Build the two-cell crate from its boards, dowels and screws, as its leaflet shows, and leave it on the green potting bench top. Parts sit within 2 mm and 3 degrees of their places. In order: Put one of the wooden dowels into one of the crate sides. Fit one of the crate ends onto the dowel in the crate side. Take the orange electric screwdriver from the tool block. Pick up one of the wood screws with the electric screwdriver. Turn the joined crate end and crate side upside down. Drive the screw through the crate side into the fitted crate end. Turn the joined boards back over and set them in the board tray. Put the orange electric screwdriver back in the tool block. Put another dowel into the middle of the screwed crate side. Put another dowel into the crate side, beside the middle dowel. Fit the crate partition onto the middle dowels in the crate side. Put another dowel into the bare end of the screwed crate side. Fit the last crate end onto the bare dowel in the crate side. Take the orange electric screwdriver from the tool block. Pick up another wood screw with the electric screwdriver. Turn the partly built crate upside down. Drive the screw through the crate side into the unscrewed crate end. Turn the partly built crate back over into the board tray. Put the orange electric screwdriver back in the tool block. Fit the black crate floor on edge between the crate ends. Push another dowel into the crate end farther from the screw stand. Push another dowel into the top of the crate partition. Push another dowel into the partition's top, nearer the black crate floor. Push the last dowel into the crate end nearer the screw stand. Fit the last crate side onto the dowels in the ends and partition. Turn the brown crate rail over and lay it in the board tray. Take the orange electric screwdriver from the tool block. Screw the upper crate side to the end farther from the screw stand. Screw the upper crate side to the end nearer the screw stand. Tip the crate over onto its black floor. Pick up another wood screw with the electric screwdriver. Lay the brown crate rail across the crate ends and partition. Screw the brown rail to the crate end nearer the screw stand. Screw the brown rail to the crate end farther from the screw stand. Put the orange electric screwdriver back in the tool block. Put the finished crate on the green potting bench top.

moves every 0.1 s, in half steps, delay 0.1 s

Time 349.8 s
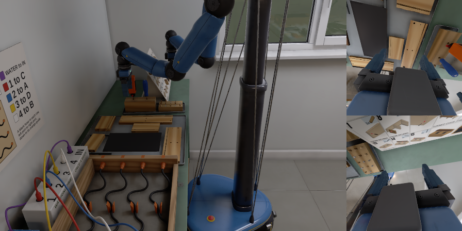C528 R492662709500600500505500600094e542627652 L432653607500600500505500600094e498611565

hold
B498499500
B494495500
B489491500
B484487500
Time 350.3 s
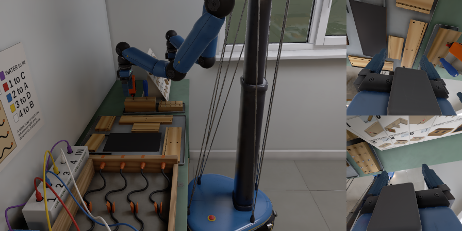C528 R493662710500600500505500600094e543627653 L433654608500600500505500600094e500611566

B478482501
B473478501
B470476501
B467474500
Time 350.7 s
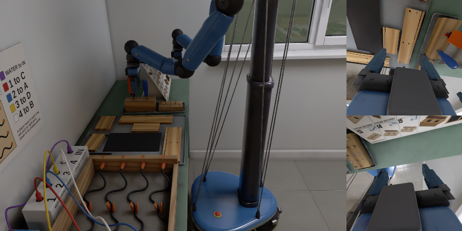C528 R504662718500600500505500600094e553627660 L445654616500600500505500600094e509611573

B465471501
B463470501
B462469501
B462469501
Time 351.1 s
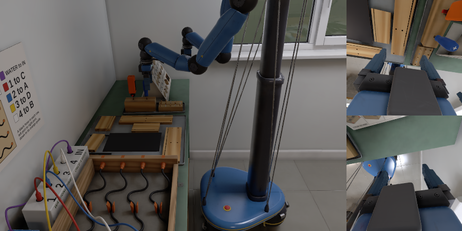C528 R521662730500600500505500600094e569627671 L461654628500600500505500600094e526611585

B463470501
B464471500
B467473500
B470476501
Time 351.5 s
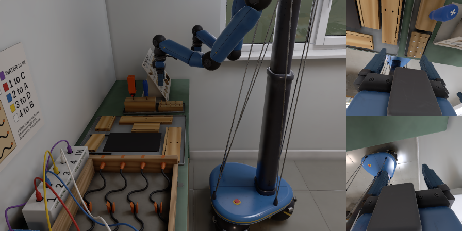C528 R538662743500600500505500600094e586627684 L479653640500600500505500600094e543611597

B474480501
B479483500
B484486500
B489491500
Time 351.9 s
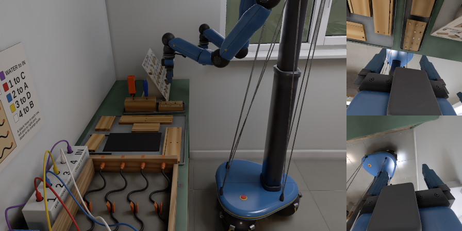C528 R548662750500600500505500600094e598627693 L489653648500600500504500600094e555611606

B494496500
hold
hold
hold
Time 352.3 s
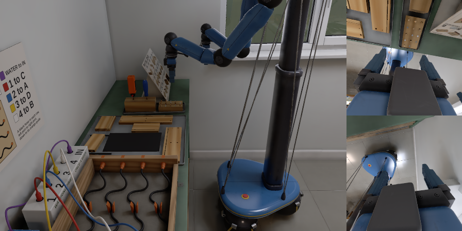C528 R551662753500600500505500600094e602627695 L492653650500600500504500600094e559611608

hold
hold
hold
R500504500 L500504500
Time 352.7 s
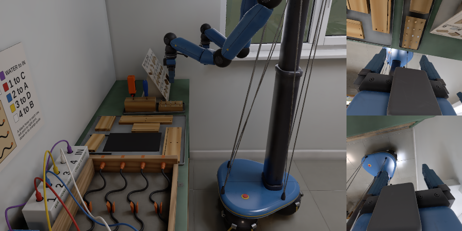C528 R551662752500600500505500600094e602627695 L492653650500600500504500600094e558611608

R499516498e500516500 L499516498e500516500
R499532498e500534500 L499532498e500534500
R500542500e500542500 L500544500e500542500
R500548500e501540498 L500548500e502542499
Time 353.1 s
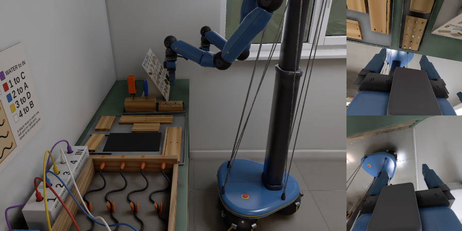C528 R551667752500600500504500600094e602630695 L492659649500600500504500600094e559615608

R500548500e501540498 L501546502e502540499
R500540500e500540500 L500540500e500540500
R500536500e500540500 L500536500e500540500
R500538500e500540500 L502538499e500540500
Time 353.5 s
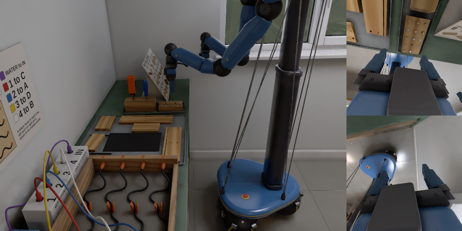C528 R551678752500600500505500600094e602639695 L492669650500600500504500600094e559624608

R500538500e500540500 L500538500e500540500
R502534499e498540501 L500534500e500540500
R502524499e499538502 L500524500e498536501
L500510500
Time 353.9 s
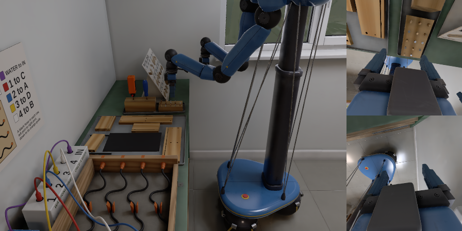C528 R551686752500600500505500600094e602648695 L492677650500600500504500600094e559633608

hold
R500500500
hold
hold
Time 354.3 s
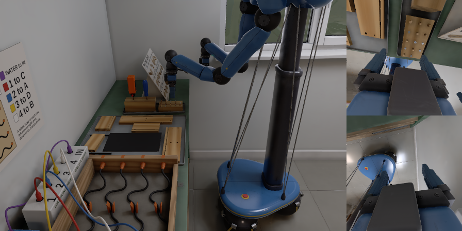C528 R551686752500600500505500600094e602651695 L492677650500600500504500600094e558635608

L489522505500500508460
L477540508501500518460
L477540508502500520460
L483532507501500518500
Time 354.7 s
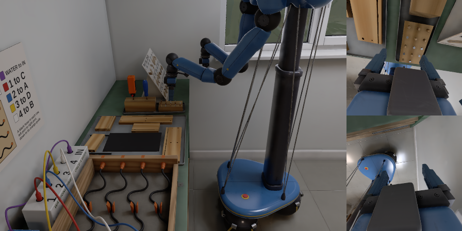C528 R551686752500600500505500600094e602651695 L489683651492600500504500600086e560636608

L491526505500502515460
L496520501500502508460
L498512501501500504466
L500504500
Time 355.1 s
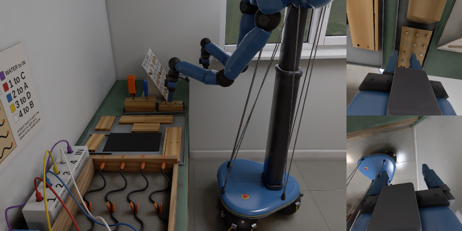C528 R551686752500600500505500600094e602651695 L487688652483599501505500600028e563638607

hold
hold
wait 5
L499520498
L499538498
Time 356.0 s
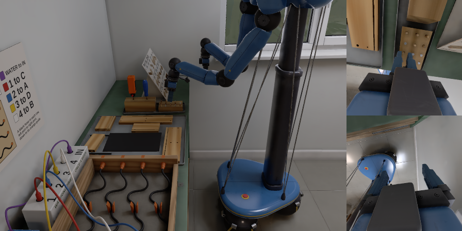C528 R551686752500600500505500600094e602651695 L487689652483598501505500600016e563638607

L500538500
L500530500
L502518499
hold
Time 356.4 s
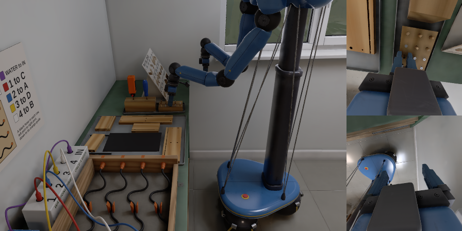C528 R551686752500600500505500600094e602651695 L487696651483599501505500600016e563638607

hold
L500498500500500500484
hold
hold
hold
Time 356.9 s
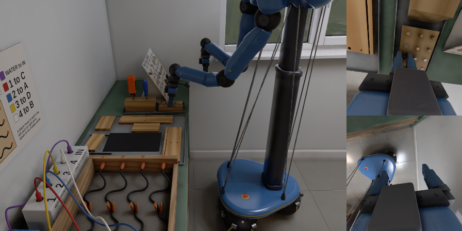C528 R551686752500600500505500600094e602651695 L487697651483598501505500600015e564638607

hold
hold
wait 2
L500474500
L499446498
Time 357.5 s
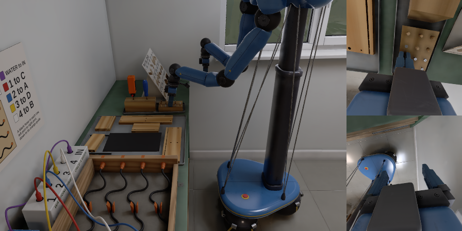C528 R551686752500600500505500600094e602651695 L487697651483599501505500600006e564638607

L502432485
L502432464
L502446435
L506462411
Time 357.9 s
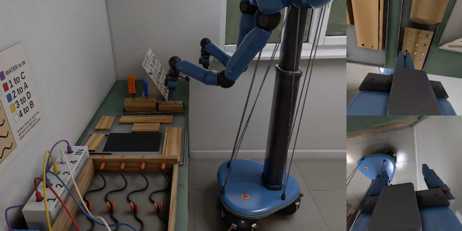C528 R551686752500600500505500600094e602651695 L487684648482598501505500600006e564639605

L507476398
L505486393
L505492393
L506494395
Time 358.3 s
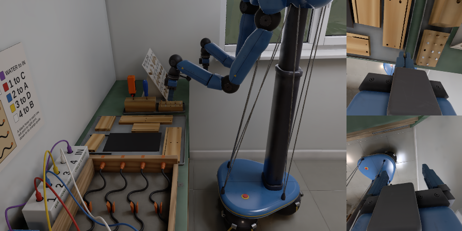C528 R551686752500600500504500600094e602651695 L488677626483598501505499600006e568643596

L507496394
L507500394
L506502395
L506502395
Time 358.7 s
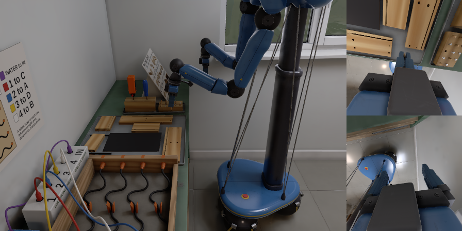C528 R551686752500600500505500600094e602651695 L489676603483598501505500600006e573646587

L506502395
L506504395
L506506395
L506506395
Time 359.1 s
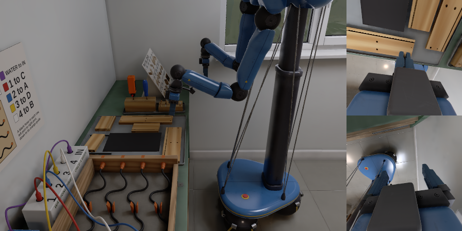C528 R551686752500600500505500600094e602651695 L490677582483598501505499600006e576647580

L506508396
L506510396
L506510396
L504512397
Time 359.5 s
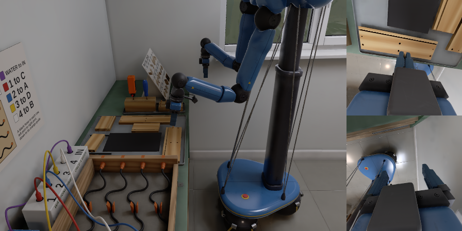C528 R551686752500600500505500600094e602651695 L492679556483599501505499600006e575647574

L504518397
L505522399
L505526407
L504530420
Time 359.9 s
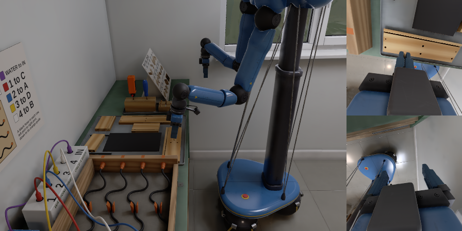C528 R551686752500600500505500600094e602651695 L493683533483599502505499600006e572645566

L504534441
L501536460
L500530479
L502520491
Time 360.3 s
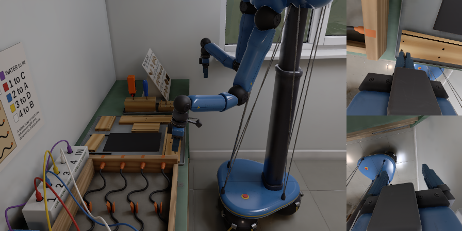C528 R551686752500600500505500600094e602651695 L494690519483599501505500600006e571643561

L501510498
hold
hold
L500498500
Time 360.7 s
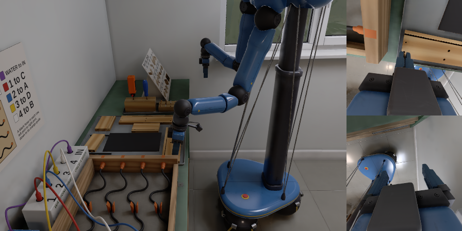C528 R551686752500600500505500600094e602651695 L494693517483599501505500600006e571643561

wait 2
L498508501
L498518501
L498518501
L500514500
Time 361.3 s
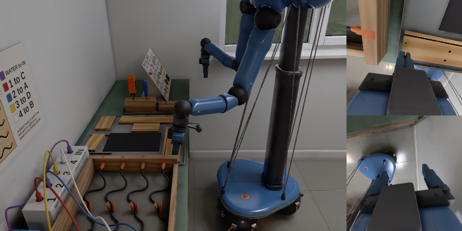C528 R551686752500600500505500600094e602651695 L494695517483599501505500600006e571643561

L500510500
L500508500
hold
L500502500
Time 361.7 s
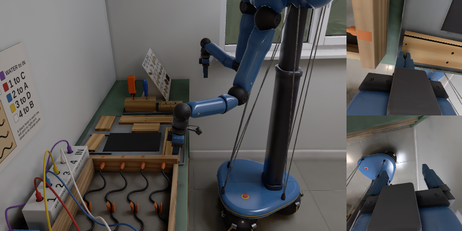C528 R551686752500600500505500600094e602651695 L494698517483599501505500600006e571643561

hold
hold
L500508500
L500516500
L500520500
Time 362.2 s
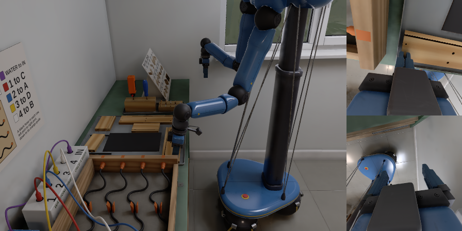C528 R551686752500600500505500600094e602651695 L494699517483599501505500600006e571643561

L500524500
hold
L502520499
hold
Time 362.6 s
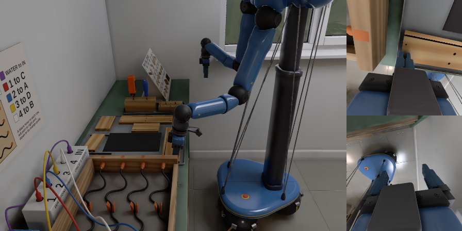C528 R551686753500600500505500600094e602651695 L494700517482598500505501600006e571643561

hold
L500510500500500500500
L500500500500500500514
L500500500500500500510
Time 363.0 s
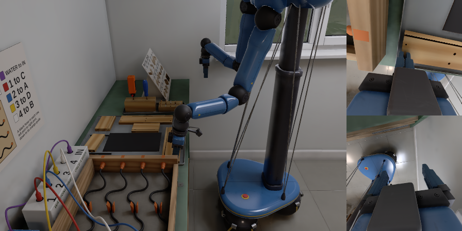C528 R551686752500600500505500600094e602651695 L494700517482598500505501600006e571643561

hold
hold
L500498500
hold
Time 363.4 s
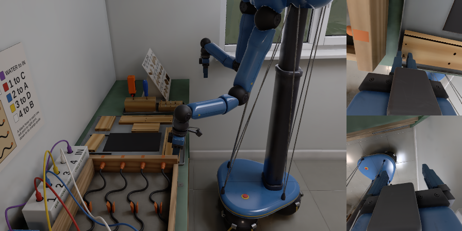C528 R551686752500600500505500600094e602651695 L494700517482598500505501600016e571643561

L500496500
L500480500
L499458502501500502540
L488440518501500510540
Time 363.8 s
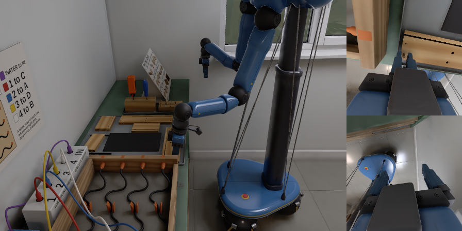C528 R551686752500600500505500600094e602651695 L494696517482598500505501600016e571643561

L480432539501500518540
L468444563502500520540
L459462582502500520540
L455478592501500518540
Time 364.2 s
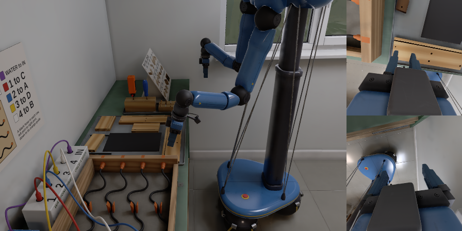C528 R551686752500600500505500600094e602651695 L488684528469595501505501600040e574645565

L454486596502500516540
L454492594502500516500
L456498594502500516500
L456502594502500516500
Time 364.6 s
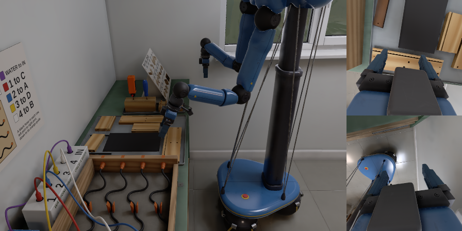C528 R551686752500600500505500600094e602651695 L478681549457590502504500600088e576647572

L456504594501500516500
L456508594500502515500
L458510593502502514500
L457514591502500516500
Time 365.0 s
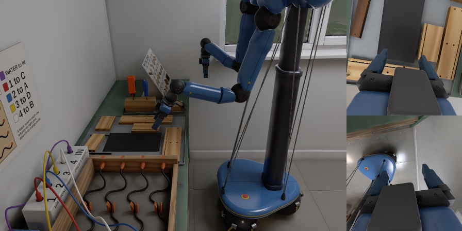C528 R551686752500600500505500600094e602651695 L468682570447585502505501600088e577647578

L459520589501500518500
L462528579501500518500
L467534567503500518500
L476538548502500516500
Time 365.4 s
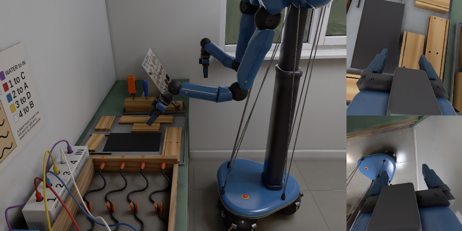C528 R551686752500600500505500600094e602651695 L459688589437577503504500600088e576647582

L485538529500500515500
L492532515501500510500
L496522507502502506500
L499510502501500504500
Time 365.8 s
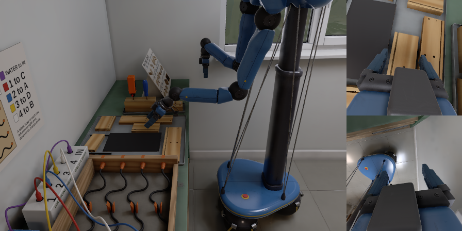C528 R551686752500600500505500600094e602651695 L456695595430571503505500600088e576647584

hold
hold
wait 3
L499500498
hold
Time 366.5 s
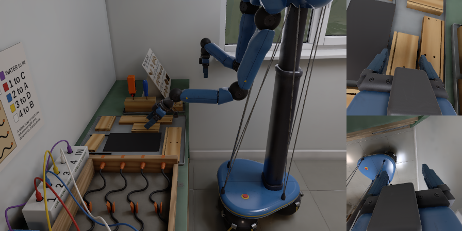C528 R551686752500600500505500600094e602651695 L456696595429570503504500600088e576647584

hold
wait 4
L502508499
L502514499498502499500
L500516500
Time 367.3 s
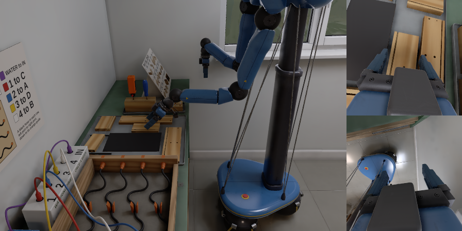C528 R551686752500600500505500600094e602651695 L456696595429570503504500600088e576647584

L499514502500500500500
L501514502
L502512499
hold
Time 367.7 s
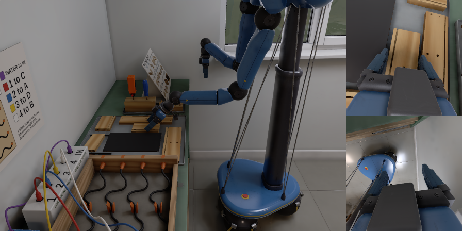C528 R551686752500600500505500600094e602651695 L456700596430571503505500600088e576647584

hold
hold
L500508500
L500514500500500500460
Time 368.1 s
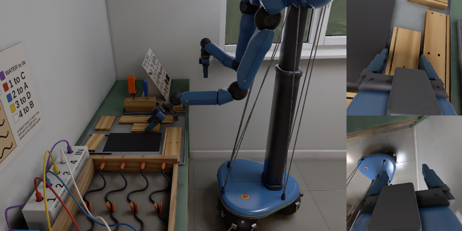C528 R551686752500600500505500600094e602651695 L456701595430571503505500600088e576647584

L500510500500500500460
L500502500500500500460
L500498500500500500460
L500498500500500500490
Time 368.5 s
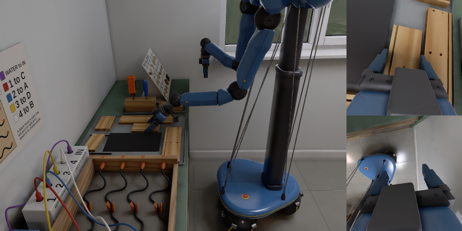C528 R551686752500600500505500600094e602651695 L456703595430571503505500600085e575647584

L500500500500500500490
L500500500500500500490
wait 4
L500474500
L500452500498502501500
L503448497492508494500
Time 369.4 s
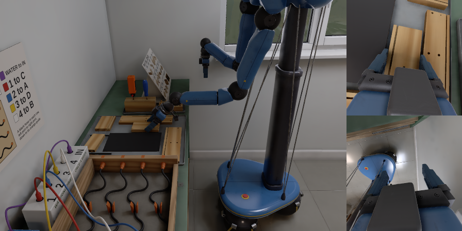C528 R551686752500600500505500600094e602651695 L456699595430571503505501600085e576647584

L506452492485514485500
L508456485480520481500
L512462476478522479500
L514464469478522479500
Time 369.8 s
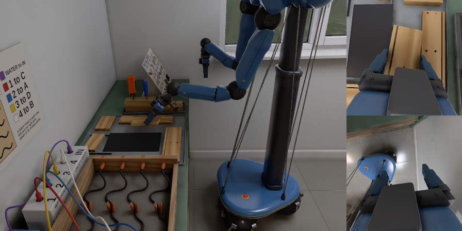C528 R551686752500600500505500600094e602651695 L457689593438579502518511598085e574646584

L517466464478520479500
L521468457476520480500
L523470450476522480500
L524470445478522479500
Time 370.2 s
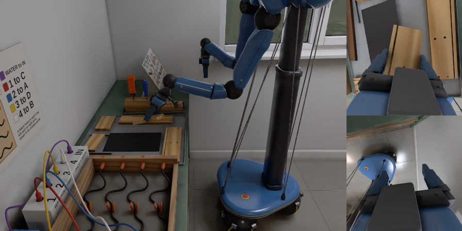C528 R551686752500600500505500600094e602651695 L462682584452587496536524590085e569645583

L525472443478522479500
L526474439478522479500
L528474436478522479500
L527474434476520480500
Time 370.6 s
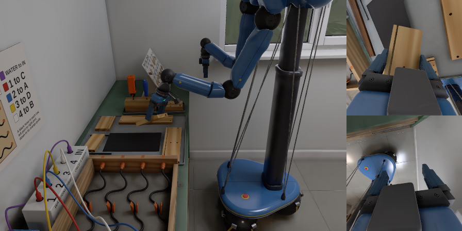C528 R551686752500600500505500600094e602651695 L467676571464593489555531578085e566643581

L528476432476520480500
L530478429476522480500
L528478430476522480500
L528478432478520479500
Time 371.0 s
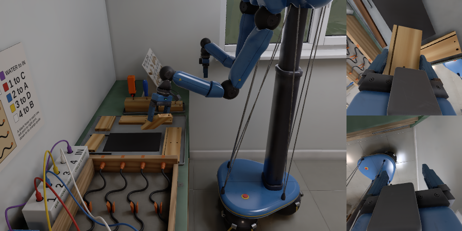C528 R551686752500600500505500600094e602651695 L474671556476594476572534561085e563642578

L529480434478520479500
L527484434476522480500
L525486435476522480500
L524488439478520479500
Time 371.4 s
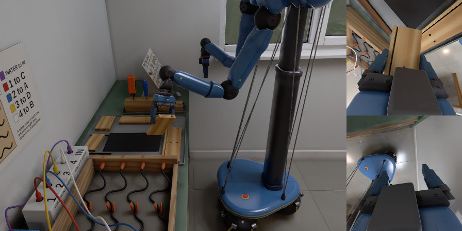C528 R551686752500600500505500600094e602651695 L480668541486592463586530542085e562642575

L525490441478520479500
L522494446476522480500
L519498451476522480500
L519504455478520479500
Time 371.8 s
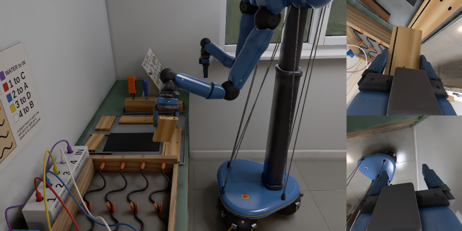C528 R551686752500600500505500600094e602651695 L485666528493586449595521522085e563642573

L516508460478520479500
L512514470478520481500
L508516477479518483500
L506518486484516486500
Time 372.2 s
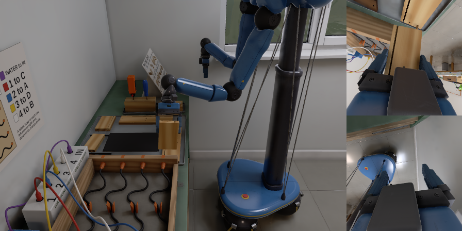C528 R551686752500600500505500600094e602651695 L488669520497577436600508505085e565643574

L504516493487514489500
L501512496490510493500
L501508498495504495500
L502504499498502499500
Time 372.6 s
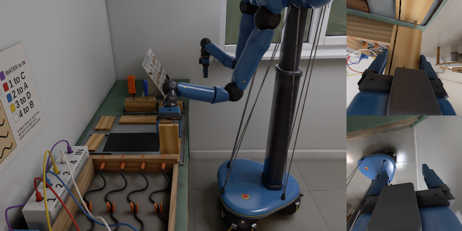C528 R551686752500600500505500600094e602651695 L489672518496571429600500495085e568644575

hold
hold
hold
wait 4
L498506501
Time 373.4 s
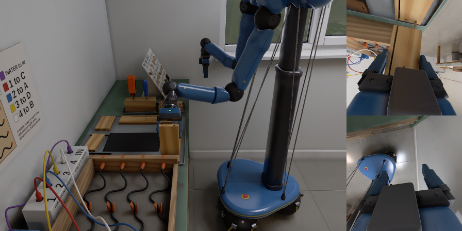C528 R551686752500600500505500600094e602651695 L489672518496570429600500495085e568644575

L496514501500502500500
L498514501
L500512500
L500508500
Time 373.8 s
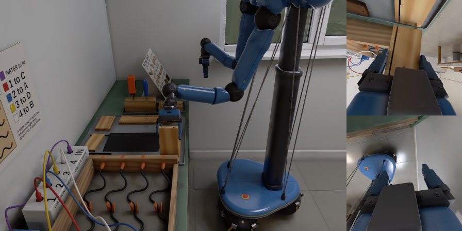C528 R551686752500600500505500600094e602651695 L488675518495570429600500494085e569644575

L500508500
hold
hold
hold
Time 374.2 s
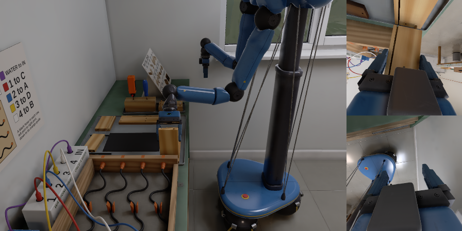C528 R551686752500600500505500600094e602651695 L488677518495570429600500494085e569644575

L500504500
L500510500
L500514500
L500518500
hold
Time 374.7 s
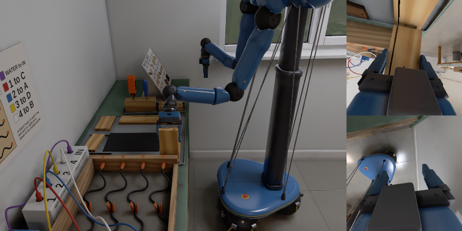C528 R551686753500600500505500600094e602651695 L488678518496570429600500494085e569644575

L502514499
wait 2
L500506500
L500500500500500500514
hold
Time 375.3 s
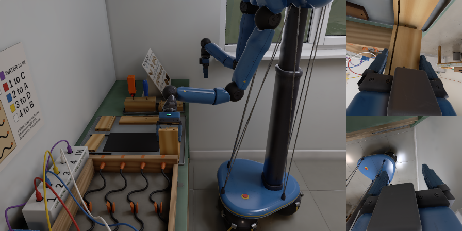C528 R551686752500600500505500600094e602651695 L488678518495570429600500493085e569644575

hold
hold
R498498499 L501494502
R477490484500500506500 L502474514
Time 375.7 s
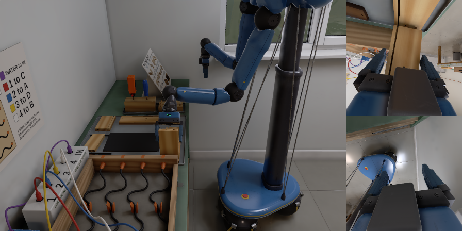C528 R551686752500600500505500600094e602651695 L488678519495570429600500494094e569645575

R453482467501498512500 L502456529502498499460
R439476455502498514500 L502456531508494506460
R429470447501498516500 L503462524516488512460
R424466443501498518500 L503470518521482515500
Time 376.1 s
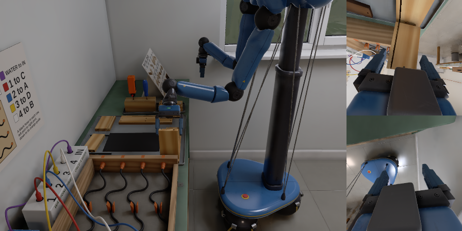C528 R542683746493600501504499600094e601651694 L488670523495572430600502496094e568644576

R419462442501500518500 L503474512523480516460
R419458442501500518500 L504478507524478518460
R421456439501498516500 L504478505524478518460
R423452441502500514500 L503478503526480518462
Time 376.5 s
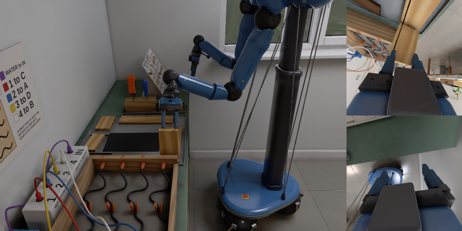C528 R524675733480598502503498600094e598650694 L489664527495582443598515512038e566643574

R425450442504500513500 L502480501526480518500
R425450442503500512500 L501482498526478518500
R426450444501500510500 L503484495526478518500
R426448444500500508500 L502488493525480516500
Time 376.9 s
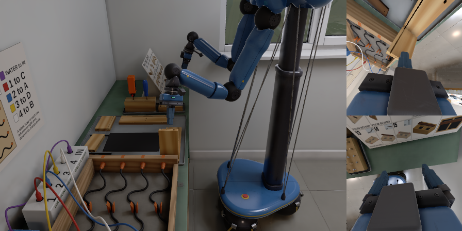C528 R507664720470595505504496600094e589649695 L490660527491591459592524531000e564642571

R428448443502500508500 L502490493525480516500
R426450444502500508500 L502490491525478516500
R426452444502500506500 L501492487527480515500
R426452444502500506500 L501494487527480515500
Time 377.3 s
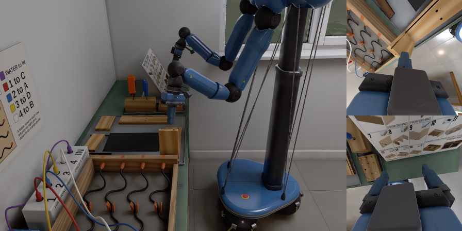C528 R491652707465593506504495600094e575645694 L490658525484596475582527551000e564641566

R424454443502502506500 L501496487527480513500
R424460443502502506500 L503496487529480513500
R421464441502500506500 L504498484529478513500
R419466442502498506500 L504500484529478513500
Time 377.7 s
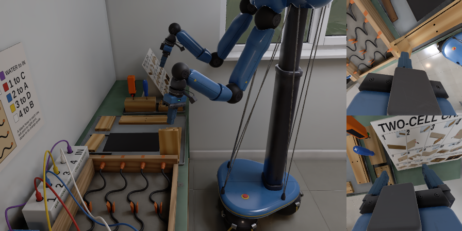C528 R474643695462592508505493600094e559638689 L490657522476597493570522568000e564640560

R417470442500498506500 L503502487530480510500
R417478440498500507500 L504504491527482509500
R415484441498498509500 L502504493525482507500
R413490442497496511500 L503506495523484506500
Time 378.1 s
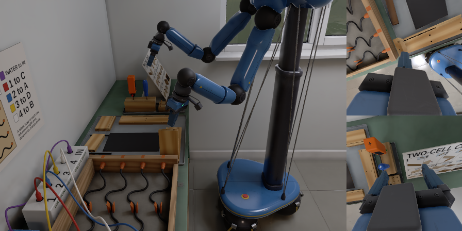C528 R455636681458590508505493600094e546627683 L491657519468594509556511582000e566640555

R413494443497498511500 L501506498518488505500
R418498446495498512500 L500506500511492503500
R426502450496496514500 L500504500507496502500
R439502459496496514500 L501502502504498501500
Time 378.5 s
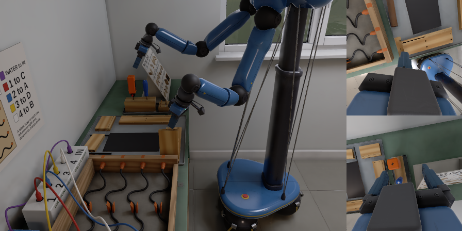C528 R436635668451587506504496600094e536616677 L491658519463591519548501588000e568640553

R451498468495496512500
R467496480494498510500 L502498499
R480496489496498507500
R491498496
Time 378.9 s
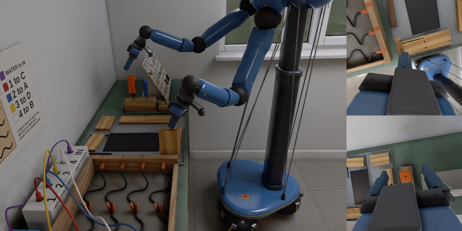C528 R425635660444583502502499600094e532610674 L491659519463591520547499588000e568640553

hold
hold
hold
hold
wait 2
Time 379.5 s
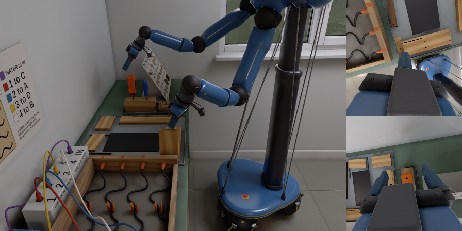C528 R423635660443582501501500600094e532609674 L491659519463591520547500588000e568640553

hold
L501500502
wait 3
L501510502
L501522502498500501500
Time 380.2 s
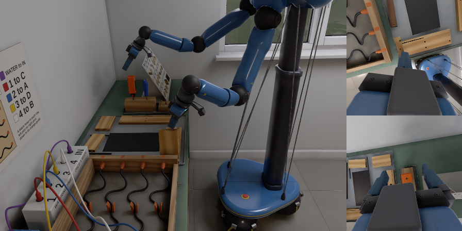C528 R423635660443582501501500600094e532609674 L491659519463591520547500588000e568640553

L500526500
L502534499
L500542500
L500548500
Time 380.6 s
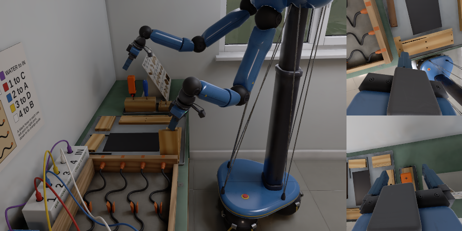C528 R424634661443582501501500600094e532609674 L491661519462590519547502588000e570641554

L500556500
L500560500
L500556500
hold
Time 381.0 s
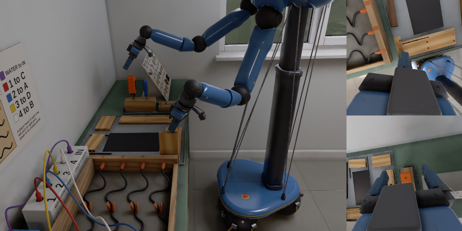C528 R424634661443582500501500600094e532609674 L491663519460590518547503588000e571641555

hold
R490524488500500500472 L500534500
R493544490 L500510500
R493546491502500499500 L498486501
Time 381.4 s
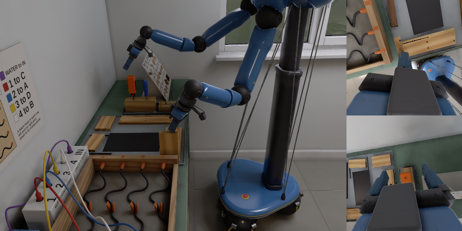C528 R424636661442582500501501600094e532610674 L492663519461590519547502588000e570641555

R497534497 L498466501
R504520501 L501466502
R505510505
R503504503
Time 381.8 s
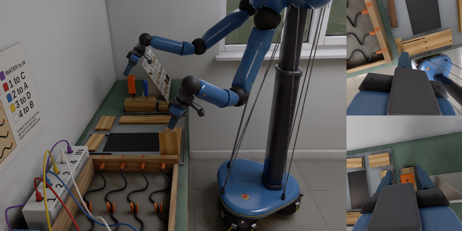C528 R423644659443582501501500600066e534612674 L491659519463591519547500588000e569640553

hold
hold
hold
hold
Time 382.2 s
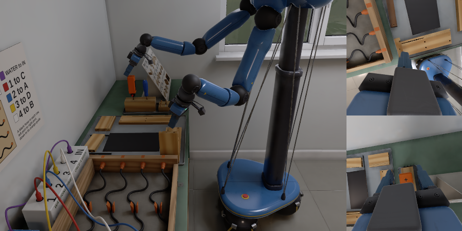C528 R424645660443582501501500600066e534613675 L491659519463591519547500588000e569640554

hold
hold
R502498501
R502500499
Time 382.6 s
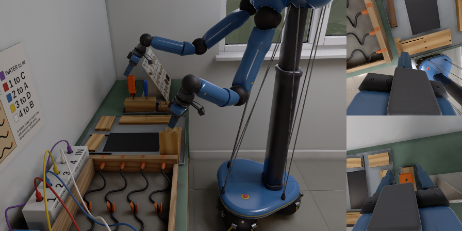C528 R424645660443582501501500600066e534613674 L491659519463591519547500588000e569640553

hold
hold
hold
hold
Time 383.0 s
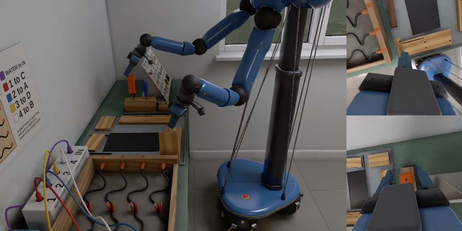C528 R424645660443582501501500600066e534613675 L491659519463591519547500588000e569640554

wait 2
R499522502
R499546502500498500500
R501560502
R501564502
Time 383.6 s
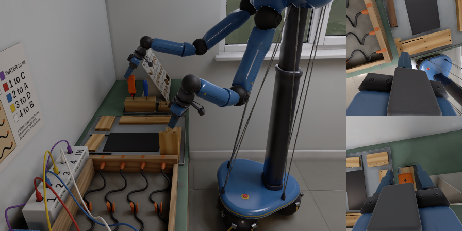C528 R423650660443582501501500600066e535614675 L491659519463591519547500588000e569640554

R500564500
R500558500
R502536499
hold
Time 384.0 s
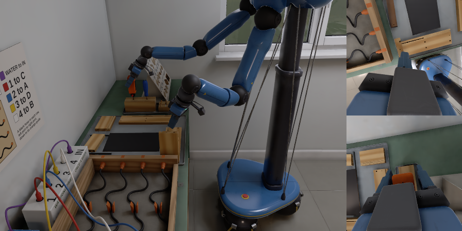C528 R423664660443582500500500600066e535615675 L491659519463591519547500588000e569640554

hold
R502498499498500501460
R500500500500500500460
R501500502500500500460
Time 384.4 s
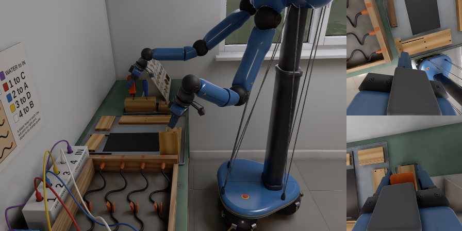C528 R424665660442582500500500600066e536615675 L491659519463591519547500588000e569640554

hold
R500500500500500500460
R500500500500500500460
R500500500500500500490
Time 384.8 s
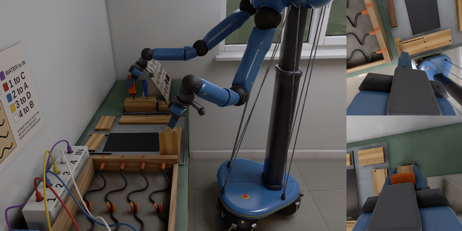C528 R423665660442582500501500600047e536615675 L491659519463591519547500588000e569640554

R500500500500500500490
R500500500500500500490
hold
hold
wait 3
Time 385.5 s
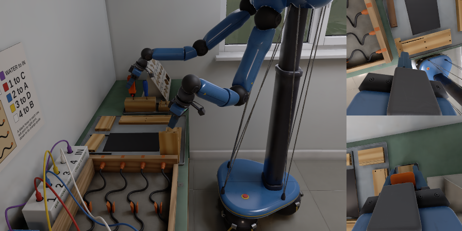C528 R423665660443582500501500600046e536615675 L491659519463591519547500588000e569640554

hold
R499500498
hold
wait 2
R500454500
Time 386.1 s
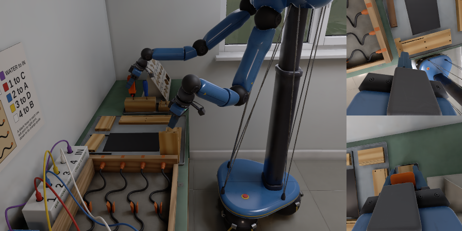C528 R423665660443582500500500600046e535615675 L491659519463591519547500588000e569640554

R500410500
R499388498
R507390494
R529406477499502502500
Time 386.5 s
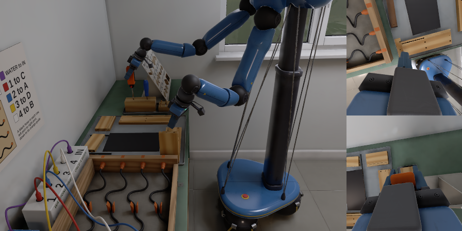C528 R423648660443582500500500600046e535614675 L491659519463591519547500588000e569640554

R554428462
R574452454
R587470455500502500500
R598488466498502501500
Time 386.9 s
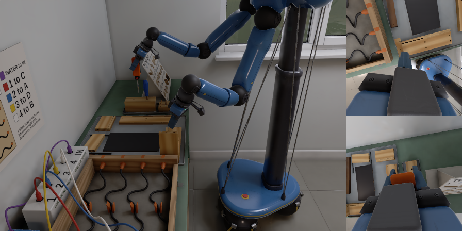C528 R436634652442581500501501600046e539618671 L491659519463591519547500588000e569640554

R604502479498502501500
R604514493
R601524505499502498500
R599532512
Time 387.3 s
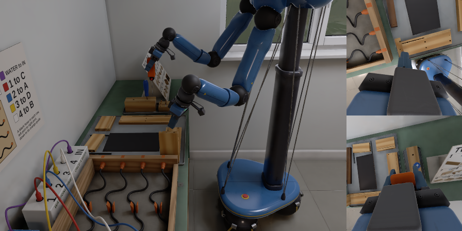C528 R459636648442581500502502600046e554631670 L491659519463591519547500588000e569640553

R597538514
R591540514502502499500
R578540511
R560540508502502499500
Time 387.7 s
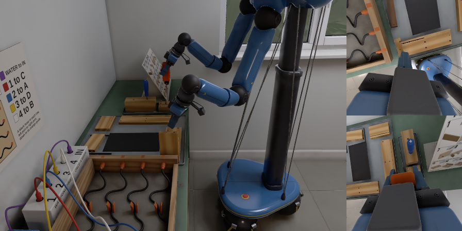C528 R479645651442582501504501600046e571643674 L491659519463591519547500588000e569640554

R543540505
R527532501
R515520500
R506508500499502498500
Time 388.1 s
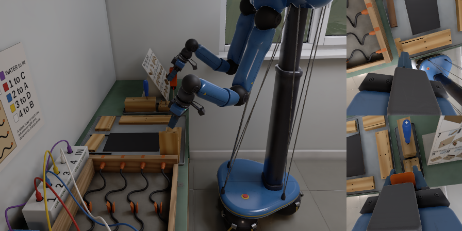C528 R488653651442582502504501600046e583647678 L491659519463591519547500588000e569640554

hold
hold
R502498501
hold
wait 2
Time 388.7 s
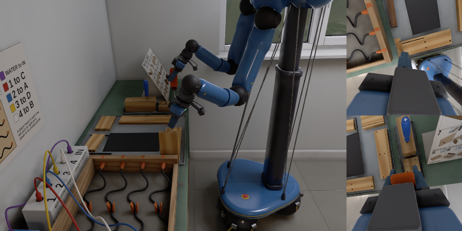C528 R488654652443582502505501600046e584647678 L491659519463591519547500588000e569640554

hold
R504506499502500501500
R506514500
R504514501
R502510499
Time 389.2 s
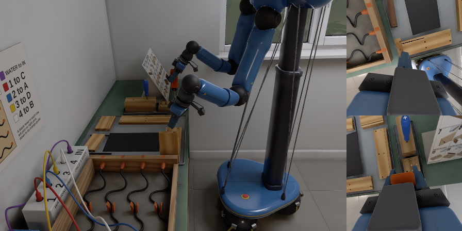C528 R489656652442582503505500600046e585648679 L491659519463591519547500588000e569640554

R502510499
R502510499
hold
R501506502
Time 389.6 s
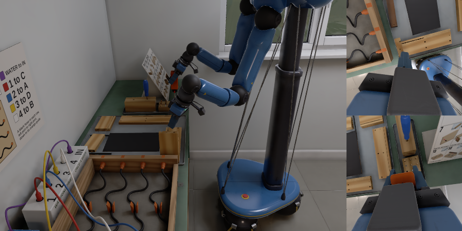C528 R489658651442582503505500600046e586648679 L491659519463591519547500588000e569640554

hold
hold
R501484502 L502500499503496512540
R501460502 L506498498508492521540
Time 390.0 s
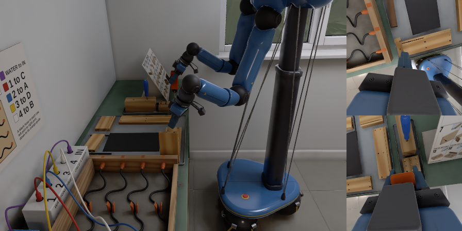C528 R489658651442581503505500600046e586648679 L491659519463591519547500588000e569640554

R500444500 L513494496510490526540
R502446499 L519490495511490530540
R502466499 L525490493511490532527
L526492490510488535500
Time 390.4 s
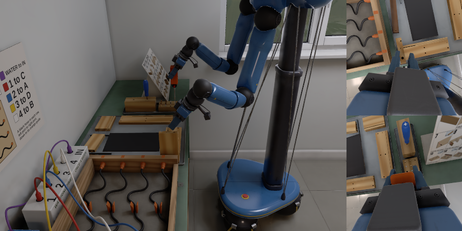C528 R489648652443582503505500600046e582647677 L493658518445580522540503592032e577644557

L528502490510488535500
L528514490510488535500
L526530490510488535500
R502496499 L526546490510488535500
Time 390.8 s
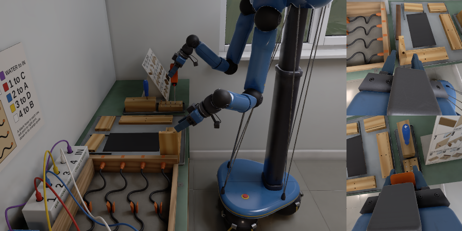C528 R489647652442582503505500600046e581646677 L500658516424561521531505595045e589649564

L522558496508488535500
L515566502508488535500
L510566506510488535500
L506558507509488533500
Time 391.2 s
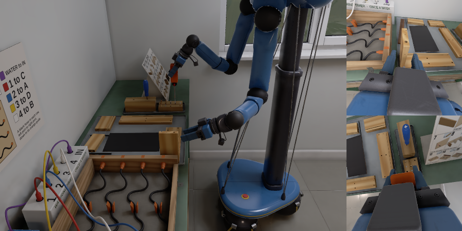C528 R489647652442582503505500600046e581646677 L504671515409537518521505598045e598651574

L502544508509488531500
L498528507508488529500
L493514504507490525500
L490504503505492519500
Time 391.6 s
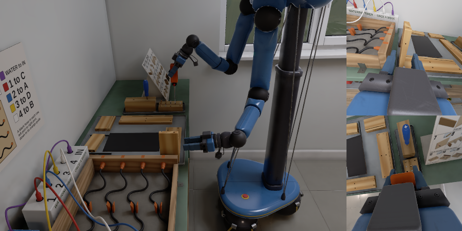C528 R489647652442582503505500600046e581646677 L504681517401512511511502599045e600651577

L492500500504494513500
L496500501503496510500
L498498501
hold
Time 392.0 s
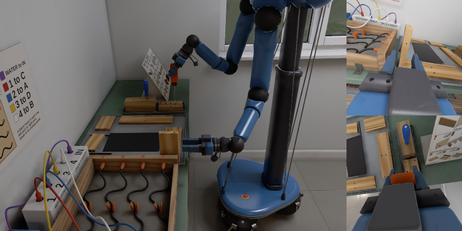C528 R489647652442582503505500600046e581646677 L503682517400501506506500600045e600651577

hold
hold
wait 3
L484500502
L468500503499500502500
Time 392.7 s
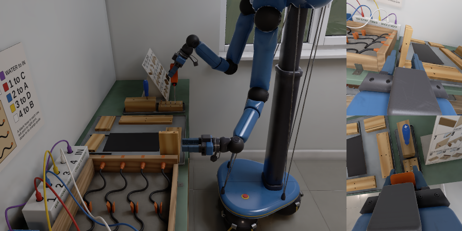C528 R489647652442582503505500600046e581646677 L502681517400500506506500600045e600651577

L457500504
L455500502
L455498502
L455500502
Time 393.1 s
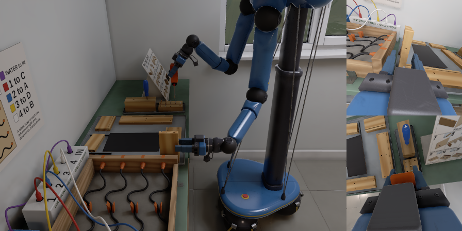C528 R489647652442582503505500600046e581646677 L495682518400499506506500600045e596650573

L453498503
L457498504
L476500503
L494500500
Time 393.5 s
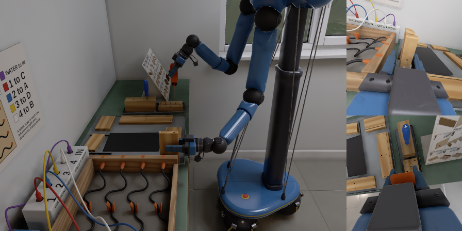C528 R489647652442582503505500600046e581646677 L483681518400499506506500600045e591650569

hold
L502498499500500500460
L502498501500500500460
L500500500500500500460
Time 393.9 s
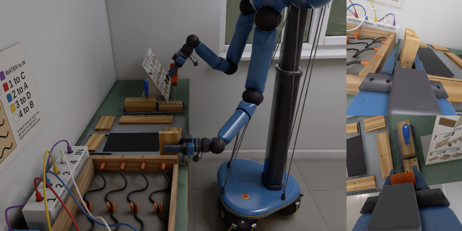C528 R489647652442582503505500600046e581646677 L482682518400499506506500600045e590649568

L500500500500500500460
L500498500500500500472
hold
hold
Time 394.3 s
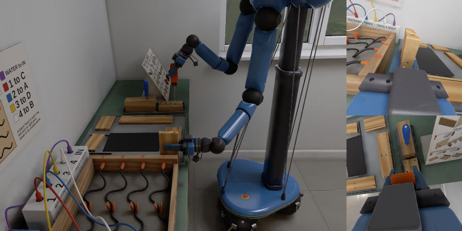C528 R489647652442582503505500600046e581646677 L482682518400499506506500600022e590649569

hold
hold
hold
hold
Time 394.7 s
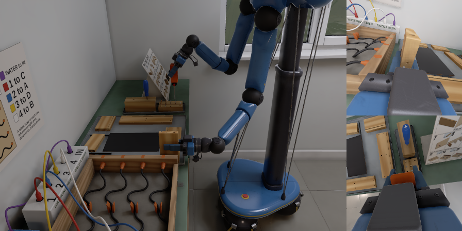C528 R489647652442582503505500600046e581646677 L482682518400499506506500600022e590649569

hold
L502498499
hold
hold
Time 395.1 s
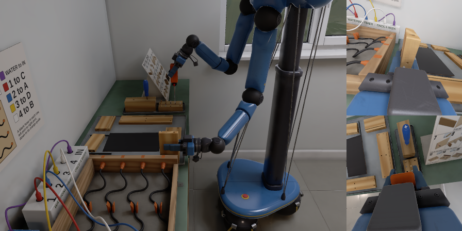C528 R489647652442582503505500600046e581646677 L482682518400499506506500600022e590649569

L500490500513500501500
L501484502527500499500
L502482506535500498500
L502482506535500498500
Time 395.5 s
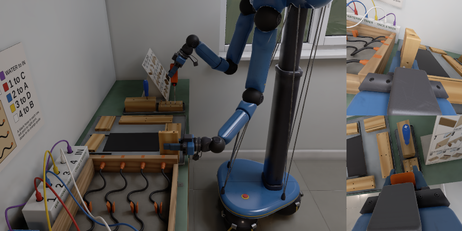C528 R489647652442582503505500600046e581646677 L482680518400499506506491599022e591650569

L500482508537500498500
L501486512537500500500
L502492514537500500500
L502496516539500497500
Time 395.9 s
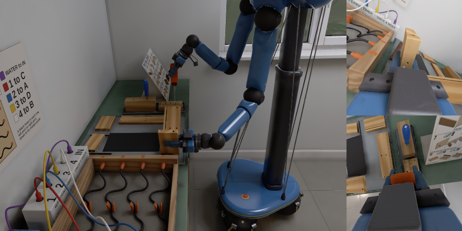C528 R489647652442582503505500600046e581646677 L482677520400499505505464593022e593650571

L503498518539500497500
L504500520537500500500
L502500522537502500500
L503500524539502497500
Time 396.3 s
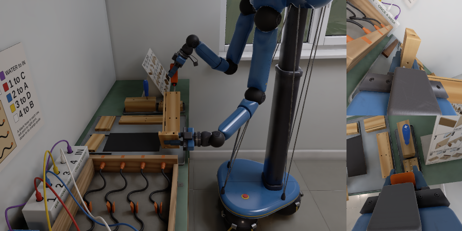C528 R489647652442582503505500600046e581646677 L483677524400499505504439579022e595650574

L503500524539500497500
L503500526537500498500
L502500529537500498500
L504502530537500498500
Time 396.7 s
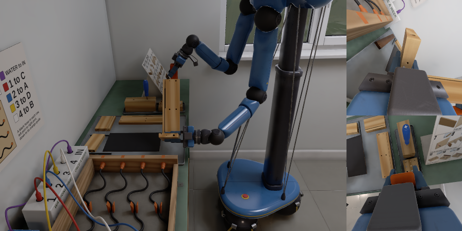C528 R489647652442582503505500600046e581646677 L483677530400499505504419558022e598651577

L505500532537502500500
L503502532539502499500
L503502532539500497500
L503500534537500498500
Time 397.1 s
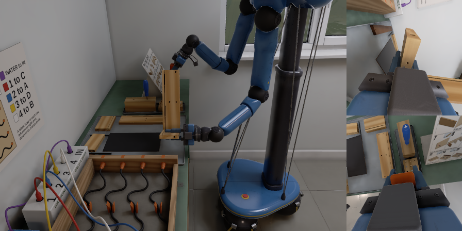C528 R489647652442582503505500600046e581646677 L483678537400499505502406533022e601651580

L504500536537500498500
L503500534537500498500
L503500534537502498500
L504502536537502498500
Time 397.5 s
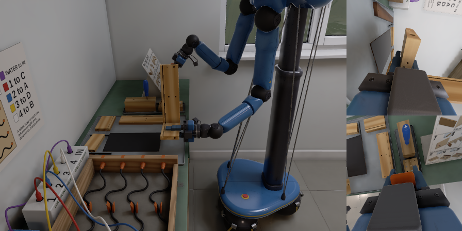C528 R489647652442582503505500600046e581646677 L484679544400500504500400505022e605651583

L503502534537500498500
L503500534535500498500
L503500534535500500500
L503502534537500498500
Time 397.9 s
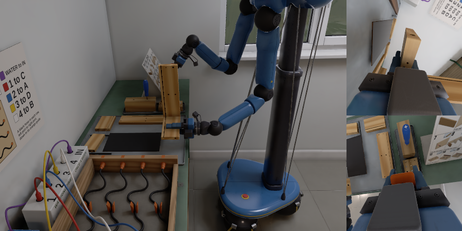C528 R489647652442582503505500600046e581646677 L484680552400501505498403477022e609651585

L503502532537500498500
L502498531535502498500
L504500530535502498500
L504502530535500498500
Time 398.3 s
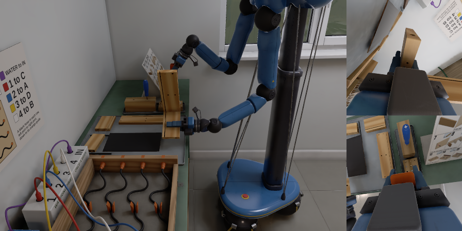C528 R489647652442582503505500600046e581646677 L485680559400501505497413450022e612650585

L504502528535500498500
L503500526535500498500
L503500524535500498500
L502500522535500498500
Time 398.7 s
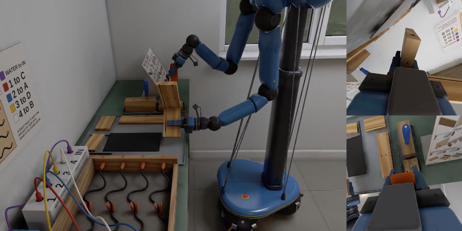C528 R489647652442582503505500600046e581646677 L485681565400501505496431428022e614650585

L502502520535502498500
L503504518535502498500
L502508516535500498500
L502510514532500497500
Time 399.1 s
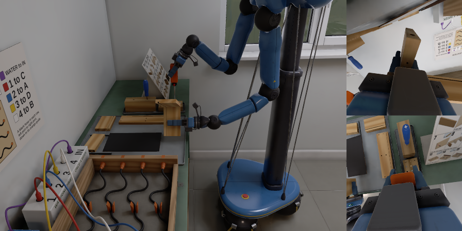C528 R489647652442582503505500600046e581646677 L485682570400501506495455411022e615650585

L501514512532500497500
L501518510533500499500
L502518506531500500500
L501516504527500499500
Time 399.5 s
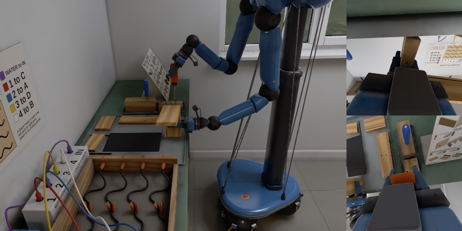C528 R489647652442582503505500600046e581646677 L485686572400501506494481402022e615650584

L501512502520500498500
L501506502512500499500
L502502499504500499500
L502498499
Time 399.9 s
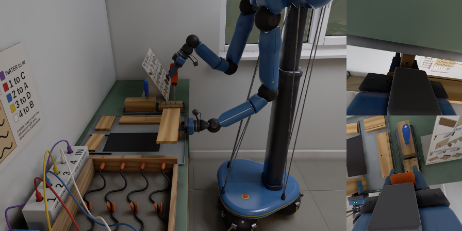C528 R489647652442582503505500600046e581646677 L485689573400501506494499400022e613650583

L502498499498500501500
hold
R501496498500498500500 L500498500
R499486475500492500500
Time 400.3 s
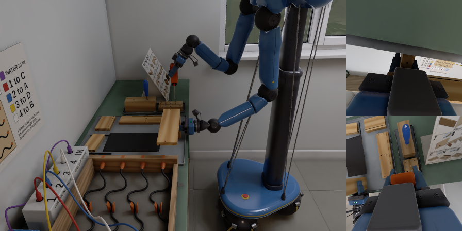C528 R489647652442582503505500600046e581646677 L486689573400501506494500400022e613650583

R497474447500484500500
R496462426500478500500
R497454416500476500500
R497448409500476500500
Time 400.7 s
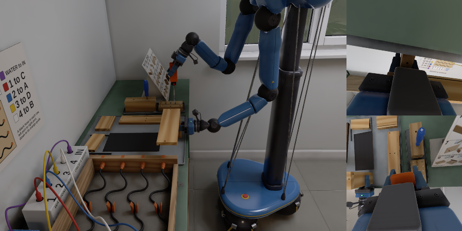C528 R488642641442582497494499600046e577644673 L485689573400501506494499400022e613650583

R496446405499476498500
R496444405499476498500
R496442405500476500500
R496442405498478501500
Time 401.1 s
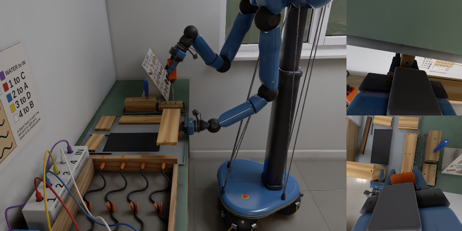C528 R487629618445582486474499596046e567637661 L485689573400501506494500400022e613650583

R497444407498478501500
R496444405500476500500
R498444405500474500500
R498448403498474501500
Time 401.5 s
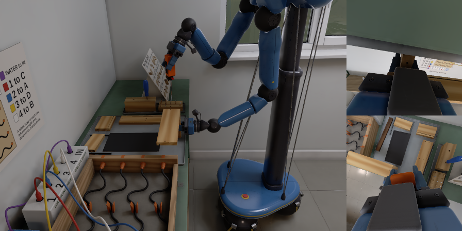C528 R485619599448582477459499591046e560627649 L485689573400501506494500400022e613650583

R498454403498472501500
R498468411498470501500
R499484423498470501500
R501504446500474500500
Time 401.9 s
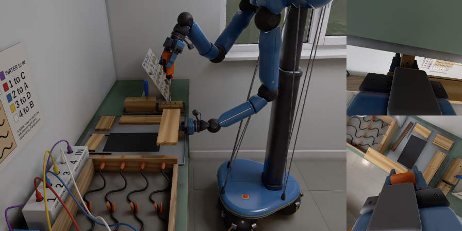C528 R484609575455582465438500579046e554615639 L485689573400501506494500400022e613650583

R501518466500478500500
R502520485498484501500
R501516496498490501500
R500508500
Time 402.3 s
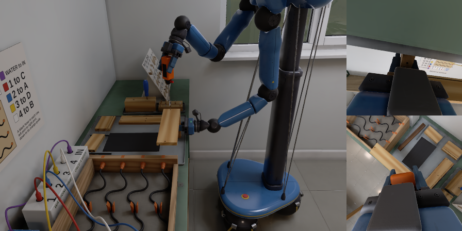C528 R485613568461582458427500569046e554612637 L485689573400501506494500400022e613650583

R502502501
hold
hold
hold
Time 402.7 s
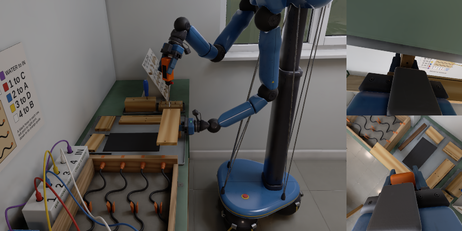C528 R484614568461582458426500568046e554613638 L485689573400501506494500400022e613650583

hold
hold
R502496501
hold
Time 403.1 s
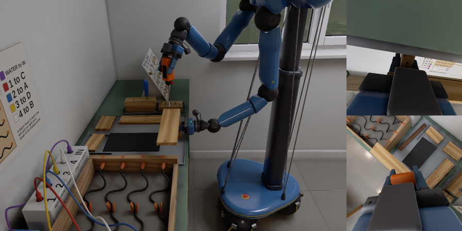C528 R485614568461582458427500568046e554613638 L485689573400501506494500400022e613650583

R502496501
hold
hold
hold
hold
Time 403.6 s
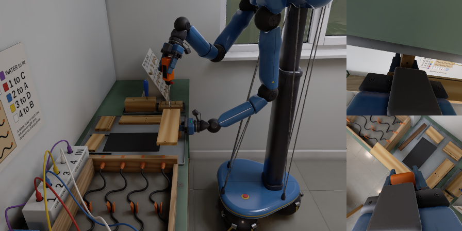C528 R485614568461582458427500568046e554613638 L485689573400501506494500400022e613650583

hold
R502508501
R502520501502502499500
R502522501
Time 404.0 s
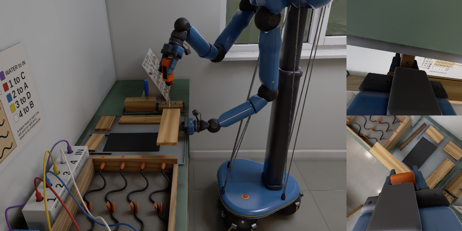C528 R485616568461582458427500568046e554614638 L485689573400501506494500400022e613650583

R502514501
R502510501
R502508501
R502504501
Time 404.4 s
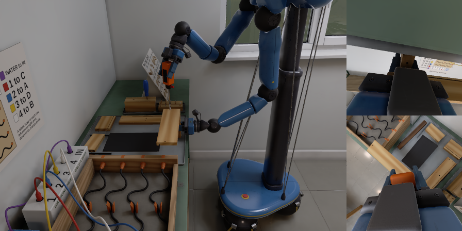C528 R485619568461582459427500568046e555616639 L485689573400501506494500400022e613650583

hold
hold
R500504500
R500510500
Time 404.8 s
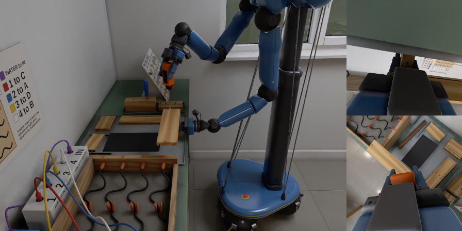C528 R485620568461582459427500568046e556616639 L485689573400501506494500400022e613650583

R502510499
R502504499
R502500501
hold
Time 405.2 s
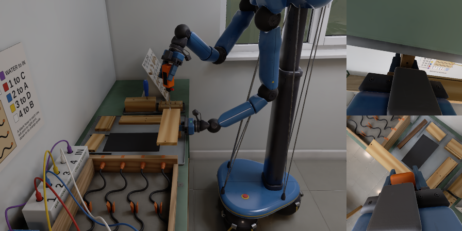C528 R485622568461582459427500568046e556617639 L485689573400501506494499400022e613650583

hold
hold
R500510500
R500518500
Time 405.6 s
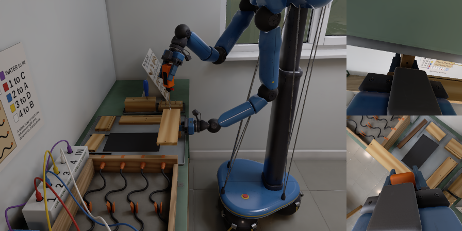C528 R485622568461582459427500568046e556617639 L485689573400501506494500400022e613650583

R501528502
R501536502
R499538502
R498540501
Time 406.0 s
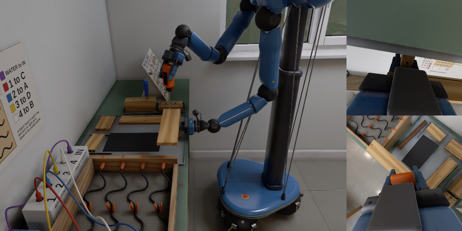C528 R485622568460582458427500568046e556617640 L486689573400501506494499400022e613650583

hold
hold
R498540501
hold
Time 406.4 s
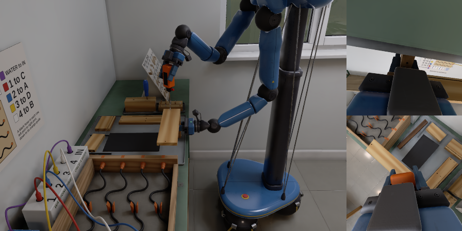C528 R485623568461582458427500568046e556617640 L486689573400501506494499400022e613650583

hold
R496540499
hold
hold
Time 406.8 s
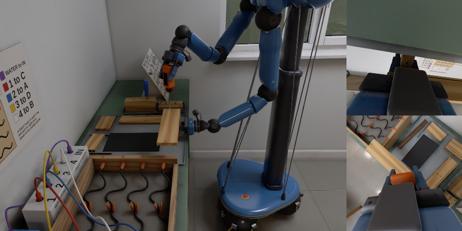C528 R485623568461582458427500568046e556618640 L486689573400501506494499400022e613650583

R498538501
R498538501
R498538501
hold
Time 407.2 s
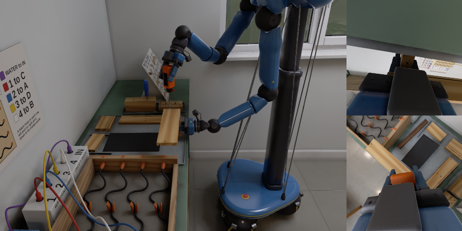C528 R485623568461582458427500568046e556618640 L486689573400501506494499400022e613650583

R496538501
hold
R498538501
hold
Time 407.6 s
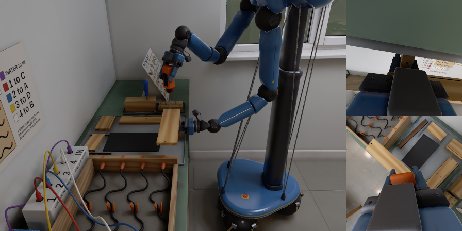C528 R485624568461582458427500568046e556618640 L486689573400501506494499400022e613650583

hold
R496538501
hold
hold
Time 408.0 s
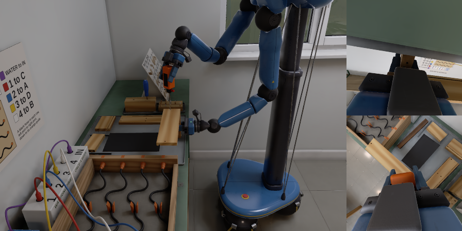C528 R485624568461582458426500568046e557618640 L486689573400501506494499400022e613650583

hold
R498536501
R498536501
hold
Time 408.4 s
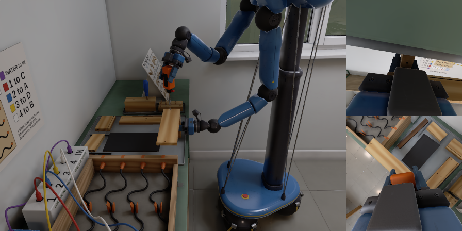C528 R485625568461582458426500568046e557618640 L486689573400501506494499400022e613650583

R496536501
R496536501
hold
R498536501
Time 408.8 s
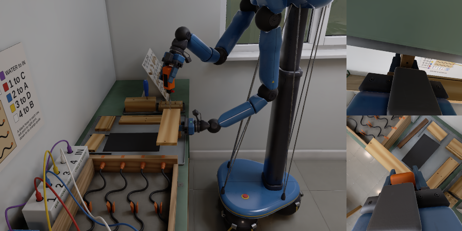C528 R485625568461582458426500568046e557618640 L486689573400501506494499400022e613650583

hold
hold
R496536501
hold
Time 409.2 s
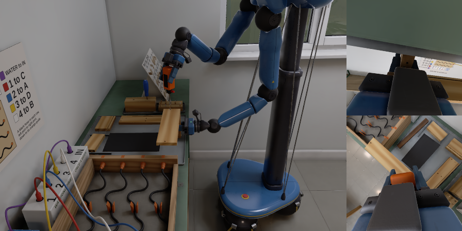C528 R485625568461582458426500567046e557619641 L486689573400501506494499400022e613650583

hold
hold
R498536501
hold
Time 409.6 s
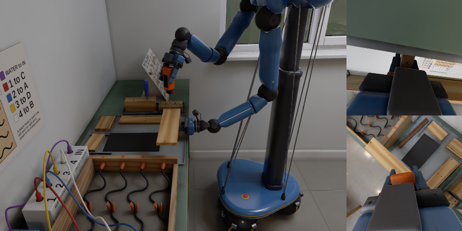C528 R485626568461582458426500567046e557619641 L486689573400501506494499400022e613650583

hold
R496536501
hold
hold
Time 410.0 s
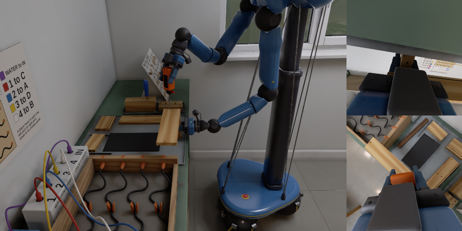C528 R485626568461582458426500567046e557619641 L486689573400501506494499400022e613650583

hold
hold
R496534501
R496534501
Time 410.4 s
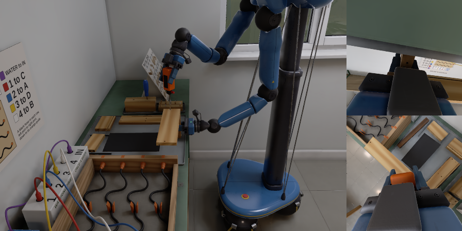C528 R485626568461582458426500567046e557619641 L486689573400501506494499400022e613650583

R498534501
R498534501
R496534501
R496534501
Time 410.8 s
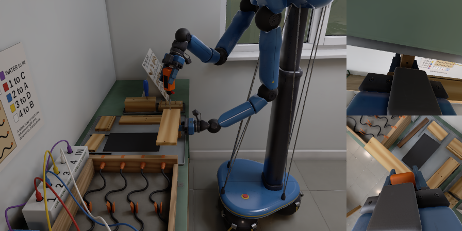C528 R485626568461582458426500567046e557619641 L486689573400501506494499400022e613650583

hold
R496536501
hold
hold
R496538501
hold
hold
hold
R496540501
hold
hold
R496542501
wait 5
R496522501 L499490498485498500500
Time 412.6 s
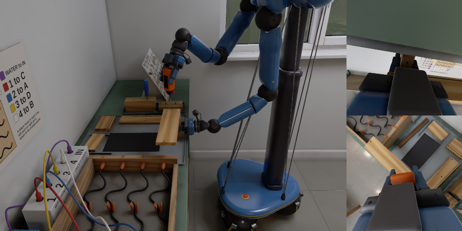C528 R485627568461582458426500567046e557619641 L486689573400501507493499400022e612650583

R496502501 L499480498471498500500
R498480499 L498472494465496502500
R499460498494504502500 L498466492462498505500
R492446515492516500500 L502468493460502505500
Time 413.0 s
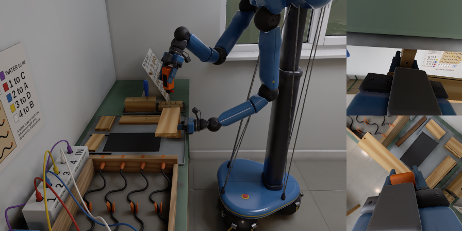C528 R484625570461584461427498568046e556617640 L485687572400503505494484401022e615650584

R474438539492526500500 L505476495457502504500
R456460571498528501500 L501484489462500505500
R441486587500528500500 L498490486464498504500
R436504591500526500500 L498494484465498502500
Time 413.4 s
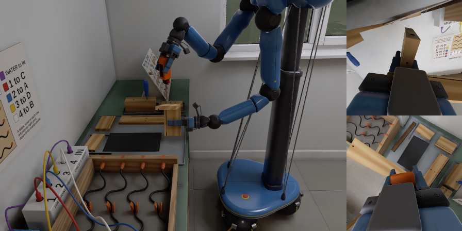C528 R479614578455582465439500579046e553615641 L486682570400501506494456411022e616650585

R439512592500522500500 L498496480465500502500
R443518591501520502500 L500494477463500502500
R444520589501520502500 L502494477463500502500
R444520589500520500500 L501494475464500504500
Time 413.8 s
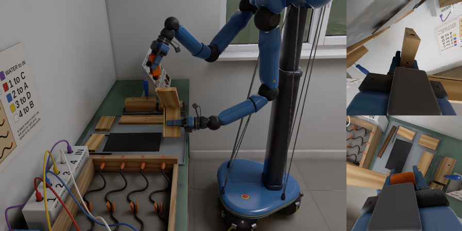C528 R464617598450582474454500589046e548617649 L485681566400501505495433426022e614650585

R442522589500518500500 L501496473466500503500
R442524589500518500500 L498496471465498502500
R444526589502518499500 L498496469465498502500
R444524589502518499500 L500496469465500502500
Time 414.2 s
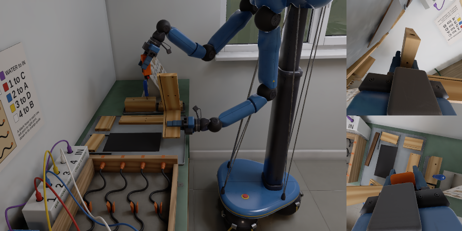C528 R451623618446582481467500594046e543617658 L485680560400501505497414448022e612650585

R444522589501518502500 L500494469465500502500
R446522588501518502500 L499494467466500503500
R446522588500520500500 L499494467466500503500
R447518584500520500500 L499496467465498502500
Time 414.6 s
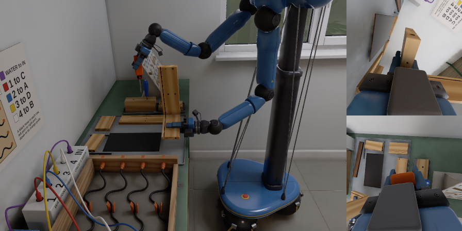C528 R438629638444582489480500598046e539616666 L484680553400500505498403474022e609651585

R453516576500520500500 L498496465465498502500
R462510563501518502500 L498494465466500503500
R470506550501514502500 L500494465466500503500
R481502535500510500500 L500496465467498501500
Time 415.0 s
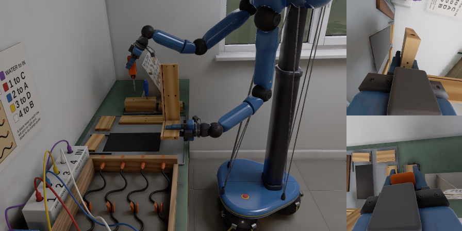C528 R427634655443582498495500600046e534612673 L484679545400500505500400503022e605651583

R488498522500508500500 L498494465467498501500
R496498509 L499494467465500502500
R501496502 L499494467466500503500
L499496467468500503500
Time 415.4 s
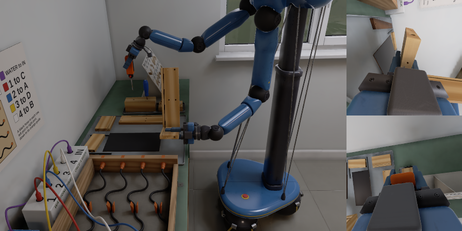C528 R423635660443582501501500600046e532610674 L483678537400500505502405532022e601651581

L499494467467500501500
L500494471467500501500
L501496473468498503500
L501494473468498503500
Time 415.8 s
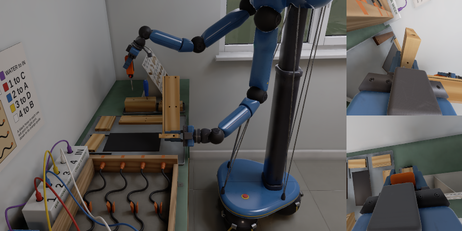C528 R423635660443582501501500600046e532610674 L483678530400500505503418557022e598651577

L499494475467500501500
L500494477467500501500
L500496477468500503500
L501498481468500503500
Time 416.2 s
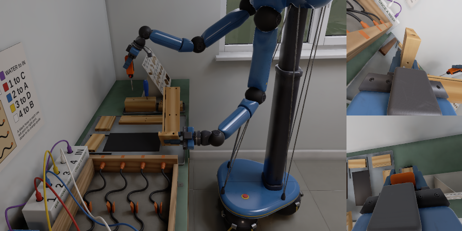C528 R423635660443582501501500600046e532610674 L483677524400500505504437578022e595651574

L499496484468500503500
L499500484468498503500
L500502485468498503500
L501506489467500501500
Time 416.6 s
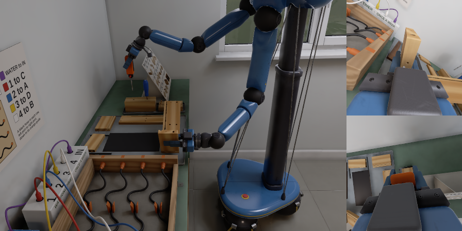C528 R423635660443582501501500600046e532610674 L482677520400499505505461592022e593650571

L502510491467500501500
L503512495469500502500
L501512498473500501500
L501508498482500501500
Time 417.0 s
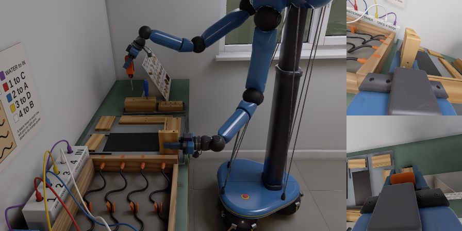C528 R423635660443582501501500600046e532610674 L482680518400499506506488599022e591650569

L502506499488500501500
hold
hold
L502496499502500499500
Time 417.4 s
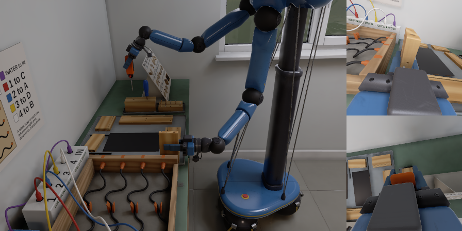C528 R423635660443582501501500600046e532610674 L482682518400499506506500600022e590649569

hold
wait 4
L502500501500500500518
hold
hold
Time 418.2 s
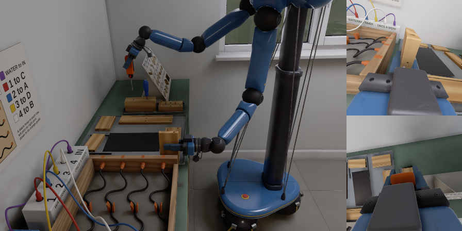C528 R423635660443582501501500600046e532610674 L482681518400500506506500600022e591649569

hold
L500498500
hold
R502508499 L520500498
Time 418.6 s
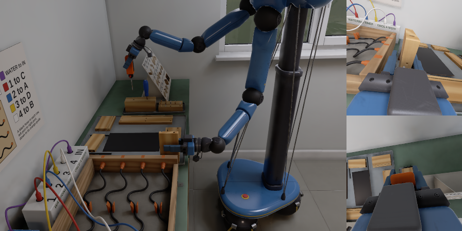C528 R424634660443582501501500600046e532610674 L482681518400500506506500600040e591649569

R502530499 L555500497
R502542499 L580498496
R502538501 L586498496
R502528501 L566498498
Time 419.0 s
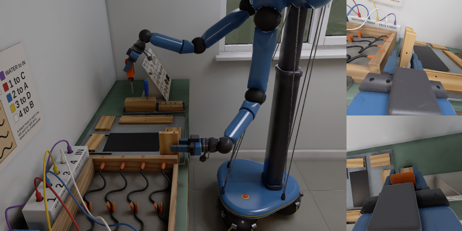C528 R423641660443582501501500600046e533611674 L493682517400500506506500600040e596650573

R502518499 L529498498
R502510499
hold
L500500500
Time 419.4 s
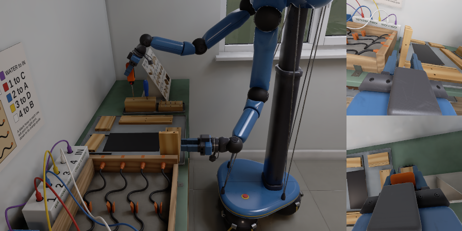C528 R424646660443582501501500600046e534613675 L501681517400500506506500600040e599651576

R502496499
hold
hold
hold
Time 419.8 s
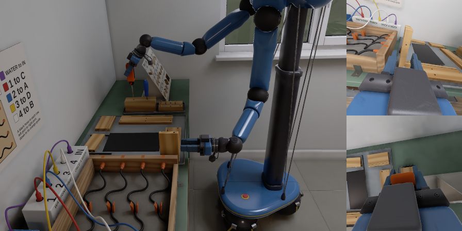C528 R423646660443582501501500600046e534613675 L501681517400500506506500600040e599651576

hold
hold
R501504502498500501500
R501512502
R502516501
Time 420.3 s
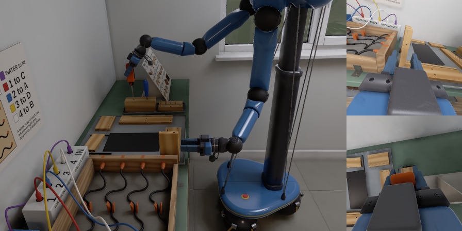C528 R423647660443582500501501600046e534613675 L501681517400500506506500600040e599651576

R502514501501500502500
R502512499
R502508499
R502502499
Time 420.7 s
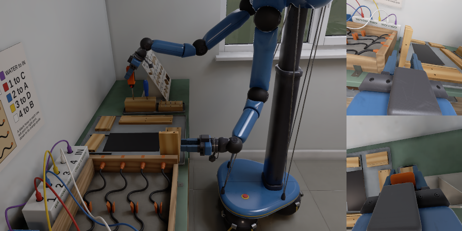C528 R423651660442582500501500600046e535614675 L501681517400500506506500600040e599651576

hold
R500498500
hold
hold
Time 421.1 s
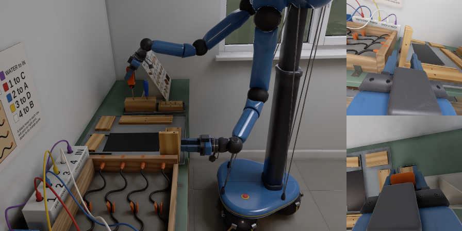C528 R423651660443582500501500600046e535614675 L501681517400500506506500600040e599651576

hold
hold
hold
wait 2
R500520500
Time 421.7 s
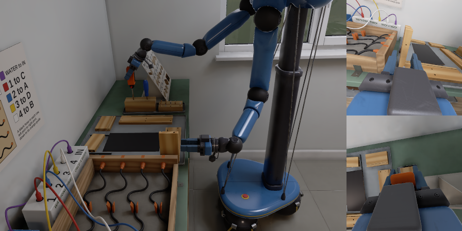C528 R423651660443582500501500600046e535614675 L501681517400500506506500600040e599651576

R500542500
R502550499
R502544499
R502534499
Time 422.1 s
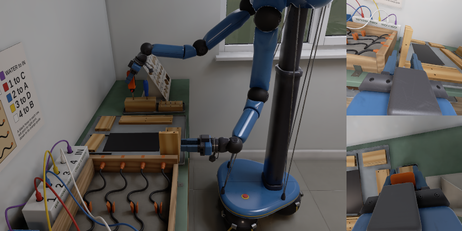C528 R423659660443582500501500600046e536615675 L501681517400500506506500600040e599651576

R500522500
R500510500
hold
hold
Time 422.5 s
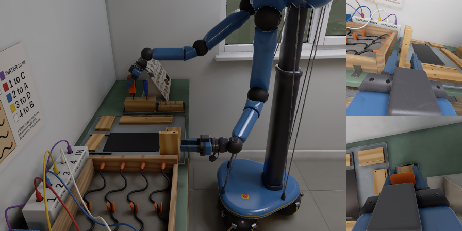C528 R423665660443582500501500600046e536615675 L501681517400500506506500600040e599651576

R502498499500500500518
hold
hold
hold
R502500499
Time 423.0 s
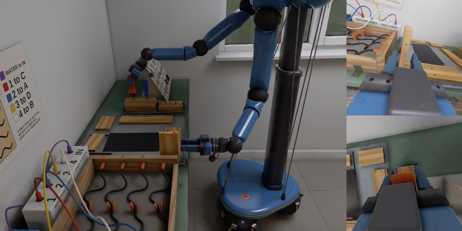C528 R423665660442582500501500600063e536615675 L501681517400500506506500600040e599651576

hold
R500480500
R500434500
R502402499499500498460
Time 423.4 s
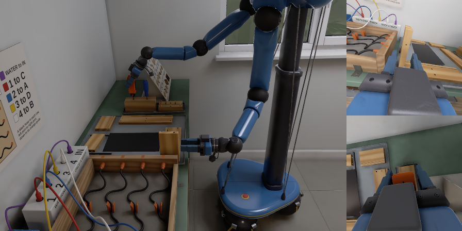C528 R423661660443582500501500600064e536615675 L501681517400500506506500600040e599651576

R510396499499500496460
R532416497499502490460
R571458493499502484500
R599498489501502481460
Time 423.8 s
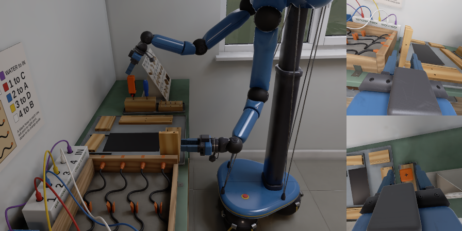C528 R429642659447585500502501600053e535613675 L501681517400500506506500600040e599651576

R607524489501502483470
R607538488500502485500
R605548489500500485500
R601552488500500485500
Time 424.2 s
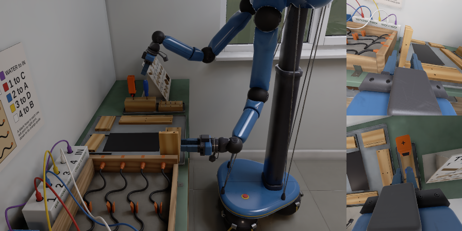C528 R452647657457590501503501600016e546626674 L501681517400500506506500600040e599651576

R599554489501502487500
R599558489499502488500
R597560489499502488500
R597562489501500487500
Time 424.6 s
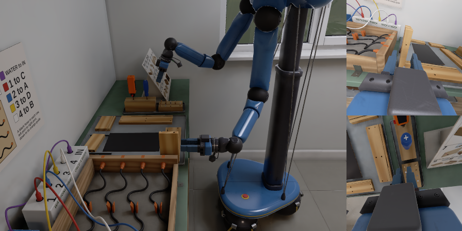C528 R473659654465594500504501600016e561637675 L501681517400500506506500600040e599651576

R593564490501500487500
R585568493500502485500
R573570492500502485500
R559566494499500488500
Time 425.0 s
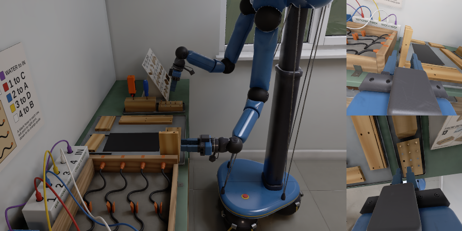C528 R493674652474597501505500600016e577645678 L501681517400500506506500600040e599651576

R543560496499500490500
R526550497500500492500
R514534498500500494500
R506520498499500496500
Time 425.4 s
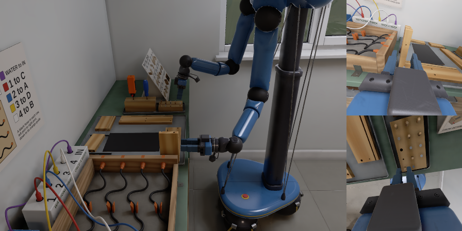C528 R501686651481598501505500600016e584648680 L501681517400500506506500600040e599651576

R502508499499500498500
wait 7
R500500500
hold
hold
R501516502
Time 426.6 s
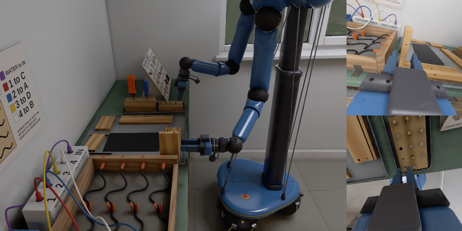C528 R502688651482598501505500600016e584648680 L501681517400500506506500600040e599651576

R501530502
R501530502
R502526499
R502524499
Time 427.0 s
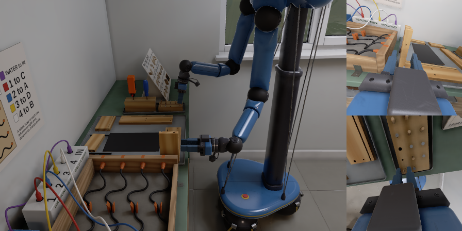C528 R502693651482598501505500600016e585648680 L501681517400500506506500600040e599651576

R500520500
R500510500
hold
hold
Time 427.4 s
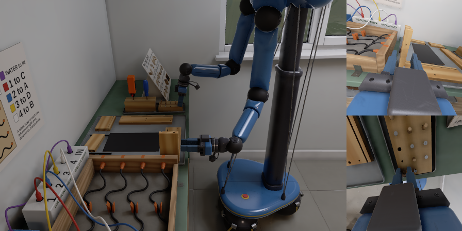C528 R502697651482598501505500600016e586648680 L501681517400500506506500600040e599651576

R500500500500500500484
hold
hold
hold
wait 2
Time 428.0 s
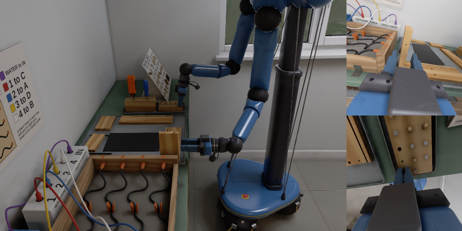C528 R502697651482598501505500600007e586648680 L501681517400500506506500600040e599651576

hold
hold
R501476502 L508472492496498501500
R501452502 L514444484493496504500
R502442499 L519428478491494505500
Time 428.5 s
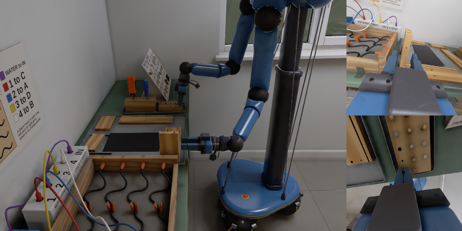C528 R502693651482598501505500600006e586648680 L502677516400499505505502600040e600651577

R502444499 L522418475491492505500
R500450500 L525410472489490505500
R498456501 L525404470487490506500
R498468501 L525404470489490505500
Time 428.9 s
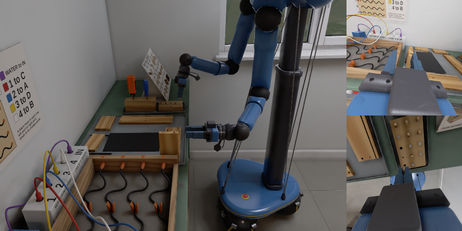C528 R502682651482598500505500600006e584648680 L507658510400496498498510599040e602651581

R500482500 L525404470490492507500
R500492500 L525404470490492507500
L525402470489490505500
L525402470487490506500
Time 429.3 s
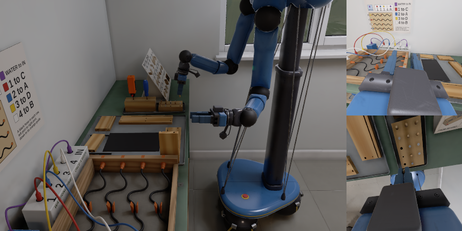C528 R502678651482598501505500600006e582647679 L513637503401491492490518598040e602651581

L525404470488492508500
L523412473490492507500
L522420475491492505500
L517434479493492504500
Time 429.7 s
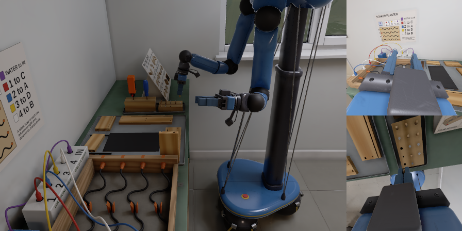C528 R502678651482598501505500600006e582647679 L518616497402486486483526595040e601651577

L514446484493494504500
L509462489
L507476494497498503500
L503490497
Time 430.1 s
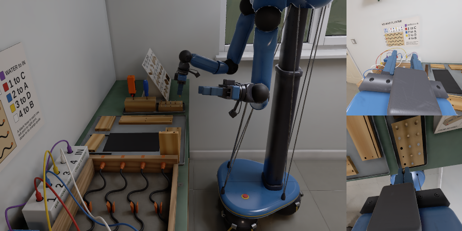C528 R502678651482598501505500600006e582647679 L521606493403484483479530593040e599651572

hold
L500498500
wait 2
B502504500
B506512500
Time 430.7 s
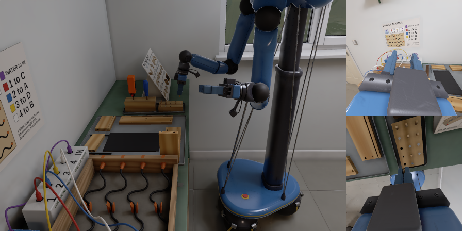C528 R502678651482598501505500600006e582647679 L521605493403483483478530593040e599651572

B510520500
B514527500
R498500492501500498500 B517534501
B521541501
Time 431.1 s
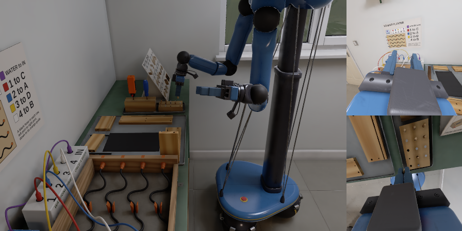C528 R498678644482598500505501600006e578647671 L517604486403482483478530593040e595651564

R499500498 B523547500
B526551500
B528555501
B529558501
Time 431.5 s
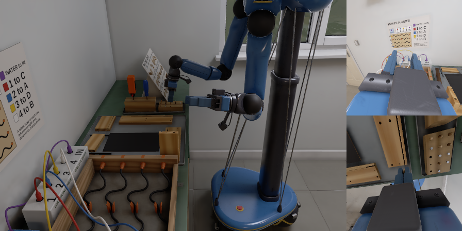C528 R486678624483599501505500600006e566647651 L506605465403483483478530593040e584651544

B530560500
B530560500
B530560501
B529559501
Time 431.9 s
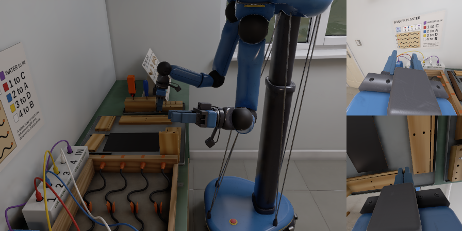C528 R472678597483599501505500600006e552647625 L491605439403483483478530593040e569651518

B529556500
B527552500
B524548500
B521543500
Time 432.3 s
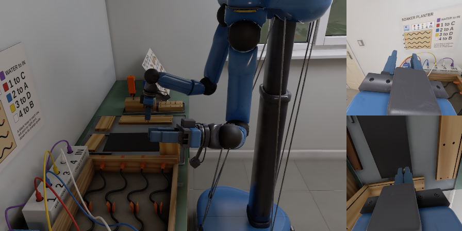C528 R458678572483599501504500600006e538647600 L478605414403483483478530593040e556651493

B518537501
B515530501
B511522500
B508514500
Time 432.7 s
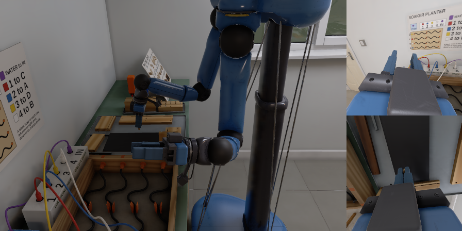C528 R449678555483599501504500600006e529647584 L469605397403483482478530593040e547651476

hold
hold
hold
hold
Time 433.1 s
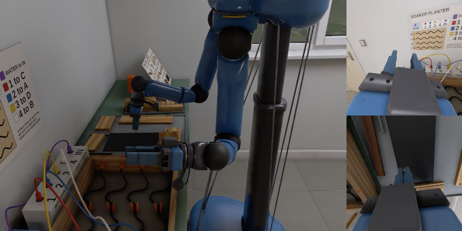C528 R446678552483599501504500600006e526647580 L467605394403483482478530593040e545651473

hold
hold
hold
hold
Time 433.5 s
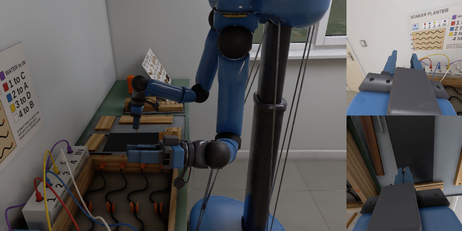C528 R447678552483599501504500600006e527647580 L467605394403483482478530593040e545651473

hold
hold
R527506501500494500500
R554512502500488500500
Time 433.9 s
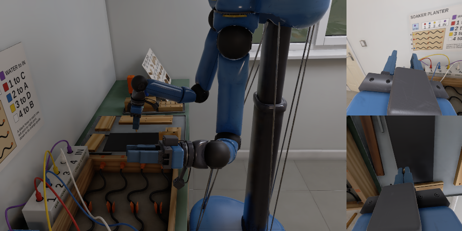C528 R447678552483599501504500600006e526647580 L467605394403483482478530593040e545651473

R573512501500486500500
R584510502500484500500
R592508504500482500500
R597506504500480500500
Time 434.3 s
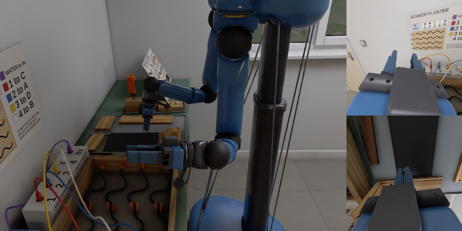C528 R462681553483598499494500600006e540650585 L467605394403483482478530593040e545651473

R598508502500478500500
R594512503499478498500
R584520502499480498500
R571530501500480500500
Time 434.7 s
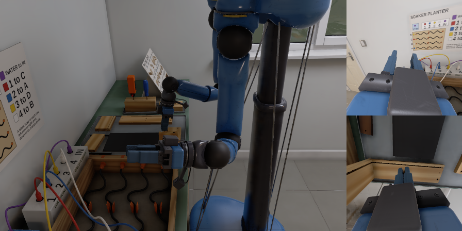C528 R483682553483598496477500597006e558651594 L467605394403483482478530593040e545651473

R548538501500482500500
R527540501498486501500
R515532500498490501500
R506522500500494500500
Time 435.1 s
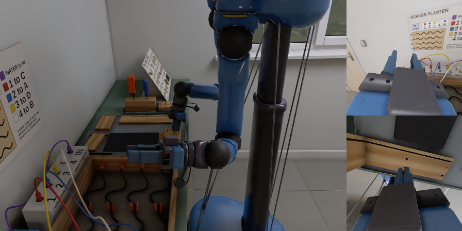C528 R495690554483598494465500594006e569649602 L467605394403483482478530593040e545651473

R502510499
hold
hold
hold
hold
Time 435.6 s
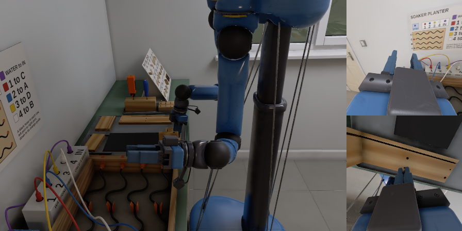C528 R496693554483598493462500593006e570648603 L467605394403483482478530593040e545651473

hold
R500510500
R500520500
R501518502
R501514502
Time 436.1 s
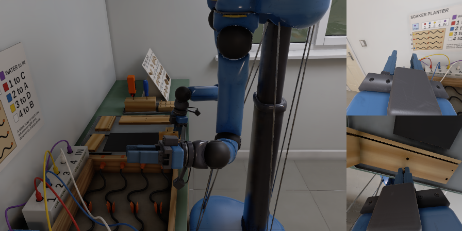C528 R496696554484598493462500593006e570648603 L467605394403483482478530593040e545651473

R500512500
R500510500
hold
R500502500
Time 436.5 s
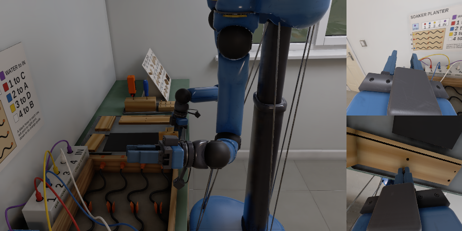C528 R496698554483598493462500593006e570648604 L467605394403483482478530593040e545650473

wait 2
R500508500
R500514500
R500516500
R500518500
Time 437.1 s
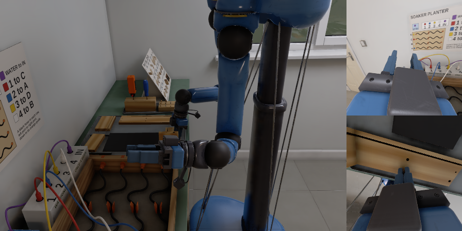C528 R496699554483598493462500593006e570648604 L467605394403483482478530593040e545650473

hold
R500514500
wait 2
R500508500
R500502500500500500514
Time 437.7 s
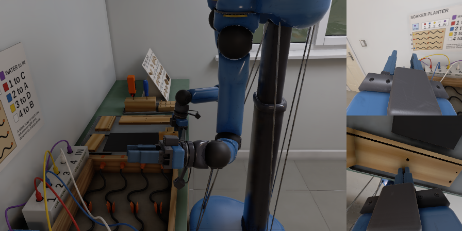C528 R496700554483598493462500593006e571648604 L467605394403483482478530593040e545650473

R500500500500500500510
hold
hold
hold
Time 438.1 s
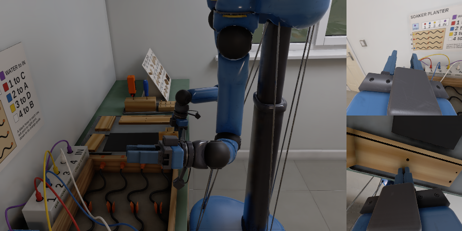C528 R496700554483598493462500593009e571648604 L467605394403483482478530593040e545651473

hold
R500496500
R500478500
R499458504500502500500
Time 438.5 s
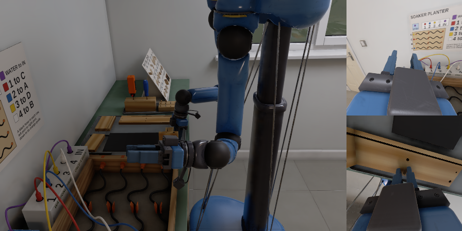C528 R496699554483598493462500593016e571648604 L467605394403483482478530593040e545651473

R494440522500514500500
R489430544499524498500
R484440569499528498500
R479456589502528499500
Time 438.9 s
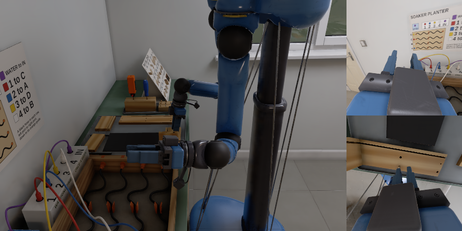C528 R494685561483598494474501597016e571648602 L467605394403483482478530593040e545651473

R477472598502524499500
R476480602502522499500
R475482604502520499500
R475486604502520499500
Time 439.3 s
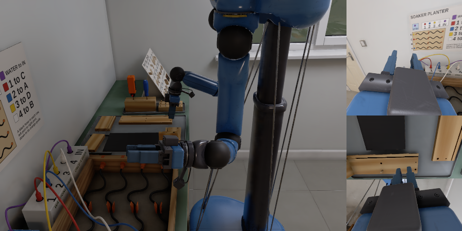C528 R489679582482598498492501600016e574648595 L467605394403483482478530593040e545651473

R474490603502520499500
R473494605502520499500
R473496605502518499500
R475498604502518499500
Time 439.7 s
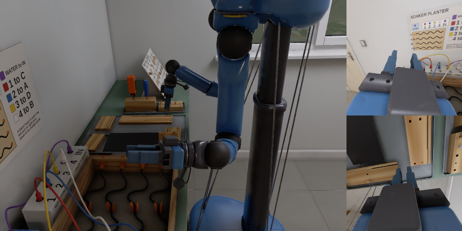C528 R483677605483598500507501600016e566650587 L467605394403483482478530593040e545651473

R475500606502520499500
R475502606502520499500
R475508604502520499500
R474514603502522499500
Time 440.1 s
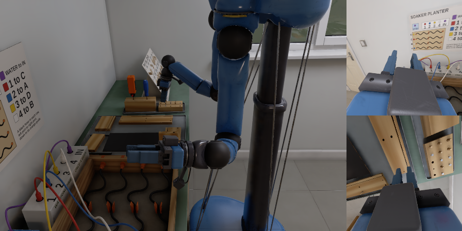C528 R478677628483599503521501598016e553651590 L467605394403483482478530593040e545651473

R477520596502524499500
R480526584502524499500
R486534562502522499500
R492538539502520501500
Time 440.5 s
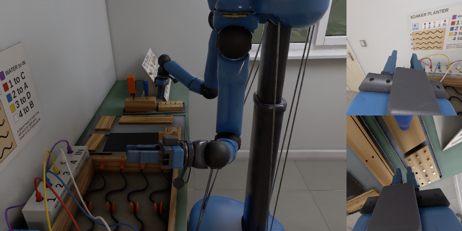C528 R473682648484599506538501593016e542650598 L467605394403483482478530593040e545651473

R496532522502514501500
R498520509500510500500
R499510502
hold
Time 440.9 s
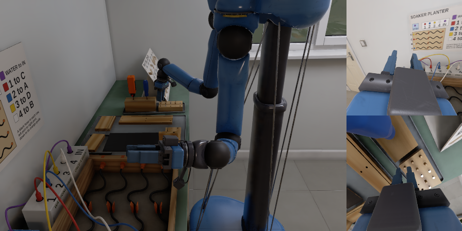C528 R472688652485599507547500588016e541650599 L467605394403483482478530593040e545651473

hold
hold
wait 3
R501514502
R501530502502500501500
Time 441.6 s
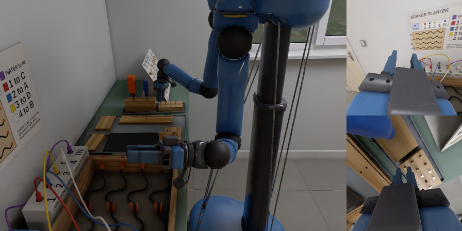C528 R472688652485599508547500588016e541650599 L467605394403483482478530593040e545651473

R500530500
R500524500
R500522500
R502520499
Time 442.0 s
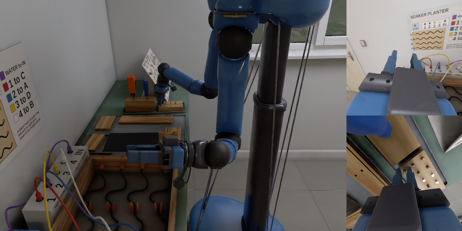C528 R472695652484598509547500588016e542650598 L467605394403483482478530593040e545651473

R500512500
hold
hold
R500498500500500500484
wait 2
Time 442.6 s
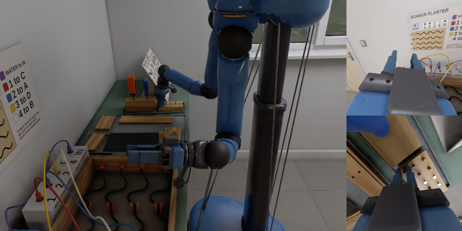C528 R472697652484598509547500588016e543650598 L467605394403483482478530593040e545651473

hold
hold
hold
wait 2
R502474499
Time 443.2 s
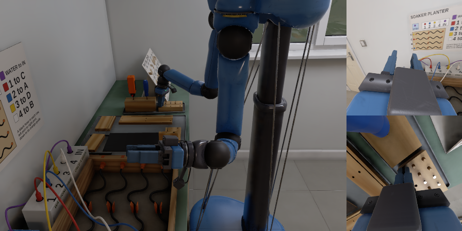C528 R472697652484598509547500588006e543650598 L467605394403483482478530593040e545651473

R501446498
R502432485500494500500
R506430467500488500500
R510442439500488500500
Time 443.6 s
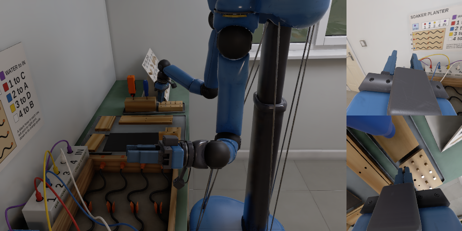C528 R472687651484598509545500589006e542650598 L467605394403483482478530593040e545651473

R513458413499488498500
R516474398498486499500
R517486396498488501500
R517494396498490501500
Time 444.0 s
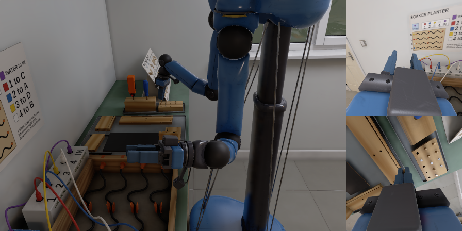C528 R475677633484598507536499593006e548651593 L467605394403483482478530593040e545651473

R516498394498490501500
R516502394498490501500
R516504394498490501500
R516506394498490501500
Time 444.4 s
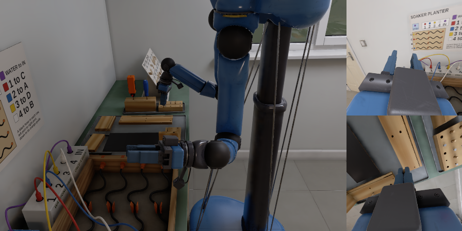C528 R479676610483598506529499596006e559651589 L467605394403483482478530593040e545651473

R516508394498490501500
R516512394498490501500
R517516396498490499500
R517520396498490499500
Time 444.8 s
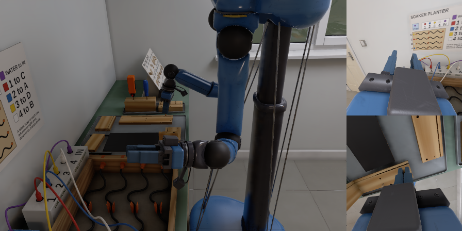C528 R482677590482598505522499597006e566650592 L467605394403483482478530593040e545651473

R515524396498488501500
R513532405498488501500
R513536418498488499500
R510540439498488499500
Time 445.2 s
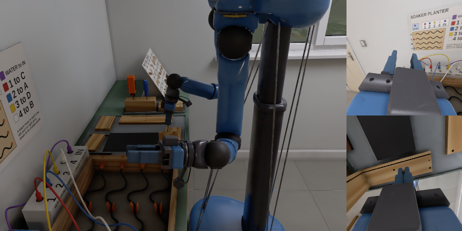C528 R486683565482598504513499599006e564650597 L467605394403483482478530593040e545651473

R508542461498490501500
R504536478498494501500
R501524489500496500500
R501512496
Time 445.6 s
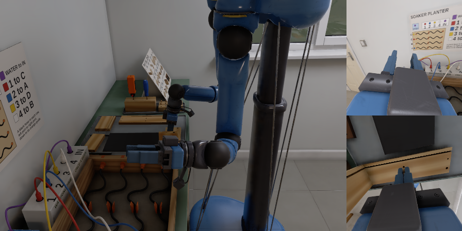C528 R487691555482598501506500600006e563650598 L467605394403483482478530593040e545651473

hold
hold
hold
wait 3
R498510501
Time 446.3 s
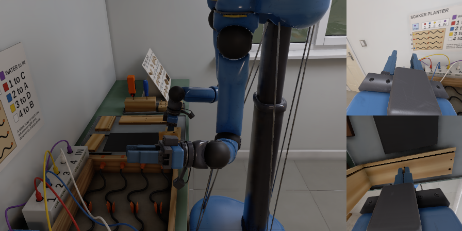C528 R488693554482598501505499600006e563650598 L467605394403483482478530593040e545651473

R498518501498500499500
R500518500
R500514500
R500512500
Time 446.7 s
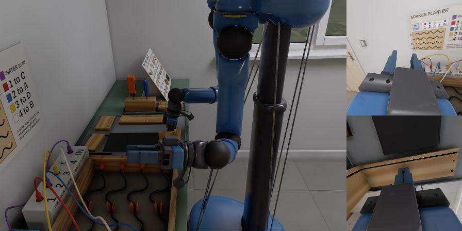C528 R487696554483598500505500600006e563650598 L467605394403483482478530593040e545651473

R500510500
hold
hold
hold
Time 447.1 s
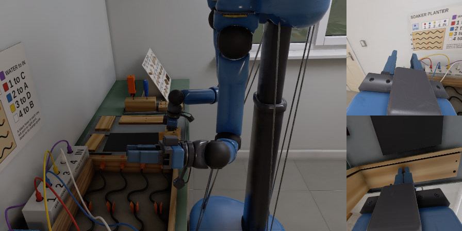C528 R487698554482598501505500600006e563650598 L467605394403483482478530593040e545650473

R500508500
R500514500
R500518500
R501520502
R501518502
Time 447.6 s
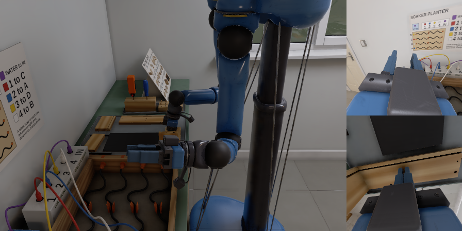C528 R487699554482598501505500600006e563650598 L468605394403483482478530593040e545650473

hold
hold
R500508500500500500500
R500502500500500500514
R500500500498500499510
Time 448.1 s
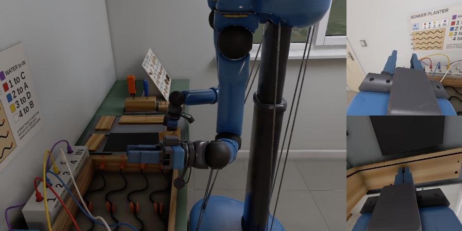C528 R487699554482598500505501600006e564650599 L467605394403483482478530593040e545651473

hold
R500500500500500500500
R500496500 L502494501498500501500
R500478500 L511476501492498502500
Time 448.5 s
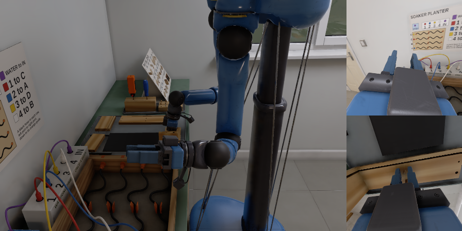C528 R487699554482598500505501600020e564650599 L467605394403483482478530593040e545651473

R498460501500502500540 L521454502486494502500
R492456500495512497540 L530436504480492503500
R484460500488524495540 L535426505474492505500
R471464500486532494540 L536420504472490506500
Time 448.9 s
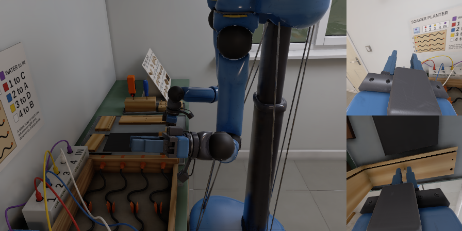C528 R486692554483599499509503600016e562650597 L471596395404479481474539588040e545650472

R459466501488532493540 L538418504471488506500
R447468502488532493540 L536418504468488505500
R437470503486532494530 L536420504468490505500
R431468505485532492500 L536418504471490506500
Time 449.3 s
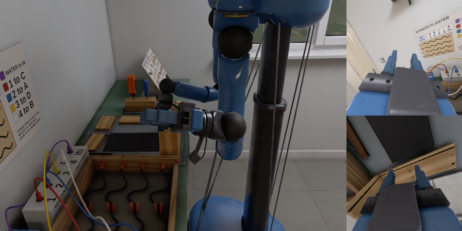C528 R478685555487599492533512594064e554651592 L480578396407471478465557575040e545649466

R427468506487532491500 L537418506471490506500
R422468505487532491500 L535422507472490506500
R422468503485532492500 L533430506477490506500
R420466503485532492500 L526442505481492505500
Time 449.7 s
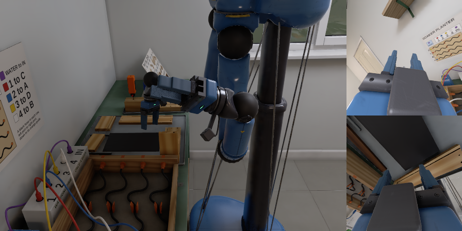C528 R461678556490598484556519580079e538650586 L488560397409463479458570557040e545647455

R421464505487532491500 L522456504484496502500
R419462506487530491500 L515468502490498503500
R419462506485530492500 L511478501494498502500
R421462505485532490500 L504488501496498501500
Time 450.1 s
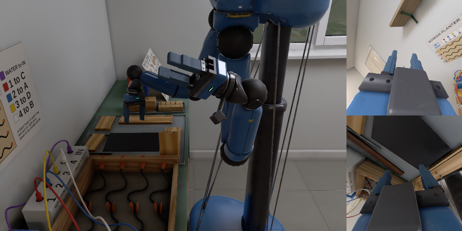C528 R443670557493597475575521562079e519645584 L493549398411458480454575547040e546644448

R421460505487532489500
R421458505487530489500
R421456505487530489500
R422456505487530489500
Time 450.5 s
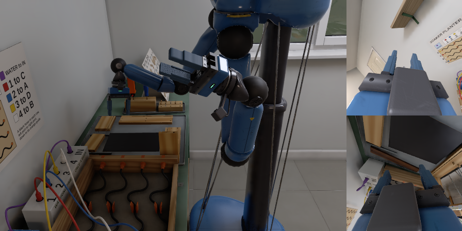C528 R425661558494594466590519539079e502636585 L494548398412458480453576545040e547644447

R423456507486532487500
R425454506488532487500
R423454507489530489500
R429458505489528489500
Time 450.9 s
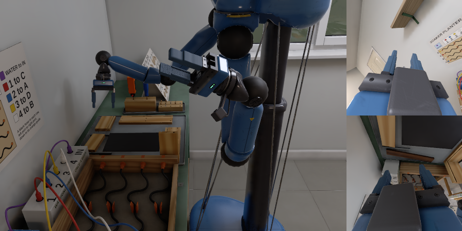C528 R408651559495591459598512515079e486623587 L494548398412458480453576545040e547644447

R435462504489526489500
R447468504492522492500
R459476503494518493500
R471484502495512495500
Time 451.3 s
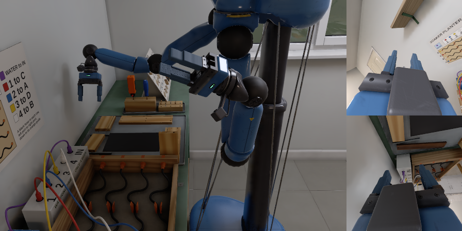C528 R393643560494588452600503494079e475608589 L493548398412458480453576545040e547644447

R482488501497506497500
R490494501498504501500
R498498501
R502500501500500500500
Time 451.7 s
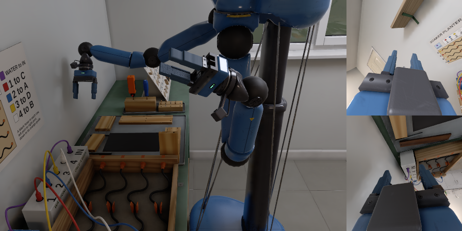C528 R388640560494586450599500488079e471602590 L494548398412458480453576545040e547644447

hold
R500500500
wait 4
L501500502
hold
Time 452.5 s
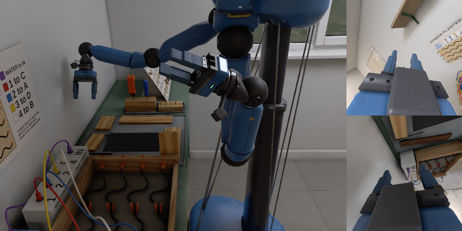C528 R388640560494586450599500488079e471602590 L494548398412458480453576545040e547644447

L500500500
hold
hold
R500502500 L502502499
R500508500e500510500 L502510499e500510500
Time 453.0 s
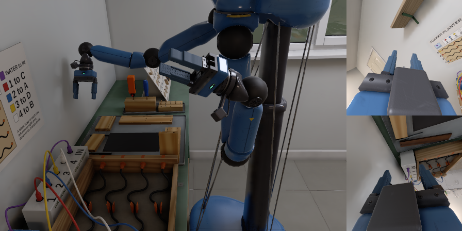C528 R388640560494586450599500488079e471602590 L493548398412458480453576545040e546644447

R500520500e500524500 L500520500e499522498
R500530500e500534500 L500530500e499532498
R500538500e500540500 L500540500e501538502
R500548500e502544499 L500548500e500544508
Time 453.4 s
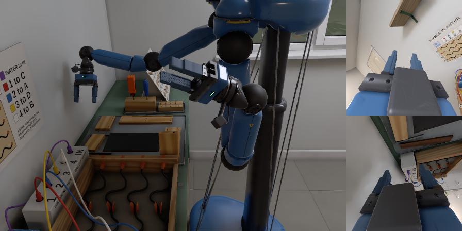C528 R388646560494586450599500488079e471607590 L494554398412458480453576545040e547648447

R500550500e502544499 L500550500e501544510
R500544500e500542500 L501544502e499542504
R500542500e500542500 L501542502e501542502
R500542500e500542500 L500540500e500542500
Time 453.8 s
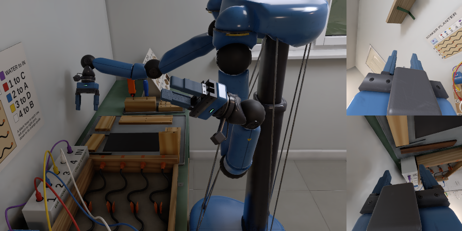C528 R388657560494586450599500488079e471616590 L494565398412458480453576545040e547658449

R500540500e500542500 L500540500e500540500
R500538500e500542500 L500538500e499540498
R501538502e500542500 L502538499e499540498
R501540502e500542500 L502540499e500540500
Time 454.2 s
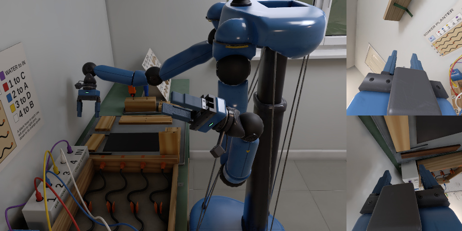C528 R388666560494586450599500488079e471626590 L493574398412458480453576545040e547667449

R500540500e500542500 L500542500e501540502
R500540500e500542500 L500540500e500540500
R500538500e500542500 L500538500e499540498
R500540500e500542500 L500540500e500540500
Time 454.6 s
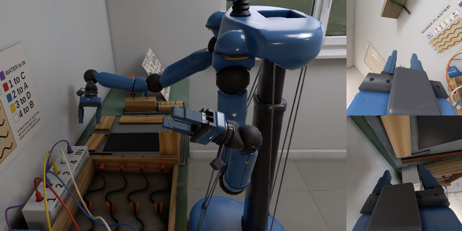C528 R388675560494586450599500488079e471635590 L493583398412458480453576545040e547677449

R500540500e500542500 L501540502e500540500
R502540499e500542500 L502540501e500540500
R500538500e500542500 L502540499e500540500
R500538500e500540500 L500538500e499540496
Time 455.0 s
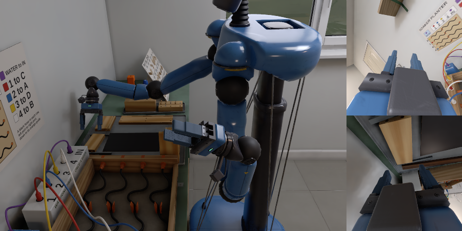C528 R389684560494586450599500488079e471644590 L494592398412458480453576545040e547686449

R500532500e500540500 L500530500e499538490
R500520500e500530500 L500520500e499526488
R500508500e500514500 L500510500e500512494
hold
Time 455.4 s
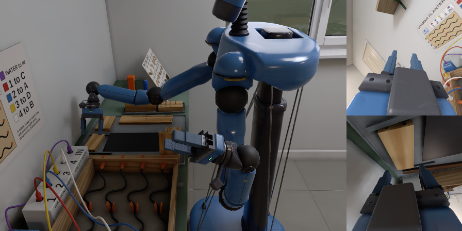C528 R388690560493586450599500488079e471652590 L493598398412458480453576545040e547694447

hold
hold
hold
R501512512
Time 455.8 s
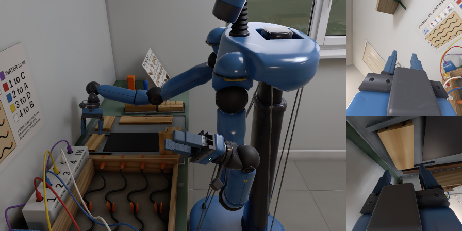C528 R388690560493586450599500488079e471653590 L494598398412458480453576545040e546694447

R502524522502502499500
R500524516
R500516506
R501508502
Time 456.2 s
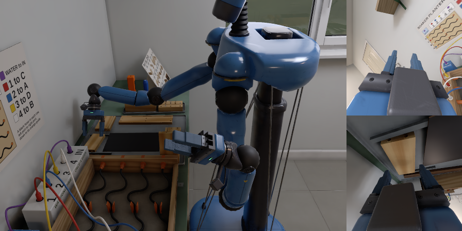C528 R388695563493587451599500487079e472654591 L493598398412458480453576545040e546694447

hold
hold
R500500500
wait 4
R502516501
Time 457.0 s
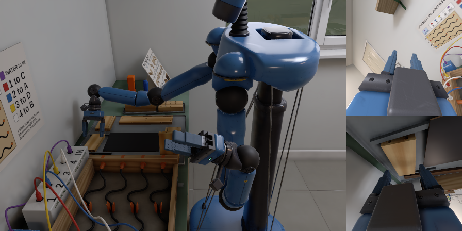C528 R388695564493587451599500487079e472654591 L493598398412458480453576545040e546694447

R503534503498500499500
R501540504
R499532502
R501518502
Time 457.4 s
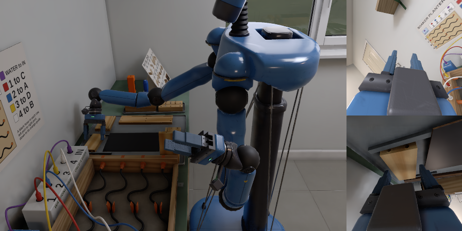C528 R389700564494586450599499487079e472655592 L494598398412458480453576545040e546694447

hold
hold
R500500500500500500460
R500500500500500500460
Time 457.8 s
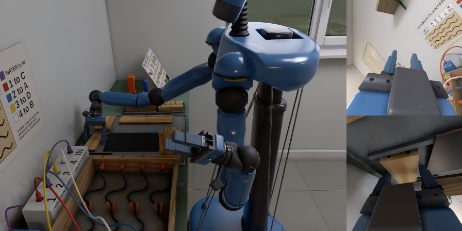C528 R389704564494586450599500487079e472655592 L494598398412458480453576545040e546694447

R500498500500500500460
hold
hold
R500500500500500500460
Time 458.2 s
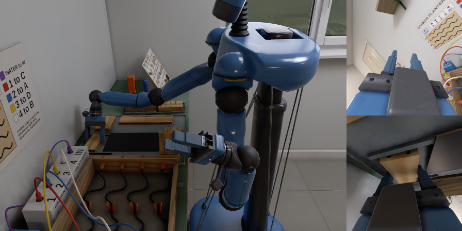C528 R389704564494586450599499487067e472655592 L493599398412458480453576545040e546694447

R500500500500500500490
R500500500500500500490
R500500500500500500490
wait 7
R500484500
R500470500
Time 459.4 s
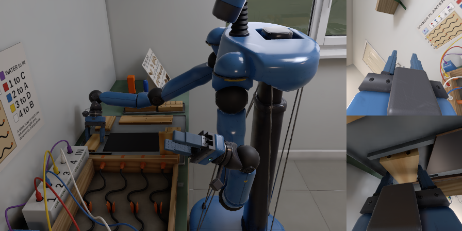C528 R389703564494586450599499487066e472655592 L493599398412458480453576545040e546694447

R500464500
R502466499
R502480499
R500494500
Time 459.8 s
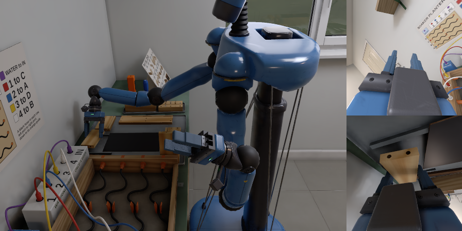C528 R389696564494586450599500487066e472654592 L493598398412458480453576545040e546694447

hold
hold
R500498500
R502494499 L502494499
R502484499e502490499 L502486499e500486500
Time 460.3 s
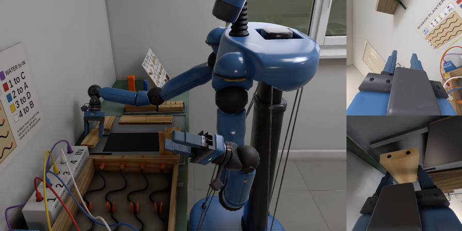C528 R389696564494586450599499487066e472654592 L493599398412458480453576545040e546694447

R500476500e502476499 L500476500e501474504
R500466500e500464500 L500468500e499466504
R500460500e500462500 L502460501e500462500
R500450500e500460500 L502452501e500456492
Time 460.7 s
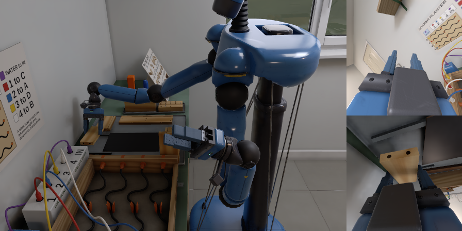C528 R389691564494586450599499487066e472649592 L493593398412458480453576545040e546689447

R502450499e500462500 L500450500e499456490
R502456499e500462500 L500456500e499458496
R500460500e500462500 L502460499e501460502
R500460500e500460500 L502460499e501460502
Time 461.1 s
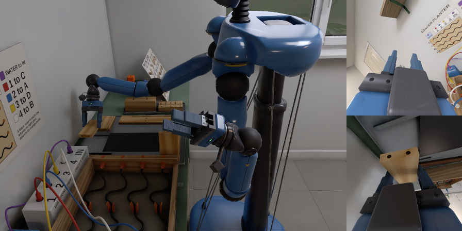C528 R389681564494586450599499487066e472640592 L493583398412458480453576545040e546679445

R501458502e500460500 L500460500e501460502
R501462502e500462500 L500462500e499462504
R500460500e500462500 L500460500e501460502
R500460500e500462500 L500460500e501460502
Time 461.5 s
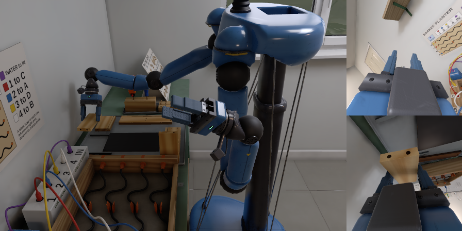C528 R389672564494586450599499487066e472631592 L493574398412458480453576545040e546670445

R500458500e500460500 L502460499e500460500
R500460500e500462500 L502460501e501462502
R500458500e500462500 L501460502e500460500
R500460500e502462499 L500462500e500462500
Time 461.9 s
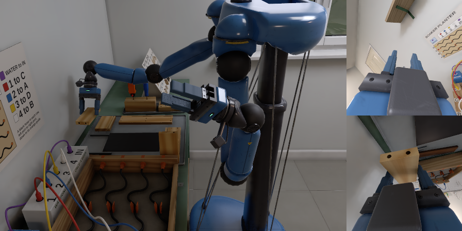C528 R389663564494586450599499487066e472622592 L494565398412458480453576545040e546662445

R500462500e502464499 L502464499e501462502
R500462500e502464499 L502462499e501462502
R502460499e502464499 L500460500e500460500
R502460499e502462499 L500460500e500460500
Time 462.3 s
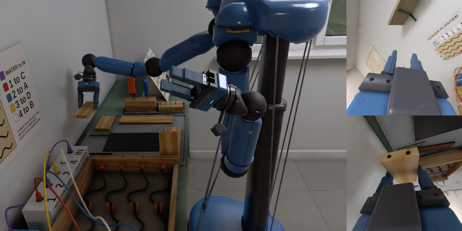C528 R389654564494586450599500487066e472614592 L494557398412458480453576545040e547653445

R500460500e500462500 L502460499e500460500
R500460500e500462500 L502460499e500462500
R501462502e500462500 L500462500e501462502
R501462502e502462499 L501462502e499462504
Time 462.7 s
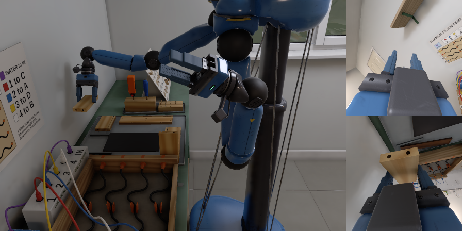C528 R389645564494586450599499487066e472605592 L494548398412458480453576545040e546644445

R500462500e502462499 L501464502e500462506
R500468500e502464499 L502468499e501464510
R500476500e502470499 L502476499e501472510
R502486499e502484499 L500486500e500484506
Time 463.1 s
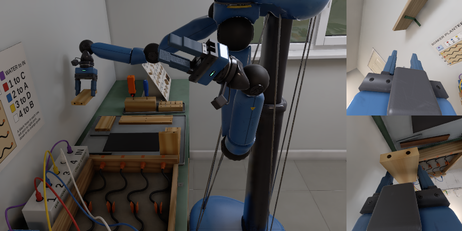C528 R389638564494586450599500487066e472596592 L494540398412458480453576545040e547636446

hold
R500498500 L500498500
hold
hold
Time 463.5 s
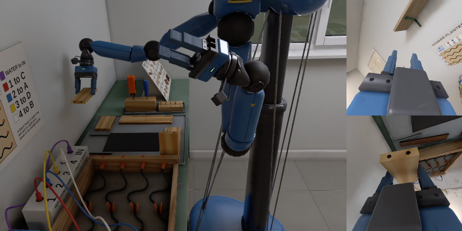C528 R389636564494586450599499487066e472594592 L493538398412458480453576545040e546634447

hold
R515502500500492508500 L497512519501510496500
R527506499500484515500 L488530541504520491500
R534512497499478519500 L480546557503524489500
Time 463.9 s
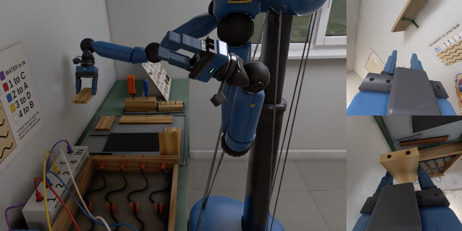C528 R391637564493586450600504491066e473596592 L493541401410460484458577548040e547634448

R539512498500476521500 L475558567503528487500
R545514496500474521500 L469568575503530482500
R546514495498472523500 L466574580503530481500
R546516495499472525500 L466574580503530481500
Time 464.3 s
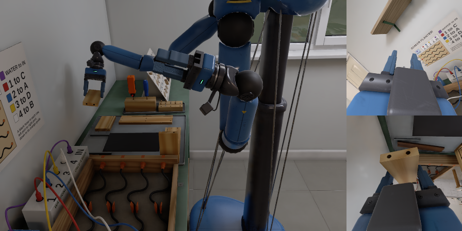C528 R400640563488585448597520510066e483609592 L486554416404471503477579557040e546638457

R546514495501472525500 L464574580503530481500
R545514496501474525500 L465572582502530479500
R545514496501474525500 L465570584502530479500
R546514495501472525500 L465568584502530477500
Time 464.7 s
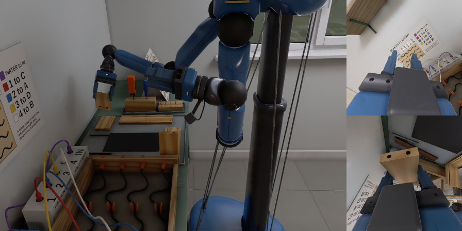C528 R410643562482582445587539530066e494621592 L478571434404485524503579561040e545640470

R546514495501472525500 L466568586501530475500
R545514496501474525500 L468566588501530475500
R545512496501474525500 L471564589501528475500
R546514495501474525500 L473560590501528475500
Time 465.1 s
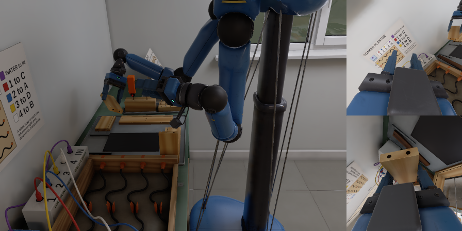C528 R420647561478578442570554547066e506629592 L470586454411501545531575559040e546641479

R546514495501474525500 L476558592499528475500
R546512495501474525500 L476558594499528473500
R545512496501474525500 L480554595499526473500
R546514494501472525500 L485552597499524473500
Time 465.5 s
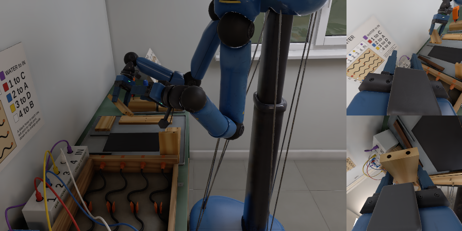C528 R430650560475574438547565559066e518635592 L465599475424517563556566550040e548641484

R546514495501472525500 L490550600497522474500
R546512495501474527500 L495548601495520474500
R546512495501474527500 L499546600493518475500
R546512495501474525500 L502544599491516475500
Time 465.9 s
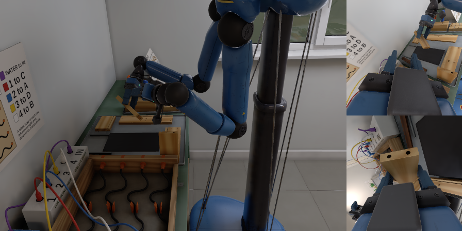C528 R441653559474570433520571567066e529638592 L463610498440532574575554537040e552641486

R546514495501474525500 L507542600489512476500
R548514493499474525500 L511542599487508477500
R548514495501474525500 L514542598487504477500
R546512495501474527500 L517540591485500477500
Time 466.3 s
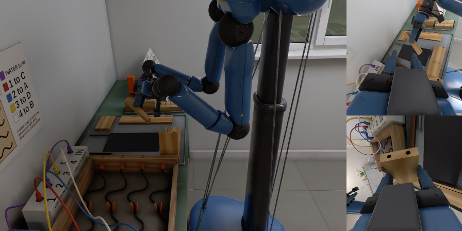C528 R451656558475565428491572568066e541641592 L465620520454548575587542526040e554641484

R546512495501474527500 L514536581482498480500
R546512495501474525500 L509530564483498484500
R546512495501474525500 L503524547486496487500
R546512495501474525500 L500518529491496490500
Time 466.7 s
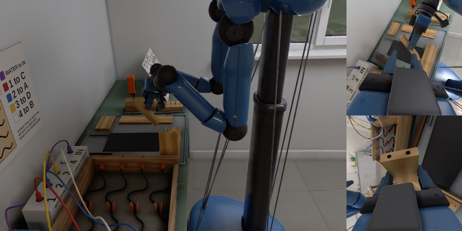C528 R462659557477561424463567565066e551641591 L468628536461563568592532523040e552641482

R546514494501474527500 L498510517494498493500
R546514494501474527500 L500504506
R546512495501474525500
R545512496501474527500
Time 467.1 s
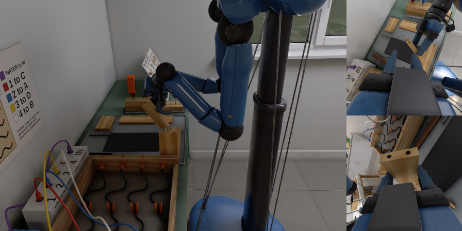C528 R471662556480557421441558557066e560641589 L468630540463567564593529523040e548641482

R543512497501474527500
R541514497501474527500
R538514496501474527500
R536514496501474527500
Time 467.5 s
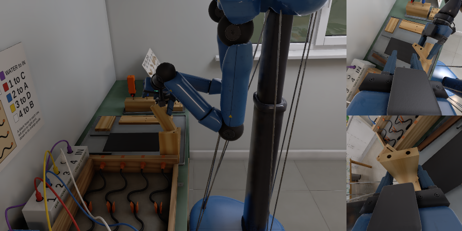C528 R481665555485554417418541541066e567640587 L468630540463567564593529523040e548641482

R534514497501474525500
R531514498501476527500
R529516498499476527500
R522516498499476525500
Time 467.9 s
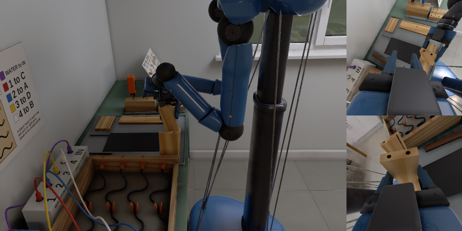C528 R489669554490552415405522524066e572639586 L468630540463567564593529523040e548641482

R516514498500478523500
R510512499501482520500
R506510500500486516500
R502506499499490513500
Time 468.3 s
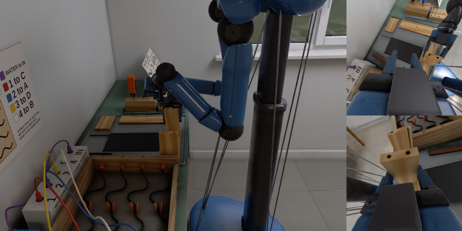C528 R492671554495551414401507510066e572639585 L468630540463567564593529523040e548641482

R500504500500494508500
hold
hold
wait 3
R502500499
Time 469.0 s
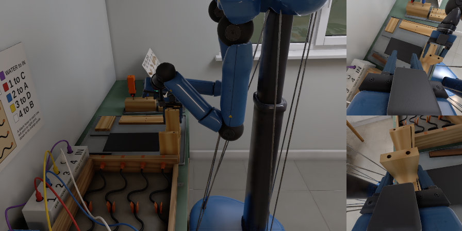C528 R492673554496551414400500505066e572639585 L468630540463567564593529523040e548641482

hold
hold
hold
R500508500498500501500
R498516501
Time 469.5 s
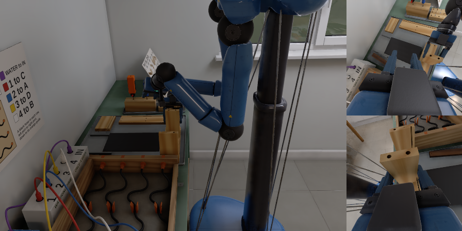C528 R492673554496551414400500505066e572639585 L468630540463567564593529523040e548641482

R499514502
R501512502
R500512500
R500508500
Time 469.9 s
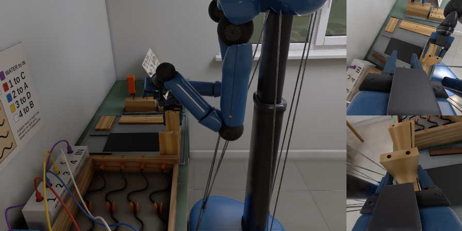C528 R492676554496550413400500505066e572639585 L468630540463567564593529523040e548641482

R500504500
hold
hold
R502506499500500500500
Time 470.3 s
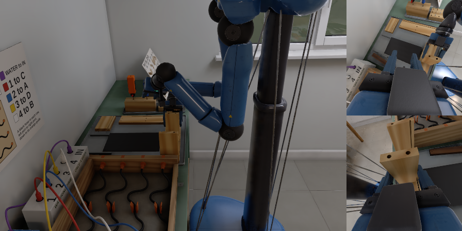C528 R492677554496550413400500505066e571639585 L468630540463567564593529523040e548641482

R502512499
R500518500
R500520500
hold
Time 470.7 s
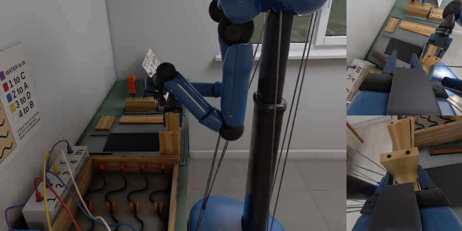C528 R492678554495549413400500505067e571639585 L468630540463567564593529523040e548641482

hold
hold
R500508500502500499500
R500500500500500500517
hold
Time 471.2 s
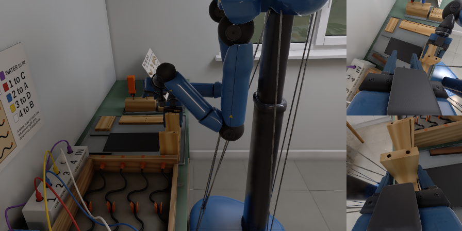C528 R492678554496548412400500505066e571639585 L468630539463567564593529523040e549641482

hold
hold
R501494502
R502480516
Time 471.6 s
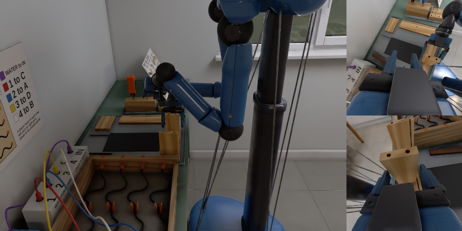C528 R492678554496548412400500505083e571639585 L468630540463567564593529523040e548641483

R503464532500502500460
R500454544506504498460
R500450544514506498460
R500448539522510498460
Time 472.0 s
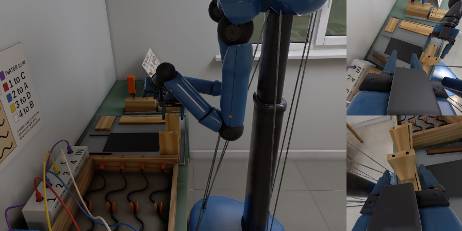C528 R492670562494551414400500507074e570639584 L468630540463567564593529523040e548641482

R502446531529514498460
R513442509531512500460
R522444483529508500460 L502504501498500499460
R523464456527502499500 L516522512494506493500
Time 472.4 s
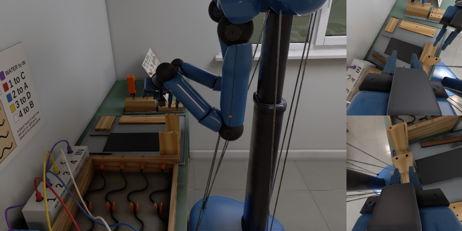C528 R494657566487568428401498516019e573638582 L468630540463567564593529523040e548641482

R518488439522498496500 L530544525492512488500
R509504442515496494500 L537562537491516482500
R504514455511496495500 L543570544490518478500
R500516471509498495500 L548568545489518476500
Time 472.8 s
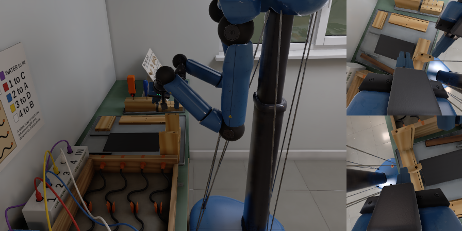C528 R497655554490579440401499515000e578637590 L474641546477574563597520512000e549641482

R499514482505498496500 L551562542489518476500
R500508492 L543552536493516481500
R501502498 L532540526494512485500
R502500499500500500500 L522528519495508489500
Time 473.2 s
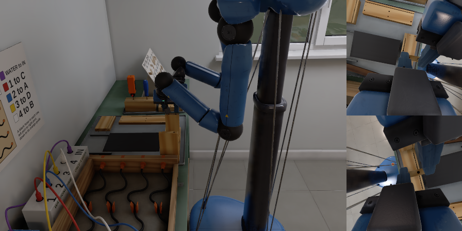C528 R497658551492582443401500514000e576638593 L484654555497581559600505499000e548641483

L512518513498506492500
L504508507
hold
hold
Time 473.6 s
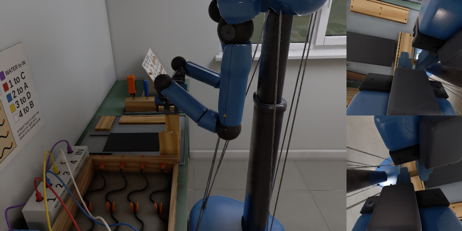C528 R497658551492582443401500514000e576638593 L487658557503582557600500495000e546641484

hold
hold
L500500500
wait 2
R498510501 L499510498
R498520501502500499500 L498520499498500501500
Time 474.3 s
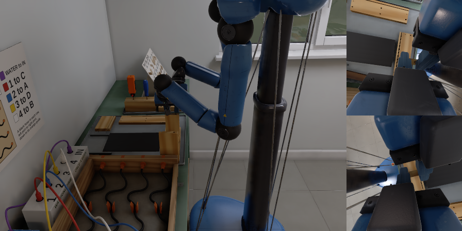C528 R497658551492582443401500514000e576638593 L486658557503582557600500495000e546641484

R500522500 L500524500
R500524500 L500528500
R500530500 L500534500
R500532500 L500540500
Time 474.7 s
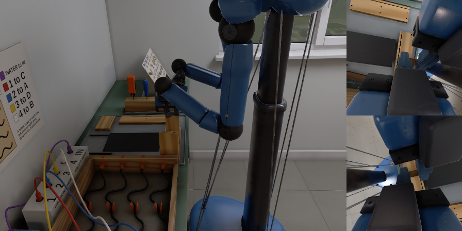C528 R497661551491582443401499514000e577637593 L486661557502582558600501495000e547641483

R498538501 L500544500
R500540500 L500548500
R500536500 L500546500
hold
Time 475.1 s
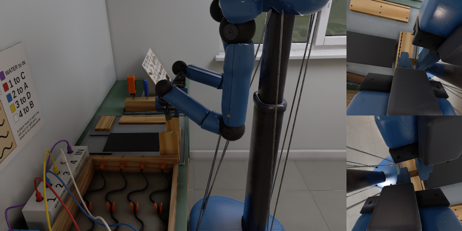C528 R497663551490581443401498514000e578637593 L486663557501581559600502495000e548641482

hold
R500506500 L500522500
R499484504505502495516 L500504500
R495472526510508497500 L500484500
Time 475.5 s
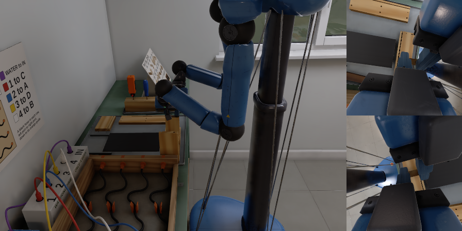C528 R498663551491582443401499514000e578637593 L486663557502581558600501495000e548641482

R493476552515516500500 L500468500
R495500578516518500500 L504472499
R494522599518518497500
R490532607515518496500
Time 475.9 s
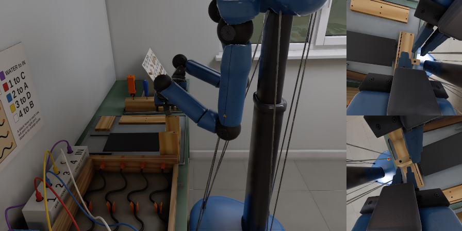C528 R496660565486587453403498525016e578637590 L486658557503582557600500495000e546641484

R486538608515518496500
R486538608517518493500
R490536607516516491500
R492534608514516492500
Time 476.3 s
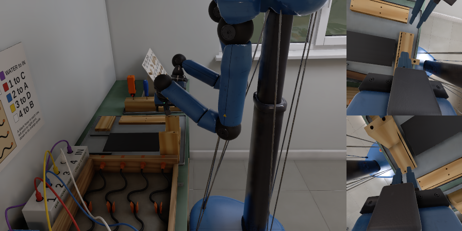C528 R493668589485592465407499538016e575638583 L486658557503582557600500495000e546641484

R493532610514518492500
R495530609514520492500
R495528609514518492500
R497524611512518492500
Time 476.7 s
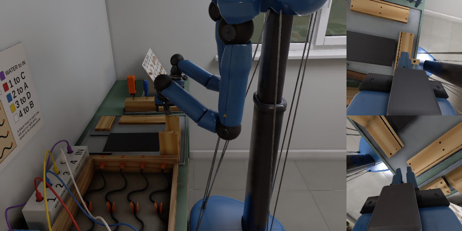C528 R492675613486596476413500550016e564640582 L486658557503582557600500495000e546641484

R502522612511518493500
R504522611511516493500
R504522607509514495500 L500500500
R507522602505512496500
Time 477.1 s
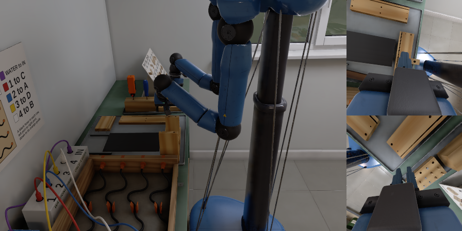C528 R492680637489598484420501560016e554641589 L486658557503582557600500495000e546641484

R509522593504510499500
R508524575504508499500
R507524554502508499500
R505520534
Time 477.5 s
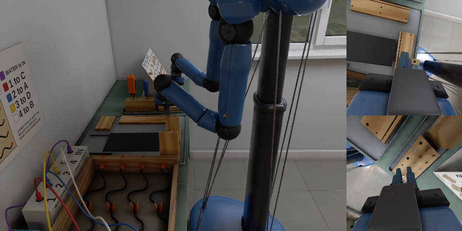C528 R494685655489598487425501566016e547641598 L486658557503582557600500495000e546641484

R503516518502504499500
R502510508
hold
R500500500
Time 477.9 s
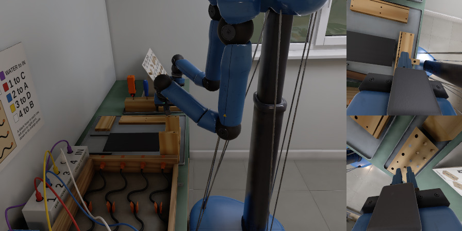C528 R495688659489599487427500568016e545640600 L486658557503582557600500495000e546641484

hold
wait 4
R500514500499500502500
R500530500
R500532500
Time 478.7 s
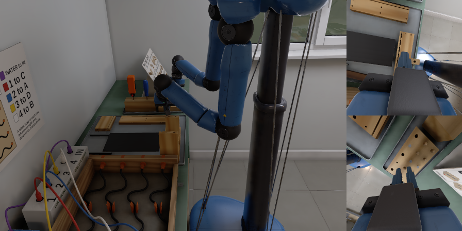C528 R495690659488598487427500568016e545640600 L486658557503582557600500495000e546641484

R500524500
R500520500
R499520498
R500512500
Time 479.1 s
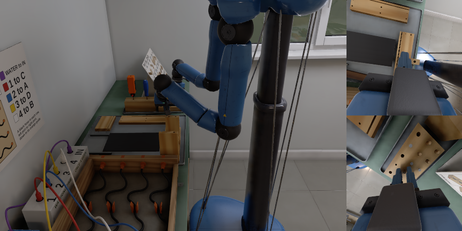C528 R495696659488598487427500568016e546641600 L486658557503582557600500495000e546641484

hold
hold
R500500500500500500484
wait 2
R500498500
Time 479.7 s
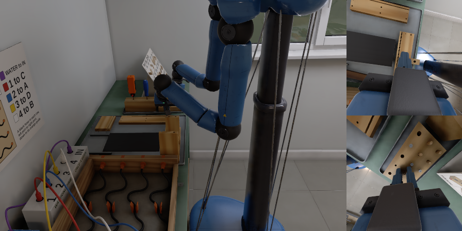C528 R495697659488598487427500568015e546641600 L486658557503582557600500495000e546641484

hold
hold
hold
hold
R500474500
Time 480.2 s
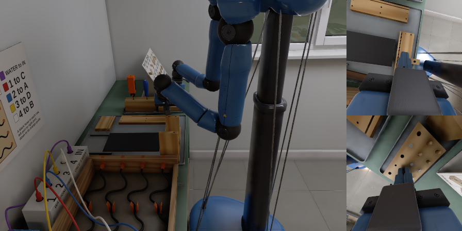C528 R495697659488598487427500568006e546641600 L486658557503582557600500495000e546641484

R499450496
R494448472
R491460444
R488480420499500498500
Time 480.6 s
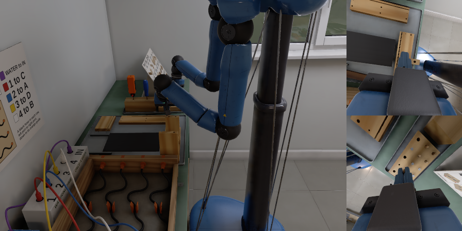C528 R494688655488598487427500568006e546641598 L486658557503582557600500495000e546641484

R488498404
R488506397
R490508397498500499500
R497508397
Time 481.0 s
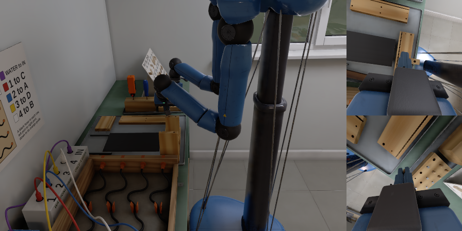C528 R491687633489599488427501568006e554641588 L486658557503582557600500495000e546641484

R500506396
R507504396
R514504399
R518506406499500502500
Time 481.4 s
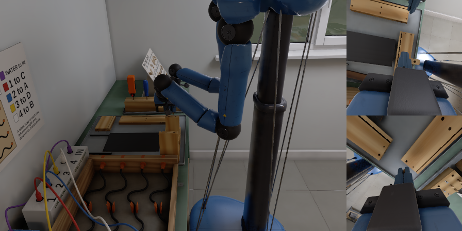C528 R492688611490599487427501568006e567640582 L486658557503582557600500495000e546641484

R518508416
R517512433499500502500
R515516448499500502500
R509518466
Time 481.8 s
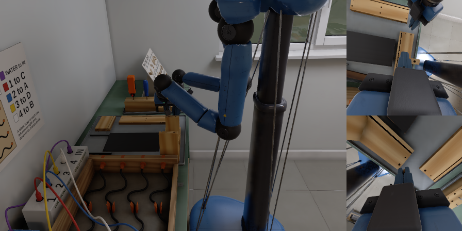C528 R496690594489599488427500568006e579637584 L486658557503582557600500495000e546641484

R505516482499500502500
R502508493
hold
R500500500
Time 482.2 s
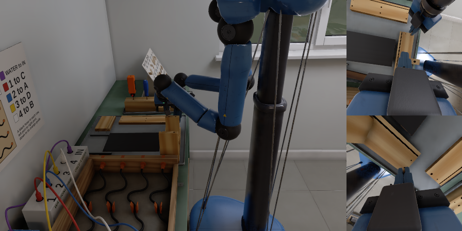C528 R497693590487598487427500568006e583635586 L486658557503582557600500495000e546641484

hold
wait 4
R500508500
R500518500
R498518501
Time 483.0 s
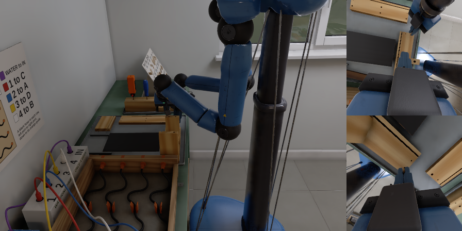C528 R497694590487598487427500568006e583635586 L486658557503582557600500495000e546641484

R500514500
R500512500
R500510500
hold
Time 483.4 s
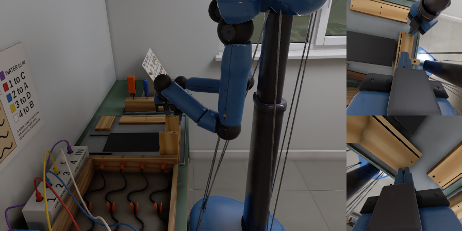C528 R497698590487598487427500568006e583635586 L486658557503582557600500495000e546641484

hold
R500506500499500498500
R500512500
R500514500
R500516500500500500500
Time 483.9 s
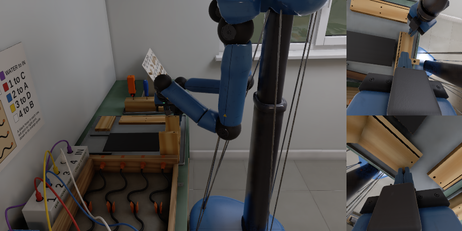C528 R497699590488598487427500568006e582636586 L486658557503582557600500495000e546641484

R500516500
hold
hold
R500506500
R500500500500500500515
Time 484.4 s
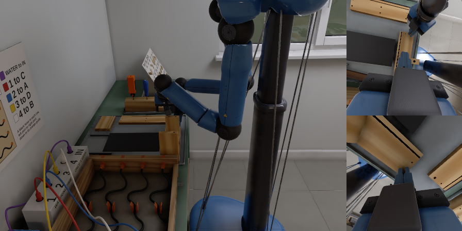C528 R497699590488598487427500568006e582636586 L486658557503582557600500495000e546641484

R500500500500500500510
hold
hold
hold
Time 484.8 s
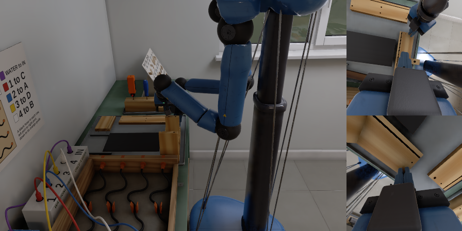C528 R497699590488598487427500568013e583636586 L486658557503582557600500495000e546641484

R500498500
R500494500 L499500498
R500478500 L495494483502490501500
R500462500500502500540 L490486463505480503500
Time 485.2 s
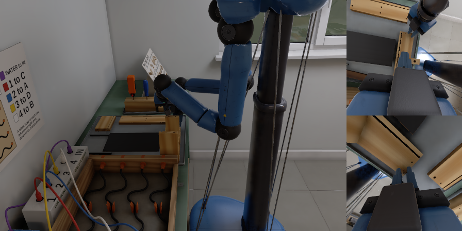C528 R497698590488598487427500568016e583636586 L486658557502582557600500496000e546641484

R496458499501514502540 L480476441505474503500
R487460499501528504540 L467468424505470503500
R478462502502534506540 L458462414505470505500
R468464505502534506540 L455460411505472505500
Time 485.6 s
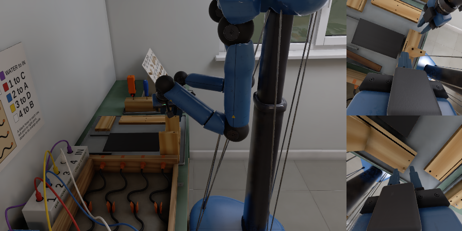C528 R495689590484598490437498578038e583635586 L480652542488580559598502517000e553641480

R460464505502534506540 L455456411505472505500
R454464506502534506535 L456456408505474505500
R448462506502536508500 L457454406505474505500
R445462505502536508500 L461454405506474507500
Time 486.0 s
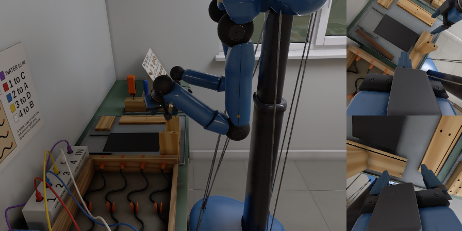C528 R485681592477597496461494592094e579637589 L471642522473576559593504537000e554641482

R441462506502534508500 L465454402504474507500
R438462507502534508500 L470456400504474507500
R436460507502534508500 L474456399506472507500
R436460507502534508500 L478458398506472507500
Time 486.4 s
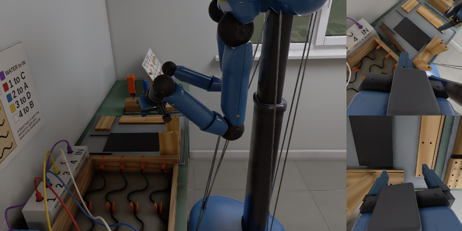C528 R472672593471596505487491599094e567640590 L464632500457571555583507555000e549641483

R434460508502534508500 L486458396504470507500
R431460506502534508500 L494462394504468507500
R434460508502534508500 L499466392504468507500
R436460507502534508500 L505468391504468507500
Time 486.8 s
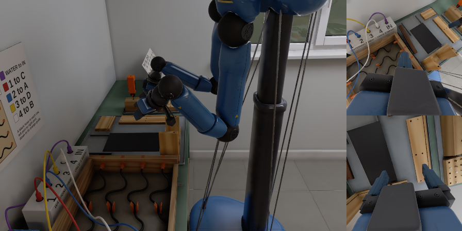C528 R457664595468594515515490598094e550641590 L461623477441566546567508573000e544641480

R436458507503536510500 L515472390504466507500
R436458507503534510500 L524478392504464505500
R436460507502534508500 L530482390501464504500
R438460507502534508500 L536486390501464502500
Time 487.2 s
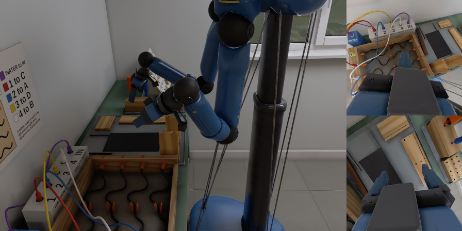C528 R442654596468591525541490591094e533639589 L465618452428562531545508589000e542641476

R439460506502534508500 L541492393501462502500
R440460508500534508500 L546498396498462501500
R442460508500534508500 L551502399498462499500
R444462507502536506500 L553504400498460499500
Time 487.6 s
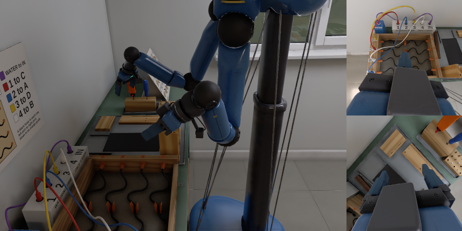C528 R428646598470589534564492576094e517634586 L475616429421561510519509598000e542640472

R443462505502536506500 L556508404496460499500
R445462505502534506500 L557512407493462498500
R448462506500534506500 L557514412493462496500
R448462506500534506500 L555514414492462494500
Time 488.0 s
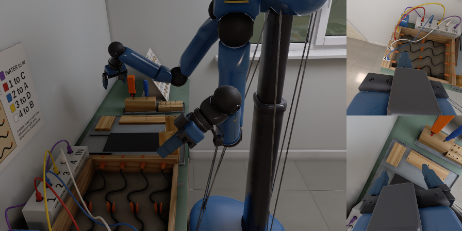C528 R416637599478588542583495555094e501625584 L488618408423562484490512599000e545640471

R448462506501534504500 L554516419492464494500
R450464506501534504500 L553516423490464494500
R452466505501536504500 L552516425488462493500
R456466506501534504500 L549514428488462493500
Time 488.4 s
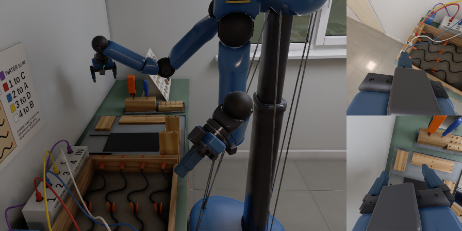C528 R404629600487587548595497531094e486613582 L500622390433563460464519591000e546640471

R457468503499532504500 L544512434488464493500
R461472502499530504500 L541510439488464493500
R471476502501524502500 L535506445488466493500
R478480502501520502500 L528504451486468495500
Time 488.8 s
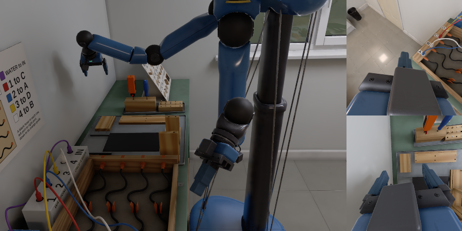C528 R395623601498587550600499506094e474597581 L509624376450561439442529576000e546641472

R484486502501514502500 L518502462488472495500
R490490501501508502500 L513498473491478496500
L508496483493486498500
L505498488496490499500
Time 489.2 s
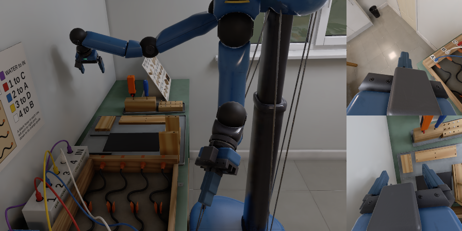C528 R392620602502586551600500496094e469587581 L513624369465557426430536561000e546641473

L502500493498494499500
L501500498
hold
hold
R500500500
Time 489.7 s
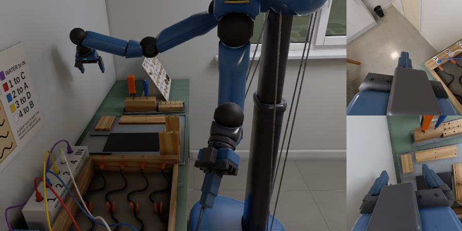C528 R392620602501586550600500497094e469587581 L514624367468556424428538558000e546641473

R500504500 L501504502
R500512500e498510501 L501512502e501512502
R500520500e498520501 L500520500e499524498
R500528500e498530501 L499528498e499532496
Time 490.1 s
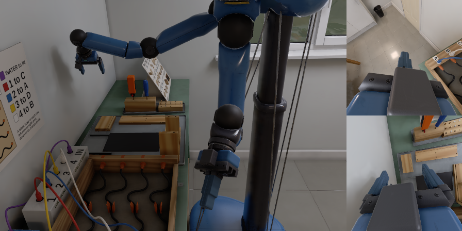C528 R392622602502586550600500497094e469588581 L514626368468556424428538558000e546642474

R500534500e500536500 L500534500e500536500
R500542500e500540500 L500542500e501540504
R500548500e501542502 L500550500e502540508
R500548500e501542502 L500548500e502540506
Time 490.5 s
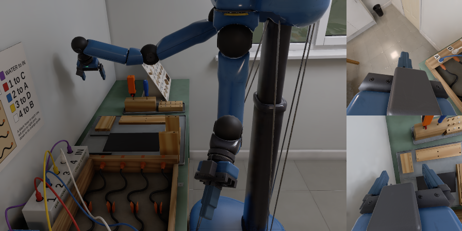C528 R392631601501586550600500497094e469596581 L514635368468556424428538558000e546649474

R501540502e500540500 L502540499e501540502
R502536499e500538500 L502536499e500540500
R502538499e500538500 L500538500e500538500
R500538500e500538500 L500536500e500538500
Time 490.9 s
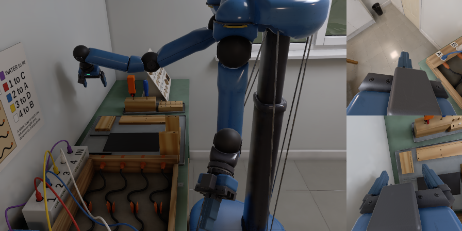C528 R392641601502586550600500497094e469605581 L514645368468556424428538558000e546658475

R500536500e498536501 L500534500e499538498
R500538500e498536501 L500536500e500538500
R500538500e500538500 L500538500e501538502
R500536500e500538500 L501538502e500538500
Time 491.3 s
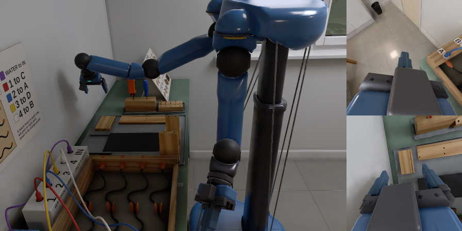C528 R392649601502586550600500497094e469613581 L514653368468556424428538558000e546667475

R502534499e498538501 L501536502e500540500
R502538499e500538500 L502538499e500540500
R500540500e500538500 L502540499e500540500
R501538502e498538501 L500538500e499540498
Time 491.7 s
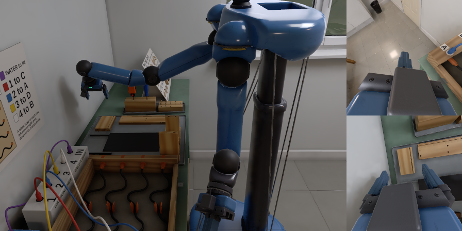C528 R392658601502586550600500497094e469622581 L514662368468556424428538558000e546675475

R501538502e499538502 L500538500e500540500
R500538500e500538500 L500538500e500538500
R500536500e500536500 L500536500e499538498
R500536500e500538500 L500536500e500538500
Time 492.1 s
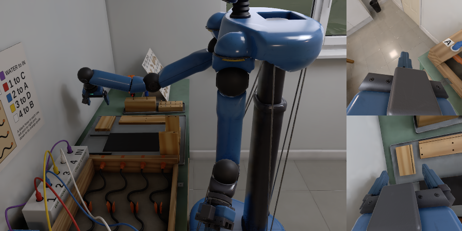C528 R392667602501586550600500497094e469631581 L514671368468556424428538558000e546684475

R500538500e500538500 L500538500e500538500
R502538499e500538500 L500538500e500540500
R502536499e500538500 L500538500e500540500
R500538500e500538500 L502538499e500540500
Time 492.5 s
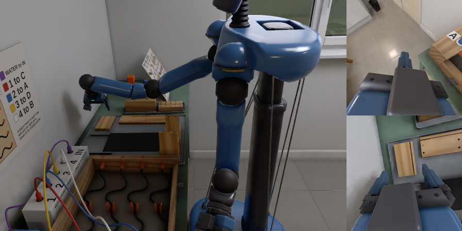C528 R392675602502586550600500497094e469639581 L514679368468556424428538558000e546693475

R500538500e498538501 L502536499e500540500
R500536500e498538501 L500536500e500540500
R500538500e500538500 L500538500e500540500
R500538500e498538501 L500538500e500540500
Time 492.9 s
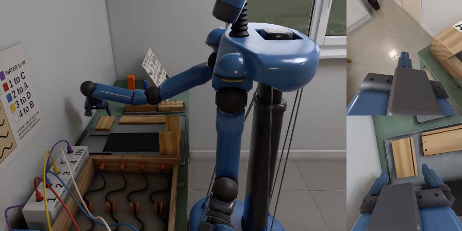C528 R392684602501586550600500497094e469648581 L514688368468556424428538558000e546702475

R500530500e498536501 L500532500e499540496
R500520500e498530501 L500522500e498534492
R502512499e498518501 L500512500e499520496
R502506499 Le500506500
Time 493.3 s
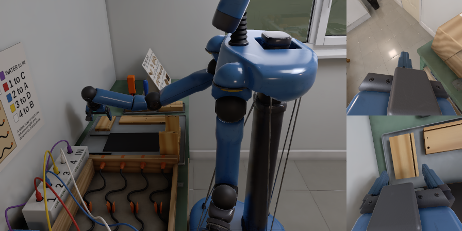C528 R392690601501586550600500497094e469656581 L514694367468556424428538558000e546710474

hold
hold
hold
R500512515498502501500
R501524525498504499500
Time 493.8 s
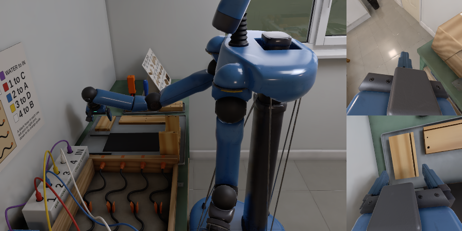C528 R392690601501586550600500497094e469657581 L514694368468556424428538558000e546711473

R501524518
R502516508
R502508501
hold
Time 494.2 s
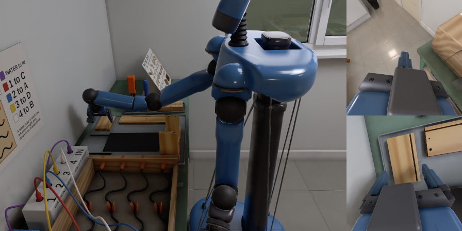C528 R392695605503587549600500495094e469658583 L514694368468556424428538558000e546711473

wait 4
R500500500
hold
R500500500
hold
R500502500
R502518501
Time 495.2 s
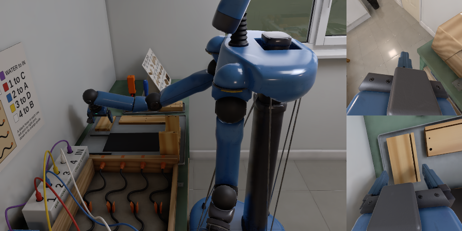C528 R392695605503587549600500495094e469658583 L514694368468556424428538558000e546711473

R503534503501500502500
R501538504
R500532500
R502520499
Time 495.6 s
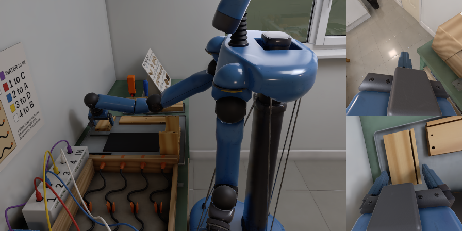C528 R393701606502587550600500495094e470660583 L514694368468556424428538558000e546711473

hold
hold
R500498500500500500460
R500500500500500500460
R500500500500500500460
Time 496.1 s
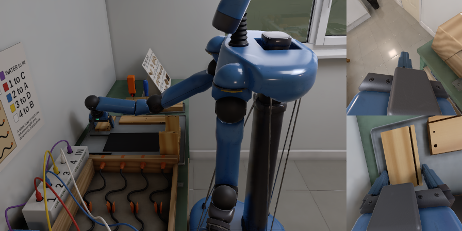C528 R393704605502587550600500495094e471661583 L514694368468556424428538558000e546711473

hold
R500498500500500500460
R500498500500500500490
R500498500500500500490
R500498500500500500490
hold
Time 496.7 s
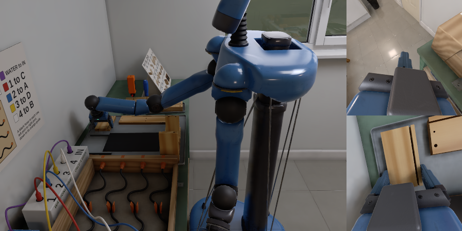C528 R393704605502587550600500495085e471661583 L514694368468556424428538558000e546711473

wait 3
R500484500
R500470500
R502464499
R502468499
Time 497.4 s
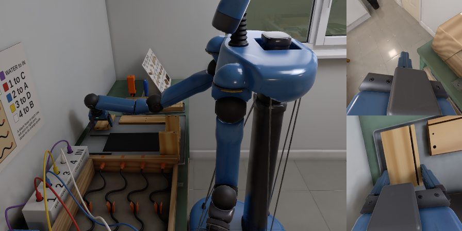C528 R393701605502587549600500495085e470660583 L514694368468556424428538558000e546711473

R500480500
R500492500
hold
hold
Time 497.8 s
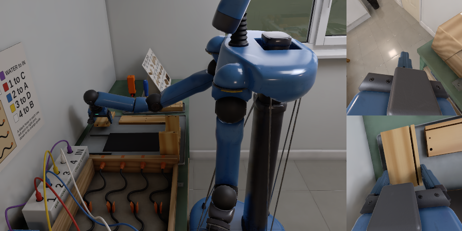C528 R393696605502587550600500495085e470659583 L514694368468556424428538558000e546711474

R500496500 L502498499
R500490500e499490498 L502492499e501492502
R500480500e500480500 L500480500e501482502
R500470500e500472500 L501472502e501472502
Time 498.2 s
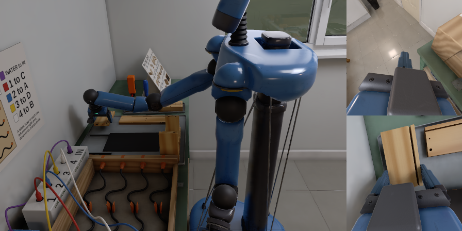C528 R393695605502587550600500495085e470658583 L514693367468556424428538558000e546710473

R502462499e500466500 L502464501e500466500
R502454499e499460498 L502456499e499460496
R502448499e499456498 L500448500e498458492
R500450500e499456498 L500450500e498458494
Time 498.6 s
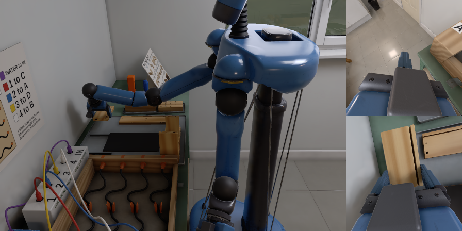C528 R393686605502587550600500495085e470651583 L514684368468556424428538558000e546703473

R500458500e500458500 L500458500e500460500
R501460502e500460500 L500460500e501460502
R501458502e500460500 L500458500e500460500
R502462499e500462500 L502462499e501460502
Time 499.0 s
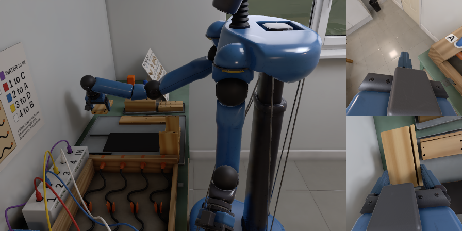C528 R393676606502587550600500495085e470641583 L514674368468556424428538558000e545693472

R502460499e499460498 L502462499e501460502
R500456500e499458498 L500458500e500460500
R500458500e499460498 L500458500e500460500
R502460499e499460498 L500458500e500460500
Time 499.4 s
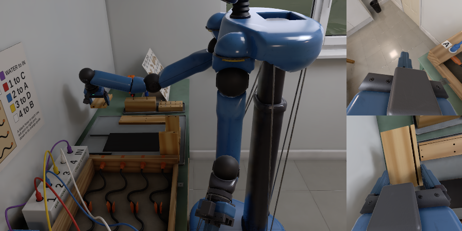C528 R393667605502587550600500495085e470632583 L514665368468556424428538558000e545684472

R502460499e499460498 L500462500e501460502
R500458500e499458498 L500460500e501460502
R500458500e500458500 L502460499e500460500
R500458500e500460500 L502458499e500460500
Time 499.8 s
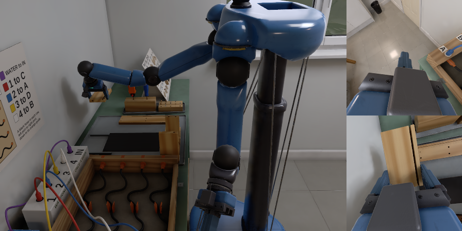C528 R393658605502587550600500495085e470623583 L514656368468556424428538558000e545675472

R500458500e500460500 L500460500e500460500
R502460499e500460500 L500460500e501460502
R502458499e500460500 L500458500e500458500
R500458500e500458500 L502458499e501460502
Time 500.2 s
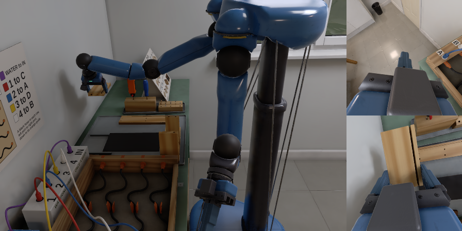C528 R393649605502587550600500495085e470614583 L514647368468556424428538558000e545666472

R500456500e500458500 L502458499e500460500
R500460500e500460500 L500460500e501460502
R500464500e500460500 L500464500e501460504
R502470499e502464499 L500472500e503460510
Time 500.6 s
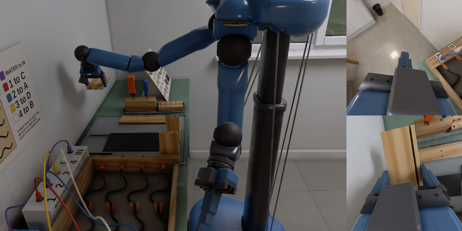C528 R393640605502587550600500495085e470605583 L514638368468556424428538558000e545657472

R502480499e502474499 L500480500e502472508
R500488500 L501490502
hold
R500496500
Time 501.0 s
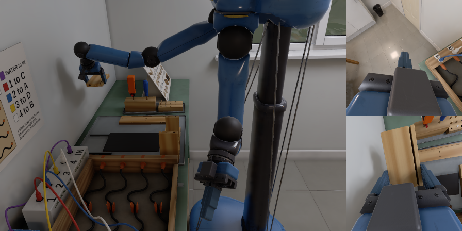C528 R393637605502587550600500495085e470599583 L514635368468556424428538558000e546651474

hold
L502498499
hold
B497501500
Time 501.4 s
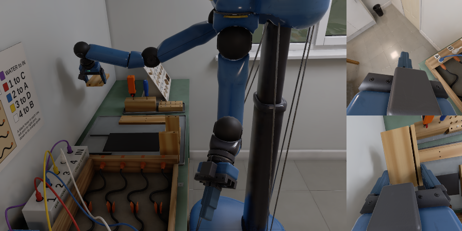C528 R393637605502587550600500495085e470600583 L514634368468556424428538558000e546651474

B488502500
B476504499
B465506499
B455507499
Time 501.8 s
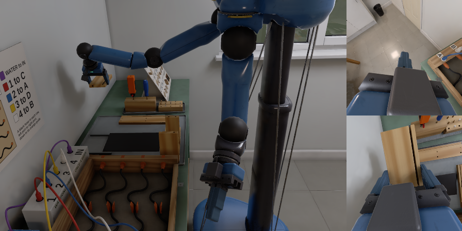C528 R399638604503587549600499495085e475599582 L519635366468557424429538558000e551651472

B447508498
B442509498
B440510498
B439510498
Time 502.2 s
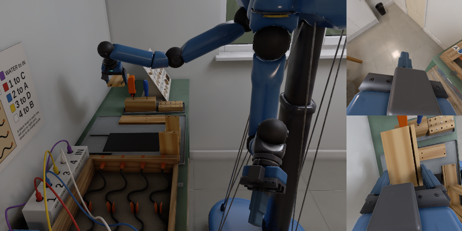C528 R425636600503587550600500494085e498599578 L544634362467556424429538559000e573651468

B439510498
B442509499
B448508499
B456507499
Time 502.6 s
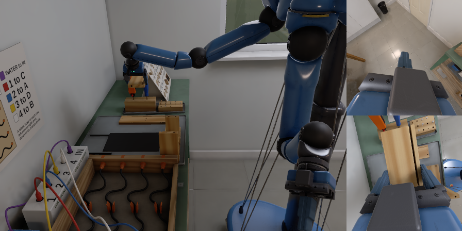C528 R451636595503587550600500494085e525600573 L570634356467556424429538559000e599651463

B466506499
B477504499
B489502499
hold
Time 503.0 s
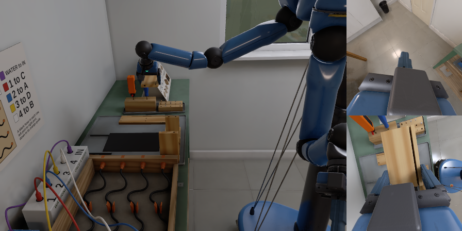C528 R466636593503587550600501493085e541600570 L583634354466556425429537560000e615651459

hold
hold
hold
hold
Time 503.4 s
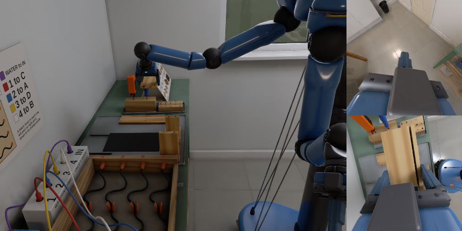C528 R464637593503587549600500493085e541599570 L581634354467556424429538560000e615651459

R508500498500492494500
R508506500502484485500
R510512499503480480500
R510512499500478479500
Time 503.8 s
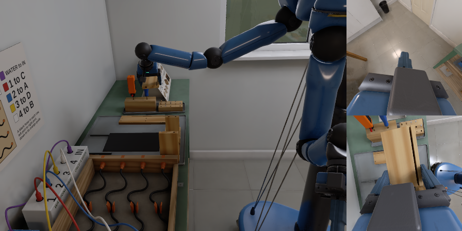C528 R466637593505586550600493501085e541599570 L582634354467556424429538560000e616651459

R514512498500474477500
R516508497502474477500
R516510497501474475500
R514510498501474475500
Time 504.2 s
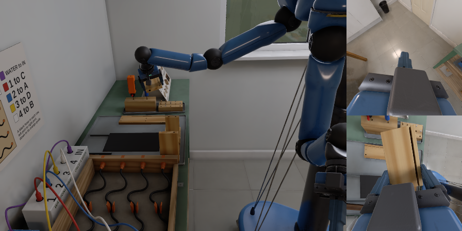C528 R469641593511585552595475521085e542600569 L582634354467556424429538560000e616651459

R514510498501474475500
R514512498501474475500
R512512499499474475500
R514510498499474475500
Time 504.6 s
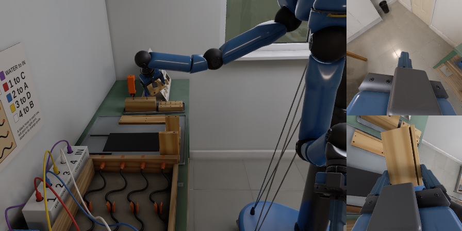C528 R472643592516582555582457539085e542600568 L582634354467556424429538560000e616651459

R515508500501474475500
R515510500501474475500
R514510498499474475500
R514510498499476475500
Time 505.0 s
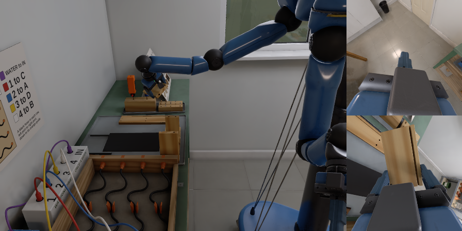C528 R475646592520578559562443554085e542600567 L582634354467556424429538560000e616651459

R512510499501476475500
R512510499501474475500
R513510500499474475500
R515510500499474475500
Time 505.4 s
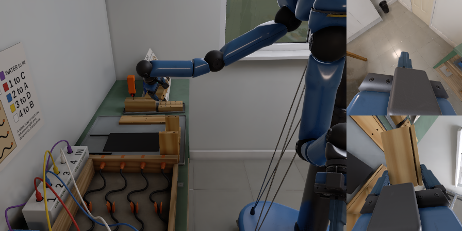C528 R478648592523574563538434564085e543601565 L582634354467556424429538560000e616651459

R512510499501474475500
R512510499501474475500
R512510499501476475500
R515510500501476475500
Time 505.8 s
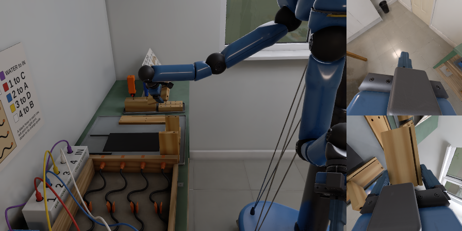C528 R480651592525570567510429570085e545604564 L582634354467556424429538560000e616651459

R512508499498474473500
R512508499498474473500
R514510498501476475500
R515510500501476475500
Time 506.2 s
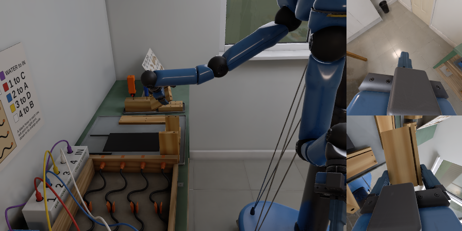C528 R483653591525565572482430569085e547608563 L582634354467556424429538560000e616651459

R513510500499474475500
R512508499499474475500
R512510499501476475500
R512510499501476475500
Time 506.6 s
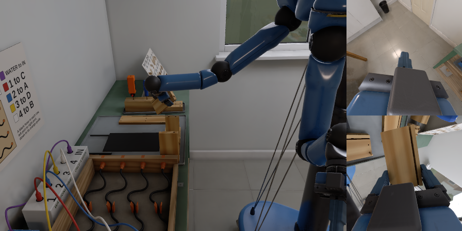C528 R486656591522561576455437563085e551613562 L582634354467556424429538560000e616651459

R512510499500474473500
R512508499500474473500
R512510499499476475500
R510510499499476475500
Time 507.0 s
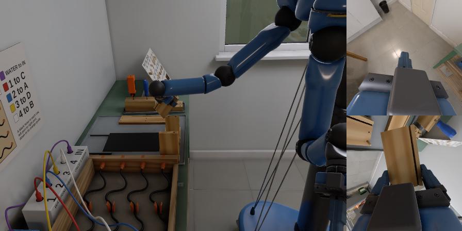C528 R488658591519556580432449552085e555618561 L582634354467556424429538560000e616651459

R510510499500474473500
R510510499500474473500
R508510500501476475500
R508512500499476475500
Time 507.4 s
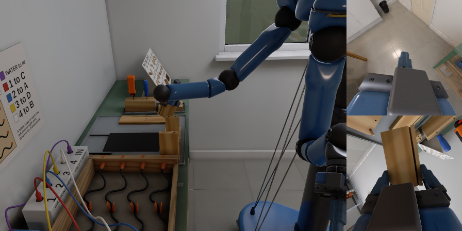C528 R490661591514553583414465537085e559623561 L582634354467556424429538560000e616651459

R508512498499476475500
R506512498501476475500
R504510499501476475500
R504512501502478477500
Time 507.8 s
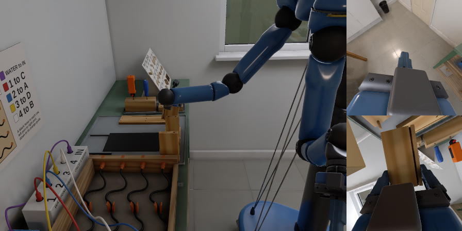C528 R492664591509551585403484520085e563627560 L582634354467556424429538560000e616651459

R502510499501482481500
R502508499502486485500
R500504500501490489500
R500504500500494492500
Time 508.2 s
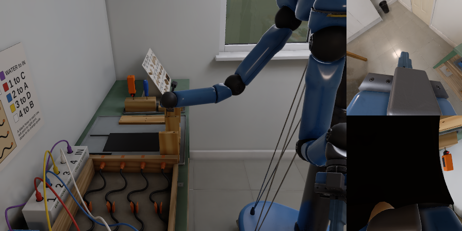C528 R492666591505550587400496508085e566629560 L582634354467556424429538560000e616651459

hold
hold
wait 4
R496494501
R492492502
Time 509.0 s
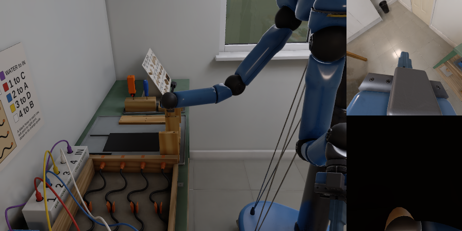C528 R492666591504550587400500505085e566630560 L582634354467556424429538560000e616651459

R494498502
R500504500
R502504499
R502502499
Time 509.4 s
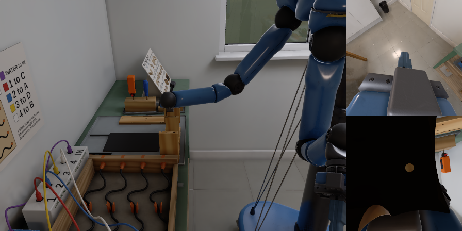C528 R491666591504550587400500505085e565629560 L582634354467556424429538560000e616651459

hold
hold
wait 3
R500506500
R500514500500498500500
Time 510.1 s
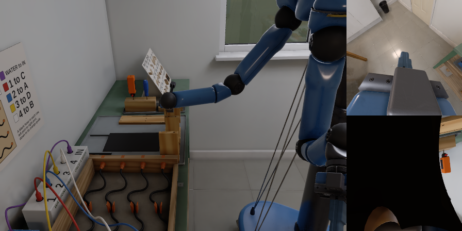C528 R491666591504550587400500505085e565629560 L582634354467556424429538560000e616651459

R501514502
R500512500
R500510500
R502508499
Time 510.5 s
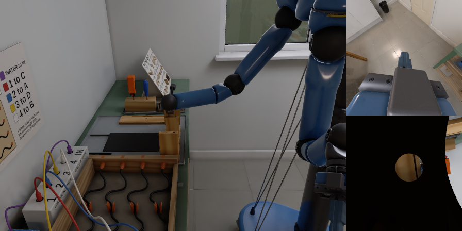C528 R491670591504550587400500504085e565629560 L582634354467556424429538560000e616651459

R502504499
hold
R500500500
hold
hold
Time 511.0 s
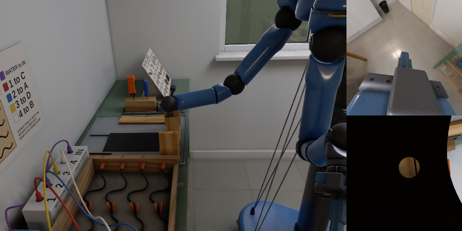C528 R491671591503550587400500504085e565629560 L582634354467556424429538560000e616651459

R500506500
R500512500
R500514500
R500518500
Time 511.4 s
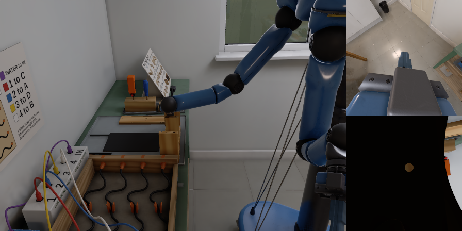C528 R491672591504549587400500504085e565628560 L582634354467556424429538560000e616651459

hold
hold
R501512502
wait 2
R501506502500500500500
R501500502500500500514
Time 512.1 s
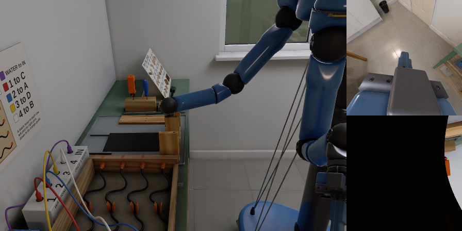C528 R491672591504549587400500504085e564628560 L583634354467556425429538560000e616651459

hold
R500498500
hold
hold
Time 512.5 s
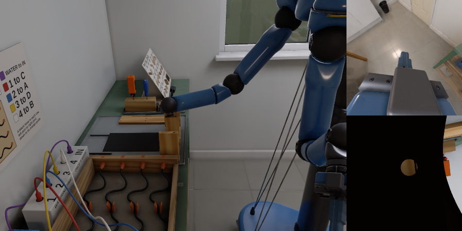C528 R491672591504549587400500504092e565628560 L582634354467556424429538560000e616651459

hold
R499498498
R499480482
R501460468
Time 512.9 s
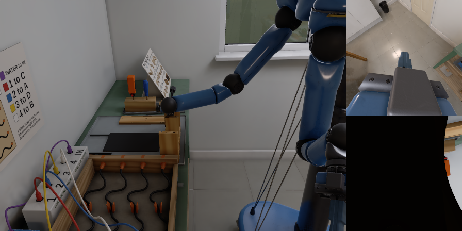C528 R491672591504549587400500504094e565628560 L582634354467556424429538560000e616651459

R506440479502502501500
R514430506503506503500
R522440548502512501500
R528456583502516499500
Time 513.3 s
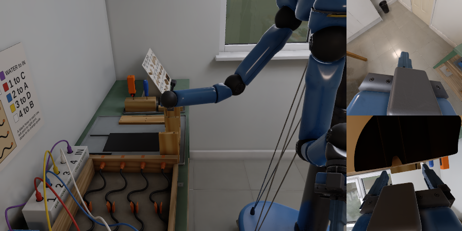C528 R492660587504548588400499506094e566629559 L582634353467556424429538560000e616651459

R532476603500520500500
R533494607500524500500
R534510603499526498500
R533522599499526498500
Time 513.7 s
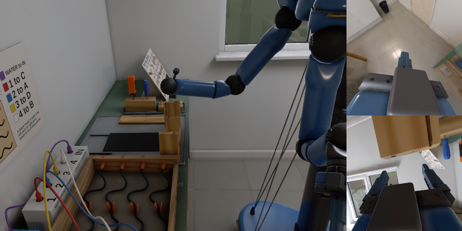C528 R499654608517548586402499521094e568632568 L582634354467556424429538560000e616651459

R532530597499526498500
R532534595499526498500
R529532592498522501500
R527528586498518501500
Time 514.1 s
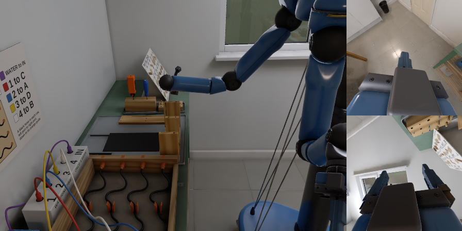C528 R506660630535548580408501540094e565631579 L582634354467556425429538560000e616651459

R525520572500516500500
R519510557501512502500
R512504540501508502500
R509502524
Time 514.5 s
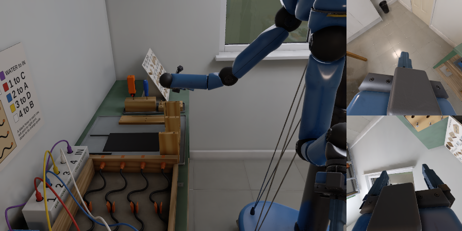C528 R512665647545549575414500551094e563628588 L582634354467556424429538560000e616651459

R505500511500502500500
hold
hold
hold
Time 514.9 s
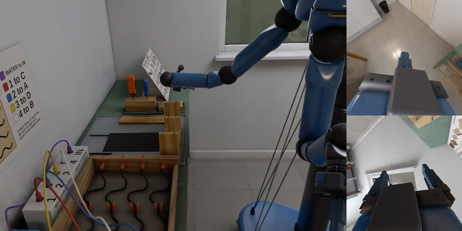C528 R513665650547549574415500553094e563627589 L582634354467556424429538560000e616651459

B502497500
R500500500 B506488500
B511476501
B515464501
B519455501
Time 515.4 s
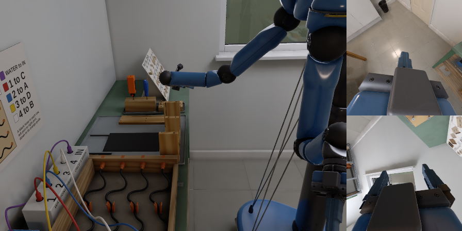C528 R511664654546549574415500553094e561627595 L581635357467557425429537560000e613651464

B522449501
R499504504500500500500 B524446501
B524446501
B522450501
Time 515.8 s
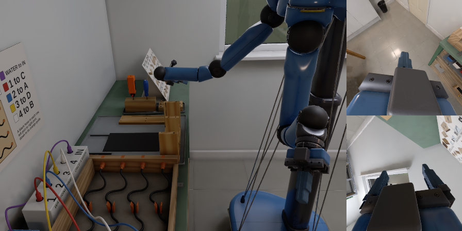C528 R502666678546549574415500553094e552627617 L572634382467556424429538559000e605651487

B519456501
R501496498 B515465501
B510476500
B505488500
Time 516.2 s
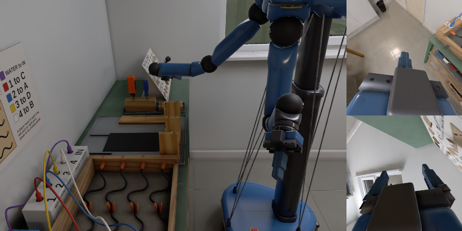C528 R494666696546549574415500553094e544627637 L565634401467556424429538559000e598651507

hold
hold
hold
hold
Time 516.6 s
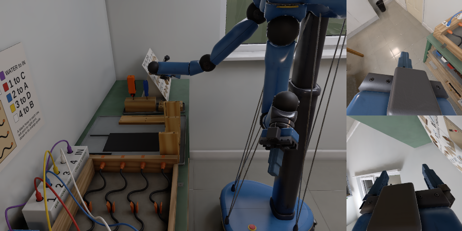C528 R493665700546549574415500553094e543627640 L564634404467556424429538559000e597651510

hold
hold
hold
hold
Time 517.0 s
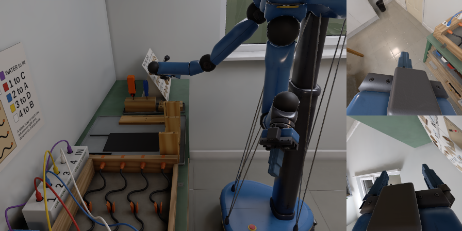C528 R492666701546549574415500553094e543627640 L564634405467556424429538559000e597651510

hold
R490494493496502509500 L489506526505508496500
R475490486493506519500 L473512558510516493500
R468484482491510526500 L461516574512520492500
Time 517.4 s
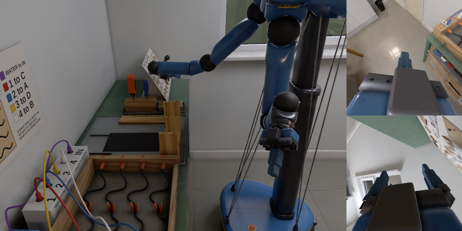C528 R492665699545551573415498553094e543627640 L563635407466558426431537561000e597651511

R465480479490510530500 L455522582514522492500
R462474477488512532500 L450528587516524491500
R461470474486512533500 L448532588517526493500
R461468474486512531500 L446532588515526494500
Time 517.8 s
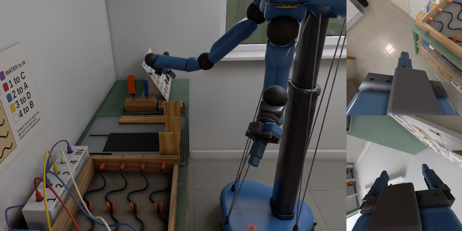C528 R484661695538566566422484560094e540624640 L553640425459568439444534575000e598651518

R459466474486514531500 L445532591514526492500
R457464475486514531500 L445530592516526491500
R459466474486514531500 L447530592515526494500
R459466472486514531500 L448528594515524494500
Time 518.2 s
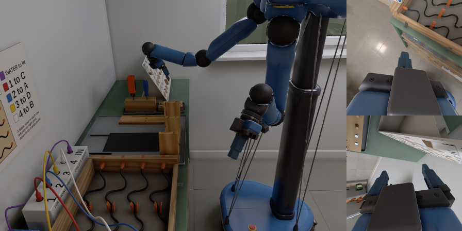C528 R475653689526580555434474570094e536620641 L541647445453576456462528588000e602651524

R459466472484514532500 L450526595515524494500
R459466472484514532500 L452522595513524496500
R459468472483514530500 L453520597513524496500
R457472473483514530500 L456518600513524494500
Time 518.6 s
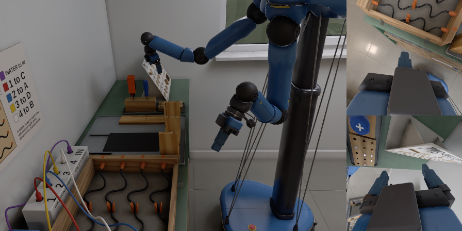C528 R465646682510590543449468580094e534617642 L530653465450582472480520596000e606651527

R455474473483514530500 L458514599511524495500
R453478472482514530500 L460512601511522495500
R453480472482514530500 L462510602509520495500
R451486472482514530500 L464506602510520497500
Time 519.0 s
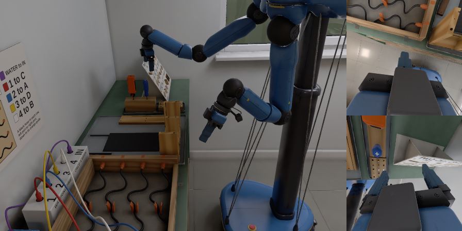C528 R455640676493595530466469589094e532614643 L521656488451586487497513599000e609651524

R449488473482514530500 L467504603510520497500
R449492473482512530500 L467504605508518498500
R447494474482512530500 L467502605508518498500
R444496472481512528500 L469498604507518496500
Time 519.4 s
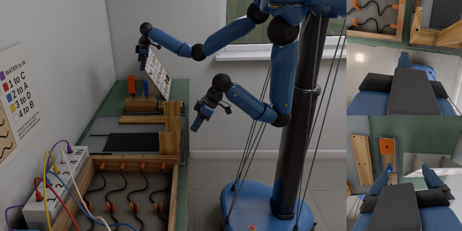C528 R444637670474595519482476596094e531613643 L513658510452588499512508599000e607651520

R444496472481512528500 L471498604507516496500
R447496474481510528500 L474498605506514498500
R454494476480508526500 L476496605506514498500
R463492479483506521500 L476494605504514499500
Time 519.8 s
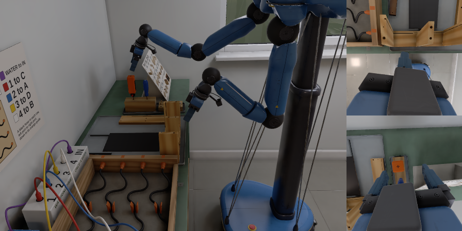C528 R431636664455589508496488599094e531612643 L507658533455589508523503597000e598651519

R470492483486506516500 L476492605504514499500
R478492490491504513500 L476494605504512499500
R486494494494502508500 L476494605503510497500
L475496603501510498500
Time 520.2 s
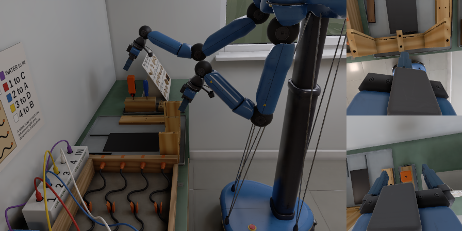C528 R424635660444583502501499600094e531612643 L502657556457589514533501594000e587651524

L477496602502510499500
L479498595502510499500
L481500587500510500500
L484504569500508500500
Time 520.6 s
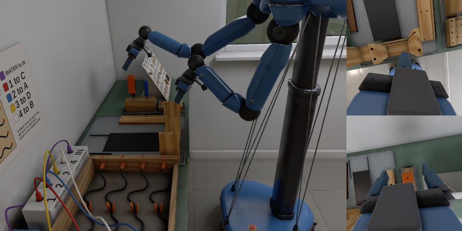C528 R423634660443582501501500600094e531612643 L497656578460590517540500592000e577648533

L488508553501508498500
L493510533501508498500
L495510518500506500500
L498506509
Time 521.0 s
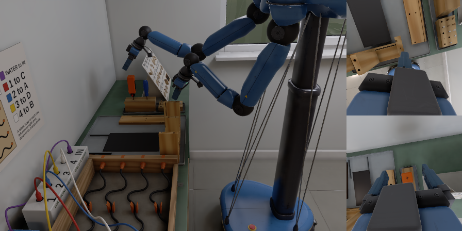C528 R423634660443582501501500600094e531612643 L495658591462591519545500589000e572645539

hold
hold
hold
hold
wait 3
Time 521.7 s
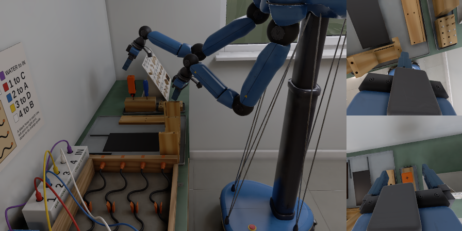C528 R424634660443582501501500600094e531612643 L494659592462591520546500589000e572645539

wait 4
L498510494
L497520490
L498526494502502499500
L501534496
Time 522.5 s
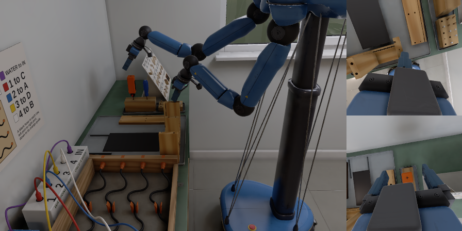C528 R424634660443582501501500600094e531612643 L494660591462590521547500588000e573646538

R498502501 L499542496
R496504501500500500500 L499548496
L499556496
L498560494
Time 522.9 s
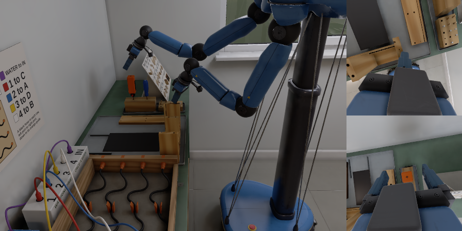C528 R424634660443582501501500600094e531612643 L494663591461589522547499588000e574646537

L500558494
L498558494
hold
hold
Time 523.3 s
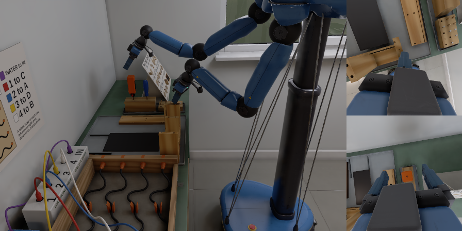C528 R425634660442582501501500600094e531613643 L494663591460589523547499588000e575647536

R490526501500500500472 L498534494
R490546501 L498512494
R492548502 L496488495
R498534501 L499468496497498497500
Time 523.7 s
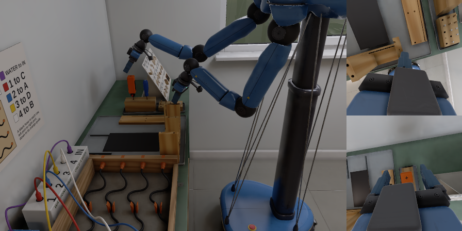C528 R424639660442582501501500600084e532614643 L494663591462590522547499588000e574647537

R504518499 L501468498
R506510498
R504506499
hold
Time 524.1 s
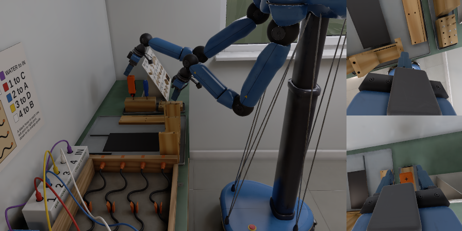C528 R424645660442582501501500600066e533616643 L494659590463591520547500588000e572645538

hold
hold
hold
L501498502
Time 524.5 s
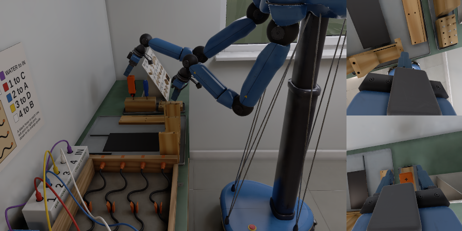C528 R423645660443582501501500600066e533616643 L494659590463591520547500588000e572645538

hold
hold
L500502500
hold
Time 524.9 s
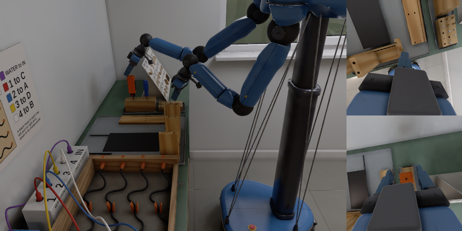C528 R424645660442582501501500600066e533616643 L494659591463591520547500588000e572645539

hold
hold
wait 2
R500524500
R500548500502498499500
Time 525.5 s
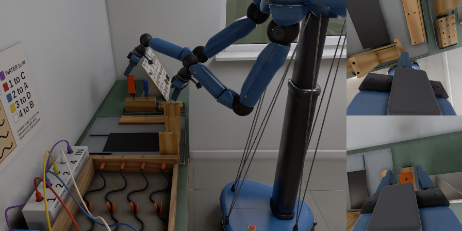C528 R423645660442582501501500600066e533616643 L494659591463591520547500588000e572645539

R500560500
R500560500
R500564500
R502560499
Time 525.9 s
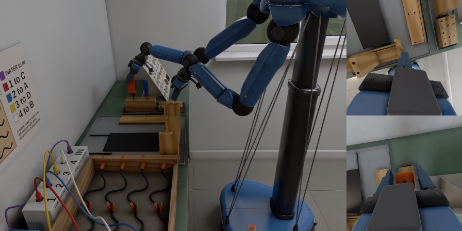C528 R423659660443582501500499600066e535618642 L494659591463591520547500588000e572645539

R502536499
hold
hold
R500498500500500500460
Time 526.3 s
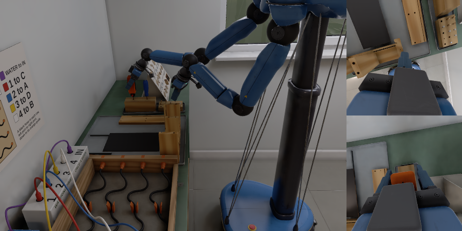C528 R423666660443582501500499600066e535618642 L494659591463591520547500588000e572645539

R500500500500500500460
R500498500500500500460
hold
hold
R502500499500500500460
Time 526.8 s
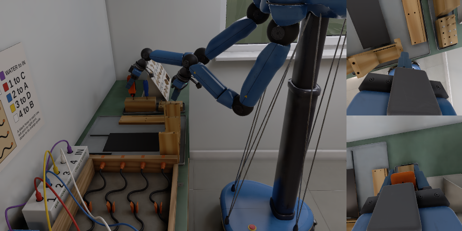C528 R423665660443582501500499600046e535618642 L494659591463591520547500588000e572645539

R502500499500500500490
R500500500500500500490
R500500500500500500490
hold
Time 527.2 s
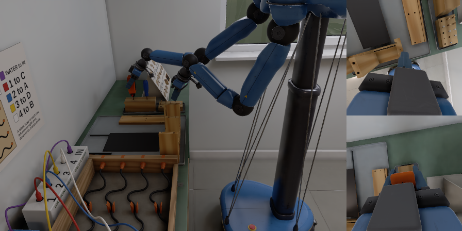C528 R423665660443582501500499600046e535618642 L494659591463591520547500588000e572645539

hold
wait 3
R500454500
R500408500
R499386498
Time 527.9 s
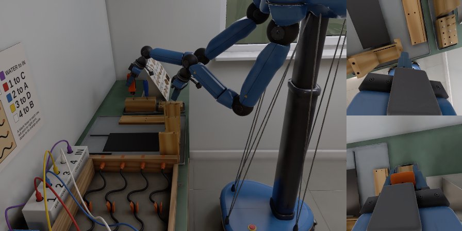C528 R423659660443582501500499600046e535618642 L493659591463591520547500588000e572645539

R507388494499500502500
R527402478494502502500
R549424461492502502500
R571454449494502502500
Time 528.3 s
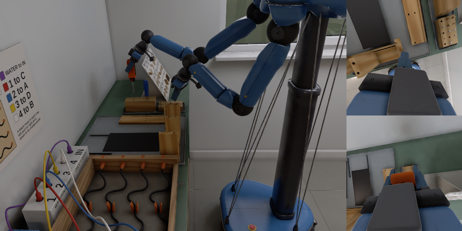C528 R428638657442582499501502600046e534617642 L494659591463591520547500588000e572645539

R584480443496502499500
R590506452
R595526467
R595540490502500499500
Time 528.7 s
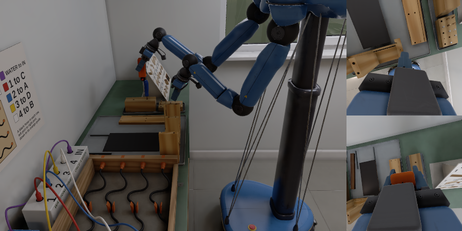C528 R446636646442582498503505600046e545629637 L494659591463591520547500588000e572645539

R593546511504502499500
R586544523504502499500
R576540526504500499500
R560536522504502501500
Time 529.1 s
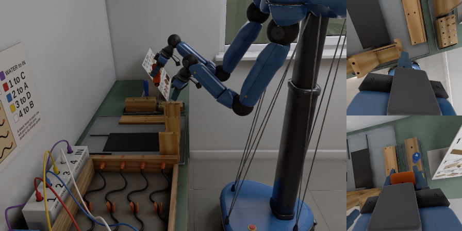C528 R463645648442582500503502600046e563641635 L494659591463591520547500588000e572645539

R544532517
R528524511502502499500
R514516504
R504510501
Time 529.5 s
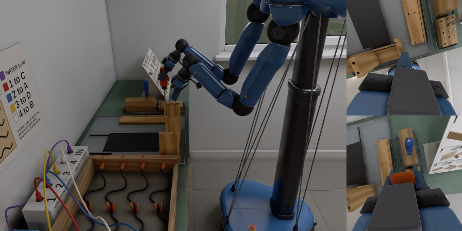C528 R474653652442581503505500600046e574646634 L494659591463591520547500588000e572645539

hold
hold
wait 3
R502496499
hold
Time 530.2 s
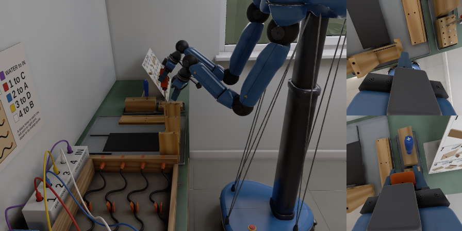C528 R474654652442582503505500600046e575646634 L494659591463591520547500588000e572645539

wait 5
R501506498
R501514498502500499500
R502514499
R502510499
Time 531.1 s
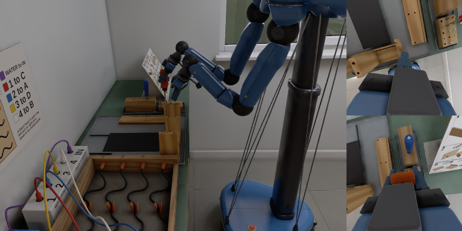C528 R474656652442582503505499600046e576647634 L494659591463591520547500588000e572645539

R502510499
R502508499
hold
hold
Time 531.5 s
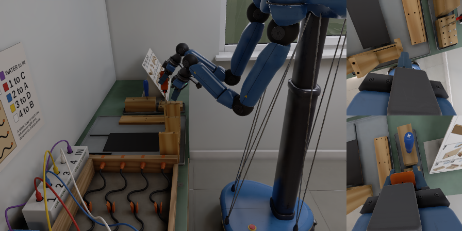C528 R474658652442581503505499600046e577647633 L494659591463591520547500588000e572645539

hold
hold
R500482500 L504498493502498508540
R500458500 L508498483505494517540
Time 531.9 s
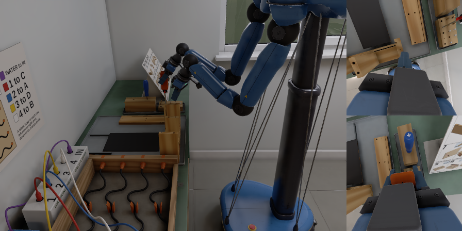C528 R474658652442582503505499600046e577647633 L494659591463591520547500588000e572645538

R500442500 L518498474507490523540
R501446498 L528496465508488527540
R503466497 L534502459508486529532
R502486499 L538514452509484531500
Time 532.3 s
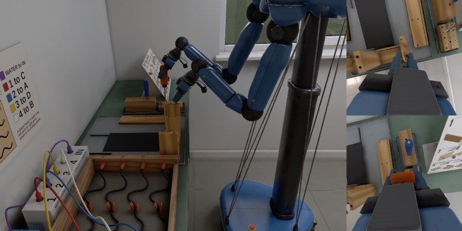C528 R474648652443582503505499600046e572645635 L497659585447582521540503591028e584649531

L537532448507482531500
L531546448506482529500
L523556450506484529500
L518558447505486532500
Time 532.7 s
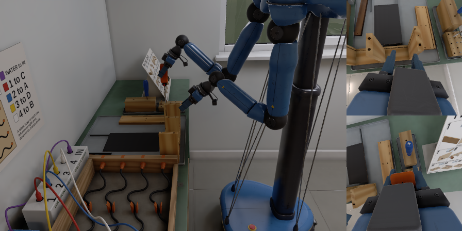C528 R474647652442582503505499600046e571645635 L505665574428567517527505596045e604651514

L514554448505486534500
L509546452507488533500
L504536457507490533500
L500526463505492532500
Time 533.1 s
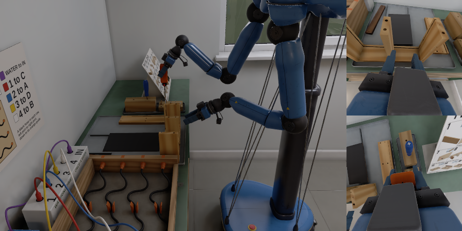C528 R474647652442582503505499600046e571645635 L508677563412546511515506599045e618648501

L497518468505492532500
L494510473507492531500
L492504477506494529500
L489500482506494527500
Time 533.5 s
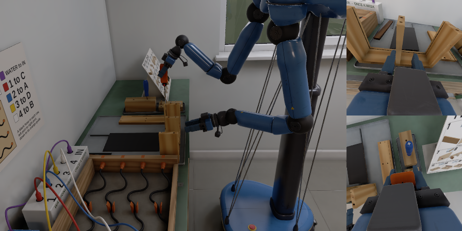C528 R474647652442582503505499600046e571645635 L507682556403523507508504600045e621646499

L488498487507496525500
L490496493506496521500
L493496496504496513500
L495496497503498510500
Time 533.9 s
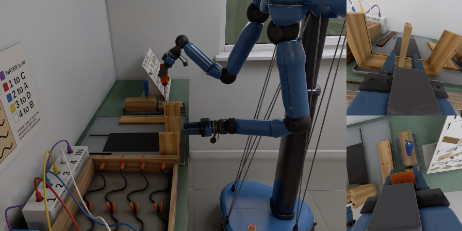C528 R474647652442582503505499600046e571645635 L505682553400504504504501600045e619647502

hold
hold
hold
hold
hold
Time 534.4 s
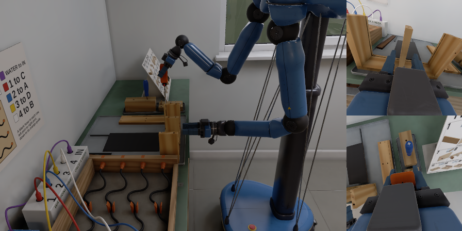C528 R474647652442582503505499600046e571645635 L504681552400500504504500600045e618648503

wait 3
L483500499
L466500499
L459500501
L455500502
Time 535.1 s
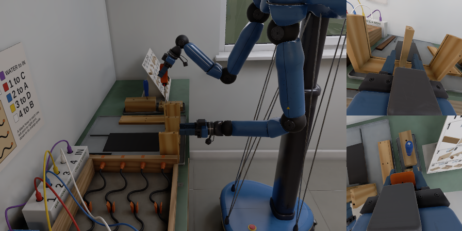C528 R474647652442582503505499600046e571645635 L499681552400500504504500600045e617649505

L455500502
L455498502
L454498500
L458500499
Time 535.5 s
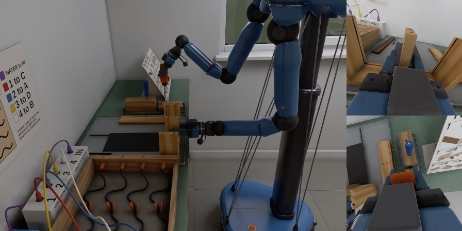C528 R474647652442582503505499600046e571645635 L488681553400500504504500600045e611650512

L475500501
hold
hold
L502498499500502500460
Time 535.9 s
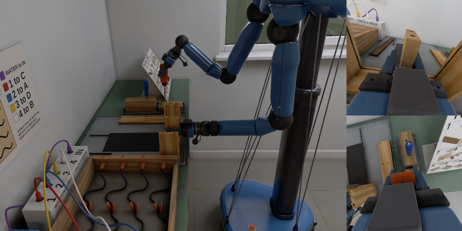C528 R474647652442582503505499600046e571645635 L484681553400500504504500600045e607651515

L502498499500502500460
L502500499500500500460
L500500500500500500460
L500500500500500500472
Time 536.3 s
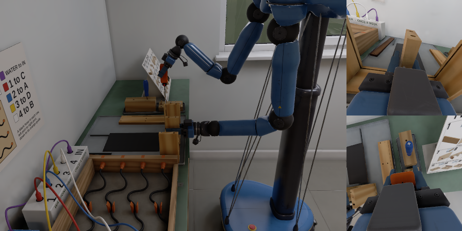C528 R474647652442582503505499600046e571645635 L484681553400500504504500600028e607651515

hold
hold
hold
hold
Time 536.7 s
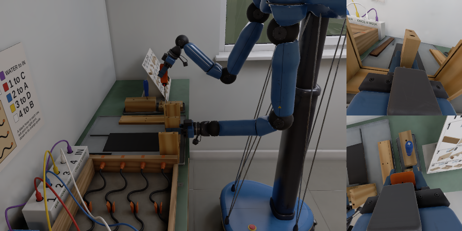C528 R474647652442582503505499600046e571645635 L484681553400500504504500600022e607651515

hold
L500476500486500502500
L500452500473500501500
L500438500467500501500
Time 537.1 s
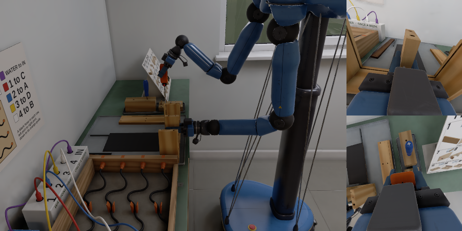C528 R474647652442582503505499600046e571645635 L484679553400500504504508600022e608651514

L502436499468500503500
L502438499466500504500
L502442499463500502500
L500448500463500502500
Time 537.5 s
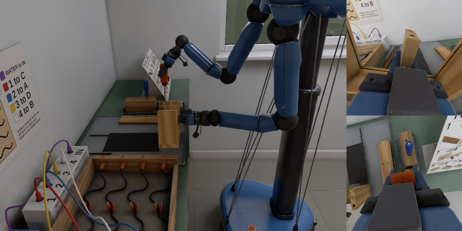C528 R474647652442582503505499600046e571645635 L484666553400501504504533594022e611650512

L500456500463500502500
L500466500463500502500
L502472499463500502500
L502478499464500504500
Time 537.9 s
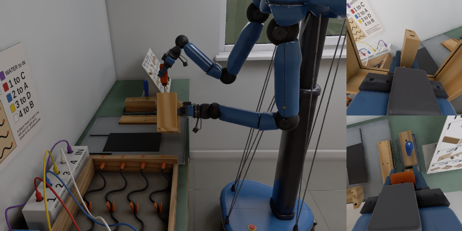C528 R474647652442582503505499600046e571645635 L484658553400501504504556583022e612650512

L502482501463502502500
L502486501463500502500
L502490499463500502500
L500494500463500502500
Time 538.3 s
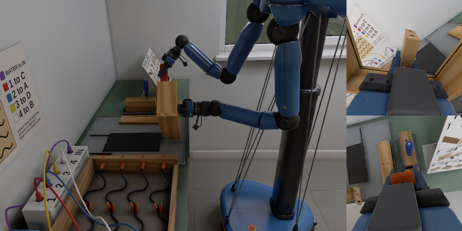C528 R474647652442582503505499600046e571645635 L484655553400501504503579561022e612650512

L502498499463500502500
L502502499463500502500
L502506499463500502500
L502510499463500502500
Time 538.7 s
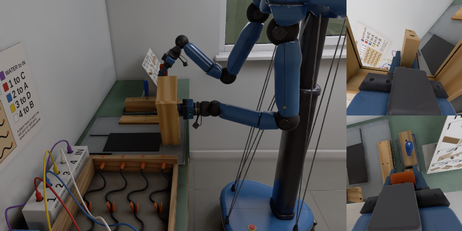C528 R474647652442582503505499600046e571645635 L484655553400501504502592539022e612650512

L502514501463500502500
L502518501463500502500
L502520499463500500500
L502508499463500500500
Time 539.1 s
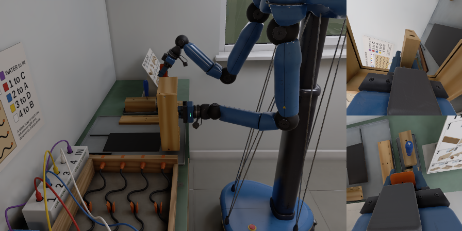C528 R474647652442582503505499600046e571645635 L484659553400501504501600508022e612650512

L500494500463500502500
L502488499463500502500
L502486499463500502500
L502488499465500502500
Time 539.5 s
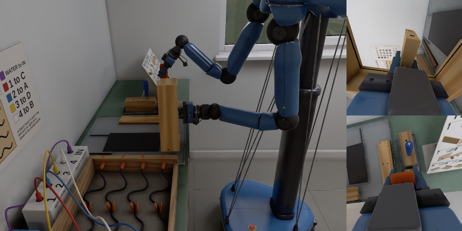C528 R474647652442582503505499600046e571645635 L484659553400501503500598479022e612650512

L502490499465500502500
L502496499463500502500
L502500499463500502500
L502504499463500502500
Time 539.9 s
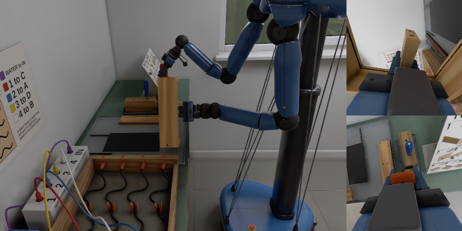C528 R474647652442582503505499600046e571645635 L484658553400501503499588453022e612650512

L502506499463500502500
L500510500463500502500
L500516500463500500500
L502520499465500500500
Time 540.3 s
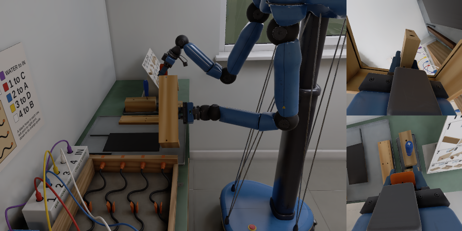C528 R474647652442582503505499600046e571645635 L484660553400500503498571430022e612650512

L502522499465500502500
L502528499463500502500
L502532499463500502500
L502536499465500502500
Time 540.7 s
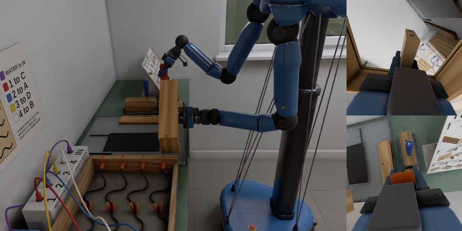C528 R474647652442582503505499600046e571645635 L484667553400500503498548412022e611650512

L502542499465500502500
L502552499465500502500
L502556499465500502500
L502554499467500501500
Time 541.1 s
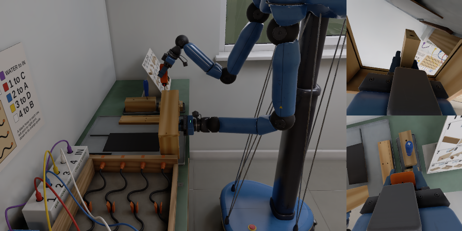C528 R474647652442582503505499600046e571645635 L484678553400500503497522402022e609651514

L502552499471500500500
L502540499477500500500
L500524500485500500500
L502510499494500500500
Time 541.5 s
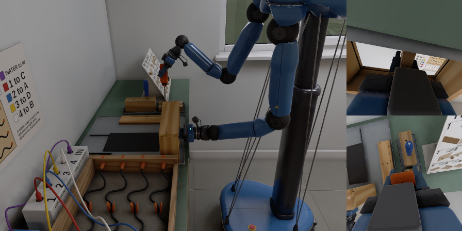C528 R474647652442582503505499600046e571645635 L484688553400500503497501400022e605651516

hold
L502498499
hold
R503496495
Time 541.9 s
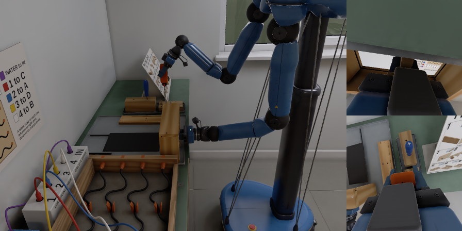C528 R474647652442582503505499600046e571645635 L484689553400500503497500400022e604651516

R502490470501496502500
R502482441501490504500
R502474420501486504500
R503470408500484506500
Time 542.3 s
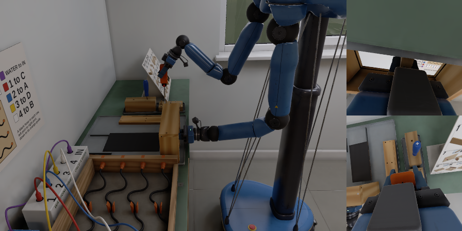C528 R474644643441581501500499600046e572645633 L484689553400500503497500400022e604651516

R501468402500482506500
R500466398502482506500
R498464397502480506500
R497464395500480506500
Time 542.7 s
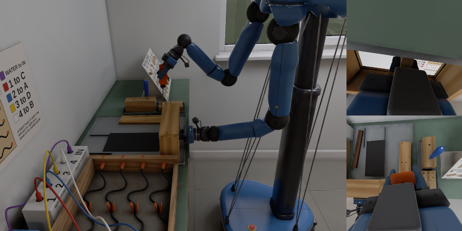C528 R474638621438578494486497599046e571645627 L484689553400500503497500400022e604651516

R497464395500480506500
R498462397502478506500
R498462397501478504500
R498464397501480504500
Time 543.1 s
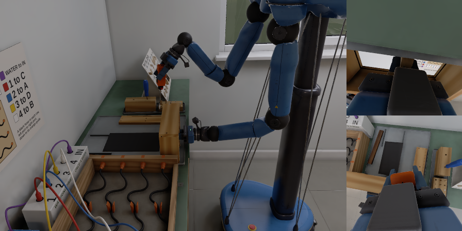C528 R473630597436575484471495596046e566643620 L484689553400500503497500400022e604651516

R498464397501480504500
R500464396501478502500
R502464396502478501500
R504464397502480501500
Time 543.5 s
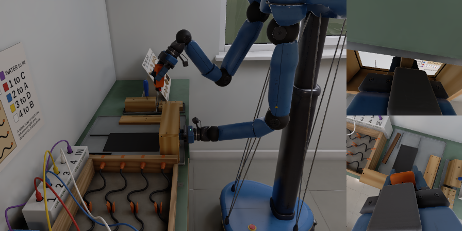C528 R472623574438574475456494590046e560638610 L484689553400500503497500400022e604651516

R506466396500482500500
R508468398500482500500
R510470397501482498500
R514470396501484498500
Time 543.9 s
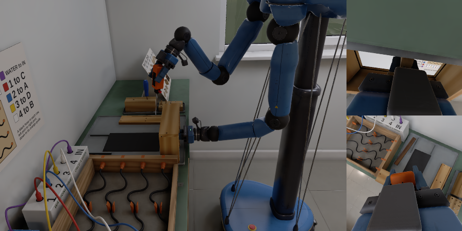C528 R473616551442575467444493582046e554632599 L484689553400500503497500400022e604651516

R519472397501484496500
R521478398500484494500
R523484404500486494500
R525490412500488492500
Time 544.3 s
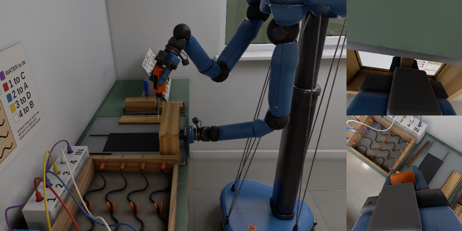C528 R477611527450578462434495575046e551623587 L484689553400500503497500400022e604651516

R523498429500488492500
R521506448500490492500
R512512470500492492500
R506510486501494496500
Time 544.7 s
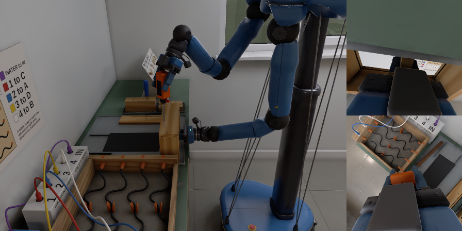C528 R481612513458581458428499569046e551617579 L484689553400500503497500400022e604651516

R503506497
hold
hold
R502496501
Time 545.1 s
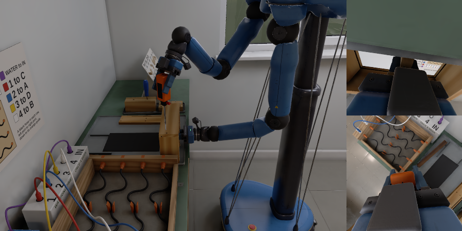C528 R482614512460581458427499568046e551616578 L484689553400500503497500400022e604651516

hold
hold
hold
hold
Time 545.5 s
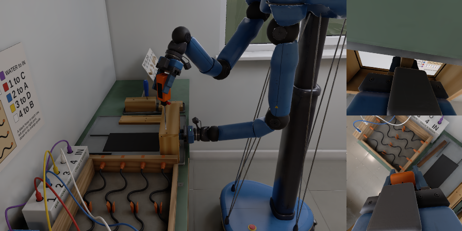C528 R482614512460581458427499568046e551616578 L484689553400500503497500400022e604651516

hold
R503498503
hold
hold
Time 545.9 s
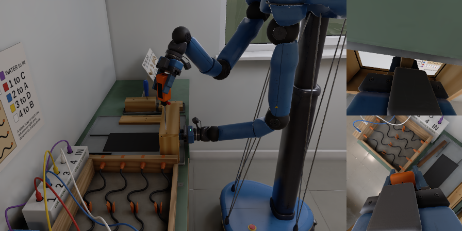C528 R482614512460581458427499568046e551616578 L484689553400500503497500400022e604651516

R500496500
hold
hold
R502508501499500498500
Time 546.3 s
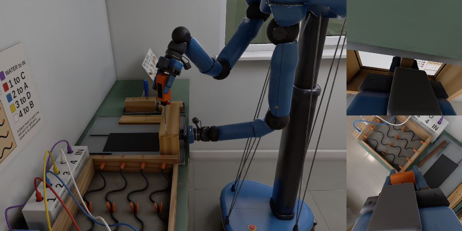C528 R482614512460581458427499568046e551616578 L484689553400500503497500400022e604651516

R504520499
R504522499501500498500
R502516499
R502512501
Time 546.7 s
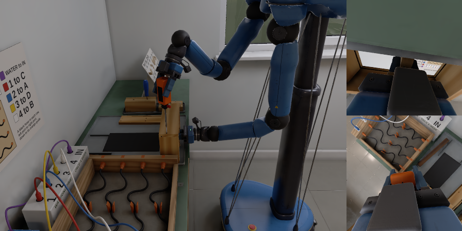C528 R482618512462582458427500568046e552618579 L484689553400500503497500400022e604651516

R502508501
R502502501
hold
hold
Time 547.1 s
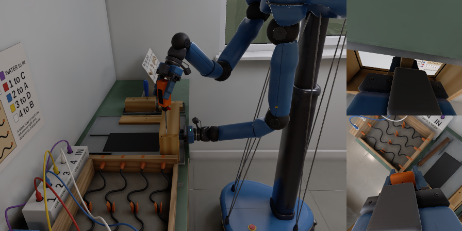C528 R482620512462582458427500568046e552619580 L484689553400500503497500400022e604651516

R500504500
R498510501
R501508502
R502504501
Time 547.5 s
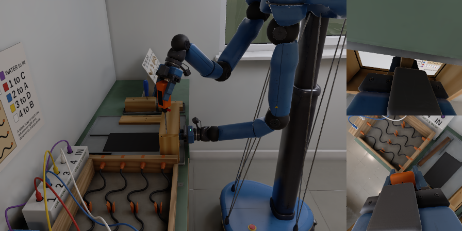C528 R481622512462582458427500568046e552619580 L484689553400500503497500400022e604651516

hold
hold
R502508499
R502518499
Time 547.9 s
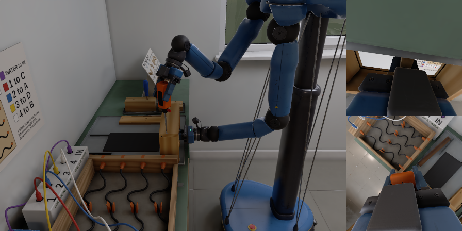C528 R482622512461582458427500568046e553620580 L484689553400500503497500400022e604651516

R502528499
R500536500
R500538500
hold
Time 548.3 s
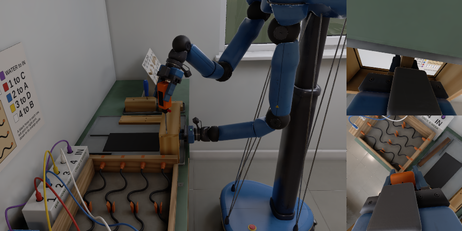C528 R482622512461582458426500568046e553620581 L484689553400500504496500400022e604651516

hold
R496538499
hold
R498538499
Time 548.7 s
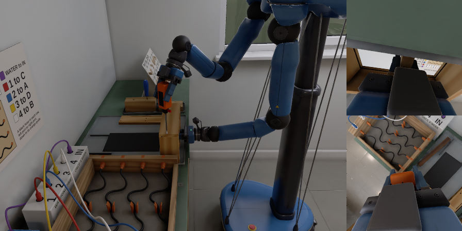C528 R482623512461582458426500568046e553620581 L484689553400500504496500400022e604651516

R498538499
hold
hold
R498538499
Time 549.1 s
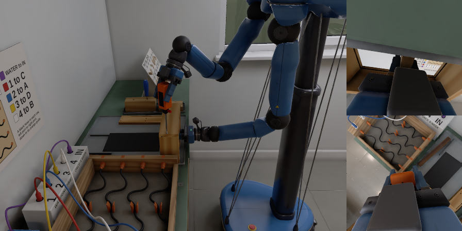C528 R482623512461582458426500568046e553620581 L484689553400500504496500400022e604651516

hold
hold
hold
R496536499
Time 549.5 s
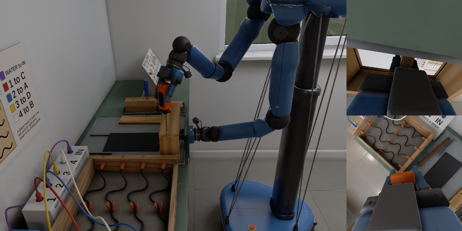C528 R482623512461582458426500567046e553621581 L484689553400500504496500400022e604651516

R496536499
hold
R498536499
hold
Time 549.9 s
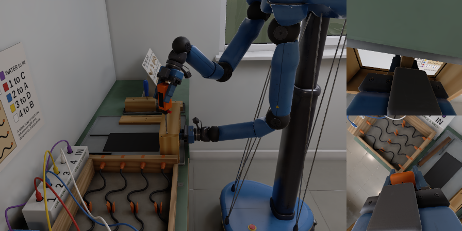C528 R482624512461582458426500567046e553621581 L484689553400500504496500400022e604651516

R498536499
hold
hold
hold
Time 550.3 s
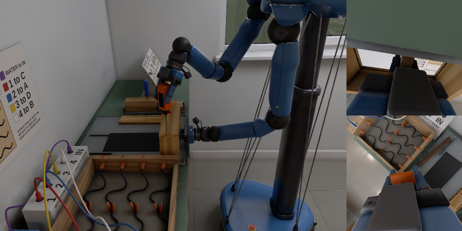C528 R482624512461582458426500567046e554621581 L484689553400500504496500400022e604651516

R496536499
hold
hold
R498534499
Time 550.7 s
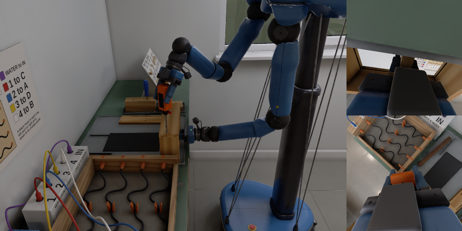C528 R482625512461582458426500567046e553621581 L484689553400500504496500400022e604651516

R498534499
R498534499
hold
R498534499
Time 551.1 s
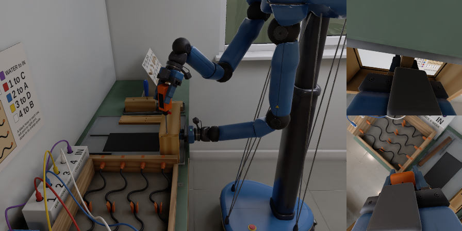C528 R482625512461582458426500567046e554621581 L484689553400500504496500400022e604651516

hold
R496534499
R496534499
hold
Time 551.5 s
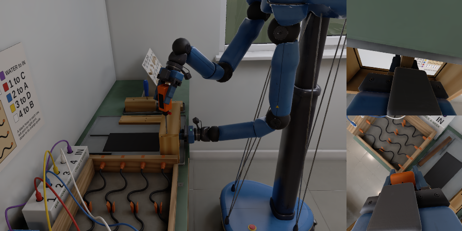C528 R482625512461582458426500567046e554621581 L484689553400500504496500400022e604651516

R498534499
hold
hold
R498534499
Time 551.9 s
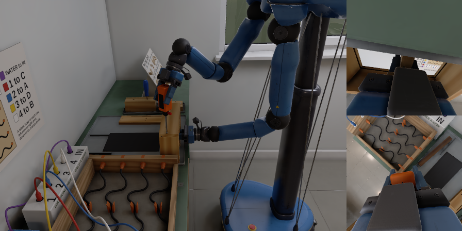C528 R482626512461582458426500567046e554621581 L484689553400500504496500400022e604651516

hold
hold
R496534499
hold
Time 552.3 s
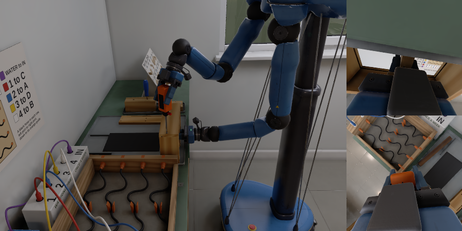C528 R482626512461582458426500567046e554622581 L484689553400500504496500400022e604651516

hold
hold
R498534499
hold
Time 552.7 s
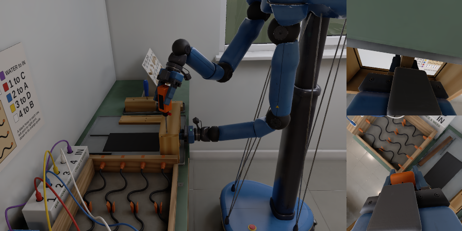C528 R482626512462582458426500567046e554621582 L484689553400500504496500400022e604651516

hold
hold
R496534499
hold
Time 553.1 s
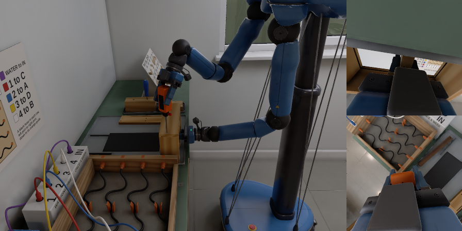C528 R482626512462582458426500567046e554622582 L484689553400500504496500400022e604651516

hold
R498534501
hold
R496536499
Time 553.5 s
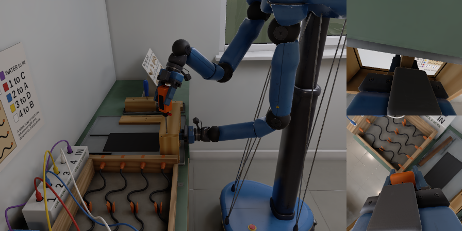C528 R482627512462582457425500566046e554622582 L484689553400500504496500400022e604651516

R496536499
hold
hold
R496538499
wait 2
R496540501
hold
R496540499
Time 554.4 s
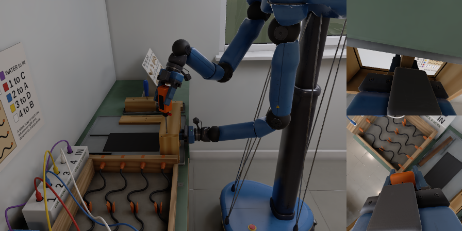C528 R482627512462582457425500566046e554622582 L485689553400500505495500400022e604651516

hold
hold
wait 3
R496520501
R496500501
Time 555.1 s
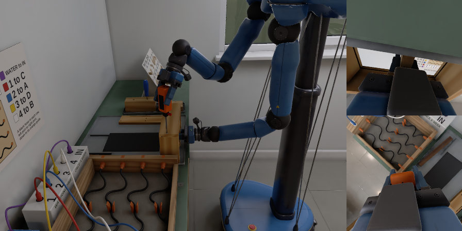C528 R482627512462582457425499566046e554622582 L485689553400500505495500400022e604651516

R498478501
R499458504500506500500
R497436526500514500500
R493432554500526500500
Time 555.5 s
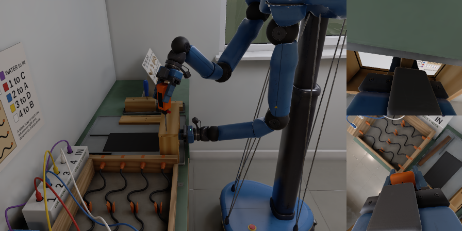C528 R482624512462582458427500568046e553620580 L484689553400500503497500400022e604651516

R486450583500530500500
R481476603500528500500
R479496610500526500500
R480506612500522500500
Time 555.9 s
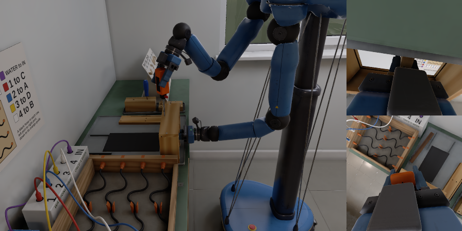C528 R479612529453582467443500582046e550620584 L484689553400500503497500400022e604651516

R482514611500520500500
R481518609500520500500 L502494499502500499500
R483522607502520499500 L502474499513500501500
R483524607502520499500 L500452500525500501500
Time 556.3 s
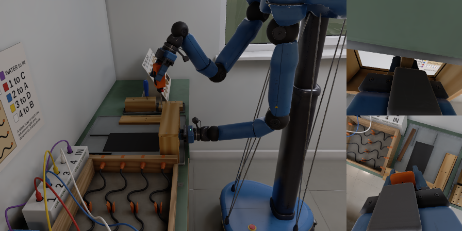C528 R474615553449582474457501590046e550626595 L484689553400500503497500400022e604651516

R483526607501518502500 L500440500531500499500
R484528606501518502500 L502438501533500499500
R484530606500518500500 L502438501535498500500
R484530604500518500500 L502442501535498500500
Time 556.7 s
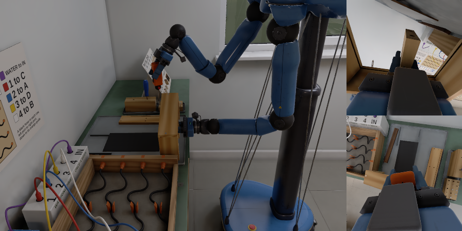C528 R469621577445582482470500595046e552632606 L484677553400501503497523403022e608651514

R483530602502520499500 L502448501535500500500
R483530602502520499500 L502456499535502500500
R486530596500520500500 L501462498535500500500
R487524587500520500500 L502466499533500499500
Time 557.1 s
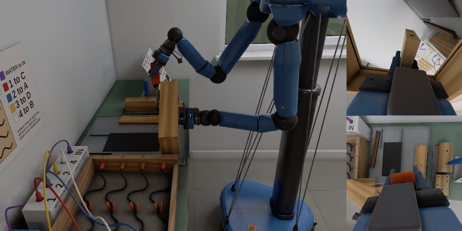C528 R465629600444582491484500599046e554636617 L484666553400501503498550414022e611650512

R490518576500518500500 L501472502533500499500
R492512560500514500500 L500476500535500500500
R496508543500510500500 L502478499535500500500
R499502525501508502500 L502482499533500499500
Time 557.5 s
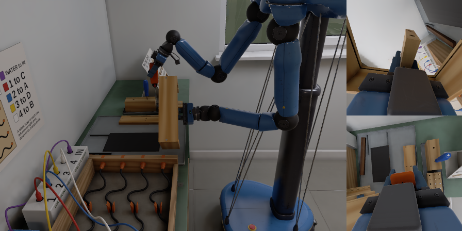C528 R462634617443582498498501600046e556638623 L484660553400501503498573431022e612650512

R501498510 L502486499533500499500
L502490499534500501500
L502494501534500501500
L502498501533500499500
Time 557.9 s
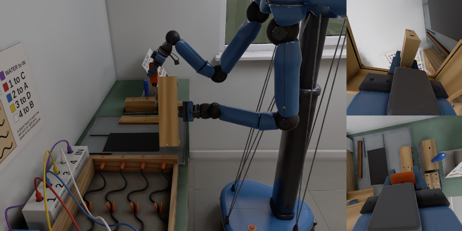C528 R462634620442582500501501600046e556638624 L484658553400501503499589454022e612650512

L502500499533500499500
L502504499535500498500
L502510499535500498500
L502510501533500499500
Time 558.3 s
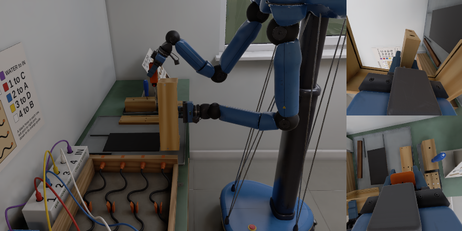C528 R462634620442582500501501600046e556638624 L484658553400501503500598481022e612650512

L502498501533500499500
L502486499533500499500
L502480499533500499500
L502476499535500500500
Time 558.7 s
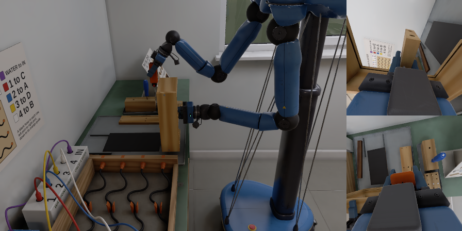C528 R462634620442582500501501600046e556638624 L484659553400501504502600509022e612650512

L502478499535500500500
L502482499533500499500
L502488501533500499500
L502492501534500501500
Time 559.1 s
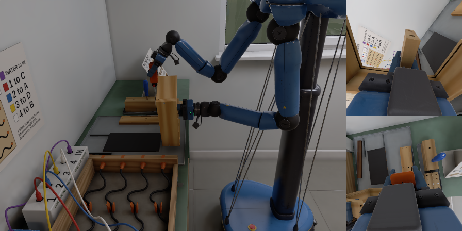C528 R462634620442582500501501600046e556638624 L484655553400501504503593537022e613650512

L500494500535500500500
L500498500535500498500
L502504499533500499500
L502510499533500499500
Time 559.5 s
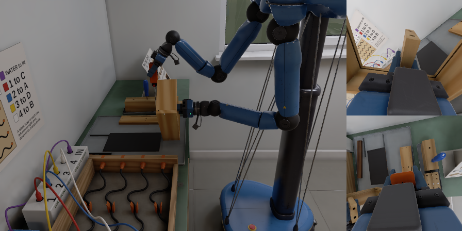C528 R462634620442582500501501600046e556638624 L484654553400501504503579561022e612650512

L502514499535500498500
L502516499535500498500
L502520499535500500500
L502526499535500500500
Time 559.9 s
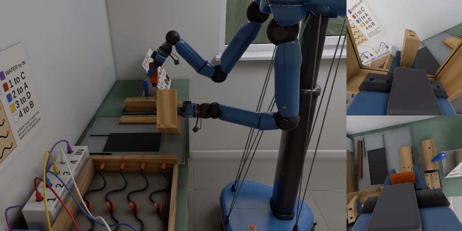C528 R462634620442582500501501600046e556638624 L484658553400501505504558581022e612650512

L502534501535500498500
L502540501535500498500
L502548499535500498500
L502554499535500498500
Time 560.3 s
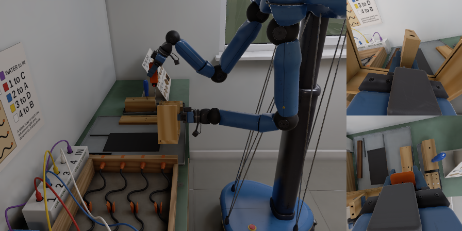C528 R462634620442582500501501600046e556638624 L484666553400500505504533594022e611650512

L502554499533500499500
L502548501530500498500
L502536499522498498500
L502524499515498500500
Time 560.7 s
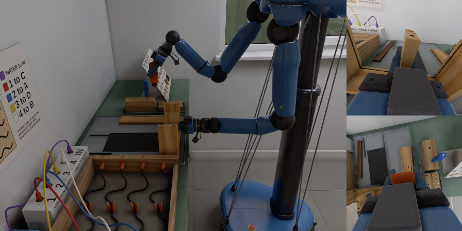C528 R462634620442582500501501600046e556638624 L484678553400500505505508600022e609651514

L502510499508500500500
hold
hold
hold
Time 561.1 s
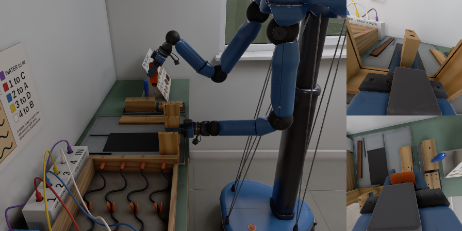C528 R462634620442582500501501600046e556638624 L484681553400500504504500600022e607651515

hold
L504498499
hold
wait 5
L501498502501500502518
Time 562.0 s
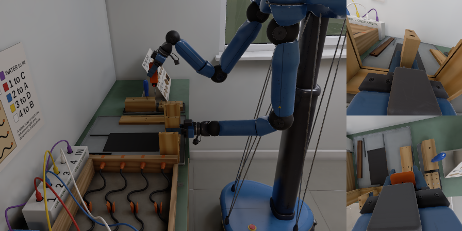C528 R462634620442582500501501600046e556638624 L484681553400500504504500600022e608651514

hold
L502500499500500500500
hold
hold
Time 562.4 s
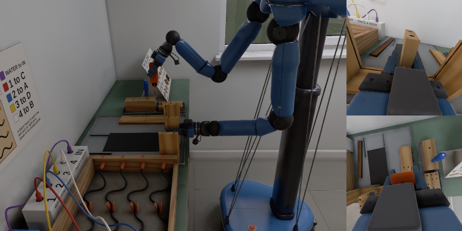C528 R462634620442582500501501600046e556638624 L484681553400500504504500600040e607651515

hold
R487498499 L525500499
R464498498 L566498498
R449496496 L592496495
R443494496 L597494491501498504500
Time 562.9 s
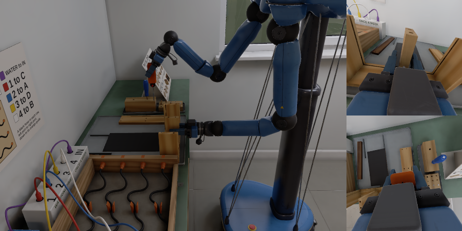C528 R458635620442582500501501600046e554637624 L491681553400500504504500600040e612650511

R443494496500500500500 L588480479505492509500
R451496497 L573458463510488514500
R464498498 L549440447511486518500
R477496498 L528426436510484520500
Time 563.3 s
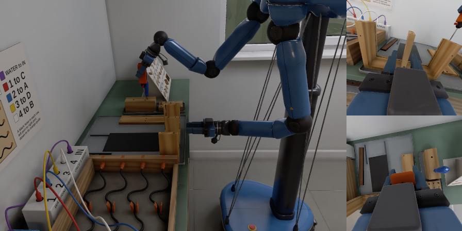C528 R446634619443582500501501600046e546630623 L510677548400495499499496600040e620646498

R489496499 L513418430511484518500
L505416430511486516500
R500496500 L504420432509488516500
L505426436507488517500
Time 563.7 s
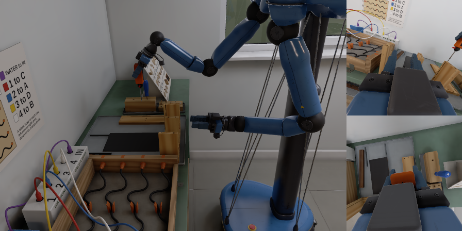C528 R442634619443582500501501600046e543629623 L514660533402483487489488599040e630642495

L507436446506488513500
R502498499 L509448458507492509500
L510462468504494507500
L508474477502496506500
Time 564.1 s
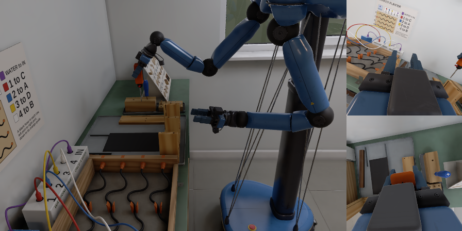C528 R442634619443582500501501600046e543628623 L515646521406475479483481597040e639639498

L504484486503498503500
hold
hold
hold
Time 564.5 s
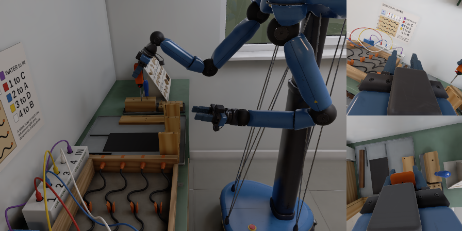C528 R442634619443582500501501600046e543628623 L516642518407473476481479596040e642638500

hold
hold
B504496500
B510490500
B517483500
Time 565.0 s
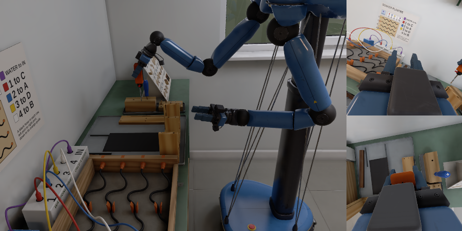C528 R441634620442582500501500600046e543628624 L515642518407473476482479596040e641638501

B523478500
B528473500
B532469500
B534466500
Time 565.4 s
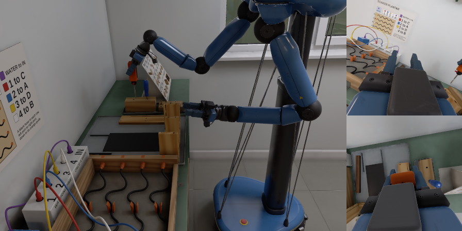C528 R430634631443582500501501600046e534628634 L504642530407473476482479596040e632638510

B535466500
B535466500
B533468500
B529471500
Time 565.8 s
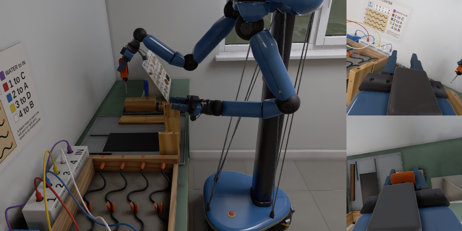C528 R415634648443582500501501600046e519628650 L489642546407473476481479596040e617638526

B525475500
B520480500
B514486500
B507493500
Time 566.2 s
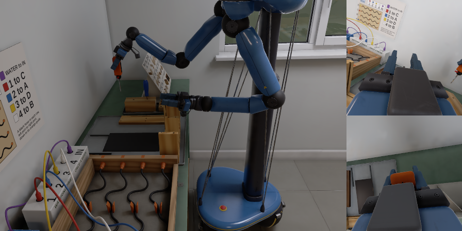C528 R405635659443582500501501600046e508628662 L479642557407473476481479596040e606638538

hold
hold
R530504496
R554518499
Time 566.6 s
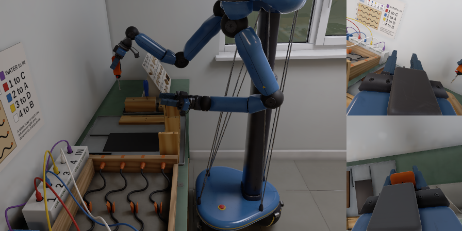C528 R405634659442582500501501600046e506628663 L479642558407473476481479596040e604638540

R569522503
R574520504
R558524500502500499500
R541530497
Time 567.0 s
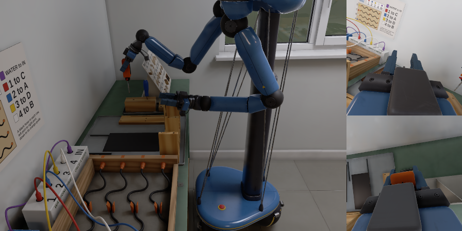C528 R420640660442582500501501600046e517637664 L479642558407473476481479596040e604638540

R522526498
R508520500
R502510501
hold
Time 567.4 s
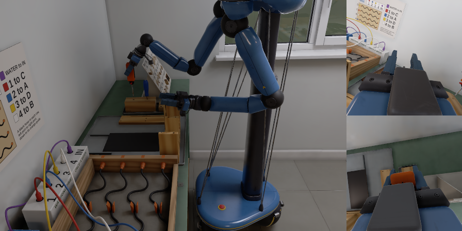C528 R424645659443582501501500600046e524641664 L479642558407473476481479596040e604638540

hold
hold
hold
hold
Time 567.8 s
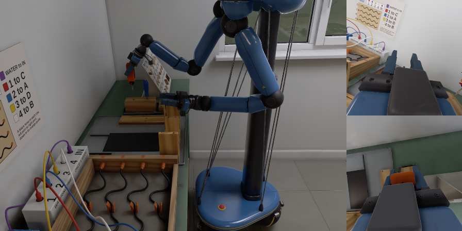C528 R424645659443582501501500600046e525641664 L479642558407473476481479596040e604638540

R499498498
hold
hold
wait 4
R499506502
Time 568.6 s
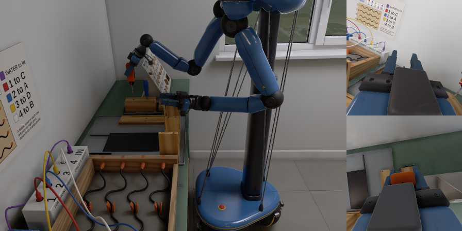C528 R424645659443582501501500600046e524641664 L479642558407473476481479596040e604638540

R500516506500502500500
R500518506
R501514502
R500512500
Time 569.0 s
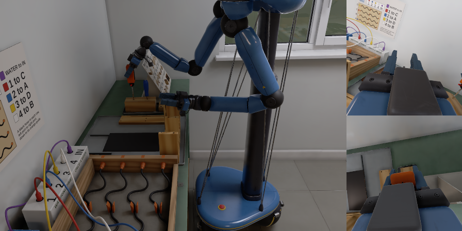C528 R424649660443582501502500600046e526642664 L479642558407473476481479596040e604638540

R500510500
R502506499
hold
hold
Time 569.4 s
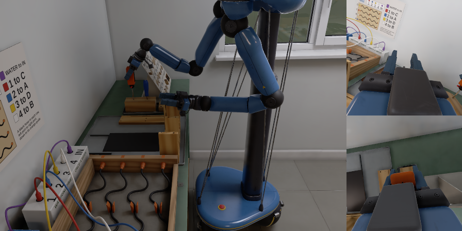C528 R424651660443582501502500600046e527642664 L479642558407473476481479596040e604638540

hold
R502520499
R502544499
R502562499
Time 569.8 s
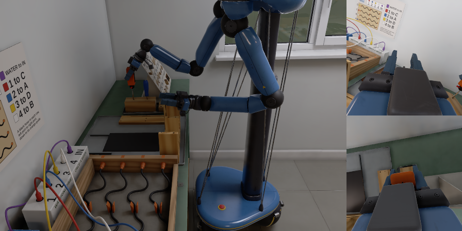C528 R424652660442581501502500600046e527643664 L479642558407473476482479596040e604638540

R499578502
R494542502
R498522501
hold
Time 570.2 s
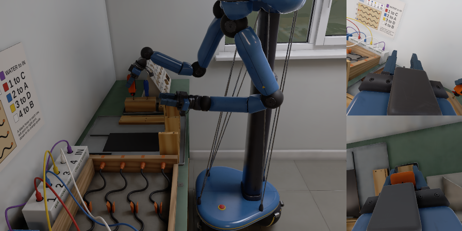C528 R423665660443582501502500600046e532644665 L478642558407473476481479596040e604638540

hold
R502498499
R500500500
hold
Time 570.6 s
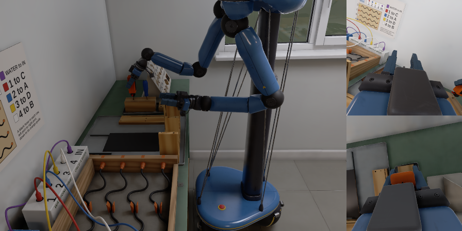C528 R424665660442582501502500600046e532645665 L479642558407473476481479596040e604638540

hold
hold
hold
hold
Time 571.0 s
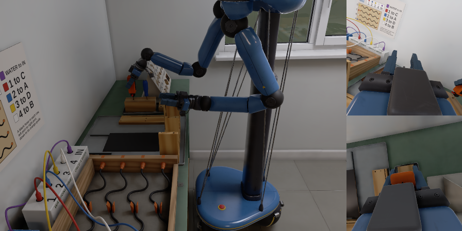C528 R424665660443582501502500600046e532645665 L479642558407473476481479596040e604638540

R501498502
hold
R500498500
R500500500500500500518
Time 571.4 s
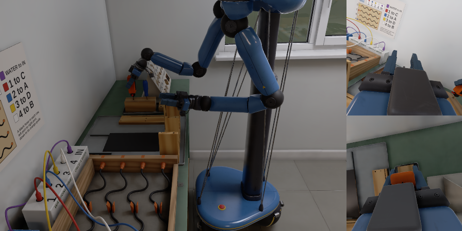C528 R424665660443582501502500600046e532645665 L479642558407473476481479596040e604638540

hold
hold
hold
hold
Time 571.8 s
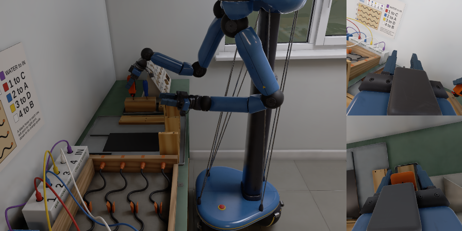C528 R423665660443582501502500600064e532645665 L479642558407473476481479596040e604638540

hold
R500476500 L493504498503498497500
R500434500 L483514490509496489500
R501408498498500501463 L472522483515492481500
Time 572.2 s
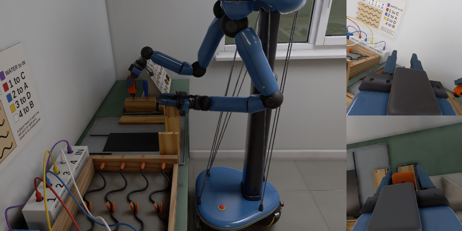C528 R424661660443582501502500600064e531644665 L478643557406476475480478595040e604639540

R507408496496500499500 L464526477518490476500
R521426488487500498500 L459526474520490476500
R540454474474498497500 L457526473521490473500
R556482461468498497500 L459526472523488473500
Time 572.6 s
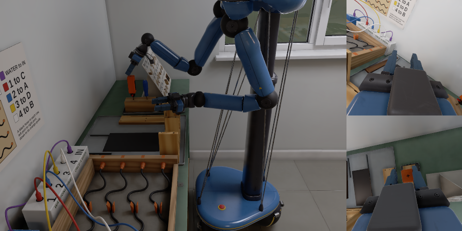C528 R427643658443582494502508600036e525641665 L469648552406496466468469590040e600642545

R567504452465498495500 L459526474523488473500
R570524447465498493500 L459528474523488473500
R563536445465498493500 L460530476523486473500
R553544443465498495500 L462532482523486473500
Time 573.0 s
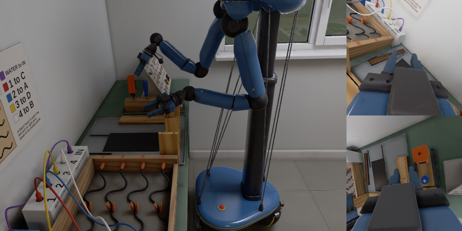C528 R441645647446580473501533594027e535646666 L460654546412522458453462579040e591646553

R543552446465498495500 L463534486524488474500
R536558450463498496500 L463536486524486474500
R530562452463498496500 L463538488524486474500
R526566453465498495500 L464540491524486474500
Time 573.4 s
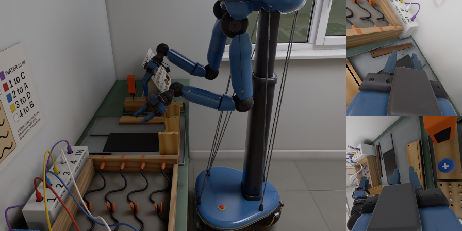C528 R451657636449571452502557582027e550650667 L451662542423546456437459566040e576650557

R524570452465498495500 L467540493524484476500
R520572453465498495500 L467540493524484476500
R518574455465498495500 L465542495524486474500
R515572456467500495500 L466542497524486474500
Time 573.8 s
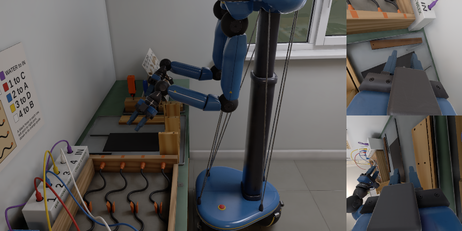C528 R455671626452560436503574567027e561651667 L444671541436565458425460553040e559651560

R509568460470500496500 L468542499524486476500
R507558465472500497500 L468542499524484476500
R501546473477500498500 L469540501524484476500
R498532480485500498500 L471538500524486476500
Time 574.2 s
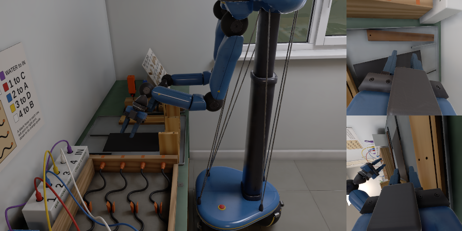C528 R457687616454543422506589545027e564651667 L436682540457584467411469534040e541649560

R498522486489500499500 L473538499524486476500
R498512492494500500500 L475538499524486476500
R499504496 L477536500524486476500
L482534501524486476500
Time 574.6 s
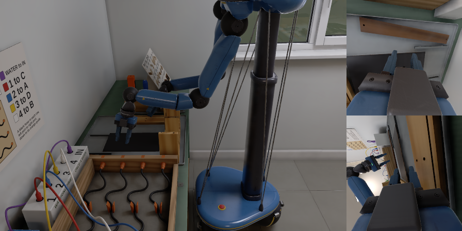C528 R457691614454537419507592539027e561651667 L430691540477595480404481519040e525644557

L485530500523488477500
L492526500519490480500
L497520503517492485500
L501514502511492488500
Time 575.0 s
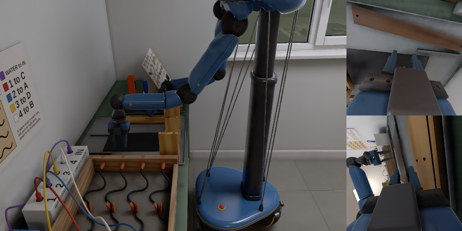C528 R457691614455538419507592539027e561651667 L427697540495600495400495508040e511636554

L501508502508494491500
L501504502
hold
L502500499500500500500
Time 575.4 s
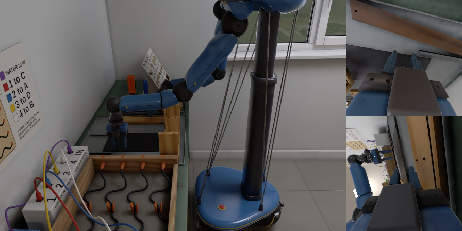C528 R457691614455538419507592539027e561651667 L427699541500600500400500504040e506632552

hold
L500500500
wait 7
L498500501
hold
hold
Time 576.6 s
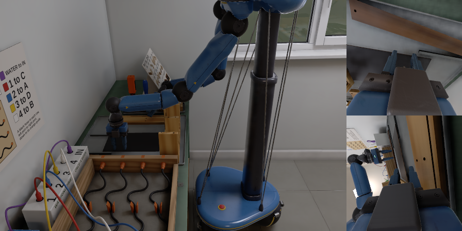C528 R457691614455538419507592539027e561651667 L427699541500600500400500504040e506632552

hold
L499514502
L497528505
L497526505
L499520504500502500500
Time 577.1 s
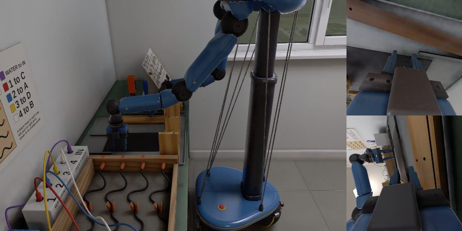C528 R457691614455538419507592539027e561651667 L426703541500600500400500504040e505631552

L501516502
L500512500
hold
L501512502
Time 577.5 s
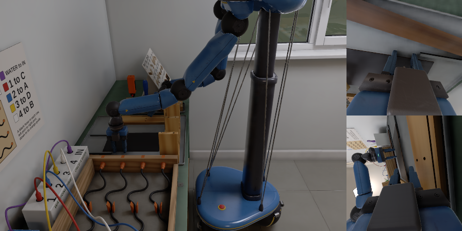C528 R457691614455538419507592539027e561651667 L426705542500600500400500505040e503630552

L502512514
L502512529
L505512534
L506512536
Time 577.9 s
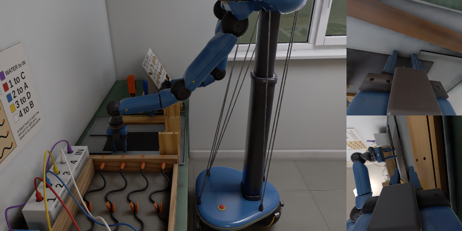C528 R457691614455538419507592539027e561651667 L426705544500600500400500506040e503630553

R500500500 L506512536
L506510536
L504510534
L504510534
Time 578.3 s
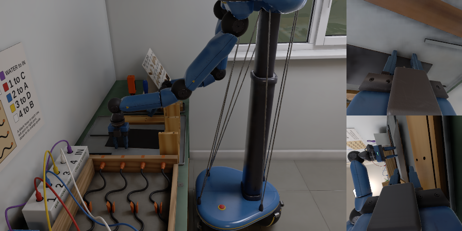C528 R457691614454538419507592539027e561651667 L426705552500600500400500505040e504631556

L504510534
L504510536
L504510536
L505510534
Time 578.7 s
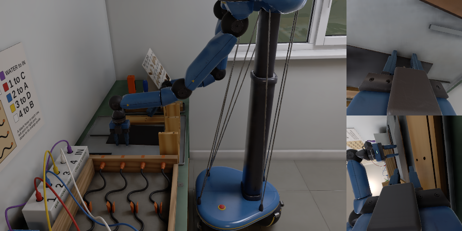C528 R457691614455538419507592539027e561651667 L427705559500600500400500505040e505632559

L505510534
L505510534
L504510536
L505510534
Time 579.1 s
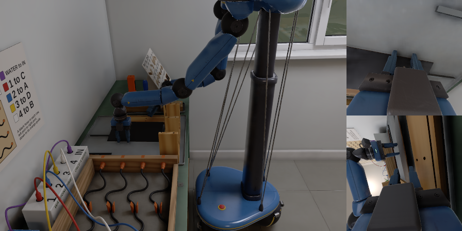C528 R457691614455538419507592539027e561651667 L427705566500600500400500505040e505632562

L504510522
hold
hold
hold
R499508498496500501500
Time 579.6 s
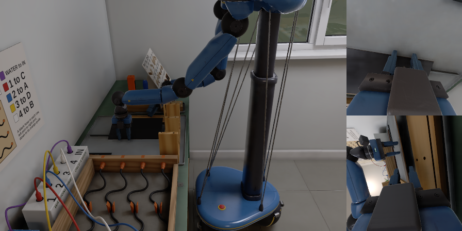C528 R457691614455538419507592539027e561651667 L427705570500600500400500505040e505632564

R498514494492500502500
R492514486
R488512479
R485512475
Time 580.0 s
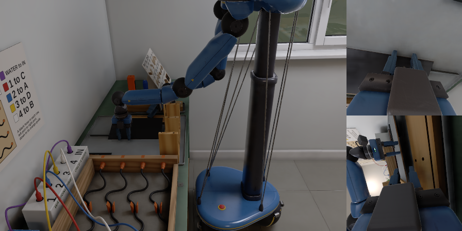C528 R456693612454534418506593536027e560651667 L427705570500600500400500505040e505632564

R485512475
R485512475
R486510479
R490506486
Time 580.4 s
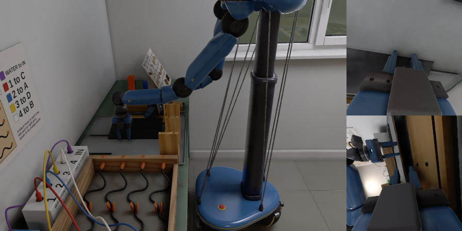C528 R453696606454534418506593536027e555651665 L427705570500600500400500505040e505632564

hold
hold
R500500500500500500473
hold
R498500501
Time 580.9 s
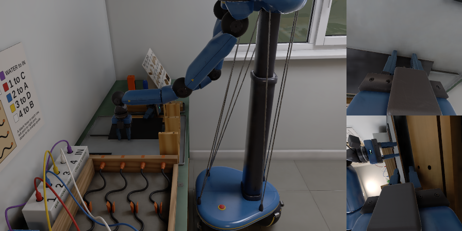C528 R452697604454534418506593536027e554651665 L427705570500600500400500505040e505632564

hold
hold
hold
hold
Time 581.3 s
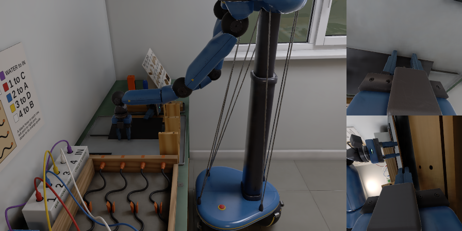C528 R452695604454533417504594535004e554650665 L427704570500600500400500505040e505632564

hold
L503504503
L502494501
R499502502 L502484491
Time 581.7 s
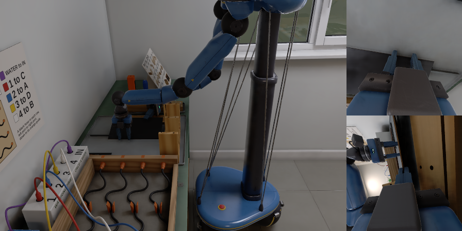C528 R452695604454531417503594533003e554651665 L427704571500600500400500506040e506632564

R499490502 L498472478
R500478500 L497466461
R502468499 L498462451
R502456499 L499462444
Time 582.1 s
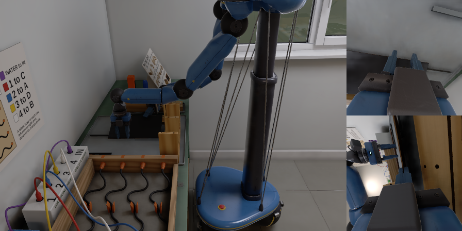C528 R452692605454535418506593536003e555651665 L427698564500600500400500505040e507633562

R500450500 L498464449
R500468500 L499478469
hold
hold
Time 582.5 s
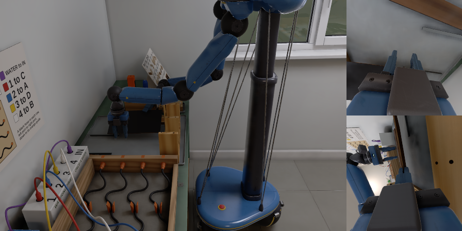C528 R452684604454535418506593536002e557651666 L427692555500600500400500505040e507633558

hold
R500498500
hold
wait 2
R505476517498504509500 L505482480500494506500
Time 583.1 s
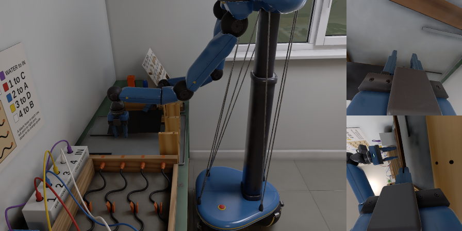C528 R452684604454535418506593536002e557651666 L427692556500600500400500505040e507633558

R508450537498510515500 L509464458498490513500
R512434549497514520500 L515454442495488518500
R513424554498514521500 L517448435493486519500
R515418560498516521500 L517442429493484521500
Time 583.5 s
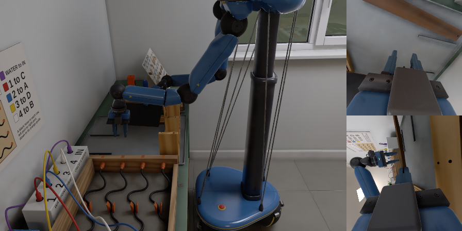C528 R453675611446529421499594535002e565651667 L428685548491600498400491499040e513637556

R514416563498516521500 L516440425493484521500
R513422559498514521500 L517440422493484521500
R513428552499512519500 L517438422493484521500
R513438544498510515500 L517436422493484519500
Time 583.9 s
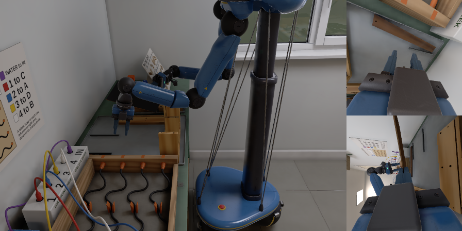C528 R457657625433519428489593535002e576651667 L432672531476597491404475488040e520641551

R510452535499508511500 L517436422493484519500
R505466526500506508500 L517438422493486521500
R502478516500504506500 L517438422493486521500
R502490506 L517438422493484521500
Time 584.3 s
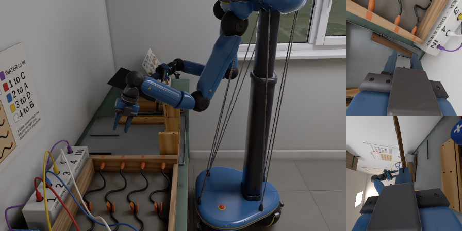C528 R459646633427513433483592536002e580650666 L436658514463591483411459479040e524643547

R501496502 L518438424493484521500
L516442431495486518500
L514448438495486518500
L512456449494488516500
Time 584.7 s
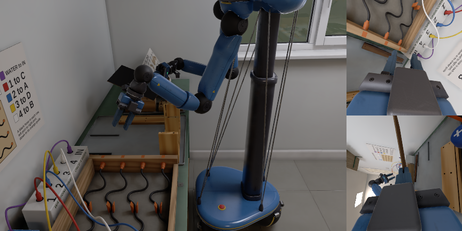C528 R459645634427512433482591536002e581650666 L440644497452584474421446471040e526642541

L511464457495490512500
L508476471496492509500
L503484482
L502492491499498502500
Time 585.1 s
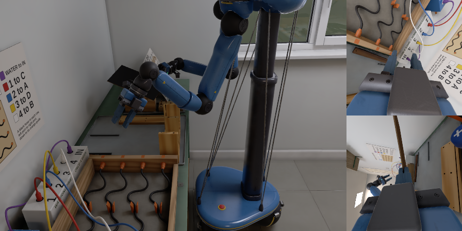C528 R459645634427512433482591536002e581650666 L442636487446577467430437467040e527642538

hold
hold
hold
R500496500 L500496500
R500486500e500486500 L500486500e500486500
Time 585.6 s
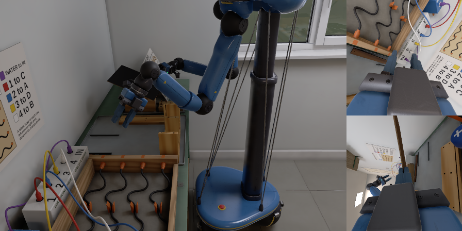C528 R459645634427512433482591536002e581650666 L442635486445577466431436467040e527642538

R500470500e502470499 L500472500e500470500
R502458499e500460500 L502458499e500460500
R502450501e500460500 L502450501e497456497
R501450502e500460500 L501450502e495456497
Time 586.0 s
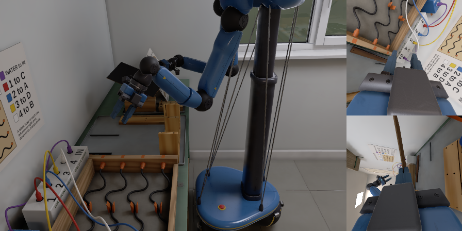C528 R459640634427512433482591536002e581645666 L442631486445577466431436467040e526636538

R500454500e500460500 L500456500e498458499
R499458498e500460500 L500460500e500460500
R500462500e502460499 L500462500e502460499
R500460500e502460499 L502460499e500460500
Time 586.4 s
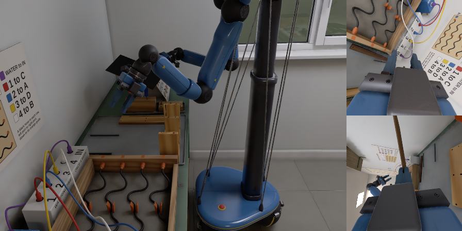C528 R459628634427512433482591536002e580636666 L442619486445577466431436467040e526627538

R502458499e502460499 L502460499e500460500
R502458499e502460499 L500460500e500460500
R500460500e502460499 L501460502e500460500
R500466500e502460499 L501466502e503462503
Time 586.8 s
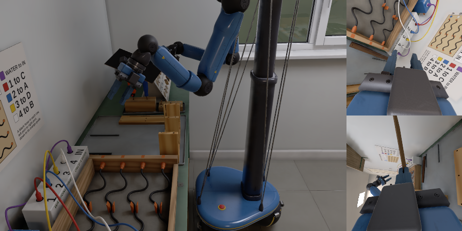C528 R459620634427512433482591536002e580627666 L442611486445577466431436467040e526618537

R500478500e504464499 L500478500e507470504
hold
hold
hold
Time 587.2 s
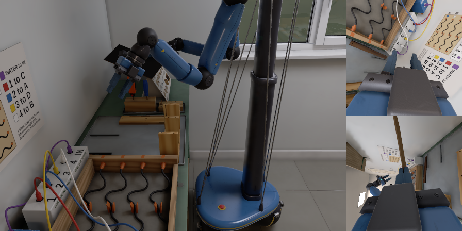C528 R459615634427512433482591536002e581620666 L442605486445577466431436467040e527611538

R500496500
hold
R501496498501498502500
R506498484507492504500
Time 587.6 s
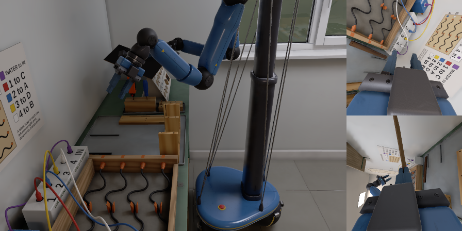C528 R459615634427512433482591536002e581620666 L442605486445577466431436467040e527612538

R510500468514486506500
R513500459519480509500
R516500454519478509500
R517498449522476510500
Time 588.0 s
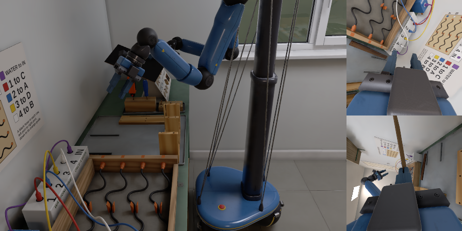C528 R461615628433516427474587543002e579620667 L442605486445577466431436467040e527612538

R518498445524476510500
R517496443524476510500
R518494445522474510500
R518494445522474510500
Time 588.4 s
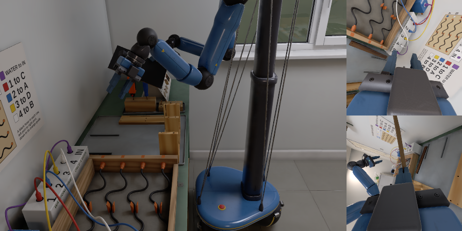C528 R465615616446526420460575552002e573621668 L442605486445577466431436467040e527612538

R519494443524476512500
R519494443524476512500
R520494445524474510500
R518494445522474510500
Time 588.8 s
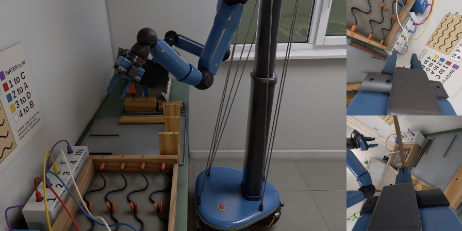C528 R469614603459538417443561555002e566621667 L442605486445577466431436467040e527612538

R518496445522476510500
R518496445524476510500
R518494447524474510500
R516494448522474510500
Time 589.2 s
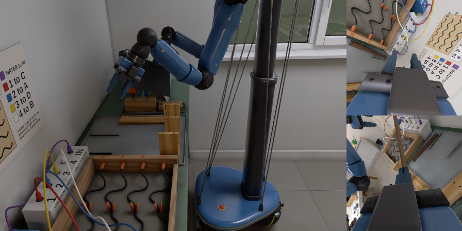C528 R473613591472551418429546553002e556621663 L442605486445577466431436467040e527612538

R517498449522476510500
R517500451524476510500
R516500454524476510500
R515502456522474510500
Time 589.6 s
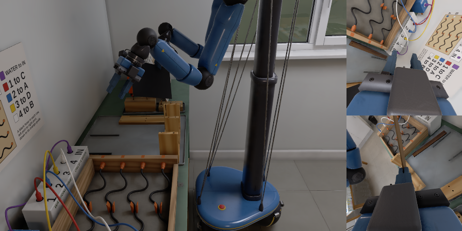C528 R476613579483564425416531545002e546618656 L442605486445577466431436467040e527612538

R514506461522474510500
R512508463524476510500
R512512468524476510500
R511516472522476510500
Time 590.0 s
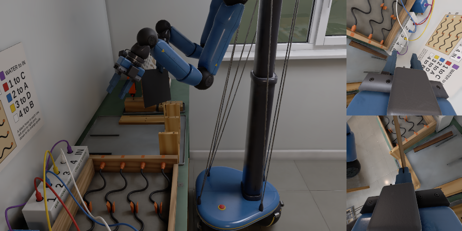C528 R479615570491576435407517532002e538614647 L442605486445577466431436467040e527612538

R508520477521476509500
R508522483521478509500
R506524490519480509500
R503524497517482508500
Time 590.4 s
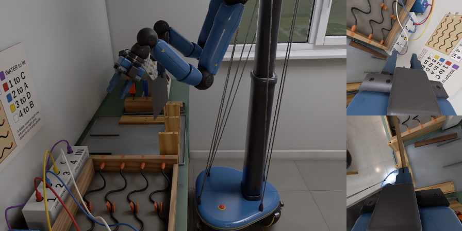C528 R481620565497586449401506516002e535611639 L442605486445577466431436467040e527612538

R502520499512486505500
R502514499507492504500
R501508502505496503500
hold
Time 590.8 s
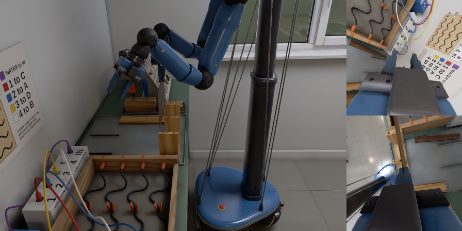C528 R481624564498591458400500505002e534610637 L442605486445577466431436467040e527612538

R500500500
hold
hold
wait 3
R503506503498500499500
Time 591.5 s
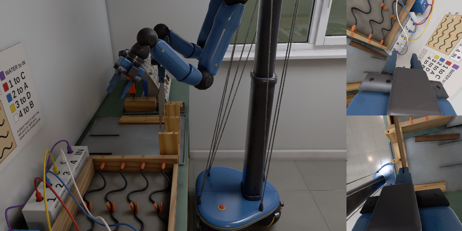C528 R481625564498591459400500505002e534610637 L442605486445577466431436467040e527612538

R503514503496498499500
R503516503496498499500
R502514501
R501512502498500501500
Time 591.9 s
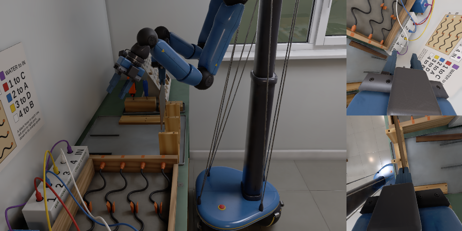C528 R482628565499590456400500504002e535611638 L442605486445577466431436467040e527612538

R501510502
hold
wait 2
R501500502
R501502504502500499500
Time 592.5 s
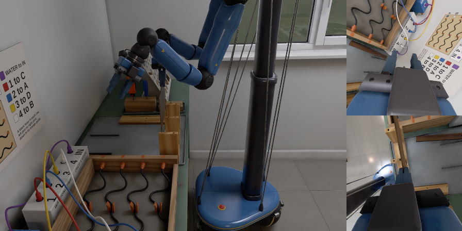C528 R482630565499590456400500504002e536611639 L442605486445577466431436467040e527612538

R501504502504500499500
hold
R502502499502500501500
hold
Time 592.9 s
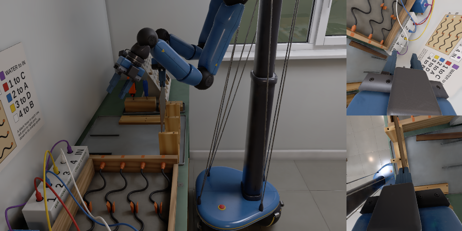C528 R482630565499590457400501504002e536611639 L442605486445577466431436467040e527612538

hold
R500502500
hold
R500498500502502499500
R499496502500502500500
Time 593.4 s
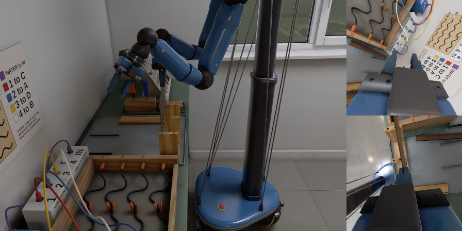C528 R482631565498590457400500504002e536611639 L442605486445577466431436467040e527612538

R498496501500502500500
hold
hold
hold
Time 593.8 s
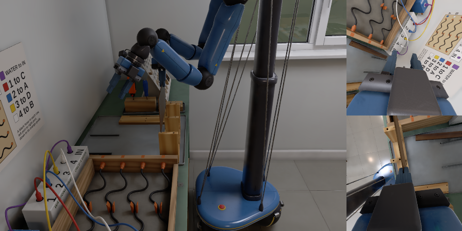C528 R482630565498590457400500505002e536611639 L442605486445577466431436467040e527612538

R502498501500498500500
hold
R502500501500498500500
hold
hold
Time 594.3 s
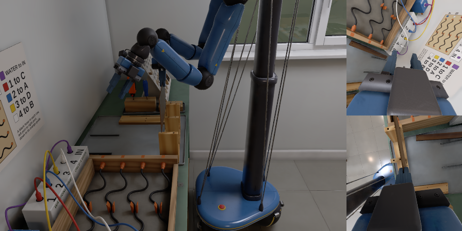C528 R482630565499590457400500504002e536611639 L442605486445577466431436467040e527612538

R498498501
R498498501502502499500
hold
R499500502502502499500
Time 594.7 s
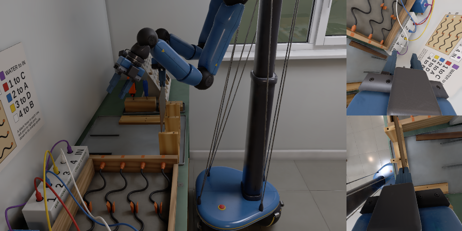C528 R482630565499591458400500504002e536611639 L442605486445577466431436467040e527612538

hold
hold
hold
R503500503501498502500
hold
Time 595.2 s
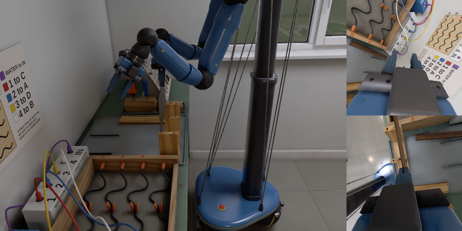C528 R482630565498591458400501505002e536611639 L442605486445577466431436467040e527612538

R502498501502498499500
R502498501502498499500
R502500501
R501502504500500500500
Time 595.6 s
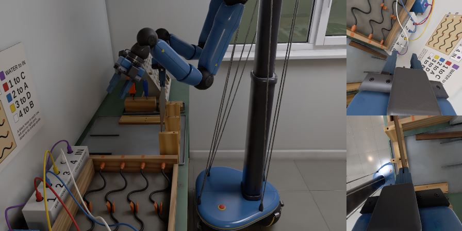C528 R482630565498591458400500504002e536611639 L442605486445577466431436467040e527612538

hold
hold
hold
R499514498502500499500
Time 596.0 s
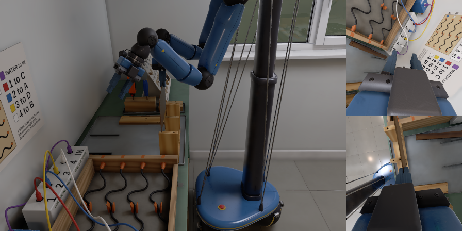C528 R482631566498591458400500504002e536612640 L442605486445577466431436467040e527612538

R501530496
R501546498502500499500
R500558500
R500564500
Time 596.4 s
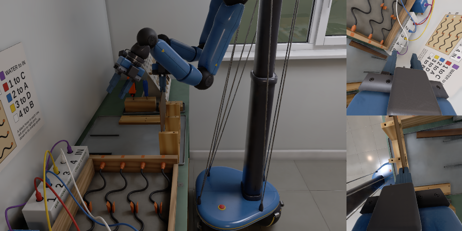C528 R482639565499591459400500504002e538612640 L442605486445577466431436467040e527612538

R501566502
R501564502
R501564502
R502564499
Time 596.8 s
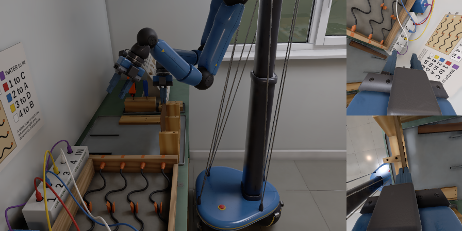C528 R482654565499591459400500504002e540614643 L442605486445577466431436467040e527612538

R500560500
R501544502
R501526502
R501518502
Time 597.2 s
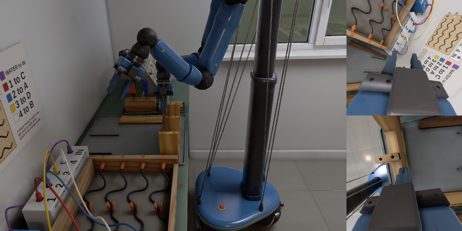C528 R482666565499591459400500504002e541614644 L442605486445577466431436467040e527612538

R501516502
hold
hold
hold
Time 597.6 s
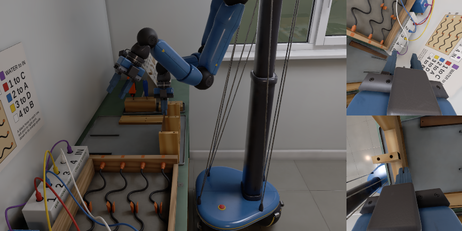C528 R482668565499591459400500504002e541614644 L443605486445577466431436467040e527611538

R501500502
R502500499500500500518
R502498499
hold
hold
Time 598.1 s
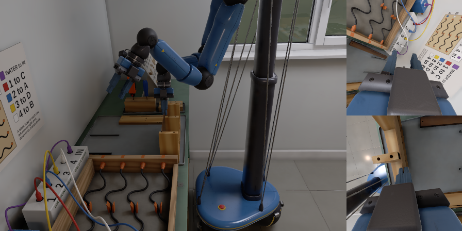C528 R482668565498591459400500504002e541615644 L442605486445577466431436467040e527612538

hold
hold
R499496502
R499476513
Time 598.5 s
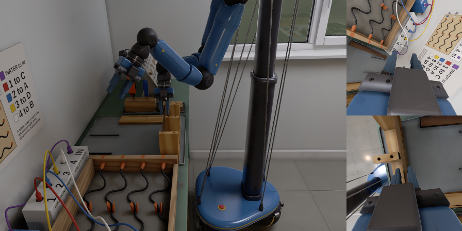C528 R482668565499591459400500504020e541614644 L442605486445577466431436467040e527612538

R503454524500500500496
R502442535500506500500
R501440548500514500500
R499456571501520498500
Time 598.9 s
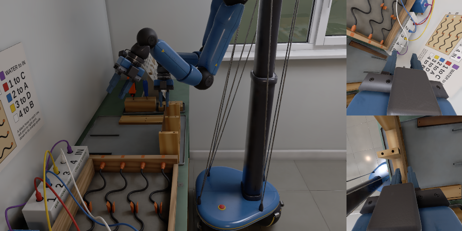C528 R482657571497591459400500508017e543616646 L442605486445577466431436467040e527612538

R497476590501522498500
R497496599502522499500
R497510601502520499500
R497518601502518499500
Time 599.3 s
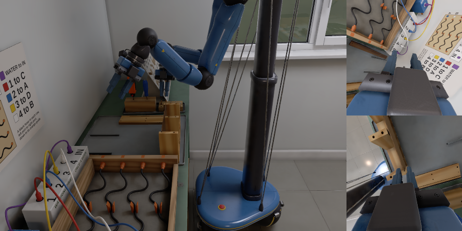C528 R482653591491592461403501524016e550619656 L442605486445577466431436467040e527612538

R497524601502518499500
R499526598500518500500
R498530596502516499500
R496532597502516499500
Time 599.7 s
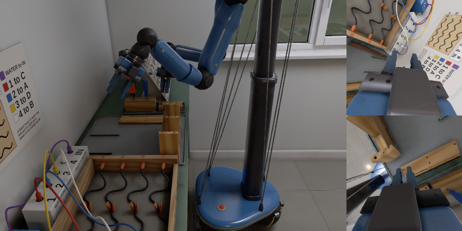C528 R481658613486592462407501537016e560621664 L442605486445577466431436467040e527612538

R496534597502516499500
R496538597502516499500
R498542594502518499500
R497546590502518501500
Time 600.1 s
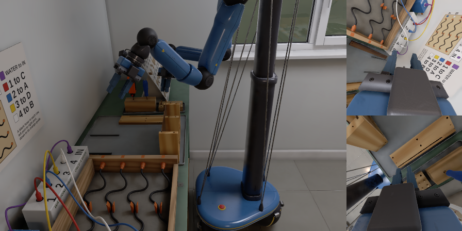C528 R480666635482592465412501548016e568621668 L442605486445577466431436467040e527612538

R497550586502518501500
R499552577502520499500
R497554563504520499500
R496552545504516499500
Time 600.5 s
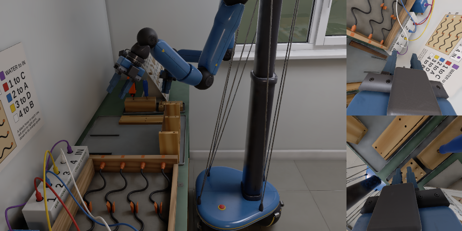C528 R480677653478592468420501560016e573621667 L442605486445577466431436467040e527612538

R498546530502514499500
R499534517502510501500
R500522508502506501500
R501510502500504500500
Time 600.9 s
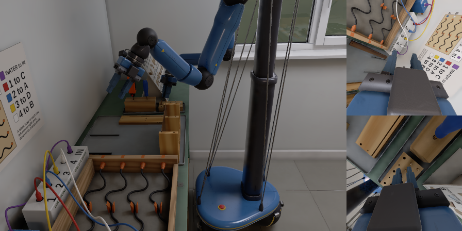C528 R479686658475593472426500567016e573621666 L442605486445577466431436467040e527612538

hold
hold
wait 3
R500514500
R500530500
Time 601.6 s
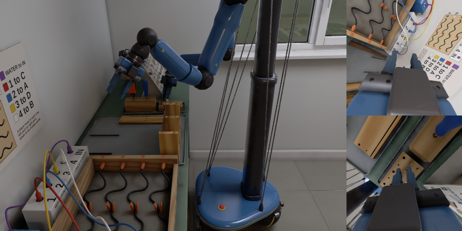C528 R479687658475593472427501568016e573621666 L442605486445577466431436467040e527612538

R500530500502500499500
R500524500
R500522500
R502520501
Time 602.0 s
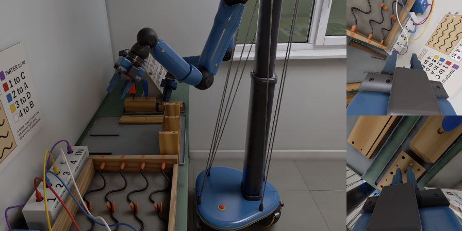C528 R479693658475593473426500568016e571621667 L442605486445577466431436467040e527612538

R501512502
hold
hold
R502498499501500502484
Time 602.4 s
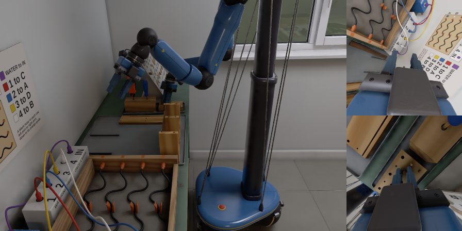C528 R479696659475593473426500568016e571621667 L442605486445577466431436467040e527612538

hold
hold
R500500500
hold
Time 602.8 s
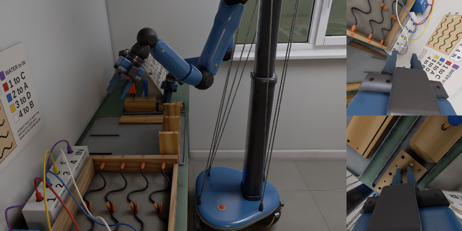C528 R480696658474593473426499568016e571621667 L442605486445577466431436467040e527612538

hold
hold
hold
hold
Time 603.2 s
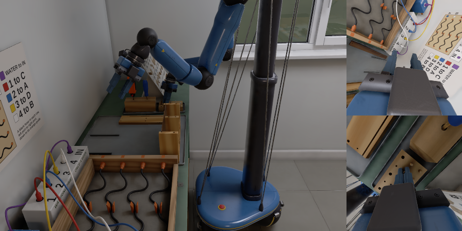C528 R479696658474593473426499568006e571621667 L442605486445577466431436467040e527612538

hold
hold
R500474500
R500446500
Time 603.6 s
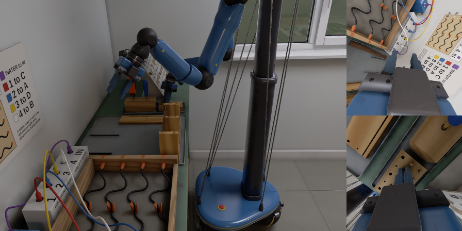C528 R479696658474593473426499568006e571621667 L442605486445577466431436467040e527612538

R500428500
R500416500
R500406500
R500400500
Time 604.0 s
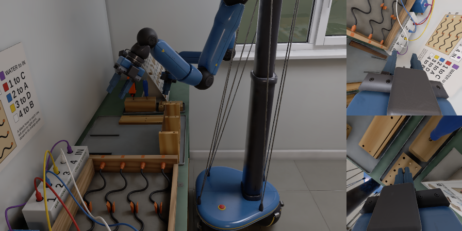C528 R479678659474593473427499568006e574621666 L442605486445577466431436467040e527612538

R500404500499500498500
R500412500
R500426500
R500442500
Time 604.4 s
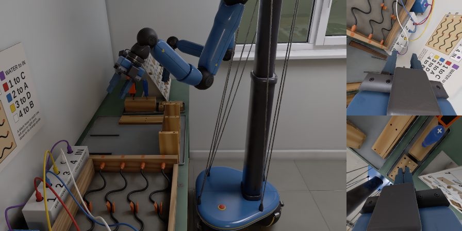C528 R479658659474593473427499568006e573621667 L442605486445577466431436467040e527612538

R500460500
R500474500
hold
R498496501
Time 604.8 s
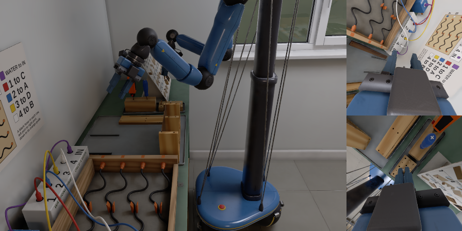C528 R480650659475593473427500568006e570621667 L442605486445577466431436467040e527612538

hold
hold
hold
B500503500
B501510500
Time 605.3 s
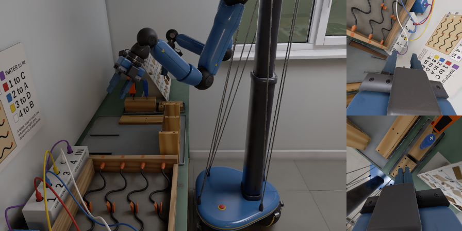C528 R479650659475593473427500568006e569621667 L442605486445577466431436467040e527612538

B501519500
L500504492 B500526500
B500533500
R502498491 B500539500
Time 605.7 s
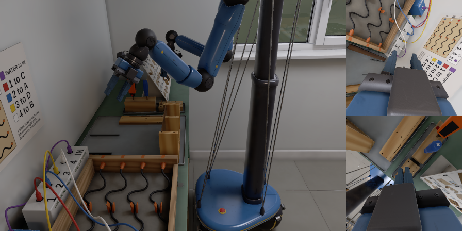C528 R479650650475593473427500568006e569621659 L442605478445577466431436467040e526612531

B500544500
B500548500
B500551500
B500553500
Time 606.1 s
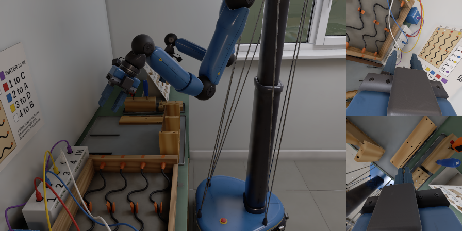C528 R478650629475593473427500568006e568621640 L441605457445577466431436467040e525612511

B501554500
B501555499
B500554500
B500552500
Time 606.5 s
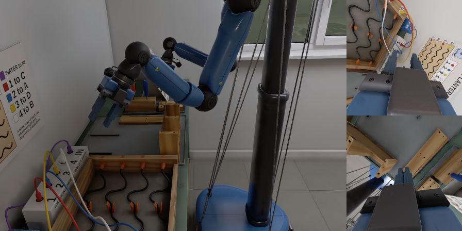C528 R476650605475593473427500568006e567621616 L439605432445577467431436467040e524612487

B501548500
B500544500
B500539500
B500534500
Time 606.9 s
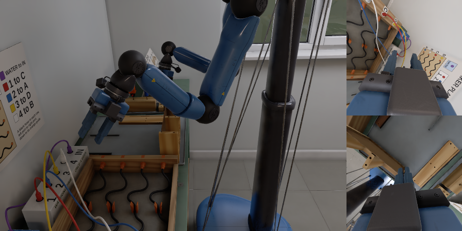C528 R475650583475593473427500568006e566621594 L438605411445577467431436466040e523612465

B500528500
B500521500
B501513500
hold
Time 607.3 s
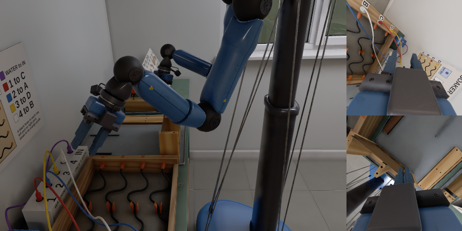C528 R475650572475593473427500568006e565621581 L438605399445577467431436466040e522612453

hold
hold
hold
hold
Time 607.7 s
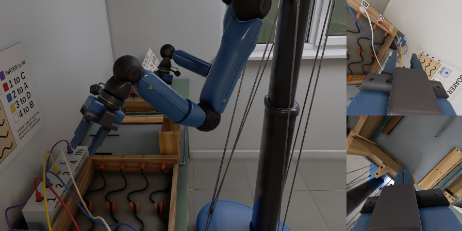C528 R475650572475593473427500568006e565621580 L437605400445577466431436467040e522612451

hold
hold
hold
hold
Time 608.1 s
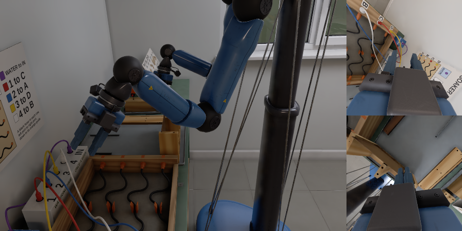C528 R475650571475593473427500568006e565621580 L438605399445577467431436467040e522612451

hold
R511500472500494500500
R520500440500486500500
R528496417500482500500
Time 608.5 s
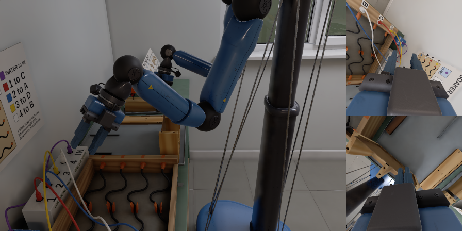C528 R476650568476593472424500566006e566621580 L437605400445577466431436467040e522612451

R531490406498480501500
R534488401498478501500
R536486398498476499500
R536484398498476499500
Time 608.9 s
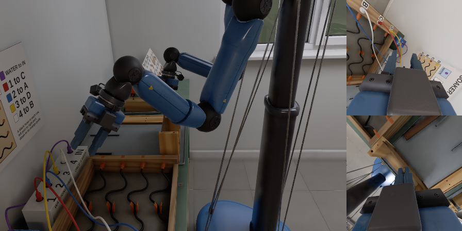C528 R483648547480593469415499553006e568621582 L438605399445577466431436467040e522612451

R536486398498474501500
R534498401498474501500
R531512410498474499500
R523526435498476499500
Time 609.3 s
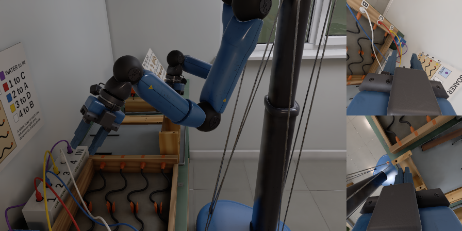C528 R491647525486593465407499536006e564621582 L437605400445577466431436467040e522612451

R516538460499480498500
R507534481500486500500
R504524493498492501500
R501512498
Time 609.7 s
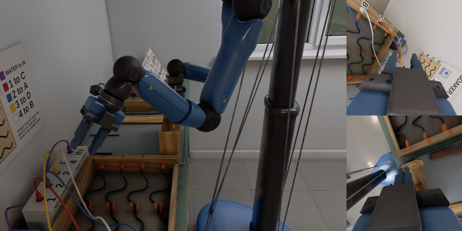C528 R494654517492593464403500523006e562621581 L437605400445577466431436467040e522612451

hold
R500500500
hold
hold
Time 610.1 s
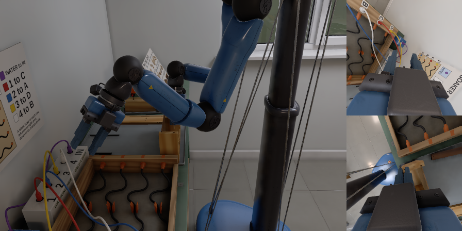C528 R494655517492593463403500522006e563621581 L438605400445577466431436467040e522612451

hold
hold
R502500499
hold
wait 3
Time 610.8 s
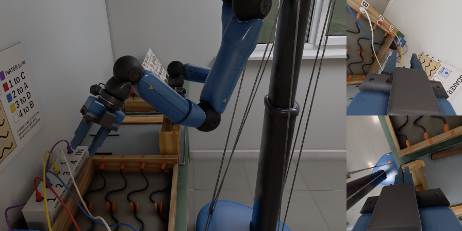C528 R494655516492593463403500523006e563621581 L437605400445577466431436467040e522612451

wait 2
R499508498
R499518498502498499500
R499518498
R498514499
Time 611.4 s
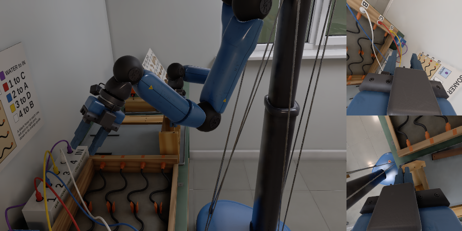C528 R494658516492593464402500522006e563621581 L438605400445577466431436467040e522612451

R500512500
R501508502
R500504500
hold
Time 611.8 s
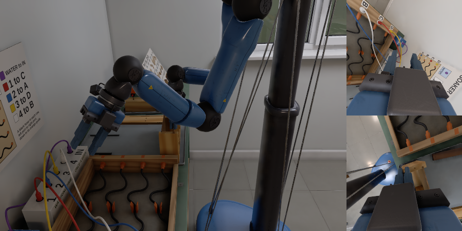C528 R494660516492593464402500522006e563621581 L438605400445577466431436467040e522612451

hold
R500502500500500500500
R500504500
R500508500
R500514500
R500520500
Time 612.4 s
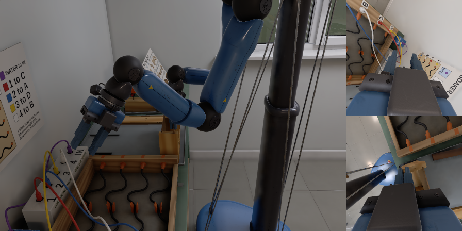C528 R494660516492593464402500522006e563621581 L438605400445577466431436467040e522612451

R500522500
R500520500
hold
hold
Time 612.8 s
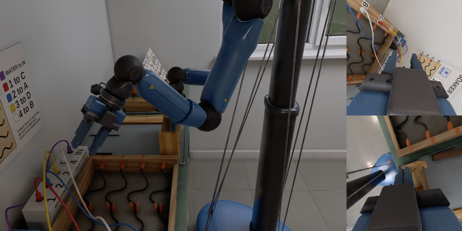C528 R494662516492593463402500522006e563621582 L438605400445577466431436467040e522612451

R500508500502500499500
R500502500500498500514
R500500500500498500510
hold
hold
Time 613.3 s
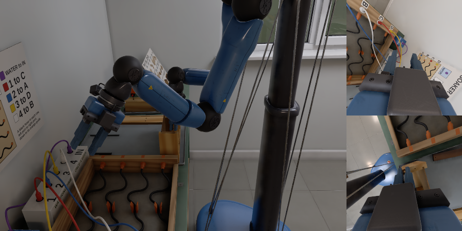C528 R494662516492593463402500521016e564621582 L437605400445577466431436467040e522612451

R502496499
R502486501502502499500
R501480504
R501486502
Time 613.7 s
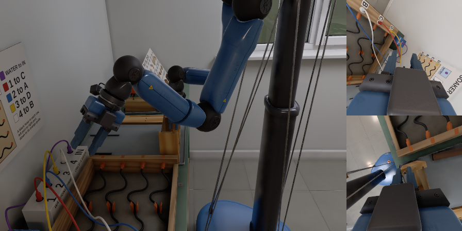C528 R494660516492593464402500522016e563621582 L438605400445577466431436467040e522612451

hold
hold
R501500502500500500484
hold
hold
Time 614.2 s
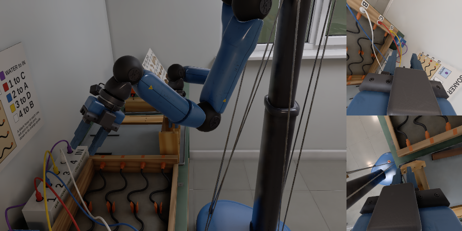C528 R494659517492593464402500522016e563621582 L437605400445577466431436467040e522612451

hold
hold
hold
hold
R500508500
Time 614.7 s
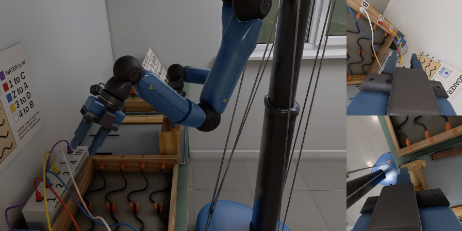C528 R494659517492593464402500522000e563621582 L437605400445577466431436467040e522612451

R500518500
R500522500
R500530500
R500538500
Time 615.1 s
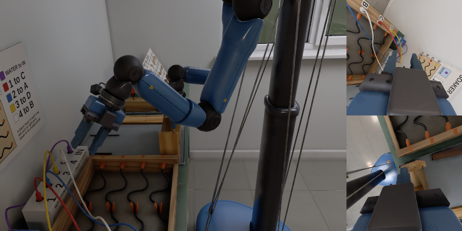C528 R494660517491593463402499522000e564621582 L438605400445577466431436467040e522611451

R500542500
R500546500
R500550500
R500546500
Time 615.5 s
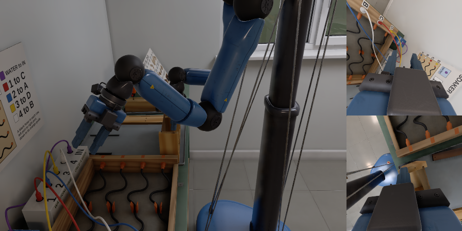C528 R494662517490592462402499522000e564621582 L438605400445576466431436467040e522611452

hold
hold
R500514500
R501484502505502496516
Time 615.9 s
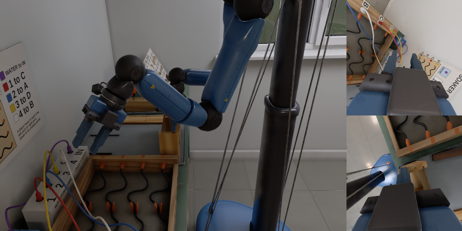C528 R494663516490592462402499522000e564621582 L439605400445576466431436467040e522612452

R497454511503508497500
R494434529500518500500
R493444562500524500500
R489464593500524500500
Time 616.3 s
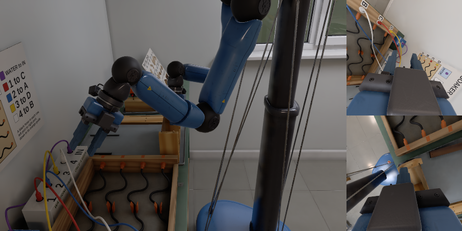C528 R492654519489593464404500529000e564621582 L437605399445577467431436467040e521612451

R484482604500522500500
R483496607500520500500
R481504607502518499500
R482506605502518499500
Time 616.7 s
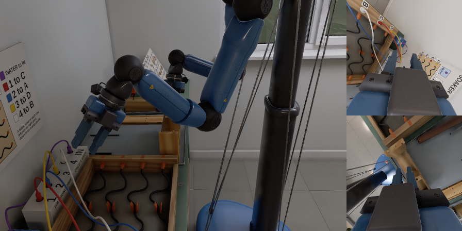C528 R490649542483593466411500545016e572621584 L438605400445577466431436467040e522612451

R484510604502516501500
R485512606502516501500
R485516608502516499500
R483518609502514499500
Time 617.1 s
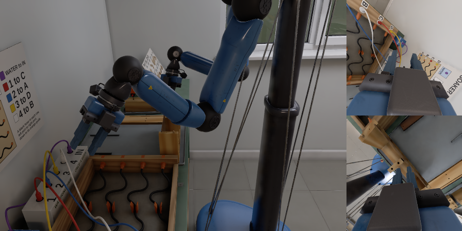C528 R486651565479593469417500556016e574620580 L437605400445577467431436467040e522612451

R483520607501514502500
R482522605502514501500
R482524605502514499500
R484524604502514499500
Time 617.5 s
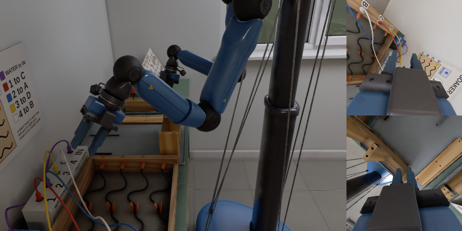C528 R482655588476593471424500564016e569621578 L437605400445577467431436467040e522612451

R485526606502514499500
R485528606502516499500
R484530604502516501500
R484532604502514501500
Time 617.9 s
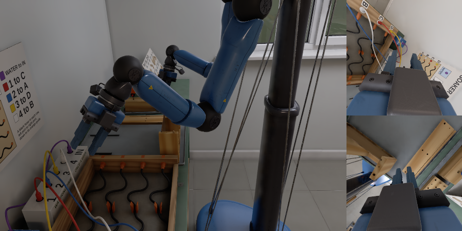C528 R479661611473593474431501573016e559621582 L438605400445577467431436467040e522612451

R483534602502516499500
R483538602502516499500
R485542600502518499500
R486544598502518499500
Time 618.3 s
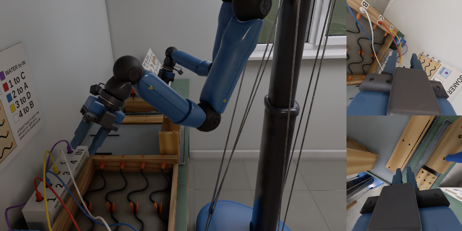C528 R475669634470593477440501580016e550620592 L437605400445577467431436467040e522612451

R488548589502518501500
R489550578502520501500
R491548557502520499500
R494542537502518499500
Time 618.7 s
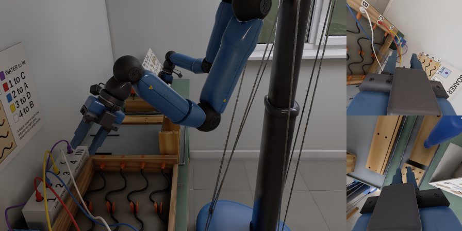C528 R473679653467593481452501588016e543616603 L437605400445577466431436467040e522612451

R496532522502512501500
R499522511502508499500
R499510504
hold
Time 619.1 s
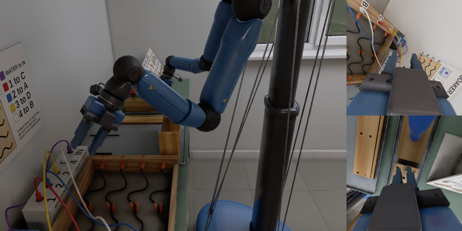C528 R472687659466593485460500592016e541615607 L437605400445577466431436467040e522612451

hold
hold
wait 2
R500516500501502502500
R502530499
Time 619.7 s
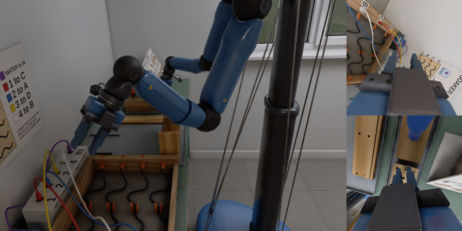C528 R472687659466593486462500592016e541615607 L437605400445577466431436467040e522612451

R502530499
R501526502
R500522500
R500518500
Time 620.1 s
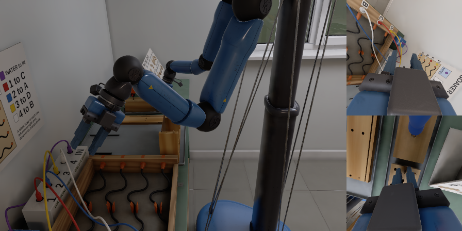C528 R472694659465593486462500593016e540614608 L437605400445577466431436467040e522612451

R500510500
hold
hold
R500500500498500501484
hold
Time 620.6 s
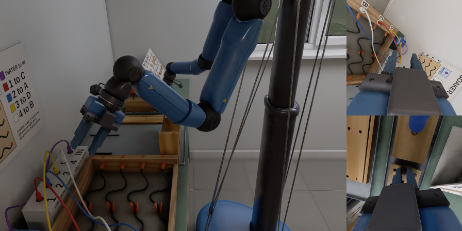C528 R472696659465593486462500593016e539614608 L437605400445577466431436467040e522612451

hold
hold
hold
hold
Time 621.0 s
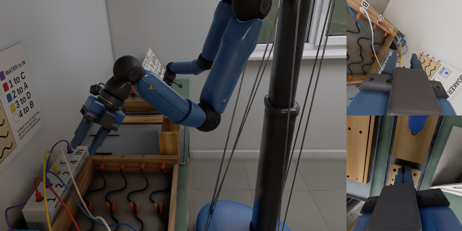C528 R472696659465592485462500593006e539614609 L437605400445577466431436467040e522612451

hold
hold
R500474500
R501446498
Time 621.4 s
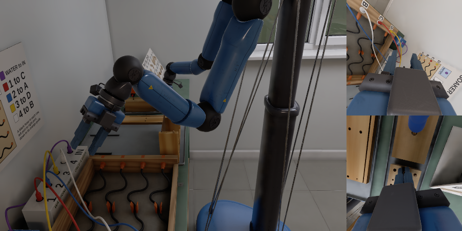C528 R472696659465592485462500593006e539614609 L437605400445577466431436467040e522612451

R504428486500496500500
R506420471500490500500
R510420449500488500500
R517426427498488501500
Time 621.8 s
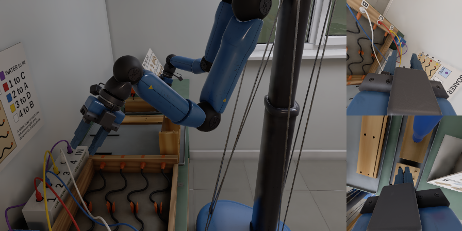C528 R472682656465593485459499591006e543616603 L437605400445577466431436467040e522612451

R519436413498488501500
R520444409498490501500
R521450405498490501500
R522454400498490501500
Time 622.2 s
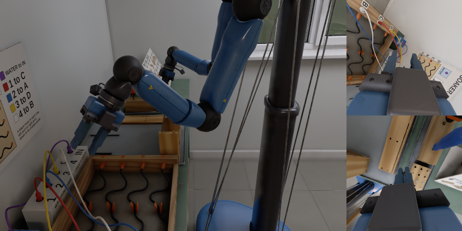C528 R476667638466593483452499588006e551620591 L437605400445577466431436467040e522612451

R521458398498490499500
R521460398498490499500
R523464398498490501500
R523468398498490501500
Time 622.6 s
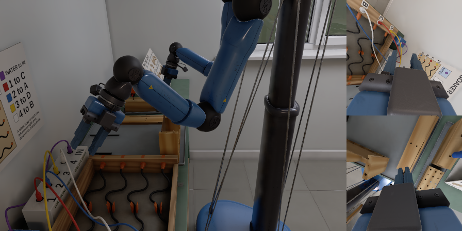C528 R481657616468593480446500584006e561621581 L438605400445577466431436467040e522612451

R522470396498490501500
R522472396498492501500
R524476393498492501500
R524482393498490501500
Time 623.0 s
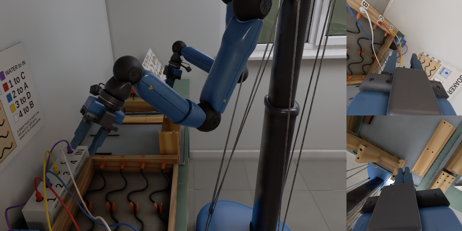C528 R486650593469593478441499581006e574620575 L437605400445577466431436467040e522612451

R524486393498488501500
R524492393498488501500
R523502398498488501500
R520512409498488499500
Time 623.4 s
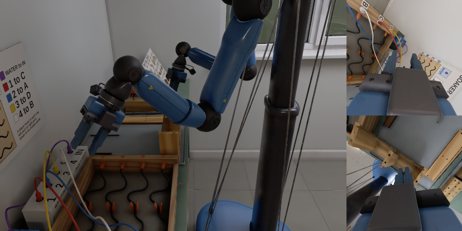C528 R491647570471593476435499576006e584618579 L438605400445577466431436467040e522612451

R516524431498488499500
R512532453498490501500
R506532471498492501500
R502524487498494501500
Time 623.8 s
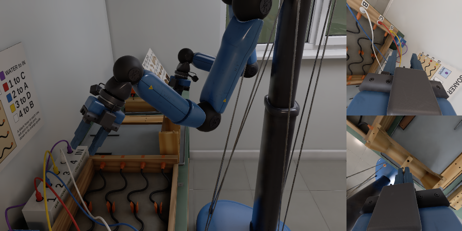C528 R495652554473593473429499570006e586618586 L437605400445577466431436467040e522612451

hold
R502502499
hold
hold
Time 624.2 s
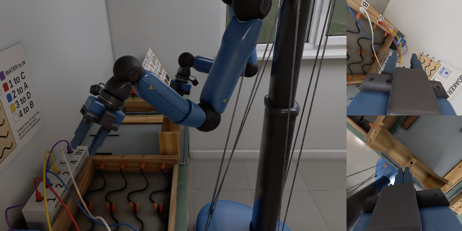C528 R495655553474592472427500568006e587617586 L438605400445577466431436467040e522612451

hold
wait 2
R498508501
R498518499
R498518499502498499500
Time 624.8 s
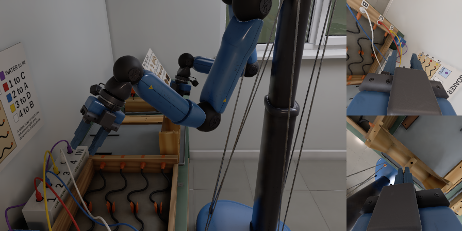C528 R495657553474592472427500568006e587617586 L438605400445577466431436467040e522612451

R500514500
R500512500
R500508500
R500504500
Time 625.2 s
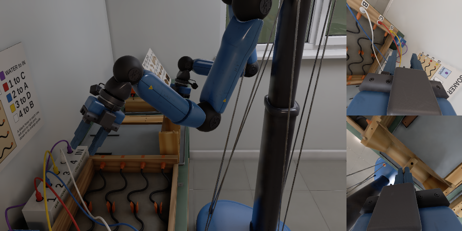C528 R495660553474593473426500568006e587617586 L437605400445577466431436467040e522612451

hold
hold
hold
R500508500
R500514500
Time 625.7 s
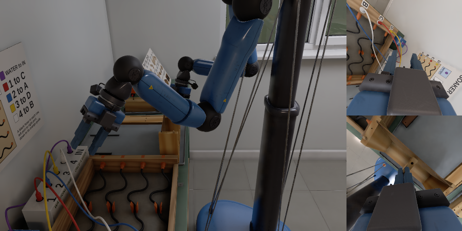C528 R495660553474593472426500568006e587617586 L438605400445577466431436467040e522612451

R500516500
R500520500499500498500
hold
hold
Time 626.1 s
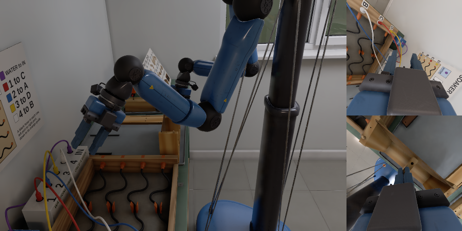C528 R495661553474592472426500568006e587617586 L438605400445577466431436467040e522612451

hold
R500506500500500500500
R500500500500500500514
R498500501500500500510
hold
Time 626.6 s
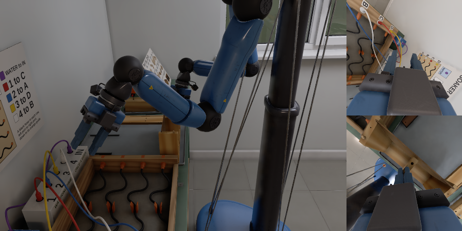C528 R495661553474592472426500568006e588617586 L438605400445577466431436467040e522612451

R500500500
hold
hold
R500496500
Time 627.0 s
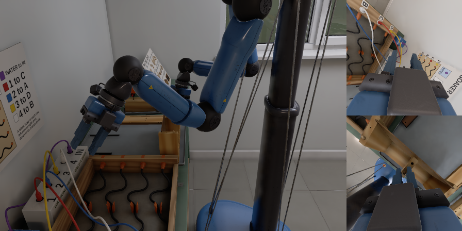C528 R495662553474592472426500568016e588617586 L438605400445577466431436467040e522612451

R501488502
R503480503501500498500
R502486501
R500494500
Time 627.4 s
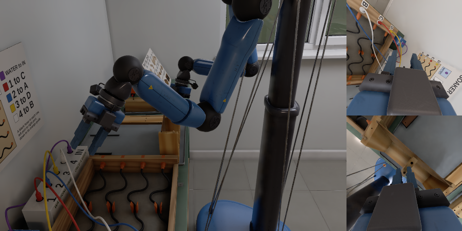C528 R495660553474592472426500568016e587617586 L437605400445577466431436467040e522612451

hold
R500500500500500500484
hold
hold
hold
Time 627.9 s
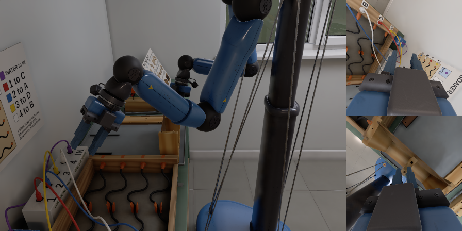C528 R495658553475593472426500568016e587617586 L437605400445577466431436467040e522612451

hold
hold
hold
R500510500
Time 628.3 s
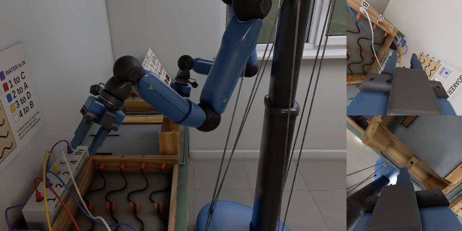C528 R495658553475593472426500568000e587617586 L438605400445577466431436467040e522612451

R500522500
R502528499
R502538501
R502544501
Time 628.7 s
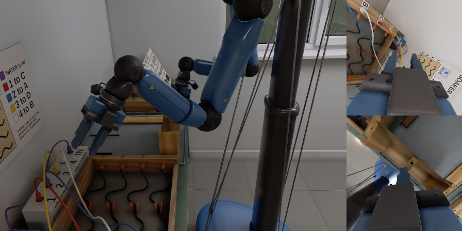C528 R495660553473592472427499568000e588617586 L438605400445577466431436467040e522611451

R502550501
R502544501
R502540501
hold
hold
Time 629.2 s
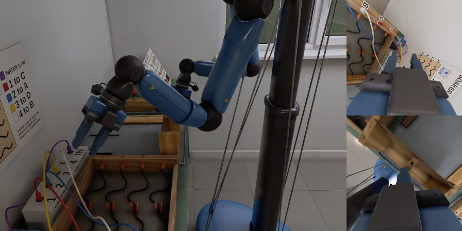C528 R495662553472592471427499568000e588617586 L438605400445577467431436467040e522612452

R502512501
R501486504502500493516
R495454512501504498500
R494436529500510500500
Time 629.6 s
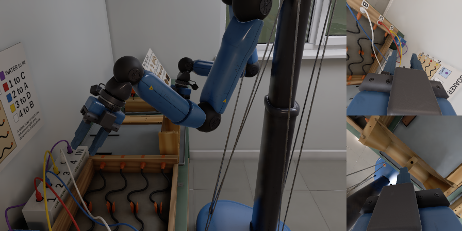C528 R495660554474593472427500568000e588618586 L437605400445577466431436467040e522612451

R494452560500512500500
R492474588500512500500
R487494599502512499500
R483508602502512499500
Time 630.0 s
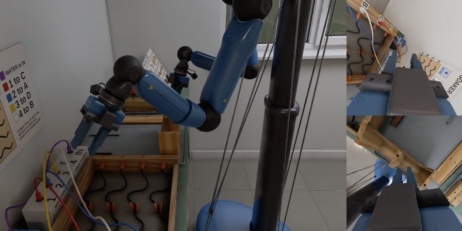C528 R493651569472592474433500575016e587618580 L438605400445577466431436467040e522612451

R483516602502510499500
R483518602502508499500
R487520601502508499500
R487522601502508499500
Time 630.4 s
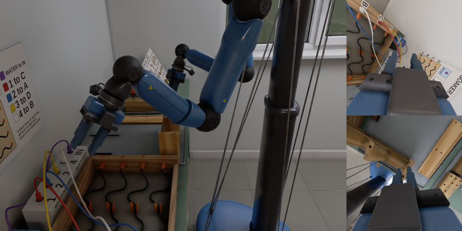C528 R489654591470593476439501579016e579619573 L437605400445577466431436467040e522612451

R487524601502508499500
R487526599502508499500
R487528599502508499500
R485530600502508499500
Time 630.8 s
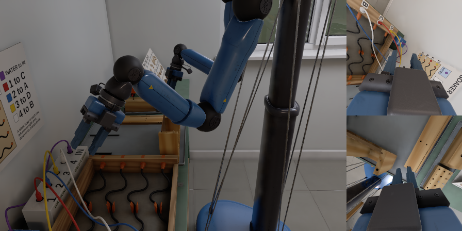C528 R487659613469593478444501583016e567621576 L438605400445577467431436467040e522612451

R485530600502508499500
R487532599502508499500
R488534597502508499500
R488536597502510499500
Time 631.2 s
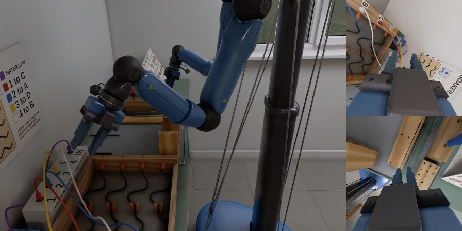C528 R484666635468593480449501586016e556621586 L437605400445577467431436467040e522612451

R486540596502510499500
R486544591502510499500
R488546582502510499500
R491548569502510501500
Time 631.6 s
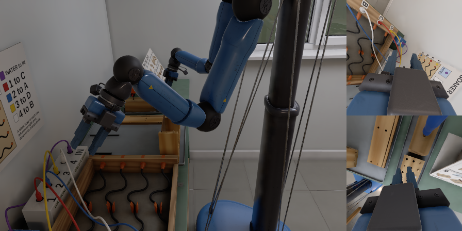C528 R481676656467593482455501589016e548618599 L437605400445577467431436467040e522612451

R493546550502510501500
R497542532502508499500
R499532517502506499500
R498520509500504500500
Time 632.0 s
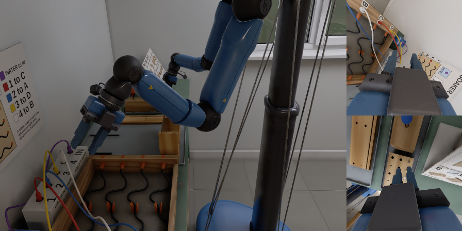C528 R479685666466593485461500592016e543615609 L437605400445577466431436467040e522612451

R499510502500502500500
hold
hold
R500500500
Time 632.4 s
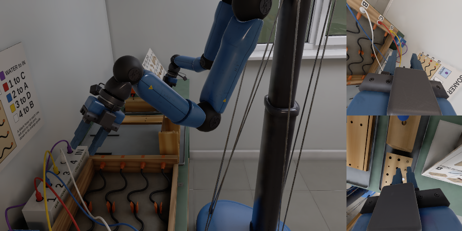C528 R479687666466593485462500592016e542614610 L437605400445577466431436467040e522612451

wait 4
R500516500
R501530502
R502530501
R502524499502502499500
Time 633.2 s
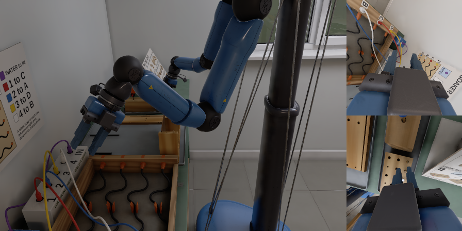C528 R479691666466593485462500592016e542614611 L438605400445577466431436467040e522612451

R500522500
R502520499
R500510500
R500502500
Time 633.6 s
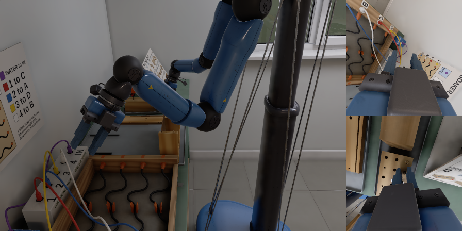C528 R479696666466593486462500593016e541613612 L437605400445577466431436467040e522612451

hold
R500500500500500500484
hold
hold
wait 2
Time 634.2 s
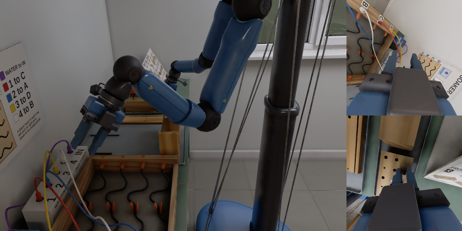C528 R479696666466593486462500593012e541613612 L437605400445577466431436467040e522612451

hold
hold
hold
R500474500
R501448498
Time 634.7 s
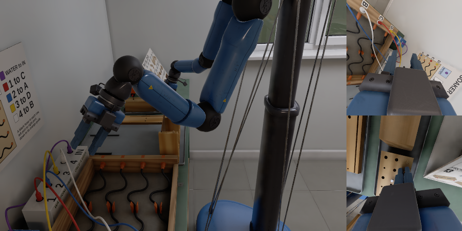C528 R479696666466593486463500593006e541613612 L437605400445577466431436467040e522612451

R503434489500496500500
R503428474498492501500
R502430449498488501500
R504436428500488500500
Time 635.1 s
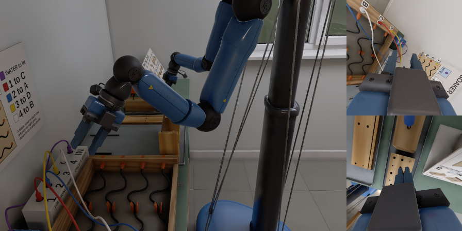C528 R480681663466593485459499591006e544616607 L438605400445577466431436467040e522612451

R504444413500488500500
R507452407498488501500
R506458403498490501500
R506462403498492501500
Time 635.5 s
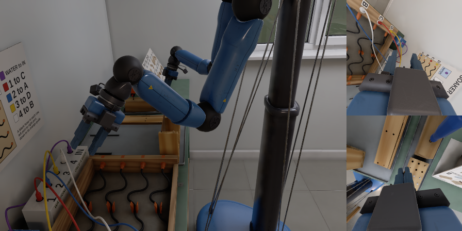C528 R481669644467593483451499587006e551620594 L437605400445577466431436467040e522612451

R508466402498492499500
R507468400498490499500
R507468400498490501500
R507470400498492501500
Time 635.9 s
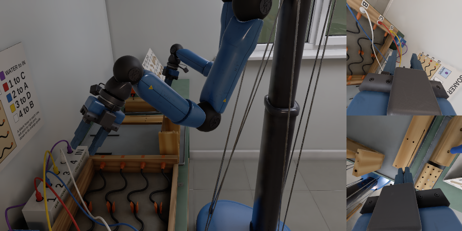C528 R482661622469593481446499584006e559621583 L437605400445577466431436467040e522612451

R507472400498492501500
R506472398498492501500
R506474398498492501500
R506476398498492501500
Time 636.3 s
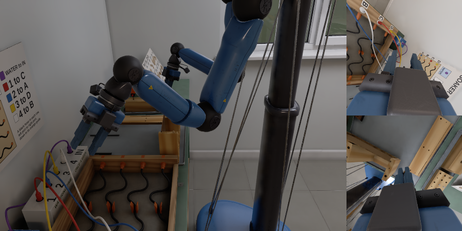C528 R484654600470593479441499581006e568621577 L438605400445577466431436467040e522612451

R506478398498490501500
R506482398498490501500
R506486398498490499500
R508488398498490499500
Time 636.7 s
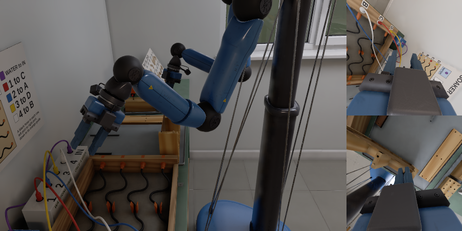C528 R485650578471593478436499577006e576620577 L438605400445577466431436467040e522612451

R506496405498490501500
R505506415498488501500
R507518436498488499500
R504528455498490501500
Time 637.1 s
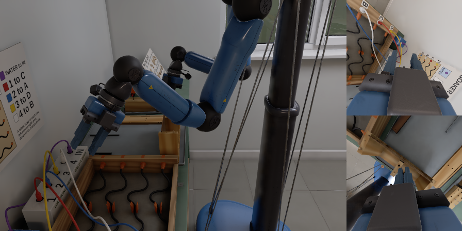C528 R486650558473593475430499572006e577620582 L438605400445577466431436467040e522612451

R503526474498494501500
R503520489500496500500
R501510496
hold
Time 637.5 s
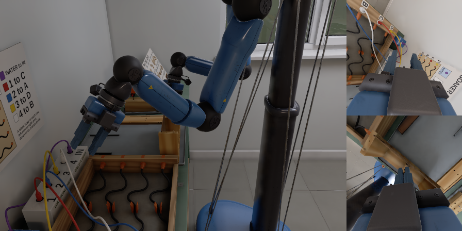C528 R487655553474593474427499568006e578620584 L437605400445577466431436467040e522612451

R500500500
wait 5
R500510500498498499500
R499518498
R498518499
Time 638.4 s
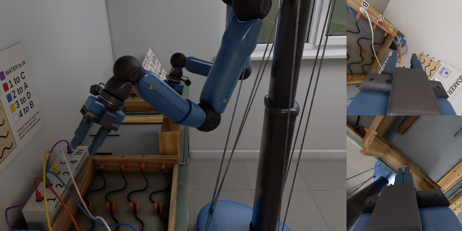C528 R487656553475593473427500568006e578620584 L438605400445577466431436467040e522612451

R500516500
R500512500
R500508500
hold
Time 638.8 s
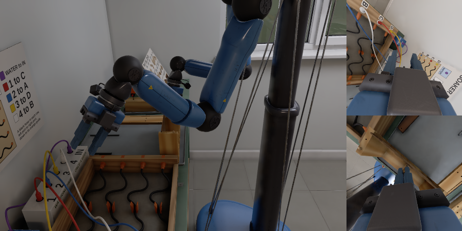C528 R486660553475593473426500568006e578620584 L437605400445577466431436467040e522612451

R500504500
hold
hold
R500508500
R500514500
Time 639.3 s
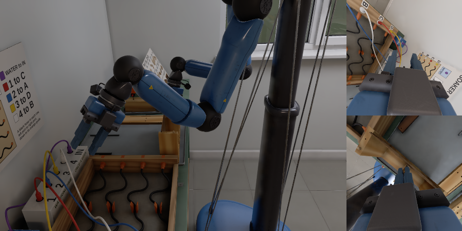C528 R486660553475593473426500568006e578620584 L438605400445577466431436467040e522612451

R500518500
R500520500
R500518500
hold
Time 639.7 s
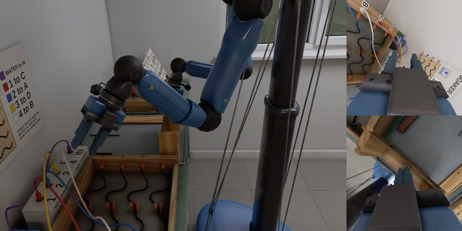C528 R486661553474593472426500568006e579619584 L438605400445577466431436467040e522612451

hold
R500508500499500498500
R500502500499500498514
R500500500500498500510
hold
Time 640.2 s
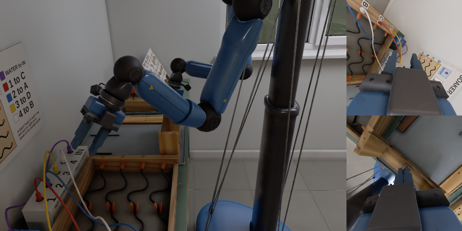C528 R486662553475593472426500568006e579620584 L438605400445577466431436467040e522612451

R500500500500500500500
hold
hold
R500496500
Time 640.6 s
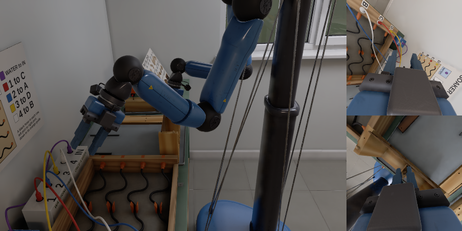C528 R487662553475593472426500567016e579620584 L438605400445577466431436467040e522612451

R502488501
R503480503501502498500
R503486503
R500494500500500500500
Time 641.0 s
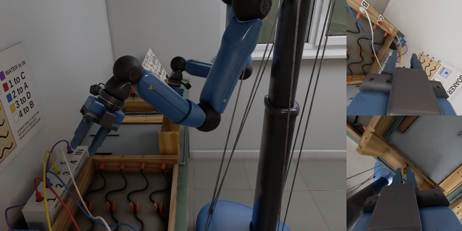C528 R487659553475593472426501568016e579620584 L437605400445577466431436467040e522612451

hold
R500500500500500500484
hold
hold
hold
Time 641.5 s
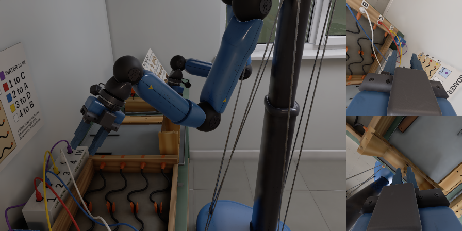C528 R487659553475593472427501568012e579620584 L437605400445577466431436467040e522612451

hold
hold
hold
R500508500
R500518500
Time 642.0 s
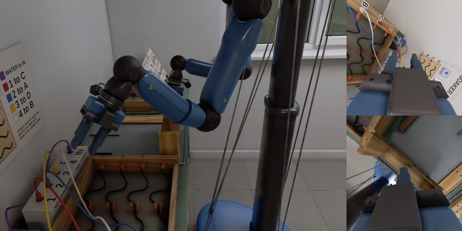C528 R487659553475593472427501568000e579620584 L438605400445577466431436467040e522612451

R500520500
R501530502
R501538502
R502542499
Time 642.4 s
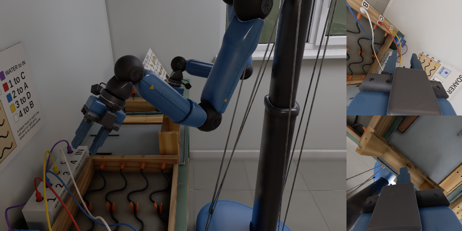C528 R487660553474592472427500568000e579619584 L438605400445577466431436467040e522611451

R502544501
R502548501
R502546501
hold
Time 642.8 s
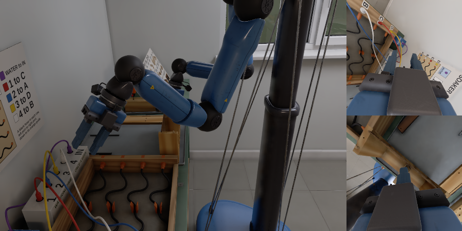C528 R487662553473592471427499568000e580619584 L438605400445576466431436467040e522611452

hold
R502544501
hold
hold
R501516502
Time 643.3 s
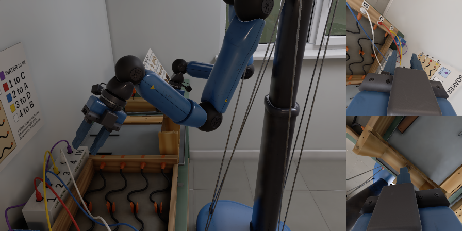C528 R487662553472592471427499568000e580619584 L439605400445576467431436467040e522612452

R501488502504500493516
R497458511503504495500
R496436528503508495500
R496450559503510495500
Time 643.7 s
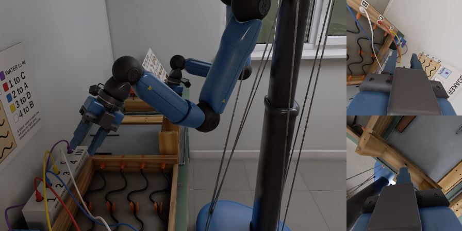C528 R486657555475593474428501570006e579620583 L437605400445577466431436467040e522612451

R494474587505512495500
R489494601505512495500
R484506604503510495500
R484514604503510497500
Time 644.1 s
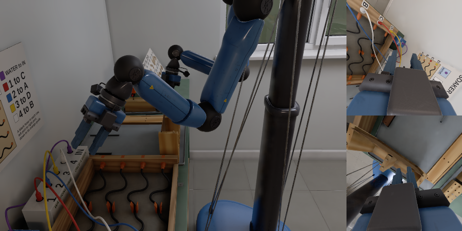C528 R485652574477595478435502576016e574620580 L438605400445577466431436467040e522612451

R486520604505510496500
R487522601503508497500
R487522601503508497500
R487524601505508496500
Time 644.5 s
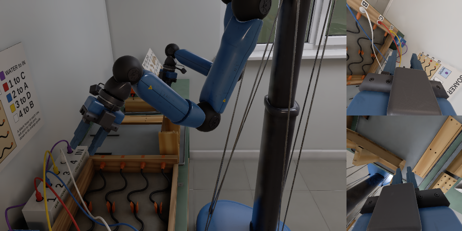C528 R481656597478595480440502580016e567621579 L437605400445577467431436467040e522612451

R487526601503508497500
R487528601503508497500
R487528599503508497500
R487530599503508497500
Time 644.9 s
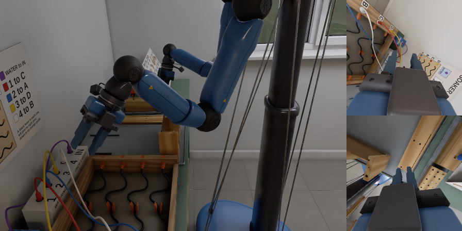C528 R478662619479596483445502583016e557621584 L438605400445577467431436467040e522612451

R489532599505508496500
R489534599505508496500
R488536597503510497500
R488540597503510497500
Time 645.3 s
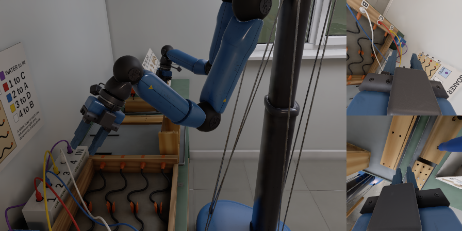C528 R475669641480597486450502587016e547619594 L438605400445577467431436467040e522612451

R489544593505510496500
R490546582505510496500
R493546569505510496500
R496546551505508496500
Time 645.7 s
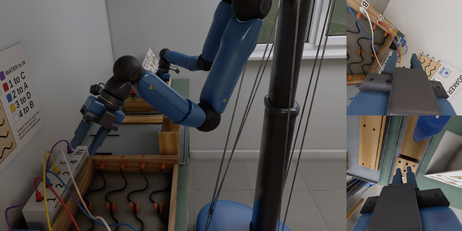C528 R473679660482598490457502590016e538614606 L437605400445577466431436467040e522612451

R497542534503508497500
R499532519
R498522509502504499500
hold
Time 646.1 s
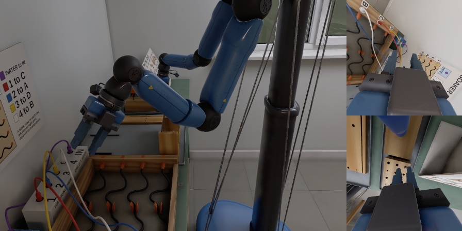C528 R472687666484598492461501592016e533611613 L437605400445577466431436467040e522612451

R501502502
hold
hold
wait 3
R500514500502500499500
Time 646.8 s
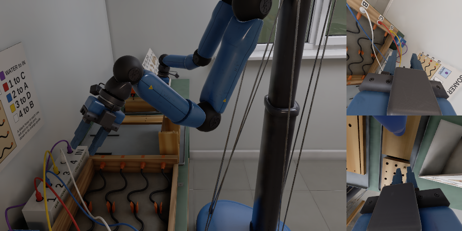C528 R472688667484598492462501592016e533610613 L437605400445577466431436467040e522612451

R500530500
R500530500502502499500
R500524500
R501522498500500500500
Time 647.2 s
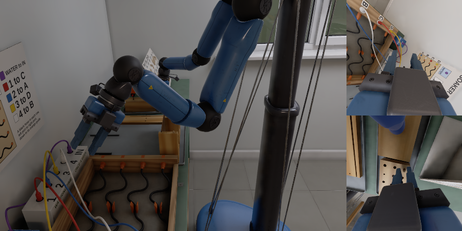C528 R472694667484599494463500593016e532609614 L437605400445577466431436467040e522612451

R501518498
R500510500
hold
hold
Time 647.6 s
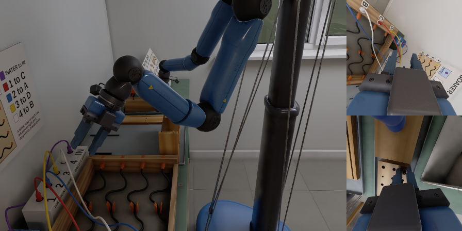C528 R472697667484599494462500593016e531609615 L437605400445577466431436467040e522612451

R502500499500500500484
hold
hold
hold
hold
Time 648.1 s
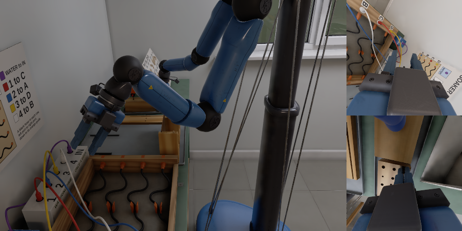C528 R472697667484599494462500593007e531609615 L437605400445577466431436467040e522612451

hold
R500474500
R499446498
R504428491500504500500
R508420477500510500500
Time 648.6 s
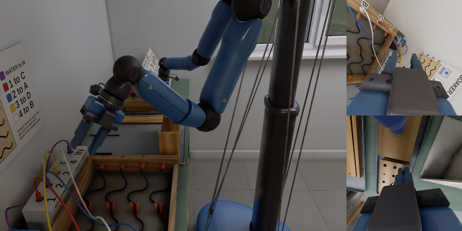C528 R472691667484599494462500593006e533610613 L437605400445577466431436467040e522612451

R514422454500512500500
R519426434498514501500
R523434421498514501500
R525444414498512499500
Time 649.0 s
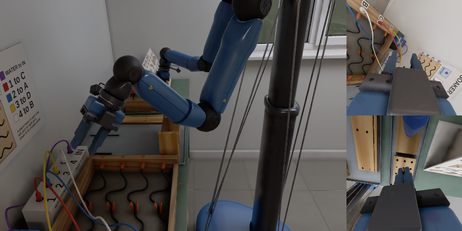C528 R475674657483598496471499596006e541616602 L437605400445577466431436467040e522612451

R529450411498510499500
R530454408498510499500
R529458406500512500500
R529460404500512500500
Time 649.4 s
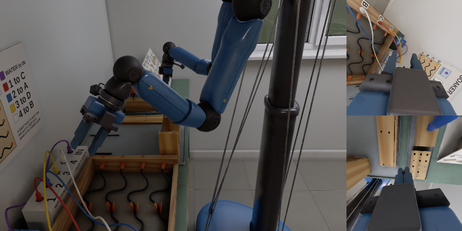C528 R480663641483599497478499598006e551620589 L437605400445577466431436467040e522612451

R529462404498510501500
R529464404498510499500
R530468402498512499500
R530474402498512501500
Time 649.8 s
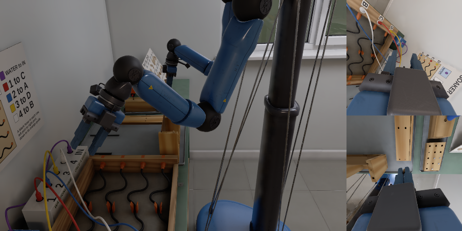C528 R488653617483599499488499599006e563621580 L438605400445577466431436467040e522612451

R529486406498512501500
R525496414498514501500
R521514434498514501500
R515528456498512501500
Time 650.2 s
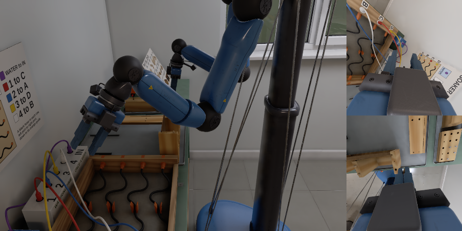C528 R494650596483599501498499600006e576620577 L438605400445577466431436467040e522612451

R507528475498508501500
R503522489498504501500
R501512496
hold
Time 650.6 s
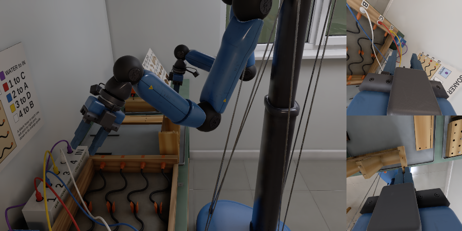C528 R496655590483599501504500600006e582619577 L438605400445577466431436467040e522612451

hold
hold
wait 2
R501510502499502498500
R501518502
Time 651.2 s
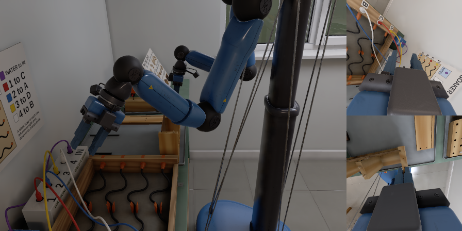C528 R496656590483598501505500600006e582619577 L438605400445577466431436467040e522612451

R500518500
R500514500
R502512499
R502510499
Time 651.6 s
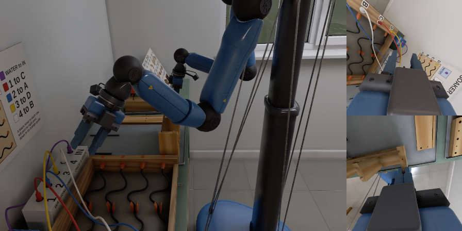C528 R496660590484599501505500600006e583619577 L437605400445577466431436467040e522612451

hold
hold
hold
R500508500
R500514500
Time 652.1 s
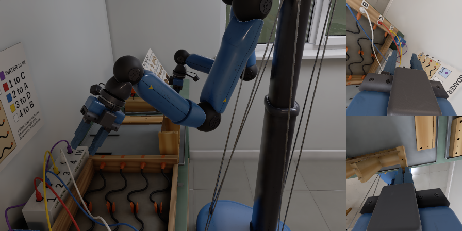C528 R496661590483599501505500600006e583619577 L438605400445577466431436467040e522612451

R500518500
R500520500
hold
hold
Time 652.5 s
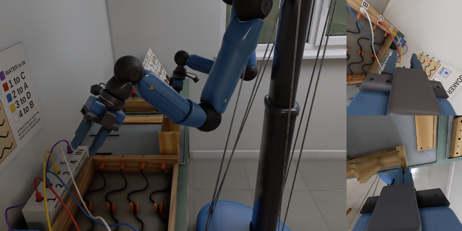C528 R496662590483599501505500600006e583618577 L438605400445577467431436467040e522612451

R500508500
R500502500499502498514
R500500500500502500510
R500500500500500500500
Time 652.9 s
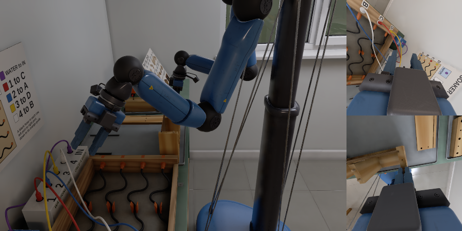C528 R496662590483599501506500600006e583619577 L438605400445577466431436467040e522612451

hold
R502496499
R500486500
R500478500500498500500
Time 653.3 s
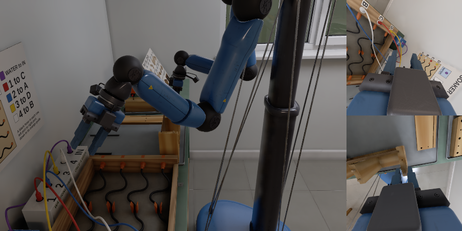C528 R496662590483599501506500600020e584619577 L438605400445577466431436467040e522612451

R501484502
R501494502
hold
R500500500500500500484
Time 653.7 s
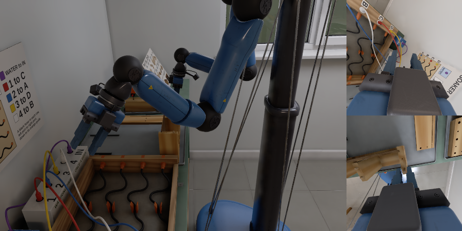C528 R496659590483599501505500600016e583619577 L437605400445577466431436467040e522612451

hold
hold
hold
hold
R500510500
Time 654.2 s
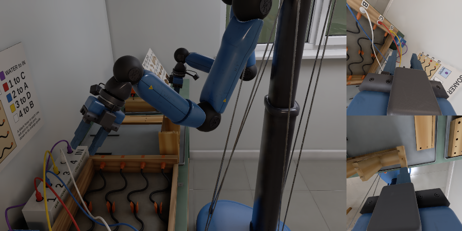C528 R496659590483599501505500600000e583619577 L438605400445577466431436467040e522612451

R500522500
R502528499
R502538499
R502544499
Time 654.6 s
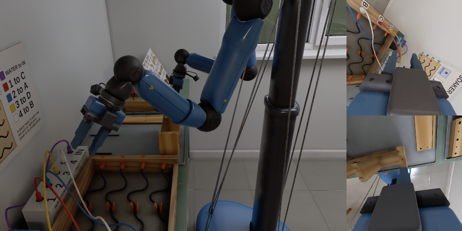C528 R496660590482598501505500600000e583618577 L438605400445577467431436467040e522611451

R502548499
R502544499
hold
hold
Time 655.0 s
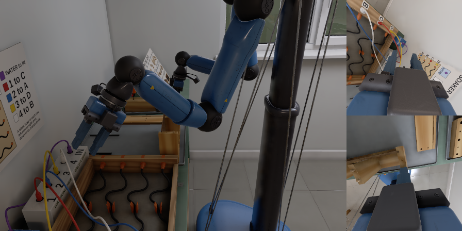C528 R496663590481598502505499600000e584618577 L438605399445577467431436467040e522611452

R502512499
R499488502498500494540
R488466518498500492540
R481454537498500492540
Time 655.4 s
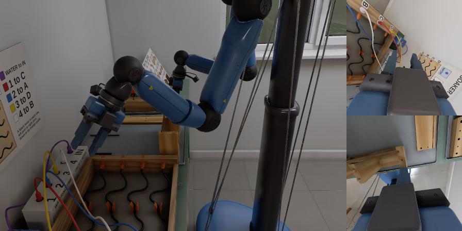C528 R496662590483599501505500600000e583619577 L438605400445577466431436467040e522612451

R473474558499500490540
R465504574499500488540
R457532577499500488540
R455550569499500490540
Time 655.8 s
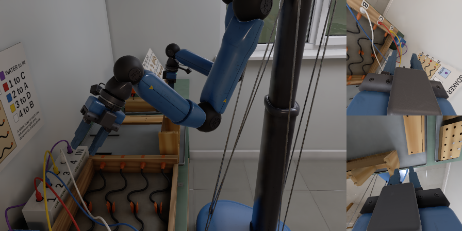C528 R489658604492600499505501600034e568621578 L438605399445577467431436467040e522612451

R454564559500500492540
R456574544500500492539
R458580529502500491500
R460582520502502491500
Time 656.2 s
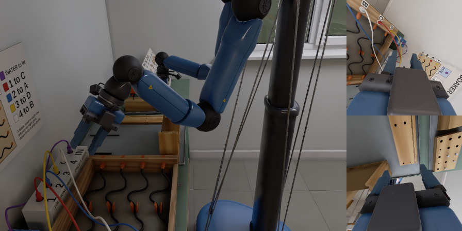C528 R479673616500600498505502600091e553621584 L437605400445577466431436467040e522612451

R462578513502502493500
R467572507502500493500
R474562503502500493500
R483550499503500495500
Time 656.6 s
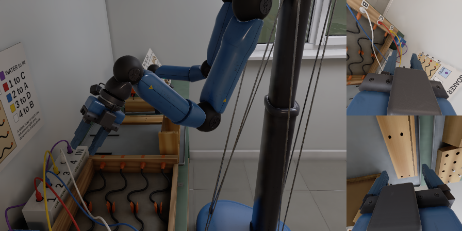C528 R471690619507600499506501600094e541619589 L438605400445577466431436467040e522612451

R491536498501500498500
R496522499
R498510501500500500500
hold
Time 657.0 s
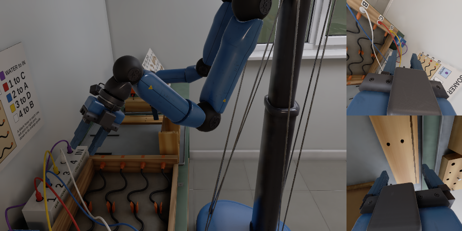C528 R469697619509600500506500600094e535617591 L437605400445577466431436467040e522612451

hold
hold
hold
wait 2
R499512498
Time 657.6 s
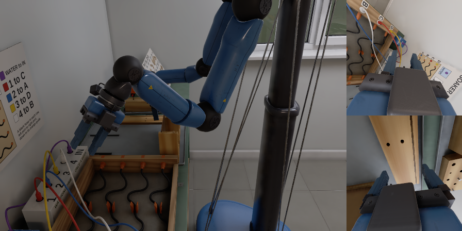C528 R469697619509600500506500600094e535617591 L437605400445577466431436467040e522612451

R499526498
R498526501
R498520501
R499510496
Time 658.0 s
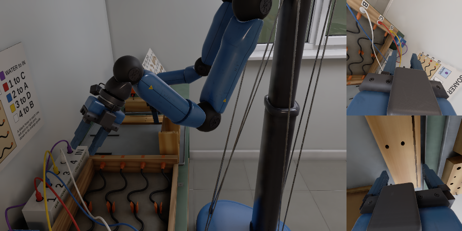C528 R469702619509600499506500600094e533616592 L437605400445577466431436467040e522612451

R500502492
R502500491
R502502493
R501508496
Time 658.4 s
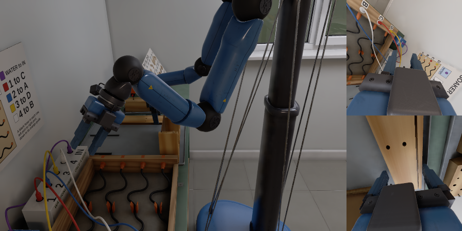C528 R469703618509600500506500600094e533616591 L437605400445577466431436467040e522612451

R500514500
R498510501
hold
R500500500
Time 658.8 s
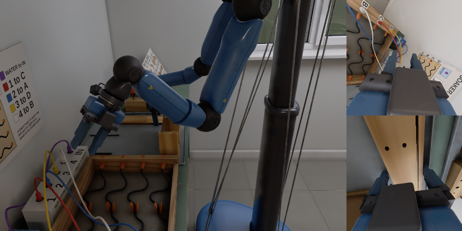C528 R468705617509600500506500600094e532616592 L437605400445577466431436467040e522612451

R502500499500500500460
R502500499500500500460
R500500500500500500460
hold
R500498500500500500460
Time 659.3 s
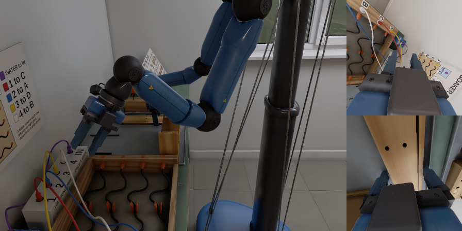C528 R469705617509600500506500600087e532616592 L438605400445577466431436467040e522612451

R502498501500500500490
R501498502500500500490
R500498500500500500490
hold
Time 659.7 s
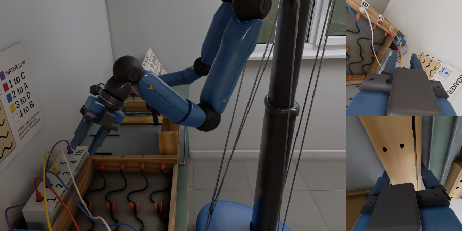C528 R469705617509600499506500600085e532616592 L437605400445577466431436467040e522612451

hold
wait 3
R500476500 L502502530511502501540
R500452500498500501500 L505506563521504500540
R499438496489498505500 L507510583527506499540
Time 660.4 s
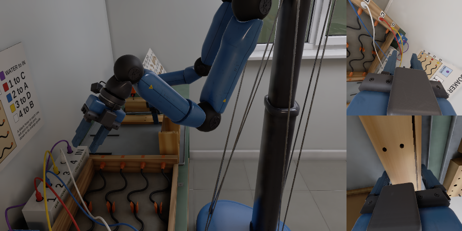C528 R468702617509600499506500600085e533616591 L438606405445578471431438464040e522612452

R498428492480494512500 L507512596531508499540
R498422486475492513500 L507516606534508496540
R497418482471494515500 L507518612538506493527
R496418478467494516500 L506520615537506492500
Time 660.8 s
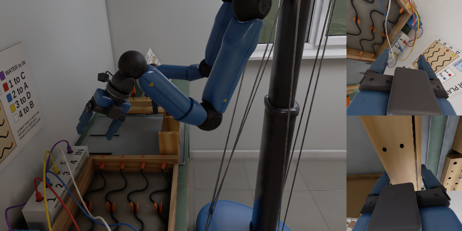C528 R468685615501599484501516599085e539618591 L439609426445583494428449454088e524613456

R492416473468492518500 L504520617537508492500
R491418469469494517500 L506518617537510490500
R492420465469494517500 L508516616536510488500
R493426460468494518500 L510514616536508488500
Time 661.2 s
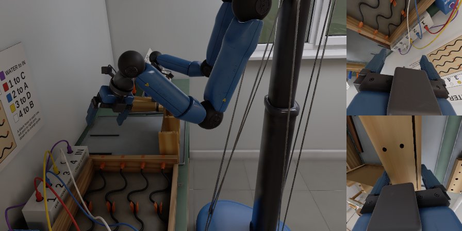C528 R466667609490592461493538592085e541618592 L440613452452585520422468447094e525615461

R492430457468496519500 L512512615535510486500
R491434455468496519500 L514510615533512484500
R492438450468496519500 L514506615532512482500
R492446448468496519500 L516502614532512481500
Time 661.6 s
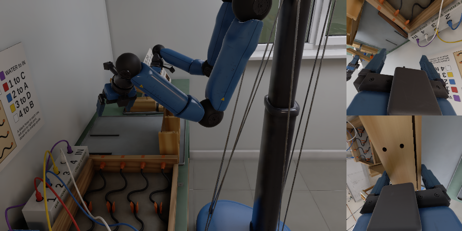C528 R465654600481580443484555582085e543619592 L442615475462583542416488447094e526616465

R493452448468496519500 L517498612532512481500
R497456445468498519500 L519496611531512479500
R499460444470498519500 L519492609529512479500
R501464444471498521500 L520488607529512479500
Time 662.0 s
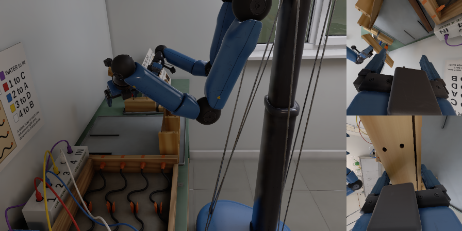C528 R464642587472558424471571564085e547619590 L446615503481574565412516456094e525615470

R503468443469498521500 L522486606529514477500
R504472443469498521500 L523484604527514478500
R507474444471498521500 L524484599526514476500
R509476443471498521500 L522484593526514476500
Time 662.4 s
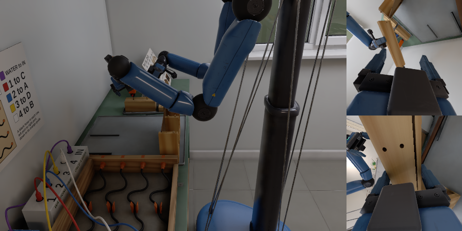C528 R464635574466534412458578546085e552621586 L451612526500560580413539471094e522614474

R509478445471496521500 L523484589524514476500
R512478449471496521500 L522488579523514477500
R513478451471498521500 L521492567521514477500
R512478453471498521500 L517496551517512481500
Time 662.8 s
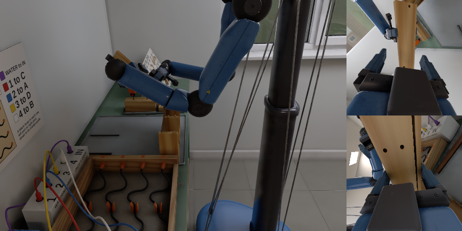C528 R466630562465508407445579527085e558621582 L456610545519544588419558489094e519613479

R513476457473498520500 L512498536512510484500
R512476463474498520500 L508500523507508490500
R512478468474498518500 L506500513505504495500
R507478475477498515500 L504500507503502497500
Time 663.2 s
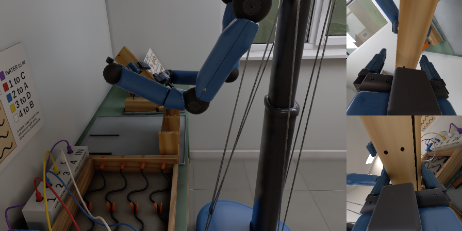C528 R469625553467482407433573510085e562621580 L459609552530534589426567499094e516611482

R505482482484500511500
R503486489490500509500
R502490493491500507500
R501494498
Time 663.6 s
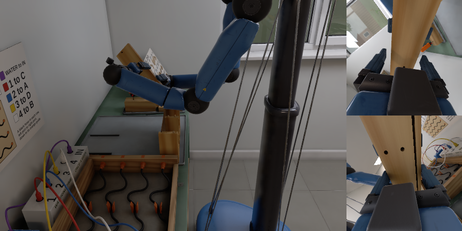C528 R470622549469469410427568502085e563621580 L459609553531533589426568501094e516611482

hold
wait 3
L503500497
hold
L502498499
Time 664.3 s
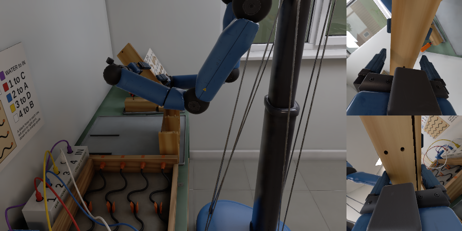C528 R470621549469468411427568501085e563621580 L459610552531533589426568501094e516611482

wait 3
L500500500
hold
hold
L506508507
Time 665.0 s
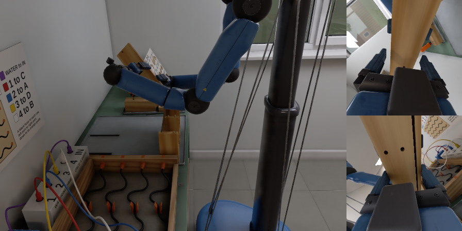C528 R470621549469468411427568501085e563621580 L459610552531533589426568501094e517611482

L513516515502498499500
L515516525
L512510528
L507506517
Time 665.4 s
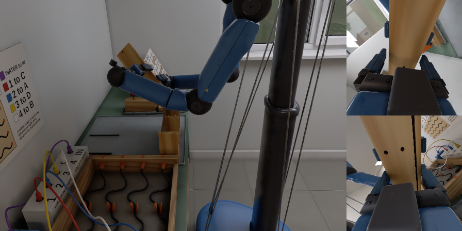C528 R470621549469468411427568501085e563621580 L462612556530532590427568501094e519612483

hold
hold
L499498498500500500460
L500498500500500500460
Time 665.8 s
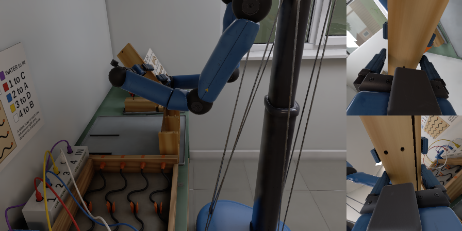C528 R470621549469468411427568501085e563621580 L462613558530532590427568500094e519613483

L500500500500500500460
L502500499500500500460
L502500499500500500490
L502500499500500500490
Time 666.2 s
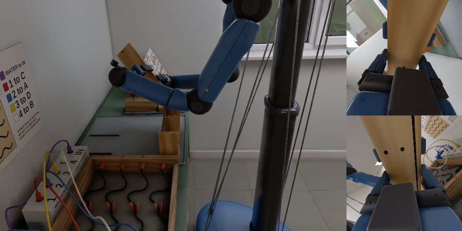C528 R470621549469468410427568501085e563621580 L462613558530532590427568500084e519613483

L502498499500500500490
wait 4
R500500500500500500514
hold
hold
hold
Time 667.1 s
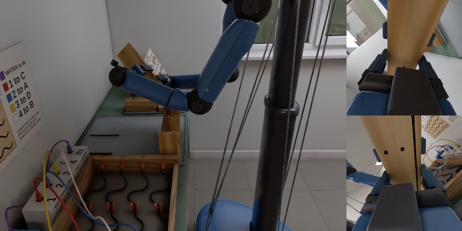C528 R470621549469468410427568501085e563621580 L462613558530532590426568500084e520613483

hold
hold
R505504511
R513510532
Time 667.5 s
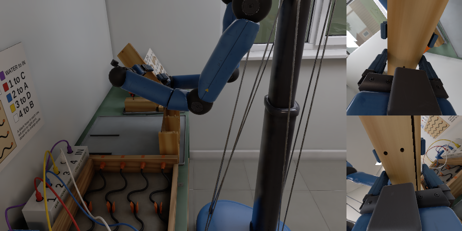C528 R470621549469468410427568501094e563621580 L462613558530532590427568500084e519613483

R516518548506504498500
R511522555517510493500
R508524558524516491500
R504524559528518490500
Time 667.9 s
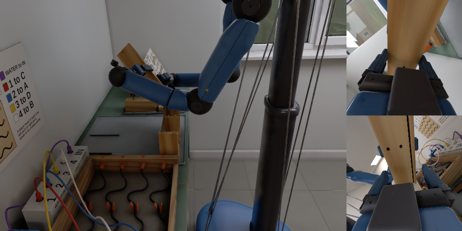C528 R472626560463477410429570511094e564621580 L462613558530532590427568500084e519613483

R498522559530520489500 L502506499497502503500
R492520560530520489500 L502520499490506507500
R489520563530520487500 L504532499482508511500
R485518565530520487500 L504538499478508517500
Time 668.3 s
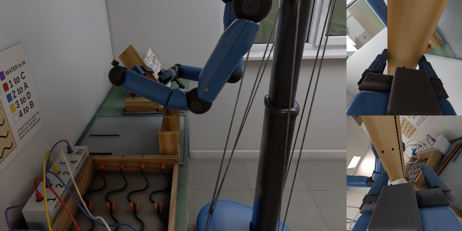C528 R472631574449501414439570537094e566621578 L463616558531538587424565499084e519612484

R483518565530520489500 L506540498476510519500
R484518567530520489500 L505540496474512518500
R484516567530520487500 L505538496472512518500
R482514568530520487500 L503536495473512520500
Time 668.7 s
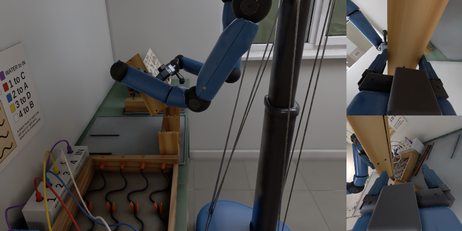C528 R468635589438524426453564561094e564621578 L464626557531558575416553494084e518612486

R480516568530520489500 L503534495474510520500
R480516568530520489500 L503534495474510520500
R482514568530520489500 L503534495473512520500
R482514569530520489500 L502532493473512520500
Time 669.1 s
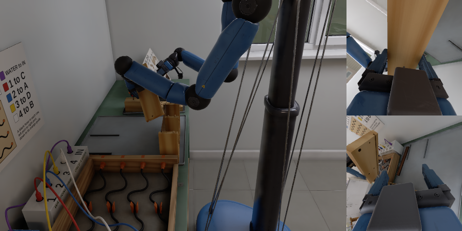C528 R464639604431545444468551580094e561621581 L464634556526577558408538492084e518611490

R483514571530520487500 L502532493473512520500
R484512569530520487500 L503532495473512520500
R486512566530518489500 L501534496474510520500
R487512564528518490500 L500534494474510520500
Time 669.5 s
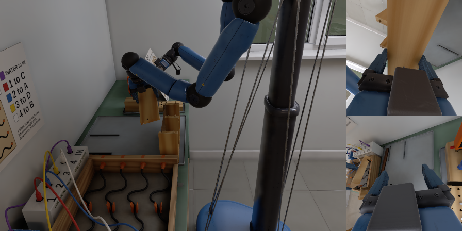C528 R460642620429562467485533593094e558621584 L464641555518591538402521495084e520611494

R489512557524516491500 L500534494474510518500
R493508548521514492500 L501532496476510517500
R495504535515510494500 L501530496480510516500
R498504521510508497500 L503526495483508513500
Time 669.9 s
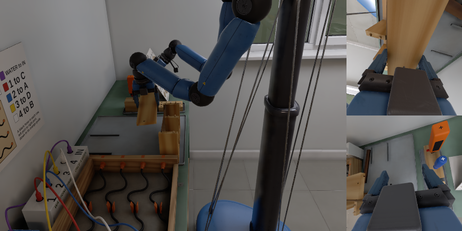C528 R458644632431571487498516599094e555621587 L464649554507598518400507500084e523611497

R499502513506504498500 L503518497486506510500
L499510498491502507500
L500506500497502503500
hold
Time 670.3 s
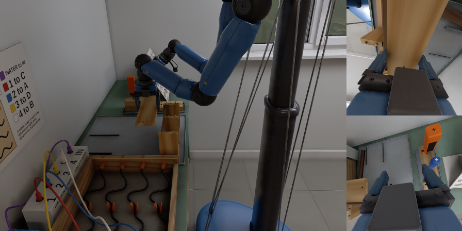C528 R457645634432572491500513599094e555621587 L464653553501600509400500503084e525612498

hold
hold
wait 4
L530502498
L560506498498500501500
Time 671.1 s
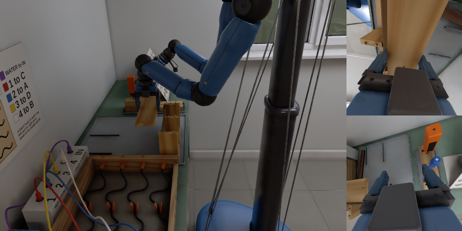C528 R457645634432572491500513599094e555621587 L465654553500600509400500504084e525612499

L570506497
L570506497
L570508497
R500500500 L566508498
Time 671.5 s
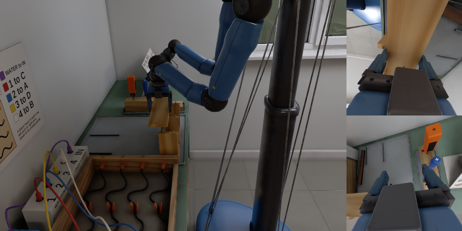C528 R458645634431572491500513599094e555621587 L480656552500600508400500504084e534616494

L545514498
L524522497
L510522499
L502518501
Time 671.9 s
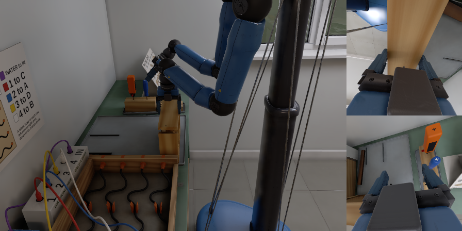C528 R457645634431572491500513599094e555621587 L489660552500600508400500504084e541618490

L500514500
L500512500
hold
hold
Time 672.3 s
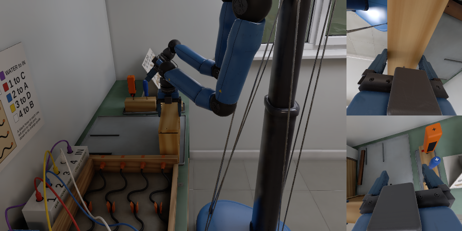C528 R457645634431572491500513599094e555621587 L489662552500600509400500504084e542619489

hold
L502500499
L500498500500500500514
hold
hold
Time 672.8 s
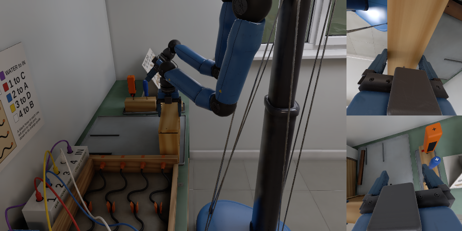C528 R457645634432572491500513599094e555621587 L489662552500600509400500504084e542619489

hold
R503500495502502499460 L501496498
R516504475503502495460 L501478498
R529506448502500491460 L499460496500502500460
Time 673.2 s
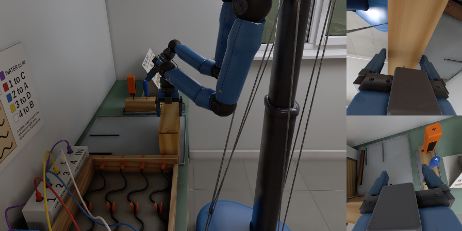C528 R458645634432572491501512599094e555621587 L489662552500600509400500504094e542619489

R540504430503500489500 L499458484505514503460
R549502417504500486460 L499464467510526506460
R553500410504500486460 L497474453510532507500
R557498407502500487460 L496482443509534508460
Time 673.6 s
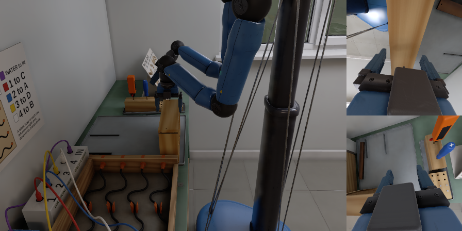C528 R466646620438578494502510599058e565621578 L489653549499599513401497514090e543619487

R557498409504500484460 L497490445505536509460
R557498409504500484471 L497494453499536511460
R557500407504500484500 L498498465497534511460
R553506410504500484500 L499502475495534512468
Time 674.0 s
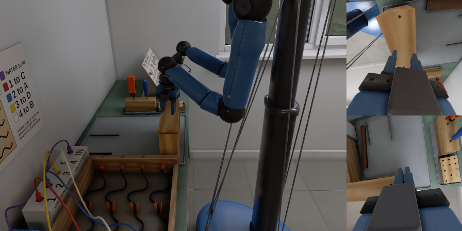C528 R479645599447585497504506600001e581619573 L488651537496598517409489540032e548621480

R549516415503500482500 L501504481491534513500
R541526424503500482500 L502504487491534513500
R521536444502500485500 L502504493489532512500
R506544463502500487500 L501506498489532512500
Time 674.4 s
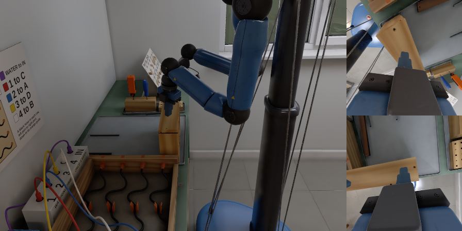C528 R490648580458591501505501600000e591616581 L488651532491599514424484563000e552621477

R498538480501500489500 L502506501489532512500
R495524491500500494500 L502506501489532512500
R497512497 L502506501489534513500
L505506503489534513500
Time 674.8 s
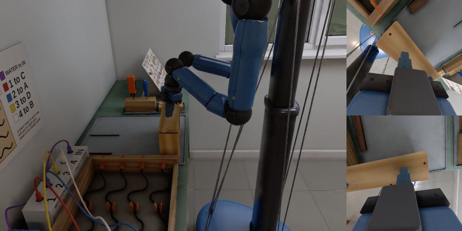C528 R490656575466594502505499600000e588617584 L489653532485599508444485582000e553621476

R502500499 L505504503489532512500
L502504501489532512500
L501506502489532512500
L500508500487532512500
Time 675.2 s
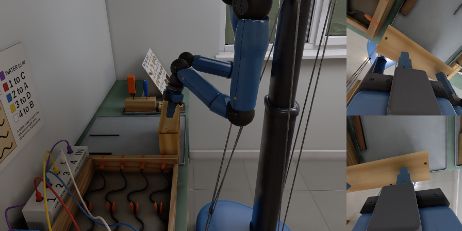C528 R490657575466594502505500600000e588617584 L489654532477597504469488594000e555621474

L500508500489530512500
L499506498490528509500
L498506499490526509500
L498506499491520507500
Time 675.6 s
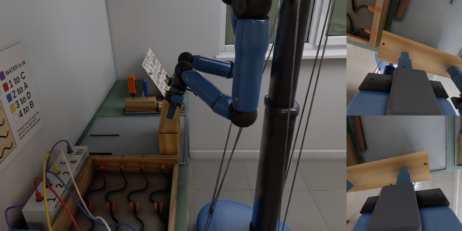C528 R490657575466594502505500600000e588617584 L489655533470595502490494599000e557621472

L498504499495514505500
L498502501499508502500
hold
L500500500
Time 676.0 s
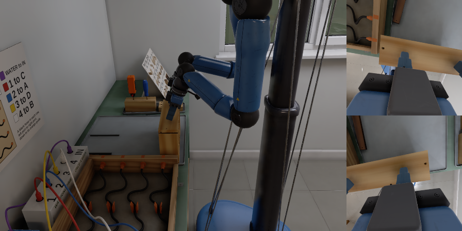C528 R490657575466594502505500600000e588617584 L489656532466594502504499600000e558621471

L502500499500500500500
hold
L500500500
hold
hold
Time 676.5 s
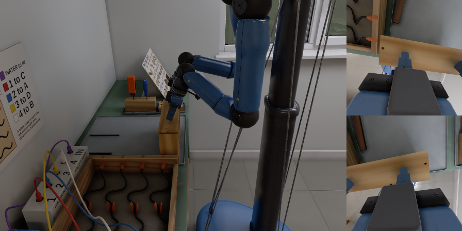C528 R490657575466594502505500600000e588617584 L489657532466594502505499600000e558621471

hold
R500510500 L500510500498500501500
R500520500499500498500 L498522501
R500522500 L500526500
R498524501 L500526500
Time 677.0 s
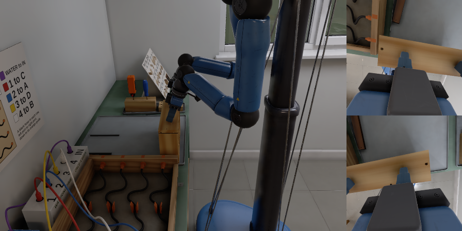C528 R490659575466594502505500600000e588617584 L489659532465594501504500600000e558621471

R498532501 L500534500
R498536501 L500540500
R498536501 L500540500499502496500
hold
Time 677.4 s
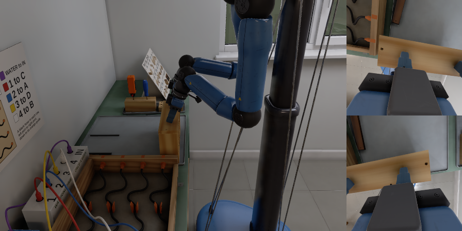C528 R490660575464593503505499600000e588617584 L489660532463593502504500600000e558621471

hold
L499542498
R498538501 L499544498
hold
hold
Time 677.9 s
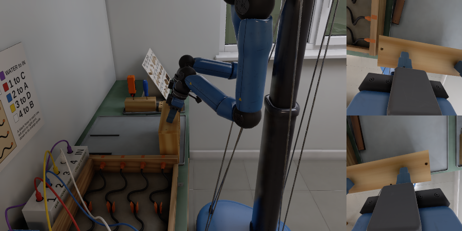C528 R490660575464593503505499600000e588617584 L489660532463593502505499600000e558621471

R498514501 L498516501
R496486501497500497500 L498488499
R490456501497500505500 L486456496499494496500
R485428498498500513500 L475430493500488500500
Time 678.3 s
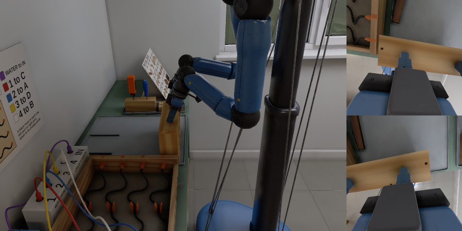C528 R490659575466594502505500600000e588618584 L489659532465594501505501600000e558622471

R467424493498500521500 L451444483500482500500
R445428491498500528500 L424468476500478500500
R433440492496500528500 L414486475500480500500
R432454494497500526500 L417494478500482500500
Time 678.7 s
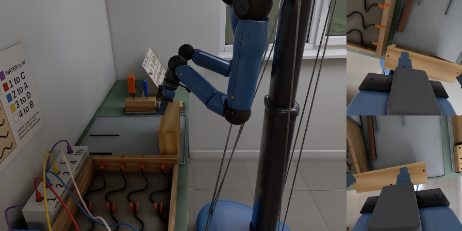C528 R483643574452588500505502600000e585618584 L478648529466594497492500600000e551621479

R443462496498500521500 L428496481500486500500
R459466495498500515500 L446494484498490501500
R476474496499500511500 L466492489499492502500
R487482498 L481492493
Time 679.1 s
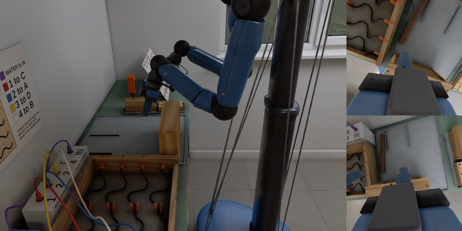C528 R470634573439579499504505600000e579620583 L461646525467594493481500598000e541619484

R496492499 L493496498500498500500
R500498500501500502500
hold
hold
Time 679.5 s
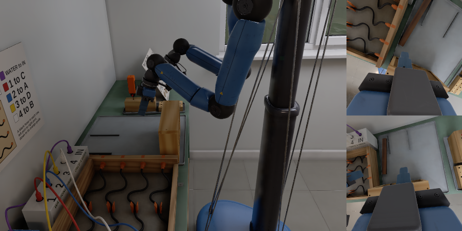C528 R468631572437577498504505600000e577620582 L459645524467594493479500598000e539619485

hold
hold
R501502498
hold
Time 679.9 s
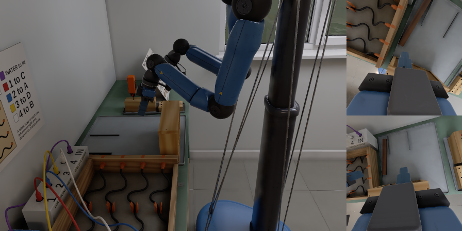C528 R468631572436577499504505600000e577620583 L459645524467594492479500598000e539619485

hold
hold
R500506500 L500504500
R500516500e502516499 L499516498e502516499
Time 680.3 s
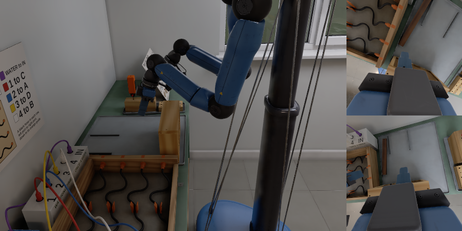C528 R468632572436577499504505600000e577620583 L459645524467594492479500598000e539619485

R500532500e500534500 L499532498e500534500
R500544500e502542499 L500544500e502542499
R500548500e506540500 L501548502e504542499
R500546500e504540501 L500546500e504540499
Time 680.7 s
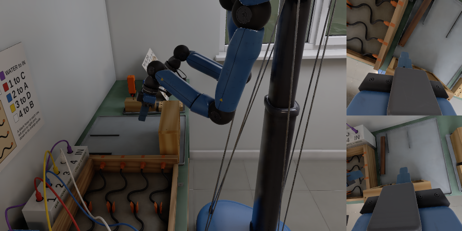C528 R468640572436577499504505600000e578626583 L459653524467594492479500598000e539625485

R500542500e502540499 L500542500e502540499
R500538500e500540500 L500540500e500540500
R502536499e500540500 L500536500e500540500
R500528500e496540499 L500526500e497540503
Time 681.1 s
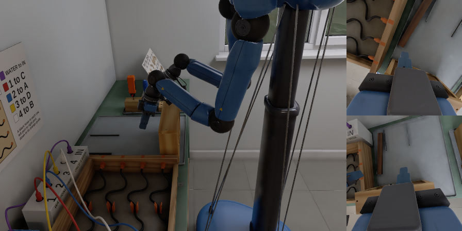C528 R468649572436577499504505600000e578635583 L459663524467594492479500598000e540634485

R500512500e496526499 L500512500e499524502
hold
hold
hold
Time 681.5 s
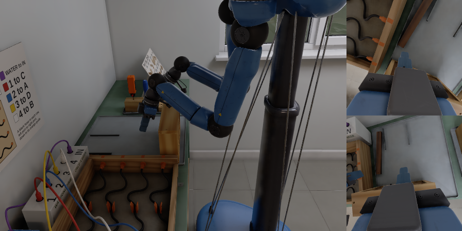C528 R468652572436577499504505600000e577640583 L459665524467594493479500598000e539639485

hold
L494504500496510501540
L485506500490520501540
L482508501488526501540
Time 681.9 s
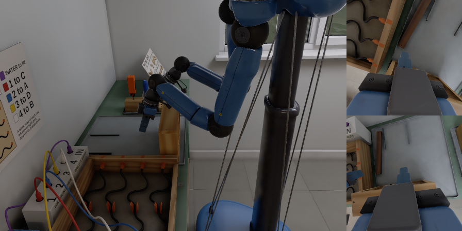C528 R468652572436577499504505600000e578640583 L458666524466594492484503599000e539639485

L480510502486528502540
L479510500484530501540
L477510500484532501526
L477510500484532501500
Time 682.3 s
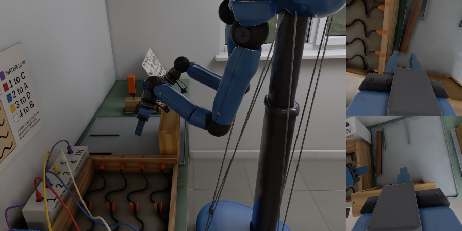C528 R468652572436577499504505600000e578640583 L453668524463592489507514599042e537638486

L477510500484532501500
L477510500484532501500
L477510500484532502500
L477510500482532501500
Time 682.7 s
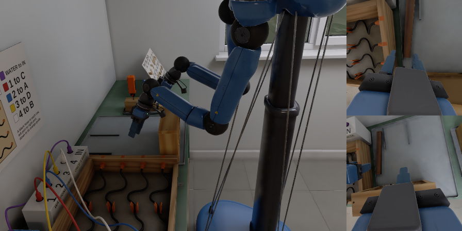C528 R468652572436577499504505600000e578640583 L448671524460591487531527591047e535638488

L479510500482532501500
L478510502484532501500
L478510502484532501500
L477508500482532501500
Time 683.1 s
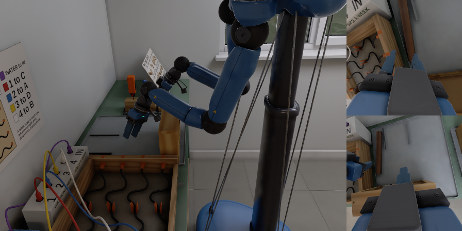C528 R468652572436577499504505600000e578640583 L443673524456589485552538576047e533637489

L477508500482532501500
L477510500484532501500
L477510500484532501500
L477510500482532501500
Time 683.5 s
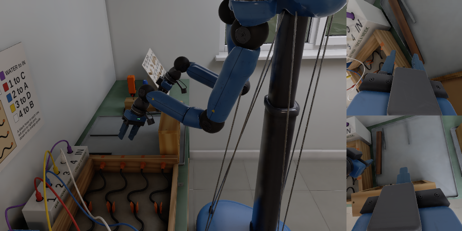C528 R468652572436577499504505600000e578640583 L438675524452586484568548555047e532636489

L478510502482532501500
L478508502484532501500
L478508502484532501500
L478510502482532501500
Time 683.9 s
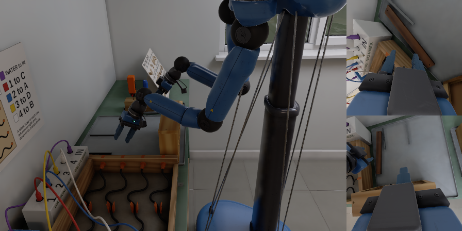C528 R468652572436577499504505600000e578640583 L432677525448584485579554529047e530636490

L479510500482532501500
L480508502484530501500
L478508502484530501500
L476508503482532501500
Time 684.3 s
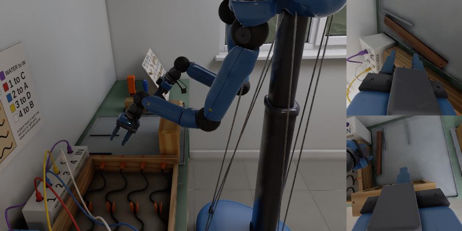C528 R468652572436577499504505600000e578640583 L427680525444582487583556502047e528635490

L478508502482532503500
L478510502482532503500
L478510502482532501500
L478508502484532501500
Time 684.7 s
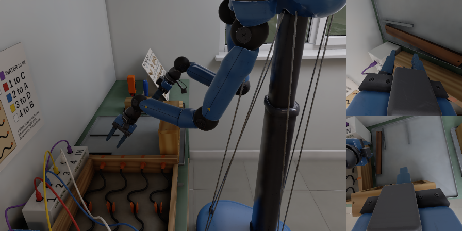C528 R468652572436577499504505600000e578640583 L422682525440580489579555473047e526634491

L478508502484532501500
L480508502482532501500
L480508502482530501500
L478508502482530501500
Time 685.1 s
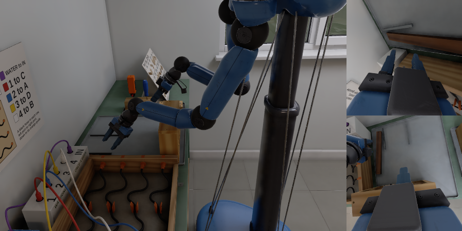C528 R468652572436577499504505600000e578640583 L417684526438578494569550447047e524633491

L478508502482532501500
L480508502482532501500
L480510504482532501500
L480510504482532501500
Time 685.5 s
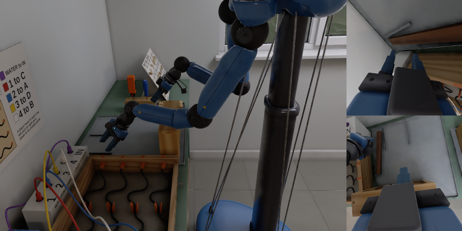C528 R468652572436577499504505600000e578640583 L412686526436577498552541425047e521632491

L482508503482532501500
L484510501482530501500
L484510501482530501500
L484510502482532501500
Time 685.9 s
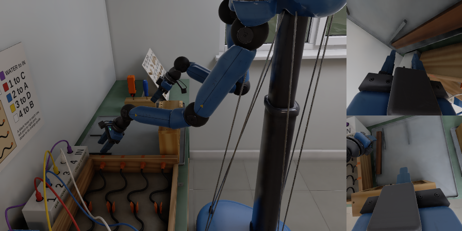C528 R468652572436577499504505600000e578640583 L409688527436577501535530411047e517630492

L487510504482532501500
L488512501482530503500
L488512501482530503500
L490512503482530501500
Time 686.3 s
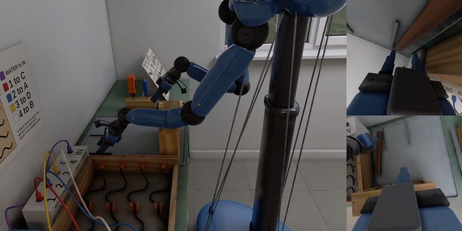C528 R468652572436577499504505600000e578640583 L405691527436576506509515402047e514629492

L494512502484528501500
L496510501486524502500
L498508501490518503500
L500506500494512502500
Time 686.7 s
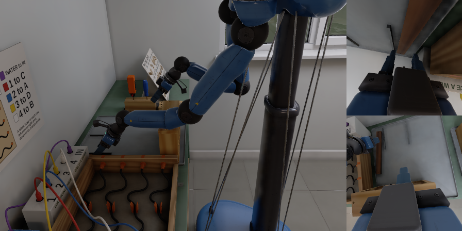C528 R468652572436577499504505600000e578640583 L403694528437577510488503401047e512627492

L502504499496508501500
L500502500498504501500
hold
hold
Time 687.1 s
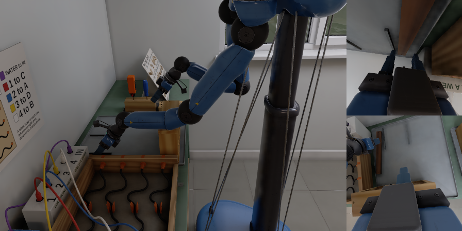C528 R468652572436577499504505600000e578640583 L403695528437577511483501401047e511627492

hold
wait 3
L501516504498500501500
L500534508
L500538506498502501500
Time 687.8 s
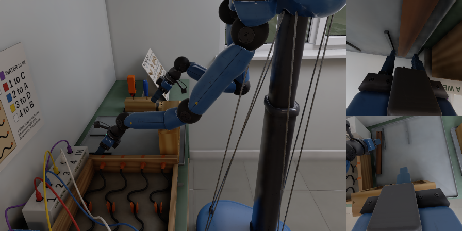C528 R468652572436577499504505600000e578640583 L404697529437577511483500401047e511627492

L499532502
L502518499
L502504499
hold
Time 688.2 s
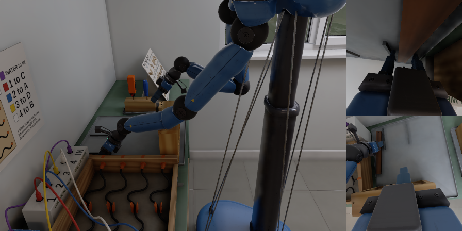C528 R468652572436577499504505600000e578640583 L403703529436576511483499402047e507624494

L500498500500500500460
L500498500500500500460
L500500500500500500460
hold
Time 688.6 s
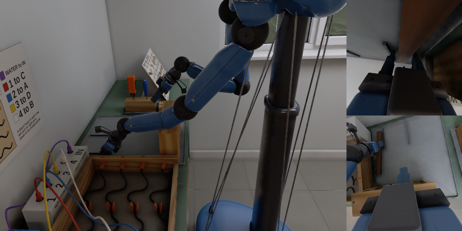C528 R468652572436577499504505600000e578640583 L403703529436576511483499402040e507624494

L500500500500500500465
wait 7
L498500499
hold
hold
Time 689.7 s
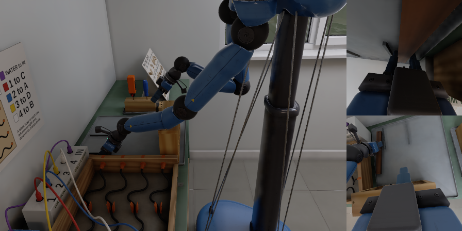C528 R468652572436577499504505600000e578640583 L403703529436576511483499402034e507624494

hold
L500486500
L500472500
L500464500
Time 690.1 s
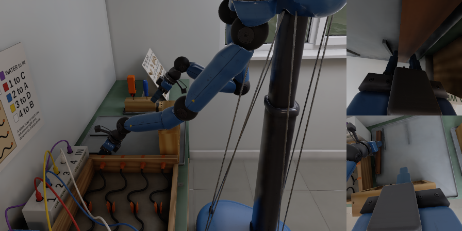C528 R468652572436577499504505600000e578640583 L403701529437577511483499402034e508624494

L500466500
L500480500
hold
hold
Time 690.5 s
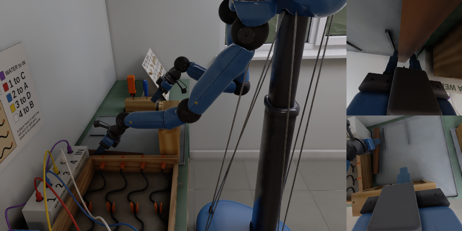C528 R468652572436577499504505600000e578640583 L403696529436576511483499402034e510626493

L500498500
R500490500e502490499 L500488500e500490500
R502474499e502474499 L502474499e500474500
R502460499e500462500 L502460499e500462500
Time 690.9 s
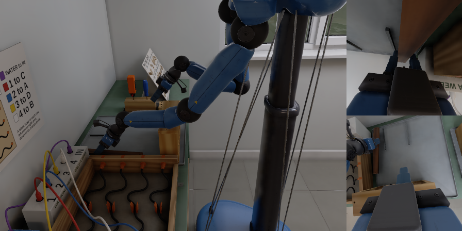C528 R468650572436577499504505600000e577639583 L403694529436576511483499402034e511626493

R502450499e498460499 L502450499e502460499
R500448500e494460500 L502448499e502460499
R500454500e498460499 L500454500e500460500
R500460500e500460500 L500460500e498460501
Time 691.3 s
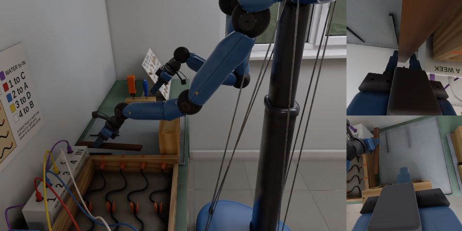C528 R468639572436577499504505600000e577630583 L403683529436576511483499402034e511617492

R500462500e502460499 L500462500e498460501
R500468500e504460501 L502468499e496458501
R500482500e506468500 L502482499e494466502
Re504488501 Le496486501
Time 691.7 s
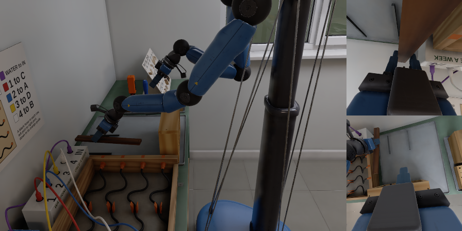C528 R468632572436577499504505600000e577621583 L403676529437577511483499402034e511608492

hold
hold
R500498500
R500498500500500500540 L501498502
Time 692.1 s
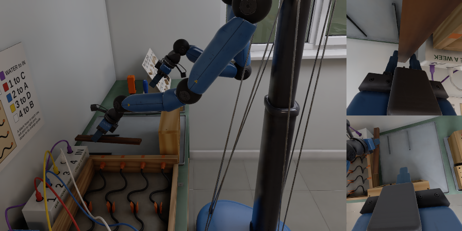C528 R468632572436577499504505600000e578620583 L403676529436576511483499402034e511606493

R502496499493498498540 L508488506507500496500
R501492498482496497540 L516476514516500491500
R499488498476496494540 L524468520522502490500
R499488498471494494540 L528462525528502488500
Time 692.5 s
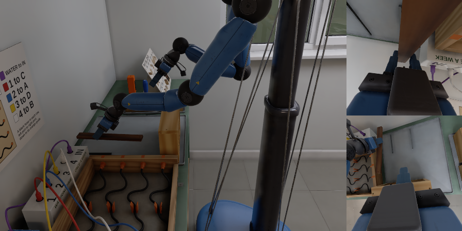C528 R468631572438578490503514599005e577620582 L406672531440578517483508402034e512607491

R501488498469494492540 L533458528532504487500
R501486498467494493539 L536454531534504486500
R501486498467492493500 L536452531533504484500
R502488499466492491500 L534452532533504484500
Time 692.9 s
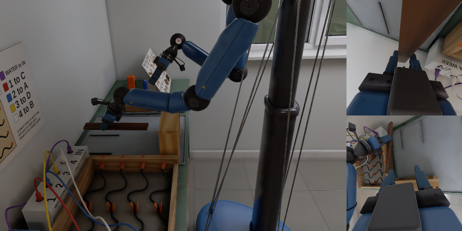C528 R468628571443576468499538593062e572621579 L413663537448577537483533407034e518611488

R501488498466494491500 L534450532533502484500
R501488496466494491500 L536450531533502484500
R501486496466492491500 L536450531535504484500
R501486496466492491500 L535450529535504484500
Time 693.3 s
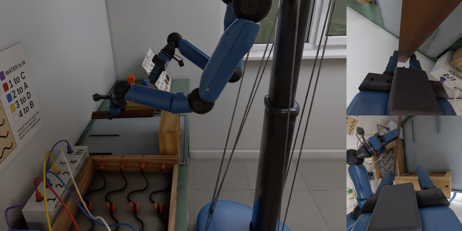C528 R468626571449569449498558581065e566621579 L420653543456572554486554417034e521613485

R498486494466494491500 L535450529533502484500
R498484492466494491500 L535450529534502486500
R498482494466492491500 L535448529534504486500
R498482494466492491500 L535448527533504484500
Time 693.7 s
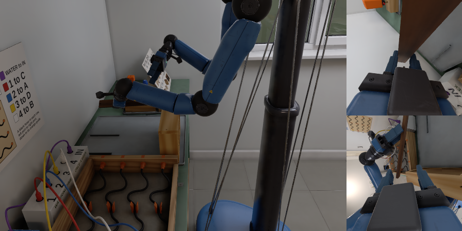C528 R468622569458555427499580560065e560621581 L429641551466558574492577437034e524615483

R496482493466494491500 L533446528533504484500
R496482495466494491500 L533448528535502486500
R496482495466492491500 L535448527535502486500
R496480495466494491500 L537446527533504484500
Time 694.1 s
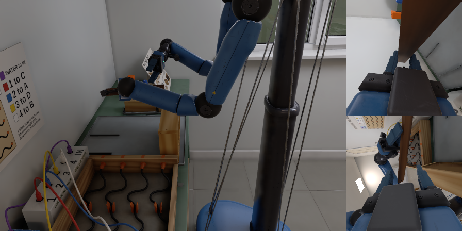C528 R467618568466536413503593537065e555621584 L436629557474540588501591459034e527616482

R494478493466494491500 L534448524531504485500
R496480493466492491500 L531454522530502487500
R496482493466494491500 L524458520526502490500
R496484493469494492500 L519466515521502492500
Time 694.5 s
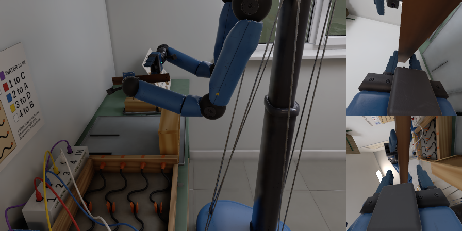C528 R466613567472514405508599512065e552620586 L444618563479521595510598481034e531617481

R498488492475494493500 L515476510515502494500
R498490492479496493500 L510484507511502495500
R498492494484498496500 L505490505
R499496496491498498500 L502496501502500499500
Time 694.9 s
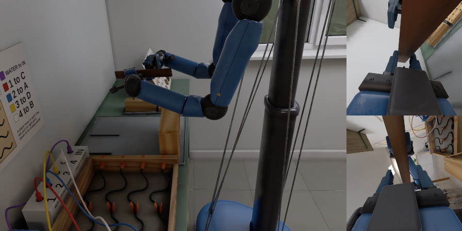C528 R465611565476497403514599494065e550620586 L446614565481512597515598491034e532617481

R501498498496500499500
R501498498
hold
hold
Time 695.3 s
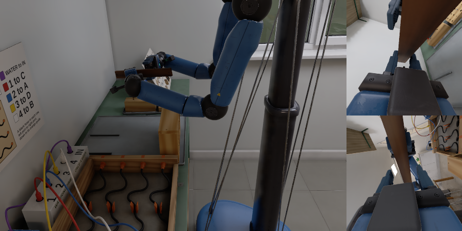C528 R465611565476494403514599491065e550620586 L447613565481511597515599491034e533618481

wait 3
R496500487
R490498474
R491496469501500498500
R494498471
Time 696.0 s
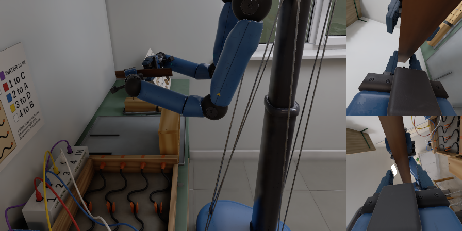C528 R464611562476494403514599491065e550620586 L447613565481512597515599491034e533618481

R496500480500500500500
hold
hold
R501500502500500500460
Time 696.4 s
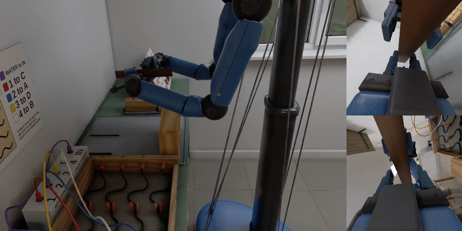C528 R463610557477495403515599491065e551620585 L446613565481511597515599491034e533618481

R501500502500500500460
R500498500500500500460
R500498500500500500460
R500500500500500500460
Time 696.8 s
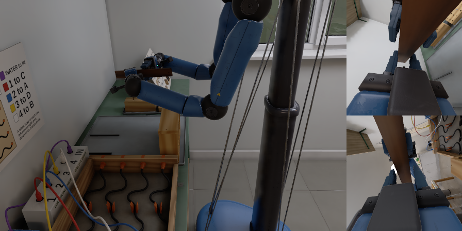C528 R463610558477495403515598491041e551620585 L446613565481511597515599491034e533618481

R500500500
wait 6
L502498499
hold
hold
L502498499500500500520
hold
hold
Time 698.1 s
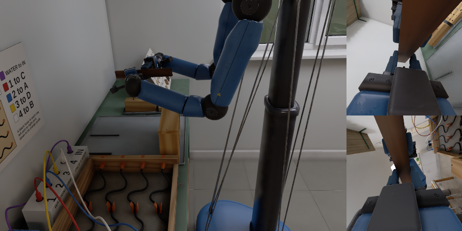C528 R463610558477495403515599491034e551620585 L447613565480512597514599491034e533618481

hold
hold
hold
R500508506504500501500 L502500491
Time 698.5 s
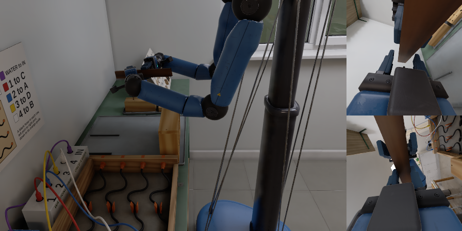C528 R463610558477495403515598491034e551620585 L447613565481512597514599491054e533618481

R495526520515500500500 L506498476
R488542539523500500500 L509494464
R476550555529500500500 L508494462
R467552568533498499500 L506498471
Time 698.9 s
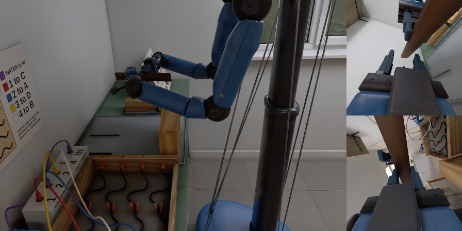C528 R461617564477507403515599504034e548620587 L448612559480512597514599491054e535618480

R460550578534498496500 L503498489
R456550585536496496500
R456550587536494494500
R460548584536494494500
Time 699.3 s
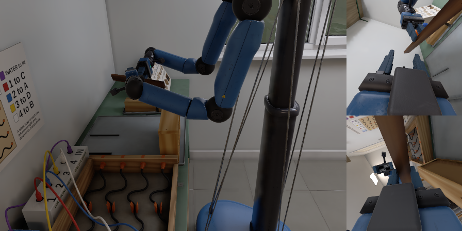C528 R452629582480533408517594530034e535616595 L448612556480512597514599491054e536619478

R466548578536494494500
R477552573537492492500
R486554566537492490500
R494556560535492490500
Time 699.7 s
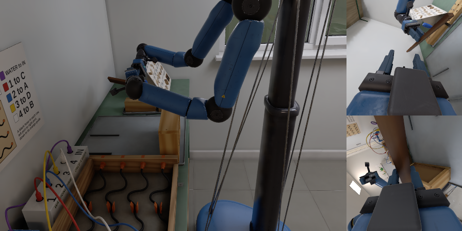C528 R445641599488557419520581555034e522608605 L448612557480512597515599491054e536619478

R502560551535492490500
R512566542535490490500
R523570535535490490500
R529572527535490490500
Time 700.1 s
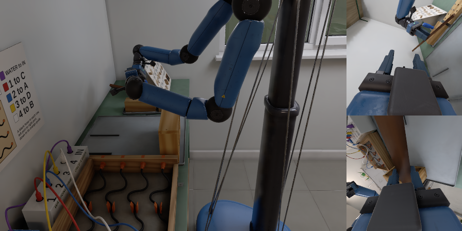C528 R447655610499577436521563575034e516604608 L448612557480512597515599491054e536619478

R537576519534490488500
R544582510532488489500
R549584505533488491500
R550584500533488491500
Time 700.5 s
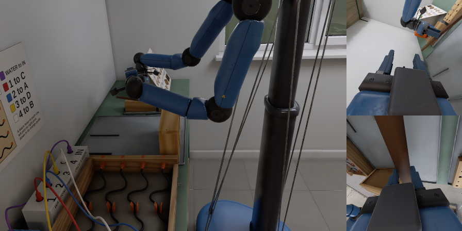C528 R455673614511590457518540590034e518607604 L448612557481512597515599491054e536619478

R551582498533488491500
R548580495533486491500
R542574494533486491500
R532560497528488490500
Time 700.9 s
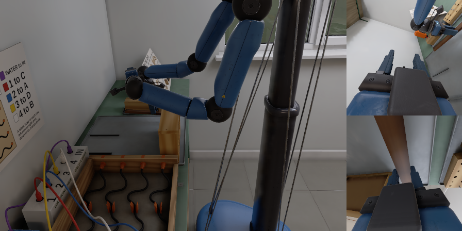C528 R466691614521596483510515598034e525612596 L449612557481512597514599491054e536619478

R520544498523490492500
R508530500513494496500
R504522499506498498500 L500500500
R502518499
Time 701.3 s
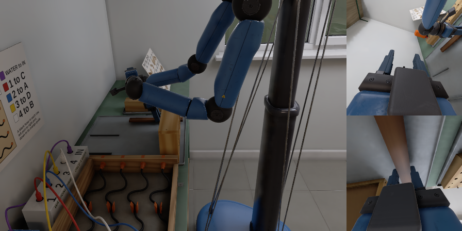C528 R470701613527596498505501600034e525613592 L448612557480512597515599491054e536619478

R500518500
R500514500
R500506500
hold
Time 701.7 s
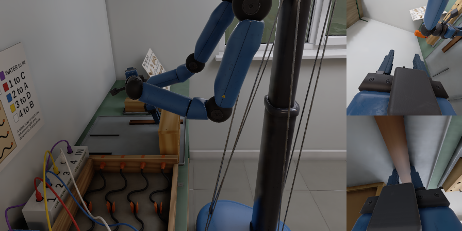C528 R470704614527596498504500600034e523611593 L449612557481512597514599491054e536619478

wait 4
L498500501
hold
hold
hold
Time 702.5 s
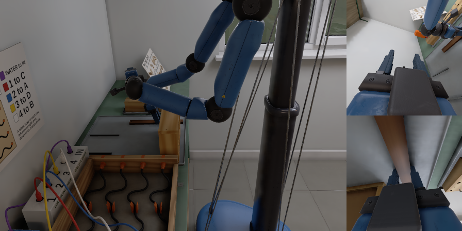C528 R470704614527596498504500600034e523611593 L448612557481512597515599491054e536619479

R500502500500500500514
hold
hold
hold
hold
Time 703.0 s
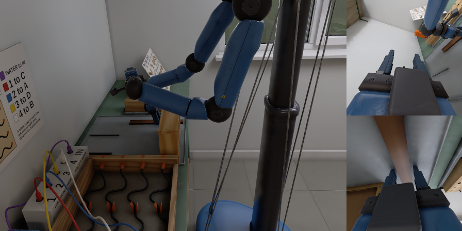C528 R470705614527596498504500600048e522611593 L448612557481512597514599491054e536619479

hold
R502486499
R502466499
R495444504502500506518
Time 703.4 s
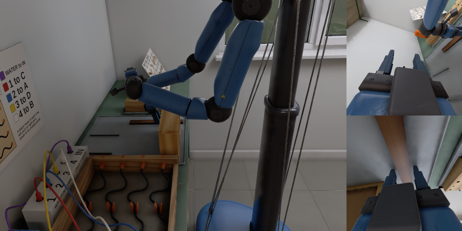C528 R470702614527596499504500600048e523612593 L448612557481512597515599491054e536619479

R486424510501500516500
R479412521500498523500
R471408529500498523500
R463408538500500523500
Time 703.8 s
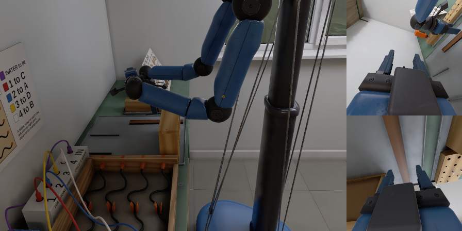C528 R467685617514599499504500600066e532616591 L448612557481512597514599491054e536619479

R456412544500500521500
R453414547502500520500
R450416552502500520500
R449420554500500521500
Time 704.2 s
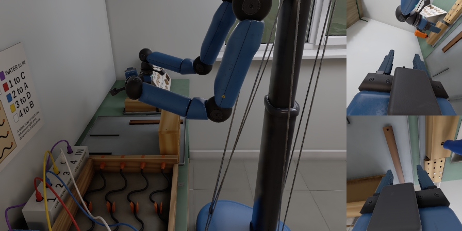C528 R457665626497600500503500600066e532615593 L448612557481512597515599491054e536619479

R446422557500500523500
R444428560500500523500
R441434563500500523500
R436440566501498527500
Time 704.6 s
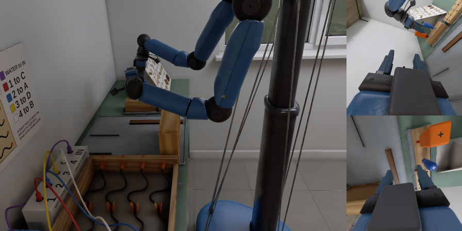C528 R444649639480598500503501600066e525611601 L448612557481512597514599491054e536619479

R432448569502498529500
R436466566502500530500
R442488558502500530500
R456508544502500529500
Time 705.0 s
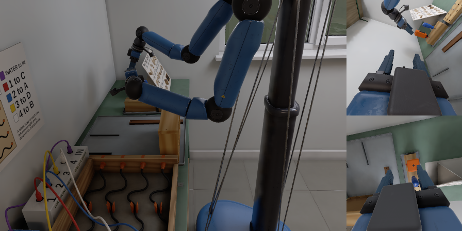C528 R430639654459591501502500600066e518605609 L448612557480512597515599491054e536619479

R472522527501500525500
R485528513501500518500
R493522506501500512500
R497514503500500508500
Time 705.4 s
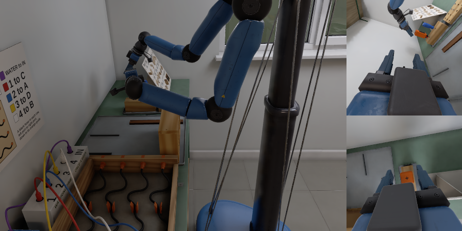C528 R424644660445584501502500600066e519604612 L448612557481512597515599491054e536619479

hold
hold
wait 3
R499500498
hold
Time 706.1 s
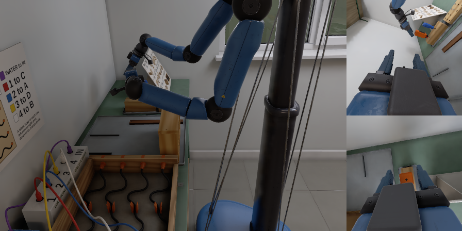C528 R423645660443582501502500600066e520605612 L448612557481512597515599491054e536619479

R499498498
hold
hold
hold
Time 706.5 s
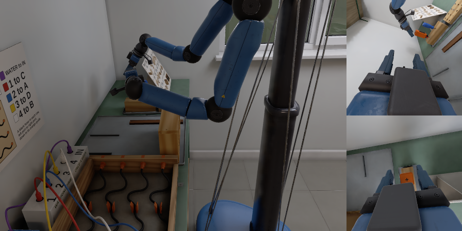C528 R423645660443582501502500600066e520605612 L448612557481512597515599491054e536619479

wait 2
R502522501
R502548501500498500500
R502560501
R502562501 L500500500
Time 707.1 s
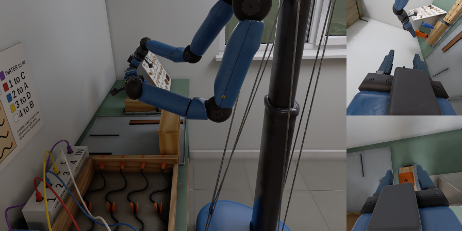C528 R424652660443582500501500600066e521605612 L448612557481512597514599491054e536619479

R502564499
R500558500
R500534500
R501510498
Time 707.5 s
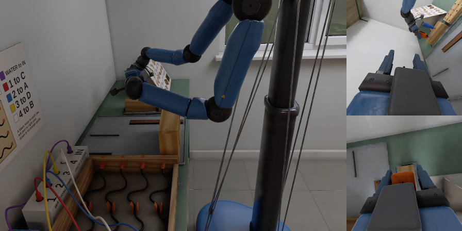C528 R424665660443582500501500600066e520605612 L448612557480512597515599491054e536619479

hold
R502498499500500500460
R500500500500500500460
R500500500500500500460
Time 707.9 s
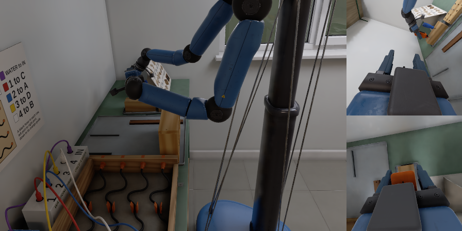C528 R424666660443582500501500600064e520605612 L448612557481512597515599491054e536619479

R500498500500500500460
R500498500500500500490
R500498500500500500490
R500498500501500502490
hold
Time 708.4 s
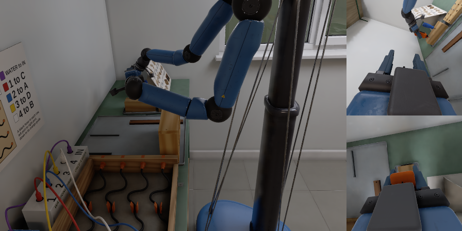C528 R424666660443582500501500600046e520605612 L448612557481512597515599491054e536619479

hold
R500498500500500500500
hold
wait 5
R500454500
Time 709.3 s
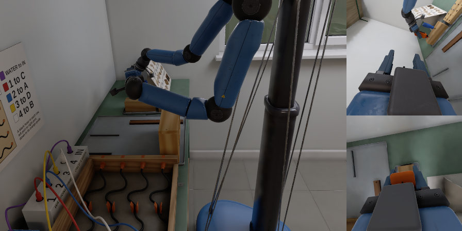C528 R424666660443582500501500600046e520605612 L448612557481512597515599491054e536619479

R500410500
R502394499
R505398496
R525410485498500501500
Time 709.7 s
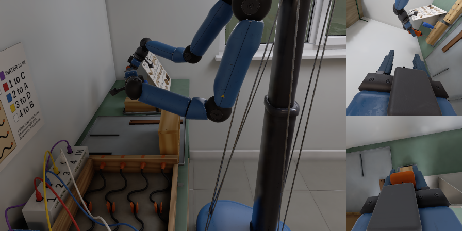C528 R424648660443582500501500600046e521606611 L448612557481512597515599491054e536619479

R548428472494502500500
R569452466494502500500
R583472464496502499500
R594488471
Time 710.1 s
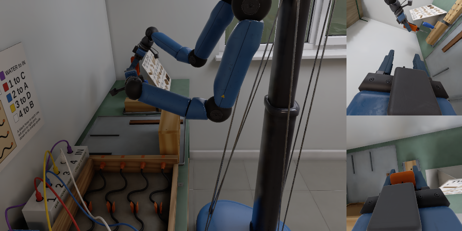C528 R436635654443582498502503600046e527610608 L448612557481512597515599491054e536619479

R599500482500502500500
R599514499502502499500
R597524512504500499500
R592532524504500501500
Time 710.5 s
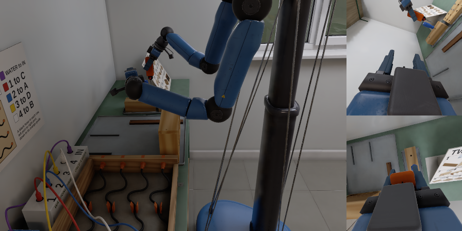C528 R457636651443582500504503600046e541617600 L448612557481512597514599491054e536619479

R587540529
R576544526502502499500
R564544521502502499500
R550542515
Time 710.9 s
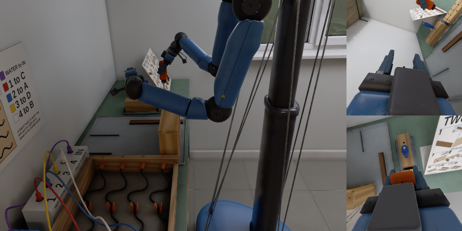C528 R475645657442582502504501600046e552620594 L448612557481512597514599491054e536619479

R534538511
R521528507
R513516502
R508506500
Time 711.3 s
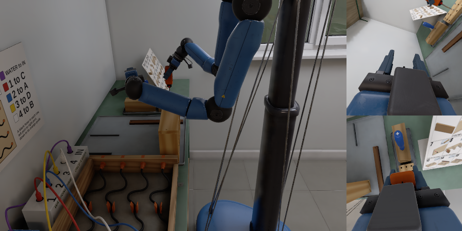C528 R481653660442582502504500600046e555620591 L448612557481512597515599491054e536619479

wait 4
R500498500
hold
hold
R499506498502502499500
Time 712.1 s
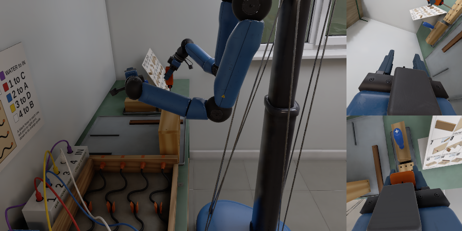C528 R482654660443582502504501600046e556620591 L448612557481512597515599491054e536619479

R499514498
R501514498
R502510499501500502500
R500510500
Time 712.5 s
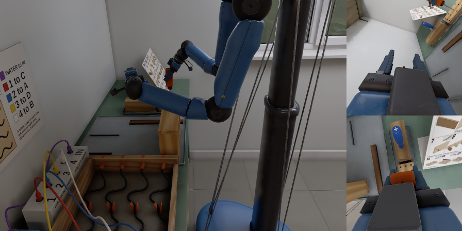C528 R482657659443582503505500600046e556621590 L448612557481512597515599491054e536619479

R500510500
hold
hold
hold
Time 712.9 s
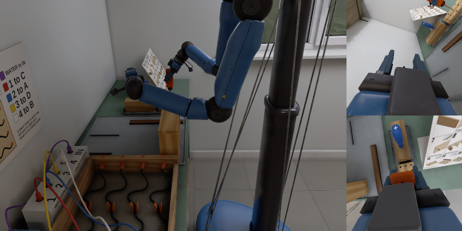C528 R482658659442582503505500600046e556620590 L449612556480511597514599491054e536619479

hold
hold
hold
R500476500
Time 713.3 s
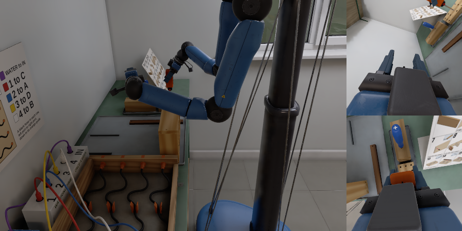C528 R482658659442582503505500600046e556621590 L448612556481512597514599491054e536619479

R500448500
R500430500
R500430500
R502440499
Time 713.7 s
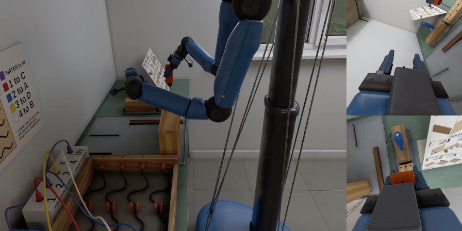C528 R482649660442582504505500600046e556620591 L448612557481512597515599491054e536619479

R501452498
R500464500
R500476500
hold
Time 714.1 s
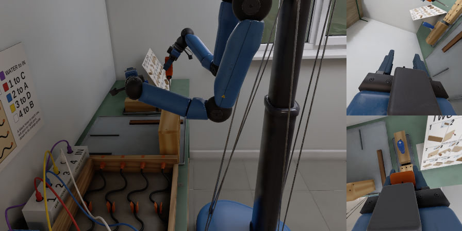C528 R482638659442581504505499600046e554620594 L448612557481512597514599491054e536619479

hold
hold
hold
B499499500
B496494500
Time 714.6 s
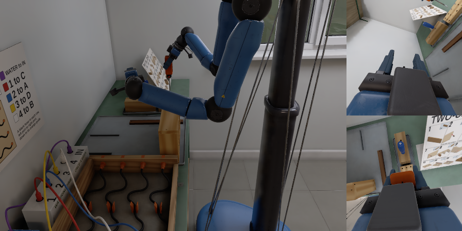C528 R482637659442581503505500600046e554620594 L448612557481512597515599491054e536619479

B492487500
B488481500
B485476500
R506498507 B482471500
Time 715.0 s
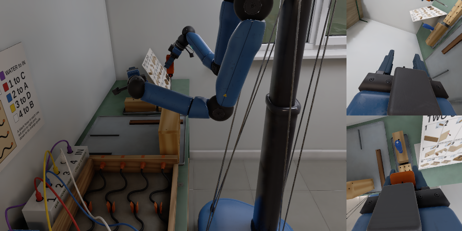C528 R485637663442582504505499600046e557620599 L451613560481511597515599492054e539619483

B479467500
B477464500
B477463500
B477462500
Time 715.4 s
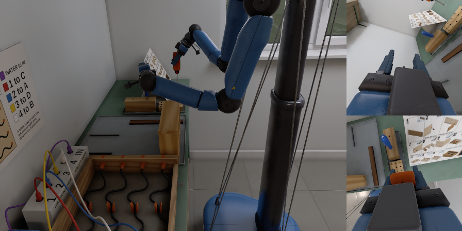C528 R495637678442581503505500600046e567620613 L461612575481512597515599491054e549619497

B477463500
B478465500
B480468500
B482472500
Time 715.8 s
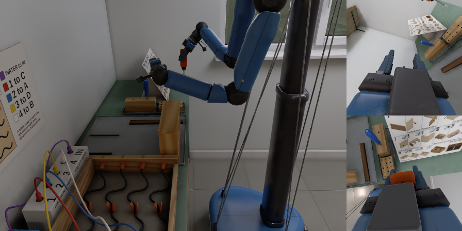C528 R505637693442581503505500600046e578620629 L471612590481512597514599491054e560619513

B485477500
B489482500
B493488500
hold
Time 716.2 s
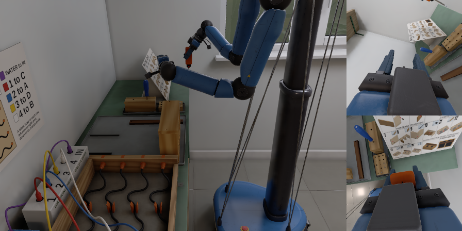C528 R514637705442581503505500600046e585620639 L480612602480512597514599491054e567619524

hold
hold
hold
hold
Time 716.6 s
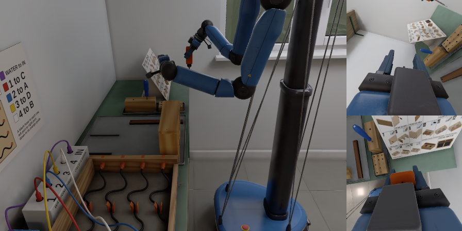C528 R514637706442581503505500600046e586620640 L480612603480512597515599491054e568619525

hold
hold
hold
hold
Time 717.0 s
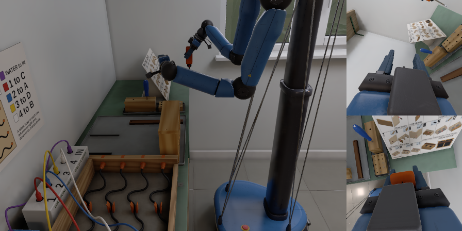C528 R514637706442581503505500600046e586620640 L481612603481512597514599491054e568619525

hold
R494486471503492503500 L510520485493494506491
R486474444504484507500 L521542471487488512500
R481464424505480509500 L533552463481486514500
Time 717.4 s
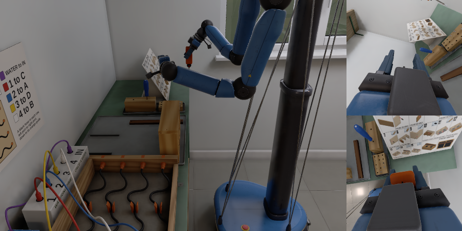C528 R513636704441581503503499600046e586620639 L481614602478513597513599489054e570619524

R476458417507476509500 L542556459477484515500
R468454411507474510500 L546556458475482515500
R460450412505476511500 L545554460473480516500
R456448413505476511500 L542550465471480515500
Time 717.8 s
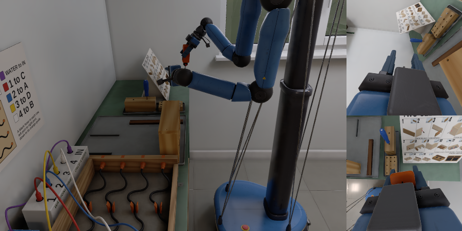C528 R507627686436577496486493599046e589621633 L489627593465526590504596474045e587621520

R455448415506476513500 L539548468470482513500
R453446416506476513500 L535546471470482513500
R453446416506476513500 L534544472468482513500
R453446414504476513500 L530542473468484513500
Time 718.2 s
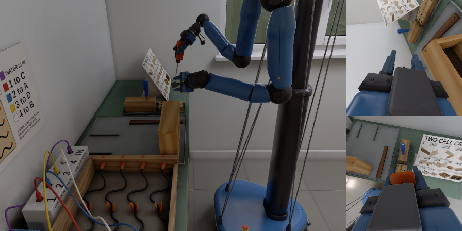C528 R497616666431571487469487594046e588621632 L498638586449540576499588453045e603620514

R451446414503478512500 L526542474471484515500
R451446416503478512500 L521544473471484515500
R453446416504478513500 L519544472469486515500
R454448413504478513500 L517546472469488515500
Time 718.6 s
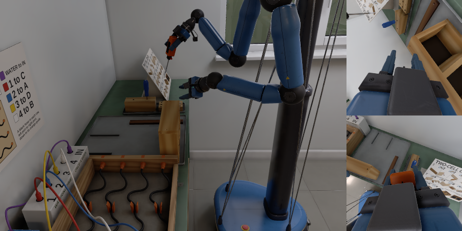C528 R487605647428565477455480587046e582620633 L504647580435550558498574433045e611617506

R456450411504478513500 L515548471469488517500
R458452410503478512500 L510546470470488519500
R461452407503478512500 L507548467470488519500
R465454406503478512500 L505548465473490520500
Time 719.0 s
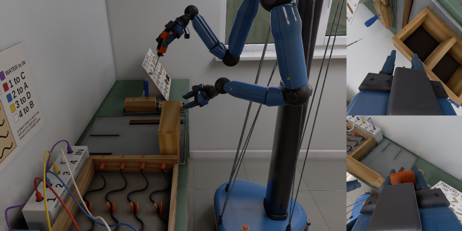C528 R477594628427560467443473578046e572618633 L507658574424552539496556417045e612616499

R469456405503480512500 L505550465473490522500
R474458401503480510500 L502552464474490524500
R477460398502480508500 L498550463474492526500
R484464399502480508500 L495548462475494528500
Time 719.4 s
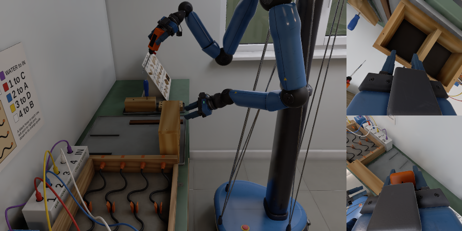C528 R470585606428555457434466567046e562615629 L508669566414545523495537407045e609616496

R489468397502480506500 L495548462475494530500
R495470395504482505500 L495544466478494531500
R500472396503484503500 L493538469480494531500
R505476395501484502500 L490530474483494530500
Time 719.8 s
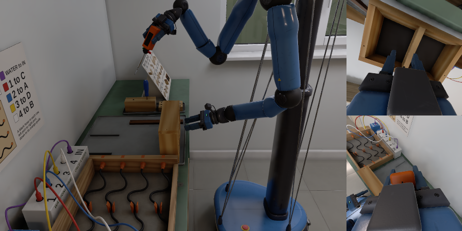C528 R467579583433553448426462556046e554611621 L507680558405527512493517402045e604618500

R512480395500484500500 L488522479485494529500
R516482396501484498500 L488512487486496525500
R520484395501486498500 L491504492489496520500
R525488397501486496500 L495502495493496512500
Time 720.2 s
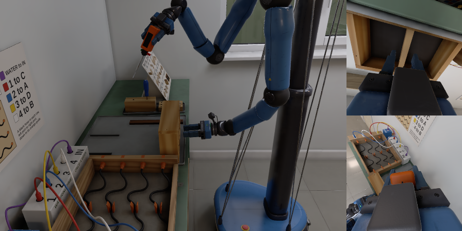C528 R469575562439554442421461547046e548607610 L505686553401509506494505400045e596620510

R531488396500486494500 L495500497496498507500
R533490397500486492500
R534492399497486490500
R533492405497486490500
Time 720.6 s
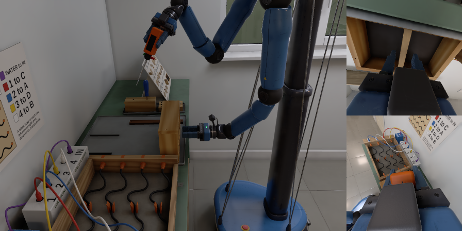C528 R474573538448557436414465538046e546602598 L503686553400500504496500400045e593621515

R530492415499488488500
R523492429499488488500
R518492445497490490500
R510492464498492492500
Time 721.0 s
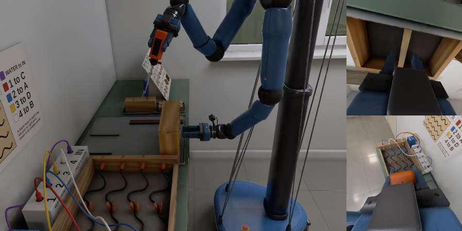C528 R481571516462560430408474528046e545597589 L503686552400500504496500400045e593621514

R505494480498494494500
R502494493
hold
R501498502500500500500
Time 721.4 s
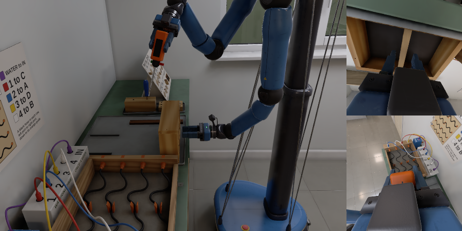C528 R483571510467561428405478525046e544594586 L503686553400500504496500400045e593621514

hold
hold
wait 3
R502498501 L484500502
L468500505501498502500
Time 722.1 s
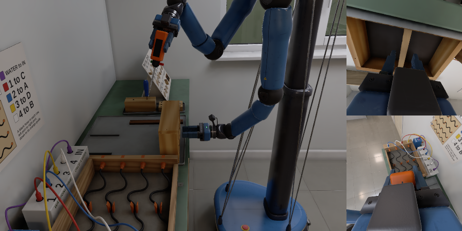C528 R483571510467561428405479525046e543594586 L503686553400500504496500400045e593621514

L460500505
L455500504
L455500502
L454500501
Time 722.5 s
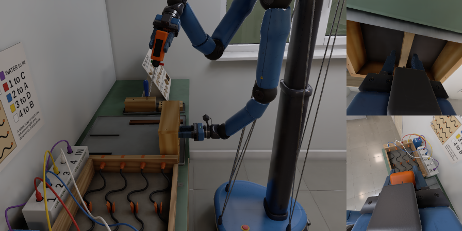C528 R483571510467561428405479525046e544594586 L495686553400499503497500400045e588621520

L454500501
L459498501
L475498501
hold
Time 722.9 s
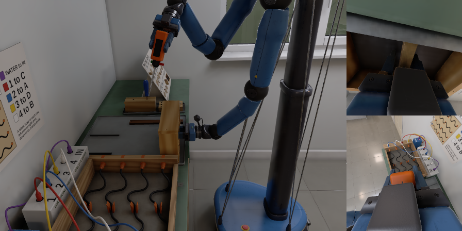C528 R483571510467561428405479525046e544594586 L486686554400499503497500400045e580621525

hold
L502498501500500500460
L502500501500500500460
L500500500500500500460
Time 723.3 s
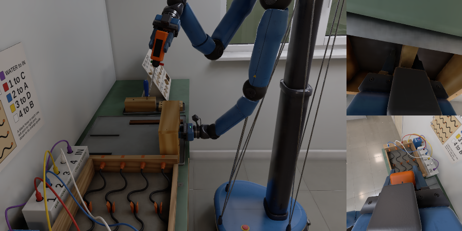C528 R483571510467561428405479525046e544594586 L484686554400500503497500400045e580620525

hold
hold
L502498501500500500466
hold
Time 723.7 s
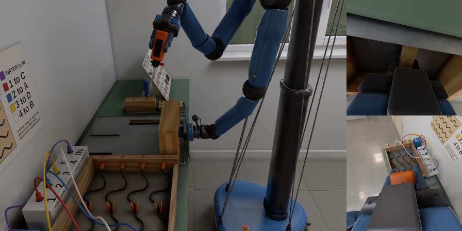C528 R483571510467561428405479525046e544594586 L484686554400500503497500400022e580620526

hold
hold
hold
hold
hold
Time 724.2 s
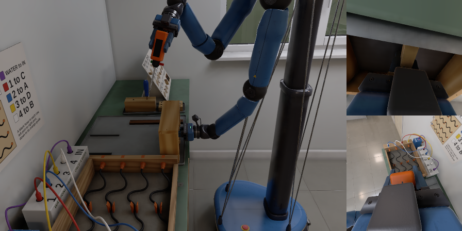C528 R483571510467561428405479525046e544594586 L484686554400500504496500400022e580621525

hold
R503528503505500495500 L500498500
R503562503509500489500
R505584505512500484500
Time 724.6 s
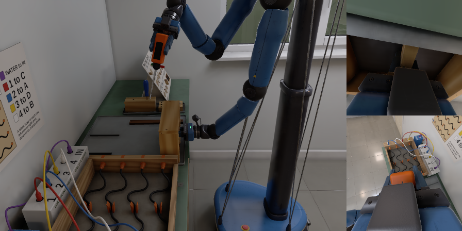C528 R483576510469564430405481524046e544595586 L484686554400500504496500400022e580620525

R506594507515500481500
R506598507519500478500
R506590507517500479500
R505576505514500484500
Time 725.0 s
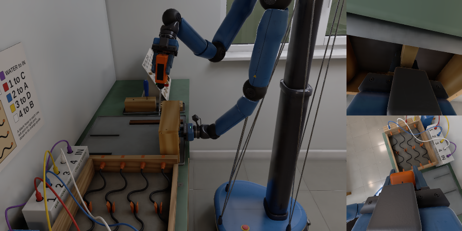C528 R484597511480576438403493522046e546598589 L484686554400500503497500400022e580621525

R505560503509500489500
R505542503506500492500
R505524503505500495500
R502508501
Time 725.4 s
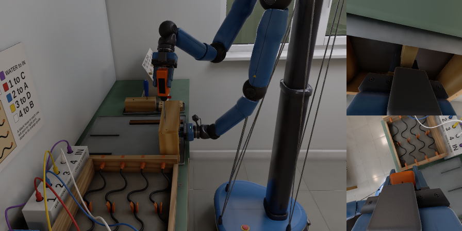C528 R484610512487581443402500522046e547599589 L484686554400500503497500400022e580620525

hold
hold
hold
hold
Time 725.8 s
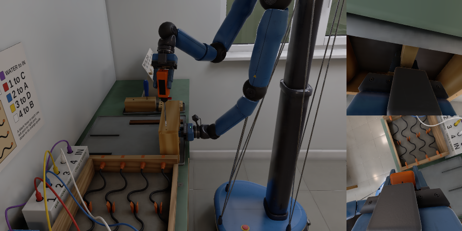C528 R484610512487582444402500522046e547599589 L484686554400500503497500400022e580620525

hold
R502498501 L502498501
R503498503
hold
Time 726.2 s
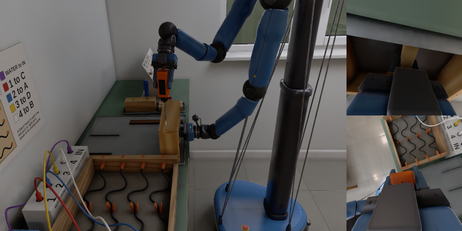C528 R484610512487582444402500522046e547599589 L484686554400500503497500400022e580620525

L502498501
hold
hold
hold
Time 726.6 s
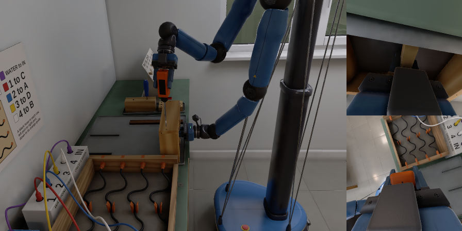C528 R485610512487582444402500522046e548599590 L484686554400500503497500400022e580621525

L501498502500500500500
hold
hold
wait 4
R502508501
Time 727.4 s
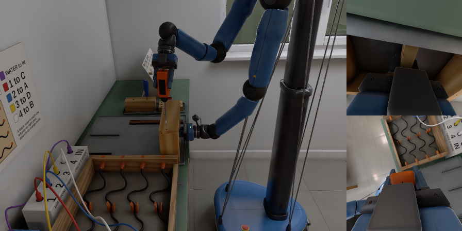C528 R485610512487582444402500522046e548599590 L484686554400500504496500400022e580620526

R504520501
R504520501
R502514501
R501512502
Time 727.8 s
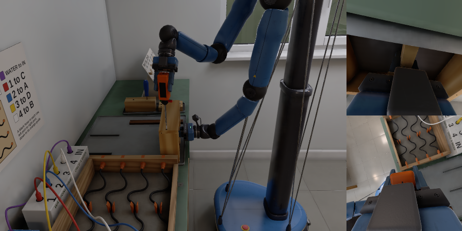C528 R485614512487582444402500522046e549600590 L484686554400500504496500400022e580620526

R500508500
R502502499
hold
R502498501
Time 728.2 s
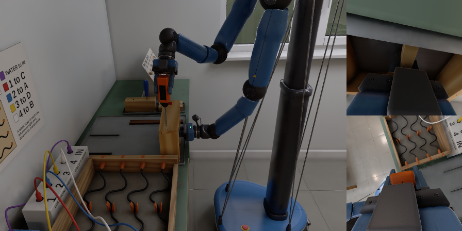C528 R485616512487582444402500522046e549601591 L484686554400500504496500400022e580620526

hold
hold
R501502502
R501508502
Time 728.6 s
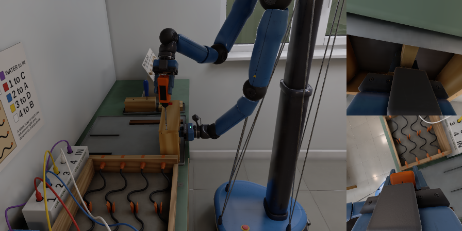C528 R485617512487582444402500522046e549601591 L484686554400500504496500400022e580620526

R502510501
R502506501
hold
hold
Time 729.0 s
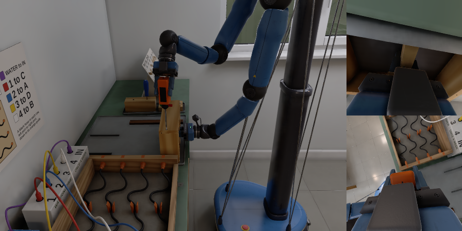C528 R485619512487582444402500522046e550602591 L484686554400500504496500400022e580620526

hold
R502508499
R502518499
R502526499502500499500
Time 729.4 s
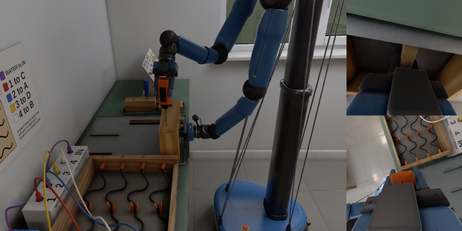C528 R485619512487581443402500522046e550602591 L484686554400500504496500400022e580620526

R500534500
R500536500
hold
hold
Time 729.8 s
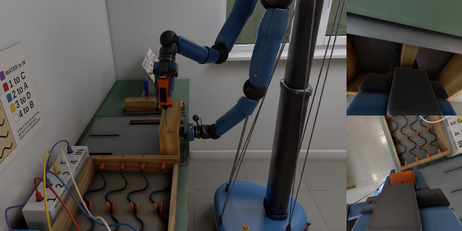C528 R485619512487582444402499522046e550601591 L484686554400500505495500400022e580620526

R499536498
hold
R499536498
hold
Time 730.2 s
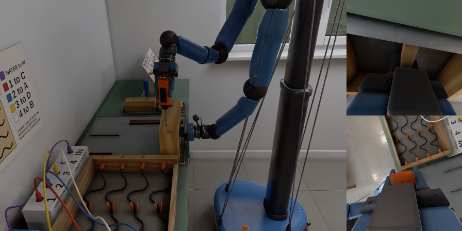C528 R485619512487582444402500522046e550601591 L484686554400500504496500400022e580620525

hold
R498536501
hold
hold
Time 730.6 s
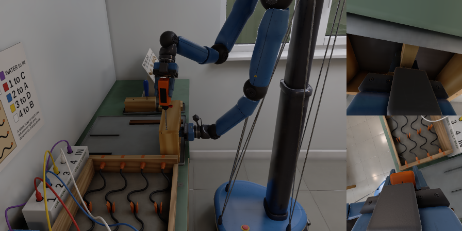C528 R485620512488582444402500521046e550601591 L484686554400500505495500400022e580620525

R499534498
R499534498
R499534498
hold
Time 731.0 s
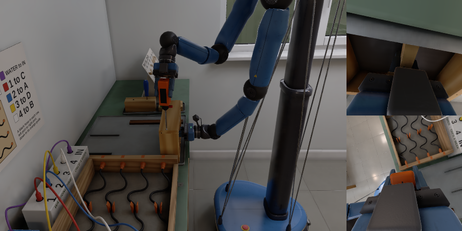C528 R485620512488582444402500521046e550601591 L484686554400500505495500400022e580620525

R499534498
hold
R498534501
hold
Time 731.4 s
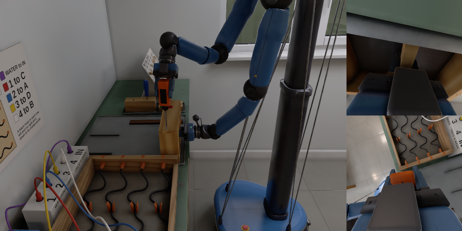C528 R485620512488582444402500521046e550601591 L484686554400500505495500400022e580620525

hold
R499534498
hold
hold
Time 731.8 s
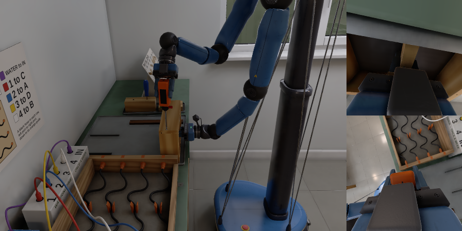C528 R485621512488582444402500521046e550601591 L484686554400500505495500400022e580620525

hold
hold
R500532500
R500532500
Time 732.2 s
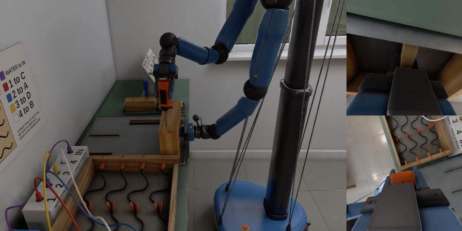C528 R485621512488582444402500521046e550602591 L484686554400500505495500400022e580621525

hold
R498532499
R498532499
hold
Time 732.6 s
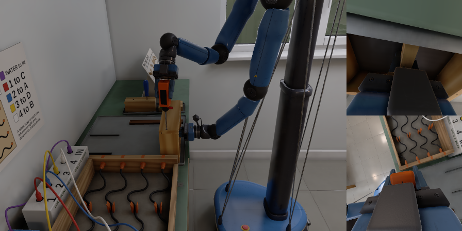C528 R485621512488582444402500521046e550602592 L484686554400500505495500400022e580620525

R500532500
hold
hold
R498532499
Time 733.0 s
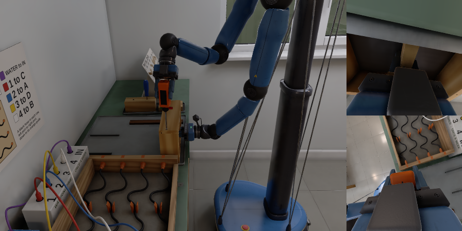C528 R485622512488582444402500521046e550602592 L484686554400500505495500400022e580621525

hold
hold
R500532500
hold
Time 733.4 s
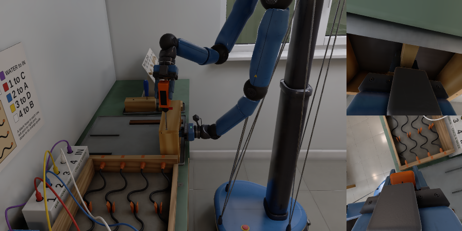C528 R485622512488582444402500521046e550602592 L484686554400500505495500400022e580621525

hold
R498532499
hold
hold
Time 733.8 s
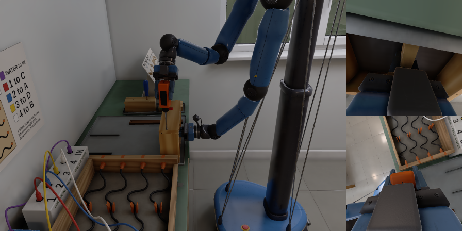C528 R485622512488582444402500521046e550602592 L485686554400500505495500400022e580621525

hold
R500532500
hold
hold
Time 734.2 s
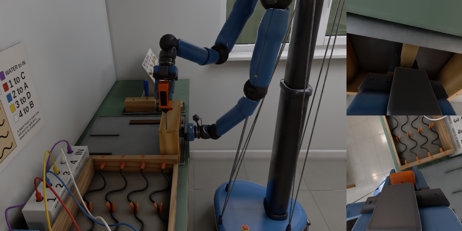C528 R485623512488582444402500521046e550602592 L485686554400500505495500400022e580621525

R498532499
hold
L496498499
hold
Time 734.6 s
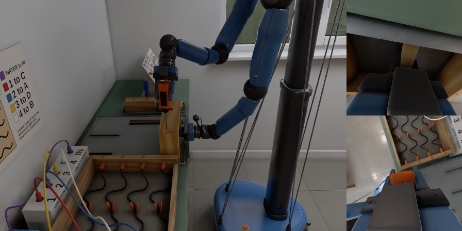C528 R485623512488582444402500520046e550602592 L485686554400500505495500400022e580621525

R498532501
hold
R498534499
hold
hold
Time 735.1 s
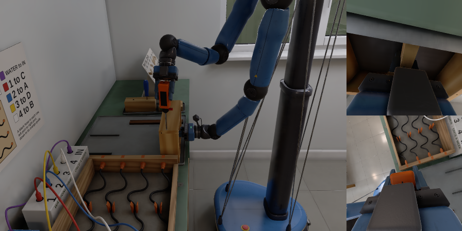C528 R485623512488582444402500520046e550602592 L485686554400500505495500400022e580621525

hold
R498536501
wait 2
R498538499
hold
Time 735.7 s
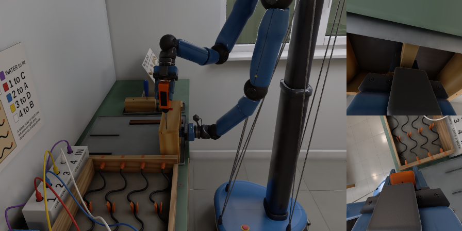C528 R485623512488582444402500520046e550602592 L485686554400500505495500400022e580621525

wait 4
R498518501
R500500500
R500478500
R502458506500504500500
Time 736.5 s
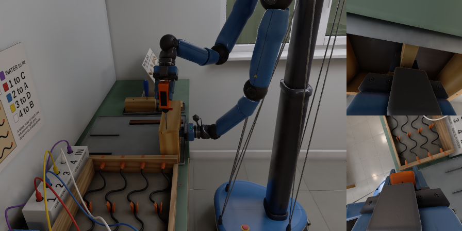C528 R485623512488582444402500521046e551602592 L484686554400500504496500400022e580621525

R504440528500508500500
R508436556500514500500
R511452582500514500500
R510472599500512500500
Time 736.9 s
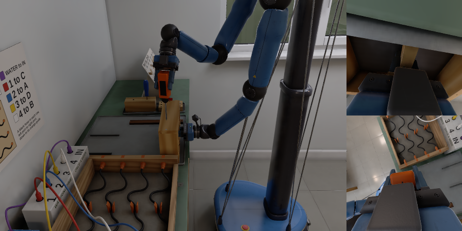C528 R485613516485582445404500526046e550603593 L484686554400500504496500400022e580621525

R511488605500512500500
R512496607500510500500
R512504607500508500500
R512508607502508499500
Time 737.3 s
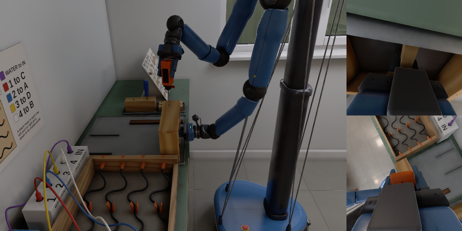C528 R487608541479582446407500537046e555609604 L484686554400500504496500400022e580621525

R512512607502508499500
R514514606500508500500
R512518607500508500500
R512520607500508500500
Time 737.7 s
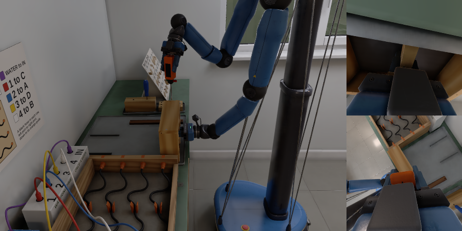C528 R490611564475582448409500542046e562614615 L484686554400500504496500400022e580620525

R513522604502508499500
R513526604502508499500
R513528602500506500500
R513530602500506500500
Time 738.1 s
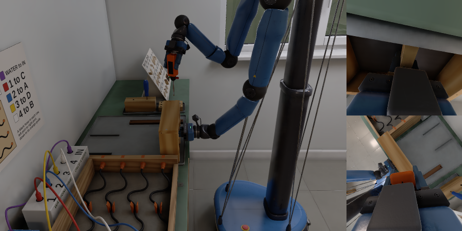C528 R492616588472582450412500548046e570618624 L484686554400500504496500400022e580620526

R511532603502508499500
R512534601502508499500
R511538599500508500500
R511540599500508500500
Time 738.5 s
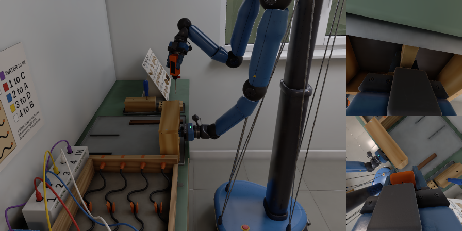C528 R494622607470582451415500552046e578620629 L484686554400500504496500400022e580620526

R511542599502508499500
R511546597502508499500
R510550593502510499500
R511554590502510499500
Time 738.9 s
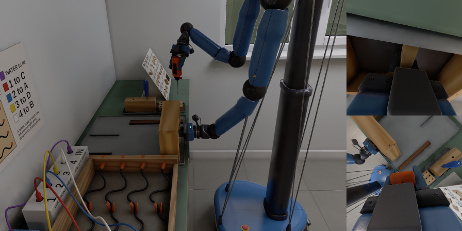C528 R496633632467582453418500557046e582620632 L484686554400500504496500400022e580620526

R511556582502510499500
R508556571500510500500
R507552552500510500500
R505546534502510501500
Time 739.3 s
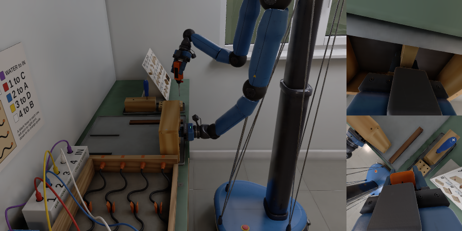C528 R498645650464582455423501563046e583620634 L484686554400500504496500400022e580620526

R504534520502508499500
R502520508
R501508504500502500500
hold
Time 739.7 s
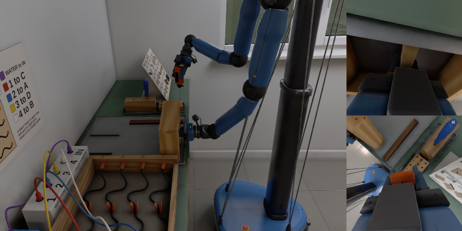C528 R499654655462582457426501567046e585620634 L484686554400500504496500400022e580620526

R502498499
hold
hold
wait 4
R501506502
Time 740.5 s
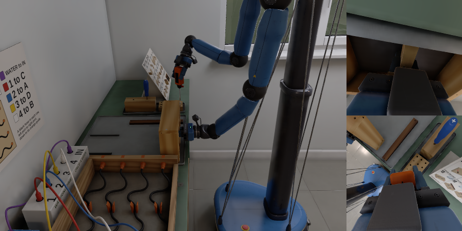C528 R499654655461582457427500568046e585620633 L484686554400500504496500400022e580620526

R501514502502500501500
R502514499
R502510499
R502508499
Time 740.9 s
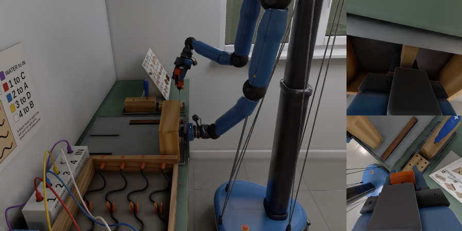C528 R498657655461582458427499568046e586621633 L484686554400500504496500400022e580620526

R502508501
R501510502
hold
R500508500
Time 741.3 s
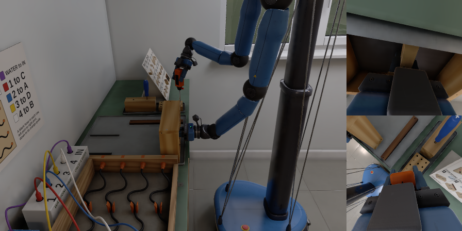C528 R499658655461582458427499568046e585620633 L484686554400500504496500400022e580620526

hold
hold
hold
hold
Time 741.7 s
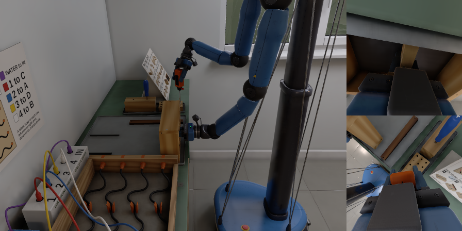C528 R499658655461582458426500568046e586621633 L484686554400500503497500400022e580620526

hold
hold
R501474502
R500444500
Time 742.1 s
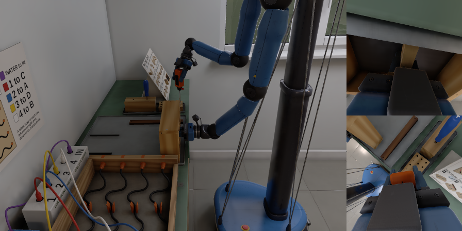C528 R499657655461582458426500568046e586621633 L484686554400500503497500400022e580620526

R497426488
R496424472 L500498500
R491432446
R486440423498500501500
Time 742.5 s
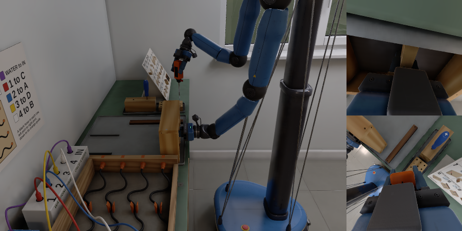C528 R498642651461582459427499568046e584620634 L484686554400500503497500400022e580621526

R484448413
R482454409
R482454407
R482454409
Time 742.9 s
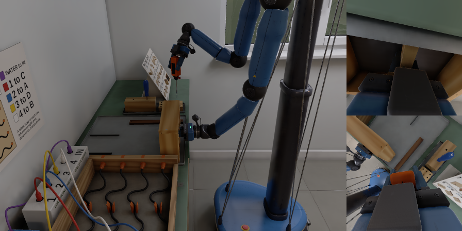C528 R494631631461582458427500568046e583620631 L484686554400500503497500400022e580620526

R483452411
R482450409
R484448409
R486450413
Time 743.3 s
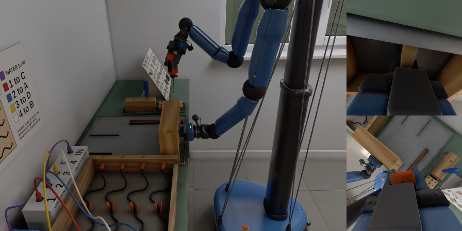C528 R490621611461582458427500568046e578620629 L484686554400500503497500400022e580620526

R485452419
R487458425
R490468436
R492478450
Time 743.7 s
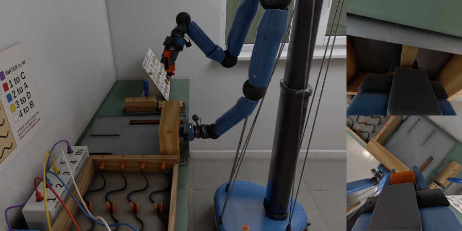C528 R486612593461582458427499568046e569618625 L484686554400500503497500400022e580620526

R496490466
R498498480
R500502492
hold
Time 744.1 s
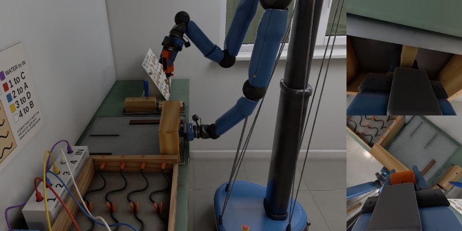C528 R485610586461582458427500568046e566617622 L484686554400500504496500400022e580620526

R502498501
hold
hold
hold
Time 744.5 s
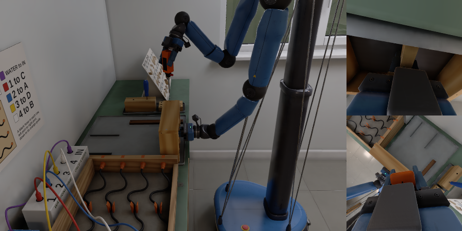C528 R485610586461582458427500568046e566617622 L484686554400500504496500400022e580620526

hold
L502498499
hold
hold
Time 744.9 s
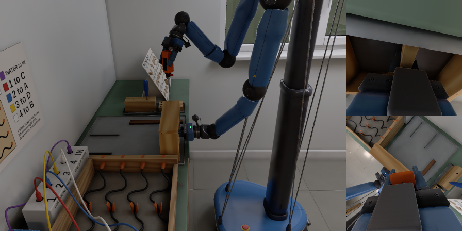C528 R485611586461582458427500568046e566617622 L484686554400500504496500400022e580620526

hold
hold
hold
hold
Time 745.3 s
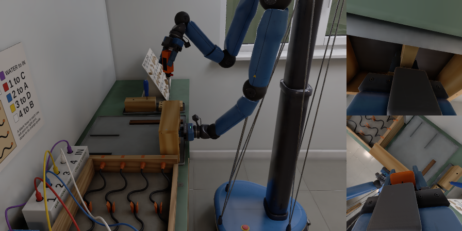C528 R485611586461582458427500568046e566617622 L484686554400500504496500400022e580620525

R502508499
R502518499
R502520499
R502514499
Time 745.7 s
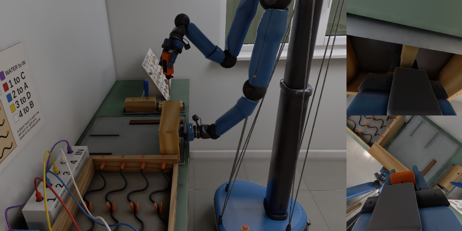C528 R485614586461582458427500568046e568617622 L484686554400500504496500400022e580620525

R502510499
R502508501
R502504501
hold
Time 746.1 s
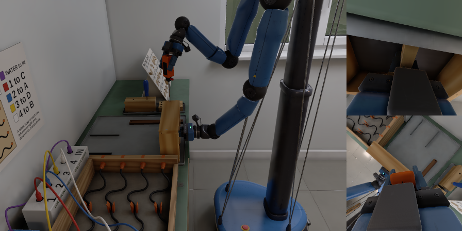C528 R485616586461582458427500568046e570618622 L484686554400500504496500400022e580620525

hold
R502504499
R502510499
R502510499
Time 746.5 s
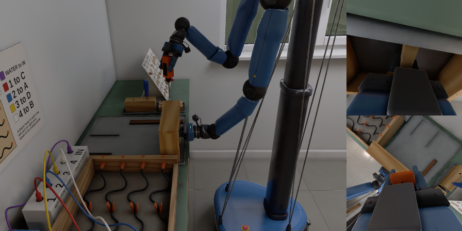C528 R485618586461582458427500568046e570618622 L484686554400500504496500400022e580620525

R502504501
R502500501
hold
R502500499
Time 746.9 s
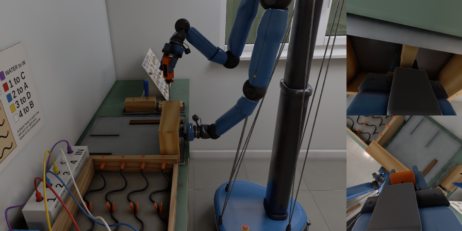C528 R485619586461582458427500568046e571618623 L484686554400500503497500400022e580620526

hold
hold
R502506499
R500514500
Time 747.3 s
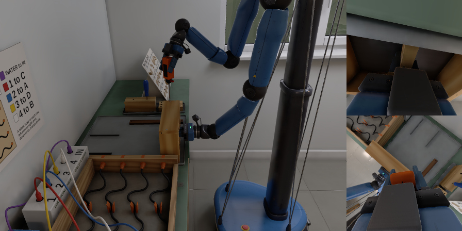C528 R485619586460582458427499568046e571618623 L484686554400500503497500400022e580620526

R500520500
R500526500
R498528501
R498528501
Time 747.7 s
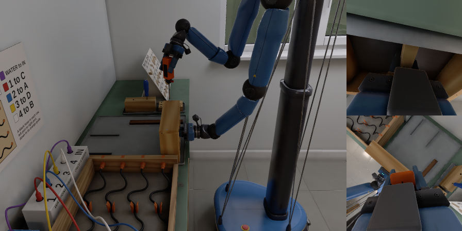C528 R485619586460581458426499568046e572618623 L484686554400500503497500400022e579620526

hold
R498528501
hold
R498528501
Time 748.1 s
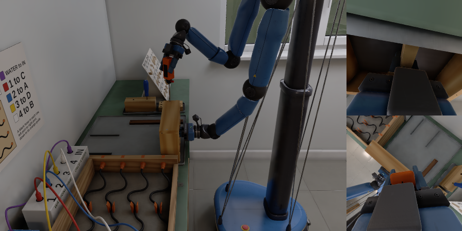C528 R485619586460581458426499568046e572618623 L484686554400500503497500400022e579620526

R496528499
R496528499
hold
R498528501
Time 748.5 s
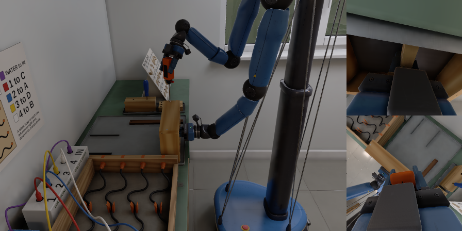C528 R485619586461582458426499568046e572618623 L484686554400500503497500400022e579620526

hold
hold
hold
R496526499
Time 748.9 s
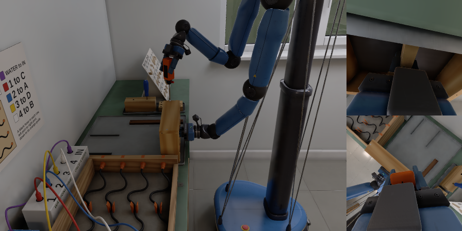C528 R485620586460581457426499567046e572618623 L484686554400500503497500400022e579620526

R496526499
R498526501
R498526501
hold
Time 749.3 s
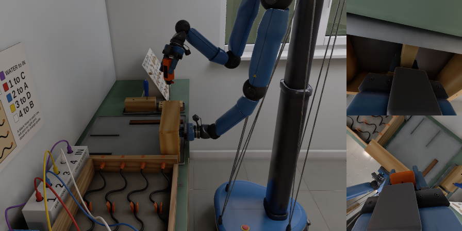C528 R485620586461581457426499567046e572618623 L484686554400500503497500400022e579620526

R496526501
hold
hold
R498526499
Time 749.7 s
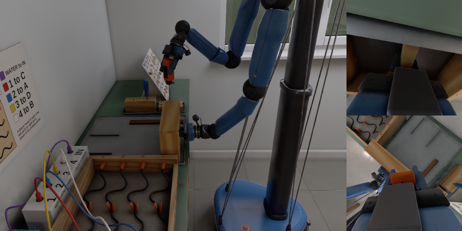C528 R485621586461581457426500567046e572618623 L484686554400500503497500400022e579620526

hold
hold
R496526501
hold
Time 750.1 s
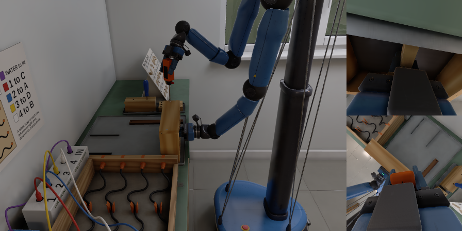C528 R485621586461582458426499567046e573619623 L484686554400500503497500400022e579620526

hold
hold
R498524501
R498524501
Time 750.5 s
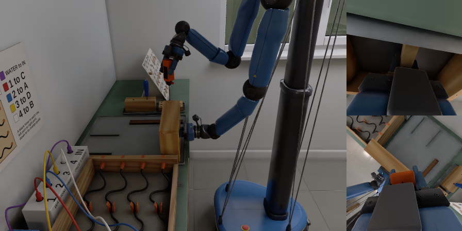C528 R485621586461582457426500567046e573619623 L484686554400500503497500400022e579620526

hold
R498524501
hold
R496524501
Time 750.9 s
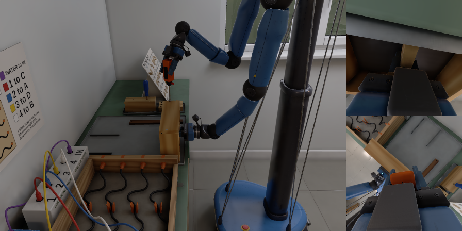C528 R485622586461582457426499567046e573619623 L484686554400500503497500400022e579620526

hold
R498524501
hold
R498524501
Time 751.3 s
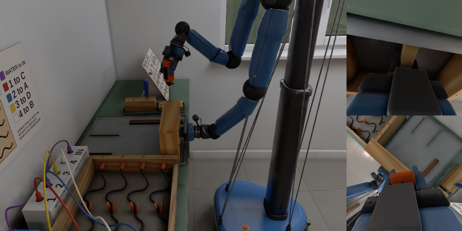C528 R485622586461582457426500567046e573619623 L484686554400500503497500400022e579620526

hold
R498524501
hold
R498524501
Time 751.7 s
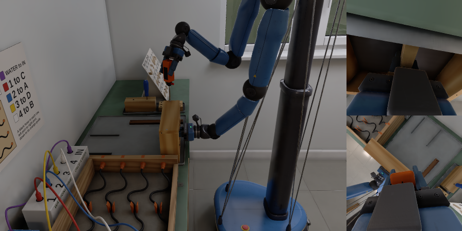C528 R485622586461582457426500567046e573619623 L484686554400500503497500400022e579620526

hold
R496524501
hold
R498524501
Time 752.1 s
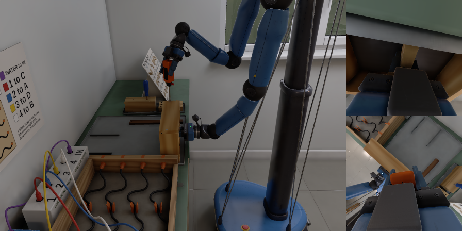C528 R485623586461582457426500567046e573619623 L484686554400500503497500400022e579620526

R498524501
hold
R498524501
hold
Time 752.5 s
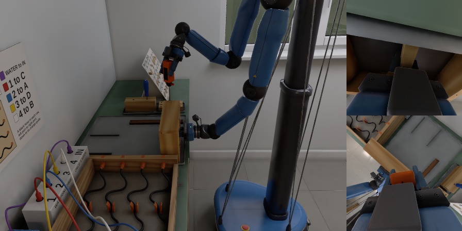C528 R485623586461582457426500567046e574619623 L484686554400500503497500400022e579620526

R498524501
hold
R496526501
hold
hold
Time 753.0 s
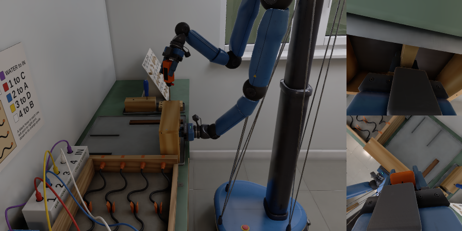C528 R485623586461582457425499566046e573619623 L484686554400500504496500400022e579620526

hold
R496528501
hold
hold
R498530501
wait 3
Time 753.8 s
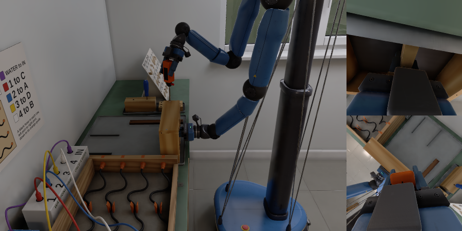C528 R485623586461582457425499566046e574619623 L484686554400500504496500400022e579620526

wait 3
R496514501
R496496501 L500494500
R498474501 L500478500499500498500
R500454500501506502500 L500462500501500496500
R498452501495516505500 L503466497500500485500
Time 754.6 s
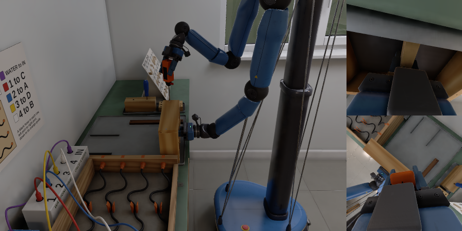C528 R484621586461582458427500568046e572619623 L483684554400501504496500400023e583621523

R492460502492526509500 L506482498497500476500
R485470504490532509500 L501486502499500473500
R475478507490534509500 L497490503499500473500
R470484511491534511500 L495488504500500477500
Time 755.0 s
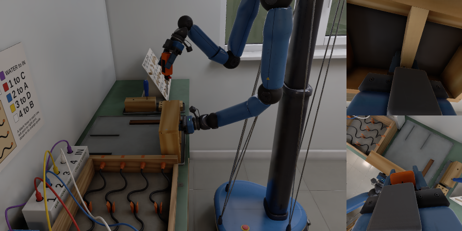C528 R483613587451578461437500578046e572618622 L484680554401514503497500400022e594621516

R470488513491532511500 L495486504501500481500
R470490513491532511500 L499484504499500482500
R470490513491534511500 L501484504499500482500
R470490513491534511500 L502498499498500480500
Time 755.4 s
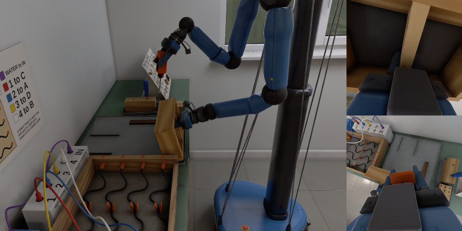C528 R475610589435570472462503593046e574619622 L482677555406533503497500400024e597621514

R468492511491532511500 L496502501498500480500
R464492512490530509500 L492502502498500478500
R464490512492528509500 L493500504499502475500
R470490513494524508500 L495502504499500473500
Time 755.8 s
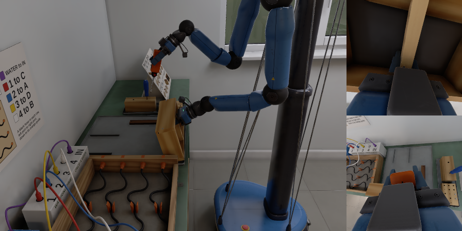C528 R468608592424563484486508599046e573619620 L482676555412548502497500400022e597621514

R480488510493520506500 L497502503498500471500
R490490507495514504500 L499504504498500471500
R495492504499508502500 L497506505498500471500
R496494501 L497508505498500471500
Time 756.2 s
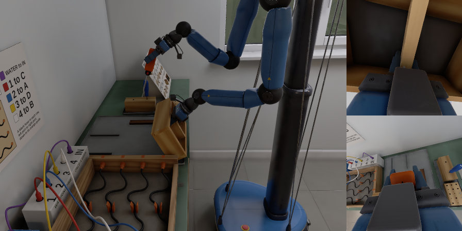C528 R462607594420560494501512599046e571618619 L480678556425566502497500400022e593621517

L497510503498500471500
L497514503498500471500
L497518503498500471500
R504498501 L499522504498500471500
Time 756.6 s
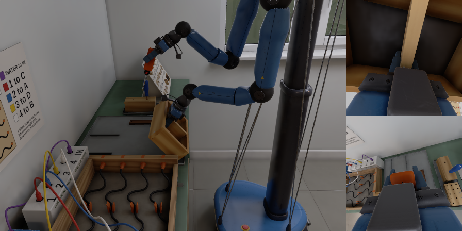C528 R461606594420559495503512599046e570618619 L479681557442581502497500400022e584621521

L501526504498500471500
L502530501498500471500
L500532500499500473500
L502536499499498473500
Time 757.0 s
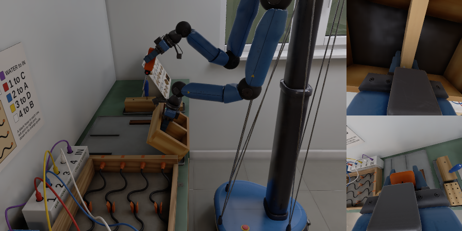C528 R462606595419559495503512599046e570618619 L478686558463593501496500400022e573619526

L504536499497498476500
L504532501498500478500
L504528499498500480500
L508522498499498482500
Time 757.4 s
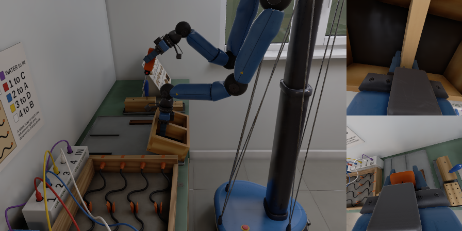C528 R461606595420559495503512599046e570618619 L478692558486599500496500400022e560616530

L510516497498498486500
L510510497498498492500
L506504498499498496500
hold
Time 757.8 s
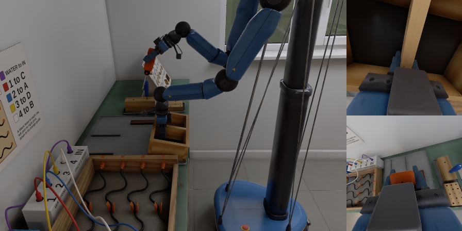C528 R461607595420559495503512599046e570618619 L479696558499600500496500400022e552612533

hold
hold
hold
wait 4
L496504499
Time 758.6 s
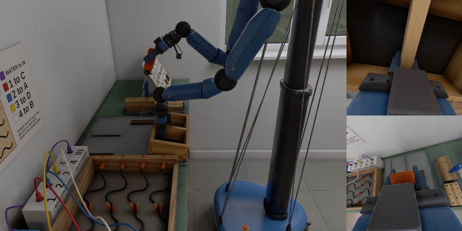C528 R461606594420559495503512599046e570618619 L479696558500600500496500400022e551612533

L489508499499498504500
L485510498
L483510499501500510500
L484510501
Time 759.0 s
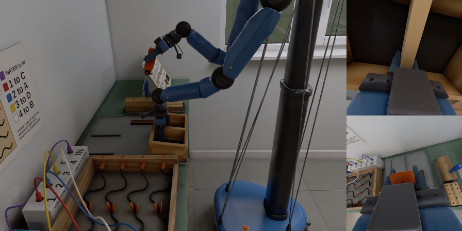C528 R461606595420559495503512599046e570618619 L478698558501600499496500400022e548610534

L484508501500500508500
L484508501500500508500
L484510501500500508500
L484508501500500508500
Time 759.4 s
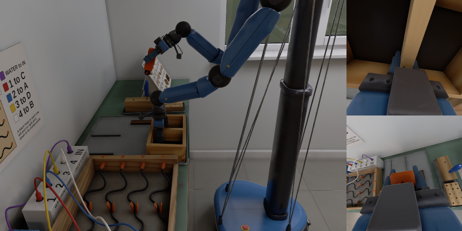C528 R461606594420559495503512599046e570618619 L475701558498600500496500400022e545608534

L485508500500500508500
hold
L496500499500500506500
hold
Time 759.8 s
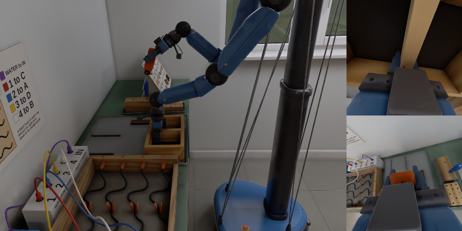C528 R461606595420559495503512599046e570618619 L472702558496600500496500400022e542606535

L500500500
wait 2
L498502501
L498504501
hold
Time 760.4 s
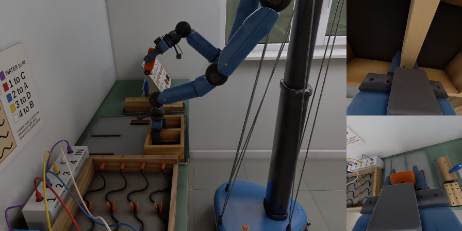C528 R461606594420559495503512599046e570618619 L472702558496600500496500400022e542606535

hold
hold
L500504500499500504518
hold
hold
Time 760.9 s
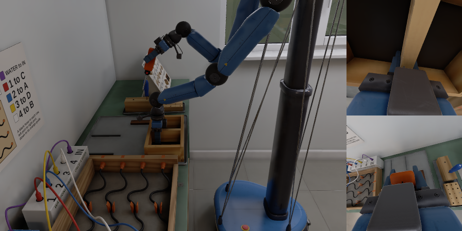C528 R461606594420559495503512599046e570618619 L472702558496600500496500400022e542606535

hold
hold
hold
L502494499
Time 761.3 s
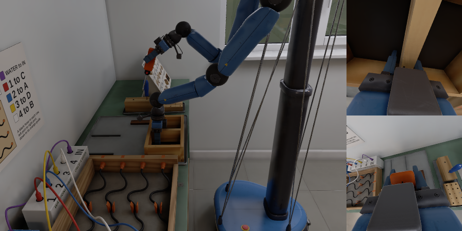C528 R461606594420559495503512599046e570618619 L472703558495600500496499400040e542607535

L502462501
L504426501
L506408500
L508406500
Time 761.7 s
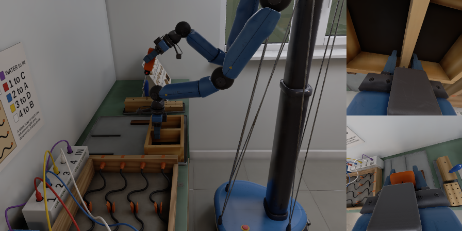C528 R461606595420559495503512599046e570618619 L472692558494600500496499400040e548610533

L506406500
L504406499
L500406500
L498408501
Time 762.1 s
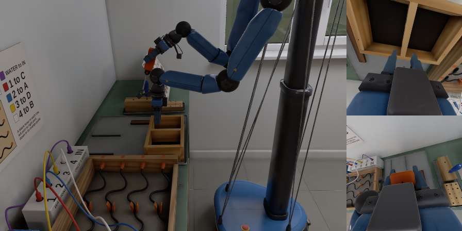C528 R461606594419559495503512599046e570618619 L473671558493600500496499400040e553613532

L500414500
L500422500
L500434500
L500448500
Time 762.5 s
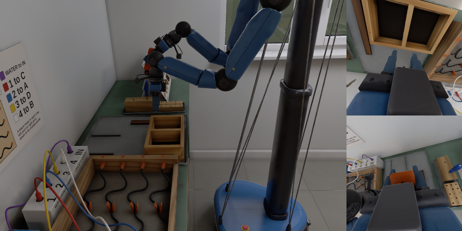C528 R461606595420559495503512599046e570618619 L473652558494600500497499400040e551612533

L500464500
L500478500
L502488499
hold
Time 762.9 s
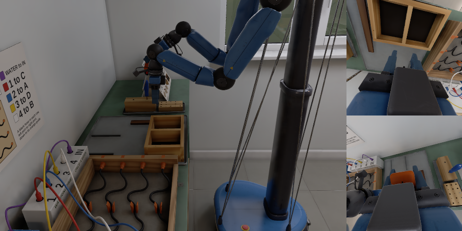C528 R461606595420559495503512599046e570618619 L473646558494600500497499400040e549611533

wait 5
L500498500
hold
hold
L502500499
R502506499e500508500 L502508499e500508500
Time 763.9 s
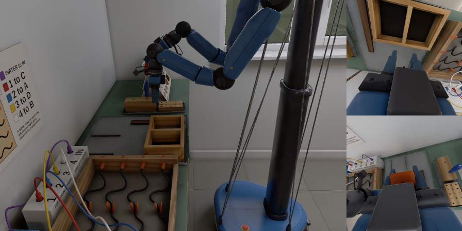C528 R461606595420559495503512599046e570618619 L473645558494600499497499400040e548610533

R502520499e500524500 L502522499e500524500
R500536500e502538499 L500536500e500538500
R500546500e504542501 L500546500e502542499
R500548500e507542502 L500548500e502542499
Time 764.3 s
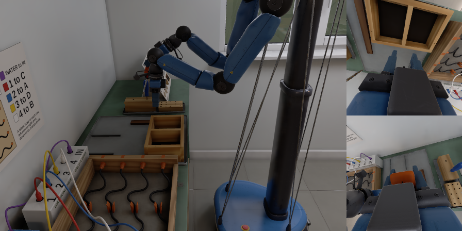C528 R461613594419559495502512599046e571622619 L473651558494600499497499400040e549615533

R502542499e504540501 L502546499e502540499
R502536501e502540499 L502540499e500540500
R502534499e500540500 L502536499e500540500
R502530499e498540499 L500530500e498538501
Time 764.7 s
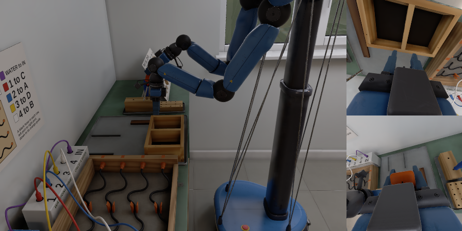C528 R461623595419559495503512599046e571632619 L473662558494600499497499400040e549624533

R502518499e493532498 L500520500e496532501
hold
hold
hold
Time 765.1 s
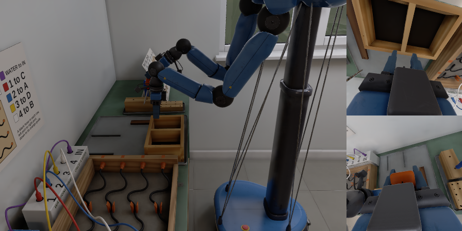C528 R461626594420559495503512599046e570638619 L473665558494600499497499400040e548631533

hold
hold
R508508527499500498500
R516516556500500494500
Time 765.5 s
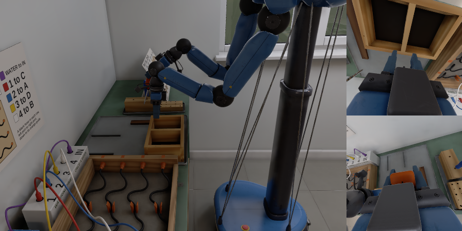C528 R462626595420559495502512599046e570638619 L473665558494600499497499400040e548631533

R524518576502500491500
R527518588504502491500 L502498501
R527518594506502490500
R528518598506500490500
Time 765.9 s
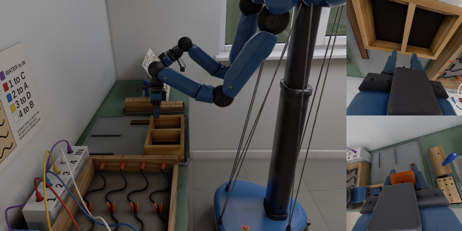C528 R466631613424565496504510599046e575639624 L473665558494600499497499400040e548631533

R530516598504500491500
R529516600503502489500
R529516600503502489500
R528518600505500488500
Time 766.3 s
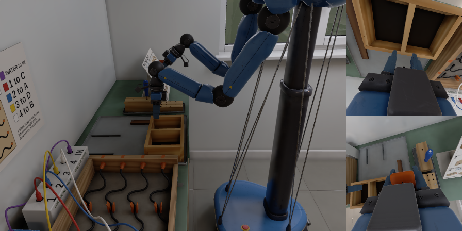C528 R473635635429571498504507600046e579640628 L473665558494600500497499400040e549631533

R530522599505500488500
R529528594505502488500
R524536583505502488500
R520542569503500489500
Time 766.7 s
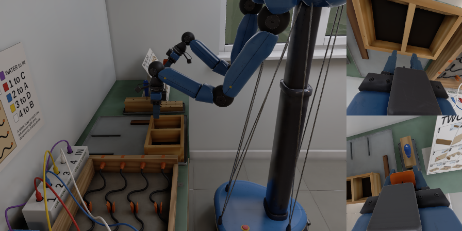C528 R479641657436577500505504600046e579640632 L473665558494600499497499400040e549631533

R516546549504500491500
R511544530504500493500
R508534514502502493500
R505522505501502496500
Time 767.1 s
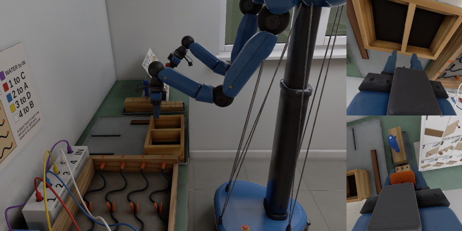C528 R482652667441581502505501600046e580640634 L473665558494600499497499400040e549631533

R502510501
hold
hold
hold
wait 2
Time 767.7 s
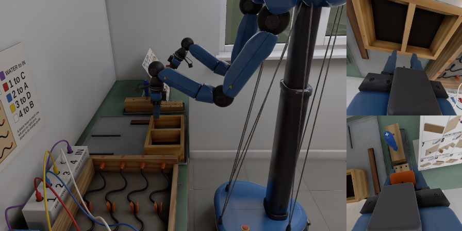C528 R482654667442582502505501600046e581640633 L473665558494600499497499400040e549631533

R502506499502498499500
R502514499
R502514499
R502510499
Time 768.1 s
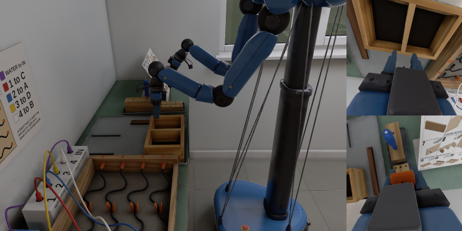C528 R482656667442582503505500600046e581640633 L473665558494600499497499400040e549631533

R500508500
R500508500
hold
hold
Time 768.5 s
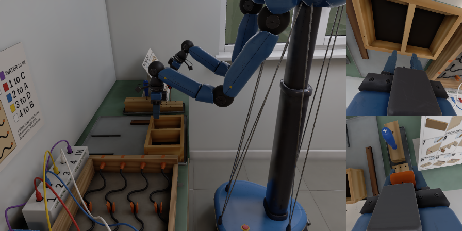C528 R482658667442581503505500600046e582640633 L473665558494600499497499400040e549631533

R502484499 L500504508502490499507
R502464499 L501508516506480498500
R498450501 L502508522506474500500
R500454500 L503508524506470500500
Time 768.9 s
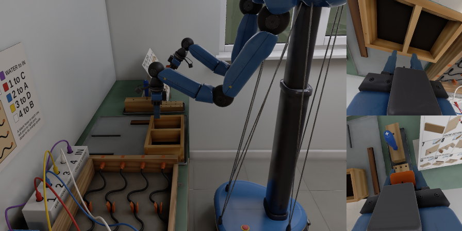C528 R482653667442582503505500600046e581640633 L473666561495600502507502400040e549631534

R502470499 L506510527508466500500
R502488499 L504510528510466499500
L504508528510466499500
L502508530508464500500
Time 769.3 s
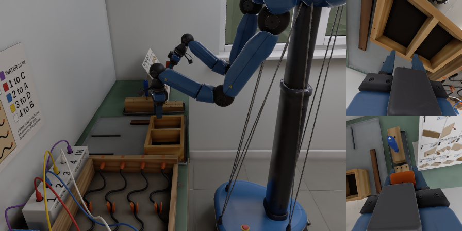C528 R482648667442582503505500600046e578640635 L474669567494600506532508406047e549631535

L503508532508464500500
L503506532509466502500
L504506530509466502500
L504506530510466499500
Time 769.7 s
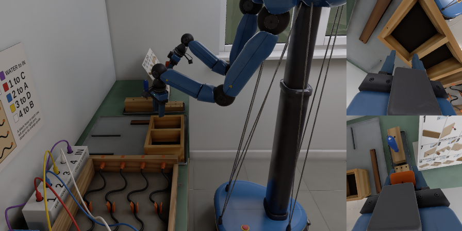C528 R482648667442582503505500600046e578640635 L474670574491599511556514419047e550631536

L503506532510466499500
L503506532510464499500
L503506532510464499500
L503506532508466500500
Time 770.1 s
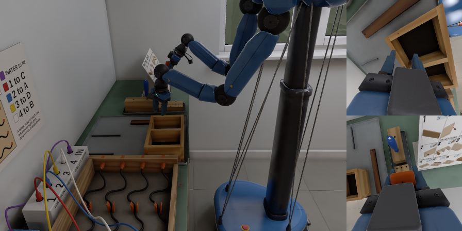C528 R482648667442582503505500600046e578640635 L475672580489598515574518436047e552631537

L503506532508466500500
L503506532510466499500
L503506532510466499500
L502506530511466501500
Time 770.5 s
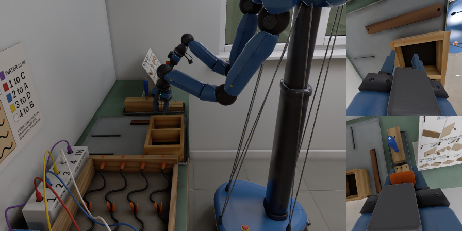C528 R482648667442582503505500600046e578640635 L475674589484597519590522463047e553632539

L502506530509466502500
L502506530508464500500
L502506530510464499500
L502508529510466499500
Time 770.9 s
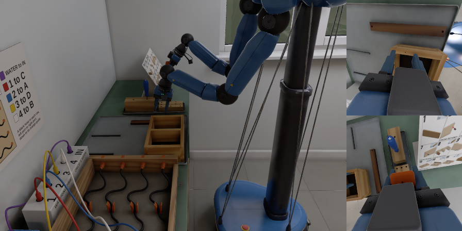C528 R482648667442582503505500600046e578640635 L476675596479596520597524490047e555632541

L501508527510466499500
L501508525510466499500
L503510524508466500500
L503510524508464500500
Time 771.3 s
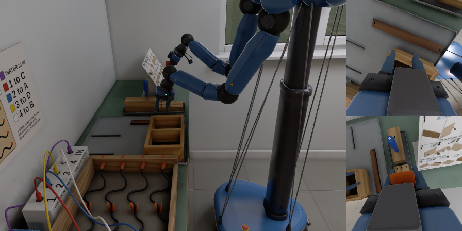C528 R482648667442582503505500600046e578640635 L476678602474594521596523518047e556632543

L502510522510464499500
L502508520510466499500
L501510518508466500500
L501512516508466500500
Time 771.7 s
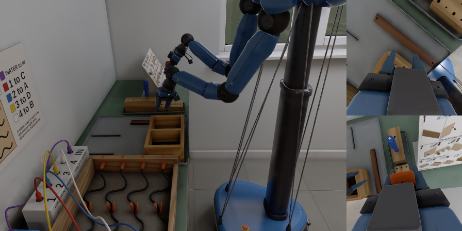C528 R482648667442582503505500600046e578640635 L476680607469593520587520545047e557631545

L500512515508466500500
L502514514508464500500
L502514514508464500500
L503514510508466500500
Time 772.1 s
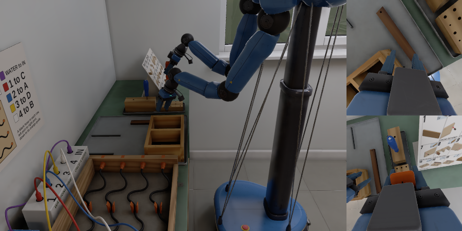C528 R482648667442582503505500600046e578640635 L476683610464592516572516568047e557631547

L503514510508466500500
L500514508508464500500
L500516506508464500500
L502518506508466500500
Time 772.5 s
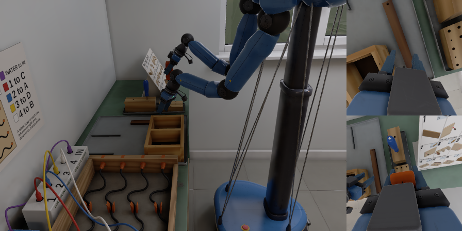C528 R482648667442582503505500600046e578640635 L476687612461591512550511586047e557630550

L501518504508466500500
L501518504508466500500
L502520501508466500500
L502518499506470500500
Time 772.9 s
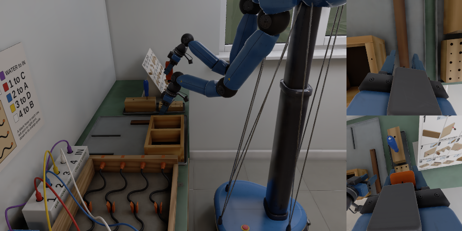C528 R482648667442582503505500600046e578640635 L476691613459591507529506596047e556628552

L500516500506476500500
L500512500504480501500
L499508498504486499500
L500506500502490499500
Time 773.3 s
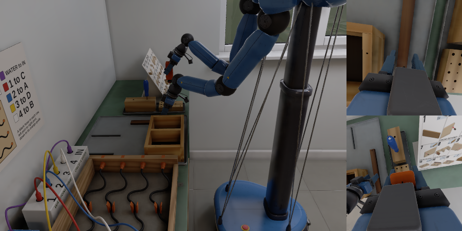C528 R482648667442582503505500600046e578640635 L476695613458591502508501600047e555627555

hold
L502500499
hold
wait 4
L505510496502498499500
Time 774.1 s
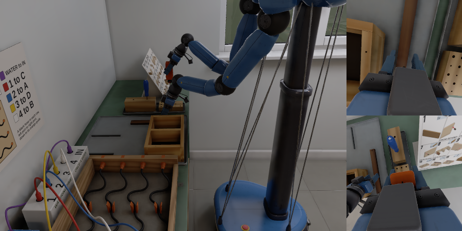C528 R482648667442582503505500600046e578640635 L476695613458591501505501600047e555627555

L511522495
L509526495500498500500
L504524499
L502522501
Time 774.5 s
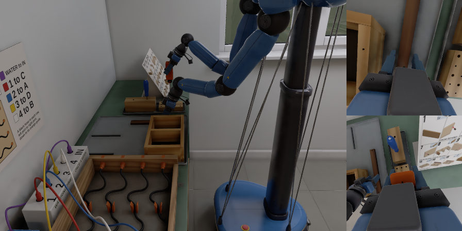C528 R482648667442582503505500600046e578640635 L478700613458591501503500600047e555627555

L502520499
L502512499
L500504500
hold
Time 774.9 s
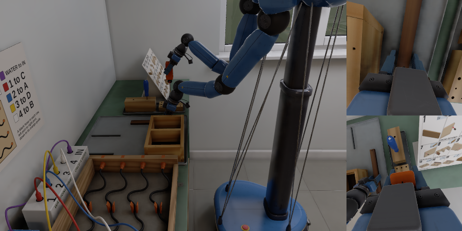C528 R482648667442582503505500600046e578640635 L478704613458591501503500600047e555626556

L500498500502500501460
L500498500502500501460
L502498499500500500460
hold
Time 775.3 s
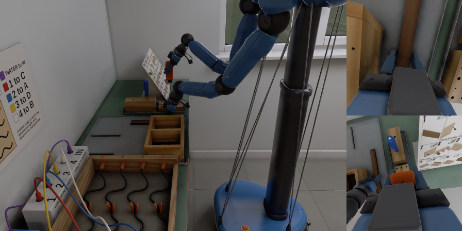C528 R482648667442582503505500600046e578640635 L478704613457590502503499600047e555626556

L500500500500500500462
hold
L501500498
hold
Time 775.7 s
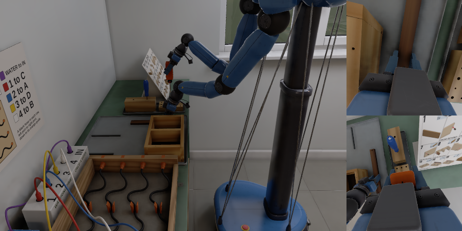C528 R482648667442582503505500600046e578640635 L478704613457590502503499600034e555626556

hold
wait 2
L500476500
L500452500500502500500
L499430498499510498500
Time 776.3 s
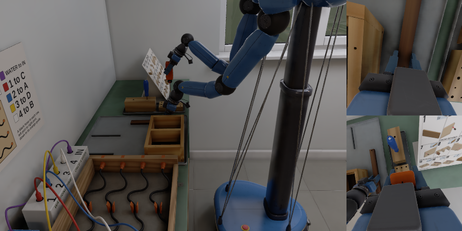C528 R482648667442582503505500600046e578640635 L478702613458591502503499600034e555627555

L500418494499520496500
L499420488499530496500
R502496499502500499500 L496430478501534496500
L497444468501536496500
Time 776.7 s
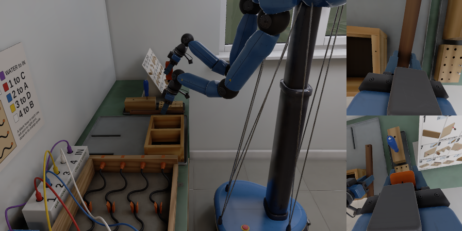C528 R482648667442582503505500600046e578640635 L478685611461592508518499598034e558630550

L495458460499536498500
L495472452500534500500
L495480445502534499500
L495486439502536499500
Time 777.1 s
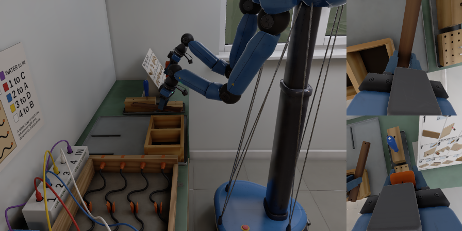C528 R482648667443582503505499600046e578640635 L477676603466592518544498590034e559633543

L494492435500536500500
L495496431501534502500
L494500429502534501500
L494500427501536502500
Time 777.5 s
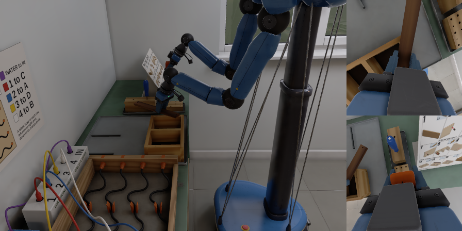C528 R482648667443582503505499600046e578640635 L476674590472592527564497576034e561635535

L496500426501536504500
L496500428501536504500
L496500428501534502500
L494502429501534502500
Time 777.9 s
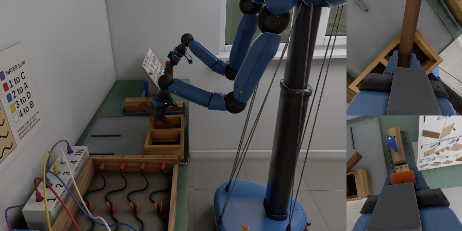C528 R482648667443582503505499600046e578640635 L474674572480591536585498553034e561636528

L495502433501536502500
L497502438501536502500
L497504445501534502500
L499508454501532502500
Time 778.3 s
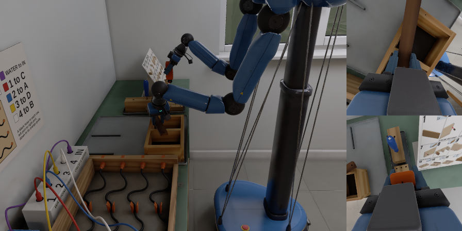C528 R482648667443582503505499600046e578640635 L473675557489591541596499527034e558636523

L501508466501530502500
L500510479500526500500
L501512489500520500500
L503508495500514500500
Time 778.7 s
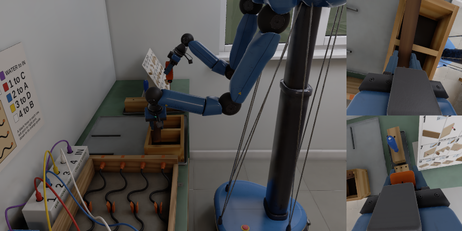C528 R482648667443582503505499600046e578640635 L473677549499590543600499504034e553634521

L501504498500508500500
L501502498
hold
hold
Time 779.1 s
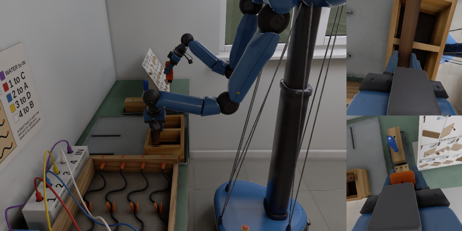C528 R482648667443582503505499600046e578640635 L473679549502590543600499497034e552633521

hold
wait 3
L500508500500502500500
L500516500
L500516500
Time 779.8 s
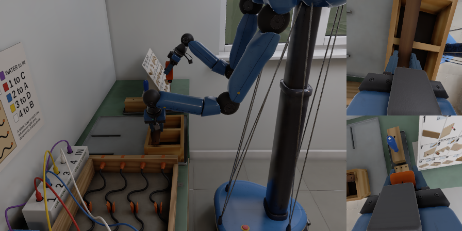C528 R482648667443582503505499600046e578640635 L473680549502590543600499497034e552633521

L500516500501500502500
L502514499
L502512499
L502514499
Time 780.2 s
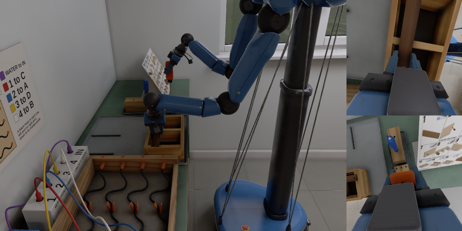C528 R482648667443582503505499600046e578639635 L473683549502590543600500496034e552633521

hold
hold
R498514499
R498528499
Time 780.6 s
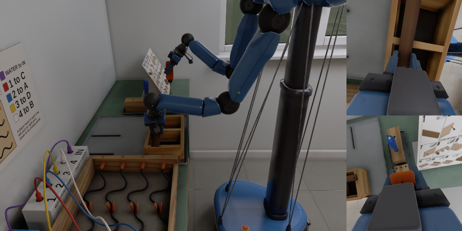C528 R482648667442582503505499600046e578639635 L473683549502590543600500496034e552633521

R498526499
R498514499
R499504498
R499500498
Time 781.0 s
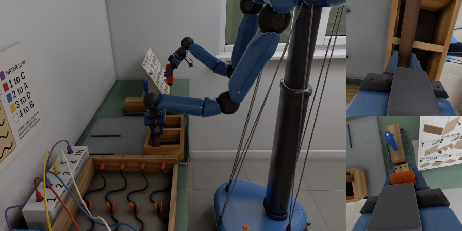C528 R482653667442582503505499600046e580640633 L473683549502590543600500496034e552633521

hold
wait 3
R496500499
hold
R498500499
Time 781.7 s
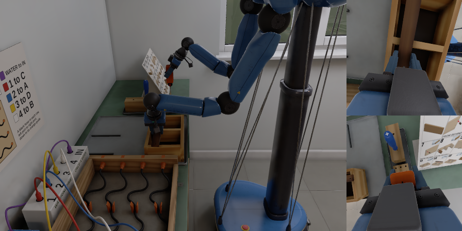C528 R482654667442582503505499600046e580640633 L473683549502590543600500496034e552633521

hold
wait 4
R498508499
R498516501499502502500
R500516500
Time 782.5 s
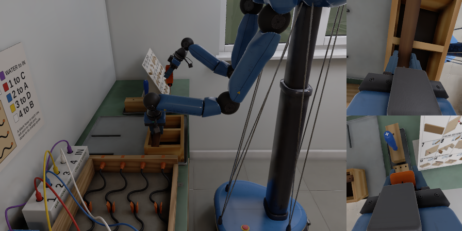C528 R482655667443582503505499600046e581640633 L473683549502590543600500496034e552633521

R500512500500500500500
R498510499
R498512499
hold
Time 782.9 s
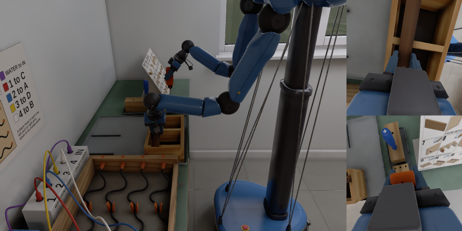C528 R482658667442581503505500600046e582640633 L473683549501590543600500496034e552633521

hold
hold
R498494499
R498486499
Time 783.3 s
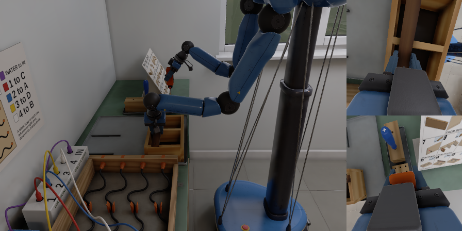C528 R482659667442581503505500600046e583640632 L473683549501590543600500496034e552633521

R498482501
R498484501
R498488499
hold
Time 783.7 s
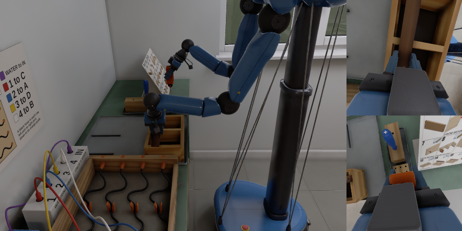C528 R482656667442581503505500600046e582640633 L473683549501590543600500496034e552633521

hold
hold
R496506499
R494514500
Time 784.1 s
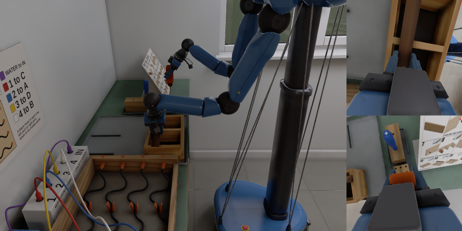C528 R482655667442581503505500600046e581640633 L473683549502590543600500496034e552633521

R496514499
R498512499
R498510499
R499508498
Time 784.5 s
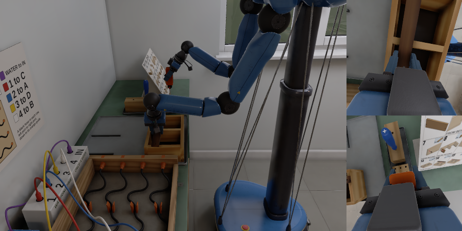C528 R481658667442581503505500600046e582640633 L473683549501590543600500496034e552633520

R498510499
hold
hold
R498490499
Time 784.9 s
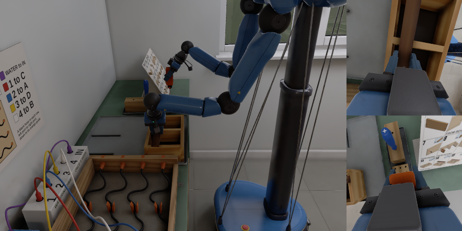C528 R481658667442581503505499600046e582640633 L473683549501590543600500496034e552633521

R498468499
R498452501
R498454499 L502514499
R498472499
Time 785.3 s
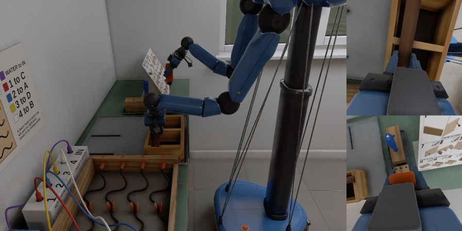C528 R481651667442581503505500600046e580640634 L473683549501590543600500496034e552633520

hold
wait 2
R499498498
hold
R499502498
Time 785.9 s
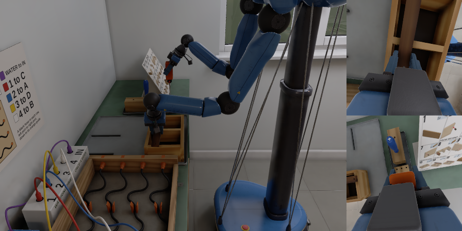C528 R481649667442581503505500600046e578640634 L473683549501590543600500496034e552633520

R500518500
R502530499499500498500
R501528498
R499518498
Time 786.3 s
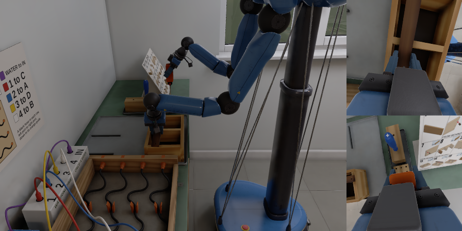C528 R482654667442582503505500600046e580640634 L473683549501590543600500496034e552633520

hold
hold
hold
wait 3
R498508499
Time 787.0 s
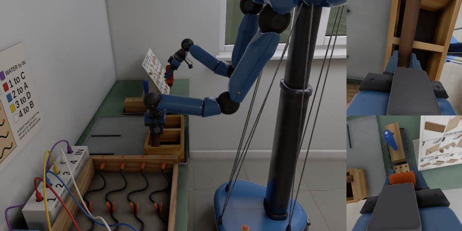C528 R482655667442582503505500600046e581640633 L473683549501590543600500496034e552633520

R498516499502500499500
R498516499
R498512499
R500510500
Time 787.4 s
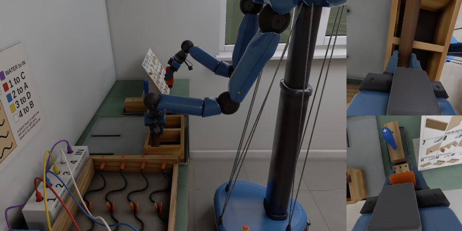C528 R482658667442582503505499600046e582640633 L473683549501590543600500496034e552633520

R500512500
hold
R498512499
hold
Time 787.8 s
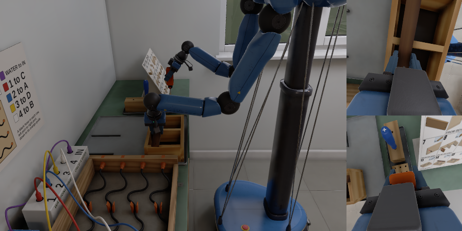C528 R482659667442581504505499600046e582640632 L473683549501590543600500496034e552633521

hold
R498502501
R498494501
R496486499
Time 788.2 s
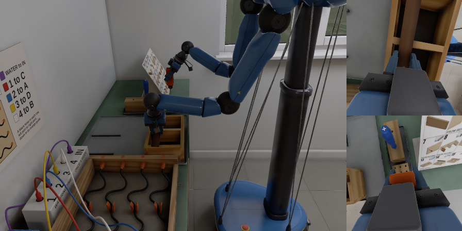C528 R482659667442582504505499600046e582640632 L473683549501590543600500496034e552633521

R496478499
R498472499
R498468499
R499470498
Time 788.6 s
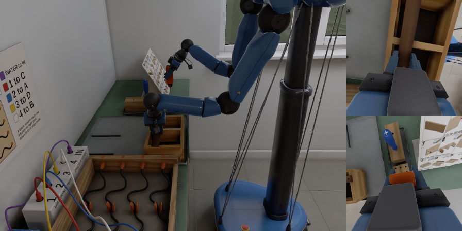C528 R482655667442582503505499600046e581640633 L473683549501590543600500496034e552633520

R499472498
R498482501
hold
hold
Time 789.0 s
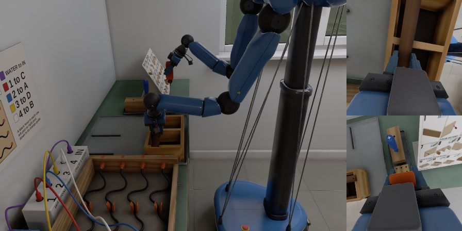C528 R482649667442582503505499600046e579640634 L473683549501590543600500496034e552633520

R498498499
hold
hold
hold
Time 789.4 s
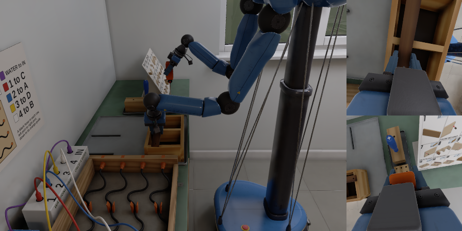C528 R482649667442582503505499600046e579640634 L473683549501590543600500496034e552633520

hold
R494492471500496500500
R487484441500492500500
R484476423499488498500
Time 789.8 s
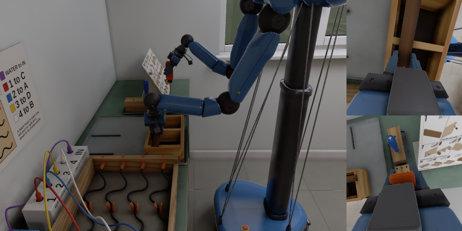C528 R481649665442582503504500600046e579640634 L473683549501590543600500496034e552633520

R484470415499486498500
R482464409500486500500
R481462404500486500500
R480460402498486501500
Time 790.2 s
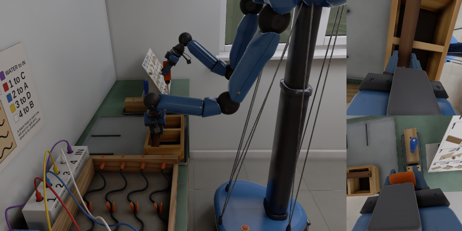C528 R478642646443582497494499600046e576639631 L473683549501590543600500496034e552633520

R481460404498488501500
R483460403500488500500
R482460401499486498500
R480464402499484498500
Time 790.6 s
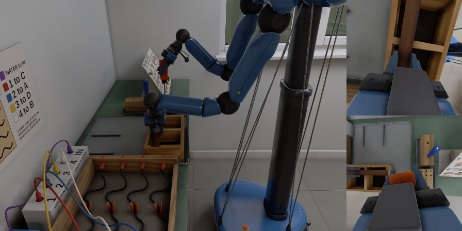C528 R475634625443582492485499599046e569638628 L473683549501590543600500496034e552633520

R480470402500484500500
R482480407498484501500
R484494415498482501500
R488512437500484500500
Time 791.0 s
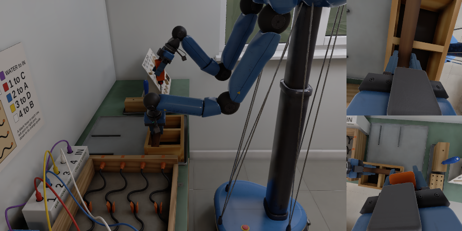C528 R471627603445582485473500596046e560635621 L473683549501590543600500496034e552633521

R492528459500486500500
R496530478498490499500
R497522490
R498512499500498500500
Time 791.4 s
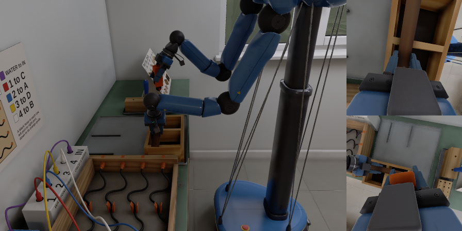C528 R469632592446582479463500593046e561635619 L473683549501590543600500496034e552633521

hold
hold
hold
hold
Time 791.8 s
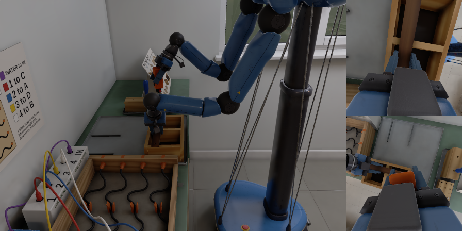C528 R469634592447582478463500593046e562635619 L473683549501590543600500496034e552633520

hold
hold
R498510499
R498520499502500499500
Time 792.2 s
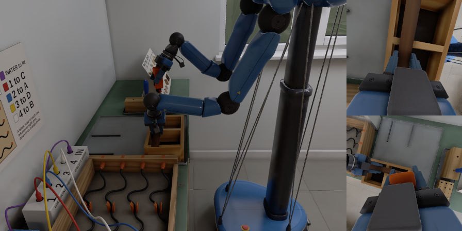C528 R469634592447582478463500593046e562635619 L473683549501590543600500496034e552633520

R500522500
R500518500
R498512501
R498504501
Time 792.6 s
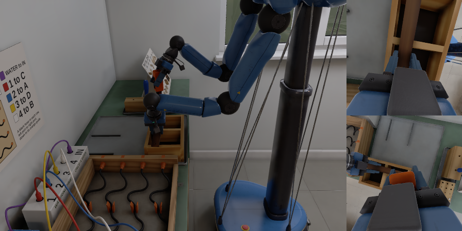C528 R469638592447582479463500593046e564636620 L473683549501590543600500496034e552633520

hold
R498500501
hold
hold
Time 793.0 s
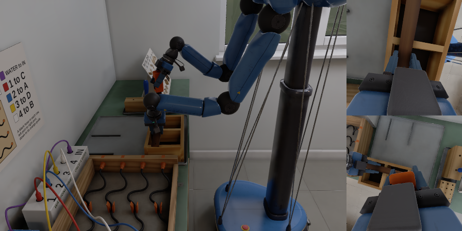C528 R469639592447582479463500593046e564636620 L473683549501590543600500496034e552633520

R500506500
R499512498
R498512499
R497506497
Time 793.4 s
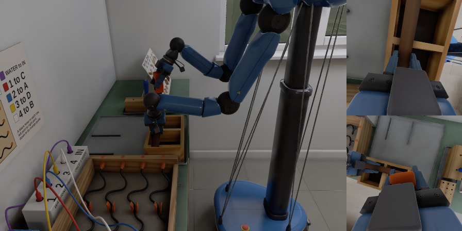C528 R469640592447582479463500593046e565636620 L473683549501590543600500496034e552633520

hold
R498502499
hold
hold
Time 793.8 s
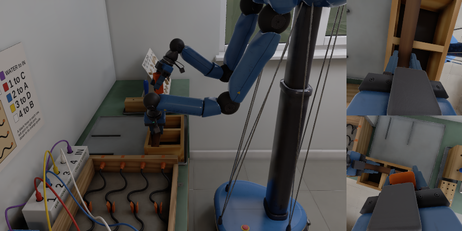C528 R469641592447582479463499593046e565636620 L473683549501590543600500496034e552633520

R498510501
R498516499
R498524499
R496530499
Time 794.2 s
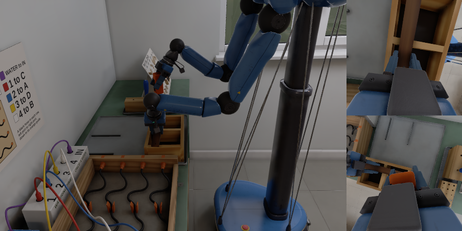C528 R469641592446582479463500593046e566636620 L473683549501590543600500496034e552633521

R496532501
hold
hold
R494534500499500498500
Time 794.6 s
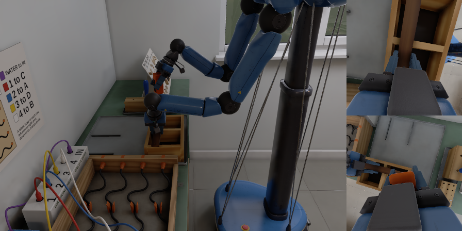C528 R469641592446581479462499593046e566636620 L473683549500590543600501496034e552633521

hold
hold
hold
R494532500
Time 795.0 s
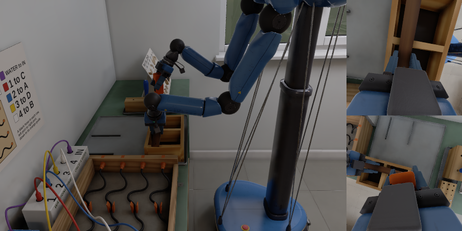C528 R469641592446582479462499592046e566636620 L473683549500590543600501496034e552633521

hold
hold
R494532500
hold
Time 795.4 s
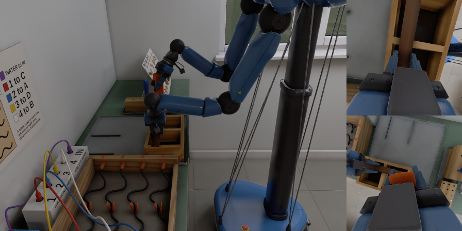C528 R469642592447582479462499592046e566637620 L473683549501590543600501496034e552633521

hold
hold
R494530500
hold
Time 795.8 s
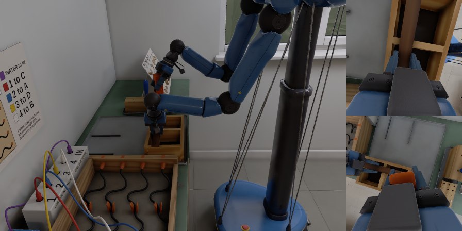C528 R469642592447582479462499592046e566637620 L473683549501590543600501496034e552633521

hold
hold
R494528500
R494528500
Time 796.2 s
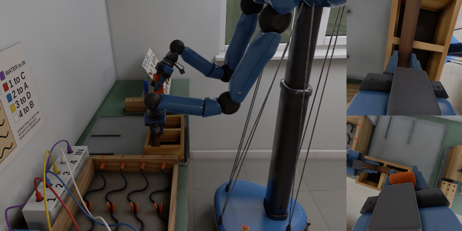C528 R469643592447582479462499592046e566637620 L473683549501590543600501496034e552633521

hold
R494528500
hold
hold
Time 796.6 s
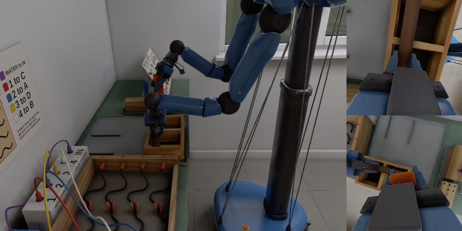C528 R469643592447582478461499592046e566637620 L473683549501590543600501496034e552633521

hold
R494526500
R496526499
R496526499
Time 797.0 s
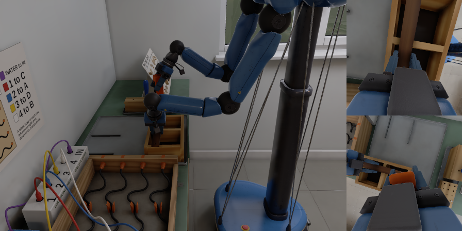C528 R469643592447582478461499592046e566637620 L473683549501590543600501496034e552633521

hold
R494526500
hold
R494526500
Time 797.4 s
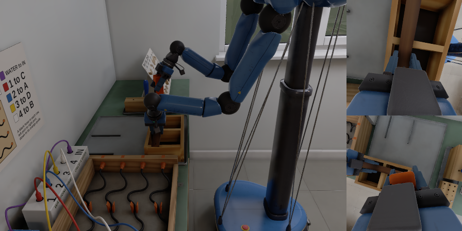C528 R469644592447582479461499592046e567637620 L473683549501590543600501496034e552633521

hold
hold
R494526502
hold
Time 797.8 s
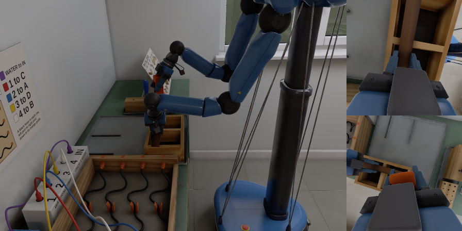C528 R469644592447582478461499592046e567637620 L473683549501590543600501496034e552633521

hold
R494526500
hold
hold
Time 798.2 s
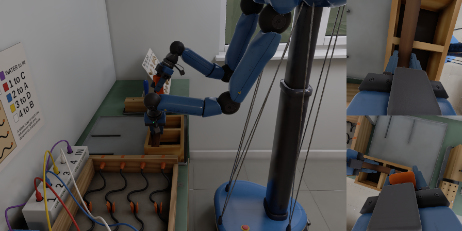C528 R469644592447582478461499592046e567637621 L473683549501590543600501496034e552633521

hold
R494526500
hold
hold
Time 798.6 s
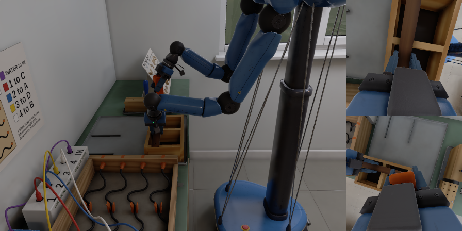C528 R469644592447582478461499592046e567637621 L473683549501590543600501496034e552633521

hold
R494526500
hold
hold
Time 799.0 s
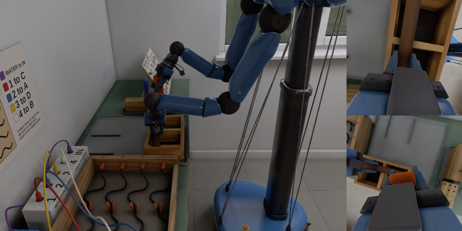C528 R469645592447582478461499592046e567637621 L473683549501590543600501496034e552633521

hold
R494526502
hold
hold
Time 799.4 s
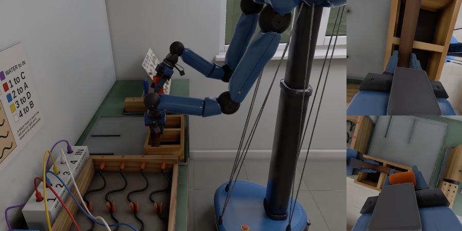C528 R469645592447582478460499592046e567637621 L473683549501590543600500496034e552633521

R494528500
hold
hold
R494530502
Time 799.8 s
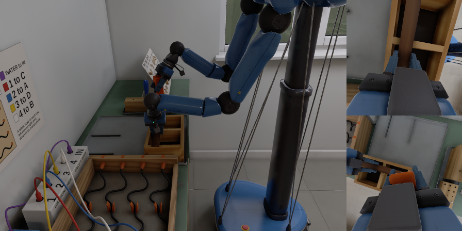C528 R470645592447582478460499592046e567637621 L473683549501590543600500496034e552633521

hold
hold
hold
hold
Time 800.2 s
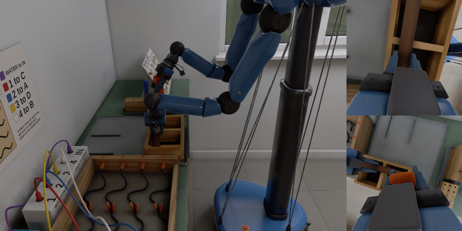C528 R470645592447582478460499592046e567637621 L473683549501590543600500496034e552633521

hold
L500506500
L500500500500502500516
L500500500
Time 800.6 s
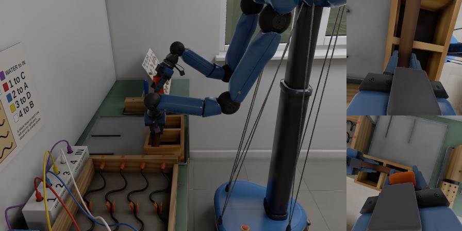C528 R470645592447582478460499592046e567637621 L473683549501590543600500496034e552633521

hold
hold
hold
hold
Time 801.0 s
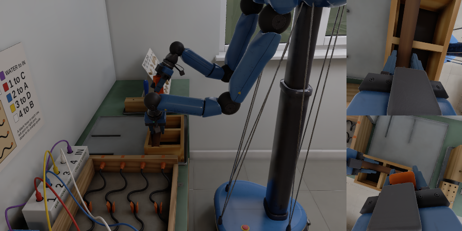C528 R469645592447582478460499592046e567637621 L474682549501590543600501496048e552634521

R494526502 L496500501
R494512502 L494482502
R494492502 L496464501500498500500
R496472501 L499452502502488501500
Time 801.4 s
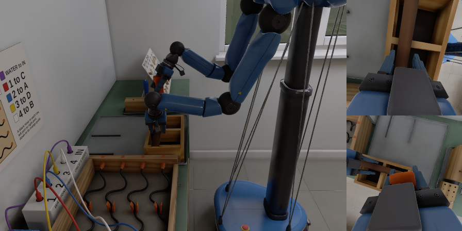C528 R470645592447582478460499592046e567637621 L474681548501590543600501496050e552634520

R501454504501504502500 L508448506504476501500
R512440526500508500500 L519458509505468503500
R517432553500514500500 L529472515505466505500
R523454581500518500500 L535486521505466505500
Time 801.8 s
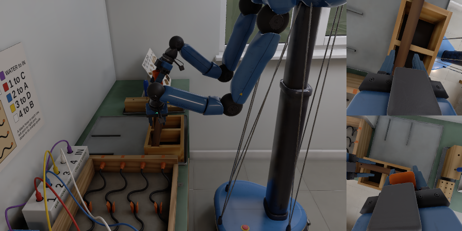C528 R469636595446582480465500594046e563636620 L475670550493589545599502512050e557636520

R526482599500518500500 L540496524507466502500
R528500604500514500500 L544506525507466502500
R528508604500514500500 L549512526505468503500
R530516604500514500500 L553516526505468503500
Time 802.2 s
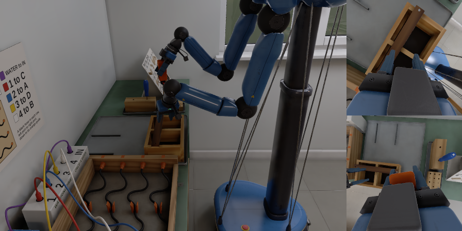C528 R475630614444582487477500597046e566637625 L484669555478587545592504538050e573640521

R531518601500512500500 L556518528505466505500
R530522599502512499500 L560522529507466504500
R528526598502512499500 L562524528507466504500
R527532596502512499500 L560524529505466503500
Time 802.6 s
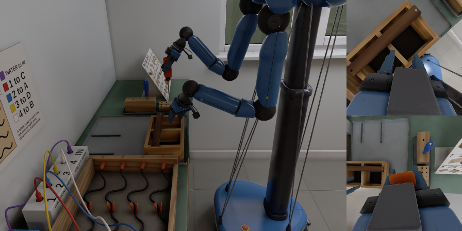C528 R481635637443582492486500599046e574639631 L496673561465584541579504561050e592641518

R527538594502514499500 L560522529505466503500
R524544585500514500500 L560520527507468504500
R520548571500514500500 L557518525507468504500
R514548550502512499500 L554516522505470503500
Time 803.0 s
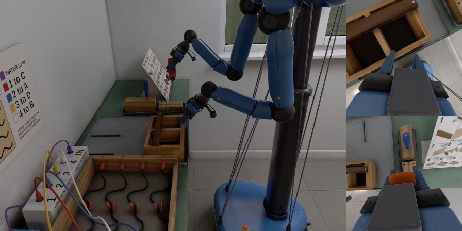C528 R487643658443582497496500600046e581640633 L509677567453582533561503579050e607639509

R509546533502510499500 L547512520505474503500
R507536517500508500500 L538508516504480501500
R502522508500506500500 L529506513504484501500
R501510502 L521504509502488501500
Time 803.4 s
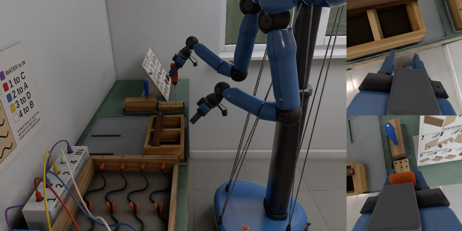C528 R489653666443582502504500600046e586641631 L520680572445579526544501590050e608637499

L514502506502492499500
hold
L502500501
hold
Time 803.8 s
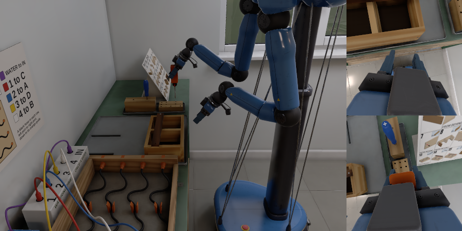C528 R489655667443582503505500600046e586641631 L523680573443579523538500593050e606637497

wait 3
R502498501
R504496501
hold
hold
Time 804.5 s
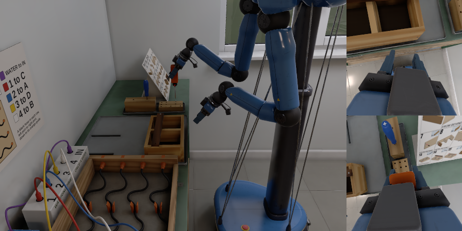C528 R489655667443582503505500600046e586641631 L523680573443579523538500593050e606637497

hold
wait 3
R502508499
R502518499501500502500
R502518499
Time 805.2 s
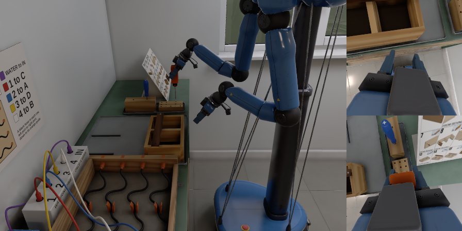C528 R489656667443582503505500600046e587641631 L523680573443579523538500593050e606637497

R502512499
R502510499
R502510499
R502510499
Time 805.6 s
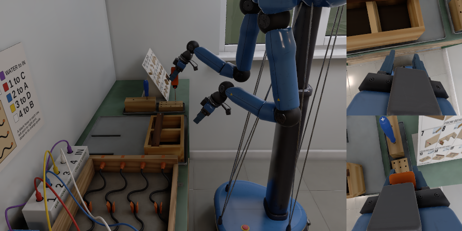C528 R490658667442581503505499600046e589641630 L523680573443579523538500593050e606637497

hold
hold
hold
R500500500
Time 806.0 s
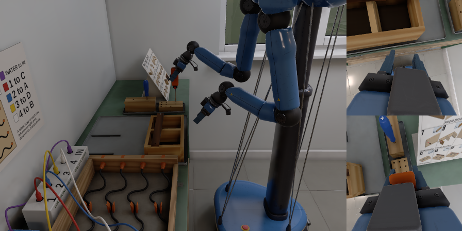C528 R490659667442581503505499600046e589641630 L523680573443579523538500593050e606637497

R500494500
R498486501
R500476500
R502470499
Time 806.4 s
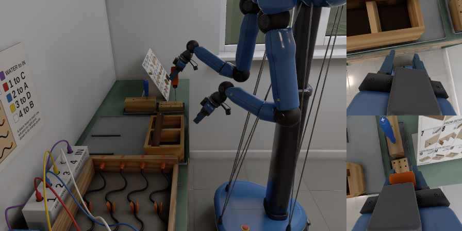C528 R489658667442582503505500600046e588641630 L523681573443579523538500593050e606637497

R502468499
R500466500
R500470500
R500482500
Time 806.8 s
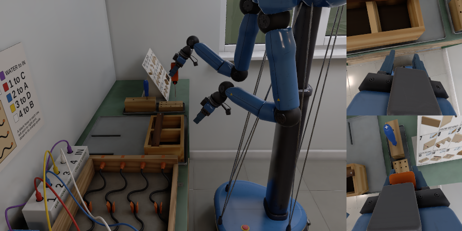C528 R490651667442582503505500600046e586641631 L523680573443579523538500593050e606637497

hold
hold
hold
L475496486500494500495
L448490471500486500500
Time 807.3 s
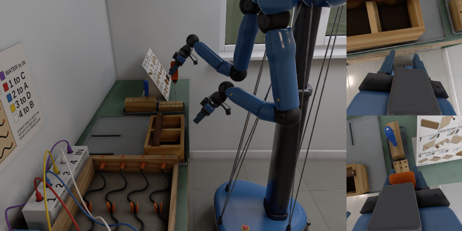C528 R489650667442582503505500600046e585641632 L523680573443579523538500593050e606637497

L434482458500480500500
L429476454500476500500
L424478453498472501500
L427484456498472501500
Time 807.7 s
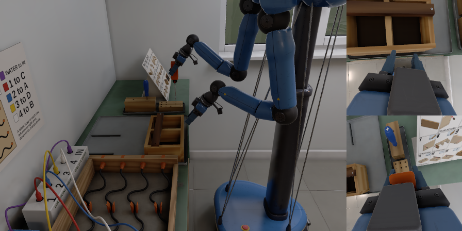C528 R489650667442582503505500600046e585641632 L509677565441579515524500597045e605639505

L439498468501476502500
L453512480501482502500
R501496498 L468516490498488501500
L482514495498492501500
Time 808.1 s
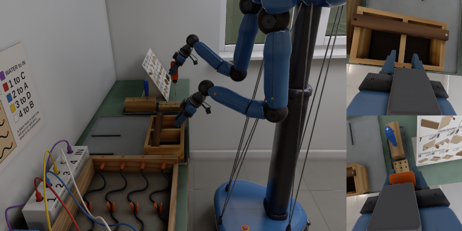C528 R489650667442582503505500600046e585641632 L496677558439579504507500600045e599640513

L493508498
hold
hold
hold
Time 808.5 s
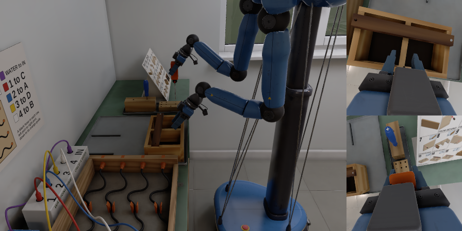C528 R489649667442582503505500600046e585641632 L493679557438579502503501600045e597641514

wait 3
L487512498
L474528497502500499500
L470536498
L469540501
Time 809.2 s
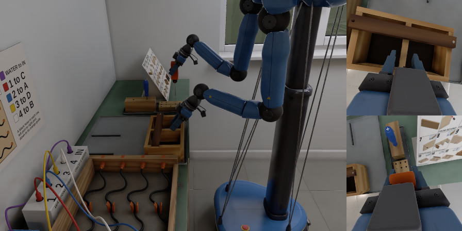C528 R490649667442582503505500600046e585641632 L490682557439579502503500600045e595641516

L469540501
L471538500
L469538501
L471536502
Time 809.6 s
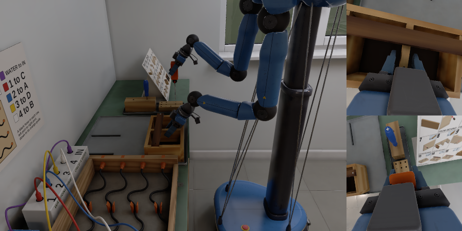C528 R489649667442582503505500600046e585641632 L483691557439579502503500600045e590641519

L484522501
hold
hold
L502498499500500500460
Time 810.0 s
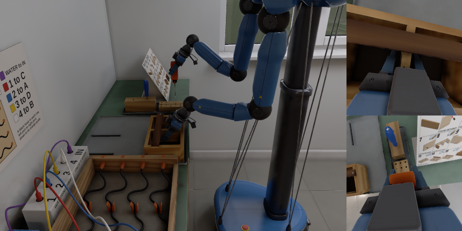C528 R489649667442582503505500600046e585641632 L479696558439579502503500600045e586641521

L502498499500500500460
L500500500500500500460
L500500500500500500460
hold
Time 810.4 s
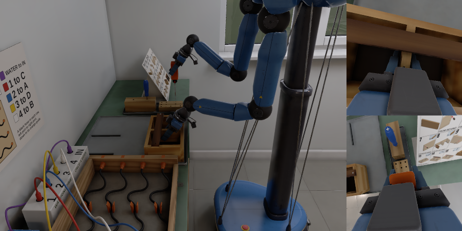C528 R490649667442582503505500600046e585641632 L479696557439579502503500600025e586641521

hold
hold
hold
hold
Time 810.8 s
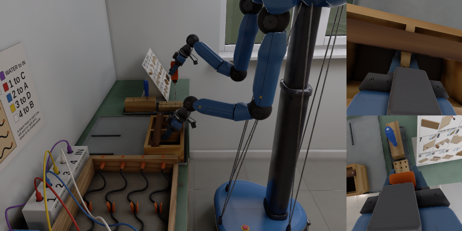C528 R489649667442582503505500600046e585641632 L479696558439579502503500600022e586641521

hold
R496492472500496500500
R492486442502492501500
R486478423503488503500
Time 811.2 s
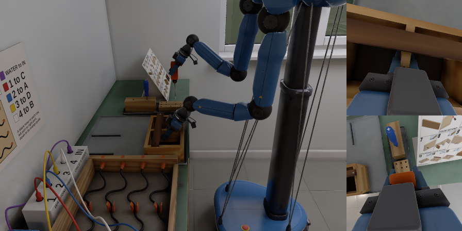C528 R489649664442582502503500600046e585641631 L479696558439579502503500600022e586641521

R484472413502486501500
R484470407502486501500
R483470403502488501500
R480468402501488502500
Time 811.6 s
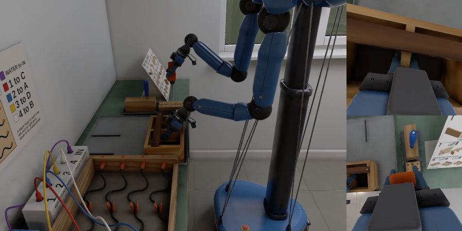C528 R485644646441581499494497600046e585641629 L479696558439579502503500600022e586641521

R480468400501486502500
R482472401501488502500
R482474399501488502500
R482476399500488500500
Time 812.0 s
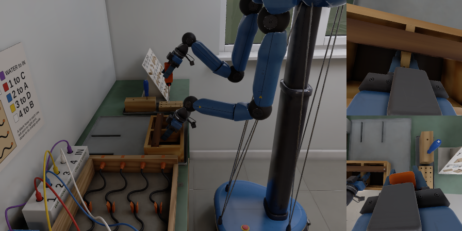C528 R481638623440580495485495599046e579640627 L479696558439579502503500600022e586641521

R484476399500488500500
R483480397500488500500
R483482397498488501500
R485484396498488501500
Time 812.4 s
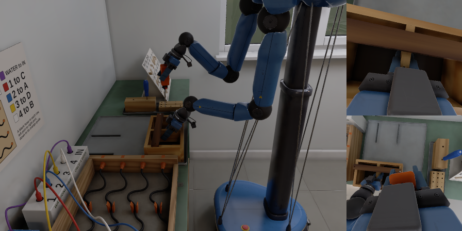C528 R477633601441580490477495597046e571638621 L479696558439579502503500600022e586641521

R487486398498488499500
R487488398498490499500
R487490398499490498500
R487492396500490500500
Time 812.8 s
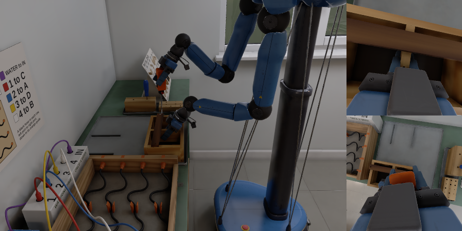C528 R473631577442580484469496595046e563635612 L479696557439579502503500600022e586641521

R487492396498490501500
R489492395498490499500
R491494396498488499500
R492496398498488499500
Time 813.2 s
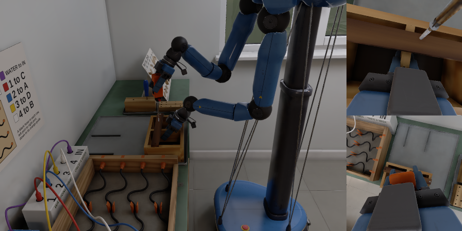C528 R470630554444581480462497592046e557629602 L479696557439579502503500600022e586641521

R492498398498490499500
R492500405498490499500
R492502415498490499500
R495506433498492499500
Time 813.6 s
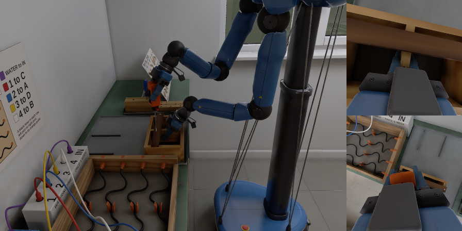C528 R468630531447581474454498589046e552622591 L479696557439579502503500600022e586641521

R498508449499492498500
R499510469499492498500
R498508484498494499500
R499506496499496498500
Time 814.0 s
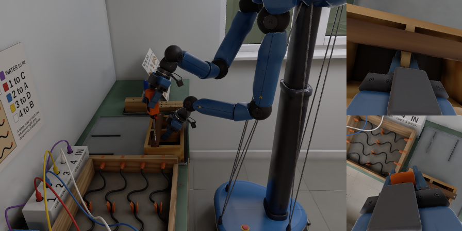C528 R467632519450582471449500586046e550618585 L479696557439579502503500600022e586641521

hold
hold
hold
hold
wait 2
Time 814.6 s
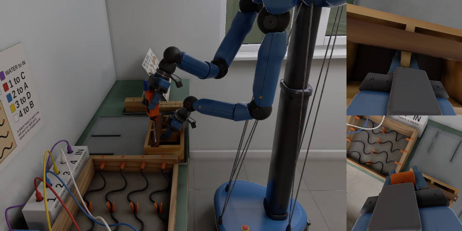C528 R467633518451582470447500585046e549618585 L479696557439579502503500600022e586641521

R502498499
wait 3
R501504502499500502500
R498512501
R498514501
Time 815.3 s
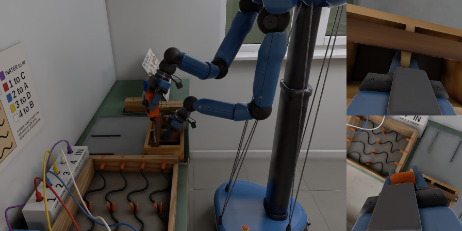C528 R467635518451581469447500585046e550618586 L479696557439579502503500600022e586641521

R500510500
R498506501
R496502501
hold
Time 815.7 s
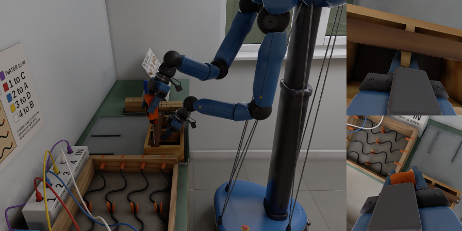C528 R466637518451581469447500585046e550619586 L479696557439579502503500600022e586641521

hold
hold
R500504500
R500510500
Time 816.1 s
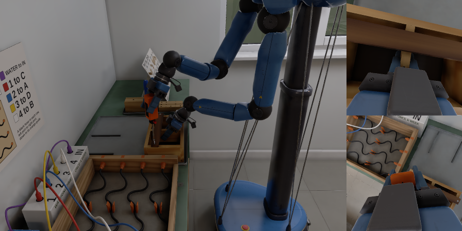C528 R466637518451581469447500585046e550619586 L479696557439579502503500600022e586641521

R502508501
R506504500
R506504500
R506502500
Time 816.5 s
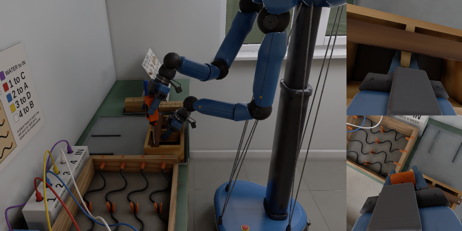C528 R466639518450581469447500585046e550619587 L479696557439579502503500600022e586641521

hold
R502502501
hold
hold
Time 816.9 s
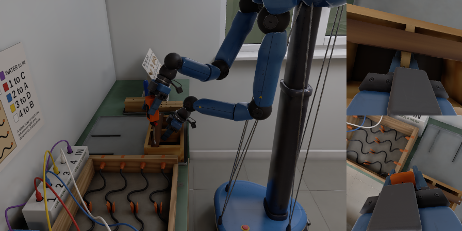C528 R467639518450581469447500585046e551620587 L479696557439579502503500600022e586641521

R502510499
R502518499
R500528500
R500536500
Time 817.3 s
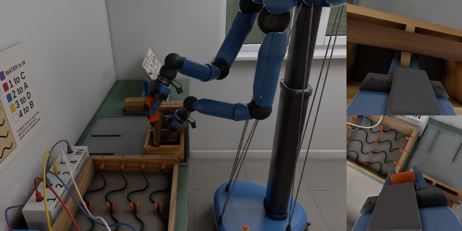C528 R467639518450581469447500585046e551620587 L479696557439579502503500600022e586641521

hold
R498538501
hold
hold
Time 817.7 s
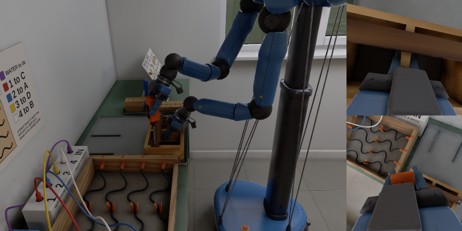C528 R467640518450581469447500585046e551620587 L479696557439579502503500600022e586641521

R498538499500500500500
hold
hold
hold
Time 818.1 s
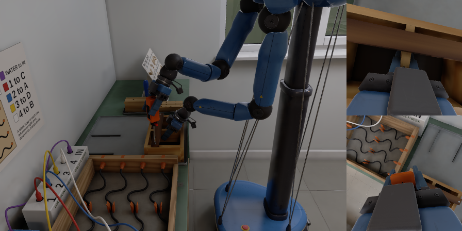C528 R467640518450581469446499584046e551620587 L479696557439579502503500600022e586641521

hold
R498536501
hold
hold
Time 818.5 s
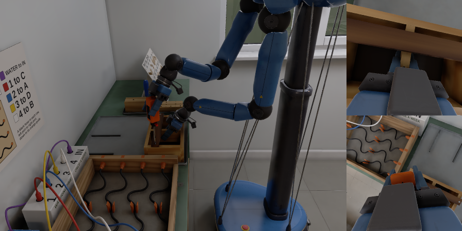C528 R467640518450581469446499584046e551620587 L479696557439579502504500600022e586641521

R496536499
hold
hold
hold
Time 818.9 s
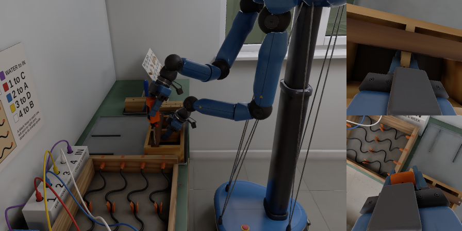C528 R467641518451581469446499584046e551620587 L479696557439579502504500600022e586641521

R498534501
hold
hold
hold
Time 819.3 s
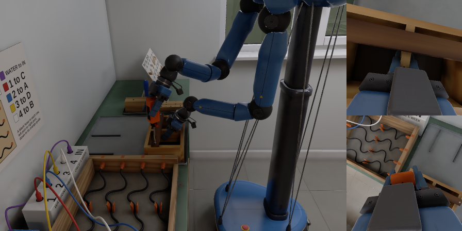C528 R467641518450581469446499584046e551620587 L479696557439579502504500600022e586641521

R496534499
hold
hold
hold
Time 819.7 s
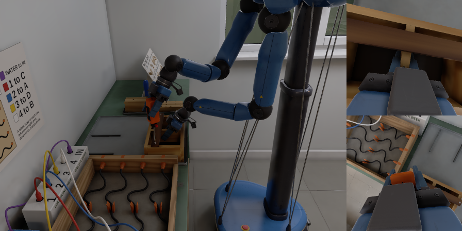C528 R467642518451581469446499584046e551620587 L479696557439579502504500600022e586641521

R498532501
hold
hold
R496532501
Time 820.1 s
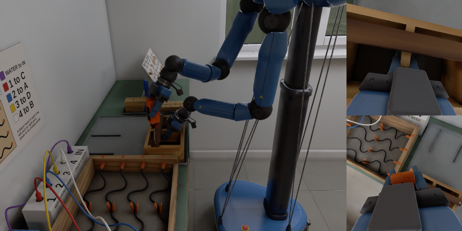C528 R467642518450581469446499584046e551620587 L479696557439579502504500600022e586641521

hold
hold
hold
hold
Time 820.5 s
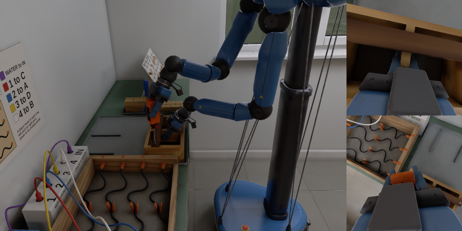C528 R467642518451581469446499584046e551620587 L479696557439579502504500600022e586641521

R498530501
hold
R496530501
R496530499
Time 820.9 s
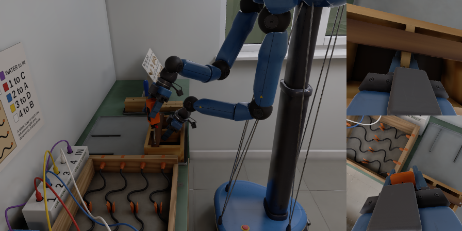C528 R467643518451581469446499584046e552621588 L479696557439579502504500600022e586641521

hold
hold
R498530501
hold
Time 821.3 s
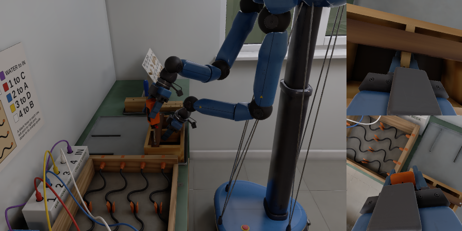C528 R467643518451581469446499584046e551620587 L479696557439579502504500600022e586641521

hold
R496530501
hold
hold
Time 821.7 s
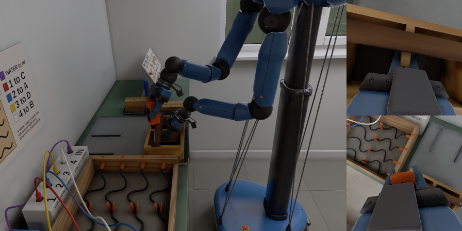C528 R467643518451581469445499584046e552621588 L479696557439579502504500600022e586641521

hold
R496530501
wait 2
R496532501
hold
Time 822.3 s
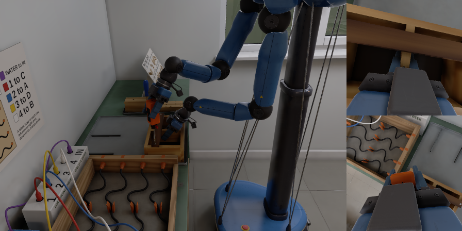C528 R467643518451581468445499583046e552621588 L479696557439579502504500600022e586641521

hold
hold
R496534501
hold
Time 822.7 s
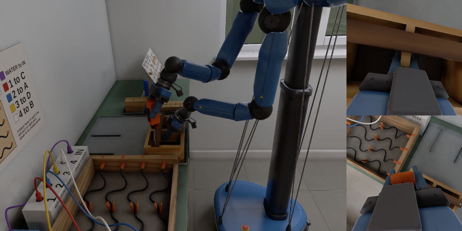C528 R468643518451581468445499583046e552621588 L479696557439579503504500600022e586641521

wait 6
L498498501
L500498500500500500518
hold
hold
hold
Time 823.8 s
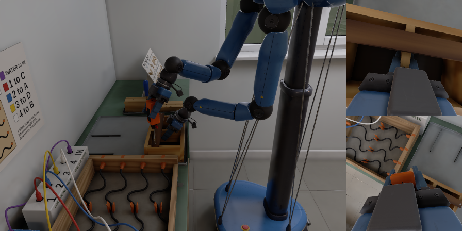C528 R467643518451581468445499584046e552621588 L479696557439579503505500600024e586641520

hold
hold
R494532500
R496516501
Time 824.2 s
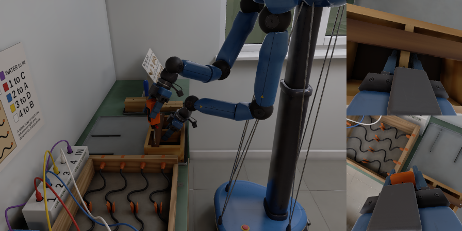C528 R468643518450581468445499584046e552621588 L480695558438579503504500600040e586641520

R496496501 L495504497
R496476501
R497458505500504500500
R494438524501508502500
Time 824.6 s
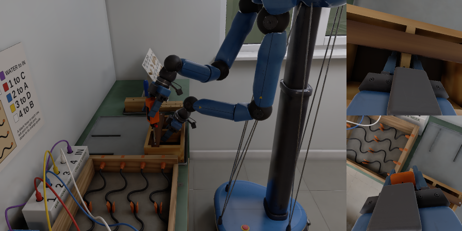C528 R467640518451581469447500585046e551621587 L479696557439579503504500600040e586641520

R489434549500514500500
R479448573498514501500
R472466591500514500500 L504494501
R468482601500514500500 L529464500
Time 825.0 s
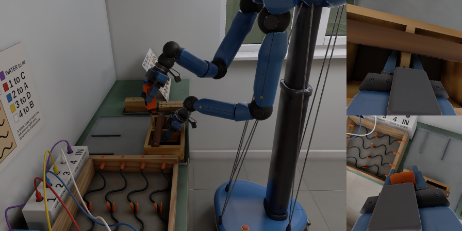C528 R463629531448581474455500589046e549620589 L479696557439579503504500600040e586641520

R468488601500512500500 L553434497
R470490600500510500500 L564424492503498503500
R473492601500510500500 L562428482509494508500
R473496601500508500500 L553446454512486513500
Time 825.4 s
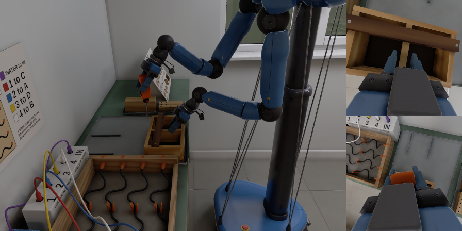C528 R456626553446581478463500593046e546622598 L490682556437578503503498600040e595641516

R470498600502508499500 L543464425513482515500
R470502600502510499500 L536474409512480513500
R470502600500510500500 L532478399509476508500
R470502600500508500500 L528478394503472503500
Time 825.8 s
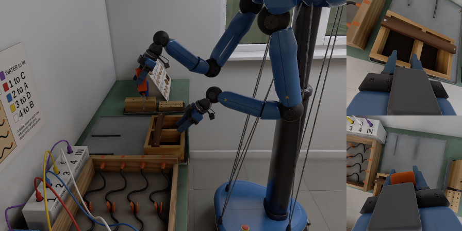C528 R449627576445581482470500595046e544624607 L500674539430571501490488599040e613637509

R470502600501508502500 L526474393499470498500
R470504600501508502500 L522472394496468493500
R471506602500508500500 L518470397493466490500
R470506600500508500500 L517468399490464488500
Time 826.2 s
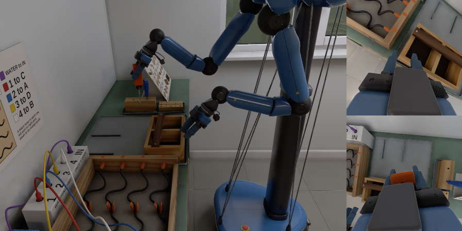C528 R443628598443581486475500597046e542624617 L505668516434573485467490594040e623634514

R470506598500510500500 L518468401490464488500
R470508598500510500500 L521470405493466490500
R472510599502508499500 L522474410495470491500
R472510599502508499500 L520478424498474492500
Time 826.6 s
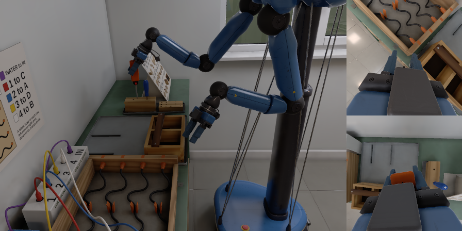C528 R435630621443581489482500598046e539623626 L509661495446577466444498583040e619636521

R472514599500510500500 L517484437501478496500
R474518597500512500500 L514488454501484498500
R473520595501512502500 L509492473499490498500
R475524588501512502500 L504496486
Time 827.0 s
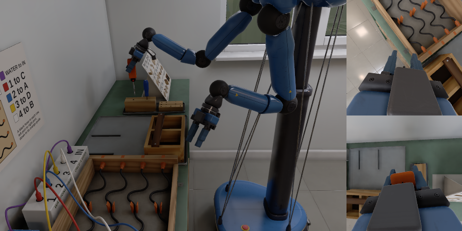C528 R429634643442581494490500599046e535620635 L513658483454579460433499574040e613638525

R480528576500512500500
R487532556500512500500
R490532536500510500500
R495526520502508499500
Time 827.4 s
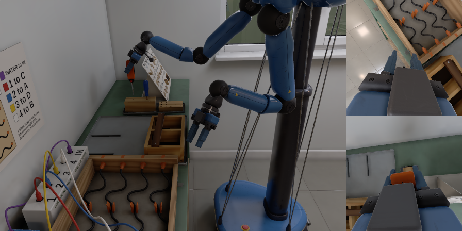C528 R424642658442581499498500600046e533617641 L513658482454579459432500574040e613638526

R500516506502506499500
R502508499
hold
hold
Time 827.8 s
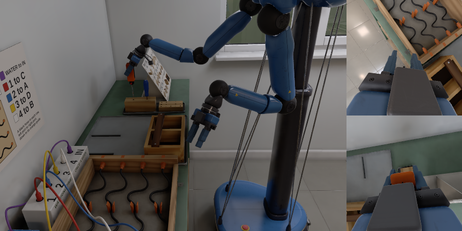C528 R424645660442581501502500600046e534617641 L513658481454579459432500574040e613638526

hold
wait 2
R500506500
R498514501
R498516501
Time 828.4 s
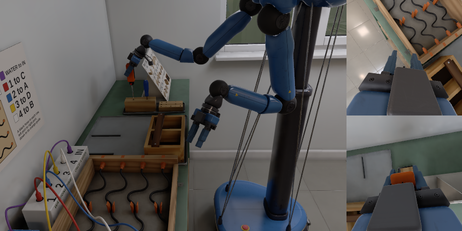C528 R424647660442581501502500600046e534617641 L513658482454579459432500574040e613638526

R500514500
R502512499
R501510498498500501500
R501504498
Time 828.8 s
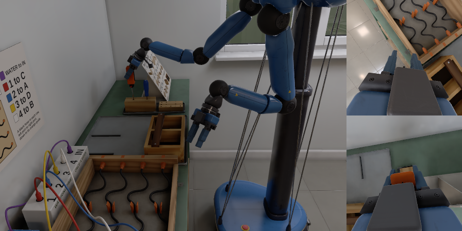C528 R423651660442581501502500600046e534617641 L513658482454579459432500574040e613638526

hold
hold
R500522500
R500544500
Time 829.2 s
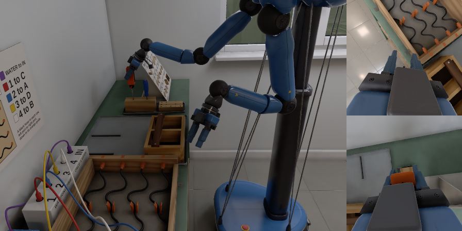C528 R423652660442581501502500600046e534617641 L513658482454579459432500574040e613638526

R502550499
R502544499
R502536499
R502522499
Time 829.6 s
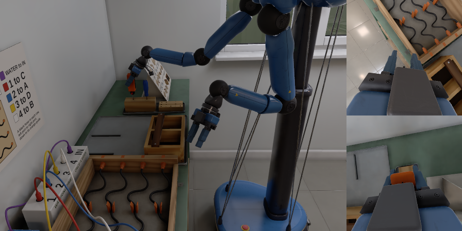C528 R423663660442581501502500600046e535618641 L513658482454579459432500574040e613638526

R502508499
hold
hold
R500498500500500500518
hold
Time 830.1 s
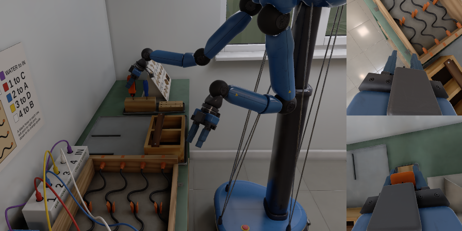C528 R423665660442581501502500600046e535619641 L513658482454579459432500574040e613638526

hold
hold
hold
hold
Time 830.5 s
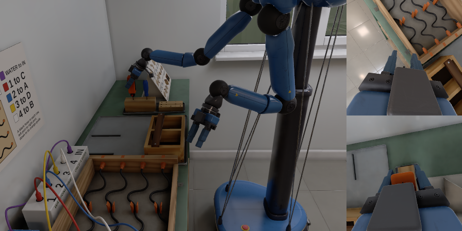C528 R423665660441581501502500600064e535618641 L513658482454579459432500574040e613638526

R502494499
R500456500
R502414499500500500481
R505396495501500496500
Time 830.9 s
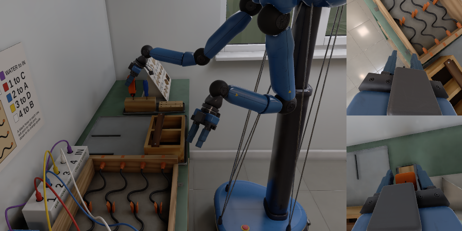C528 R423658660441581501502500600064e535618641 L513658482454579459432500574040e613638526

R510404485499500490500
R527432455500502485500
R545464425500502479500
R553490408498500480500 L500500500
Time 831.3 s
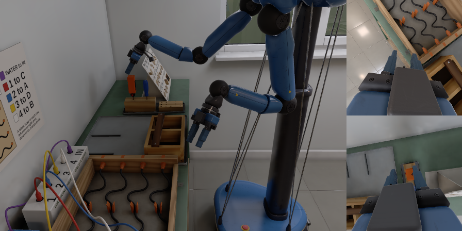C528 R428640653448586501502500600045e532616639 L513658482454579459432500574040e613638526

R554504406499500484500
R556514405500502485500
R556518405498502486500
R555522407498500486500
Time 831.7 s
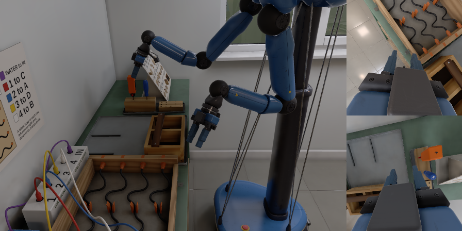C528 R440641632459591501503500600045e536620630 L513658482454579459432500574040e613638526

R553524408498500486500
R552526406501500487500
R552526406501500487500
R553526408499500488500
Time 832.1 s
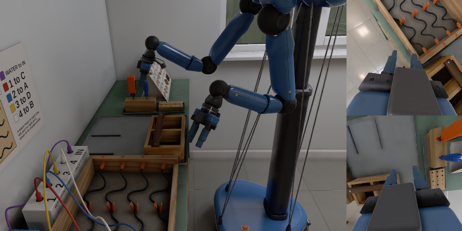C528 R452647612468595501504500600045e542624621 L513658482454579459432500574040e613638526

R553530410499500488500
R551530410499500490500
R553532410499500488500
R552534412499500488500
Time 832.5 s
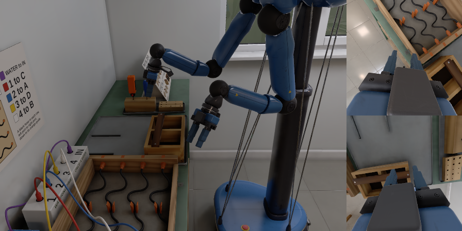C528 R463653591476597501504500600045e547627613 L513658482454579459432500574040e613638526

R550536413499500488500
R550538413499502488500
R551542415498502486500
R546546422498500486500
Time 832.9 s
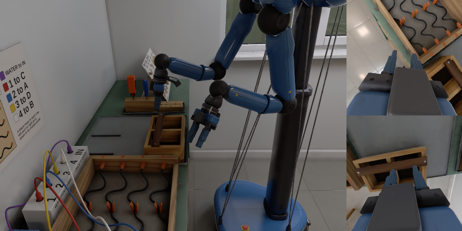C528 R473660574484599501505500600045e551628606 L513658482454579459432500574040e613638526

R539548433498500486500
R530546452498500486500
R520544469499500488500
R512534484500500492500
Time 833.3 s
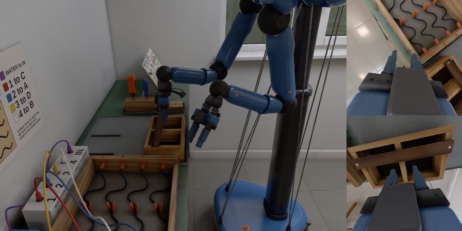C528 R483672559496600500505500600045e552627601 L513658481454579459432499574040e613638526

R507522494498500494500
R501510498
hold
R500498500500500500500
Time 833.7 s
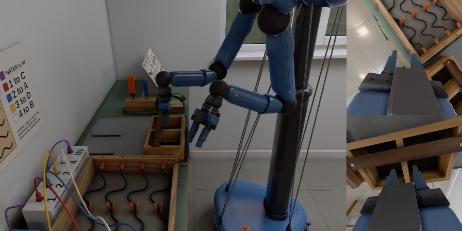C528 R484677557500600500505500600045e551626600 L513658482454579459432499574040e613638526

hold
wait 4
R500516500
R500534500502500499500
R500544500
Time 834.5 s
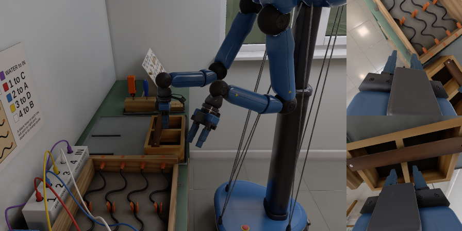C528 R484679557500600500505500600045e551626600 L513658482454579459432499574040e613638526

R500546500
R501546502
R501544502
R500526500
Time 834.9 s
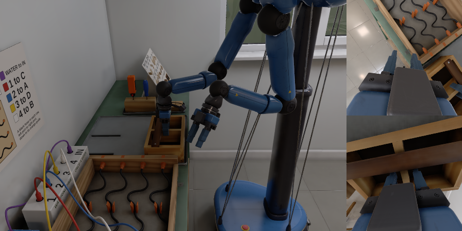C528 R484690557500600501505499600045e551626600 L513658482454579459432499574040e613638526

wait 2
R500500500500500500460
R500500500500500500460
R500500500500500500460
hold
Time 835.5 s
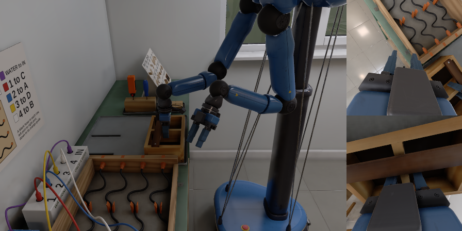C528 R484692557500600501505499600045e551625599 L513658482454579459432499574040e613638526

R501500502500500500460
hold
R502498499
hold
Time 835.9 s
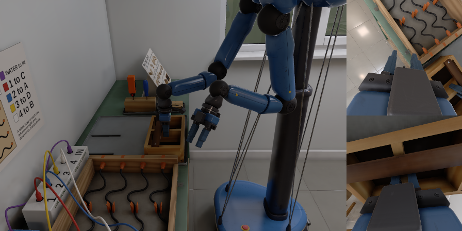C528 R484692557500600501505499600022e551626599 L513658482454579459432499574040e613638526

hold
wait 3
R500484500
R497468503
R482452516
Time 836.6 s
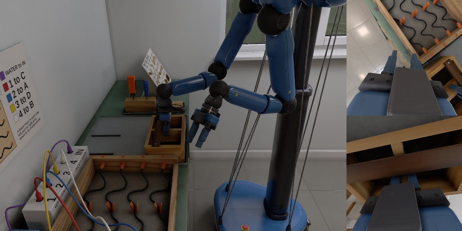C528 R484691557501600501505499600022e551626600 L513658482454579459432500574040e613638526

R469442530
R456448542
R450456550
R448462552
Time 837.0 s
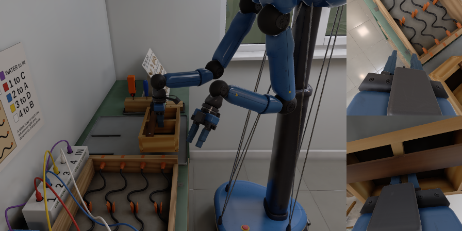C528 R476681565500600501505499600022e547624601 L513658482454579459432499574040e613638526

R446460553
R448460552
R448460552
R448460552
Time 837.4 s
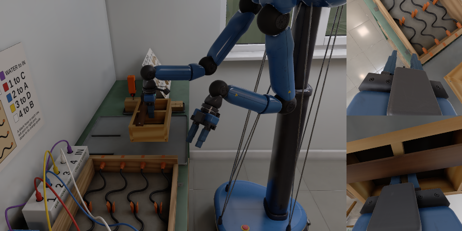C528 R464674577500600500505500600022e540620605 L513658482454579459432500574040e613638526

R448458552
R448458552
R448460552
R450460550
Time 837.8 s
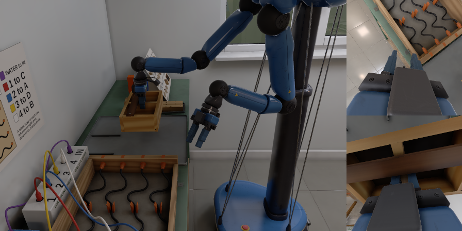C528 R452666588501600500505500600022e530613609 L513658482454579459432500574040e613638526

R450460550
R455462546
R462466540
R468470532
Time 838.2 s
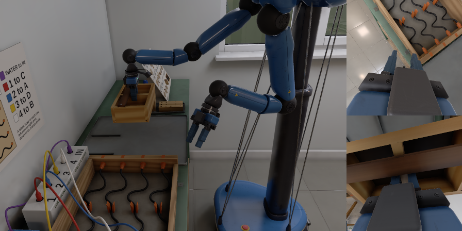C528 R441660599501600500505499600022e521603613 L513658482454579459432500574040e613638526

R471472529
R474474526
R477476523
R487482514
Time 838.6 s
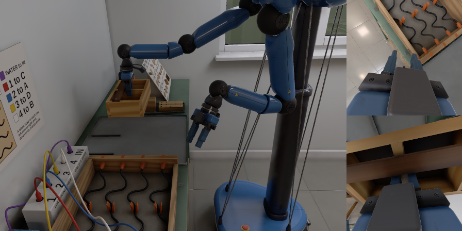C528 R435656606500600501505499600022e514593616 L513658482454579459432500574040e613638526

hold
hold
hold
R502490499500498500500
hold
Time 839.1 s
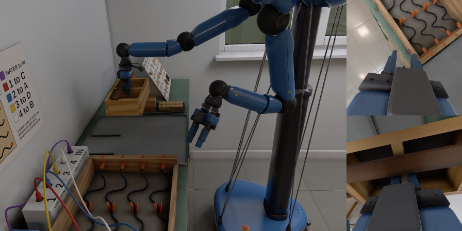C528 R433655607500600501505499600022e513590617 L513658482454579459432500574040e613638526

hold
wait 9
B501500500
hold
R501492498 B502500500
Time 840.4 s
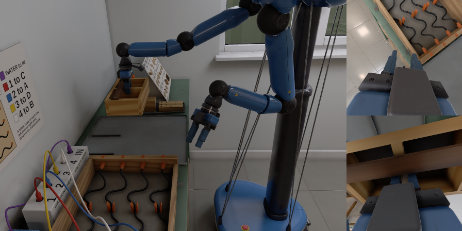C528 R433655607500600501504499600022e513590617 L513658482454579459432500574040e613638526

B502500500
B503500500
B503500500
B503500500
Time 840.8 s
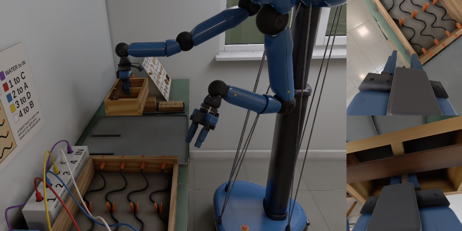C528 R432655607500600501504499600022e512590616 L512658482454579459432500574040e612638526

B503500500
B504500500
B504500500
B505500500
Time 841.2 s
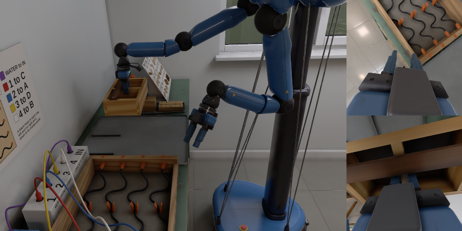C528 R431654607500600501504499600022e510590617 L510658482454579459432500574040e610638526

B505500500
B505500500
B505500500
B505500500
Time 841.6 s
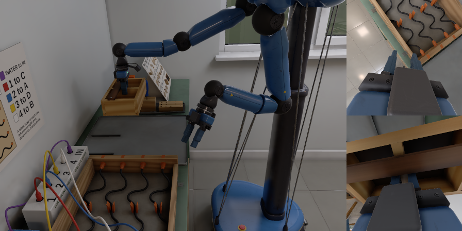C528 R429655607501600501504499600022e508590617 L508658482455579459432500574040e608638526

B505500500
B505500500
B505500500
B505500500
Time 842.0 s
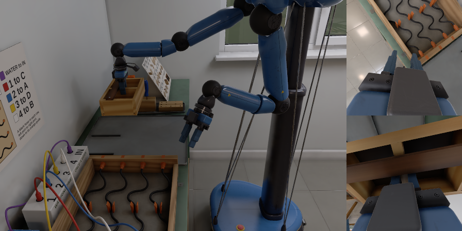C528 R427654607500600501504499600022e506590617 L506658482454579459432500574040e606638526

B505500500
B505500500
B505501500
B505501500
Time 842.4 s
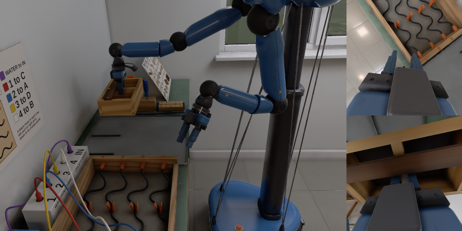C528 R424655607500600501504499600022e503590617 L503658482455579459432500574040e603638526

B505500500
B505500500
B504500500
B504500500
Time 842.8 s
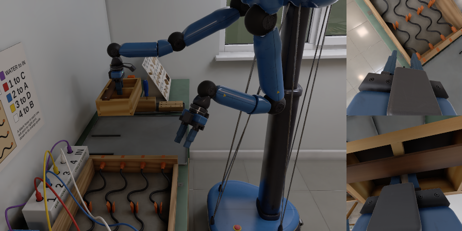C528 R422655607500600501504499600022e501590617 L501658482454579459432500574040e601638526

B503500500
B503500500
B503500500
B503500500
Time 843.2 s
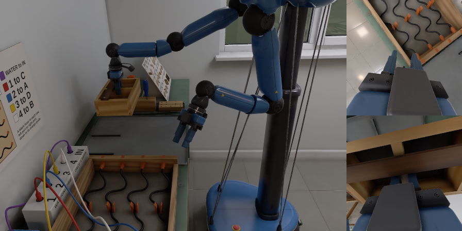C528 R420655607500600500504499600022e500590617 L500658482455579459432500574040e600638526

hold
B501500500
B501500500
hold
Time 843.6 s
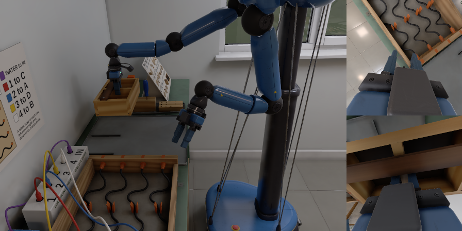C528 R419655607501600501504499600022e499590617 L499658482455579459432500574040e599638526

B501500500
hold
hold
B501500500
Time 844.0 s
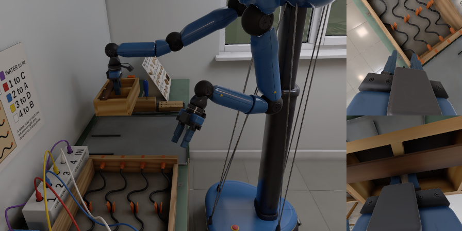C528 R419654607500600501504499600022e498590617 L499658482454579459432500574040e598638526

hold
B502500500
B502500500
B503500500
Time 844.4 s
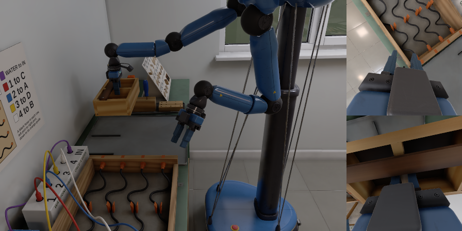C528 R419654607500600501504499600022e498590617 L498658482454579459432500574040e598638526

B503500500
B504500500
B504500500
B504500500
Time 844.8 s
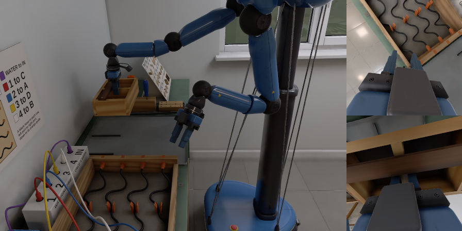C528 R417655607500600501504499600022e497590617 L497658482454579459432500574040e596638526

B504500500
B504500500
B505500500
B505500500
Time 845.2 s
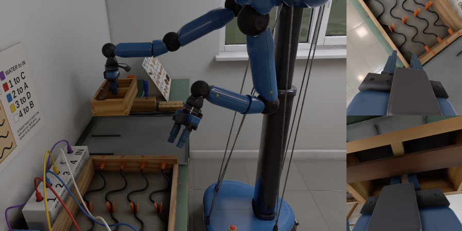C528 R415655607500600501504499600022e495590617 L495658482454579459432500574040e595638526

B505500500
B505500500
B505500500
B505500500
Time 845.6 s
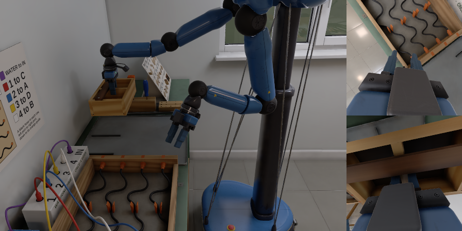C528 R413655607500600501504499600022e492590617 L492658482455579459432500574040e592638526

B505500500
B506500500
B505500500
B505500500
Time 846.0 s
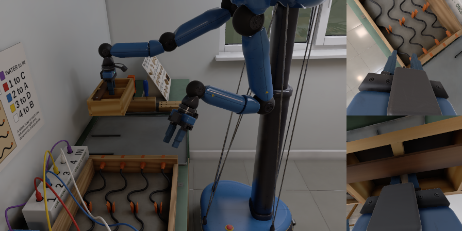C528 R411654607500600501504499600022e490590617 L490658482454579459432500574040e590638526

B505501500
B505501500
B504500500
B504500500
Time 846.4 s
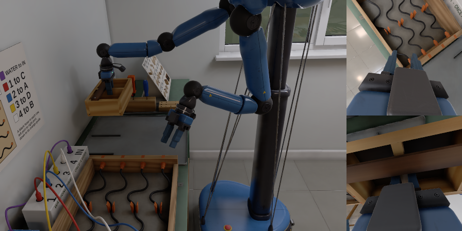C528 R409655607500600500504500600022e488590617 L488658482455579459432500574040e588638526

B504500500
B504500500
B503500500
B503500500
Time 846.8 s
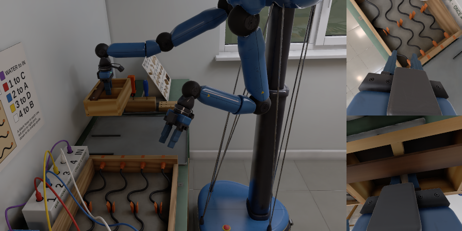C528 R407655607500600501504499600022e486590617 L486658482454579459432500574040e586638526

hold
B502500500
hold
B502500500
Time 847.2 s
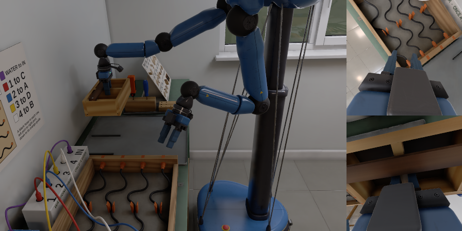C528 R406655607500600501504499600022e485590617 L485658482455579459432500574040e585638526

hold
hold
hold
hold
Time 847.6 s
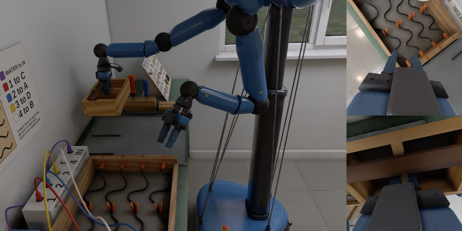C528 R405655608501600500504499600022e485590617 L484658483455579459432500574040e585638527

B501500500
B502500500
B503500500
B503500500
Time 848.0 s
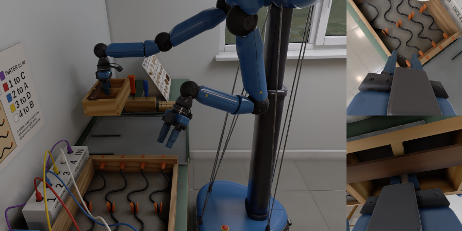C528 R405654608500600501504499600022e484590617 L484658483454579459432500574040e584638527

B503500500
B503500500
B504500500
B504500500
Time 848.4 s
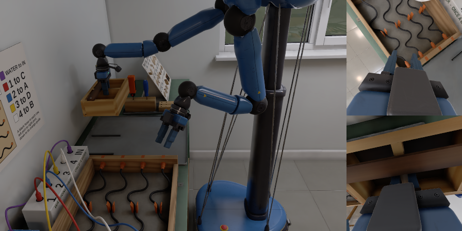C528 R403655608501600501504499600022e483590617 L483658483455579459432500574040e583638527

B505500500
B505500500
B505500500
B505500500
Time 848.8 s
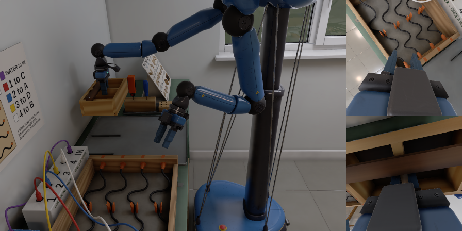C528 R401654608500600501504499600022e481590617 L481658483454579459432500574040e581638527

B505500500
B505500500
B505500500
B505500500
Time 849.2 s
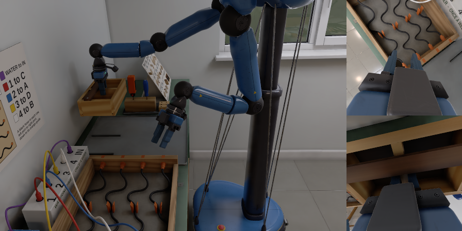C528 R399655608500600501504499600022e478590618 L478658483454579459432500574040e578638527

B505500500
B505500500
B504500500
B504501500
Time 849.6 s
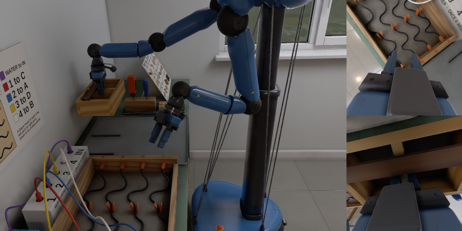C528 R397655608500600501504499600022e476590618 L476658483455579459432500574040e576638527

B504501500
B503500500
B503500500
hold
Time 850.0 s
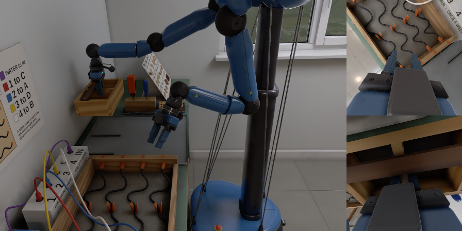C528 R395655608500600501504499600022e475590618 L475658483455579459432500574040e575638527

B502500500
hold
hold
hold
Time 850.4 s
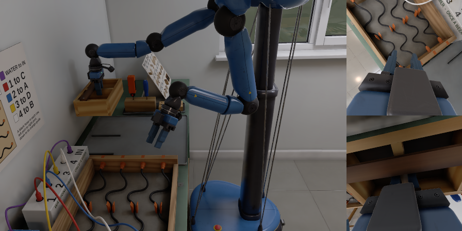C528 R394655608500600500504499600022e474590618 L474658483455579459432500574040e574638527

hold
hold
hold
R502492499 B500499500
hold
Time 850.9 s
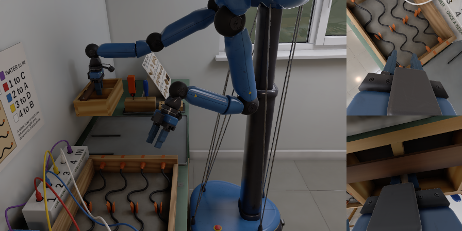C528 R395655608500600501504499600022e474590618 L474658483454579459432500574040e574638527

hold
B500498500
B500497500
B500496500
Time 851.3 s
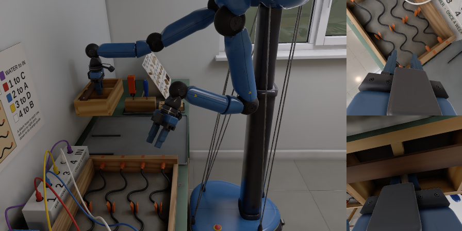C528 R395654608500600501504499600022e474590618 L474658483455579459432500574040e574638527

B500496500
B500494500
B500493500
B500493500
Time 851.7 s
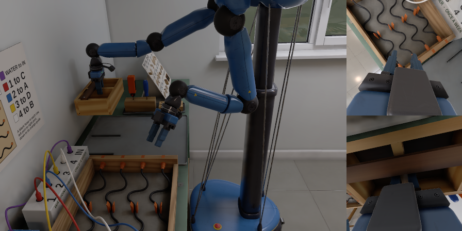C528 R395655611500600501504499600022e474590620 L474658486455579459432500574040e574638529

B500493500
B500492500
B500491500
B500490500
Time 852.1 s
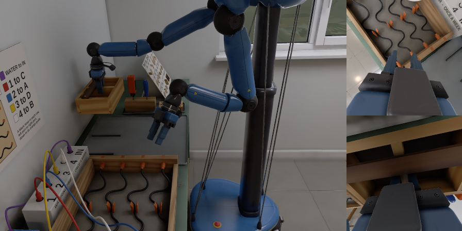C528 R395654614500600501504499600022e474590624 L474658489455579459432500574040e574638533

B500490500
B500490500
B500490500
B500489500
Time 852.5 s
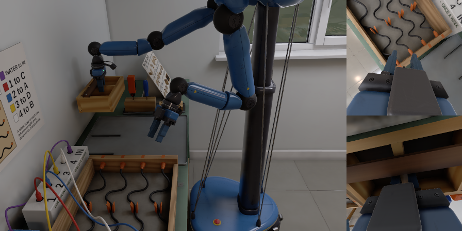C528 R395655619500600500504500600022e474590628 L474658494454579459432500574040e574638537

B500489500
B500490500
B500490500
R502492499 B500490500
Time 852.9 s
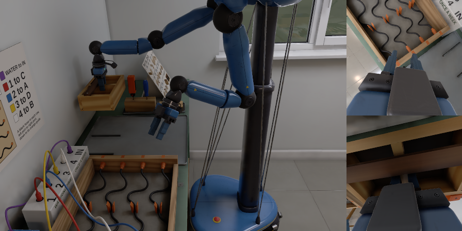C528 R395655623500600500504500600022e475590633 L474658498454579459432500574040e574638542

B500491500
B500492500
B500492500
B500492500
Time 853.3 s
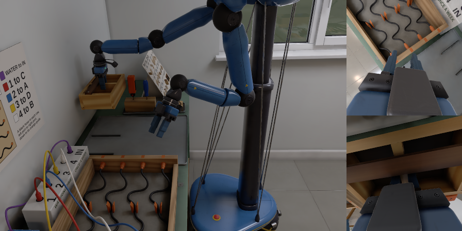C528 R396655628500600500504500600022e475590637 L475658502455579459432500574040e575638546

B500493500
B500494500
B500495500
B500496500
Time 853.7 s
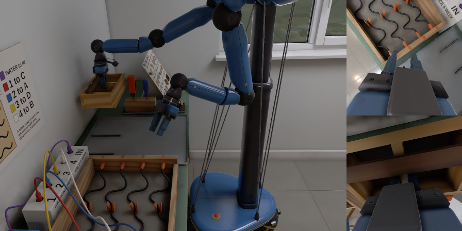C528 R396655631500600500504500600022e475590640 L475658506454579459432500574040e575638549

B500497500
B500498500
hold
B500499500
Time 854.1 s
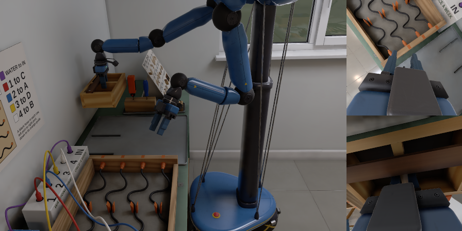C528 R396655632500600500504499600022e475590641 L475658507455579459432500574040e575638551

hold
hold
B500499500
hold
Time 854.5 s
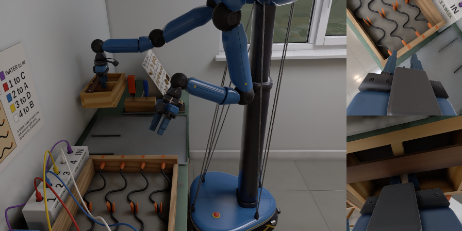C528 R396655632500600500504499600022e475590642 L475658507455579459432500574040e575638551

B500498500
B500498500
B500497500
B500497500
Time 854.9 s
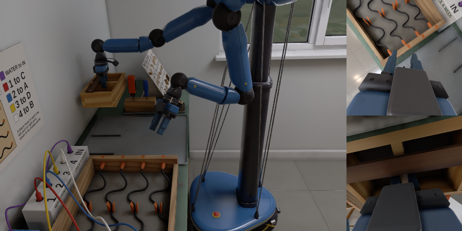C528 R396655633500600501504499600022e475590642 L475658508455579459432500574040e575638552

B500497500
B500497500
B500496500
B500496500
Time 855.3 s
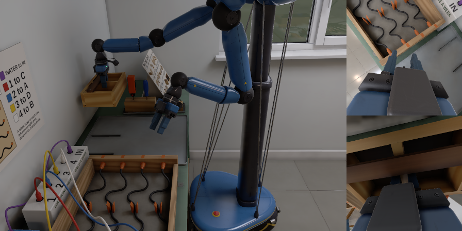C528 R396655634500600501504499600022e475590644 L475658509455579459432500574040e575638553

B500496500
B500496500
B500496500
B500495500
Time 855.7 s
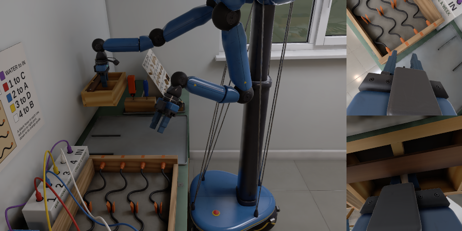C528 R396655636500600500504499600022e475590646 L475658511455579459432500574040e575638555

B500495500
B500495500
B500495500
B500495500
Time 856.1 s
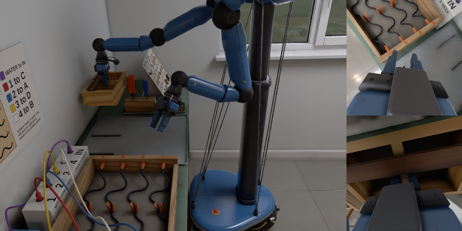C528 R396655638500600501504499600022e475590648 L475658513454579459432500574040e575638557

B501495500
B501495500
B500494500
B499494500
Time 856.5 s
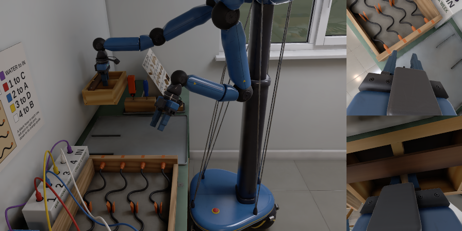C528 R396655641500600501504499600022e475590650 L475658515455579459432500574040e575638559

B500495500
B500495500
B500495500
B500495500
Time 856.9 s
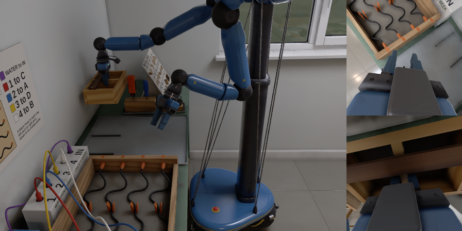C528 R396654643500600500504499600022e475590653 L475658518454579459432500574040e575638562

B500495500
B500495500
B500496500
B500496500
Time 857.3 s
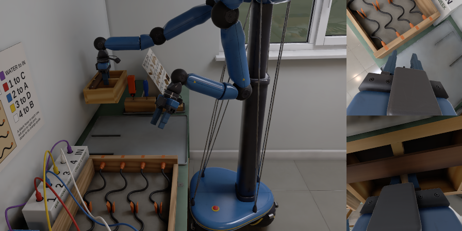C528 R396655645500600500504499600022e475590655 L475658520455579459432500574040e575638564

B500496500
B500496500
B500496500
B500496500
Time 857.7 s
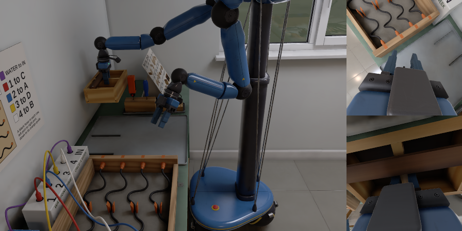C528 R396655647500600501504499600022e476590656 L475658522455579459432500574040e575638566

B500497500
B500497500
hold
B500498500
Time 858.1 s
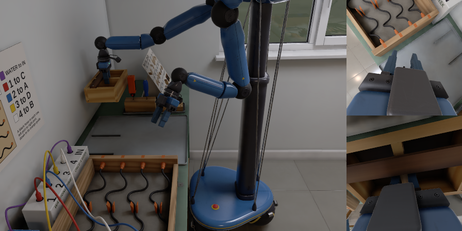C528 R396655648500600500504500600022e476590658 L476658523454579459432500574040e575638567

B500498500
hold
B500499500
hold
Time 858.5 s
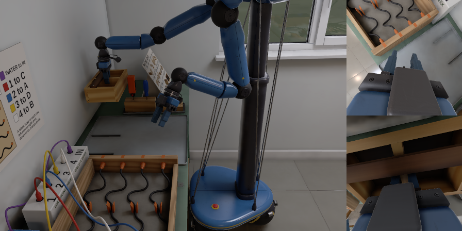C528 R396655649500600500504500600022e476590659 L476658524455579459432500574040e576638568

hold
hold
B500499500
B500497500
B500496500
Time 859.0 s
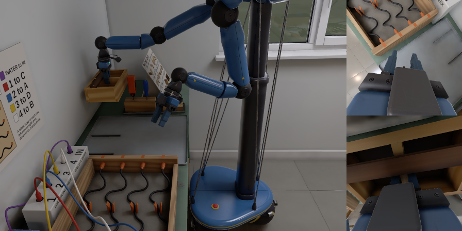C528 R396655649500600501504499600022e476590659 L476658524455579459432500574040e576638568

B500496500
B500495500
B500493500
B500492500
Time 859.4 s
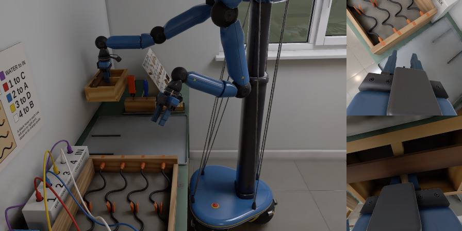C528 R397655651500600500504500600022e476590661 L476658526454579459432500574040e576638570

B500492500
B500492500
B500491500
B500490500
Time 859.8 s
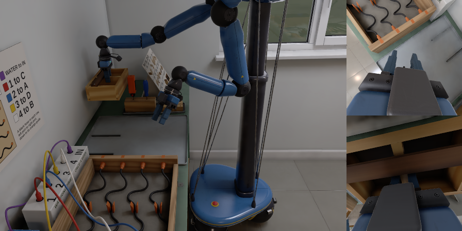C528 R397655655500600500504499600022e476590665 L476658530455579459432500574040e576638574

B500490500
B500490500
B500489500
B500489500
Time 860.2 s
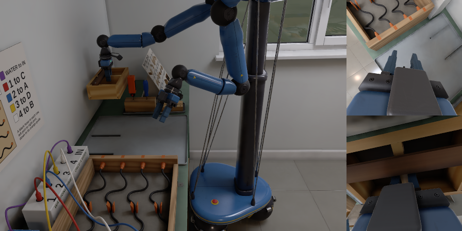C528 R397655659500600501504499600022e476590669 L476658534454579459432500574040e576638578

B500490500
B500491500
B500491500
B500492500
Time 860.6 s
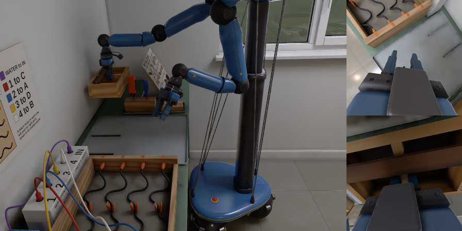C528 R397655664500600500504500600022e476590674 L476658539454579459432500574040e576638583

B500493500
B500493500
B500494500
B500495500
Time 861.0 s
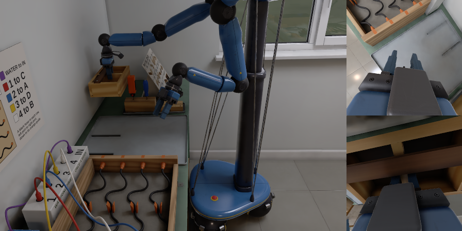C528 R397655667500600501504499600022e477590677 L476658542455579459432500574040e576638586

B500496499
hold
B500499500
hold
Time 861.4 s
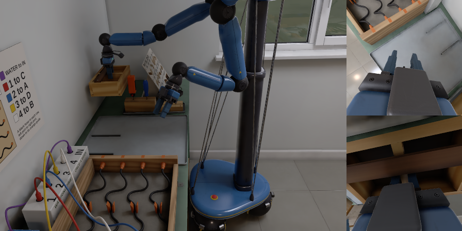C528 R397655670500600500505500600022e477590679 L476658544454579459432500574040e576638588

hold
hold
B501499500
B501498500
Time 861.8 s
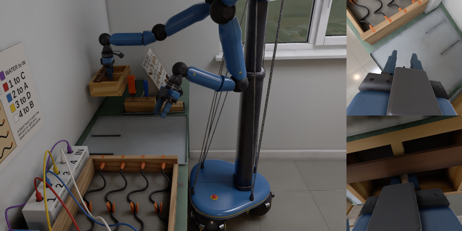C528 R397655669500600501504499600022e477590679 L476658544454579459432500574040e576638588

B500498500
B499498500
B500497500
B500497500
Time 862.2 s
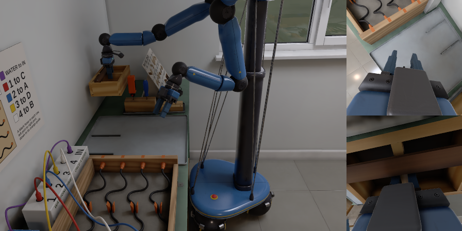C528 R397655670501600500504500600022e477590680 L476658545455579459432500574040e576638589

B500497500
B500497500
B500497500
B500496500
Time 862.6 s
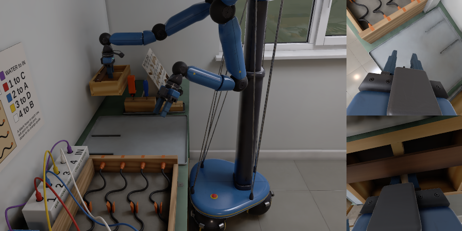C528 R397654672500600501504499600022e477590681 L476658546454579459432500574040e576638590

B500496500
B500496500
B500495500
B500495500
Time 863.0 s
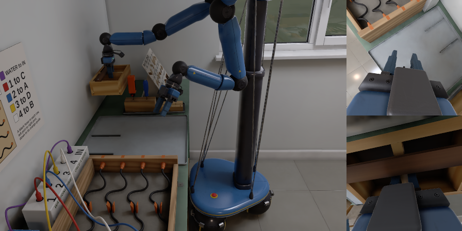C528 R397655673500600500504499600022e477590683 L477658548454579459432500574040e576638592

B500495500
B500495500
B500495500
B500495500
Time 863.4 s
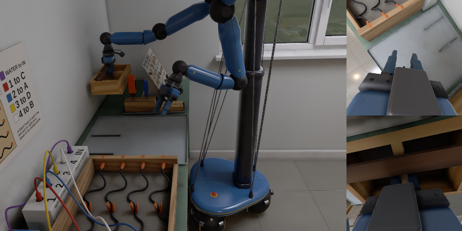C528 R398655676500600501504499600022e477590685 L477658550454579459432500574040e577638594

B500495500
B500495500
B500495500
B500494500
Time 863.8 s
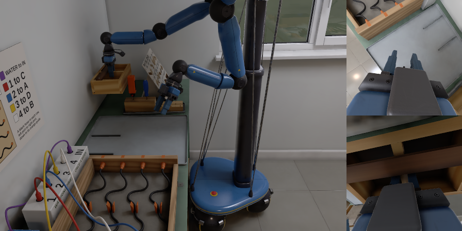C528 R398655678500600501504499600022e477590687 L477658553454579459432500574040e577638597

B500494500
B500495500
B500495500
B500495500
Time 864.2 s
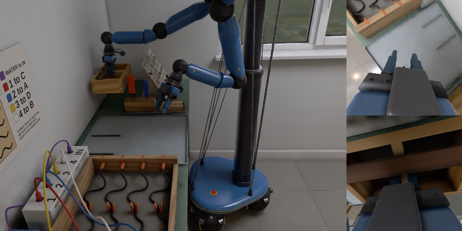C528 R398655680500600500504500600022e477590690 L477658555454579459432500574040e577638599

B500495500
B500495500
B500495500
B500496500
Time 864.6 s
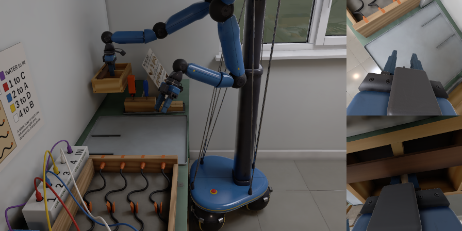C528 R398655682500600501504499600022e477590692 L477658557454579459432500574040e577638601

B500496500
B500496500
B500496500
B500497500
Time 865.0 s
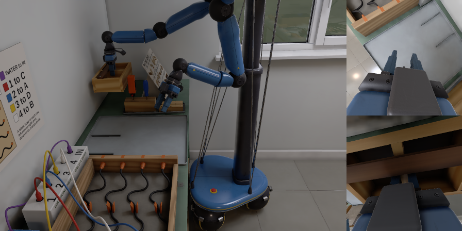C528 R398655684500600500504499600022e477590694 L477658559454579459432500574040e577638603

B500497500
B500497500
B500497500
hold
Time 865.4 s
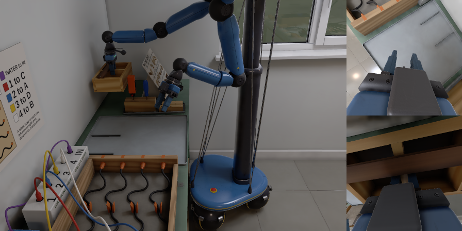C528 R398655686500600501504499600022e477590696 L477658561454579459432500574040e577638605

B500499500
B500498500
hold
hold
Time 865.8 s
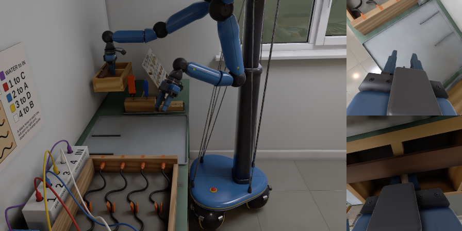C528 R398655687500600501504499600022e477590696 L477658561454579459432500574040e577638605

hold
B500499500
B500496500
B500495500
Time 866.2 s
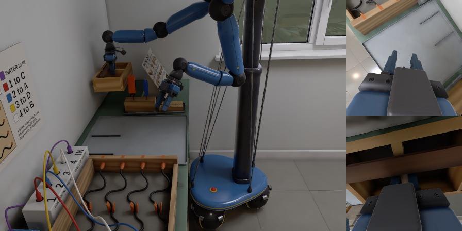C528 R398655687500600501504499600022e477590697 L477658562454579459432500574040e577638606

hold
hold
hold
hold
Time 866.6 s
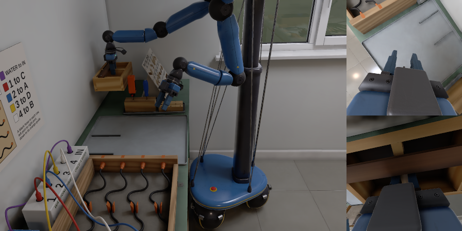C528 R398655689500600500504500600022e477590698 L477658564454579458432500574040e577638607

hold
hold
hold
R505498532
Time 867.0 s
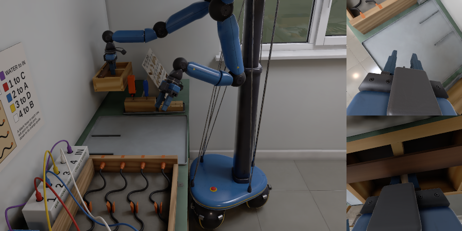C528 R398655688500600501504499600022e477590698 L477658563454579459432500574040e577638607

R506504559
R506506571
R505504567
R507506567501502502500
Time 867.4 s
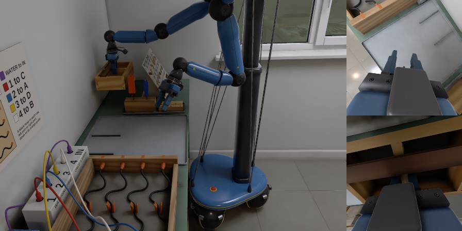C528 R399656698500600500504500600022e479594703 L477658563454579459432500574040e577638607

R509508562
R517516551
R526526538
R529532527
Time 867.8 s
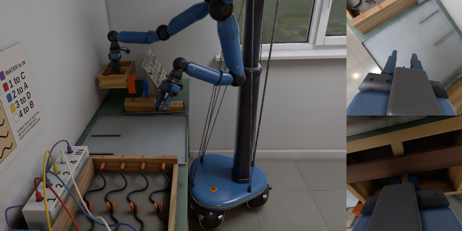C528 R401661712500600500505500600022e481598710 L477658563454579459432500574040e577638607

R531532522
R533534520
R530534516
R525534514
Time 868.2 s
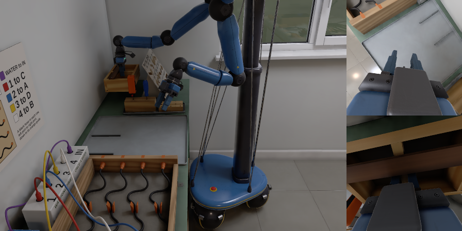C528 R407670718500600500505500600022e488607713 L477658563454579459432500574040e577638607

R520532511
R512530507
R507528502
R504526499
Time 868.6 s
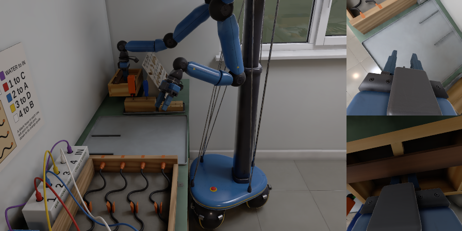C528 R411678720500600500505500600022e491611714 L477658563454579459432500574040e577638607

R503526497
R502524499
R502522499
R502510499
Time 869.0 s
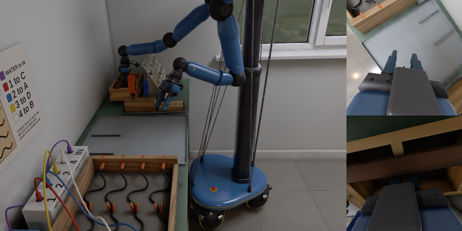C528 R412687720500600501505499600022e490610714 L477658563454579459432500574040e577638607

hold
hold
R502492499
hold
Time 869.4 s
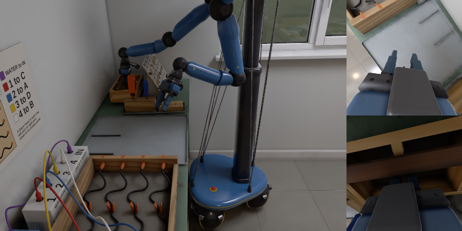C528 R412689720500600501505499600022e489609714 L477658563454579459432500574040e577638607

hold
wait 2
R500502500
R499512502
R499514502
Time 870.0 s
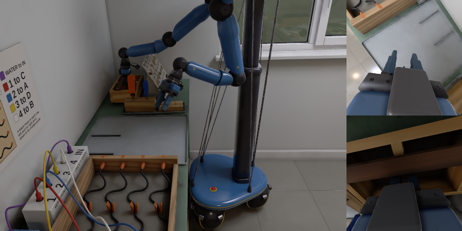C528 R412690720500600501505499600022e489609714 L477658563454579459432500574040e577638607

R500508500
R502500499
hold
hold
hold
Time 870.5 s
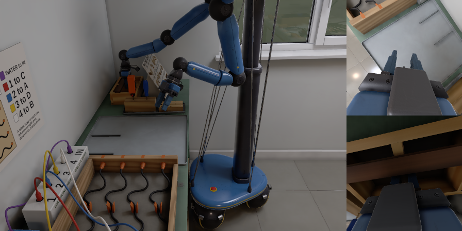C528 R412693721500600501505499600022e487606714 L477658563454579459432500574040e577638607

R499498498500500500518
hold
hold
hold
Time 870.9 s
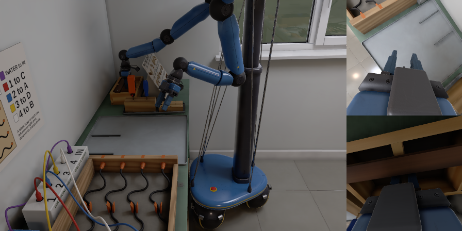C528 R412693721500600501505499600022e486605714 L477658563454579459432500574040e577638607

hold
hold
R502496501
R501476502
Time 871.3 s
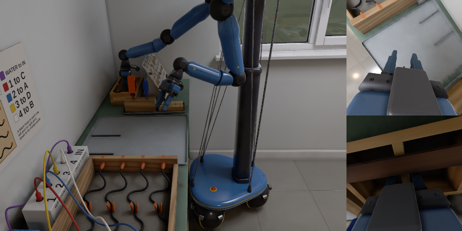C528 R412693721500600501505499600040e486605714 L478658563454579459432499574040e577638607

R500454500
R502444499
R504444499
R504440499
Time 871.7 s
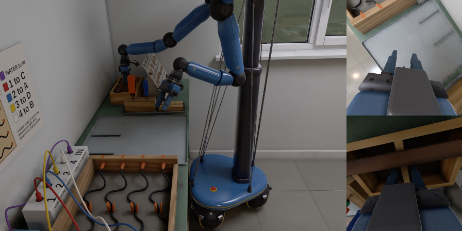C528 R412683721499600501505499600040e490610714 L477658563454579459432500574040e577638607

R510436499
R529436498
R543440498
R543452498
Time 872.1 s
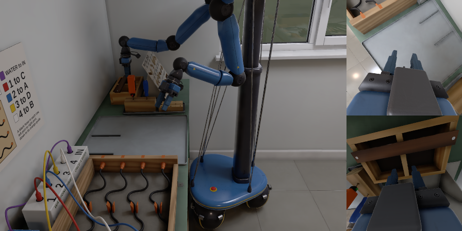C528 R416669720499600501505499600040e495615713 L477658563454579459432500574040e577638607

R533468499
R518486499
hold
hold
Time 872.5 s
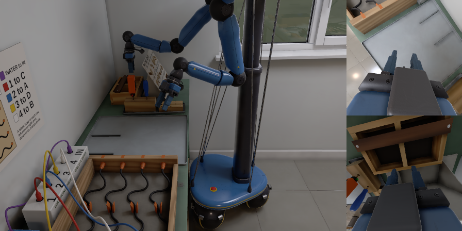C528 R422663720499600501505499600040e500620713 L478658563454579459432499574040e577638607

hold
hold
hold
R501500502
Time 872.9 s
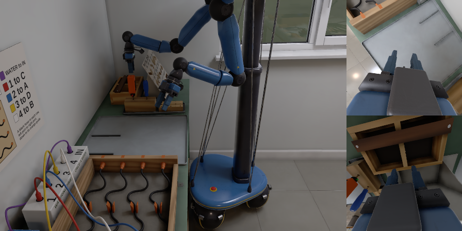C528 R422663720500600501505499600040e500620713 L477658563454579459432500574040e577638607

hold
hold
hold
hold
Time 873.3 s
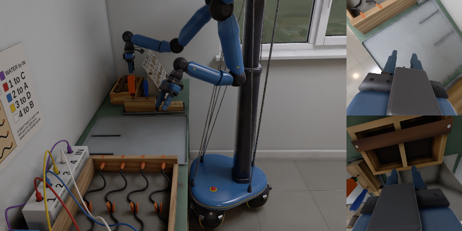C528 R422663720500600501505499600040e500620713 L477658563454579459432500574040e577638607

hold
hold
hold
hold
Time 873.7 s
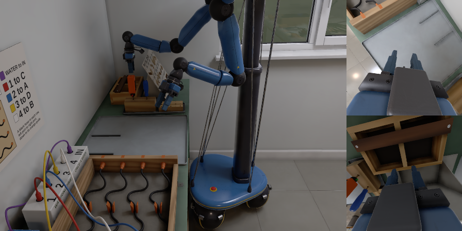C528 R422663720500600501505499600040e500620713 L478658563454579459432499574040e577638607

hold
hold
hold
hold
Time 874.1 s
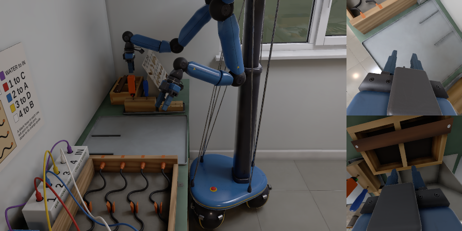C528 R422663720500600501505499600040e500620713 L477658563454579459432499574040e577638607

done
